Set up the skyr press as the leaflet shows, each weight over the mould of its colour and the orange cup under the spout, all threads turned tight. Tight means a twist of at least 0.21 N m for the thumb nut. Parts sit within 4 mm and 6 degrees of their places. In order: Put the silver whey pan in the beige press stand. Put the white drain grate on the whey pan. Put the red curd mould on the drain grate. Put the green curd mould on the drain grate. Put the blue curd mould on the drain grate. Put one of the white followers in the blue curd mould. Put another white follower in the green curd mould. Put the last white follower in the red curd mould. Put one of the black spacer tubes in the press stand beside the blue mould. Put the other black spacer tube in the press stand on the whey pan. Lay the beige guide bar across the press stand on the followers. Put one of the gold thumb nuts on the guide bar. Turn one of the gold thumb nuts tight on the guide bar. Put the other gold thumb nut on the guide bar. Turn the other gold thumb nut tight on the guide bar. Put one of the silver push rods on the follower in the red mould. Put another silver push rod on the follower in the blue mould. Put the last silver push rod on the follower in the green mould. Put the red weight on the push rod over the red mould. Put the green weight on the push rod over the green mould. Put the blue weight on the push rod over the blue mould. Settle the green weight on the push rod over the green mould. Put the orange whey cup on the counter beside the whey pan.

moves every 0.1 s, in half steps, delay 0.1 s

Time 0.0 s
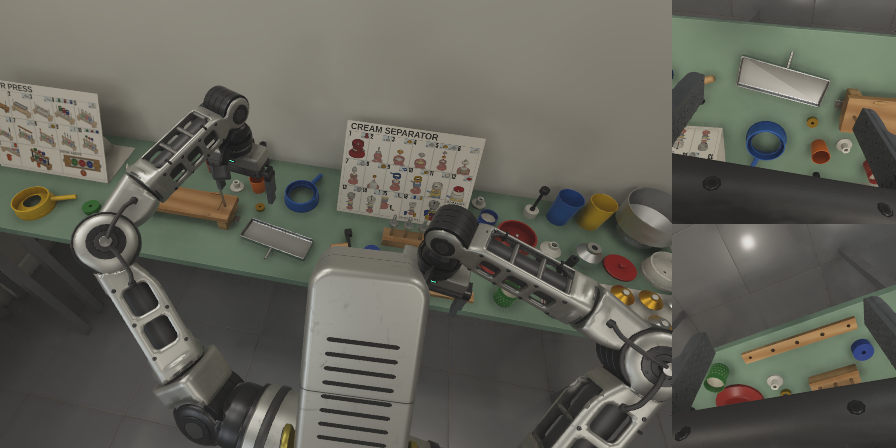C552 R545663332500600500406500533110e604621293 L457655391500600500406500533110e420617331

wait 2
L496498499
L490498498500498500500
L484496498503494499500
L478494495503492499500
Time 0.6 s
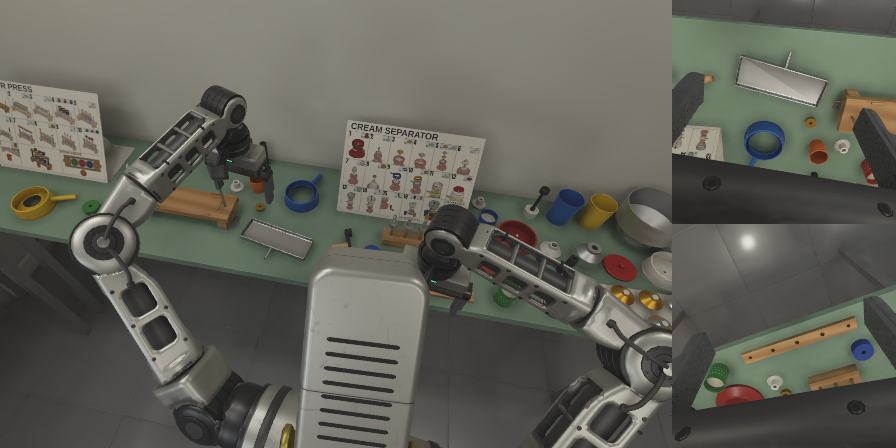C552 R545663332500600500406500533110e604621293 L455655391500600500405500532110e420618331

L473492493503492499500e485496483
L466492493503490499500e485494479
L463492491503488499500e479498477
L457494489503486497500e476500475
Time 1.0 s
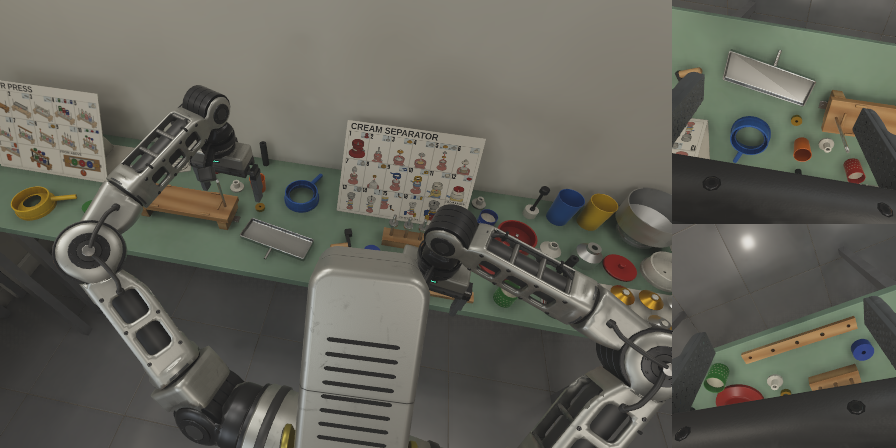C552 R545663332500600500406500533110e604621293 L449653390501600503403500524110e416617327

L451494487501484496500e473504472
L450496484502484494500e471506471
L447498481502484494500e466508467
L446502478502482494500e464512466
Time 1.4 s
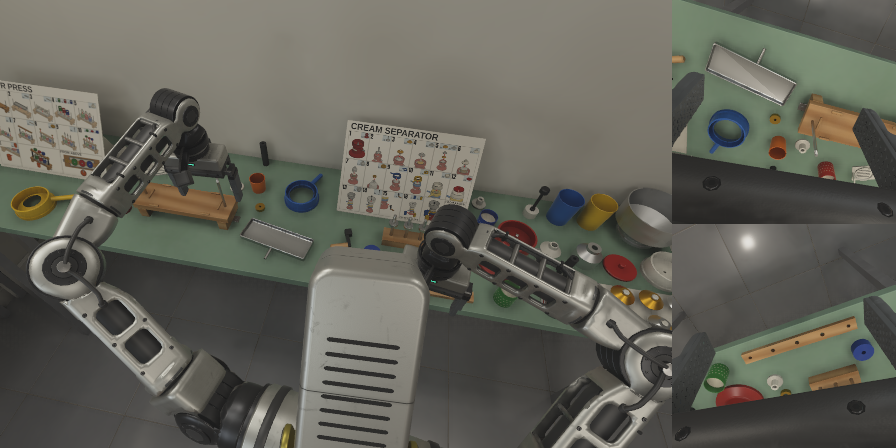C552 R545663332500600500406500533110e604621293 L438652387504600505401504513110e410618321

L446508478501482492500e465516464
L449512477500482489500e465520464
L452516474500482489500e464526466
L455522473498484488500e464530466
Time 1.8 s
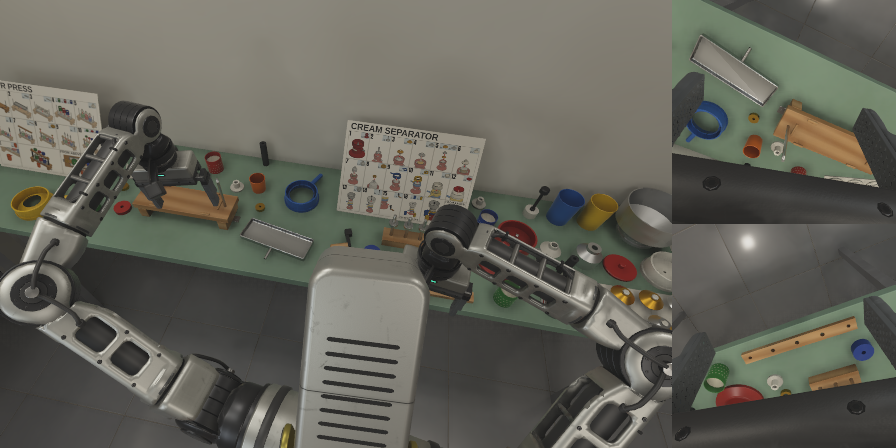C552 R545663332500600500406500533110e604621293 L426654381511599507401511499110e402622313

L459528475497484486500e465534469
L467532476497486486500e466540471
L476538475495488485500e469544476
L485542479494490483500e471546480
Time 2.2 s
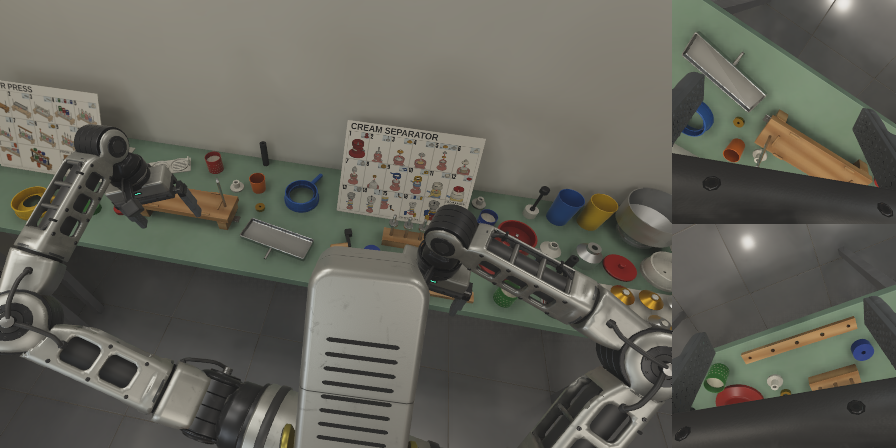C552 R545663332500600500406500533110e604621293 L418661376521598507403521487110e394630306

L494544483494492483500e474550485
L506544485494496483500e477554493
L516546487494498483500e481554499
L528544490492500482500e485556505
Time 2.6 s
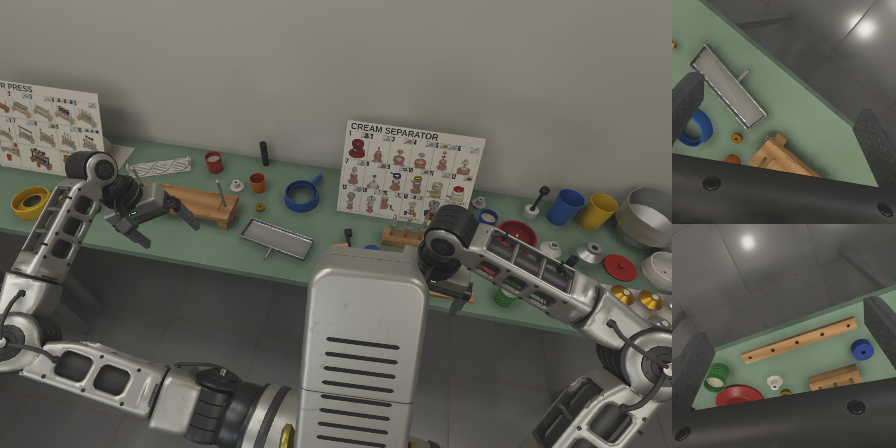C552 R545663332500600500406500533110e604621293 L418671372534594504408534482110e388641303

L538540492492504484500e490554513
L545538495493508484500e494550519
L553534496494510487500e497548523
L562526497496512490500e501544529
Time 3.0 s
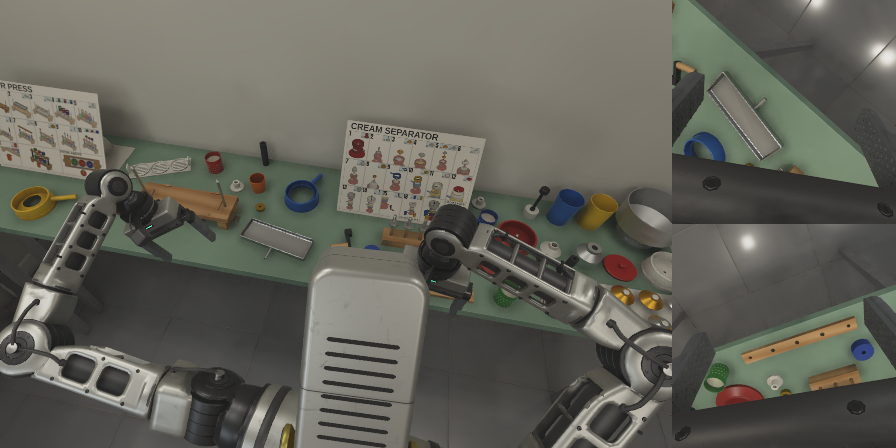C552 R545663332500600500406500533110e604621293 L427680370546589498412545483110e385653305

L567520499496514490500e505538535
L570516498497516492500e508530538
L571510494498518495500
L572504492499518497500
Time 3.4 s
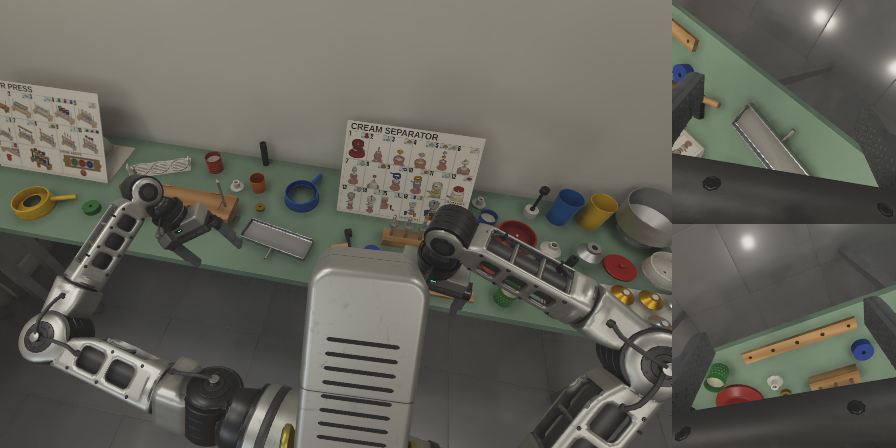C552 R545663332500600500406500533110e604621293 L442684370550586490414550491110e387661312

Re500500500 L571498490500518500500e519510544
L567496488502520505500e522498541
Re500496500 L569492485504522506500e523488544
L563492482503518508500e525486538
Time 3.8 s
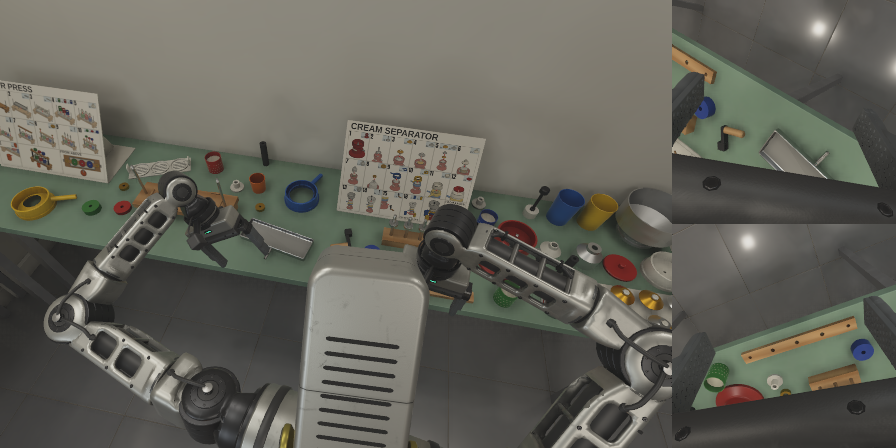C552 R545663332500600500405500533110e604621293 L457684367547587483412548505110e391664322

Re498500499 L552490482504516510500e523482535
L546490482506516511500e524474531
L542488482508514512500e525472529
L535488482509512515500e523468524
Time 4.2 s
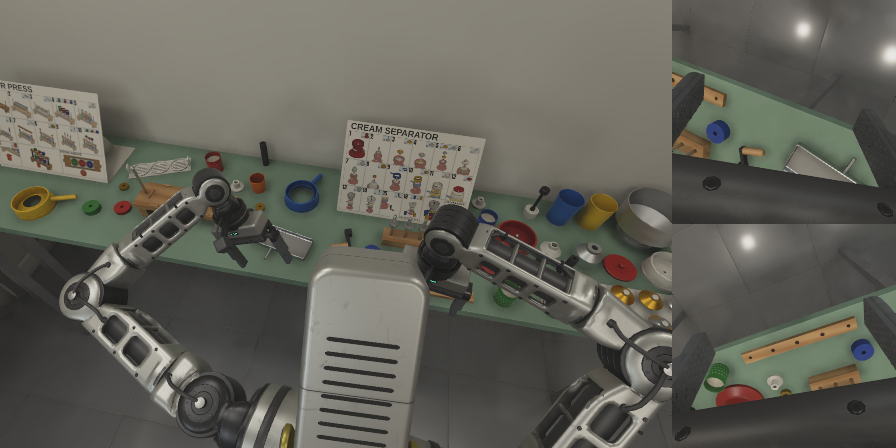C552 R545663332500600500406500533110e604620292 L469682363537591481410540518110e396660330

L528490483508512516500e520462519
L524492484509510515500e520462515
L519492486509508515500e521464513
L514492486509506515500e520466510
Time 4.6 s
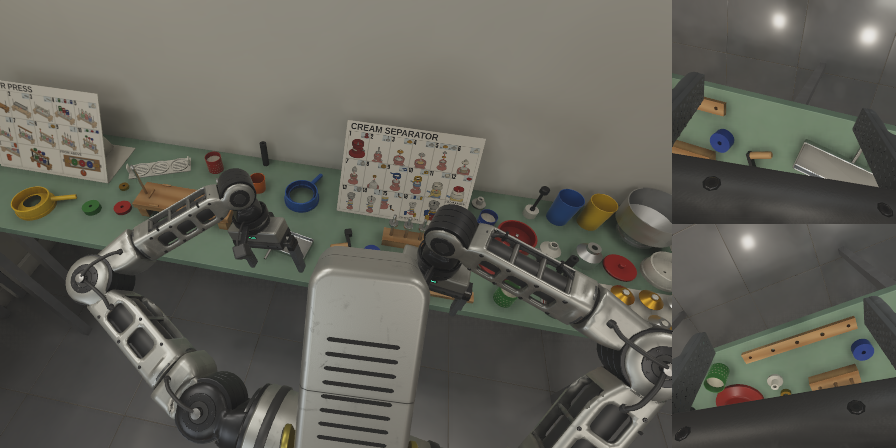C552 R545663332500600500406500533110e604620292 L475680360525596486408528528110e401652335

L509494489509504515500e516464504
L506494490509504515500e514464502
L504494491507502514500e513466499
L500494494507500514500e512470498
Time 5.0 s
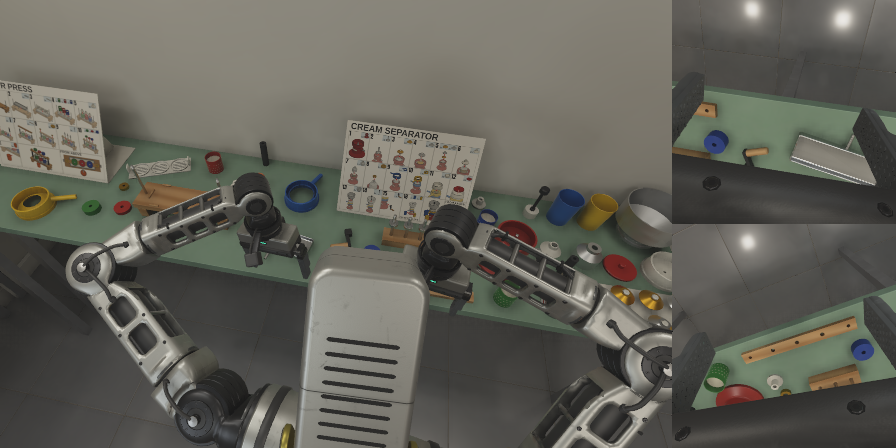C552 R545663332500600500406500533110e604620292 L477678357513599492407515532110e405644336

L498494495508502512500e510470496
L498496495507502509500
L498496495505500509500e506480496
L497496497503498508500
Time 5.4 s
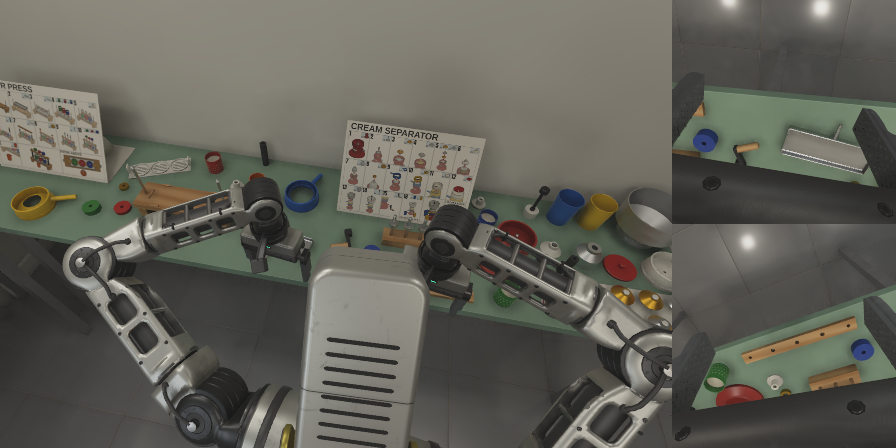C552 R545663332500600500406500533110e604620292 L476677356504600497406505533110e407638335

L499496497504500506500e504486495
L498498499503500503500e502488494
hold
L500500500502500501500
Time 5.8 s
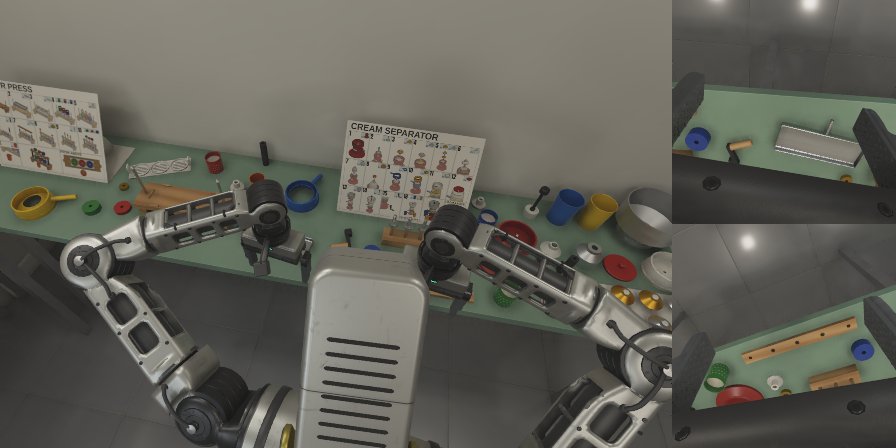C552 R545663332500600500406500533110e604621292 L476676356500600500406501533110e408634334

hold
hold
L498514516500510500495
L496532537500524500500
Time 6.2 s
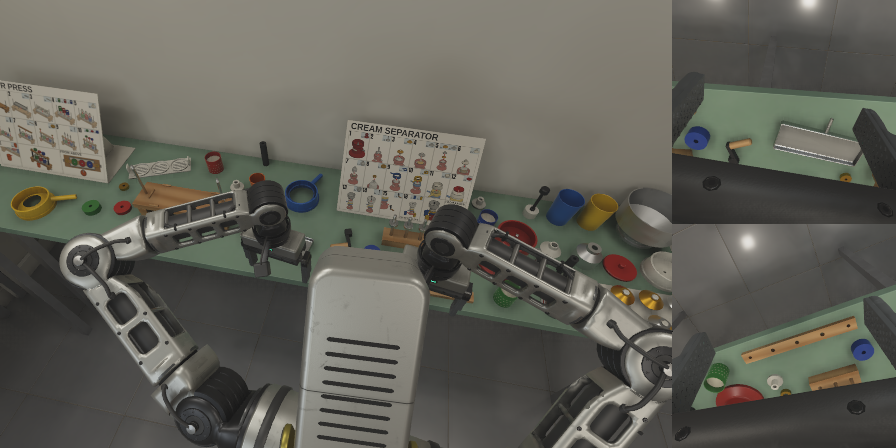C552 R545663332500600500406500533110e604620292 L476677356500600501406500534110e408634334

L493554560498542499500
L492572579500556500500
L492582589500562500500e517528528
L492586594500564500500e522526531
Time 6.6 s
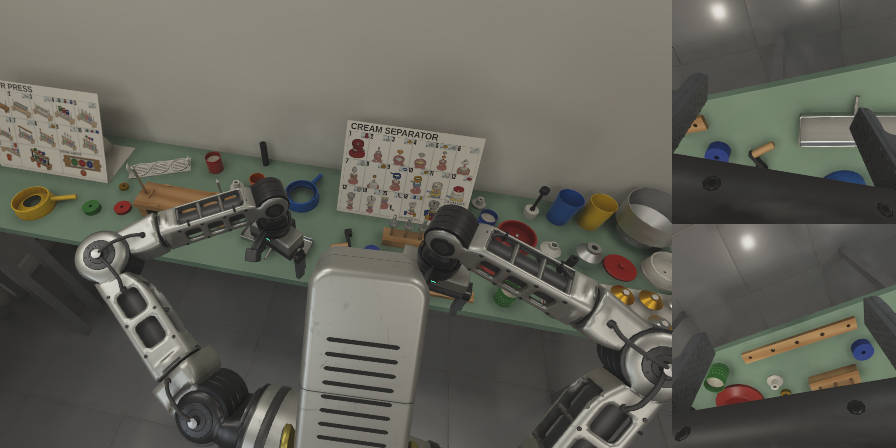C552 R545663332500600500406500533110e604620292 L474690370500600499423501564105e409640338

L491586596502566501500e528526533
L491586598503566499500
L491586598503566499500
L491586596503566499500
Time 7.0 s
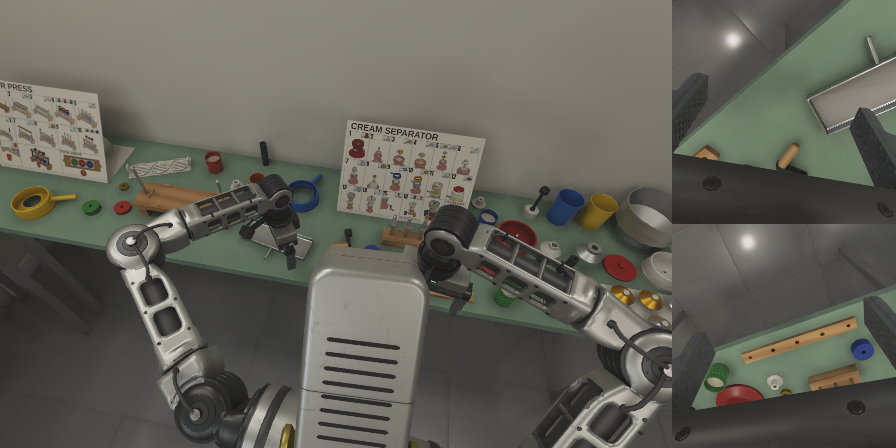C552 R545663332500600500406500533110e604621292 L472709391500600499463501593105e415646346

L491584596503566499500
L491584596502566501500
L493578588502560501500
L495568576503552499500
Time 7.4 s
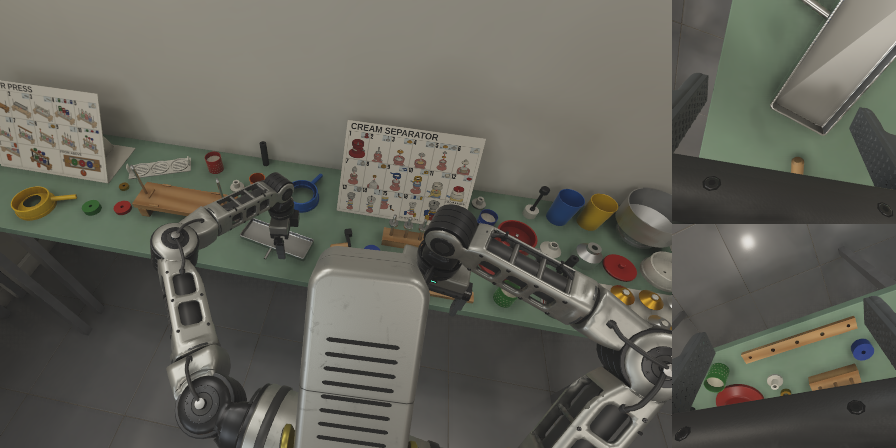C552 R545663332500600500406500533110e604620292 L470728412499600499512501599105e427656355

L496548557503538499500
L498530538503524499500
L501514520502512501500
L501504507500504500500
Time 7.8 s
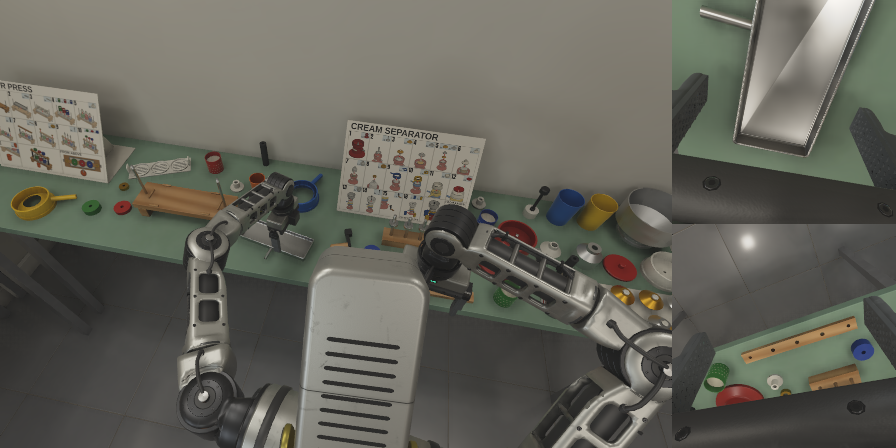C552 R545663332500600500406500533110e604620292 L469737423500600499537501593105e439665359

hold
hold
Re500500500 L500478500e494480498
L500452500
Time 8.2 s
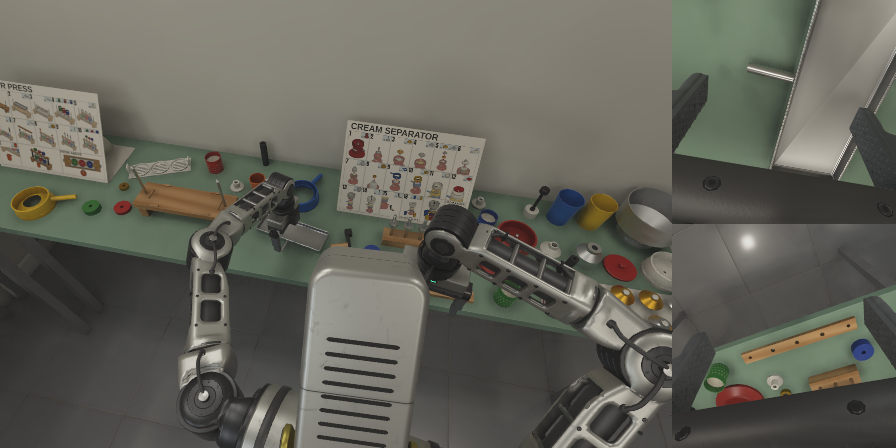C552 R545663332500600500406500533110e604621292 L469737423500600499538501593105e440666359

L500428500
L500420500
L500432500
L501456498
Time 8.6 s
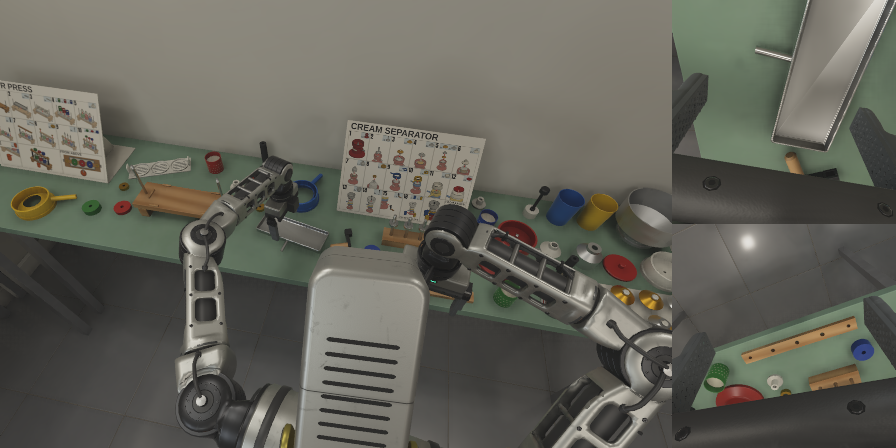C552 R545663332500600500406500533110e604621292 L469721423500600500538500593105e439659359

L500478500
hold
hold
hold
B500500502
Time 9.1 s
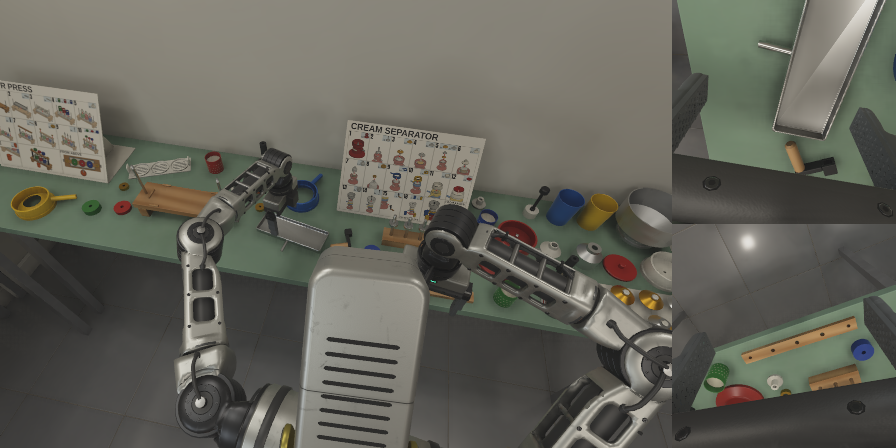C552 R545663332500600500406500533110e604621292 L469717423500600499538501593105e438656358

B500500508
B500500517
B500500526
L498500499 B500500535
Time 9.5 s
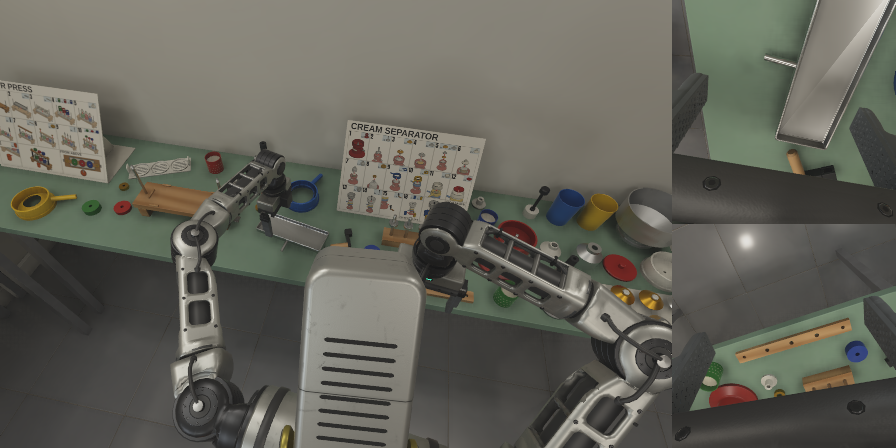C552 R543663334500600500404500529110e603621295 L464717422500600499534501594105e436656357

L498500499 B500500543
R497500501 B500500551
L498500499 B500500557
B500500563
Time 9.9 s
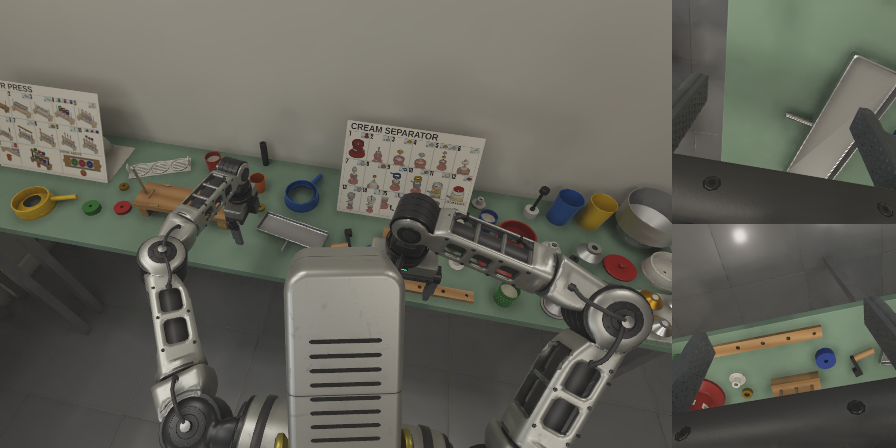C552 R531663338500600500401500515110e597620307 L440717414500600499521501598105e423656347

L498500499 B500500568
B500500573
B500500576
B500500578
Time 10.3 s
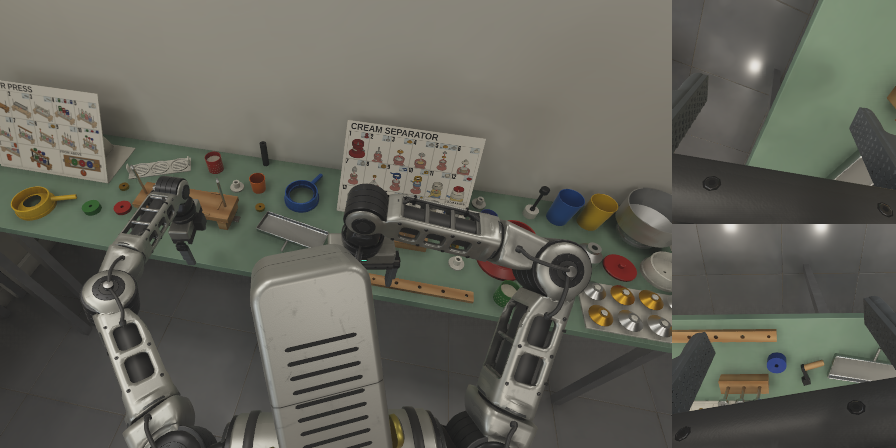C552 R513663342500600500400500494110e585620325 L408717396500600499499501600105e406656328

B500500580
B500500580
L498500499 B500500579
B500500577
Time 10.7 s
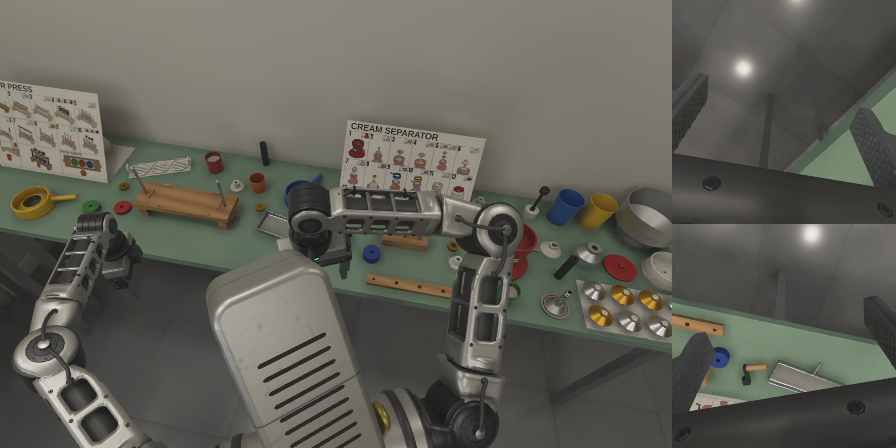C552 R492663341500600500405500470110e566620343 L377717368500600500475501597105e392656301

B500500575
B500500571
L502500501 B500500566
B500500560
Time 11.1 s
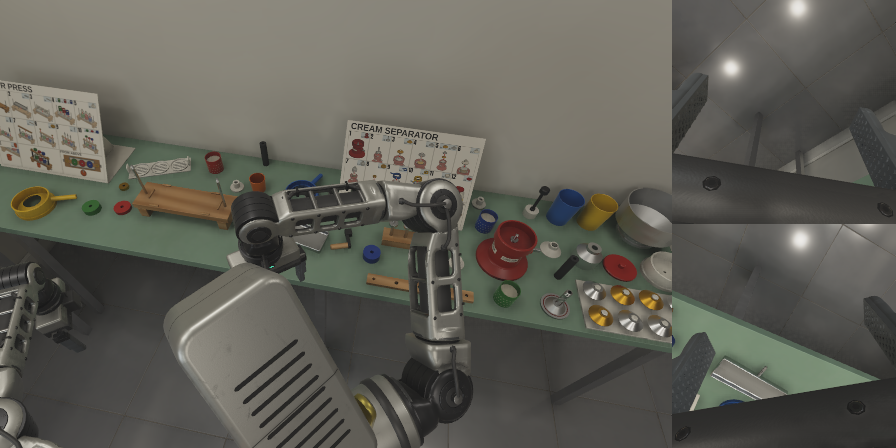C552 R473663336500600500414500449110e544620354 L355717336501600500453501588105e384656274

B500500554
B500500547
B500500539
L501500503 B500500531
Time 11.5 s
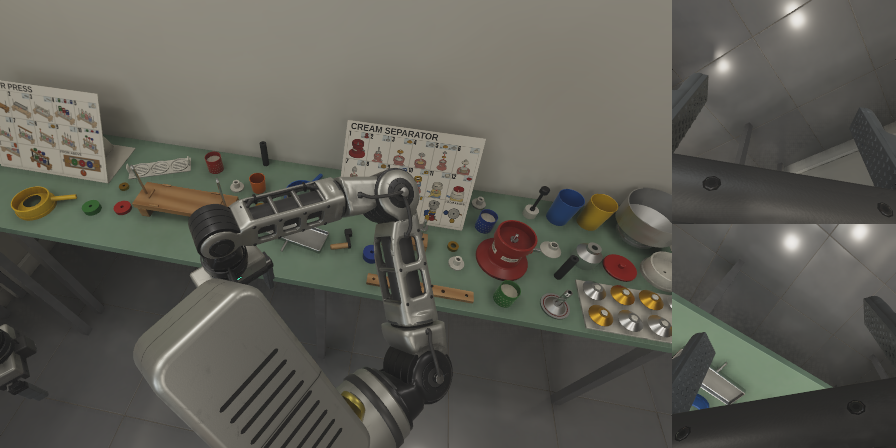C552 R461663330500600500423500436110e527620360 L344717311501600500440500580105e383656253

R502500501 B500500522
B500500513
L501500503
B505500501
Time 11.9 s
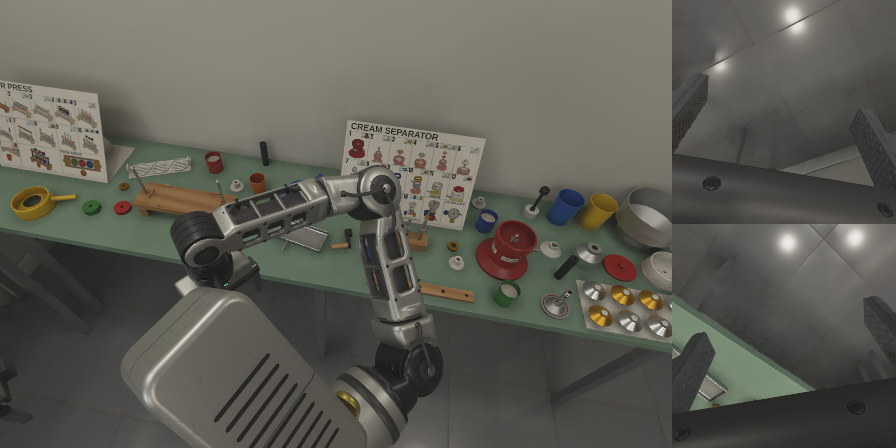C552 R457663327500600500427500431110e519620361 L341717302501600500435501576105e384656245

B513500500
B522500500
L497502501 B531500500
B538500500
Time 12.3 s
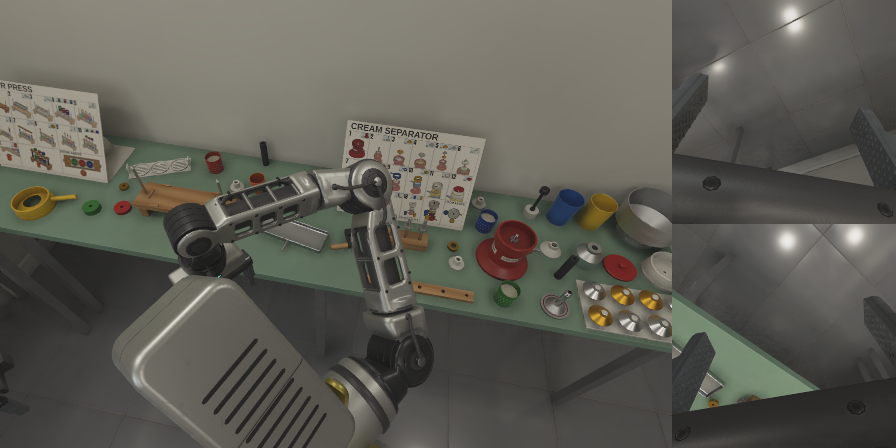C552 R452663332500600500427500431110e516620365 L337717307500600500435500576105e380656248

B545500500
B551500499
B557500499
B561500500
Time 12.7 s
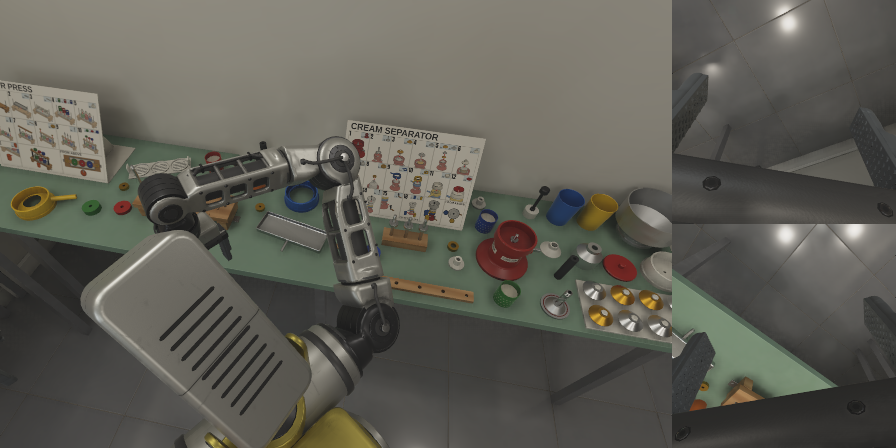C552 R438663347500600500427500432110e503620379 L322717323500600500435500576105e367656263

B564500500
B567500500
B568500500
B568500500
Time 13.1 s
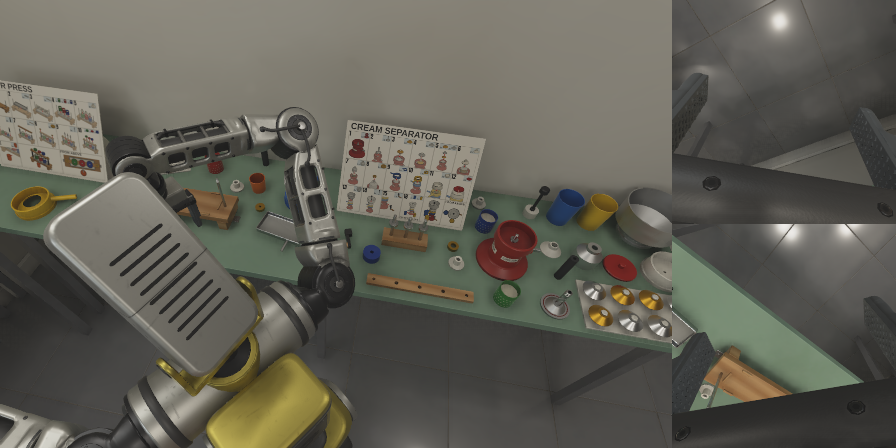C552 R418663369500600500427500432110e483620400 L302717344500600500435501576105e348656284

B568500499
B566500499
B563500500
B558500500
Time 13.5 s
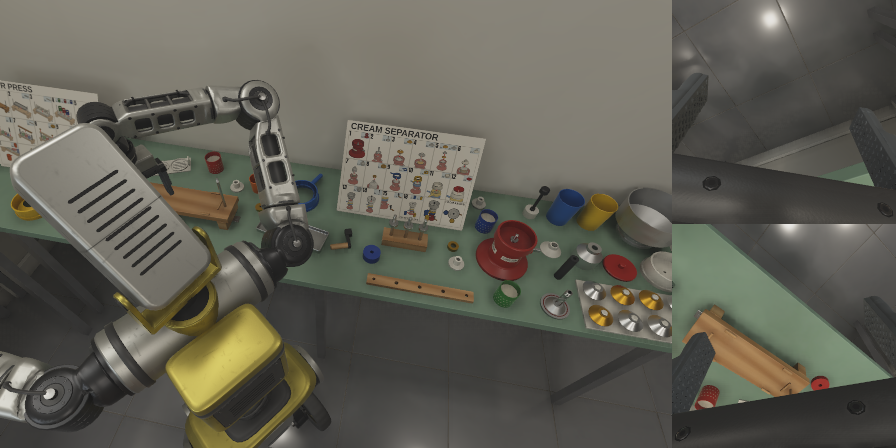C552 R397663391500600500427500432110e463620422 L282717366501600500436501576105e327656306

B553500500
B548500500
B542500500
B534500499
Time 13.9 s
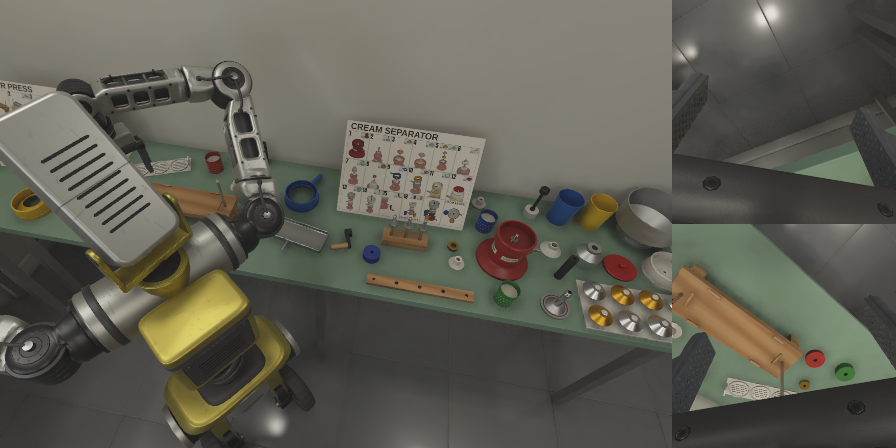C552 R382663407500600500427500432110e446620439 L266717383501600500436501576105e310656324

B526500499
B517500500
B509500501
B503500498
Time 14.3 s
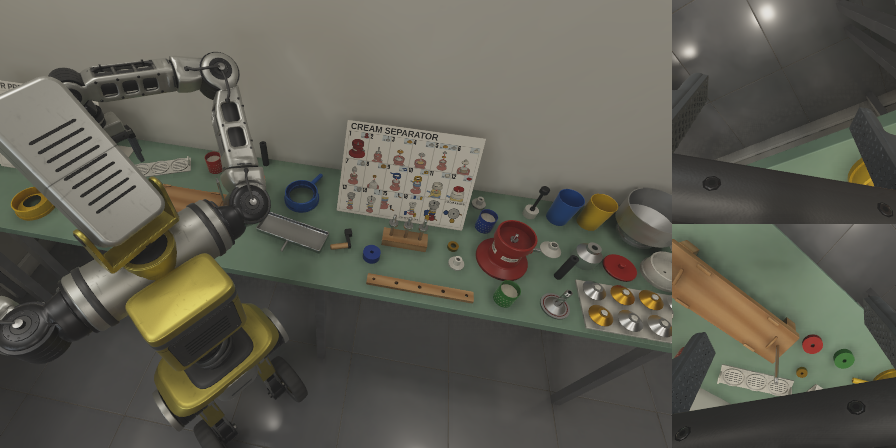C552 R375663415500600500427500432110e438621448 L259717391501600499436501577105e302656333

B500500491
R502500501 B499500481
B500500471
L501500503 B500500461
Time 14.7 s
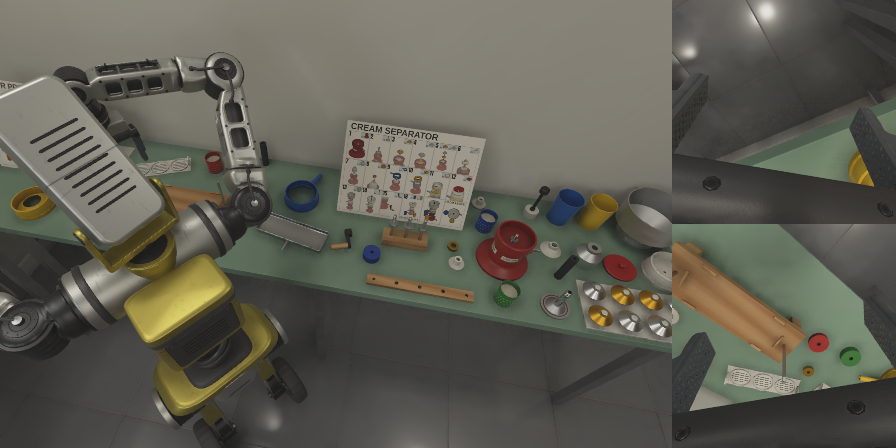C552 R378663417500600500424500435110e440621448 L261717397501600500439501579105e301656336

R501500503 B500500453
L501500503 B501500446
B501500439
B500500433
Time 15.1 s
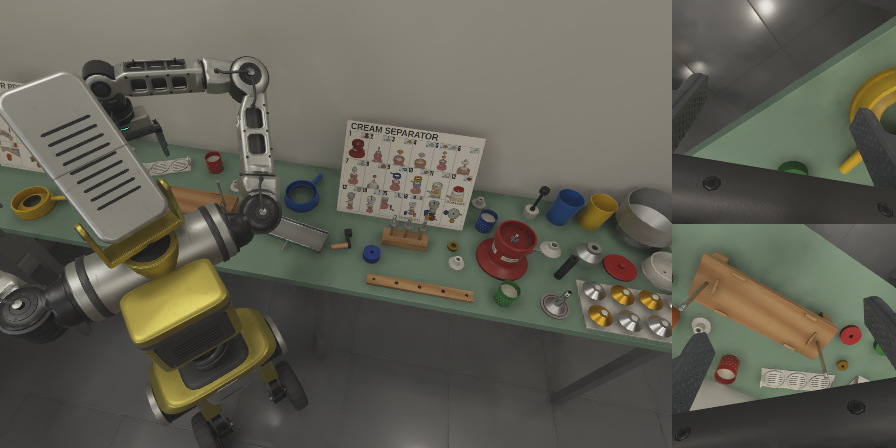C552 R389663423500600500415500447110e455621445 L271717422501600500451501587105e302656354

L502500501 B500500428
B500500424
B500500422
B500500422
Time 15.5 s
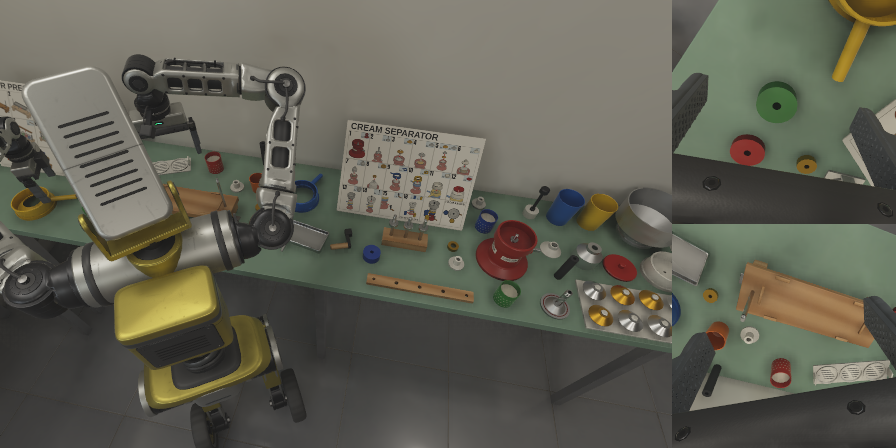C552 R408663429500600500405500467110e476621436 L292717454500600499472501596105e307656381

B500500422
B500500423
B500500426
B500500430
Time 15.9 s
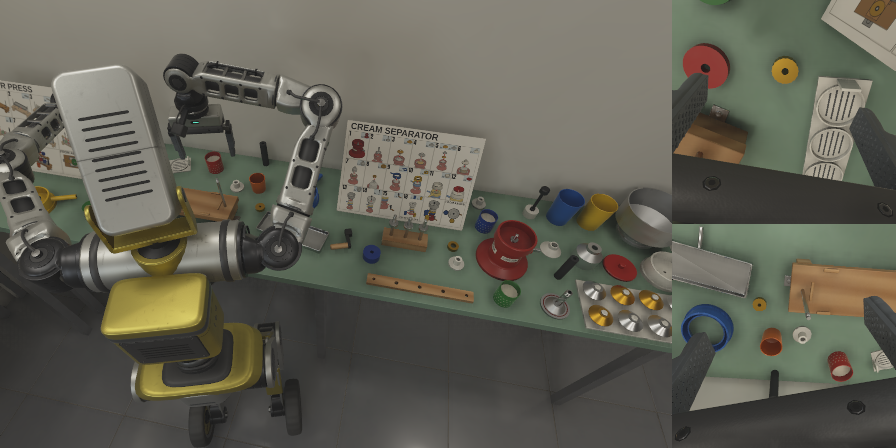C552 R428663430500600500400500491110e497621420 L322717482500600499496501600105e319656407

B500500436
B500500442
B500500449
L498500499 B500500457
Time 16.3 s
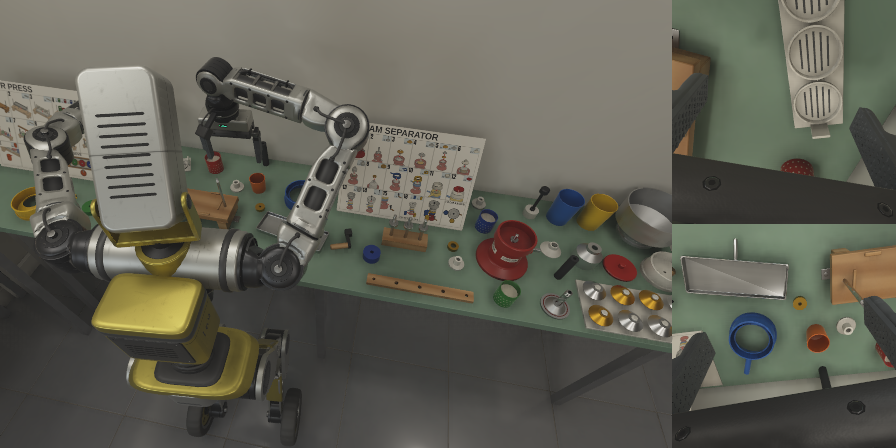C552 R445663427499600500401499510110e510621404 L351717499500600499516501599105e334656427

B500500466
R498500499 B500500476
L498500499 B500500485
L496500499
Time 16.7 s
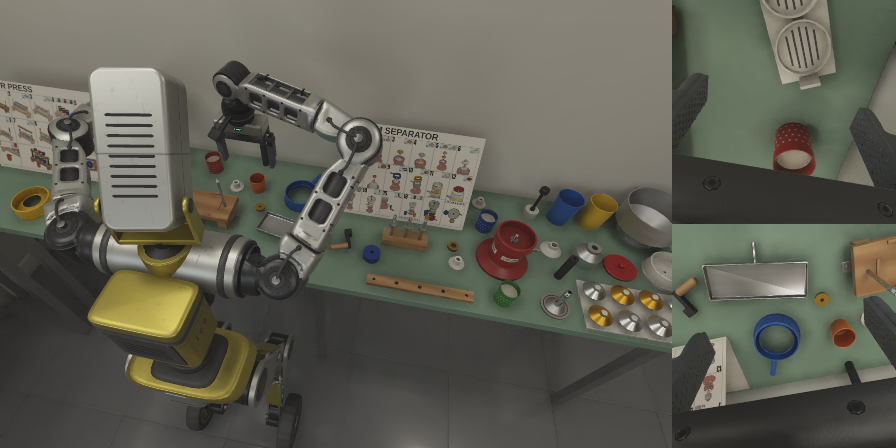C552 R453663425500600500402500520110e517621393 L366717505500600499525501597105e344656437

hold
hold
hold
hold
R527508498500498500500 L507476492
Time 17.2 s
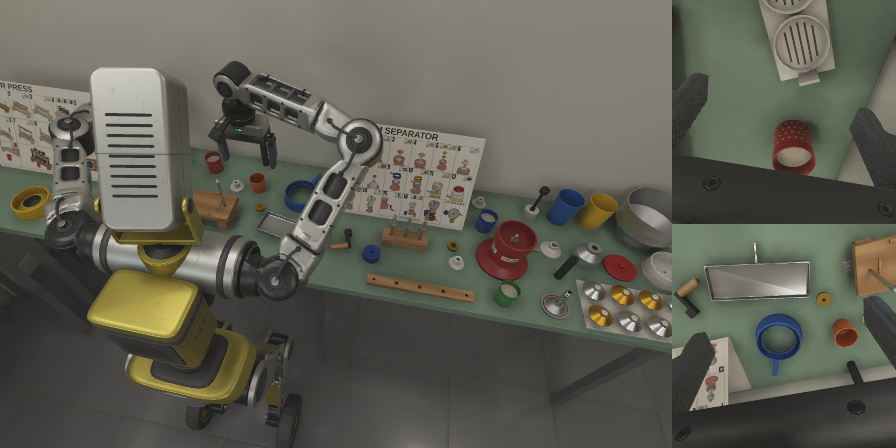C552 R453663424500600500402500520110e517621393 L366717505500600499525501597105e343656437

R558516495500496500500 L518456477499502497500
R590522491500494500500 L543466446498502495500
R608526490500494500500 L567492419499504493500
R617530489500494500500e579546439 L577506406499504493500e459486475
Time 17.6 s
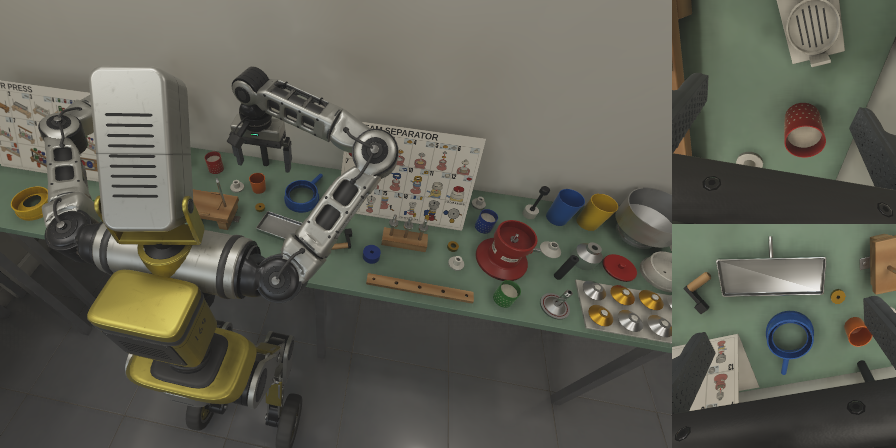C552 R464666424500600500402500517110e526625388 L371711499502600499526501596105e339653434

R623532489500492500500e573548432 L581510401498502495500
R623532489498492499500e565554431 L582512399498502495500
R623534489499492497500e554554431 L584514400496504494500
R623532489501492498500e546554430 L588514404497504492500
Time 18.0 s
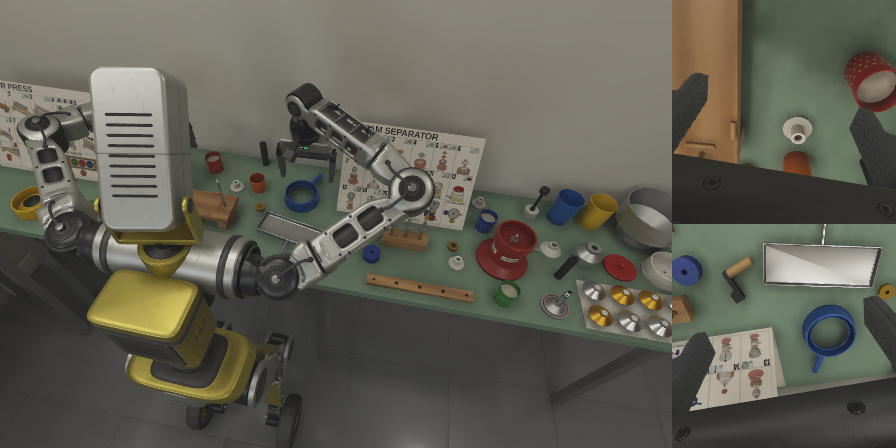C552 R491673421499600500401499512110e543637374 L388713478506600498529500596105e332650430

R623530489501492498500e536550433 L595512409497502492500
R620532490500494500500e527548438 L600514418496502494500
R613530492500494500500e519542447 L606514424496504494500
R588522495499494497500e511524463 L611514433499504493500
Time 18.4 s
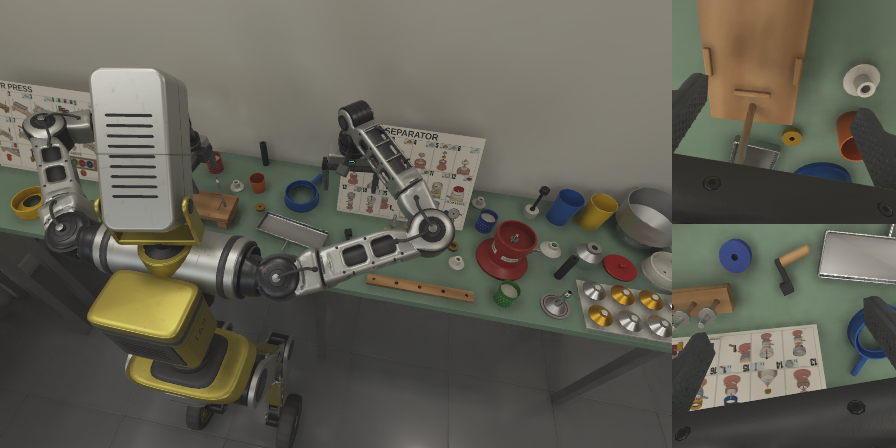C552 R518680419499600500400499506110e551648358 L408716458510599496531500595105e337649433

R558514495 L613514440499504493500
R529506499501498498500 L616514448497504492500
L621512456497502492500
L621512463498502495500e608510516
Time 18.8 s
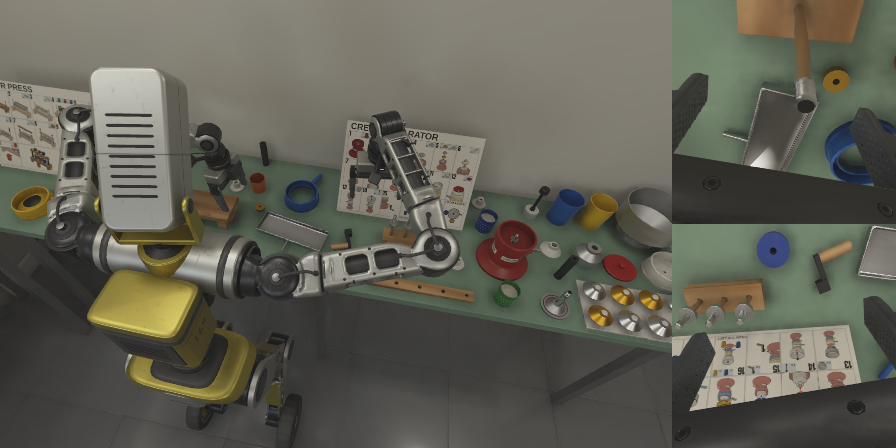C552 R532684417500600500400500503110e553653352 L434719444515599494534500594105e355650439

R499498502 L624512466498504495500e612510506
L623514468499504493500e611514497
L620518469499502493500e606520489
L606540474499502493500e592538485
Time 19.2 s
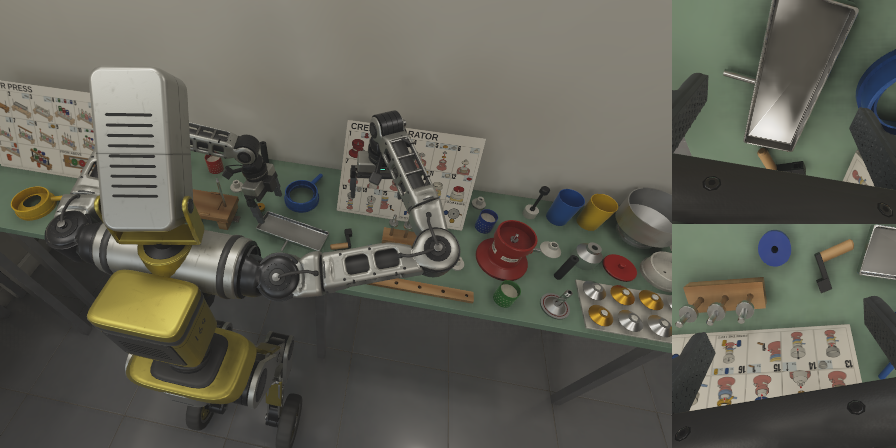C552 R532684418500600500400500503110e553652352 L461722436519598492536501593105e380653441

R500500500 L584564480499504493500e573550484
L549566490499504493500
L518554499
L503530503
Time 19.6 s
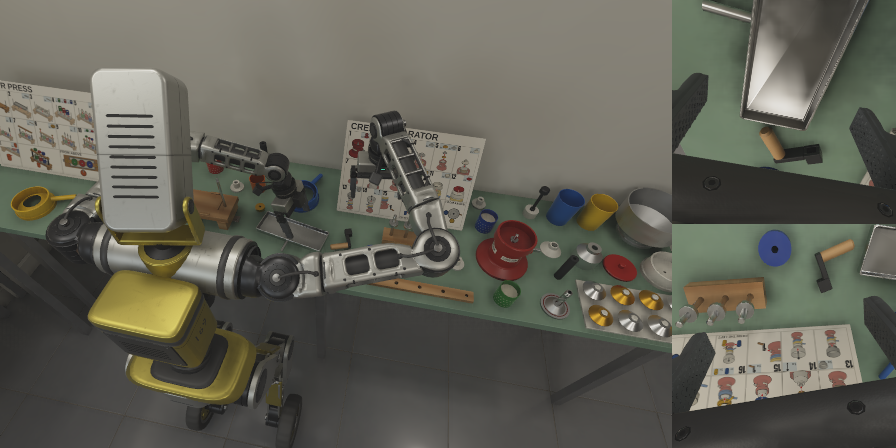C552 R532684418500600500400500503110e553653353 L479733431523597490538501593105e397662438

L499510502
hold
hold
hold
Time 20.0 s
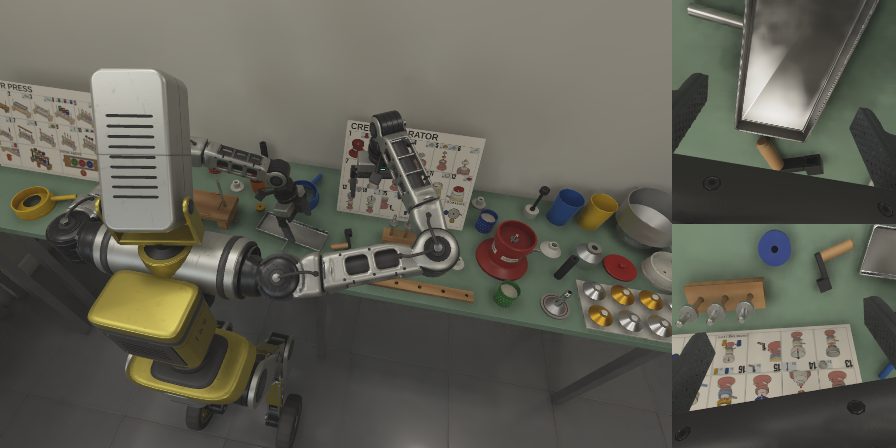C552 R532684418500600500400500503110e553653353 L480737431524597490538500592105e397665438

hold
L515512495
L528524490501498498500
L528534490
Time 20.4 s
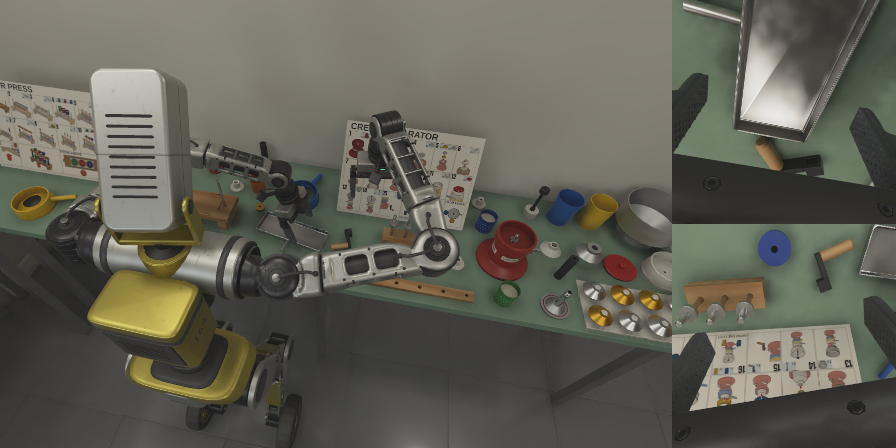C552 R532684418500600500400500503110e553653353 L482739430524597490538500593105e399666437

L518536492
L510530497
L503522499
L500510500
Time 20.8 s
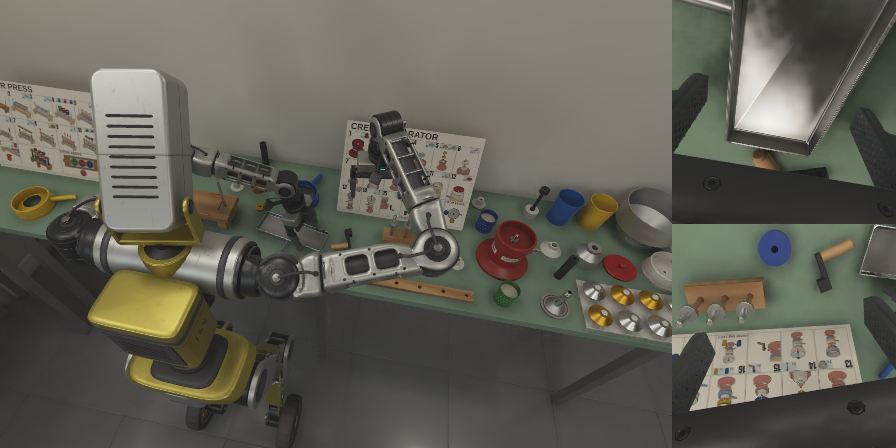C552 R532684418500600500400500503110e553653353 L485746429524597491537500593105e403671435

hold
L500500500
L500500500500500500468
hold
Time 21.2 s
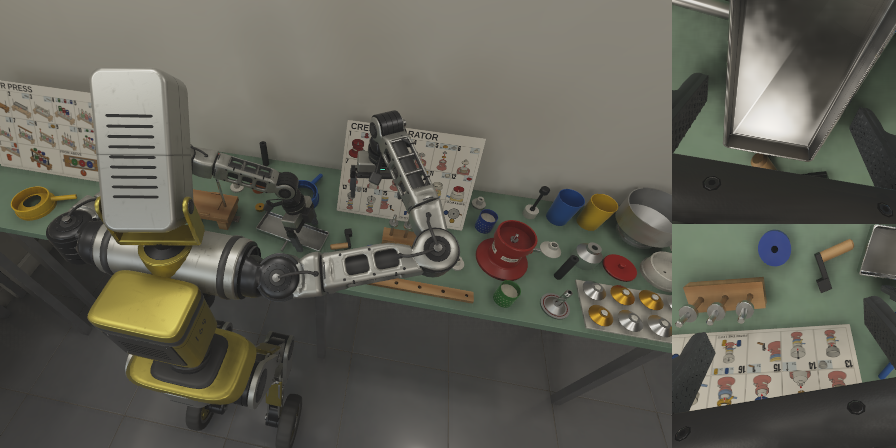C552 R532684418500600500400500503110e553653353 L485747429524597491537500593104e403672435

hold
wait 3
L500494500500500500490
L498484499e495482502
L484454496500498500500e483462510
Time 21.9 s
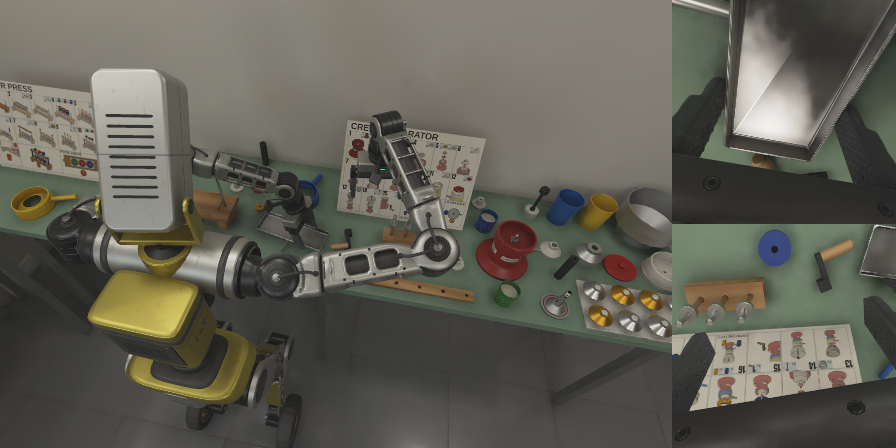C552 R532684418500600500400500503110e553653353 L485746429524597491537500593080e403671435

L463426489e463444517
L432420481499496502500e432436524
L405428473499496502500e413436523
L392434469500496500500e398440517
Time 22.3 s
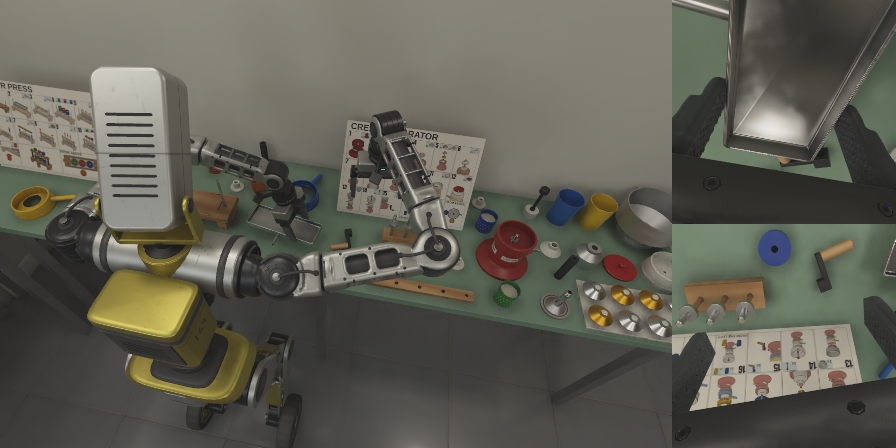C552 R532684418500600500400500503110e553652352 L477733427525596491535500594079e394660439

L389436470499496502500e393446509
L391434477499496502500e393450498
L390434488499496502500e386454488
L390432501499496502500
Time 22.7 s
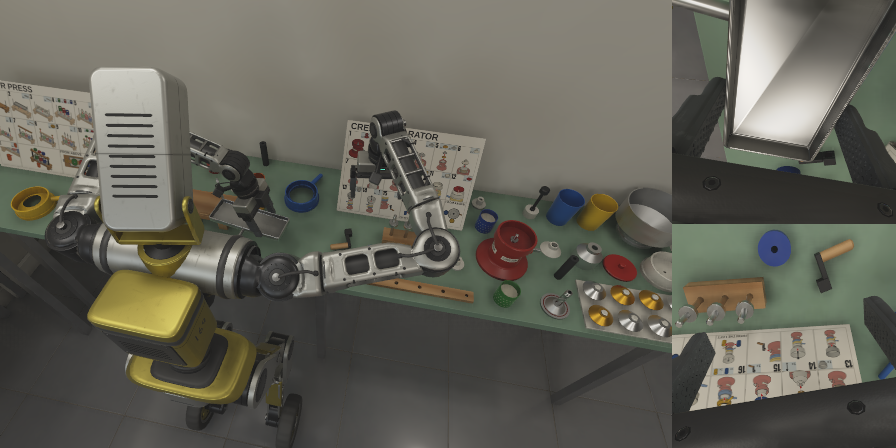C552 R532684418500600500400500503110e553653352 L453719421525596492532499595079e371648441

L391432514499496502500
L395432531499494502500
L400432546
L403436558499496502500e401498447
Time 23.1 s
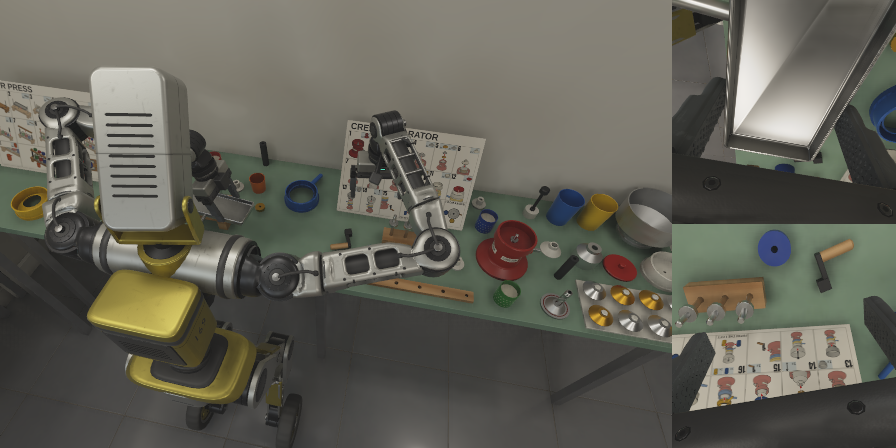C552 R532684418500600500400500503110e553652352 L429704424526596493528499596079e344643434

L404446567499494502500e415506448
L404474571499494502500e428520454
L409512571500494500500e438534460
L433564553500492500500e457542474
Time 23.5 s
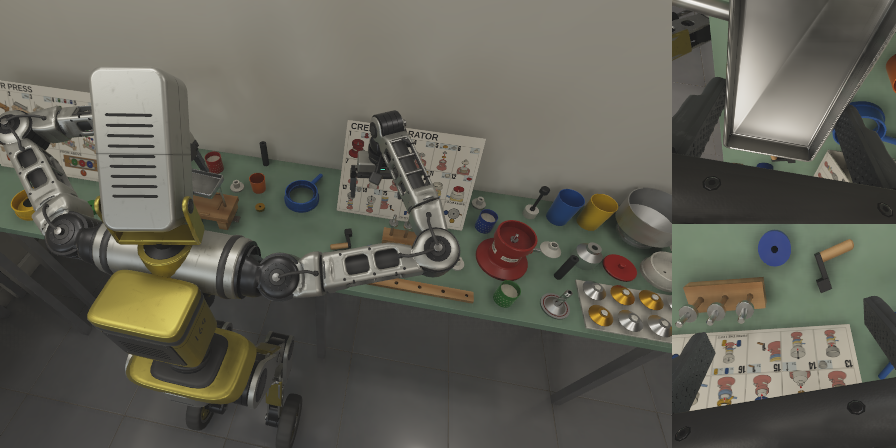C552 R532684418500600500400500503110e553653352 L408693437526596494525500597079e325645423

L461606534499492502500e476544490
L481620516501494503500e491542501
L493616506501496503500e501538509
L498590499e506532511
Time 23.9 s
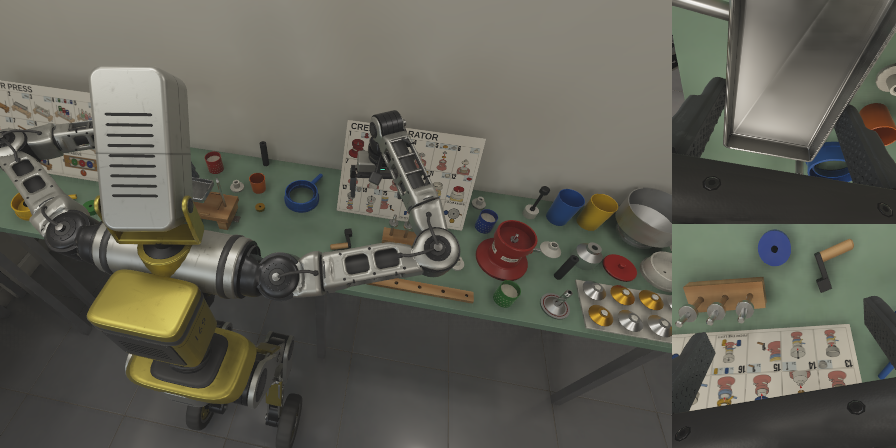C552 R532684418500600500400500503110e553652352 L398713445526596495520500598079e318654420

L500558500500498500500e502518505
L500528500
hold
hold
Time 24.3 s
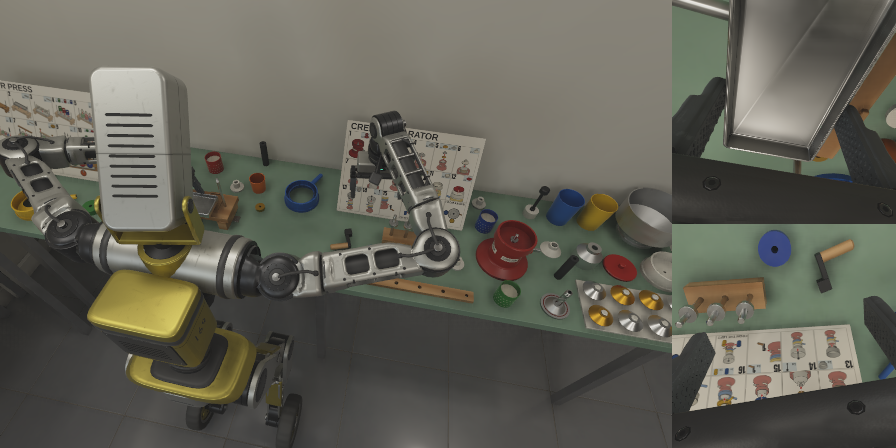C552 R532684418500600500400500503110e553653352 L398727445526596495518500598079e319659421

hold
R483500506500490500500
R462500513500476500500
R437500522500460500500
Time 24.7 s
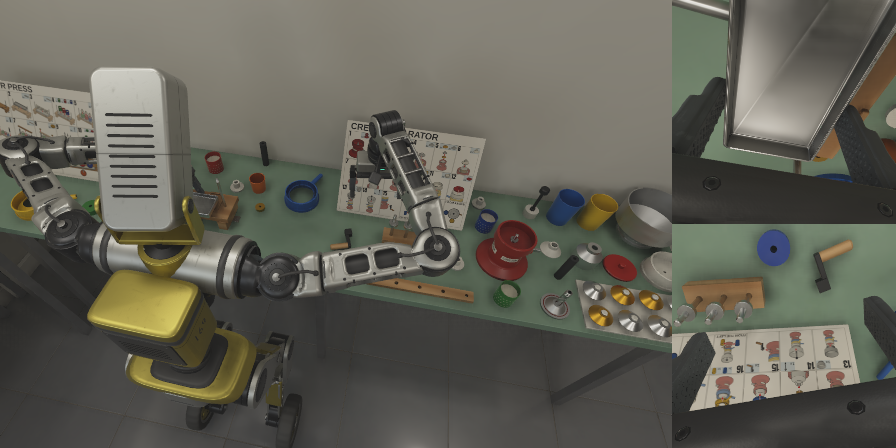C552 R531684418500600500400500500110e553652353 L398727445526596495518500598079e319659421

R420500528500448500500
R407500532500442500500
R405500533500440500500
R405500533499440502500e470474568
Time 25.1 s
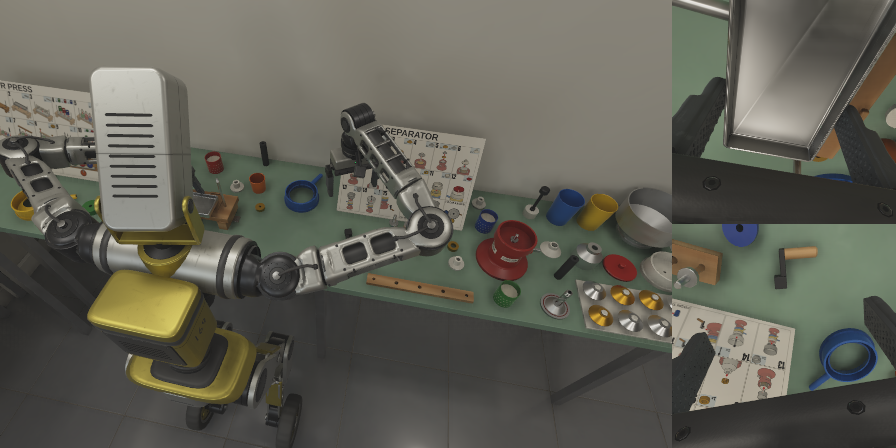C552 R514684424500600500407500464110e550648364 L398727445526596495518500598079e319659421

R405500533499440502500e464472567
R405498533502440501500e459476570
R405500533502440501500e454484572
R405500533500438500500e447486571
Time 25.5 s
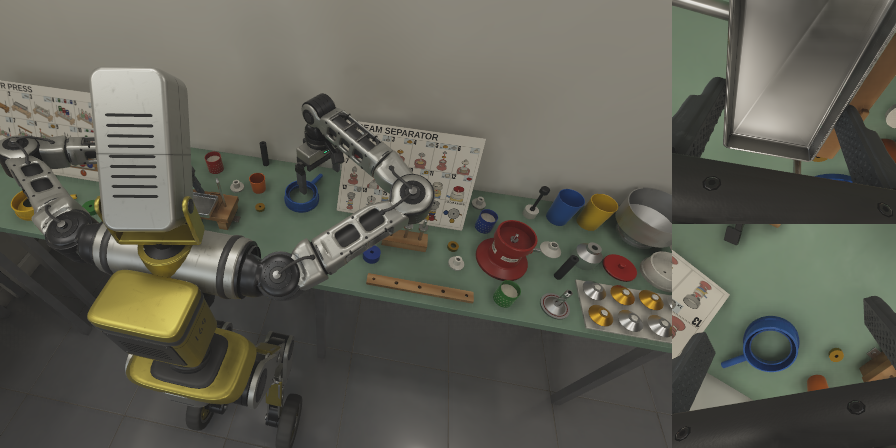C552 R493684431500600500433500426110e542642380 L398727445526596495518500598079e319659421

R405500533500438500500e439488570
R405498533499440502500e436492567
R405500533499440502500e431494563
R405500533502440501500
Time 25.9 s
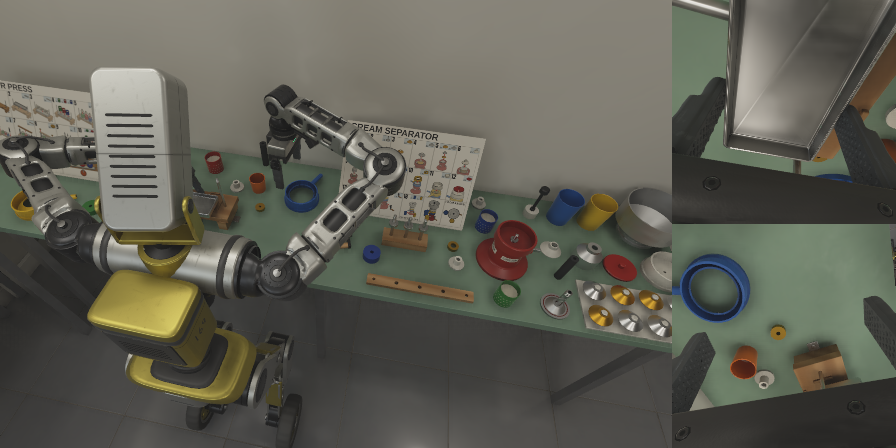C552 R471684438500600499475500403110e528640396 L398727445526596495518500598079e319659421

R405500533502440501500
R405500533500440500500
R407500533502440501500
R413500529502444501500e418500532
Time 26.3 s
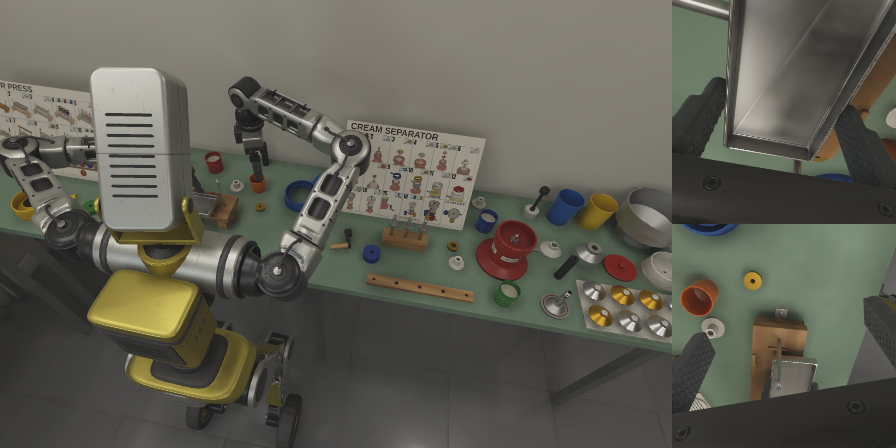C552 R450684446500600499521499402110e510640409 L398727445526596495518500598079e319659421

R425500526502450501500e426498524
R445498519500464500500e445502514
R465500512499478502500e464502509 L500500500
R484500507501488503500
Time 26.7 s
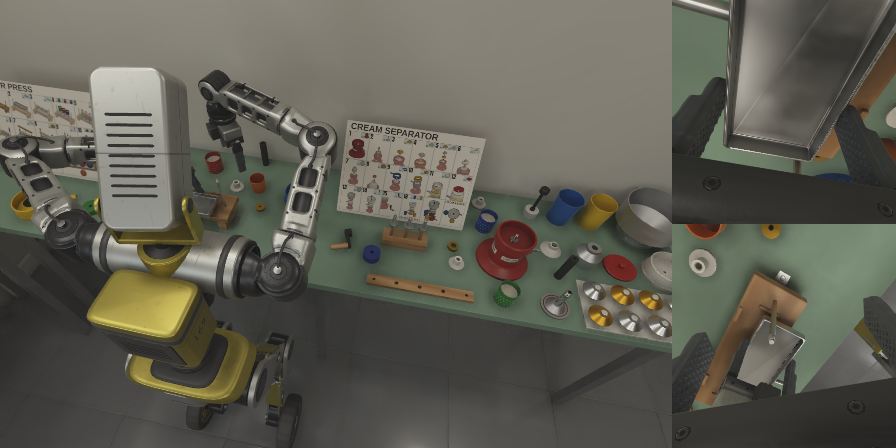C552 R433684451500600500555499417110e494640414 L398727445526596495518500598079e319659421

R497500503502496501500
R500500500
hold
L499498502499500502500
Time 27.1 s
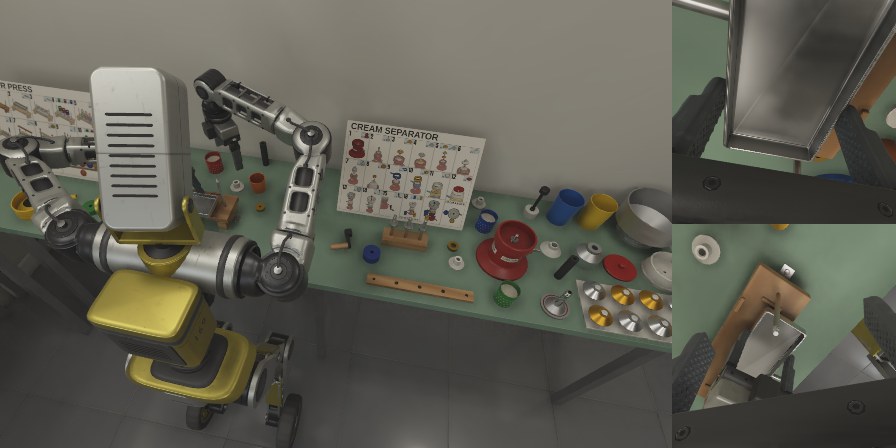C552 R431684452500600500560500420110e492640415 L398727445526596495518500598079e319659421

L503496514493500501500
L508494527487500501500
L510494530484500502500
L508496527487500501500
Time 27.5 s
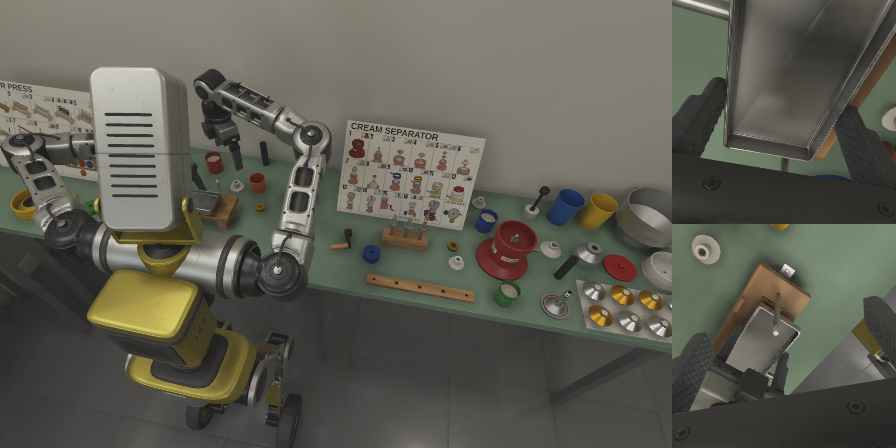C552 R431684452500600500559500420110e492640415 L399726449525596488518507598079e321659423

L504504517492500499500
L500510506
L497510501501500498500
L498510499
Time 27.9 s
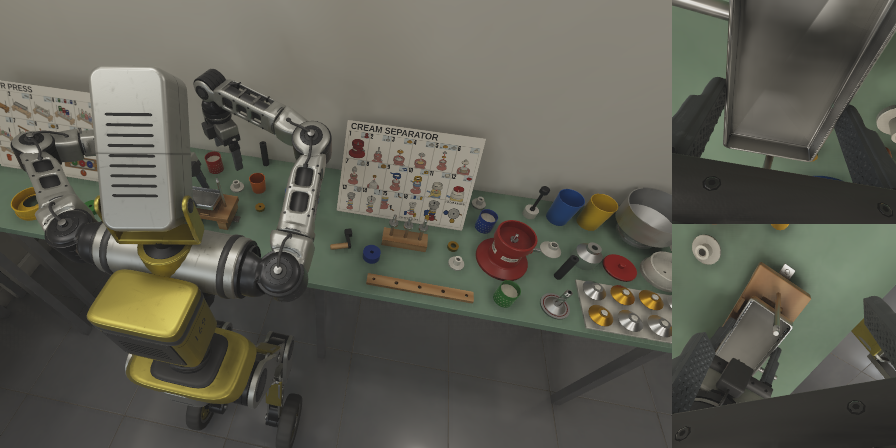C552 R431684452500600500559500420110e492640415 L400728452526595483519512597079e325660426

L497506501
L495500502
L496500500499500502500
L496504500500500504500
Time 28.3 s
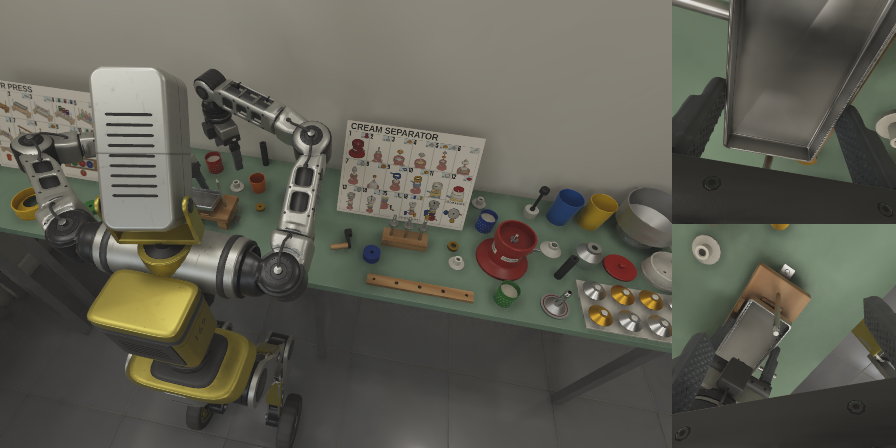C552 R431684452500600500559500420110e492640415 L399729452527595483519512598079e324661426

L497508501501500507500
L501508503501500507500
L503506503
L502502505501500503500
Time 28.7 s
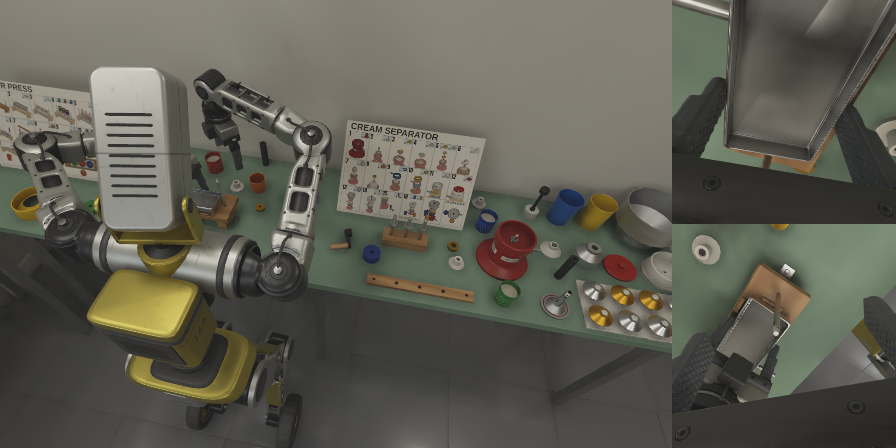C552 R431684452500600500559500420110e492640415 L399730453523596484518512598079e325661427

L502502505504500501500
L501504503509500499500
L500506500513500499500
L501506498513502499500
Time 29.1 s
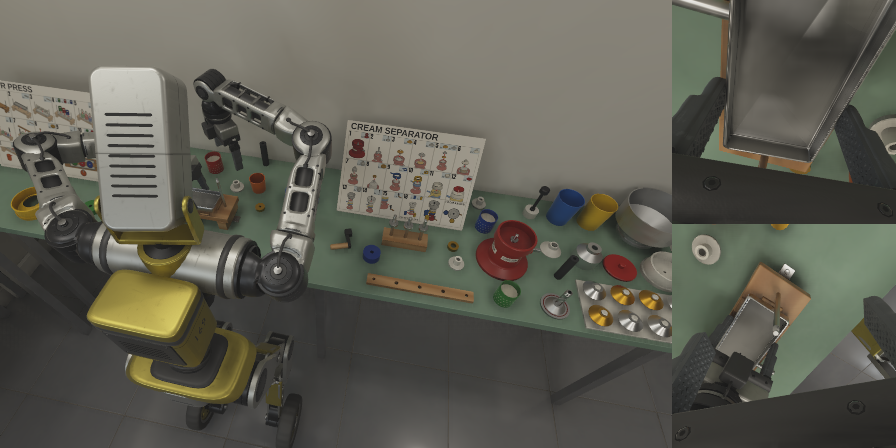C552 R431684452500600500559500420110e492640415 L399731453523597489518507598079e325661427

L501504496509502499500
L504502495506502500500
hold
hold
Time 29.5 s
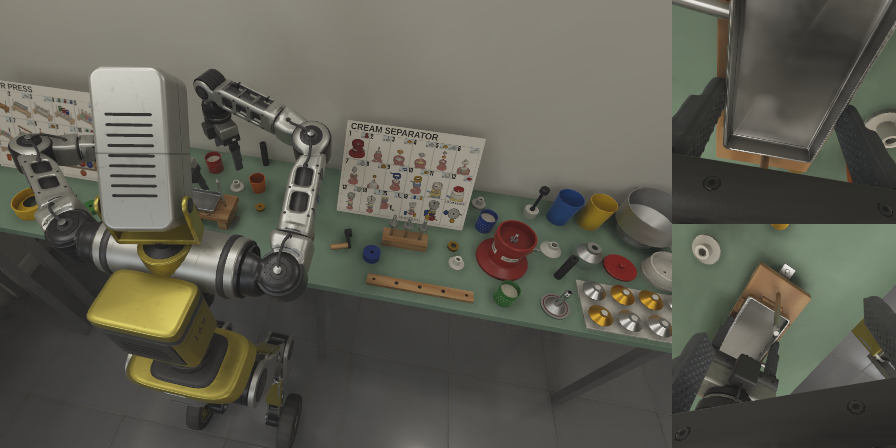C552 R431684452500600500559500420110e492640415 L399732453523597496518500598079e323661425

hold
L500498500500500500500
hold
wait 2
L502500501500500500510
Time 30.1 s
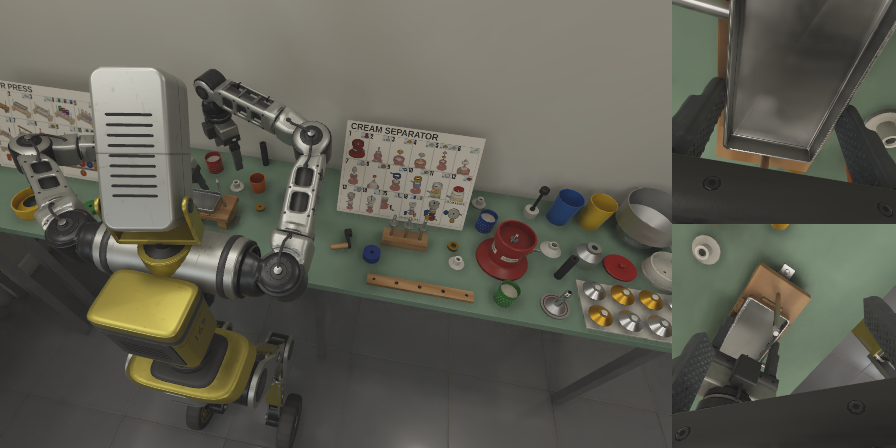C552 R431684452500600500559500420110e492640415 L399732453523597496518500598079e323661425

L502500501500500500509
hold
hold
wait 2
L501484498
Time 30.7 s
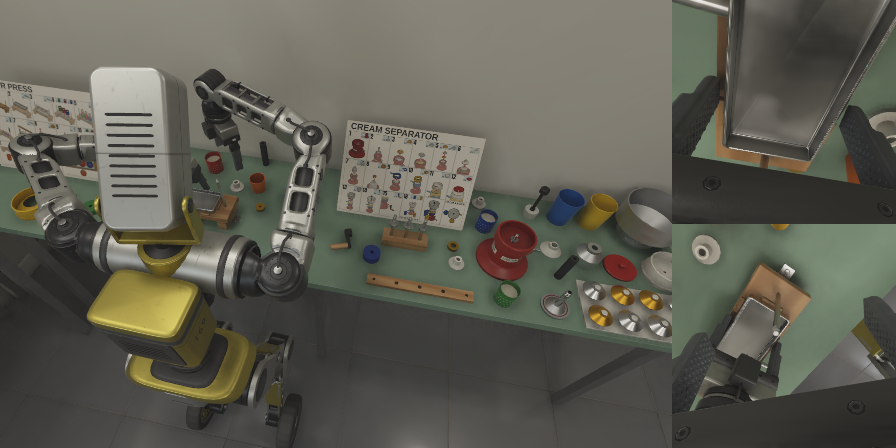C552 R431684452500600500559500420110e492640415 L399732453523597496518500598088e323661425

L501462496500502500500
L499438497501512507500
L490426503504520517500
L459436520506528522500
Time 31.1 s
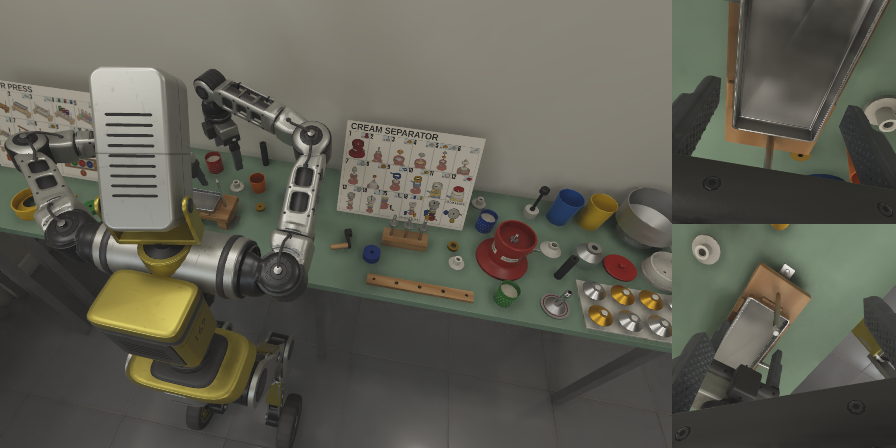C552 R431684452500600500559500420110e492640415 L399721453519598496524500597088e324656425

L425458541507534525500e497476492
L403480553509534525500e483482482
L394494561512532524460
L390500563514532523460
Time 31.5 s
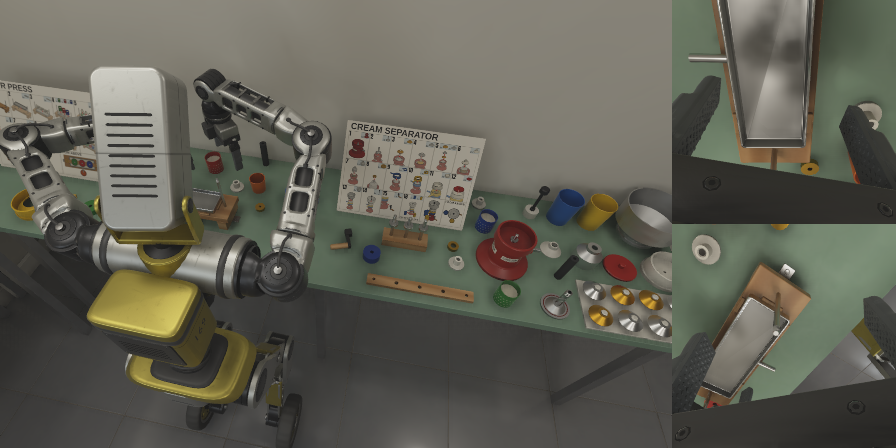C552 R431684452500600500559500420110e492640415 L385713460503600499544500590088e322652423

L390500563514532523460
L390500563517532522475
L392498564518532520500e474504472
L394498565520532521500e476504473
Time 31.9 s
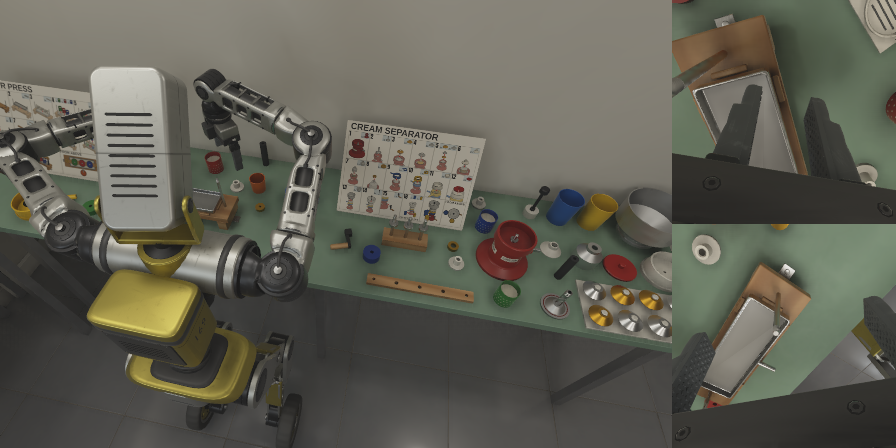C552 R431684452500600500559500420110e492640415 L358713476486598513567500574030e315654416

L395498568520534519500e476510473
L396506566523534518500e472516467
R500500500 L398516565526536517500e474520468
L414536558528538516500e475522466
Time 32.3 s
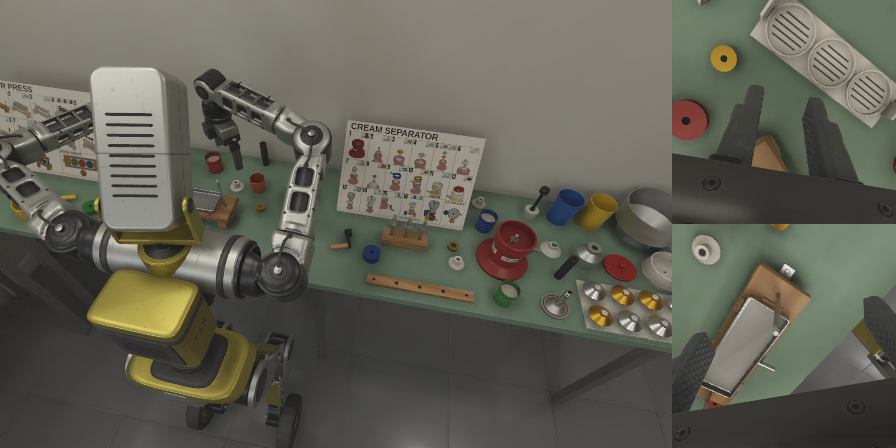C552 R431683452500600500559500420110e492640415 L337713489479593530582500558030e311656411

L433558548529538514500
L458570535528536511500
L477572521523530507500
L494560510518522503500
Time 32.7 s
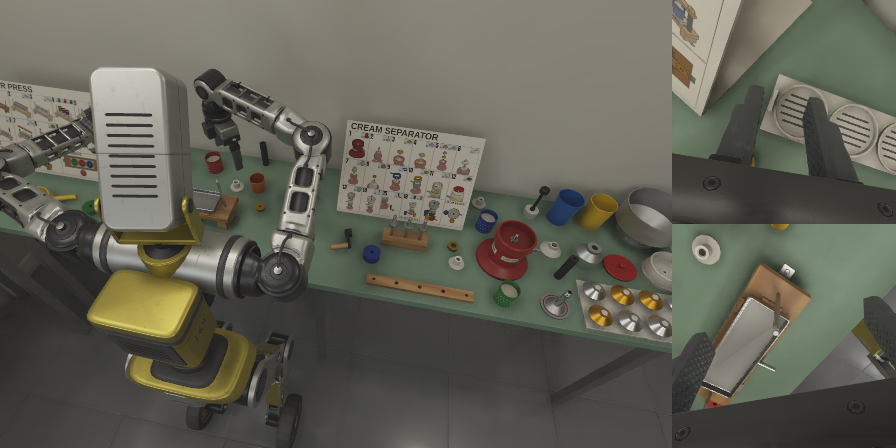C552 R431683452500600500559500420110e492640415 L322724499481582553594501533030e306662405

L502542505512514503500
L502520501
L503506499
L501500498501500498500
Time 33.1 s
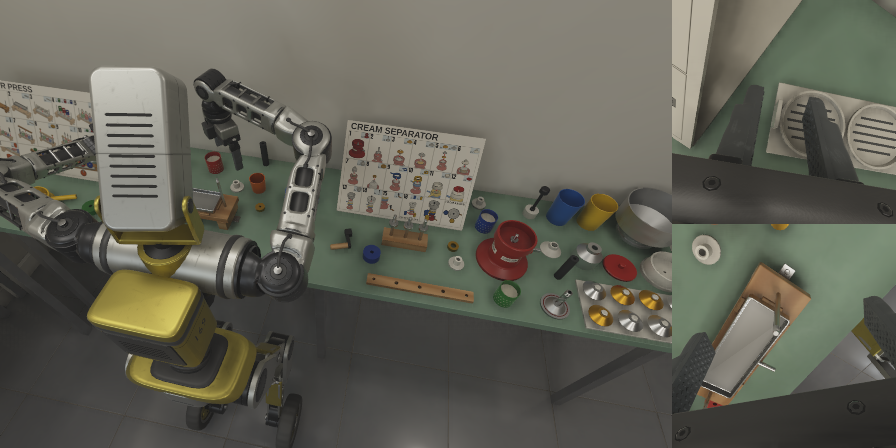C552 R431683452500600500559500420110e492640415 L321734501485577562598501522030e305664404

hold
L500500500
L501504503
L499522504
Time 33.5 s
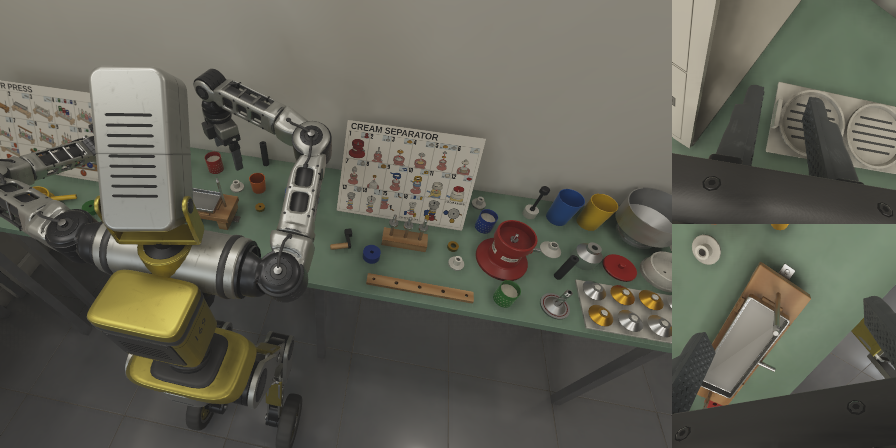C552 R431683452500600500559500420110e492640415 L321734501486577563598500522030e305665404

L494540504
L497542503
L500532500
L500518500
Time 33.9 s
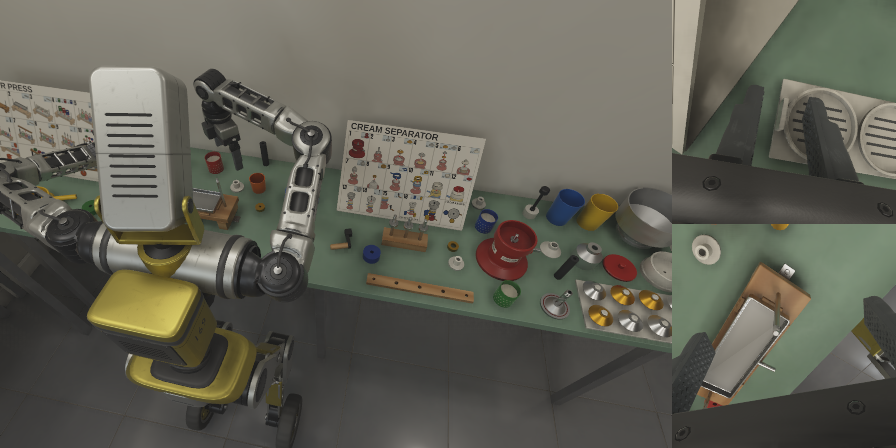C552 R431684452500600500559500420110e492640415 L320742502486577563598500522030e307666407

hold
L500500500
L500498500500500500470
hold
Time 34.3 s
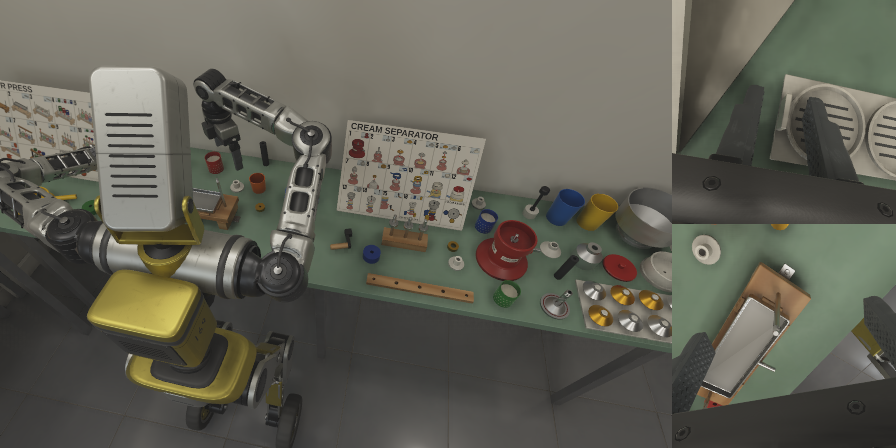C552 R431684452500600500559500420110e492640415 L320743502486577563598500522030e307667407

L500500500
hold
hold
hold
R514500493500512500500 L500494500
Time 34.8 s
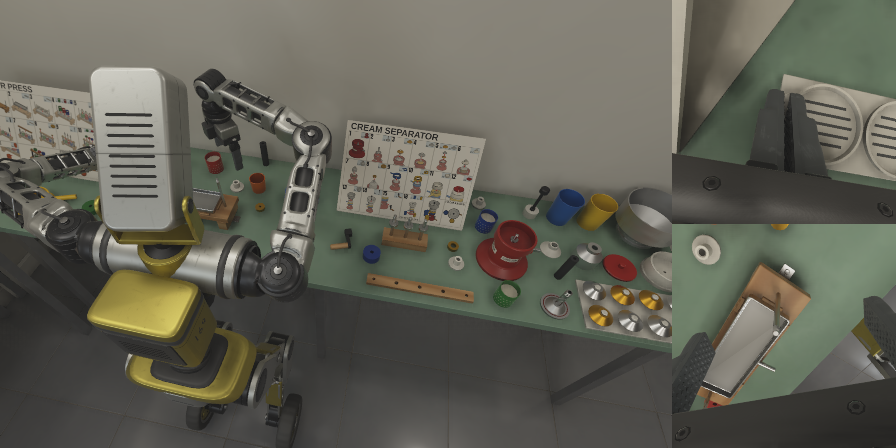C552 R431683452500600500559500420110e492640415 L320743502486577563598500522003e307667407

R528500485500526500500 L500482500
R545500475500542500500 L500448500
R554500468500554500500 L502414501
R562498465500558500500e565488472 L503388499500498500500
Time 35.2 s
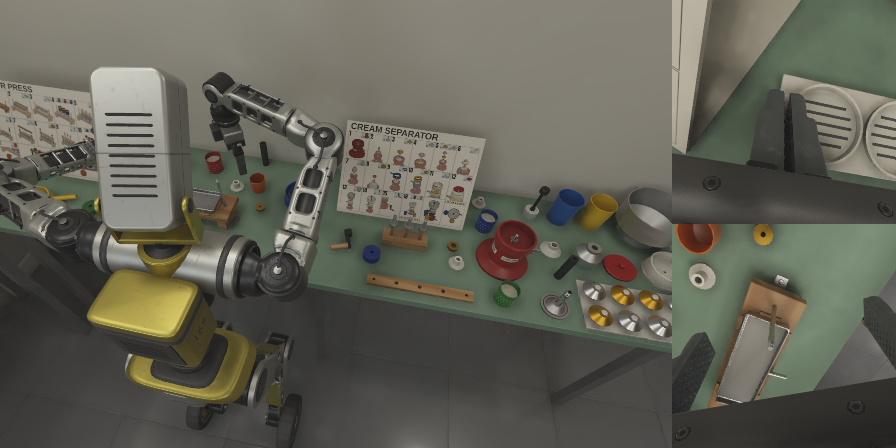C552 R439684448500600500538500408110e499640413 L320735502486577563598500522003e306666405

R562500465500560500500e565486468 L507376494
R562500465500560500500e564490465 L516376481
R562500465498560499500e560494464 L528388468500496500500
R562500465498560499500e558492459 L531416461500474500500
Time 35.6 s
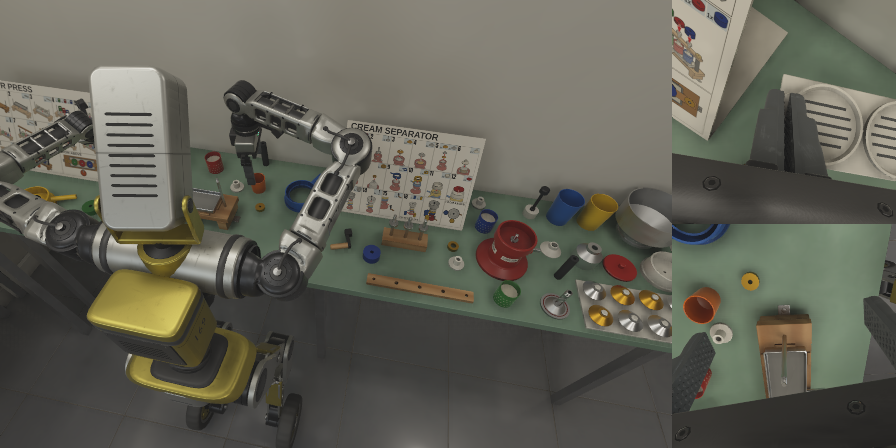C552 R452684440500600501493501400110e513638406 L323708498485577562597500523003e303662399

R564500465500560500500 L530444458500452500500
R564500465500560500500 L531464454500440500500
R562500465498560499500 L536472448501436498500
R562500465498560499500 L542480439501434498500e532470550
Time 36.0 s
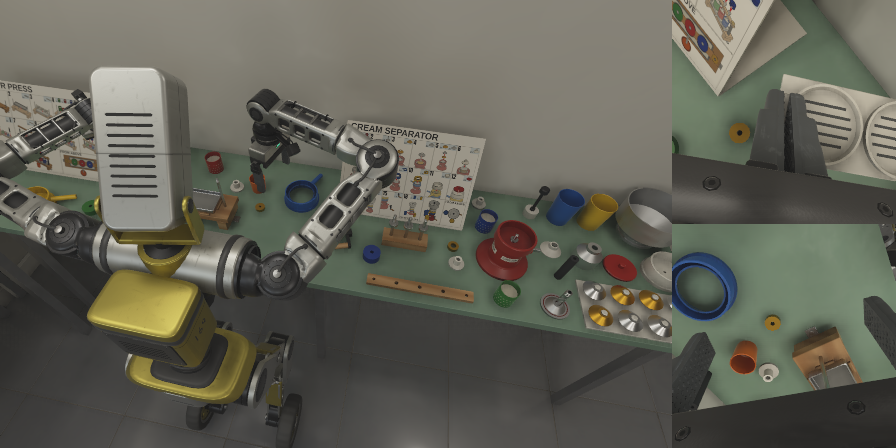C552 R466684432500600501449501414110e526637396 L330696488464577553583500556003e304659401

R562500465500560500500 L548488435500434500500e540464555
R564500465500560500500 L555492434500434500500
R564500465498560499500 L559494433500434500500e552466558
R562498465498560499500 L562496439500436500500e565458559
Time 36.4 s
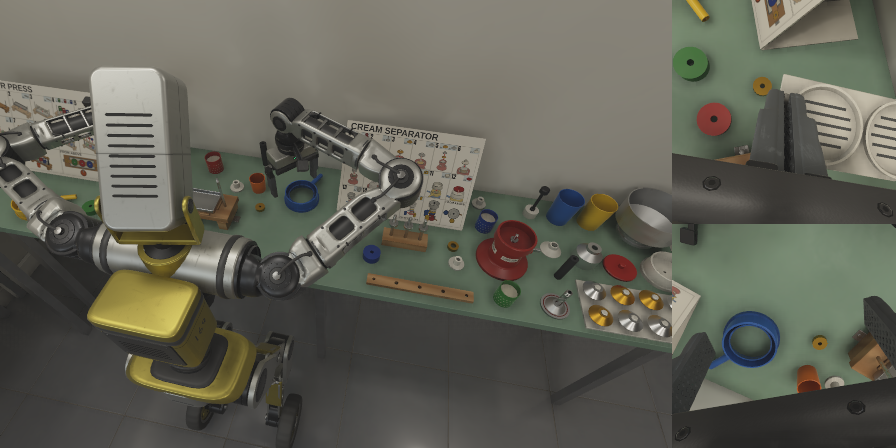C552 R480684425500600501416500446110e537638384 L341693474443577530547500588003e312652413

R560500464500558500500 L566494445500434500500e570442550
R559500466500556500500 L570494449500434500500e581436546
R553500470500552500500 L574494455502436501500e582442537
R539500477498538499500 L578494462502436501500e582452531
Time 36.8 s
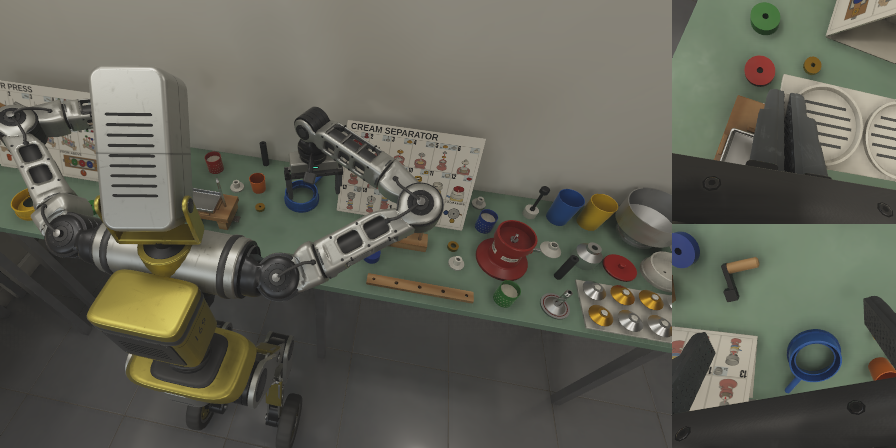C552 R494683417500600501401500487110e546641371 L355692462435576499499500600003e328640424

R526500484498524499500 L580494468501436498500e579468528
R513500494500512500500 L583494475501436498500e574480526
L588494480500436500500e573488523
L592494485500436500500e572494520
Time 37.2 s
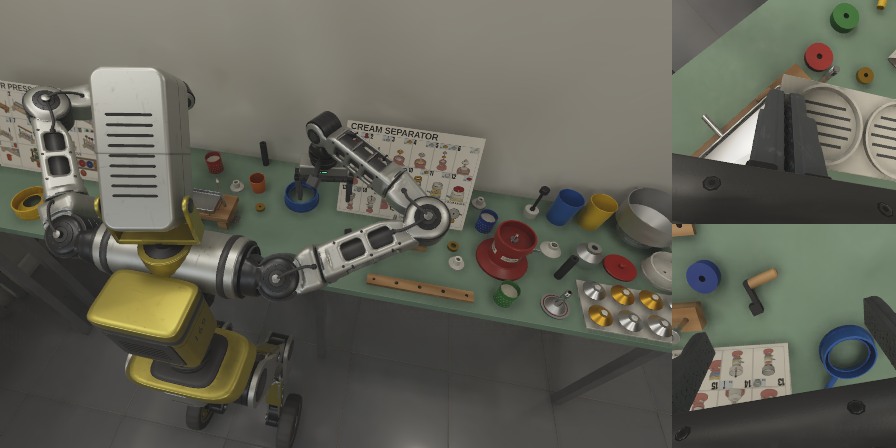C552 R498683414500600500400500504110e549643364 L373690455443576469452500588003e345633430

L594494491501436498500e564502517
L595492495503436499500e556508516
L595494495502438501500e550512514
L588502495500438500500e539514511
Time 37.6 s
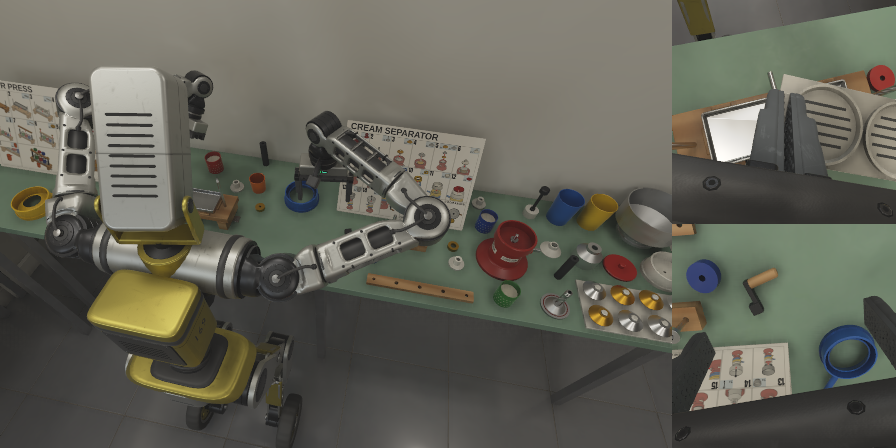C552 R498683414500600500400500503110e549643364 L394689453465577446416500554003e360633435

L579516497500440500500e518528514
L558552500500458500500e508544518
L539590501500480500500e511552520
L522610500500492500500e509564521
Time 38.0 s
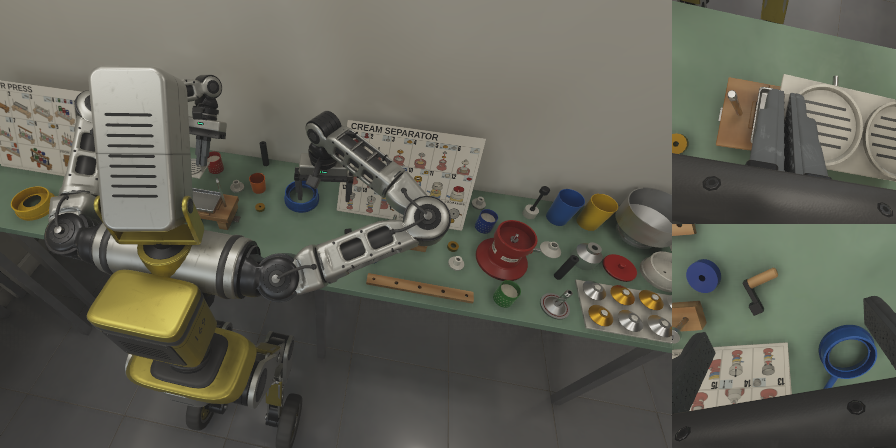C552 R498683414500600500400500503110e548643364 L411700453487576437402500519003e367642439

L506610500e504562517
L497588501
L497558501
L500528500
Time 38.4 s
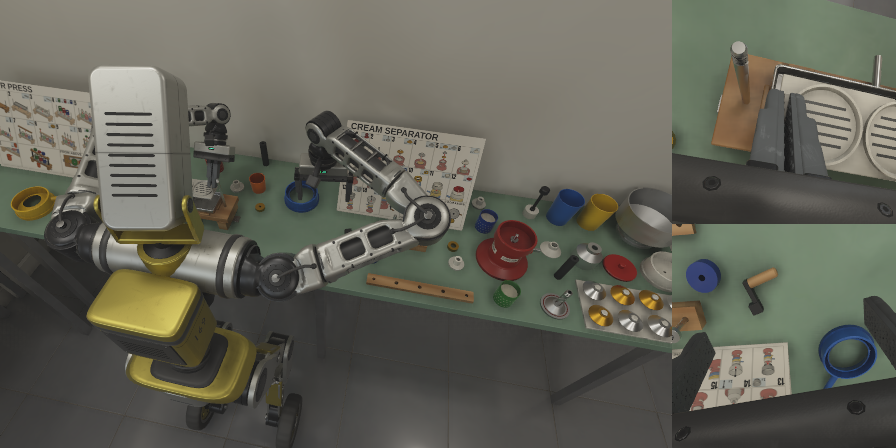C552 R498684414500600500400500503110e549643364 L412718453488576436402500518003e368652441

hold
hold
hold
hold
L498504484501500503500
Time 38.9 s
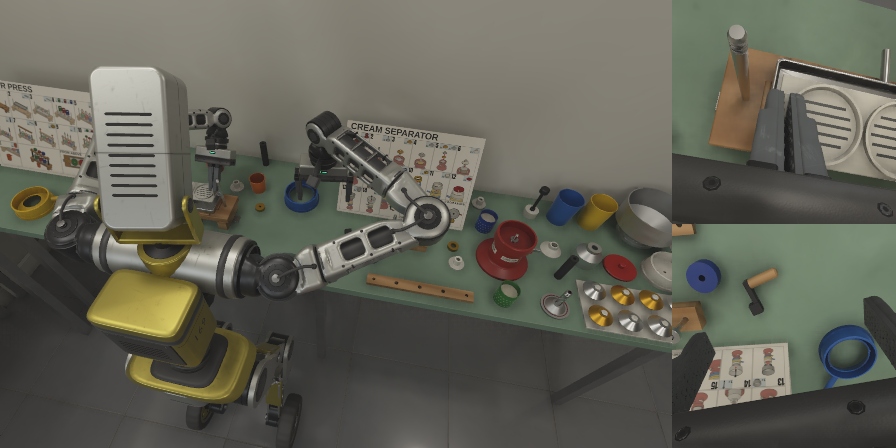C552 R498684414500600500400500503110e549643364 L412720453488577437402500518003e368654442

L494510472500500504500
L496514479
L499516493499500502500
L500518500
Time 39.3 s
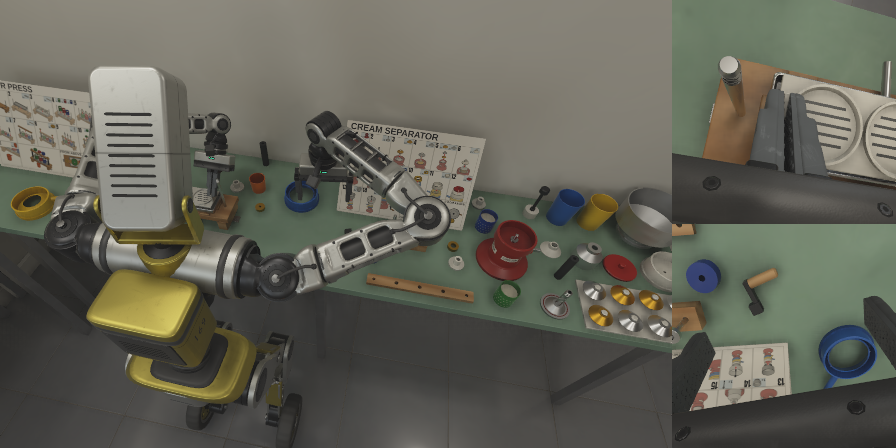C552 R498684414500600500400500503110e549643364 L411723449487576437402498518003e366653442

L500516500
L500514500
L500512500
L500508500
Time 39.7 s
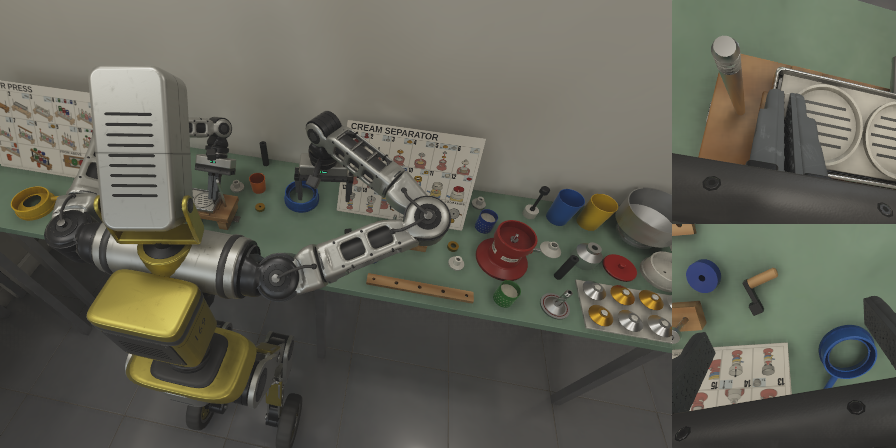C552 R498684414500600500400500503110e549643364 L411726449487576437402498518003e366656442

hold
hold
L500500500500500500511
hold
hold
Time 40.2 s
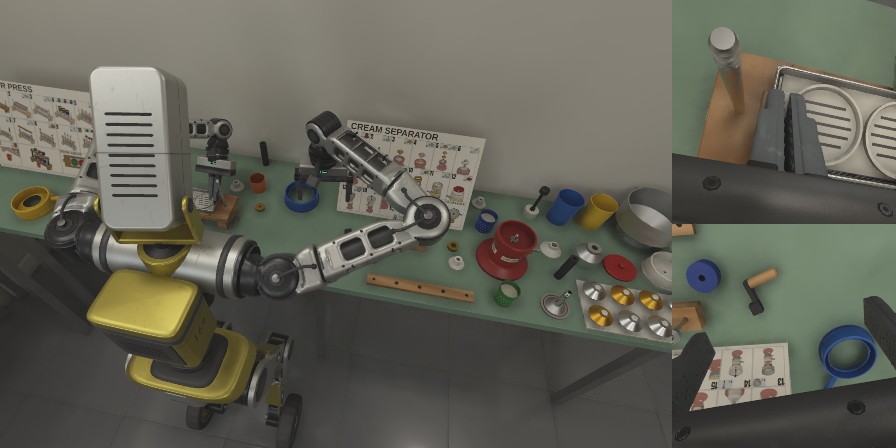C552 R498684414500600500400500503110e549643364 L411727449487576437402498518012e366656442

hold
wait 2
L500476500
L500450500500504500500
L497434501504520500500
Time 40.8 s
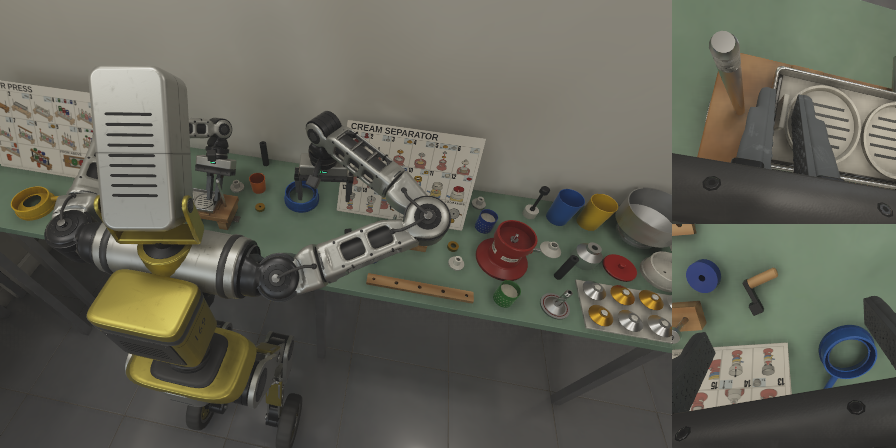C552 R498684414500600500400500503110e549643364 L411725449487576437402498518014e366655442

L494424504508540497500
L493412506510552496500e516440487
L493406508510558496500e516436483
L492414514509562493500e511446483
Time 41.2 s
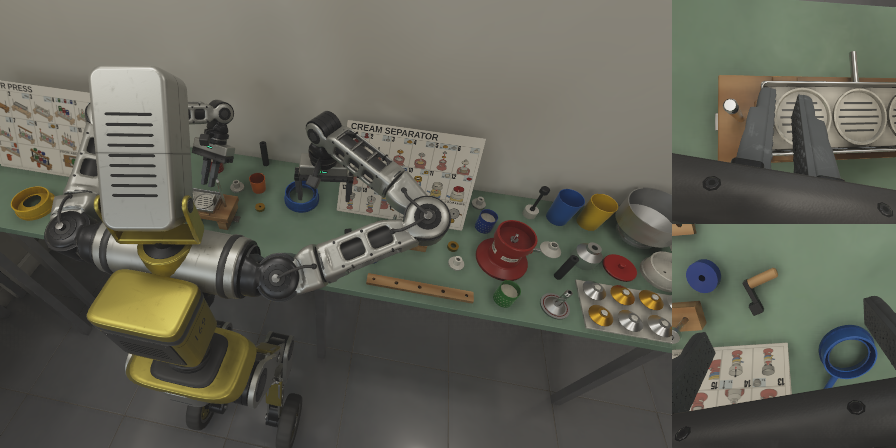C552 R498684414500600500400500503110e549643364 L410708450473580446410499543014e367645440

L490434524507562492540e508462486
L485468542508560490540e510466487
L482500560506560490540e506478490
L477528577506560490537e499504502
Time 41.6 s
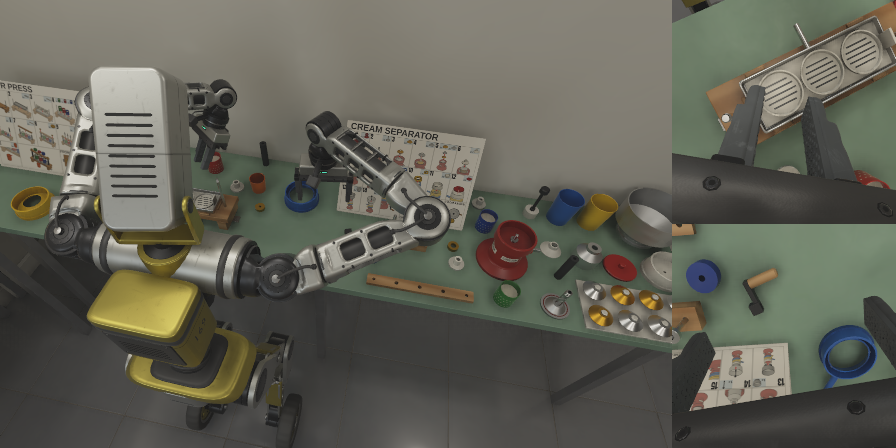C552 R498684414500600500400500503110e549643364 L408694455458585469439499579044e369635436

L474548586504560489500e492522510
R500500500 L473558588503560488500e485530511
L475558589502562486500e479540515
L477558590502562486500
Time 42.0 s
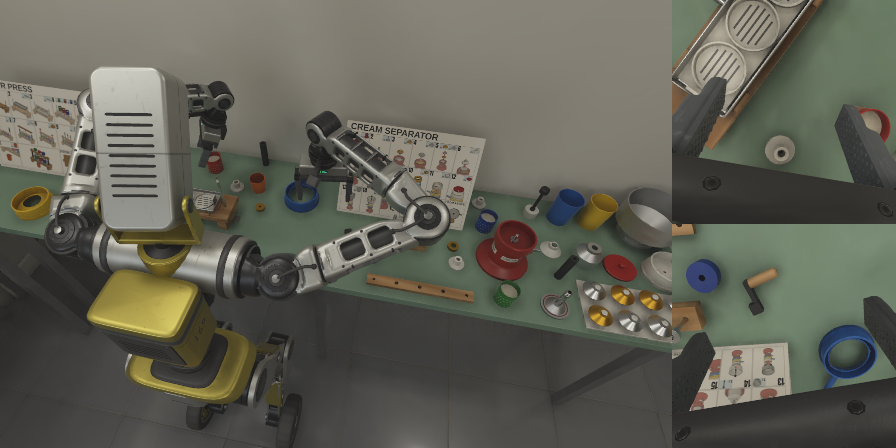C552 R498684414500600500400500503110e549643364 L402703473457590492481500598081e368638438

L477558590499560487500
L477558588496560488500
L478558586496560488500
L480554581496558488500
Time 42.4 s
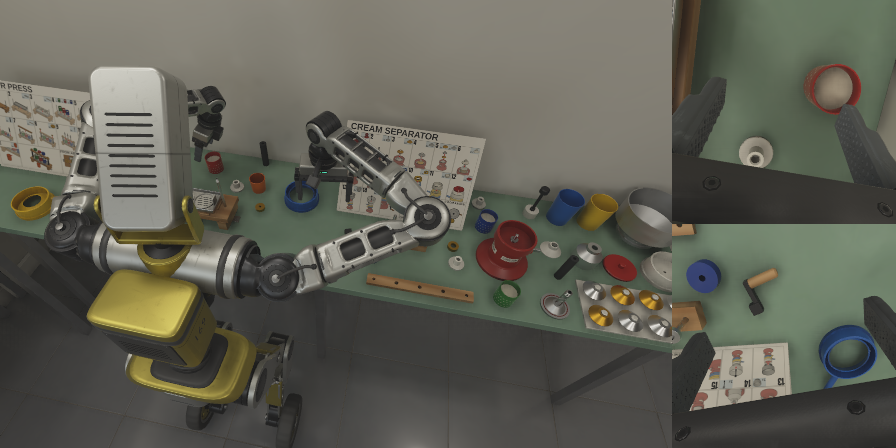C552 R498683414500600500400500503110e549643364 L397715493466594509527501596081e364648440

L482548570496552488500
L487538553497538492500
L490526535498526495500
L497512518
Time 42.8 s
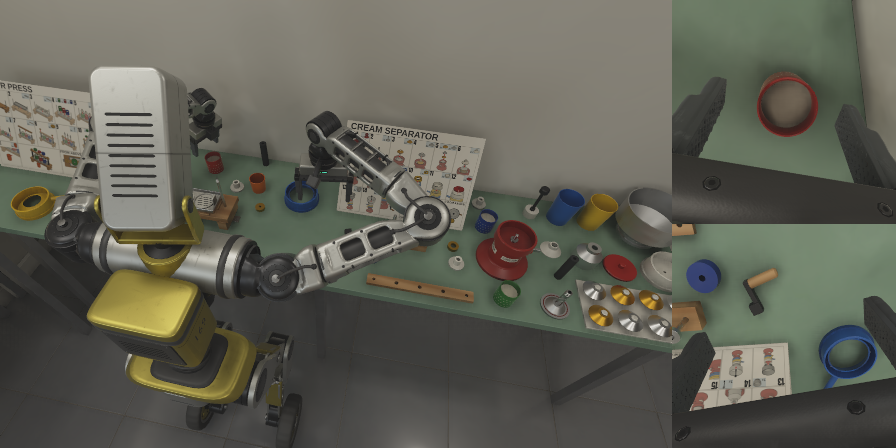C552 R498683414500600500400500503110e549643364 L393725508478596516561501579081e364657442

hold
hold
L501502498500500500500
L501504498
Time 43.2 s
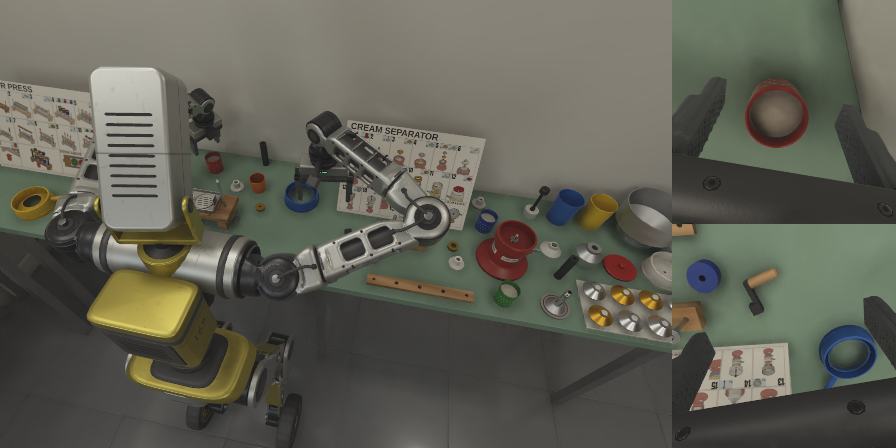C552 R498683414500600500400500503110e549643364 L393726510480597517565500576081e365659442

L510518491e503500499
L521536485e505506498
L519546486e506518500
L509550493e505524498
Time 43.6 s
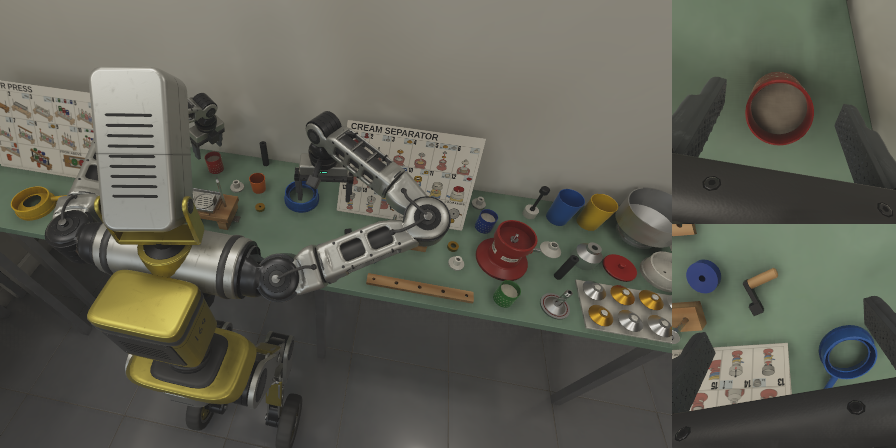C552 R498683414500600500400500503110e549643364 L395731509480597517565500576081e366660442

L503542499e507520499
L500530500
L500514500501500498500
hold
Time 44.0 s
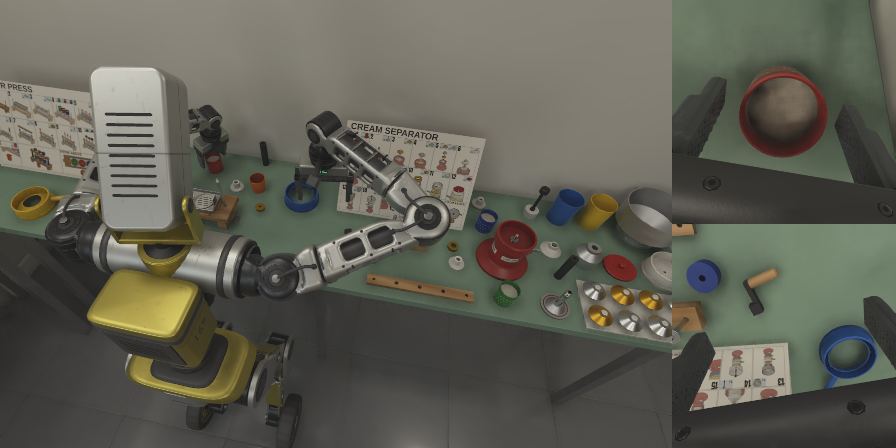C552 R498683414500600500400500503110e549643364 L396740508480597517565500576081e367664443

hold
L500500500500500500470
L500500500
hold
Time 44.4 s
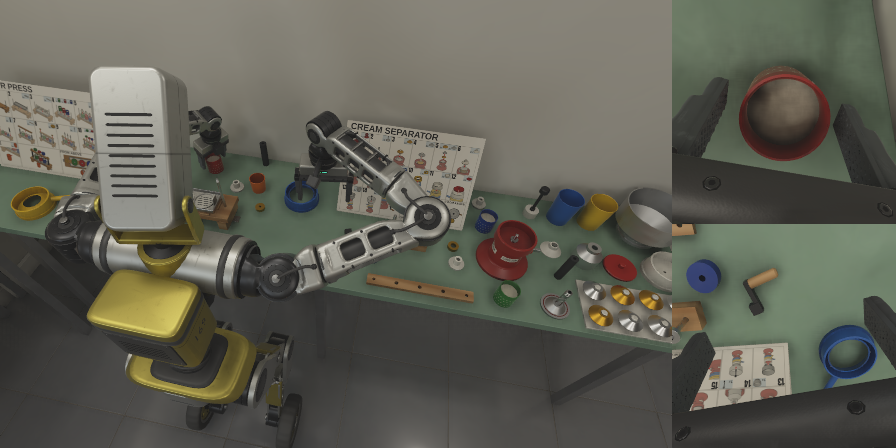C552 R498684414500600500400500503110e549643364 L396740508481597517565500576063e367665443

hold
hold
L500500500500500500494
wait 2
L500494500
L501484498
L497458486500492500500
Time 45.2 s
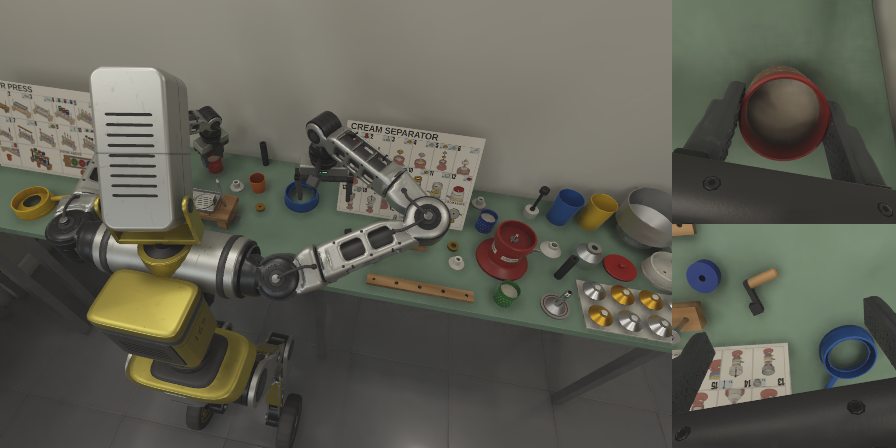C552 R498684414500600500400500503110e549643364 L396739508481597517565500576056e367665442

L492436467500482500500
L484434438500478500500
L478446409500476500500e430440480
L476454393497474501500e431444474
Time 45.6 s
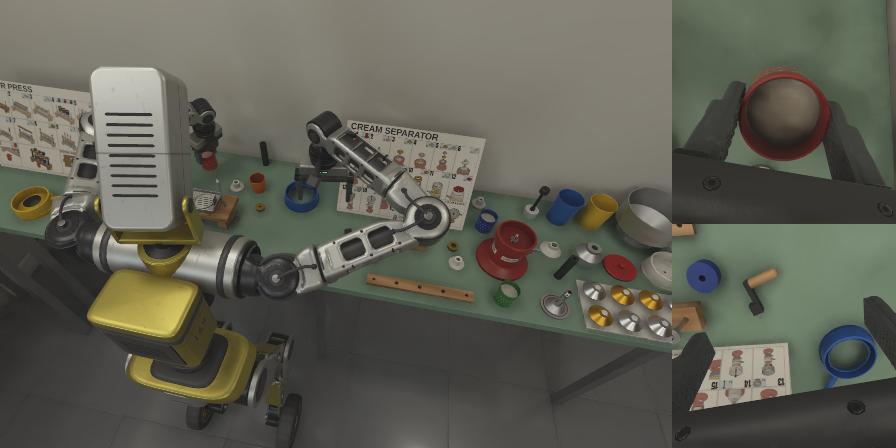C552 R498684414500600500400500503110e549643364 L394727497479597515555499584056e358656441

L477456387497474501500e433452469
L475456386498474499500e436458466
L475456386498472499500
L476468393497472501500
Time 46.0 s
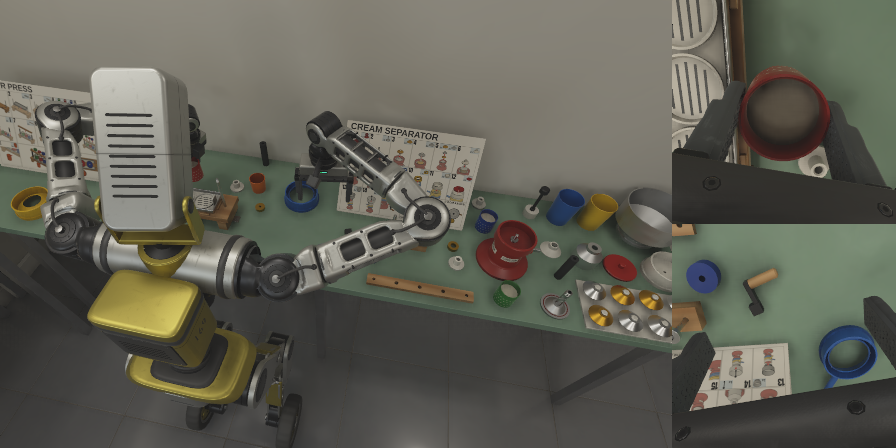C552 R498684414500600500400500503110e549643364 L389717473477597511537499593056e343645434

L480484406497474501500
L486508438497480501500
L494526472498486499500
L499524491498492499500
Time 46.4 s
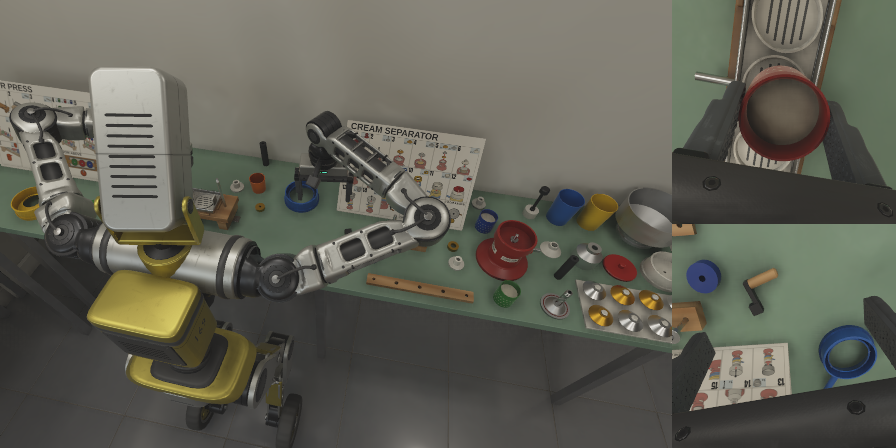C552 R498683414500600500400500503110e549643364 L385716456475597506521500598056e334642429

hold
hold
hold
L497506501
L497514501
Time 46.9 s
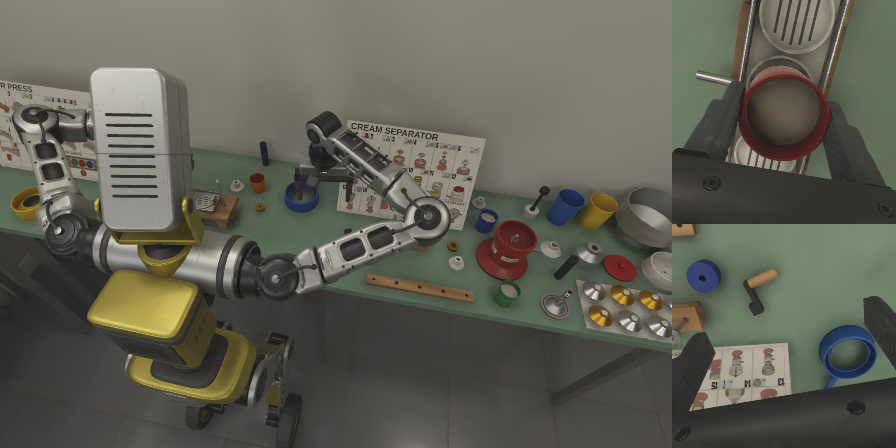C552 R498683414500600500400500503110e549643364 L385718456475597504519500598056e334643429

L498516499e504498501
L500514500e506498502
L500512500
L500512500
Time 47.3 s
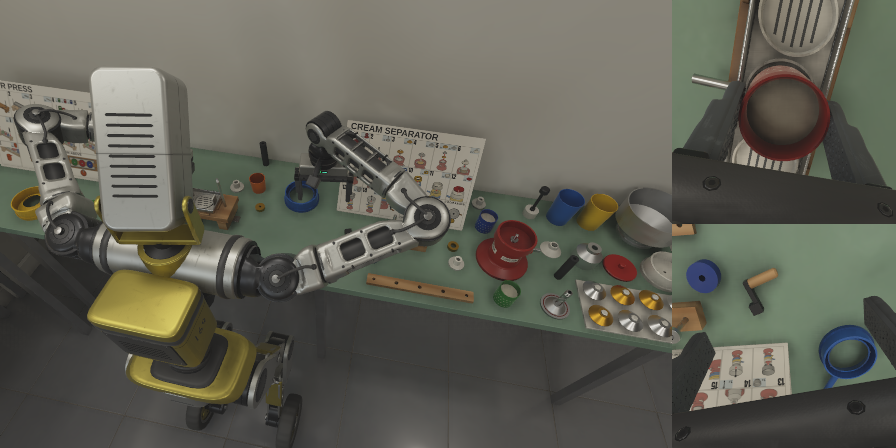C552 R498684414500600500400500503110e549643364 L384721456475597504519500598056e334644430

L500508500
L500504500500500500510
L500500500500500500509
hold
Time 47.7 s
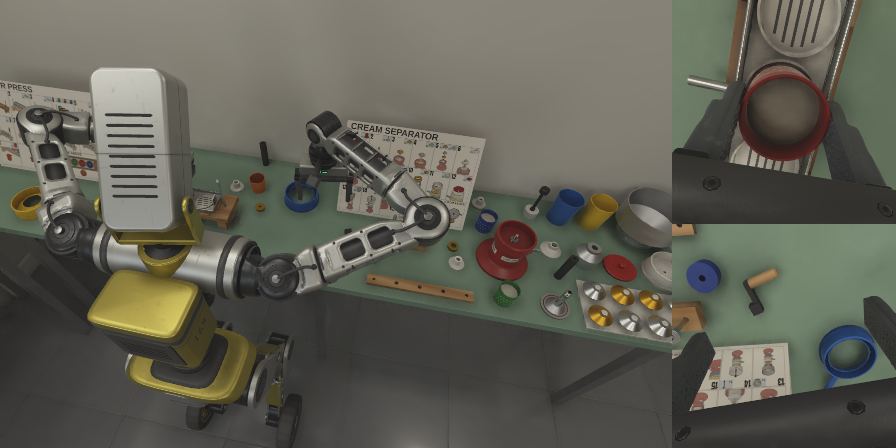C552 R498683414500600500400500503110e549643364 L384723456475597505519500598056e335645430

hold
hold
hold
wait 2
L500488500
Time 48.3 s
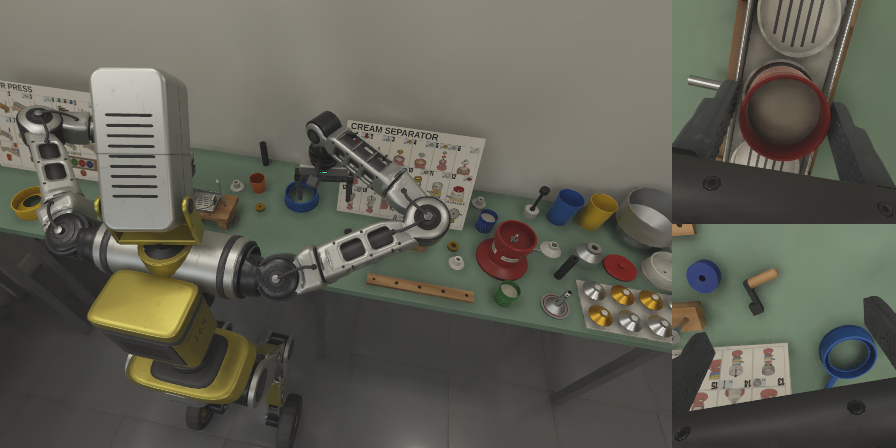C552 R498683414500600500400500503110e549643364 L384723456475597505519500598065e335645430

L500472500
L500462500
L500454500
L500440500
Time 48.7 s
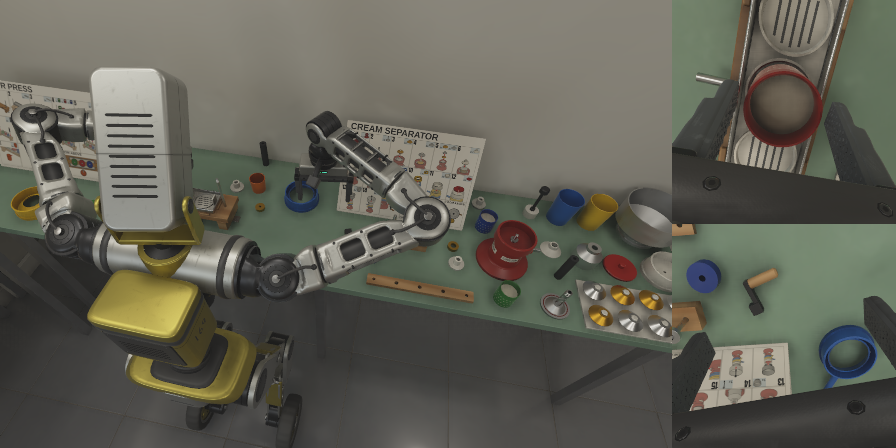C552 R498683414500600500400500503110e549643364 L384716456475597505519500598065e334643429

L500428500
L500426500e498466484
L500432500
L500446500
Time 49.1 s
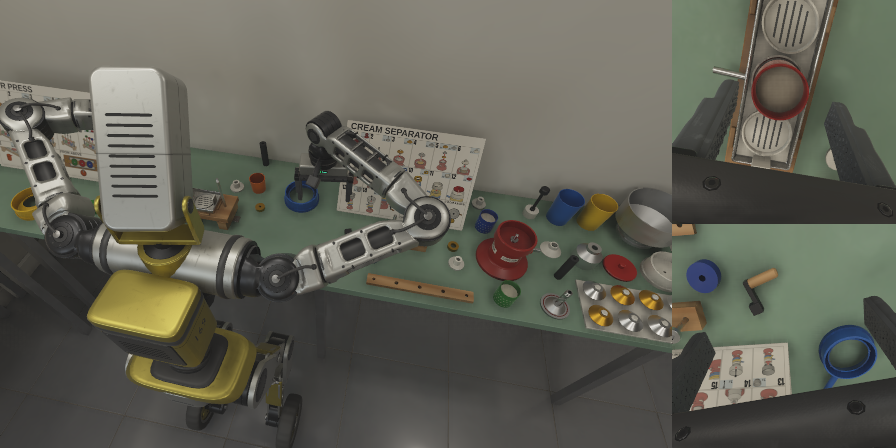C552 R498683414500600500400500503110e549643364 L384701456475597505519500598065e333637426

L500466500
L500484500
hold
hold
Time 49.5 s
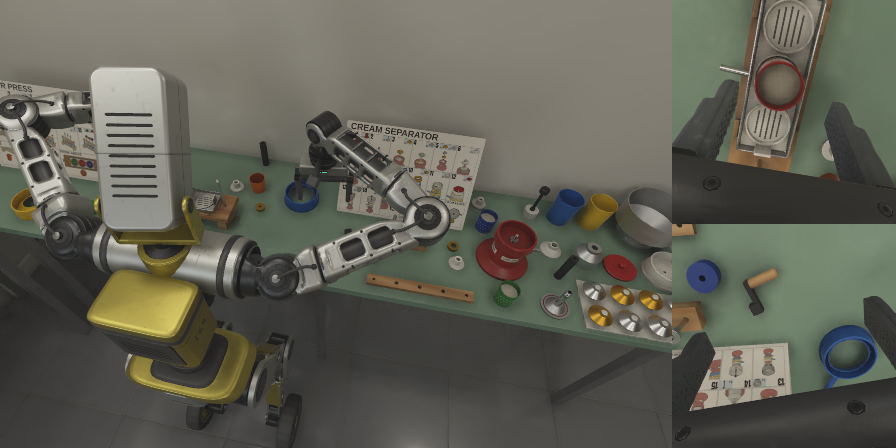C552 R498684414500600500400500503110e549643364 L384694456475597505519500598065e333634424

hold
B500500496
B500500483
B500500466
R503500499 L503500499 B500500451
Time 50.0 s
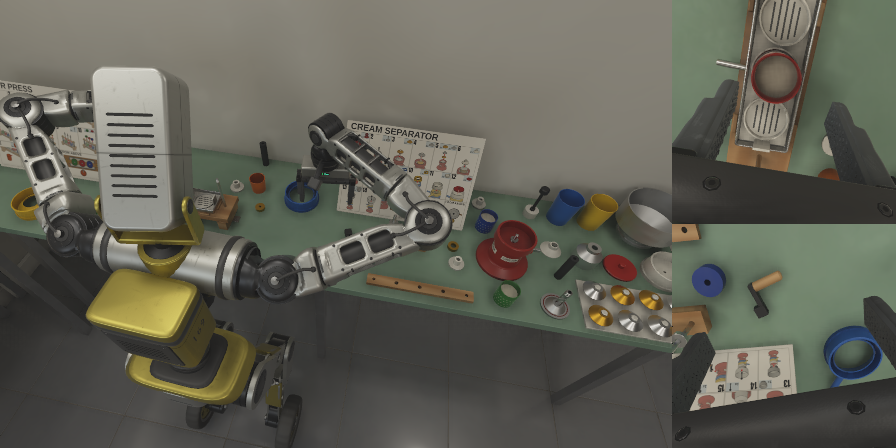C552 R501683412500600500400500507110e549643362 L388695457475597505522500597065e334634426

R503500499500502500500 L504500500 B500500442
R501500498 B500500437
B500500438
B500500445
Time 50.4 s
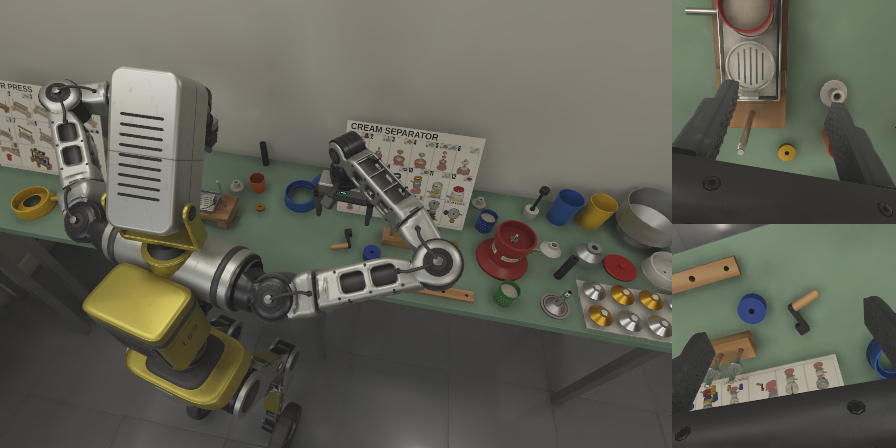C552 R512684396500600500403500525110e550643340 L410695461476597510539500592065e350634440

B500500458
L497500501 B500500473
R499500502
R499500504 L497500501
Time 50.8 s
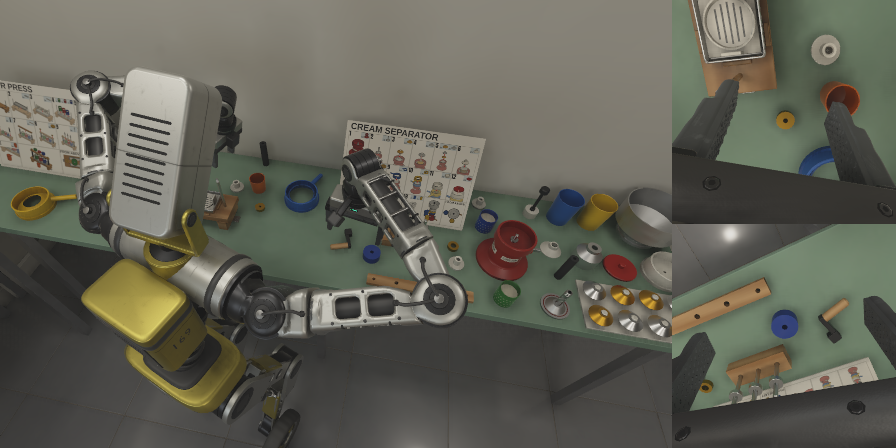C552 R517684385500600500407500536110e548643322 L423694462477597512550500587065e363634449

hold
hold
hold
R516508498497490501463
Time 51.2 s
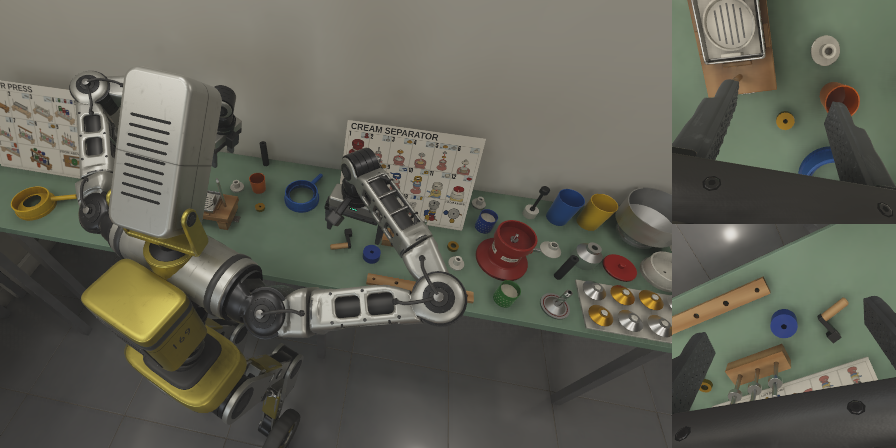C552 R517684386500600500407500536110e548643323 L422694462478597512549500587065e363634449

R535516495495478502500
R559524492493464501500
R577532490490452503500
R587536488487446501500
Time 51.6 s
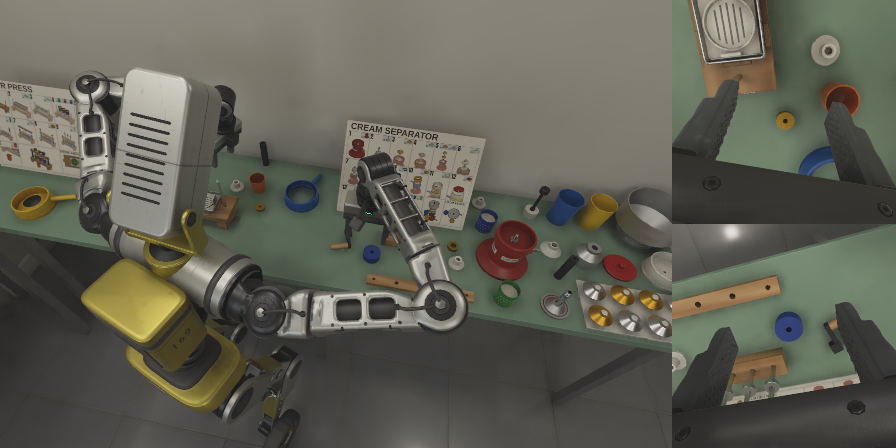C552 R527688385499600496401500516073e549647321 L422694462478597512549500587065e363634449

R591538489487444499500
R591538489488444497500
R593538488487442495500e501508496
R593538488488442493500
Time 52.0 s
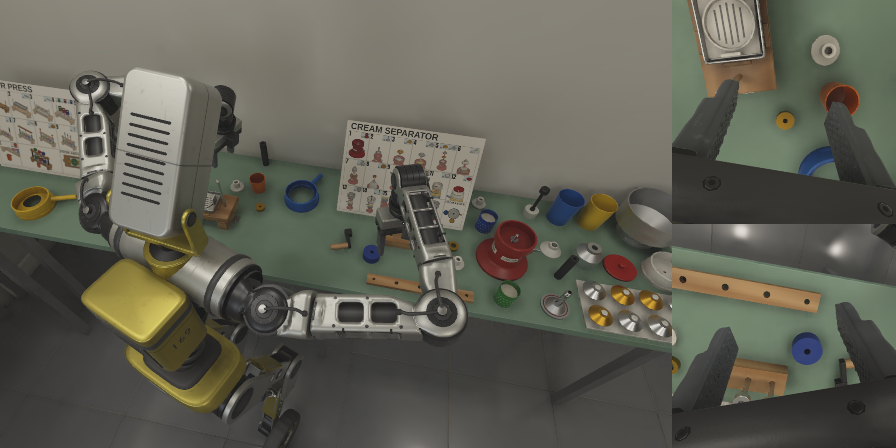C552 R546696382503599486404499474073e550652319 L422694462478597512549500587065e363634449

R594536491490442494500
R594536491490444492500
R595536493491444490500
R595536493491442490500
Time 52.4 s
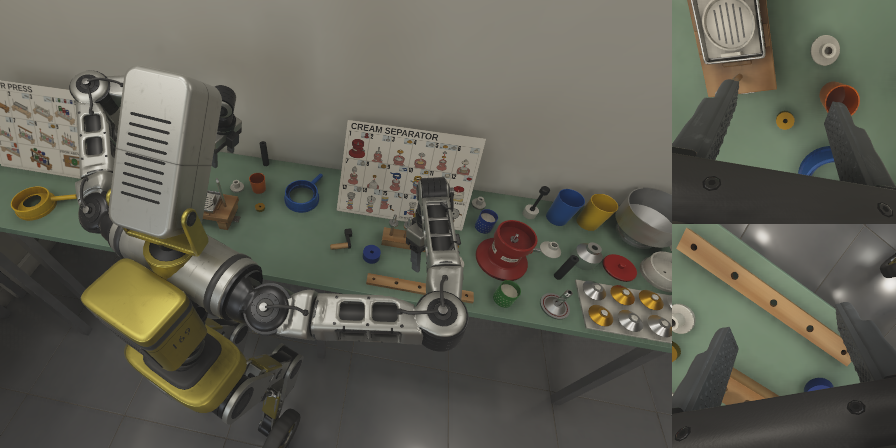C552 R567704380515597482423500436073e550654318 L422695462478597512549500587065e363634449

R595536493492442488500
R597538494494442487500
R597536496496442488500e499506491
R596536498497442486500
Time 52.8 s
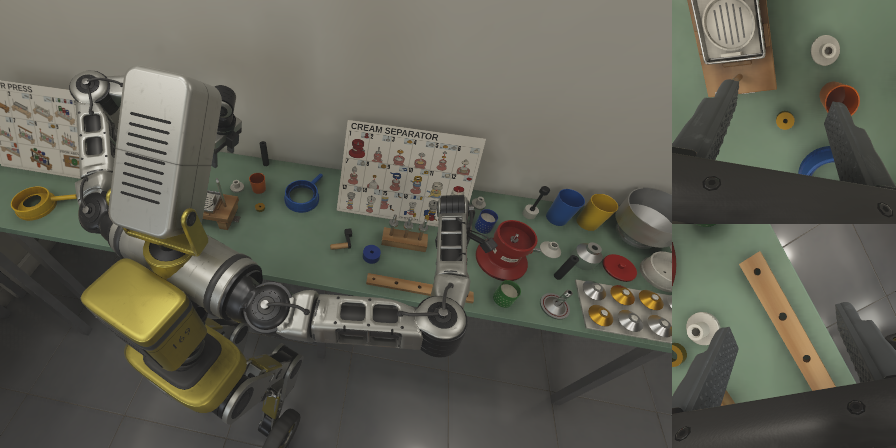C552 R589713378530594486458499409073e551658317 L422695462478597512549500587065e363634449

R595534500498442484500
R593536499500442485500
R592536501502444486500
R585532502503448488500
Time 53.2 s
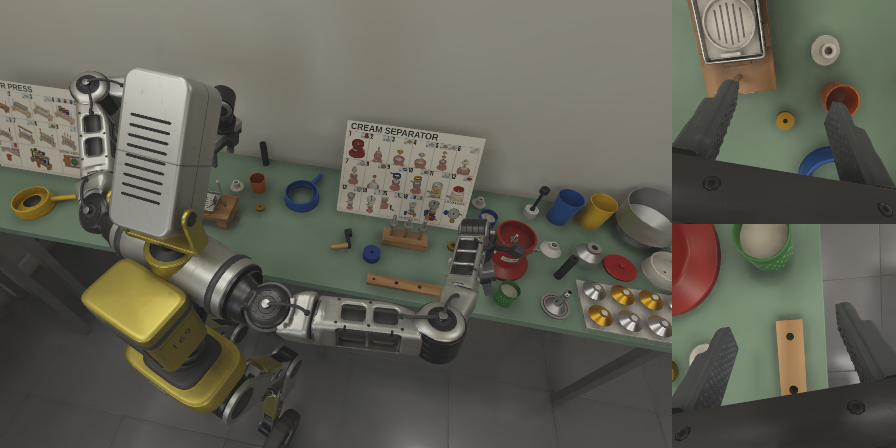C552 R609721377543590499500499400073e550660316 L422694462478597512549500587065e363634449

R574526504504454489500
R554518505504464491500
R535512503503476493500
R517504505
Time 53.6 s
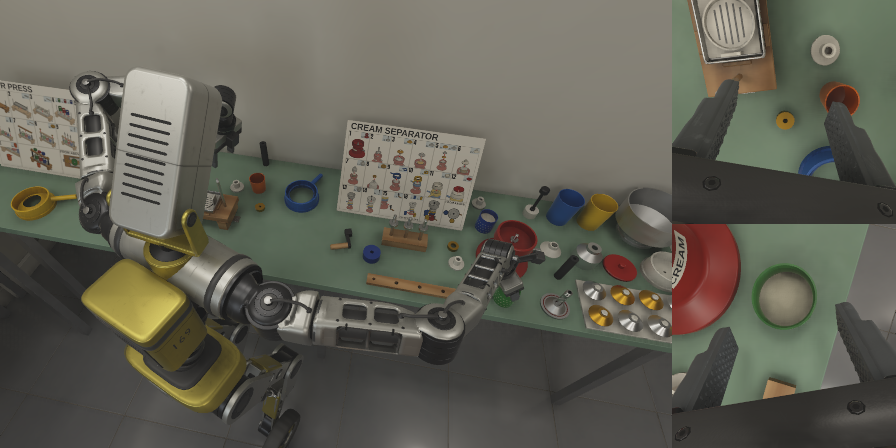C552 R624727377547587514530499405073e551663316 L422694462478597512549500587065e363634449

hold
hold
hold
hold
R517516505
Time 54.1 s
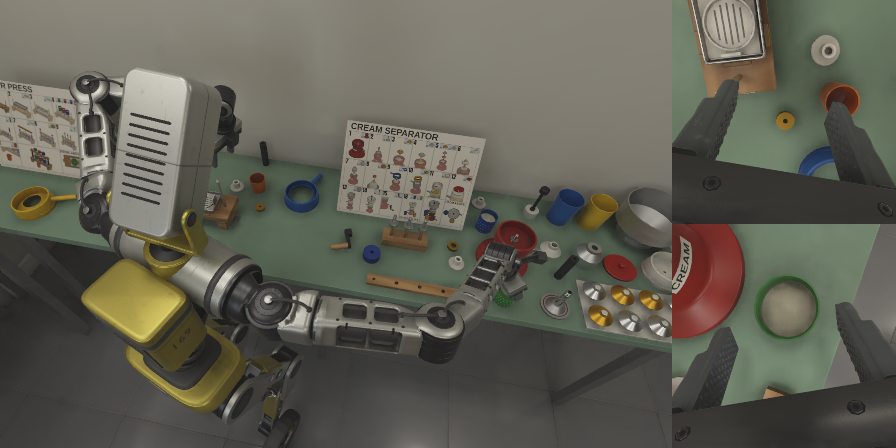C552 R625727377547587516533500405073e551664317 L422694462478597512549500587065e363634449

R533534509502498501500
R527546509
R514550503
R504542500
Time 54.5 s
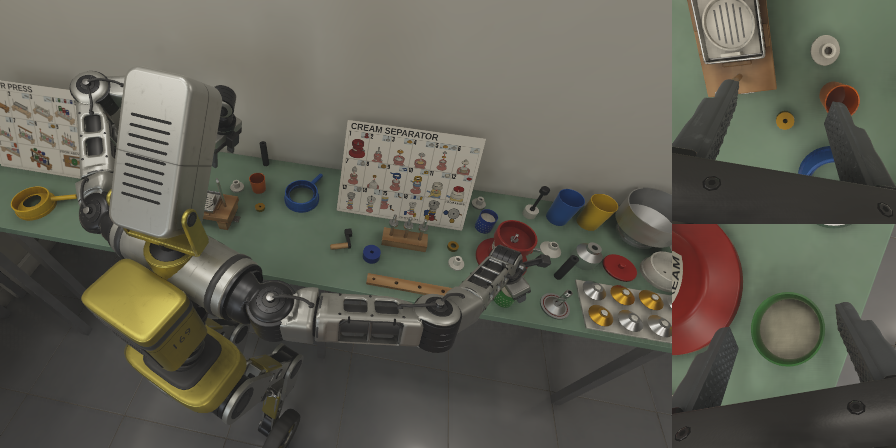C552 R630733378547587517534501406073e551667324 L422695462478597512549500587065e363634449

R502530501
R499516502
R500504500
Re502492505
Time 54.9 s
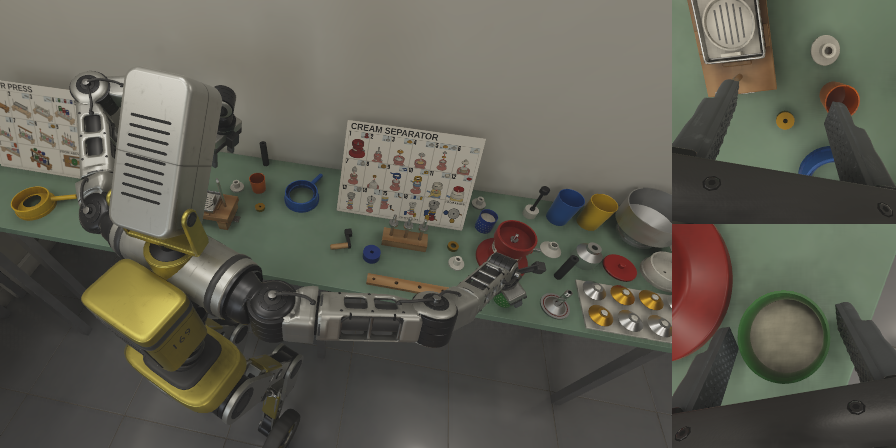C552 R631740379547587517533501406073e551670326 L422694462478597512549500587065e363634449

R500500500500502500478
hold
hold
hold
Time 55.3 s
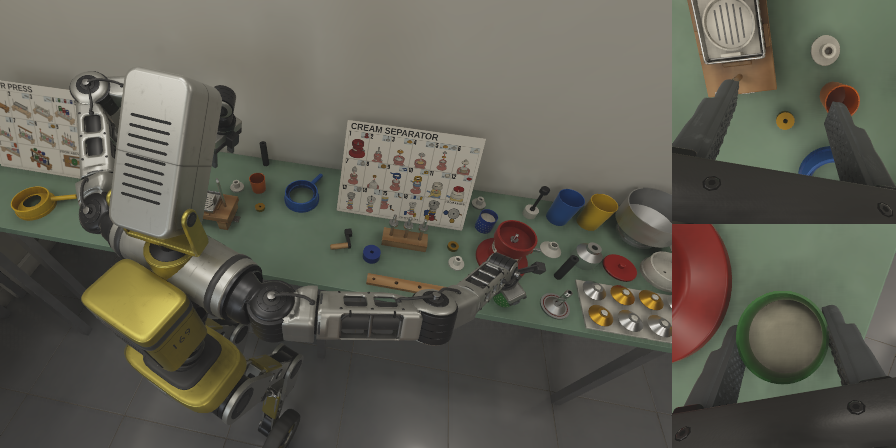C552 R631740379547587517533501405054e551669327 L422695462478597512549500587065e363634449

hold
R500500500500500500496
hold
R500500500500500500505
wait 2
R500494500
R496486500500498500500
R475470509500488500500
R449458518500478500500
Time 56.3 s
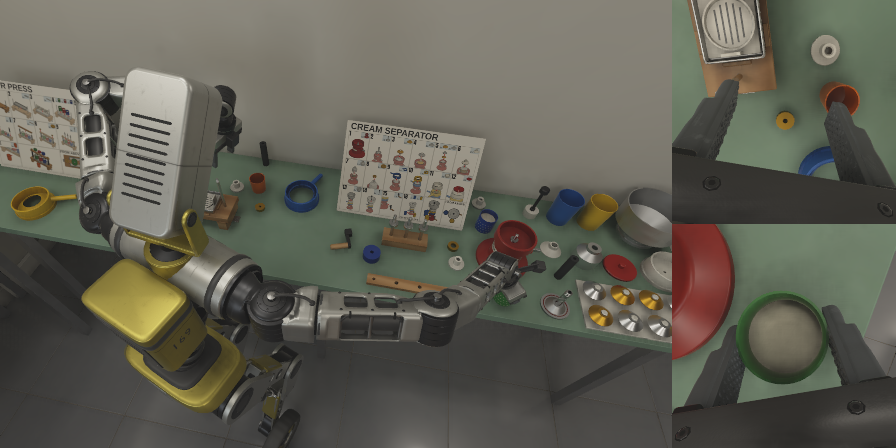C552 R630738379547587518534500406055e551668326 L422695462478597512549500587065e363634449

R420456528500470500500
R397458536500464500500
R387460540500464500500
R385462540500464500500
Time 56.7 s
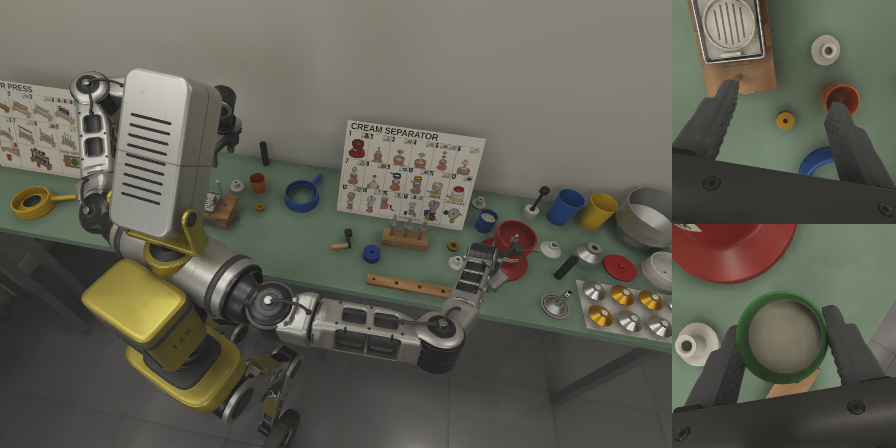C552 R611729386542586528556500417055e550664313 L422694462478597512549500587065e363634449

R385462540500462500500
R385462540499462502500
R385462540499464502500
R385462540501464503500
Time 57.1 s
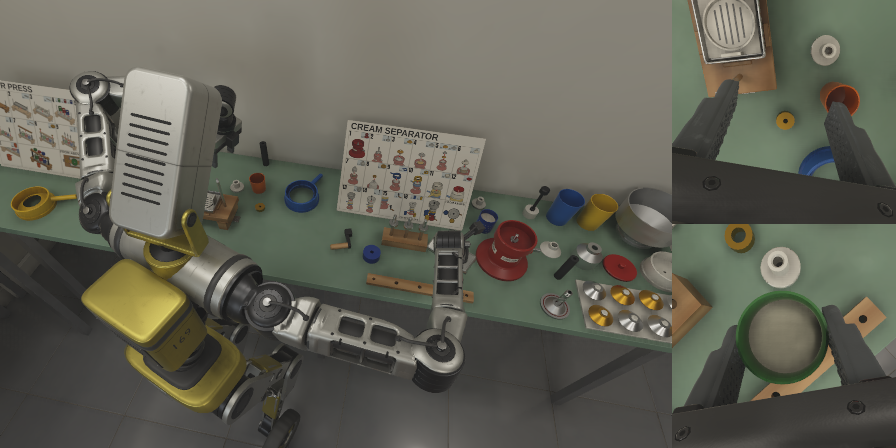C552 R585720394533586538576500435055e548664305 L422694462478597512549500587065e363634449

R383462539499462502500e499488504
R383462539499462502500e504486512
R383462539500462500500e505486519
R383464539500464500500e508484529
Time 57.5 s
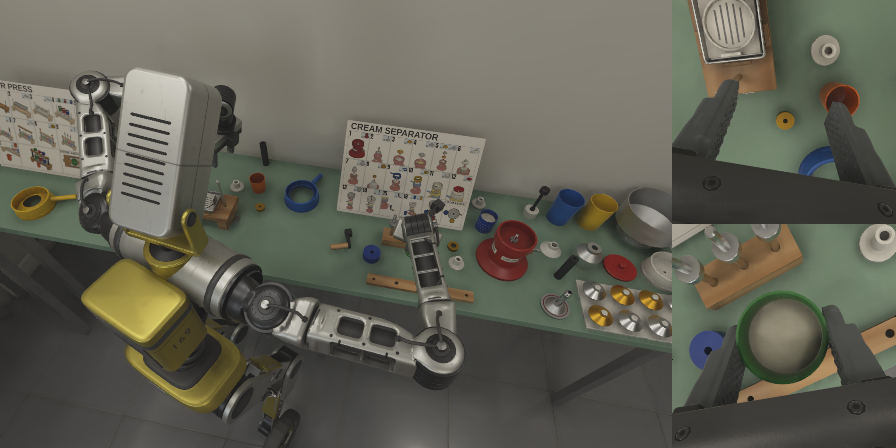C552 R560712403520587546591500459055e548662305 L422694462478597512549500587065e363634449

R385460540500464500500e509480536
R384460537499464502500e508474544
R384462535499464502500
R384462535500464500500
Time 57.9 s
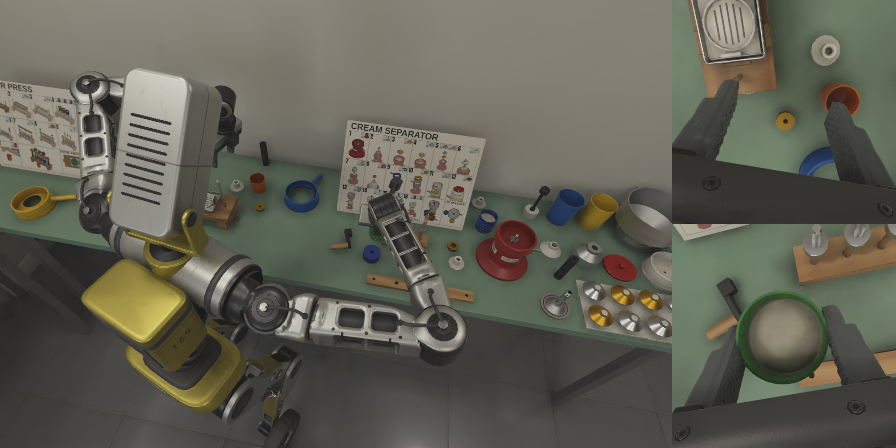C552 R534703411507587549599500486055e550657313 L422695462478597512549500587065e363634449

R384462537500462500500
R384462535499462502500
R386462536501464503500e490462578
R387462534502464501500e486462578
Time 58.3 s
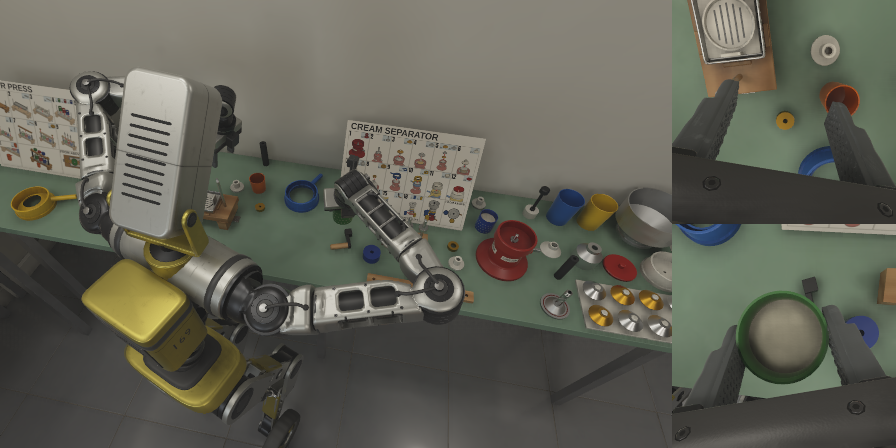C552 R508695419493587549599500514055e550650328 L422694462478597512549500587065e363634449

R394464533500466500500e479464580
R406468529500470500500
R429474521502478501500
R454484514502486501500
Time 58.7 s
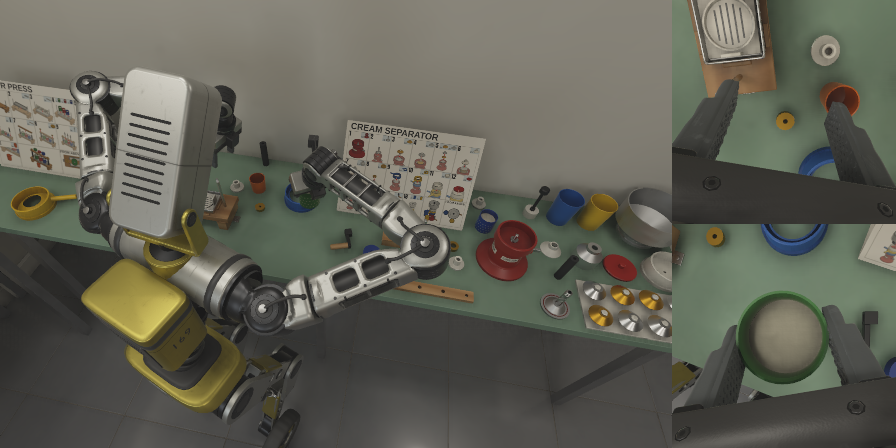C552 R486688426482587546593500538055e546642346 L422695462478597512549500587065e363634449

R478492506
hold
hold
hold
B500500503
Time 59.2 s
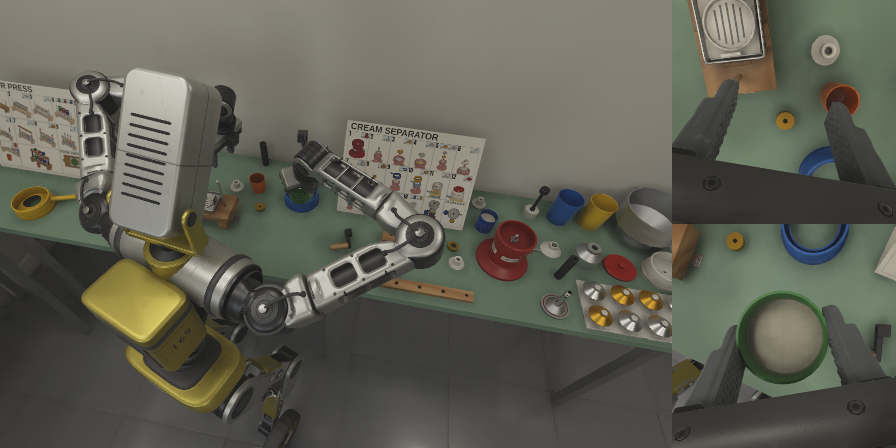C552 R481686427479587546591500542055e544641351 L422694462478597512549500587065e363634449

B500500511
B500500523
B500500536
R497500501500498500500 L497500501 B500500547
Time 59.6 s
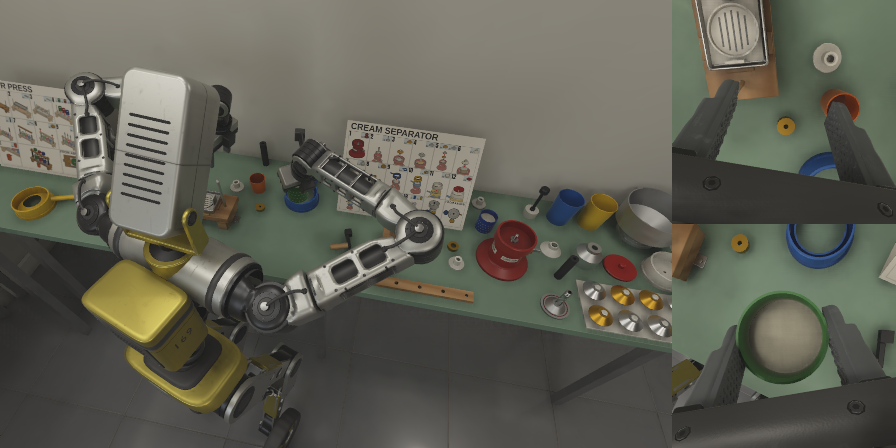C552 R479686429478586545589500545055e543641355 L418694462477597512546500589065e359634447

B500500555
L498500499 B500500563
B500500569
L498500499 B500500573
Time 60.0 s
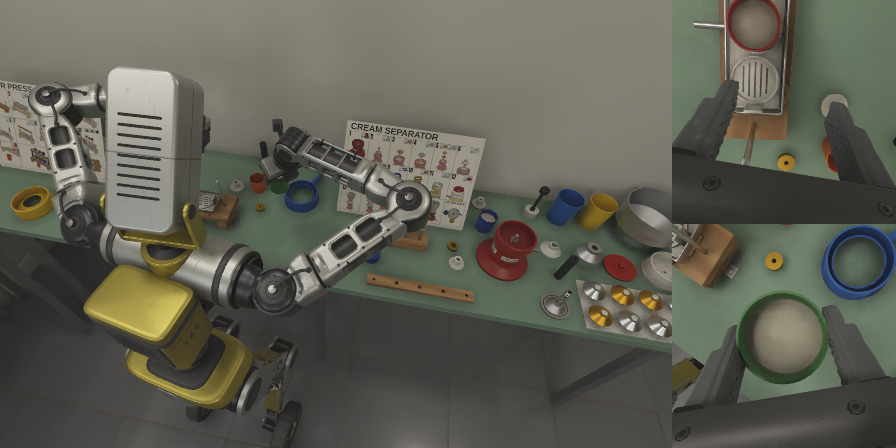C552 R464686437470586540580500560055e540641375 L399694460476597508531500595065e343634435

B500500575
B500500575
B500500573
B500500569
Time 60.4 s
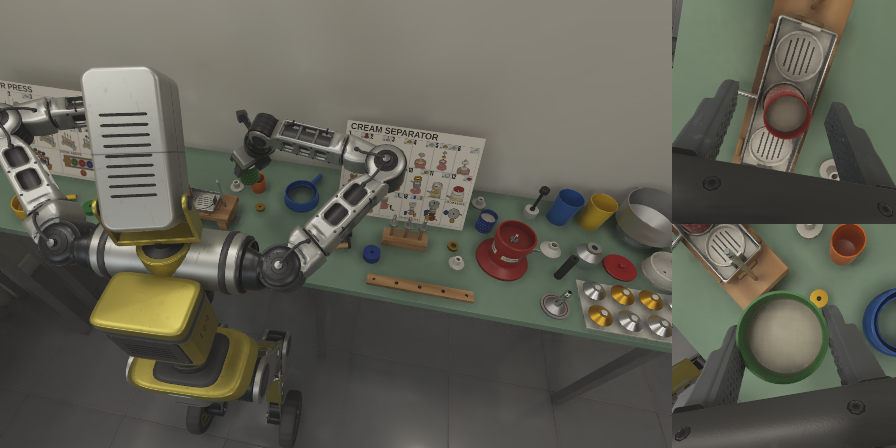C552 R441686444462587532564500576055e530641401 L373695451475597502508500600065e324634414

B500500562
B500500554
B500500545
L502500501 B500500535
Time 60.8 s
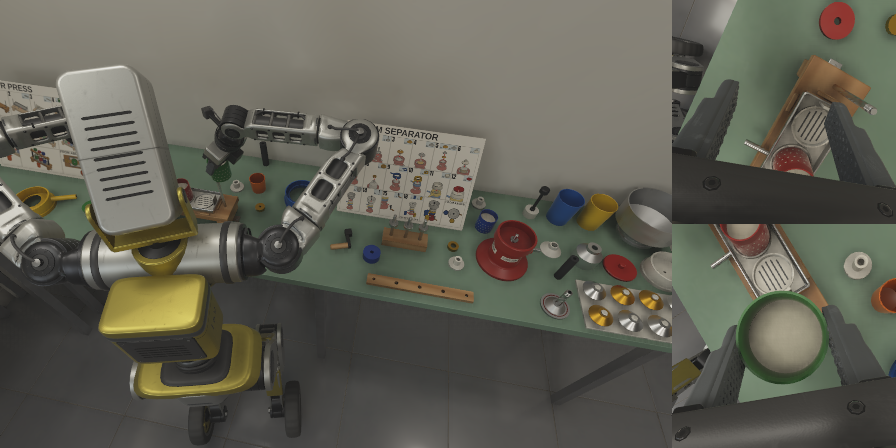C552 R421686446456587524548500588055e517641421 L353695439475597497489500599065e313634394

B500500523
B500500511
R502500501 L502500501
hold
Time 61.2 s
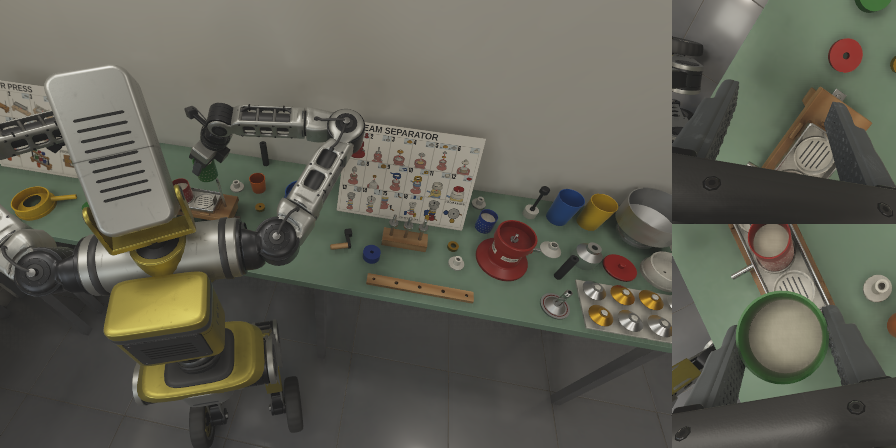C552 R414686445455587521541500591055e511641428 L346695433475597495481500598065e309634385

hold
hold
R478506506 L501496492501486498500
R451514515 L504492484502468494500
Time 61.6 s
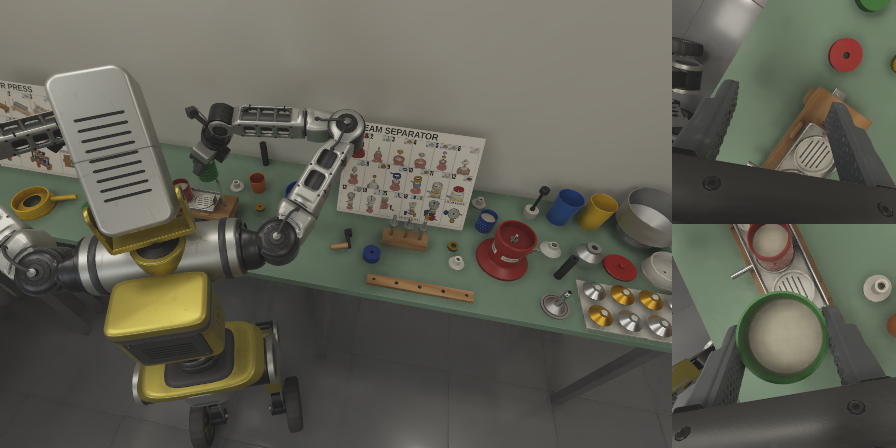C552 R414686445454586521542500591055e511641428 L346695434475597495481500598065e310634385

R422522522 L502488479504454491500
R404528528500502500500 L503486476504446491500
R395532531e395504531 L505484472504442491500e485496472
R392532532e391508523 L505484472506440491500e485494468
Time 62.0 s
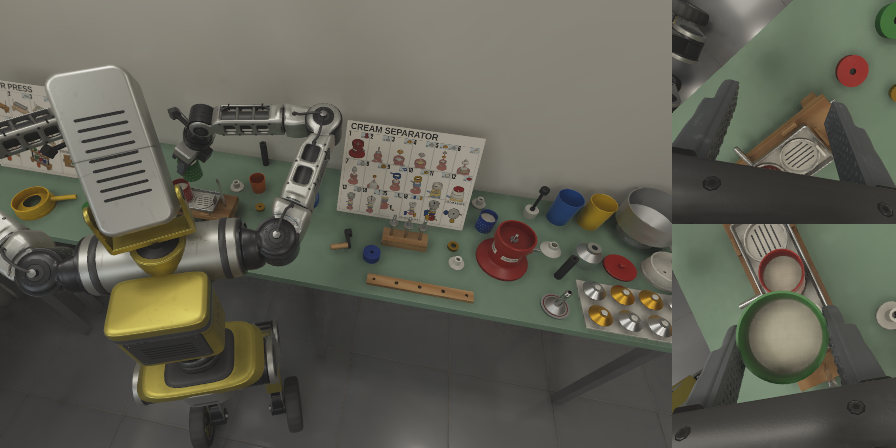C552 R398691450455587521542500591055e495642435 L347692429483598491451500587065e307634382

R392536532e392518517 L504484474507438492500e484498465
R397544530502502501500 L506484474509440493500e483500463
R419562525 L505484476509440493500e483502463
R443574518 L505484476510440496500e485502464
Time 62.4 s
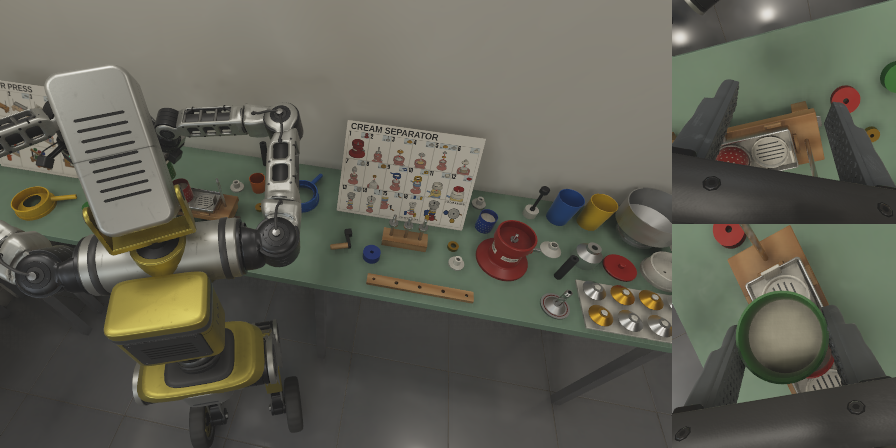C552 R375700457455587521543500590055e471646438 L348689423494599491417500556065e304634374

R470566510 L505484476510442496500e486502464
R490546504 L503486477510444497500e488502465
R499524502 L500488483507456499500
L502492490504470500500
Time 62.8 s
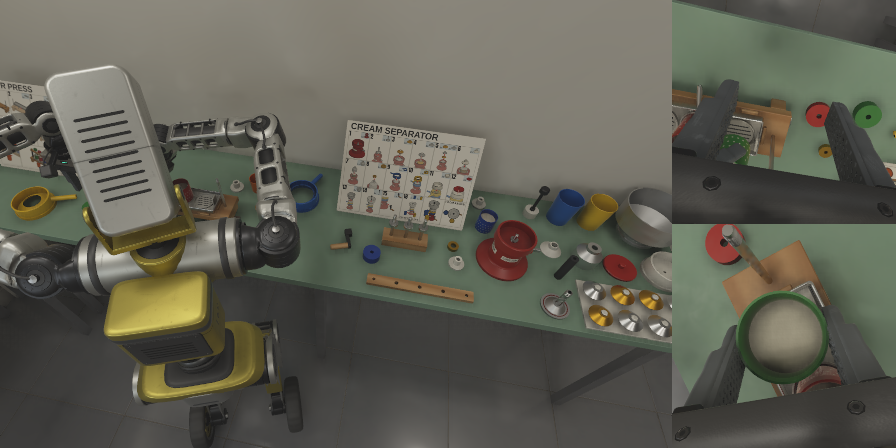C552 R367713459455587522543500590055e462654439 L349685418499600498401500514065e301634366

L500496494503484499500
hold
L500500500
hold
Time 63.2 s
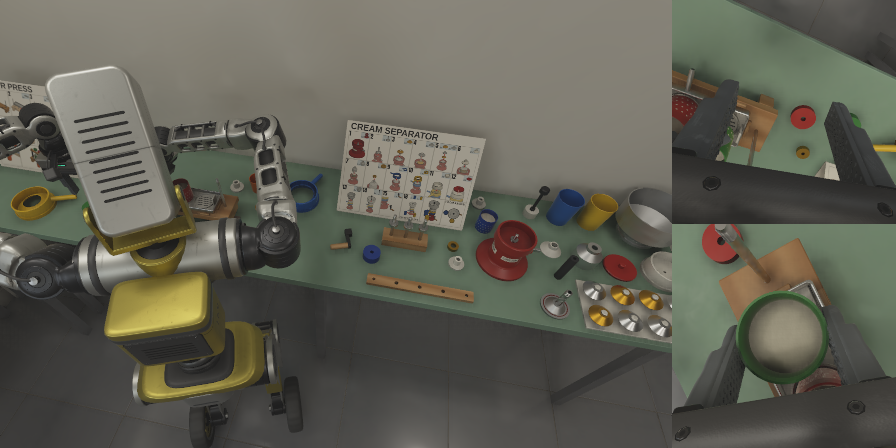C552 R367714459455587522543500590055e462654439 L349684417500600500400500500065e300635364

hold
hold
R501510498
R503520499
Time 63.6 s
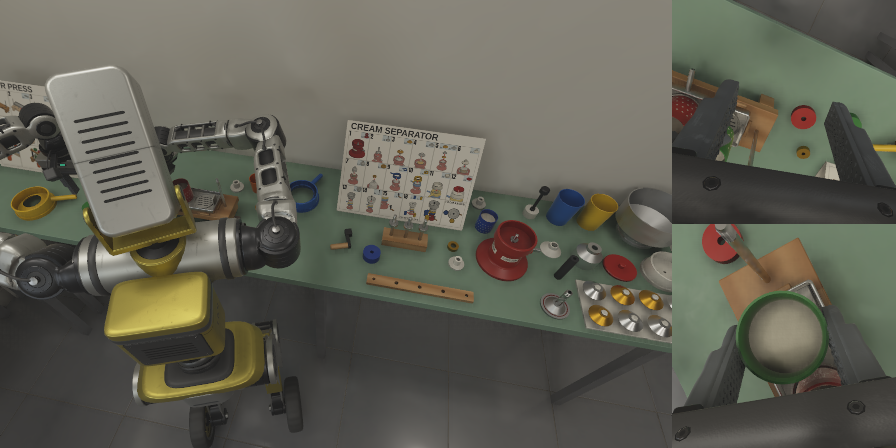C552 R367715459455587522543500590055e462654439 L349684417500600500400500500065e300635364

R503524499
R502522501
R501520498
R501516498
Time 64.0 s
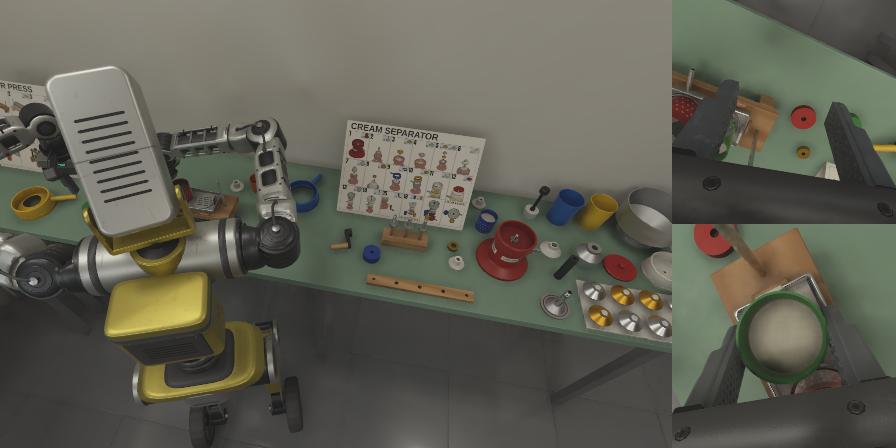C552 R367720459455587522543500590055e462657439 L349684417500600500400500500065e300635364

R500514500
R500512500
R500506500
R500502500500502500510
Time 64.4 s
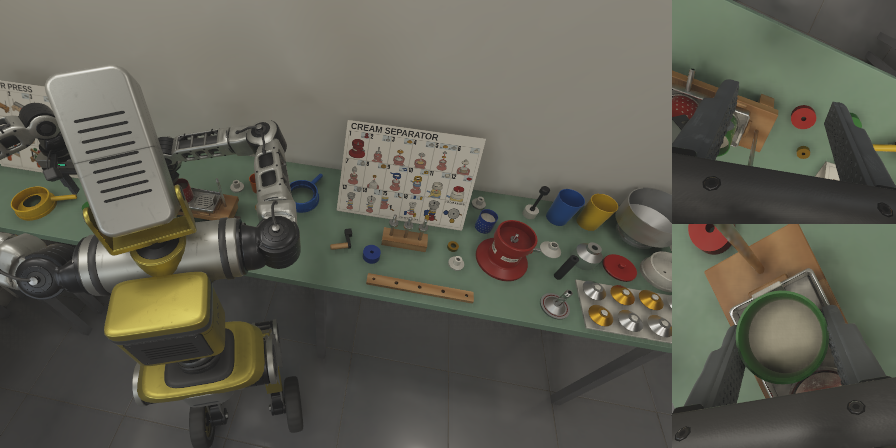C552 R367723459455587522543500590055e462659440 L349684417500600500400500500065e300635364

R500500500500502500509
hold
hold
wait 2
R500486500
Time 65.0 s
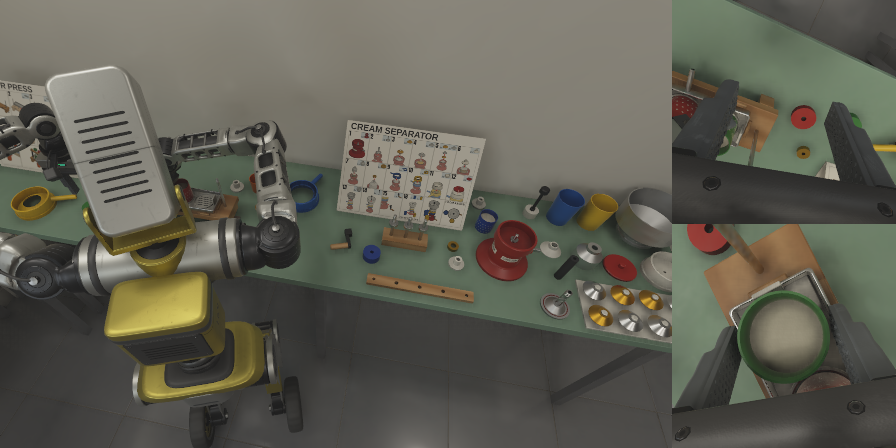C552 R367723459455587522544500590064e462659439 L349684417500600500400500500065e300635364

R500470500
R500460500
R500452500
R500438500e506466496
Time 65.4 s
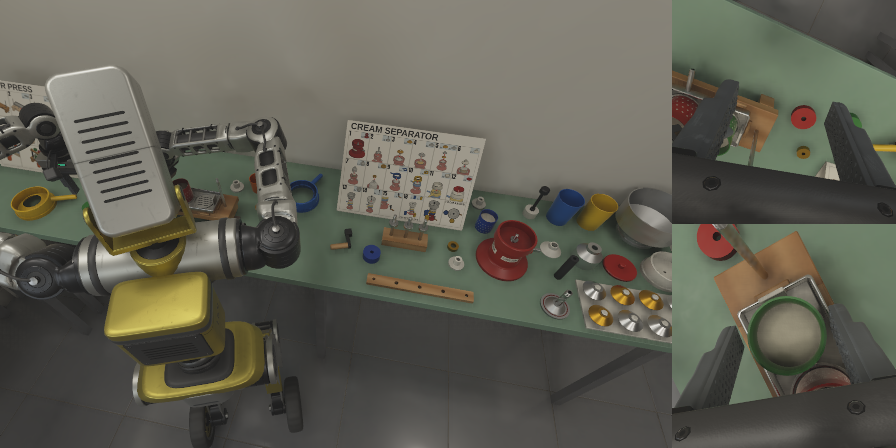C552 R367716459455587522544500590064e462656439 L349684417500600500400500500065e300635364

R500426500e507460494
R500426500e503462493
R499432502e501466492
R499446502
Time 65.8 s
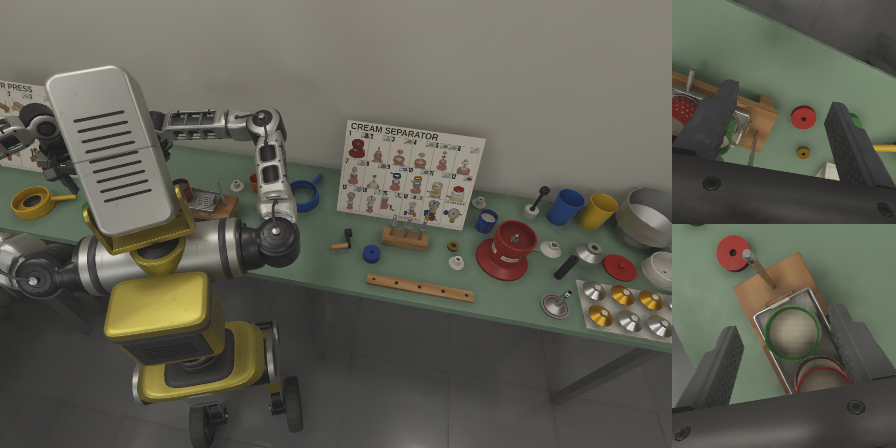C552 R367700459455587522544500590064e463648438 L349684417500600500400500500065e300635364

R500464500
R500484500
hold
hold
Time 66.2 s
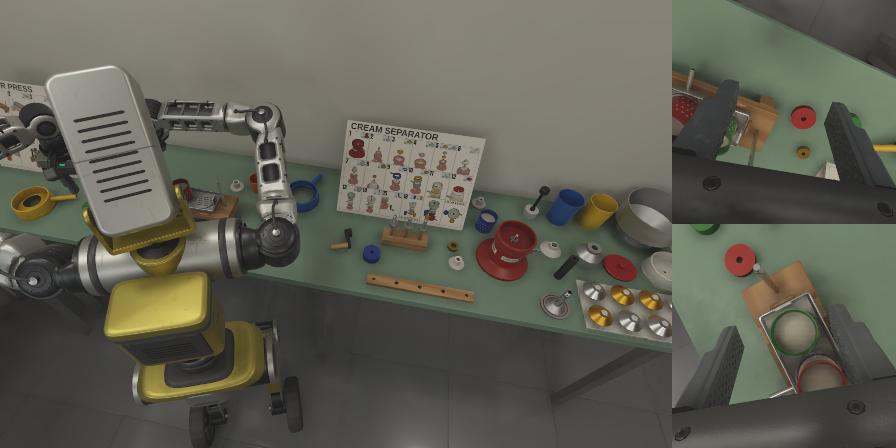C552 R367694459455587522544500590064e463645437 L349684417500600500400500500065e300634364

hold
B498500496
B493500490
B488500482
B483500475
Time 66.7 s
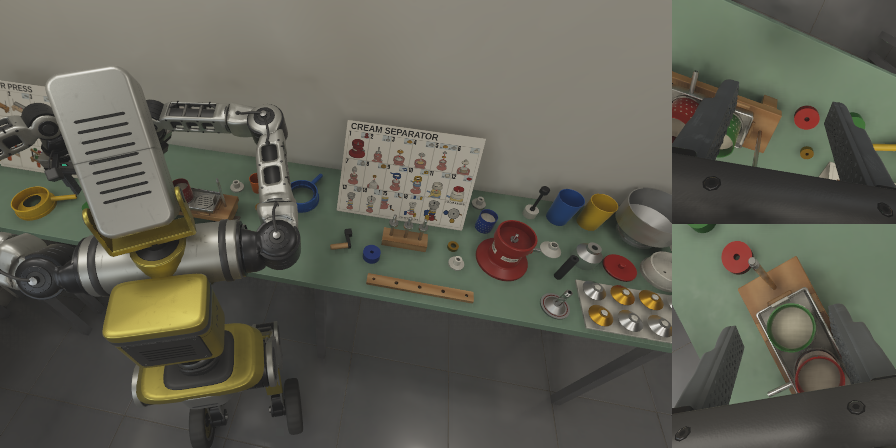C552 R370694459456587523546500589064e465645435 L351684416500600500400500502065e300634365

B479501468
L502500501 B474501462
R503498499 B470501455
R503498499 B466501449
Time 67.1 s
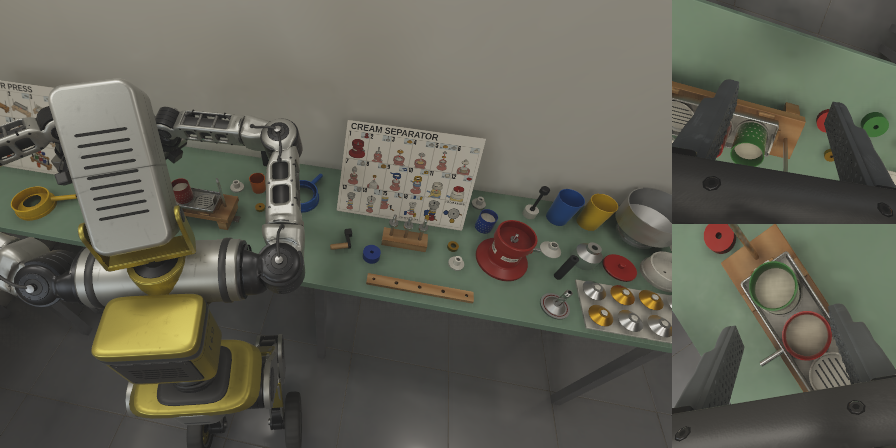C552 R383694453458587528555500584064e474645422 L360684414500600500401500513065e304634367

B463502444
R500500500 B459503439
B456503434
B454503430
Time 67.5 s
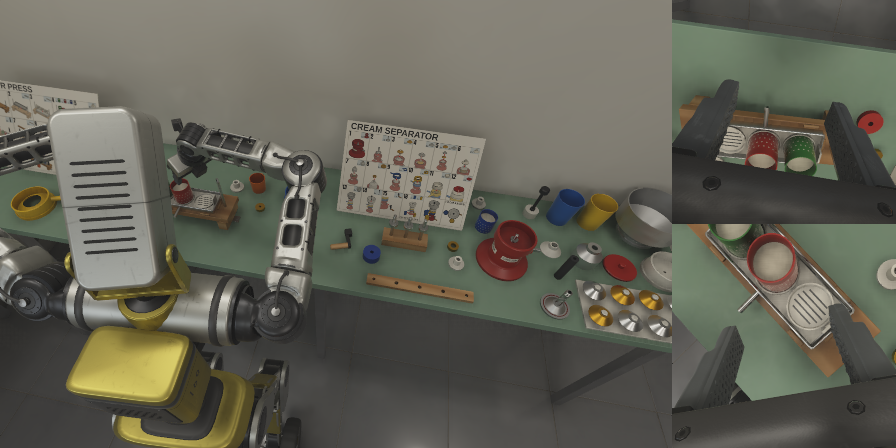C552 R405694442464587535569500572064e489645396 L375684407500600500405500530065e311634371

B452503427
R500500500 L500500500 B449504424
B448504421
B447504419
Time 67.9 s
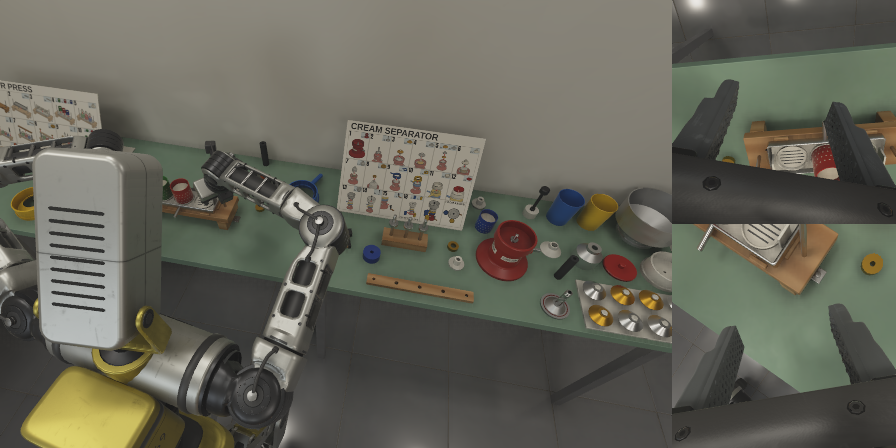C552 R429694421473587542584500555064e500645358 L392684394500600500414500552065e321634374

B446504418
R500500500 L500500500 B445504418
B446504418
B447504419
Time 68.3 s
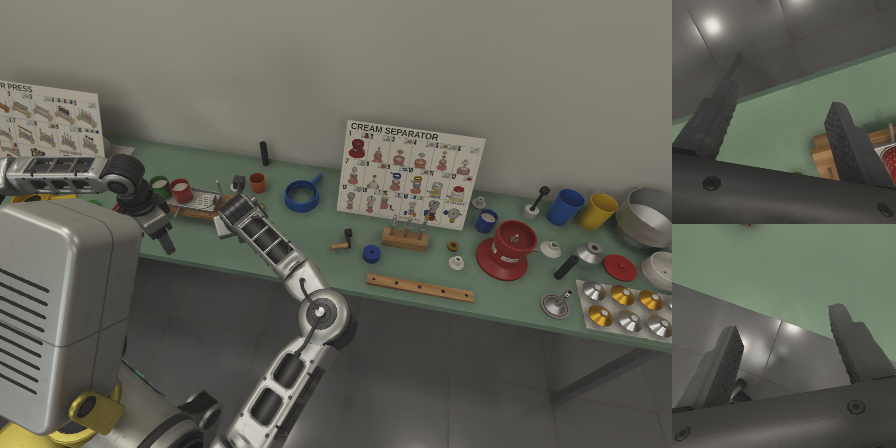C552 R450694392484587548595500532064e502645314 L407684376500600500430500571065e333634374

B448504421
B449504423
B450503426
B453503429
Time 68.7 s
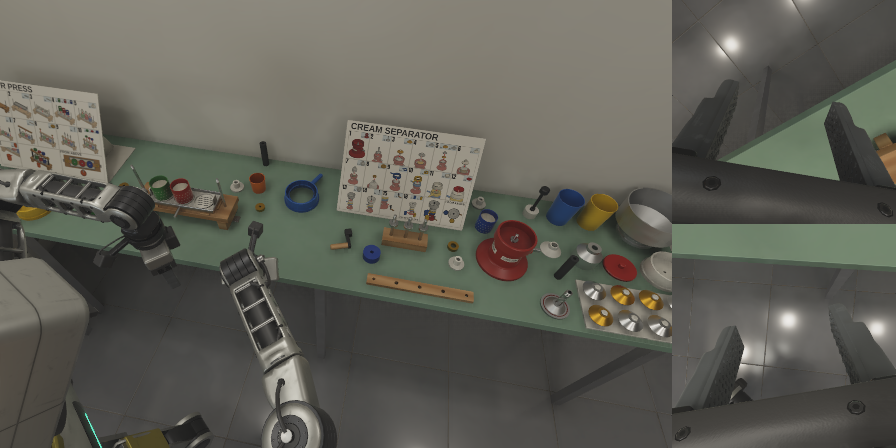C552 R462694361496587550600500508064e493645272 L416684355500600500449500586065e344634372

B456503433
B459503438
B462502443
R499500502 B466501448
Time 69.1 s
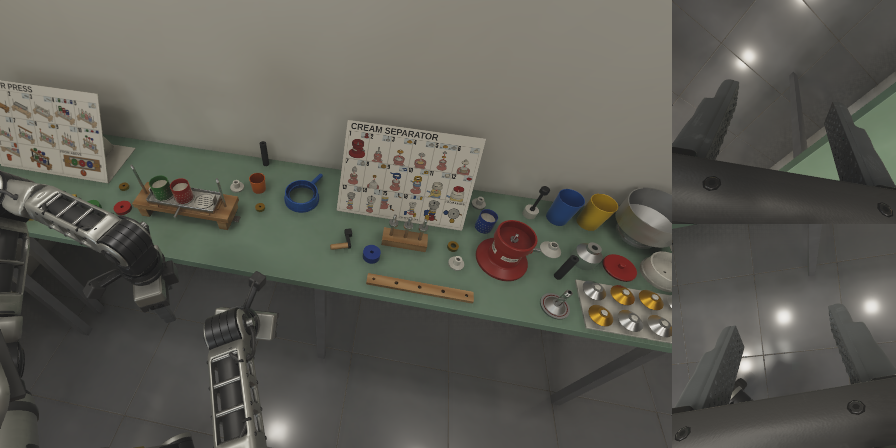C552 R465694334506587550599500488064e478645239 L419684337500600500468500595065e353634368

B469501454
B473501460
L499500502 B478501467
L499500502 B483500474
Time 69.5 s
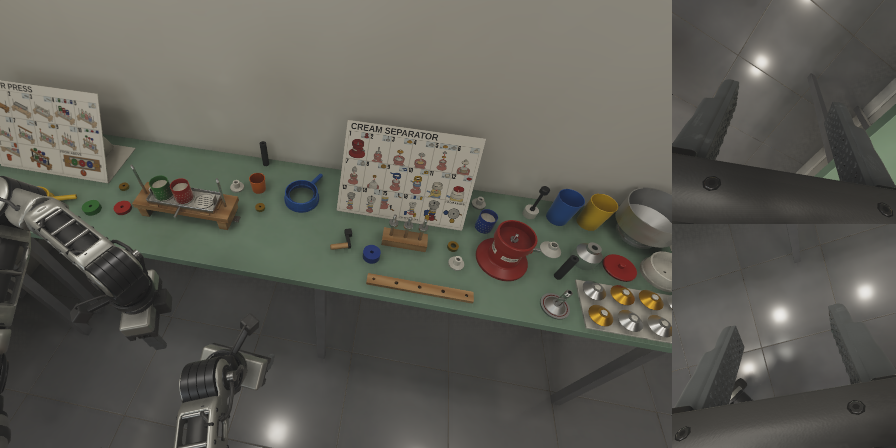C552 R465694315513586548597500474064e463645218 L420684325500600500481500598065e358634364

R501502503 B488500480
B492500487
R499502502 L499500502
B502500500
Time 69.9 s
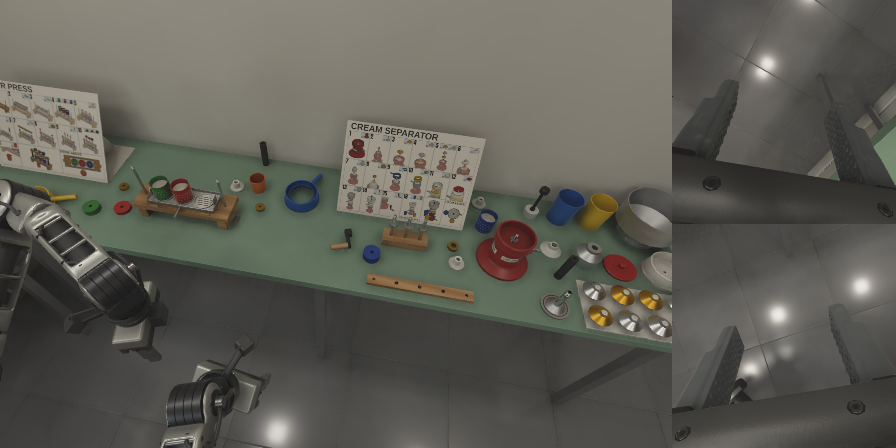C552 R464694308516587548595500469064e456645210 L420684320500600500486500599065e361634362

B508500502
B514500502
B520500502
B526500503
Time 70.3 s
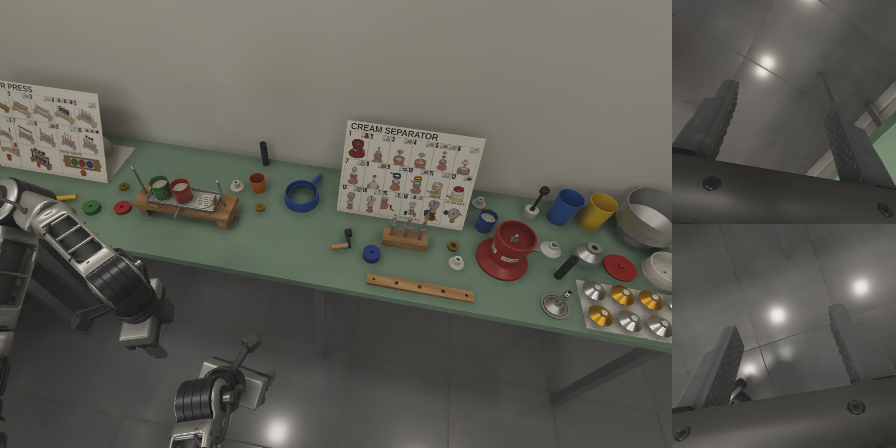C552 R468694310516587548595500470064e459645212 L423684322500600500486500599065e363634363

B531500504
B536500505
B541500506
B547501507
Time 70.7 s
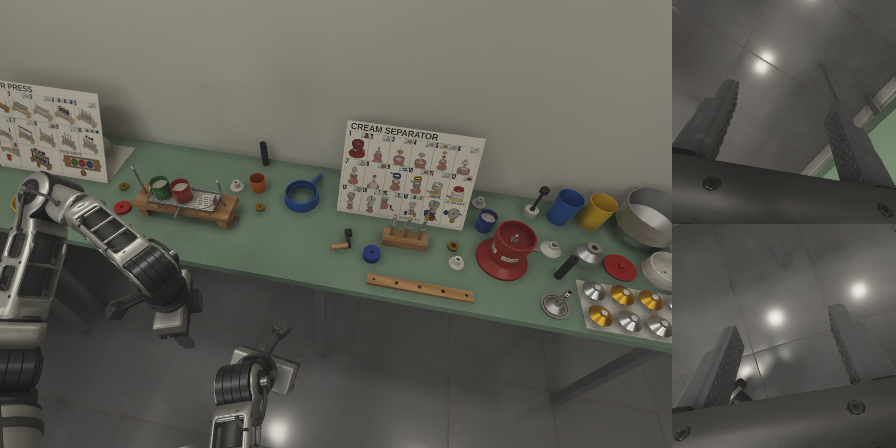C552 R481694316515587548596500471064e472645217 L436684327500600500485500599065e374634367

B551501507
B555500507
B558500508
B562500508
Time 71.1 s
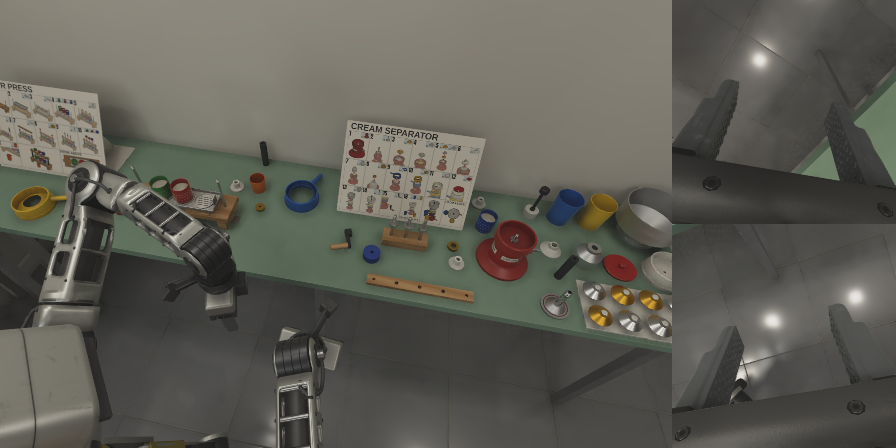C552 R501694327514587548596500473064e494645227 L456684337500600500482500598065e393634375

B565501509
B567501509
B569501509
B571500510
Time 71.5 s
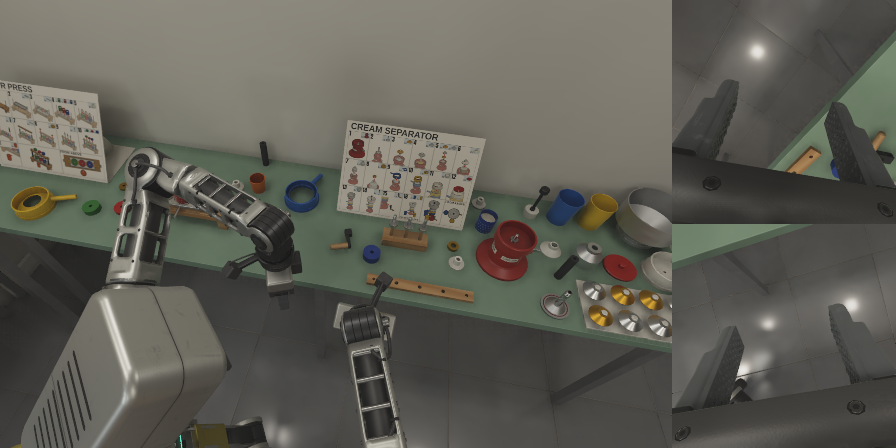C552 R526694340513587548597500476064e521645240 L481684349500600500480500598065e416634385

B572500510
R500500500 B572501510
B571501510
B571501510
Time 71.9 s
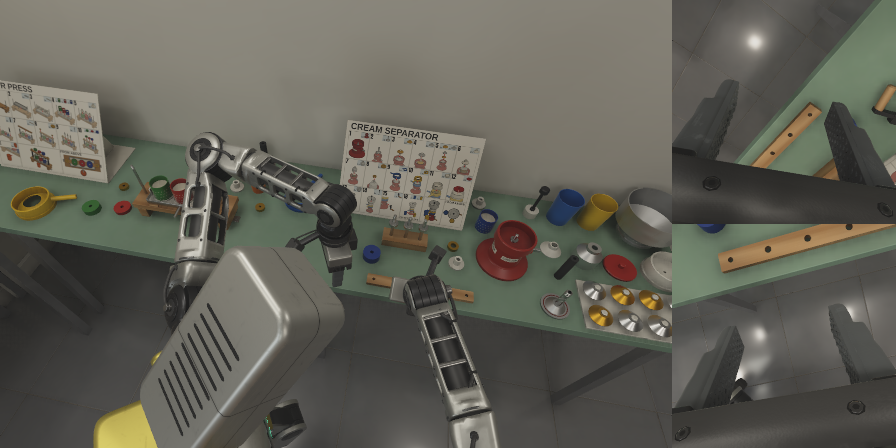C552 R553694355511587549598500479064e551645255 L508684363500600500477500597065e442634397

B570501509
B569500509
B567500509
B564501509
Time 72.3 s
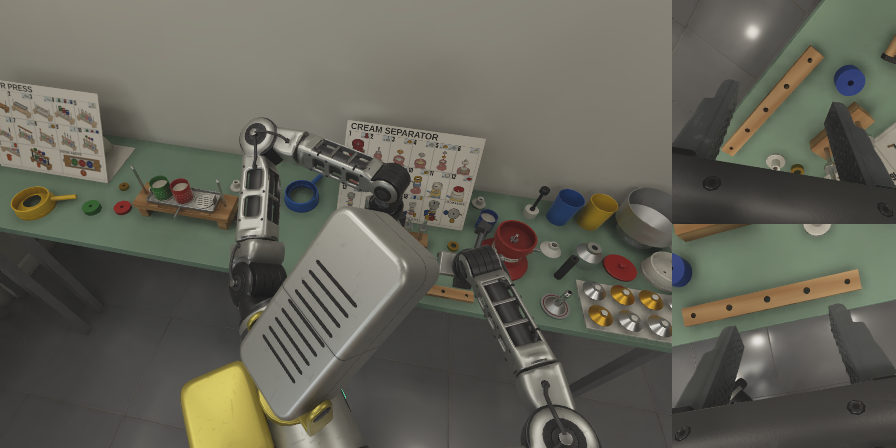C552 R579694371510587549598500482064e580645271 L534684377500600500474500597065e467634409

B561501508
B558500508
B554500508
B550500507
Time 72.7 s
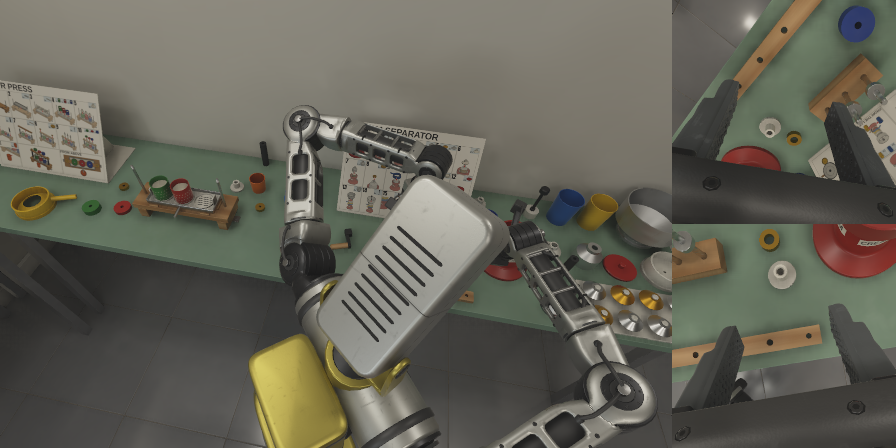C552 R601694385508587549599500484064e605645285 L555684390500600500471500596065e488634421

B546500506
B541500505
B535501505
B530501504
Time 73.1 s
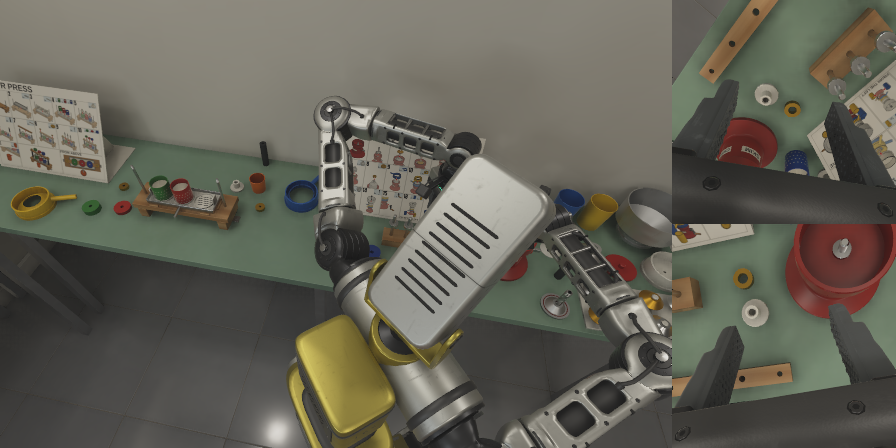C552 R617694396507587549599500486064e624645297 L571684400500600500470500595065e504634430

B525500503
B519500503
B513500502
B507500501
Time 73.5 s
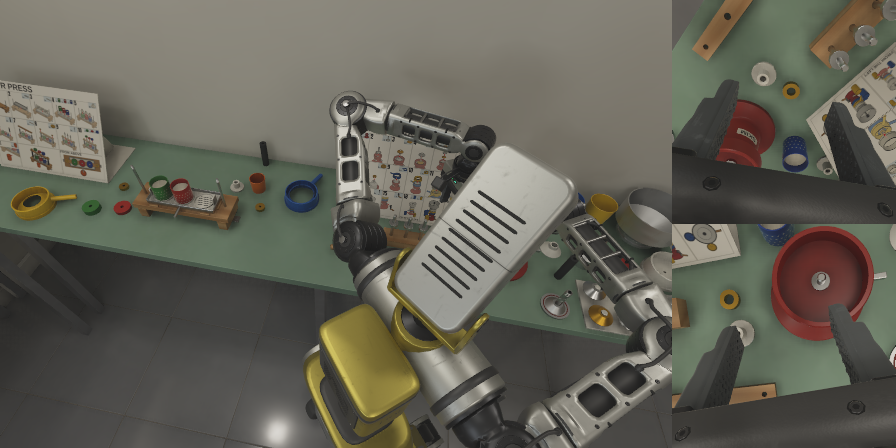C552 R625694402507587550599500487064e634645303 L579684405500600500469500595065e513634435

hold
hold
hold
hold
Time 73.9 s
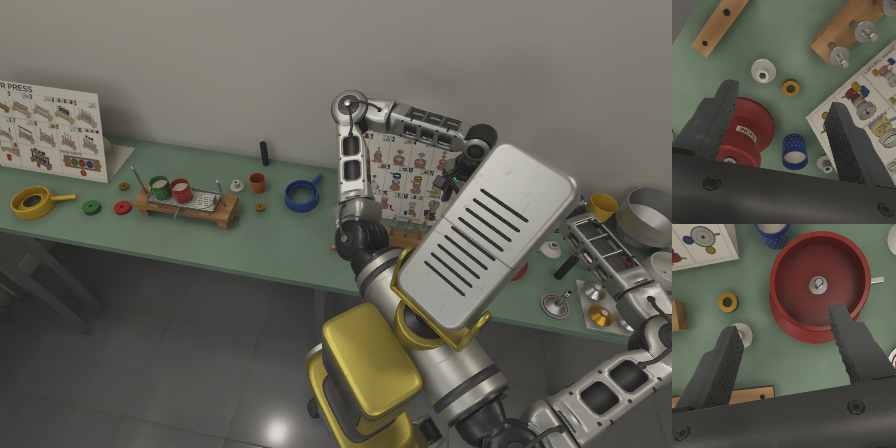C552 R626694402507587550599500487064e636645304 L580684406500600500469500595065e514634436

hold
L505472504
L510444508500496500516
L522440515500480500500
L535450525500460500500
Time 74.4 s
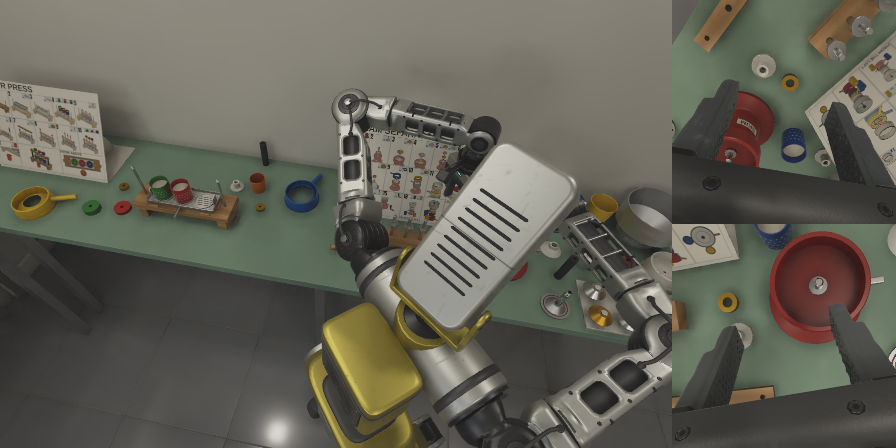C552 R626694402507587550599500487064e636645304 L581678407500600500467500595076e515633435

L542466530500446500500e528470485
L545482533500438500500e528472483
L548490537500436500500
L553494539500434500500
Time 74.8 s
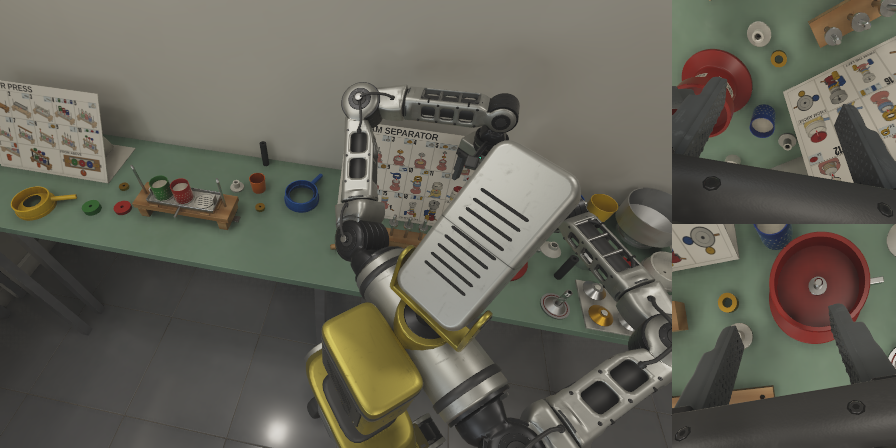C552 R626694402507587550599500487064e636645304 L590670413500600499434500575081e521626432

L555498540502434501500
L553498539502436501500
L553498539501436498500e544486483
L553500541501436498500e544488481
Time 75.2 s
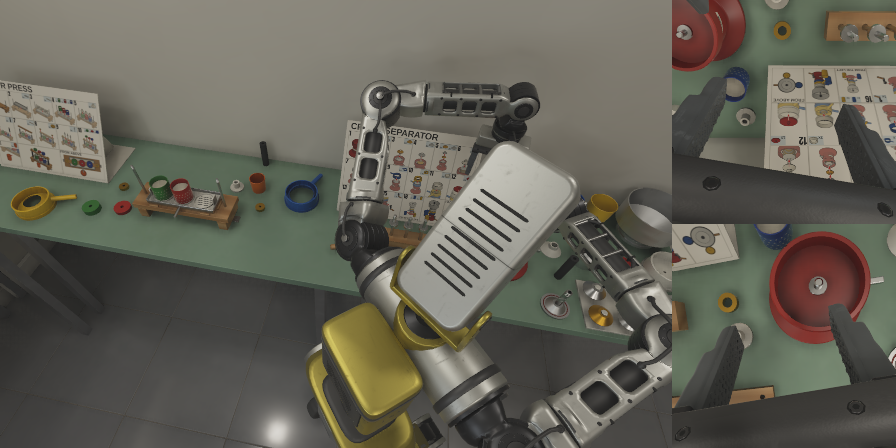C552 R626694402507587550599500487064e636645304 L601669422499600500406499534081e531624429

L550502537500436500500e548494483
L549504535500434500500e548506489
L545508533503434499500e545516495
L539514531503436499500e542514491
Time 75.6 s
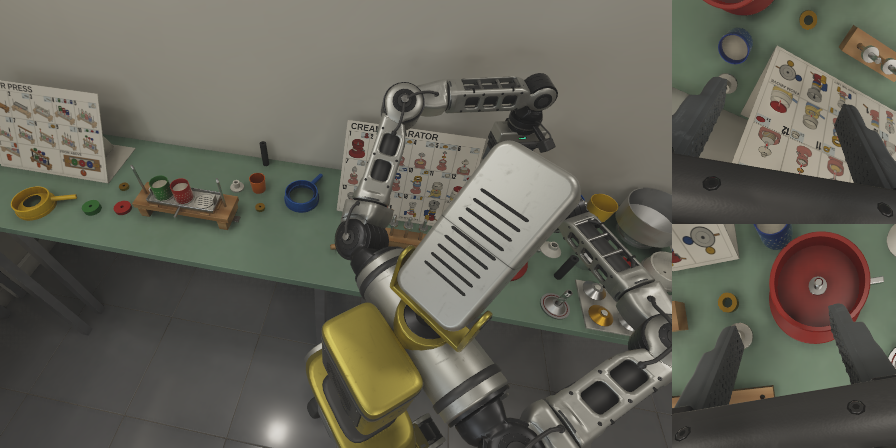C552 R626694402507587550599500487064e636644304 L613669430500600499401500484081e541623426

L536518528500436500500e541512489
L537522526500436500500e541524495
L538536528501446498500
L540556529501458498500
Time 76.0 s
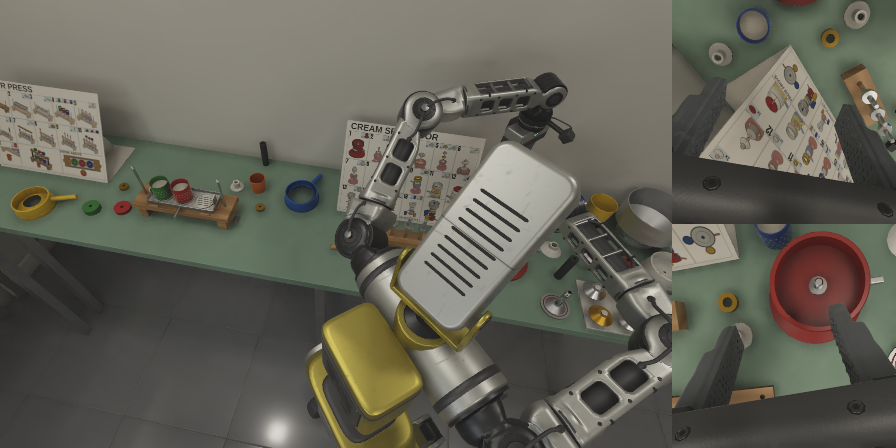C552 R626694402507587550599500487064e636645304 L621673437499600500421499439081e551627424

L536586528500476500500
L531612524
L520626515
L507628505
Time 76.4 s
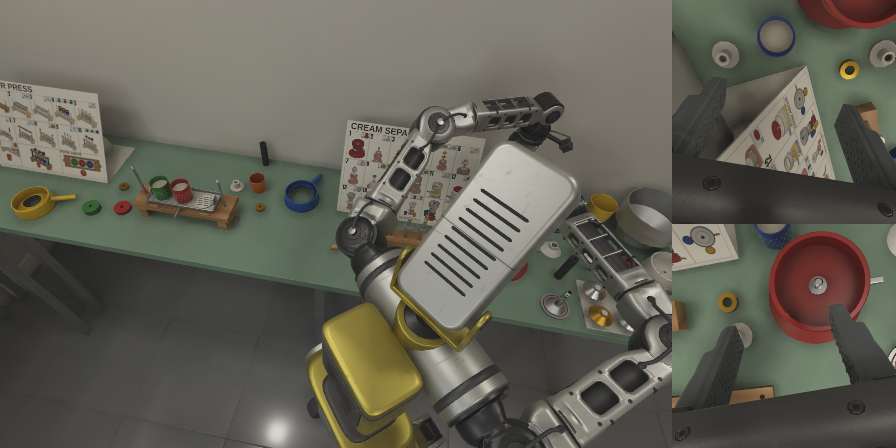C552 R626694402507587550599500487064e636645304 L629691442500600499435499424081e560637424

L500626500
L500618500
L500590500
L500560500
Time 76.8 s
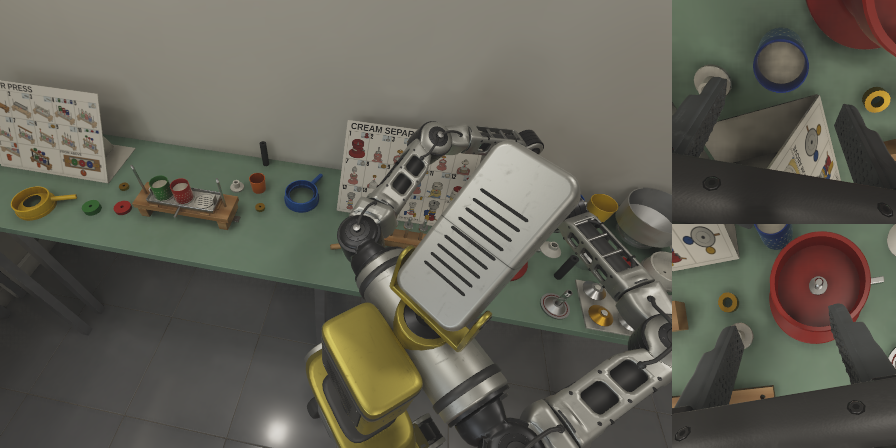C552 R626694402507587550599500487064e636645304 L630719443500600499435499424081e561650428

L500528500
hold
hold
hold
L500500500
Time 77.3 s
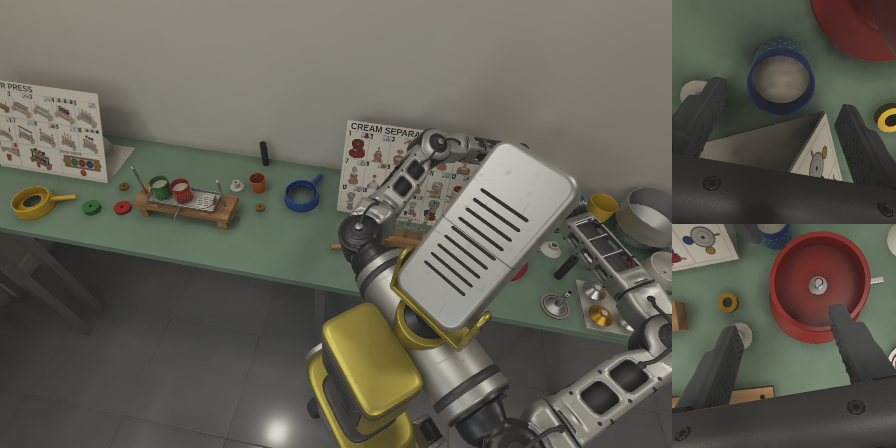C552 R626694402507587550599500487064e636645304 L630727443500600500434500425081e562654429

L502512501
L504530501502500501500
L501544503
L501550503
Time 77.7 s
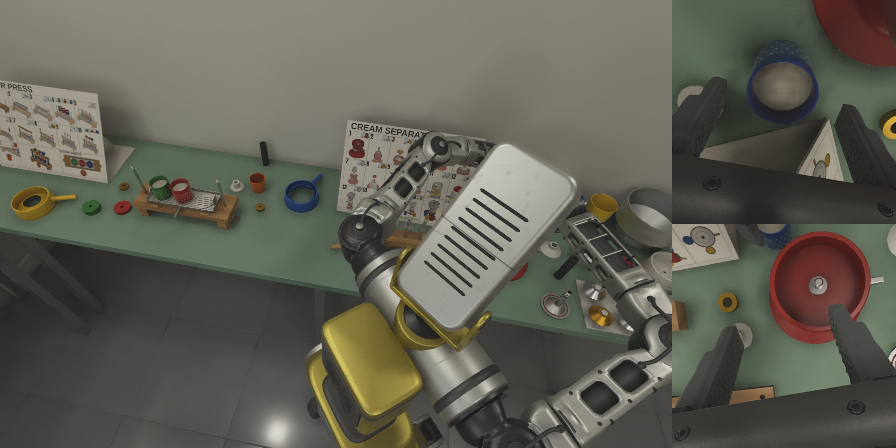C552 R626694402507587550599500487064e636645304 L631731443500600500434500425081e563656428

L500544500
L500532500
L500520500
hold
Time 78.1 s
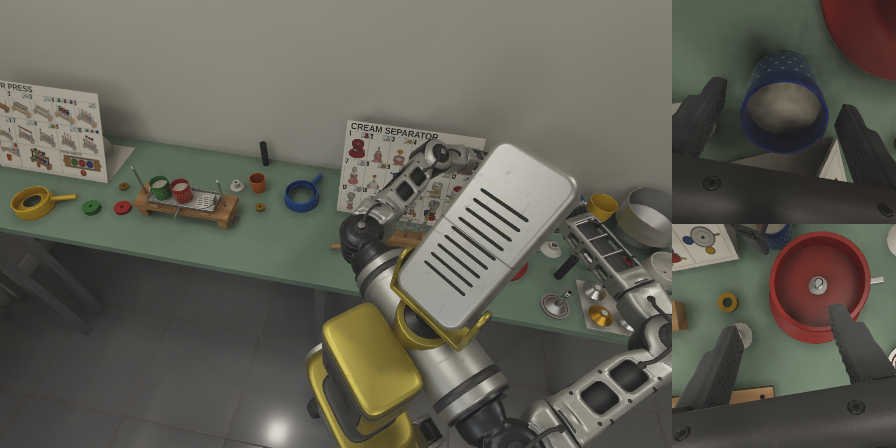C552 R626694402507587550599500487064e636645304 L631740444500600500434500425081e564661428

hold
L500498500500498500471
hold
hold
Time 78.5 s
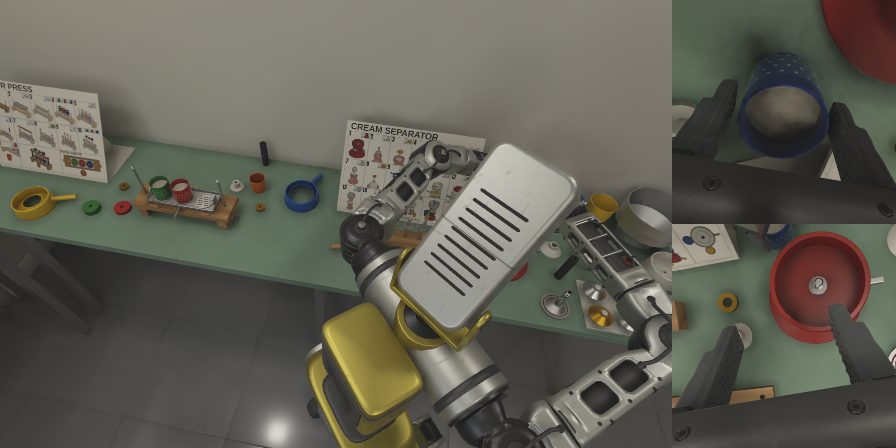C552 R626694402507587550599500487064e636645304 L631740443500600500435500424055e564662428

hold
hold
L500500500500502500495
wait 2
L500494500
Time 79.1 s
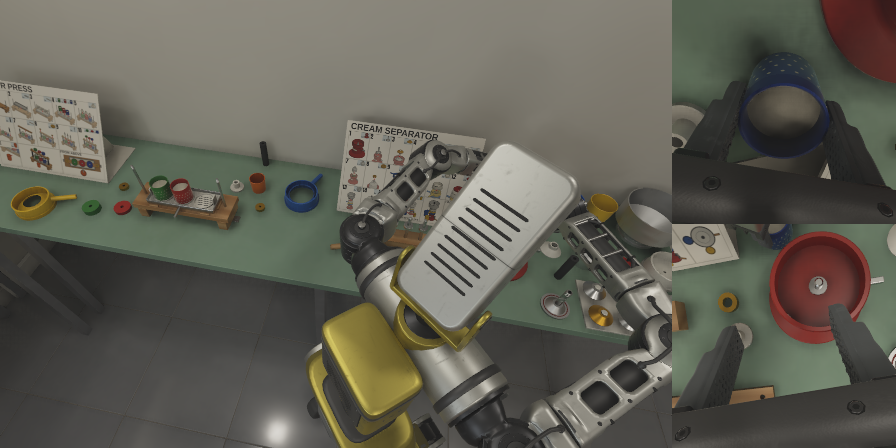C552 R626694402507587550599500487064e636645304 L631740443500600500434500425055e564662428

L500482500
L500450500
L498418499
L490394494
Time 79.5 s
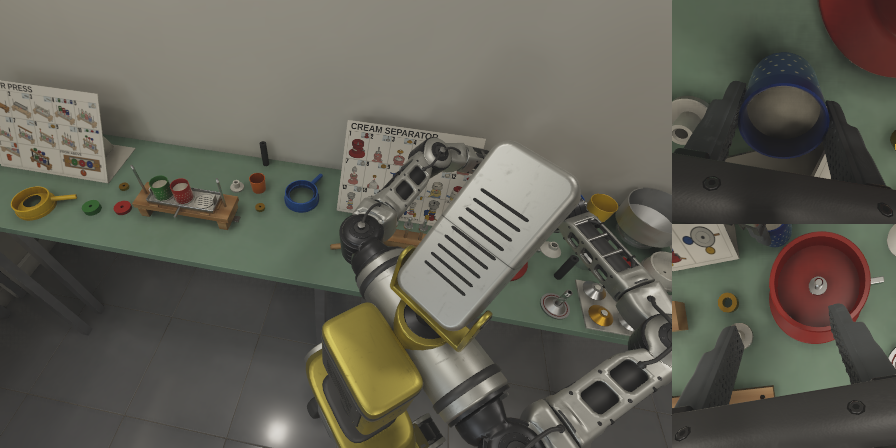C552 R626694402507587550599500487064e636645304 L631735443500600500434500425055e563659428

L475390481
L449408462
L424432441e416444526
L416446436e411452522
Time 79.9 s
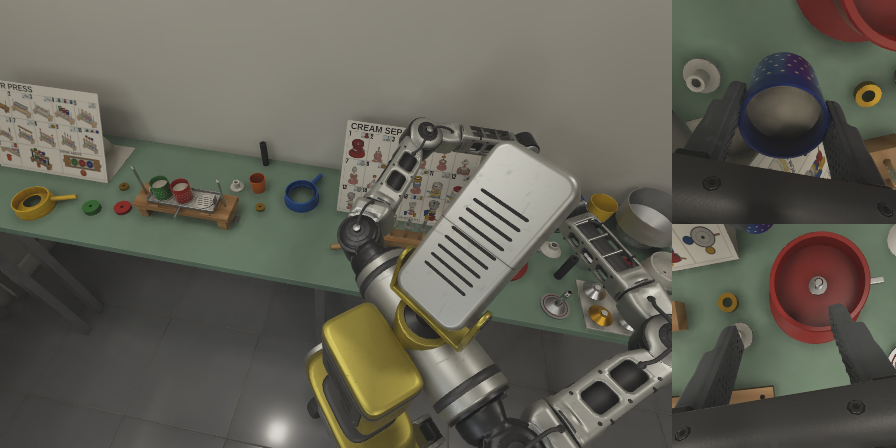C552 R626694402507587550599500487064e636645304 L624713439500600501434500425055e553647432

L419454439e422466516
L439466454
L458478470
L480490485
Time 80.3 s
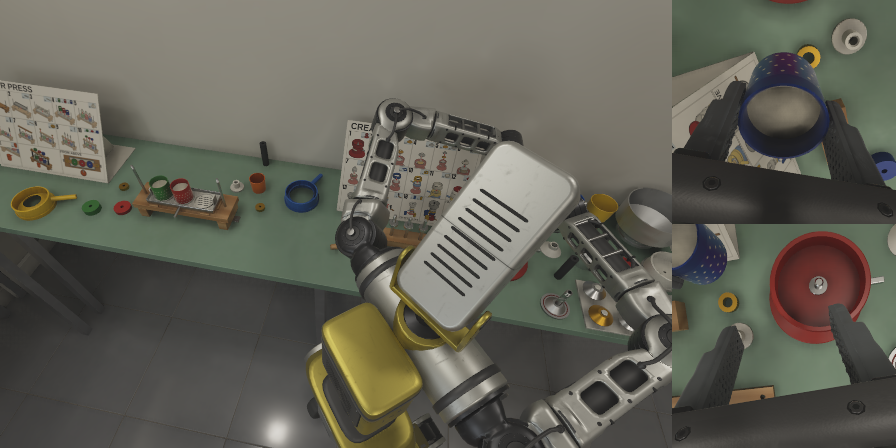C552 R626694402507587550599500487064e636645304 L608703427500600501434501425055e537639436

hold
L501500498
hold
hold
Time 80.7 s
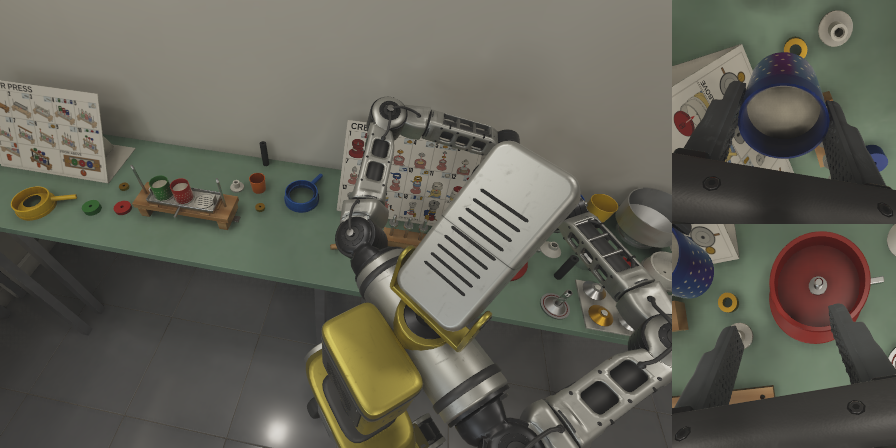C552 R626694402507587550599500487064e636645304 L605702425500600500434500425055e535638436

B500500505
B501500515
B502500526
R499500502 L497500503 B503500535
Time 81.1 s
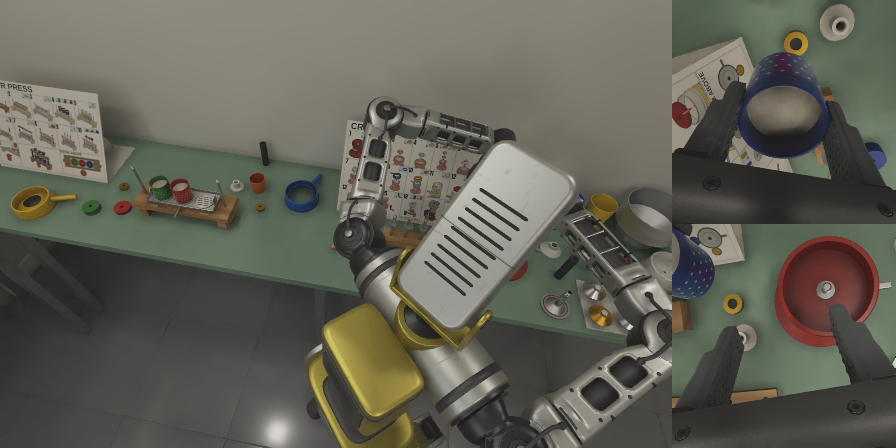C552 R623694405505587550600500490064e636645306 L602702427500600500437500423055e533638436

R497500501 B503500544
R497500501 L499498502501498498500 B504500553
L500498500 B504500561
L498500499500500500500 B505501567
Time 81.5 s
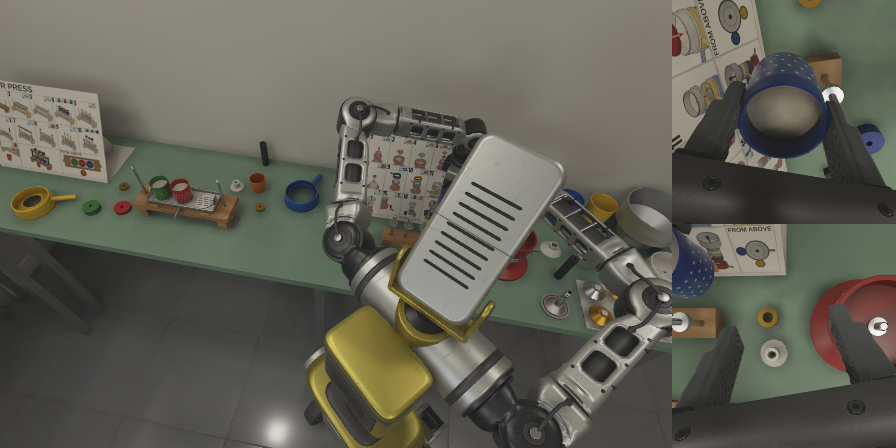C552 R610694418498587550600500505064e637645321 L586702437500600501449501414055e517638436

B505501571
B506500575
R498500499 B506500577
B506500578
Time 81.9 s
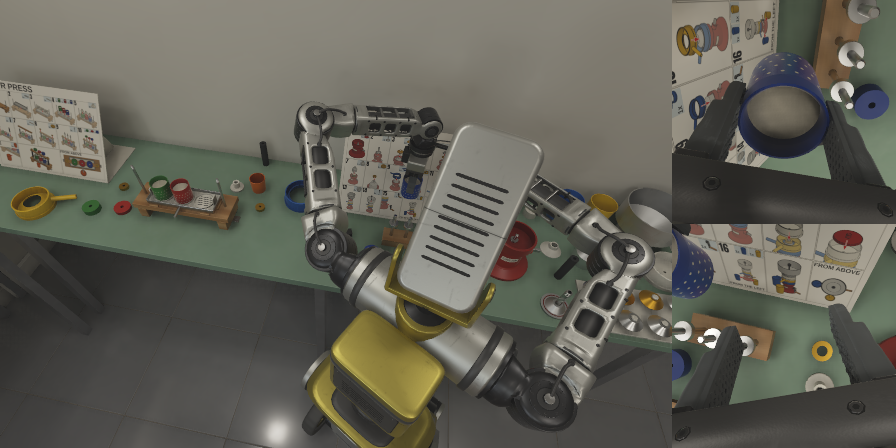C552 R587694434487587548596500527064e635645344 L559702446500600501470501405055e492639430

B505501577
B505501575
B505500571
B505500566
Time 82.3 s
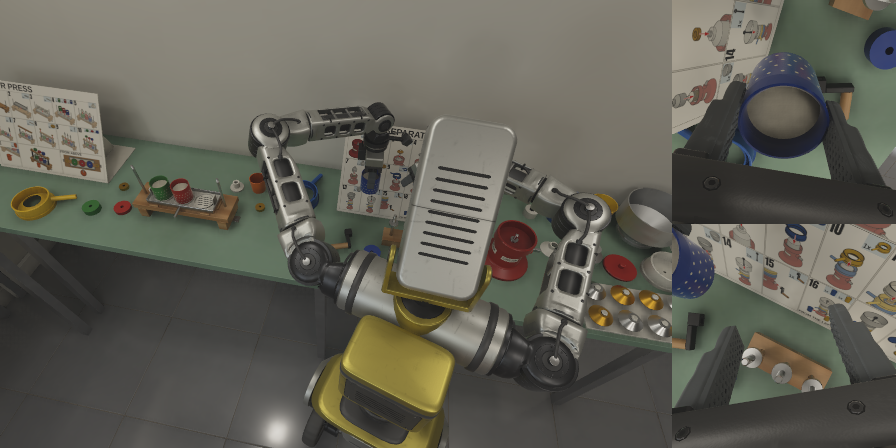C552 R559694444476587544587500549064e626645368 L529702449500600501493501400055e468639418

B505500560
B504500553
R502500501 B503500545
L502498501 B503500536
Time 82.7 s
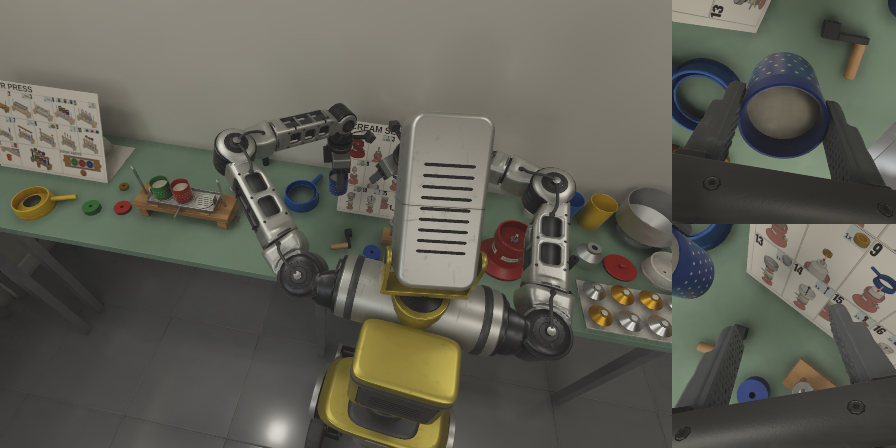C552 R535694447468587538576499565064e614645389 L505702447500600500512500401055e448639402

B502500526
R502500501 L502500501 B501500515
R503500499 L503500499 B500500506
hold
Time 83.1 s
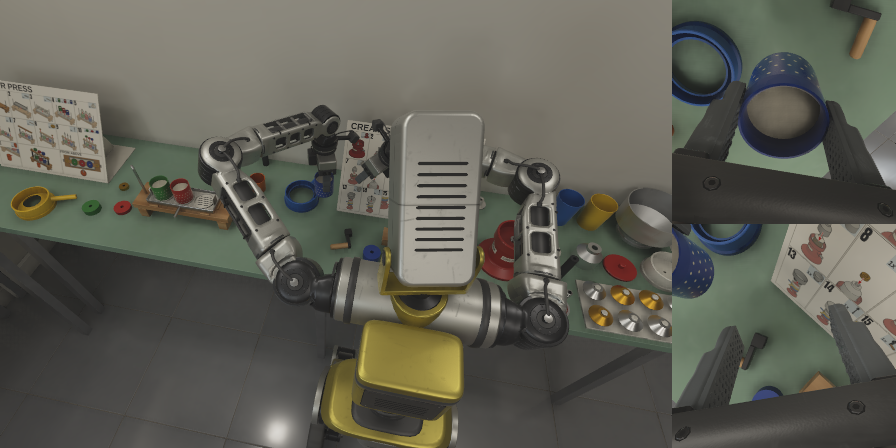C552 R528694447466587537573500569064e611645393 L498702445500600500518500402055e445639398

R502500501
hold
hold
L496498500
L472494500500502500500
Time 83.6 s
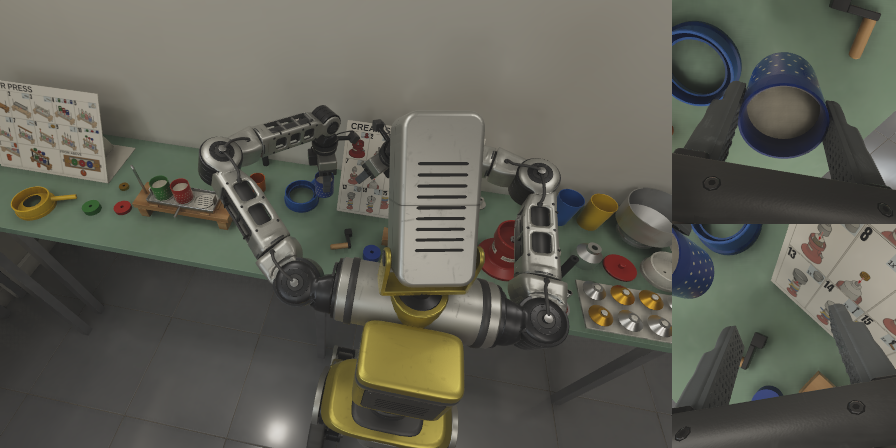C552 R529694447466587537573500569064e611645393 L498702445500600500518501402055e445638398

L444488501500504500500
L411480501500508500500
L385474501500510500500
L374474501500510500500e446518446
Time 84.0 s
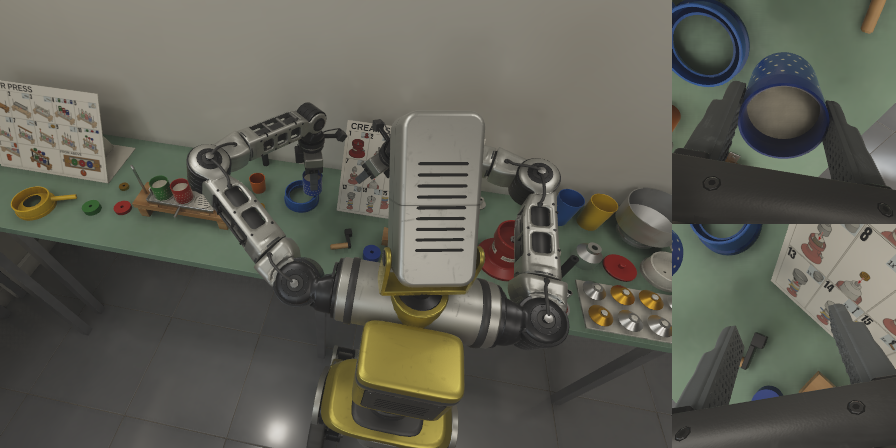C552 R529694447466587537573500569064e611645393 L486699446500600501514501401055e437641392

L374474501500510500500
L376474502499510502500
L374474501499510502500
L374474503499510502500
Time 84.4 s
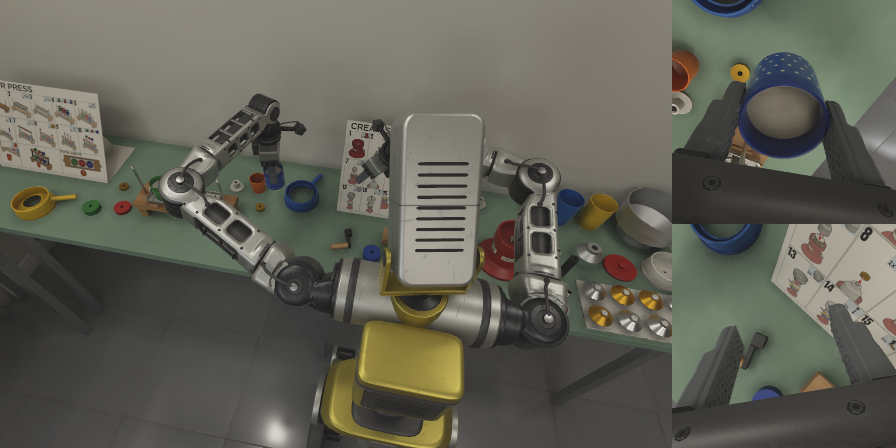C552 R529694447466587537573500569064e611645393 L459694446500600500507500400055e427646381

L372474502499510502500
L374472503499512502500e493502486
L374472503502512501500e499492493
L374476503502510501500
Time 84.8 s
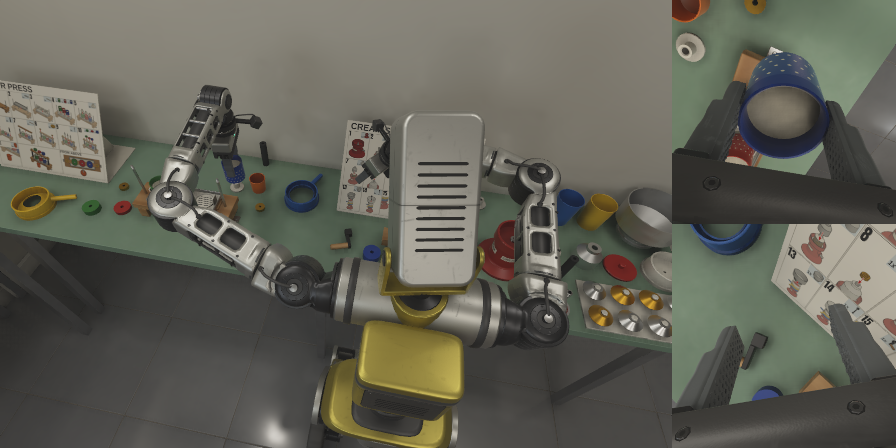C552 R529694447466587537573500569064e611645393 L431688446501600500498500400055e423649376

L378490503499510502500
L406536503499512504500
L441584502501514503500
L471608503501512503500
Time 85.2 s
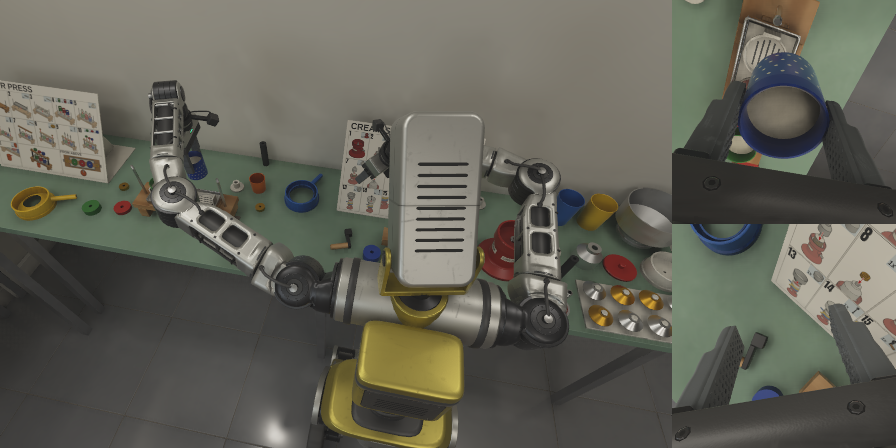C552 R529694447466587537573500569064e611645393 L406688446501600500490500401055e424649378

L490608503500510500500
L500586500500508500500
L500556500
L502526501
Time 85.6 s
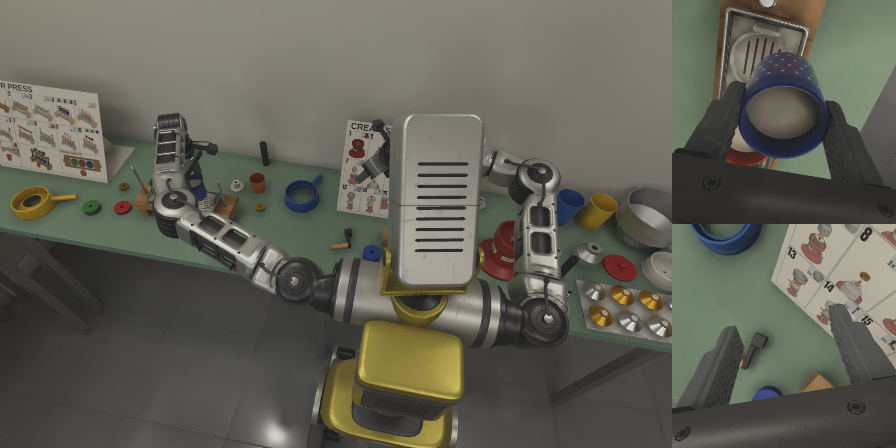C552 R529694447466587537573500569064e611645393 L402711446500600500482500402055e422657377

L502506501
hold
hold
hold
L502510512
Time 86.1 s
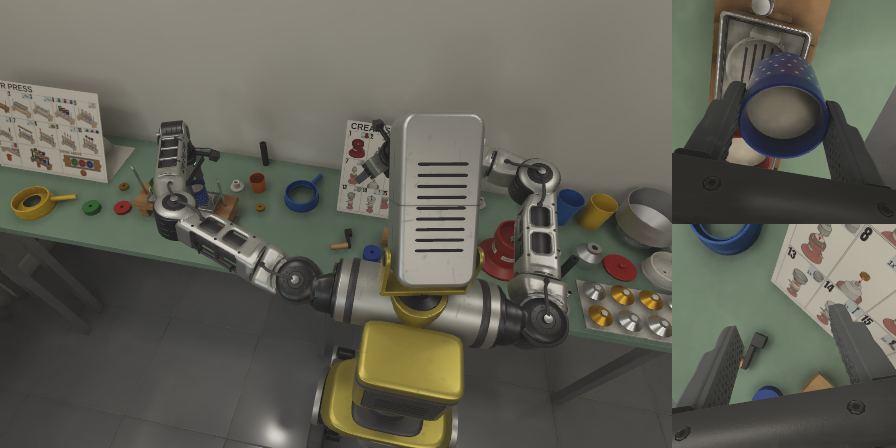C552 R529694447466587537573500569064e611645393 L402715446500600500482500402055e422658377

L501520524
L500524528
L500524526
L500520515
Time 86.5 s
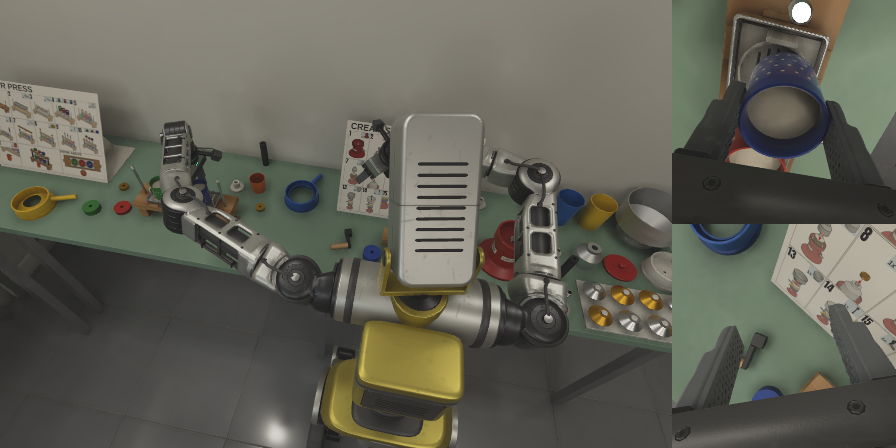C552 R529694447466587537573500569064e611645393 L402718451500600500482500402055e425658382

L500514504
L500512500
L500512500
hold
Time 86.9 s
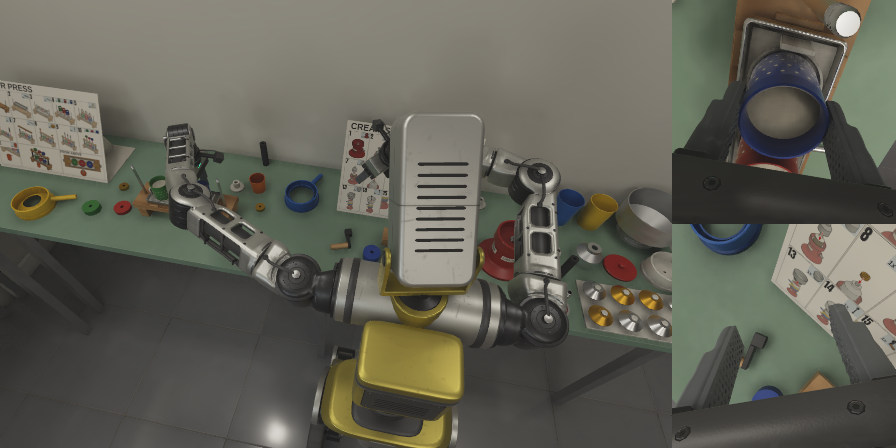C552 R529694447466587537573500569064e611645393 L402722452500600500482500402055e427659385

L501502498500502500510
L501500498500502500509
L500500500500500500500
hold
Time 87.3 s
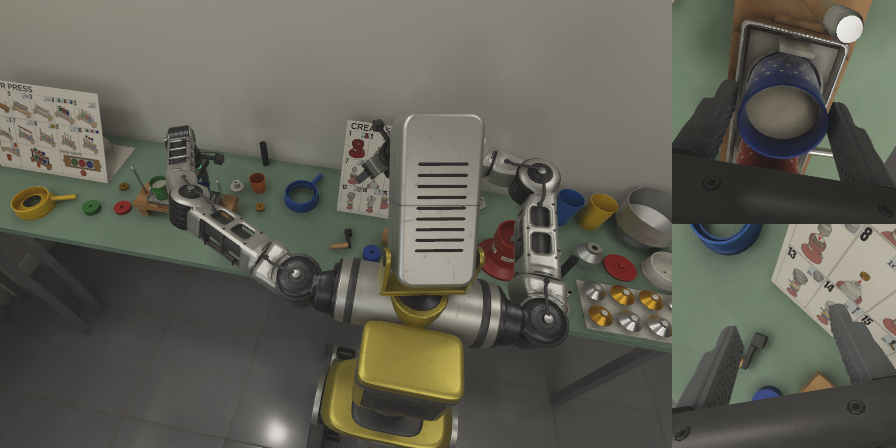C552 R529694447466587537573500569064e611645393 L402723452500600500481500402065e426659385

hold
hold
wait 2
R515500495498512499500 L500488500
R532498489497528497500 L500474500
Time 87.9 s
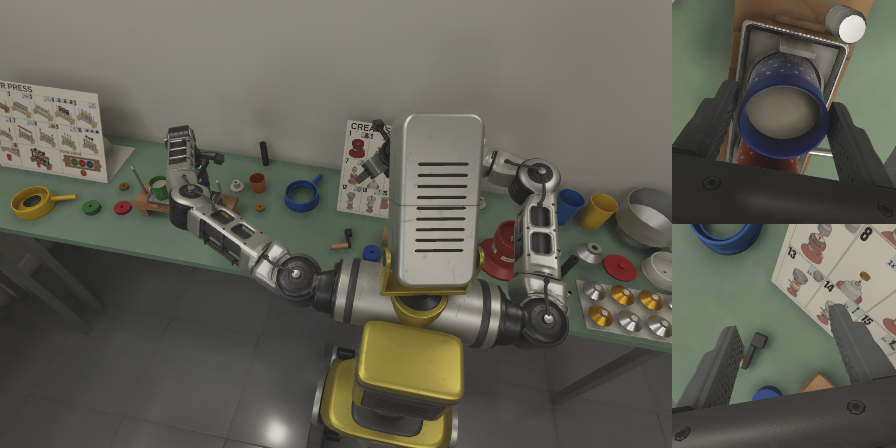C552 R529694447466587537573500569064e611645393 L402723452500600500481500402064e427659385

R552494484495544496500 L499462497
R563494478495554496500 L503458499500504500500
R571496475493560497500e521462480 L523464496500522500500
R571496475492560499500e516464481 L546472488499542497500
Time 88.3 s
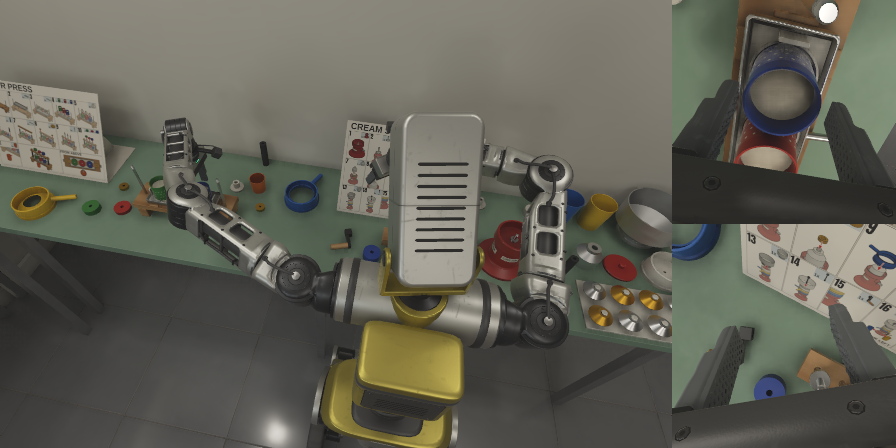C552 R539693444480589542590499544064e615639390 L403716452500600500480500402064e426657384

R569494474492560499500e516470481 L570484481499554497500
R570494472492562499500e516476483 L588496480499558497500
R570494472492562499500e518478483 L595500478497560497500
R570496472491560501500e519482484 L596500476497562497484
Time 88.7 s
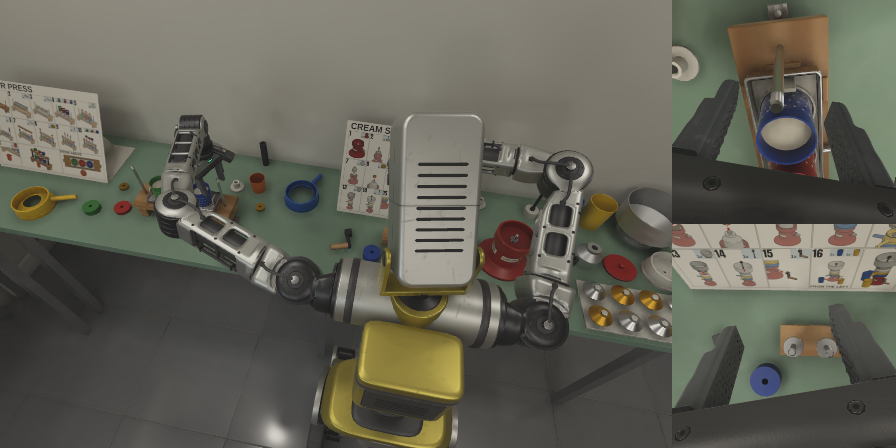C552 R555692438501591541600500498064e619632386 L417712449501600499445500416064e422657377

R568496469490560503500e522486483 L596500476497562497500
R567496469492562503500e522488483 L594502475497560497500
R566496471492560503500e525490482 L596500476496560499500
R564494470492560503500e527492481 L596500476496562499500
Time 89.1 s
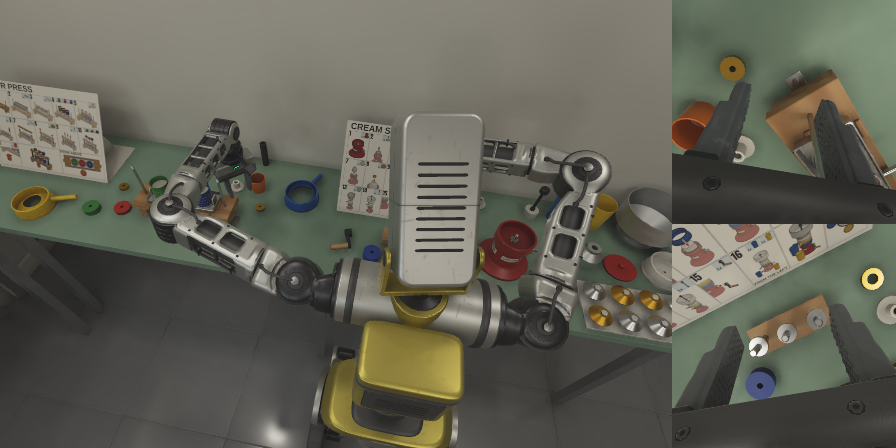C552 R570691431516594531588500453064e625629382 L438712444502600496413500451048e421657375

R565494468494560504500e532494479 L596500476496562499500
R565494468495560507500e536494476 L593500477496560499500
R564496470495560507500e536496474 L593500477496560499500
R564496470495560507500e537498472 L593502477496560499500
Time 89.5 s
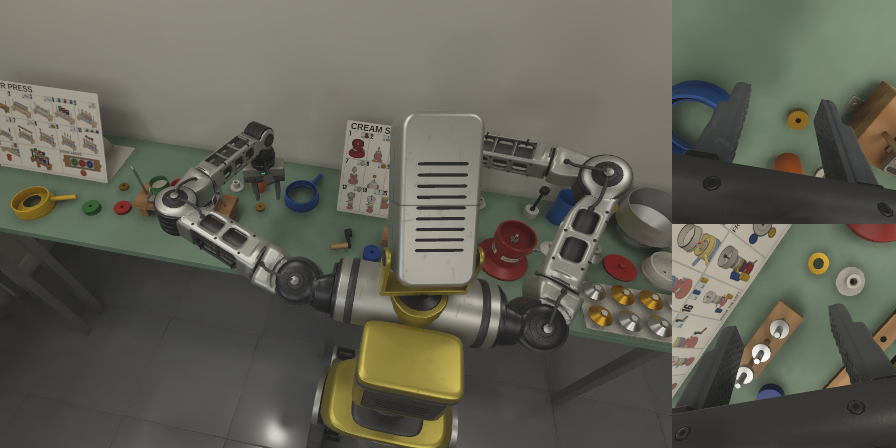C552 R584690424523596517558500419064e632627377 L459712438500600494400499496048e424655379

R562494469497560507500 L593500477496560500500
R562494469497560507500 L593498477496562500500
R560494470499560508500 L593500477496562500500e543478548
R560496470500560506500 L593500477497560501500e550476548
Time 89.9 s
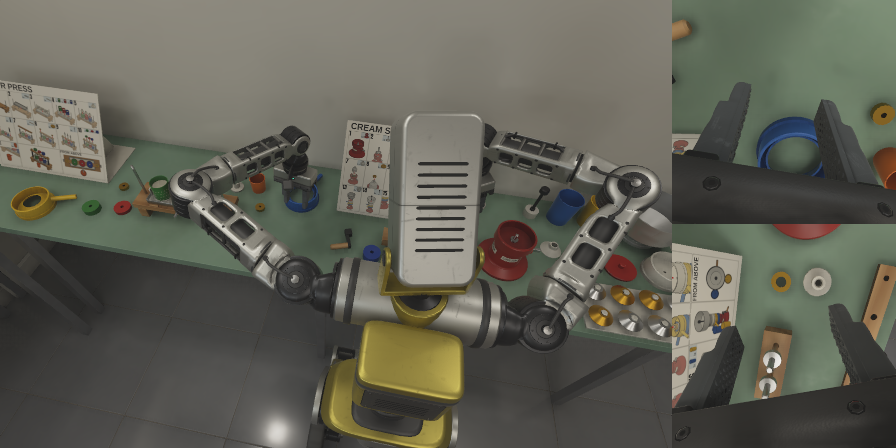C552 R598689418522597504516500401064e641628370 L480712433496600491409500542048e430651388

R561496471500560506500 L591500477497560501500e556478548
R561494473501560507500 L593500479497560501500e560482548
R559494472503560508500 L593500479497560501500e567484549
R559494472503560508500 L593500479499560502500e572488546
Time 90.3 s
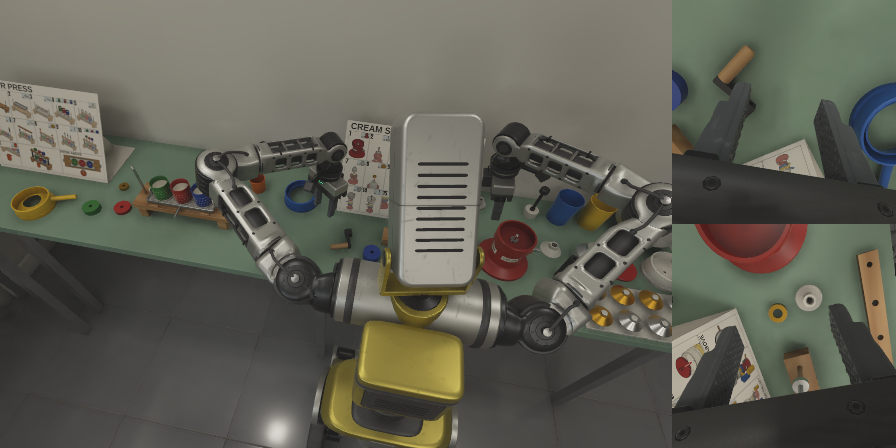C552 R612687411516599495469500405064e651630360 L501712428490599493439500579048e443646399

R560494475504560506500 L593500479499560502500e578488542
R560494475504560506500 L593500479499560502500e585486536
R560494475504560506500 L594500480499560502500
R560494475507560505500 L594500480499562502500
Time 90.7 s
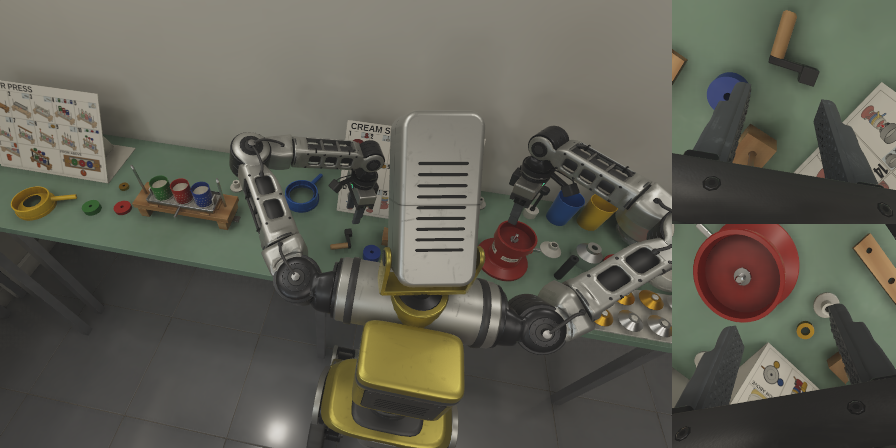C552 R625686405507599493430500429064e660633348 L521712423486599497481500598048e460643409

R560494475507560503500e527524444 L592500481501562503500
R560496475506560502500e522522446 L592500481501560503500
R559496476506558500500 L594500480501560503500
R556494479506552500500 L596500481501560503500
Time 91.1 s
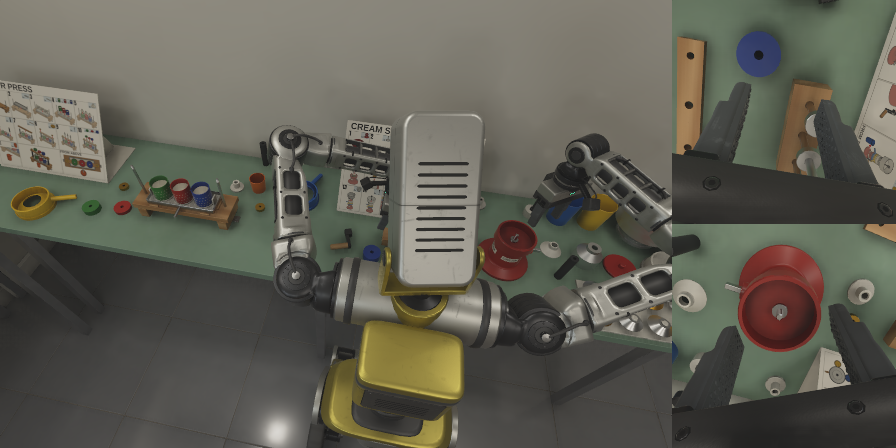C552 R638685399501600496405500468064e666639336 L542712419484599505528500596048e481643414

R543496485506540500500 L596500481501560503500e590500496
R528498490504526500500 L594500482504562501500
R513498494501512498500 L596500483504562501500
R503498499500504500500 L596500481502560501500
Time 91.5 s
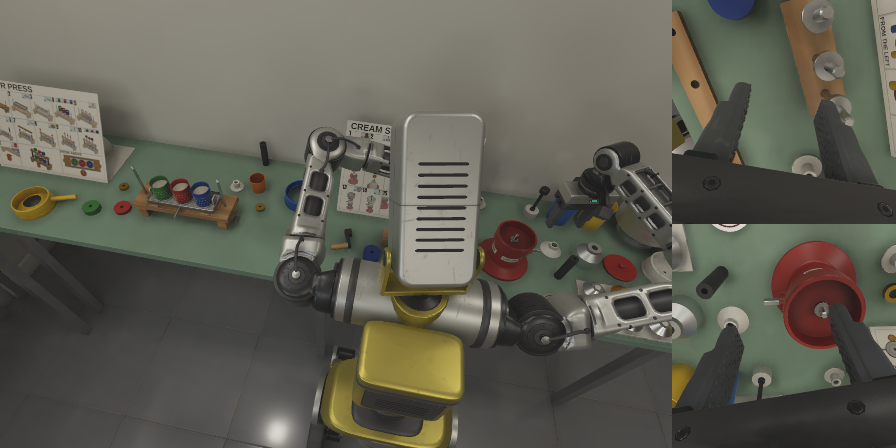C552 R648684396500600500400500499064e669644328 L564712415485598513569500573048e501643413

L592504481502560501500
L585510482504562500500e565512479
L576522483504562500500e554512479
L566532486503560499500
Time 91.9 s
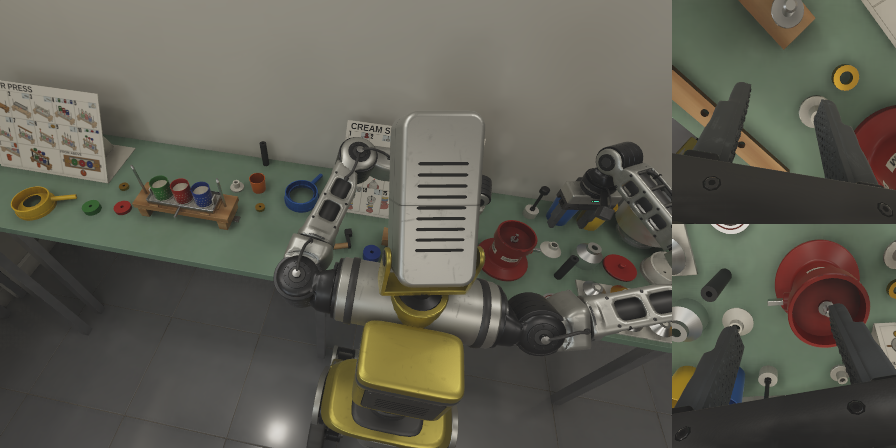C552 R649684396500600500400500501064e669645328 L586714410494597522596500528048e521647408

L556544490503560499500
L544554492503562499500
R500500500 L533562494503558499500
L521564496503552499500
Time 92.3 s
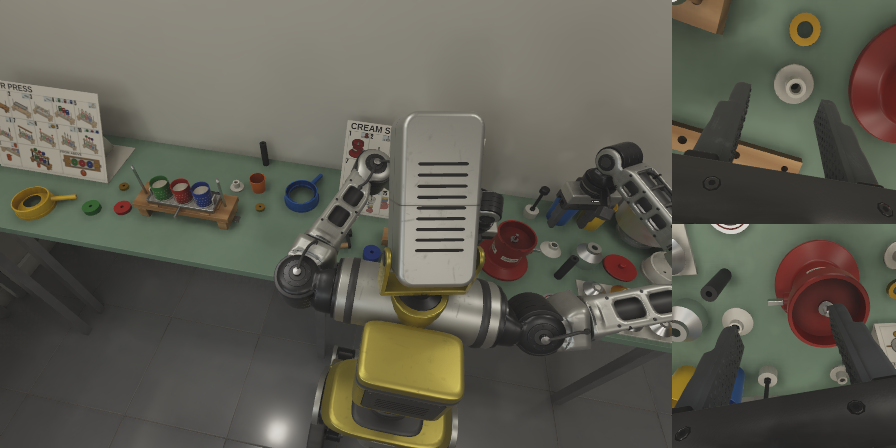C552 R649684396500600500400500501064e669645328 L598724408504597524598500482048e526656406

L512552498503538499500e497520503
L504534500503524499500
L500516500501512498500
hold
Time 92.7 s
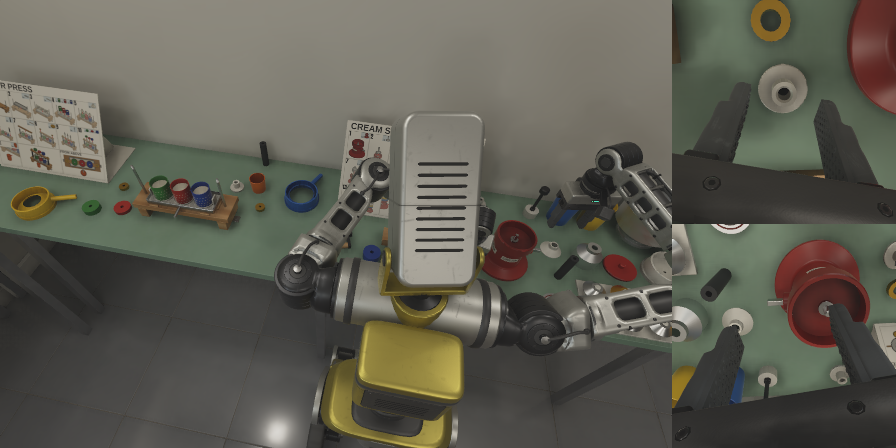C552 R649684396500600500400500501064e669645328 L600734407510597524591500458048e527659407

L499500502500500500500
L500500500
L501502498
L502516501
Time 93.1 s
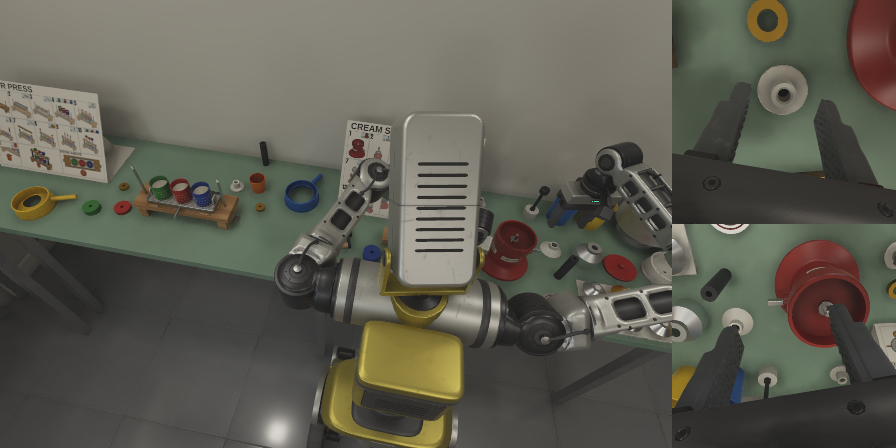C552 R649684396500600500400500501064e669645328 L600734407511597523590500457048e526659407

L504530501
L504534501
L502532501
L500528500
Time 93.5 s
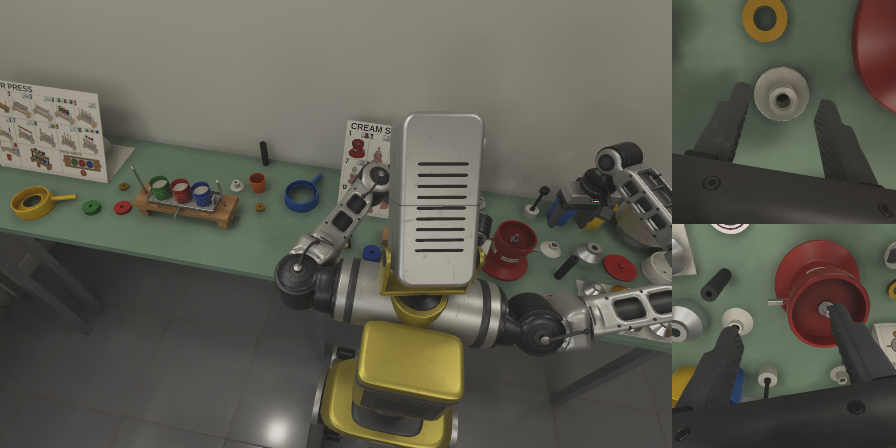C552 R649684396500600500400500501064e669645328 L601740407511597523590500457048e527663407

L500520500
hold
L500502500
L500500500500500500470
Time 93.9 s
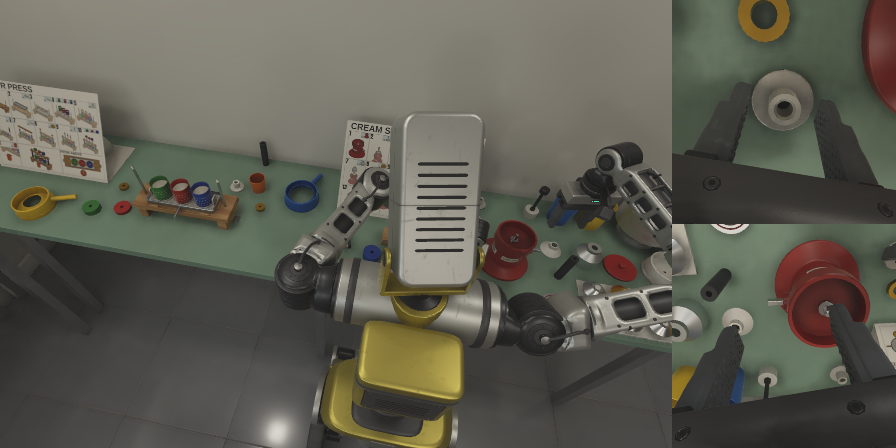C552 R649684396500600500400500501064e669645328 L601744407511597523590500457048e528666406

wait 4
L500500500500500500496
hold
hold
L500494500
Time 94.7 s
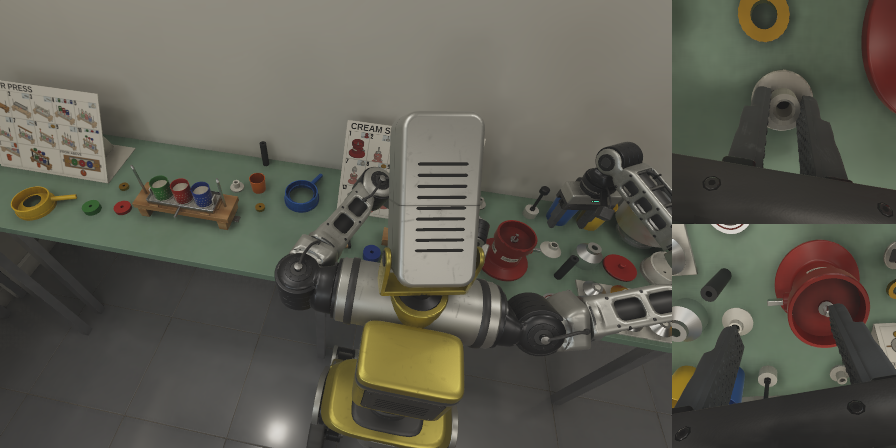C552 R649684396500600500400500501064e669645328 L601744407511597523590500457021e528666406

L498484499
L480458501500496500500
L456438502500490500500
L419444502500480500500e435442528
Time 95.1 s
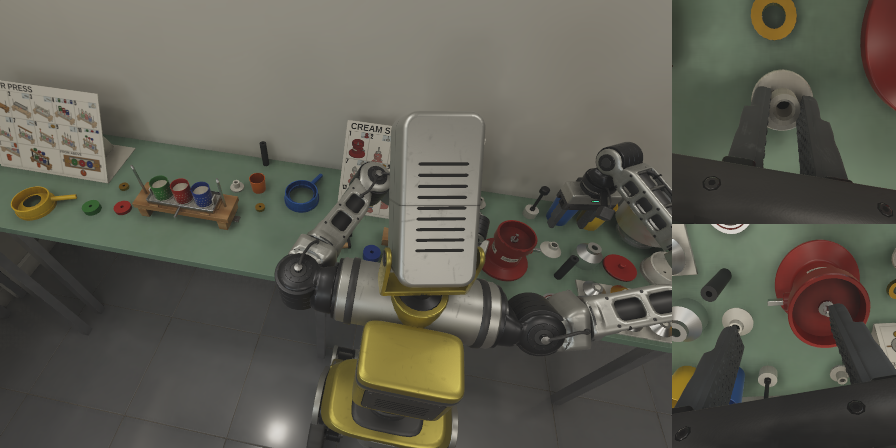C552 R649684396500600500400500501064e669645328 L598738407511597524591500459021e526663407

L389460503500470500500
L374468503499468502500
L372470502499468502500
L372472502499468502500
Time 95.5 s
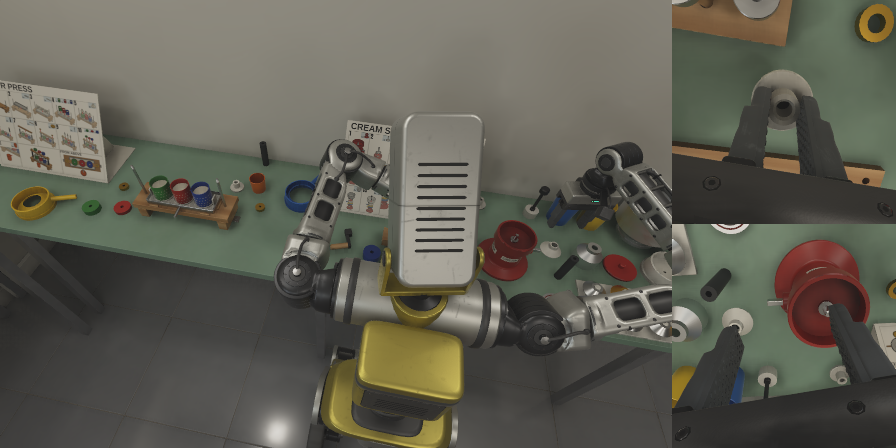C552 R649684396500600500400500501064e669645328 L573728408506596526598499479021e508652414

L370472501499466502500e393466504
L370472501499466502500e390466494
L372472502499468502500e386474484
L371472504499468502500e379480473
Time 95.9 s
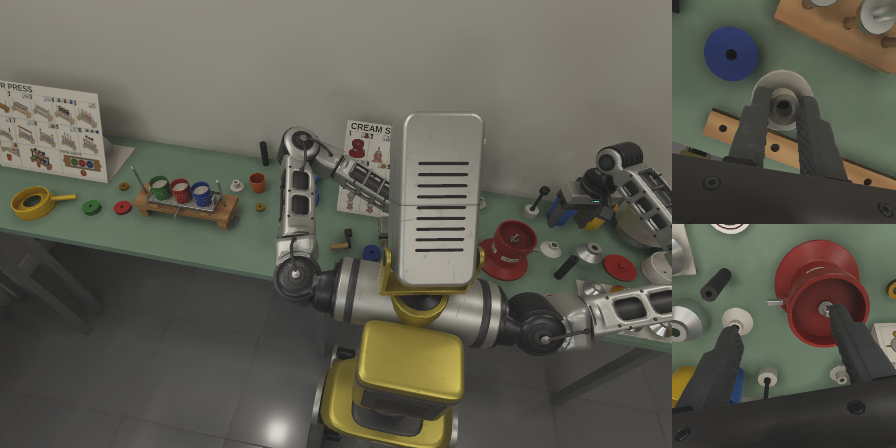C552 R649684396500600500400500501064e669645328 L545722408500596526600499503021e484644415

L371472504499468502500e373486462
L372472507499466502500e370494448
L373472511499466502500e370504432
L372470517499466502500e371516418
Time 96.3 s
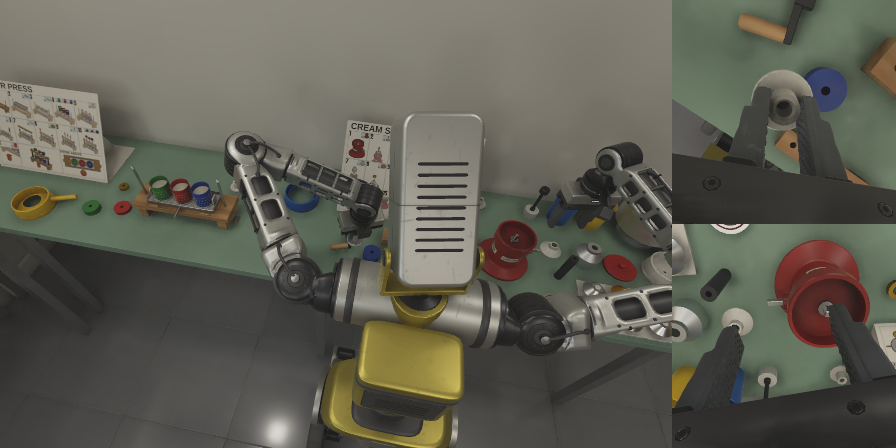C552 R649684396500600500400500501064e669645328 L517715410493596525596499528021e456641406

L373470522499466502500e380526406
L373472526499468502500e398536400
L375472531499468502500e416548403
L377470539499466502500
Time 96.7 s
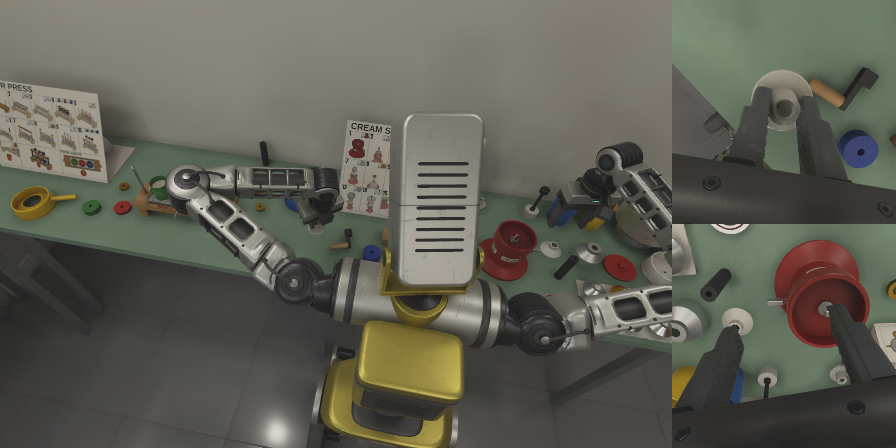C552 R649684396500600500400500501064e669645328 L490709414488597523586499550021e430647386

L379470544499466502500
L381470549499468502500
L380470551499468502500
L381470553501468503500
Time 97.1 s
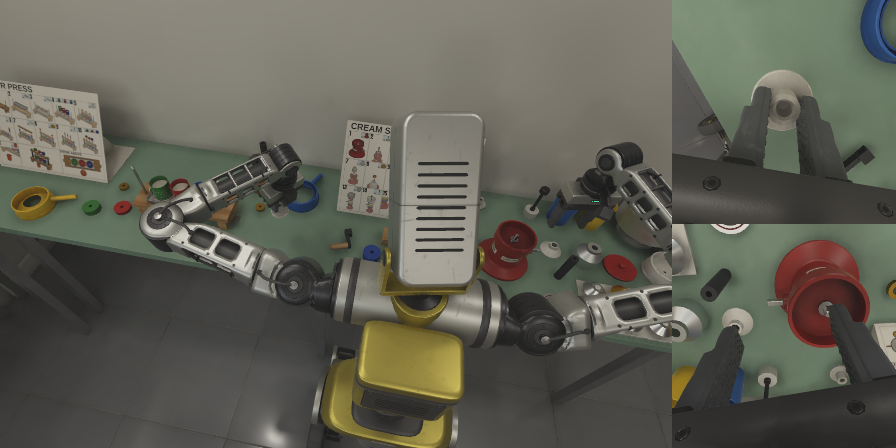C552 R649684396500600500400500501064e669645328 L464702424483597518571499570021e419658370

L383470554501468503500
L383470554499466502500
L382472556499466502500
L382472556499468502500
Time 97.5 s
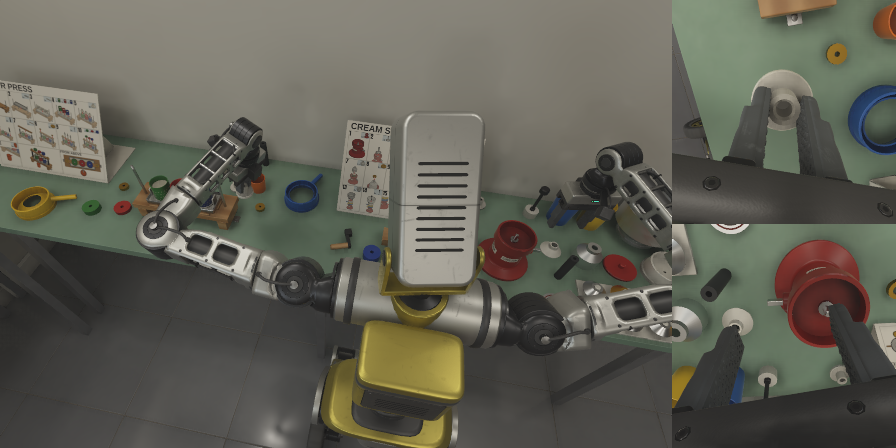C552 R649684396500600500400500501064e669645328 L439695436479597513552500586021e417660366

L383474554501468503500e513474527
L384488552501464503500e518464535
L388508552501462503500e523470544
L412548542501474503500
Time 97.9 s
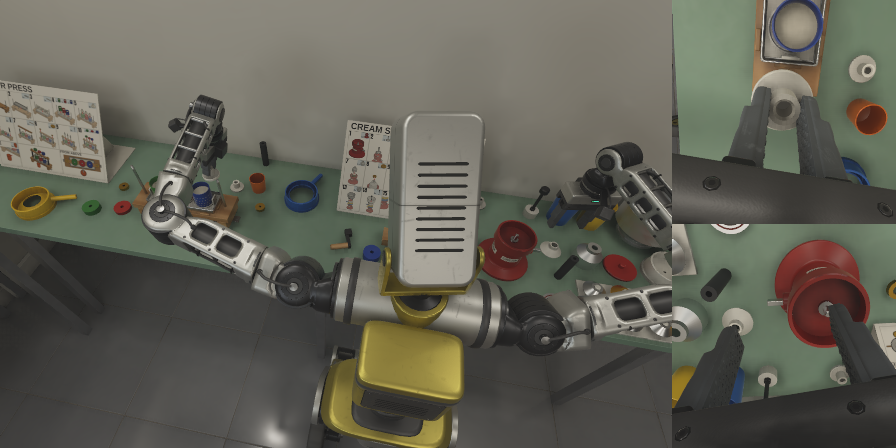C552 R649684396500600500400500501064e669645328 L414692447476597507528500596021e420655372

L439580529501488503500
L465576516
L484556507
L496530500500500500500
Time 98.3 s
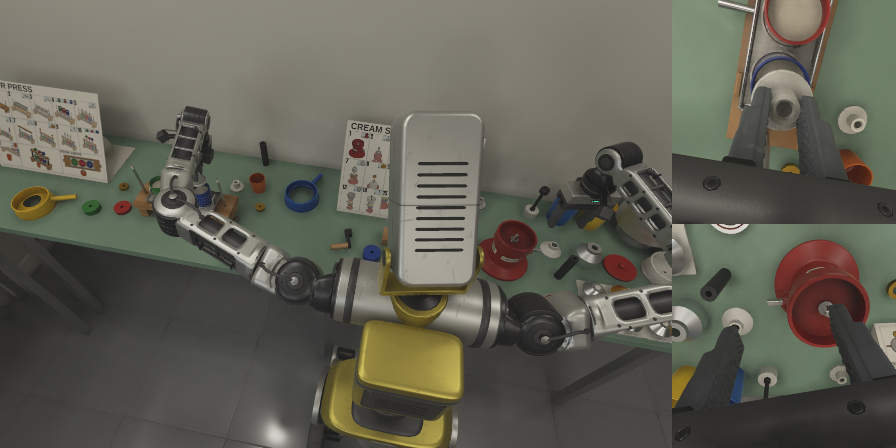C552 R648684396500600500400500501064e669645328 L403706453474597505519500598021e423655378

L498510499
hold
hold
L500508500
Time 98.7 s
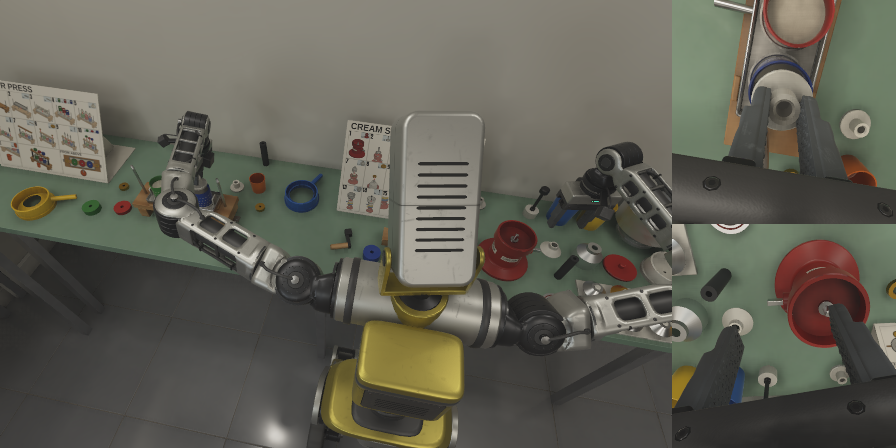C552 R649684396500600500400500501064e669645328 L402708453475597505519500598021e423656378

L498516499
L498520499
L498518499
L500518500
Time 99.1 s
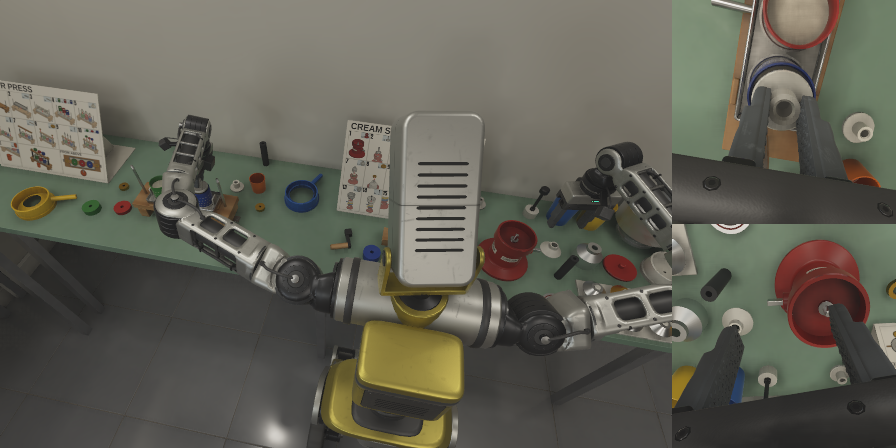C552 R649684396500600500400500501064e669645328 L402712453475597505519500598021e423657378

L500518500
L500516500
L500514500
L500510500
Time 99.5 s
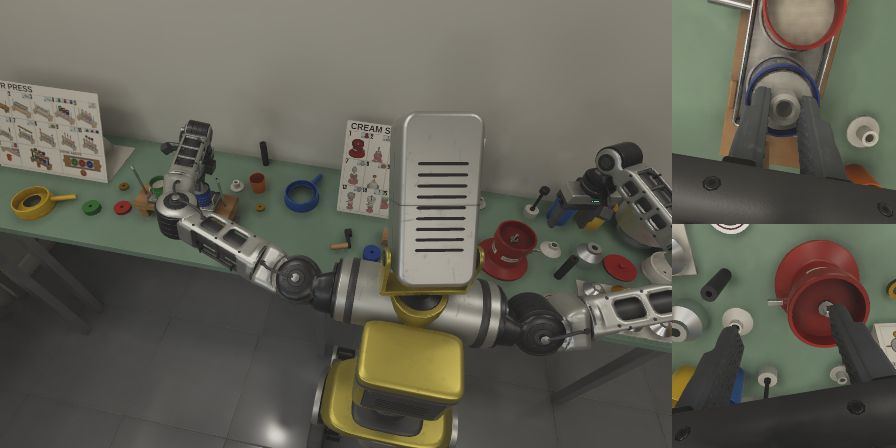C552 R649684396500600500400500501064e669645328 L402716453475597505519500598021e422658378

hold
hold
L500500500500500500510
L500500500500500500508
hold
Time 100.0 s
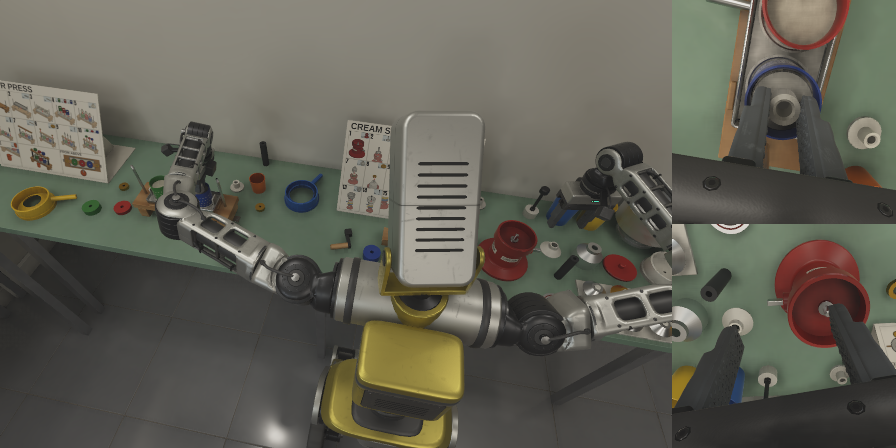C552 R649684396500600500400500501064e669645328 L402716453475597505519500598026e422658378

hold
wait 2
L500480500
L503456499
L515430500500502504500
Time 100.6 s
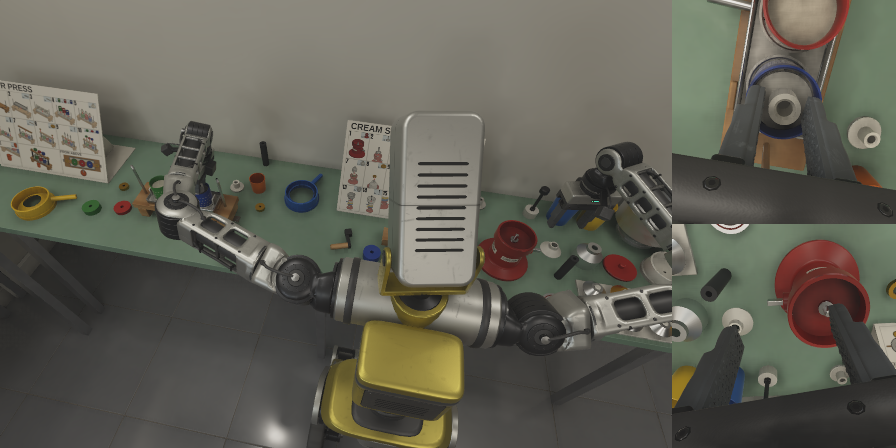C552 R649684396500600500400500501064e669645328 L402715453475597505519500598029e422658378

L535418499501506509500e500476494
L570434498503508510500
L603464496503506510500
L619488494503506510500
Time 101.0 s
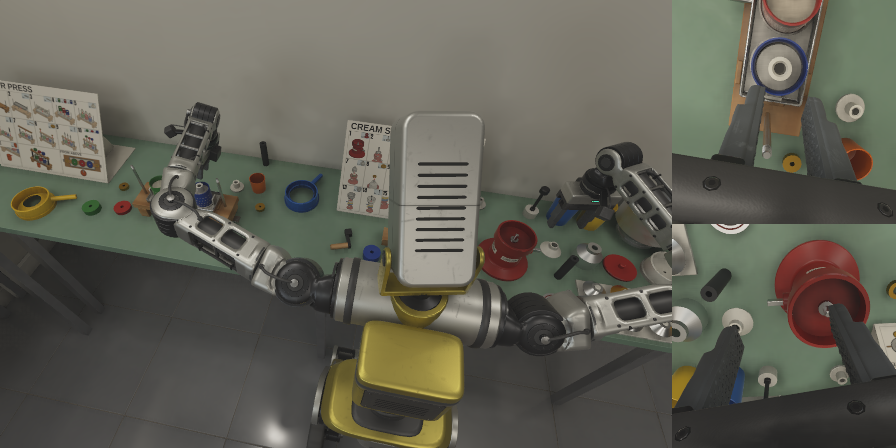C552 R649684396500600500400500501064e669645328 L411699452470595507523500597029e422654377

L623498494501506509500
L625504495501506509500e523478533
L627504495501506507500e531472541
L625504495501506507500e541470549
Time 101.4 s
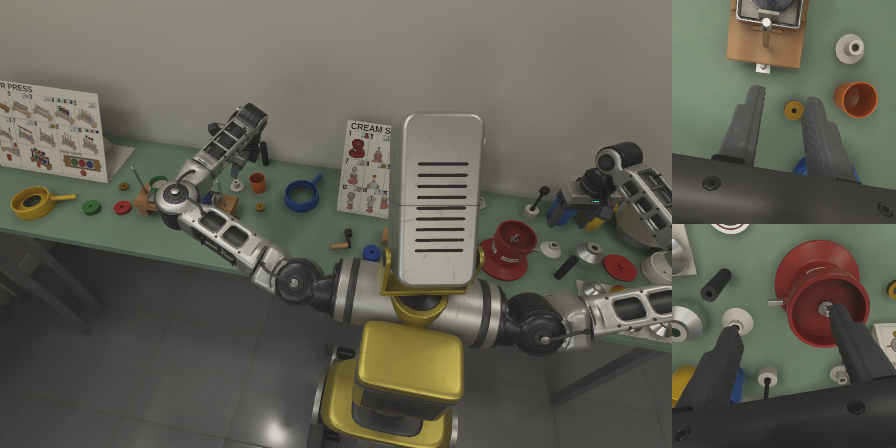C552 R649684396500600500400500501064e669645328 L437698451463592511527500596029e425651381

L625504495501506507500e549470554
L624504496501506507500e560470559
L623502496501506507500e570474561
L619502494503506508500e576476557
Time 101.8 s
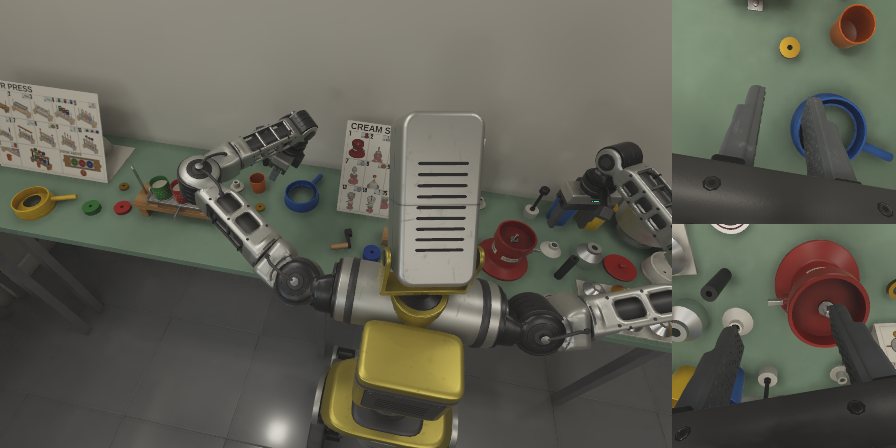C552 R649684396500600500400500501064e669645328 L465698450458589514532500595029e436644393

L610502495504504506500e577480550
L583502497500504504500
L555502498501502503500
L526502500
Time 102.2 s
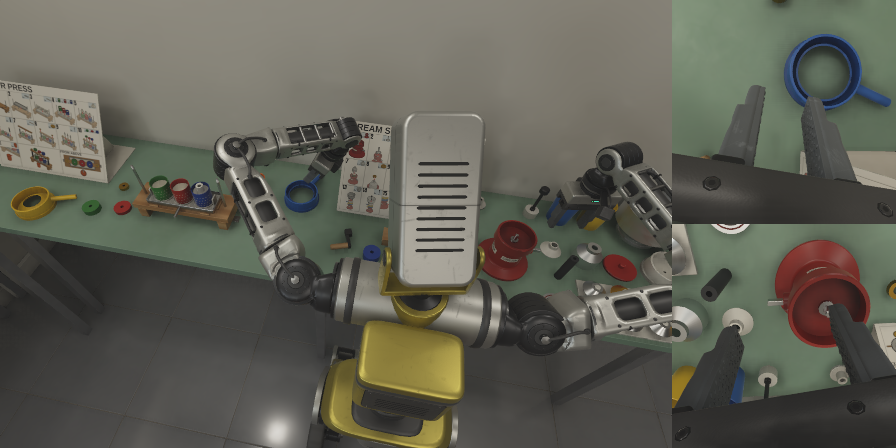C552 R649684396500600500400500501064e669645328 L488699449453587517535500594029e452640404

L506500500
hold
hold
B500500497
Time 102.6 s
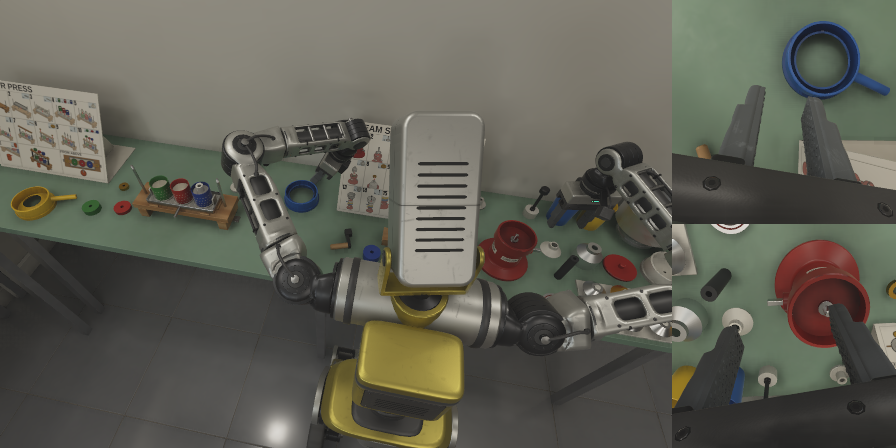C552 R649684396500600500400500501064e669645328 L492699449453586518535500594029e455640405

B500500490
B500500480
L502500501 B500500470
R501500498 L504500501500502500500 B500500460
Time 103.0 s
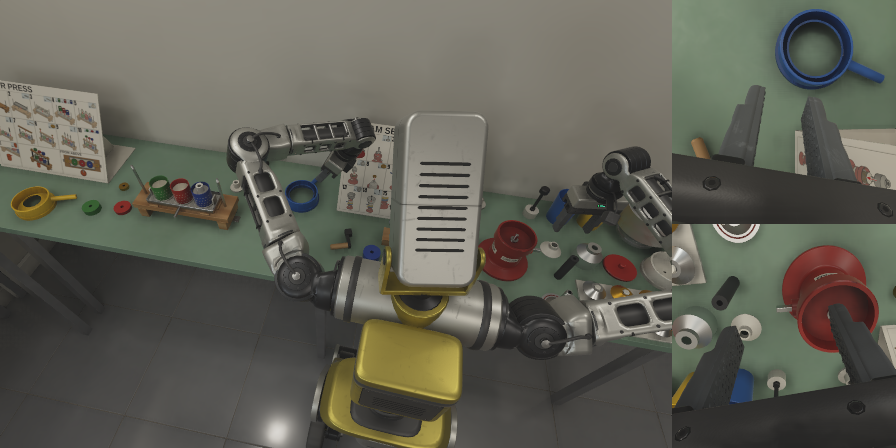C552 R652684391500600500400500505064e669645324 L497699451454587520539500592029e457640408

B500500451
R501500498 B500500443
B500500436
R501500498 B500500431
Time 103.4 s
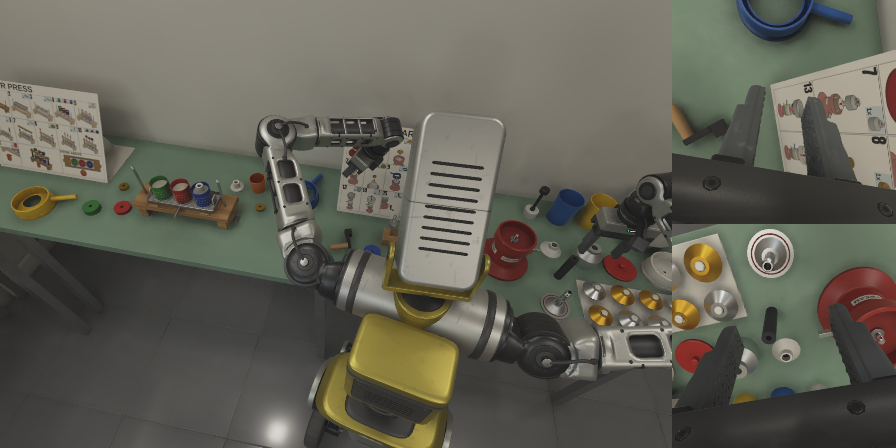C552 R661684372500600500402500521064e668645305 L519699456458587527554500584029e471640419

B500500427
L501500498 B500500424
B500500422
B500500422
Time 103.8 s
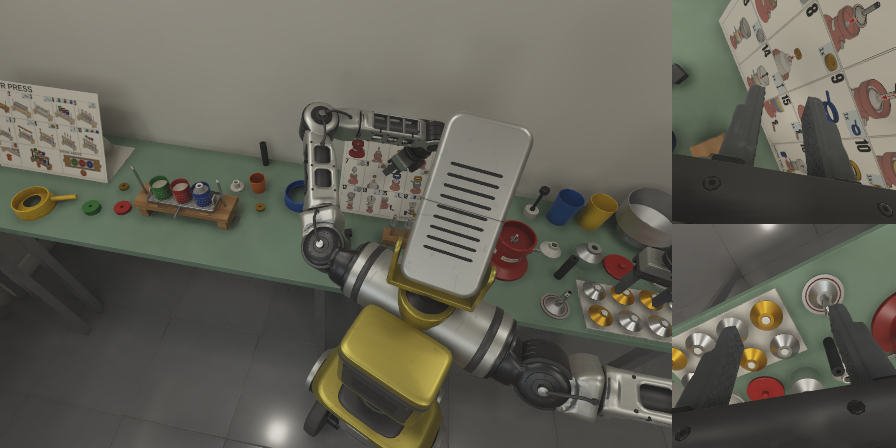C552 R670684343500600500410500543064e661645277 L550699457465587536572500570029e495640432

B500500424
R500500500 B500500428
B500500432
B500500437
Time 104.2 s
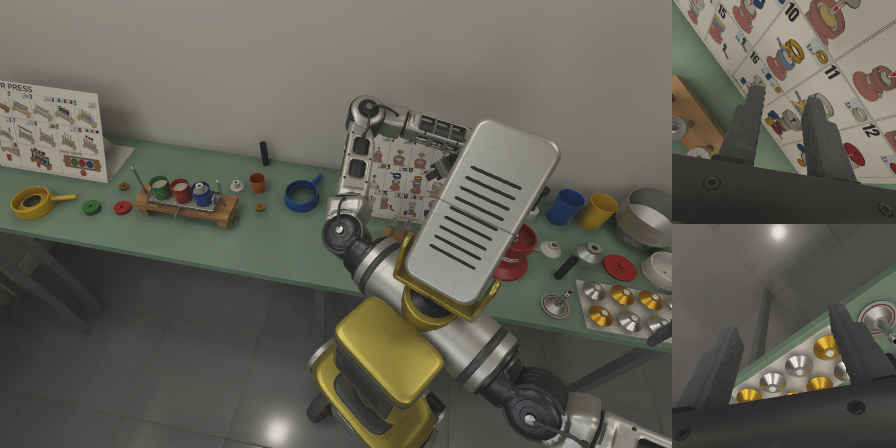C552 R672684312500600501422500563064e648645249 L582699451474587543586500551029e522640439

B500500444
B500500453
L499500502 B500500462
R501500503 B500500471
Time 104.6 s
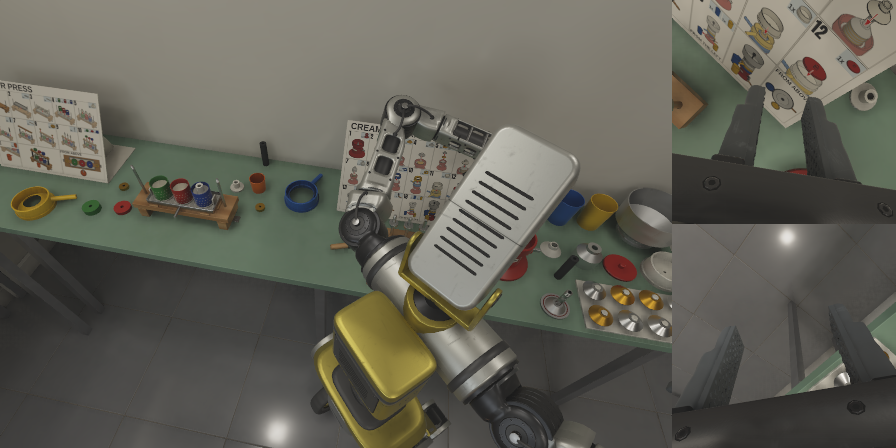C552 R669684291500600501433500575064e634645232 L602699443482586547593500537029e543640441

B500500481
L499500502 B500500491
R499500502 L497500501
hold
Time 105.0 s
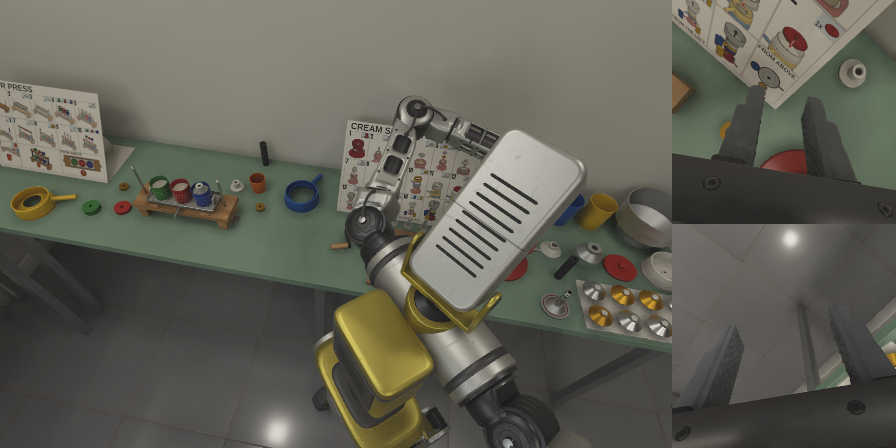C552 R667684285500600500437500578064e628645226 L608699440484587548595500532029e551640440

hold
hold
L519502518500500500520
L539506537
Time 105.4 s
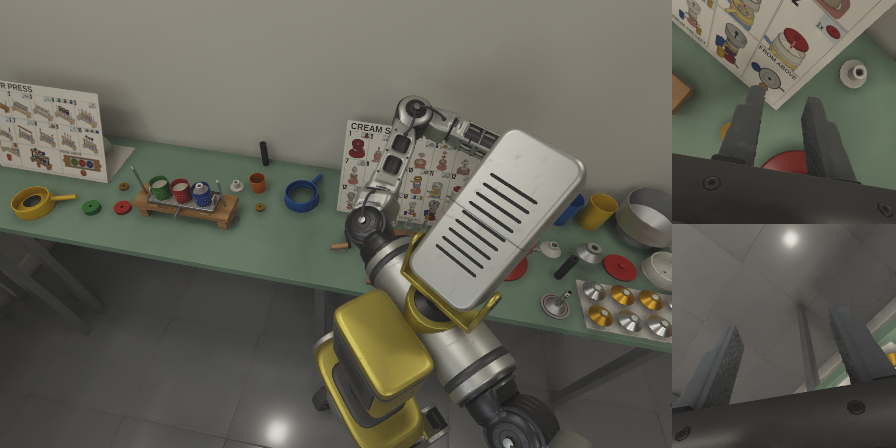C552 R667684285500600500437500578064e628645226 L608699440484587548595500532029e551640440

L560510559
L578512575
L583522579500500500500e566524471
L576538574
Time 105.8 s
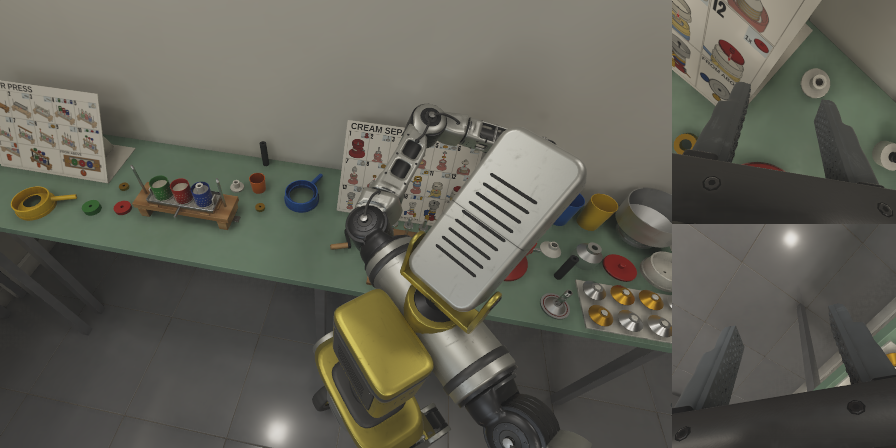C552 R667684285500600500437500578064e628645226 L623701454484587547595500533049e559644438

L554570552
L530600527501500498500
L511612511
L503606503e517550494
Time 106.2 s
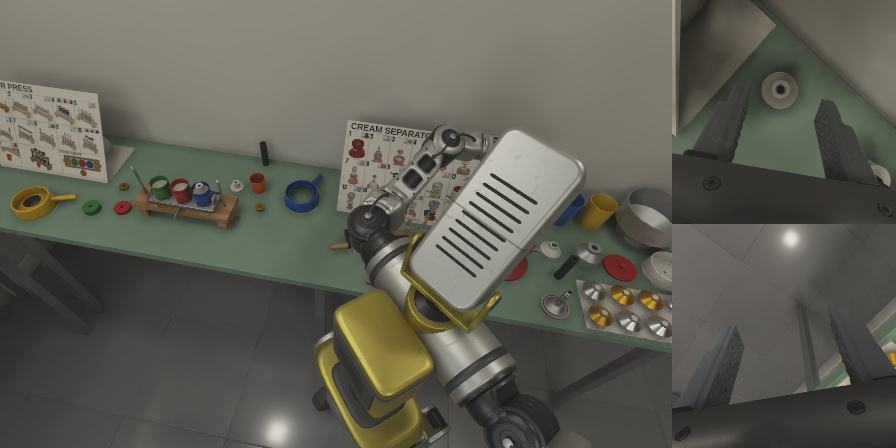C552 R667684285500600500437500578064e628645226 L633718464483587547594500533049e571654432

L500582500
L501552498
L501526498500500500500
L500508500
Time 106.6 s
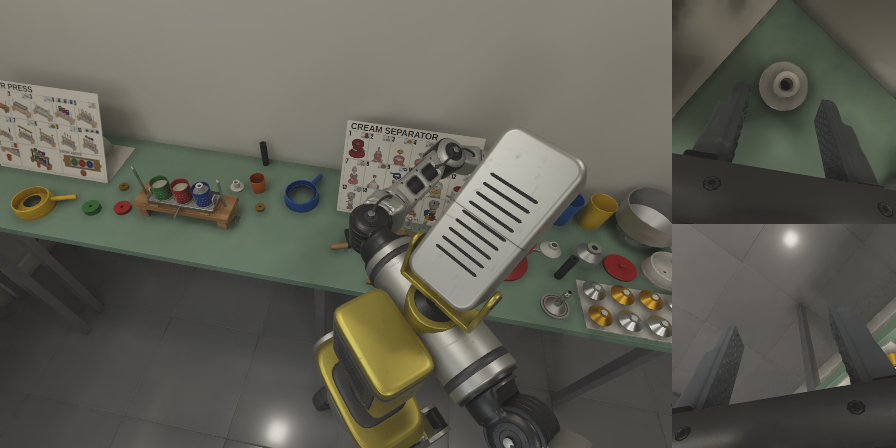C552 R667684285500600500437500578064e628645226 L633734464483587547594500533049e574663431

hold
hold
L496510516
L492522529
L494532526
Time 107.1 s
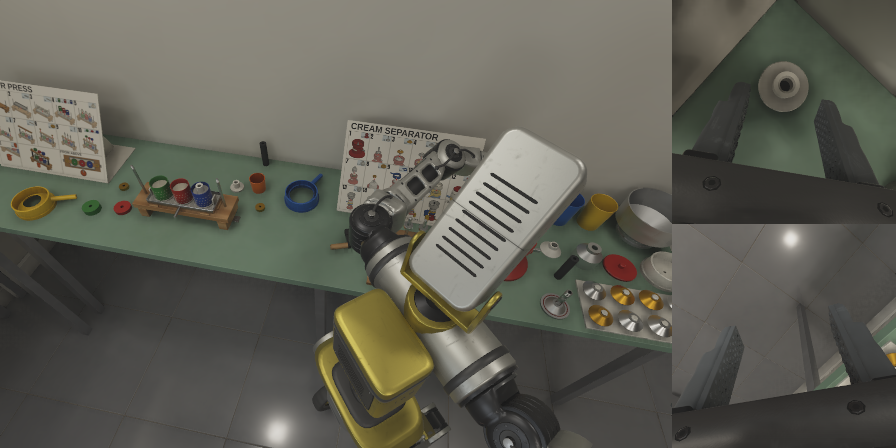C552 R667684285500600500437500578064e628645226 L633735465484587547594500533049e574665431

L498534516
L498530506
L499522502
L501512498
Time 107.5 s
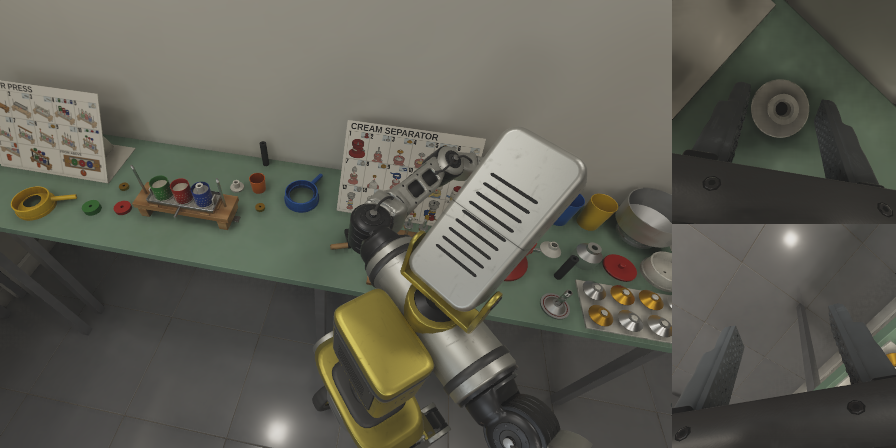C552 R667684285500600500437500578064e628645226 L632742469483587547594500533049e574669430

hold
hold
L500500500500500500469
hold
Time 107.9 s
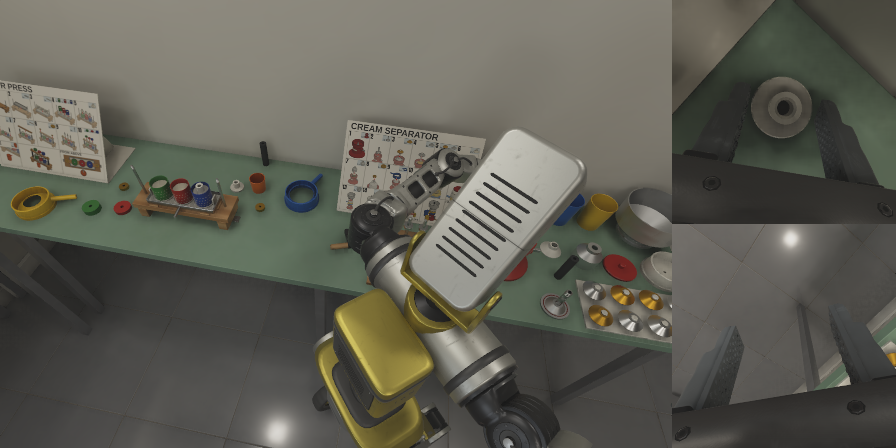C552 R667684285500600500437500578064e628645226 L632744469483587547594500533049e575670430

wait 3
L500500500500500500496
hold
hold
L500494500
L500482500
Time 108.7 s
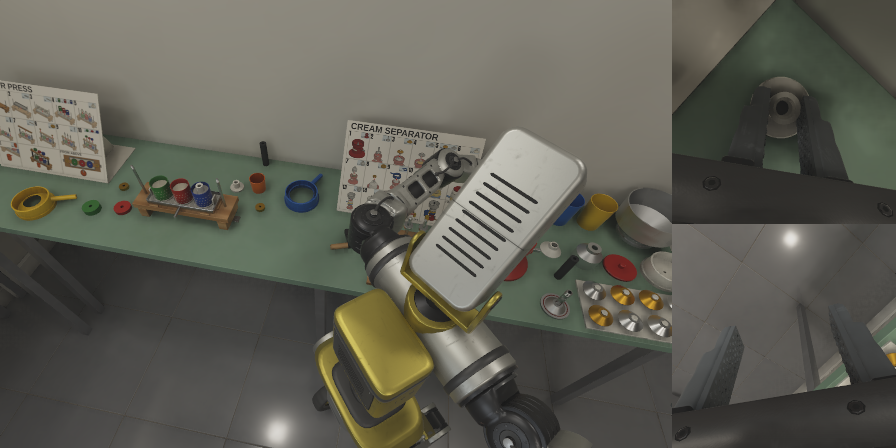C552 R667684285500600500437500578064e628645226 L632744469483587547594500533021e575670430

L501452492
L504424480
L506414453e494440504
L510418427
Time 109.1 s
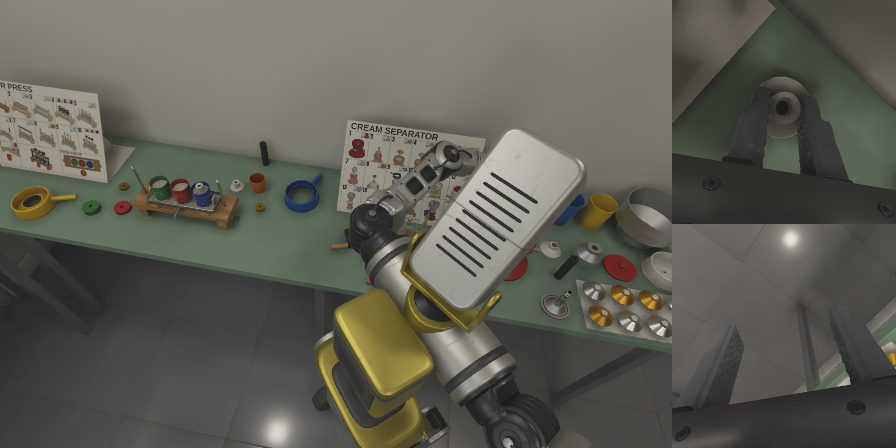C552 R667684285500600500437500578064e628645226 L632734467484587547594500533021e573664432

L505428407
L492438402
L457440424
L424440454e440448532
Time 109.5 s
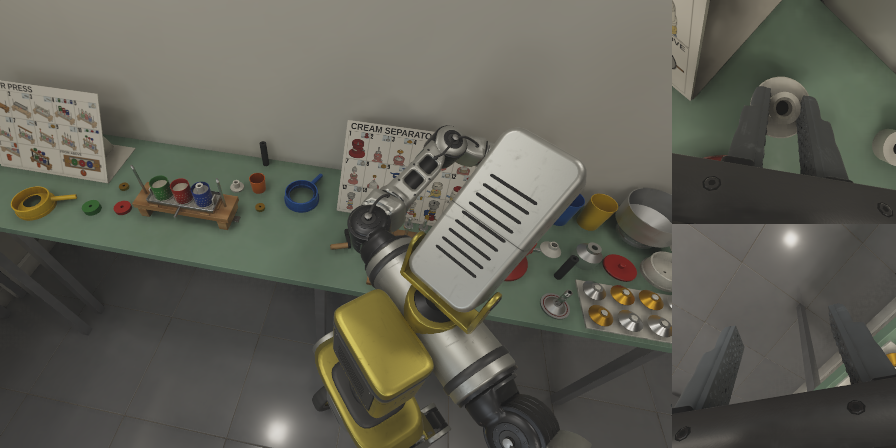C552 R667684285500600500437500578064e628645226 L633718448484587548595500533021e572653431

L405446483
L405456500
L427468505
L450480506
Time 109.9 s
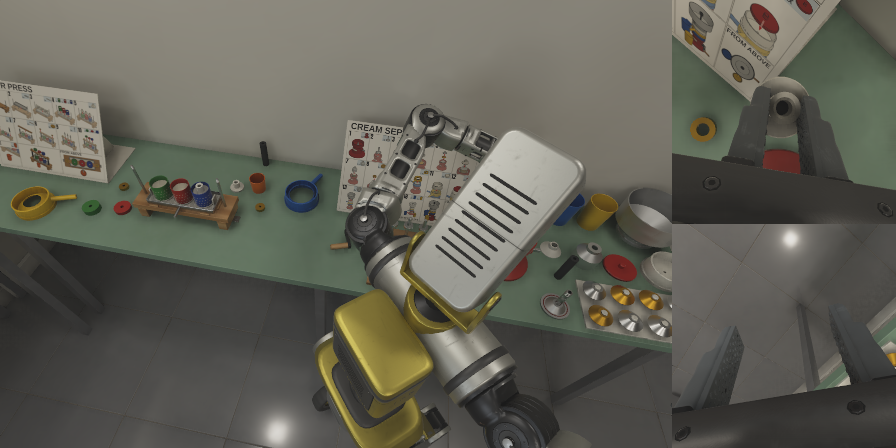C552 R667684285500600500437500578064e628645226 L614706442484587547595499532021e556644439

L475490503
L491498501
hold
hold
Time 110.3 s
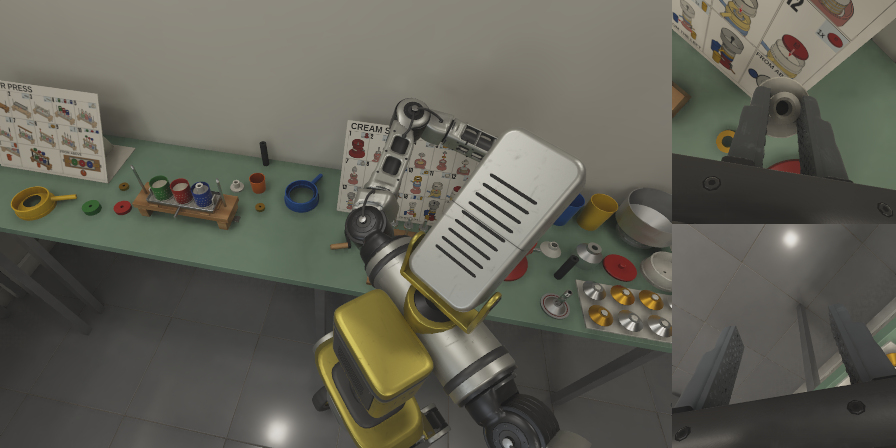C552 R667684285500600500437500578064e628645226 L607703443484587547594500533021e550643442

B499500501
B493500509
B482500523
R497498501 B470499539
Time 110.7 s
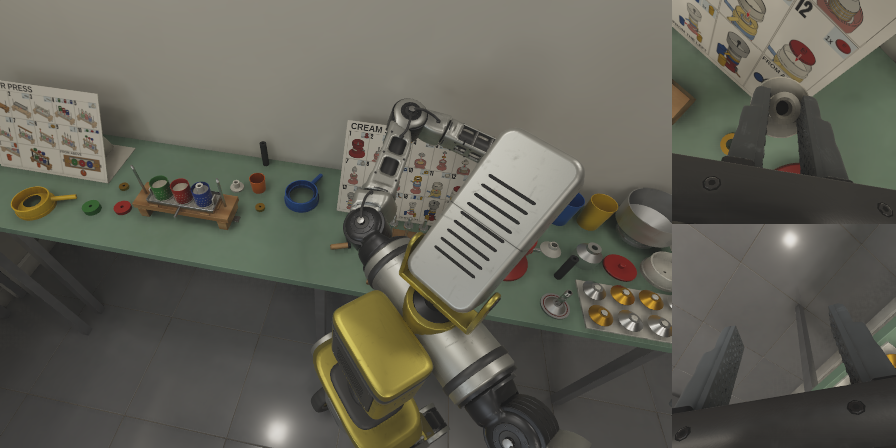C552 R666684287500600500436500576064e628645227 L604703443482587547594501535021e547643441

L496498500501500498500 B459498552
L496498500 B452497562
R498500499 B448497567
B448497567
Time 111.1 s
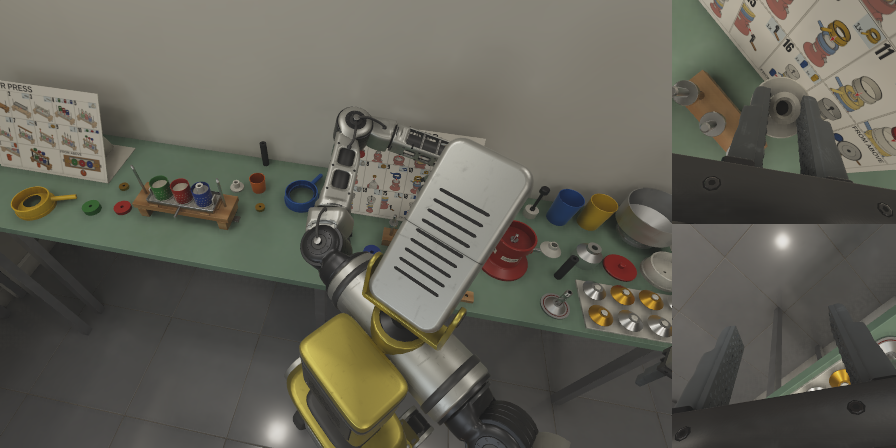C552 R654684298500600500424500565064e627645232 L566703442475587543587500550021e515643432

R500500500 L500500500 B451497563
B458497555
B468498543
L504500500 B479499528
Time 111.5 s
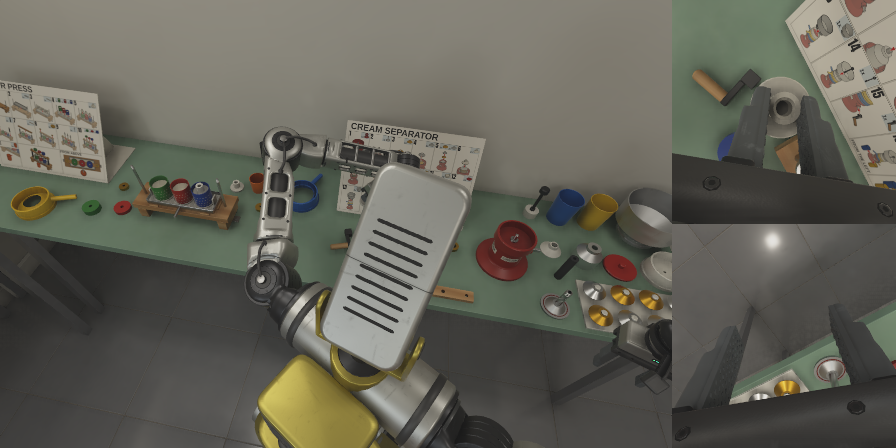C552 R639684308500600500413500549064e625645238 L526703433468587538576499565021e476643412

B491500512
R503502499 L506502502 B503500508
B512500518
L501502503 B518501534
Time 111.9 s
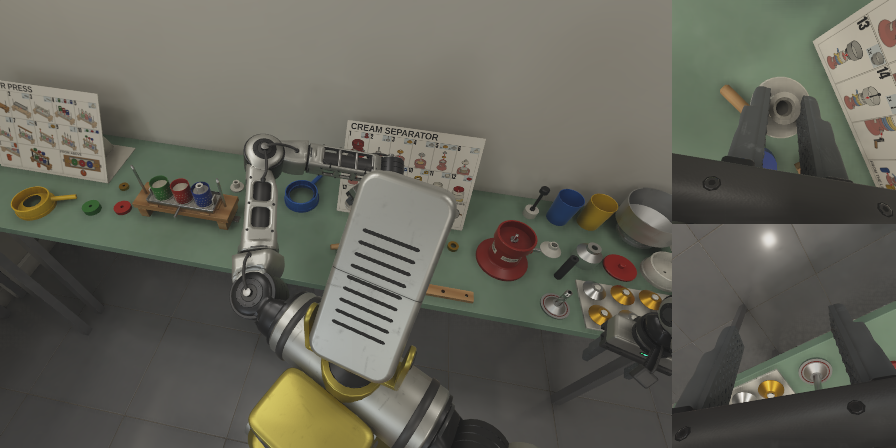C552 R637684311500600501411500545064e625645241 L518703431466587537573499569021e466643406

R499500504 B524502548
R499498504 L496500500 B529502558
B532502566
B534502570
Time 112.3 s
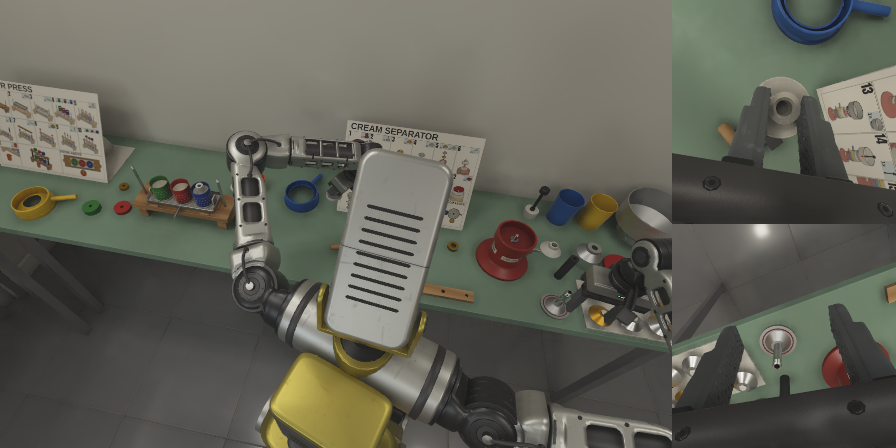C552 R639684342500600500405500531064e636645266 L502703441461587531561500579021e456643408

B535502571
R499500502 B534502568
B531502562
B526502553
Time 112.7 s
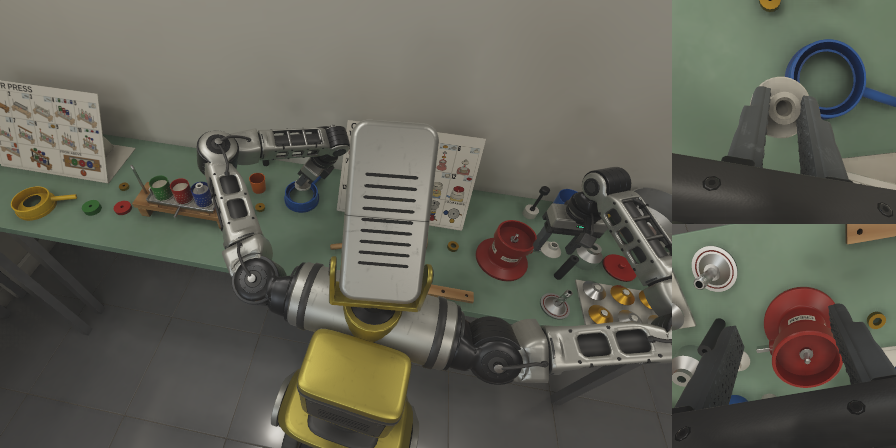C552 R633684382500600500400500510064e647645308 L478703450455587522543500590021e440643408

B520501542
R501500496 B514500528
L503498499 B506500513
R502500494 L504498500
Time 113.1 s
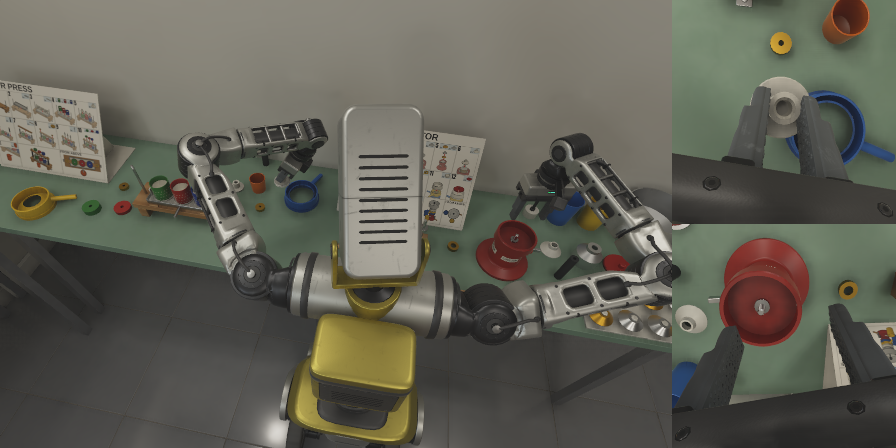C552 R626684403500600500400500498064e649645336 L465703453453587516532500595021e430643406

hold
L500500500
hold
hold
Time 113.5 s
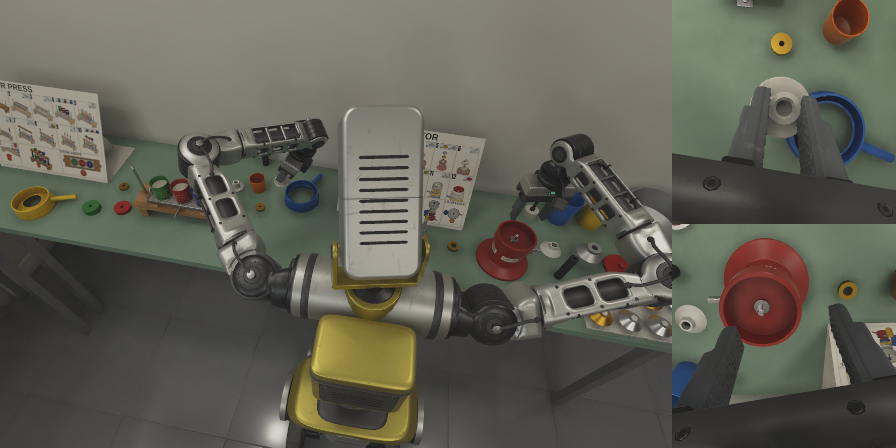C552 R627684402500600500400500498064e649645335 L466703452453587516532500595021e431643406

hold
L494472500
L482444501500498500500
L445438504500494500500
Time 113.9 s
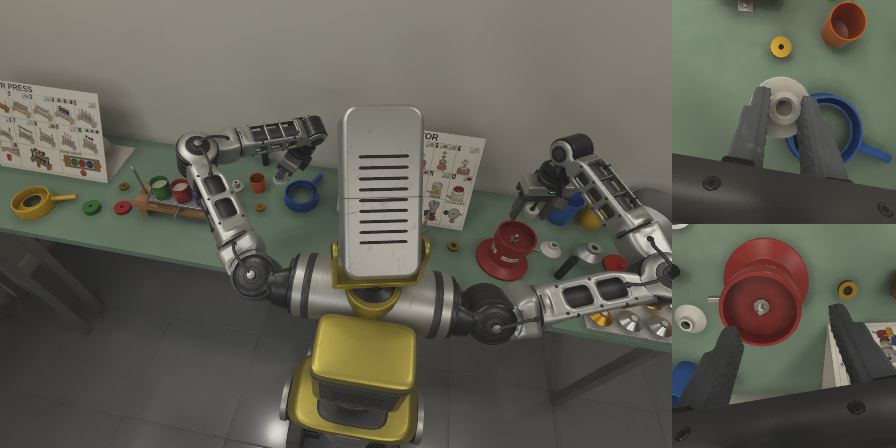C552 R627684402500600500400500498064e649645335 L464699452453587516532500595021e430642405

L405450507500494500500
L380476508500496500500e431508446
L371498508500496500500e435520448
L370506508499496502500e441524448
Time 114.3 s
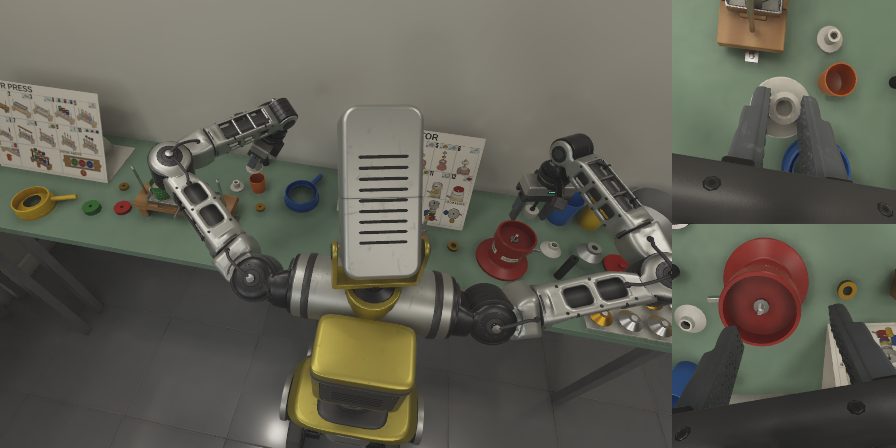C552 R626684402500600500400500498064e649645335 L443690454453587514529500596021e419641397

L370508508499496502500e449528451
L369508510502494501500e456530454
L369508510e464526460
L370506508499496502500e474520468
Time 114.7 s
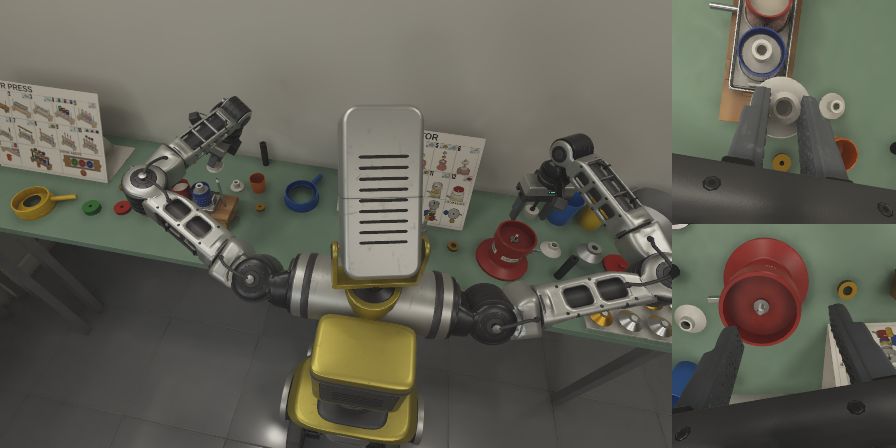C552 R626684402500600500400500498064e649645335 L414692456452587512525500597021e408647386

L370506508499496502500e482516475
L369508510502496501500
L373514509502496501500
L389538509501496503500
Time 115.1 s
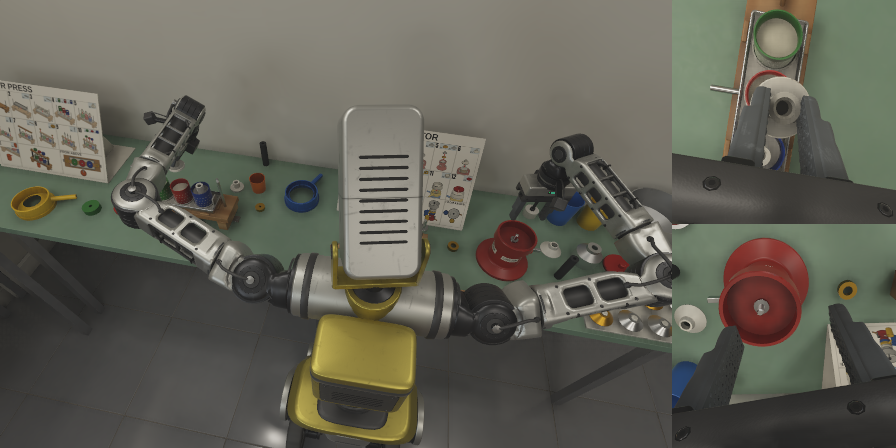C552 R626684402500600500400500498064e649645335 L381695457452587510521500598021e403652380

L413560508501494503500
L448562505
L481552503
L499530502500500500500
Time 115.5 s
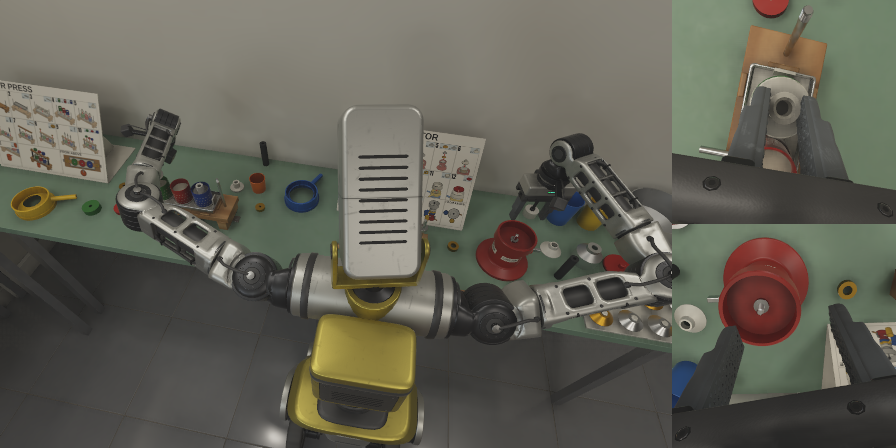C552 R626684402500600500400500498064e649645335 L368706458451587509519500598021e403655381

hold
hold
hold
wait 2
L499506504
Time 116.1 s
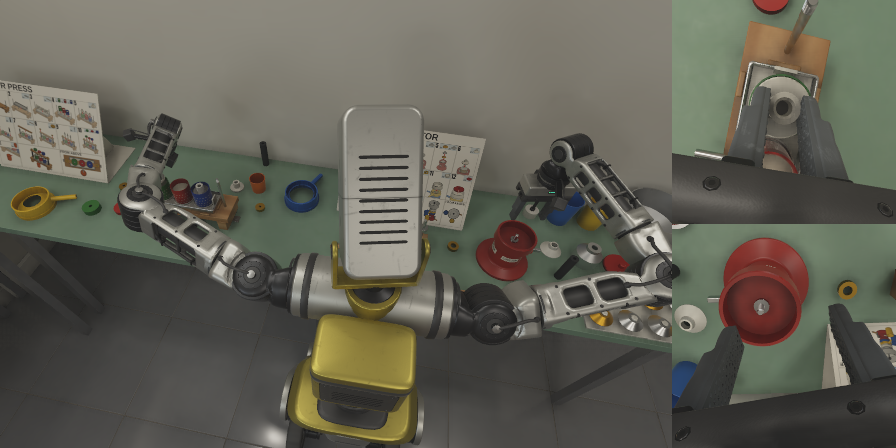C552 R626684402500600500400500498064e649645335 L368708458451587509518500598021e403656382

L498514506
L499518504
L500518500
L501518498
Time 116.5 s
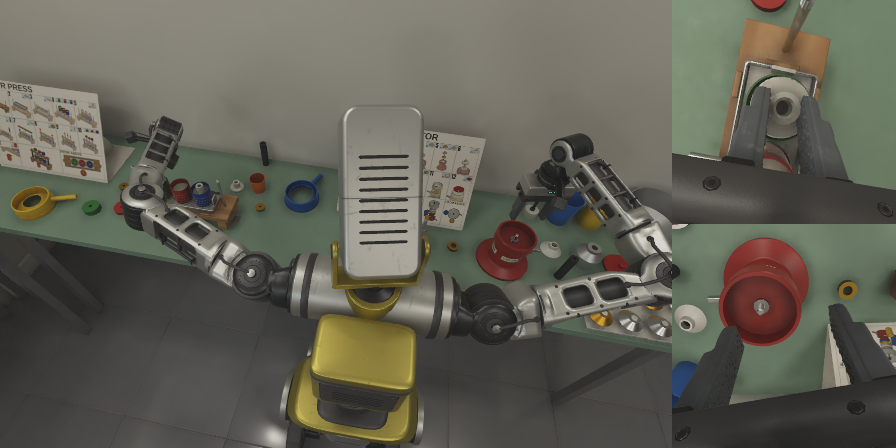C552 R626684402500600500400500498064e649645335 L368711459451587509518500598021e404657383

L500518500
L500516500
L500516500
L500510500
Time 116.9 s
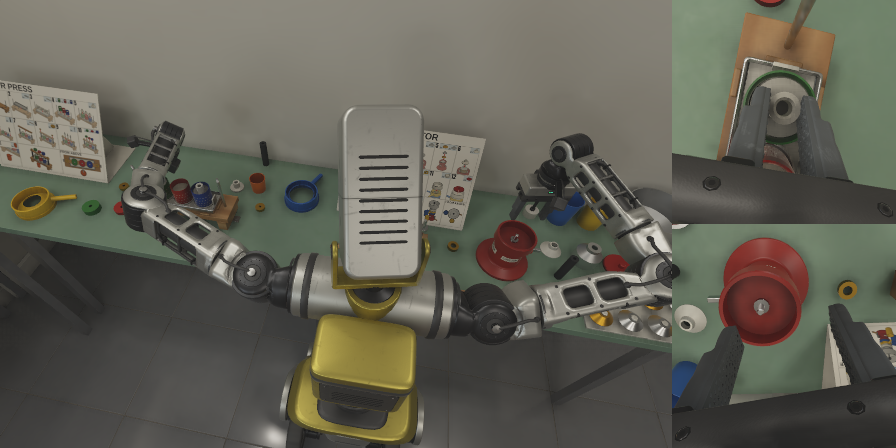C552 R626684402500600500400500498064e649645335 L368715459451587509519500598021e404658383

hold
hold
hold
L500500500500500500510
L500500500500500500507
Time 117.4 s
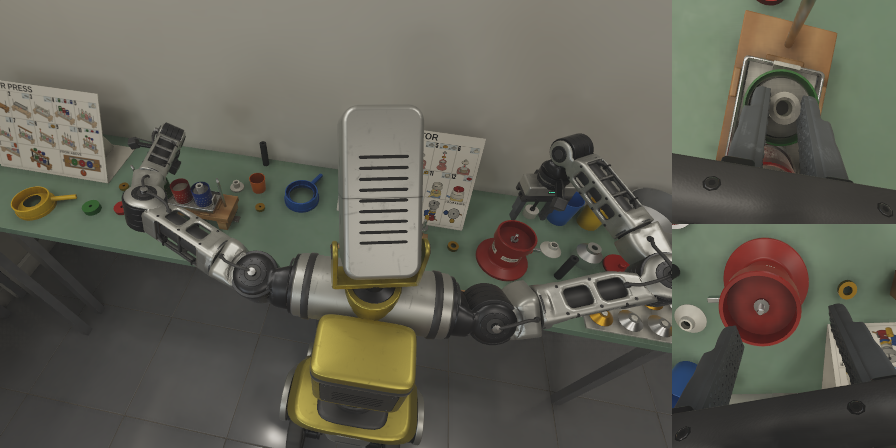C552 R626684402500600500400500498064e649645335 L368716459451587509518500598021e404658383

hold
hold
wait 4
L500480500
L506458502501502498500
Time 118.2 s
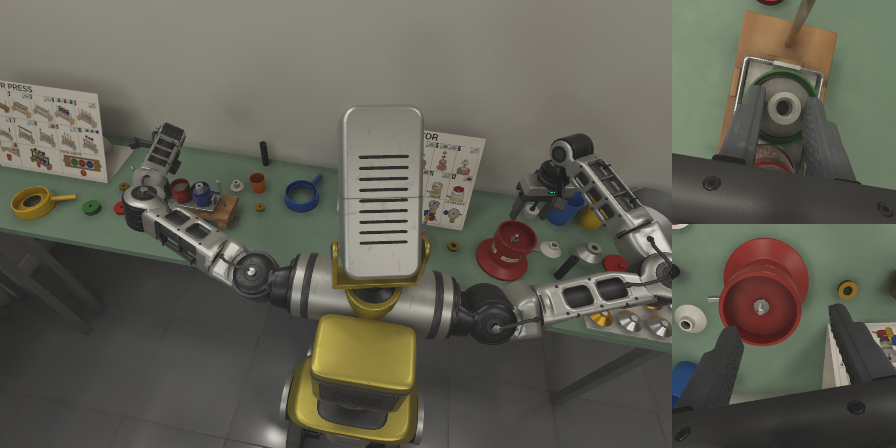C552 R627684402500600500400500498064e649645335 L368716459451587509518500598028e404658383

L524450514500510496500
L548460530497520490500
L577492549496526488500
L599524559496526488500
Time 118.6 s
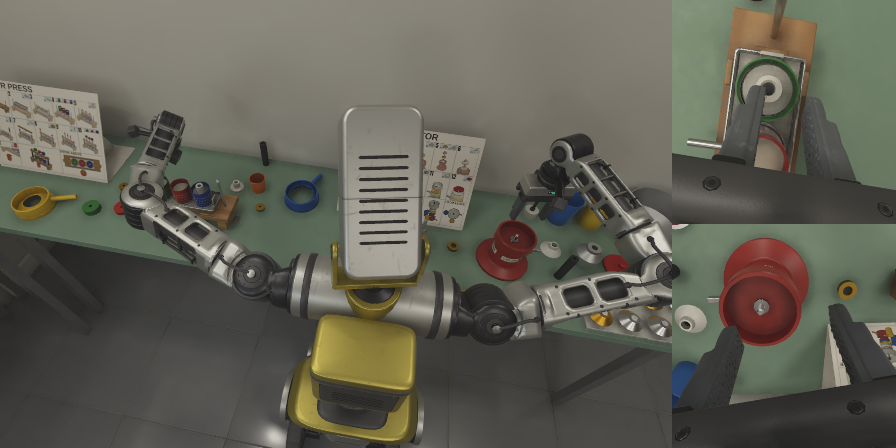C552 R626684402500600500400500498064e649645335 L374707462455589512526500596028e404656384

L607538565496524490500
L607540565496524490520
L604542562494524489500e554508559
L599548559494526487500e558512558
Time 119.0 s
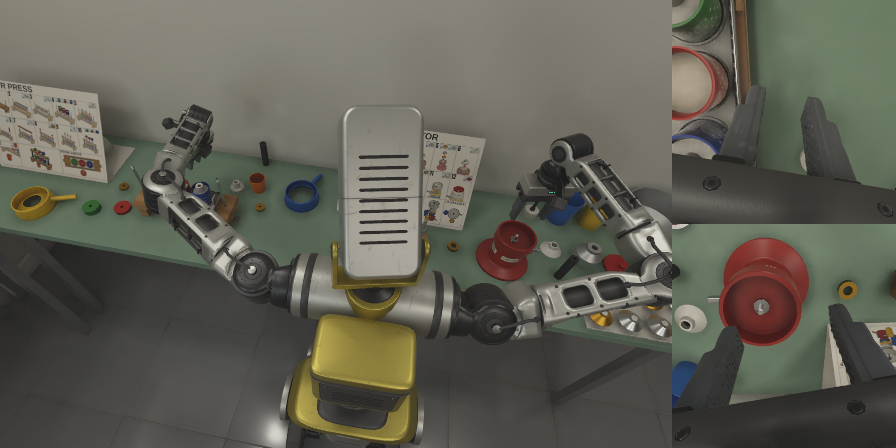C552 R627684402500600500400500498064e649645335 L396714476466592517544500590033e413657395

L582566548494526489500
L558580532494524489500
L530570516495518491500
L510548506498512495500
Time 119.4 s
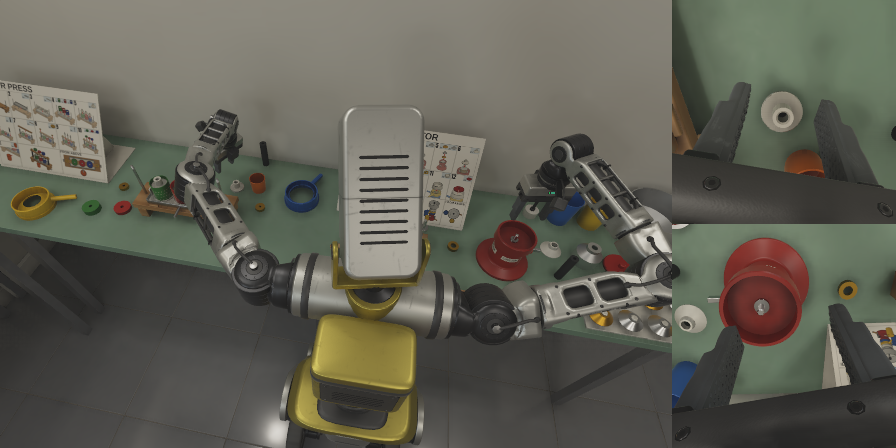C552 R627684402500600500400500498064e649645335 L414728486477596517561500580048e425662406

L504524501
hold
hold
hold
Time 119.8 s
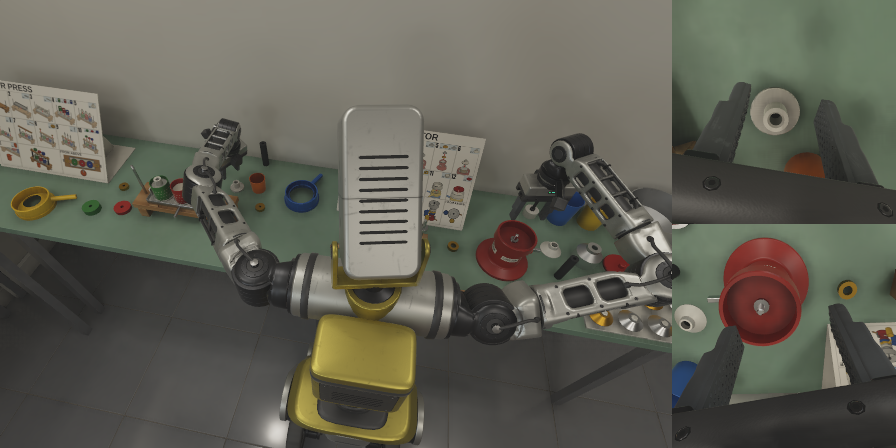C552 R627684402500600500400500498064e649645335 L416735487481597517565499576048e426666407

hold
L510512491
L520524482
L519534484
L513536490497500501500
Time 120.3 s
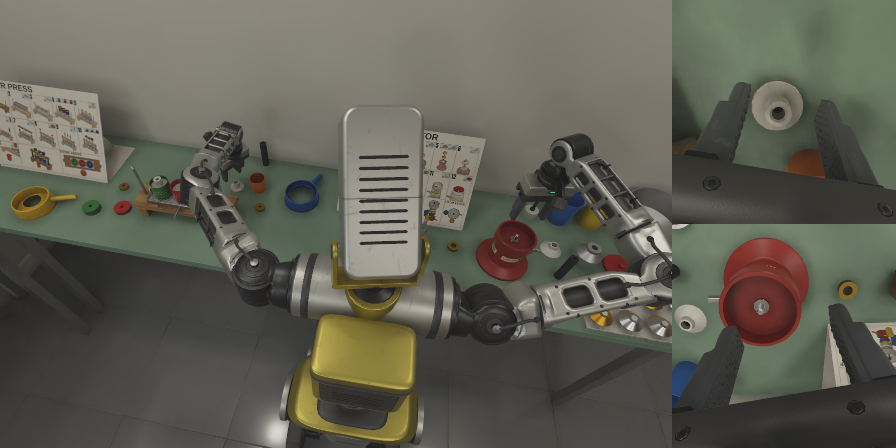C552 R627684402500600500400500498064e649645335 L418737485481597517565499576048e425666406

L507532494
L501522498500500500500
hold
L500502500
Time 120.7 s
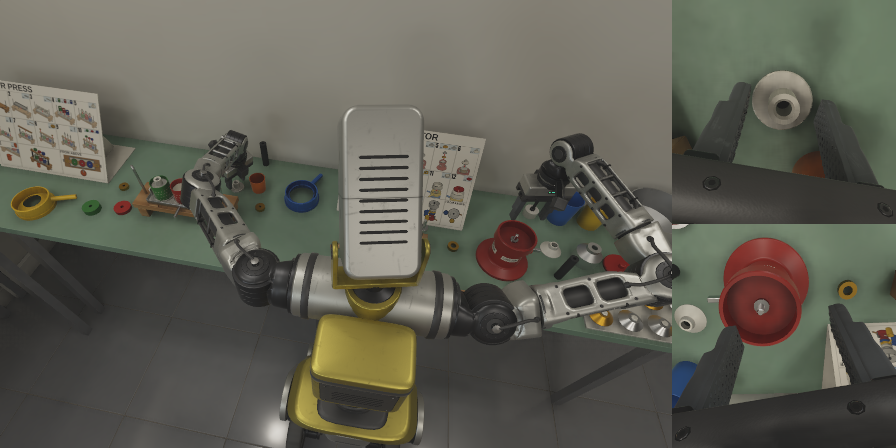C552 R627684402500600500400500498064e649645335 L420744484480597516565501576048e425669406

hold
L500500500500500500470
L500500500
hold
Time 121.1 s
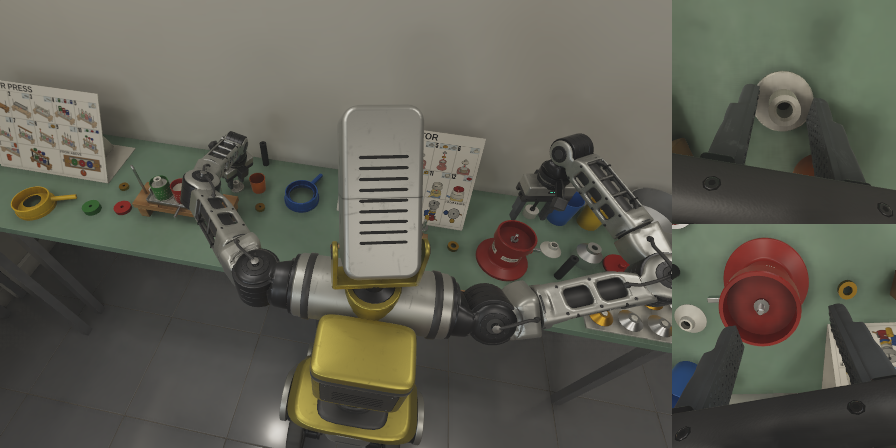C552 R626684402500600500400500498064e649645335 L420744484480597517565500576023e425669406

hold
hold
L500500500500500500496
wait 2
L500494500
L500482500
L497452497500492500500e491470496
L489422491500484500500e485458490
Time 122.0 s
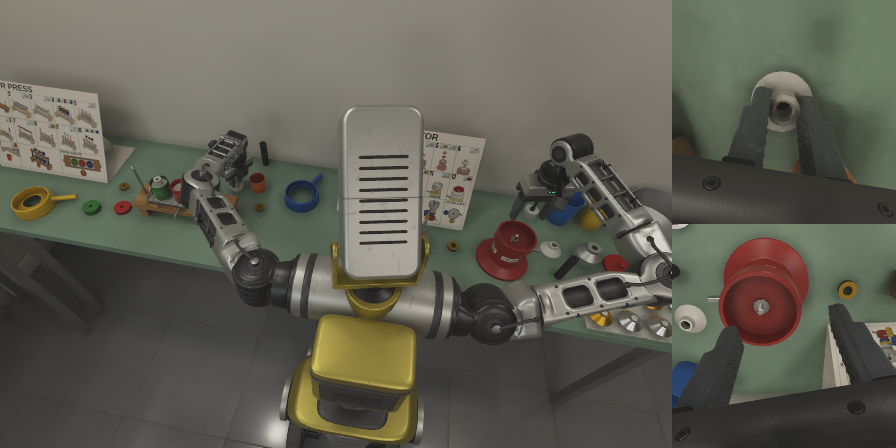C552 R626684402500600500400500498064e649645335 L420742484480597517565500576021e424669406

L476402479500478500500e474452479
L458396466500474500500e463454468
L440406452500472500500e455462456
L425422440500472500500e450472447
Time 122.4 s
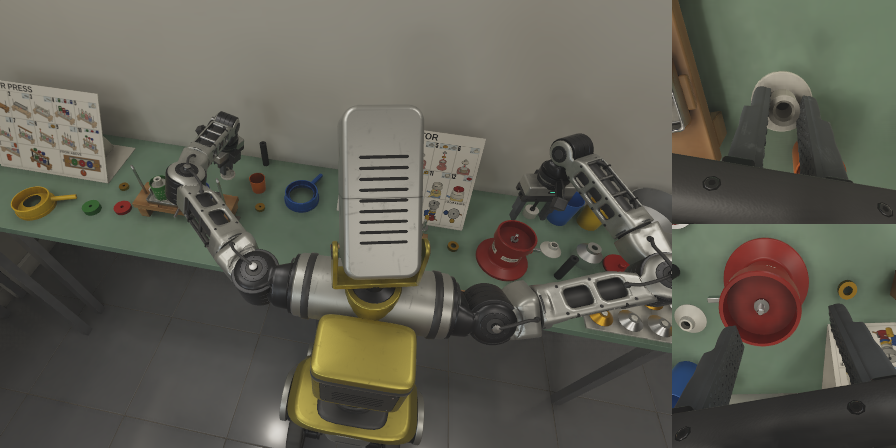C552 R627684402500600500400500498064e649645335 L414722479478596514552500586021e419658401

L416436431498474499500
L412448430498476499500
L415464433500476500500
L425478440500476500500
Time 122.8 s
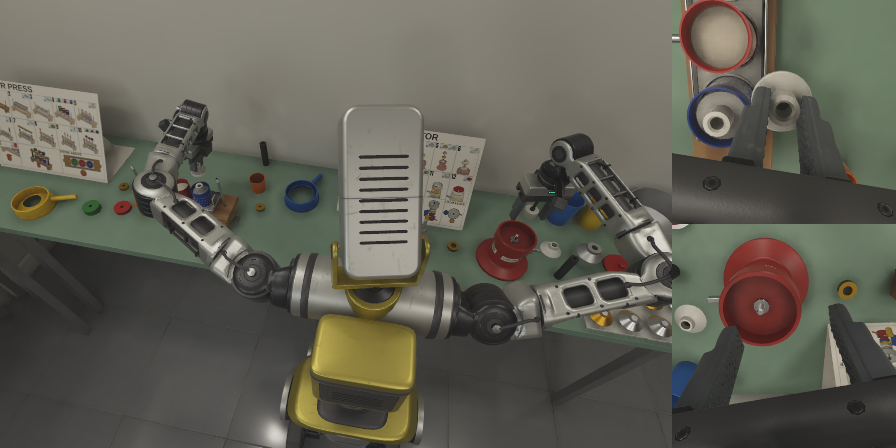C552 R626684402500600500400500498064e649645335 L396707465476597509534500594021e407654388

L451506461499480502500
L479528483499486502500
L493524495
hold
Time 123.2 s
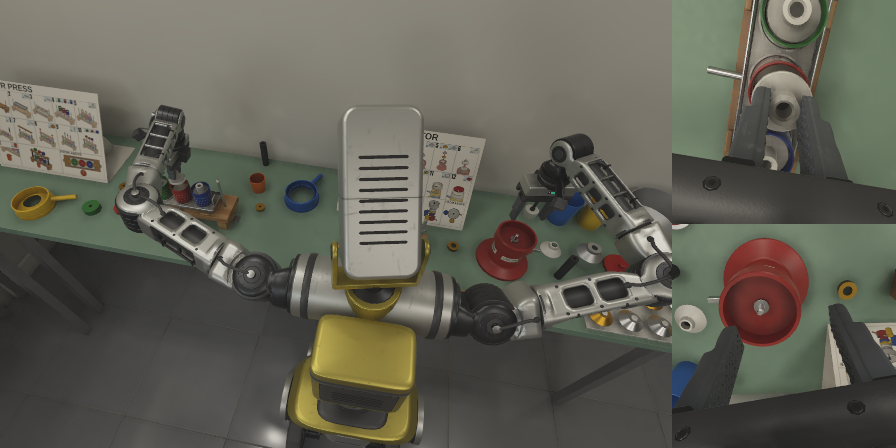C552 R626684402500600500400500498064e649645335 L385708456474597505519500598021e403657381

hold
hold
L502506501
L502514501
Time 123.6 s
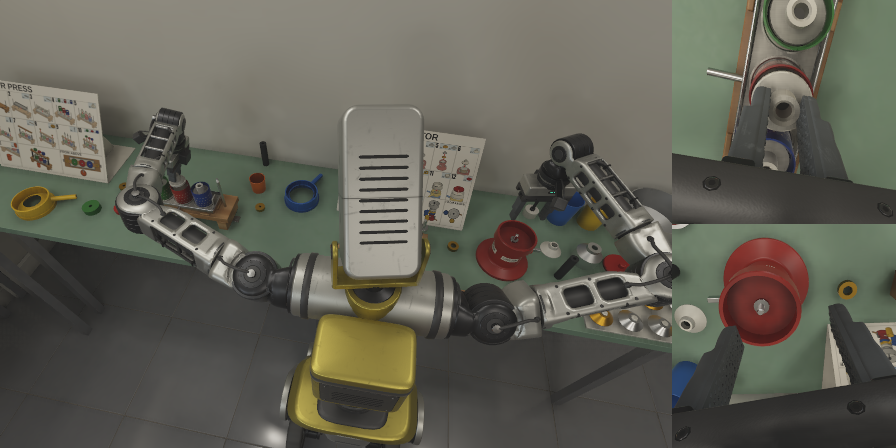C552 R627684402500600500400500498064e649645335 L385709456474596505519500598021e403657381

L500518500
L500518500
L500518500
L500518500
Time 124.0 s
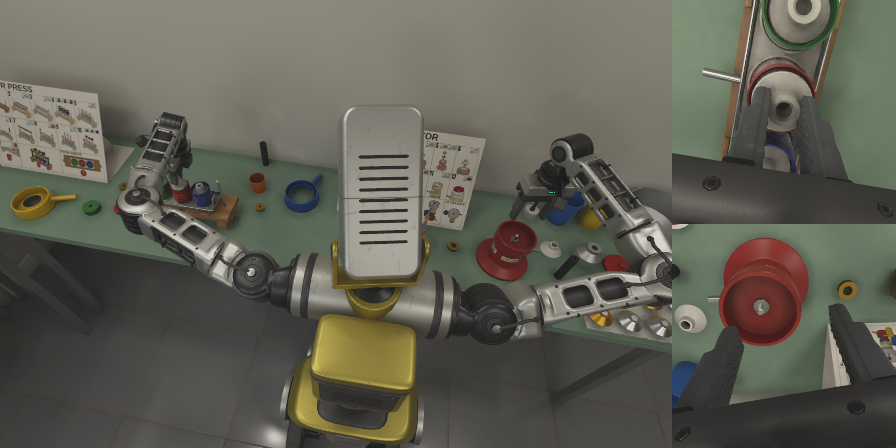C552 R626684402500600500400500498064e649645335 L385712456474596505519500598021e403658381

L500518500
L500516500
hold
L500502500
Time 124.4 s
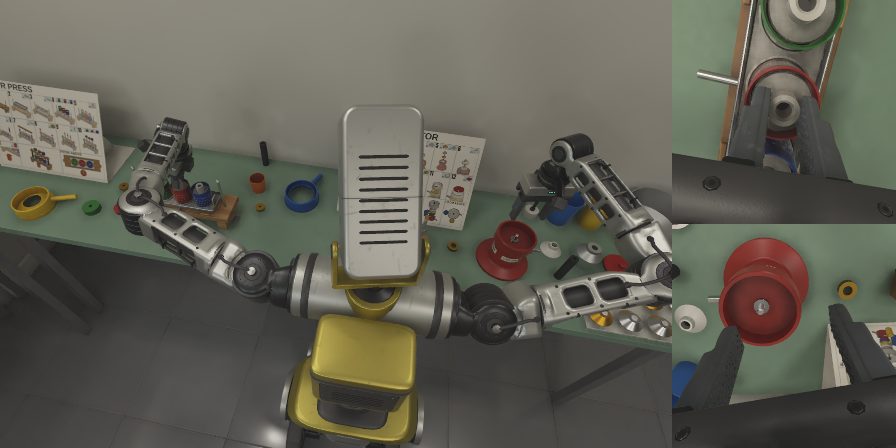C552 R626684402500600500400500498064e649645335 L385716456474596505519500598021e403659381

hold
hold
L500500500500500500510
L500500500500500500507
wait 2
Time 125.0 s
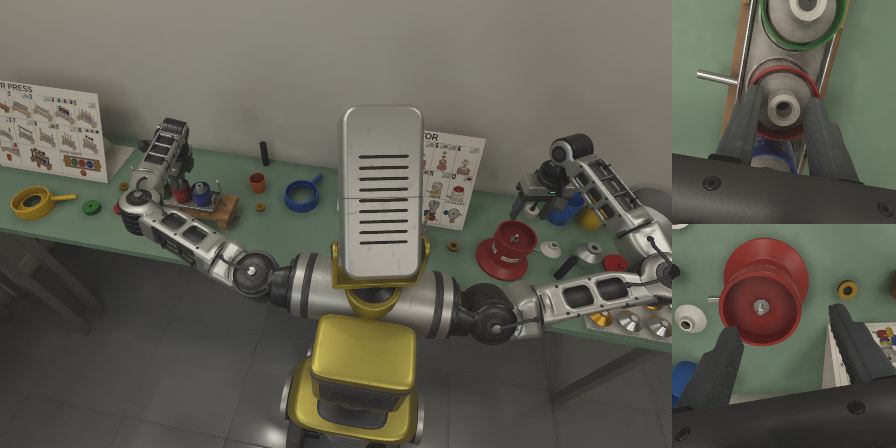C552 R626684402500600500400500498064e649645335 L385716456474596505519500598031e403659381

hold
hold
R519512497497502501486 L500482500
R540528492494504500500 L505462498
R565546488489508500500 L529448486e494482487
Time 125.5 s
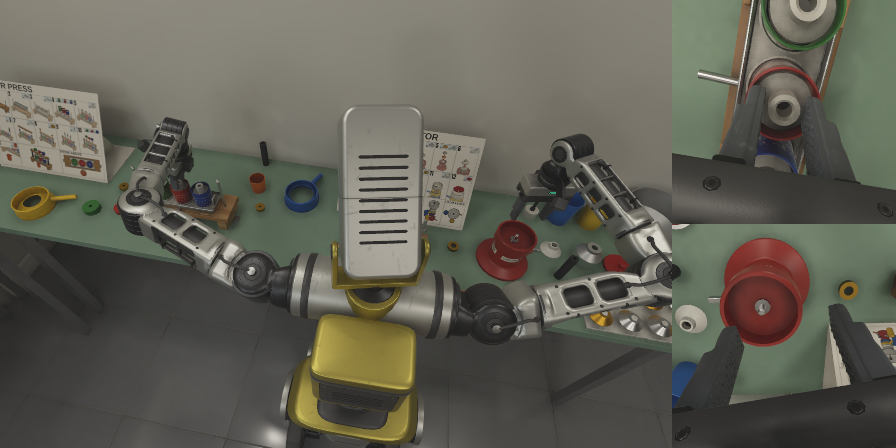C552 R628685401500600499400499499055e649646334 L385715456474597505519500598028e403659381

R582556484487510501500 L558446474
R592562481487512501500 L581448464
R594564480486512498500 L594454458
R594564482485510500500e504528506 L600456456
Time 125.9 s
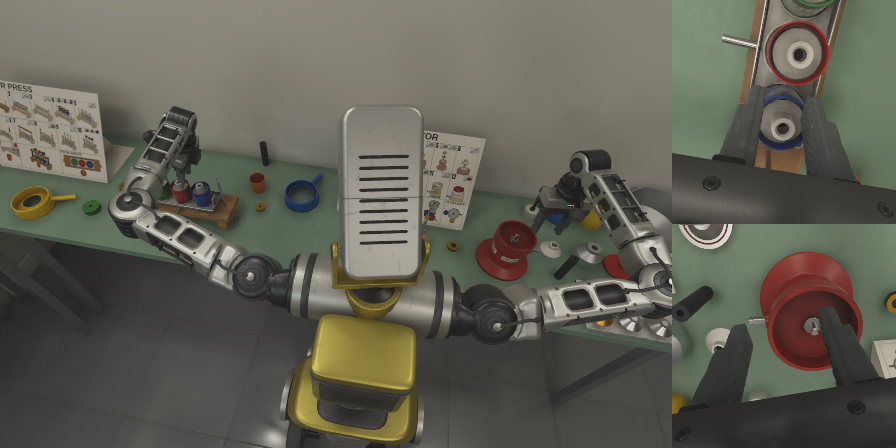C552 R645697398498600490400499506050e650652332 L396703451474596506519499598028e401656376

R591564483485510500500e502522516 L600456454
R587562483487510501500e499508519 L597458457
R579552487489510500500e498504527 L589462461
R558538489492508499500e498508525 L568472469
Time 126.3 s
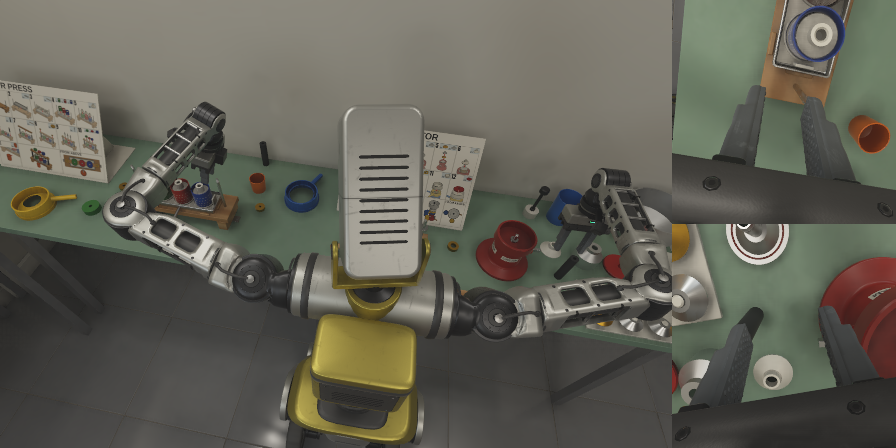C552 R665711394496598479401499514050e651656335 L418694441474596506519499598028e400655375

R537526493494504500500 L545482479
R518510499 L521492491
L507498499
R499500502
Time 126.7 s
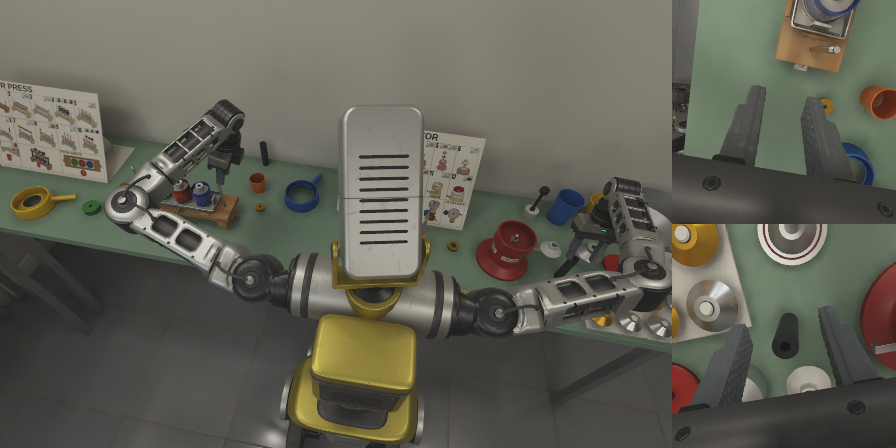C552 R674717392495596474402499518050e650657340 L429689436474596506519499598028e401652377

hold
R501502503
R506512513
R510524523
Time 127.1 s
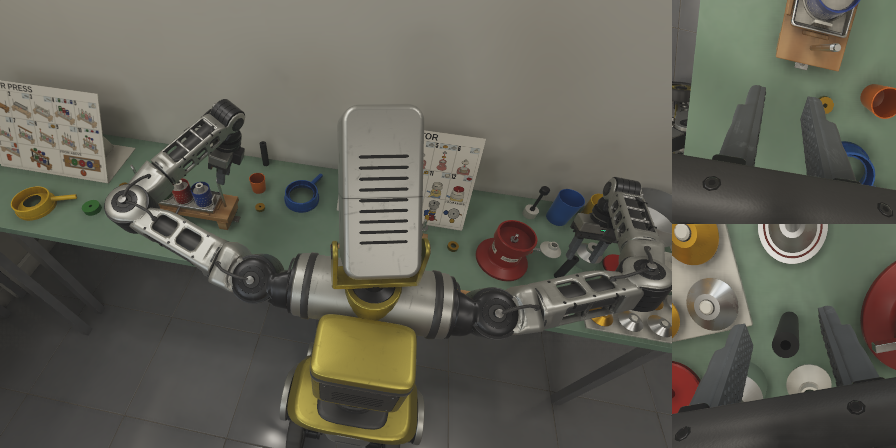C552 R675717392495597474402500518050e650657340 L429689436474596505519500598028e401652377

R510536523501500498500
R508542516
R503542508
R501540503
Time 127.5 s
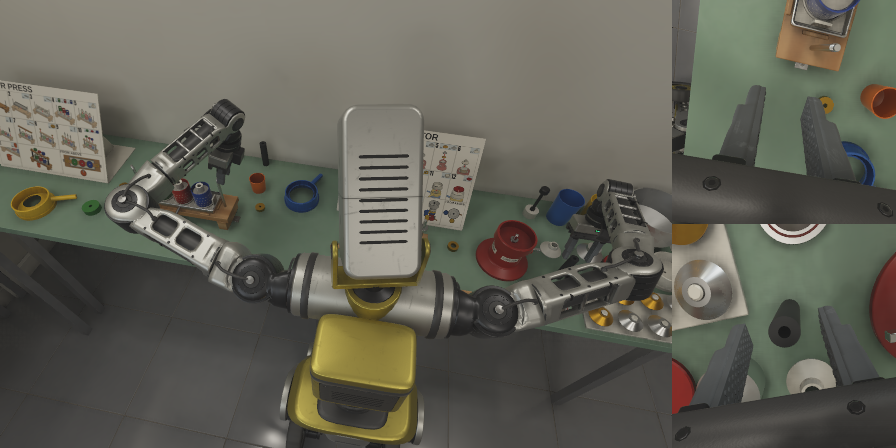C552 R677724397496597474402501518050e649658346 L429689436474596505519500598028e401652377

R500532500
R500522500
R500510500
hold
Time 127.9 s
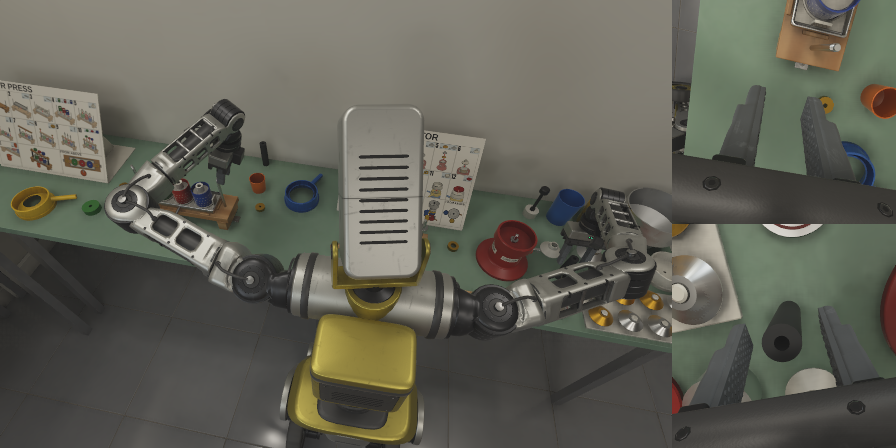C552 R677732397496597475402501518050e649660348 L429689436474596505519500598028e401652377

R500500500500500500468
hold
hold
hold
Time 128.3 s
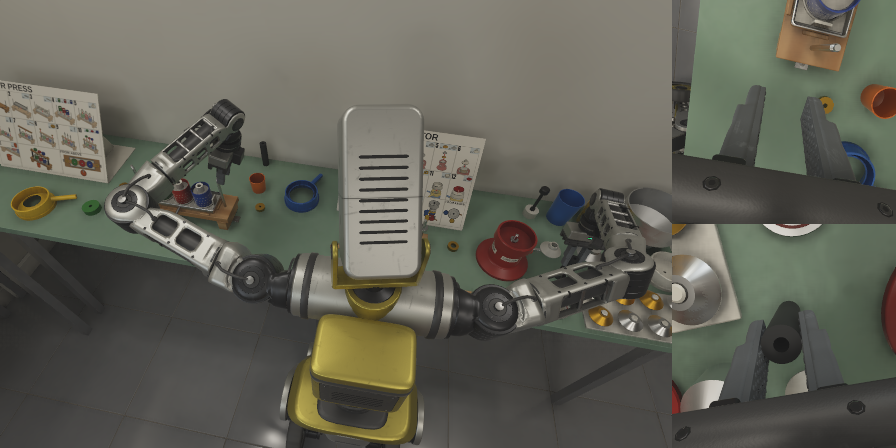C552 R677732397496597475402501518023e649661348 L429689436474596505519500598028e401652377

hold
R500500500500500500493
R500500500500500500504
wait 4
R500494500
R500484500500498500500
R498458499500488500500
R496430500500474500500
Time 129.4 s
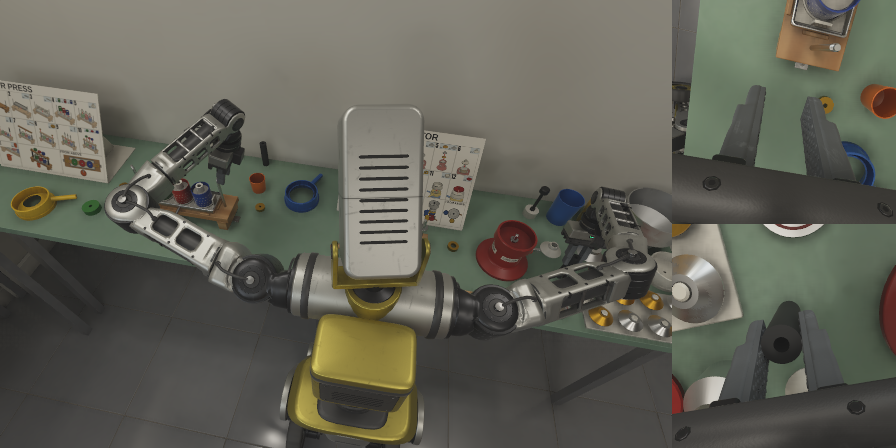C552 R677729397496597474401501516023e649660347 L429689436474596505519500598028e401652377

R488404502500462500500
R478388502499452502500
R460388503499444502500
R444398505498442499500
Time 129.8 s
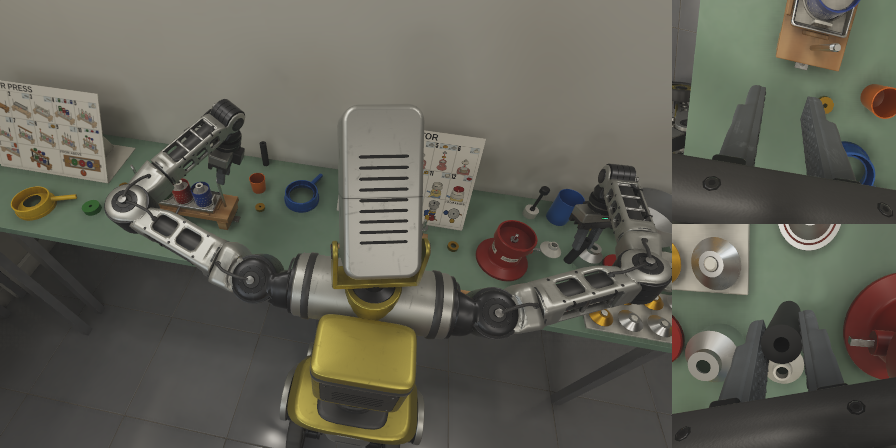C552 R673707397504597475401500485023e650655343 L429689436474596505519500598028e401652377

R425412509498440499500
R409426511500440500500
R398446513499444502500e494476504
R389464513497446501500e491474516
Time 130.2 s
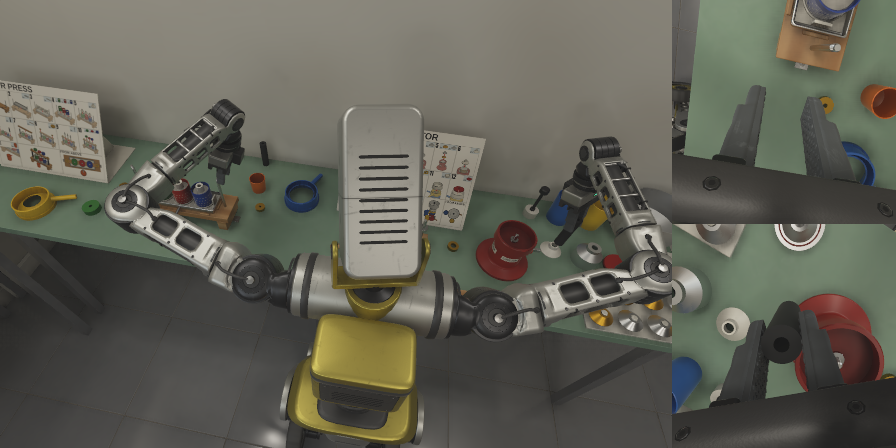C552 R655689399516597480418501442023e649651340 L429689436474596505519500598028e401652377

R383478513497450501500e490478524
R380490514499454502500e486472529
R377498515499456502500e481466536
R376500514499456502500e474458543
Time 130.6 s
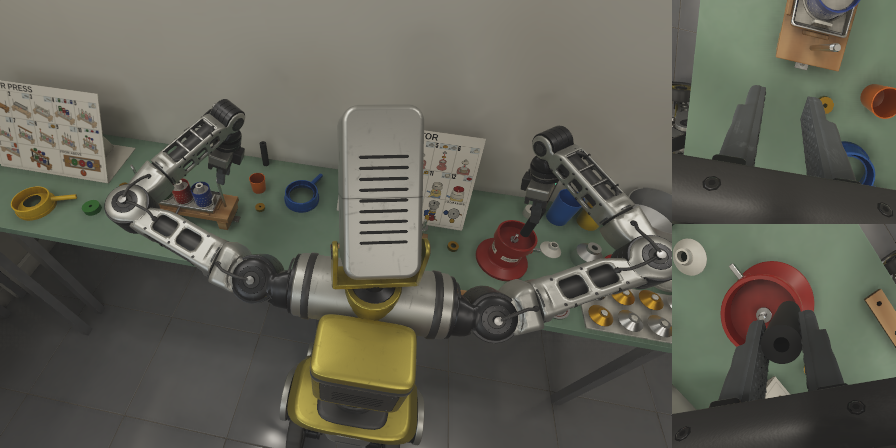C552 R626684403524596487449501414023e646643346 L429689436474596505519500598028e401652377

R376500514499456502500e469458550
R377500515499458504500e462460558
R376502514499458504500e453462563
R375502516499456502500e445464566
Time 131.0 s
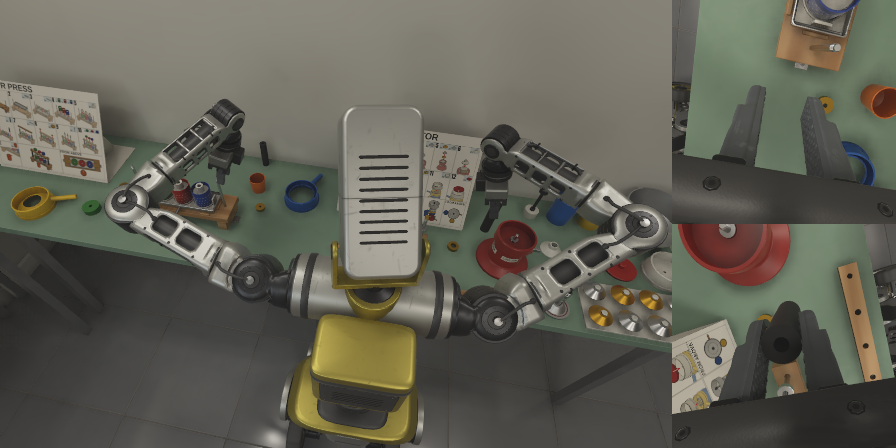C552 R603684405526596494477500403023e640636355 L429689436474596505519500598028e401652377

R375500516499456502500e438466568
R373500515499456504500e429470568
R373500515499456504500e424476566
R376502514499458502500e419480562
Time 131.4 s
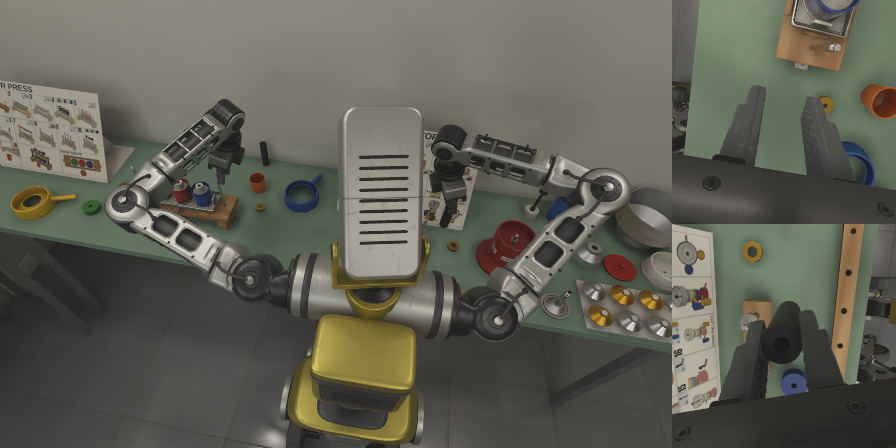C552 R576683408527596503511500401023e626628370 L429689436474596505519500598028e401652377

R384502514501462503500e417486555
R398500513499466502500e426492544
R423500510499474502500e442496531
R450500506499482502500e465498518
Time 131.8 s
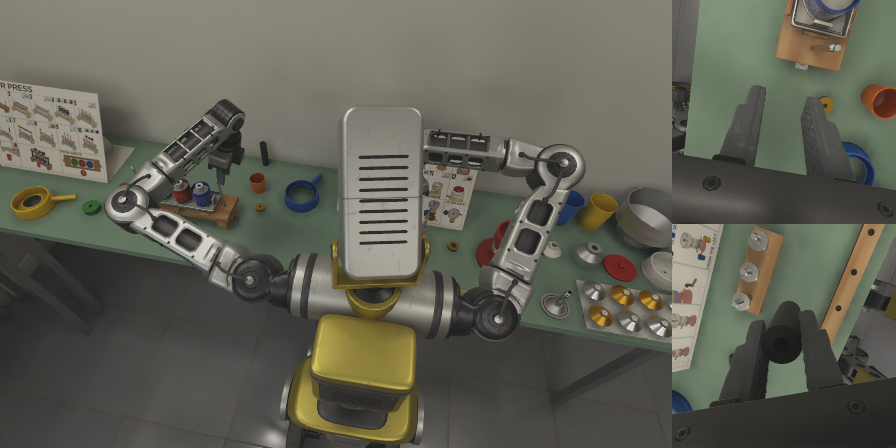C552 R552683411525596510539500408023e609625382 L429689436474596505519500598028e401652377

R475502503
hold
hold
hold
hold
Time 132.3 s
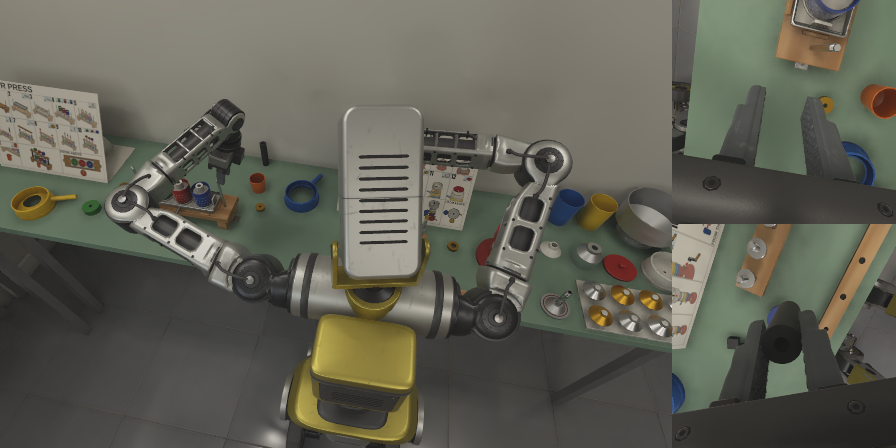C552 R548683412524597511544500410023e603625384 L429689436474596505519500598028e401652377

B500500496
B500500489
L500500500 B500500481
B500500474
L502500501 B500500466
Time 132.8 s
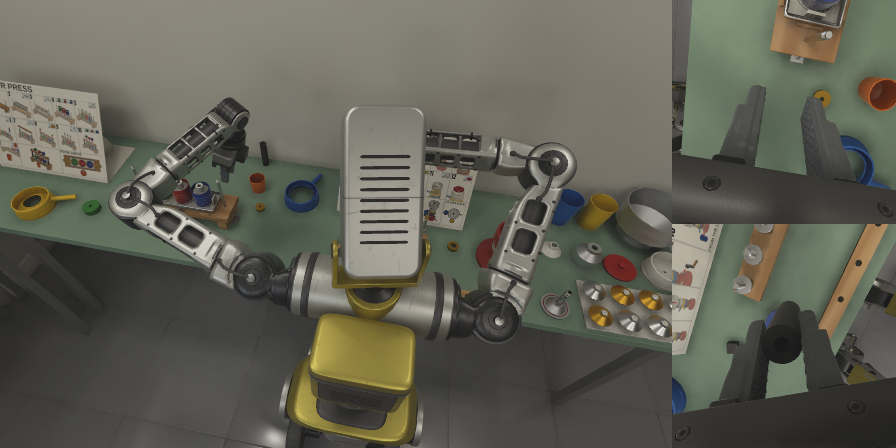C552 R550683411524596510541500409023e605625382 L432689439474596506522500598028e403652380

R503500499 B500500459
B500500453
B500500447
B500500441
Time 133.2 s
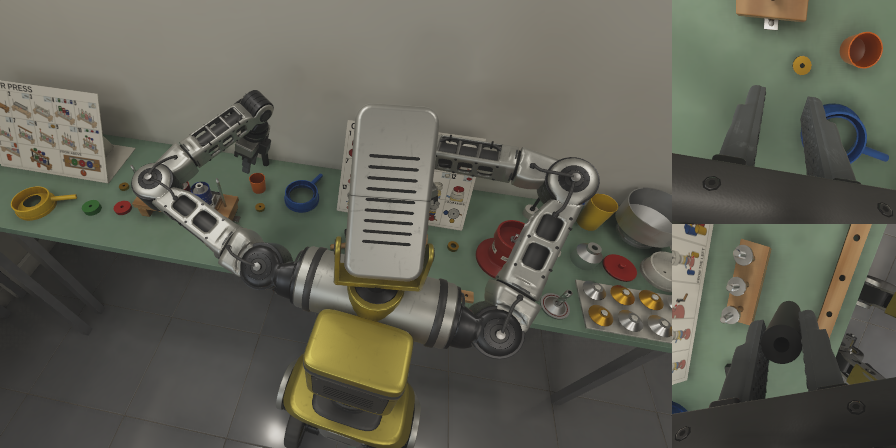C552 R561683406525597507529500404023e612625371 L447689449475596509534500594028e411652395

L502500501 B500500436
B500500432
B500500428
B500500424
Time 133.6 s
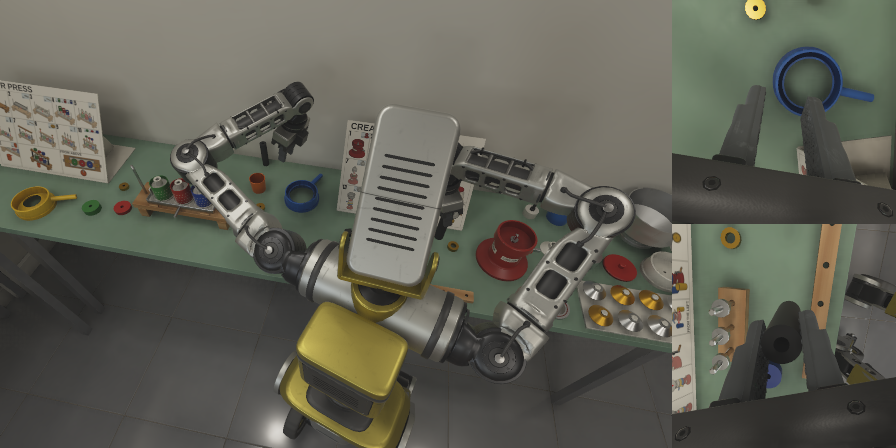C552 R576683397526597502510500400023e619625352 L473689461477596514551500586028e427652415

B500500422
B500500420
B500500419
B500500418
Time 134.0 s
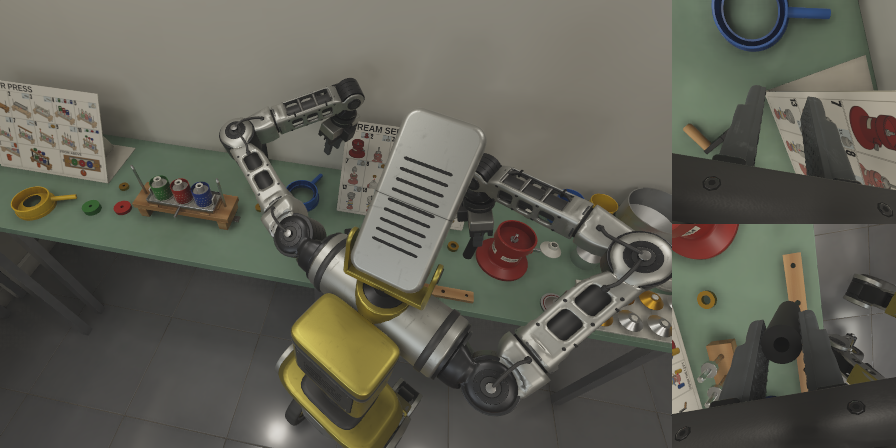C552 R592683381526597496486500401023e623625327 L507689468481596519570500571028e451652434

B500500419
B500500420
B500500422
B500500424
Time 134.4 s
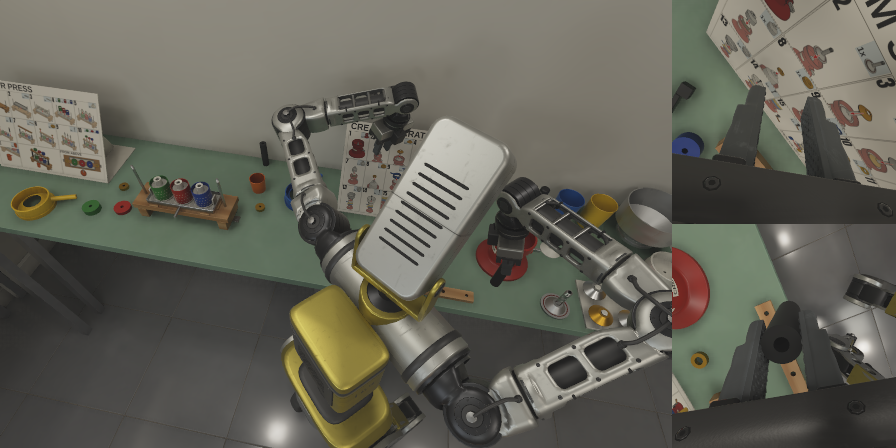C552 R604683361524597490462500408023e621625302 L544689467487596523586500551028e481652448

B500500427
B500500431
B500500436
B500500441
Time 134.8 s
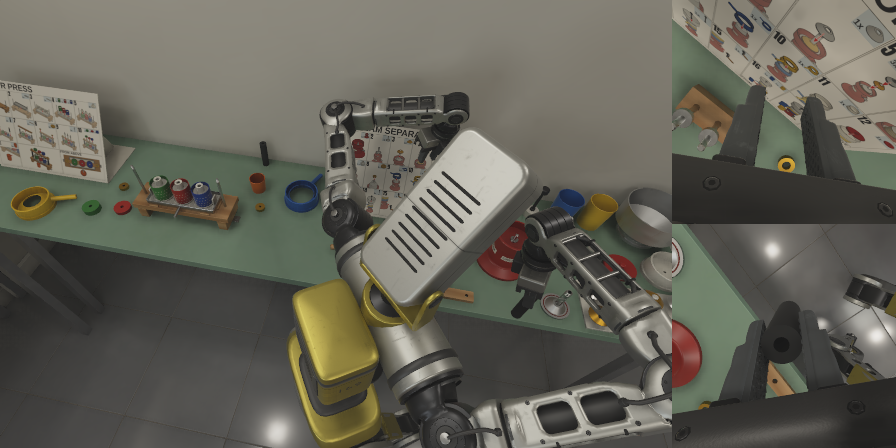C552 R611683341521597485442500419023e613625279 L576689458492596525595500531028e510652454

B500500447
B500500453
B500500459
L497500501 B500500466
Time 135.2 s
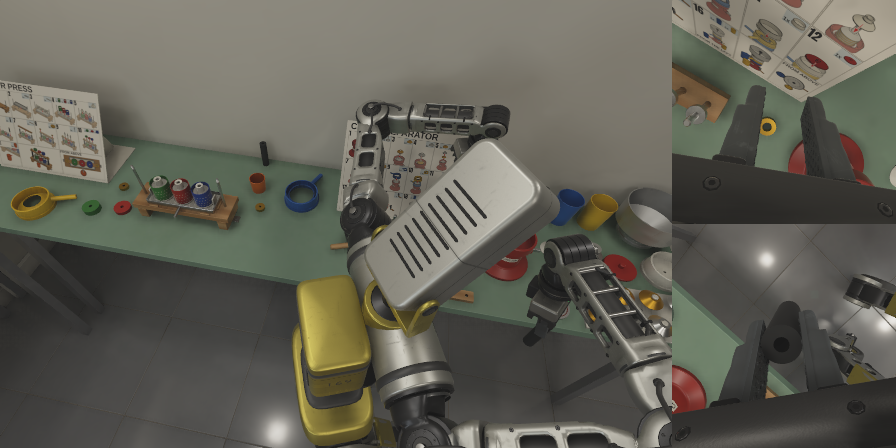C552 R612683326518597481429500430023e605625265 L597689447496596526599500514028e532652454

B500500474
R499498502 B500500481
B500500489
L499500502
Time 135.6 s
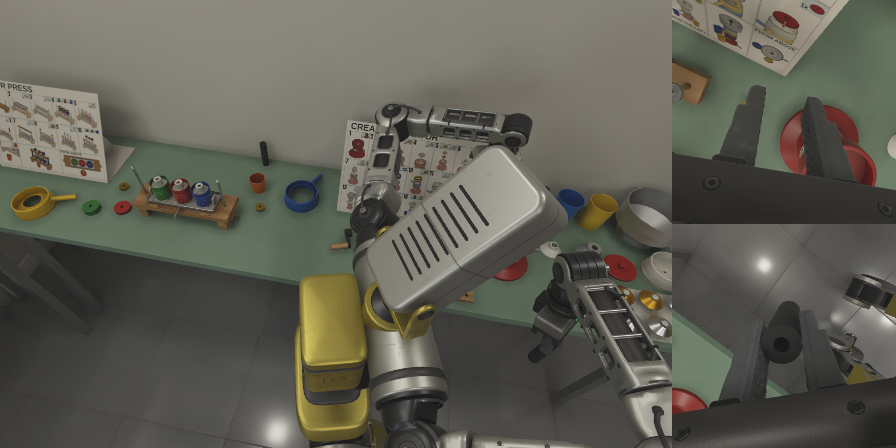C552 R612683318516597480423500436023e599625258 L607689440499596526600500506028e543652452

B497500500
B491500500
B485500500
B479500500
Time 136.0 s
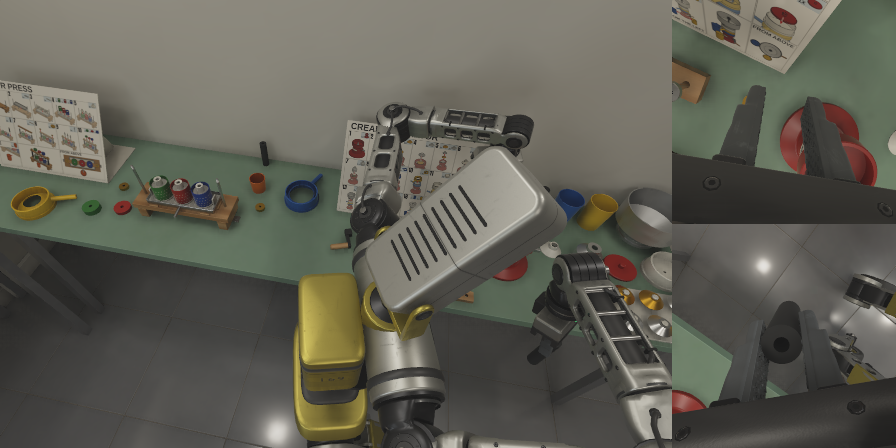C552 R611683318516597480423500437023e597625257 L607689439499596526600500505028e542652452

B474500500
B468500500
B463500500
B459500500
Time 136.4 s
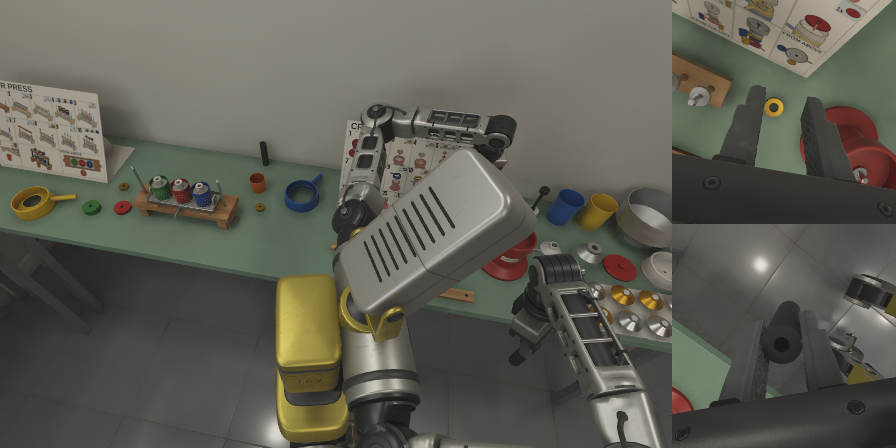C552 R599683317516597480423500437023e586625256 L595689438499596526600500505028e531652451

B454500500
B449500500
B445500500
B442500500
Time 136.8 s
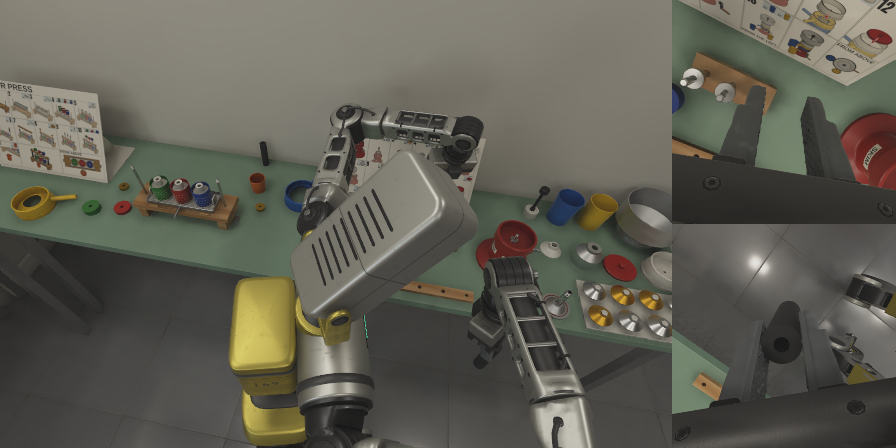C552 R579683315516597480423500437023e566625255 L575689437499596526600500505028e511652450

B439500500
B436500500
B434500500
B432500500
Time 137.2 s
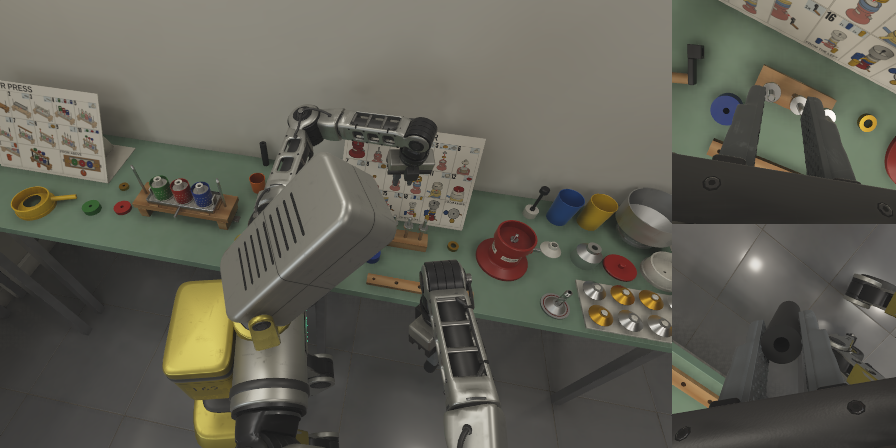C552 R552683313516597480423500437023e539625252 L548689435499596526600500505028e484652447

B430500500
B428500501
B428500501
B428500500
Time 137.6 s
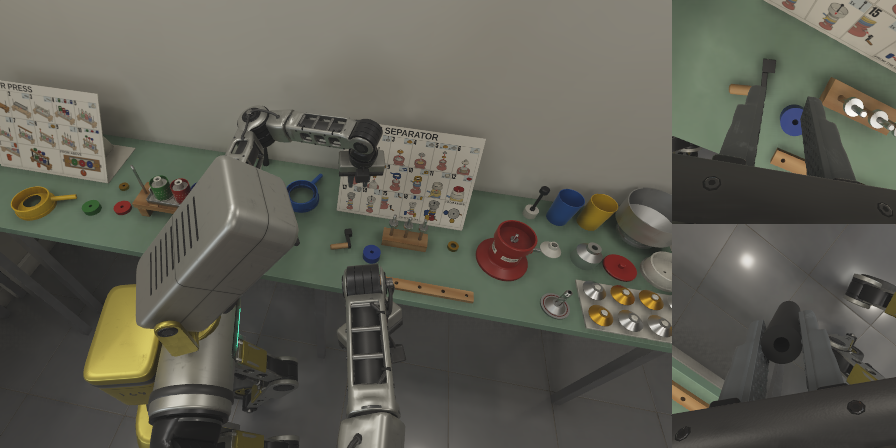C552 R521683311516597480423500437023e508625250 L517689432499596526600500505028e453652445

B428500500
B429500500
B430500500
B432500500
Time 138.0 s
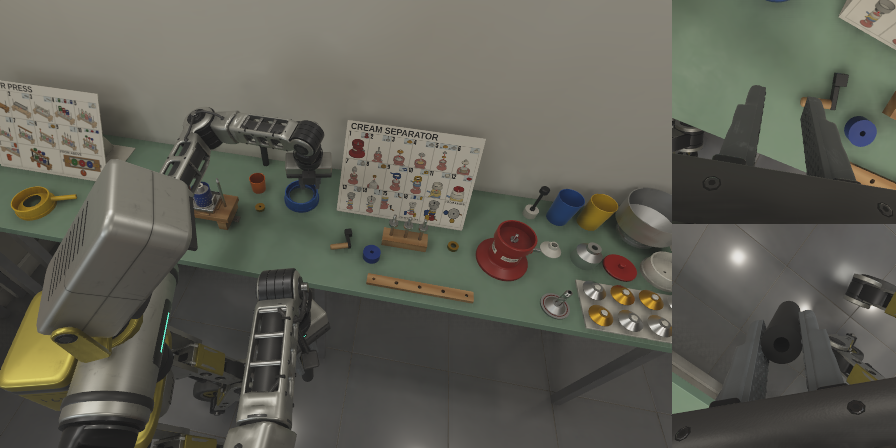C552 R489683308516596480423500436023e476625248 L485689430499596526600500505028e420652442

B434500500
B436500500
B439500500
B443500501
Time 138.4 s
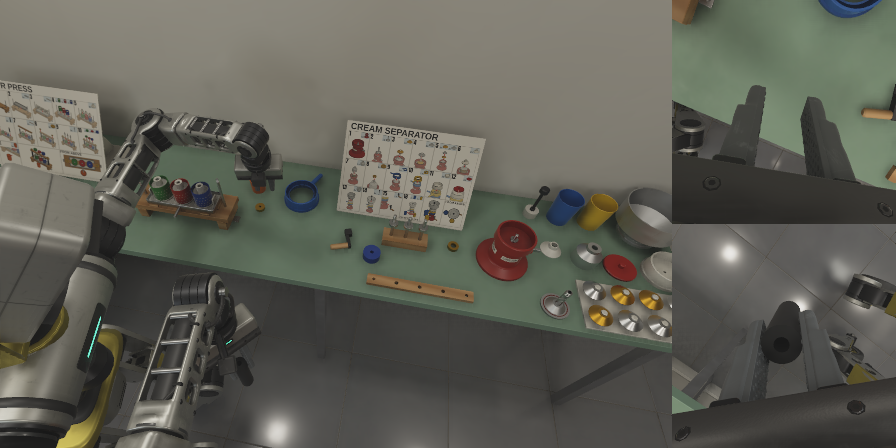C552 R459683306516596480423500436023e446625245 L455689427499596526600500505028e391652440

B447500501
B451500500
B455500500
B460500500
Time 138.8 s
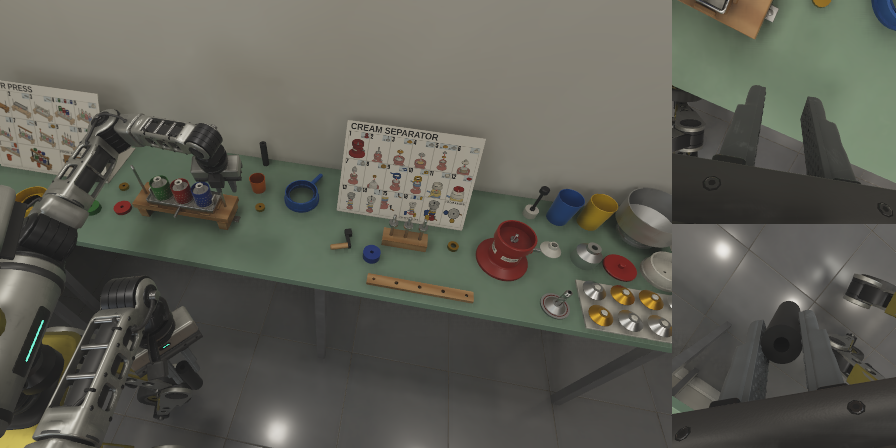C552 R435683304517596480423500436023e422625243 L431689426499596526600500505028e367652438

B465500500
B471500500
B476500500
B481500500
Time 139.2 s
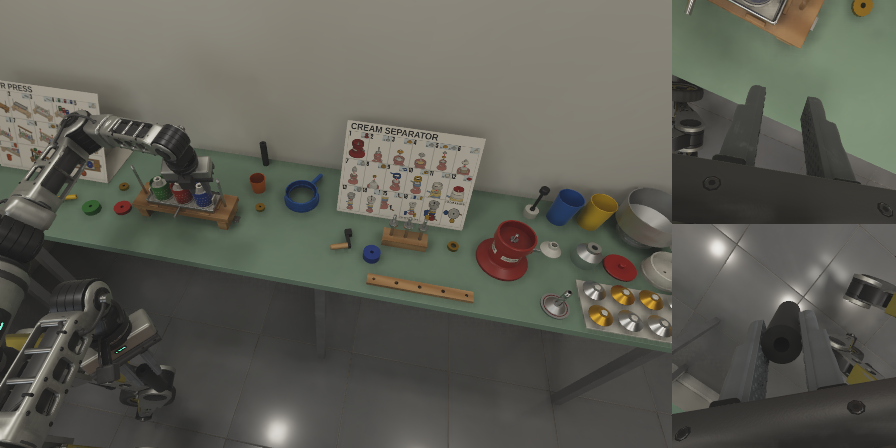C552 R419683303517596480423500436023e406625242 L415689424499596526600500505028e351652437

B487500500
B493500500
B499500501
B505500508
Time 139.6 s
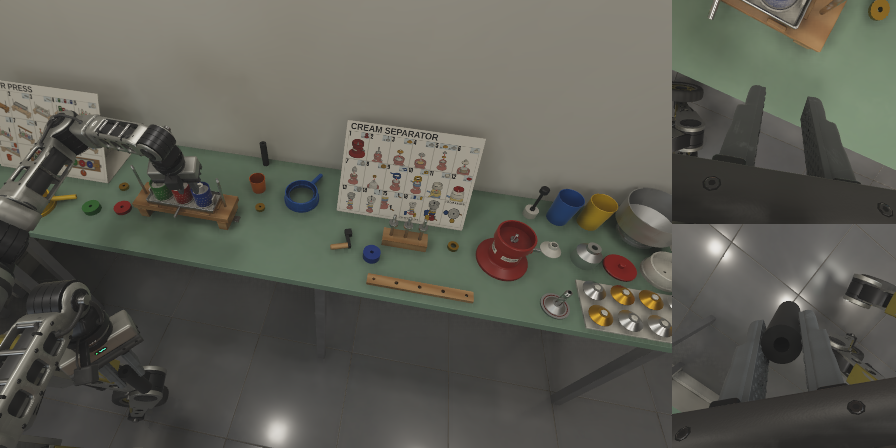C552 R413683302517596480423500436023e400625242 L409689424499596526600500505028e344652436

B512500518
B520500528
R503502503 L499502502 B527501538
B533501547
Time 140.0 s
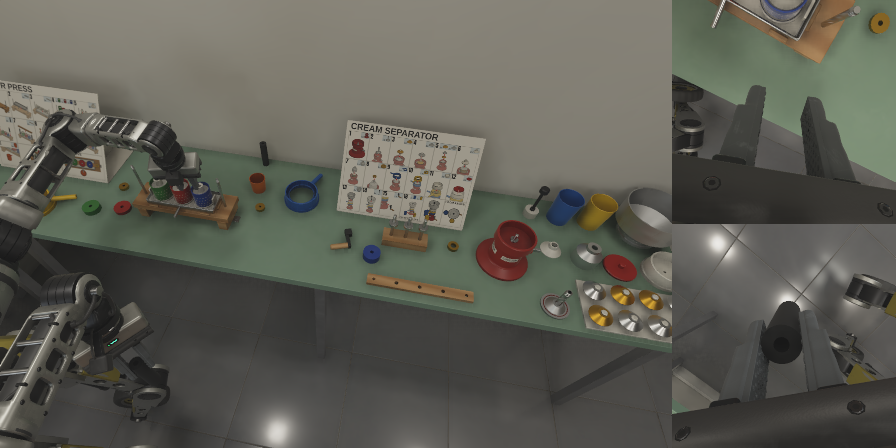C552 R418683307518596481426500433023e408625246 L408689428498596526599500510028e343652438

B538502555
L499500502 B543503562
B547503568
R499500502500498500500 B551503573
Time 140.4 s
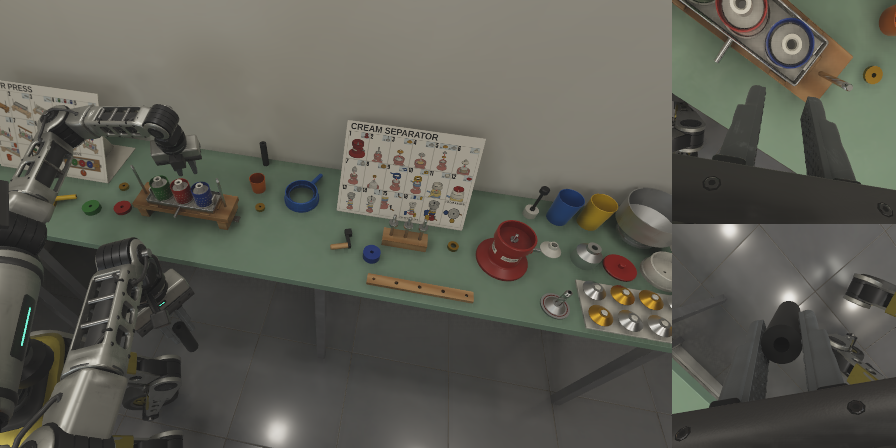C552 R433683326520597484438500421023e434625264 L403689444493596526596500527028e337653442

B553504576
B554504577
B554504578
B553504577
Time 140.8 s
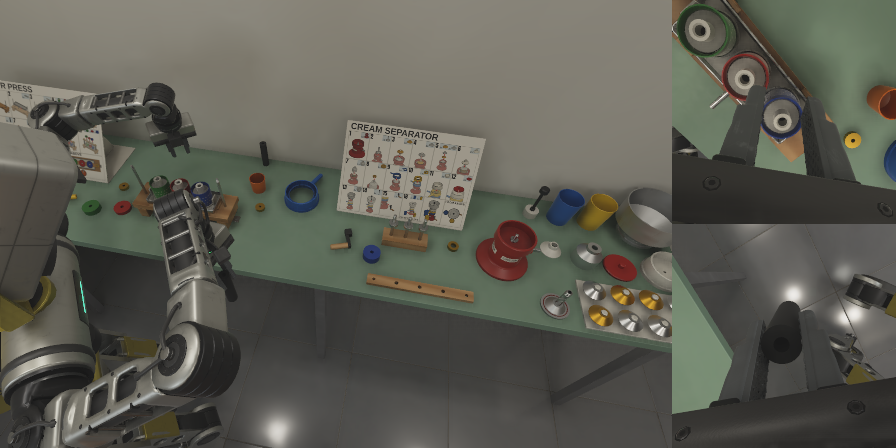C552 R449683356524597489459500409023e464625296 L392689464488596523588500548028e329653447

B551504574
B549503570
B546503565
B541502559
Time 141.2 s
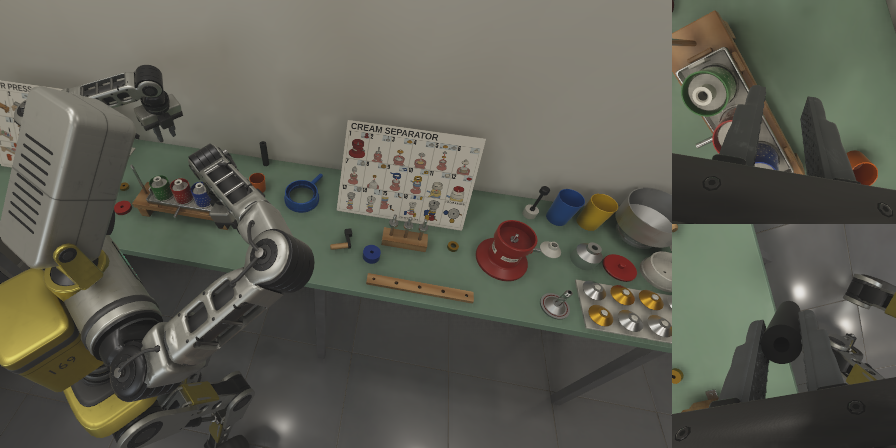C552 R457683389526597495481500402023e485625333 L377689480483597520574500567028e319653449

B535502552
B529501543
B523501533
L503500499 B517500524
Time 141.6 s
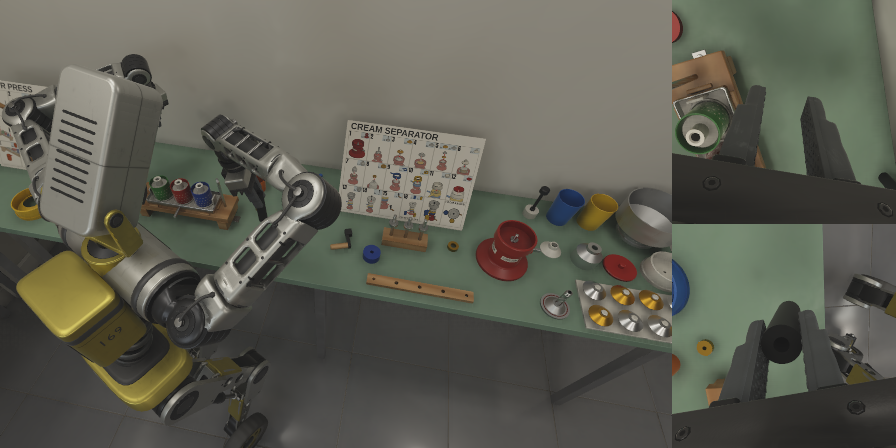C552 R458683413526597499497500400023e495625362 L364689490480597517562500578028e312653450

R501498498 B510500514
R501498498502502501500 L503498499
hold
hold
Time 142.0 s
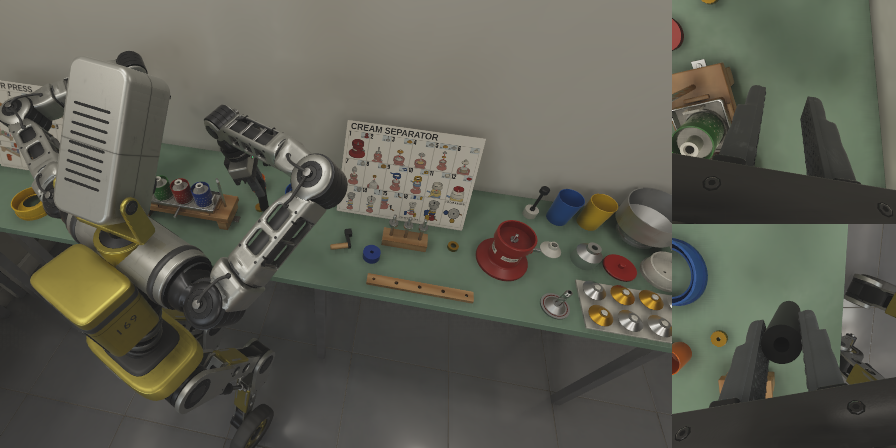C552 R458683420526597500501500400023e497625371 L361689492479597515558500581028e311652450

hold
hold
R482500512500490500500
R458500528500476500500
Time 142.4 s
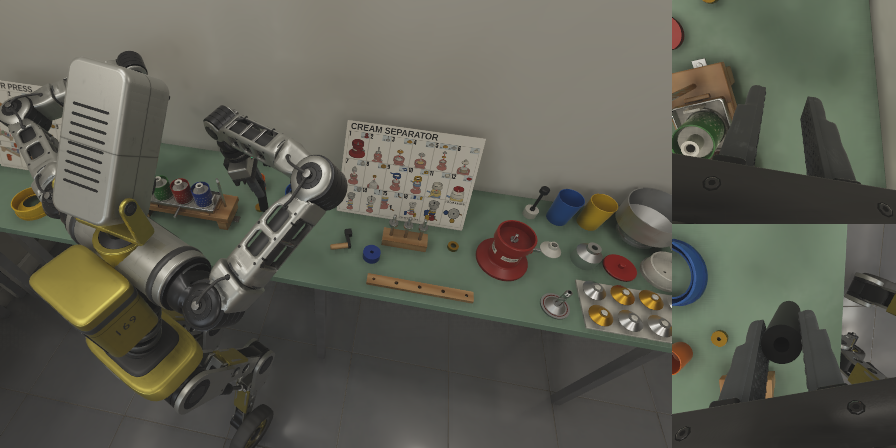C552 R458683419526597501501500400023e497625371 L361689492479596516559500581028e311652450

R429498547500460500500
R408498562500446500500e435504560
R396498570500438500500e423506562
R391498572500436500500e418512559
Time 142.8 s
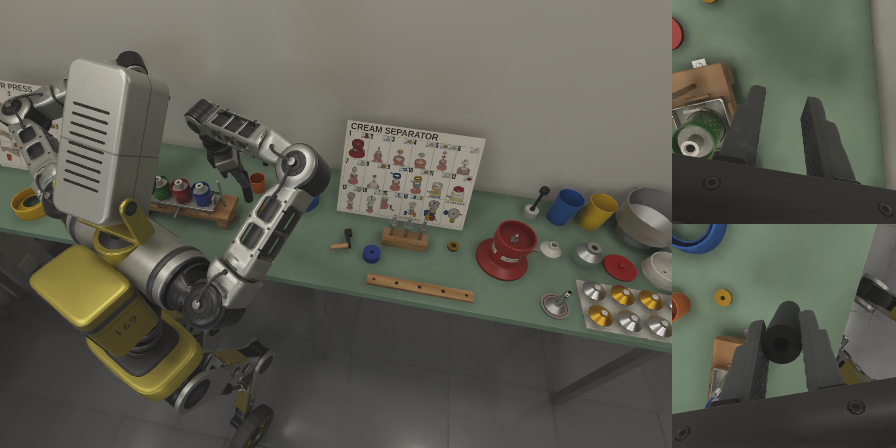C552 R444683429525597508530500404023e487626381 L361689492479596516559500581028e311652450

R398498566502442501500e421516550
R412498557502450501500e433516538
R438500542502462501500e451514525
R459500527502476501500e468510515
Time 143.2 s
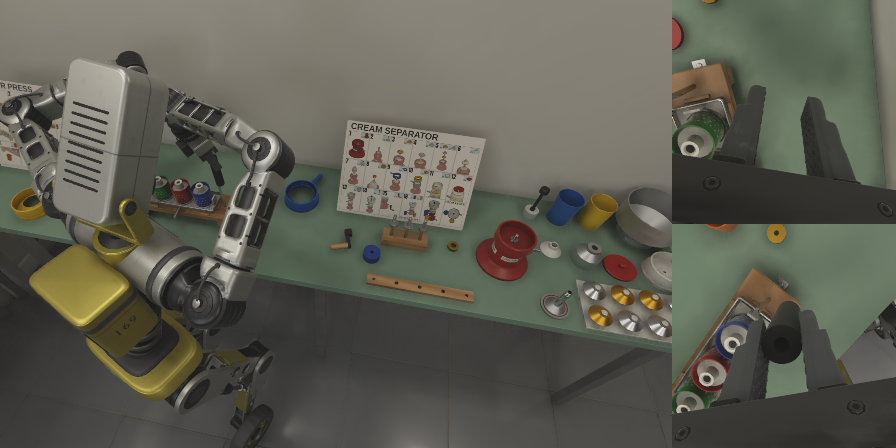C552 R422682443519597517567499426023e470629392 L361689492479596516559500581028e311652450

R481500514500488500500e484504507
R494498504
R500500500
hold
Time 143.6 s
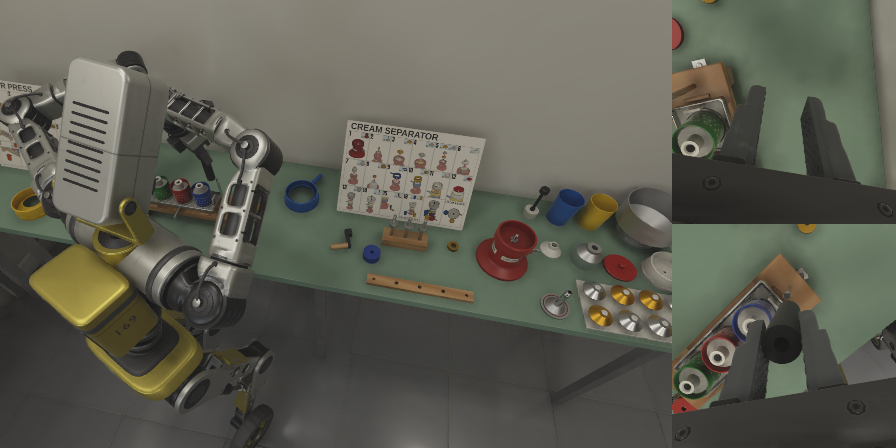C552 R416682447517597519576500434023e465630394 L361689492479596516559500581028e311652450

hold
R504502501
R507504505
R508506507
R508506507
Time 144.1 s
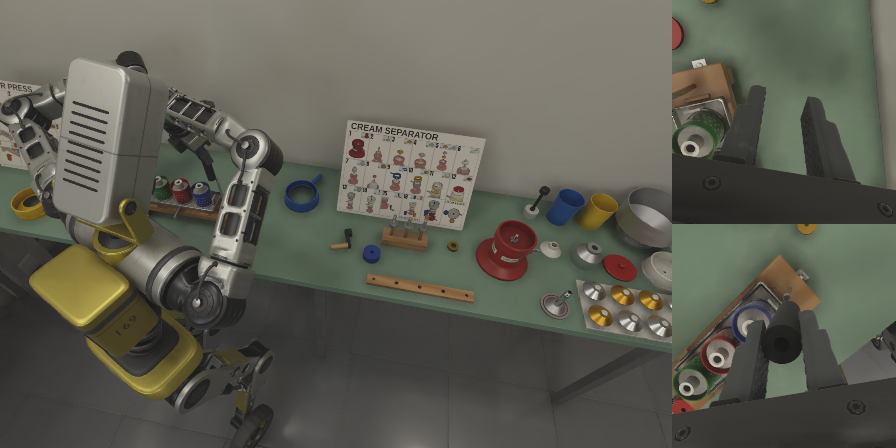C552 R417683447517597519575500434023e466630395 L361689492479596516559500581028e311652450

R506506507
R506504507
R506504507
R504508506
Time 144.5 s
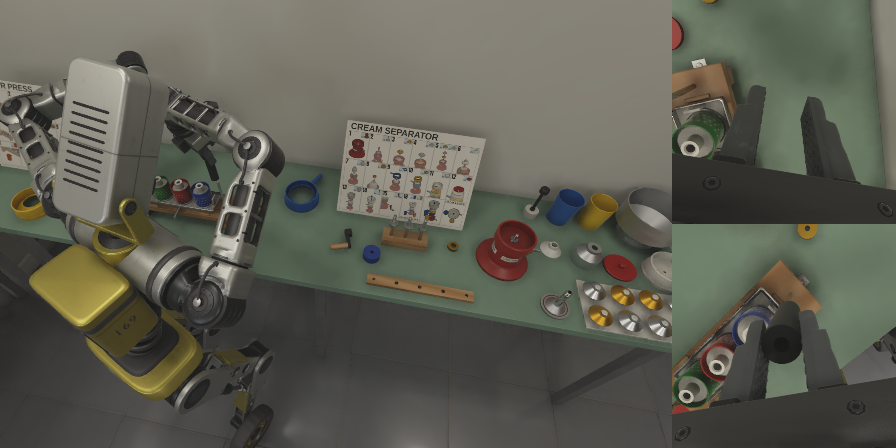C552 R418684449517597519575500434023e466631395 L361689492479596516559500581028e311652450

R501510503
R500510500
R500512500
R500512500
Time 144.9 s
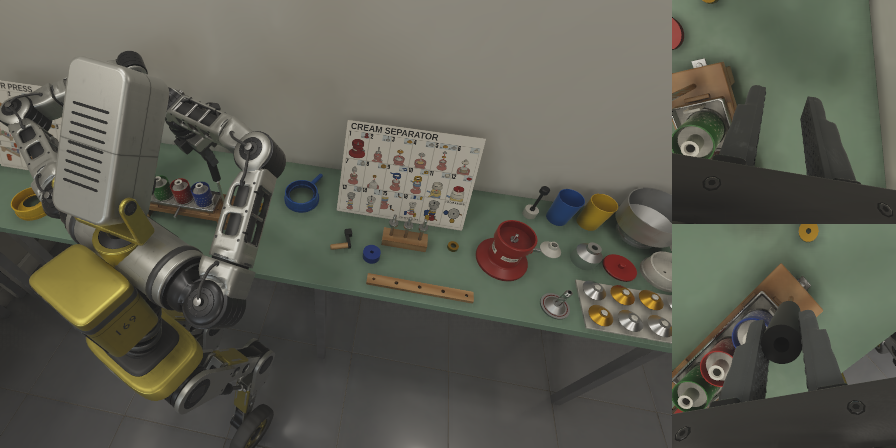C552 R419686450517597519575500434023e467633395 L361689492479596516559500581028e311652450

R500508500
hold
hold
R500520500
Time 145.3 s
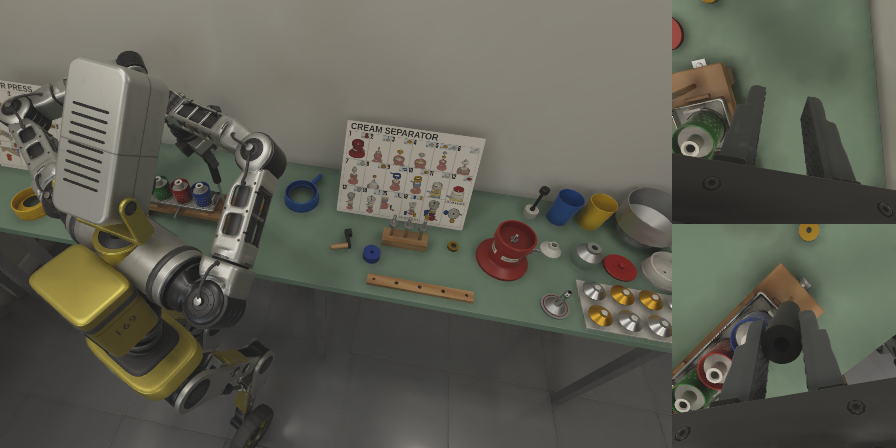C552 R419688450517597519575500434023e467633396 L361689492479596516559500581028e311652450

R500544500
R500560500
R498566499e503524508
R498568499e501524507
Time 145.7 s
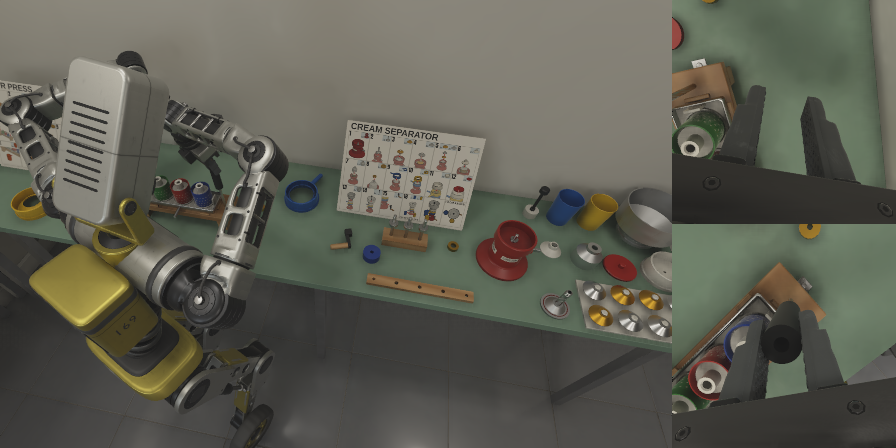C552 R419696450518597519575499434023e468637397 L361689492479596516559500581028e311652450

R498566499e501526509
R498560499
R498552499
R498538499
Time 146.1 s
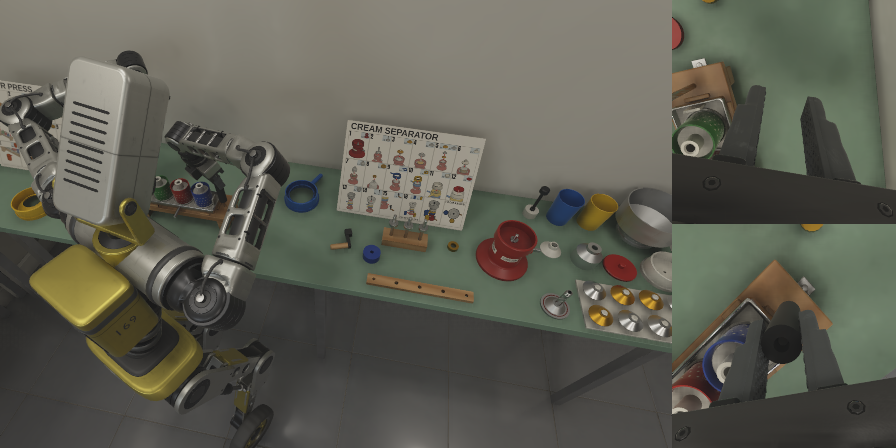C552 R419711450517597519575499434023e468643399 L361689492479596516559500581028e311652450

R498524499
R498510499
R498502499499500502510
hold
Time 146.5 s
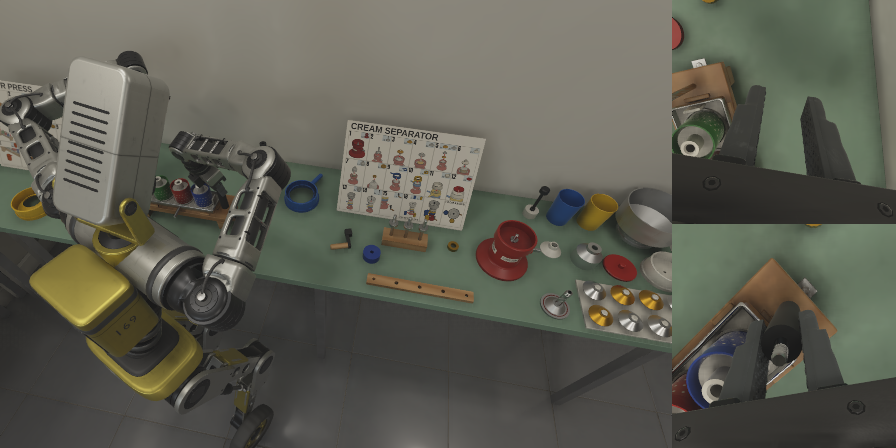C552 R419717450517597519575500434023e468646400 L361689492479596516559500581028e311652450

R500498500500500500500
hold
hold
hold
R502484501 L515506500497488497522
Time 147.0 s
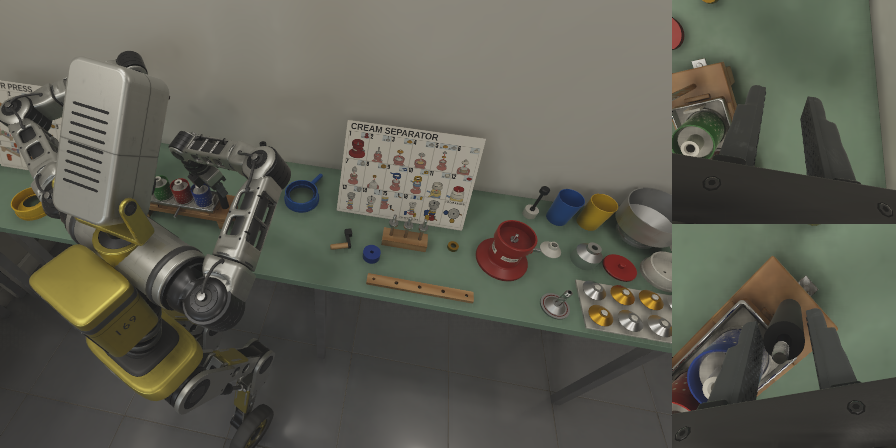C552 R418717450517597519575500434033e468646400 L361689492479596516559500581028e311652450

R500466500 L533512503495476491500
R500454500 L554520505494464487500
R502450501500504500500 L567524505494452483500
R510450496499522502500e497470490 L575526507493448480500
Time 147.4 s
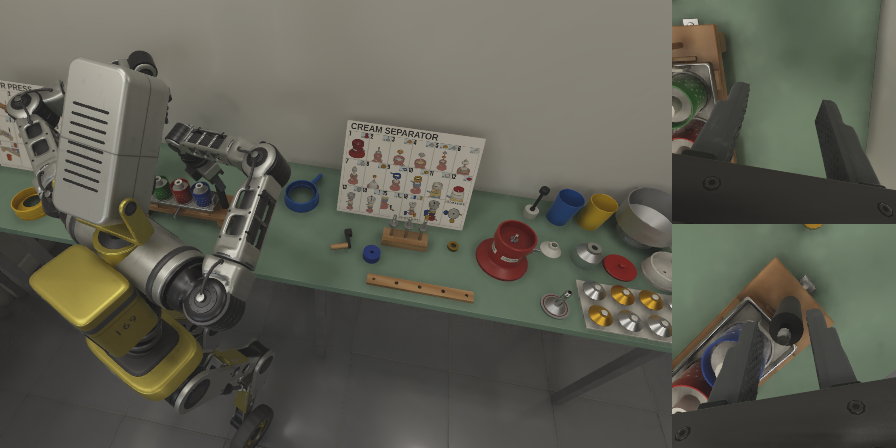C552 R419708450517597519575500433033e468642399 L372693493485599506535499594050e318650454

R522454489499544502500 L577528507494448478500
R541472478499556502500 L576528509497446480500
R561494471499562504500 L577526512500446478500e534494516
R575510464499564504500 L578526510503446477500
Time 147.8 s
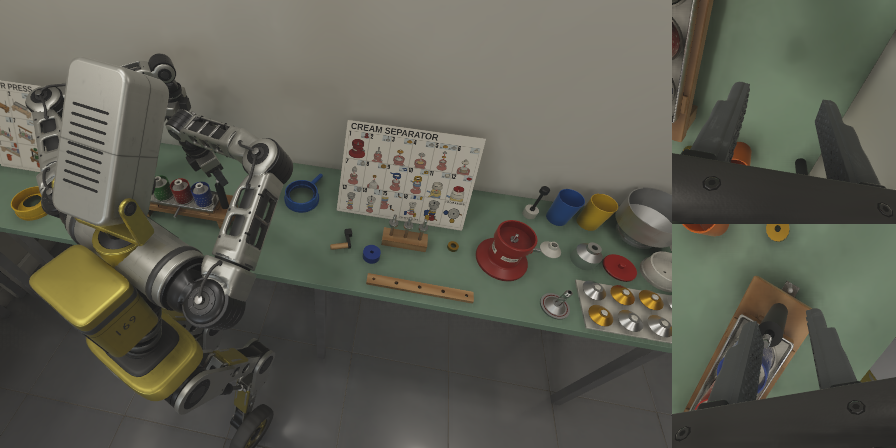C552 R425701446521597512549501413033e470638397 L386699495498600500499500600050e324650458

R580516461499564504525e558494474 L577524512505446478500
R580518461499564504500e560498470 L576526514506448479500
R580518461499564504500e559500466 L576526516508448480500
R579520461499562504500e558502463 L574526515510446480500
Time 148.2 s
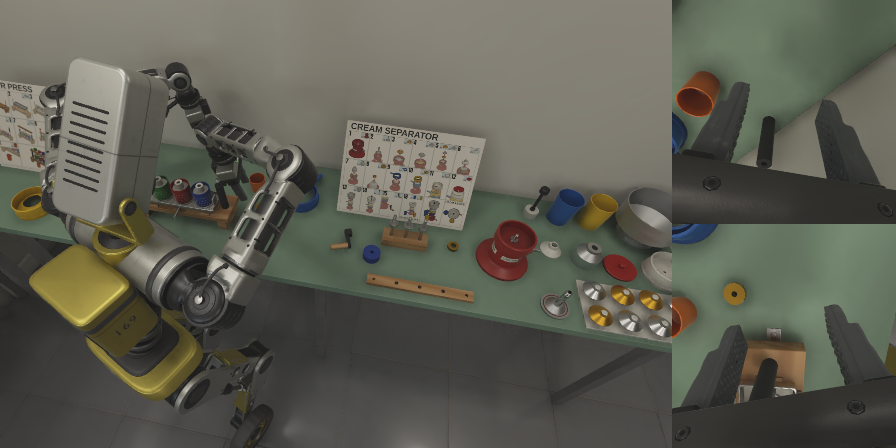C552 R443705438521598501501501400058e483637391 L404704497513599506460499591050e331650461

R578518462500562504500e558502459 L573524517512446481500
R578520462500564504500e557504454 L571524516513446484500
R578518462501564503500 L571524516515446484500
R578518462501562503500 L570524518517446485500
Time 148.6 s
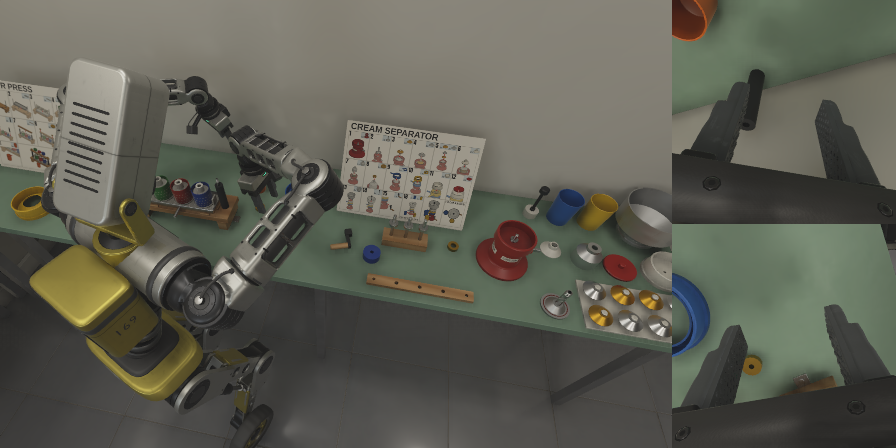C552 R463709428515599492449500414058e499638379 L422711501520595525423499564050e343650465

R578518462503562503500 L569524517518446488500
R577520464503564503500 L567522516519448490500
R577518464504564501500e540506443 L559522515518454492500
R579518465502562501500e537506440 L543516511513464494500
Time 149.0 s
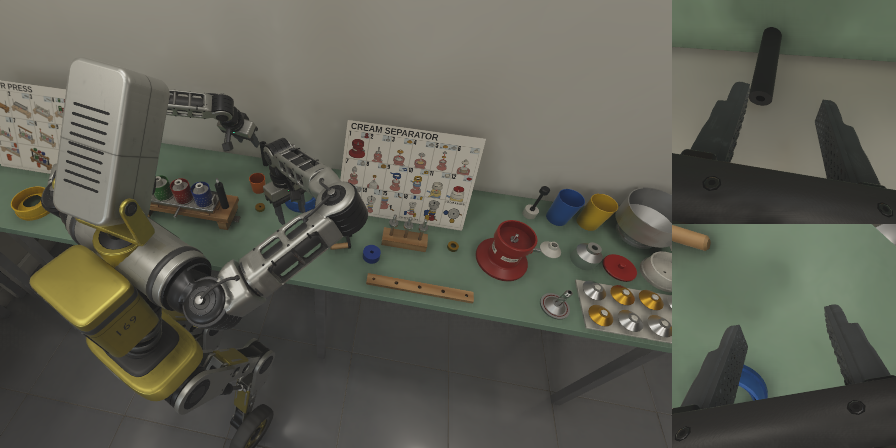C552 R478713421508599489418500443058e508640369 L435715505514590542406499534050e356651466

R576516466504562501500e533510440 L527510507508476497500
R576520466504562501500e531514439 L514504503505488498500
R579518465504562501500e527512440
R579518465503564499500
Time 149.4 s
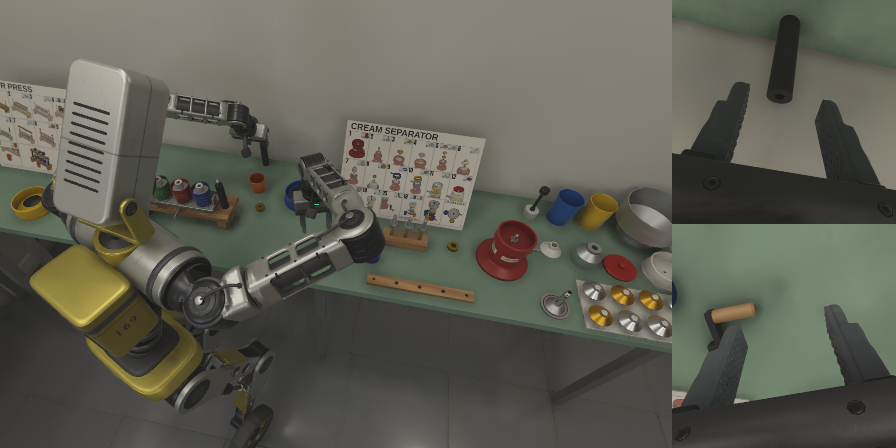C552 R495717413501599489401500488058e516642355 L441717506509587549402500519050e367652466

R578518467503564499500
R578518467504562500500
R578518467505562498500
R578518467503562497500e513530451
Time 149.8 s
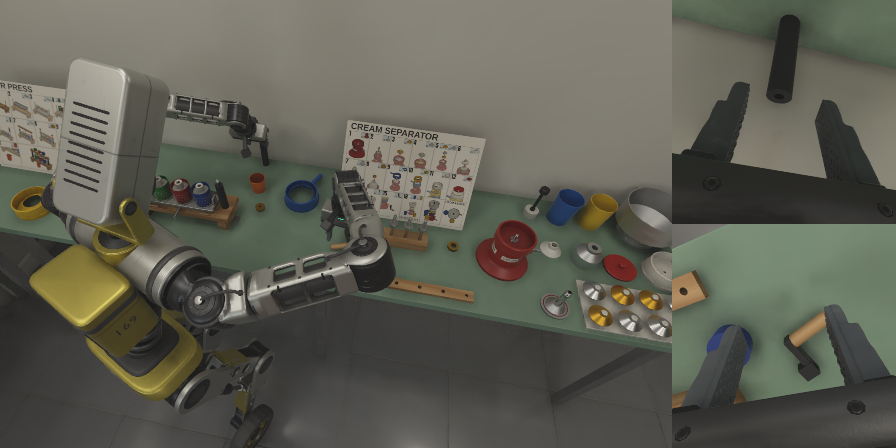C552 R513721406497600493407500537058e520646342 L440717506509587549402500519050e366652466

R581518466501562496500
R581520466503562497500
R580520468503562497500
R580518468501564496500
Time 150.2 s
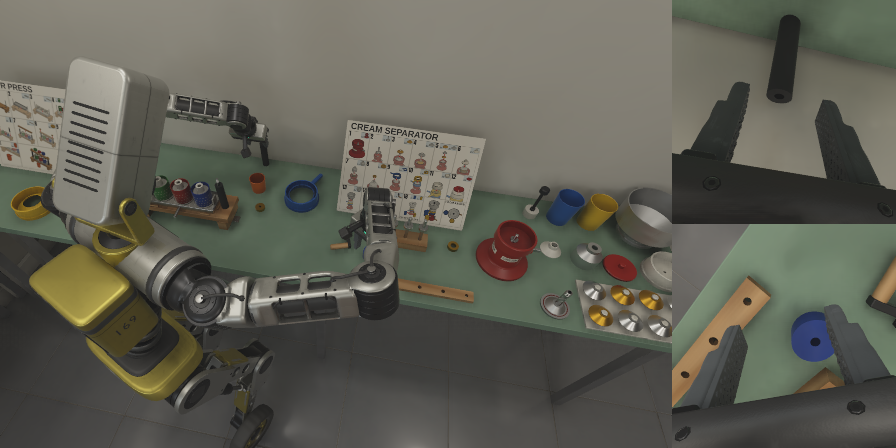C552 R533726397496600497440500580058e523653330 L440717506510587549402500519050e366652466

R581518466501564496500
R581518466501562496500
R577520469501562496500
R562530475500560496500
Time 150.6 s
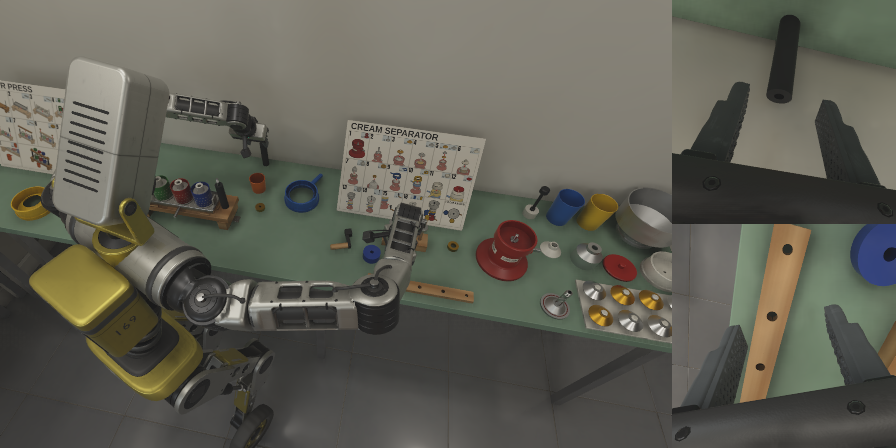C552 R549730391497600500479500598058e523655327 L440717506509587549402500519050e366652466

R544540481500556496500
R523540490500542496500
R510530496501526498500
R503516499501512498500
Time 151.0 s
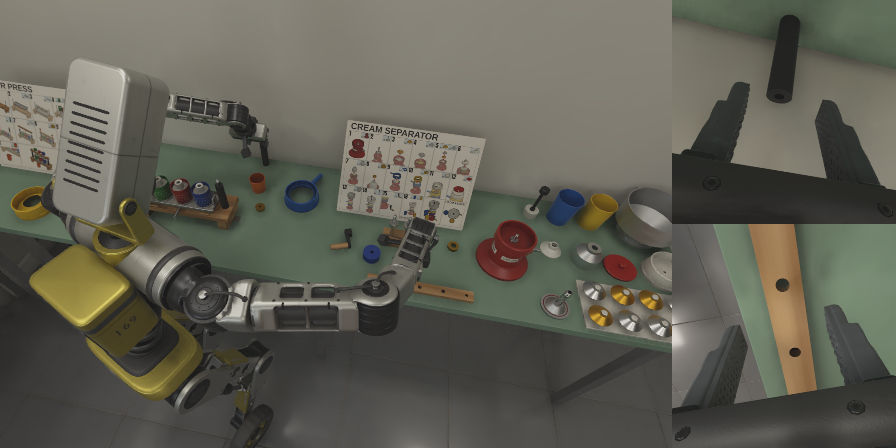C552 R557738387500600500516500599058e523659327 L440717506509587549402500519050e366652466

hold
hold
R499500502500500500500
hold
L500502504
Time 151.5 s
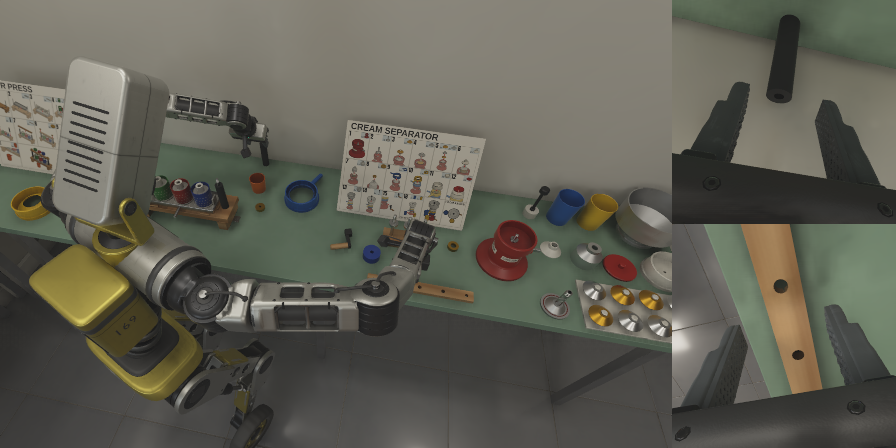C552 R557739387500600500520500598058e523660328 L440717506509587549402500519050e366652466

L504508521
L508516540
R500500500 L510528545
L510538539
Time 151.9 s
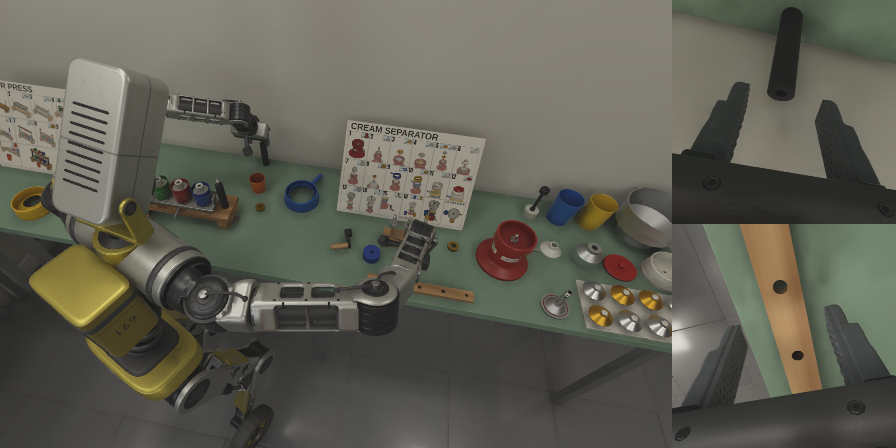C552 R557739387500600500520500598058e523660328 L441719511509587549402500519050e368654466

L504544521
L501544507e509518499
L499536502e509510499
L500526500
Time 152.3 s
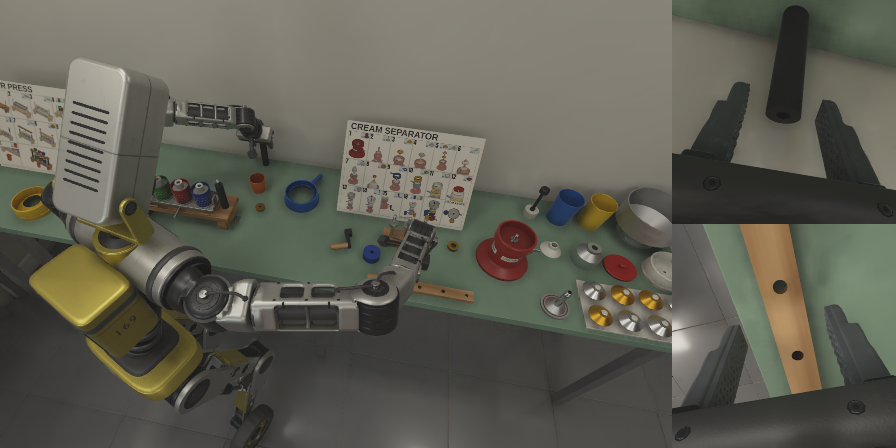C552 R557739387500600500519500598058e523660328 L442729516509587549402500519050e373660466

L501514498
hold
L500500500
L500500500500500500468
hold
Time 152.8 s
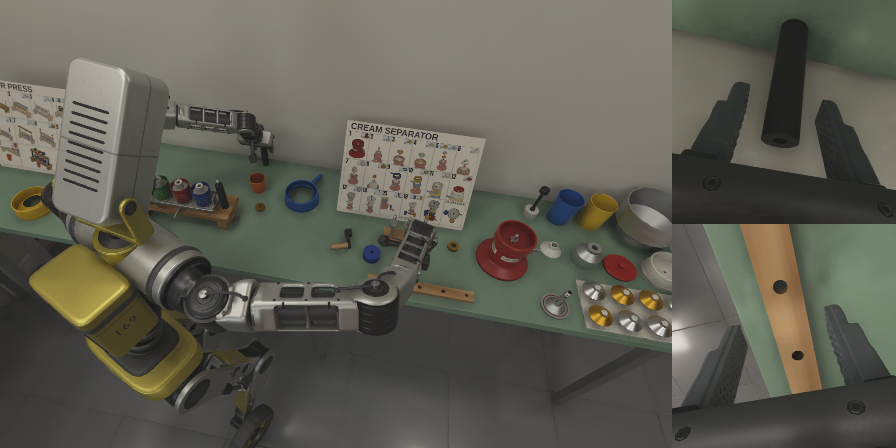C552 R557739387500600500519500598058e523660328 L442732516509587549402500519050e373661466

hold
hold
hold
L500500500500500500493
L500500500500500500504
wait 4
R500476500 L500494500
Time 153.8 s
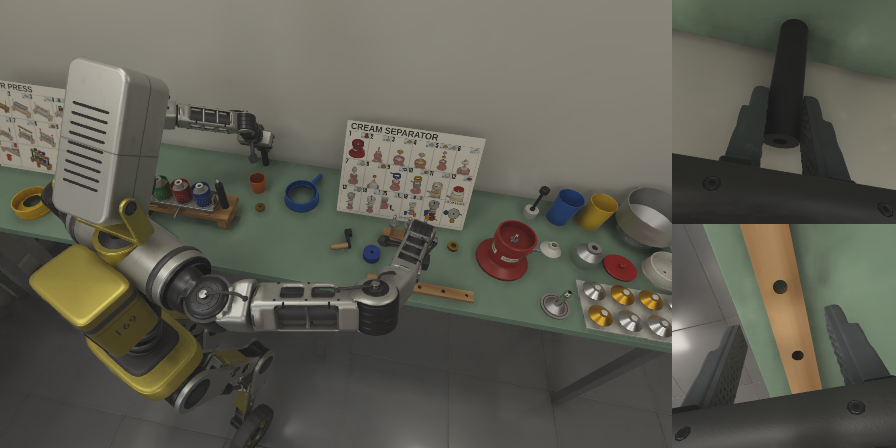C552 R557739387500600500519500598058e523660328 L442732516509587549402500519023e373661466

R500450500 L501486498500504500500
R500420500 L499474493500522500500
R500400500 L493468486500542500500
R500396500e495466491 L486466475500556500500
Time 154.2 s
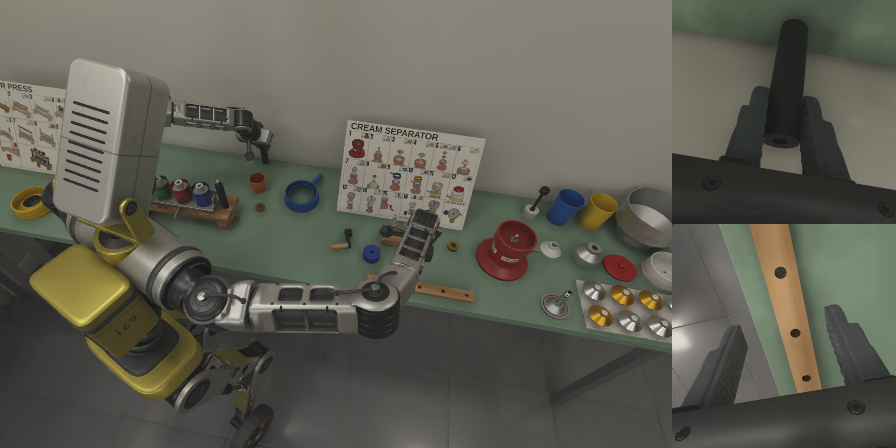C552 R557726387500600501519499598058e523657325 L442728515515587548405500530023e370659466

R498408499e494466498 L480468464500564500500
R500432500 L476470458498566499500
R500458500 L474472457498564499500
R500482500 L475470455500564500500e432496492
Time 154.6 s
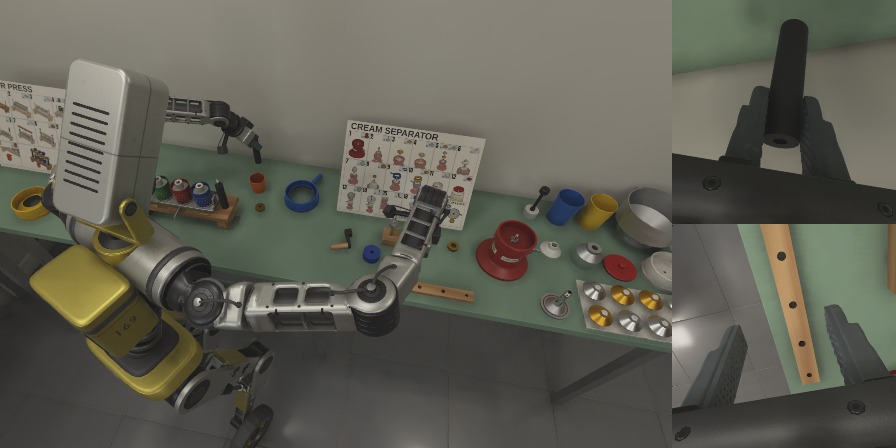C552 R557708387500600501519499598058e522650324 L437721507536587535429500571023e353656467

R500496500 L473472455500566500500e444494490
L473472455500566500500
L471472454499566502500
L471472454499566502500
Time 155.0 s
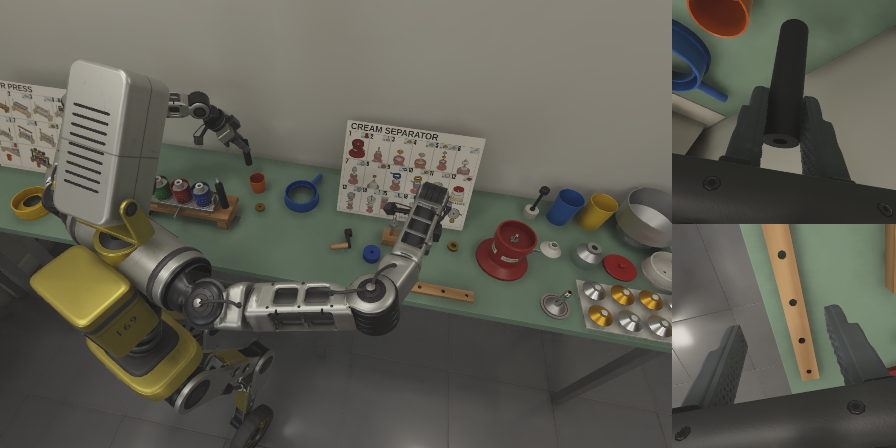C552 R557706387500600500519500598058e522650324 L431714497548586514472500596023e339656465

L469472453500566500500
L469472455500566500500
L467472454500566500500
L467472454500566500500e493496497
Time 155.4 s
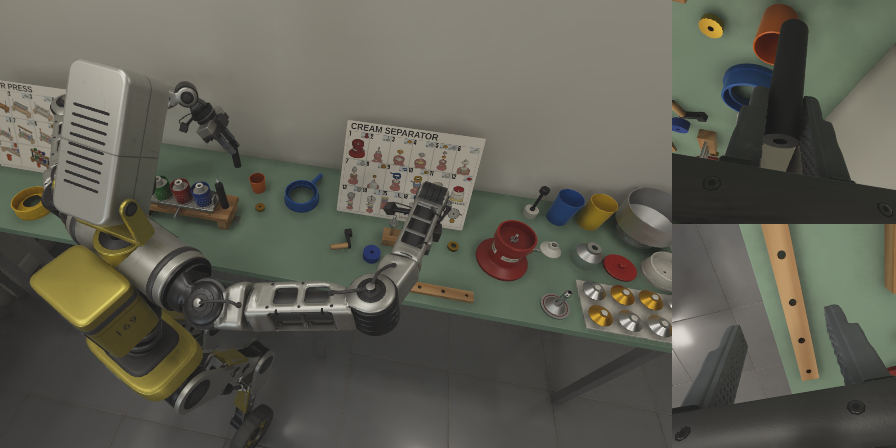C552 R557706387500600500519500598058e522650324 L425708486549587489521501598023e332658463

L466470456500566500500e500492500
L464470455502566501500e504494501
L462472455502566501500e504496501
L462472456500566500500e506490500
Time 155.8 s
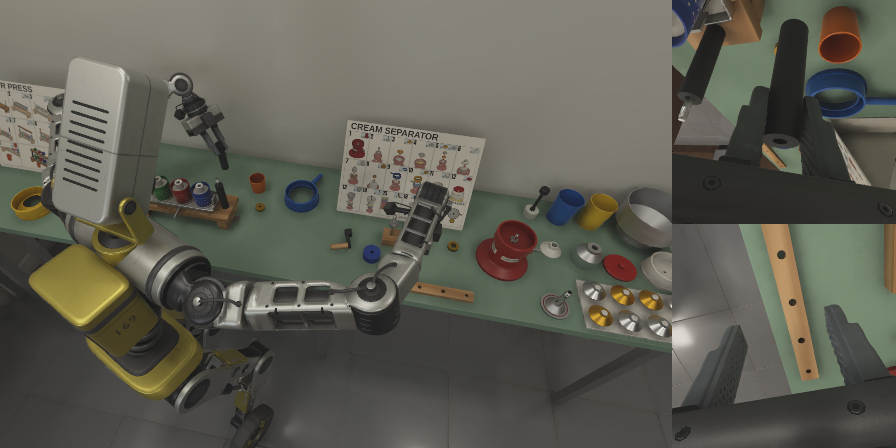C552 R557706387500600500519500598058e522649324 L417702476537587467566500575023e331657463

L463472457498566499500
L463470459500566500500
L462470461500566500500
L460472460500564500500
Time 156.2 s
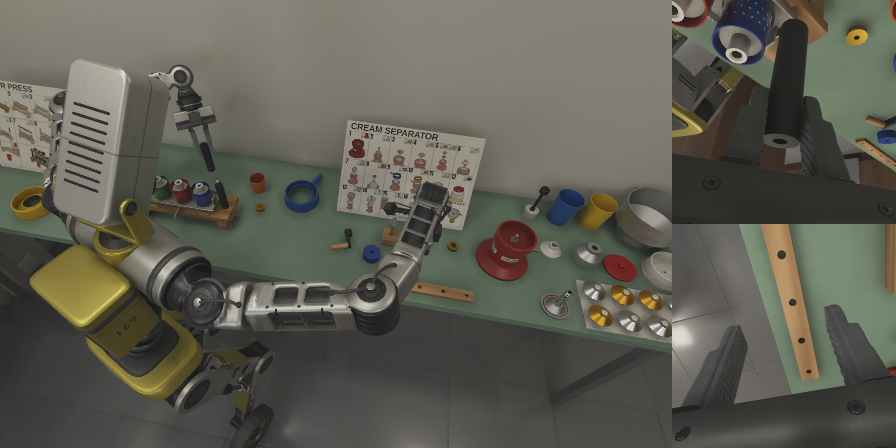C552 R557706387500600500519500598058e522650324 L408695467517587453594500534023e333656463

L460472460500564500500
L460470460500566500500e514482502
L461470463499564502500
L462472465499562502500e509478499
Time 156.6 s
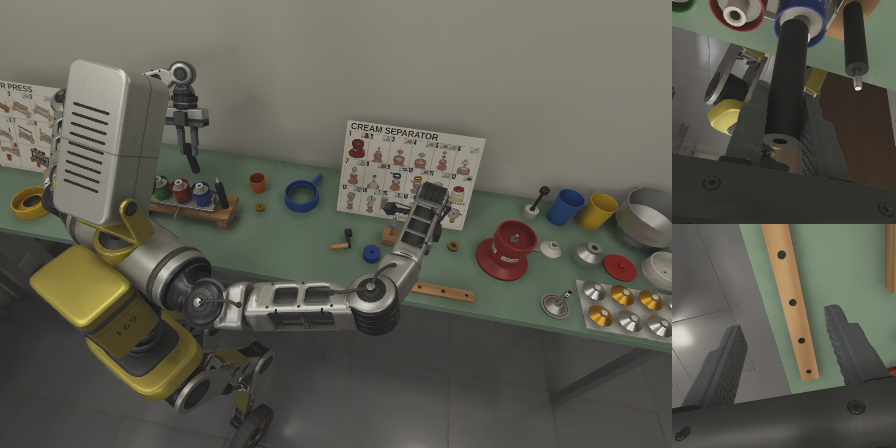C552 R557706387500600500519500598058e522650324 L399688458492587451599500484023e335654463

L465474469500560500500e506470496
L473480476500546500500e505466493
L481486484500530500500e501468492
L490492492500514500500
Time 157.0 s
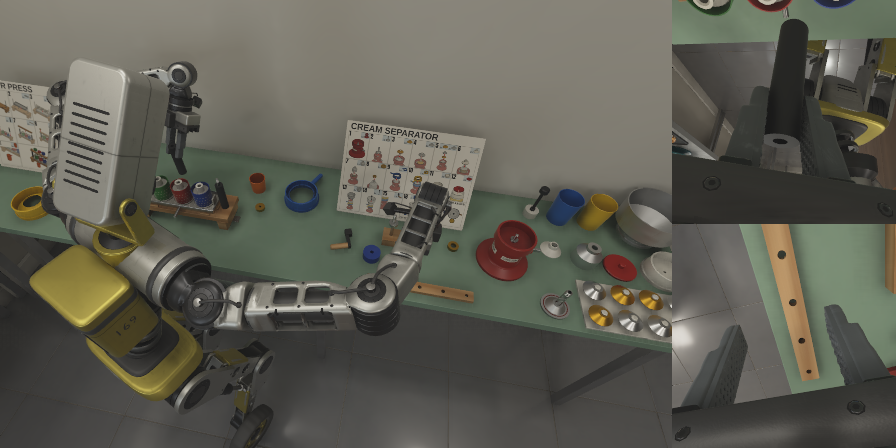C552 R557706387500600500519500598058e522650324 L392683452474587458585500447023e337648462

hold
hold
L502500501500500500500 B500500501
B506500511
B515500528
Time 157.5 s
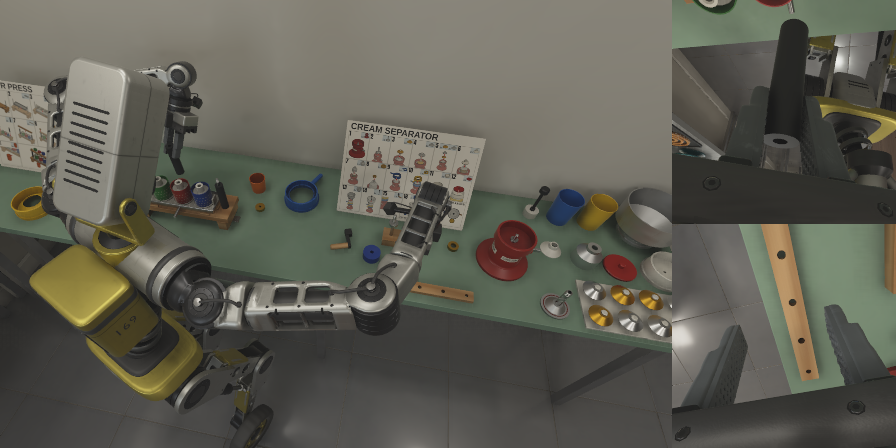C552 R557706387500600500519500598058e522650324 L391683451472587459583500444023e336645462

L499502504 B523501542
R500500506 B525501546
B520501537
R501500498 B510500519
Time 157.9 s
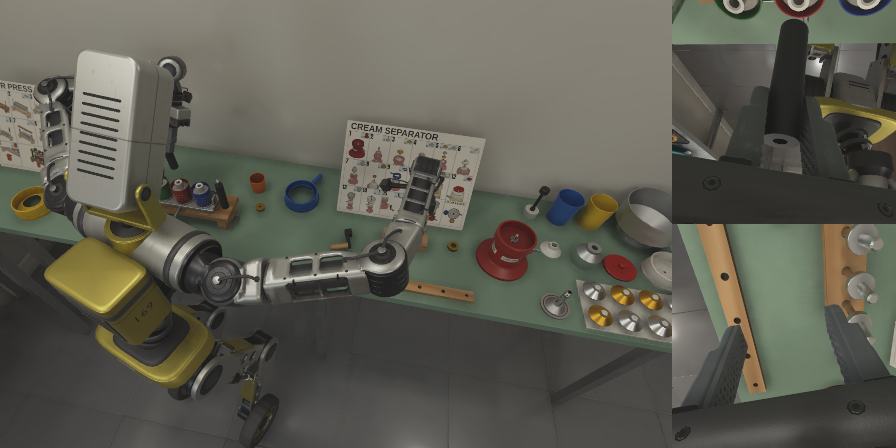C552 R556706412500600500508500600058e528650345 L385683458477587456589500454023e329645462

R502500494 L501498498
hold
hold
hold
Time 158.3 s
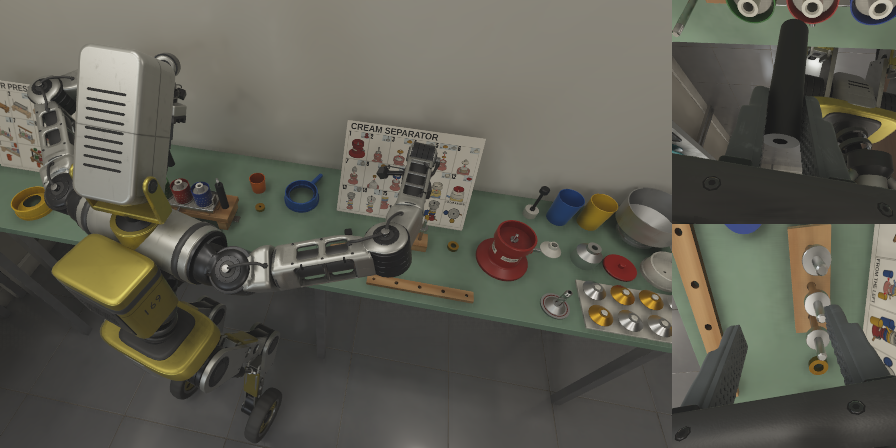C552 R556706419500600500505500600058e530650352 L383683459478587455590500457023e327645462

R500500500
hold
hold
hold
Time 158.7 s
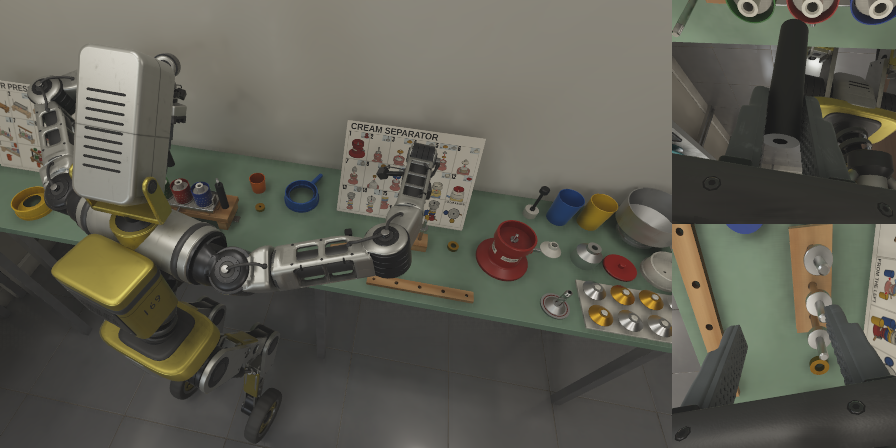C552 R556706419500600500505500600058e530650352 L383683459478587455590500457023e327645462

B497500498
B486500491
B472500481
B463501475
R500498494 L500498496 B464501476
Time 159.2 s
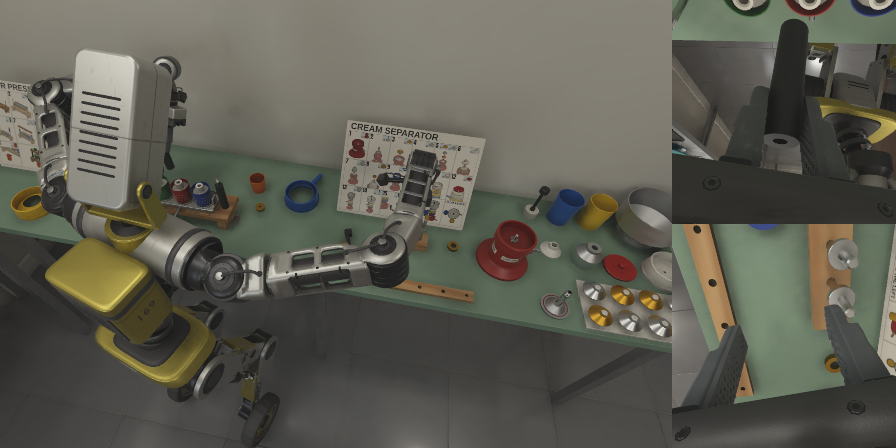C552 R555707410500600500508500600058e527650343 L383683455477586455589500454023e327645458

R500500500 B476501483
hold
R501502507
hold
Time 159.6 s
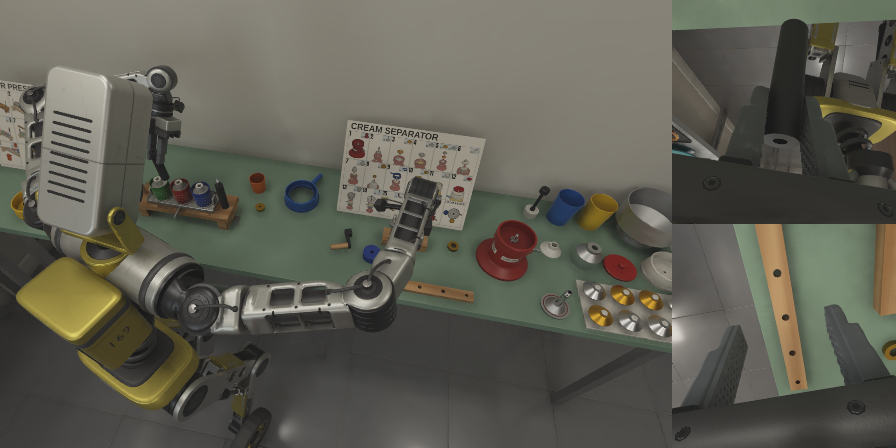C552 R552706391500600501513499599058e521650326 L382683445475587457586500449023e327645452

hold
R499500497
hold
hold
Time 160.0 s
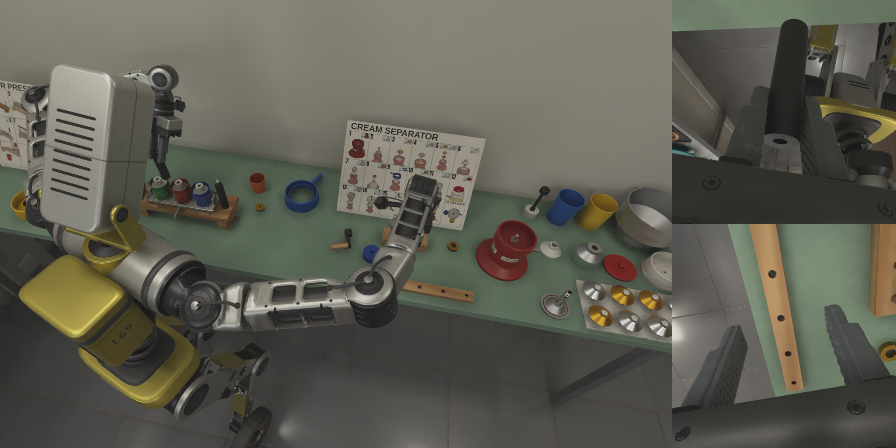C552 R552706393500600500513499599058e521650327 L383683446475587457586500450023e327645453

hold
R500498500 L500498500
R500488500e500488500 L500488500e500488500
R500470500e500470500 L500470500e500470500
R500456500e500458500 L500456500e500458500
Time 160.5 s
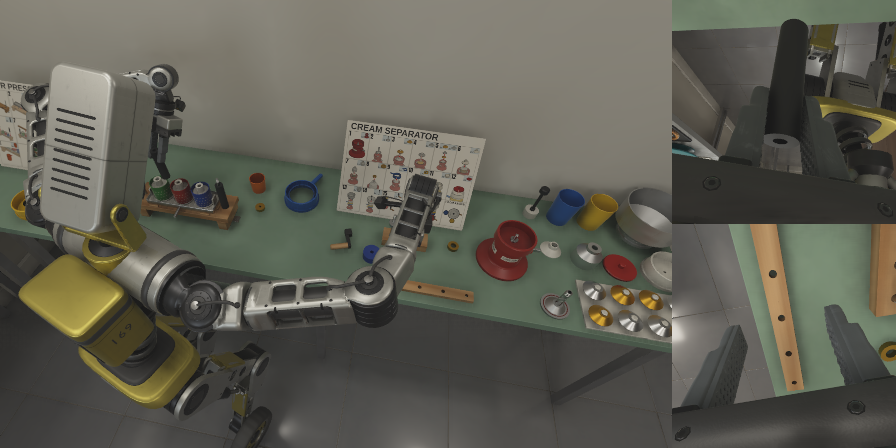C552 R552705393500600500513500599058e521649327 L383682446475587457586500450023e327644453

R500448500e500454500 L500448500e500454500
R500450500e500454500 L500450500e500454500
R500452500e500456500 L500454500e500454500
R500456500e500456500 L500456500e500456500
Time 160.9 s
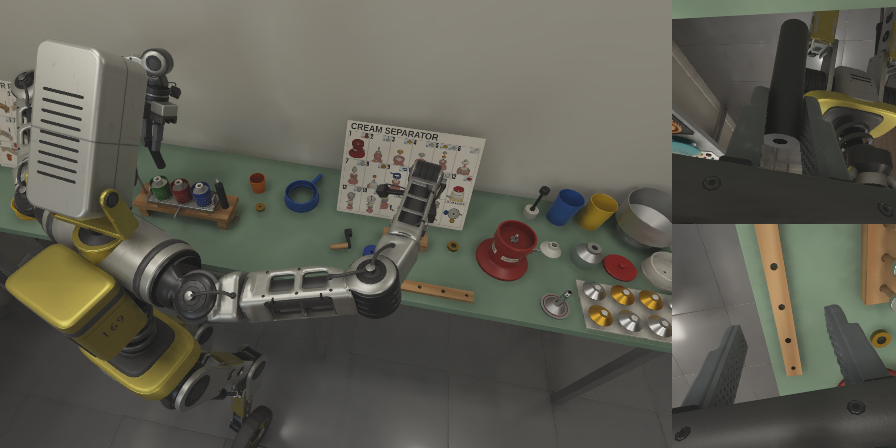C552 R552694392500600500513500599058e521639327 L383671446475587457586500450023e327634453

R500458500e500456500 L500456500e500456500
R500464500e500458500 L500462500e500458500
R500476500e500466500 L500476500e497468501
hold
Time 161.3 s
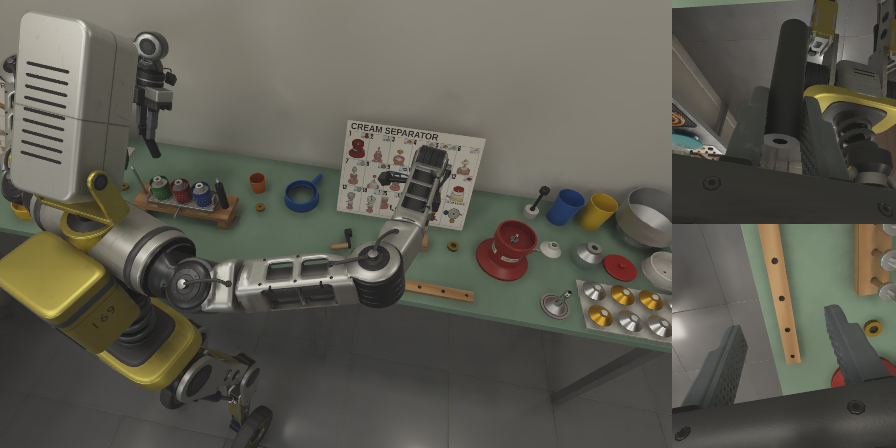C552 R552685392500600500513500599058e521629327 L383661446475587457586500450023e327625453

R500500500
hold
hold
hold
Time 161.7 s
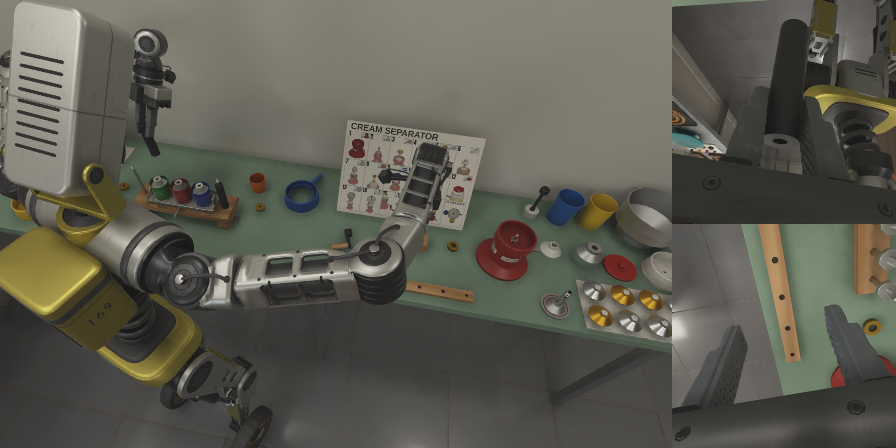C552 R552684393500600500513500599058e521627327 L383661446475587457586500450023e327623453

L483508506500492500500e480498492
L462522513500482500500e456502482
L438536520500470500500e431520472
L420548528500462500500e417540464
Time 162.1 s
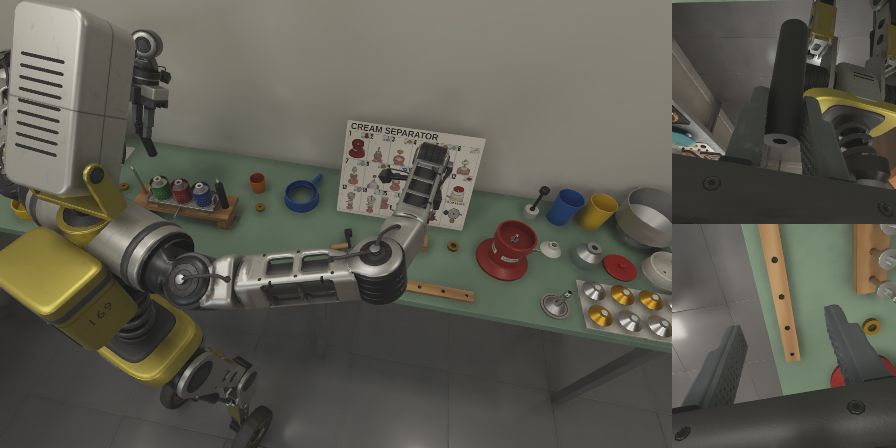C552 R552684393500600500513500599058e521627327 L379663447478587455590500455023e322623451

L410554535500458500500e414550457
L408556536500456500500e423546451
L414550532500460500500
L427544526502464501500
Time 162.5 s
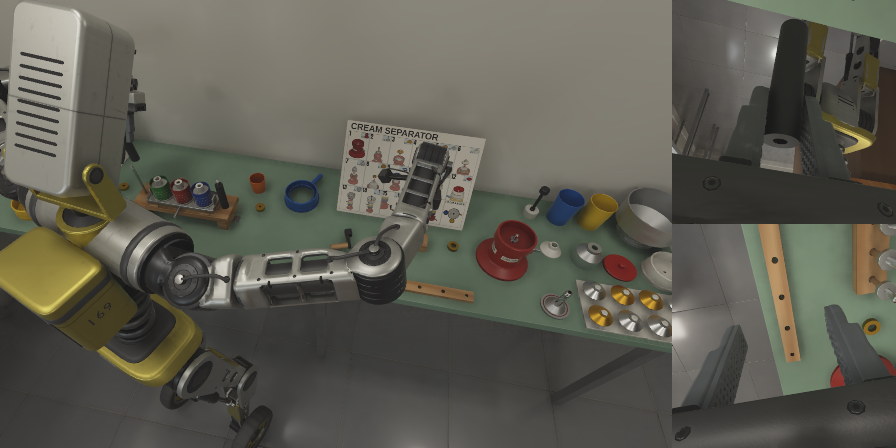C552 R552684393500600500513500599058e521627327 L360674454493586450599500486023e304633441

L447532519501474503500
L466520514499484502500
L484510507500492500500
L495502502
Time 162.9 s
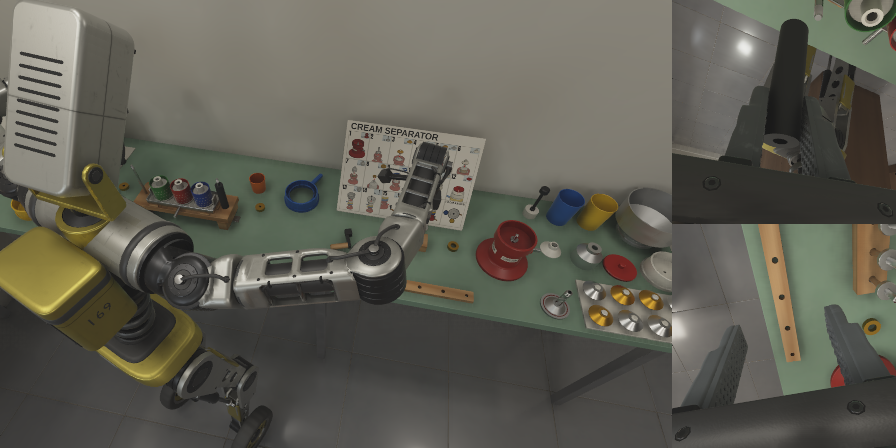C552 R552684393500600500513500599058e521627327 L347682459503586450600500507023e296638434

hold
hold
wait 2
L502500501
L508502501
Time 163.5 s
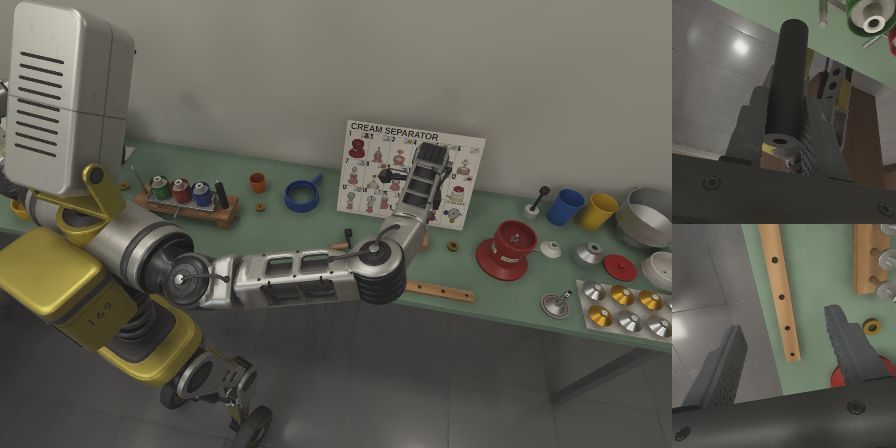C552 R552684393500600500513500599058e521627327 L347682459504587450600500508023e296639434

L510504502
L510506502
L510504502
L510504502
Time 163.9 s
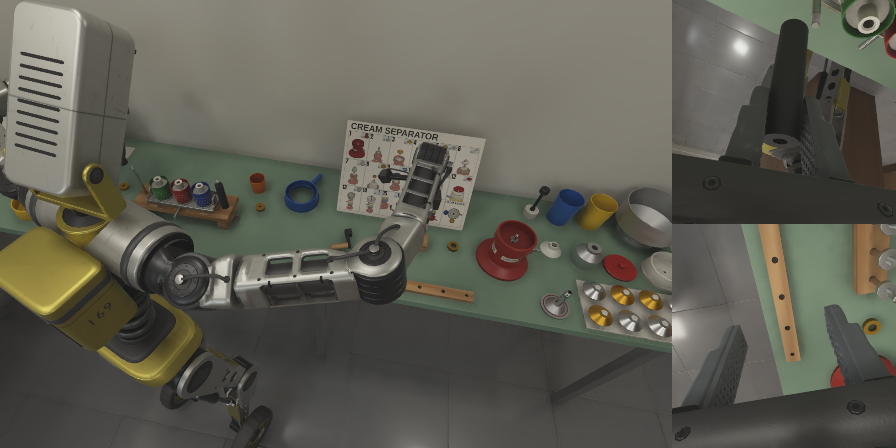C552 R552684393500600500513500599058e521627327 L349683460504587450600500508023e297638435

L510504502
L511504500
L511504500
L510504502
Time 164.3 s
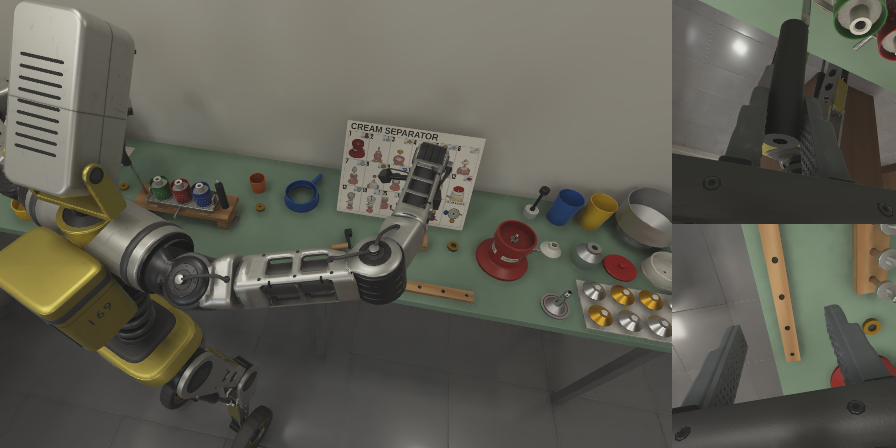C552 R552684393500600500513500599058e521627327 L351684460504587450600500508023e298638436

L510504502
L506508500
L502510501
L500510500
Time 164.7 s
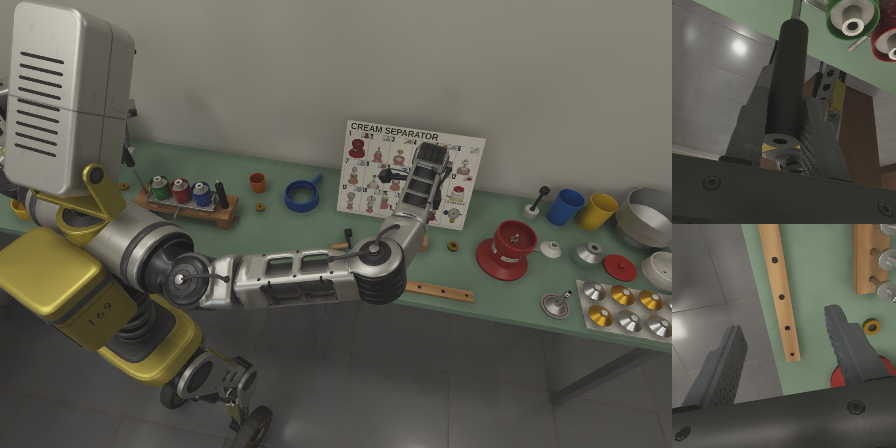C552 R552684393500600500513500599058e521627327 L353685460504587450600500508023e299638437

L500510500
L500510500
L500506500
hold
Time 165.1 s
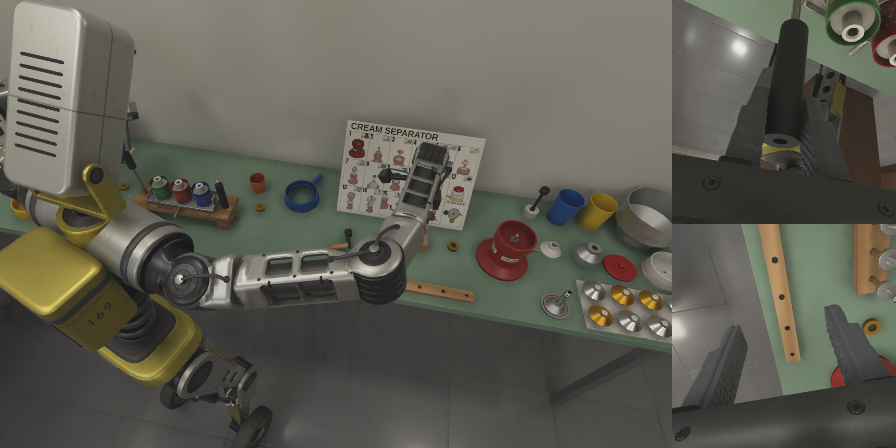C552 R552684393500600500513500599058e521627327 L353688460504587450600500508023e299638437

L500500500
hold
L500504500
L500522500
L499542502
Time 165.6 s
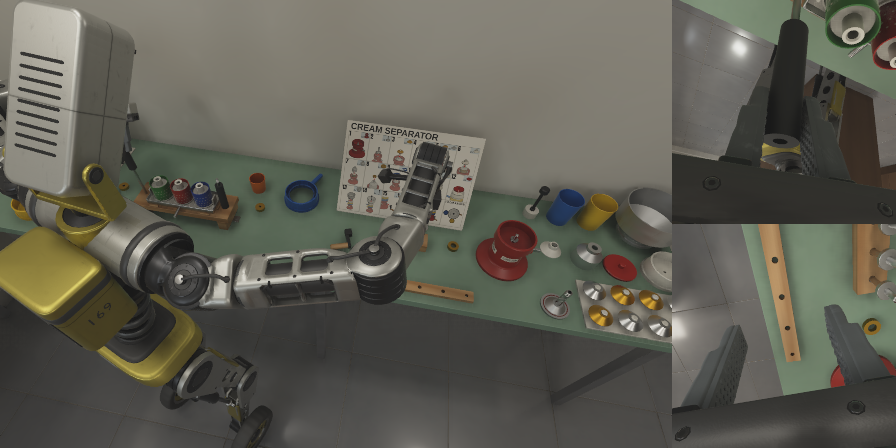C552 R552684393500600500513500599058e521627327 L353689460504587450600500508023e299638437

L497564501
L497584501
L499570502
L500564500
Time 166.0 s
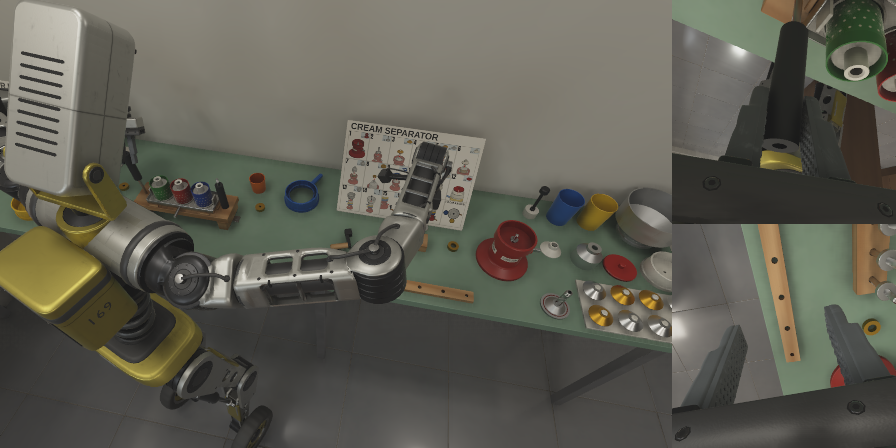C552 R552684393500600500513500599058e521627327 L352702460504586450600500508023e300640438

L500562500e511502509
L500554500
L499538502
L500522500
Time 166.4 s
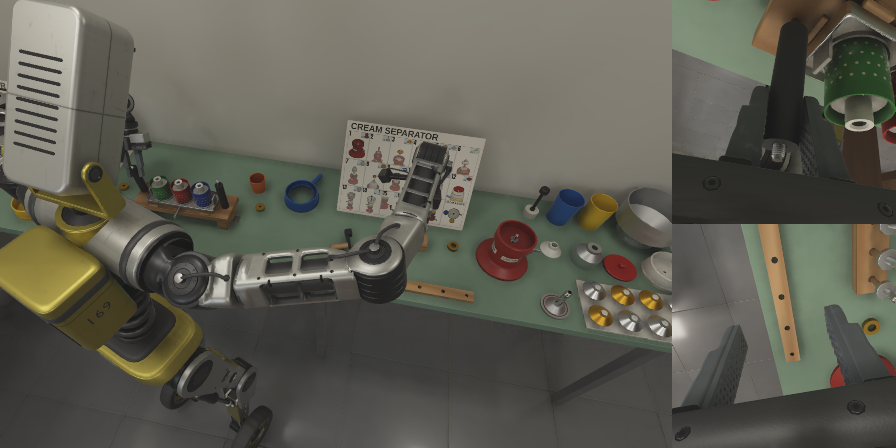C552 R552684393500600500513500599058e521627327 L352715460504586450600500508023e302641440

L500510500
L500502500500500500510
L500500500500500500509
hold
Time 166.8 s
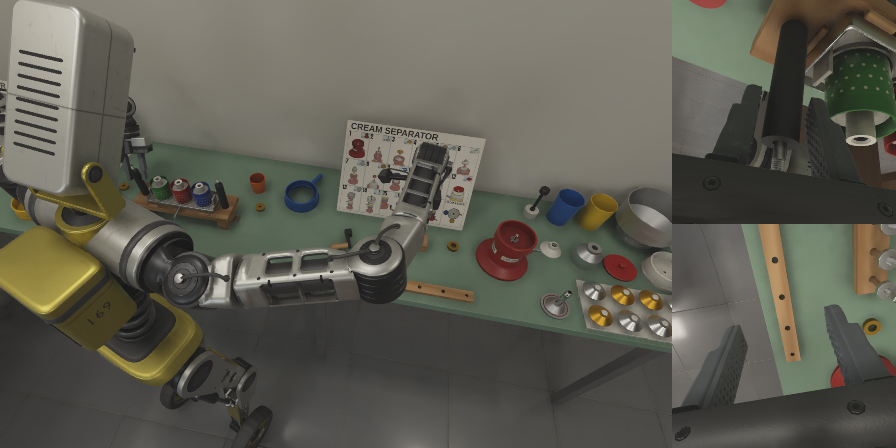C552 R552684393500600500513500599058e521627327 L352717460504587450600500508033e302642441

hold
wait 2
R506526490 L500482500
R510558480500502500500 L500462500
R511594479500504500500 L500450500
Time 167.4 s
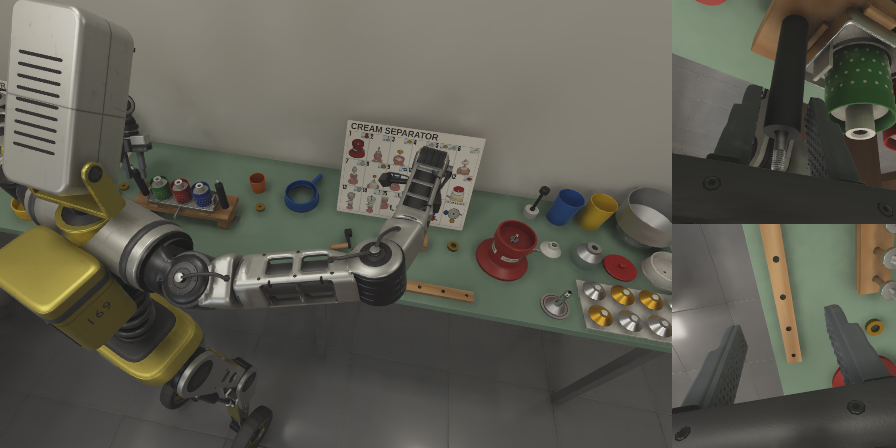C552 R553690390500600500514500599058e521629326 L352713460504587450600500508032e301642440

R509618482500504500500 L503444497
R506628491500504500500 L522438489
R501628496500504500500 L542430480
R500626500500504500500 L558430474
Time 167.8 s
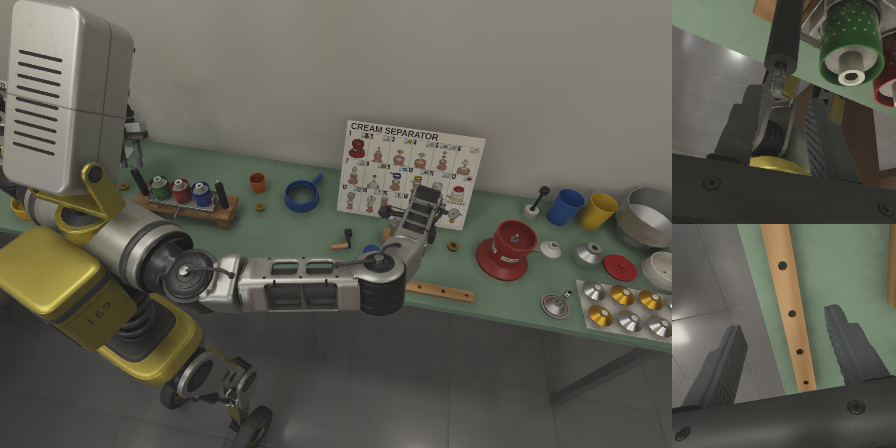C552 R555714388500600500516500599058e522636326 L356701459504587450600500508032e300640439

R500616500 L563436472e523476518
R500590500501502498500 L550452477e523478518
R500558500 L535468484e513484510
R499526502 L516486492
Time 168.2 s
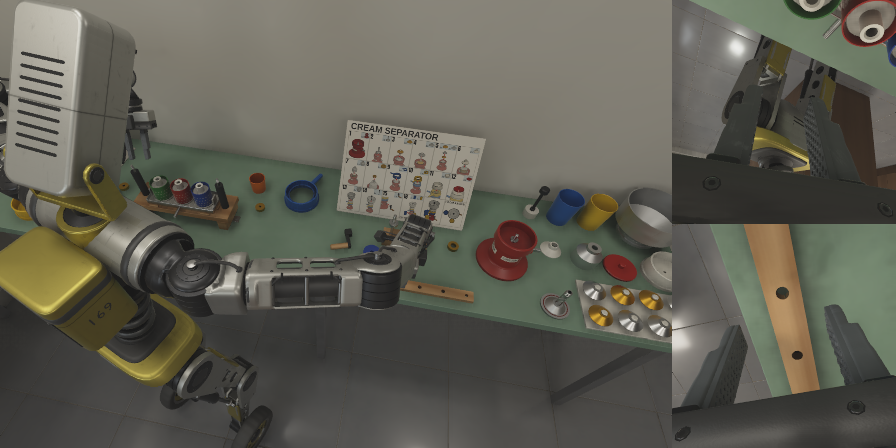C552 R555737388500600500518500598058e522646333 L368688453504587450600500508032e304636442

R500508500
L500500500
hold
R502502501
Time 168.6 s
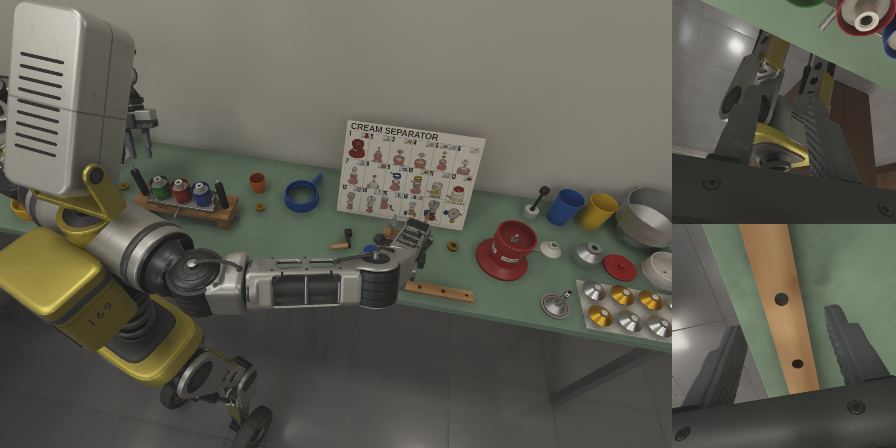C552 R555739388501600500518500598058e522647334 L369687453504587450600500508032e305635443

R514512497
R526524495499502502500
R528532494
R523534496502500501500
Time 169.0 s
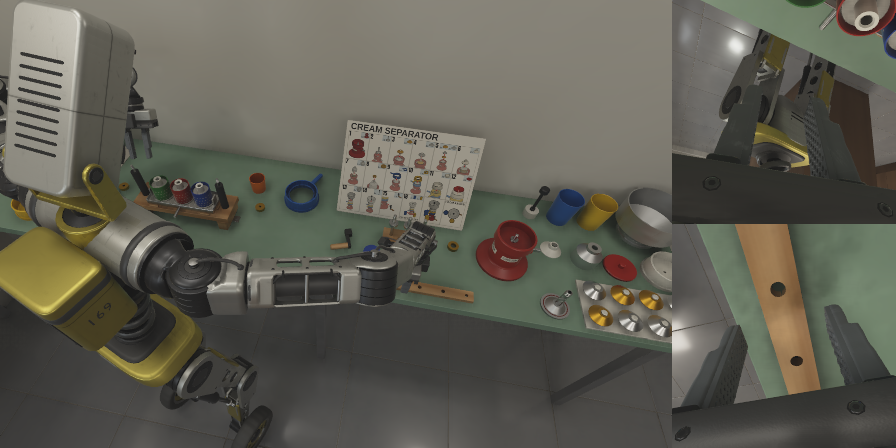C552 R558742387500600500519500598058e522650337 L369687453504587450600500508032e305635443

R512530498
R504522500
hold
R500502500
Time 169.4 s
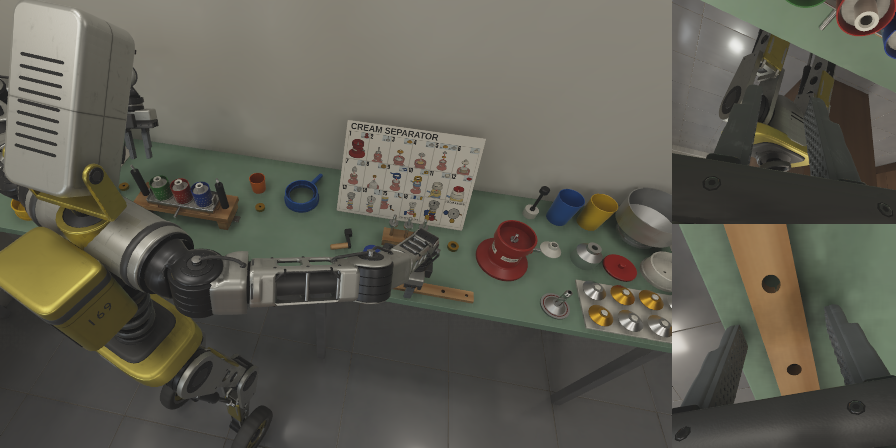C552 R561748387499600500519500598058e521655340 L369688453504587450600500508032e305635443

R500500500500500500460
R500500500500500500460
R500500500500500500460
R500500500500500500490
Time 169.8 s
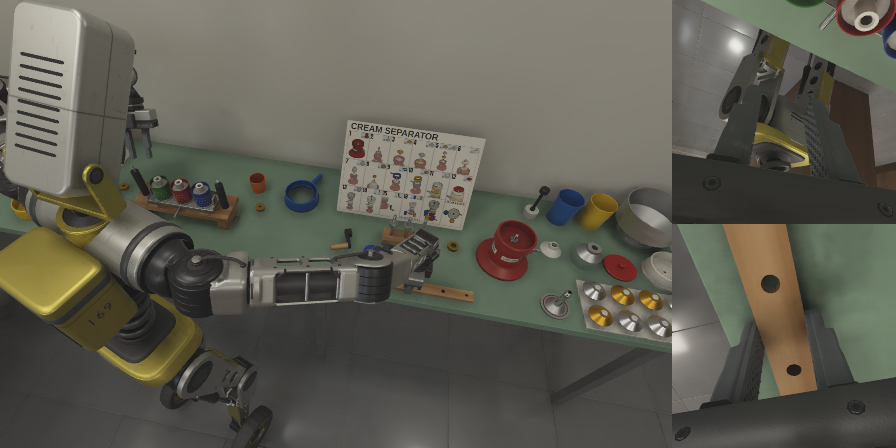C552 R561748387500600501519500598031e521655340 L369688453504587450600500508032e305635443

R500500500500500500490
R500500500500500500490
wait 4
R500496500
R498484499
R497450501
R492418503e510450470
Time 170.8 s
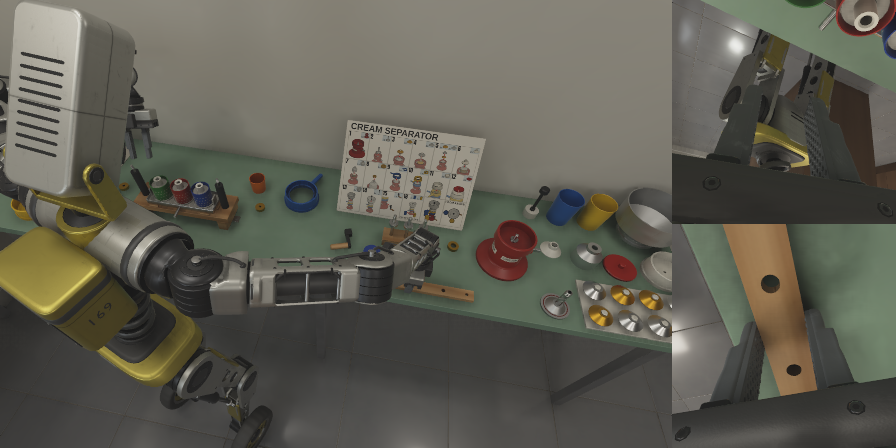C552 R560746387499600500519500598031e521654339 L369688453504587450600500508032e305635443

R477396508e509436463
R461392512498496499500
R448406518498480499500
R438426520499462502500
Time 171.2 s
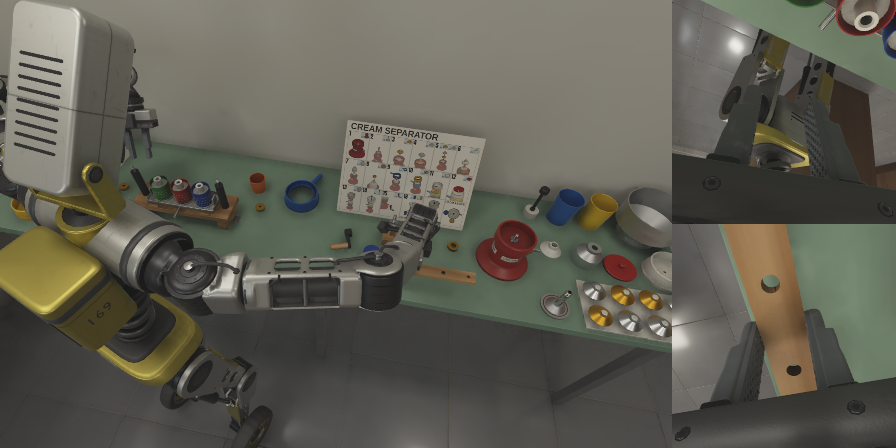C552 R554723389500600500516500599031e523642331 L369688453504587450600500508032e305635443

R430444524499448502500
R423456525499440502500
R413466528500438500500
R405474533500440500500e498482514
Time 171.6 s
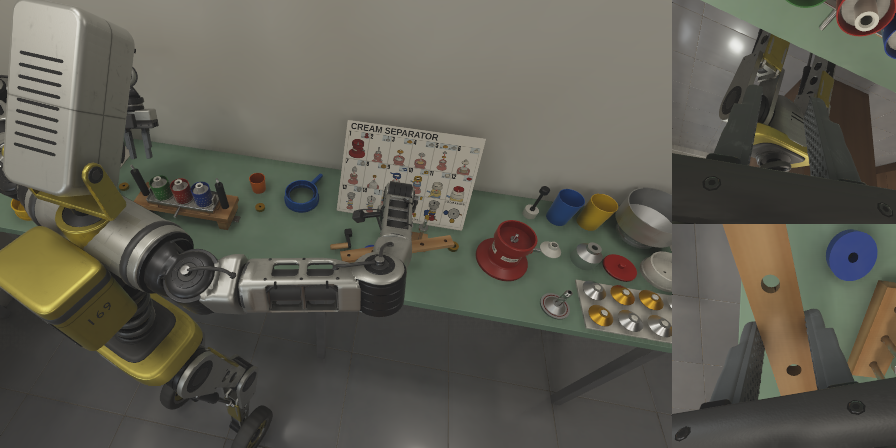C552 R538712394500600500475500597031e522637327 L369688453504587450600500508032e305635443

R400478535499440502500
R395480535499440502500
R393484535500438500500
R393484535502438501500e494486552
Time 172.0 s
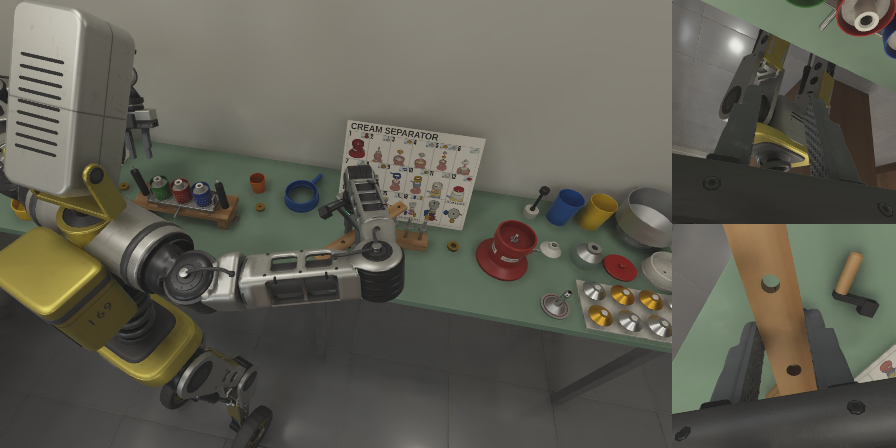C552 R515707402500600500434500575031e522634331 L369688453504587450600500508032e305635443

R394482537501440503500e491478555
R394482537499440502500
R395484535500440500500
R395482535502440501500
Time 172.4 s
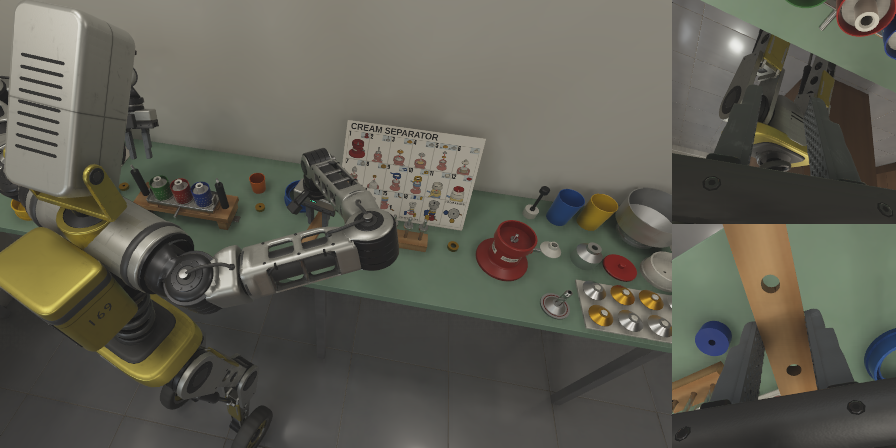C552 R489703411500600500405500531031e519630348 L369688453504587450600500508032e305635443

R395482535500440500500e471484577
R395484535500440500500e463482580
R393482535499438502500e457486580
R393482535501438503500e451490577
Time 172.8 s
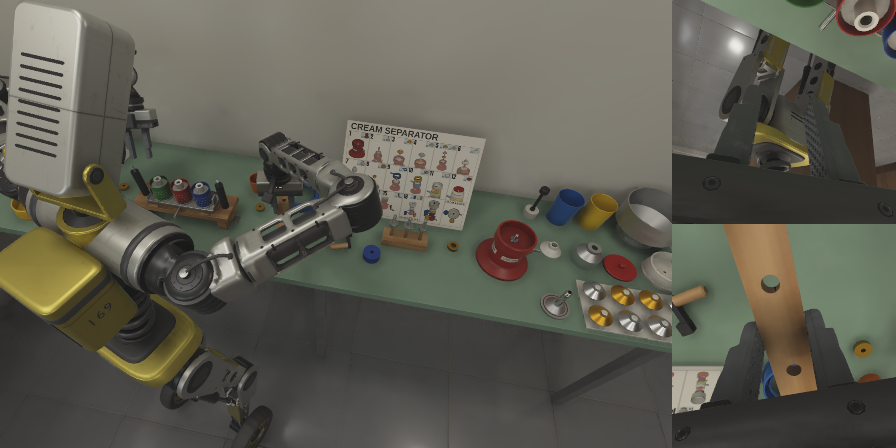C552 R468699418500600500401500490031e513627361 L369688453504587450600500508032e305635443

R395484535502440501500
R395484535502440501500
R395482535500440500500
R397482536500442500500
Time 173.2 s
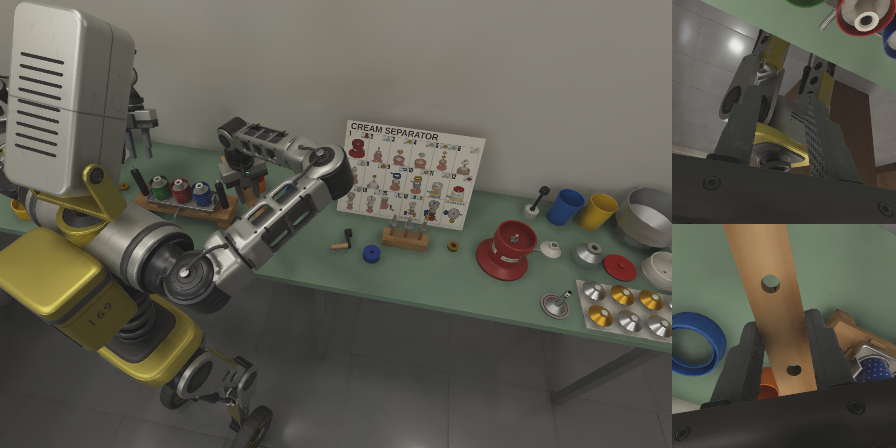C552 R445696425500600500416500445031e501626379 L369688453504587450600500508032e305635443

R405484533502446501500e428496555
R420486528502452501500
R442490520501466503500
R463494511499478502500
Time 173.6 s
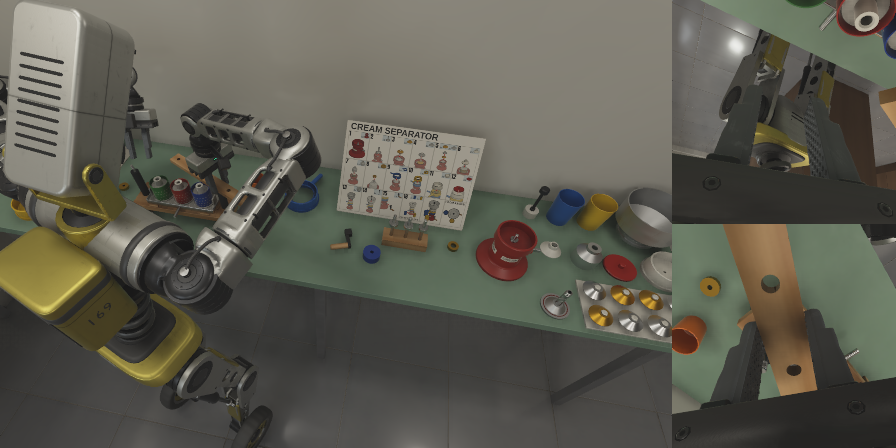C552 R425692432500600500444500417031e485625392 L369688453504587450600500508032e305635443

R483496506
hold
hold
hold
hold
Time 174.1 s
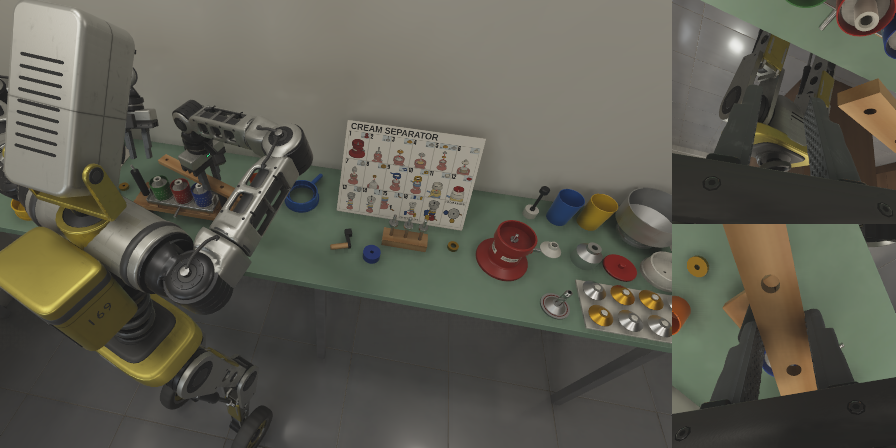C552 R421692433500600500449500414031e481626394 L369688453504587450600500508032e305635443

B500500501
B500500509
B500500525
L498500499 B500500542
B500500554
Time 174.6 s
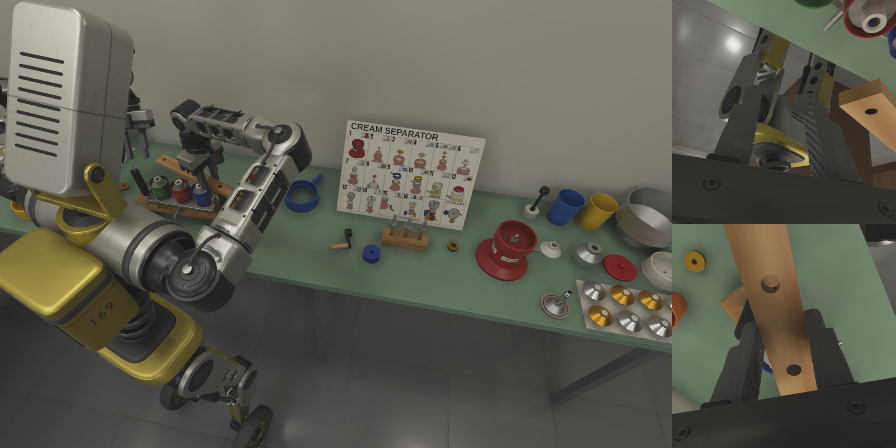C552 R419692434500600500452499412031e480626397 L365687452506587450599500511032e302635440

R497500501500498500500 L498500499 B500500562
L498500499 B500500565
R498500499 B500500562
B500500553
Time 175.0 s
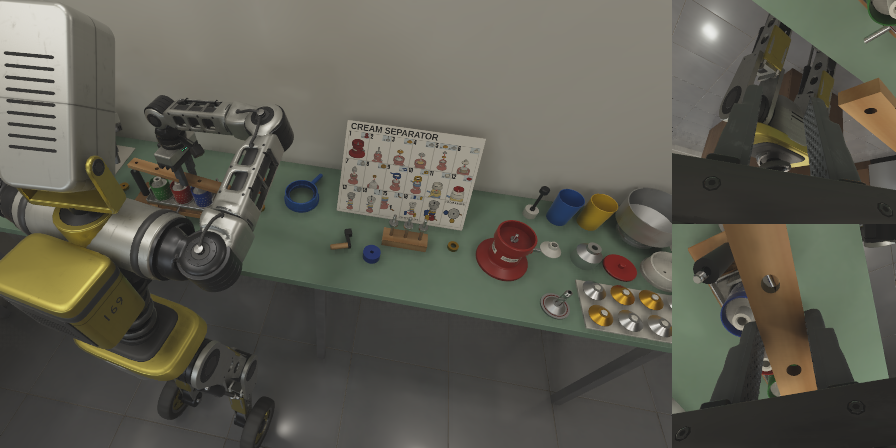C552 R402692437500600499469499405031e469626412 L346688445515587452596500529032e286635421

B500500541
L502500501 B500500525
hold
R504498500 L504500501
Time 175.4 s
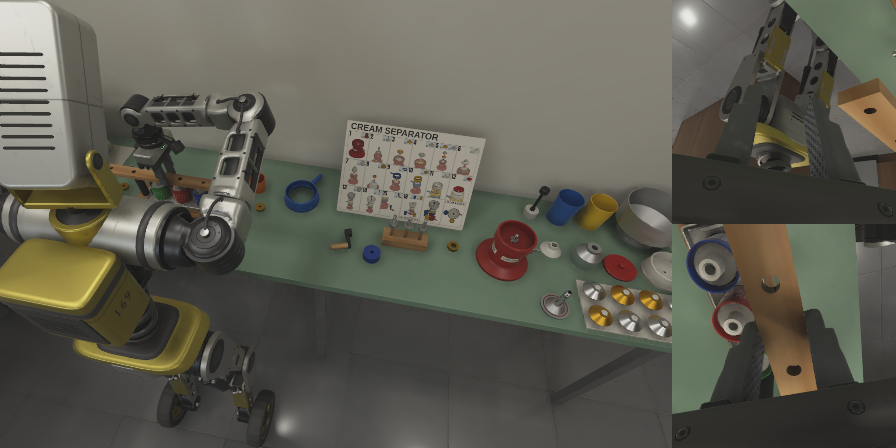C552 R390692437500600500482500402031e459626421 L334688438521587455591500541032e277635406

hold
R500500500
hold
hold
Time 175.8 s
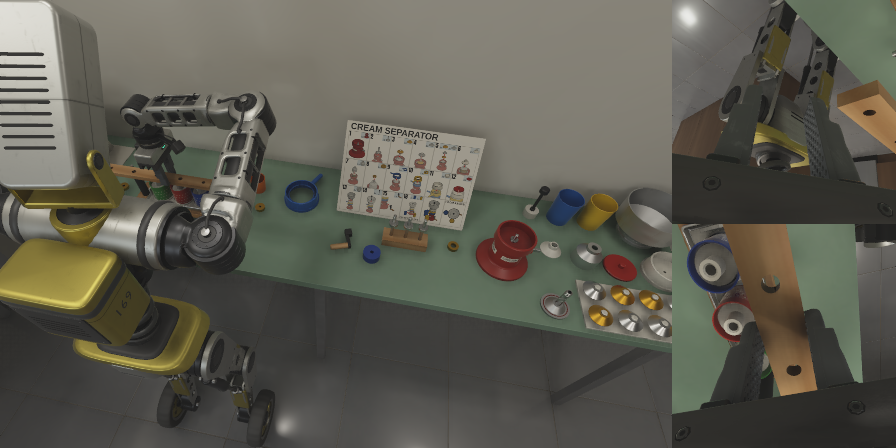C552 R391692437500600500482499402031e460626421 L334688438521587455591500541032e278635407

hold
R505506526 L500494515506488502540
R509516553 L500488532510474506540
R514524577 L499482549513462510540
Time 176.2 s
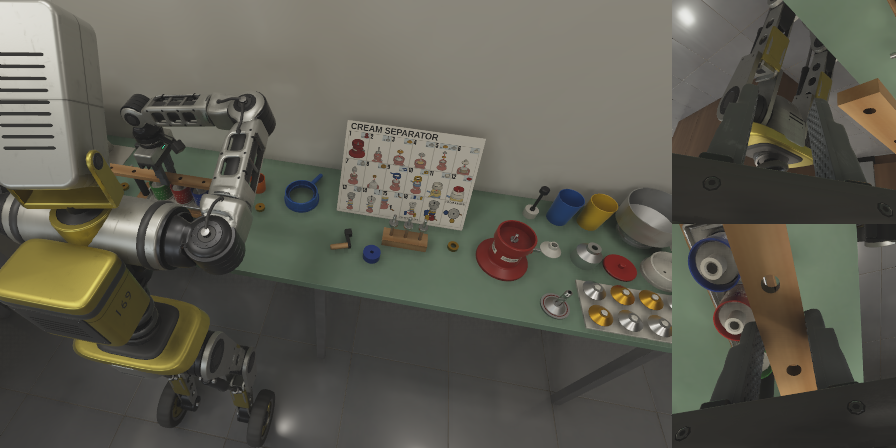C552 R391692439500600500482500402031e460627421 L334687439522587457590500545053e277635406

R517526591 L499478562516454513538
R514522577 L499476566518450514500
R511516552e486512503 L497476561517452516500
R505508526e491500501 L496482546512464513500
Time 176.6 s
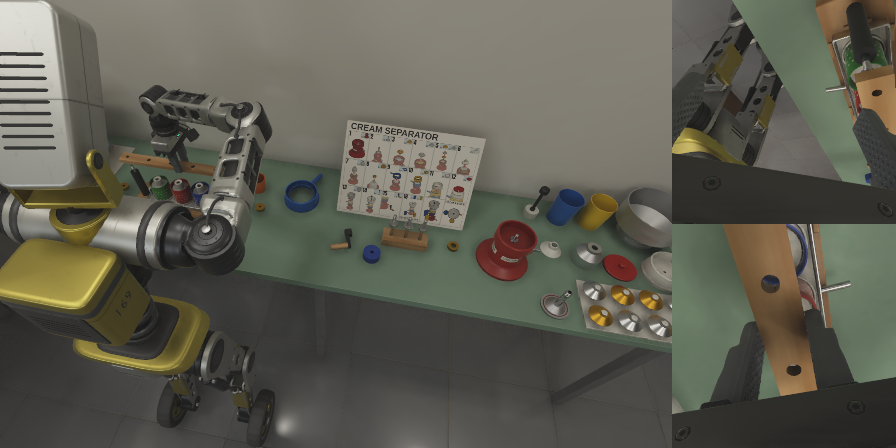C552 R394698457500600499482499402031e457634423 L334682452525594475570500572110e278633407

L499488530507476509500
L500494515503488503500
R500498500
L500500500500500500500
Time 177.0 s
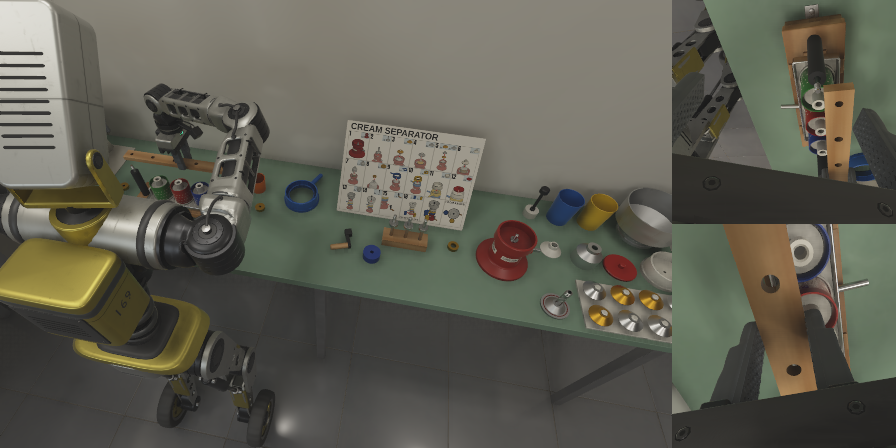C552 R395699460500600499482500402031e455634423 L333679459522597486554500584110e279631408

hold
hold
R500500496
R499502491
R497504490502502501500
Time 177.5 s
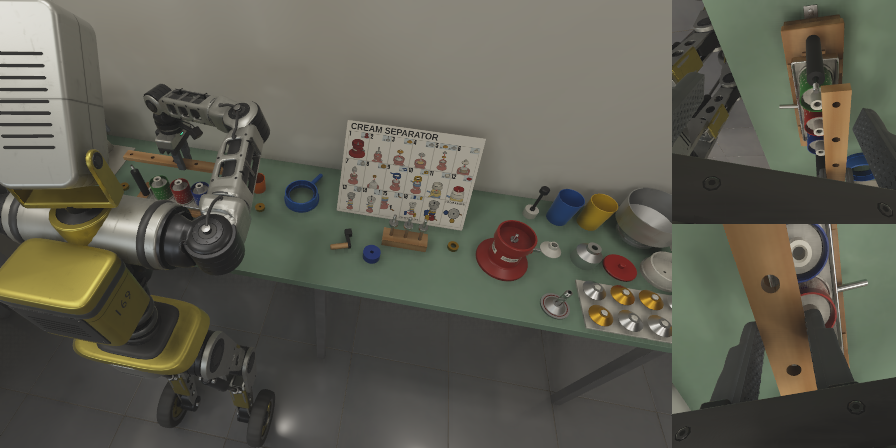C552 R395699459500600500482500402031e456634423 L333679459522597486554500584110e279631408

R498504488
R498504488
R498504488
R497504490
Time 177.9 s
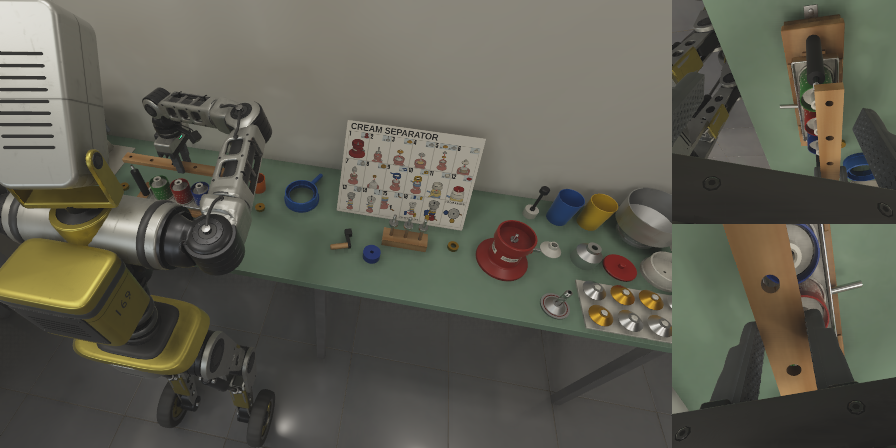C552 R394700457500600500481500402031e457634422 L334679459522597486554500584110e279631408

R497504490
R498504488
R500504489
R499506493
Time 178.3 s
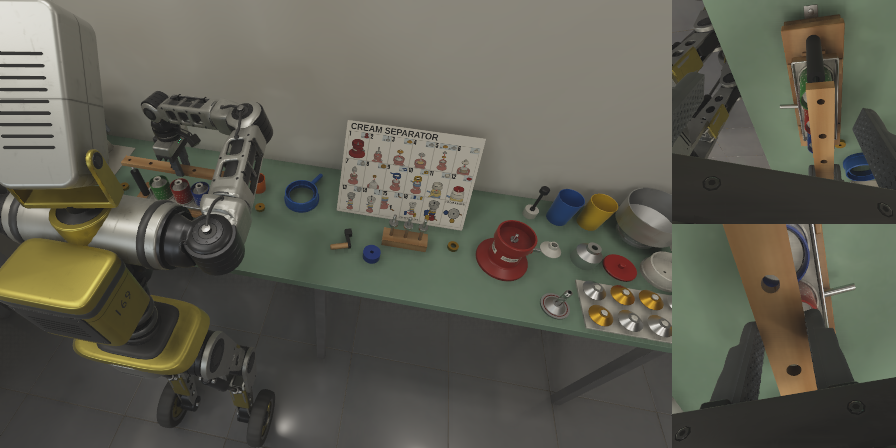C552 R394701455500600500481500402031e457634422 L333679459522597486554500584110e279631408

R499508497
R500510500
R500510500
R500510500
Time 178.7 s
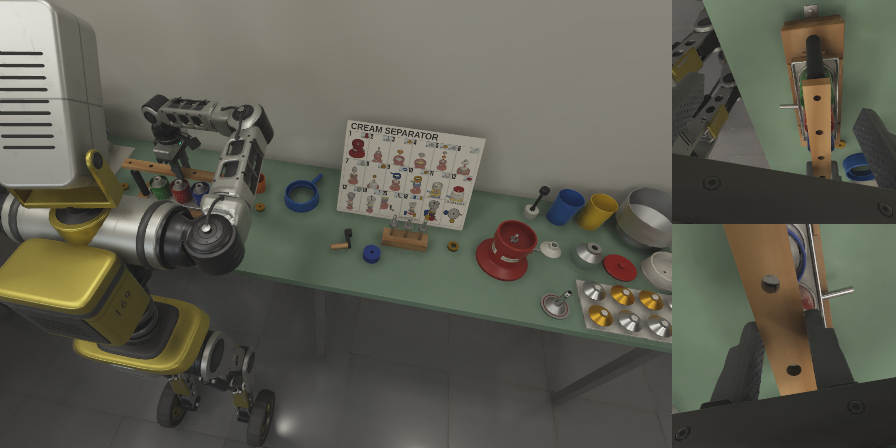C552 R394703454500600500481500402031e458635423 L333679459522597486554500584110e279631408

R500512500
R500512500
R500510500
R500510500
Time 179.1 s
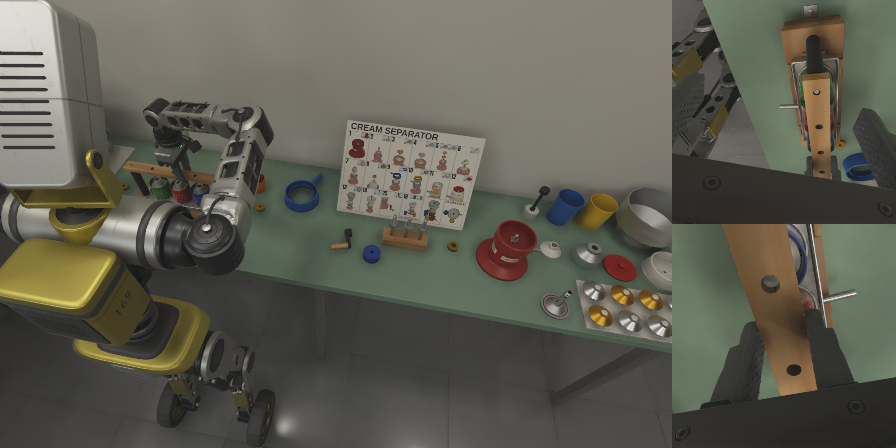C552 R394705454500600500481500402031e457636423 L333679459522597486554500584110e279631408

R499510502
R499510502
R500508500
hold
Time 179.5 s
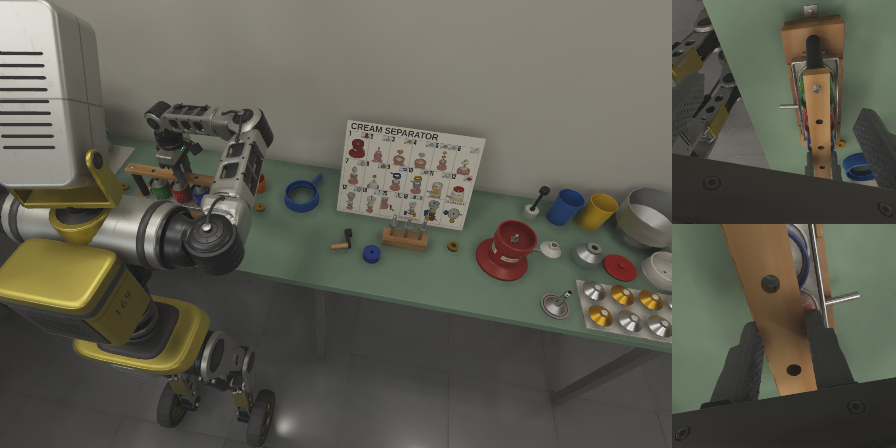C552 R394708454500600500481500402031e457638423 L333679459522597486554500584110e279631408

hold
hold
R500500500500500500510
hold
hold
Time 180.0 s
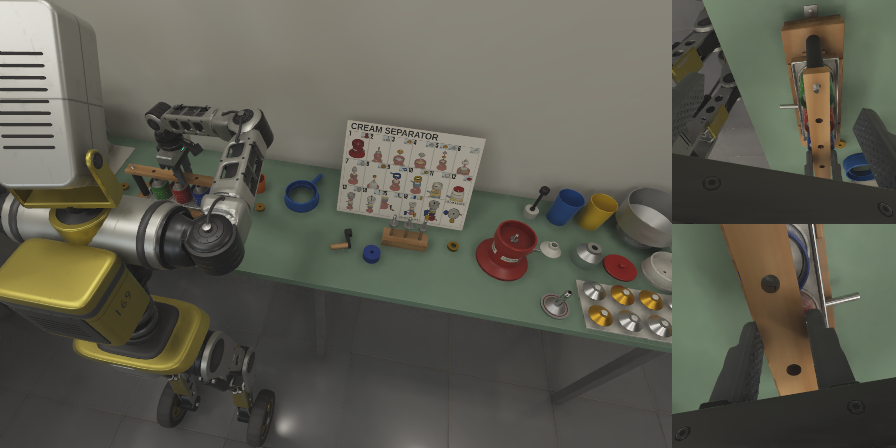C552 R394708454500600500481500402041e457638423 L333679459522597486554500584110e279631408

hold
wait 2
R500486500 L490518513501490503460
R506470500 L478540528502480505460
R539462505500498500500e535470493 L468568543505468509460
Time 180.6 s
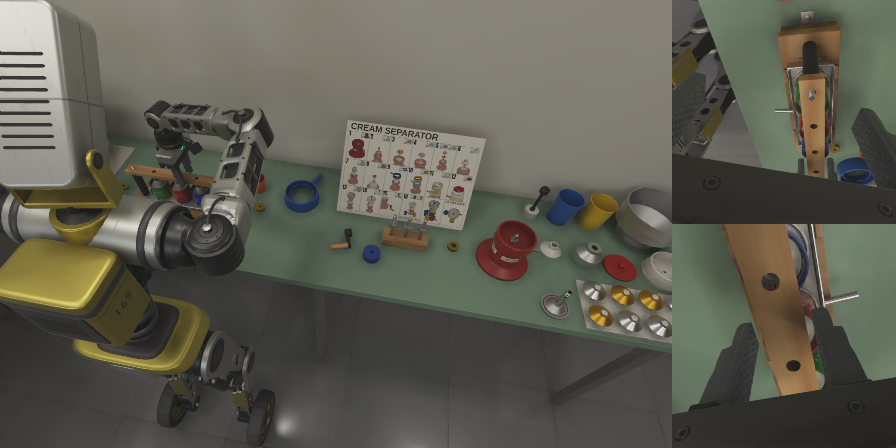C552 R394706454500600500481500402041e457637423 L332682461521597488550500587092e279631409

R579462508498494499500 L461590553506456513481e507512514
R610468510498490499500 L460606555505450515500e511512520
R625478512500490500500 L463614550505446515500e516518526
R628488513500490500500 L466622540502446516500e520524530
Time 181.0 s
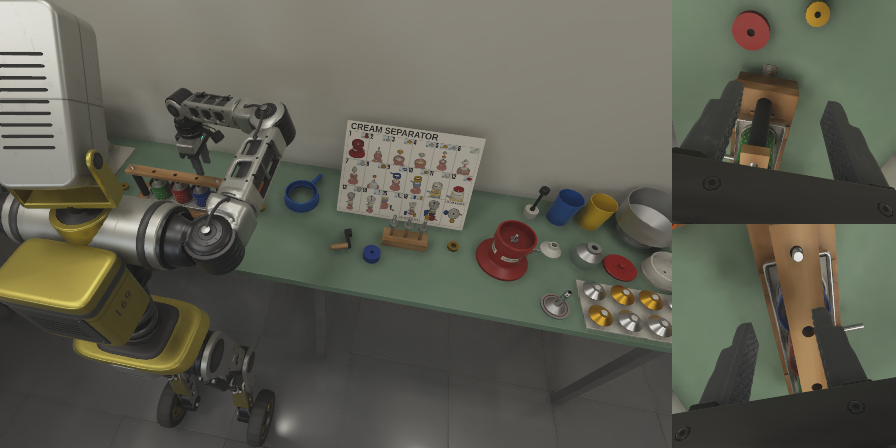C552 R413698456500600500486500401041e470631420 L324703472514599497518501598058e281634411

R627500512498488499517 L472624532502446516500e529526540
R618528511498488499500 L481616520500450515500
R606562510500488500500 L488602513499458513500
R575596507500488500500 L493578506501470509500
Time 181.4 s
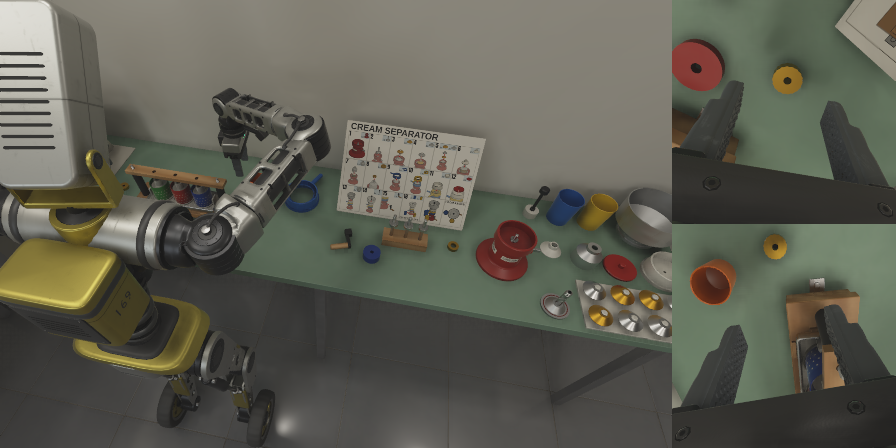C552 R440702459500600500495500400058e490632411 L318729478503600500479501598058e287640420

R542616502501488498500 L497550503500480506500e514530512
R517622500501488498500e490558509 L497524501
R504616501500490500500e480554513 L500506500
R500588500500494500500
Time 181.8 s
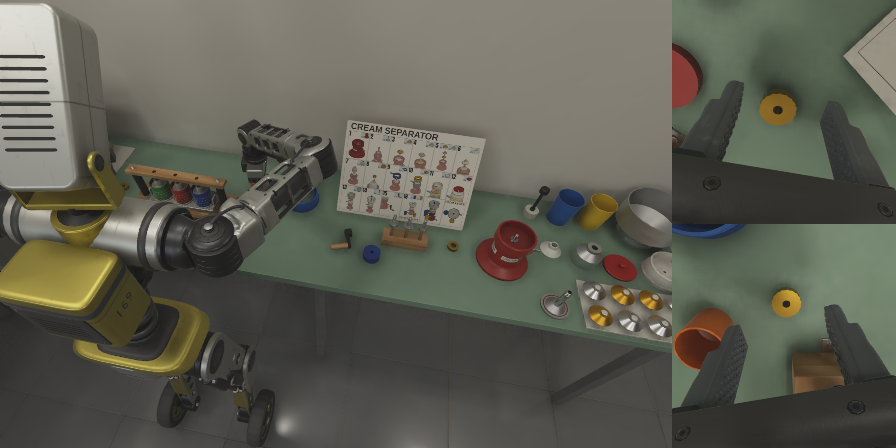C552 R448727459500600500504500400058e494645409 L317739479500600500467500595058e290647423

R501560498500496500500
R500530500
hold
hold
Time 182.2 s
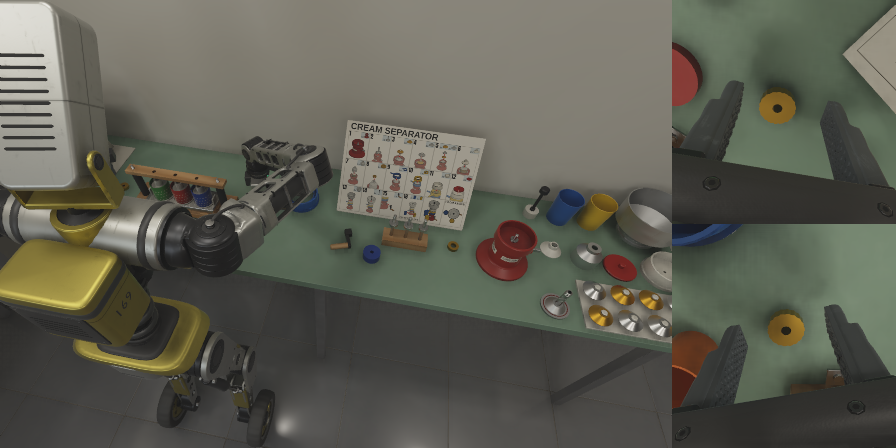C552 R448738459500600499507499400058e491653411 L318738479500600500468500595058e291646423

hold
hold
L512512503
L523526507
L525534508
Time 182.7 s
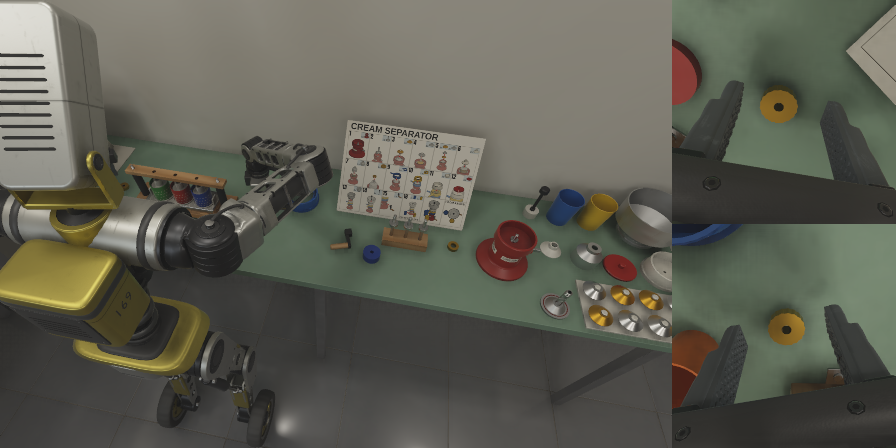C552 R448738459500600499507499400058e491652411 L319740479500600500468500595058e291647424

L519536506
L508530501
L502522501
hold
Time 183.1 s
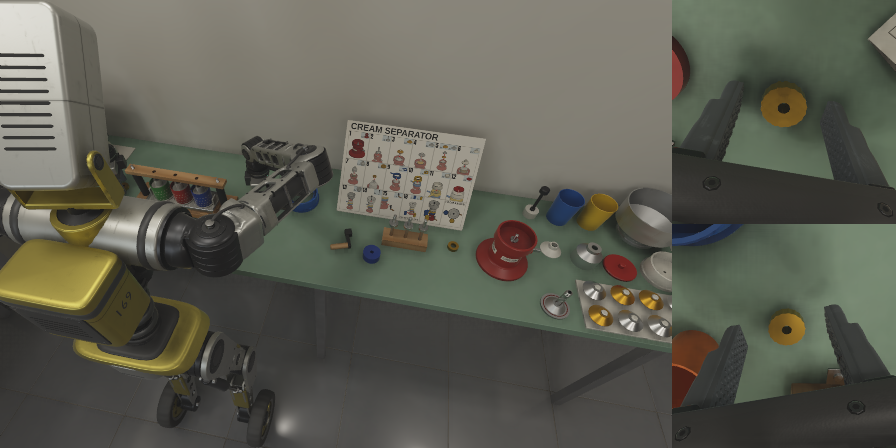C552 R448738459500600499507499400058e491652411 L322747480500600500468500595058e296651427

hold
L500500500502498501470
hold
L498500499500500500500
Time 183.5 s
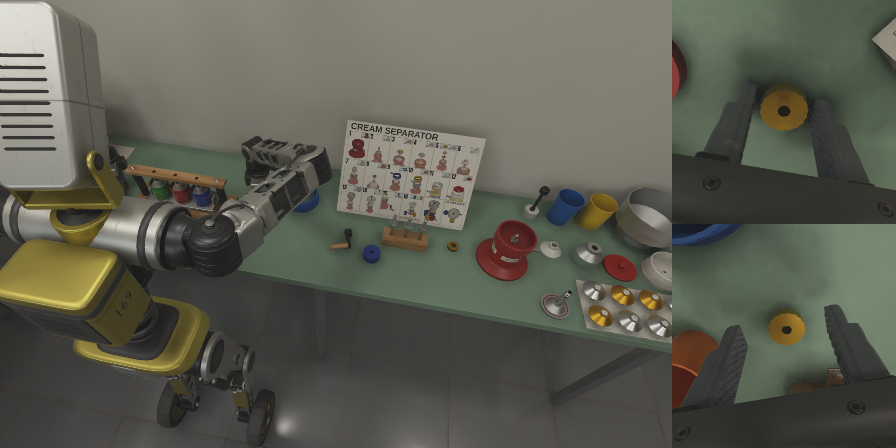C552 R448738459500600499507499400058e491652410 L323748480499600500467499594031e296651428

hold
L500500500
L500500500500500500495
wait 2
L500494500
L500486500500496500500
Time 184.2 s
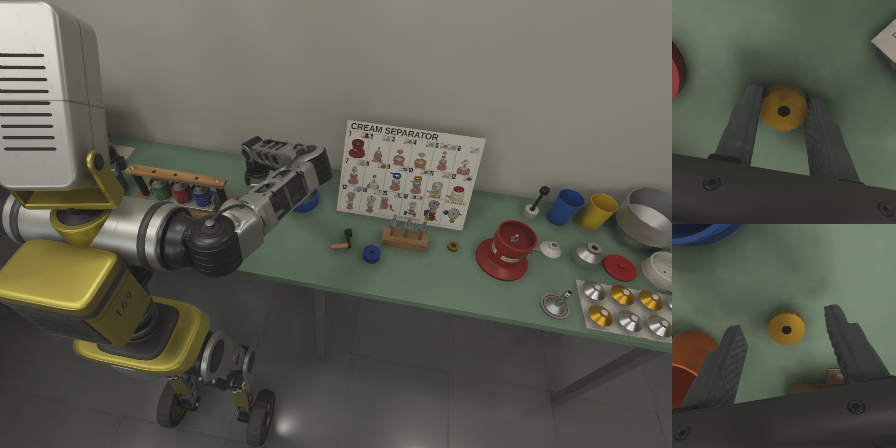C552 R448738459500600499507499400058e491652410 L323748480499600500467500594031e296651427

L502472501501480498500
L503458499501462498500
L503448497500448500500
L506444496498442499500e490466494
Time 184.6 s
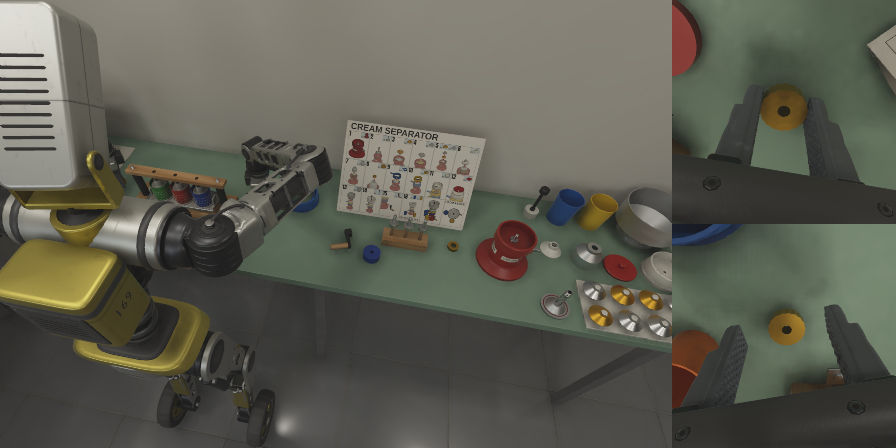C552 R448738459500600499507499400058e491652411 L323741480500600501449499586031e294649426

L511442494498440499500
L512444492500438500500
L513446490500438500500
L517446490498438499500
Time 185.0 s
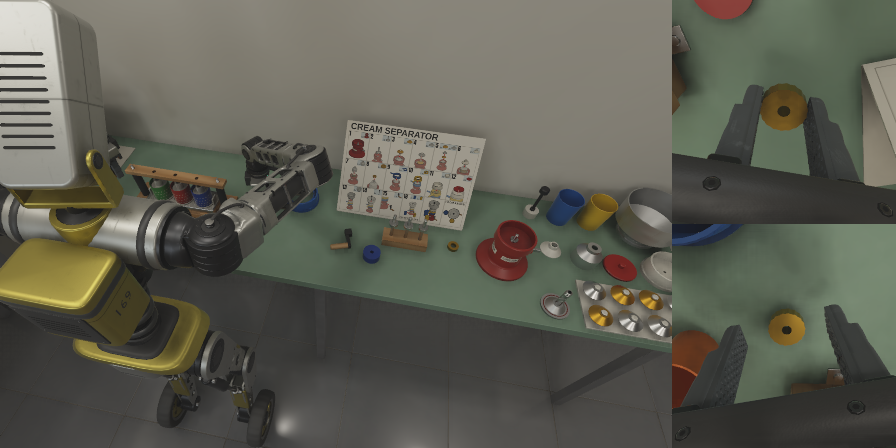C552 R448738459500600499507499400058e491652411 L325728479500600501415500553031e291642424

L520448487498438499500
L524450484500438500500
L525452482500438500500e496478494
L526452483500438500500e498476495
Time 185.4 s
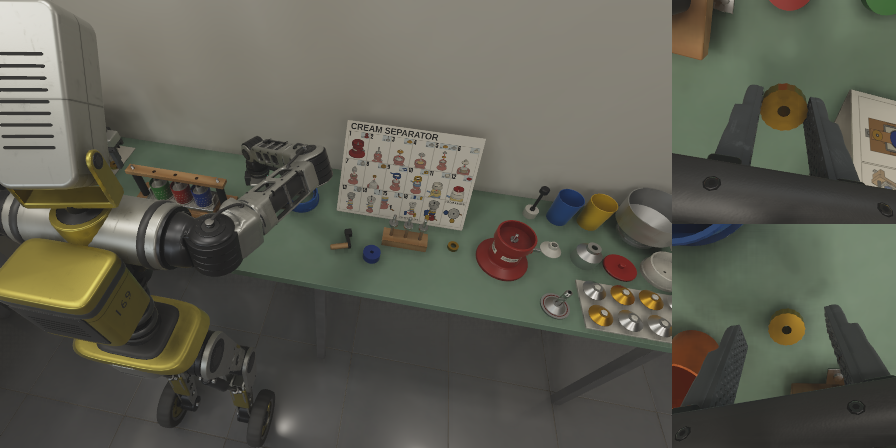C552 R448738459500600499507499400058e491652411 L330717475500600501400500509031e289638421

L530454480498438499500e500476496
L533456477498440499500
L533456477500440500500
L533456477500438500500
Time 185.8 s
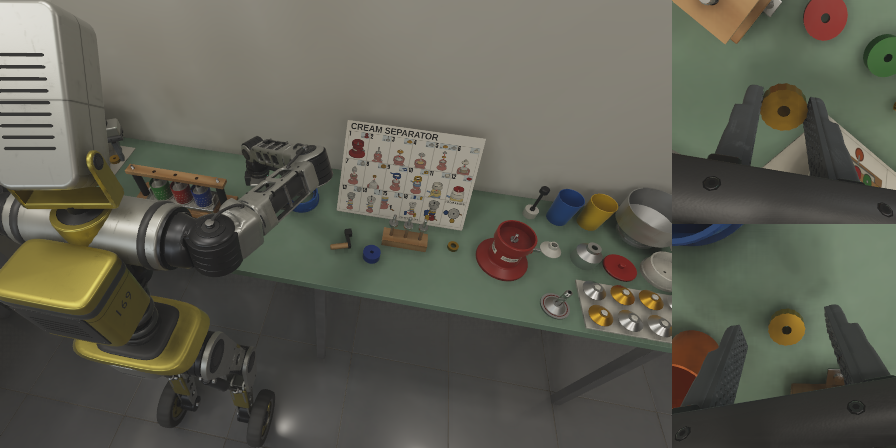C552 R448738459500600499507499400058e491652411 L336706471500600500407500463031e288633420

L536456476500438500500
L536456476500438500500
L532464479498438499500e509478504
L529474482498438499500e509478504
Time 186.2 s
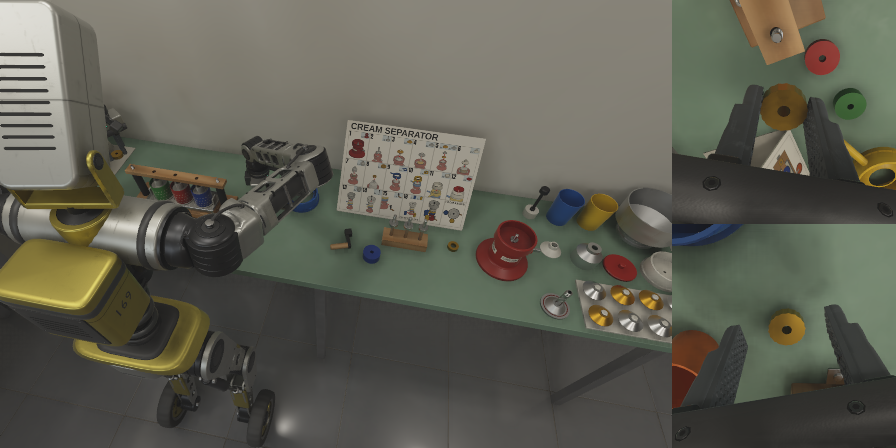C552 R448738459500600499507499400058e491652411 L344697465500600500434500425031e289629420

L523494486500440500500e509490506
L515512489500444500500e505498504
L507518494501456498500
L503518499501470498500
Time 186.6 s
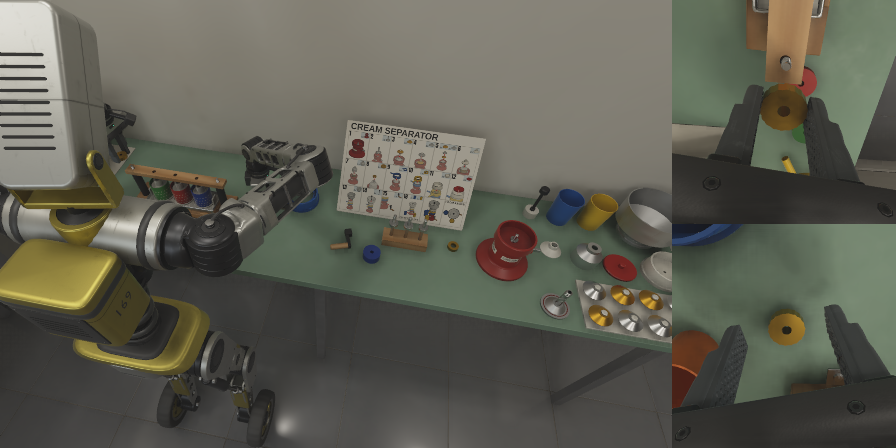C552 R448738459500600499507499400058e491652411 L348696462500600500472500404031e291626421

L500512500500486500500
hold
L500500500500500500500
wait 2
L504502500
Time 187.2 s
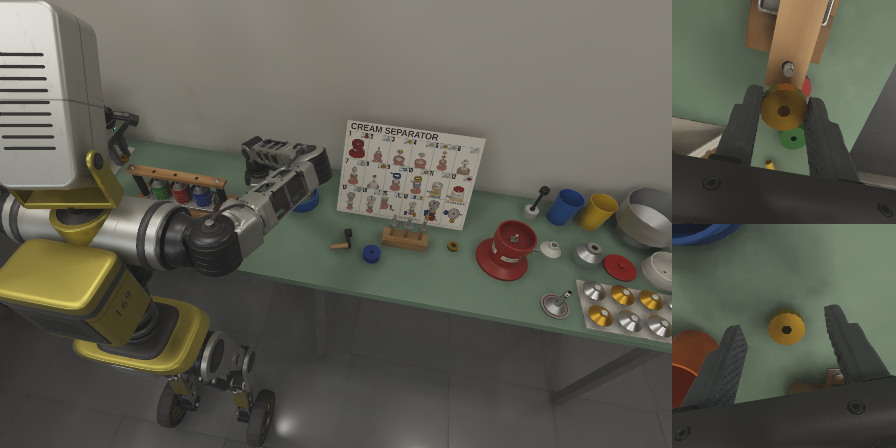C552 R448738459500600499507499400058e491652411 L348698462500600500482500402031e291627422

L510504497
L512504498
L509504499
L509506499
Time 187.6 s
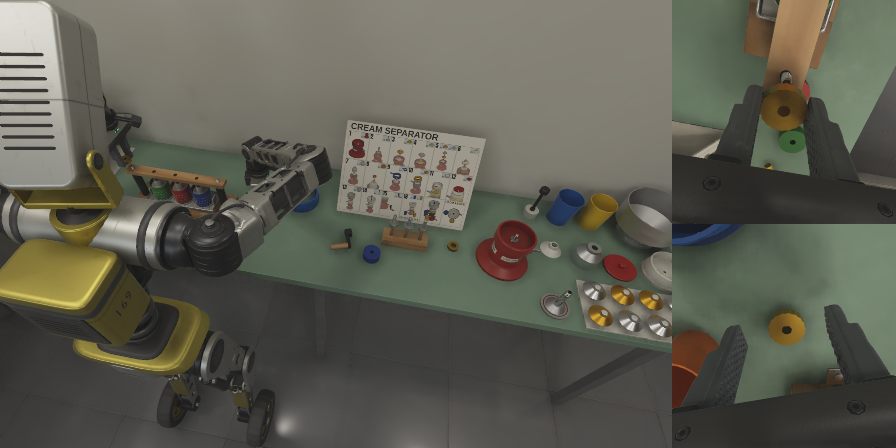C552 R448738459500600499507499400058e491652411 L350699462500600500481500402031e292627423

L510506497
L510504497
L509506499
L504508500
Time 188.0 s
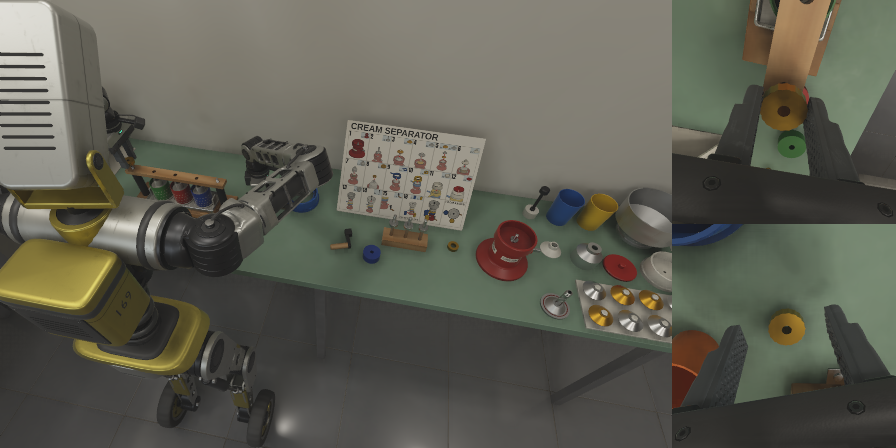C552 R448738459500600499507499400058e491652411 L352701462500600500481500402031e293627424

L500510500
L500512500
L500512500
L500508500
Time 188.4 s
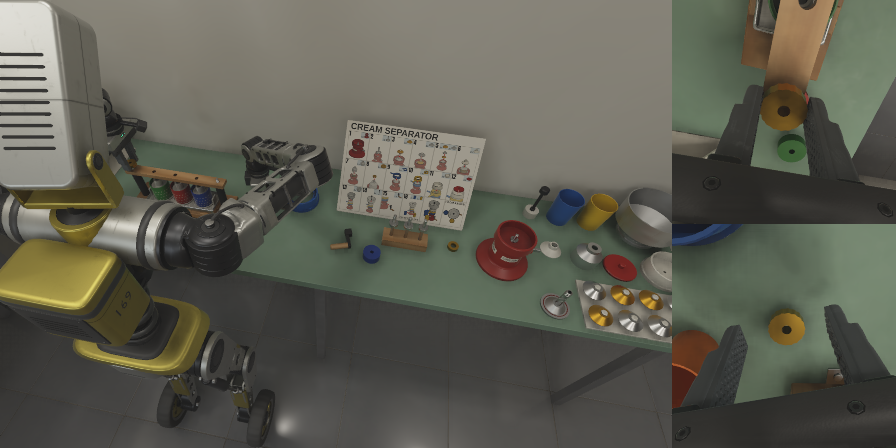C552 R448738459500600499507499400058e491652411 L353703462500600500481500402031e294628424

hold
hold
L500502500500542500500
L500502500500586500500e500498500
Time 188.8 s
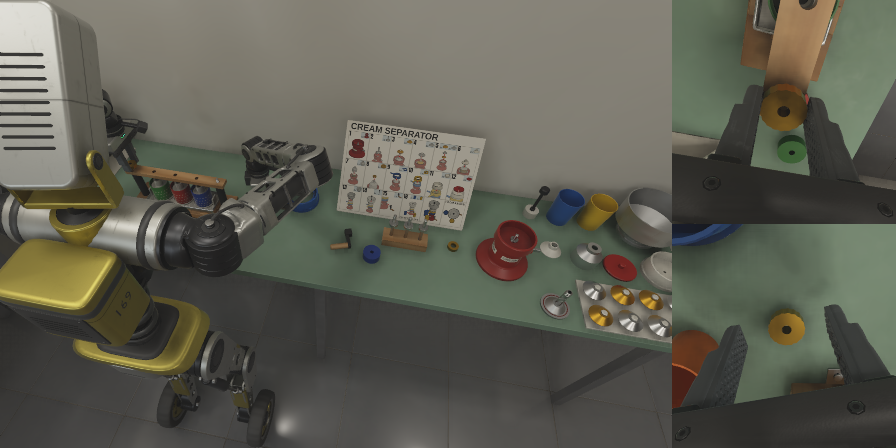C552 R448738459500600499507499400058e491652411 L353704462500600500477500403031e294629425

L500502500500600500500
L502502501500602500500
L502502501500602500500
L502502501500602500500e498502499
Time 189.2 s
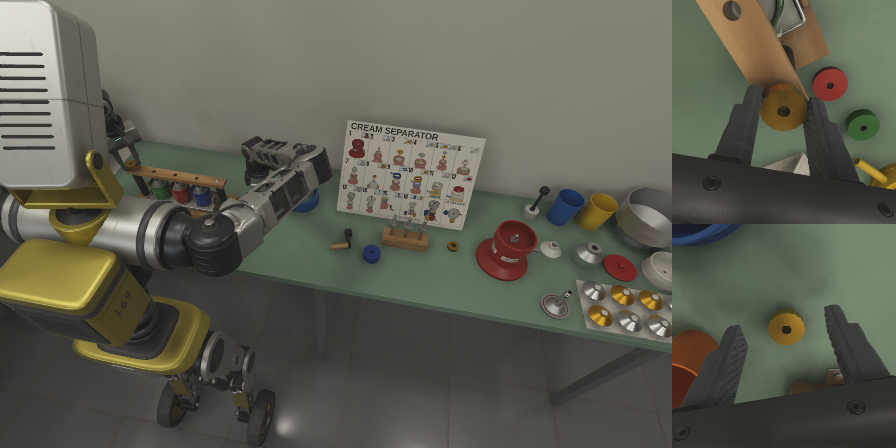C552 R448738459500600499507499400058e491652411 L353704461500600500417500445031e294629425

L502502501500602500500
R500500500 L501502503500602500500
L502502501500602500500e498500499
L502502501501602498500
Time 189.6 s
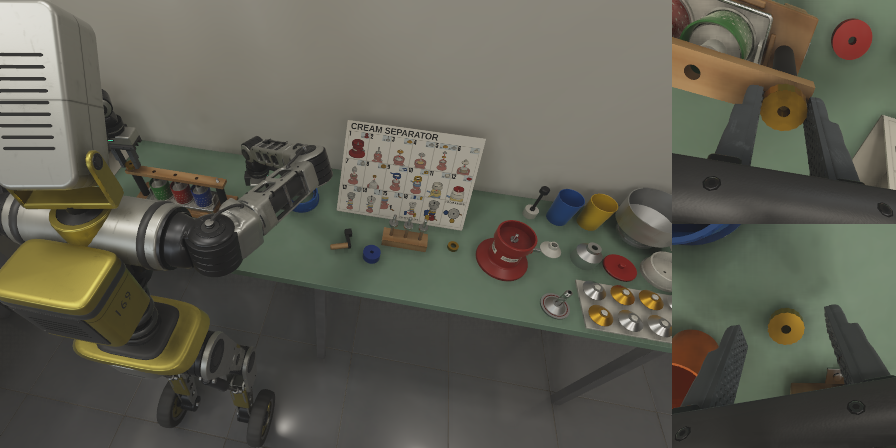C552 R448738459500600499507499400058e491652411 L352704461500600500402500519031e293630425

L504502501501602498500
L504502501500602500500e503504503
L504502501500602500500
L504502501501602498500
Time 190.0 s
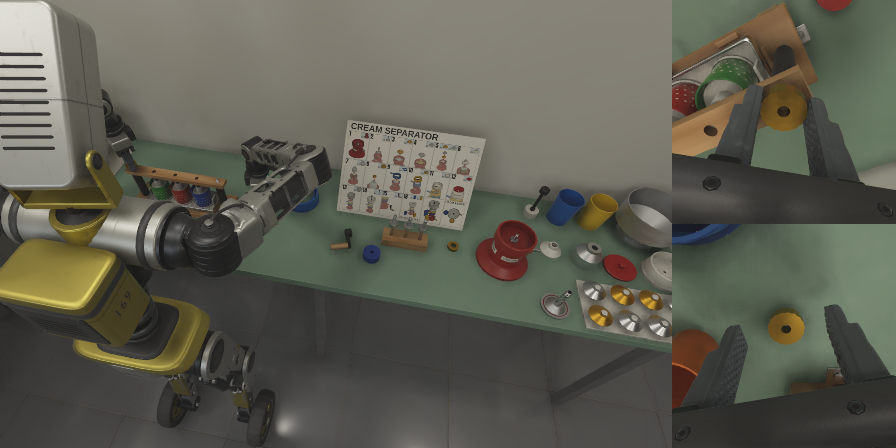C552 R448738459500600499507499400058e491652411 L352704462500600500443500582031e293631425

L504502501501604498500e500500500
L504502501501604498500
L504502500501602498500
L504502500501602498500
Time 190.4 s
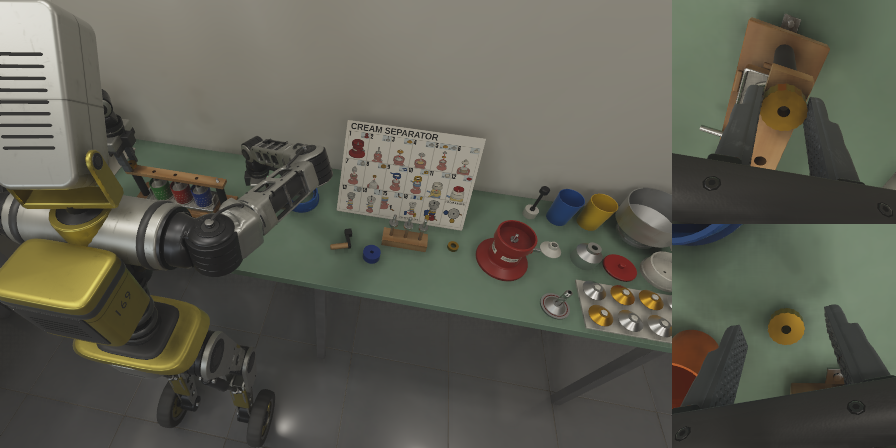C552 R448738459500600499507499400058e491652411 L352704462500600500518500598031e293631425

L504502500500602500500e500498500
L504502500500602500500
L504502500500602500500
L503502499501602498500e500502500
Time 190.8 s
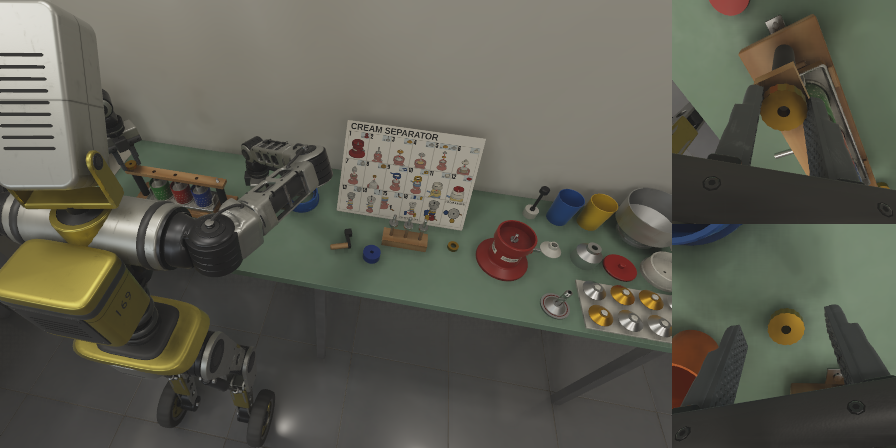C552 R448738459500600499507499400058e491652411 L352704462500600500582500558031e293632425

L503502499501602498500
L503502499500602500500
L503502499500602500500
L503502499500600500500e500500500
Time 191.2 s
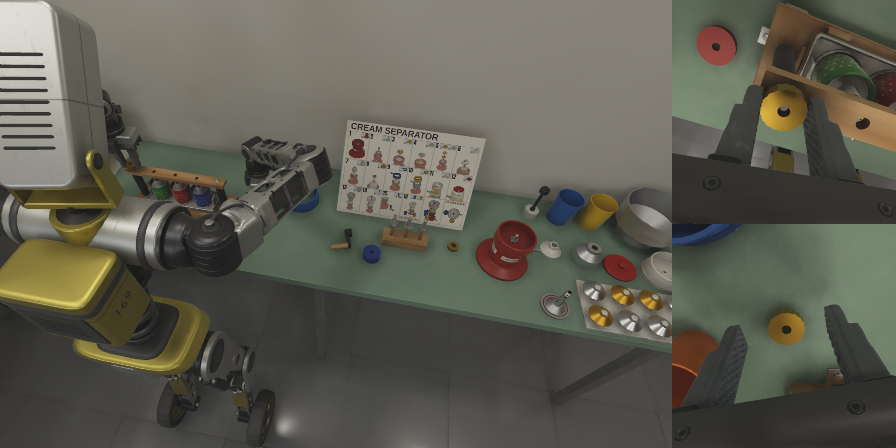C552 R448738459500600499507499400058e491652411 L352704462500600500597500475031e293633425

L503502499500584500500
L503502499500562500510
L503502499500534500500
hold
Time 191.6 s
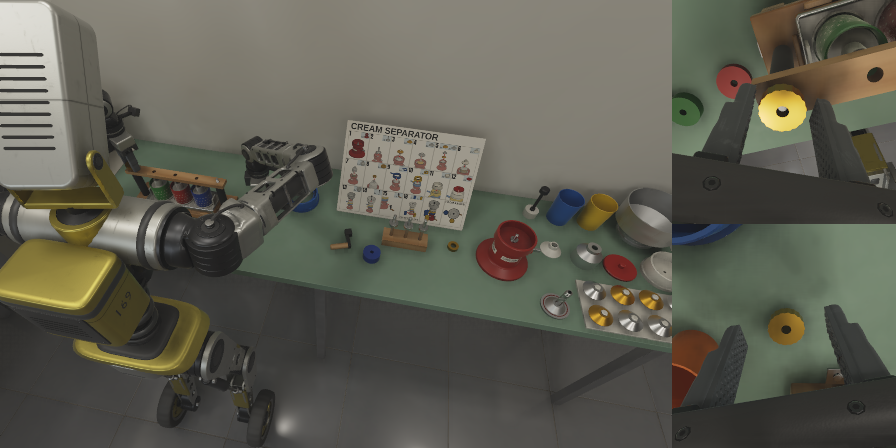C552 R448738459500600499507499400058e491652411 L353704462500600500575500434041e293633425

hold
L498500499500492500500
L500500500500454500500
L500500500500412500500e502494501
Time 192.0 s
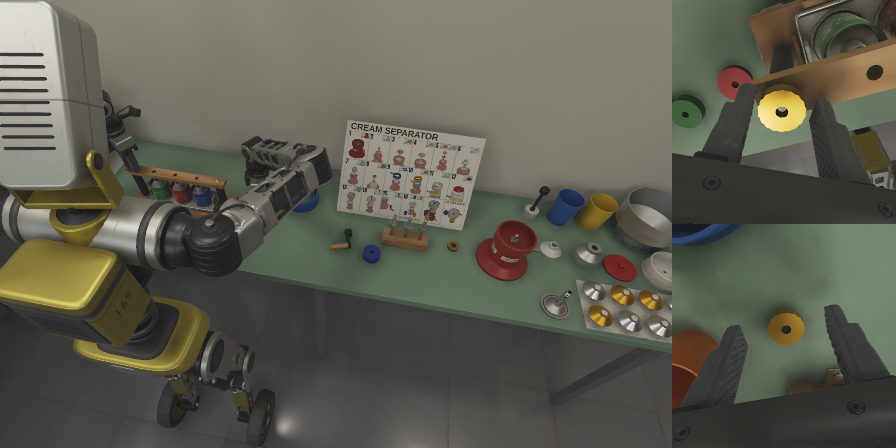C552 R448738459500600499507499400058e491652411 L353704462500600500579500438041e293633425

L499500502500394500500
L499500502500392500500
L500500500500392500500e502496501
L500500500501392498500
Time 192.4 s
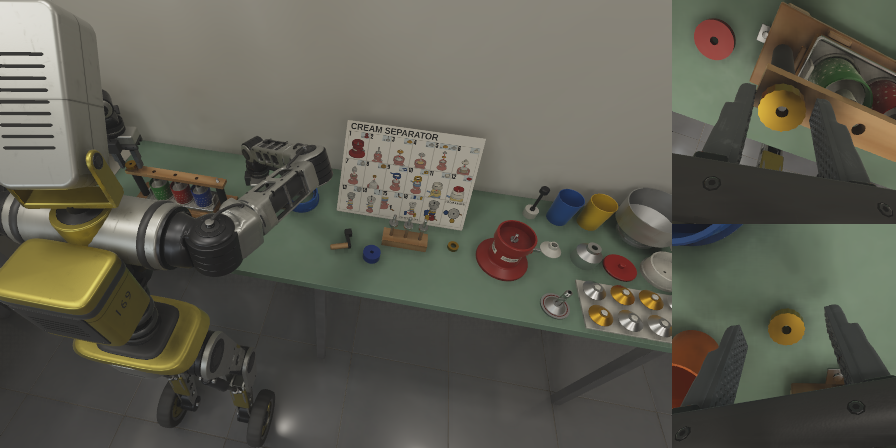C552 R448738459500600499507499400058e491652411 L353704462500600500599500512041e293633425

L501500498500392500500
L498500499498392499500e504496501
L500500500500392500500
L500500500500392500500
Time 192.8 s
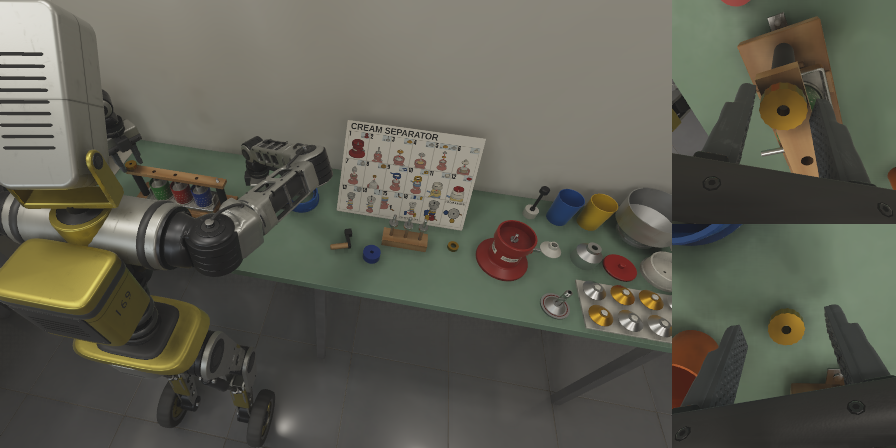C552 R448738459500600499507499400058e491652411 L353704462500600500558500581041e293632425

L500500500500392500500e502496501
L500500500500392500500
L502500501500392500500e502494501
L500500500500392500500
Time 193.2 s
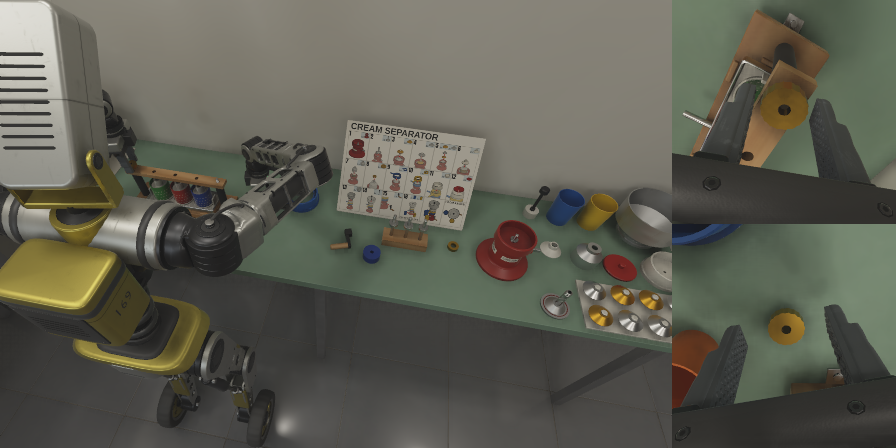C552 R448738459500600499507499400058e491652411 L353704462500600500480500598041e293632425

L500500500500392500500
L500500500500392500500e502496501
L500500500500390500500
L500500500500390500500e502494501
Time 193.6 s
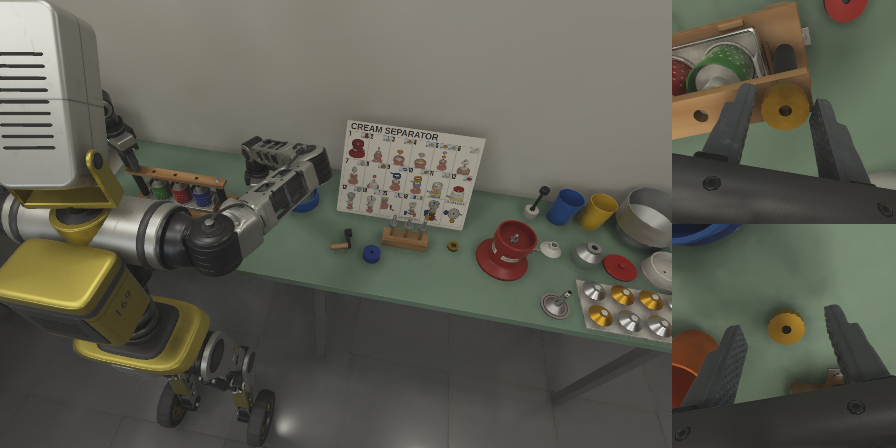C552 R448738459500600499507499400058e491652411 L353704462500600500414500552041e294631425

L498500499501392498500
L500500500501392498500e499494497
L500500500498392499500
L502500501498392499500
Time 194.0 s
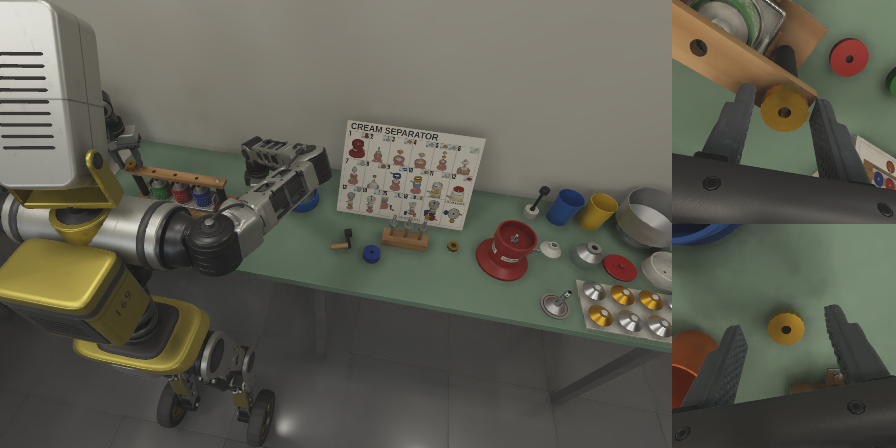C552 R448738459500600499507499400058e491652411 L353704462500600500404500472041e294630425

L500500500500392500500e504494501
L500500500500392500500
L500500500500392500500
L500500500500394500500e499492497
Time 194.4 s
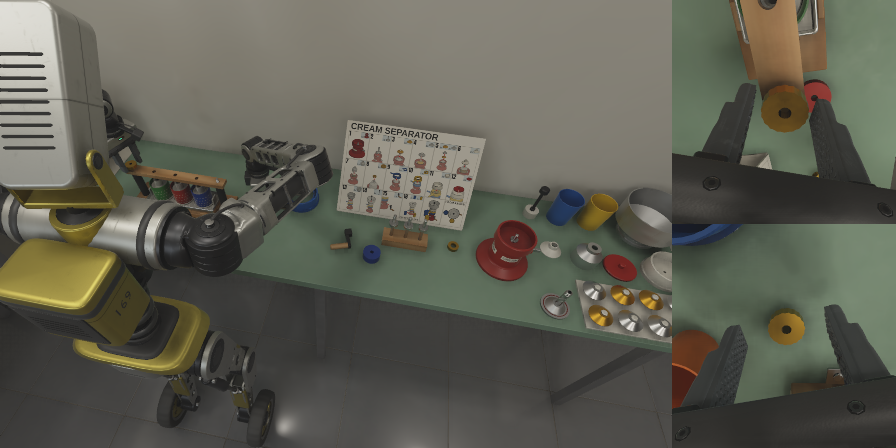C552 R448738459500600499507499400058e491652411 L353704462500600500456500410041e294629425

L500500500500412500500
L500500500500436500500
L500500500500464500500
hold
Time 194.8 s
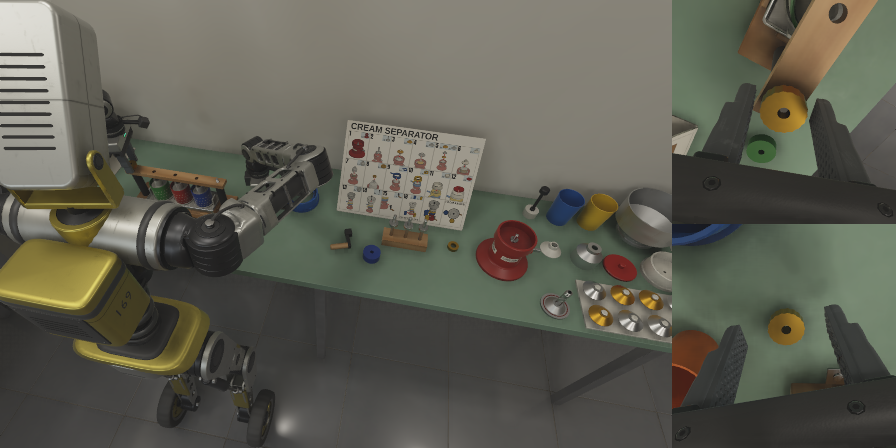C552 R448738459500600499507499400058e491652411 L353704462500600500513500401041e294628425

hold
L500500500500502500486
hold
L500500500500500500500
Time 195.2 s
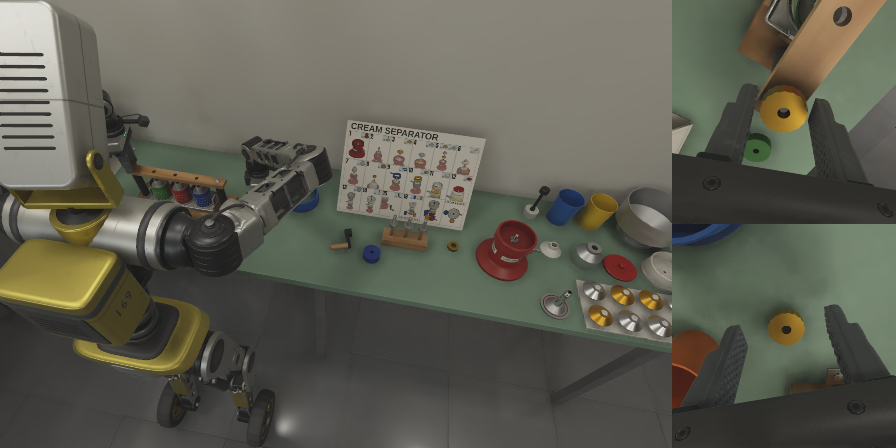C552 R448738459500600499507499400058e491652411 L353704462500600500515500401031e294628425

hold
hold
L500500500500500500495
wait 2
L500500500500546500500
L500500500500592500500e500500500
L500500500500606500500
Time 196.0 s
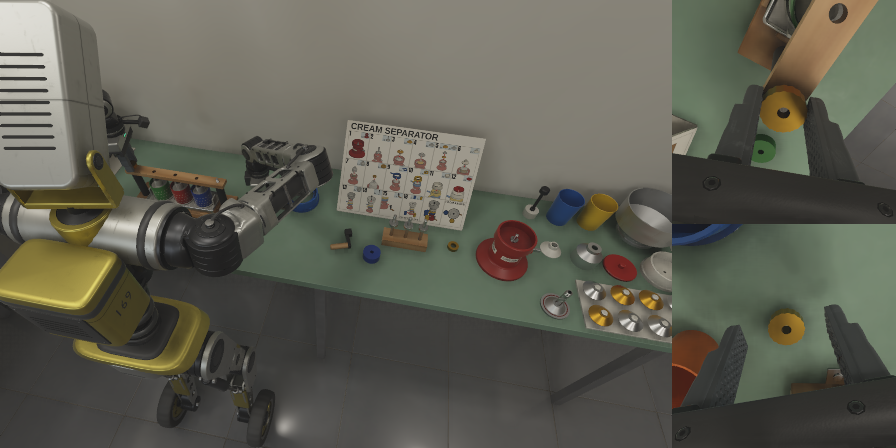C552 R448738459500600499507499400058e491652411 L353704462500600500501500400031e294629425

L500500500500608500500
L499500502500608500500
L499500502500608500500e500500500
L501500503500608500500
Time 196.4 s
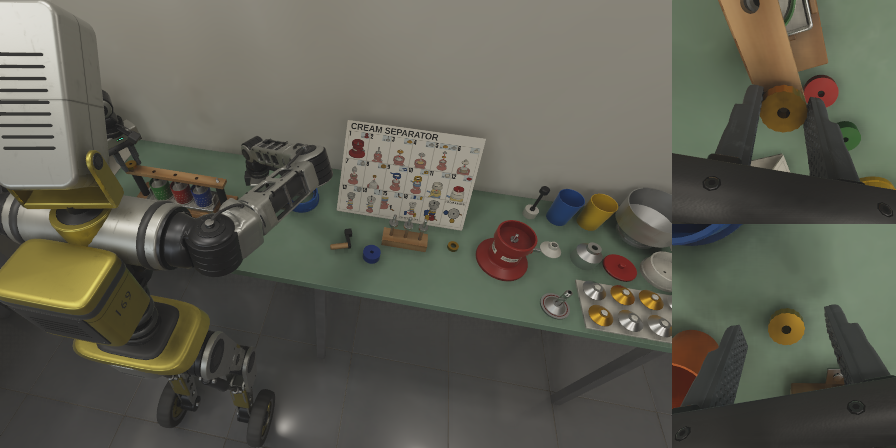C552 R448738459500600499507499400058e491652411 L353704461500600500428500431031e294630425

L501500503502610501500
L501500503503610499500e500502500
L501500503500608500500
L503500503500608500500
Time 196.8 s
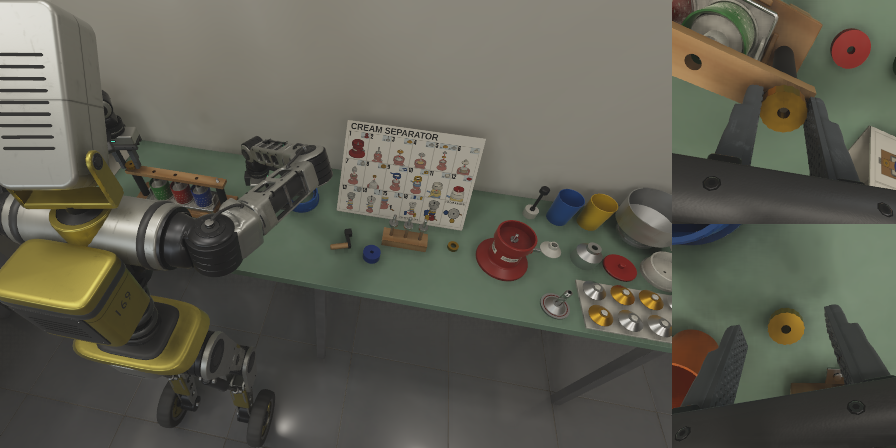C552 R448738459500600499507499400058e491652411 L352704461500600500400500507031e293630425

L503500503501608498500e500502500
L503500503501608498500
L504500501501610498500
L504500501501610498500e498502499
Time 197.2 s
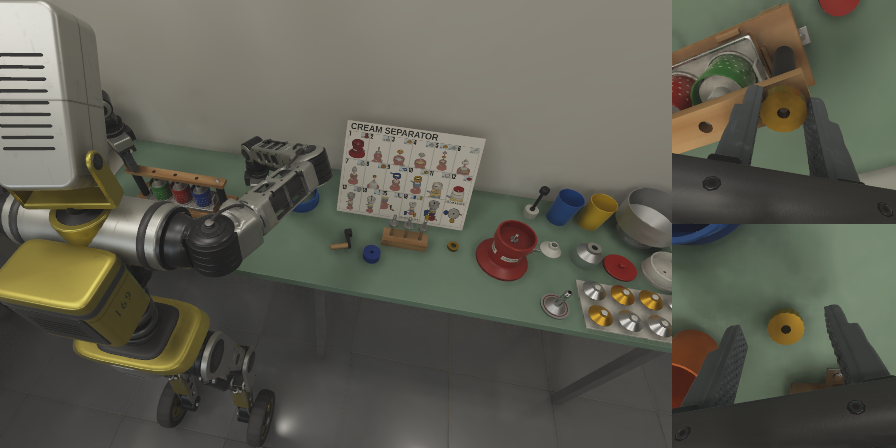C552 R448738459500600499507499400058e491652411 L352704461500600500437500577031e293631425

L504500501500608500500
L504500501500608500500
L504500500501610498500e500502500
L504500500501610498500
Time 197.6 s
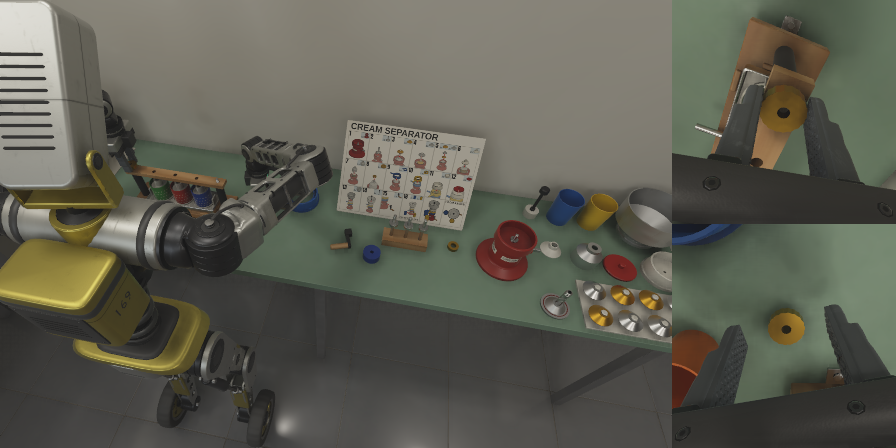C552 R448738459500600499507499400058e491652411 L352704462499600500514500599031e293632425

L504500500500608500500
R500500500 L504500500500608500500e498500499
L504500500501610498500
L503500499500610500500
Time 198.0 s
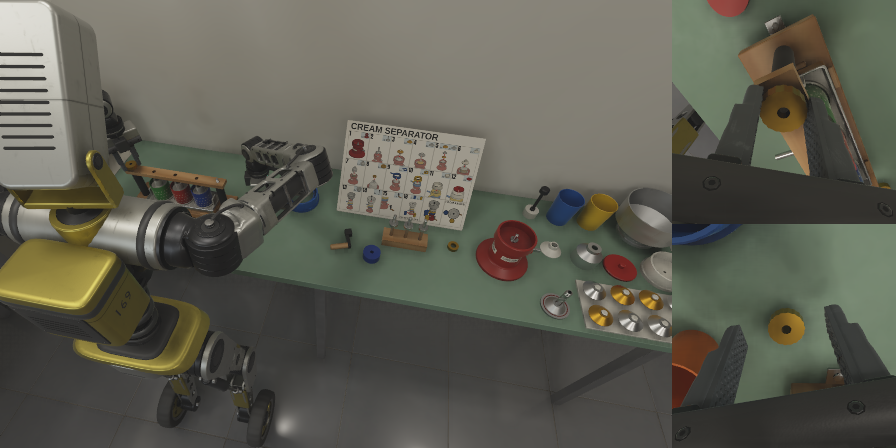C552 R448738459500600499507499400058e491652411 L352704462500600500582500557031e293632425

L503500497500608500500e500500500
L503500497498608499500
L503500499498606499500
L503500499500588500500
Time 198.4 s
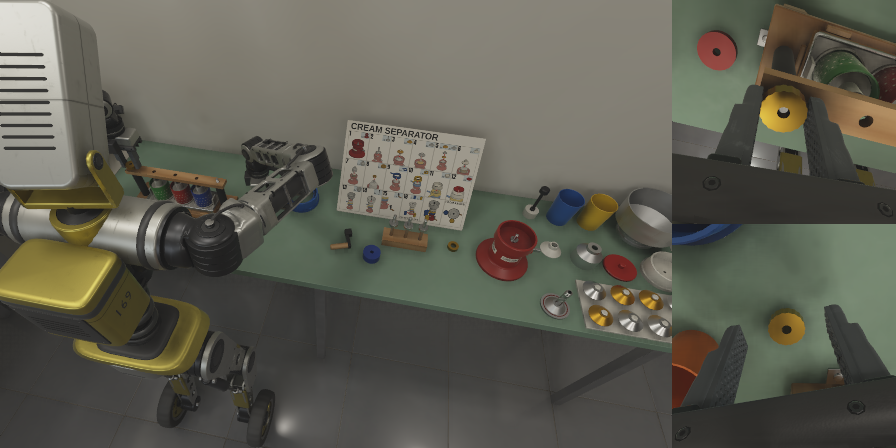C552 R448738459500600499507499400058e491652411 L353704462500600500597500477031e293633425

L501500498500566500510e502496501
L501500498500536500500
L501500498500512500500
hold
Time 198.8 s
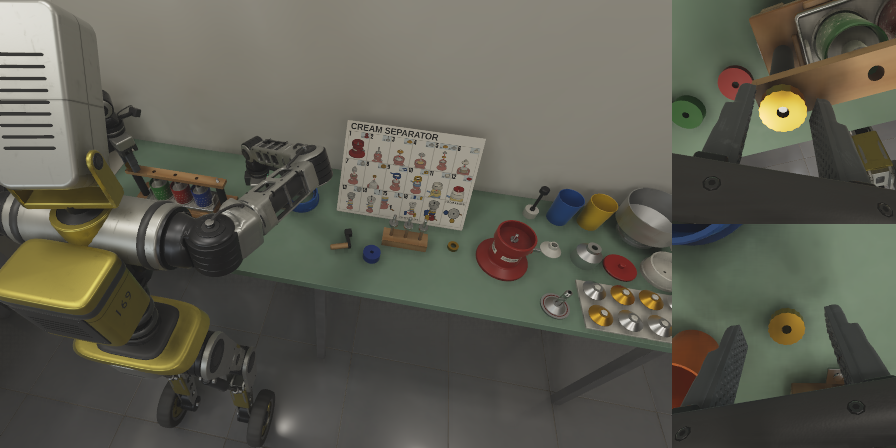C552 R448738459500600499507499400058e491652411 L353704462500600500574500433041e293633425

L500500500500492500500
L499500502500452500500
L500500500500412500500
L500500500500396500500e500496500
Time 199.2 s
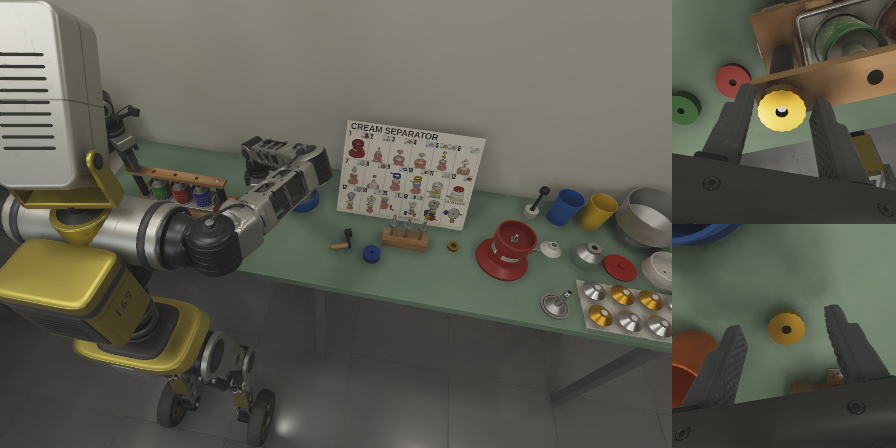C552 R448738459500600499507499400058e491652411 L353704462500600500583500445041e293633425

L500500500500392500500
L500500500500392500500
L500502500500392500500e502498501
L500500500500392500500
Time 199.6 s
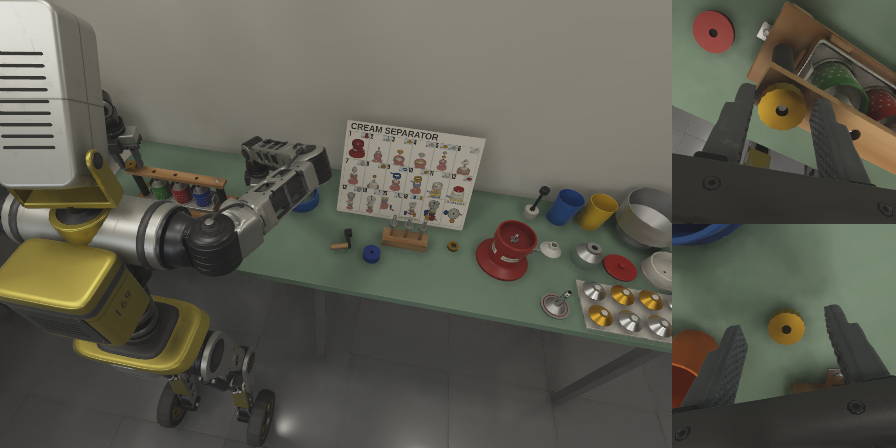C552 R448738459500600499507499400058e491652411 L353705462500600500598500522041e293633425

L500498500500392500500e502496501
L500500500500392500500
L500500500500392500500e504494501
L500500500500392500500
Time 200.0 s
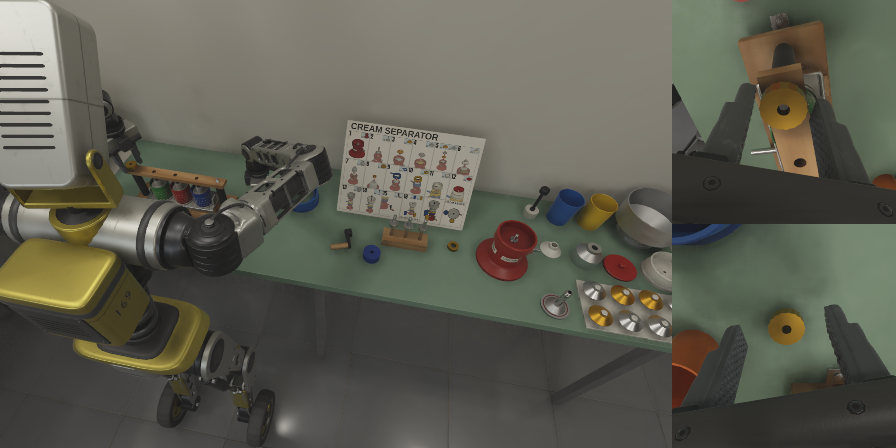C552 R448738459500600499507499400058e491652411 L353704462500600500550500587041e293632425

L500500500500392500500
L500500500500390500500e502496501
L500500500500390500500
L500500500500392500500
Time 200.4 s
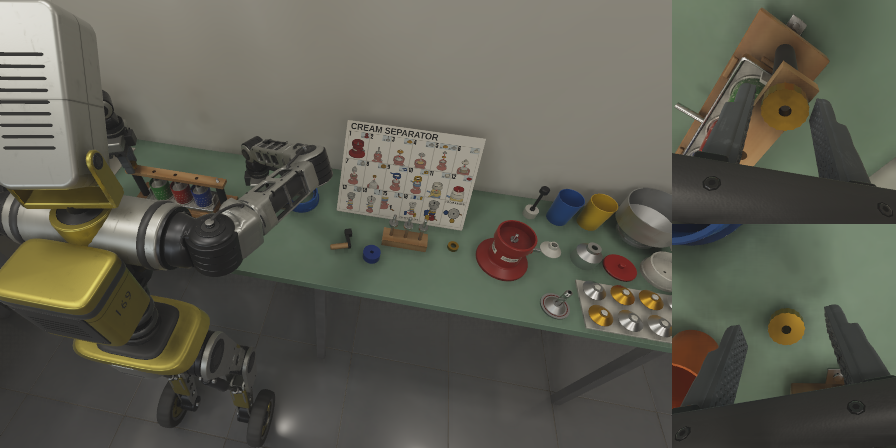C552 R448738459500600499507499400058e491652411 L353705462500600500470500595041e293632425

L500500500500392500500e502496501
L500500500500392500500
L500500500500392500500e499490497
L500500500500392500500
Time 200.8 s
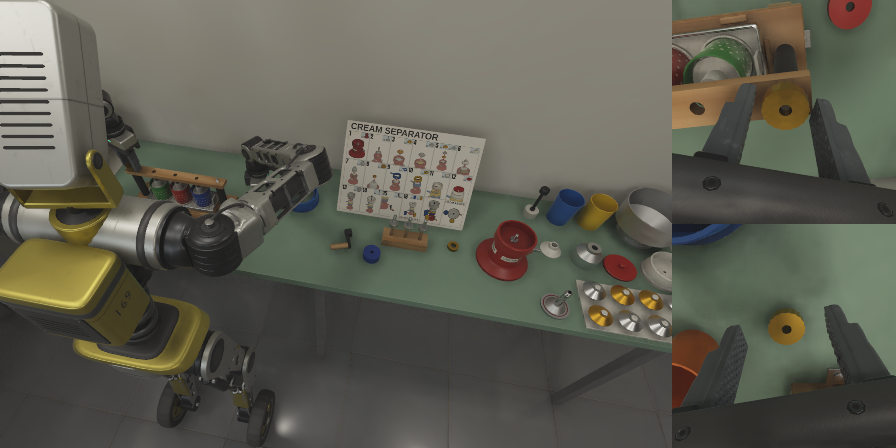C552 R448738459500600499507499400058e491652411 L353704462500600500409500542041e294631425

L500500500500392500500
L500500500501392498500
L500500500501392498500e502496501
L500500500500392500500
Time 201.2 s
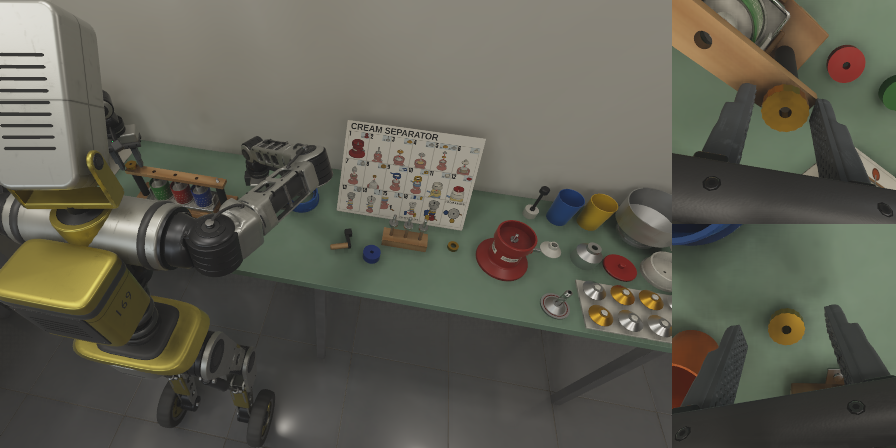C552 R448738459500600499507499400058e491652411 L353705462500600500407500462041e294630425

L500500500500392500500e506494502
L500502500500392500500
L500500500500394500500
L500498500500412500500e504494501
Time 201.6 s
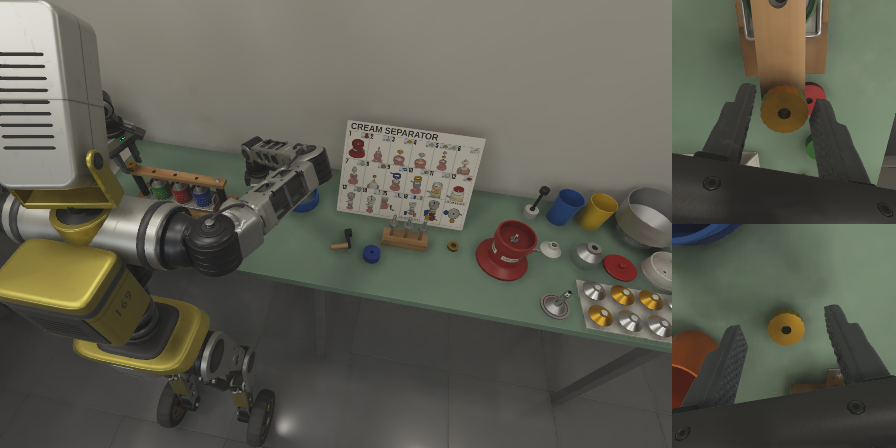C552 R448738459500600499507499400058e491652411 L353705462500600500465500406041e294629425

L500500500500434500500
L500500500500464500500
hold
hold
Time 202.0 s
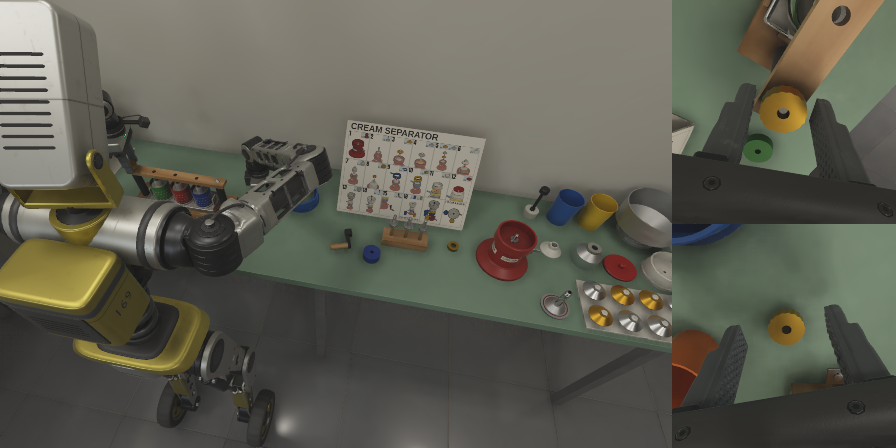C552 R448738459500600499507499400058e491652411 L353705462500600500515500401041e294628425

L500500500500500500486
hold
hold
hold
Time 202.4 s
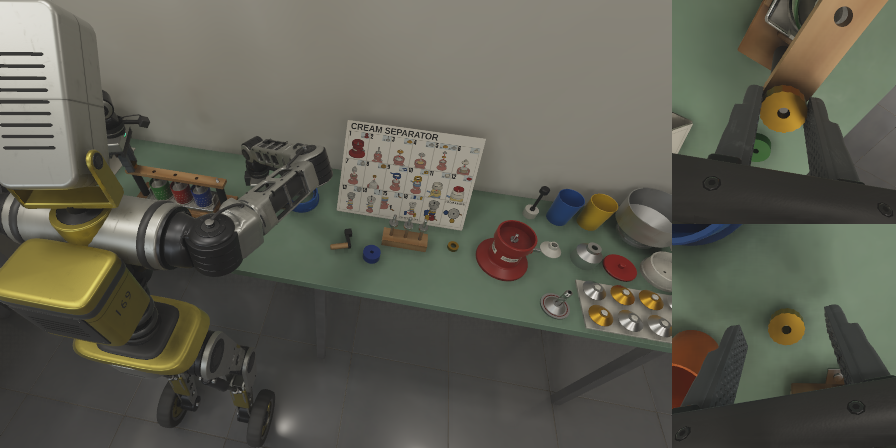C552 R448738459500600499507499400058e491652411 L353705462500600500515500401031e294628425

hold
L500500500500500500495
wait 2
L500500500500546500500
L500500500500592500500e498502499
L500500500500608500500
L500500500500608500500
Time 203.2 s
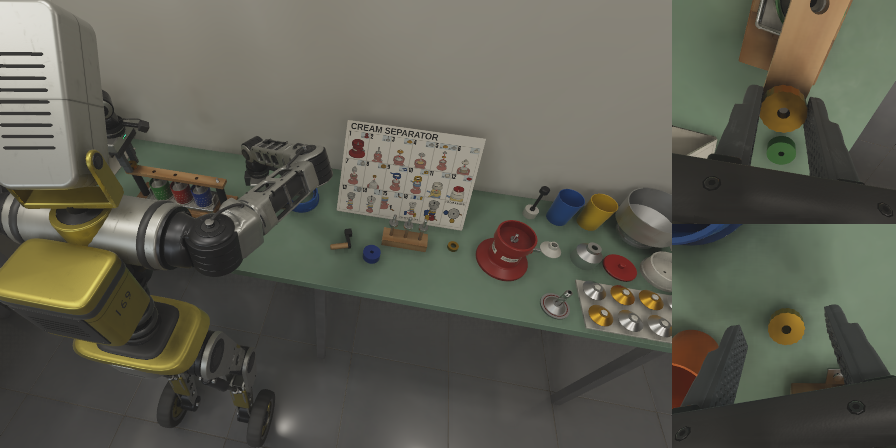C552 R448738459500600499507499400058e491652411 L353705462500600500481500402031e294629425

L500500500500608500500e498502499
L499500502500610500500
L501500503500610500500
L501500503500608500500e500502500
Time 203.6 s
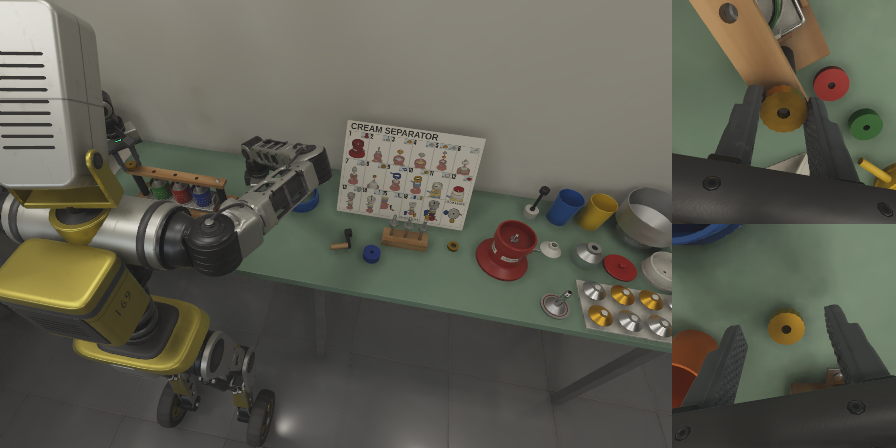C552 R448738459500600499507499400058e491652411 L353705461500600500415500448031e294630425

L501500503500608500500
L501500503500608500500
L503500503500608500500e498498499
L503500503500608500500
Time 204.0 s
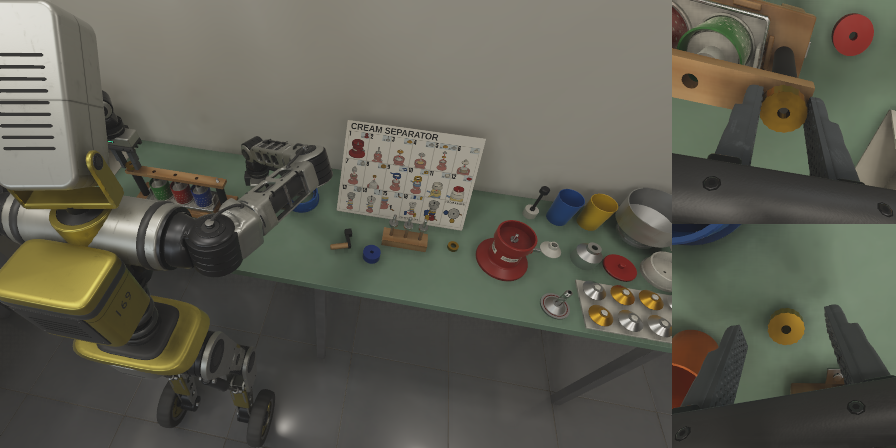C552 R448738459500600499507499400058e491652411 L352705461500600500404500527031e293631425

L504500501501610498500
L504500501501610498500e498502499
L504500501501608498500
L504500501501608498500
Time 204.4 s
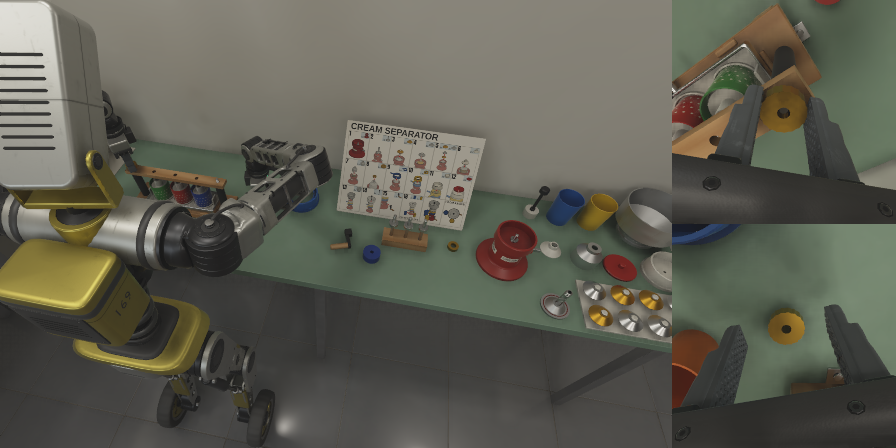C552 R448738459500600499507499400058e491652411 L352705462500600500455500589031e293631425

L504500501500610500500e500500500
L504500500500610500500
L504500500500608500500
L504500500501608498500e498502499
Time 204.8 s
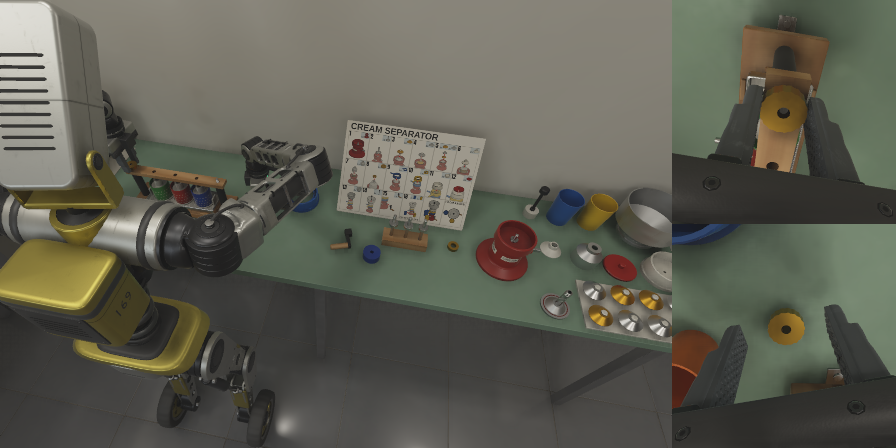C552 R448738459500600499507499400058e491652411 L352705462500600500535500594031e293632425

L504500500501610498500
L504500500500610500500
L503500499500608500500e500500500
L503500499500608500500
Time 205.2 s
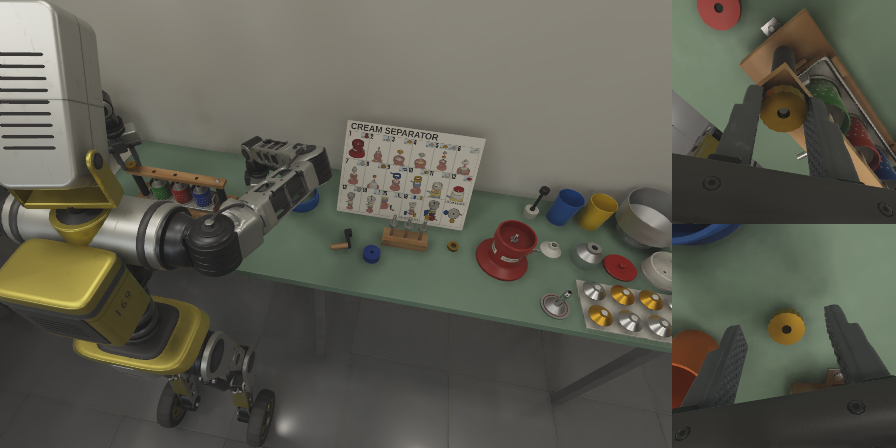C552 R448738459500600499507499400058e491652411 L352705462500600500593500537031e293633425

L503500499500610500500
L503500499500606500500e500498500
L503500499500588500500
L501500498500566500510
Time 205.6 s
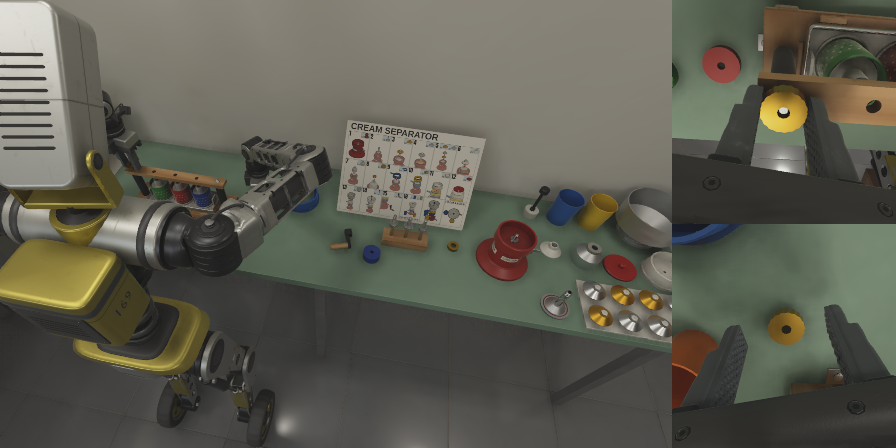C552 R448738459500600499507499400058e491652411 L353705462500600500591500458031e293633425

L501500498500536500500
hold
hold
L500500500500492500500
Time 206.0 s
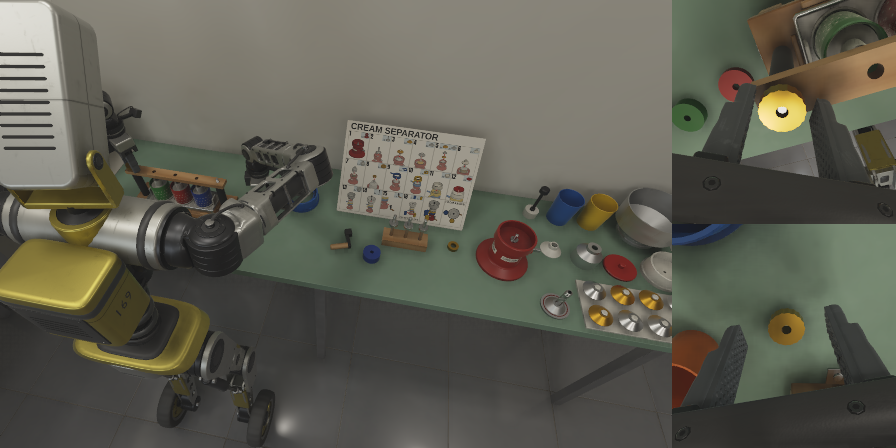C552 R448738459500600499507499400058e491652411 L353705462500600500573500432041e293633425

L500500500500454500500
L500500500500414500500
L500500500500396500500e502494501
L500500500498392499500
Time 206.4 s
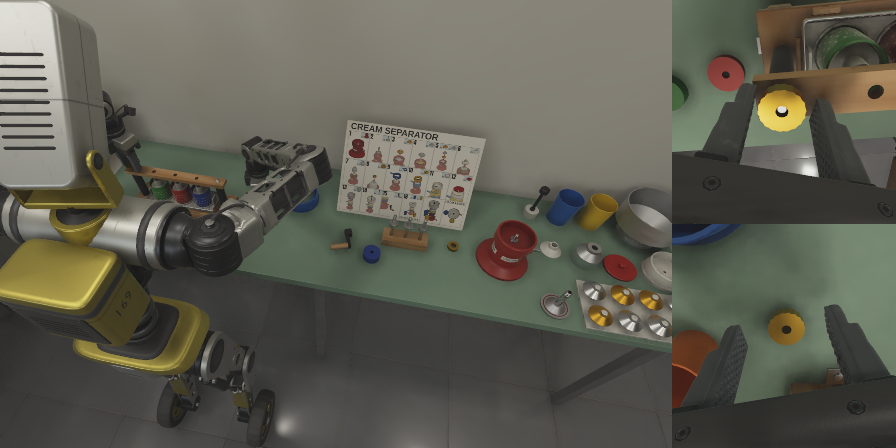C552 R448738459500600499507499400058e491652411 L353705462500600500592500461041e293634425

L500500500500390500500
L500502500500390500500e502496501
L500500500500392500500
L500498500500392500500
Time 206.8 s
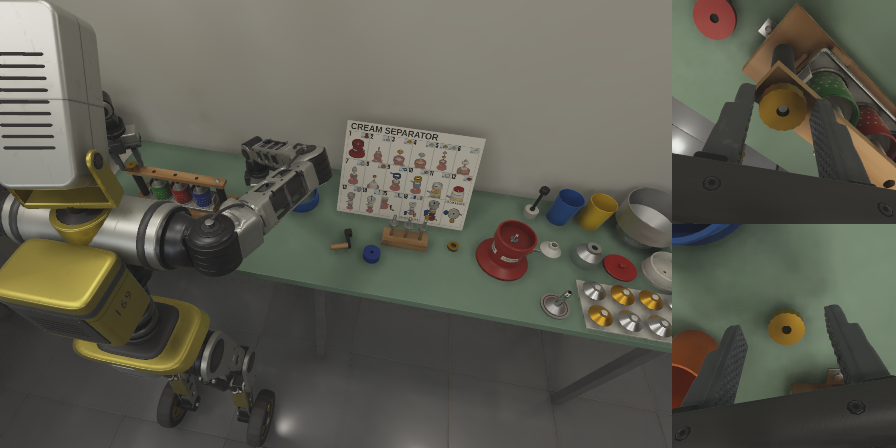C552 R448738459500600499507499400058e491652411 L353705462500600500591500541041e293633425

L500500500500392500500e502496501
L500500500500392500500
L502500501500392500500
L500500500500392500500e504494501
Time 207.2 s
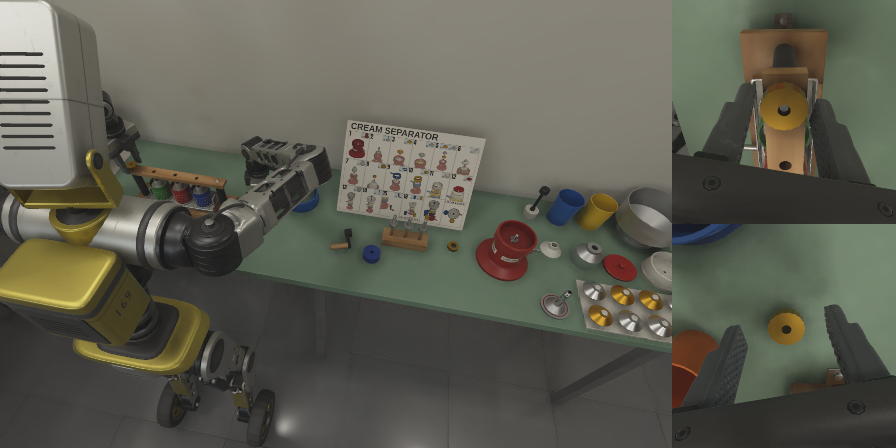C552 R448738459500600499507499400058e491652411 L353705462500600500532500595041e293632425

L500500500500392500500
L500500500500392500500
L500500500500392500500e502496501
L499500502500392500500
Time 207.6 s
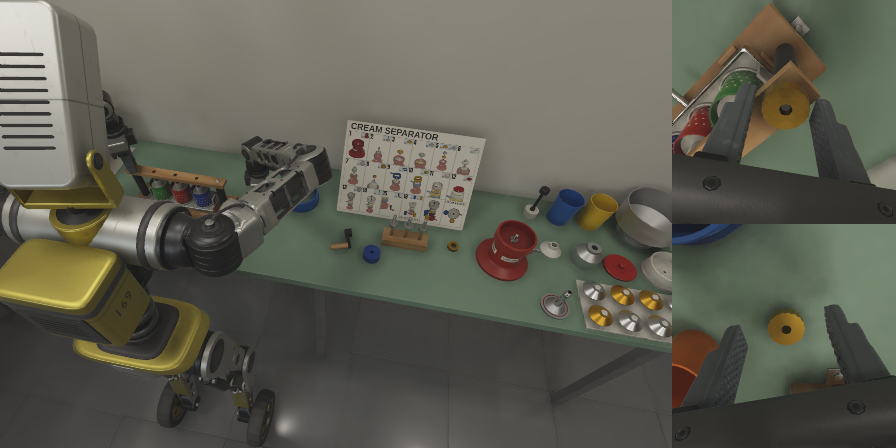C552 R448738459500600499507499400058e491652411 L353705462500600500452500588041e293632425

L500500500501392498500
L498500499501392498500e499496497
L500500500500392500500
L502500501498392499500
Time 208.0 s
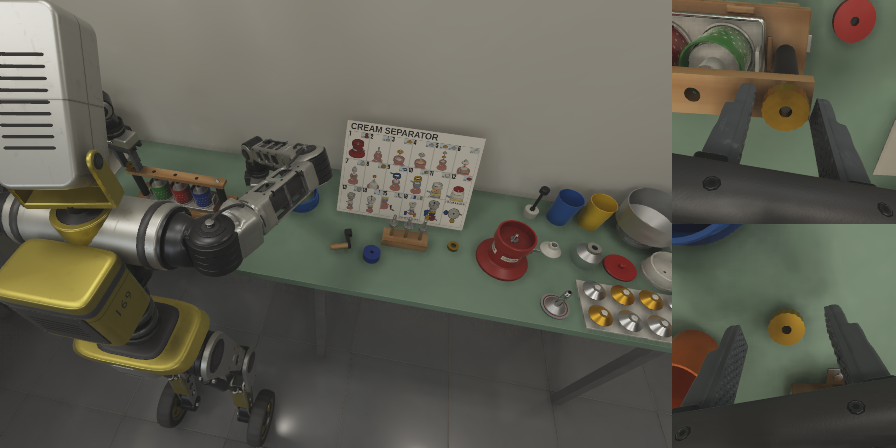C552 R448738459500600499507499400058e491652411 L353705462500600501403500524041e293631425

L500500500498390499500e502494501
L498500499500390500500
L500500500500392500500
L500502500500392500500e502498501
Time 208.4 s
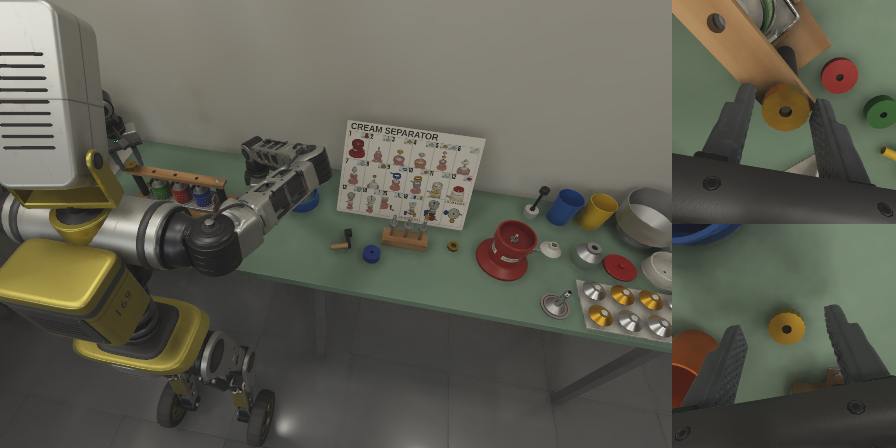C552 R448738459500600499507499400058e491652411 L353705462500600500417500444041e294630425

L500500500500392500500
L501498498500396500500e501490498
L500500500500412500500
L500500500500434500500
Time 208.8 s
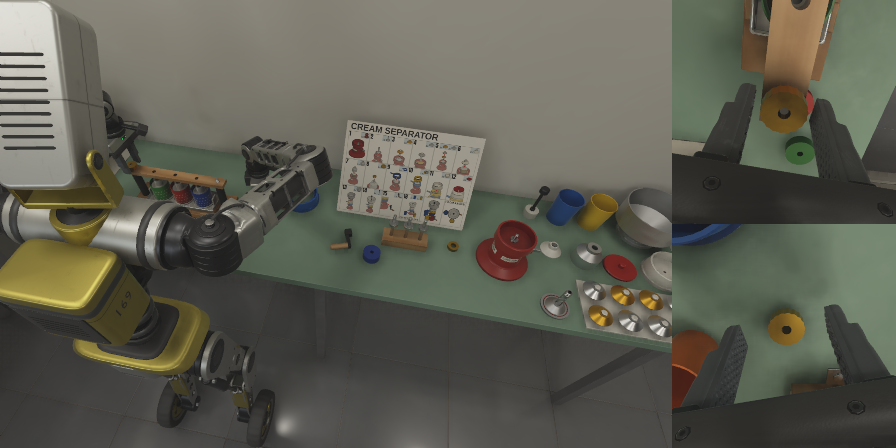C552 R448738459500600499507499400058e491652411 L353705462500600500483500401041e294629425

L500500500500464500500
hold
hold
L500500500500502500486
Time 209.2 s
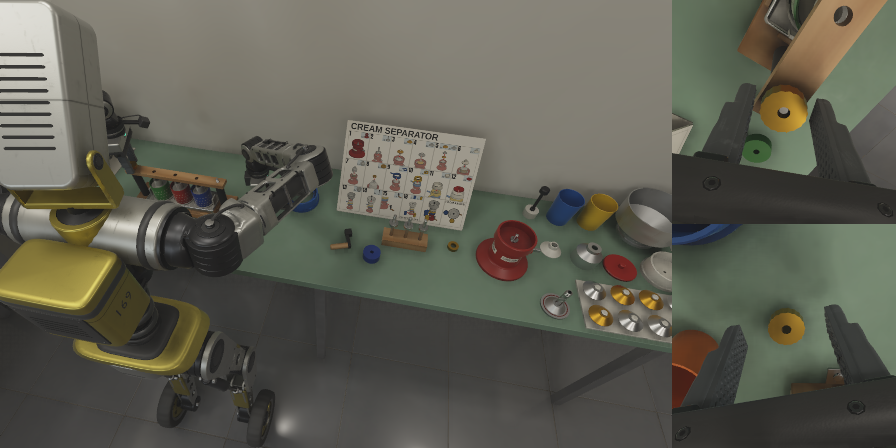C552 R448738459500600499507499400058e491652411 L353705462500600500515500401041e294629425

hold
L500500500500500500500
hold
L500500500500500500495
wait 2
L500500500500546500500
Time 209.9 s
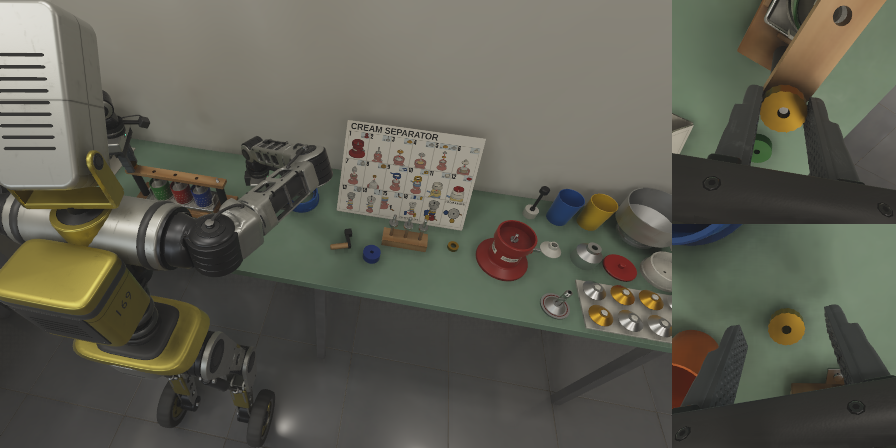C552 R448738459500600499507499400058e491652411 L353705462500600500514500401031e294629425

L500500500500592500500e498500499
L500500500500606500500
L500500500500608500500
L500500500500608500500e498504499
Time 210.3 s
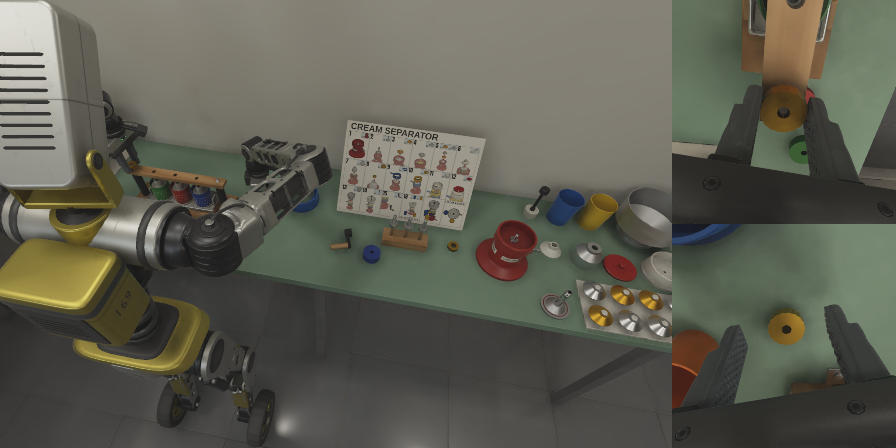C552 R448738459500600499507499400058e491652411 L353705462500600500461500408031e294629425

L501500503500608500500
L501500503500608500500
L501500503500608500500e498500499
L501502503500608500500
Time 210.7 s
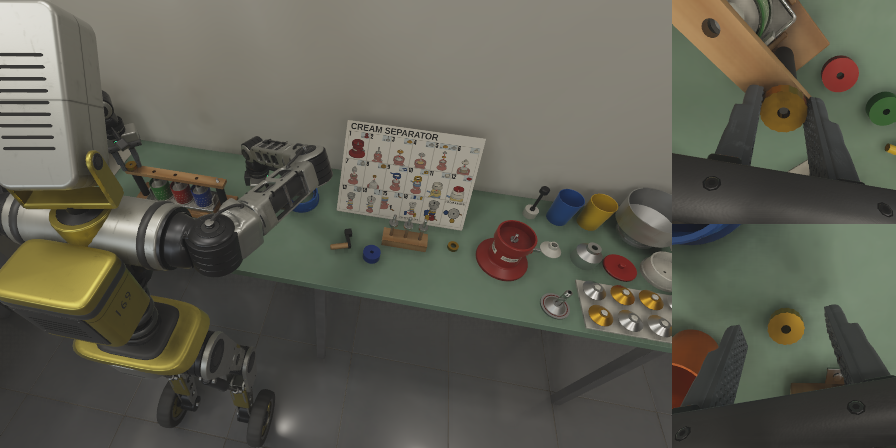C552 R448738459500600499507499400058e491652411 L353705461500600500406500466031e294631425

L501502503500608500500
L503502503501608498500e498502499
L503502503501610498500
L504502501500610500500
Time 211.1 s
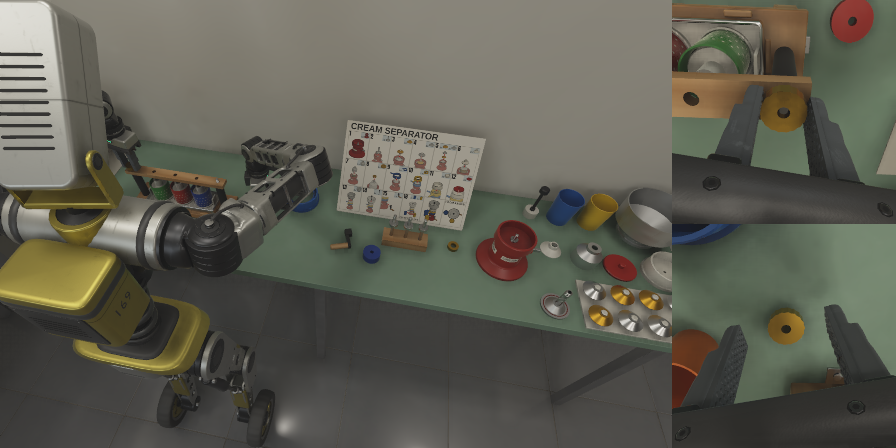C552 R448738459500600499507499400058e491652411 L352705461500600500411500546031e293631425

L504502501500608500500e498500499
L504502501501608498500
L504502501501608498500
L504502501501608498500e498502499
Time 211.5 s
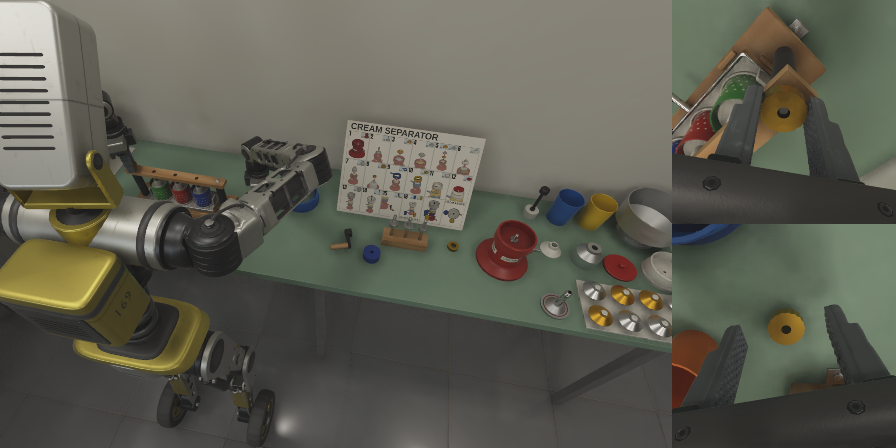C552 R448738459500600499507499400058e491652411 L352705462500600500474500597031e293632425

L504502500501610498500
L504502500500610500500
L504502500500608500500e500498500
L504502500501608498500
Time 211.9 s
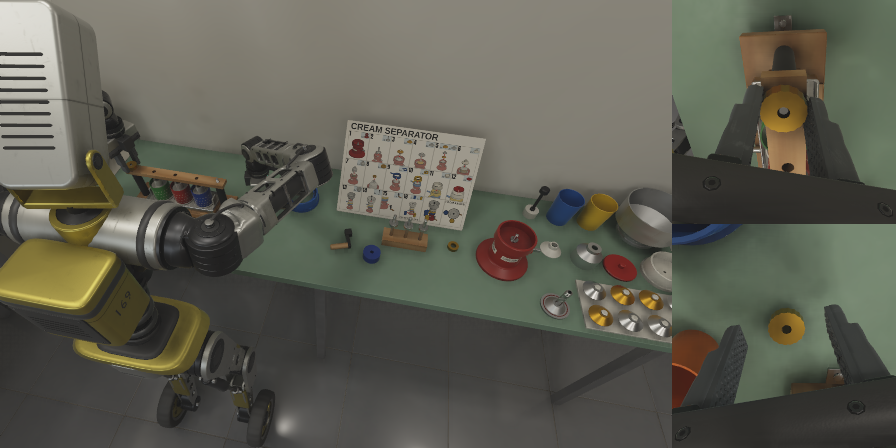C552 R448738459500600499507499400058e491652411 L352705462500600500553500585031e293633425

L504502500500608500500
L503502499500608500500
L503502499500610500500e498500499
L503502499500610500500
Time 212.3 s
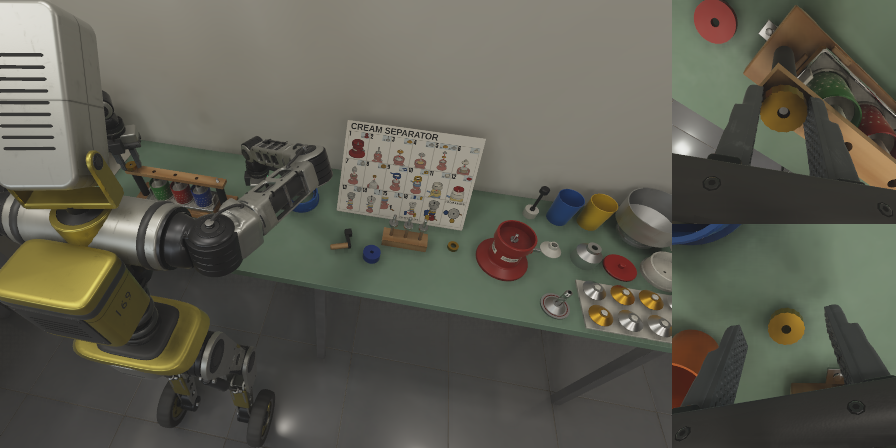C552 R448738459500600499507499400058e491652411 L352705462500600500598500519031e293633425

L503502499498606499500
L503502499498588499500
L501500498500564500510e502498501
L501500498500536500500
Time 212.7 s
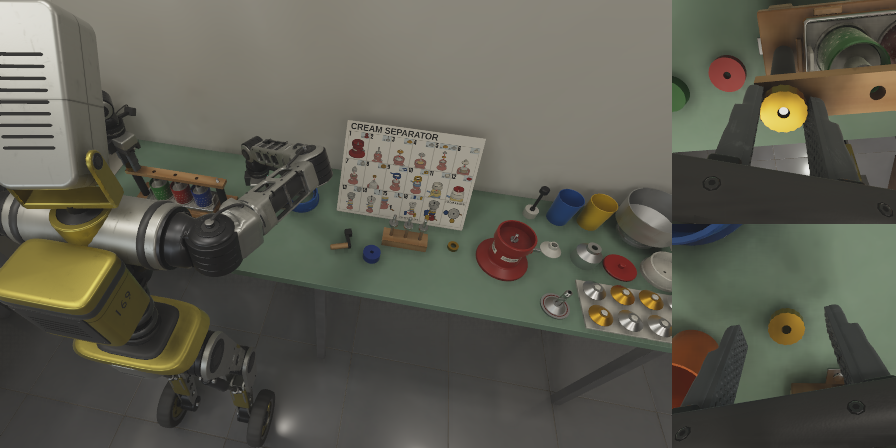C552 R448738459500600499507499400058e491652411 L353705462500600500584500445031e293634425

hold
hold
L500500500501492498500
L500500500501454498500
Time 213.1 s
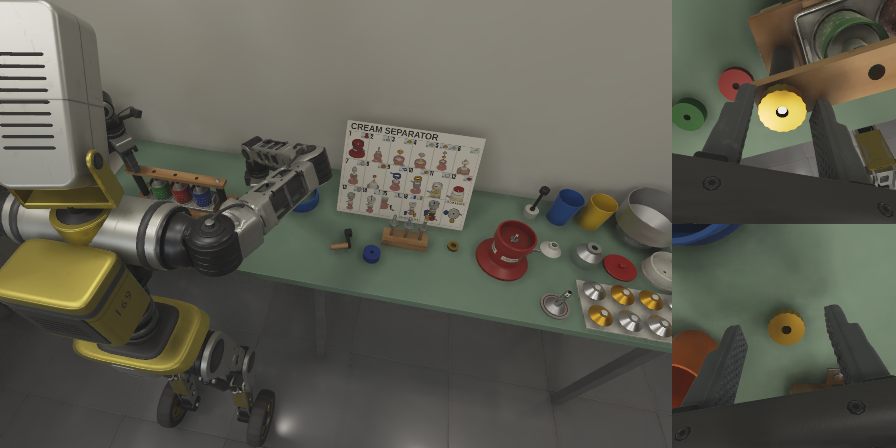C552 R448738459500600499507499400058e491652411 L353705462500600500574500433041e293633425

L500500500500414500500
L500500500500396500500e504494501
L500500500500394500500
L500500500500394500500
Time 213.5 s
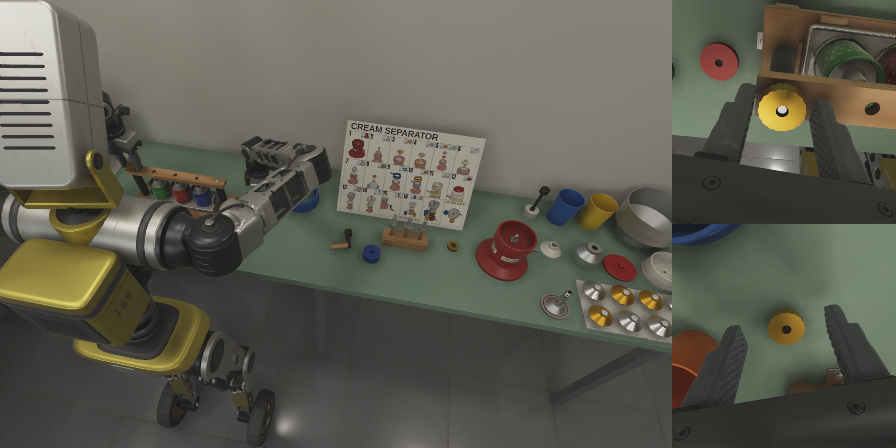C552 R448738459500600499507499400058e491652411 L353705462500600500598500480041e293633425

L500502500498392499500e500496500
L499500502498392499500
L502498501500394500500
L500500500500394500500e502496501
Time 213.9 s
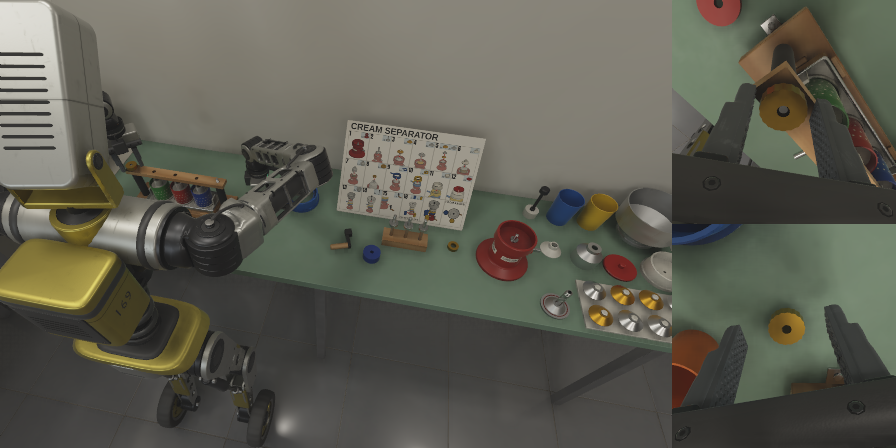C552 R448738459500600499507499400058e491652411 L353705462500600500581500558041e293633425

L500502500500392500500
L500500500500392500500
L500500500500394500500e502496501
L500500500500394500500
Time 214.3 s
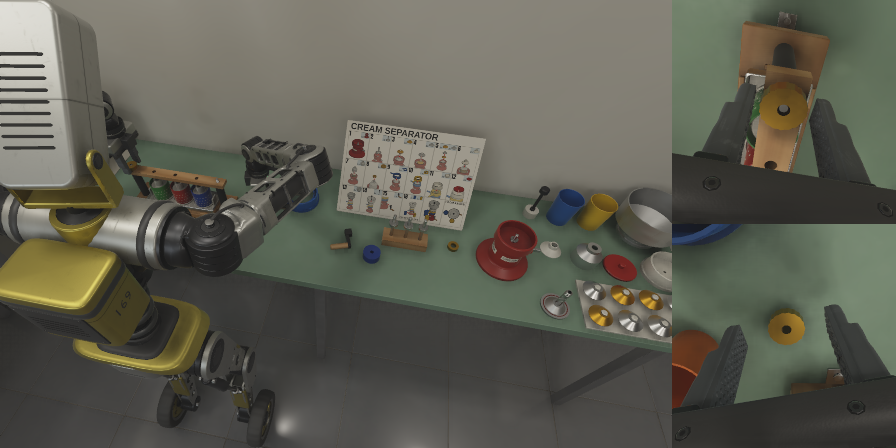C552 R448738459500600499507499400058e491652411 L353705462500600500513500599041e293632425

L500500500500392500500
L500500500500392500500e502496501
L500500500498394499500
L500500500498394499500
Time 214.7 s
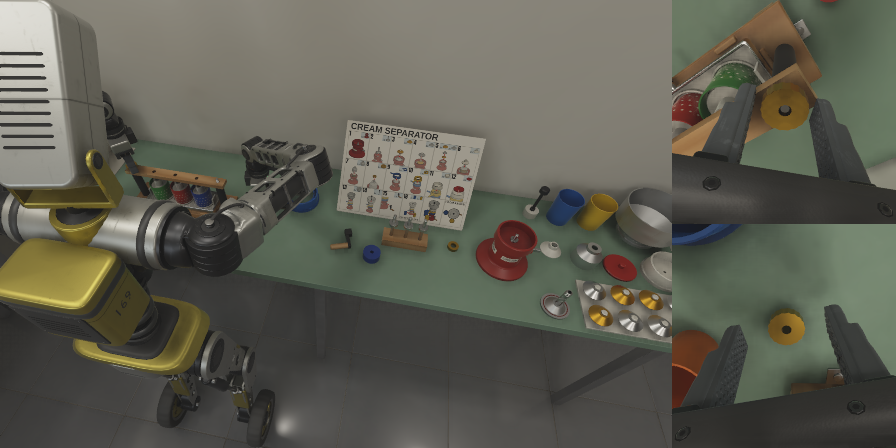C552 R448738459500600499507499400058e491652411 L353705462500600500437500577041e293632425

L500500500500392500500e504496501
L500500500500392500500
L500500500500394500500e499490497
L498500499500394500500
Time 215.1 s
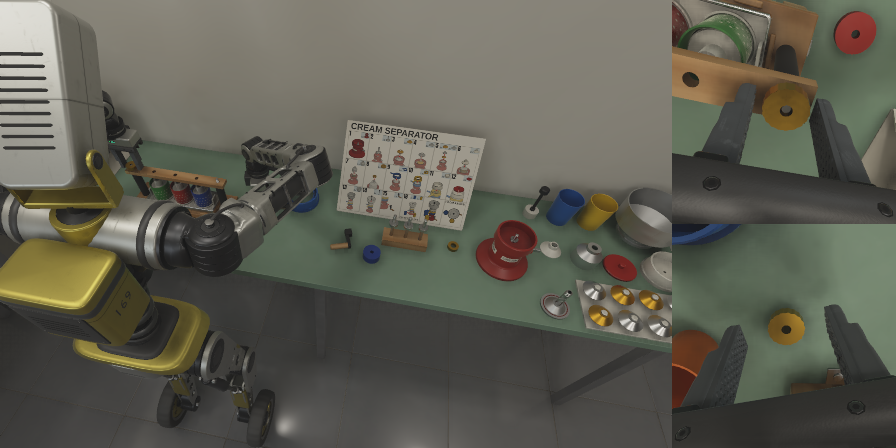C552 R448738459500600499507499400058e491652411 L353705462500600500400500507041e294631425

L500498500500394500500
L500500500500392500500
L500502500500392500500e502494501
L500500500500394500500
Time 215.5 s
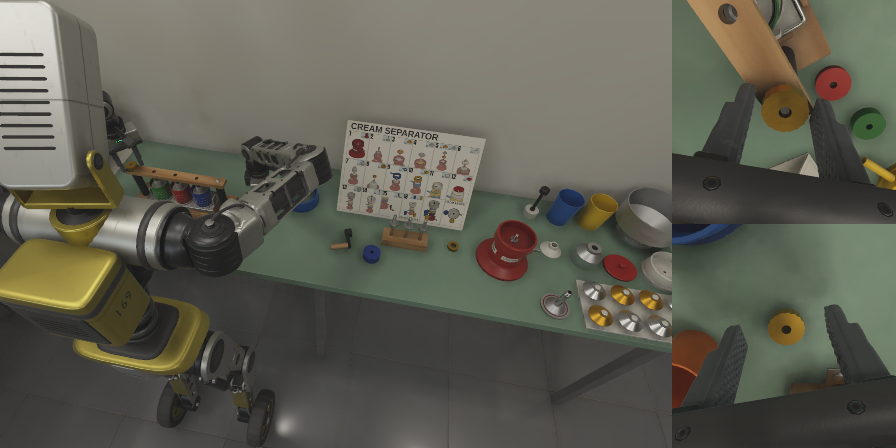C552 R448738459500600499507499400058e491652411 L353705462500600500426500432041e294630425

L500500500500396500500
L500500500500414500500e502498501
L500500500500436500500
L500500500500464500500
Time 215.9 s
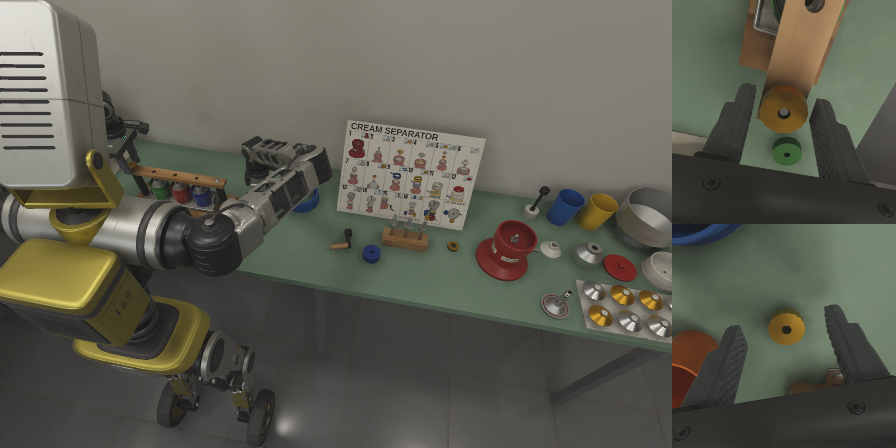C552 R448738459500600499507499400058e491652411 L353705462500600500492500400041e294629425

L500500500
hold
L500500500500500500484
hold
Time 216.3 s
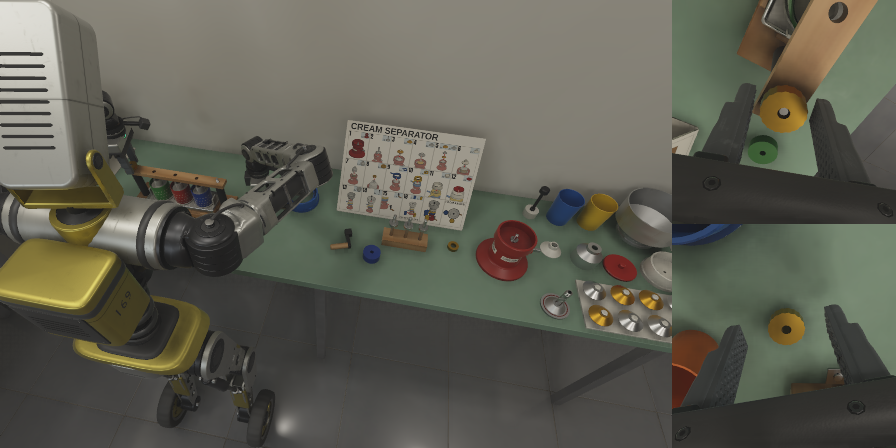C552 R448738459500600499507499400058e491652411 L353705462500600500508500400041e294629425

hold
hold
L500500500500502500492
hold
hold
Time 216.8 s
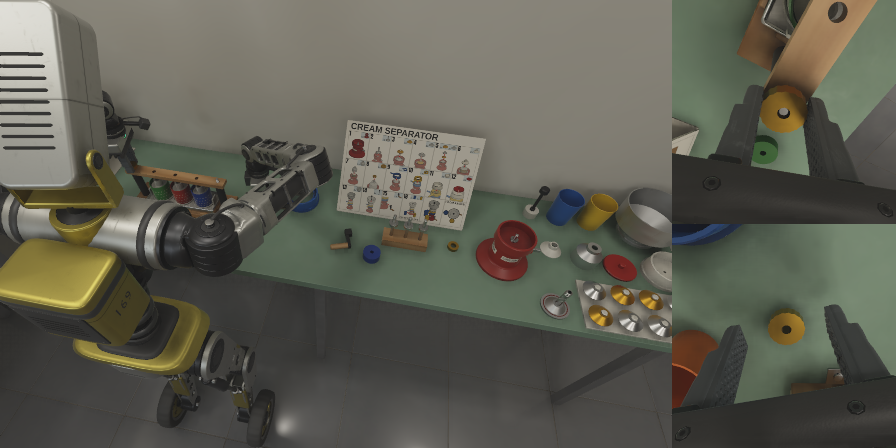C552 R448738459500600499507499400058e491652411 L353705462500600500508500400031e294629425

L500500500501542498500
L500500500501584498500e497498497
L500500500500598500500
L500500500502598501500
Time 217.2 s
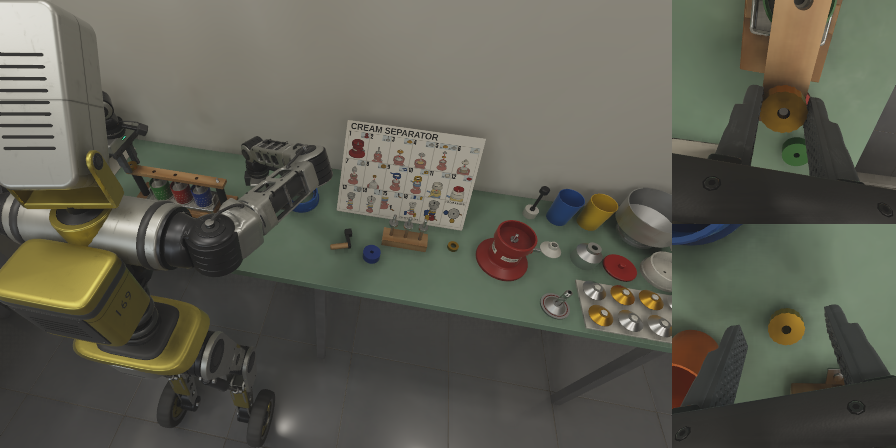C552 R448738459500600499507499400058e491652411 L353705462500600500468500405031e294629425

L500500500502600501500
L501500503500600500500e498498499
L501500503500600500500
L501500503500600500500
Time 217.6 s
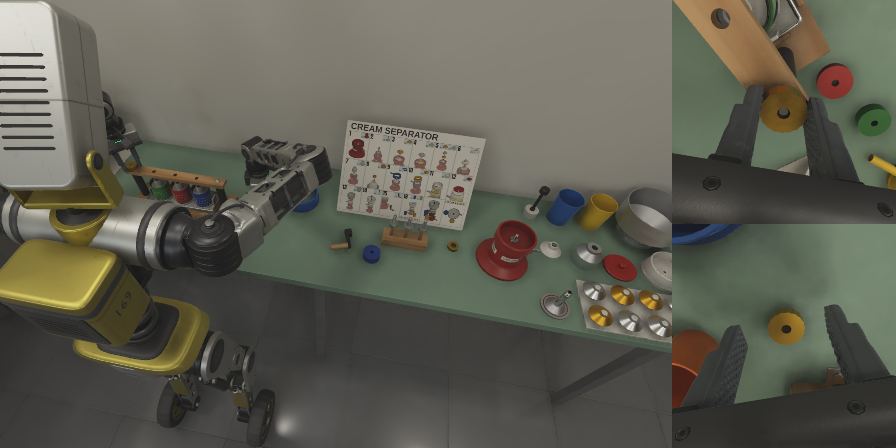C552 R448738459500600499507499400058e491652411 L353705461500600500412500453031e294630425

L501500503500600500500
L501500503500600500500e498500499
L501500503501600498500
L503500503501594498500
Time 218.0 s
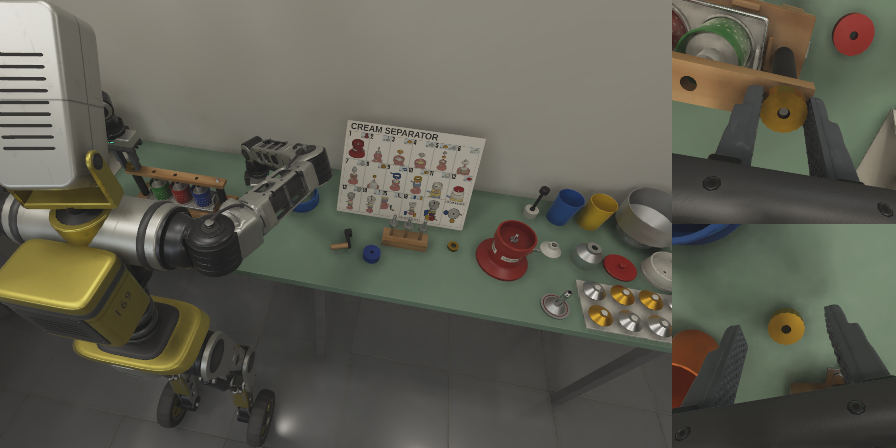C552 R448738459500600499507499400058e491652411 L352705461500600500404500527031e294631425

L504500501501572498500e502498501
L504500501501548498500
L504500501500536500500
L504500501500532500500
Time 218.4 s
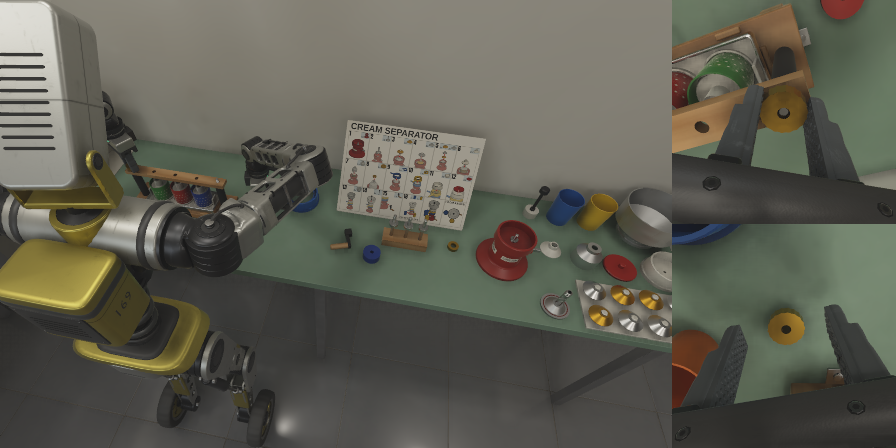C552 R448738459500600499507499400058e491652411 L352705461500600500428500570031e293631425

L504500501501532498500
L504500501501538498500
L504500501501562498500
L504500501501580498500e502498501
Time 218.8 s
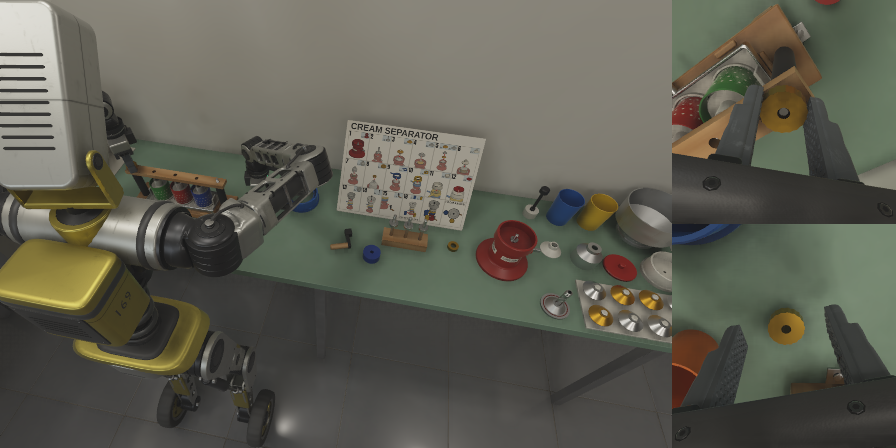C552 R448738459500600499507499400058e491652411 L352705462500600500452500588031e293632425

L504500501501568498500
L504500501500546500500
L504500500500536500500
L504500500501534498500
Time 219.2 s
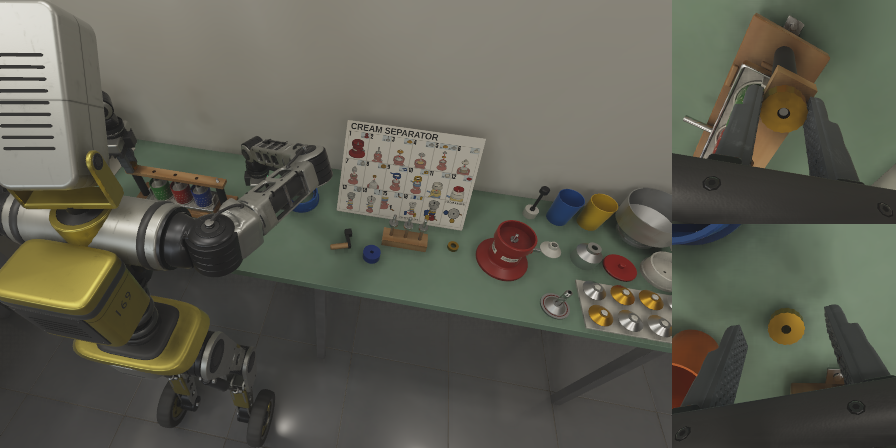C552 R448738459500600499507499400058e491652411 L352705462500600500495500600031e293632425

L503500499501534498500
L500500500500538500500
L500500500500562500504
L500500500500586500500e500498500
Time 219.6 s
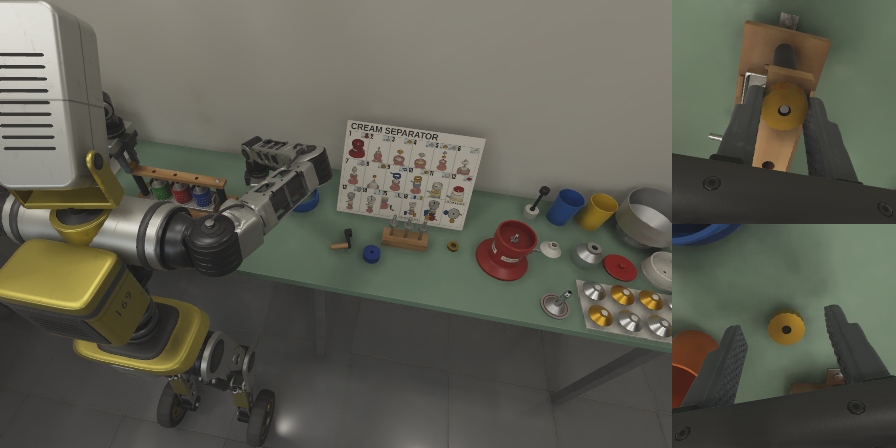C552 R448738459500600499507499400058e491652411 L353705462500600500526500597029e293632425

L500500500500596500500
L500500500500476500500
hold
hold
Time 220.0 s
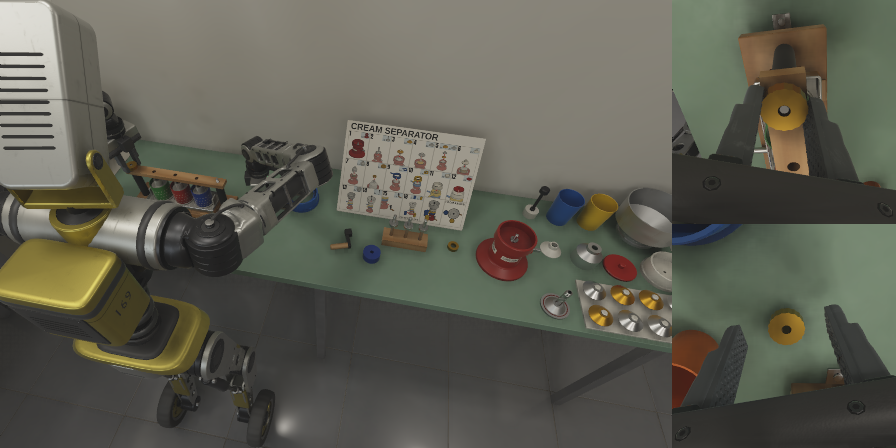C552 R448738459500600499507499400058e491652411 L353705462500600500542500591030e293633425

L500500500500496500504
L500500500500498500500
L500500500500504500500
L500500500500524500500
L500500500500542500500
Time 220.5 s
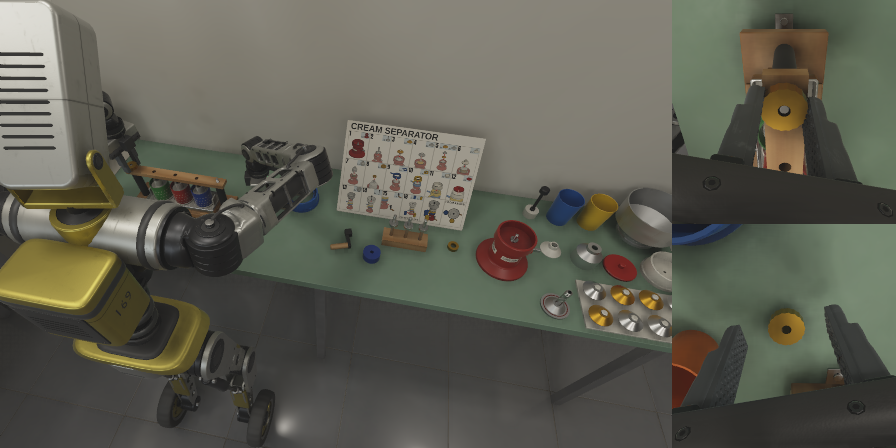C552 R448738459500600499507499400058e491652411 L353705462500600500542500591029e293633425

L500500500500550500500
L500500500500552500504
L500500500500552500500
L500500500500552500500e502496501
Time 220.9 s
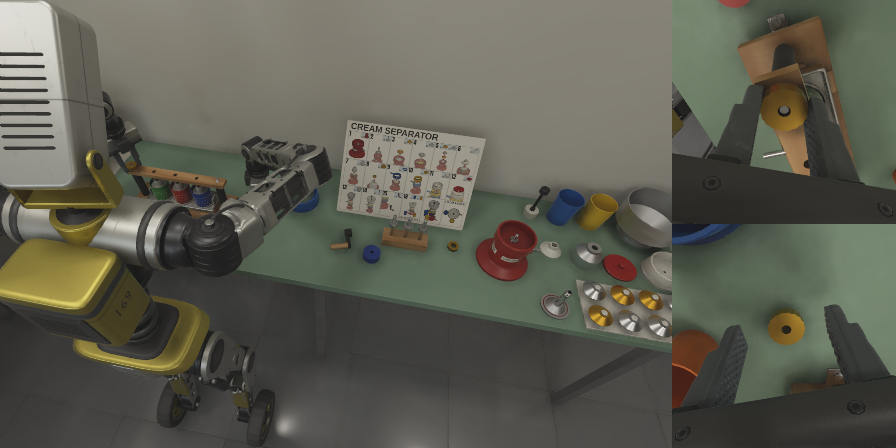C552 R448738459500600499507499400058e491652411 L353705462500600500571500570032e293634425

L502500501500552500500
L502500501500548500500
L502500501501538498500
L502500501501526498500
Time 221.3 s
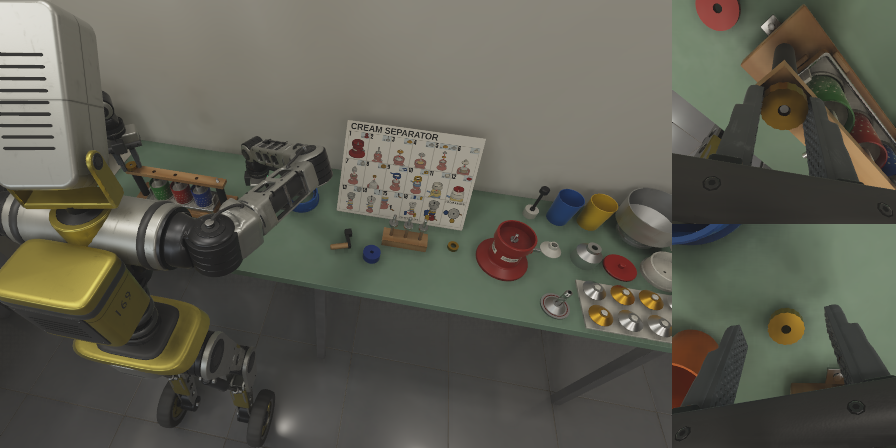C552 R448738459500600499507499400058e491652411 L353705461500600499592500539030e293634425

hold
L501500503500504500512
hold
hold
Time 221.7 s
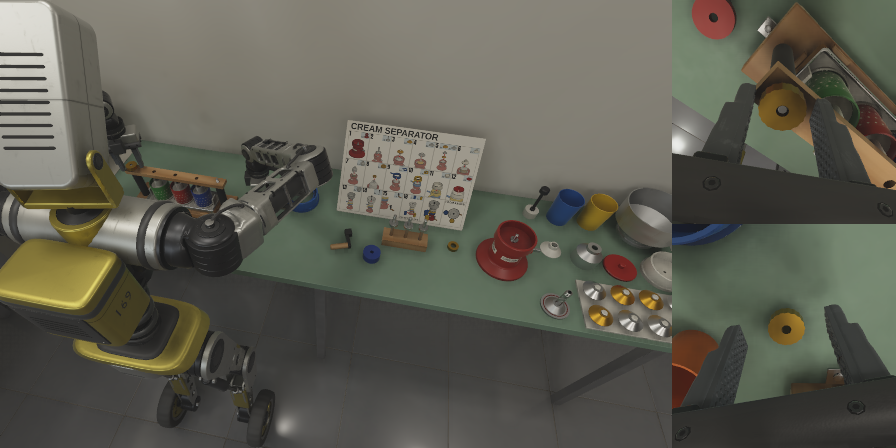C552 R448738459500600499507499400058e491652411 L353705462500600499595500531041e293634425

hold
R499500504500484500500 L499482497
R498500506500468500500 L496462499500496500500
R498500506500466500500 L483454500502478501500
R498500506500470500500 L463462496500460500500e474486472
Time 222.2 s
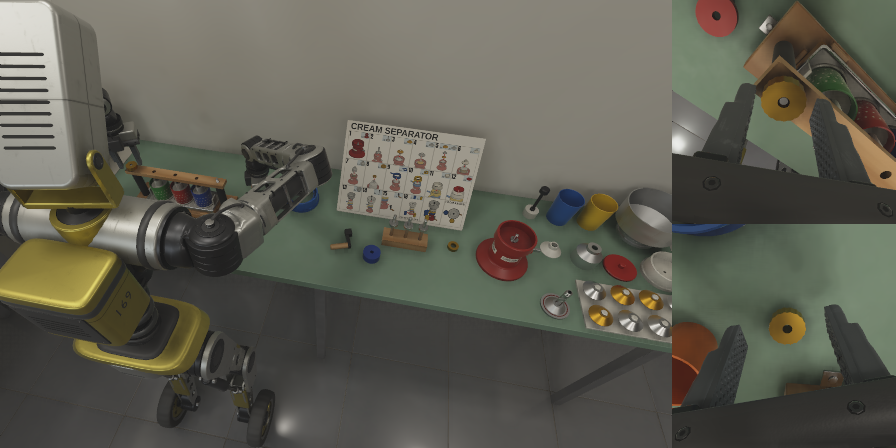C552 R448738460500600499519499402058e491653411 L352701462500600500595500532041e292633424

R499500504500482500500 L430496491500452500500e456502454
L403536489500448500500e441524437
L401566488500442500500e449534440
L416586490500440500539
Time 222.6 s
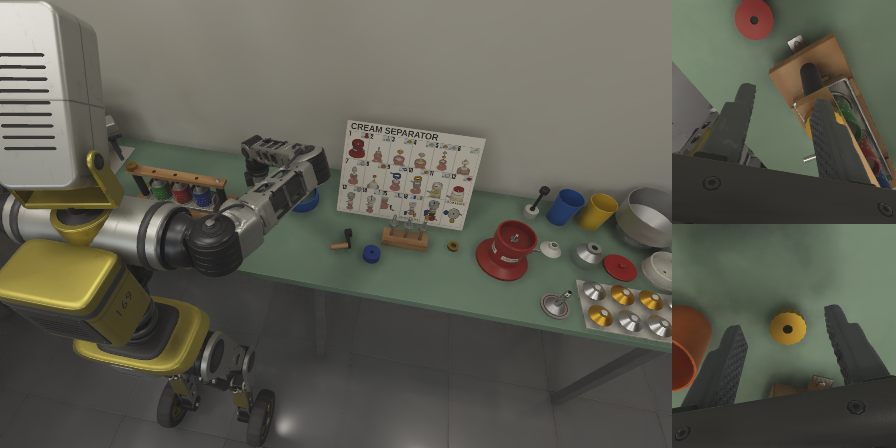C552 R448738461500600499533499405058e490653411 L338700460501600500578499563041e283634414

R500500500 L444602495500442500500
L468612498499444502500
L487608499501450503500
L496596500502458501500e517520526
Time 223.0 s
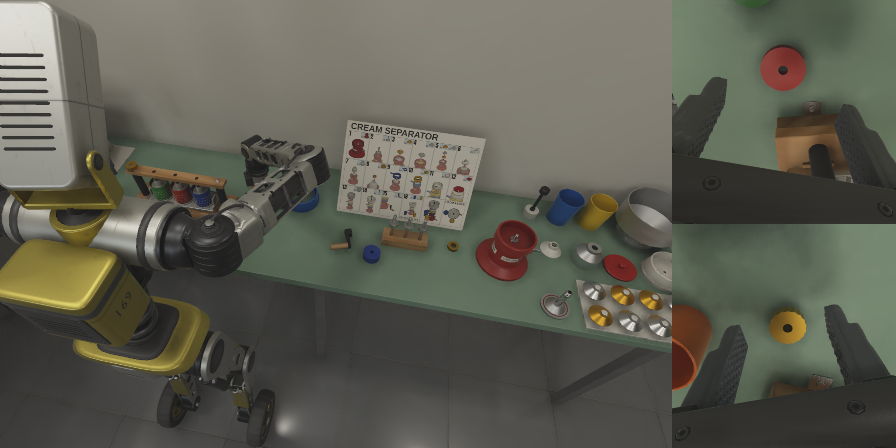C552 R448738461500600499532499405058e490653411 L324725458500600500538500592080e280643410

L500568500501470498500
L500544500500482500500
L500522500500490500500
hold
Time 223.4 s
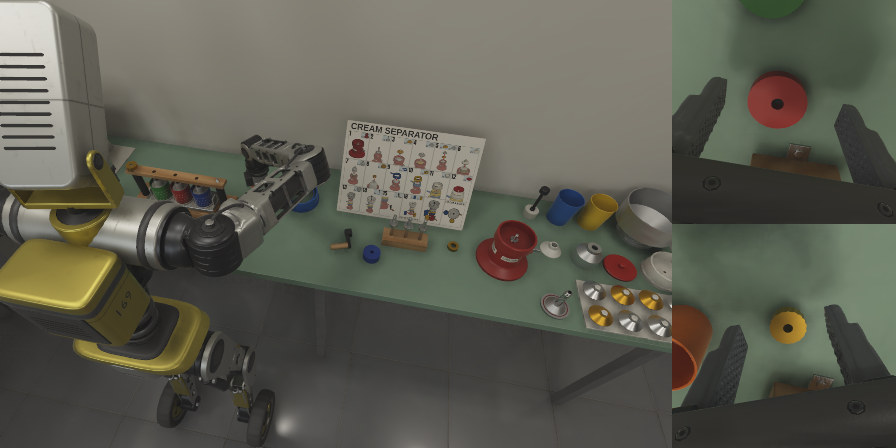C552 R448738461500600499532499405058e490653411 L324738458500600500520500598080e282645414

hold
hold
hold
R489514496
R479528494502500501500
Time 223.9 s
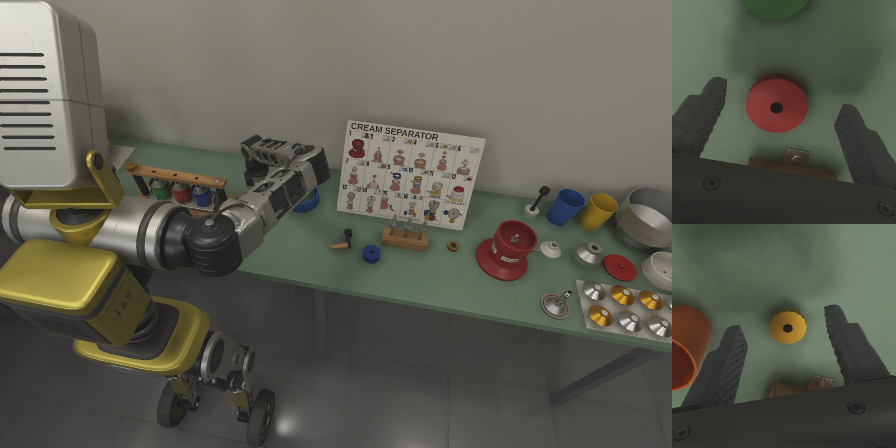C552 R448738461500600499532499405058e490653411 L324739458500600500518500598080e282645414

R481534494
R488534497
R493530497
R498520499
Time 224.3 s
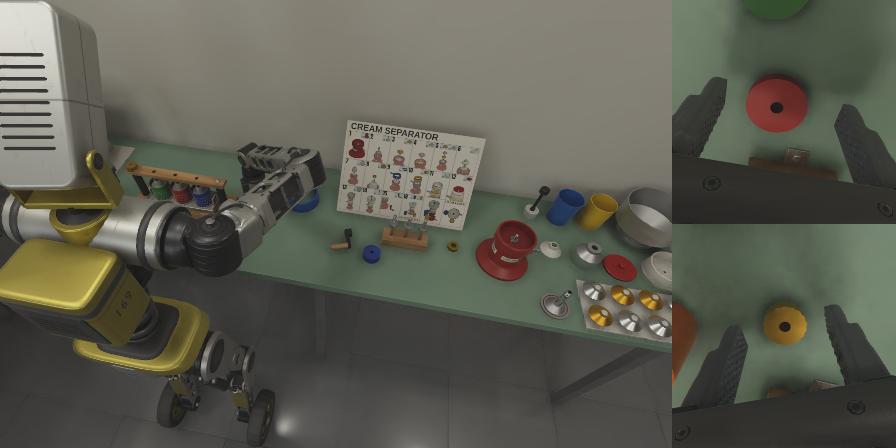C552 R444745459500600500532500405058e487657412 L324739458500600500518500598080e282645414

R500512500
R500504500
hold
R500498500500500500470
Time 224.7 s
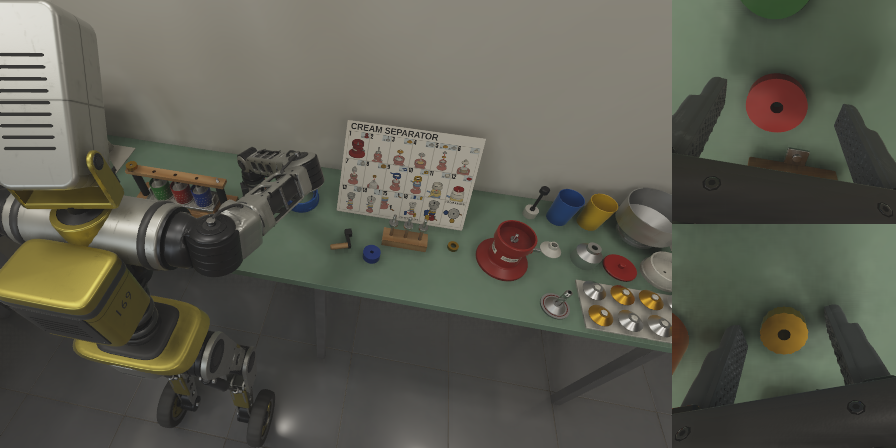C552 R443748459500600500532500405058e486659412 L324739458500600500518500598080e282645414

hold
hold
hold
hold
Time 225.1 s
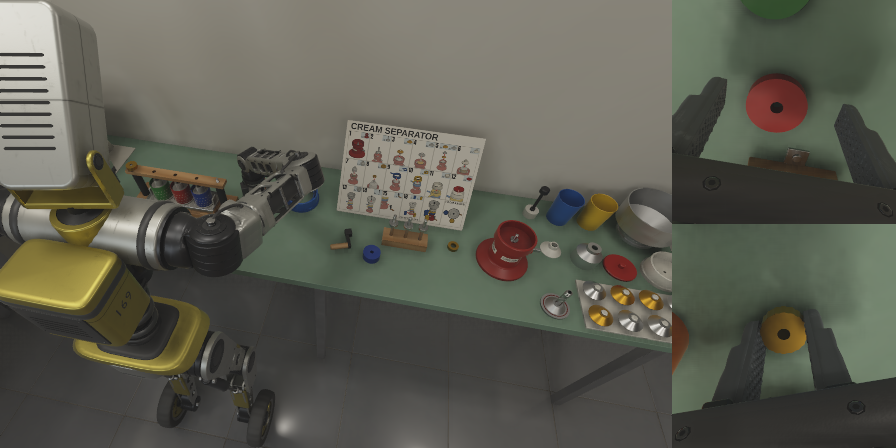C552 R443748459500600500532500405029e486659412 L324739458500600500518500598080e282645414

hold
R500494500
R500484500500498500500
R502462501500488500500e507470503
R502438501500476500500
R498412499500466500500
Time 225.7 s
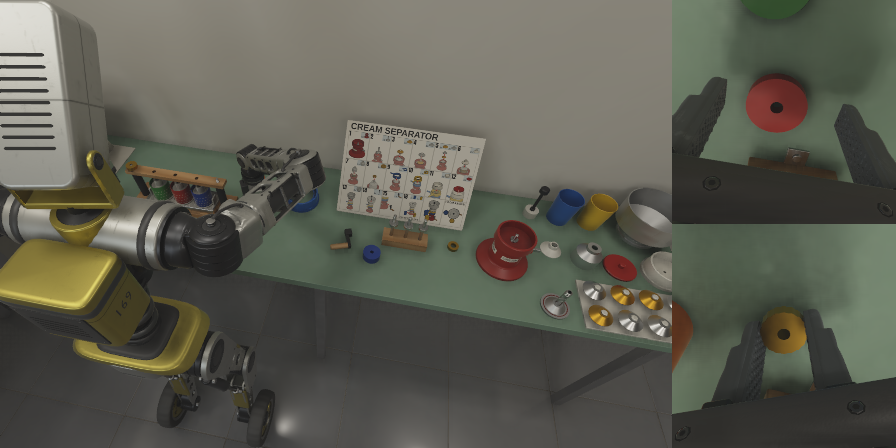C552 R444744459500600500536500407029e487656412 L324739458500600500518500598080e282645414

R493394497500458500500
R484390491500454500500
R472392484500452500500e503442499
R456400476498450499500e492444503
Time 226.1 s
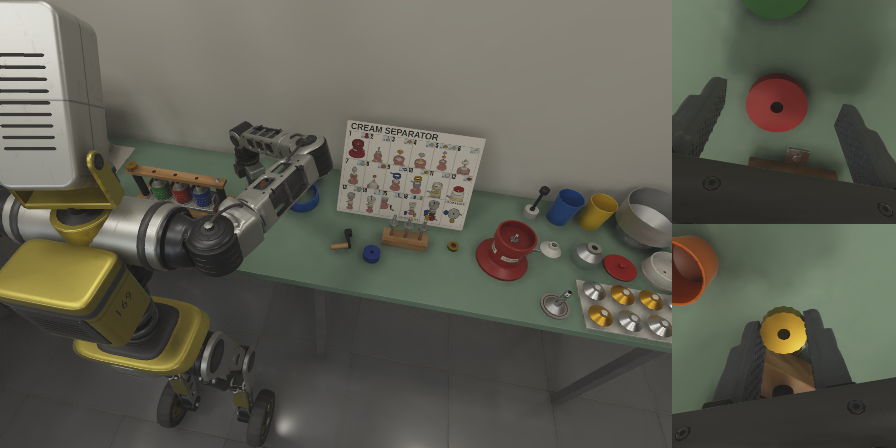C552 R442722458500600501563501422029e492644411 L324739458500600500518500598080e282645414

R442410468498450499500e484454507
R431420463500454500500e477460510
R427432462500456500500e469466513
R434456465498456499500e466476514
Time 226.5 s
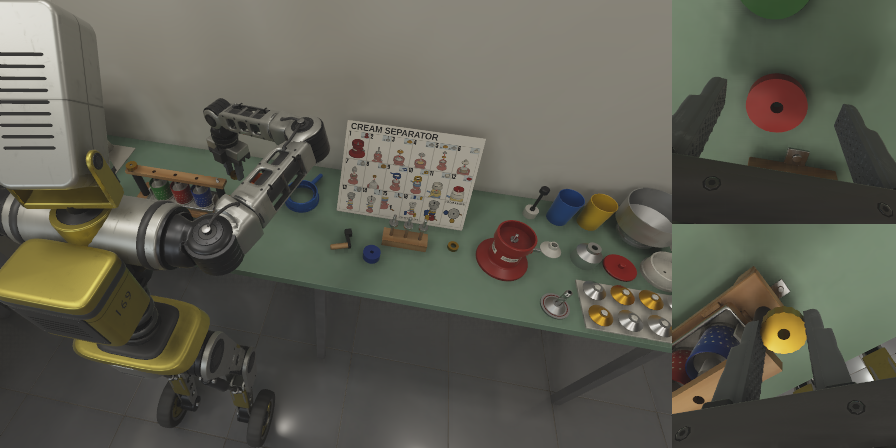C552 R430701452500600501587500450029e489633412 L324739458500600500518500598080e282645414

R448482473498460499500e471492514
R469506485499470502500e484502508
R488522493499482502500e493512506
R499518497500492500500e499510502
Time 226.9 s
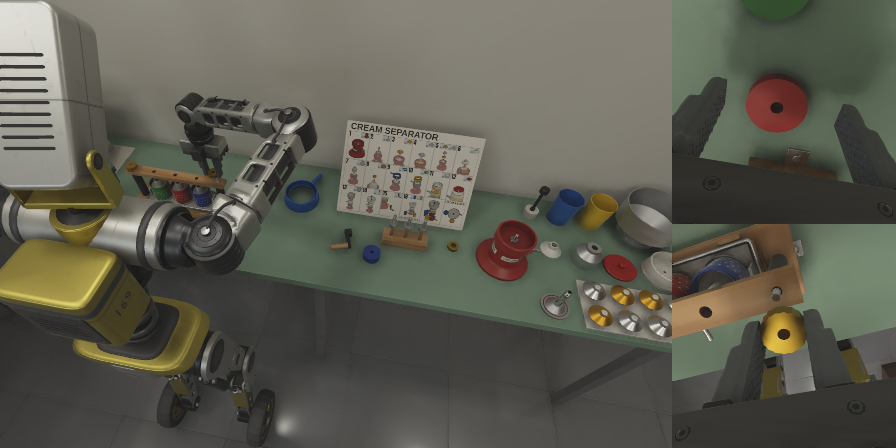C552 R418696446500600500598500478029e483630415 L324739458500600500518500598080e282645414

hold
hold
hold
hold
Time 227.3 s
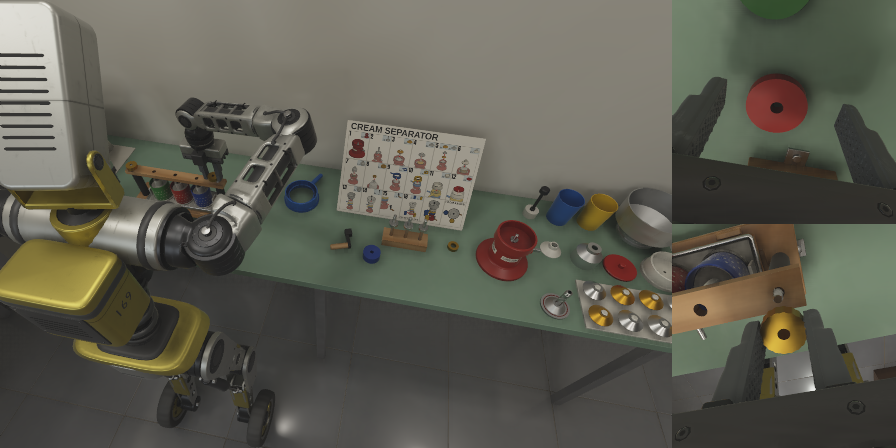C552 R418699446500600500598500481029e483632415 L324739458500600500518500598080e282645414

R500502504
R501504509
R501506509
R501506509
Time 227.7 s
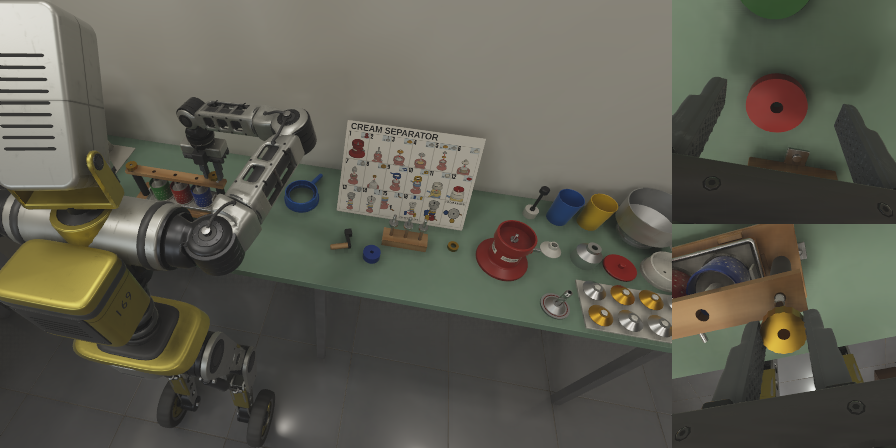C552 R418699447500600500598500481029e482632415 L324739458500600500518500598080e282645414

R501506509
R501506509
R501508509
R500510504
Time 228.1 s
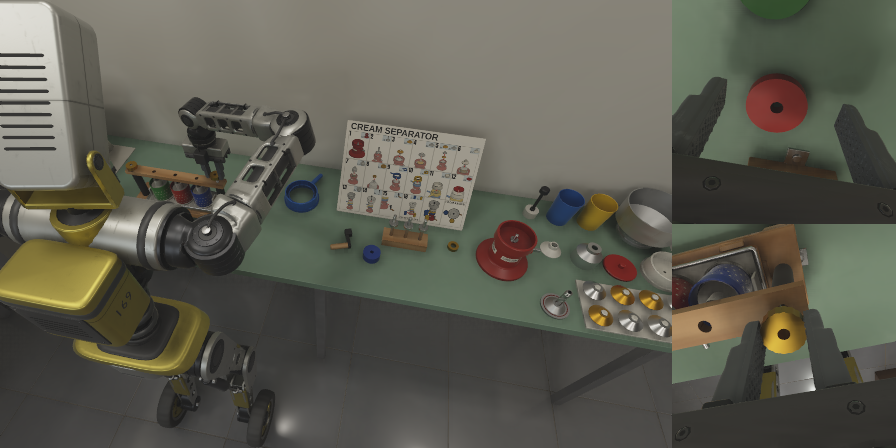C552 R419701449500600500598500481029e482633416 L324739458500600500518500598080e282645414

R500510500
R500510500
R500510500
R500508500
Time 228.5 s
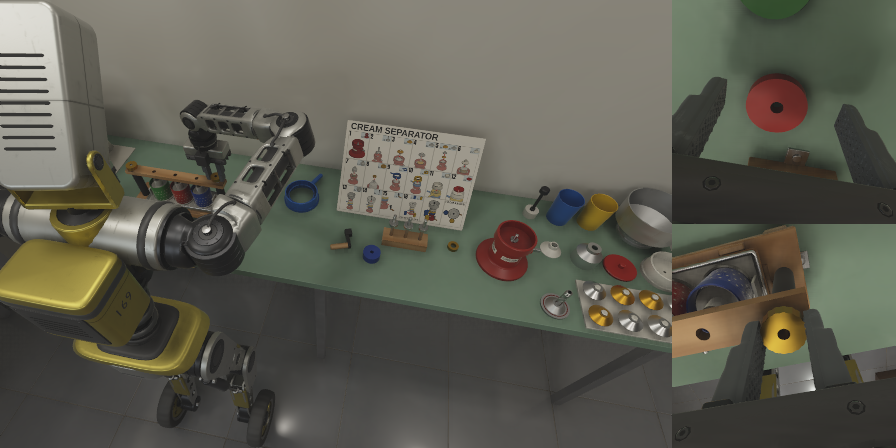C552 R419703449500600500598500481029e481634416 L324739458500600500518500598080e282645414

hold
R500502500
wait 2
R500502500500544500500
R500502500500588500500e498490499
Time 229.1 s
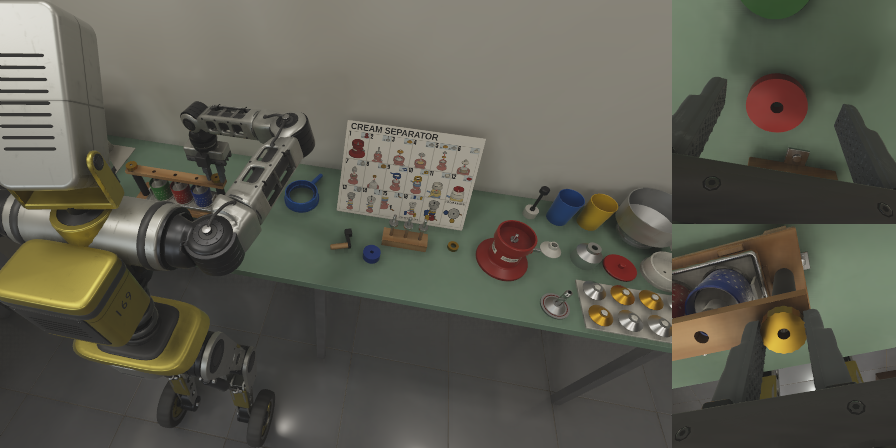C552 R419704449500600500597500477029e481635416 L324739458500600500518500598080e282645414

R500502500500602500500
R500502500500604500500
R500502500500606500500
R500502500500604500500e497494501
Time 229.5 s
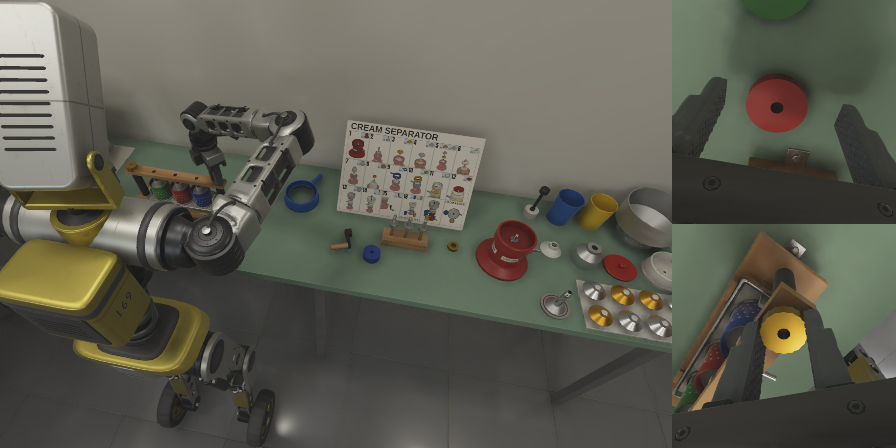C552 R419704449500600500553500415029e481634416 L324739458500600500518500598080e282646414

R500502500500604500500
R501502498500604500500e498488499
R501502498500604500500
R501502498500604500500
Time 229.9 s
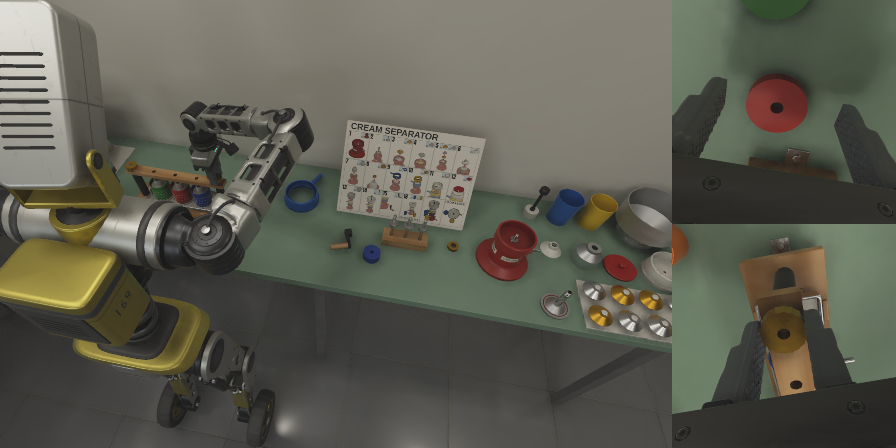C552 R418704449500600500477500403029e481632416 L324739458500600500518500598080e282645414

R501502498500604500500e498492499
R501502498500604500500
R501502498500606500500e496486499
R501502498500606500500
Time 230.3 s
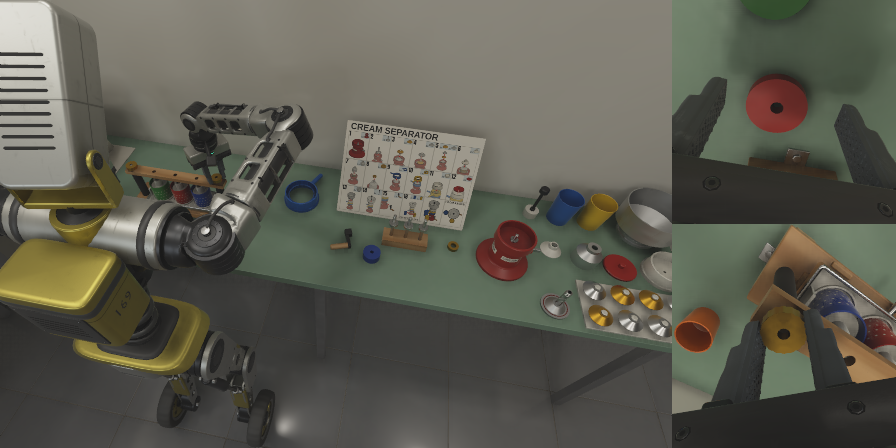C552 R419704449500600501414500448029e480630416 L324739458500600500518500598080e282645414

R501502498500604500500
R501502498500604500500e496492500
R501502498500604500500
R501502498499604502500e494486500
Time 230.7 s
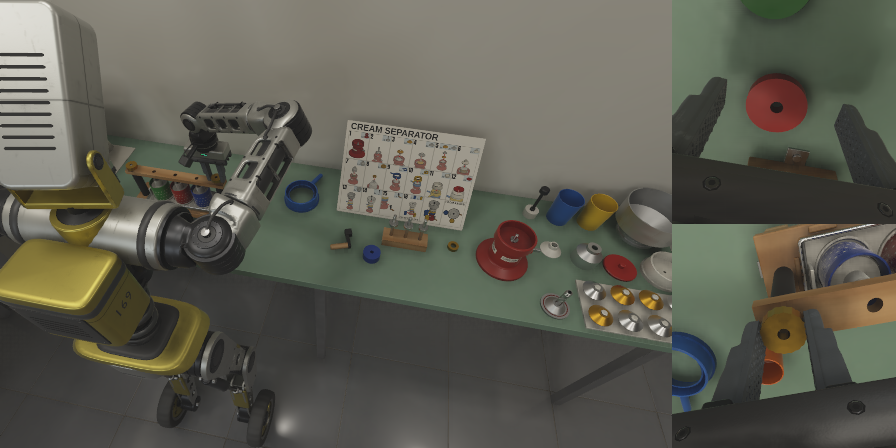C552 R419704449500600501403500525029e479628416 L324739458500600500518500598080e282645414

R501502498499604502500
R501500498500604500500
R501500498500604500500
R501500498500600500500e492484499
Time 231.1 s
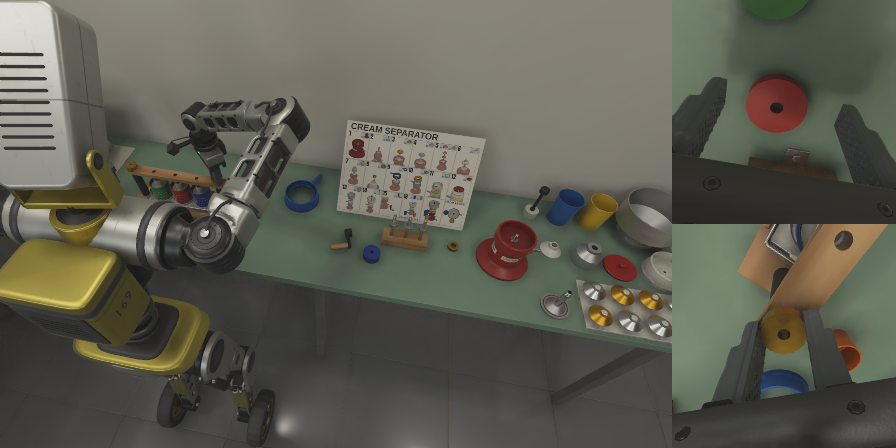C552 R419704449500600501450499587029e478625416 L324739458500600500518500598080e282645414

R501500498500584500500
R500502500500564500512
R500502500500534500500
R500500500500510500500
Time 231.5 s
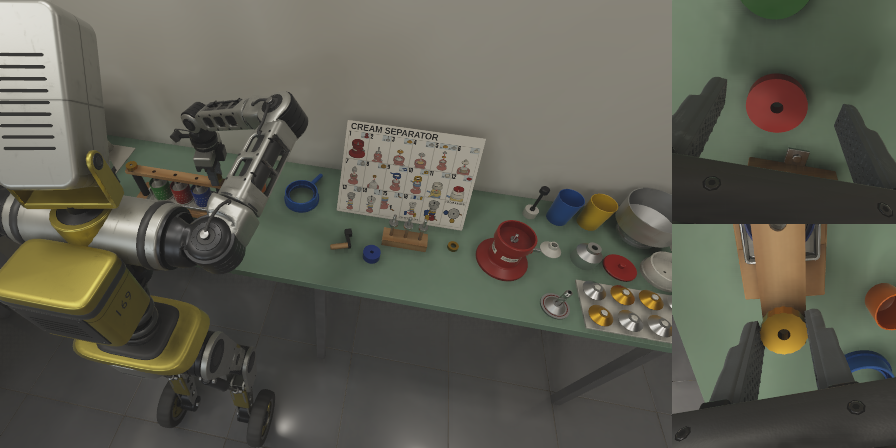C552 R419704449500600500505500600041e477623416 L324739458500600500518500598080e282645414

R498498499500502500500
R500498500500492500500
R500500500500454500500
R500500500500414500500e504510501
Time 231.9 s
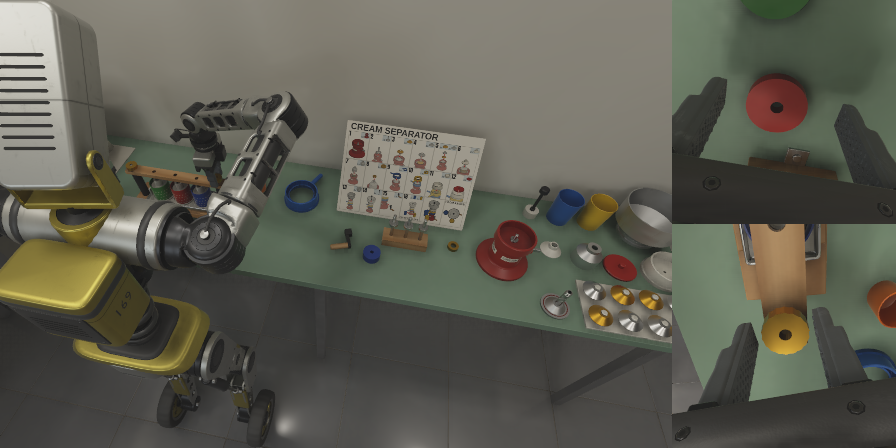C552 R419704449500600500500500600041e477623416 L324739458500600500518500598080e282645414

R500500500500394500500
R500500500500392500500
R500500500500392500500e504512501
R499500502500392500500
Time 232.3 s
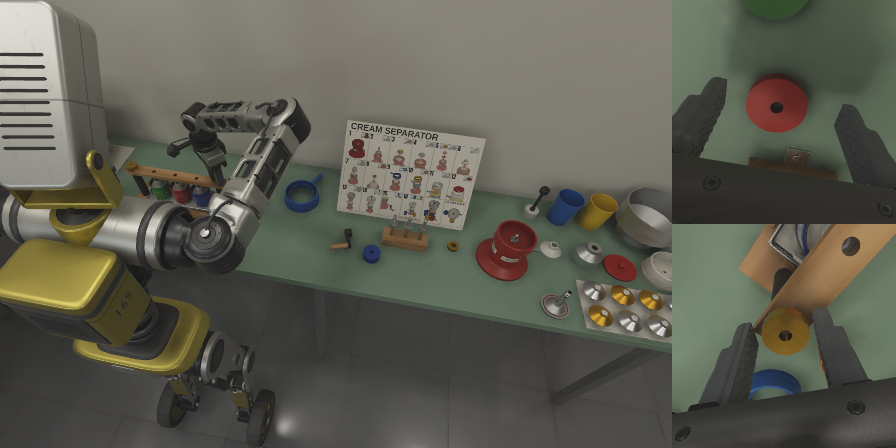C552 R419704449500600501429499570041e479626416 L324739458500600500518500598080e282645414

R500500500498392499500
R502500501498392499500e502508501
R500500500500392500500
R500500500500392500500
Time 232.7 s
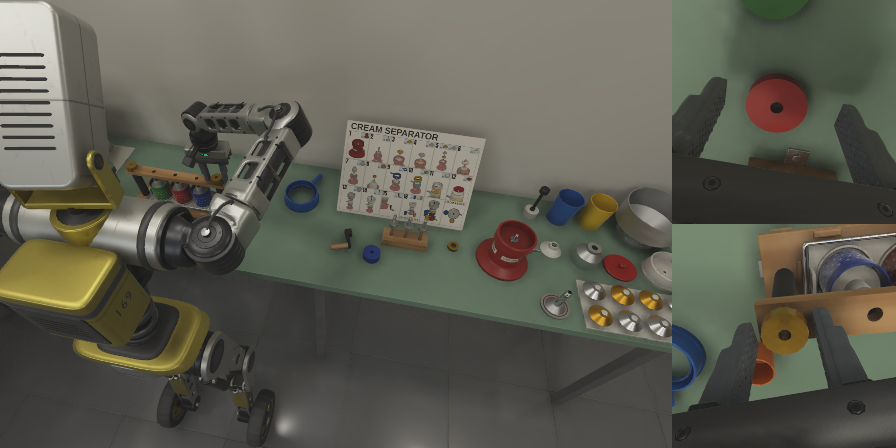C552 R419704449500600500400500496041e479628416 L324739458500600500518500598080e282645414

R500502500500392500500e504508500
R500500500500392500500
R500500500500390500500
R500500500500392500500e502508501
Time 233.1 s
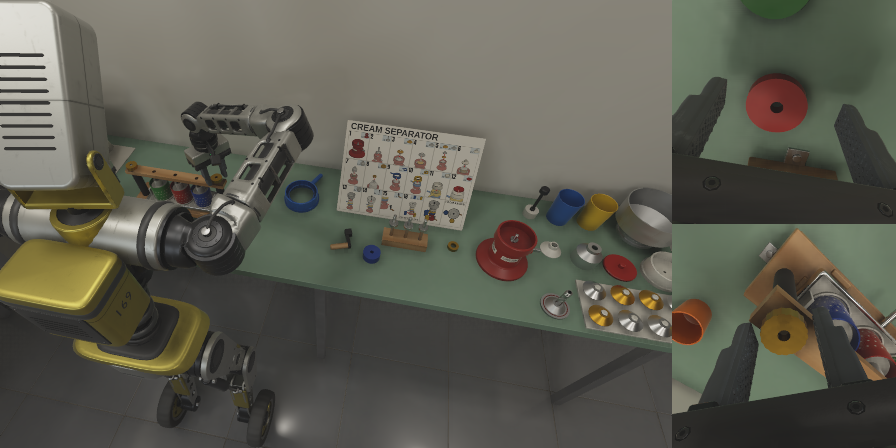C552 R419704449500600500436500423041e480631416 L324739458500600500518500598080e282645414

R500500500500392500500
R500500500500392500500
R500500500500392500500e502508501
R500500500500392500500
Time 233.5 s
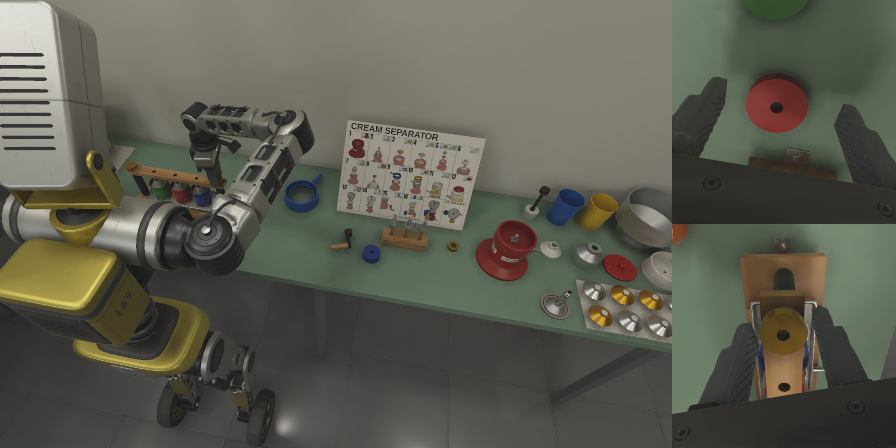C552 R419704449500600500513500401041e481633416 L324739458500600500518500598080e282645414

R500500500500392500500e500502500
R500502500500392500500
R500500500500392500500
R500500500500392500500e503502499
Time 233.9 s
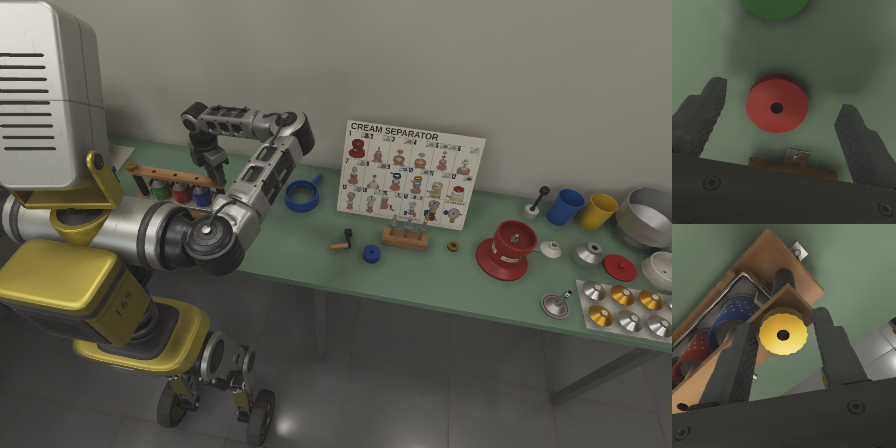C552 R419704449500600500581500442041e481634416 L324739458500600500518500598080e282645414

R500500500500390500500
R498500499500390500500
R500500500500392500500e502508501
R500500500500396500500
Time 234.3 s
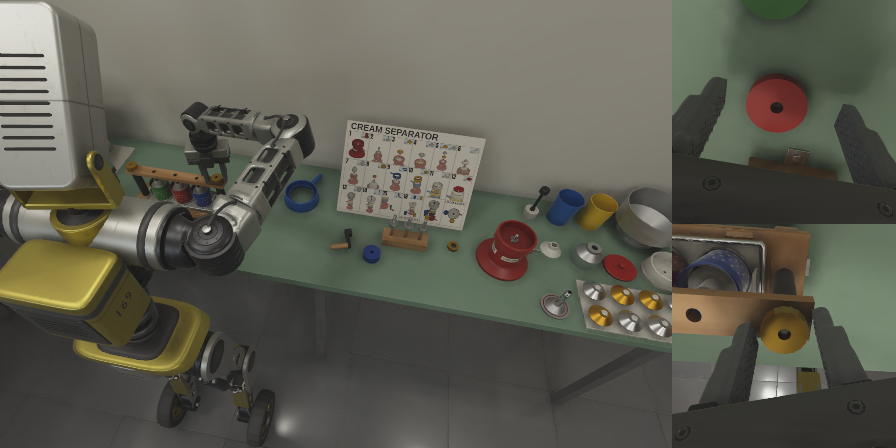C552 R419704449500600500598500521041e481636416 L324739458500600500518500598080e282646414

R500500500500412500500
R500502500500434500500e500502500
R500500500500464500500
hold
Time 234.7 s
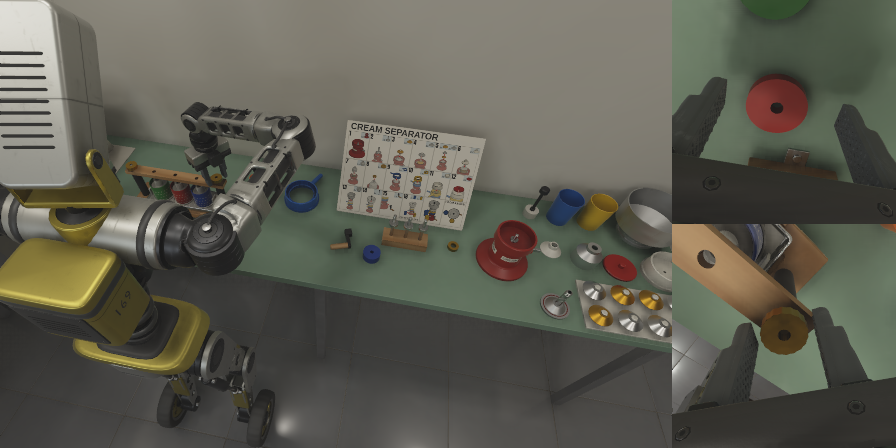C552 R419704449500600500569500572041e482637416 L324739458500600500518500598080e282645414

hold
R500500500500502500486
hold
R500500500500500500500
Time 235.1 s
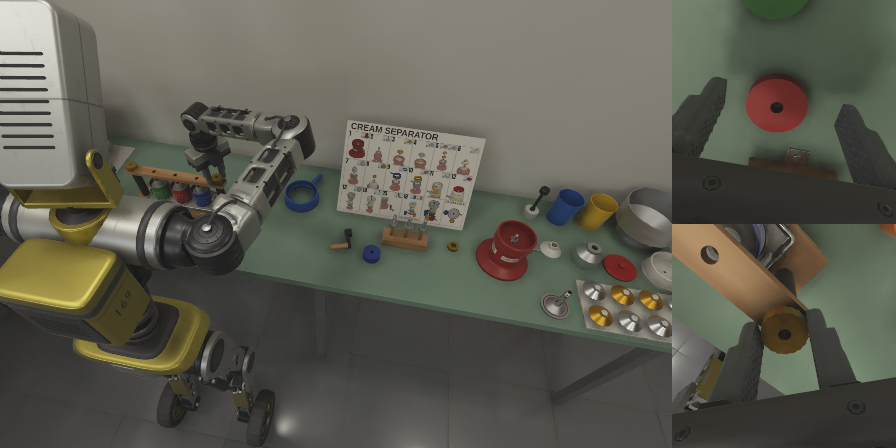C552 R419704449500600500568500573029e482637416 L324739458500600500518500598080e282645414

hold
hold
R500500500500500500497
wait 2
R500500500500546500500
R500500500500592500500e498492499
R500500500500606500500
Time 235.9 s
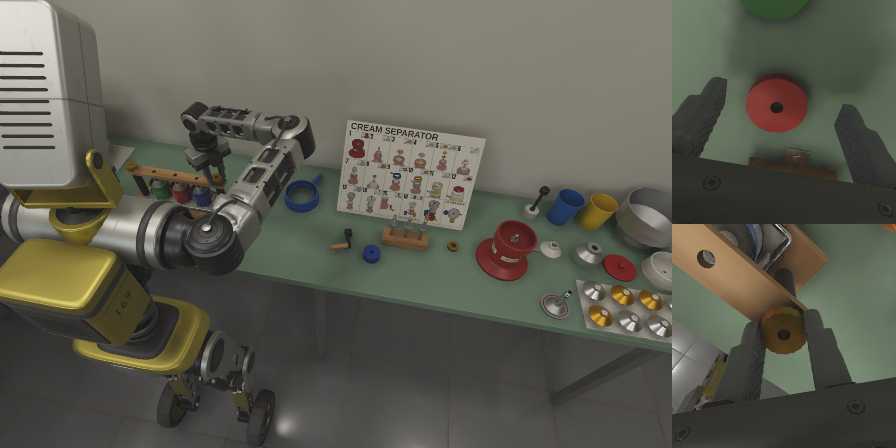C552 R419704449500600500578500563029e482637416 L324739458500600500518500598080e282645414

R500500500500608500500
R500500500500608500500e500494500
R500500500500608500500
R500500500500608500500
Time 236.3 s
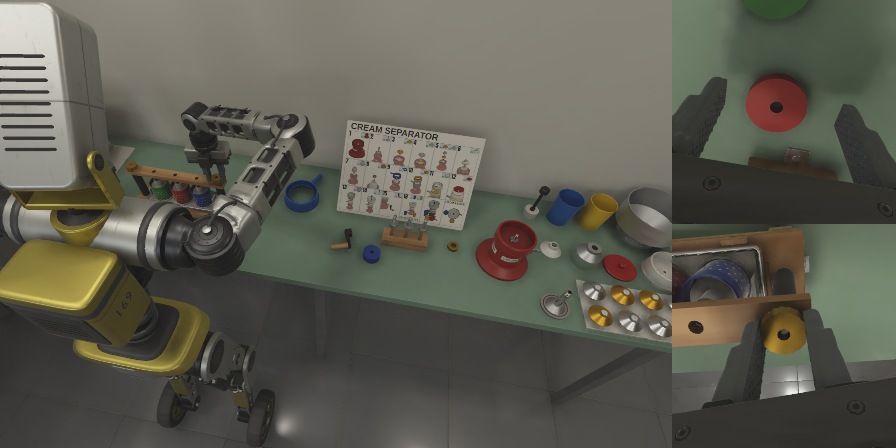C552 R419704449500600500599500486029e481635416 L324739458500600500518500598080e282645414

R500500500500610500500e498490499
R500500500500610500500
R500500500501608498500
R500500500500608500500e498490499
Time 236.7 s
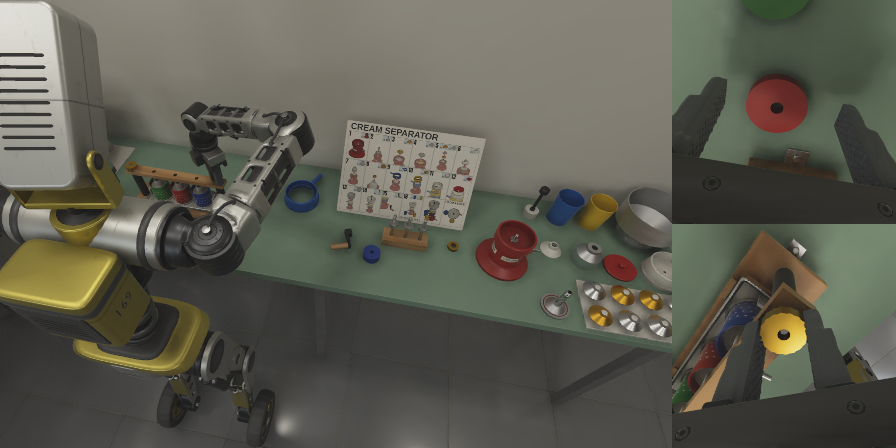C552 R419704449500600500557500418029e481634416 L324739458500600500518500598080e282645414

R500500500500608500500
R501500498500608500500
R501500498500608500500e498490499
R501500498500608500500
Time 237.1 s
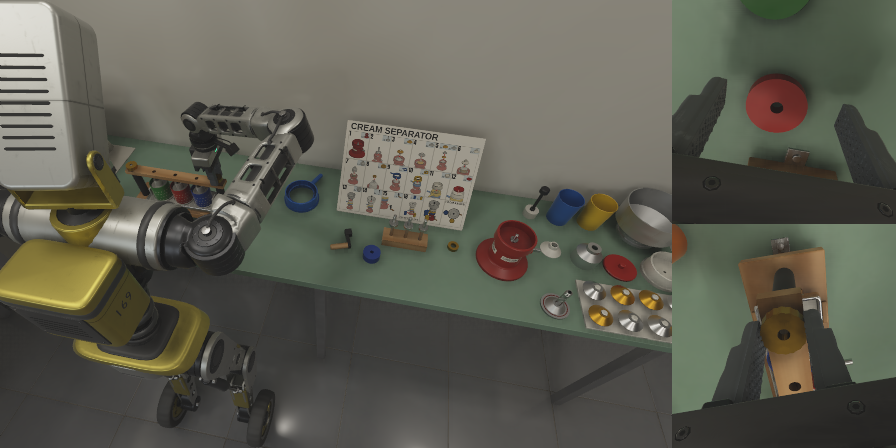C552 R418704449500600500478500402029e481633416 L324739458500600500518500598080e282646414

R501500498500608500500
R501500498500608500500e496490500
R501500498500610500500
R501500498500610500500
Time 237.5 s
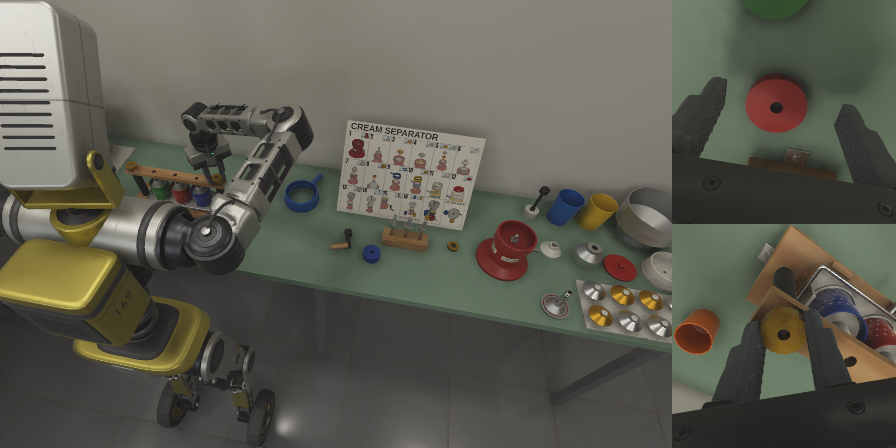C552 R419704449500600500414500450029e480630416 L324739458500600500518500598080e282645414

R501500498500608500500e494486500
R501500498500608500500
R501500498500608500500
R501500498500608500500e494486500
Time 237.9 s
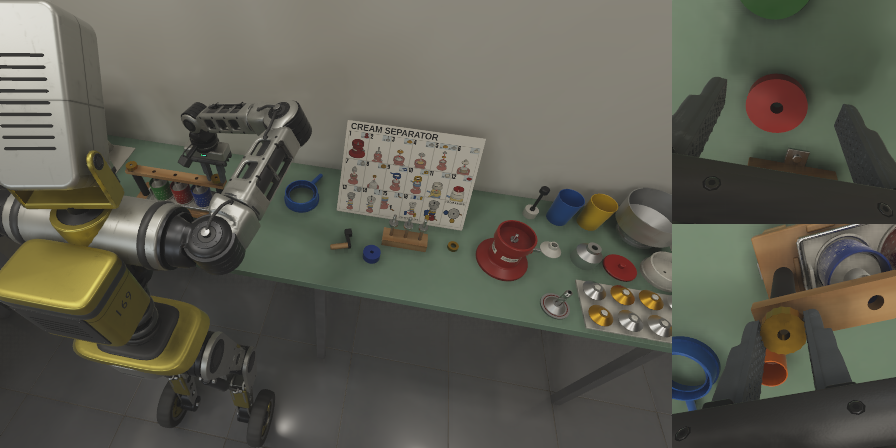C552 R419704449500600501405500530029e479628416 L324739458500600500518500598080e282645414

R499500497500608500500
R499500497500608500500
R499500497500606500500e492484499
R499500497500588500500
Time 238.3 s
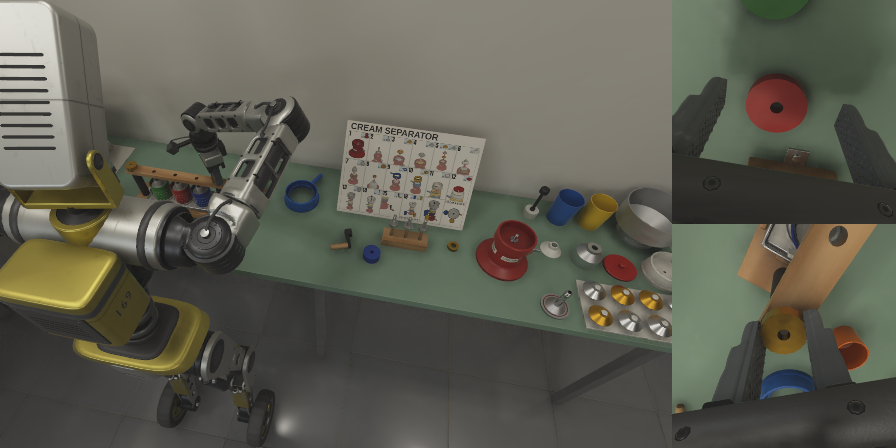C552 R419704449500600500457500590029e478626416 L324739458500600500518500598080e282645414

R500500500500564500512
R500500500499536502500
hold
hold
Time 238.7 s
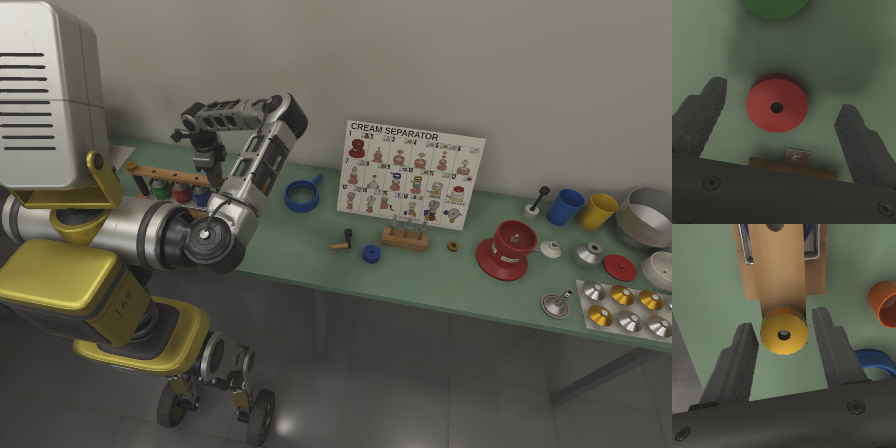C552 R419704449500600500506500600041e477624416 L324739458500600500518500598080e282645414

R498500499500492500500
R500500500500454500500
R500500500500412500500e504510501
R500500500500396500500
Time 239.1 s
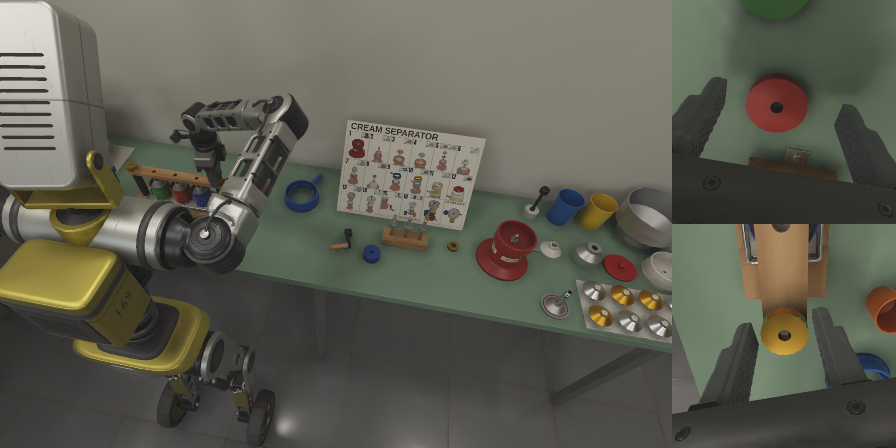C552 R419704449500600500482500598041e478625416 L324739458500600500518500598080e282645414

R500500500500392500500
R500500500500392500500e504512501
R500500500500392500500
R500500500500392500500e504508500
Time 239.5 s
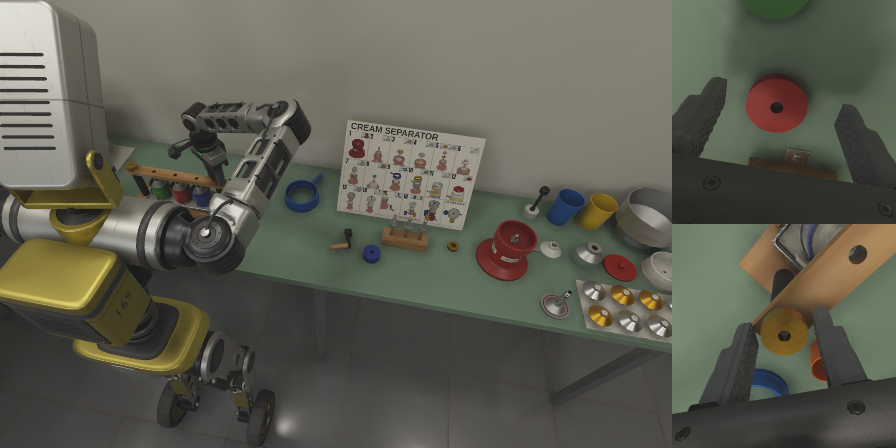C552 R419704449500600500422500563041e479627416 L324739458500600500518500598080e282645414

R500500500500392500500
R500500500500392500500
R500502500500392500500e502508501
R500500500500390500500
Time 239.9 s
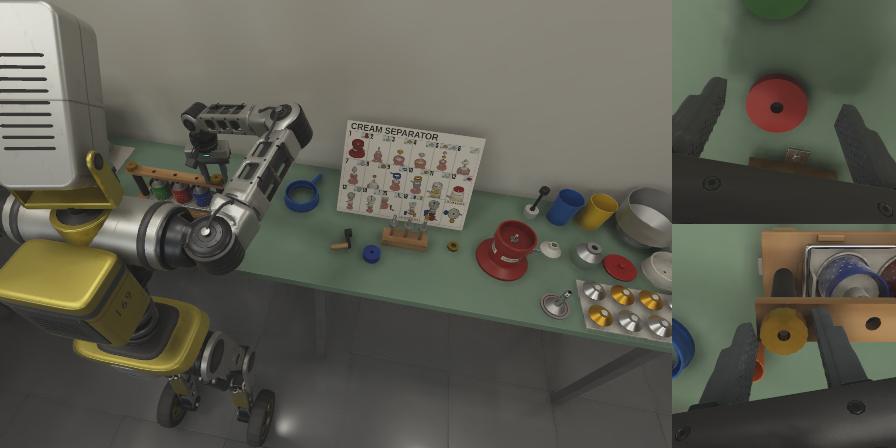C552 R419704449500600500401500485041e480630416 L324739458500600500518500598080e282645414

R500500500500390500500
R500500500500392500500e502508501
R500500500500392500500
R500500500501392498500
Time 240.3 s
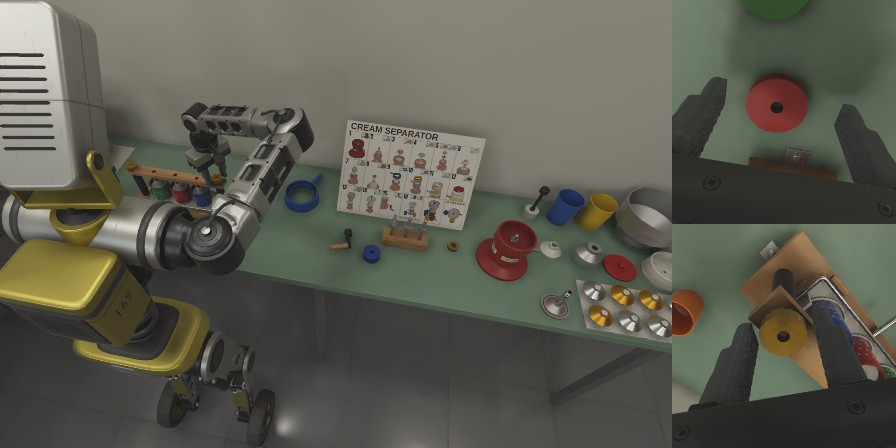C552 R419704449500600500444500417041e481632416 L324739458500600500518500598080e282645414

R500500500501392498500e500502500
R500500500500392500500
R500500500500392500500
R500500500498392499500e502508501
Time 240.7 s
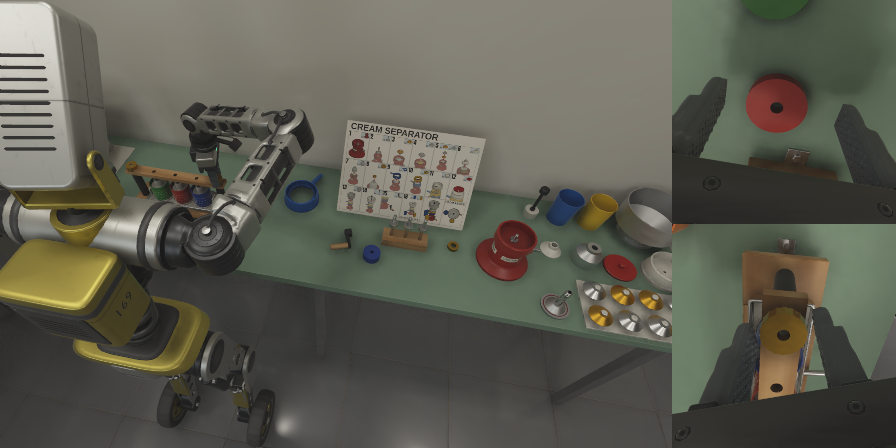C552 R419704449500600501523501403041e481633416 L324739458500600500518500598080e282646414

R500500500498392499500
R500500500500392500500e503502499
R500500500500392500500
R500500500500392500500
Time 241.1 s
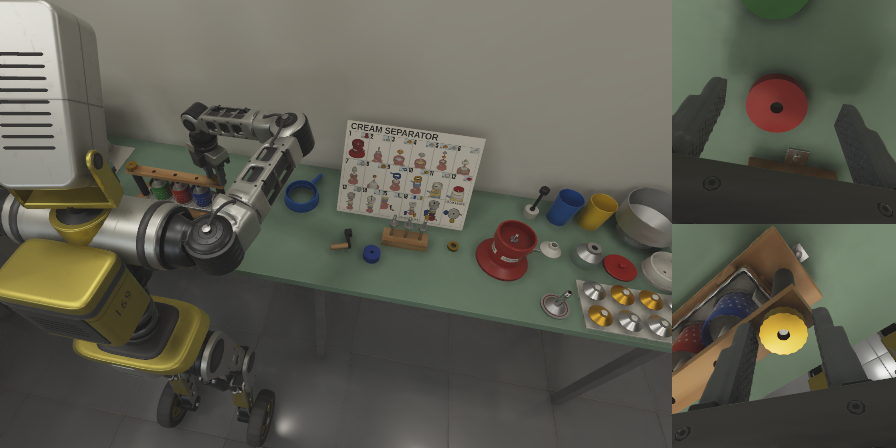C552 R419705449500600500587500451041e481635416 L324739458500600500518500598080e282645414

R500500500500392500500e503502499
R500500500500392500500
R500500500500394500500
R500500500500412500500
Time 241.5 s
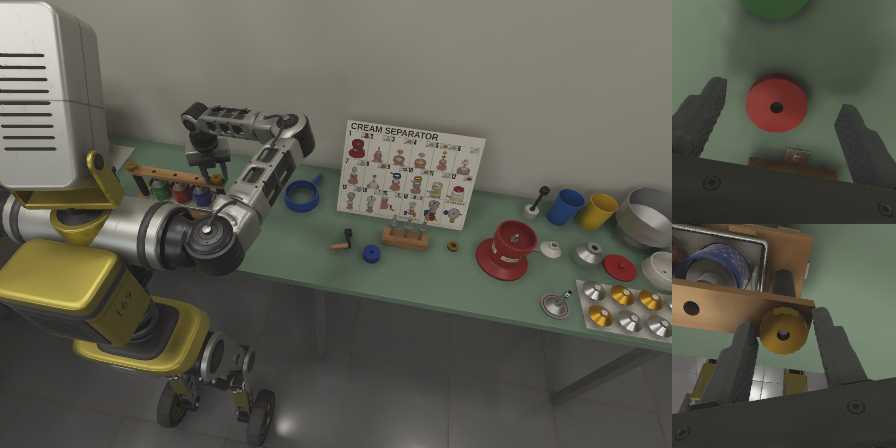C552 R419704449500600500595500531041e481636416 L324739458500600500518500598080e282646414

R500500500500436500500e500498500
R500500500500464500500
hold
hold
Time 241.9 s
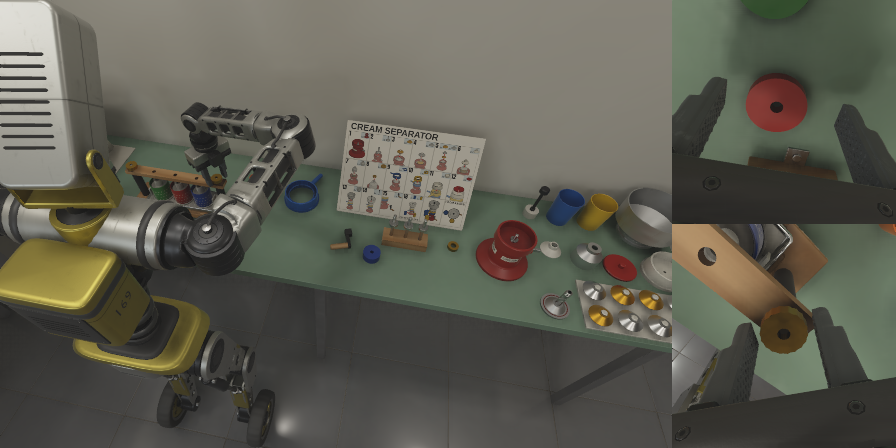C552 R419704449500600501568500573041e482636416 L324739458500600500518500598080e282645414

R500500500500500500486
hold
hold
hold
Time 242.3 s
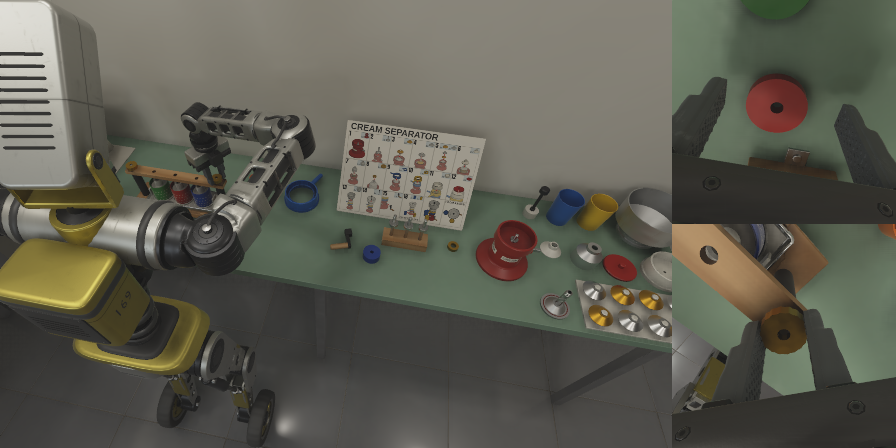C552 R419704449500600501568500574030e482636416 L324739458500600500518500598080e282645414

hold
R500500500500500500497
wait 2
R500500500500546500500
R500500500500592500500
R500500500500608500500e497496501
R500500500500608500500
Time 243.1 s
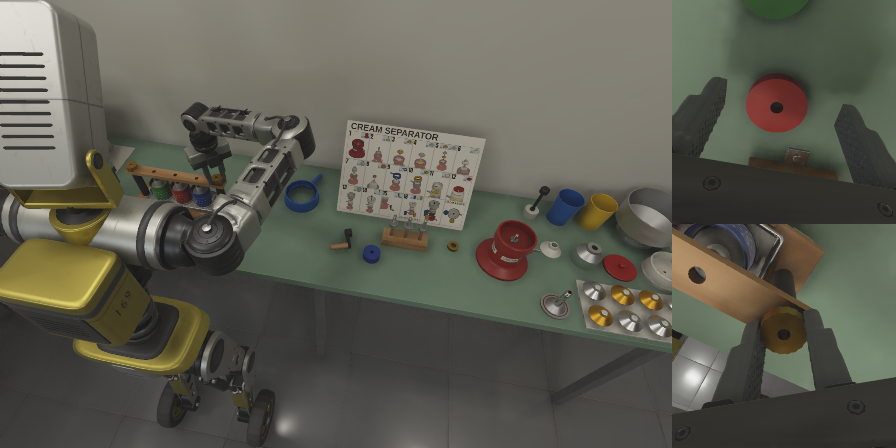C552 R419704449500600500588500547029e482637416 L324739458500600500518500598080e282645414

R500500500500608500500e498490499
R500500500500610500500
R500500500500610500500
R500500500500608500500e501490498
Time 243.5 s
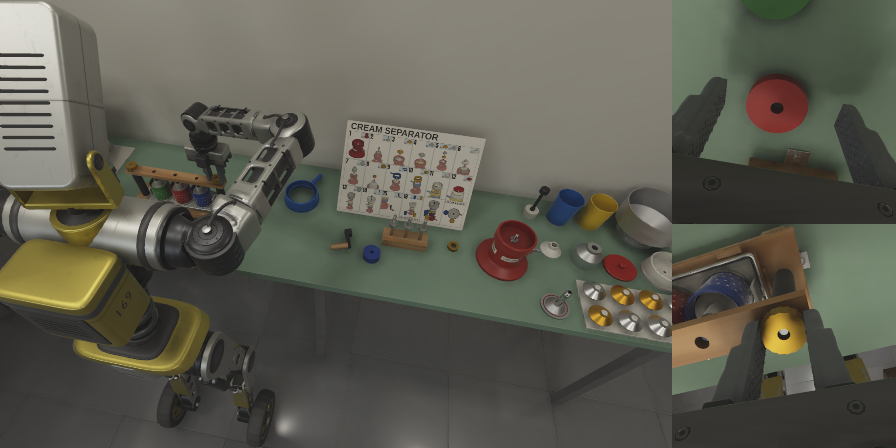C552 R419704449500600500594500466029e481635416 L324739458500600500518500598080e282646414

R500500500500608500500
R500500500500608500500
R500500500500608500500e497494501
R500500500500610500500
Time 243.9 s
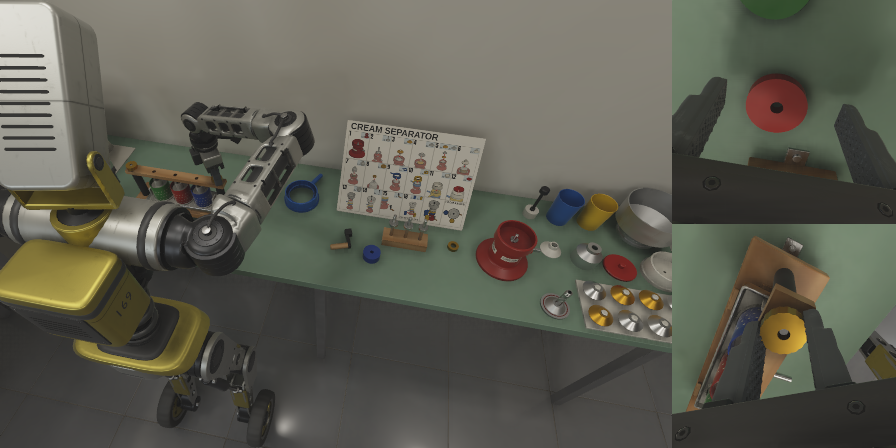C552 R418704449500600500539500408029e481634416 L324739458500600500518500598080e282646414

R501502498501610498500e498490499
R501502498500608500500
R501500498500608500500
R501500498500608500500e496488500
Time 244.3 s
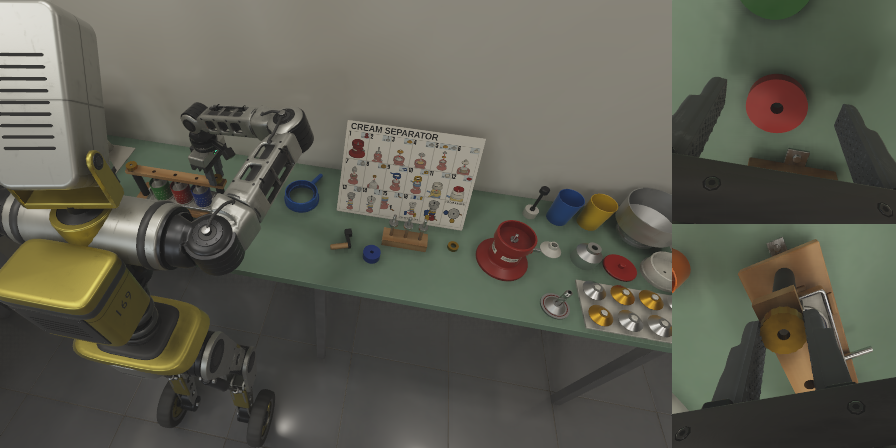C552 R418704449500600500449500414029e481632416 L324739458500600500518500598080e282645414

R501500498500608500500
R501502498500608500500
R501502498500608500500e496486499
R501502498500608500500
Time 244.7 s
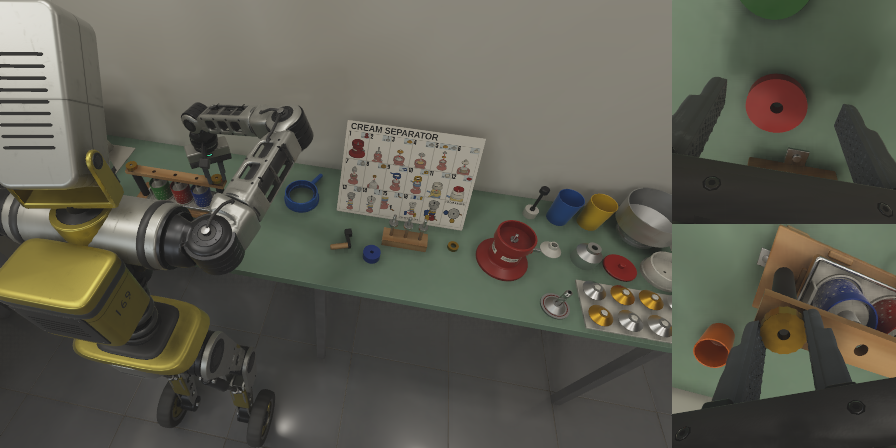C552 R419705449500600501405500469029e480631416 L324739458500600500518500598080e282645414

R501502498500610500500
R501502498500610500500e496492500
R501502498500608500500
R499502497500608500500e494486500
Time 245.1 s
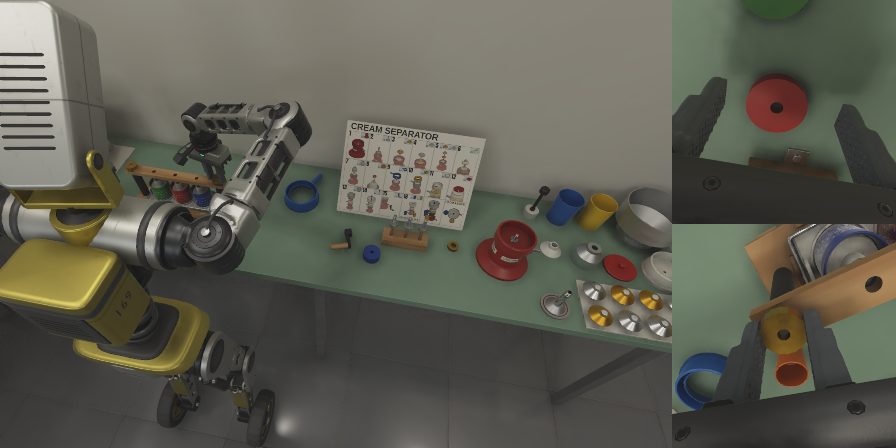C552 R419705449500600501413500549029e479628416 L324739458500600500518500598080e282645414

R499502497500608500500
R499502497500604500500e494484498
R499500497499588502500
R498500499500566500512
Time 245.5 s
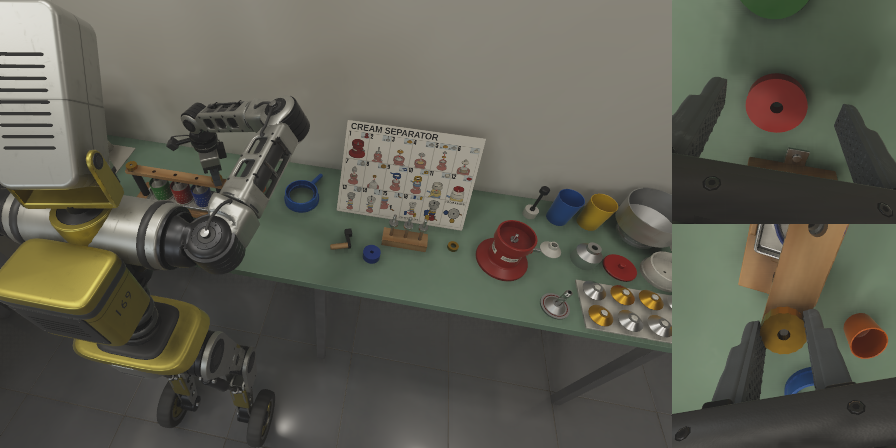C552 R419705449500600501476500597029e478625416 L324739458500600500518500598080e282645414

R498500499500536500500
R500500500
hold
R500500500500492500500
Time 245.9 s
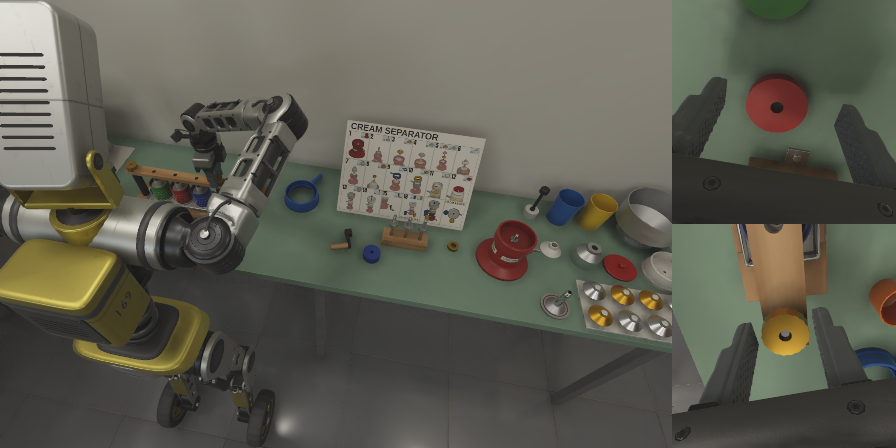C552 R419705449500600500507500600041e477624416 L324739458500600500518500598080e282645414

R500500500500454500500
R500500500500414500500e504510501
R500500500500396500500
R500500500500392500500
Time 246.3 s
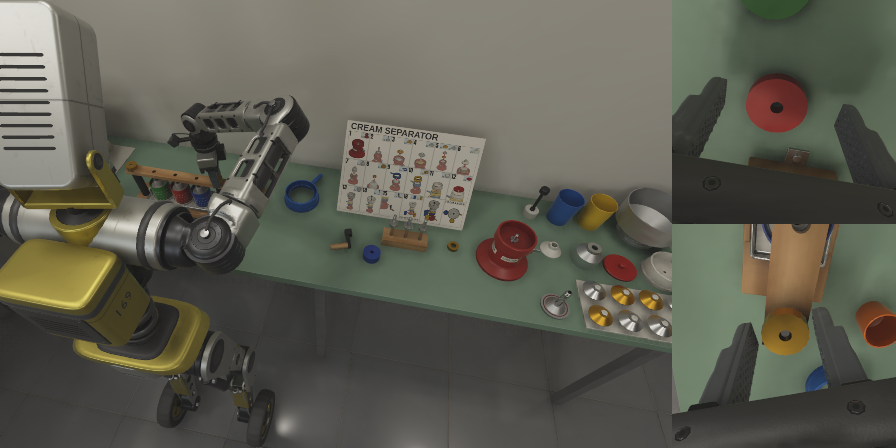C552 R419705449500600500473500596041e478625416 L324739458500600500518500598080e282645414

R500500500498392499500e504508500
R502500501500392500500
R500500500500392500500
R500500500500392500500e502508501
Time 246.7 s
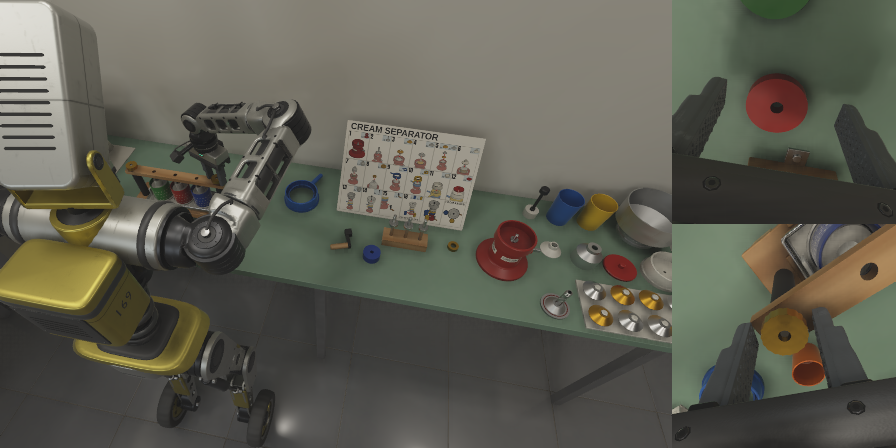C552 R419705449500600500411500546041e479628416 L324739458500600500518500598080e282645414

R499500502500392500500
R500500500500390500500
R500500500498392499500
R500500500500392500500e499506502
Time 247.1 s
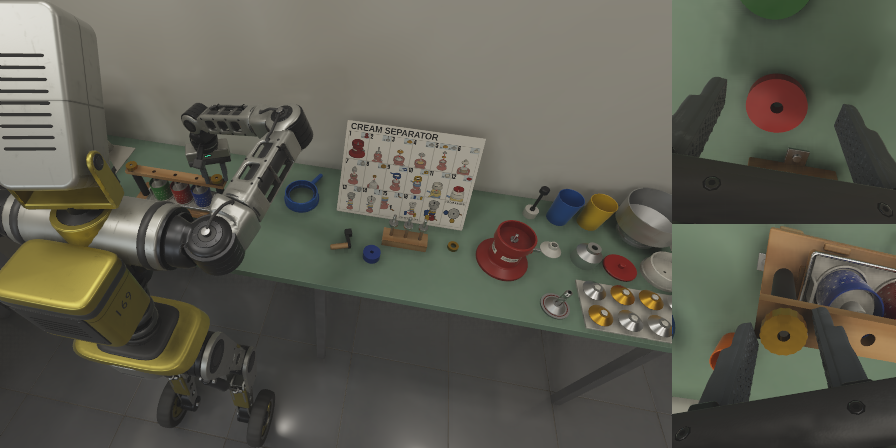C552 R419705449500600500406500465041e480631416 L324739458500600500518500598080e282645414

R500500500500392500500
R500500500500392500500
R500502500500392500500e499508502
R500500500500392500500
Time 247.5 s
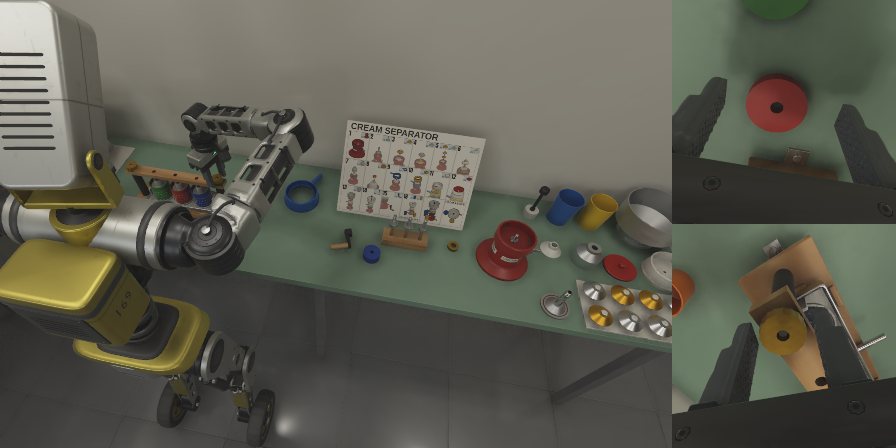C552 R419705449500600500462500408041e481633416 L324739458500600500518500598080e282645414

R500500500500392500500
R500500500500392500500e500504500
R500500500500390500500
R500500500500390500500
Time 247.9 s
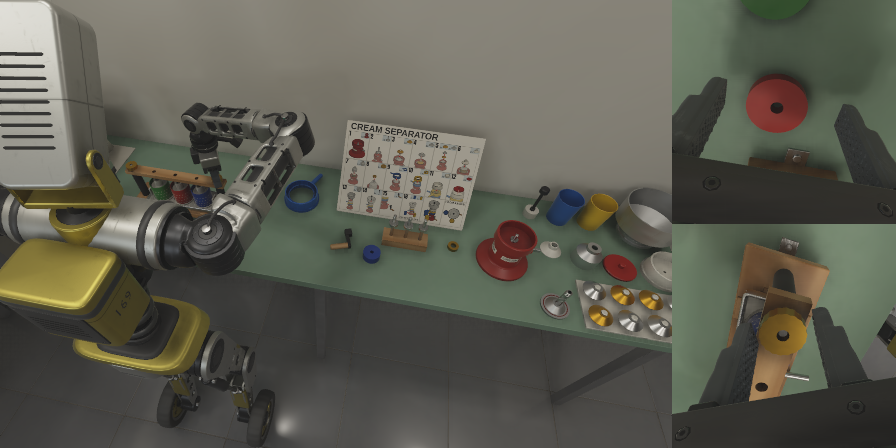C552 R419705449500600500542500409041e481634416 L324739458500600500518500598080e282645414

R500500500500392500500e500502500
R500500500500392500500
R500500500500392500500
R500500500500392500500e503502499
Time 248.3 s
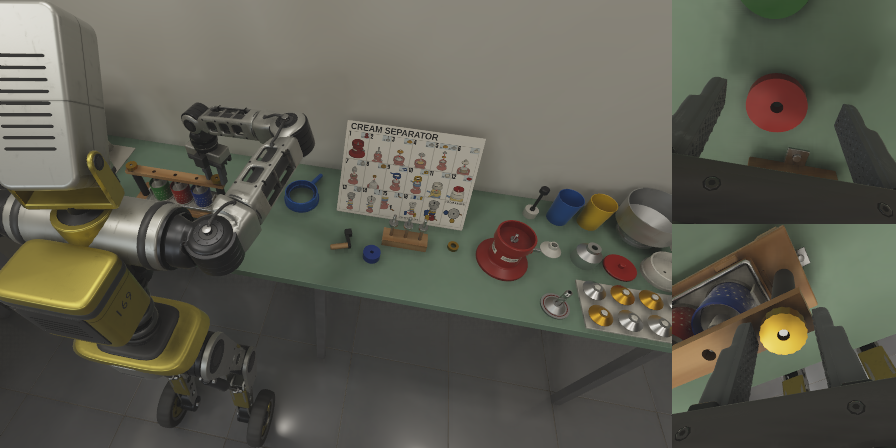C552 R419705449500600500595500470041e481635416 L324739458500600500518500598080e282646414

R500500500500392500500
R500500500500396500500
R500500500500412500500
R500500500500434500500e500500500
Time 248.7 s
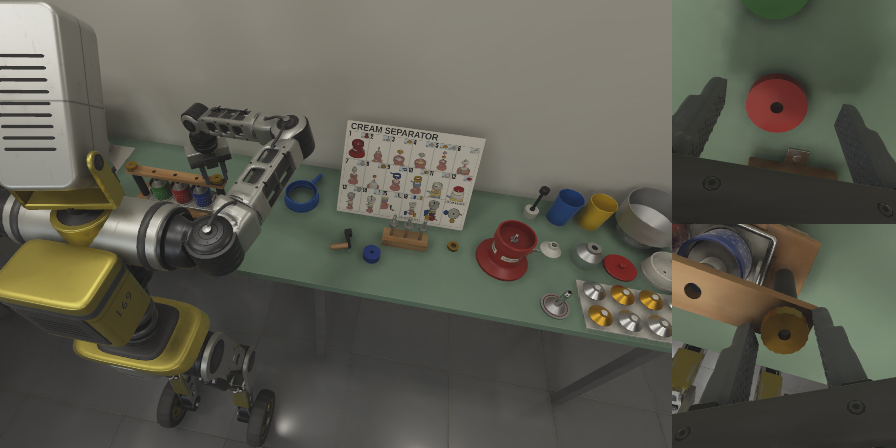C552 R419705449500600500587500548041e482637416 L324739458500600500518500598080e282646414

R500500500500464500500
hold
hold
R500500500500500500486
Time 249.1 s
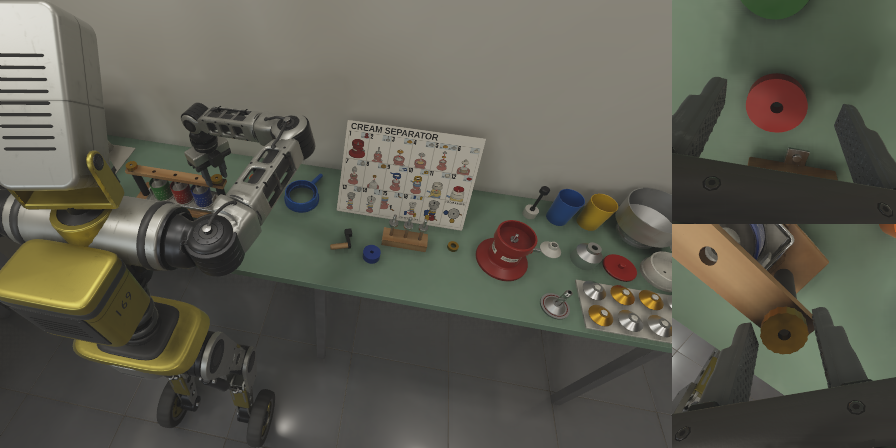C552 R419705449500600500568500573041e482637416 L324739458500600500518500598080e282645414

hold
hold
hold
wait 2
R500500500500546500500
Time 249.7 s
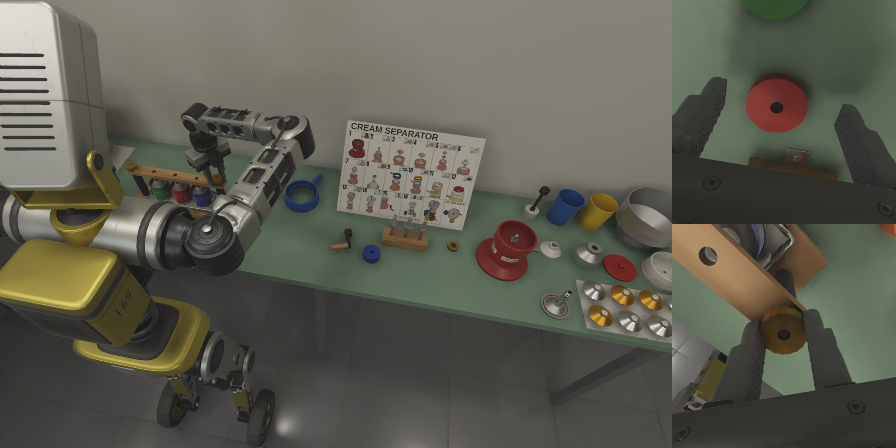C552 R419705449500600500568500573029e482637416 L324739458500600500518500598080e282645414

R500500500500592500500e500498500
R500500500500608500500
R500500500500608500500e497494501
R500502500500608500500
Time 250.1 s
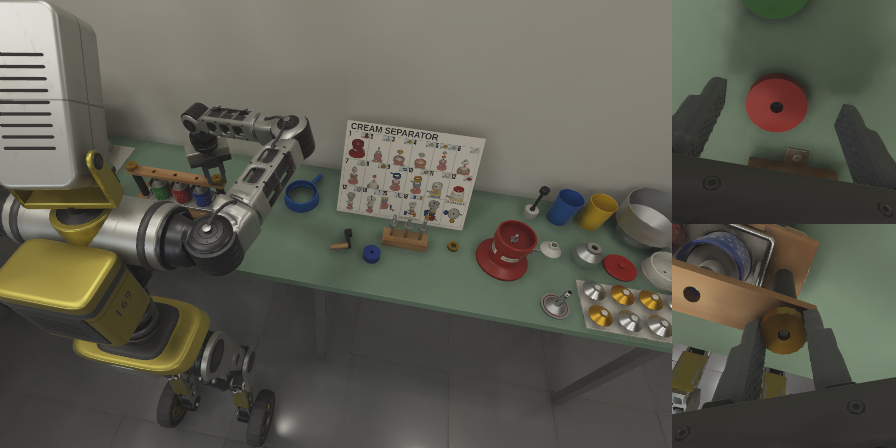C552 R419705449500600500596500527029e482637416 L324739458500600500518500598080e282645414

R500502500500608500500e498490499
R500502500500610500500
R500500500500610500500
R500500500500608500500e500496500
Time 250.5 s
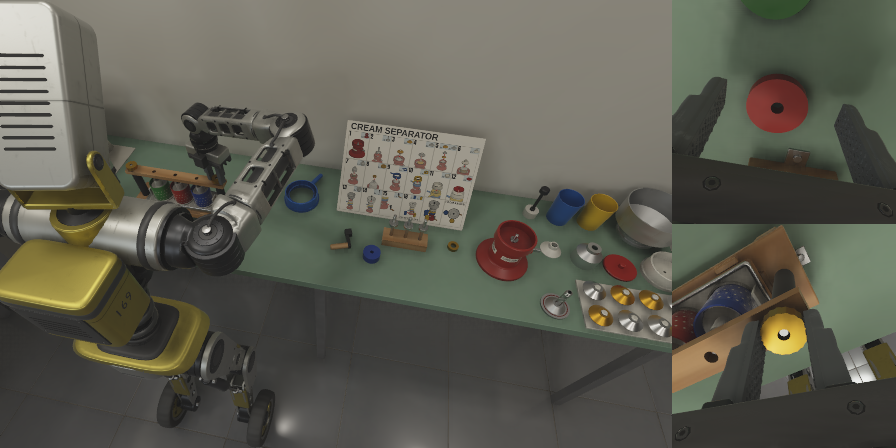C552 R419705449500600500585500447029e481635416 L324739458500600500518500598080e282646414

R500500500500608500500
R500500500500608500500e498490499
R500502500500608500500
R501502498501608498500
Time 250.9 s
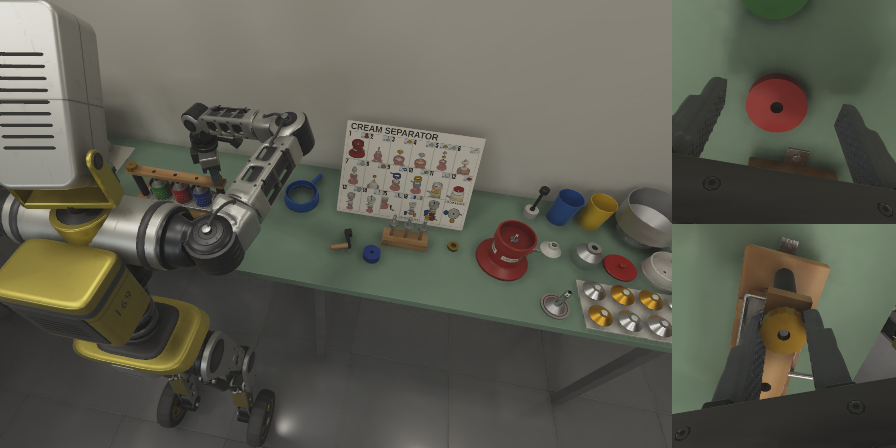C552 R419705449500600500519500402029e481634416 L324739458500600500518500598080e282645414

R501502498500610500500e498488499
R501500498500610500500
R501500498500608500500
R501500498500608500500
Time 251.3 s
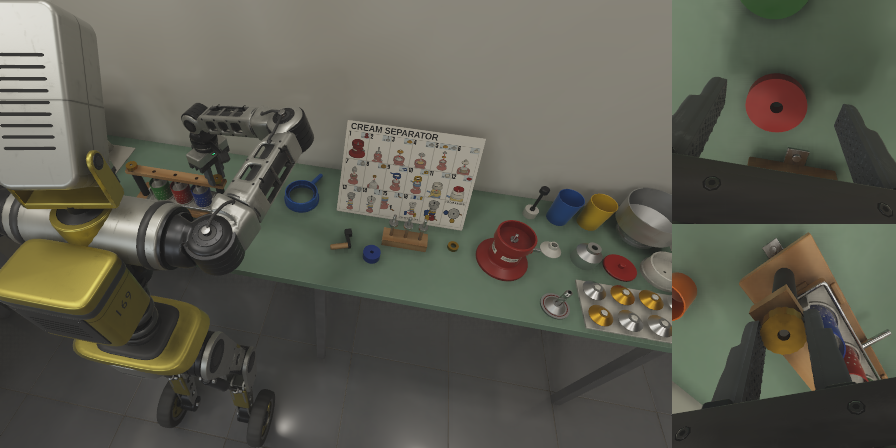C552 R419705449500600501440500420029e480632416 L324739458500600500518500598080e282645414

R501500498500608500500e496490500
R501500498500608500500
R501500498500608500500e496490500
R501502498500608500500
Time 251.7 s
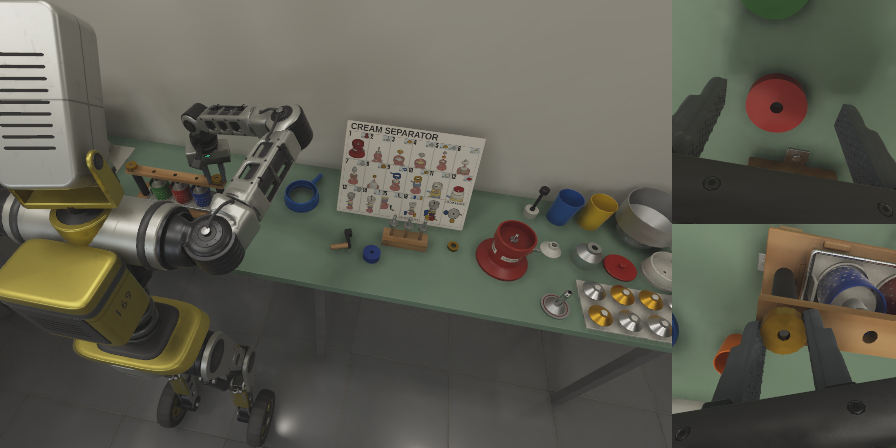C552 R419705449500600501401500489029e480630416 L324739458500600500518500598080e282645414

R501502498500608500500e494486500
R501502498500608500500
R501502498500610500500
R501502498499610502500e494488500
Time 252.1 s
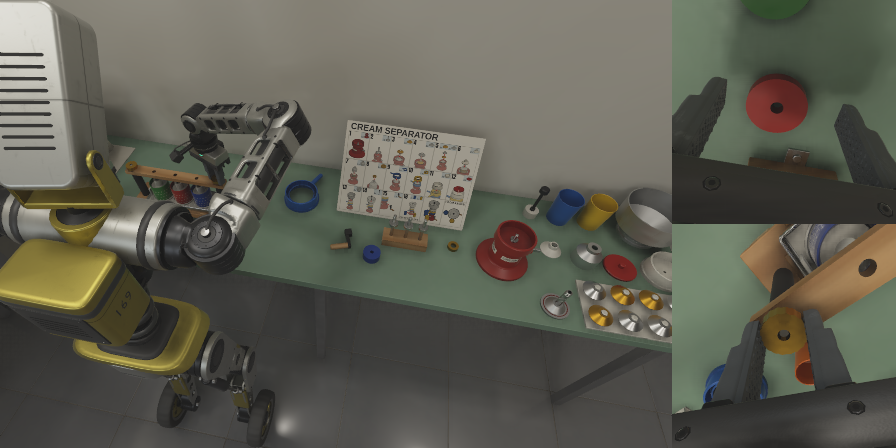C552 R419705449500600501425500566029e479628416 L324739458500600500518500598080e282645414

R501500498500604500500
R501500498500588500500
R500500500500566500512
R500500500500536500500
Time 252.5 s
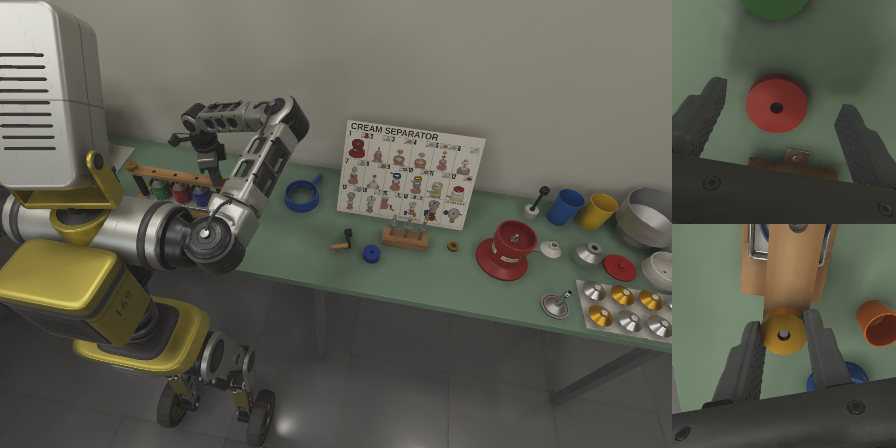C552 R419705449500600500497500600029e478625416 L324739458500600500518500598080e282645414

hold
R500500500
R500500500500492500500
R500500500500454500500e500500500
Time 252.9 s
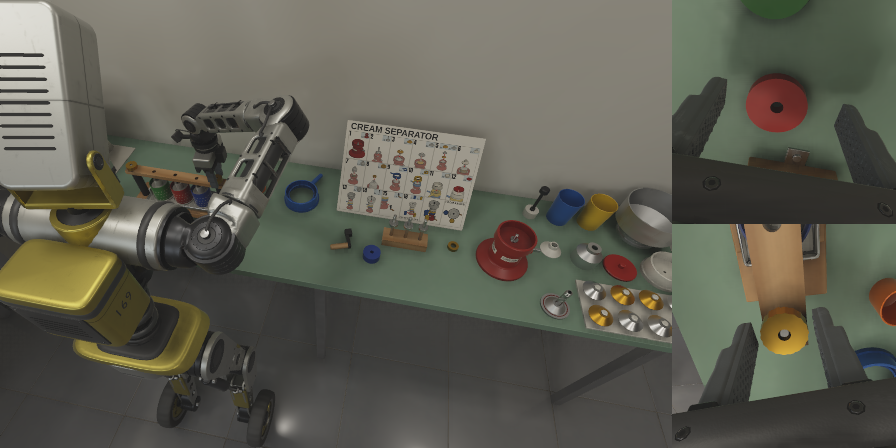C552 R419705449500600500507500600041e478625416 L324739458500600500518500598080e282645414

R500500500500414500500
R500500500500394500500
R500500500500392500500e504512501
R500500500500392500500
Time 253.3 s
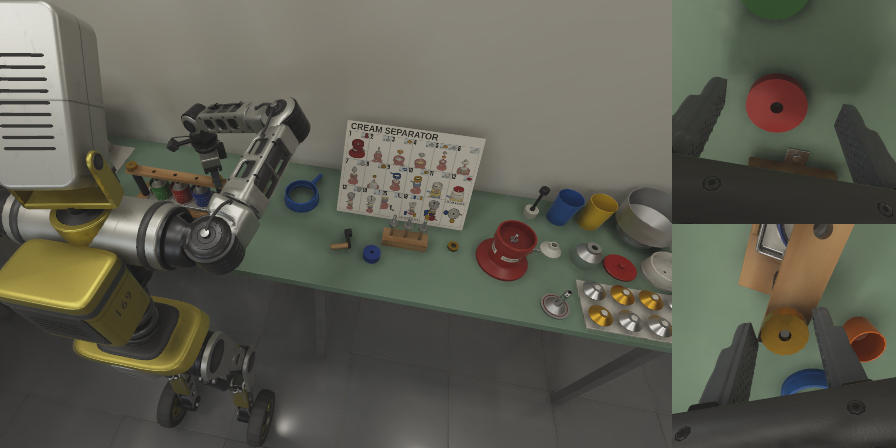C552 R419705449500600500454500589041e479627416 L324739458500600500518500598080e282645414

R500500500500392500500
R500500500498392499500e502508501
R500500500498392499500
R500500500500392500500
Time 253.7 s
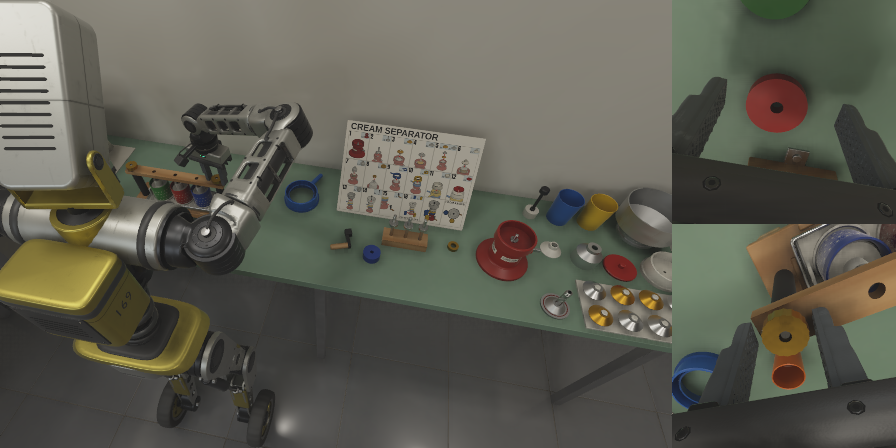C552 R419705449500600500404500527041e480629416 L324739458500600500518500598080e282645414

R500500500500392500500e504508500
R500500500500392500500
R500500500500392500500 L500500500
R500502500500390500500e502508501
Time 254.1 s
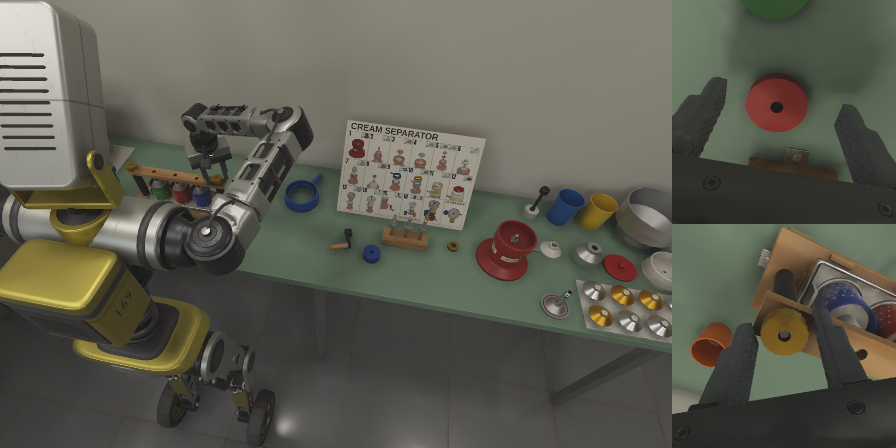C552 R419705449500600500415500447041e480631416 L324739458500600500518500598080e282645414

R500500500500390500500
R500500500500392500500
R500500500500392500500e500502500
R500500500500392500500
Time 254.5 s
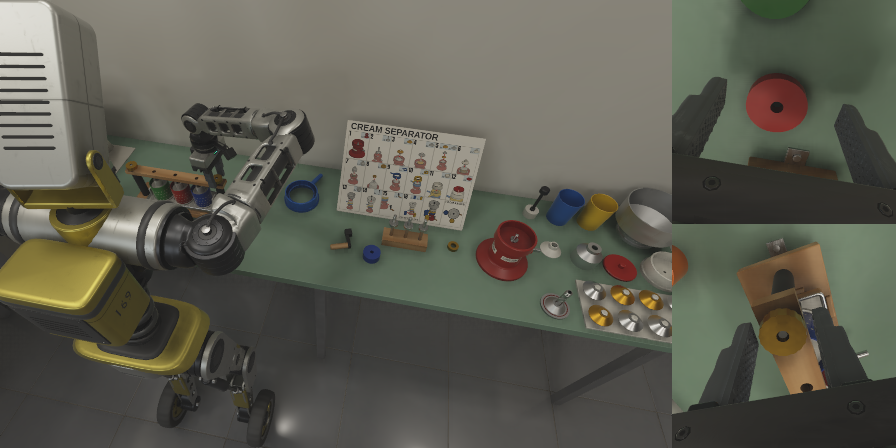C552 R419705449500600500482500402041e481634416 L324739458500600500518500598080e282645414

R500500500500392500500
R500500500500392500500
R500500500501392498500e500500500
R500500500500392500500
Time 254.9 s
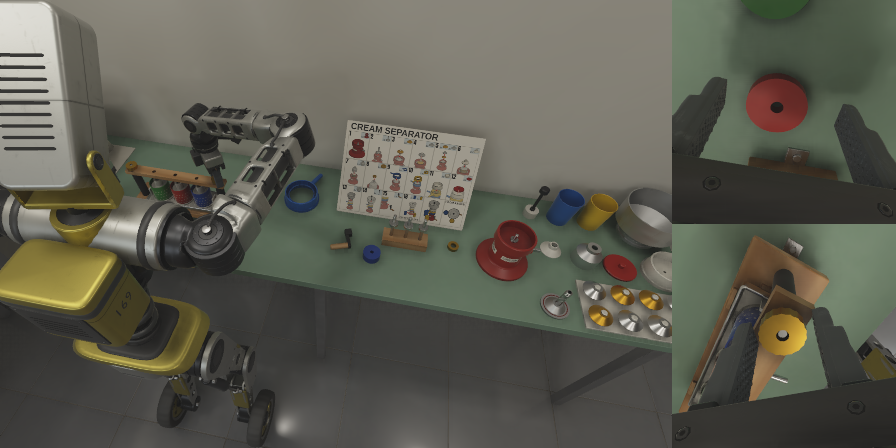C552 R419705449500600500560500420041e481635416 L324739458500600500518500598080e282645414

R500500500500392500500
R500500500500392500500e500502500
R500500500500392500500
R500500500500392500500
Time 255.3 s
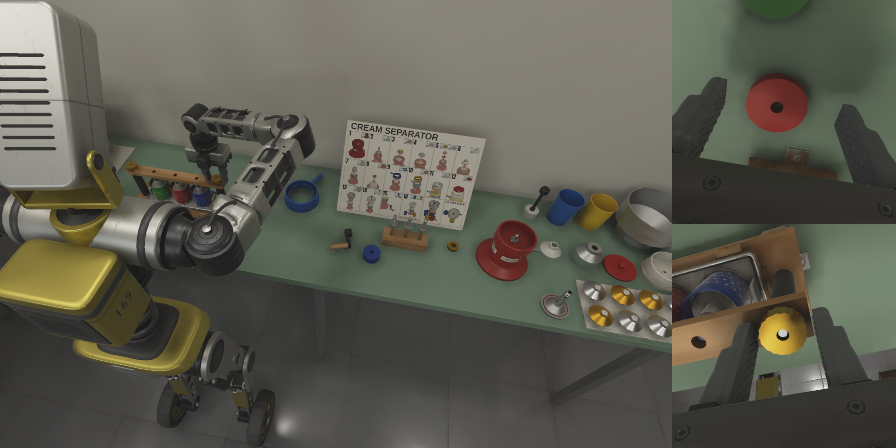C552 R419705449500600500599500490041e481636416 L324739458500600500518500598080e282646414

R500500500500394500500
R500500500500412500500e500498500
R500500500500436500500
R499500502500464500500
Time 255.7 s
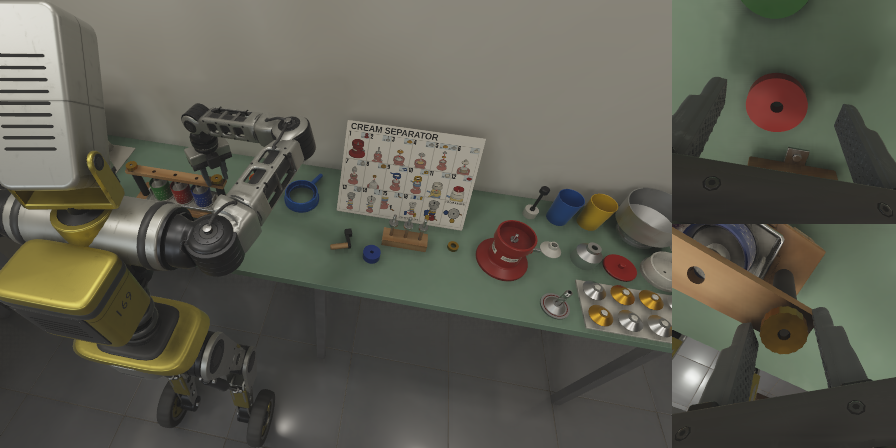C552 R419705449500600500579500561041e482637416 L324739458500600500518500598080e282645414

hold
hold
R498500499500500500484
hold
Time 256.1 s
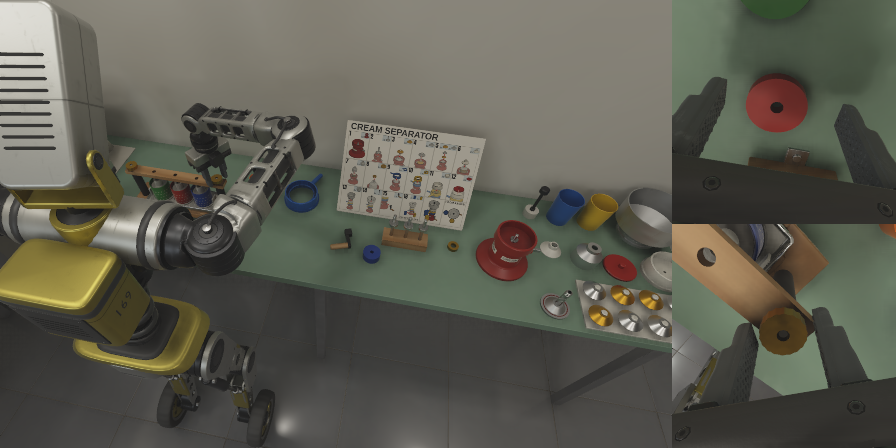C552 R419705449500600500568500573041e482637416 L324739458500600500518500598080e282645414

hold
hold
R501500498500500500495
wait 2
R501500498500544500500
R501500498500586500500
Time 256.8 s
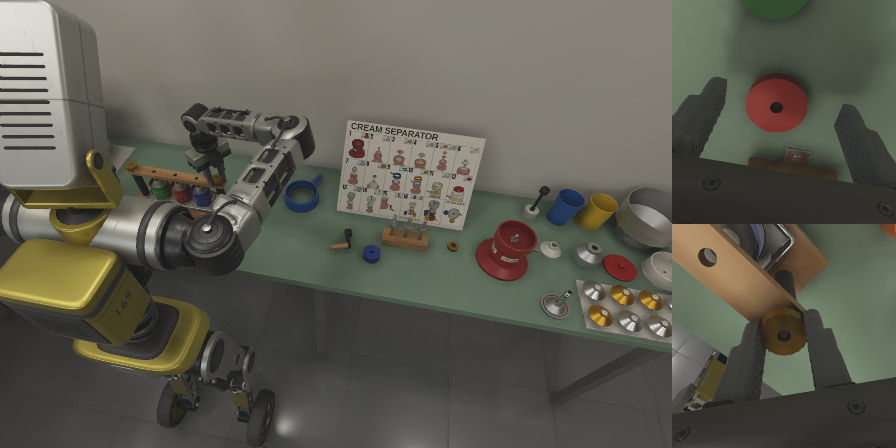C552 R419705449500600500568500573029e482637416 L324739458500600500518500598080e282645414

R501500498500600500500e497496501
R501500498500602500500
R501500498500602500500e498490499
R501500498500602500500
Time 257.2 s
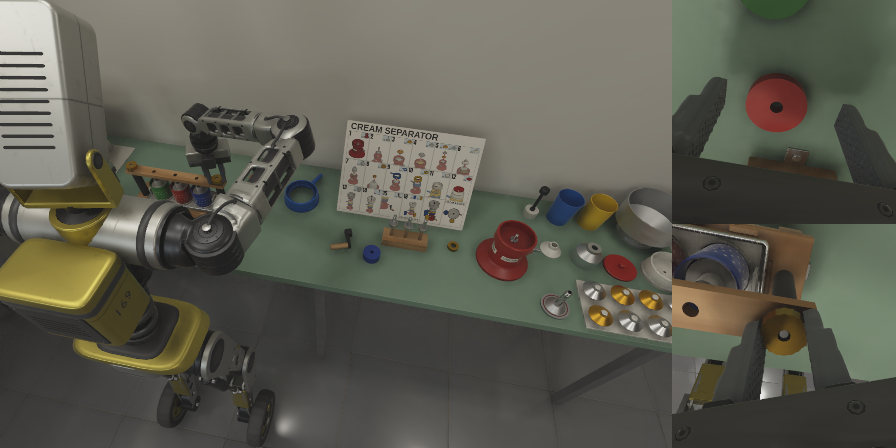C552 R419705449500600500599500512029e482637416 L324739458500600500518500598080e282645414

R501500498500602500500
R501500498500602500500
R501500498500602500500e497494501
R501500498500600500500
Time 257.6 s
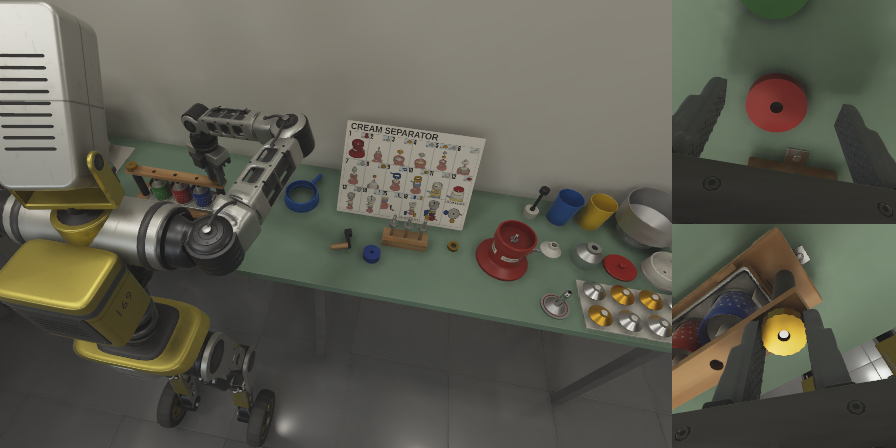C552 R419705449500600500579500439029e481636416 L324739458500600500518500598080e282646414

R501500498500600500500e498490499
R500500500500602500500
R500500500500602500500
R500500500500600500500e498490499
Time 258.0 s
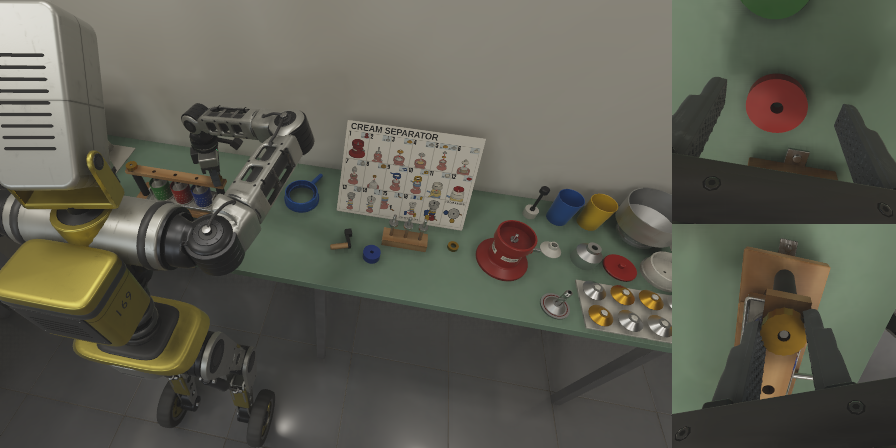C552 R419705449500600500515500401029e481634416 L324739458500600500518500598080e282646414

R501500498500600500500
R500500500500602500500
R500500500500602500500
R500500500500602500500e498490499
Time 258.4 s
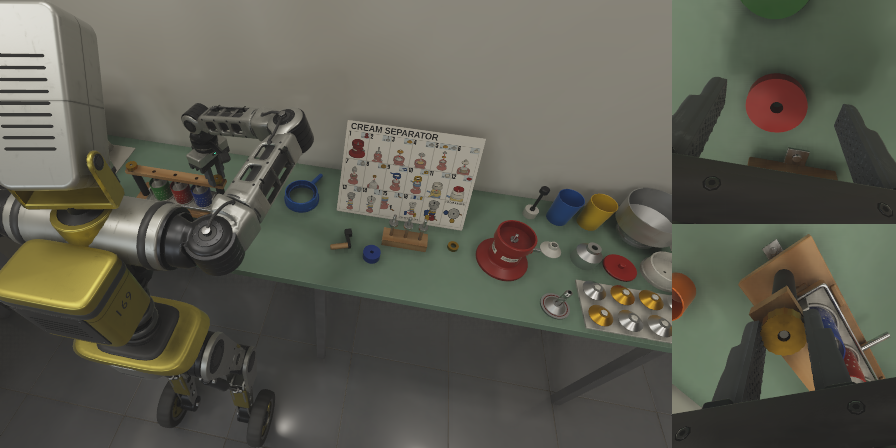C552 R419705449500600500442500419029e480633416 L324739458500600500518500598080e282646414

R500500500500600500500
R500500500500600500500
R500500500501602498500e496488500
R500500500501602498500
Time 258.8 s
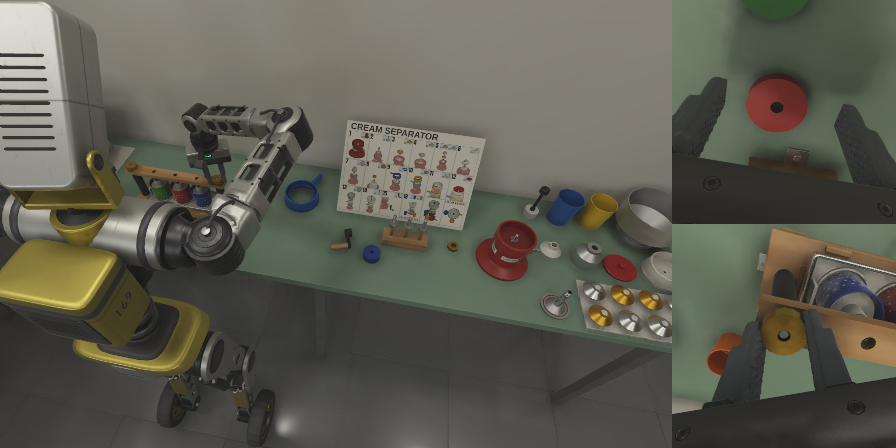C552 R419705449500600500402500482029e480631416 L324739458500600500518500598080e282645414

R500500500500602500500
R500500500500478500500e500500500 L500500500
hold
hold
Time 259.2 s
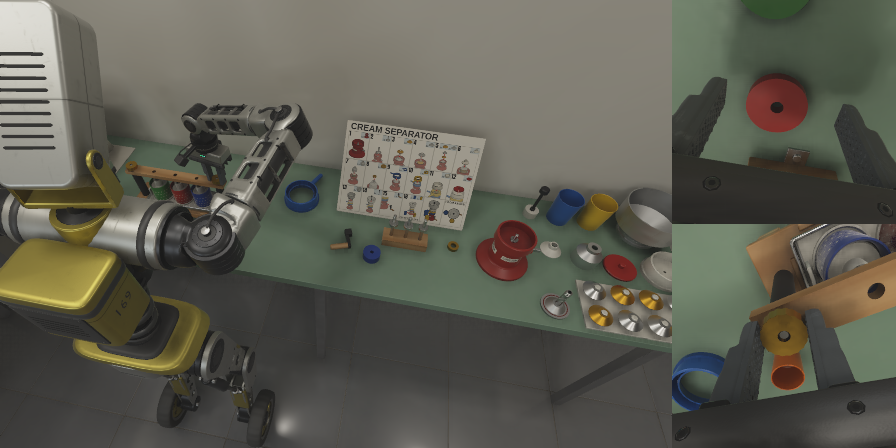C552 R419705449500600500403500523031e480630416 L324739458500600500518500598080e282645414

hold
hold
R500500500500522500500
R500500500500542500500
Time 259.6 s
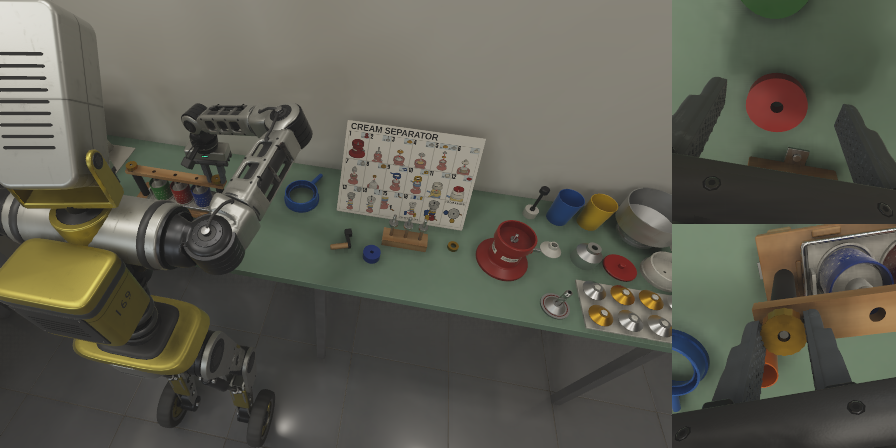C552 R419705449500600500400500510029e480630416 L324739458500600500518500598080e282645414

R500500500500552500500
R500500500500552500500
R500500500500552500500
R500500500500550500500e496492500
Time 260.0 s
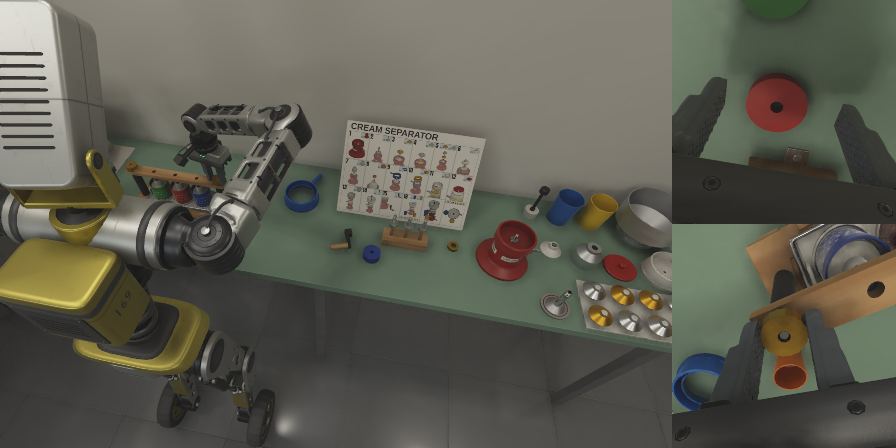C552 R419705449500600500409500542032e479630416 L324739458500600500518500598080e282645414

R500500500500550500490
R502500501500548500500
R502500501500540500500
R500500500501530498504
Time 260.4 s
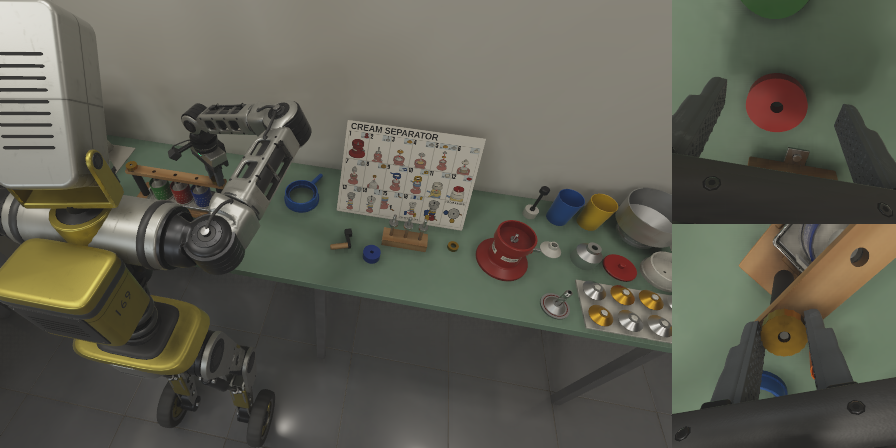C552 R419705449500600500434500575029e479628416 L324739458500600500518500598080e282645414

R500500500501516498500
R500500500500508500512
hold
hold
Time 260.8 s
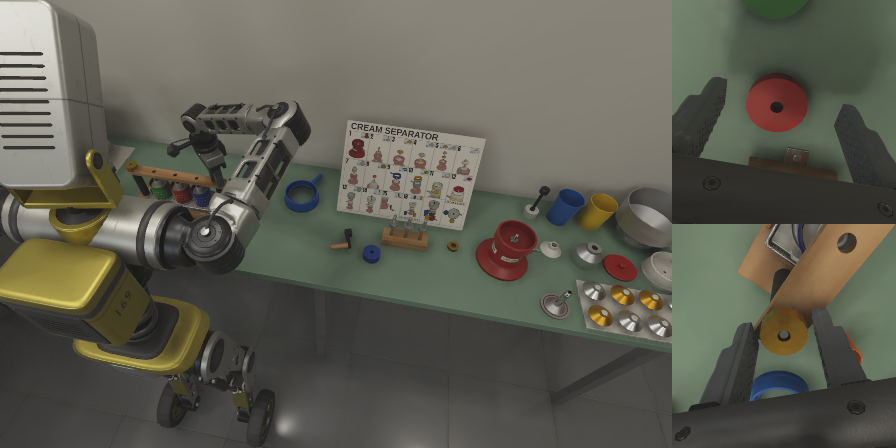C552 R419705449500600500442500581041e479628416 L324739458500600500518500598080e282645414

hold
R500482500
R507464499500502500500
R539466494500508500500e532474479
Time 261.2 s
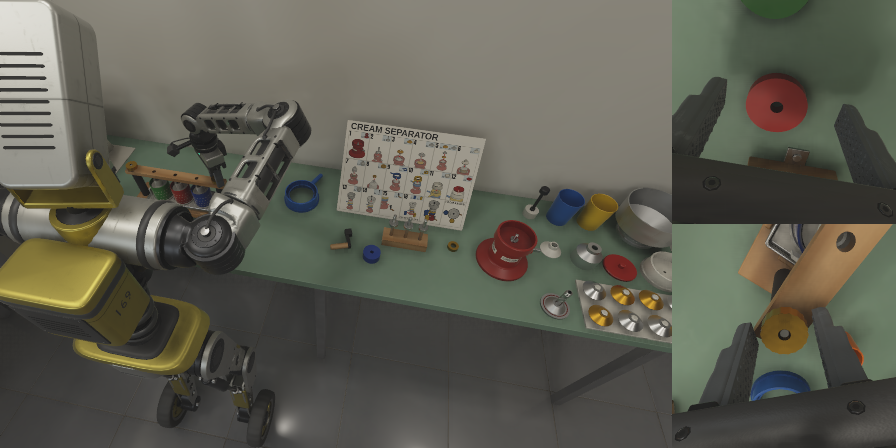C552 R419704449500600500442500582041e479628416 L324739458500600500518500598080e282645414

R576480488500516500500e560478464
R606496484500522500500e580492451
R620508482500522500500e589504439
R625512479500522500500e586508431
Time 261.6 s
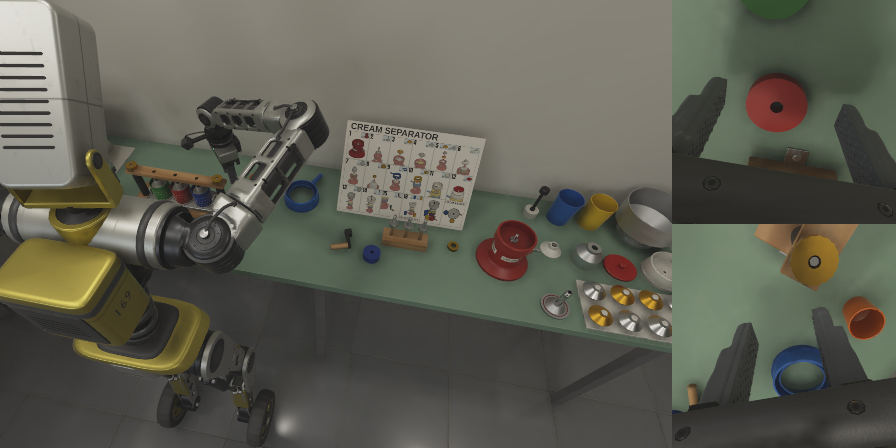C552 R434699447500600500452500588041e491624409 L324739458500600500518500598080e282645414

R627514480498522499490e579510426
R627514480498522499500e569514424
R626512482500524500500e562516421
R626512482500524500500e553518422
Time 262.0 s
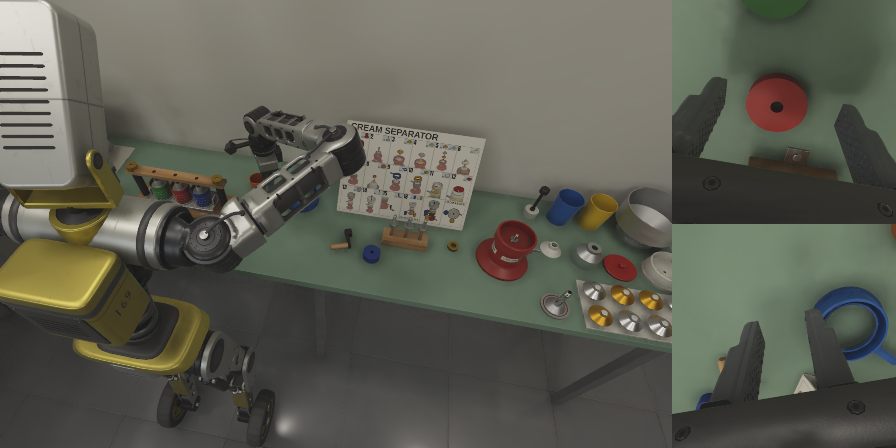C552 R462702443500600500467500594031e509626392 L324739458500600500518500598080e282645414

R627514480499522497500e545522426
R627514480499522497500e537522429
R625514479500522500500e527520438
R624514481500522500500e521518444
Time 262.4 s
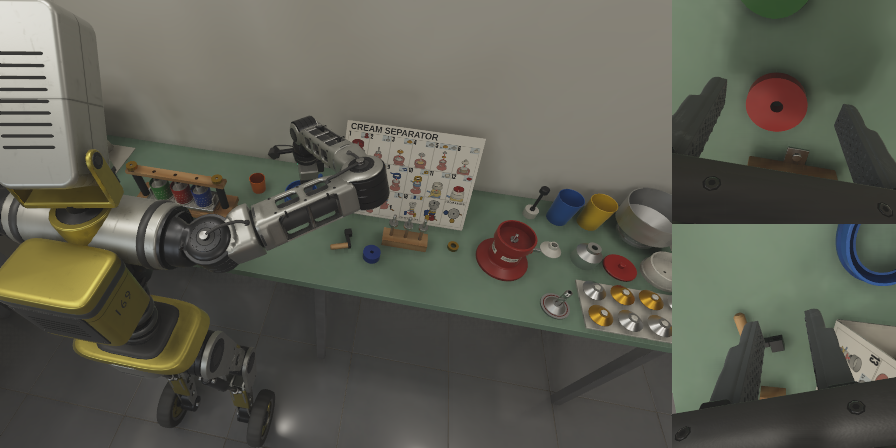C552 R490705438500600500485500599031e520631375 L324739458500600500518500598080e282645414

R626512482500522500500
R626512482501524498500
R624512481499524497500
R620512482498522499500
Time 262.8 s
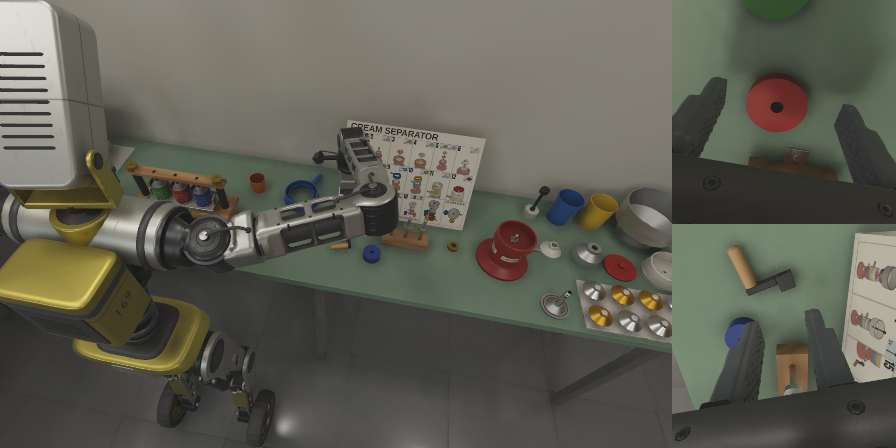C552 R518708434499600500502500600031e523635364 L324739458500600500518500598080e282645414

R610512484500520500500
R585510487501514498500
R555504492501510498500
R527500498
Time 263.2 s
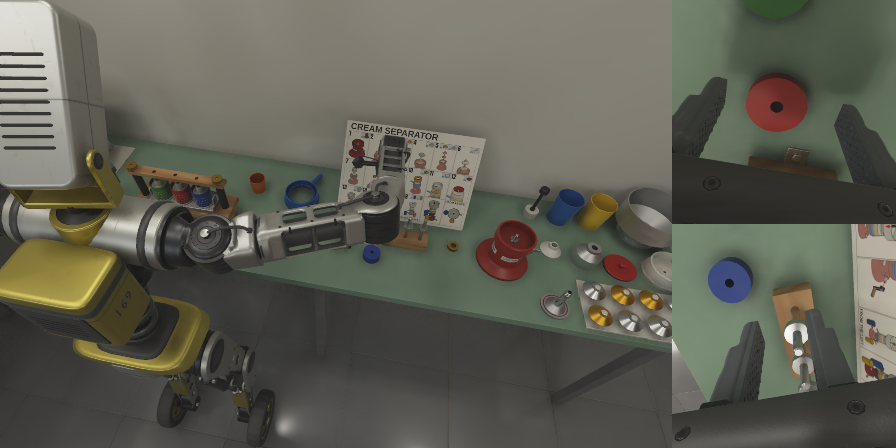C552 R542710430499600500517501599031e524638363 L324739458500600500518500598080e282645414

hold
hold
hold
hold
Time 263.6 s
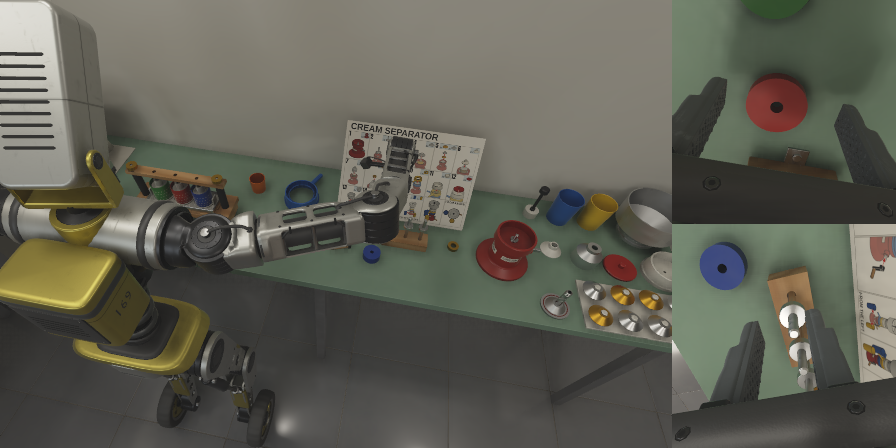C552 R545710430500600500519500598031e524638363 L324739458500600500518500598080e282645414

R520520499
R538540498
R530552499
R515554500
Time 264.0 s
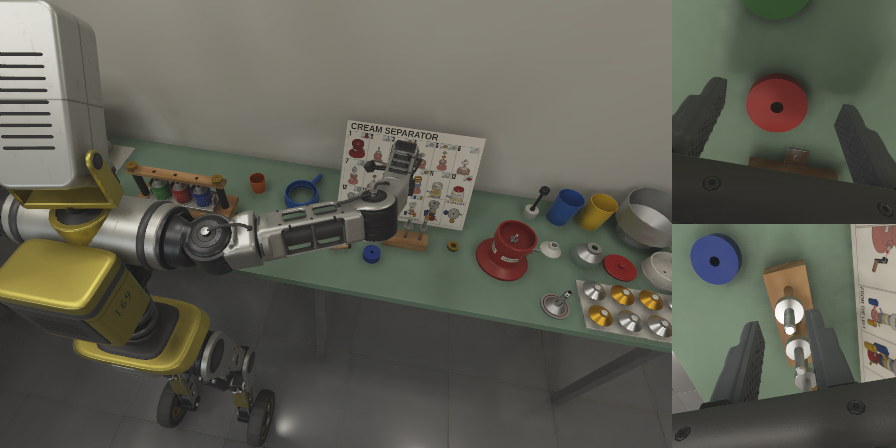C552 R549715429500600500519500598031e523640365 L324739458500600500518500598080e282645414

R506544500
R502532501
R500516500
hold
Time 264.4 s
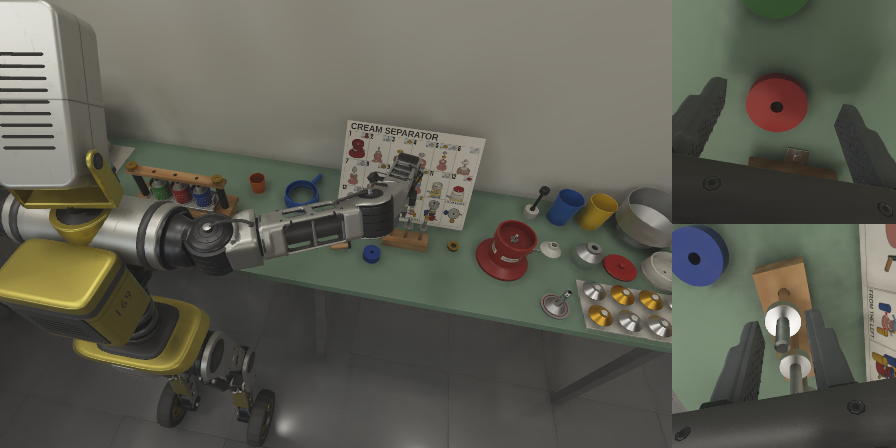C552 R551725429500600500519500598031e523643369 L324739458500600500518500598080e282645414

hold
R500500500500500500476
hold
hold
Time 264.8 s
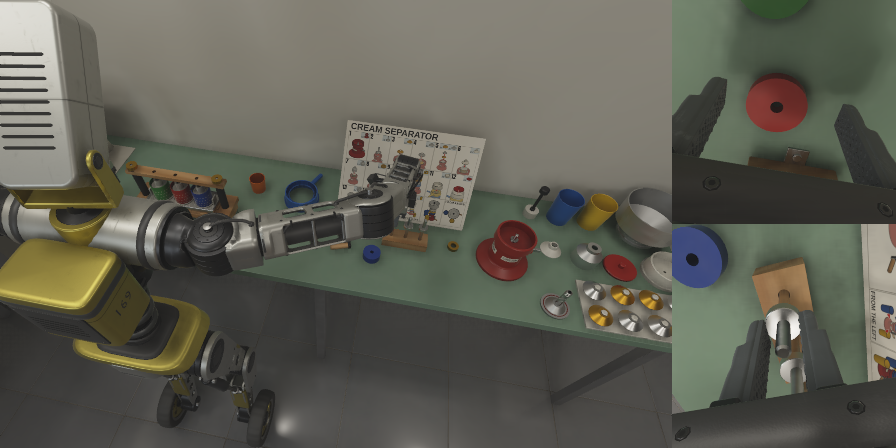C552 R551725429500600500519500598010e523643369 L324739458500600500518500598080e282645414

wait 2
R500500500500500500497
hold
R500500500500500500497
R500500500500500500497
R500498500500500500497
R500488500500500500497
R500476500500500500497
R500468500500500500497
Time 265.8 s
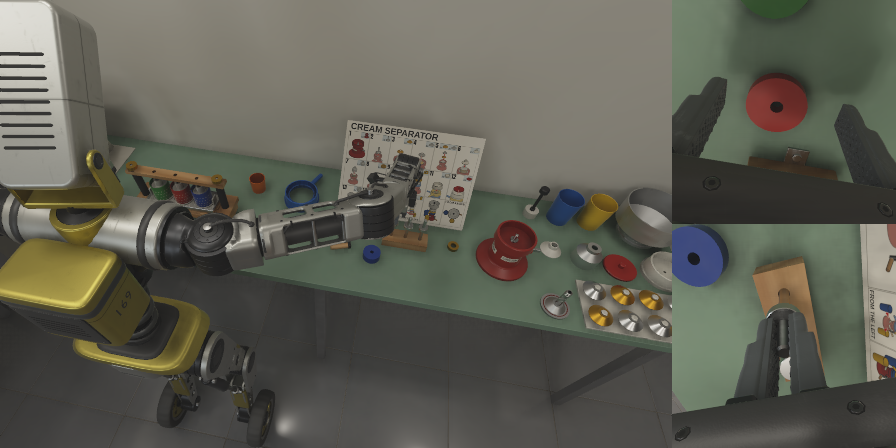C552 R551724429500600500519500598009e523643369 L324739458500600500518500598080e282645414

R497464501500498500497
R483448504500486500497
R464436505500474500497e503474476
R425442510500466500500e503476476
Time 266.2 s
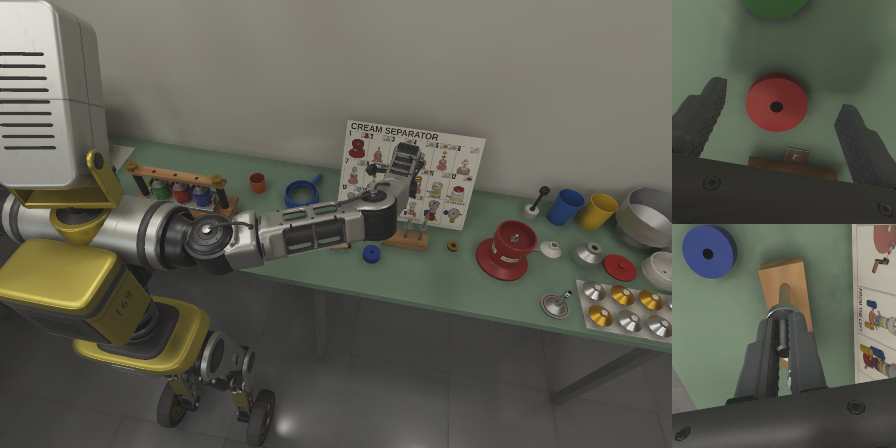C552 R549714430500600500512500599009e523641366 L324739458500600500518500598080e282645414

R390456516500460500497e502484484
R378464520500458500497e500488496
R375466521500460500497e497486514
R373468520499460502497e494482521
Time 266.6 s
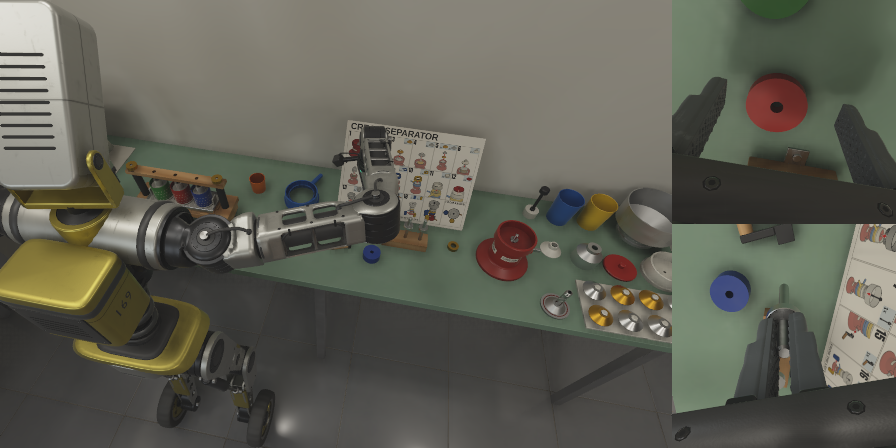C552 R525704433501600500481500598009e524636362 L324739458500600500518500598080e282645414

R373468520499458502500
R376468519499460502500
R375466521500460500500
R373468520500460500500e473468562
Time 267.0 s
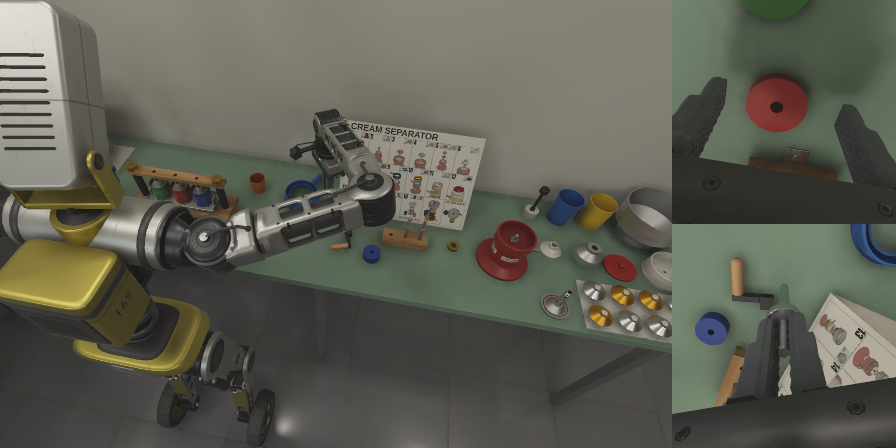C552 R494696438501600500449500586009e521631372 L324739458500600500518500598080e282645414

R373468520499460502500
R376466519499460502500
R376468519500460500497
R376468519500460500500e442470574
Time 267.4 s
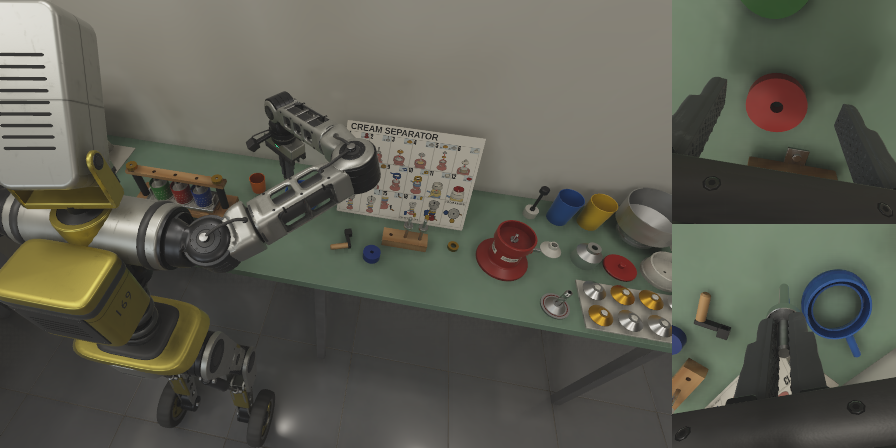C552 R469689442501600500427500569009e514626384 L324739458500600500518500598080e282645414

R375466521499460502500e434470573
R375466521501460503500e427474570
R376468519502460501500e419478567
R376466519500460500500e410482563
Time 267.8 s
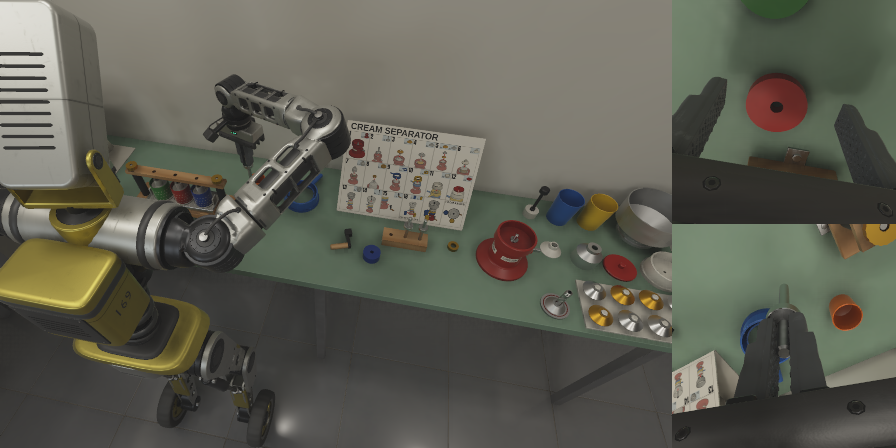C552 R441682447500600500410500543009e500620400 L324739458500600500518500598080e282645414

R375466521500458500500e404486556
R375468521500458500500e398490549
R376468519499460502500e393492541
R376468519502460501500e388494532
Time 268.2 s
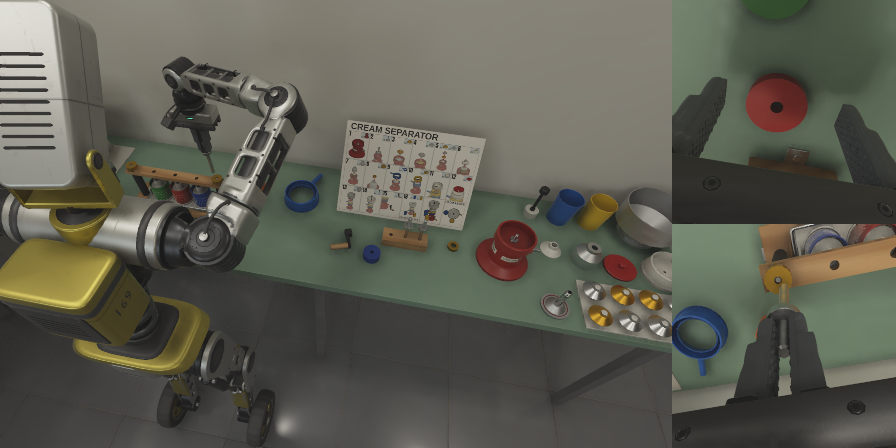C552 R414675451501600500401501513009e478616413 L324739458500600500518500598080e282645414

R378476520502458501500e386504525
R398508517500456500500e402518519
R424540512500456500500e428532514
R458550509502468501500e461532510
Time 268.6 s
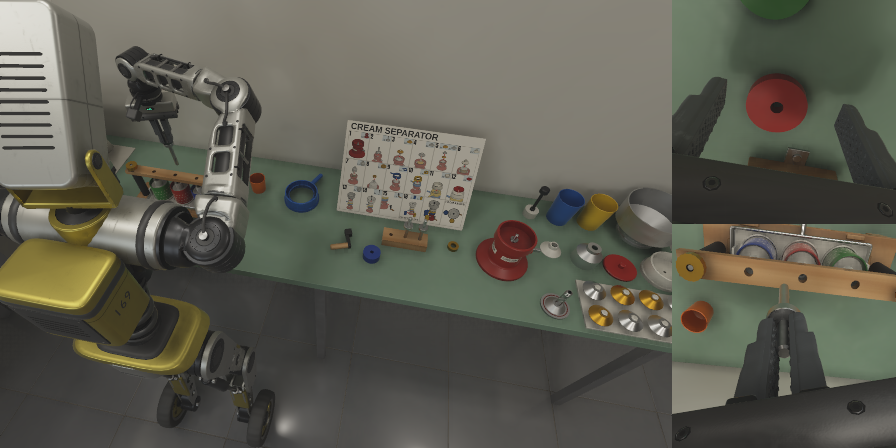C552 R389674455501600500402501480009e454618419 L324739458500600500518500598080e282645414

R485542505501480503500e489522506
R497524501
R503508499500498500500
hold
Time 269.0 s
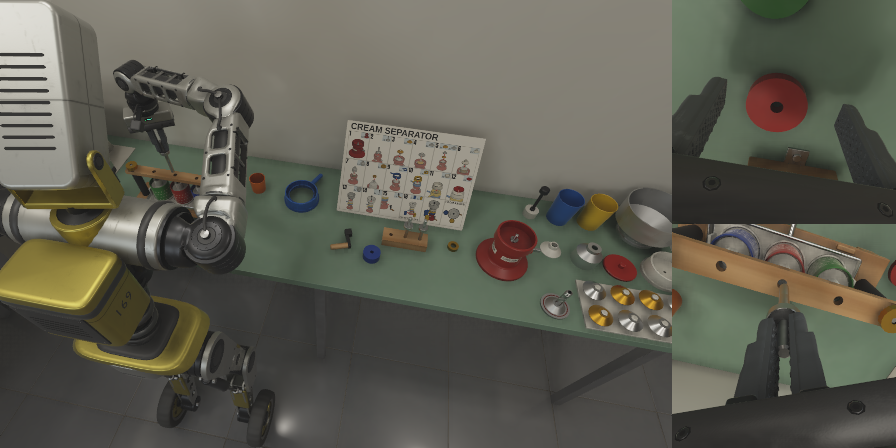C552 R385681455500600500406500467009e448623420 L324739458500600500518500598080e282645414

hold
hold
R499504502
R501508503500500500497
R501510503
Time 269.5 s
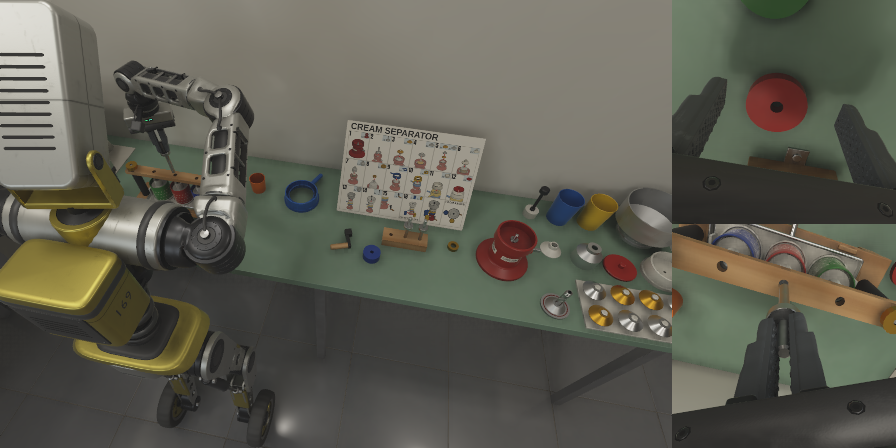C552 R385682455500600500406500467009e449623421 L324739458500600500518500598080e282645414

R502510501500500500497
R502510501500500500497
R502510501500500500497
R500510500500500500497
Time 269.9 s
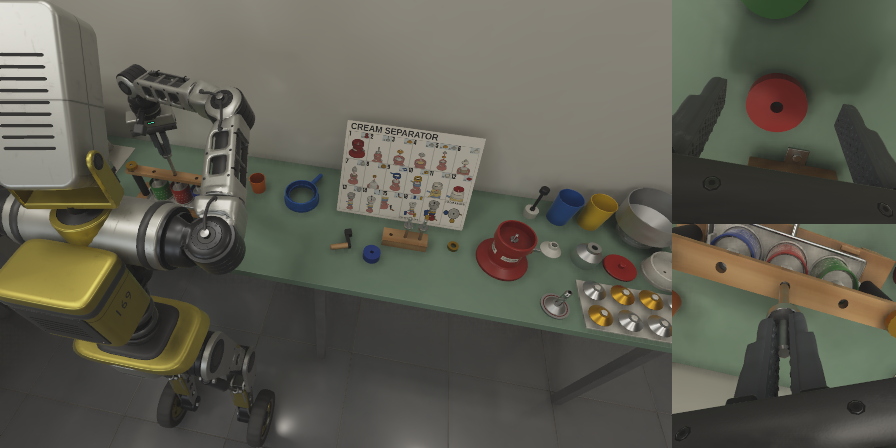C552 R386684456500600500406500467009e449624421 L324739458500600500518500598080e282645414

R500512500
R500510500
hold
hold
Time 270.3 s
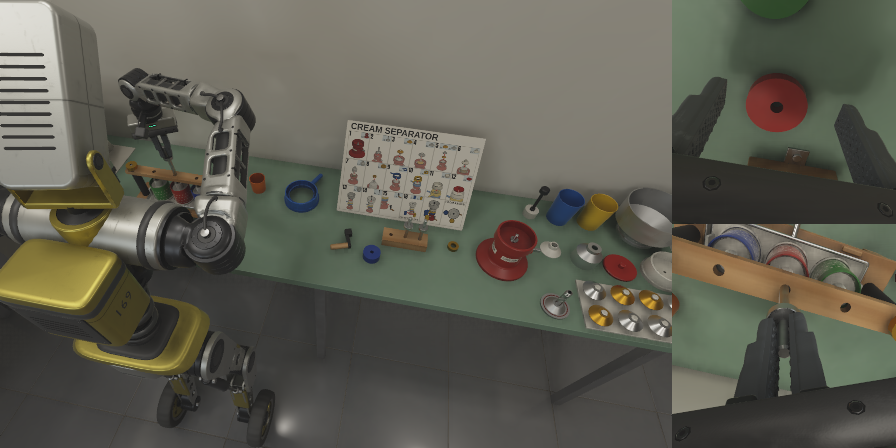C552 R386686456500600500406500467009e449626421 L324739458500600500518500598080e282645414

hold
R500514500
R498528499
R498530499
R498524499
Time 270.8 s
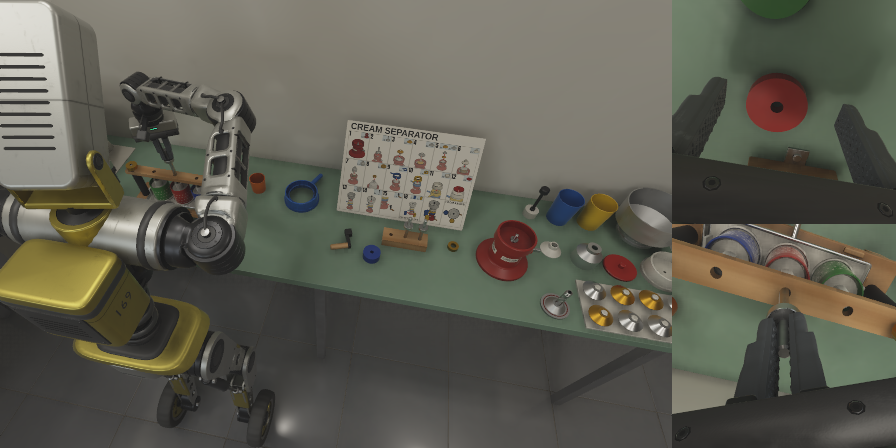C552 R386690456500600500406500467009e449627422 L324739458500600500518500598080e282645414

R500522500
R500520500
R500520500
R500518500
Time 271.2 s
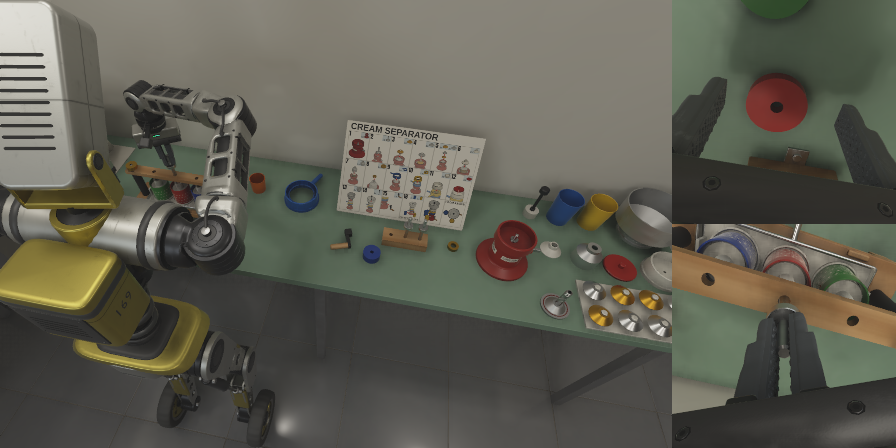C552 R386695456500600500406500467009e449631422 L324739458500600500518500598080e282645414

hold
hold
hold
R500500500500500500510
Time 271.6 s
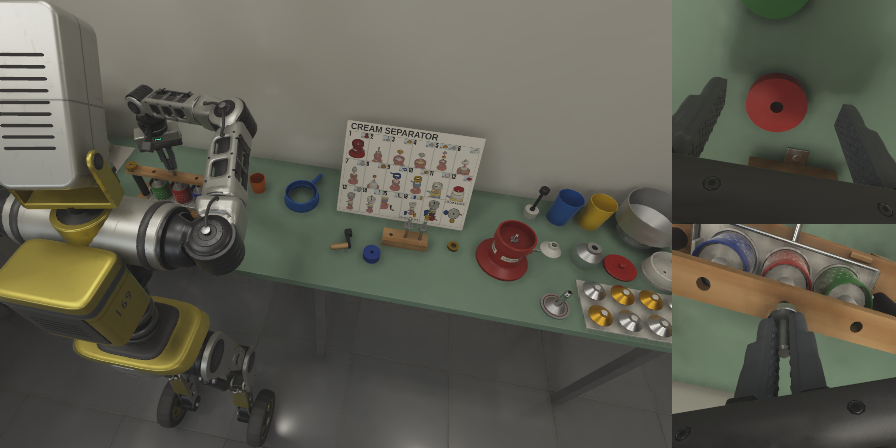C552 R386697456500600500406500467009e449632422 L324739458500600500518500598080e282645414

R500500500500500500509
hold
hold
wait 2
R500486500
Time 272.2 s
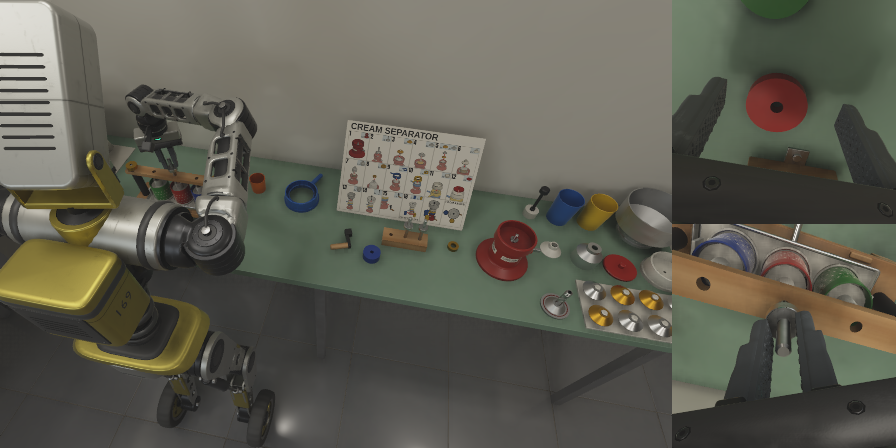C552 R386697456500600500406500467018e449632422 L324739458500600500518500598080e282645414

R500470500
R500458500e502472494
R507456499500502500500
R537468493500510500500
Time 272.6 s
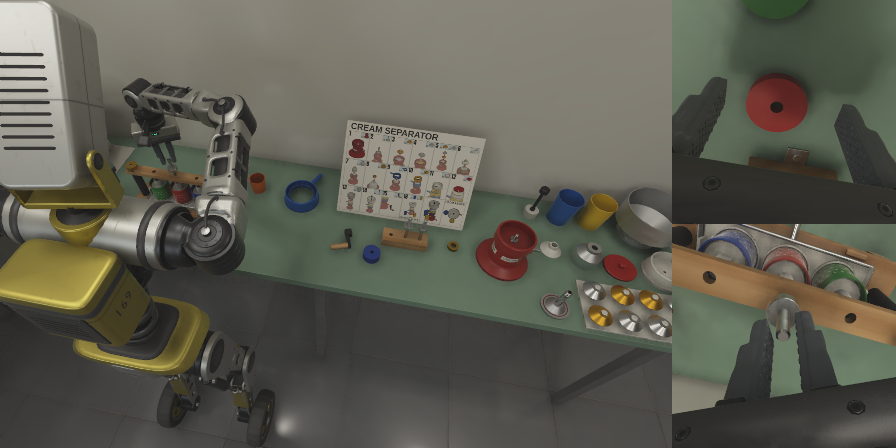C552 R385691456500600500406500467018e449628422 L324739458500600500518500598080e282645414

R570482487500520500500
R597498483500524500500e597484485
R612512479500526500500e607486476
R619518477500526500500
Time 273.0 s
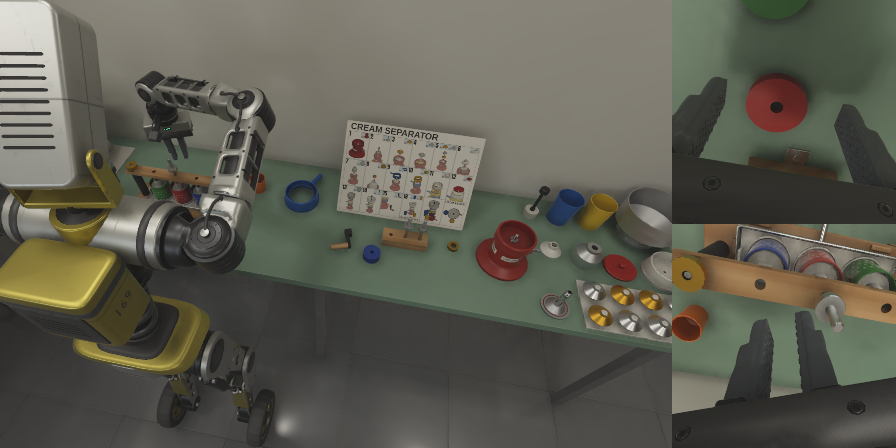C552 R399687453500600501402500479018e463624420 L324739458500600500518500598080e282645414

R619518477500526500513
R619518477498526499500
R619518477498526499500e593504447
R619518477498526499500e588504438
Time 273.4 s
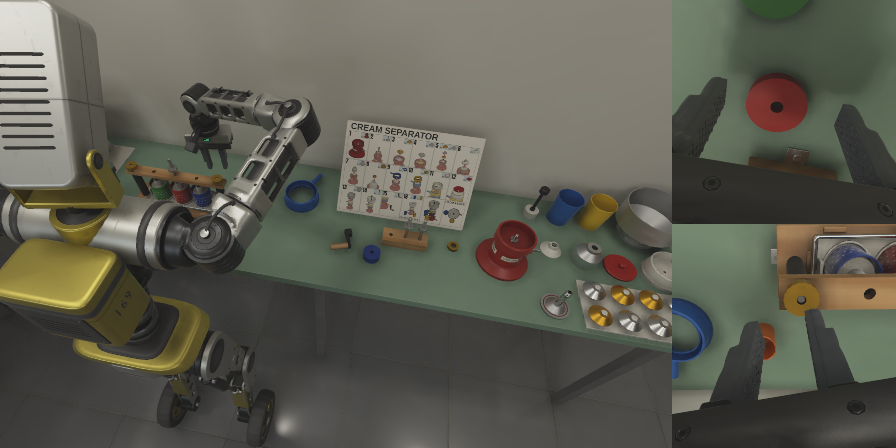C552 R426691448500600501400500499031e487624411 L324739458500600500518500598080e282645414

R619518479498524499500e580510435
R619518479500524500500e577514427
R619516479500526500500e569516424
R619518477498526499500e562518421
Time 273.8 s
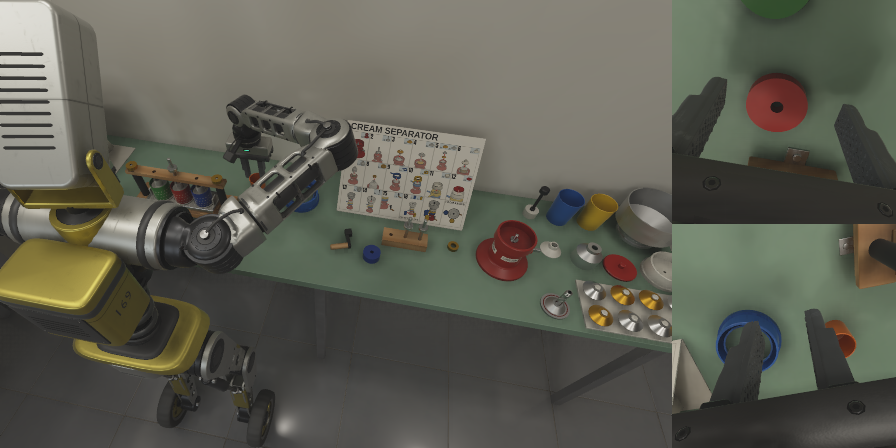C552 R452695443499600501402499518031e506626396 L324739458500600500518500598080e282645414

R619518479499526497500e552520424
R619518479501526498500e543520425
R619518479500526500500
R619518479500526500500
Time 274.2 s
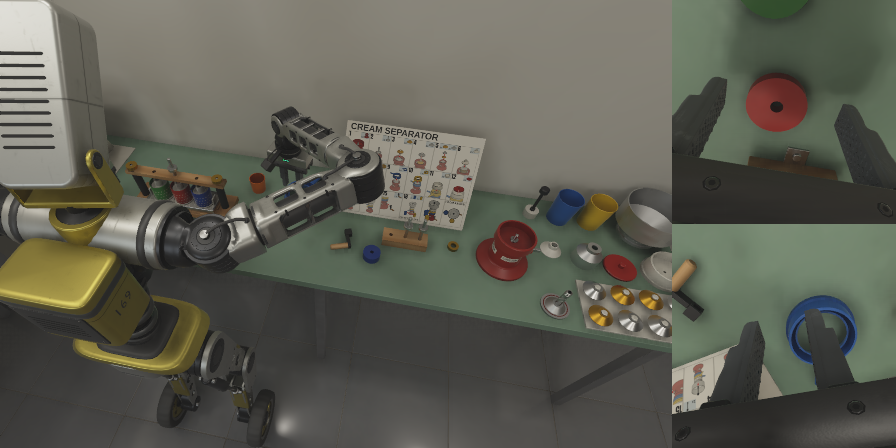C552 R479699438500600501407500538031e518630379 L324739458500600500518500598080e282645414

R621518478499526497500
R619518477499524497500
R619518479500524500500
R619516479500526500500e508510460
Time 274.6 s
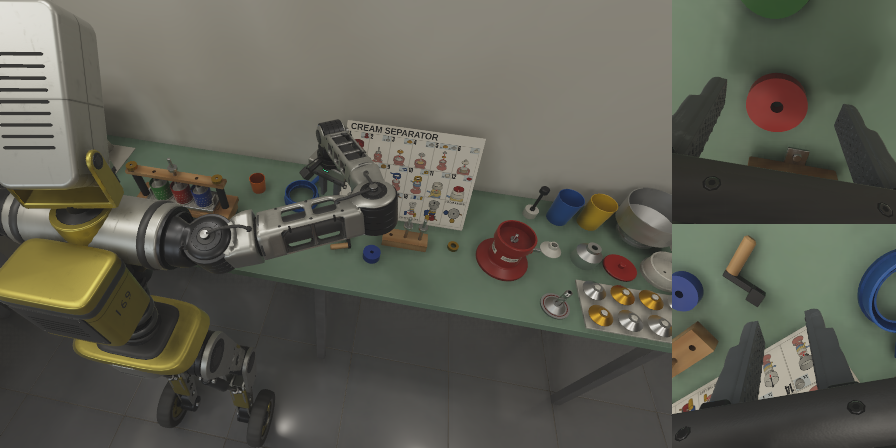C552 R506703433500600500417500555031e523636364 L324739458500600500518500598080e282645414

R619516479500526500500e504504474
R618516481501526498500
R617518478501526498500
R612518479500524500500
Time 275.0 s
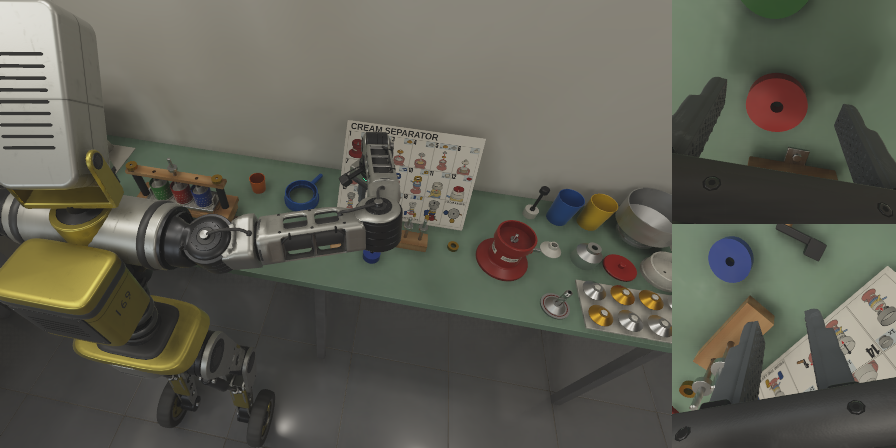C552 R532707429500600500429499571031e525638358 L324739458500600500518500598080e282645414

R602514483500522500500
R575510490499516497500
R548508493499510497500
R523504496501506498500
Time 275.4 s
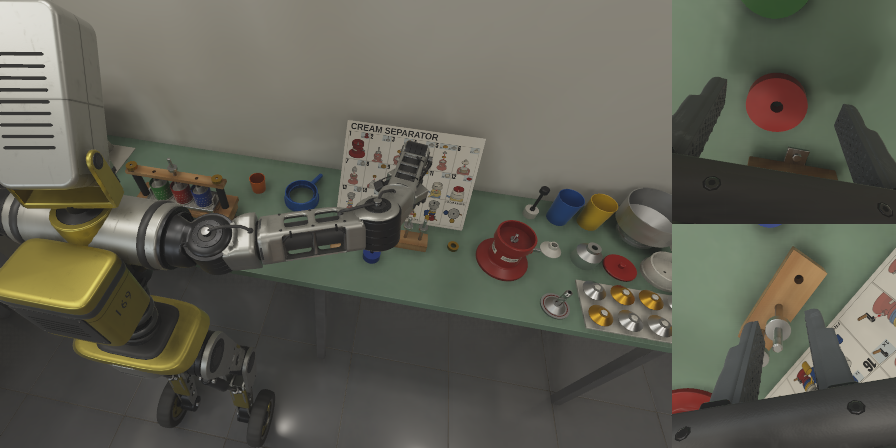C552 R554710424499600500442500581031e524640360 L324739458500600500518500598080e282645414

hold
hold
hold
R516516513
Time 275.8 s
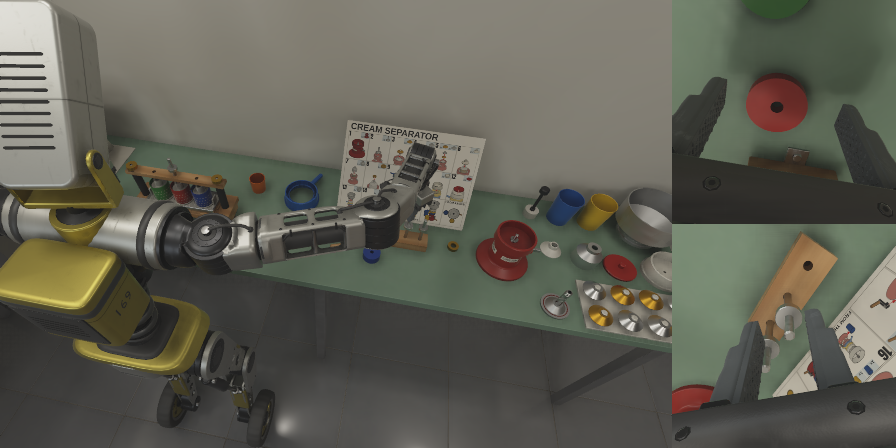C552 R557711424500600500444500583031e524640361 L324739458500600500518500598080e282645414

R532536522
R527550519
R513554510
R506546502500500500500e492516525
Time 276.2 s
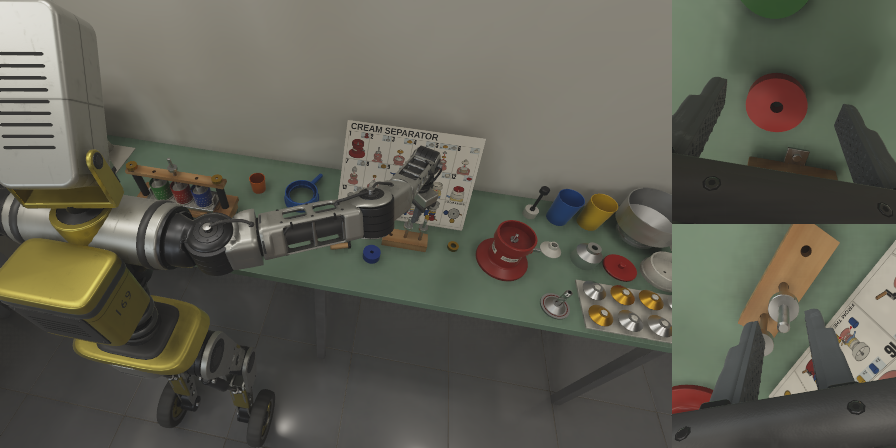C552 R562717427500600500444500583031e522643370 L324739458500600500518500598080e282645414

R502532501
R499516502
hold
hold
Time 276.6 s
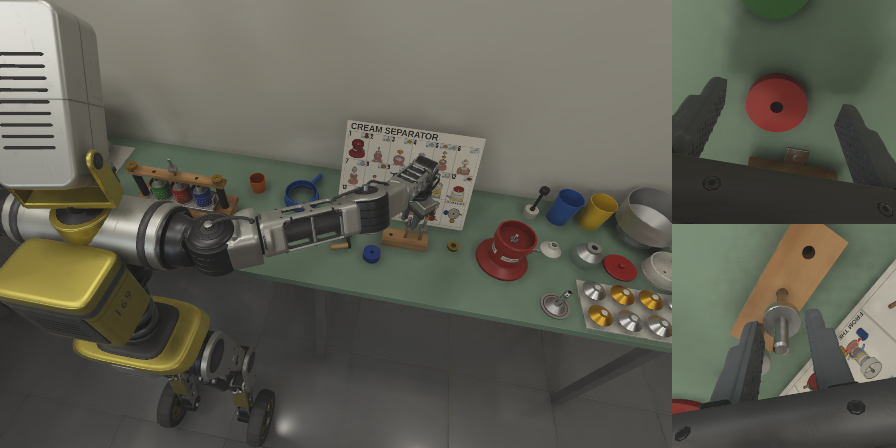C552 R562725428500600500444500583031e521646373 L324739458500600500518500598080e282645414

R501500498500500500476
hold
R500500500
hold
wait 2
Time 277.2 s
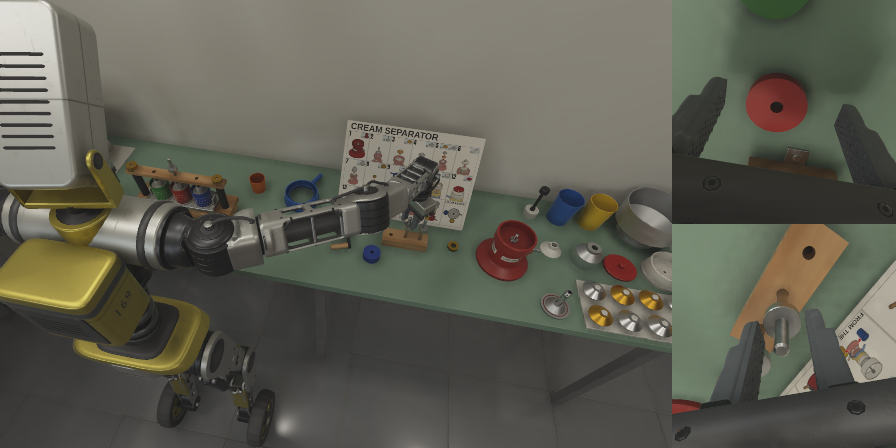C552 R562725427500600500444500583031e521646373 L324739458500600500518500598080e282645414

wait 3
R500500500500500500497
hold
R500500500500500500497
R500500500500500500497
R500498500500500500497
R500488500500500500497
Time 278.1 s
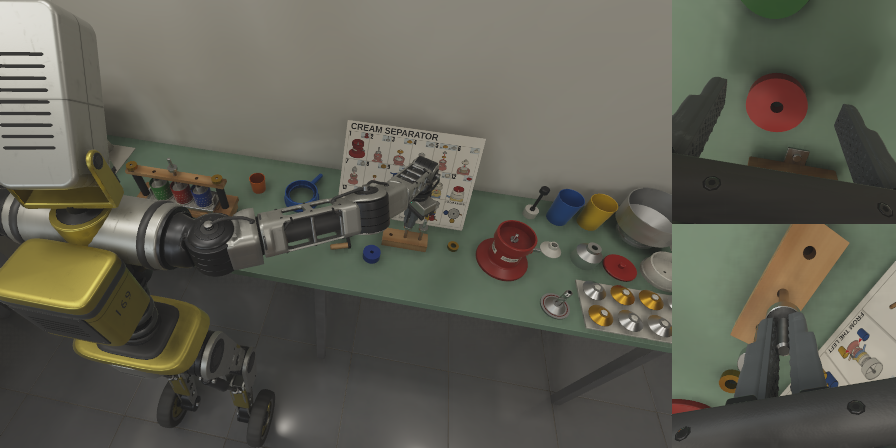C552 R562725427500600500444500583009e521646373 L324739458500600500518500598080e282645414

R500476500500500500497
R500468500500500500497
R496464500500498500497
R474460505500486500497
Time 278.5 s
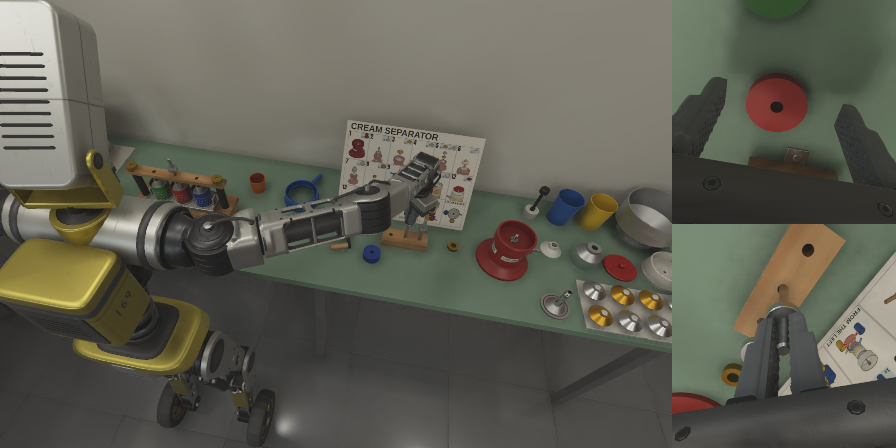C552 R562721427500600500444500583009e522644372 L324739458500600500518500598080e282645414

R449458509500472500497
R415458513500462500497
R390462516500456500497e506476468
R381464517500454500497
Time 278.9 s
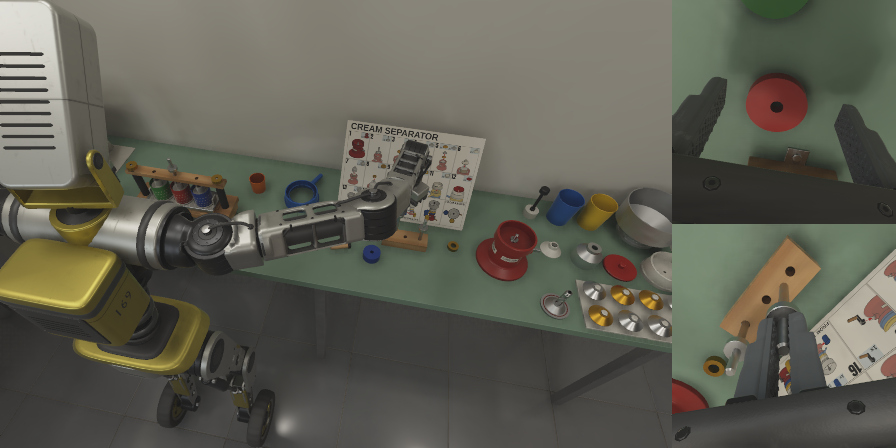C552 R551712429500600500429500571009e524640365 L324739458500600500518500598080e282645414

R380464518499454502497
R380464520499454502497
R378464520499454502497
R378464520499454502497
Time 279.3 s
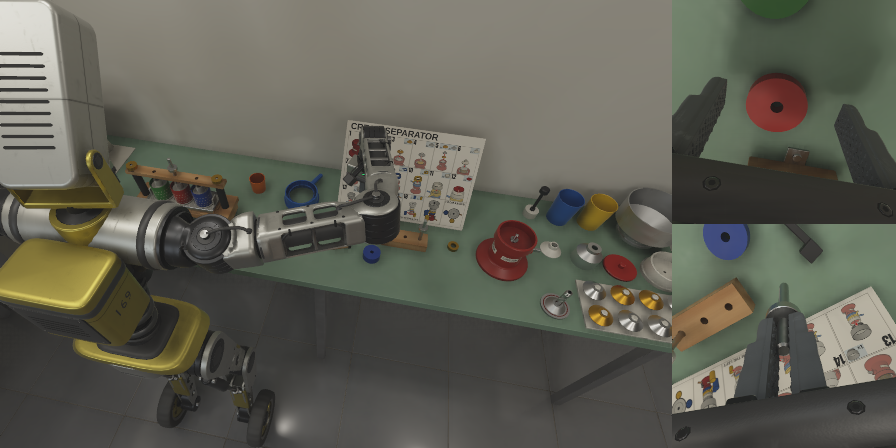C552 R525704433501600500409500542009e524636362 L324739458500600500518500598080e282645414

R378464518499454502500e489478539
R378464518500454500500e484470545
R380464518500454500500e479470552
R380464518499454502497e475474557
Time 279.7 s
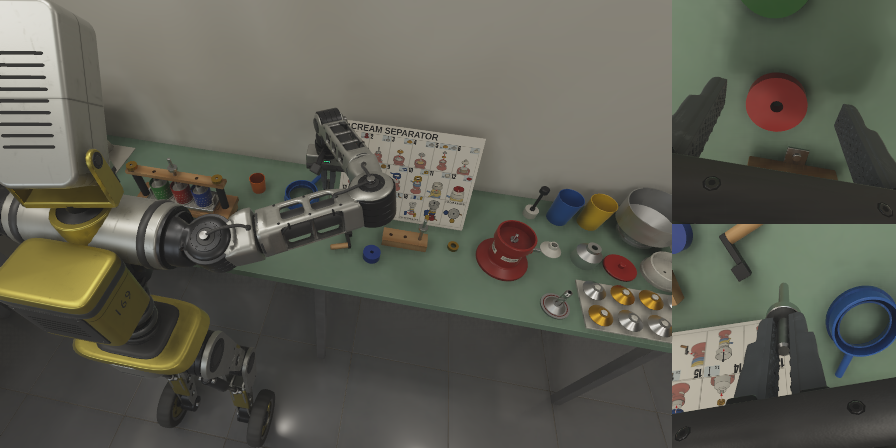C552 R498696438501600500400501508009e521632370 L324739458500600500518500598080e282645414

R380462518499454502500e467472564
R380464518499454502500e460470568
R380464518500454500497e449470572
R380464518500454500497e443472572
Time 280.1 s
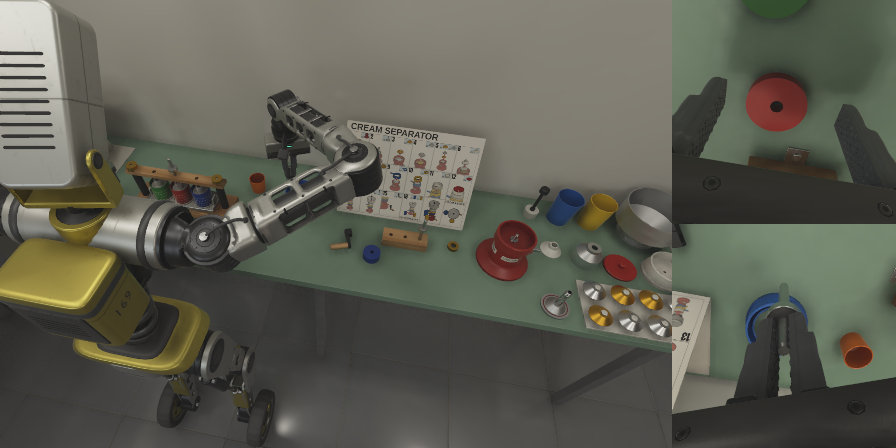C552 R471688442500600500404500472009e514625384 L324739458500600500518500598080e282645414

R380462518500454500500e435470569
R380464518501454503500e427476568
R380464520501454503497e423480564
R381464521500454500497e413482560
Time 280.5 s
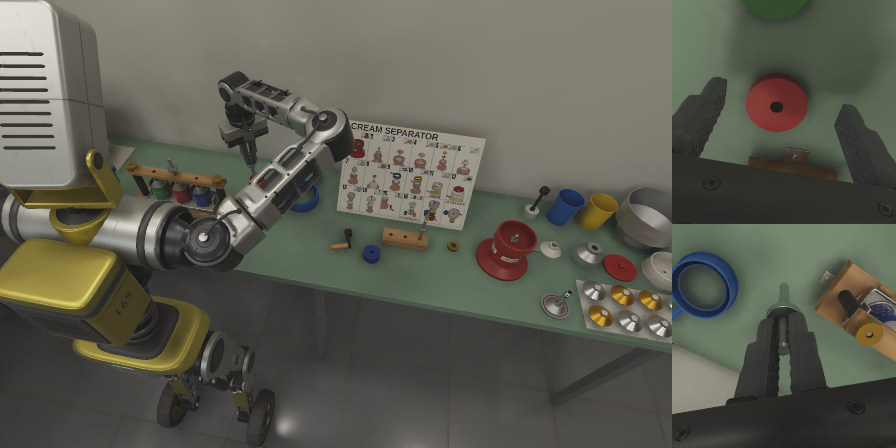C552 R444680446500600500420500440009e500619400 L324739458500600500518500598080e282645414

R382464519500454500497e407482553
R380466518499452502500e403488547
R385476518502450501500e401496542
R406510514502450501500e420512532
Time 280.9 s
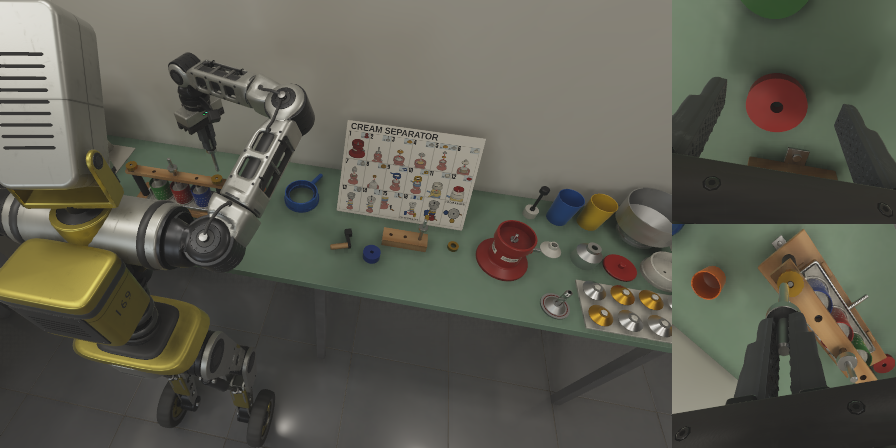C552 R418672450500600499447500415009e479615412 L324739458500600500518500598080e282645414

R433540510499454502500
R467548506499466502500
R490540503502480501500
R498524499502490501500
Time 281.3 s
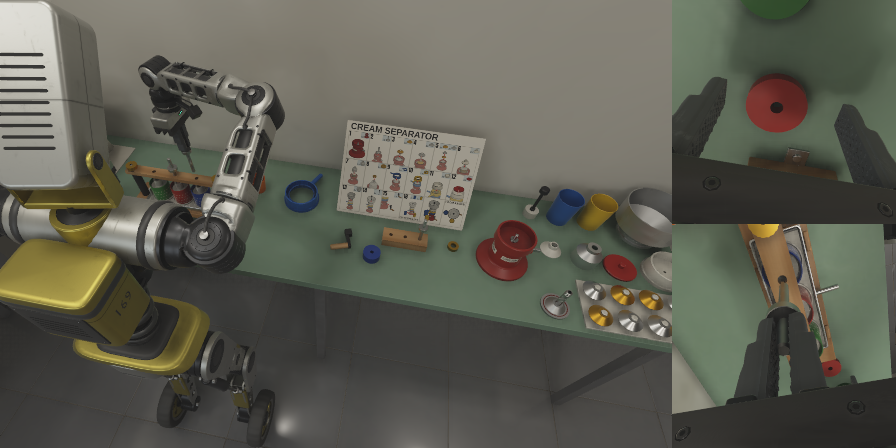C552 R402678452500600499478499403009e466620418 L324739458500600500518500598080e282645414

hold
hold
hold
R502500501
R502506501
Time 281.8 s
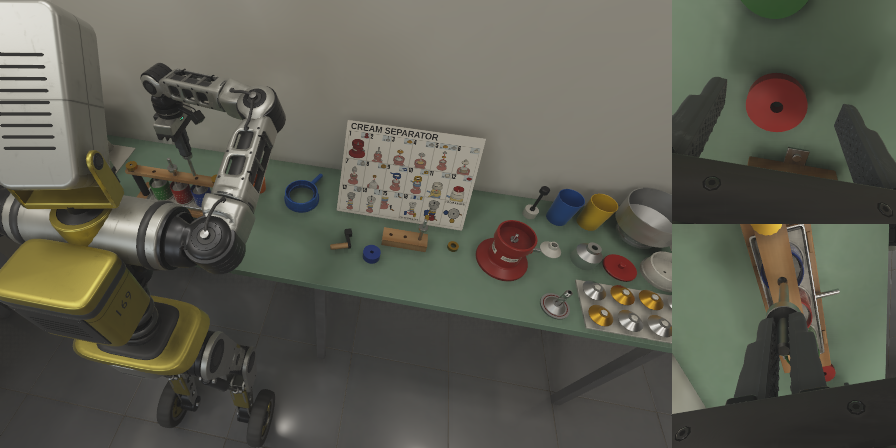C552 R402681452500600500482500402009e466622419 L324739458500600500518500598080e282645414

R502510501
R503512503
R501510503
R500510500500500500497
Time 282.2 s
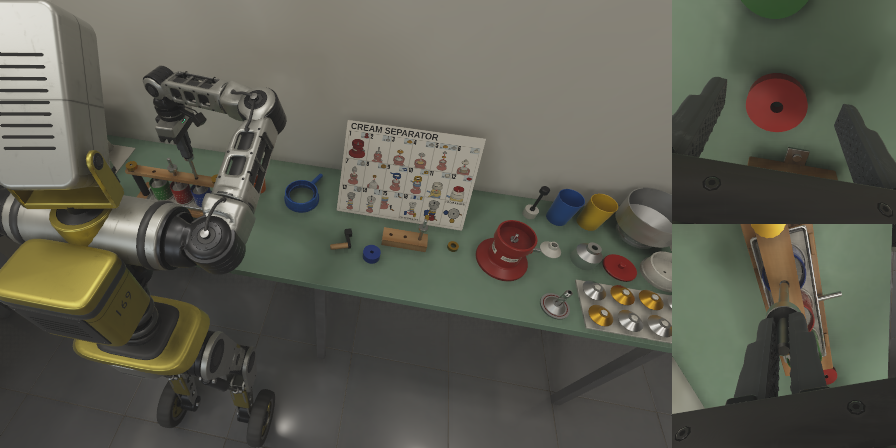C552 R402683453500600500482500402009e466623419 L324739458500600500518500598080e282645414

R500510500
R500510500
R500510500
R500508500
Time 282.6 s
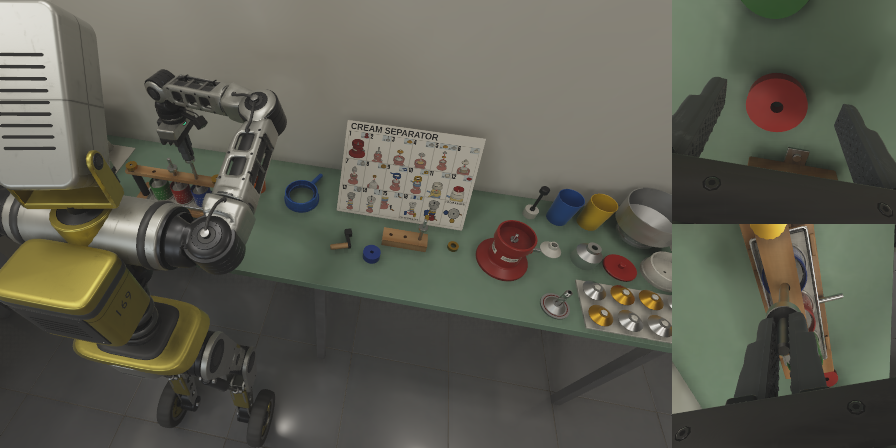C552 R402685453500600500482500402009e466624419 L324739458500600500518500598080e282645414

hold
hold
R500502500
R501510498
R501518498502500501500
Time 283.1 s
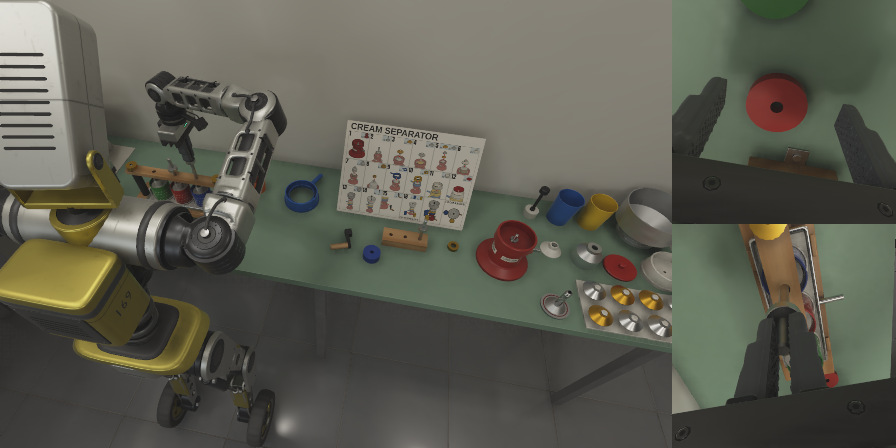C552 R402686453500600500482500402009e466625419 L324739458500600500518500598080e282645414

R500520500
R498518499e500500500
R498510499e500500500
Re503500499
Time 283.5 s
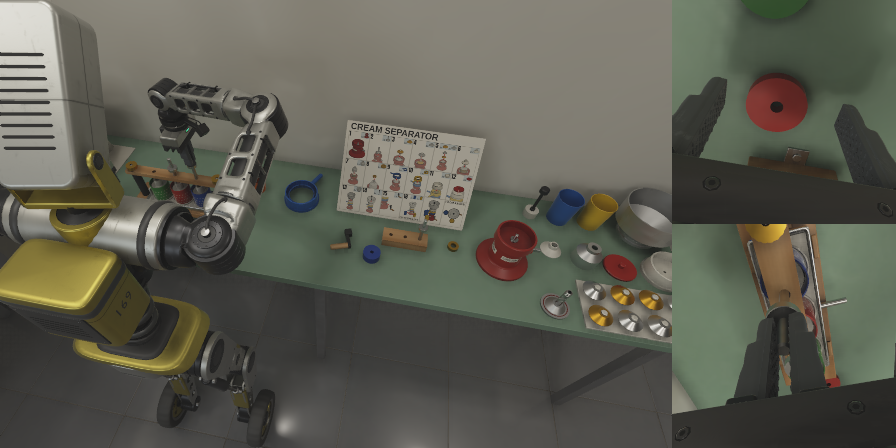C552 R402691452499600501482501402009e467626420 L324739458500600500518500598080e282645414

hold
hold
R500502500
R500506500
R500510500
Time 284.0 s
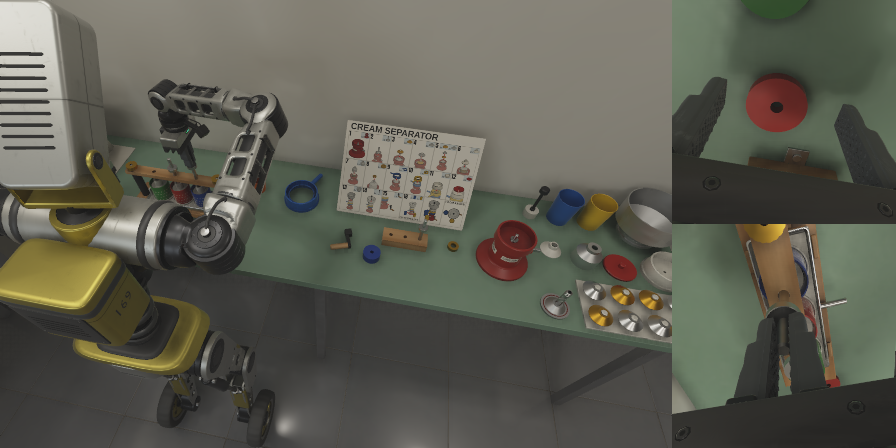C552 R402691452499600501482501402009e467626420 L324739458500600500518500598080e282645414

R500512500501500503500
R500512500
R500508500
R500504500
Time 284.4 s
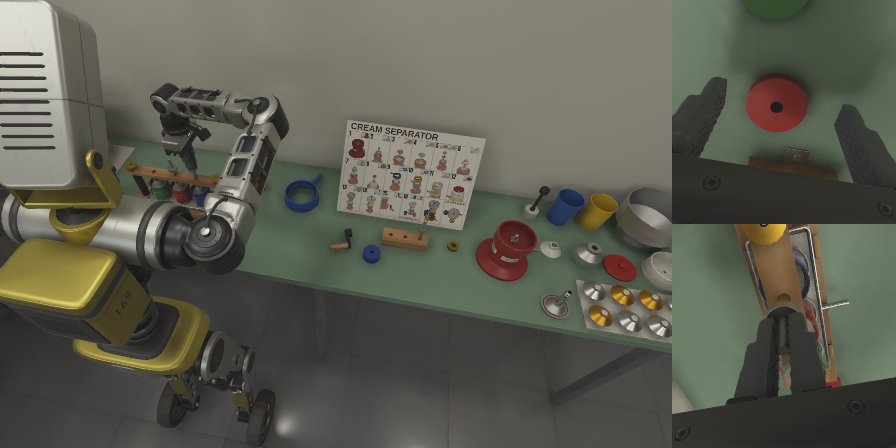C552 R402694452498600501482501402009e467628420 L324739458500600500518500598080e282645414

hold
hold
R500504500498500499500
R498510499
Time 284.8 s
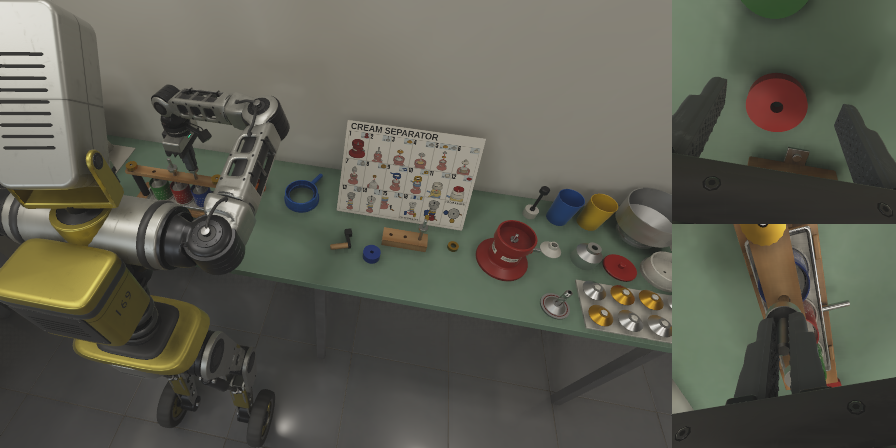C552 R402694453498600501482501402009e467628420 L324739458500600500518500598080e282645414

R498512499499500497500
R500512500
hold
R500502500
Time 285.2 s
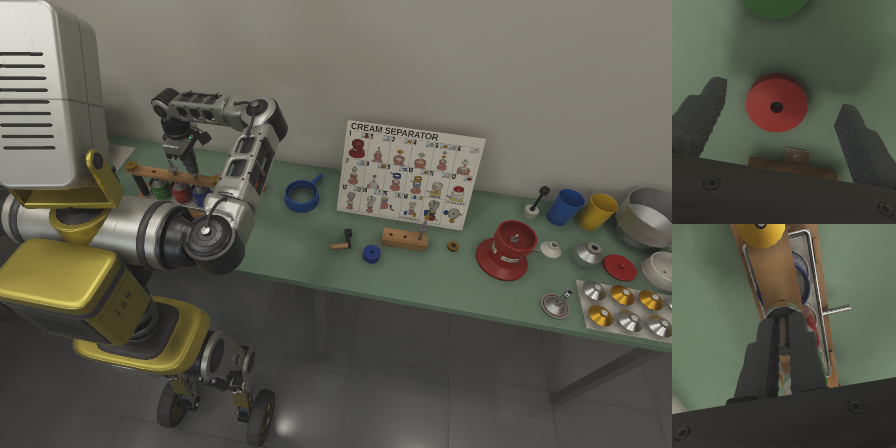C552 R402697452500600500482500402009e466630421 L324739458500600500518500598080e282645414

hold
hold
R500500500500500500510
R500500500500500500509
hold
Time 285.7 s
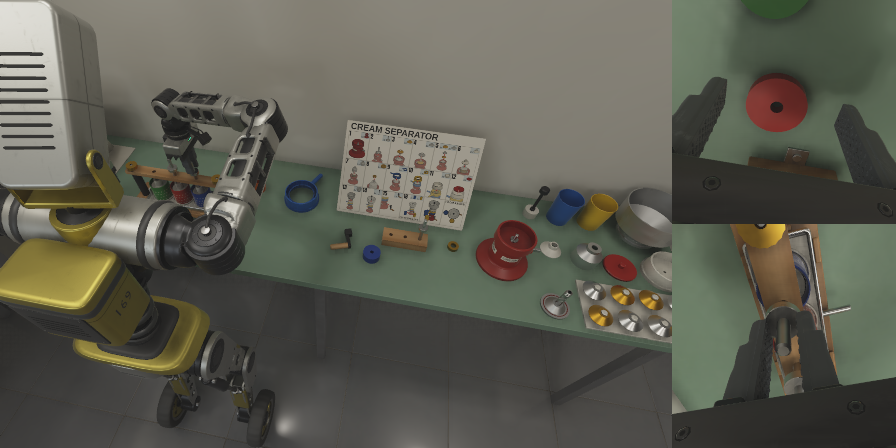C552 R402697452500600500482500402019e466630421 L324739458500600500518500598080e282645414

hold
hold
hold
R500486500
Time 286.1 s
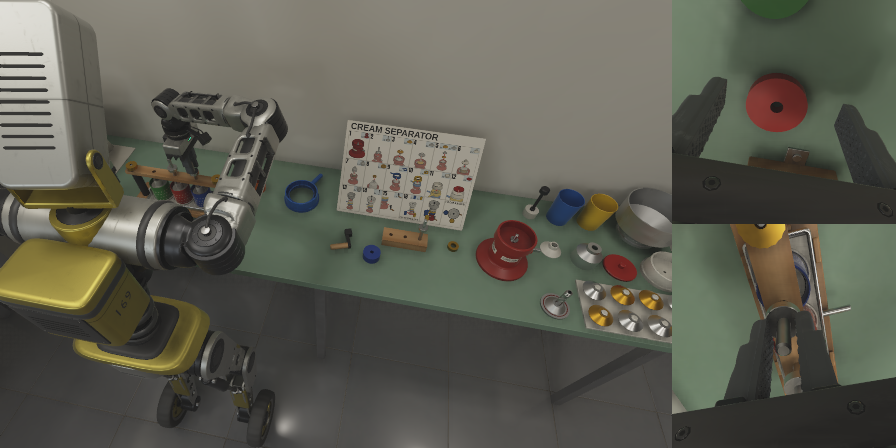C552 R402697452500600500482500402018e466630421 L324739458500600500518500598080e282645414

R500470500
R500458500
R504456500500502500500e503470493
R532466496499512502500
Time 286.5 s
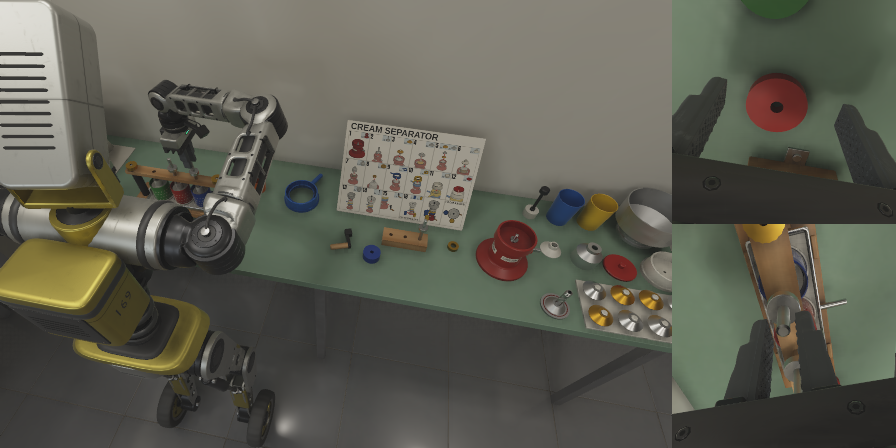C552 R402690452499600500482500402018e466627420 L324739458500600500518500598080e282645414

R565480489500526504500
R595498484500534504500
R611512482500536504500
R618518481503536503500e602504444
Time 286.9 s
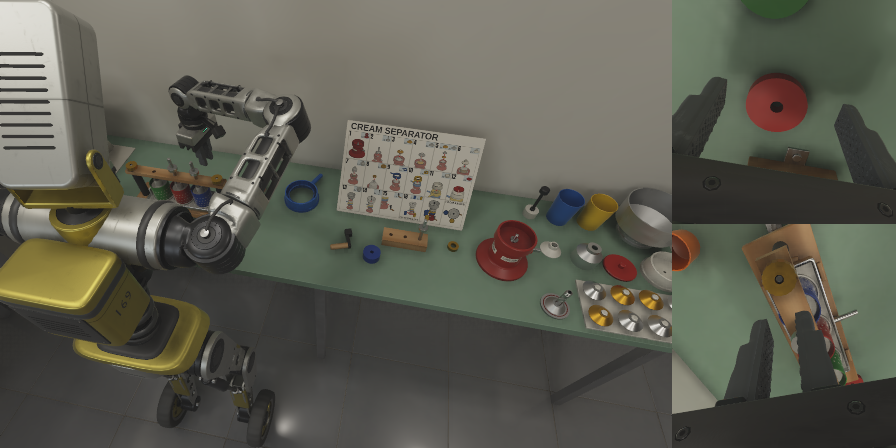C552 R418687450497600501462500407018e479624415 L324739458500600500518500598080e282645414

R618520481503536503513e598502434
R618518481502536505500
R618518481501536503500
R620518482501536503500
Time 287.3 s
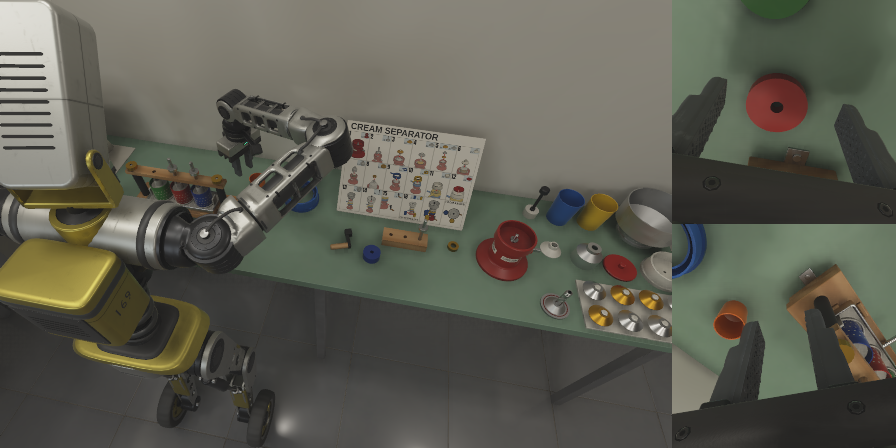C552 R445691446494600505438500422031e502626401 L324739458500600500518500598080e282645414

R620518482503536503500e565516414
R618518481504536501500
R617516483504536501500
R619518483504536501500
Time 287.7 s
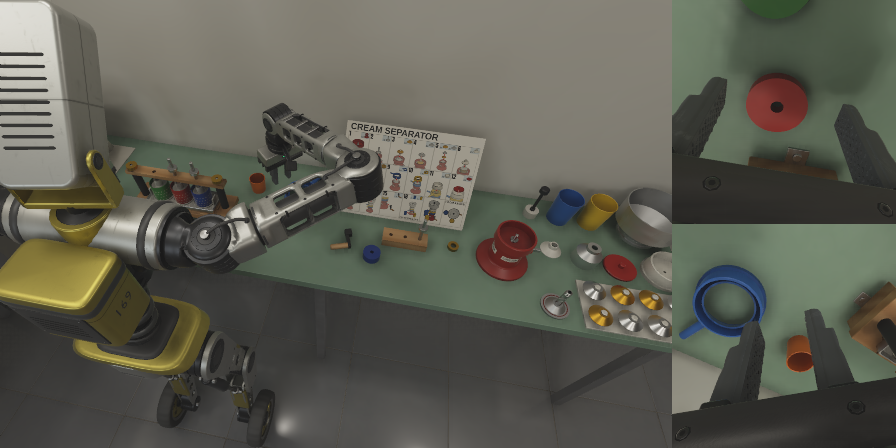C552 R471695442494599509419500442031e516630382 L324739458500600500518500598080e282645414

R621518484504536501500
R620518482504538501500
R620518482504538501500
R620518482504536500500e510514444
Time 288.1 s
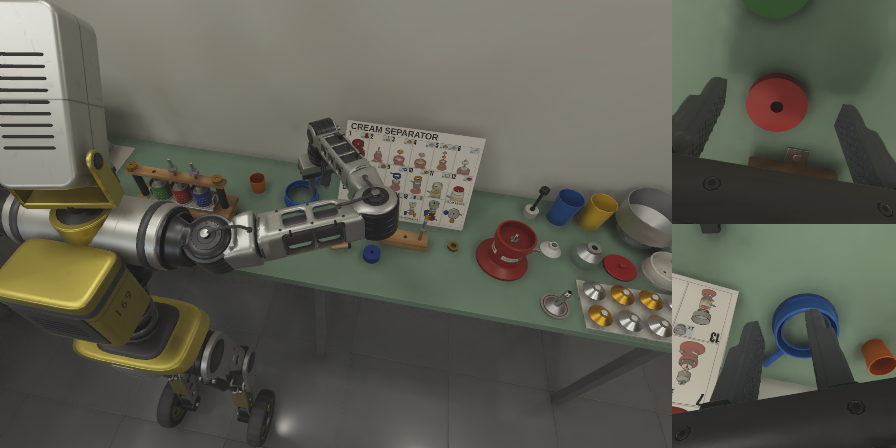C552 R498699437495599514406500467031e523636364 L324739458500600500518500598080e282645414

R619516483506536500500e506512453
R619516483506536500500e504512458
R620518482504536500500e502510468
R622518482505536498500
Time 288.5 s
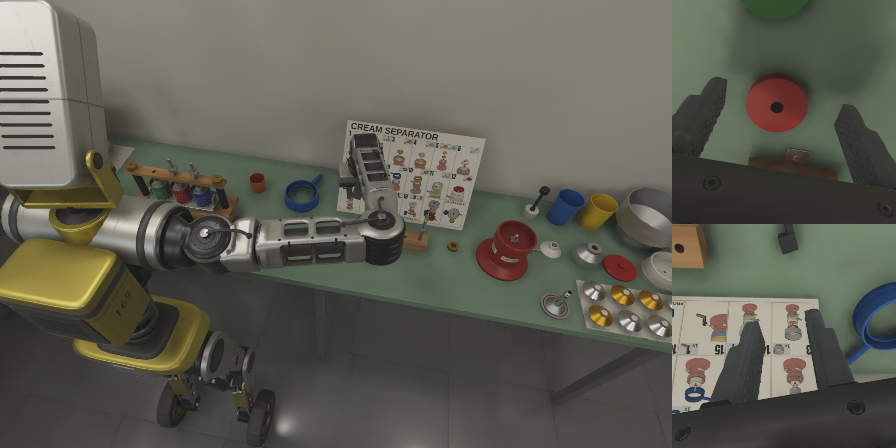C552 R528704433499598519400500498031e525640351 L324739458500600500518500598080e282645414

R622518482505536498500
R620516482505536498500
R619516483505536498500
R612516485505534498500
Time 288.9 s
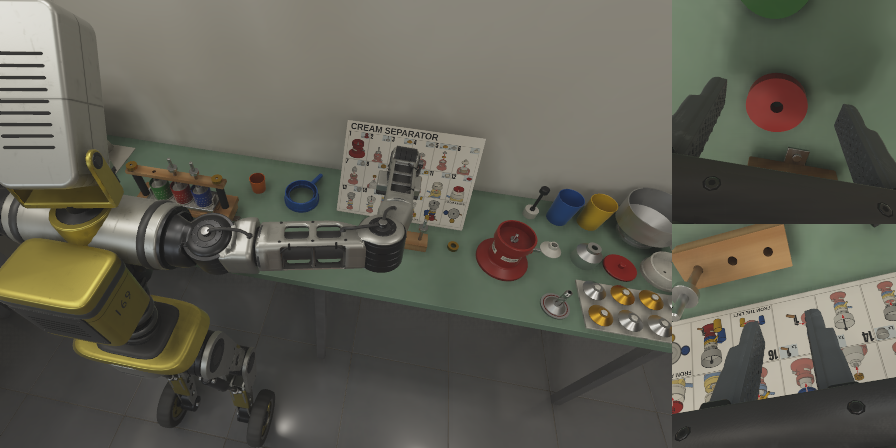C552 R552707429505597522403500522031e525641350 L324739458500600500518500598080e282645414

R598514486505530498500
R573510491503522497500
R548506493501514498500
R522502498
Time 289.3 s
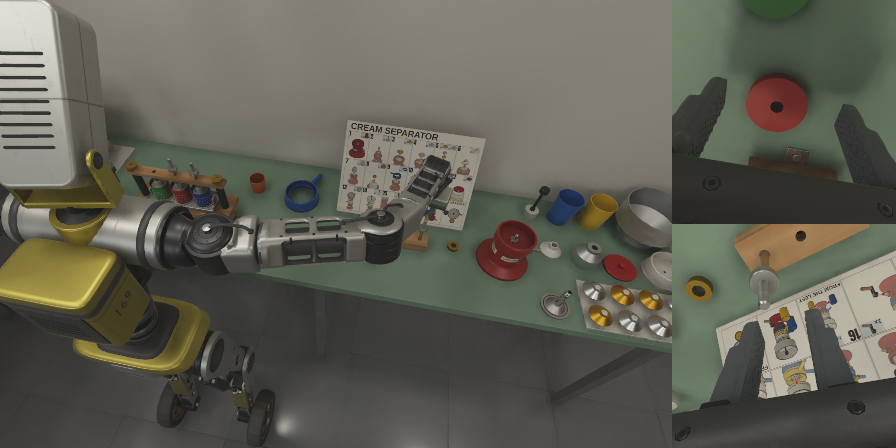C552 R571710426511597523409500541031e525642354 L324739458500600500518500598080e282645414

R506502500501502498500
R499500502
R498500499500500500500
R500504500
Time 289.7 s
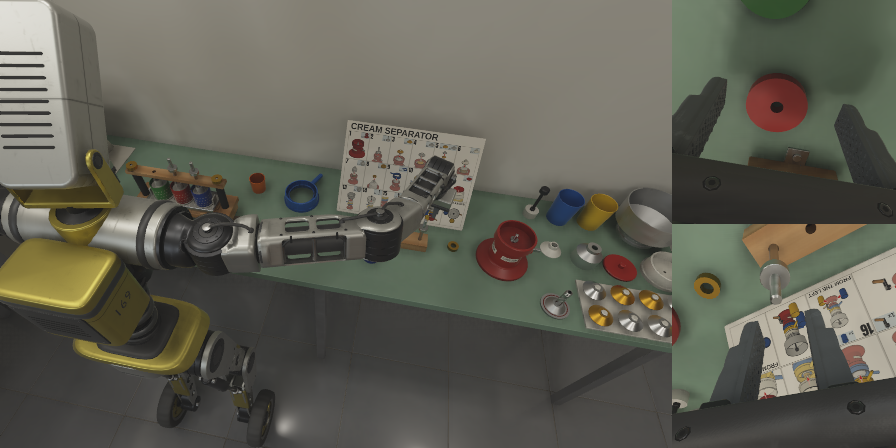C552 R573710426512597523410501543031e525642356 L324739458500600500518500598080e282645414

R503522499e498498510 Le499500502
R505542498
R507550499
R503554499
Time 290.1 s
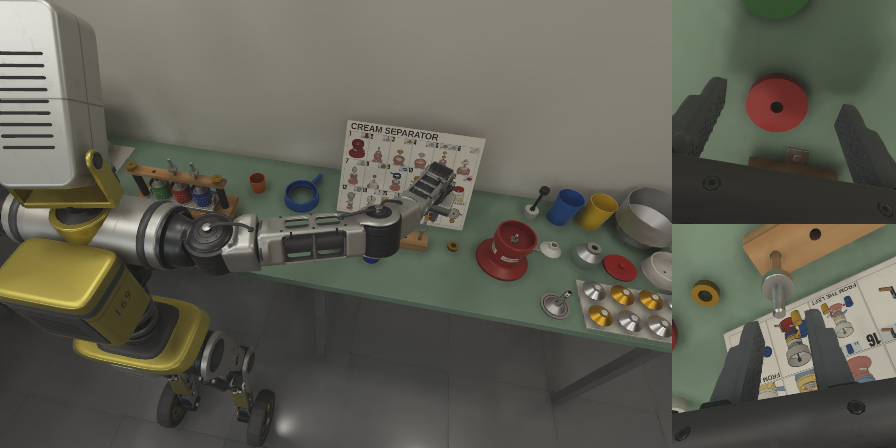C552 R573716426511597523410500543031e525643358 L324739458500600500518500598080e282645414

R500542500
R500530500
R500514500
R500504500
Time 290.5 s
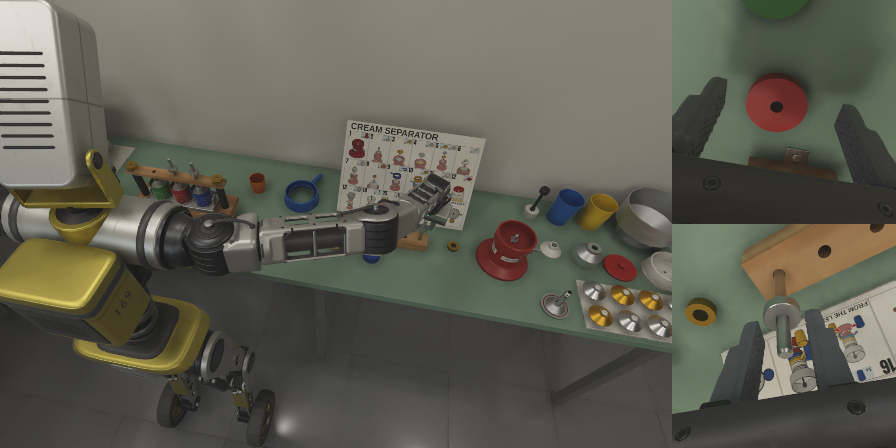C552 R574725426511597523410500543031e524646361 L324739458500600500518500598080e282645414

hold
R500500500499500502476
hold
R500500500500500500500
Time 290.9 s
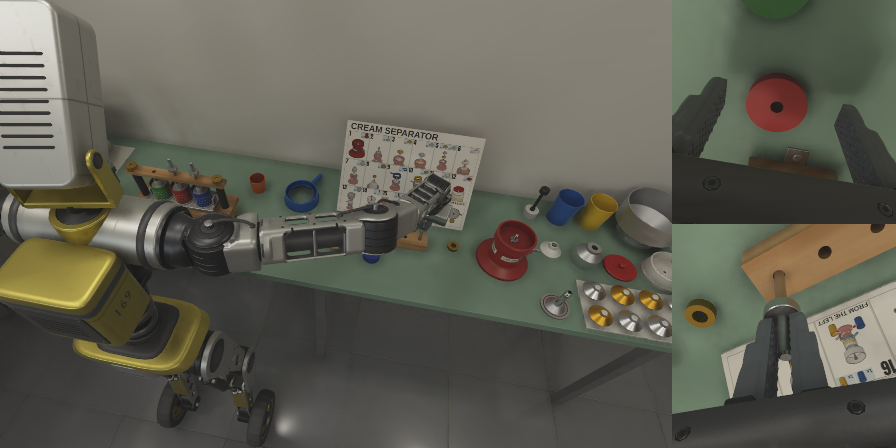C552 R574725426511597523410500543009e524646361 L324739458500600500518500598080e282645414

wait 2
R500500500500500500497
hold
R500500500500500500497
R500500500500500500497
R500494500500500500497
R500482500500500500497
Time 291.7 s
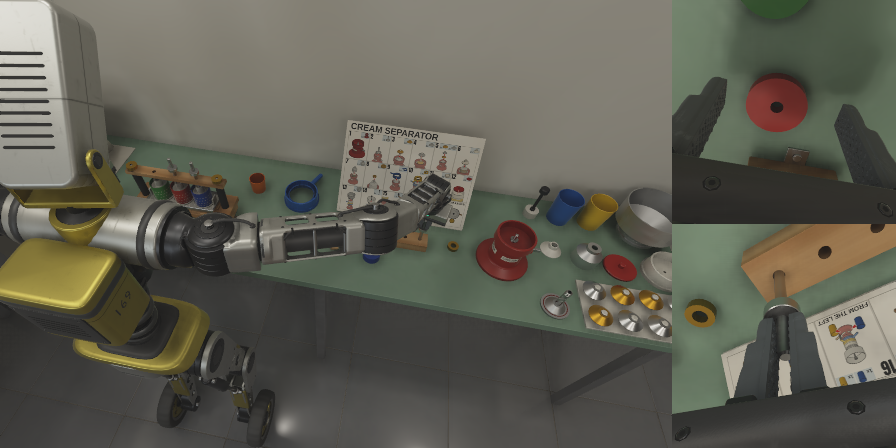C552 R574725426511597523410500543009e524646361 L324739458500600500518500598080e282645414

R500472500502500501497
R499466502502500501497
R484462502500496500497
R457456506500488500497
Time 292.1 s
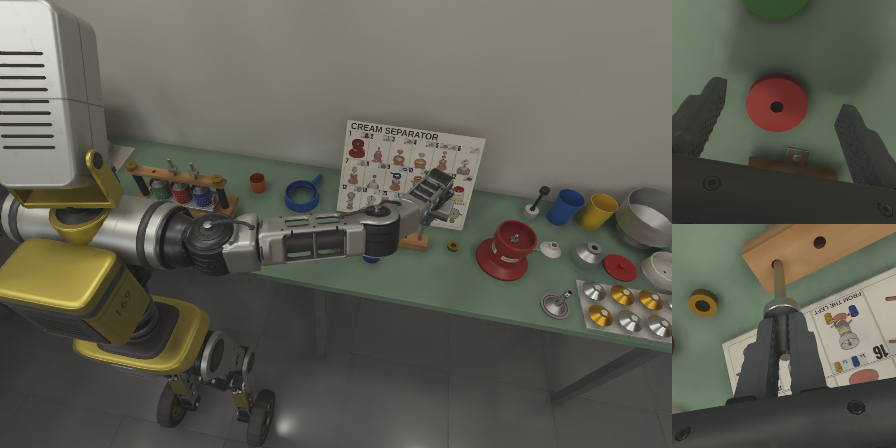C552 R573719426511597524410499543009e525644359 L324739458500600500518500598080e282645414

R426454511500480500497
R400456513500476500497
R384460516500474500497
R381462517500474500497
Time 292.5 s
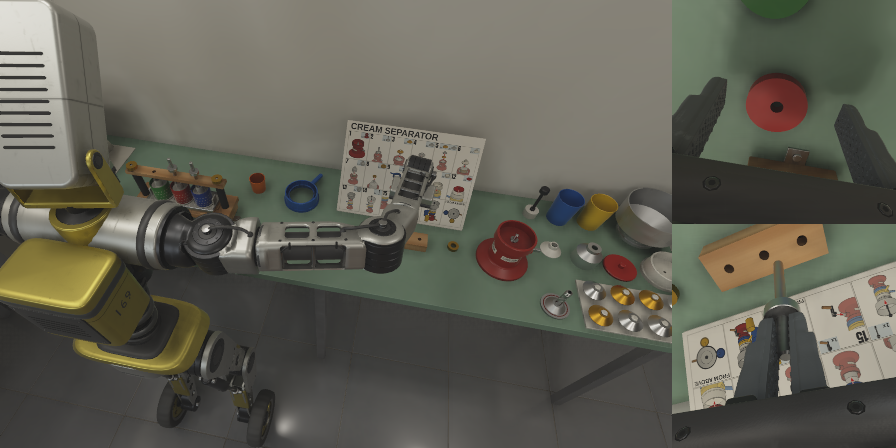C552 R555709428507597525404500528009e525642350 L324739458500600500518500598080e282645414

R381462517500474500497
R378462518499474502497
R378460518499474502497
R378460518499472502497
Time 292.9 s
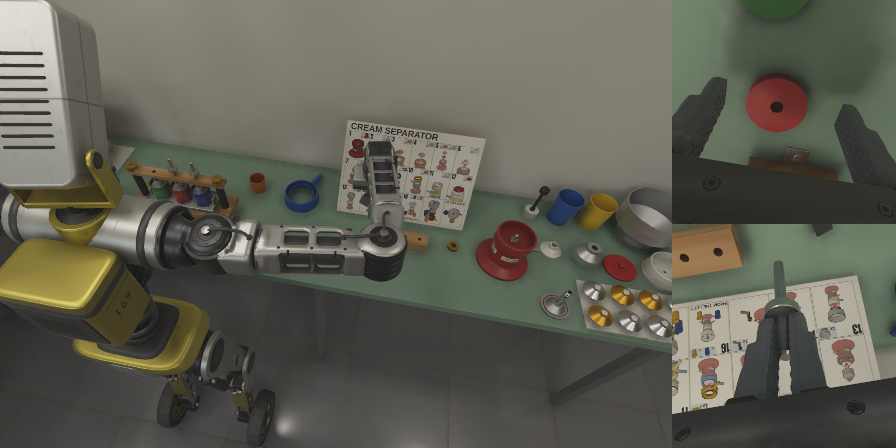C552 R529700432503597526400500509009e525642346 L324739458500600500518500598080e282645414

R379462516499472502497e500482528 Le499500502
R379462516499474502497e498478538
R381462517500474500497e496476548
R381462517500474500497e493472553
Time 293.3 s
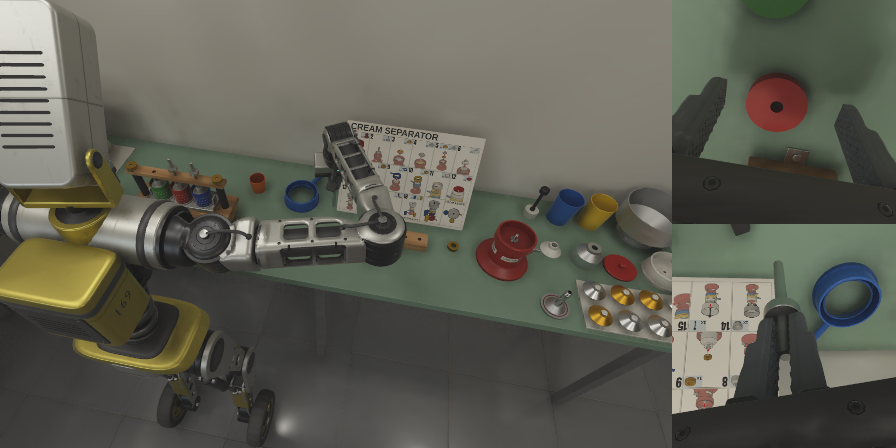C552 R502692436497597526401500488009e525639351 L324739458500600500518500598080e282645414

R381462517499474502497
R382462515499474502497
R379460516500474500497
R379460516500474500497e470462579
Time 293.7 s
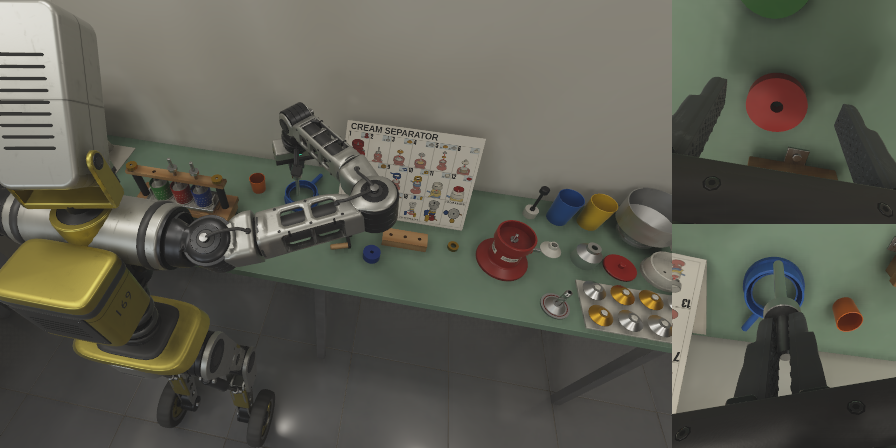C552 R476683439492597524405500469009e523632365 L324739458500600500518500598080e282645414

R381462517501474503497e462460577
R384462516501474503497e451456577
R382460515500474500497
R381460517500474500497
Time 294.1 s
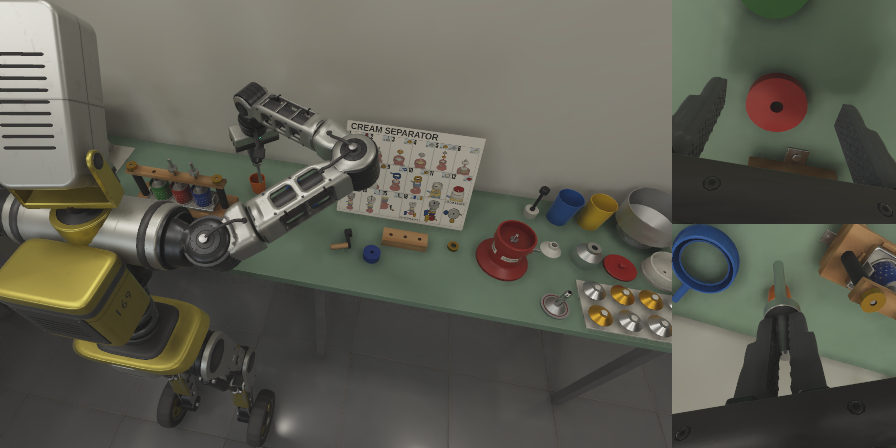C552 R449675443487597522413500450009e514623383 L324739458500600500518500598080e282645414

R381460517499474502497
R382462515501474503497e422468565
R382462515502474501497e415468561
R382460515500474500497e408474556
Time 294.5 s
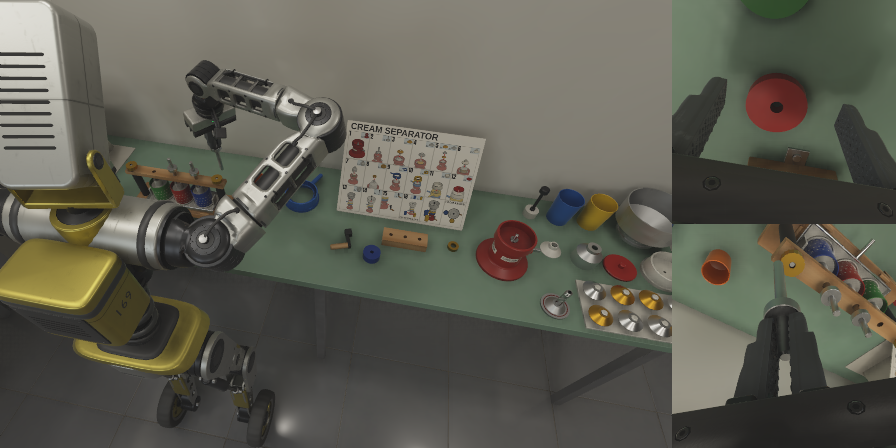C552 R423666446483597519425500434009e498615400 L324739458500600500518500598080e282646414

R382460515500474500497e404480550
R384462516502474501497e401484542
R382468515502472501497e397490536
R379480516502468501497e390500531
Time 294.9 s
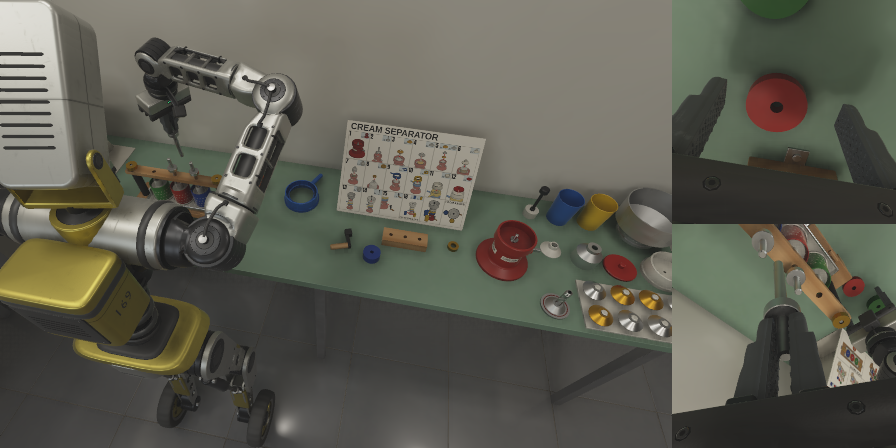C552 R396658449480597516440500420009e476610411 L324739458500600500518500598080e282645414

R382508515499464502497e394518528
R393544513499460502497e405538526
R421574509502462501497e432550524
R452594507502468501497e461558521
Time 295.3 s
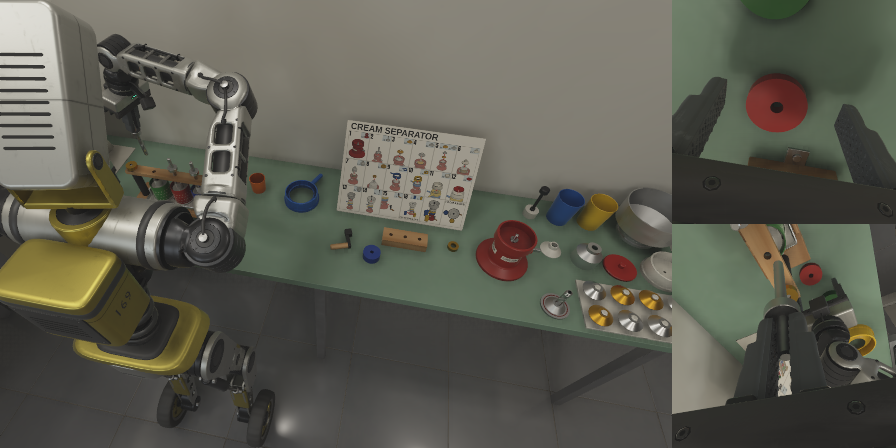C552 R371662452476597508465499406009e453614417 L324739458500600500518500598080e282646414

R477590504502474501500e482554517
R493566501502482501500e498538510
R498538499500492500500e500518504
R501516498
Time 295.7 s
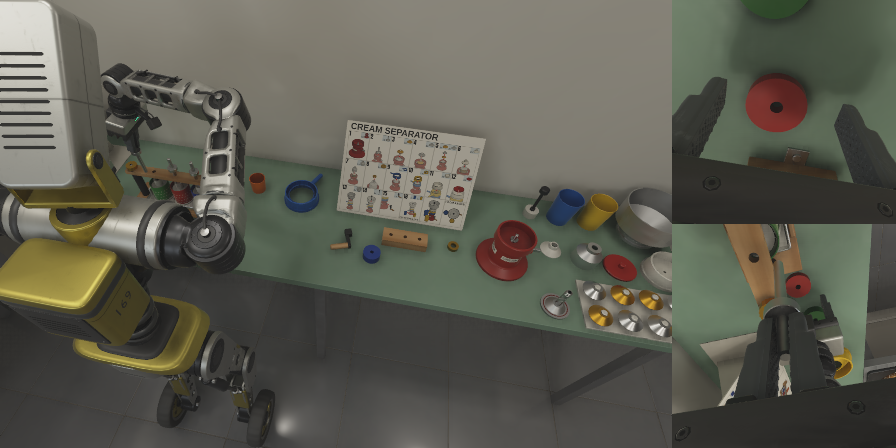C552 R367679453474597505481500402009e447625421 L324739458500600500518500598080e282645414

hold
R502498501500500500500
hold
hold
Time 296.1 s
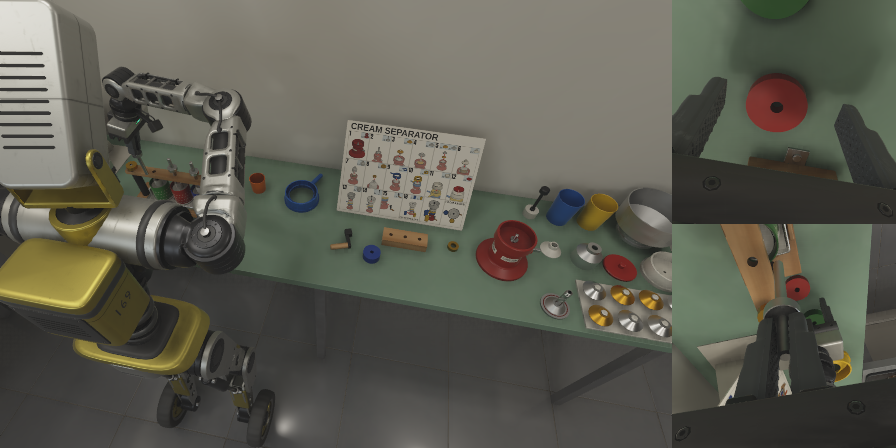C552 R367680453474597505481500402009e447626421 L324739458500600500518500598080e282645414

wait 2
R500502504500500500497
R503504510500500500497
R503504510500500500497
R503504510500500500497
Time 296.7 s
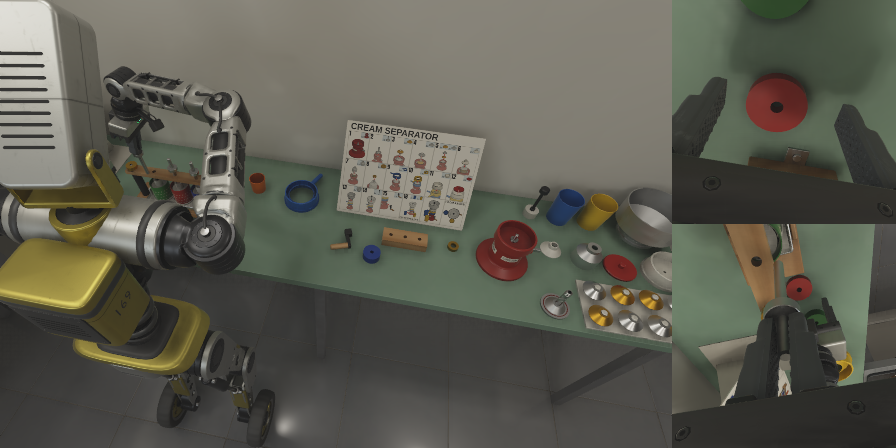C552 R367681454474597505481500402009e447626421 L324739458500600500518500598080e282645414

R503504510500500500497
R503504510500500500497
R503504510500500500497
R500504511500500500497
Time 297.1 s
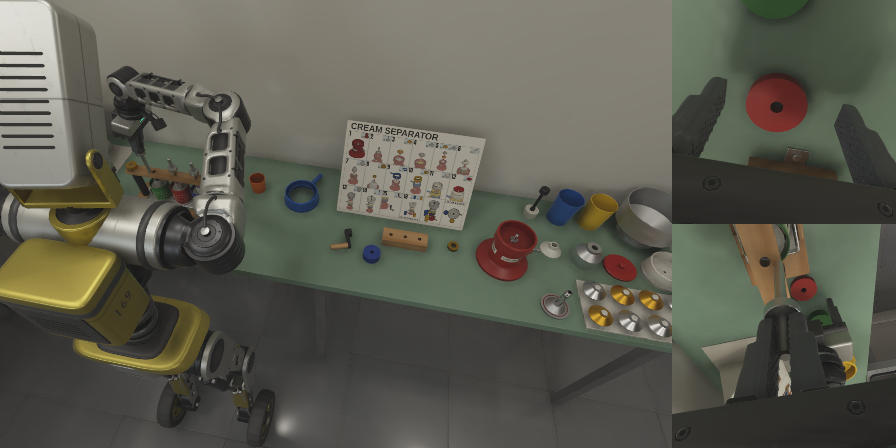C552 R367682456475597505481500402009e446627422 L324739458500600500518500598080e282645414

R500504511500500500497
R503502510500500500497
R503502510502500501497
R501506507502500501497
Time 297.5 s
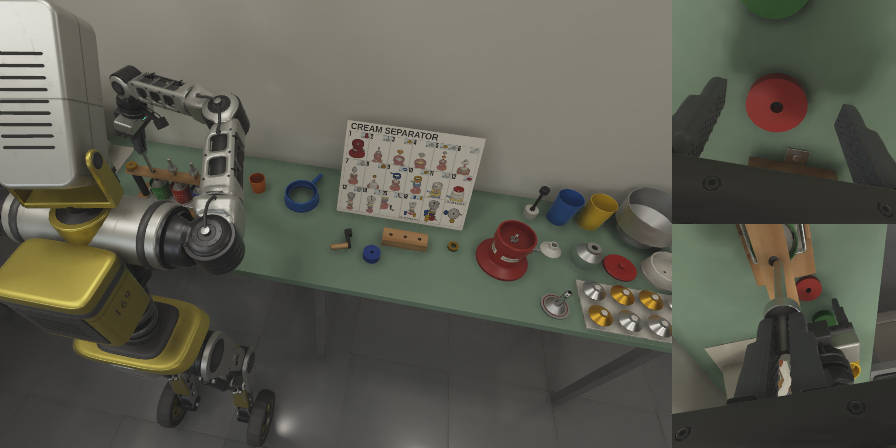C552 R368683458475597505481500402009e446628422 L324739458500600500518500598080e282645414

R500508504500500500500
R499510502
R500510500500500500497
R500500500
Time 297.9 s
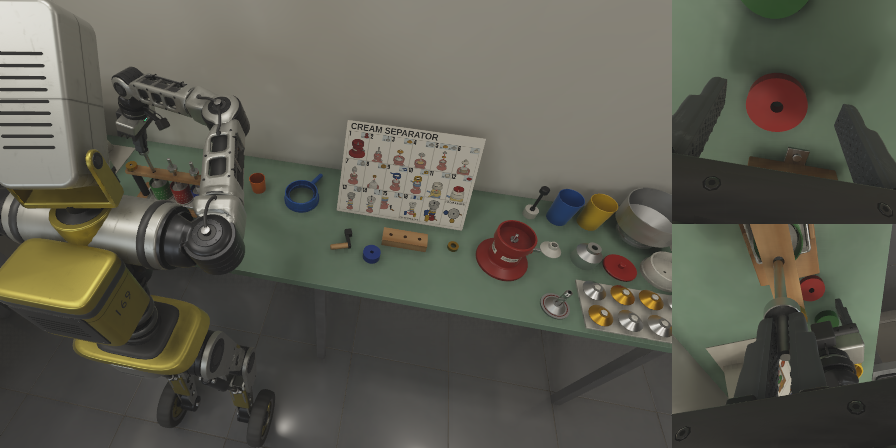C552 R368684459474596505481500402009e445629422 L324739458500600500518500598080e282645414

hold
hold
hold
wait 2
R501492498
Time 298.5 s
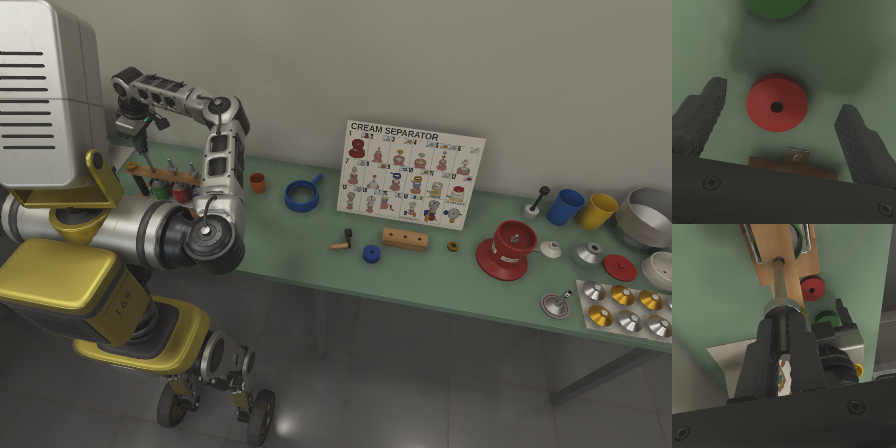C552 R368684459474597505481501402009e445629422 L324739458500600500518500598080e282645414

R500484496
R497480486500500500497
R493482474498500499497
R492492471498500499497
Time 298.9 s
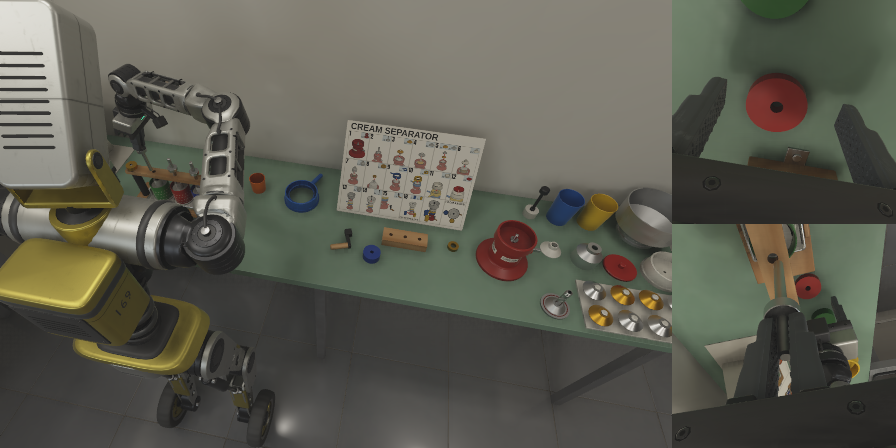C552 R367681457475597505481500402009e446628422 L324739458500600500518500598080e282645414

R495500476500500500497
R499502487500500500497
R500502496500500500497
R500500500500500500497
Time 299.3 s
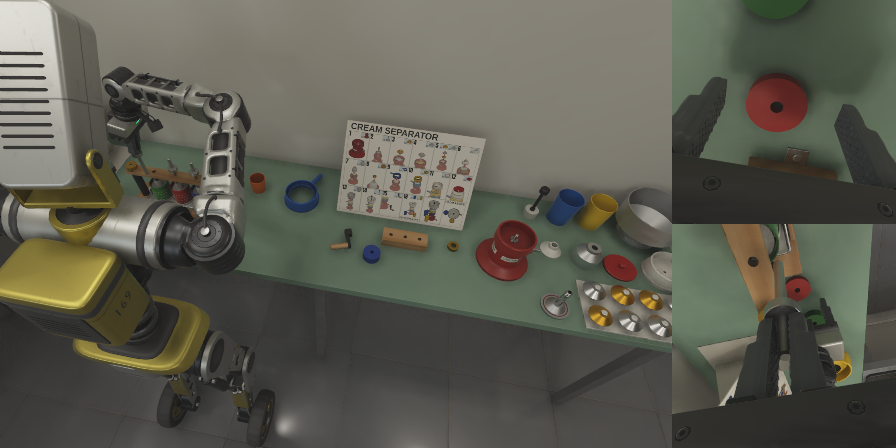C552 R367681453475597505481500402009e447627422 L324739458500600500518500598080e282645414

R500500500500500500497
R500500500499500502497
R500502504499500502497
R501502509500498500497
R503502510501498498497
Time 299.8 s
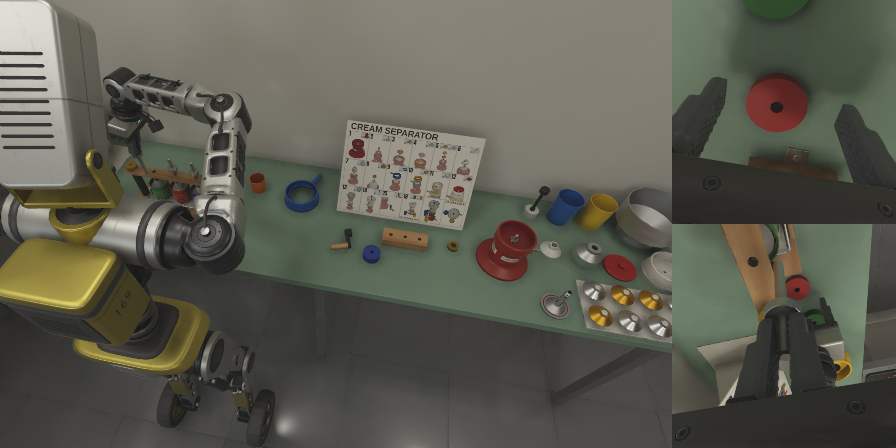C552 R367681453474596504481500402009e447627422 L324739458500600500518500598080e282645414

R503502510500500500497
R502504512
R502504512
R503504510
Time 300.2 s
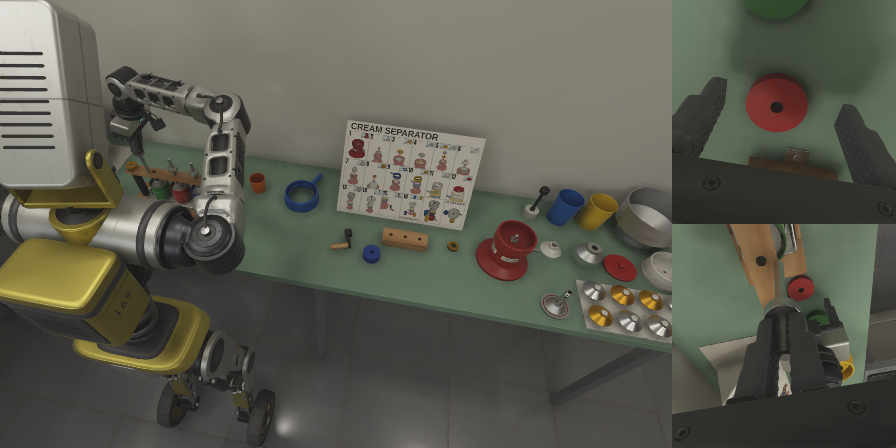C552 R367682455474597504482500402009e446628422 L324739458500600500518500598080e282645414

R503504510
R503504510
R503504510
R501504509
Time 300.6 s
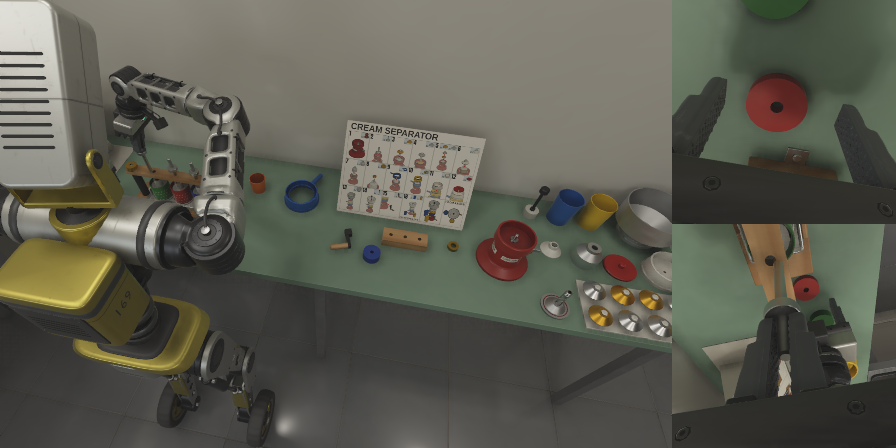C552 R367683458474597504482500402009e446629422 L324739458500600500518500598080e282645414

R500506506
R501508503
R500510500
R500512500
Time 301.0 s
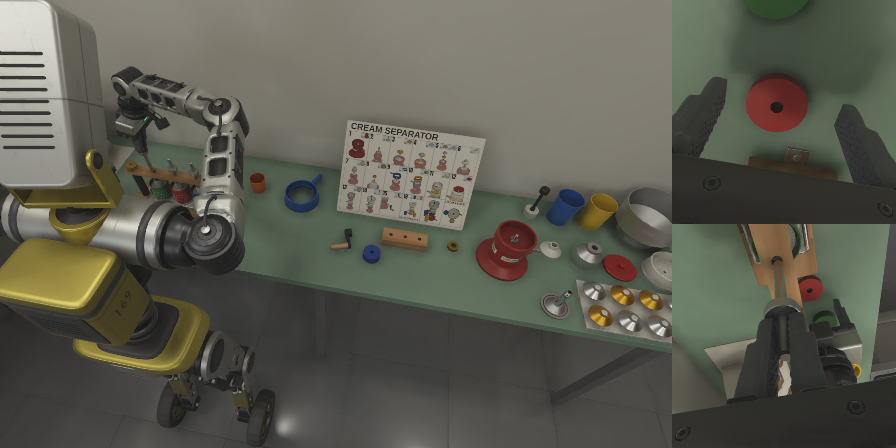C552 R368684459474597504482500402009e445630422 L324739458500600500518500598080e282645414

R500500500
hold
hold
hold
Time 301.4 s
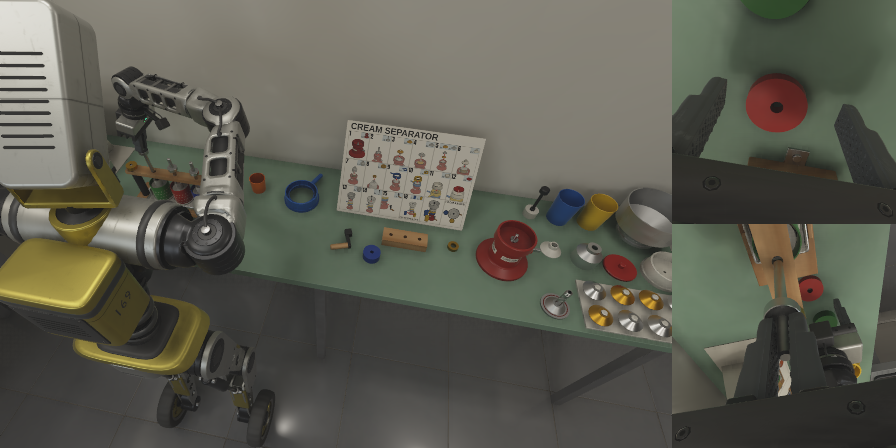C552 R368684459474597504482500402009e445631422 L324739458500600500518500598080e282645414

hold
hold
R500492500
R499484497
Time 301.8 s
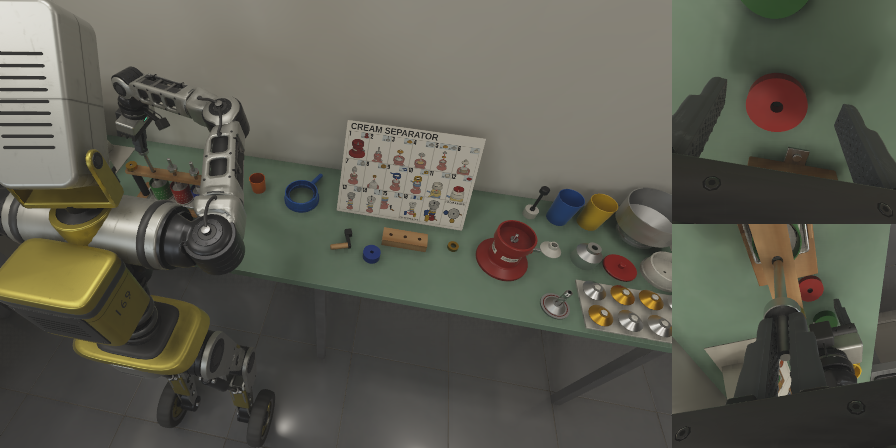C552 R368683459474597504482500402009e445630422 L324739458500600500518500598080e282645414

R497480486
R496482473
R496492473501502498500
R496502477
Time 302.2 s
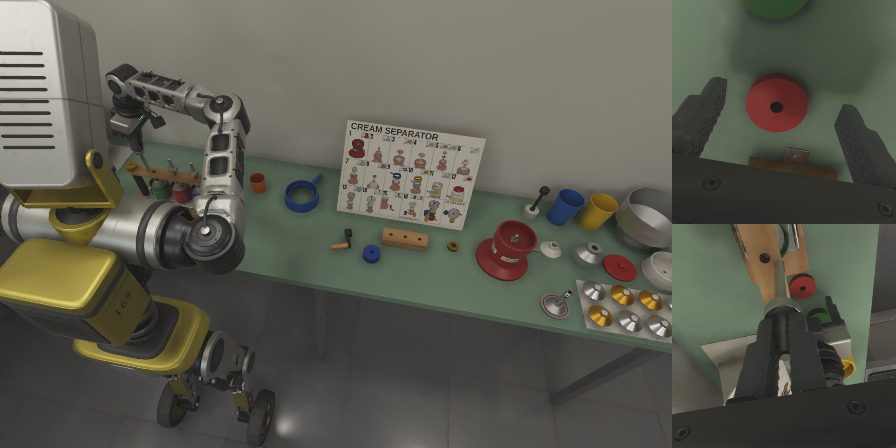C552 R367680455475597505482500402009e446628422 L324739458500600500518500598080e282645414

R496504488
hold
hold
R501500503
R502502505
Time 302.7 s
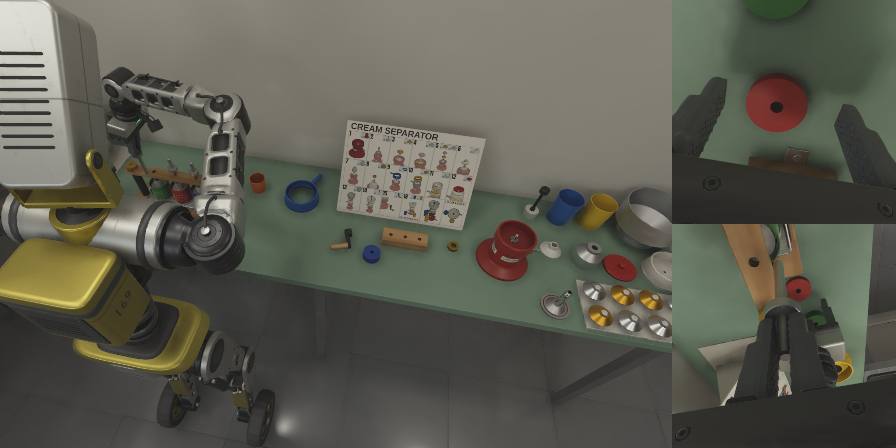C552 R366681453475597505481500402009e446628422 L324739458500600500518500598080e282645414

R503504510
R502504512
R501502509
R503502510
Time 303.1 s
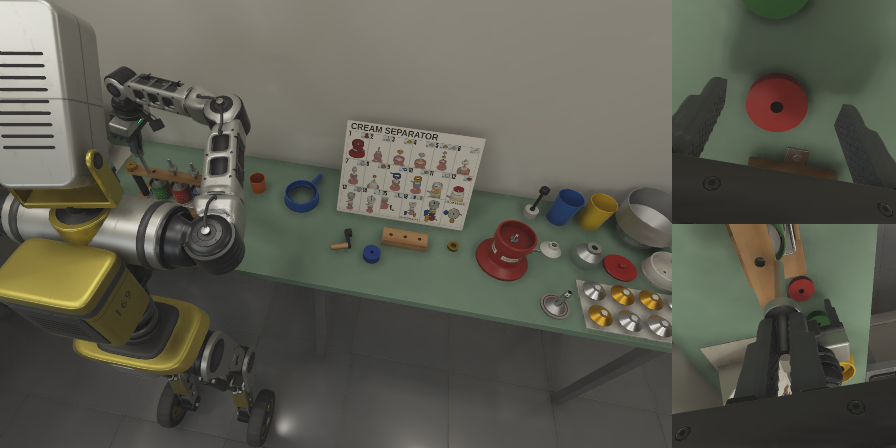C552 R367681455475597505481500402009e446629422 L324739458500600500518500598080e282645414

R502504512
R502504512
R501504509
R501502509
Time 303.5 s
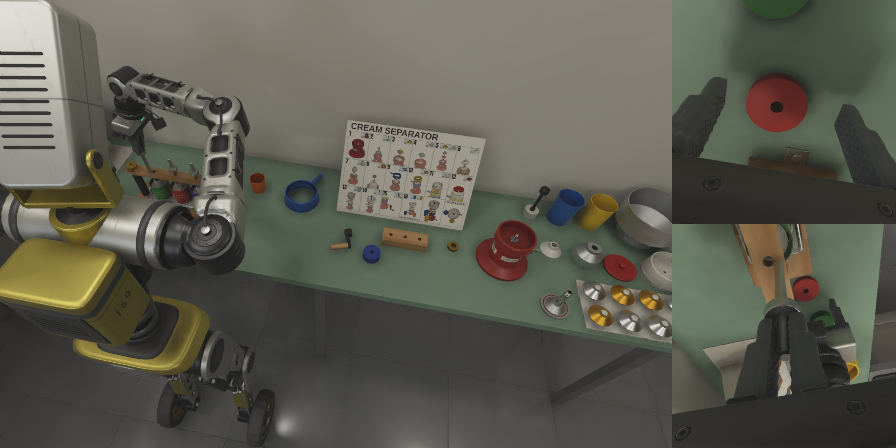C552 R367682457475597505481500402009e445630422 L324739458500600500518500598080e282645414

R503502510
R501506507
R500508504
R500510500
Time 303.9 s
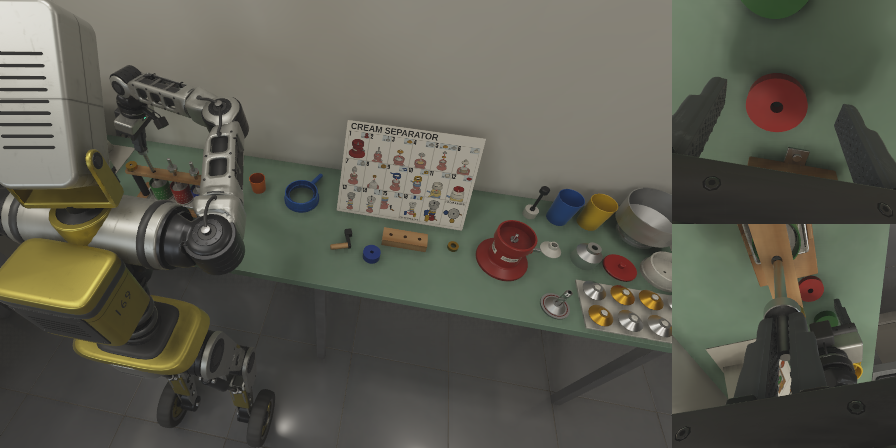C552 R368683459475597505481500402009e445631422 L324739458500600500518500598080e282645414

R500510500
R500500500
hold
hold
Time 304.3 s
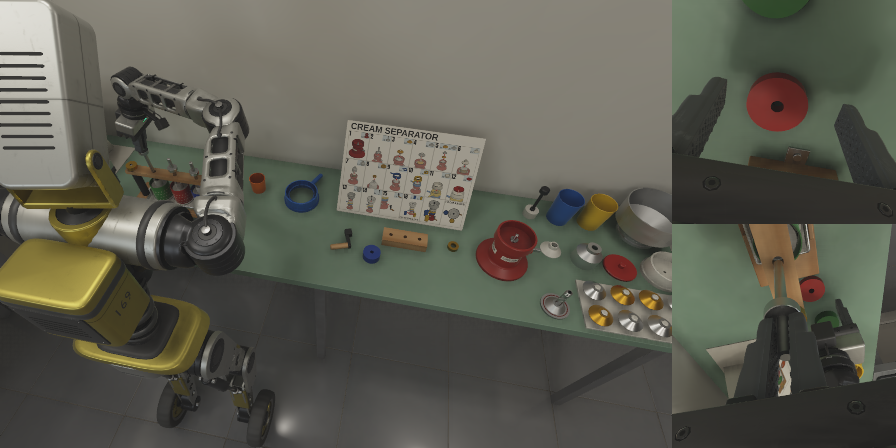C552 R368684459475597505481500402009e445631422 L324739458500600500518500598080e282645414

hold
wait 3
R503496499
R503494497
R503500499
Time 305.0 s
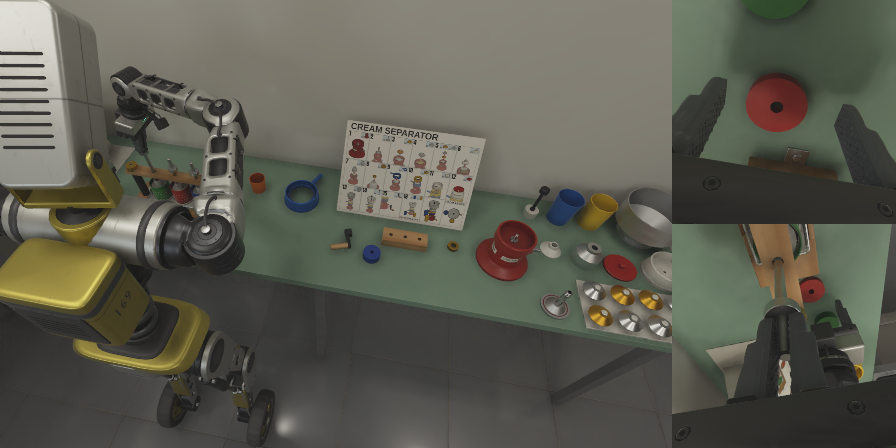C552 R368684459475597505481500402009e445631422 L324739458500600500518500598080e282645414

R500508500
R500510500
R500510500
R500510500
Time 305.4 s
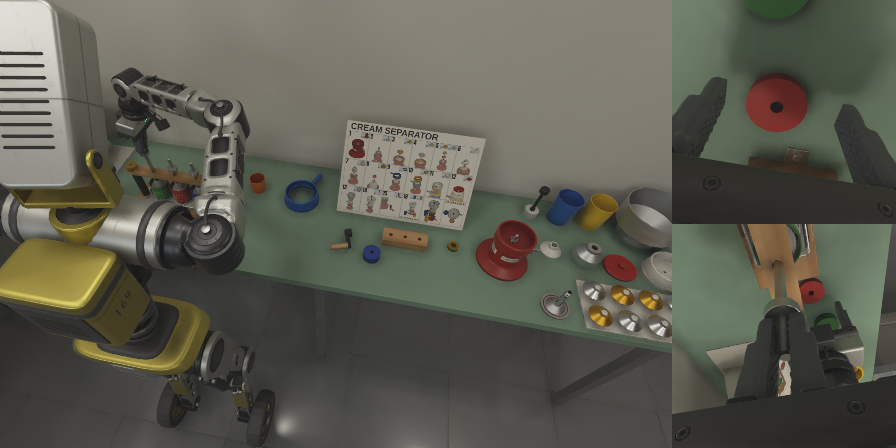C552 R368685459475597505481500402009e445632422 L324739458500600500518500598080e282645414

R500506500
hold
hold
R500514500
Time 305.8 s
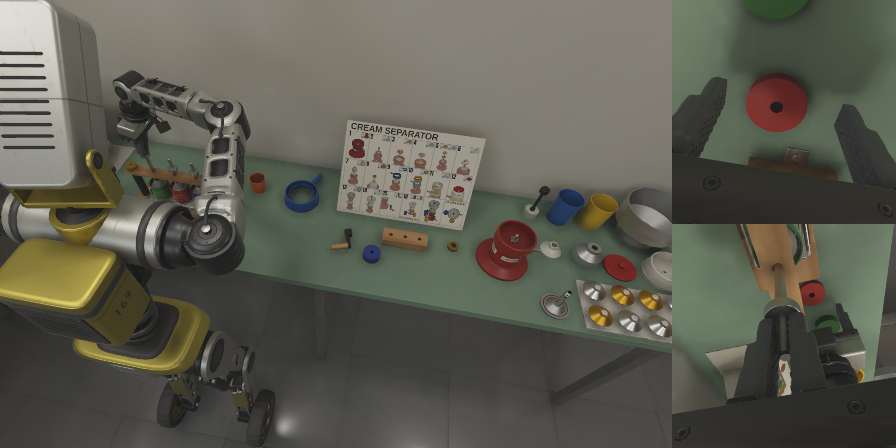C552 R368686459475597505481500402009e445633422 L324739458500600500518500598080e282645414

R500530500
R501530498
R501524498
R500522500
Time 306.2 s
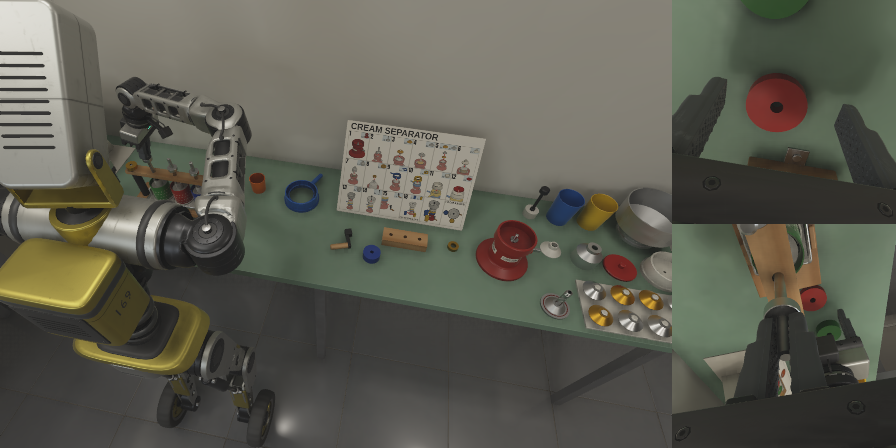C552 R368691459475597505481500402009e446635423 L324739458500600500518500598080e282645414

R500520500
R500518500
R500516500
R500510500
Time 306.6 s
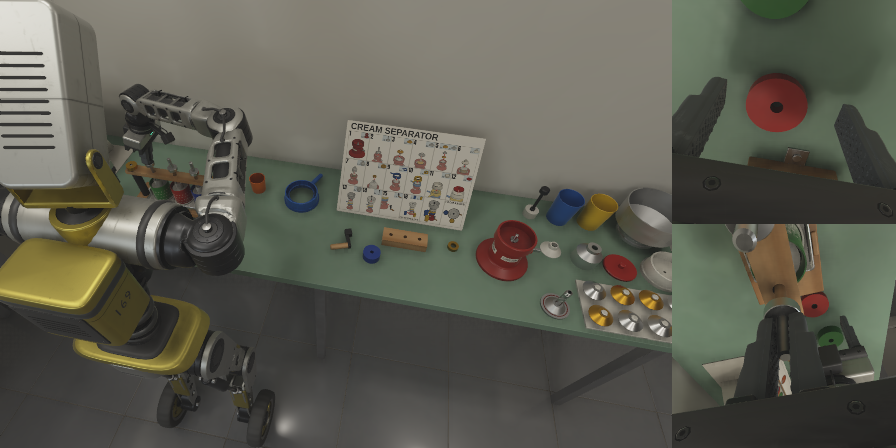C552 R368696459475597505481500402009e446638423 L324739458500600500518500598080e282645414

hold
hold
R500500500500500500510
R500500500500500500509
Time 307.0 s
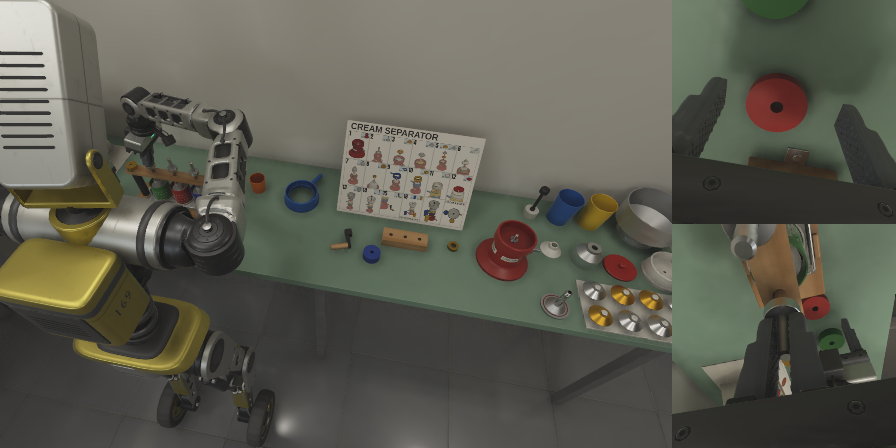C552 R368697459475597505481500402009e446639423 L324739458500600500518500598080e282645414

hold
hold
hold
hold
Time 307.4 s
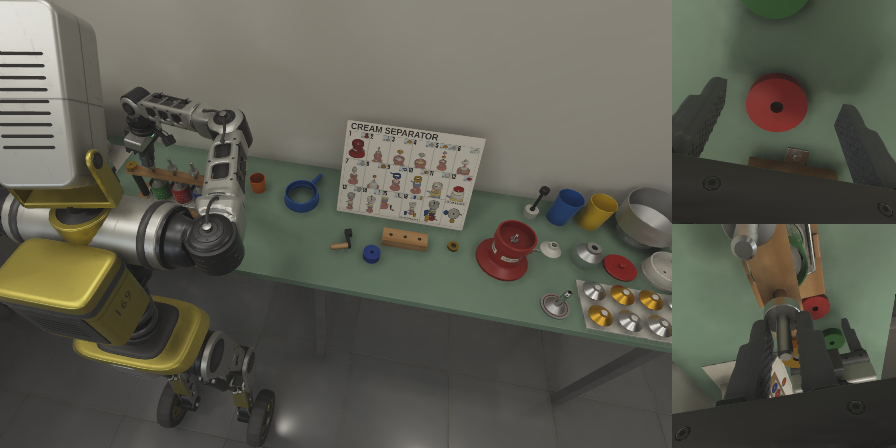C552 R368697459475597505481500402018e446639423 L324739458500600500518500598080e282645414

R500484500 L499500497500484500500
R500468500e501478498 L498500495500468500500
R501456498e503472497 L498498495500466500500
R503448499500502500500e503470497 L499498497500472500500
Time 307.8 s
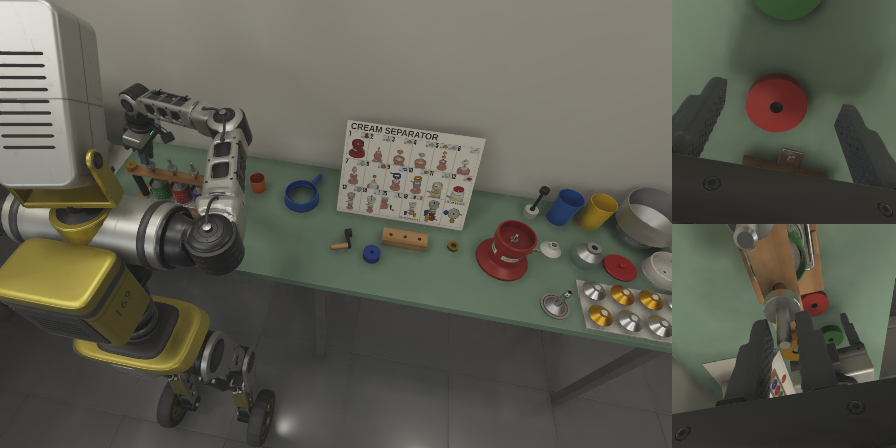C552 R368692459475597505481500402018e446635423 L324739458500600500503500600080e282645413

R516434498499510497500e510462496 L501500498500482500500
R536428491497520492500e523450492
R571458479496526490500 L500500500
R603496470496528490500
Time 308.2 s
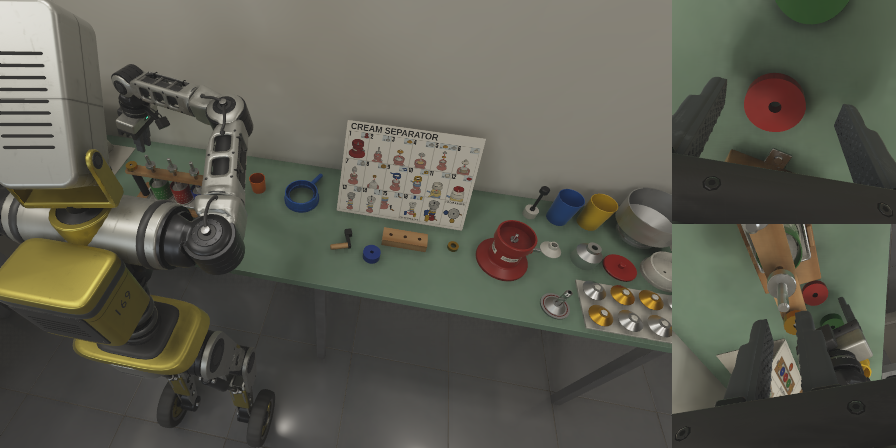C552 R372680458478597506473500404018e448628422 L324739457500600500492500600080e281646413

R619524468496526490500
R619536468496524490540e599494480
R615540467495522491540
R616540465495522491540
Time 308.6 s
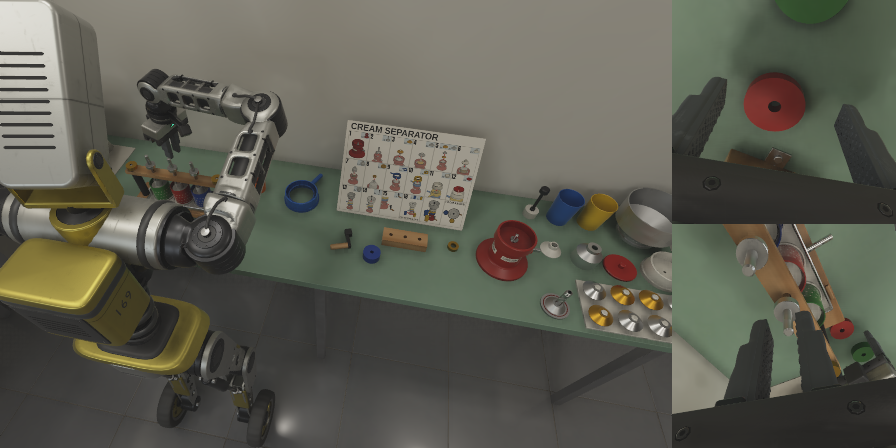C552 R396683451487599507455500411018e469625419 L324739458500600500492500600080e281645413

R617542466495524491532
R616540465495524491500e584510456
R614538464492522493500e580510451
R614536464492522493500e576510445
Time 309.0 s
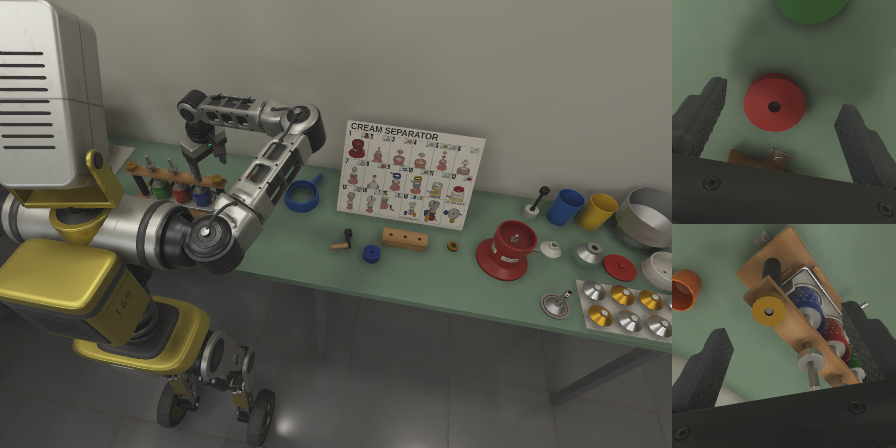C552 R422691443494600505439500421080e490627410 L324739458500600500492500600080e281645413

R616538465492522493500e575514438
R615538467492522493500e570518433
R613538466492524493500e562520432
R613538466492524493500e558520426
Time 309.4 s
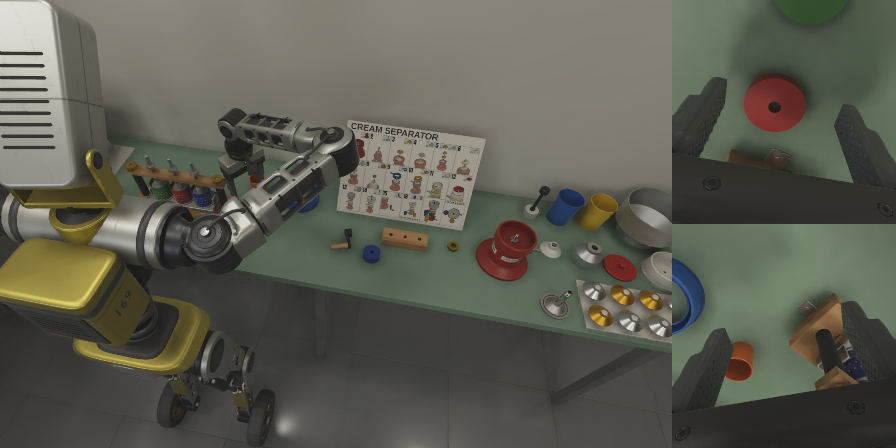C552 R447700435499600500427499432080e507630396 L324739457500600500492500600080e281645413

R614538464492522493500e550520425
R612538463491522494500e544518423
R611536465491522494500
R613536466491524494500
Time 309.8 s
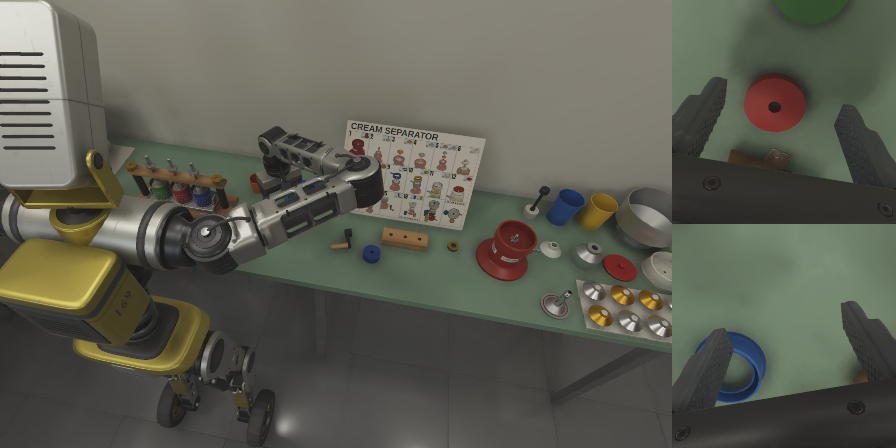C552 R472708428503600494416499446080e518635380 L324739458500600500492500600080e281646413

R614538464491524494500
R612538463491522494500
R611538465491522494500
R611536465493522497500
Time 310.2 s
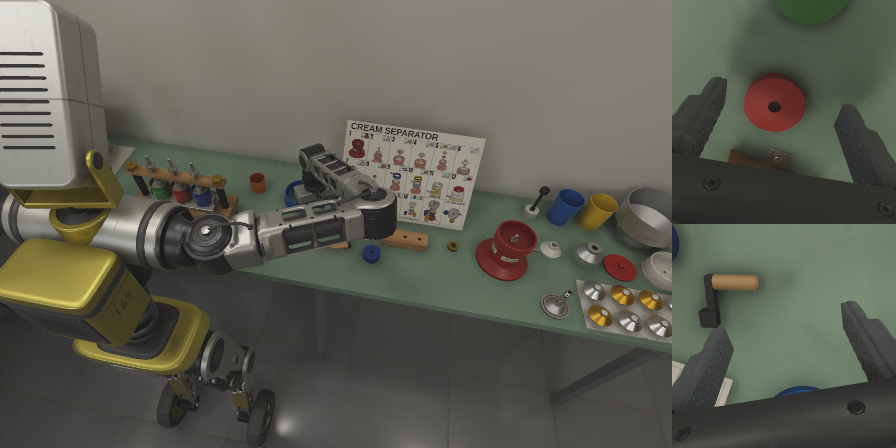C552 R498717420505599487407499462080e524640364 L324739458500600500492500600080e281646413

R611536465493522497500e503508467
R609538464491524496500e503506482
R596546470491524496500e500508500
R580550474492520499500e498510514
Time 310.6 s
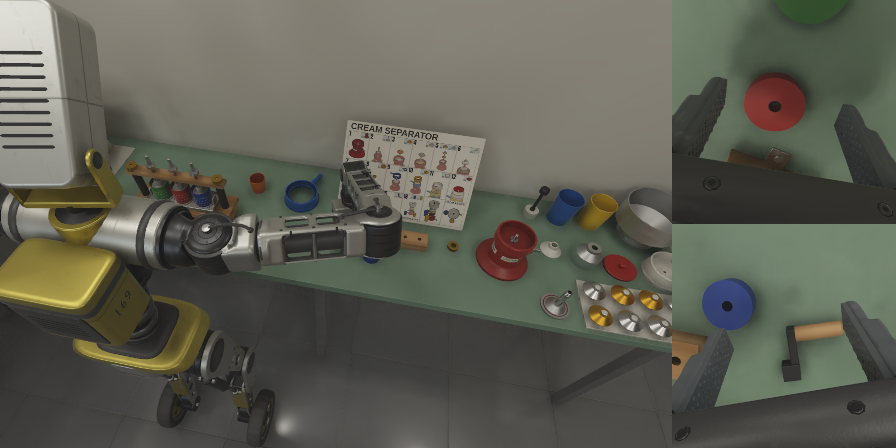C552 R522725412504598480402499479080e525642357 L324739457500600501492500600080e282645413

R549546485494514498500
R519540495496510499500
R504524500498506499500
hold
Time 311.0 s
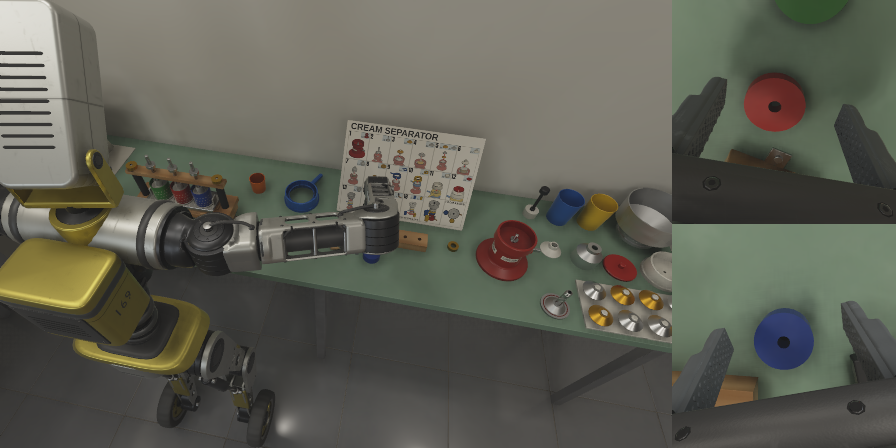C552 R534735408502597474400499492080e524644361 L324739458500600500492500600080e282645413

hold
hold
hold
L512512498
L525526497
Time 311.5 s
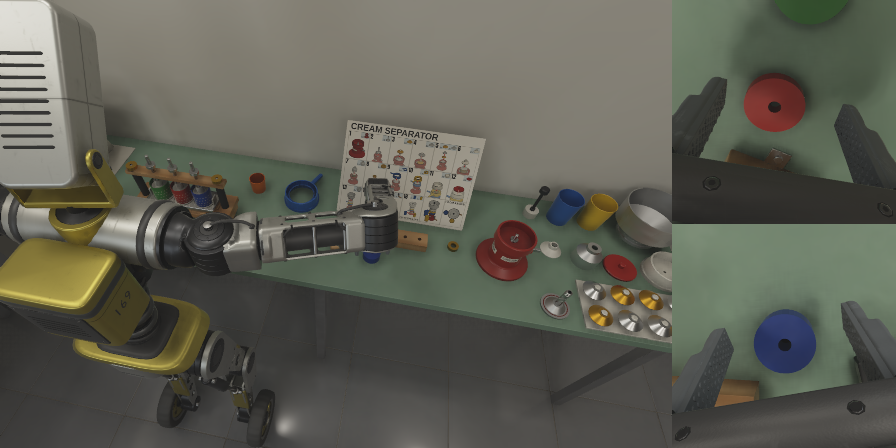C552 R534736408502597474400500492080e524645362 L324739458500600500492500600080e282645413

L525534497
L518534499
L509530499
L503522499
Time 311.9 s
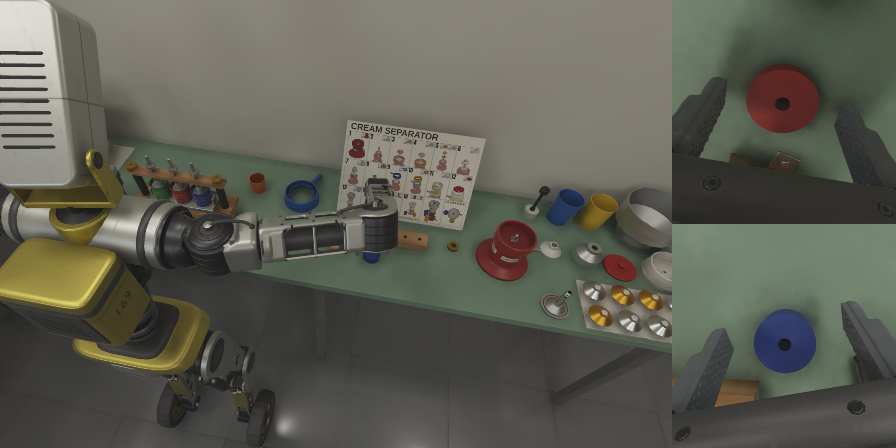C552 R534736408502597474400500492080e524645362 L329745457500600500492500600080e285648417

L500510500
hold
L500500500
L500500500498500499468
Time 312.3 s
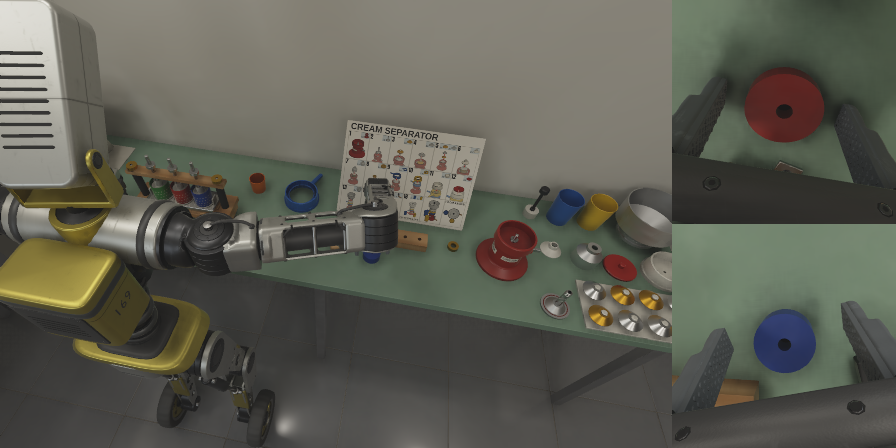C552 R534736408502597474400500492080e524645361 L329748457500600500492500600080e286649418

hold
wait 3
L500500500500500500492
hold
hold
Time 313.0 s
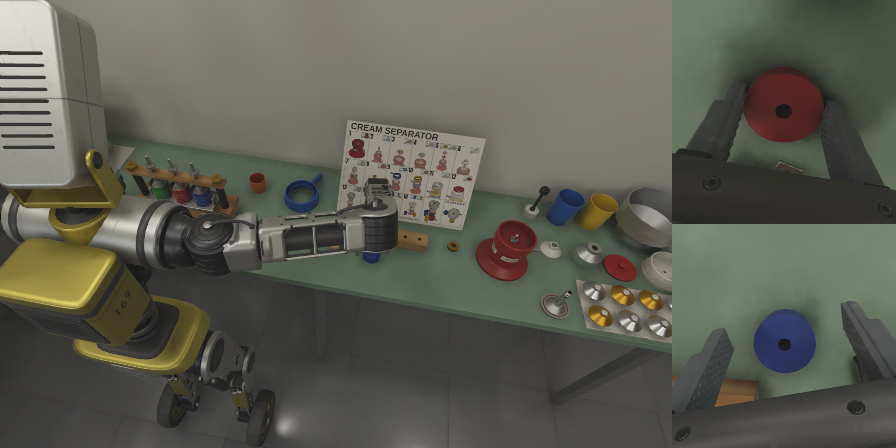C552 R534736408502597474400500492080e524645361 L329748457500600500492500600054e286650419

L500494500
L500482500
L500450500500504500500
L502416501500506500500
L502388501500506500500e474460472
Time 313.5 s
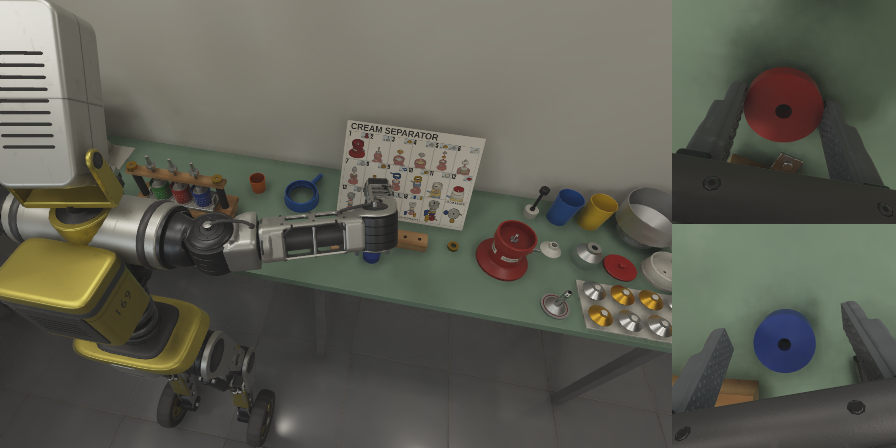C552 R534736408502597474400500492080e524645362 L329743457500600500493500600054e285648417

L500376500499506502500e478460469
L502374501500508500500e482466471
L506376500500508500500e487468478
L522378500500510500500
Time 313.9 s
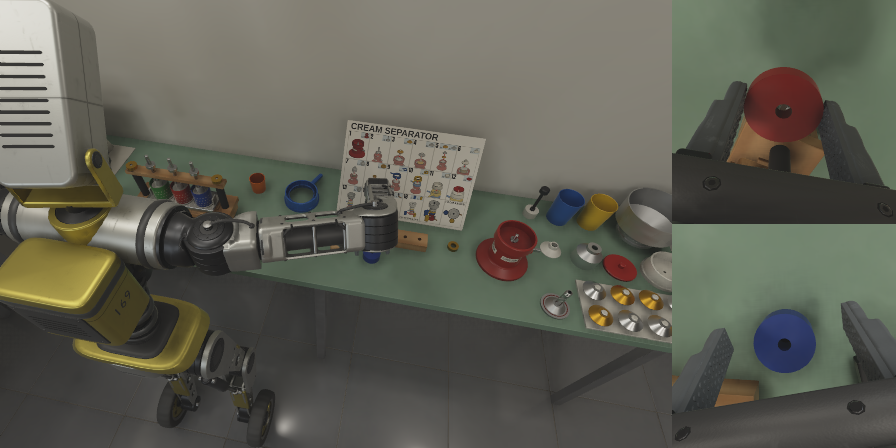C552 R534736408502597474400500492080e524645361 L329714457500600500499500600054e279638409

L541382499499510502500
R500500500 L565396498499510502500
L590416497500510500500
L607440498500508500500
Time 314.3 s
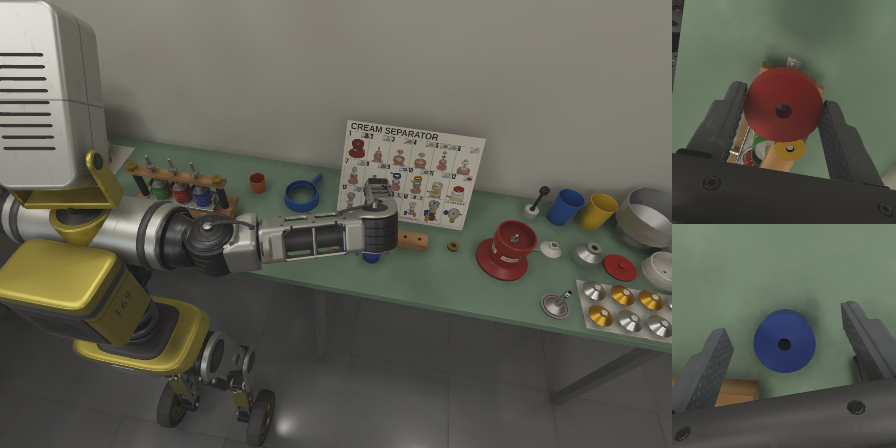C552 R534736408502597474400500492080e524645361 L338692457500600500506500600054e282632412

L616458497498508499500e576460568
L622472497498508499500e586460565
L624480498501508498500e593468559
L618490496501508498500e594478551
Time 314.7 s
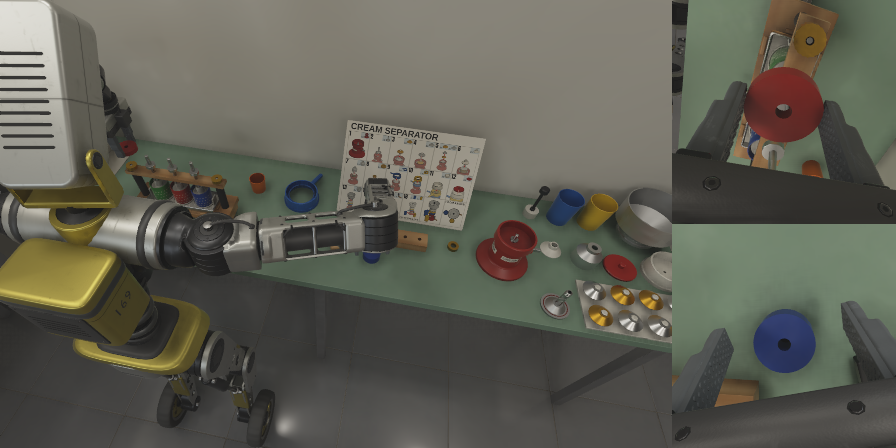C552 R534736408502597474400500492080e524645361 L363682456499600499512501599054e298623426

L605502497501508498500e587488542
L567522499501506498500
L529534499501504498500
L504524500
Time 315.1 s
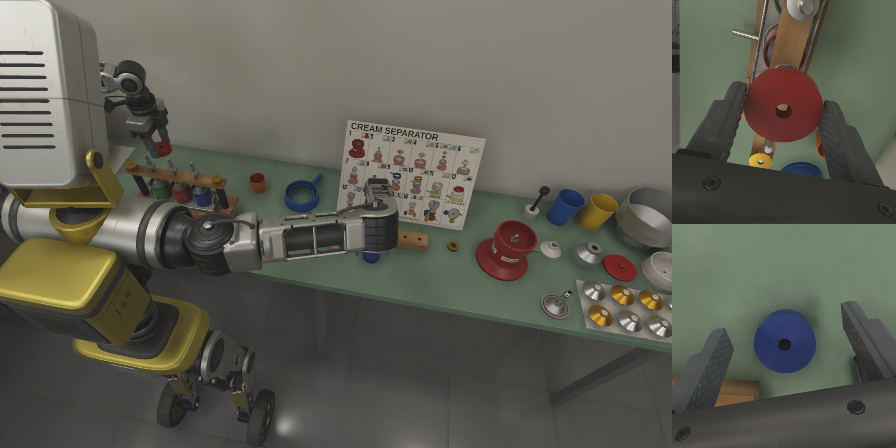C552 R534736408502597474400500492080e524645361 L385683455500600500518500598054e316621436

L499508502
hold
hold
L498500499
L498504499
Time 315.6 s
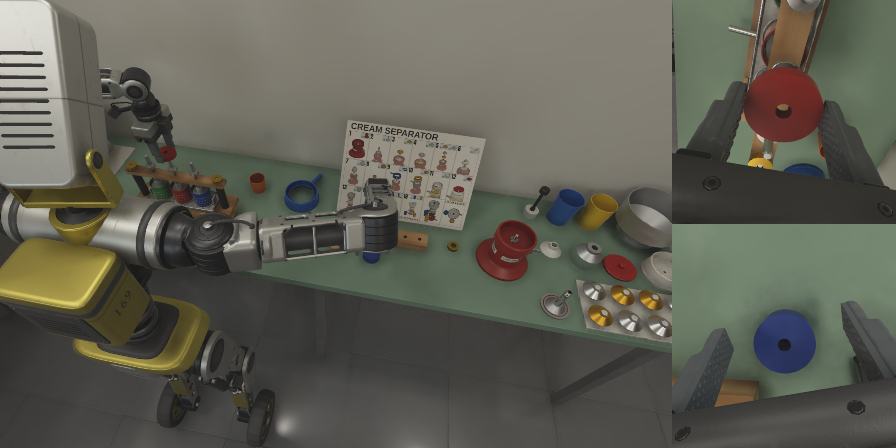C552 R534736408502597474400500492080e524645361 L386686456500600500519500598054e316623436

L497508501
L497510501
L497510501
L498510499
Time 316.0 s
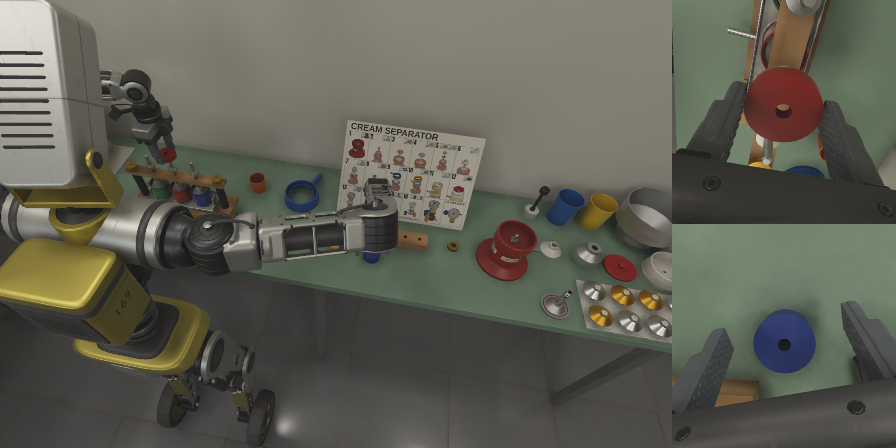C552 R534736408502597474400500492080e524645361 L385688456500600500519500598054e316623437

L500508500
L500508500
L500510500
L500510500
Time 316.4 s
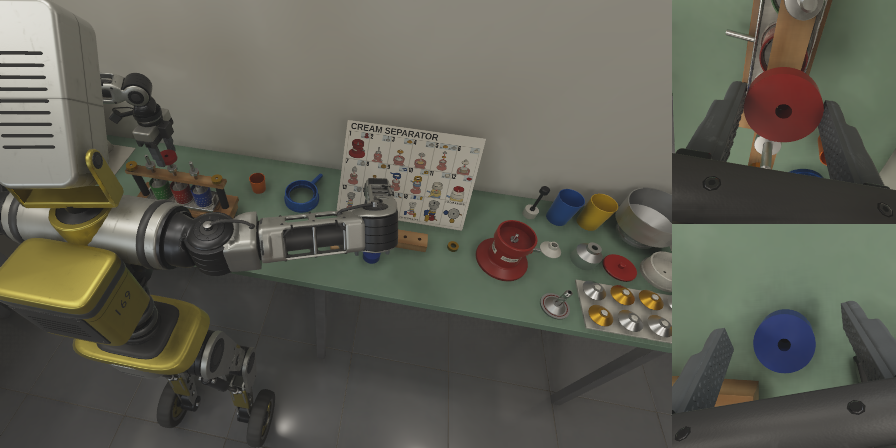C552 R534736408502597474400500492080e524645361 L385690456500600500519500598054e316625437

hold
hold
hold
L500514500
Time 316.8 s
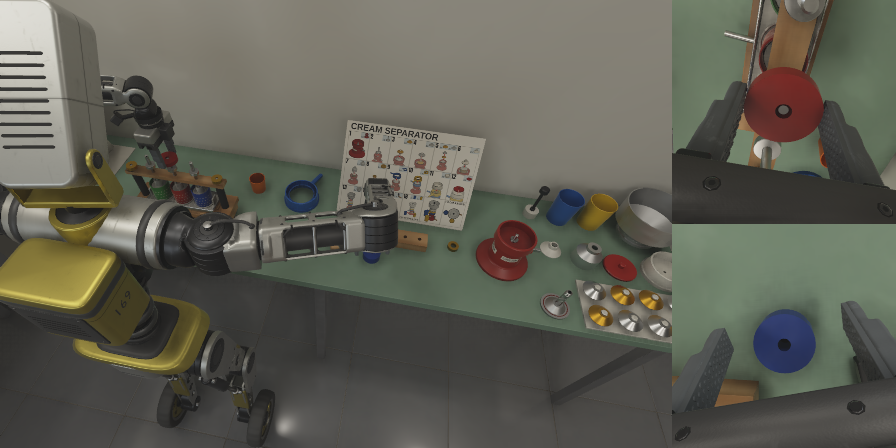C552 R534736408502597474400500492080e524645361 L385691456500600500519500598054e316625437

L500528500
L500528500
L500520500
L500510500
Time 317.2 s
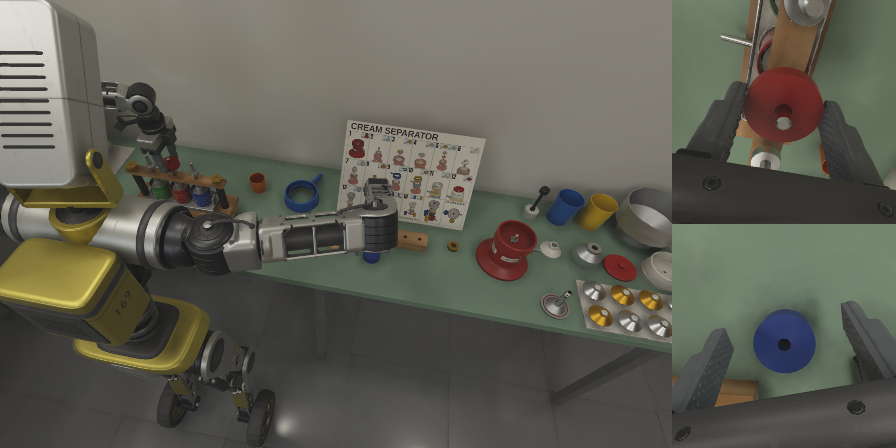C552 R534736408502597474400500492080e524645361 L385697456500600500519500598054e316628438

L500502500500500500510
hold
hold
hold
hold
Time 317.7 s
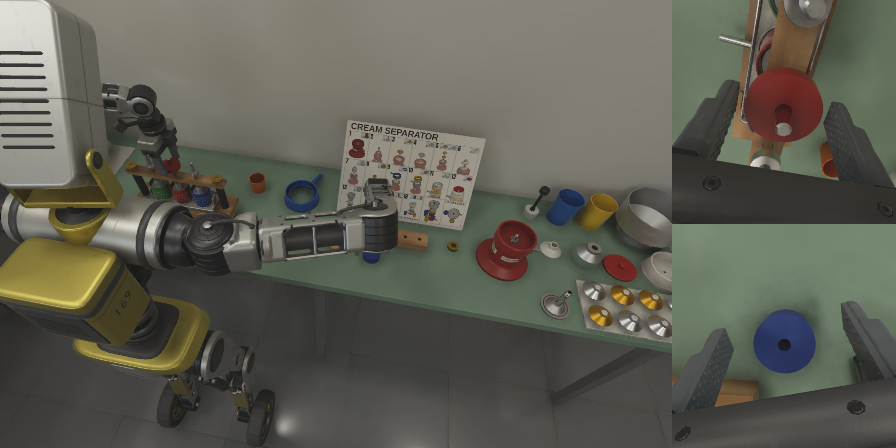C552 R534736408502597474400500492080e524645361 L385697456500600500519500598064e316628438

hold
L500484500
L494470500e496482494
L461474499500498504500e472480484
L425488500501494507500e446490474
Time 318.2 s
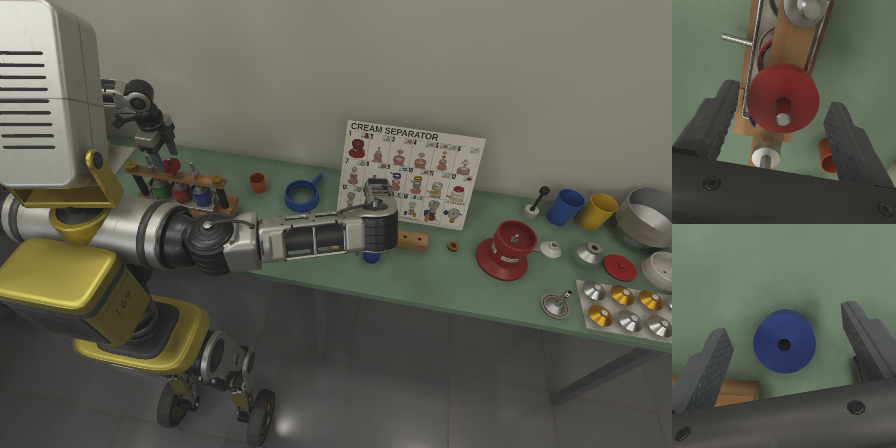C552 R534736408502597474400500492080e524645361 L384693456500600500519500598064e316626437

L398502502501492507500e424502463
L383514502501492507500e416512453
L376520502501492509500e416518447
L376522502501492509517e424522443
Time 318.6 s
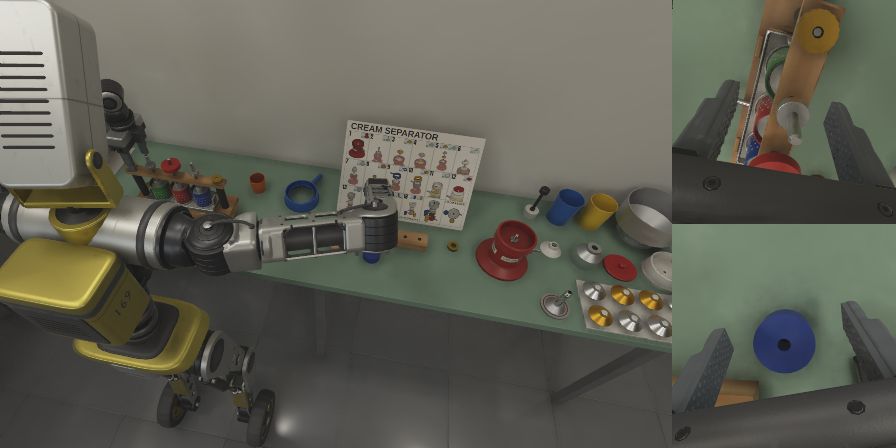C552 R534736408502597474400500492080e524645361 L360695456494600501513500599064e300626429

L378520503501494509500e430522439
L379520501501494509500e436524435
L379524501501492509500e441528433
L381530501501492509500e452528437
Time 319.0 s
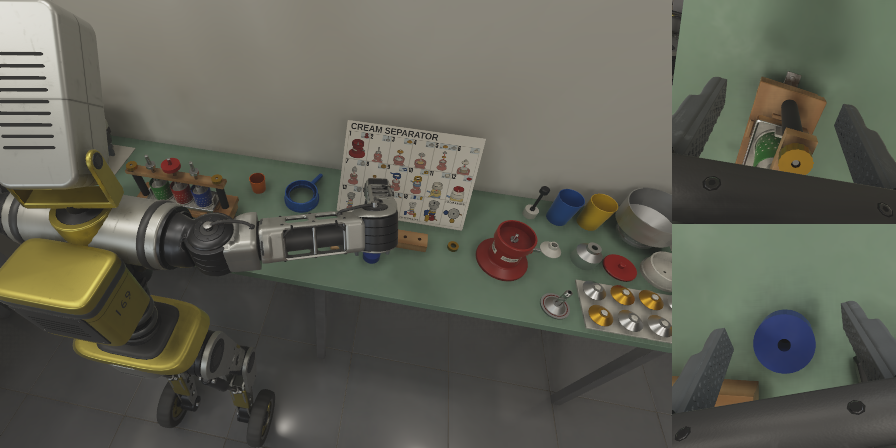C552 R534736408502597474400500492080e524645361 L333699456488599501507500600081e284632415

L385544501501492509500e465524447
L394560500500490511500e475526460
L411578501500490511500
L429594499500490511500
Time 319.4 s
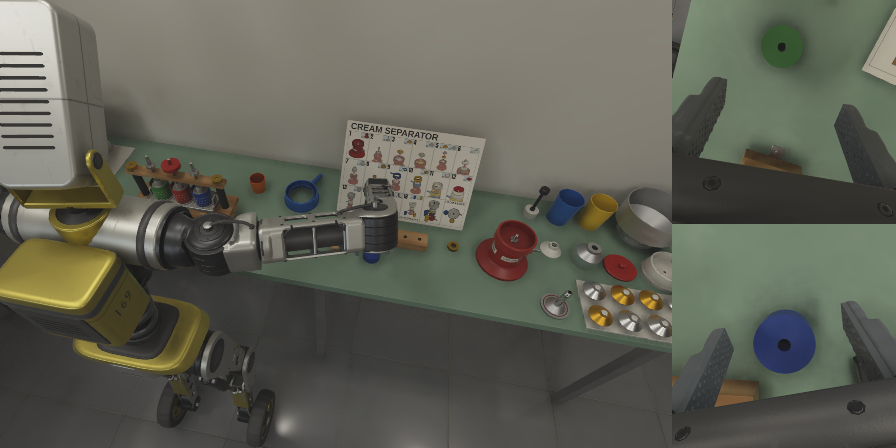C552 R534736408502597474400500492080e524645361 L309711457481598500500500600081e275638403

L451602499501492509500
L470600501501492509500
L485578500
L496550500501496503500e512520518
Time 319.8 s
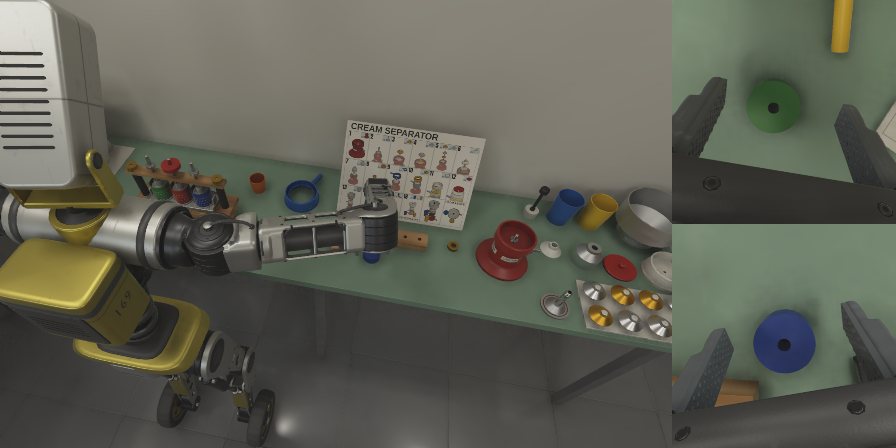C552 R534736408502597474400500492080e524645361 L299732456475597498494500600081e276642405

L500524500e503516503
Le500504500
L500500500
hold
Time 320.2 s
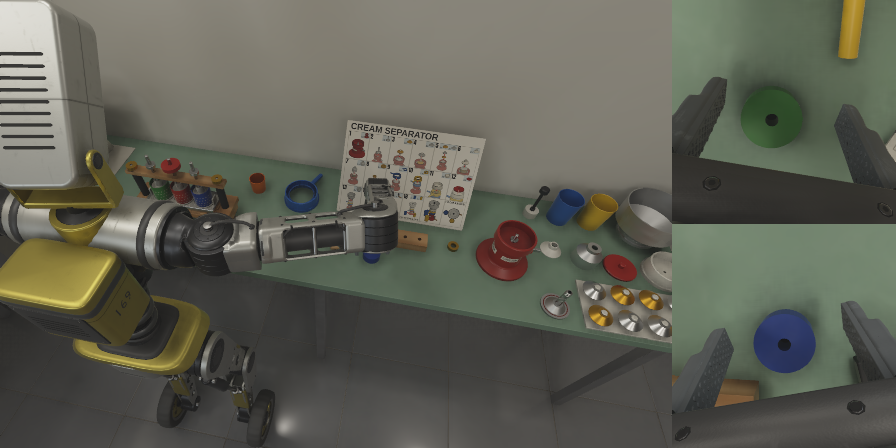C552 R534736408502597474400500492080e524645361 L298737456474597498493500600081e278645408

L503502499
L515512500
L527524498
L525534497
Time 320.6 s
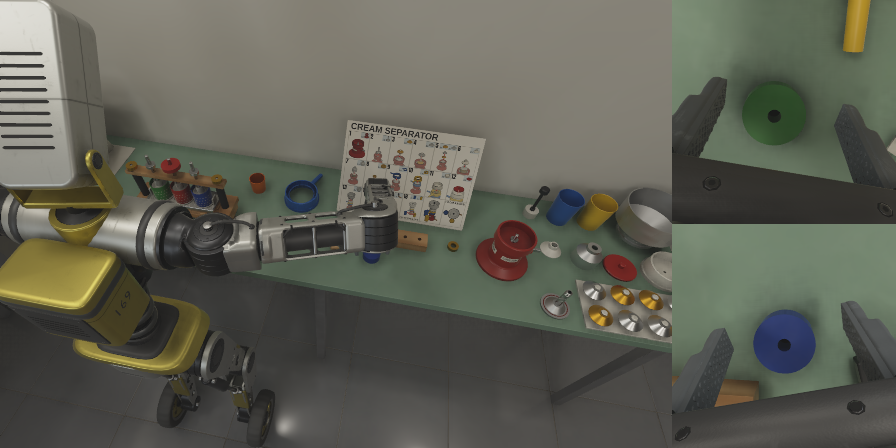C552 R534736408502597474400500492080e524645361 L301739456474597498493500600081e278645409

L518538499
L509532499
L503522499
L500512500
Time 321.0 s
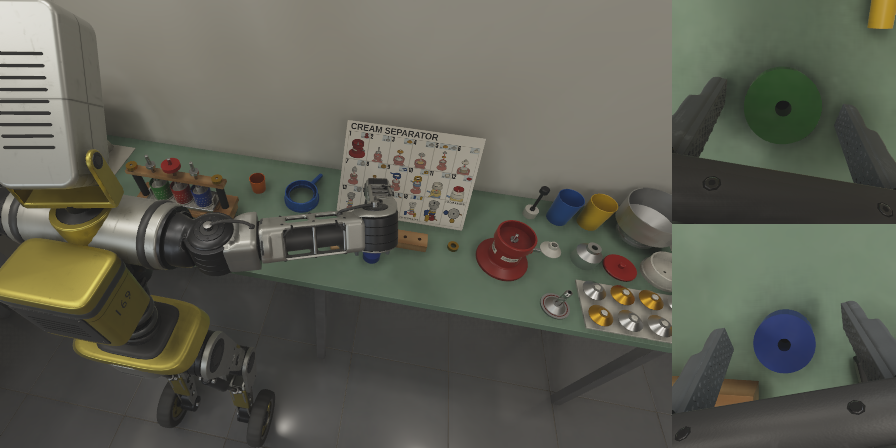C552 R534736408502597474400500492080e524645361 L304746456474597498493500600081e282648413

hold
L500500500
L500500500500500500468
hold
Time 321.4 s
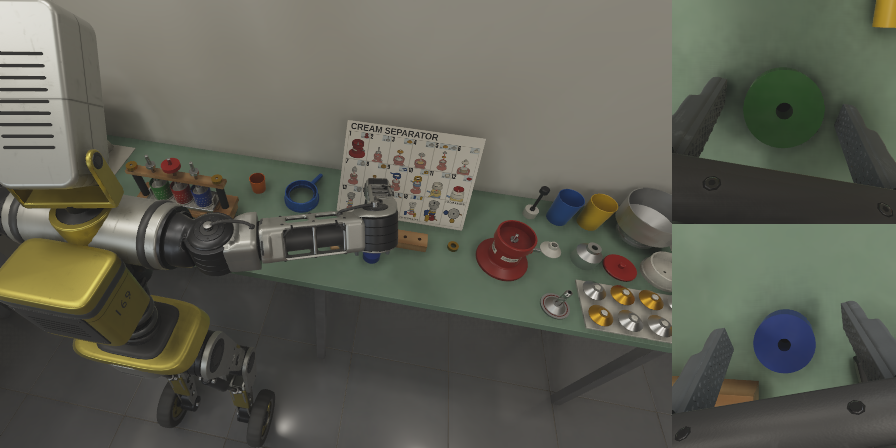C552 R534736408502597474400500492080e524645361 L304747456474597498493500600078e282649414

hold
hold
hold
L500500500500500500493
L500500500500500500504
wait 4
L500494500
L500482500
L504450501500504500500
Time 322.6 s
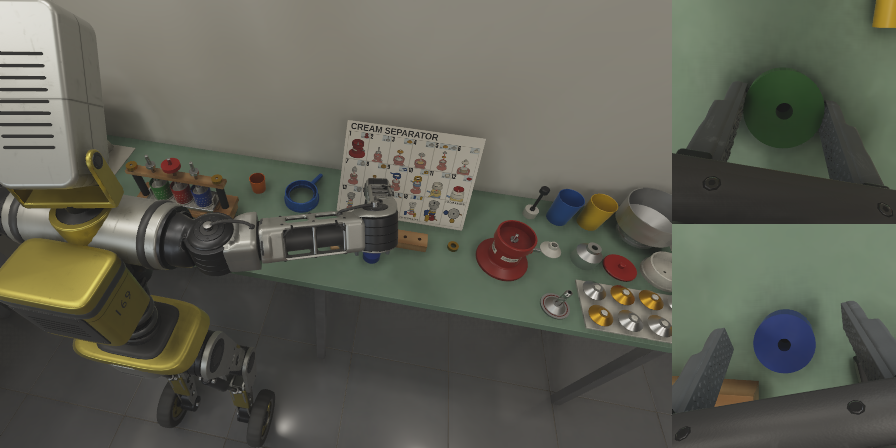C552 R534736408502597474400500492080e524645361 L304747456474597498493500600053e282649414

L508420501500506500500
L519398501499506502500
L532388502499508502500
Re502500501 L547388502500508500500e497470497
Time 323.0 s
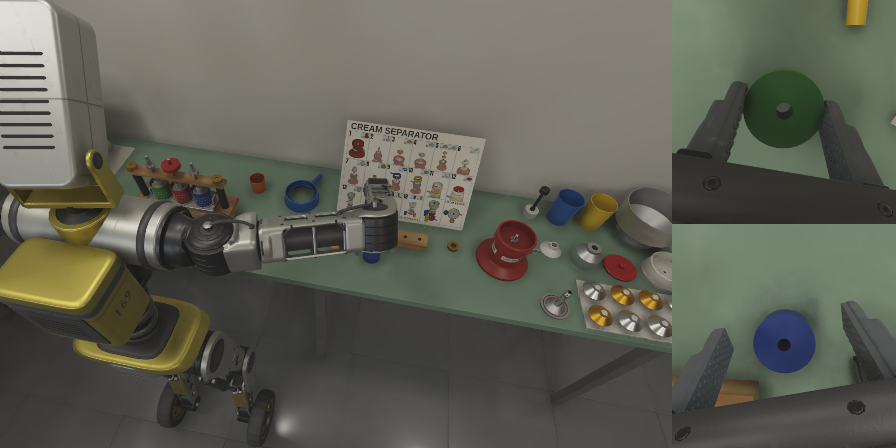C552 R534736408502597474400500492080e524645361 L306732456474597499496500600053e278644409

L560396501500508500500e508470512
L575406502500510500500e519470527
L585418504498510499500
L594428503497508501500
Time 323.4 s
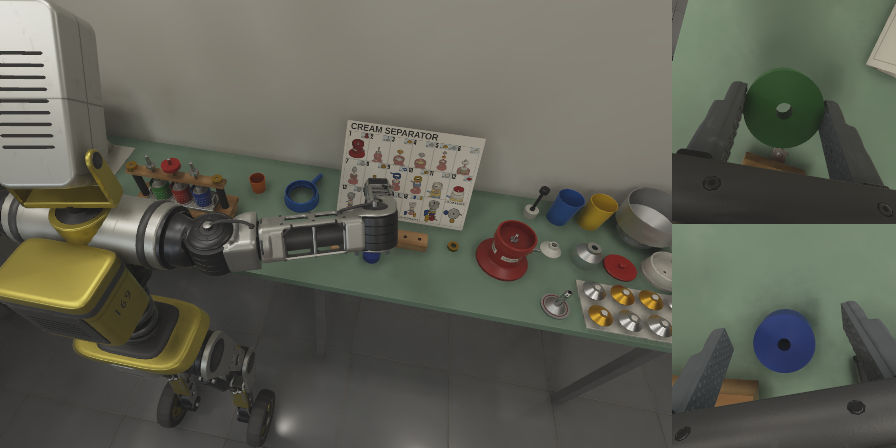C552 R534736408502597474400500492080e524645362 L319709456474597501503500600053e280638410

L602436503500508500500
L606440504500508500500
L606442504500506500500e570460556
L606444504500506500500e578462553
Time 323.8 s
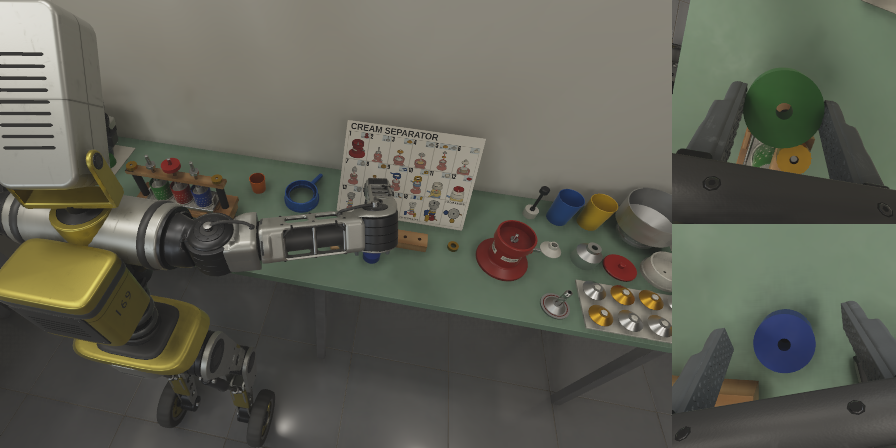C552 R534736408502597474400500492080e524645361 L341694457474596502510501600053e292631423

L604446503500508500500e583464546
L602456503501508498500e584468538
L592470503501508498500
L560498501500508500500
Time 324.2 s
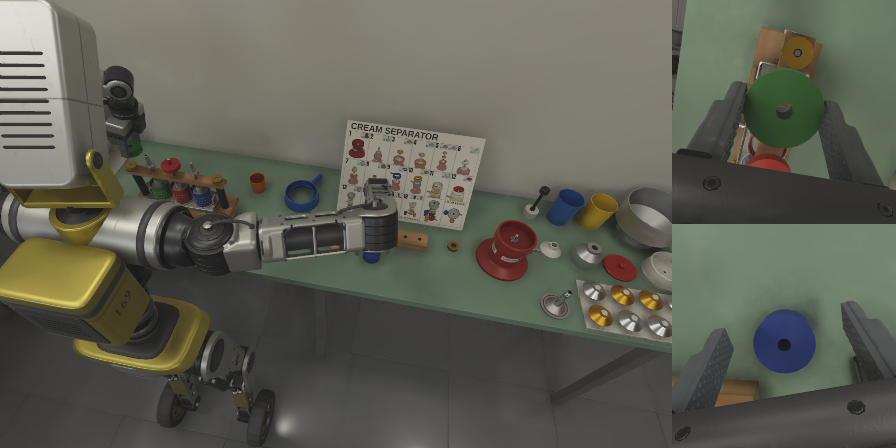C552 R534736408502597474400500492080e524645362 L364683458474596503515501599053e310623434

L526524500
L504522501
L500508500
hold
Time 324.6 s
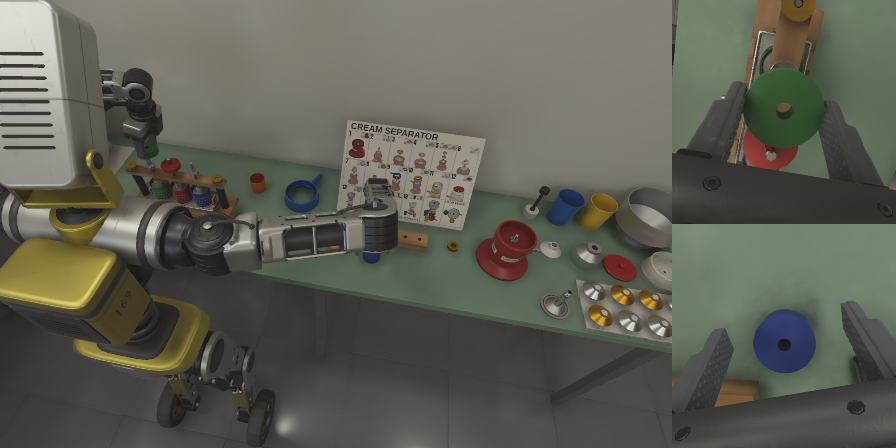C552 R534736408502597474400500492080e524645361 L372685458474596504519501598053e317624437

L500498500
hold
L495500502
L491502501
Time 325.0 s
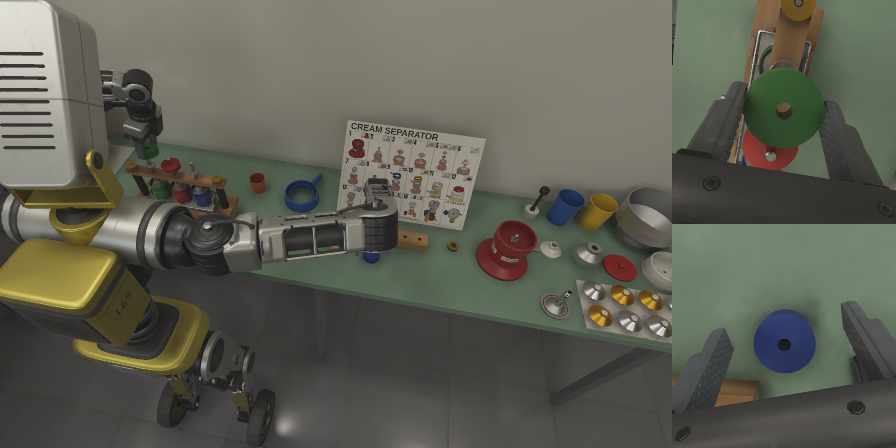C552 R534736408502597474400500492080e524645361 L372685458474596504519501598053e317624437

L489504500
L490504503
L490504503
L491504501
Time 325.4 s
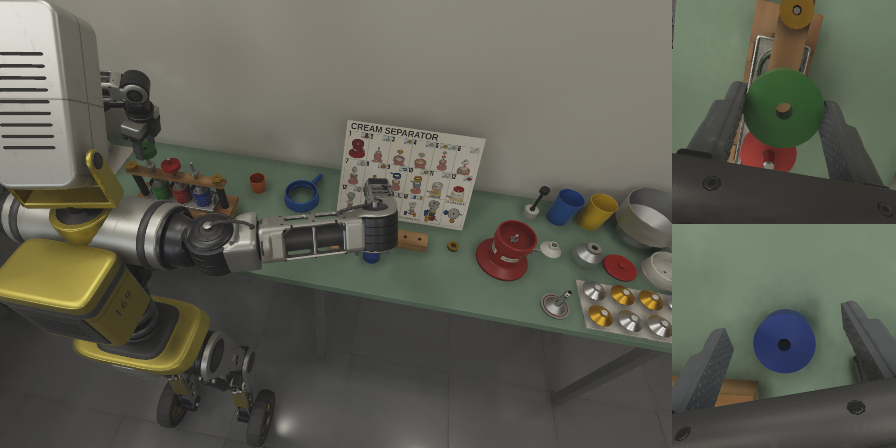C552 R534736408502597474400500492080e524645361 L370686459474597504519500598053e315625436

L491504501
L493504501
L496508500
L500510500
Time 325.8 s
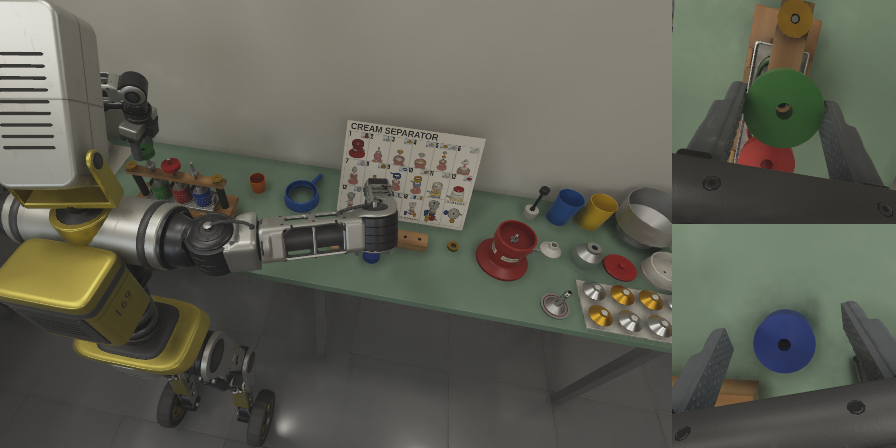C552 R534736408502597474400500492080e524645361 L368687459474597504519501598053e314625436

L501510498
L503508499
L500506500
hold
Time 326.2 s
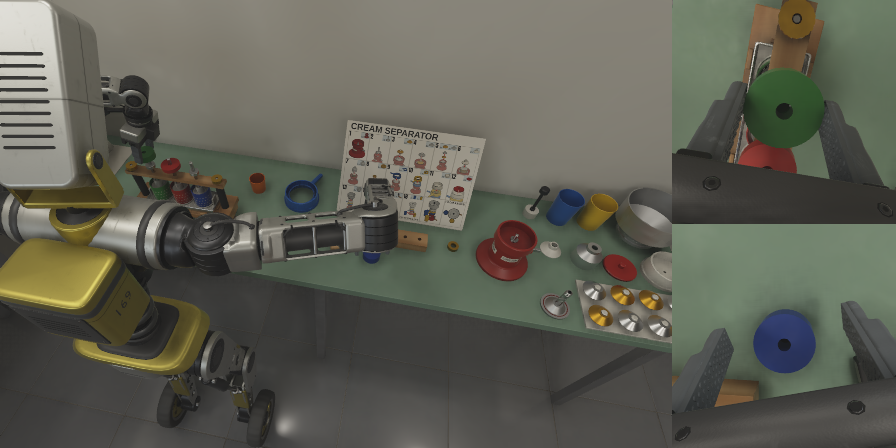C552 R534736408502597474400500492080e524645361 L368690459474596504519501598053e314627436

L500498500
hold
hold
L500508500
L500522500
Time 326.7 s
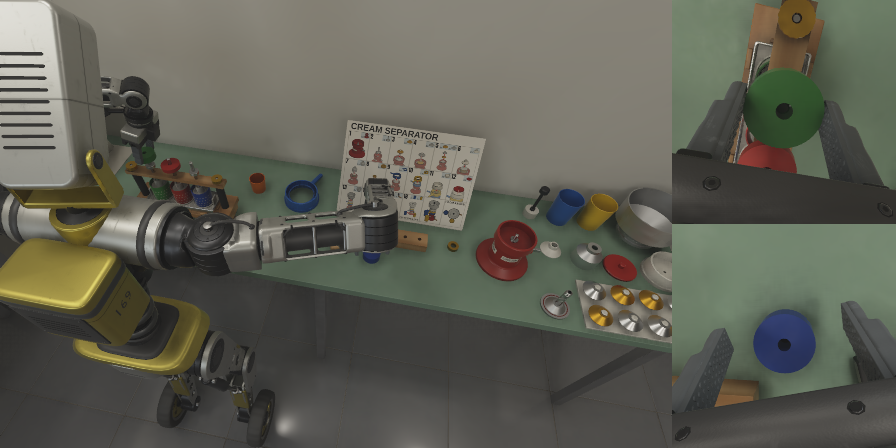C552 R534736408502597474400500492080e524645361 L368691459474596504519500598053e314627436

L500528500
L503522499
L503512499
L500506500500500500510
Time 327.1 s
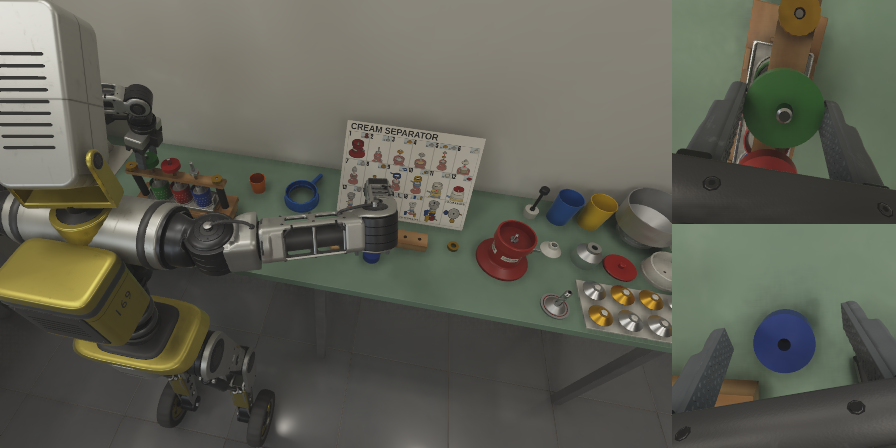C552 R534736408502597474400500492080e524645361 L368696459474596504519501598053e314629437

hold
hold
hold
hold
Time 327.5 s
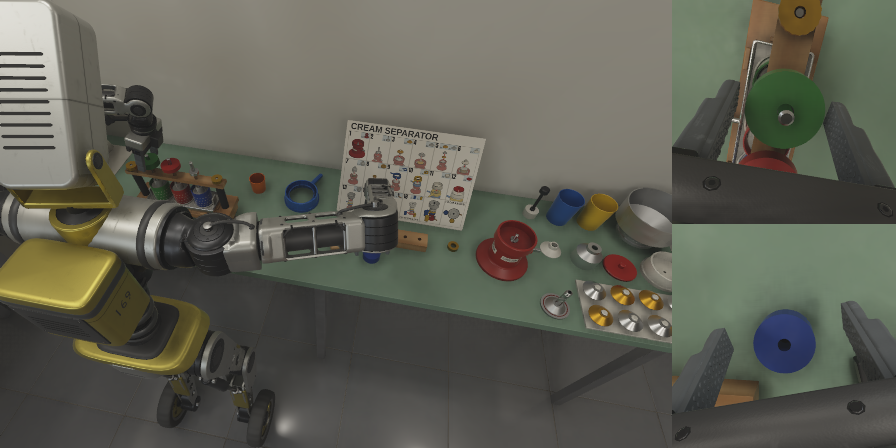C552 R534736408502597474400500492080e524645361 L368696459474597504519501598063e314630437

hold
hold
hold
hold
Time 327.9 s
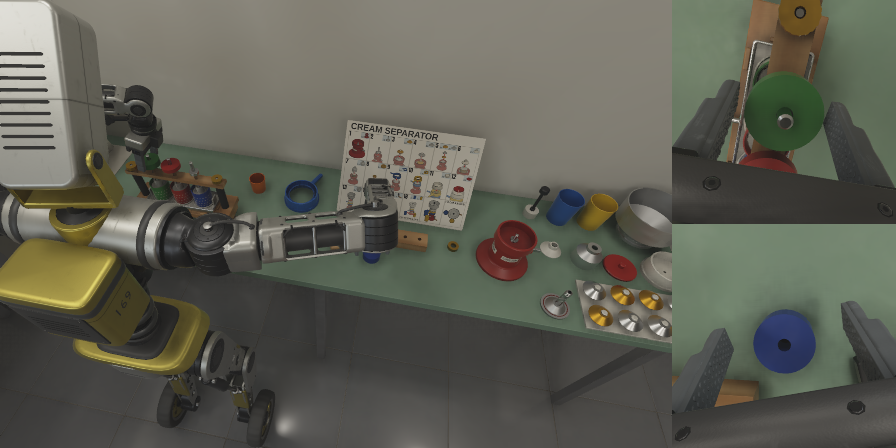C552 R534736408502597474400500492080e524645361 L368696459474596504519501598063e314630437

hold
R501502503
R502512516
R506524528
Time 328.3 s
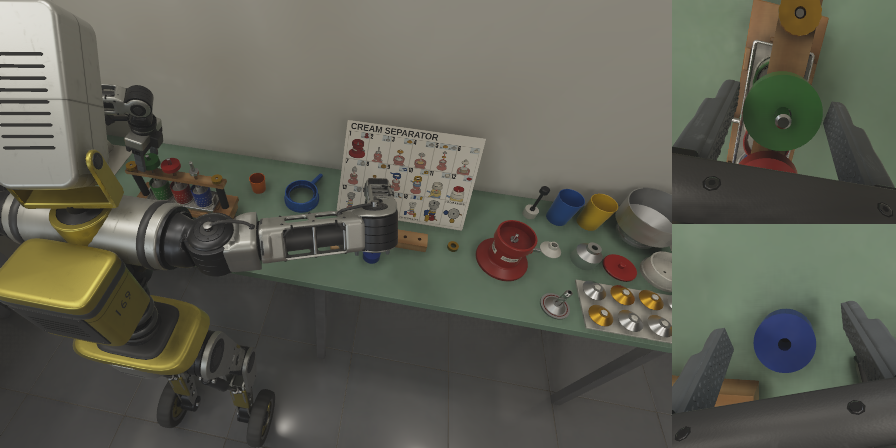C552 R534737408502597474400500492080e524645362 L368696459474596504519501598063e314630437

R505536526501500498500
R503540514
R502534505
R501524503
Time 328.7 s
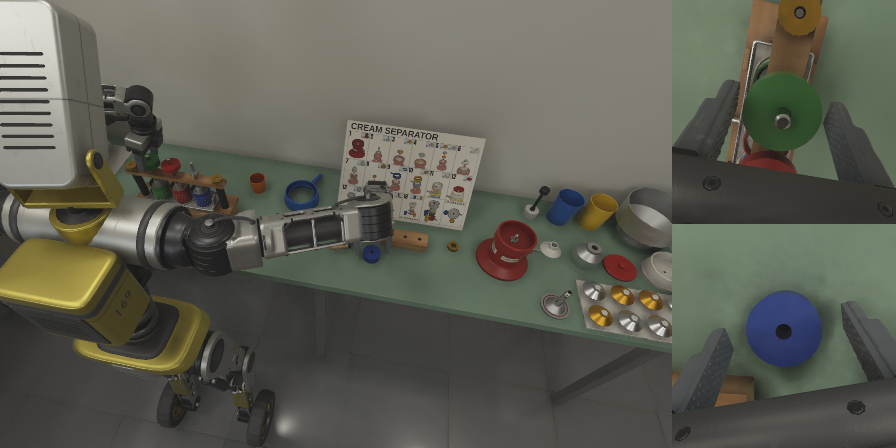C552 R535744413502597474400500492080e522648369 L368696459474596504519501598063e314630437

R500512500
hold
hold
R500500500500500500468
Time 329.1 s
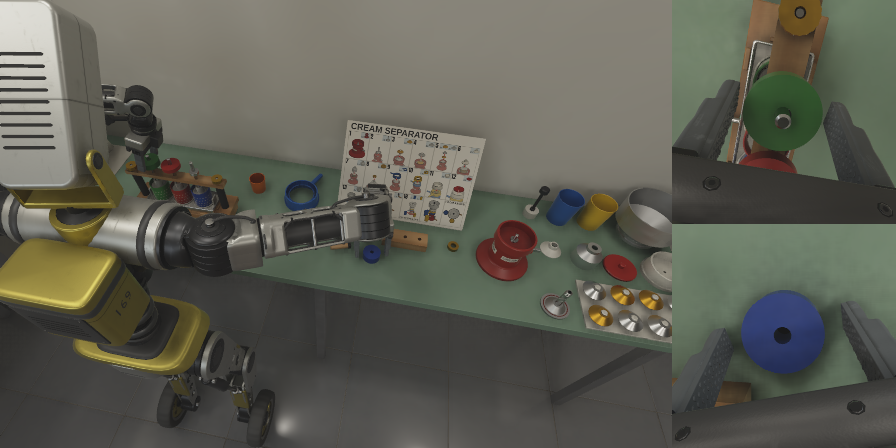C552 R535747413502597474400500492080e522650371 L368696459474596504519501598063e314630437

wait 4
R500500500500500500492
hold
hold
R500494500 L500480500
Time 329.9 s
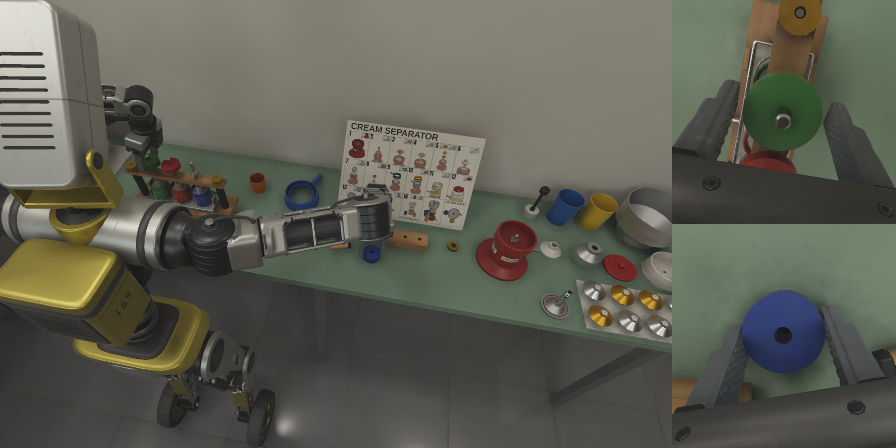C552 R535747413502597474400500492054e522650371 L368696459474596504519501598063e314630437

R496486500500498500500 L496460499501498498500e492478493
R475466507500492500500 L482458497500478496500e480474485
R449448514500484500500 L465468495499458491500e463490481
R421440524500476500500e503484493 L444480495500446489500e441500470
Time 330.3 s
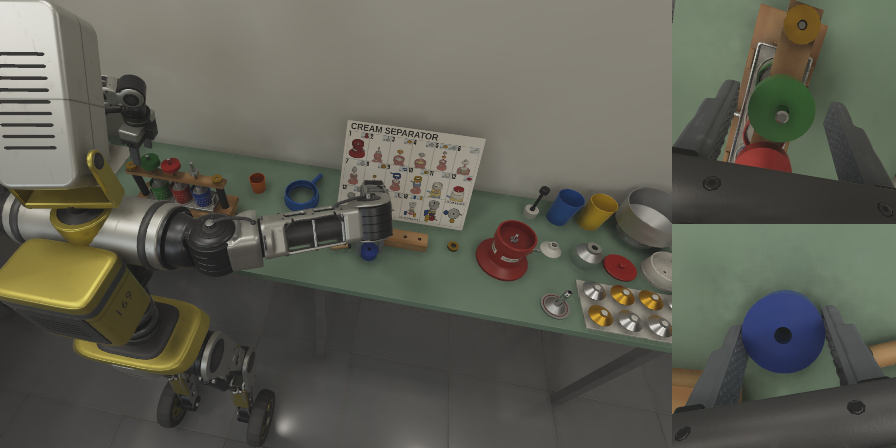C552 R532742414503597475401500488054e522648370 L366689458476597501507500600063e312626436

R402442529498472499500e499486508 L429490493502442490500
R395446531498472499500 L425494493502442490500
R392446532499474502500 L425494493503442488500
R392448532499474502500 L425494493504440489500
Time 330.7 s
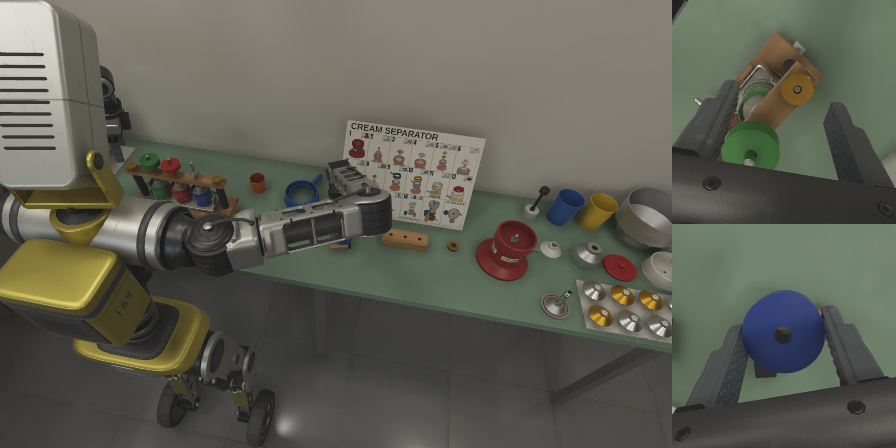C552 R510730420509597475405501468054e522644371 L351687457486599494464500593063e297627427

R393448530500472500500 L426494496506440491500
R393446530500472500500e475478557 L426494496507442492500
R393448530499472502500e464474567 L426494496509442493500
R392448532499472502500e459476570 L428494497509444495500
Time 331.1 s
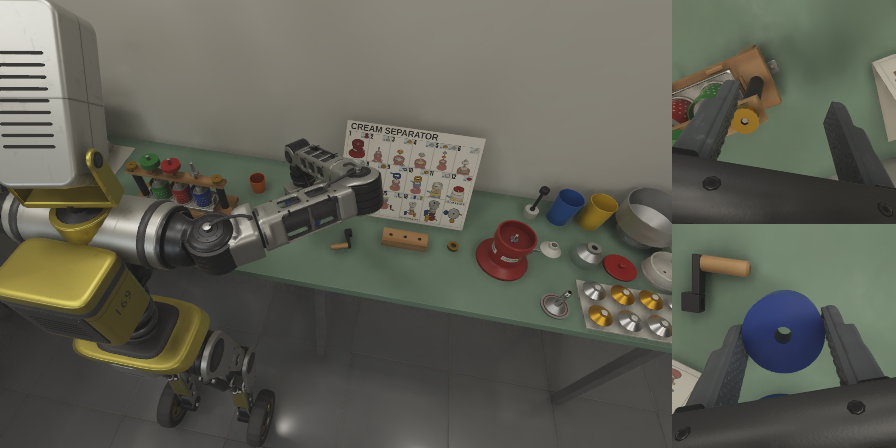C552 R486718427514597478414500448054e518641382 L334685456496600495426500568063e283631414

R392448532500474500500e453478569 L432494498506450496500
R394446533500474500500e443478572 L449494499505462498500
R395448531500472500500e435476569 L467498497505474498500
R392448532499472502500e428474566 L485500500503488499500
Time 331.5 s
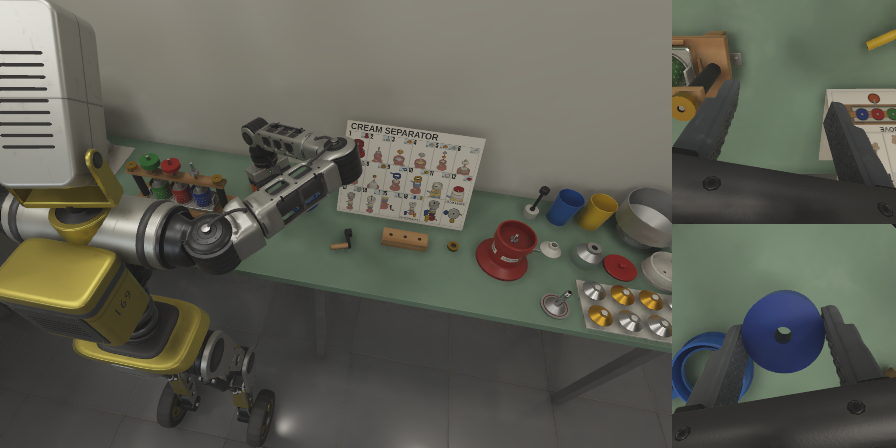C552 R462707434518596481427500431054e507636397 L321684456500600500408500539063e275635402

R392448532499472502500e422464559 L496500500
R394446533500472500500e413464555
R395446531500474500500e411474548 L500500500500500500500
R392448532502474501500e407480542
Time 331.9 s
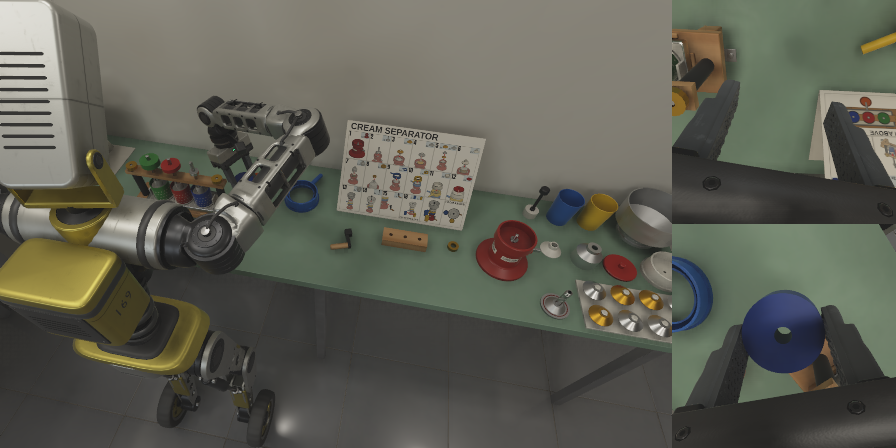C552 R439696441522596485444500417054e489629411 L320684456500600500407500536063e274636400

R392448532502472501500e401480536
R392446532500472500500e396478527
R393450530500472500500e393482519
R399462530502472501500e398492513
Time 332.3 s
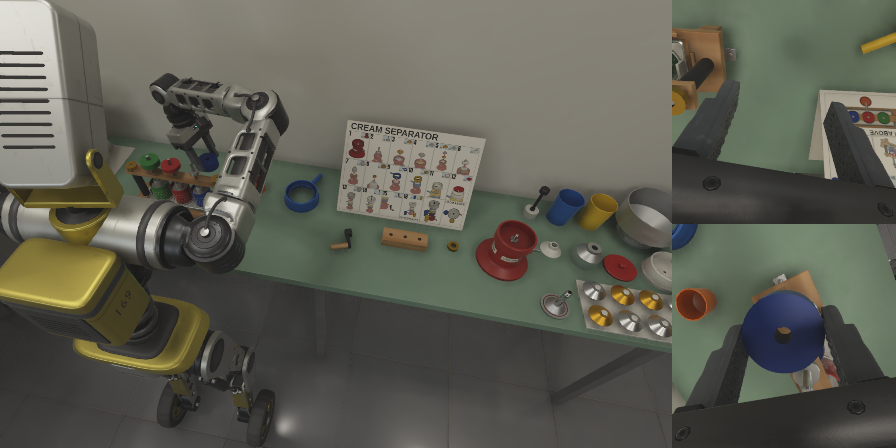C552 R414684448524596490462500407054e467624419 L320684456500600500406500535063e274636400

R412478527502474501500e410498504
R446504517500480500500
R479524509500486500500
R499522504500492500500
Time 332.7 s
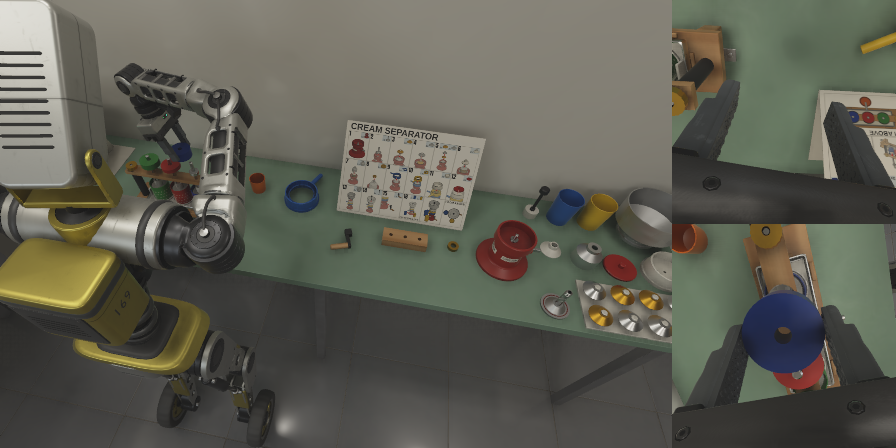C552 R398682453526596494479500402054e448624421 L320684456500600500407500535063e274636400

hold
hold
hold
hold
R504500500
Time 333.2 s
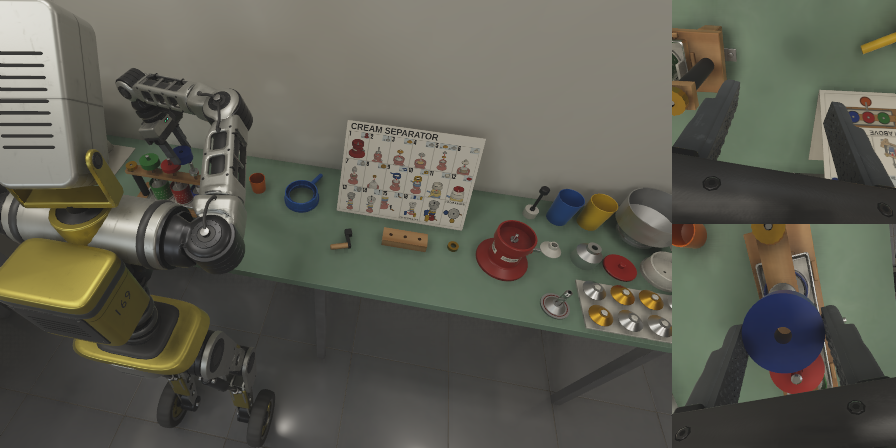C552 R398685453526596495481500402054e447626421 L320684456500600500407500535063e274636400

R507502499
R510504497
R512502498
R511502500
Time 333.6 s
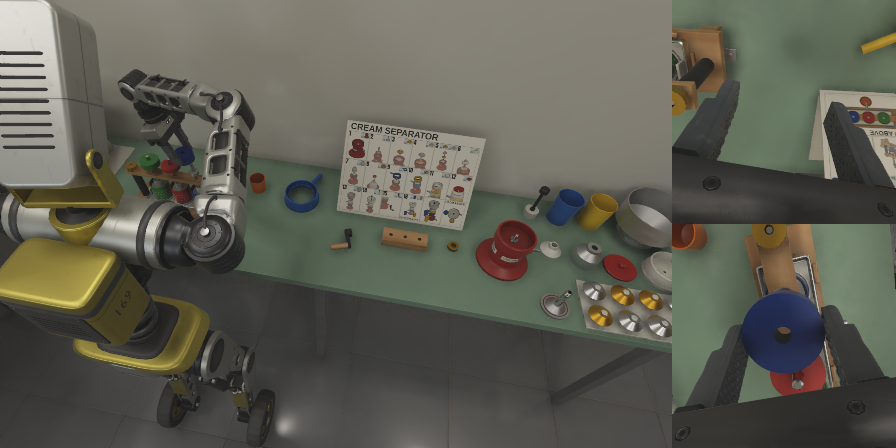C552 R400685453526596495481500402054e449626421 L320684456500600500407500535063e274636400

R509504499
R507504499
R505506498
R503508499
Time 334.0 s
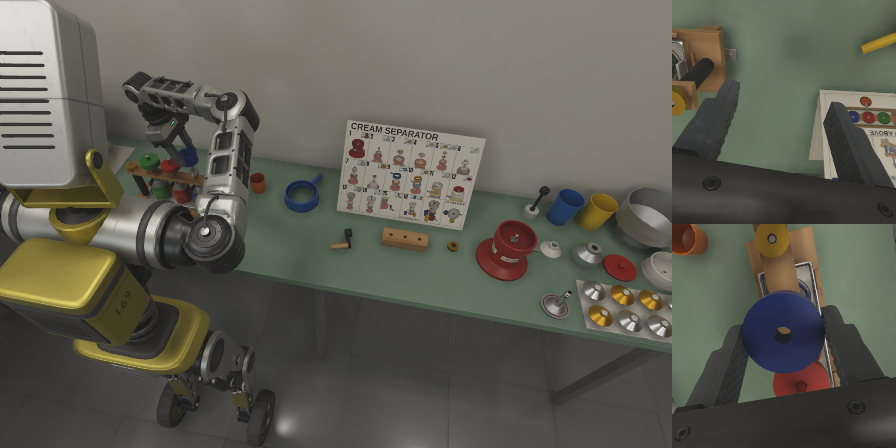C552 R402687453526596495481500402054e451626422 L320684456500600500407500535063e274636400

R500508500
R498508499
R498508499
hold
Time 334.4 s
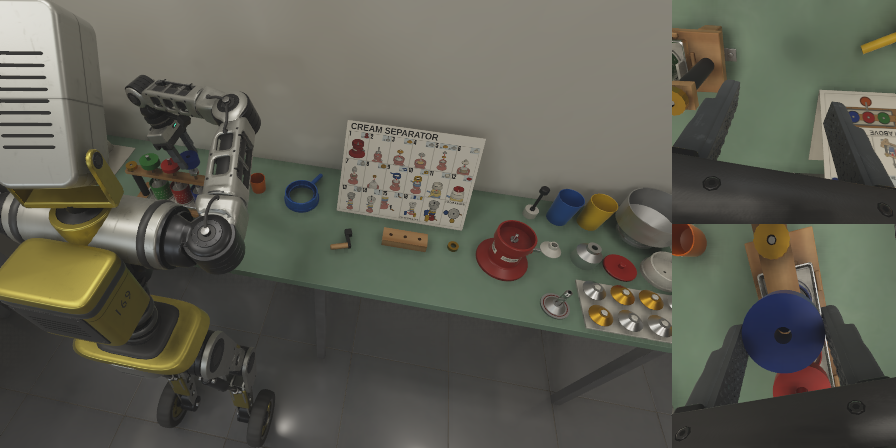C552 R402689453526596495481500402054e451628422 L320684456500600500407500535063e274636400

hold
hold
R500512500
R500526500
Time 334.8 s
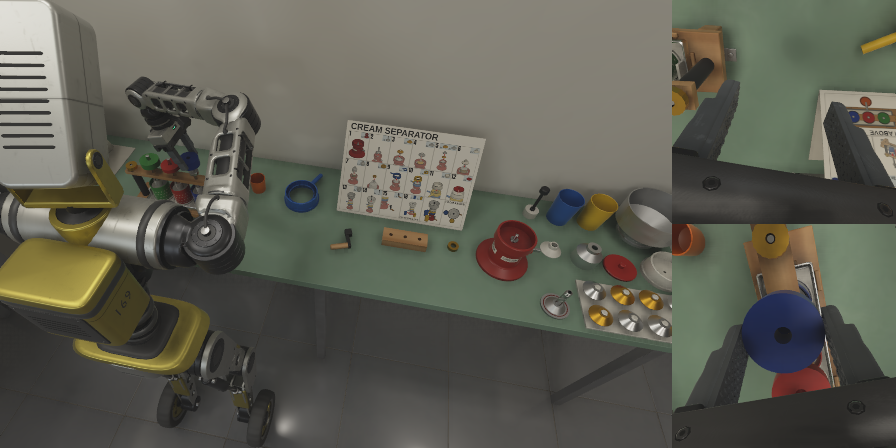C552 R402690453526596495481500402054e451628422 L320684456500600500407500535063e274636400

R498528499
R498520499
hold
R500504500502500501510
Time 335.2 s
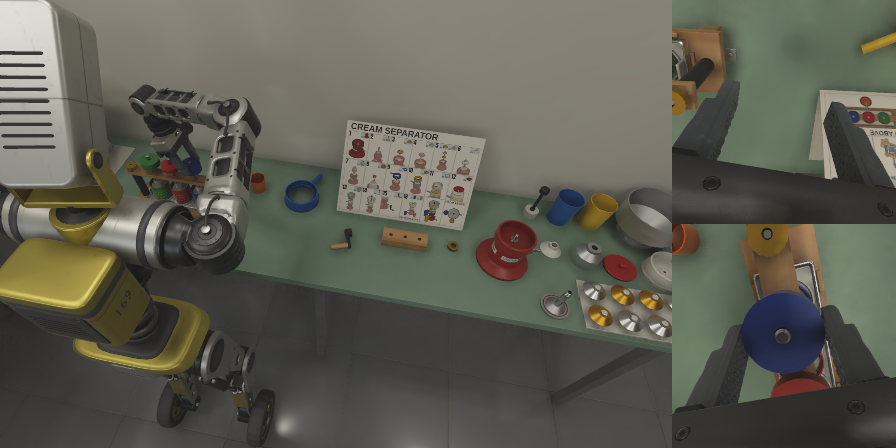C552 R402695453526596495481500402054e451631422 L320684456500600500407500536063e274636400

hold
R501500498
hold
hold
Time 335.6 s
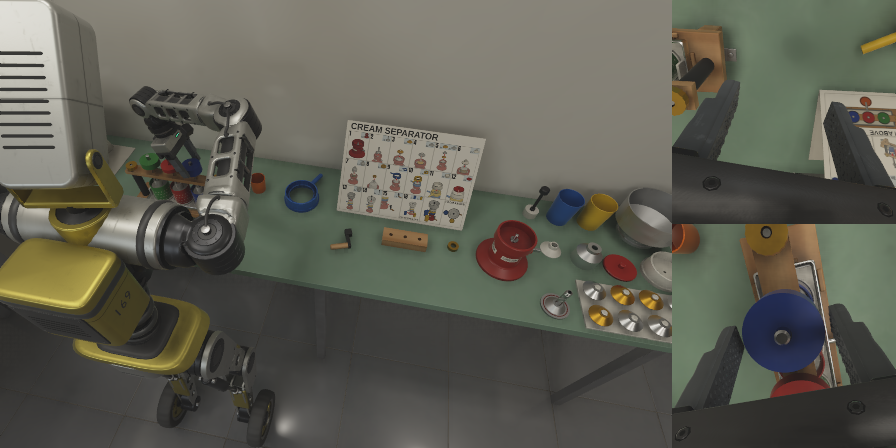C552 R402696452526597495481500402064e451631422 L320684456500600500407500536063e274636400

hold
R500476500e499482497 L513500499497510501511
R503452503499502502500e504472495 L530500501497524503500
R523452512501516507500e528474494 L547502502494538504500
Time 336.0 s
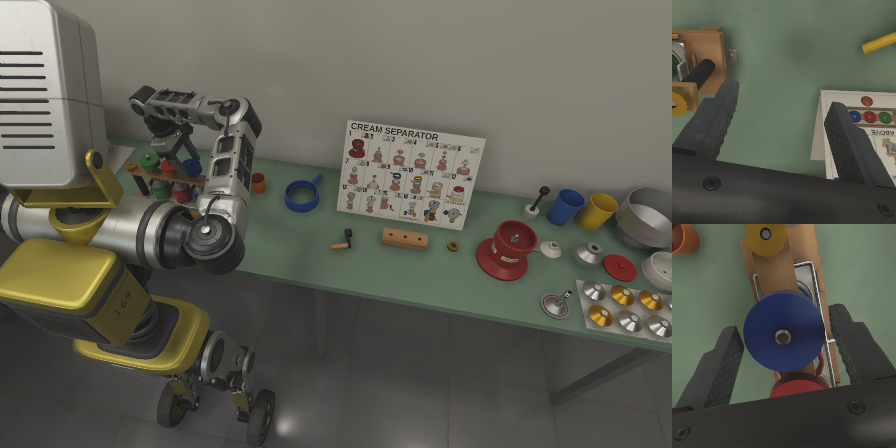C552 R402694452526597495481500402064e451630422 L321684456500600499408500538074e275636401

R547466523502530512500 L558502502491548505500
R574480536505542515500 L566502503491552505500
R593490546508548518500 L566502503493554506500
R599500549510550517500 L566502503493554508500e547476554
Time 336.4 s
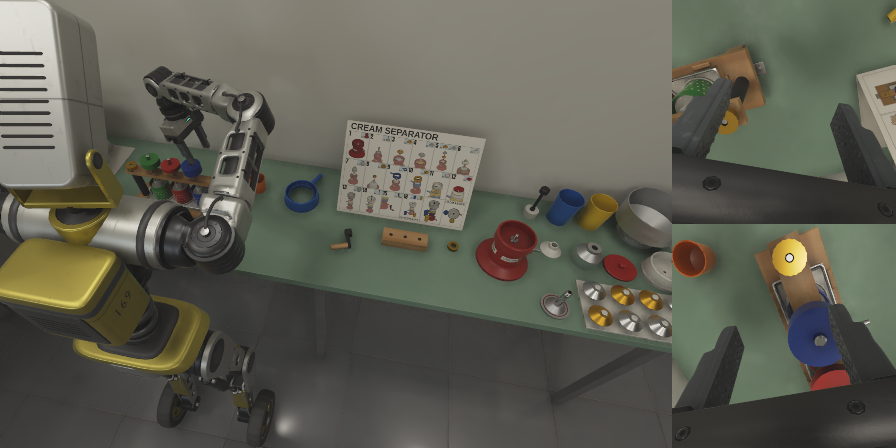C552 R412686457517598493461500408064e462626421 L333685456495600495426500567074e281632412

R593510546511550515514 L566504503494554509500
R579526540513550516500e567514479 L565502505494554509500
R562544534514550514500e559518476 L562502506496554509500
R543566526517550511500 L564502507498554510500
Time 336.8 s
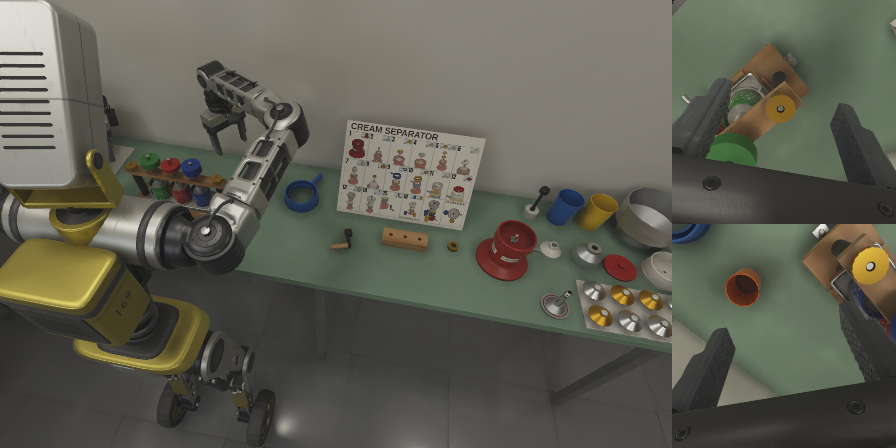C552 R432688468502600498429500429078e480629416 L348685457486599494460500592074e293628424

R529586520518550509500 L564502507498554510500
R514602512518550509500 L560502507499550508500
R506612507519550507500e515546495 L554502505499546508500
R500604504517544505500 L542502504500534506500
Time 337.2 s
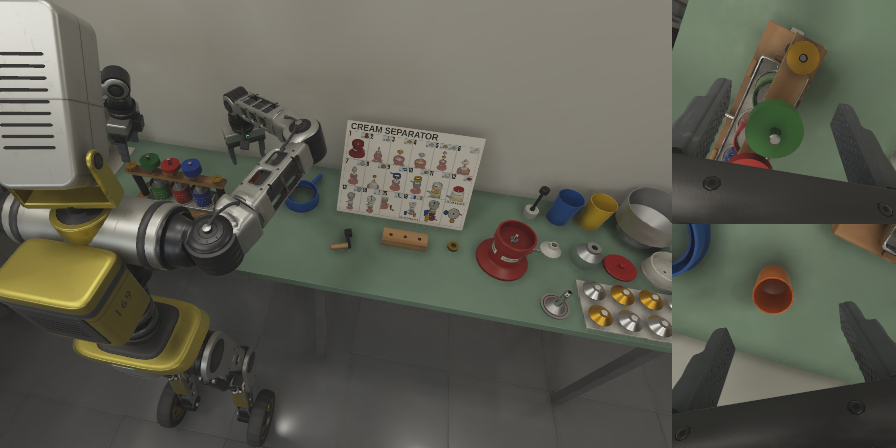C552 R439706472495599512408500461078e489638413 L362686458477597500500500600074e307626433

R501586503516536504500 L526502504501522503500
R499562502512526503500 L512500503502510501500
R499540502508518501500
R500520500 L500500500500500500500
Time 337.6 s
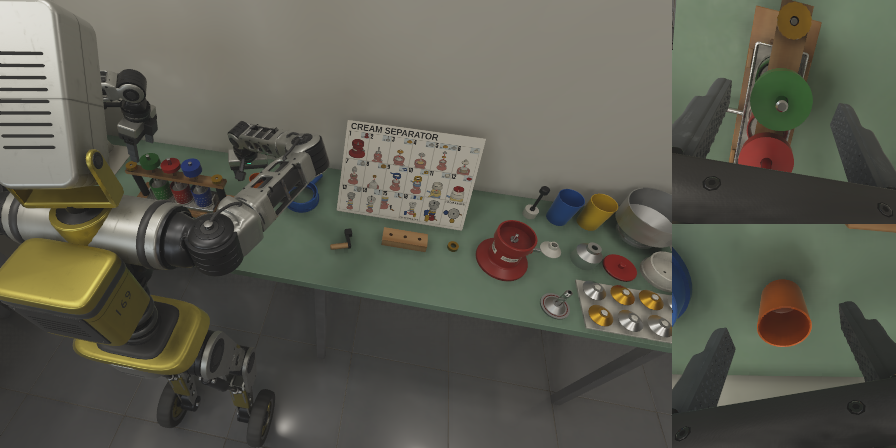C552 R439726473497597524401500488078e489646413 L368686459474597504519500598074e314625436

R500504500500502500500
hold
hold
R500500500 L500516500
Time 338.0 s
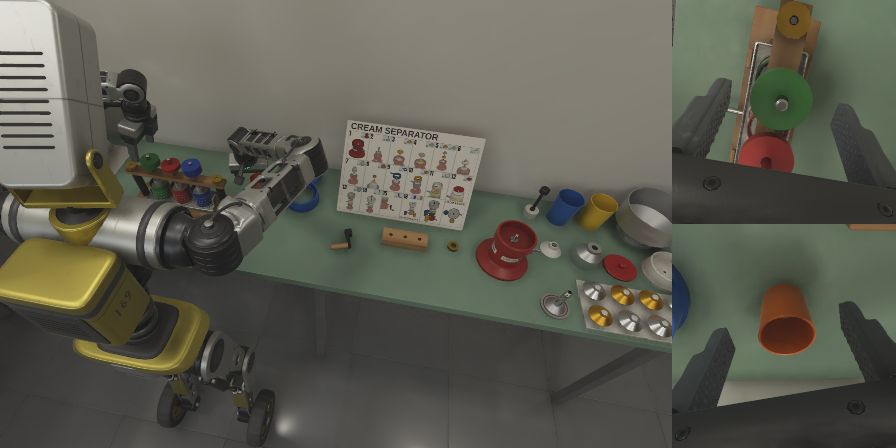C552 R439728473498597525400500492078e489648413 L368686459474596504519500598074e314625436

L502532501
L503538499e507510505
L503538499
L502530501
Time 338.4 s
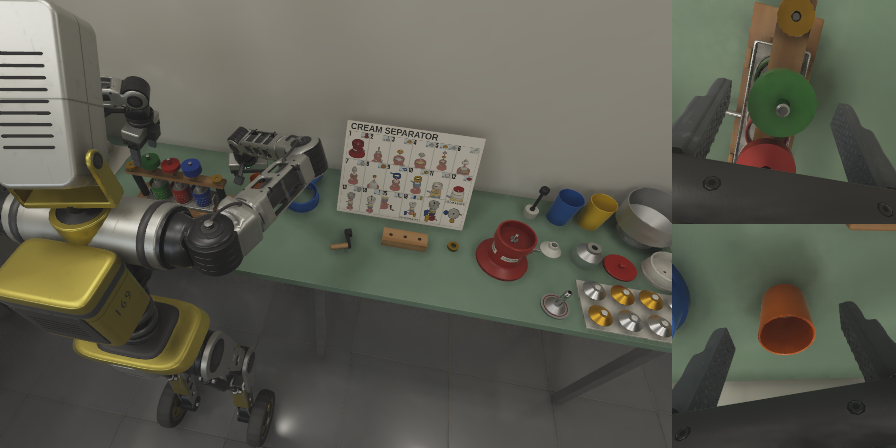C552 R439728473498597525400500492078e489648413 L369692459474596504518501598074e314627437

L500522500
L500510500
hold
L500500500
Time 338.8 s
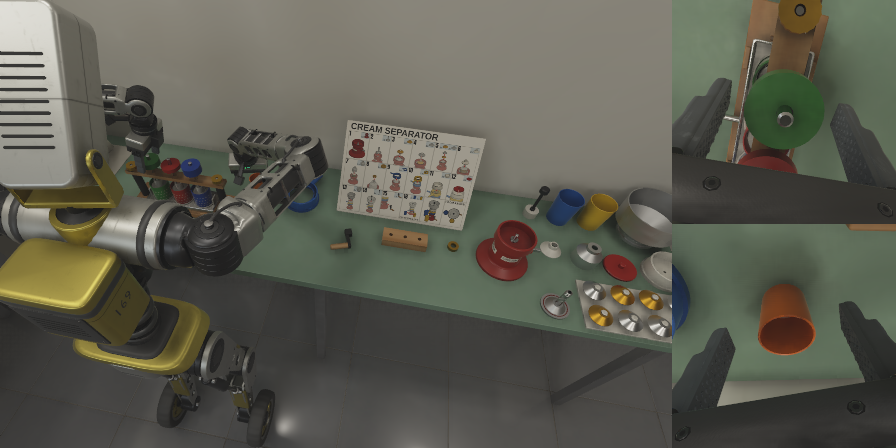C552 R439728473498597525400500492078e489648413 L369697459474596504519501598074e315629437

L500500500500500500474
hold
hold
hold
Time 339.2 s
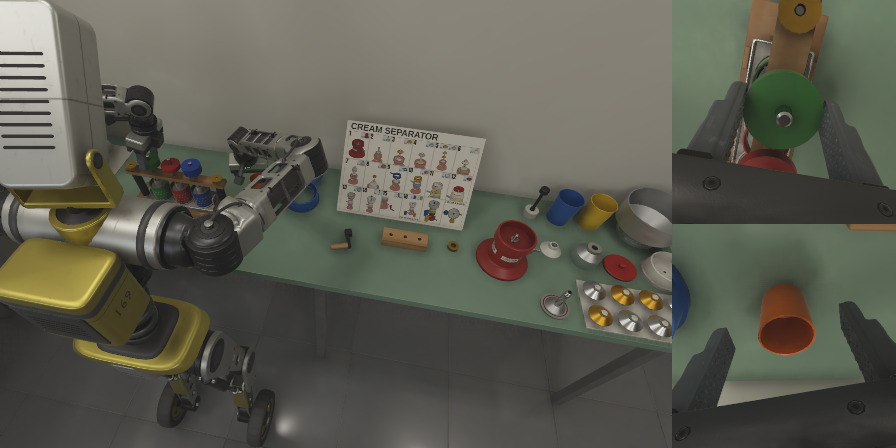C552 R439728473498597525400500492078e489648413 L369697459474596505519500598053e315629437

hold
L500500500500500500493
L500500500500500500504
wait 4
L497500501499500497500
hold
L496500500500500496500
L496500500500500496500
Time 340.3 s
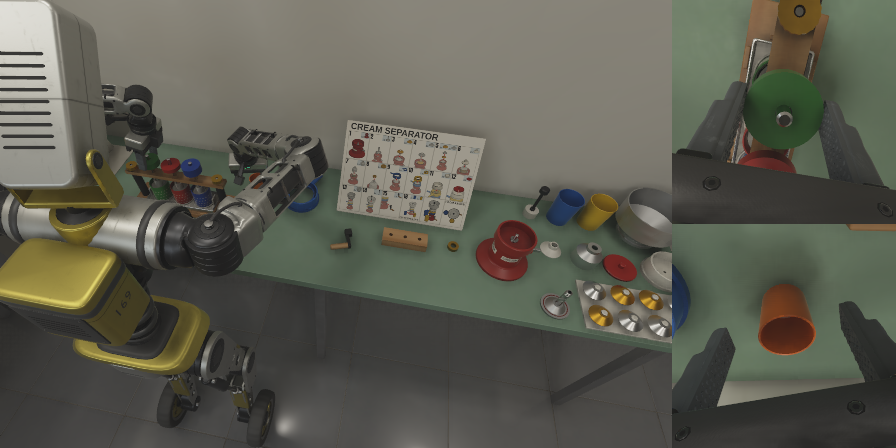C552 R439728473498597525400500492078e489648413 L368697459475597504518501598053e314629437

L496500500500500496500
L496500500499500497500
hold
L500500500500500500510
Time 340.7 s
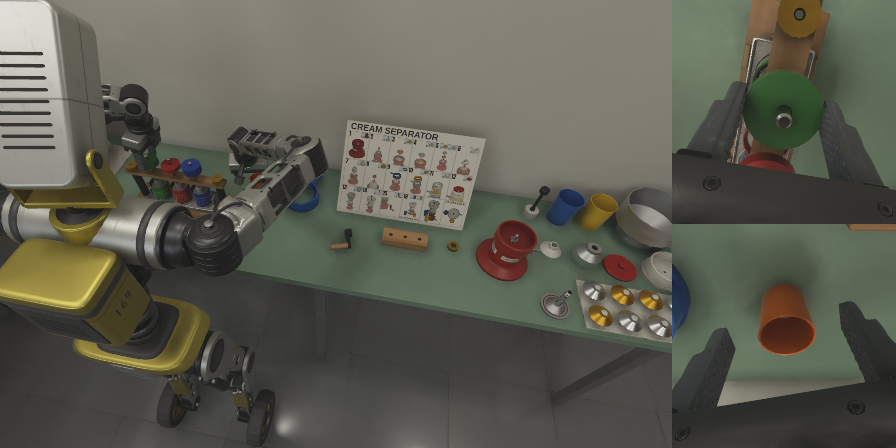C552 R439728473498597525400500492078e489648413 L368697459479598504519500598053e311630436

hold
hold
hold
R502488501500512500500 L500486500
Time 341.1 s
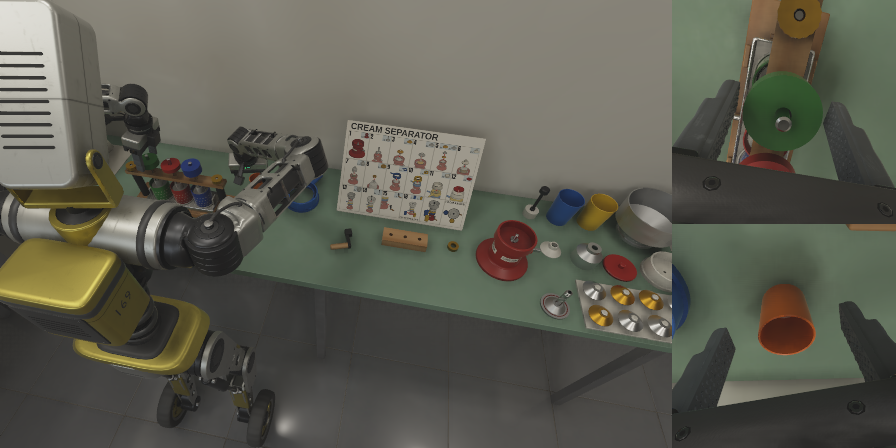C552 R439728473498597525400500492078e489648413 L368697459479598504519500598063e311630436

R501474503500524500500 L500472500
R499466513500538500500e485478509 L500462500
R499468523501550498500e472482517 L498458499501496498500
R498482536501554498500e456496519 L484462498500478496500e482482486
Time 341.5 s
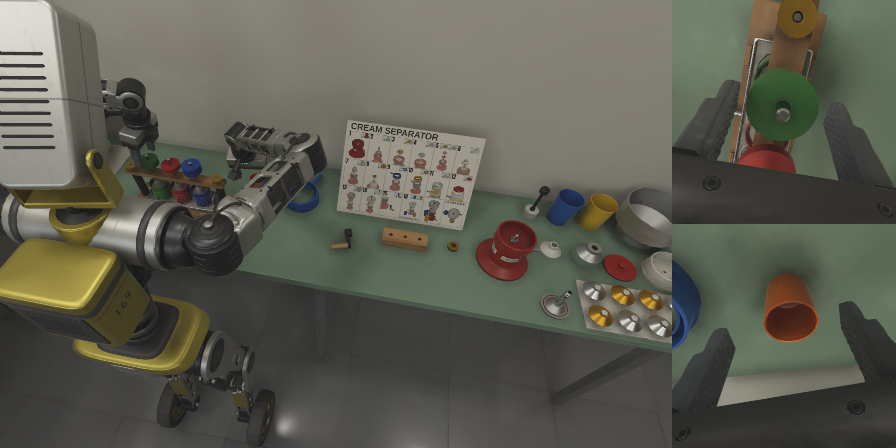C552 R439724474502597525400500510078e487645414 L368691459479598504519500598063e311628436

R495500543500554500500e447508524 L465470495499458493500
R497520535500552500500 L446484495499446491500
R498532521500548500500 L431496494501442492500
R501530509500536500500 L428498492501442492500
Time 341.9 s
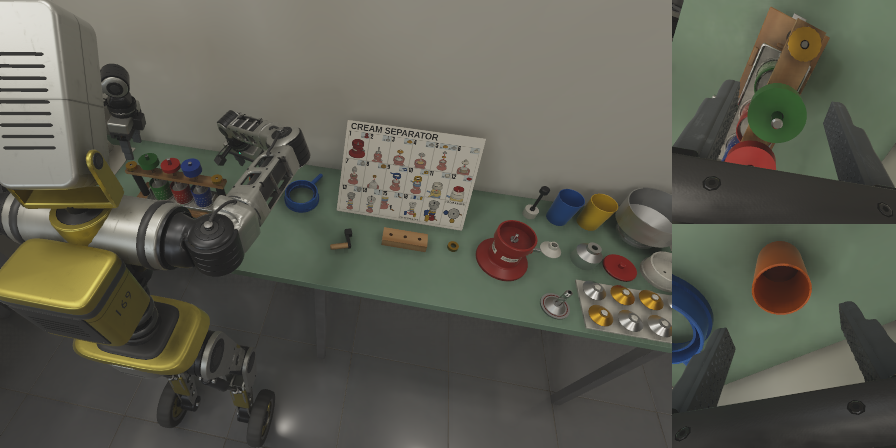C552 R439723482513597522413500549078e477647419 L360685458483599498491500600063e303626431

R501522503503522499500 L428498492501442492500
R500512500503510499500 L427498494503440493500
L424498495505440493500
R500500500500500500500 L426498496507442494500
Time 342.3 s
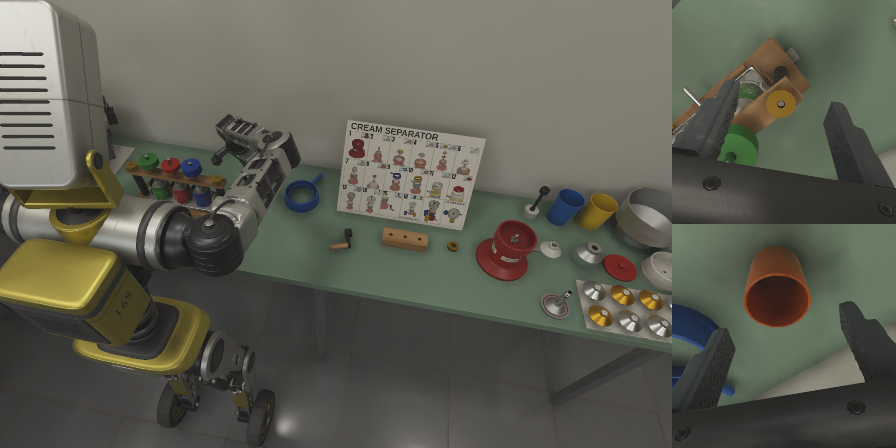C552 R439728483517597520424500565078e472650420 L344684457492599494448501585063e289630420

L428500497507442494500e453512440
L431500496507444494500
L435498495506450496500
L451498498505462498500
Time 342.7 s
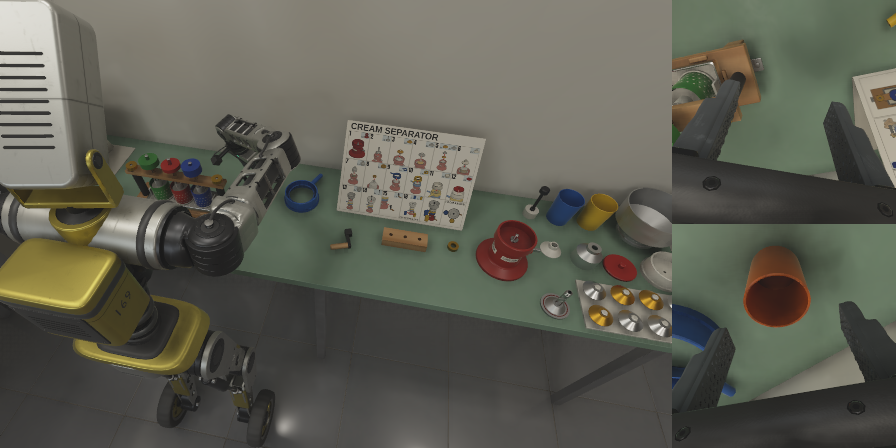C552 R439728483517597520424500565078e472650420 L328684456499600497416501554063e278633406

L468500500504474500500
L485500500502488501500
L496500500
hold
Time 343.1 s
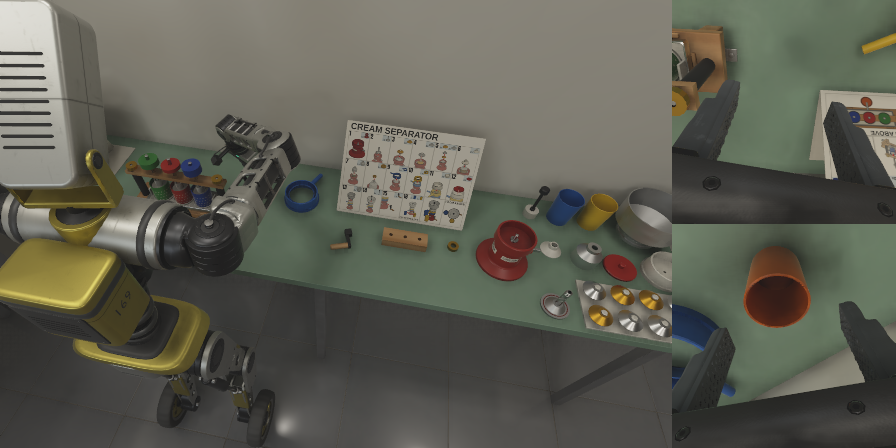C552 R439728483517597520424500565078e472650420 L320684455500600500406500535063e274636400

hold
R503520499
R505540498
R505548498
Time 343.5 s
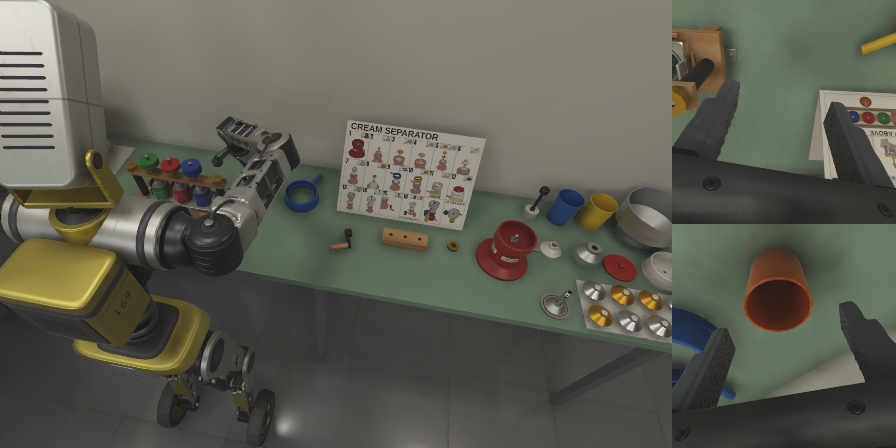C552 R439731483517597519424500565078e472651420 L320684456500600500407500536063e274636400

R503546499
R500538500
R500526500
R500512500
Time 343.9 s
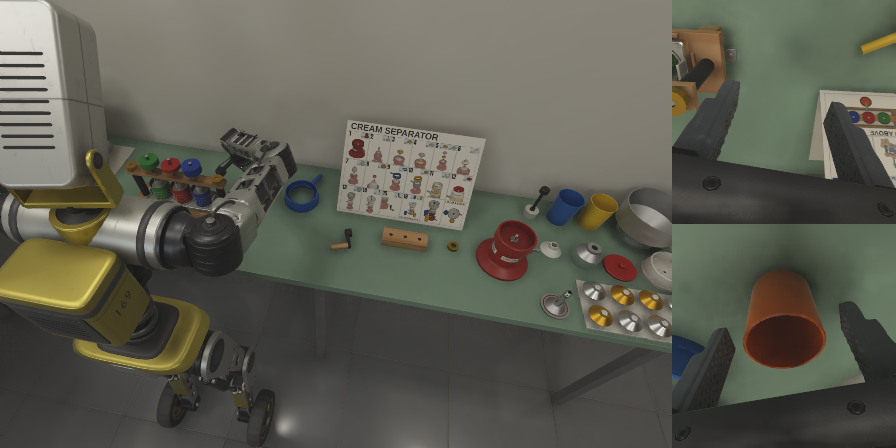C552 R440740483517597519424500565078e470658419 L320684456500600500407500536063e274636400

R500504500
hold
R500500500499500502471
hold
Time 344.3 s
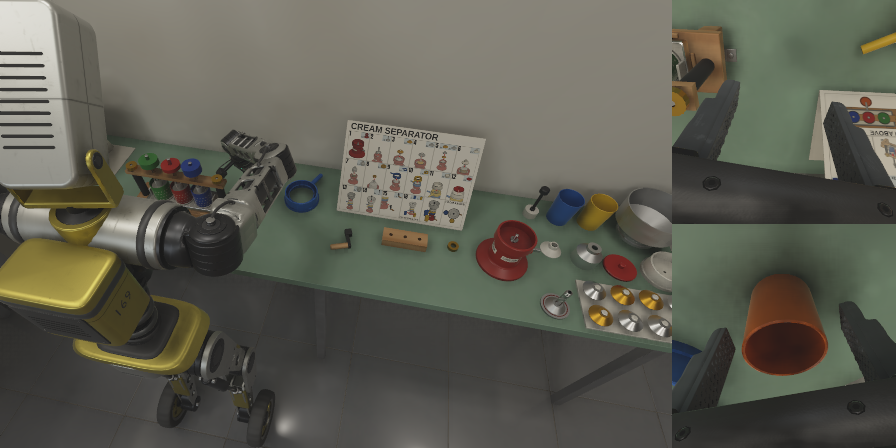C552 R440741483517597520424500565075e469659419 L320684456500600500407500536063e274636400

hold
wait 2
R500500500501500498496
hold
R500500500500500500500
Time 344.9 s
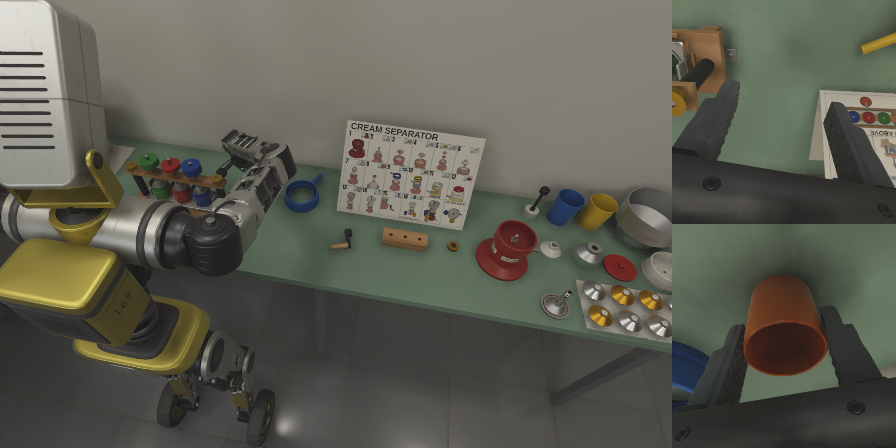C552 R440741483517597520424500565052e469659419 L320684456500600500407500536063e274636400

hold
hold
R500494500
R500482500e503482503
R499450497500494500500
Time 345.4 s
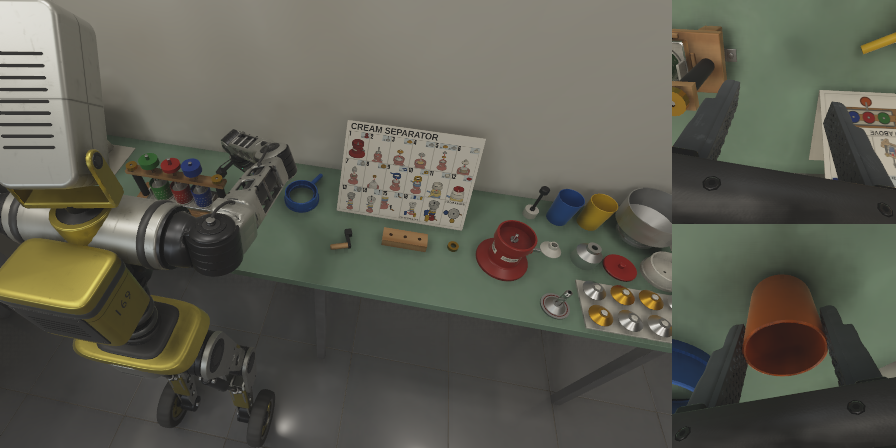C552 R440740483517597520424500565052e470658419 L320684456500600500407500536063e274636400

R499418491500486500500
R501398470500480500500
R500396446498476499500e567428479
R500420414497474501500e568434469
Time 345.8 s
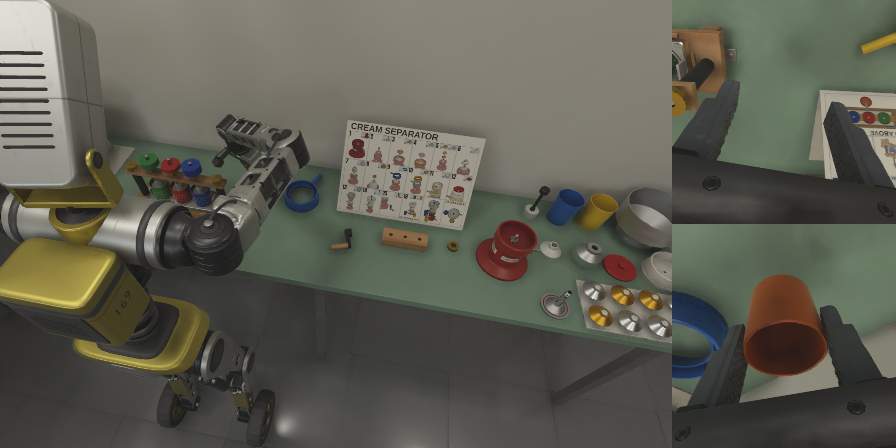C552 R440722478514596522417500556052e478648418 L320684456500600500407500536063e274636400

R502452389498474499500
R503486376500476500500
R500510373498478499500
R486524374498478499500e534504475
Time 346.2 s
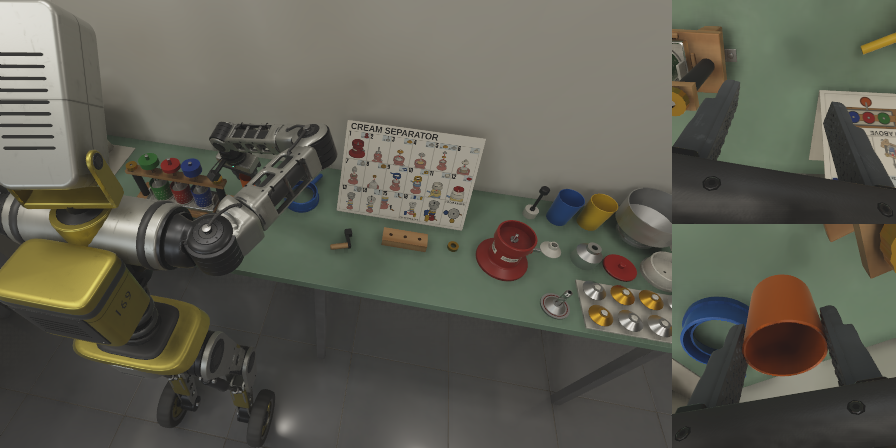C552 R440713454510596525408500539052e493637410 L320684456500600500407500536063e274636400

R466532381497478501500e509512493
R438536397497476501500e475522520
R413536417498474499500e441532545
R392534448500476500500e410532556
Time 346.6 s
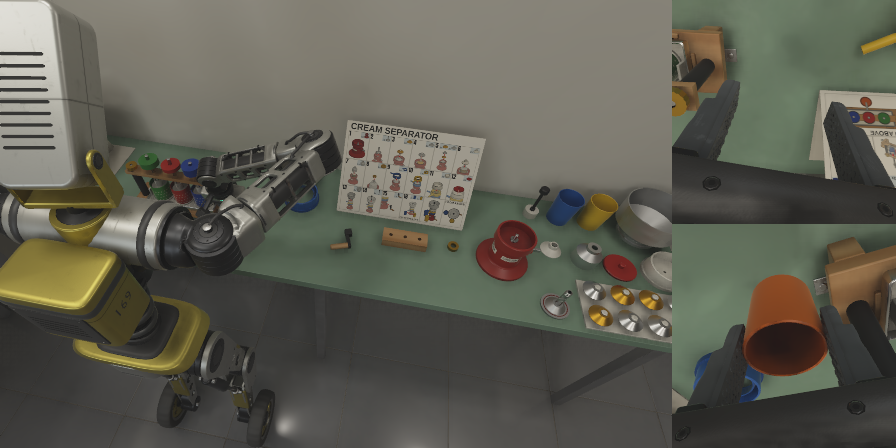C552 R430720430506597525402500522052e496640408 L320684455500600500407500536063e274636400

R379532473499478502500
R374528492499480502500
R374524503500480500500
R377522506500482500500e388528521
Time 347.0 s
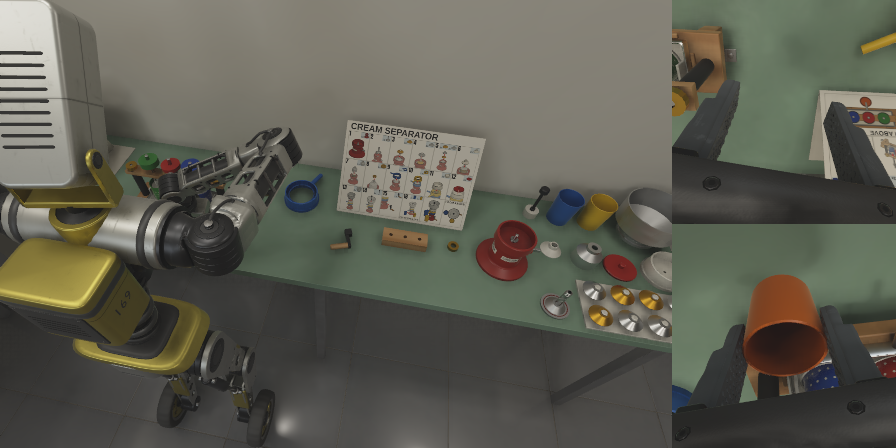C552 R403727425501597525400500505052e473648420 L320684456500600500407500536063e274636400

R385520507501484503500e399520511
R412516505501486503500
R442510505500490500500
R473506504
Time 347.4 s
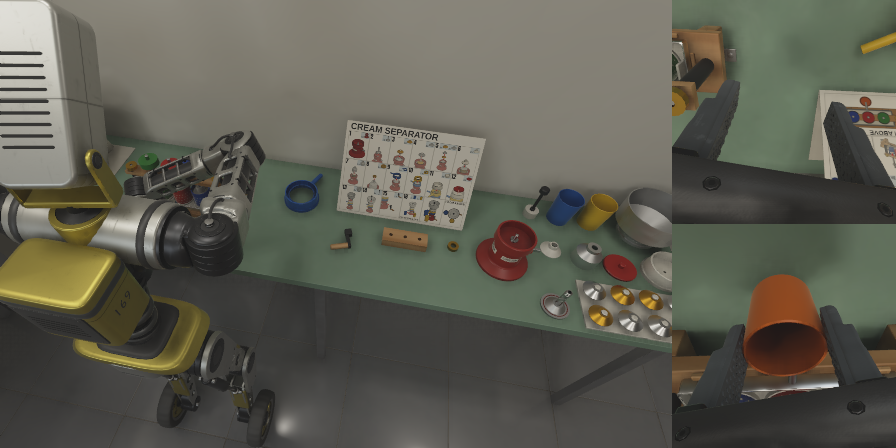C552 R381731426498597526400500494052e451653422 L320684456500600500407500536063e274636400

hold
hold
hold
hold
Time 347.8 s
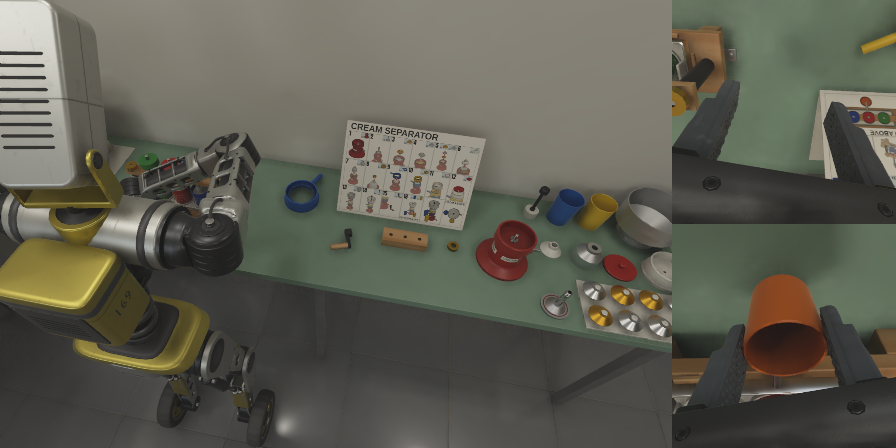C552 R379731426498597525400500493052e447654422 L320684456500600500407500536063e274636400

hold
R502520501
R503540503
R501544507
R503538514
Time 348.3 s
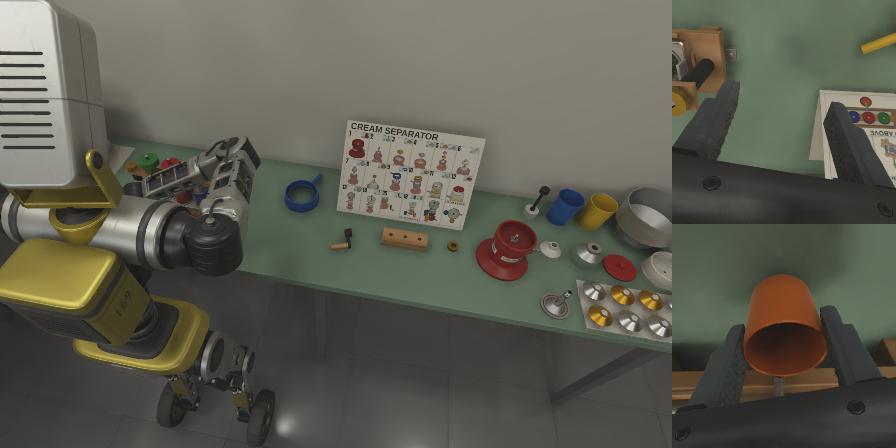C552 R379737427498597525400500493052e447657422 L320684456500600500407500536063e274636400

R505524526
R509508536e506492502
R507500535e507488503
R505500530
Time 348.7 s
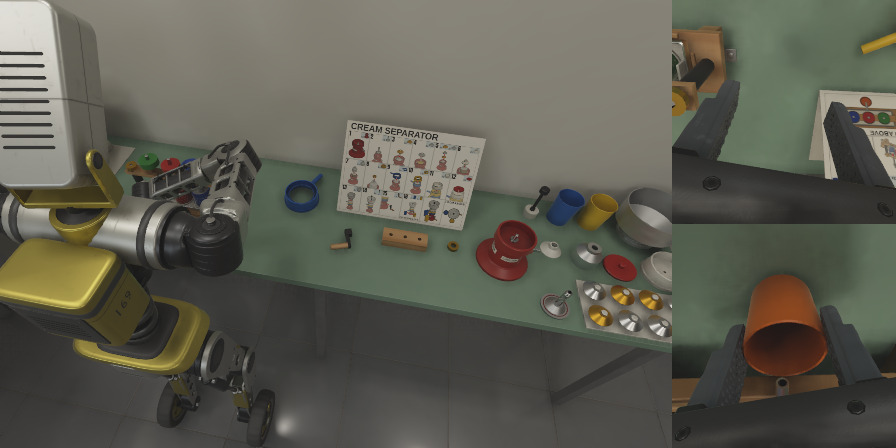C552 R381741433498597525400500493052e448659421 L320684456500600500407500536063e274636400

R502502516
R502500505500500500510
R500500500502500501508
R500500500
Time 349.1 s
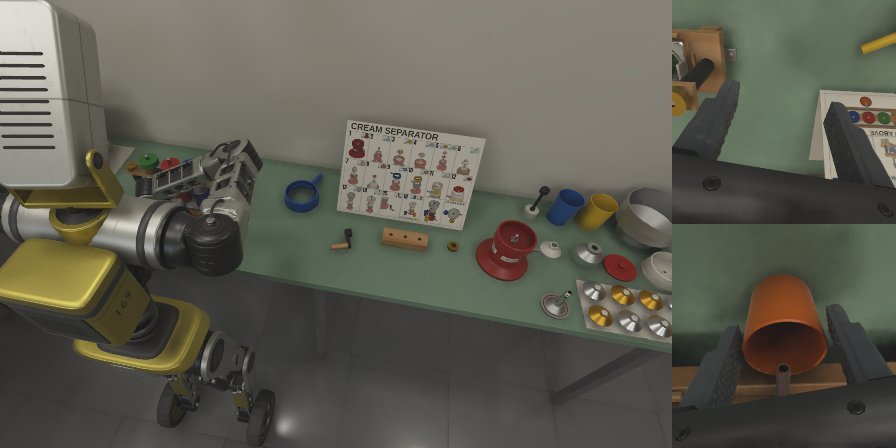C552 R381741436498597525400500493062e448659421 L320684456500600500407500536063e274636400

R500500500500500500500
hold
hold
R500486500
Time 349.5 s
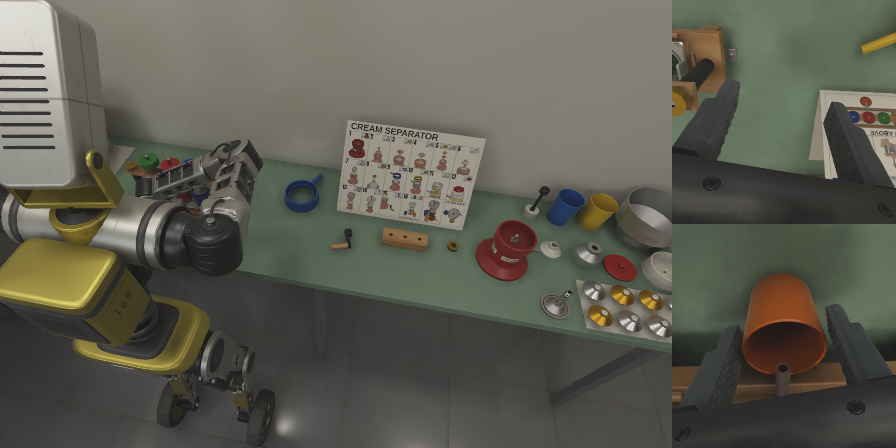C552 R381741436498597526400500493060e448659421 L320684456500600500407500536063e274636400

R500472500
R500464500
R503458499
R526452495
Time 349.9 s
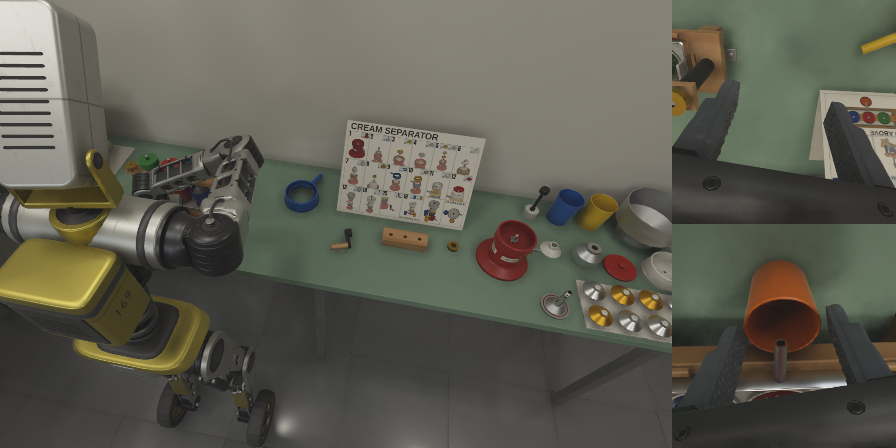C552 R381735436498597526400500493060e449656422 L320684456500600500407500536063e274636400

R549448492
R572452488e572454499
R584458484
R582464484
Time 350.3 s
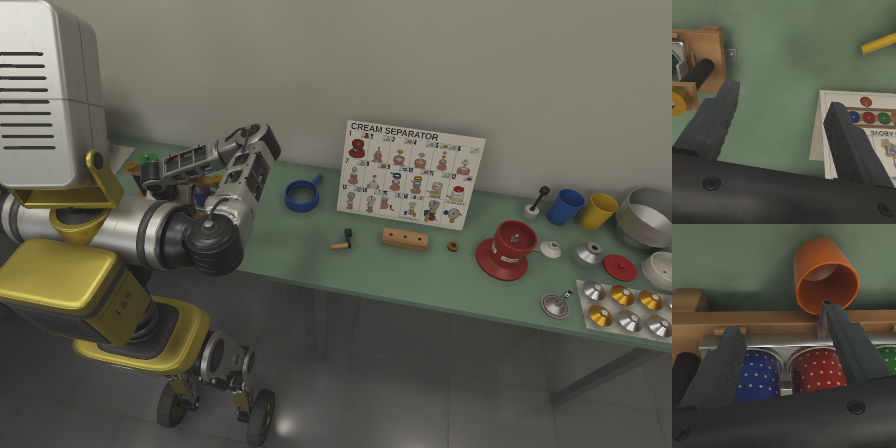C552 R394724434498597526400500493060e460648422 L320684456500600500407500536063e274636400

R572468486
R556476490
R536484495
R516492498
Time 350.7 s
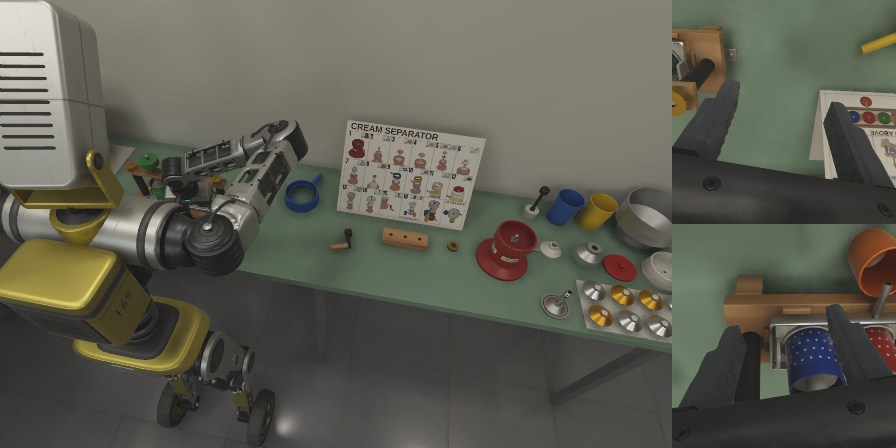C552 R409717431498597526400499493060e478641418 L320684456500600500407500536063e274636400

R504498500
hold
hold
hold
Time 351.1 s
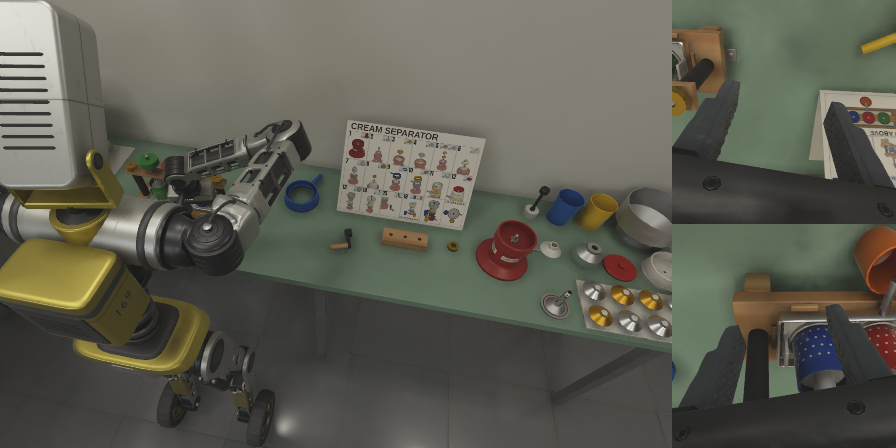C552 R409717431498597526400500493060e479641418 L320684456500600500407500536063e274636400

hold
hold
hold
hold
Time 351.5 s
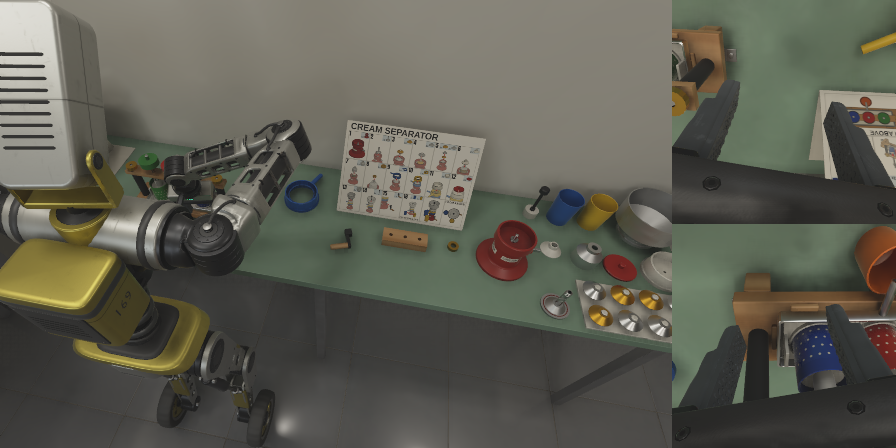C552 R409717431498597526400500493060e479641418 L320684456500600500407500536063e274636400

done
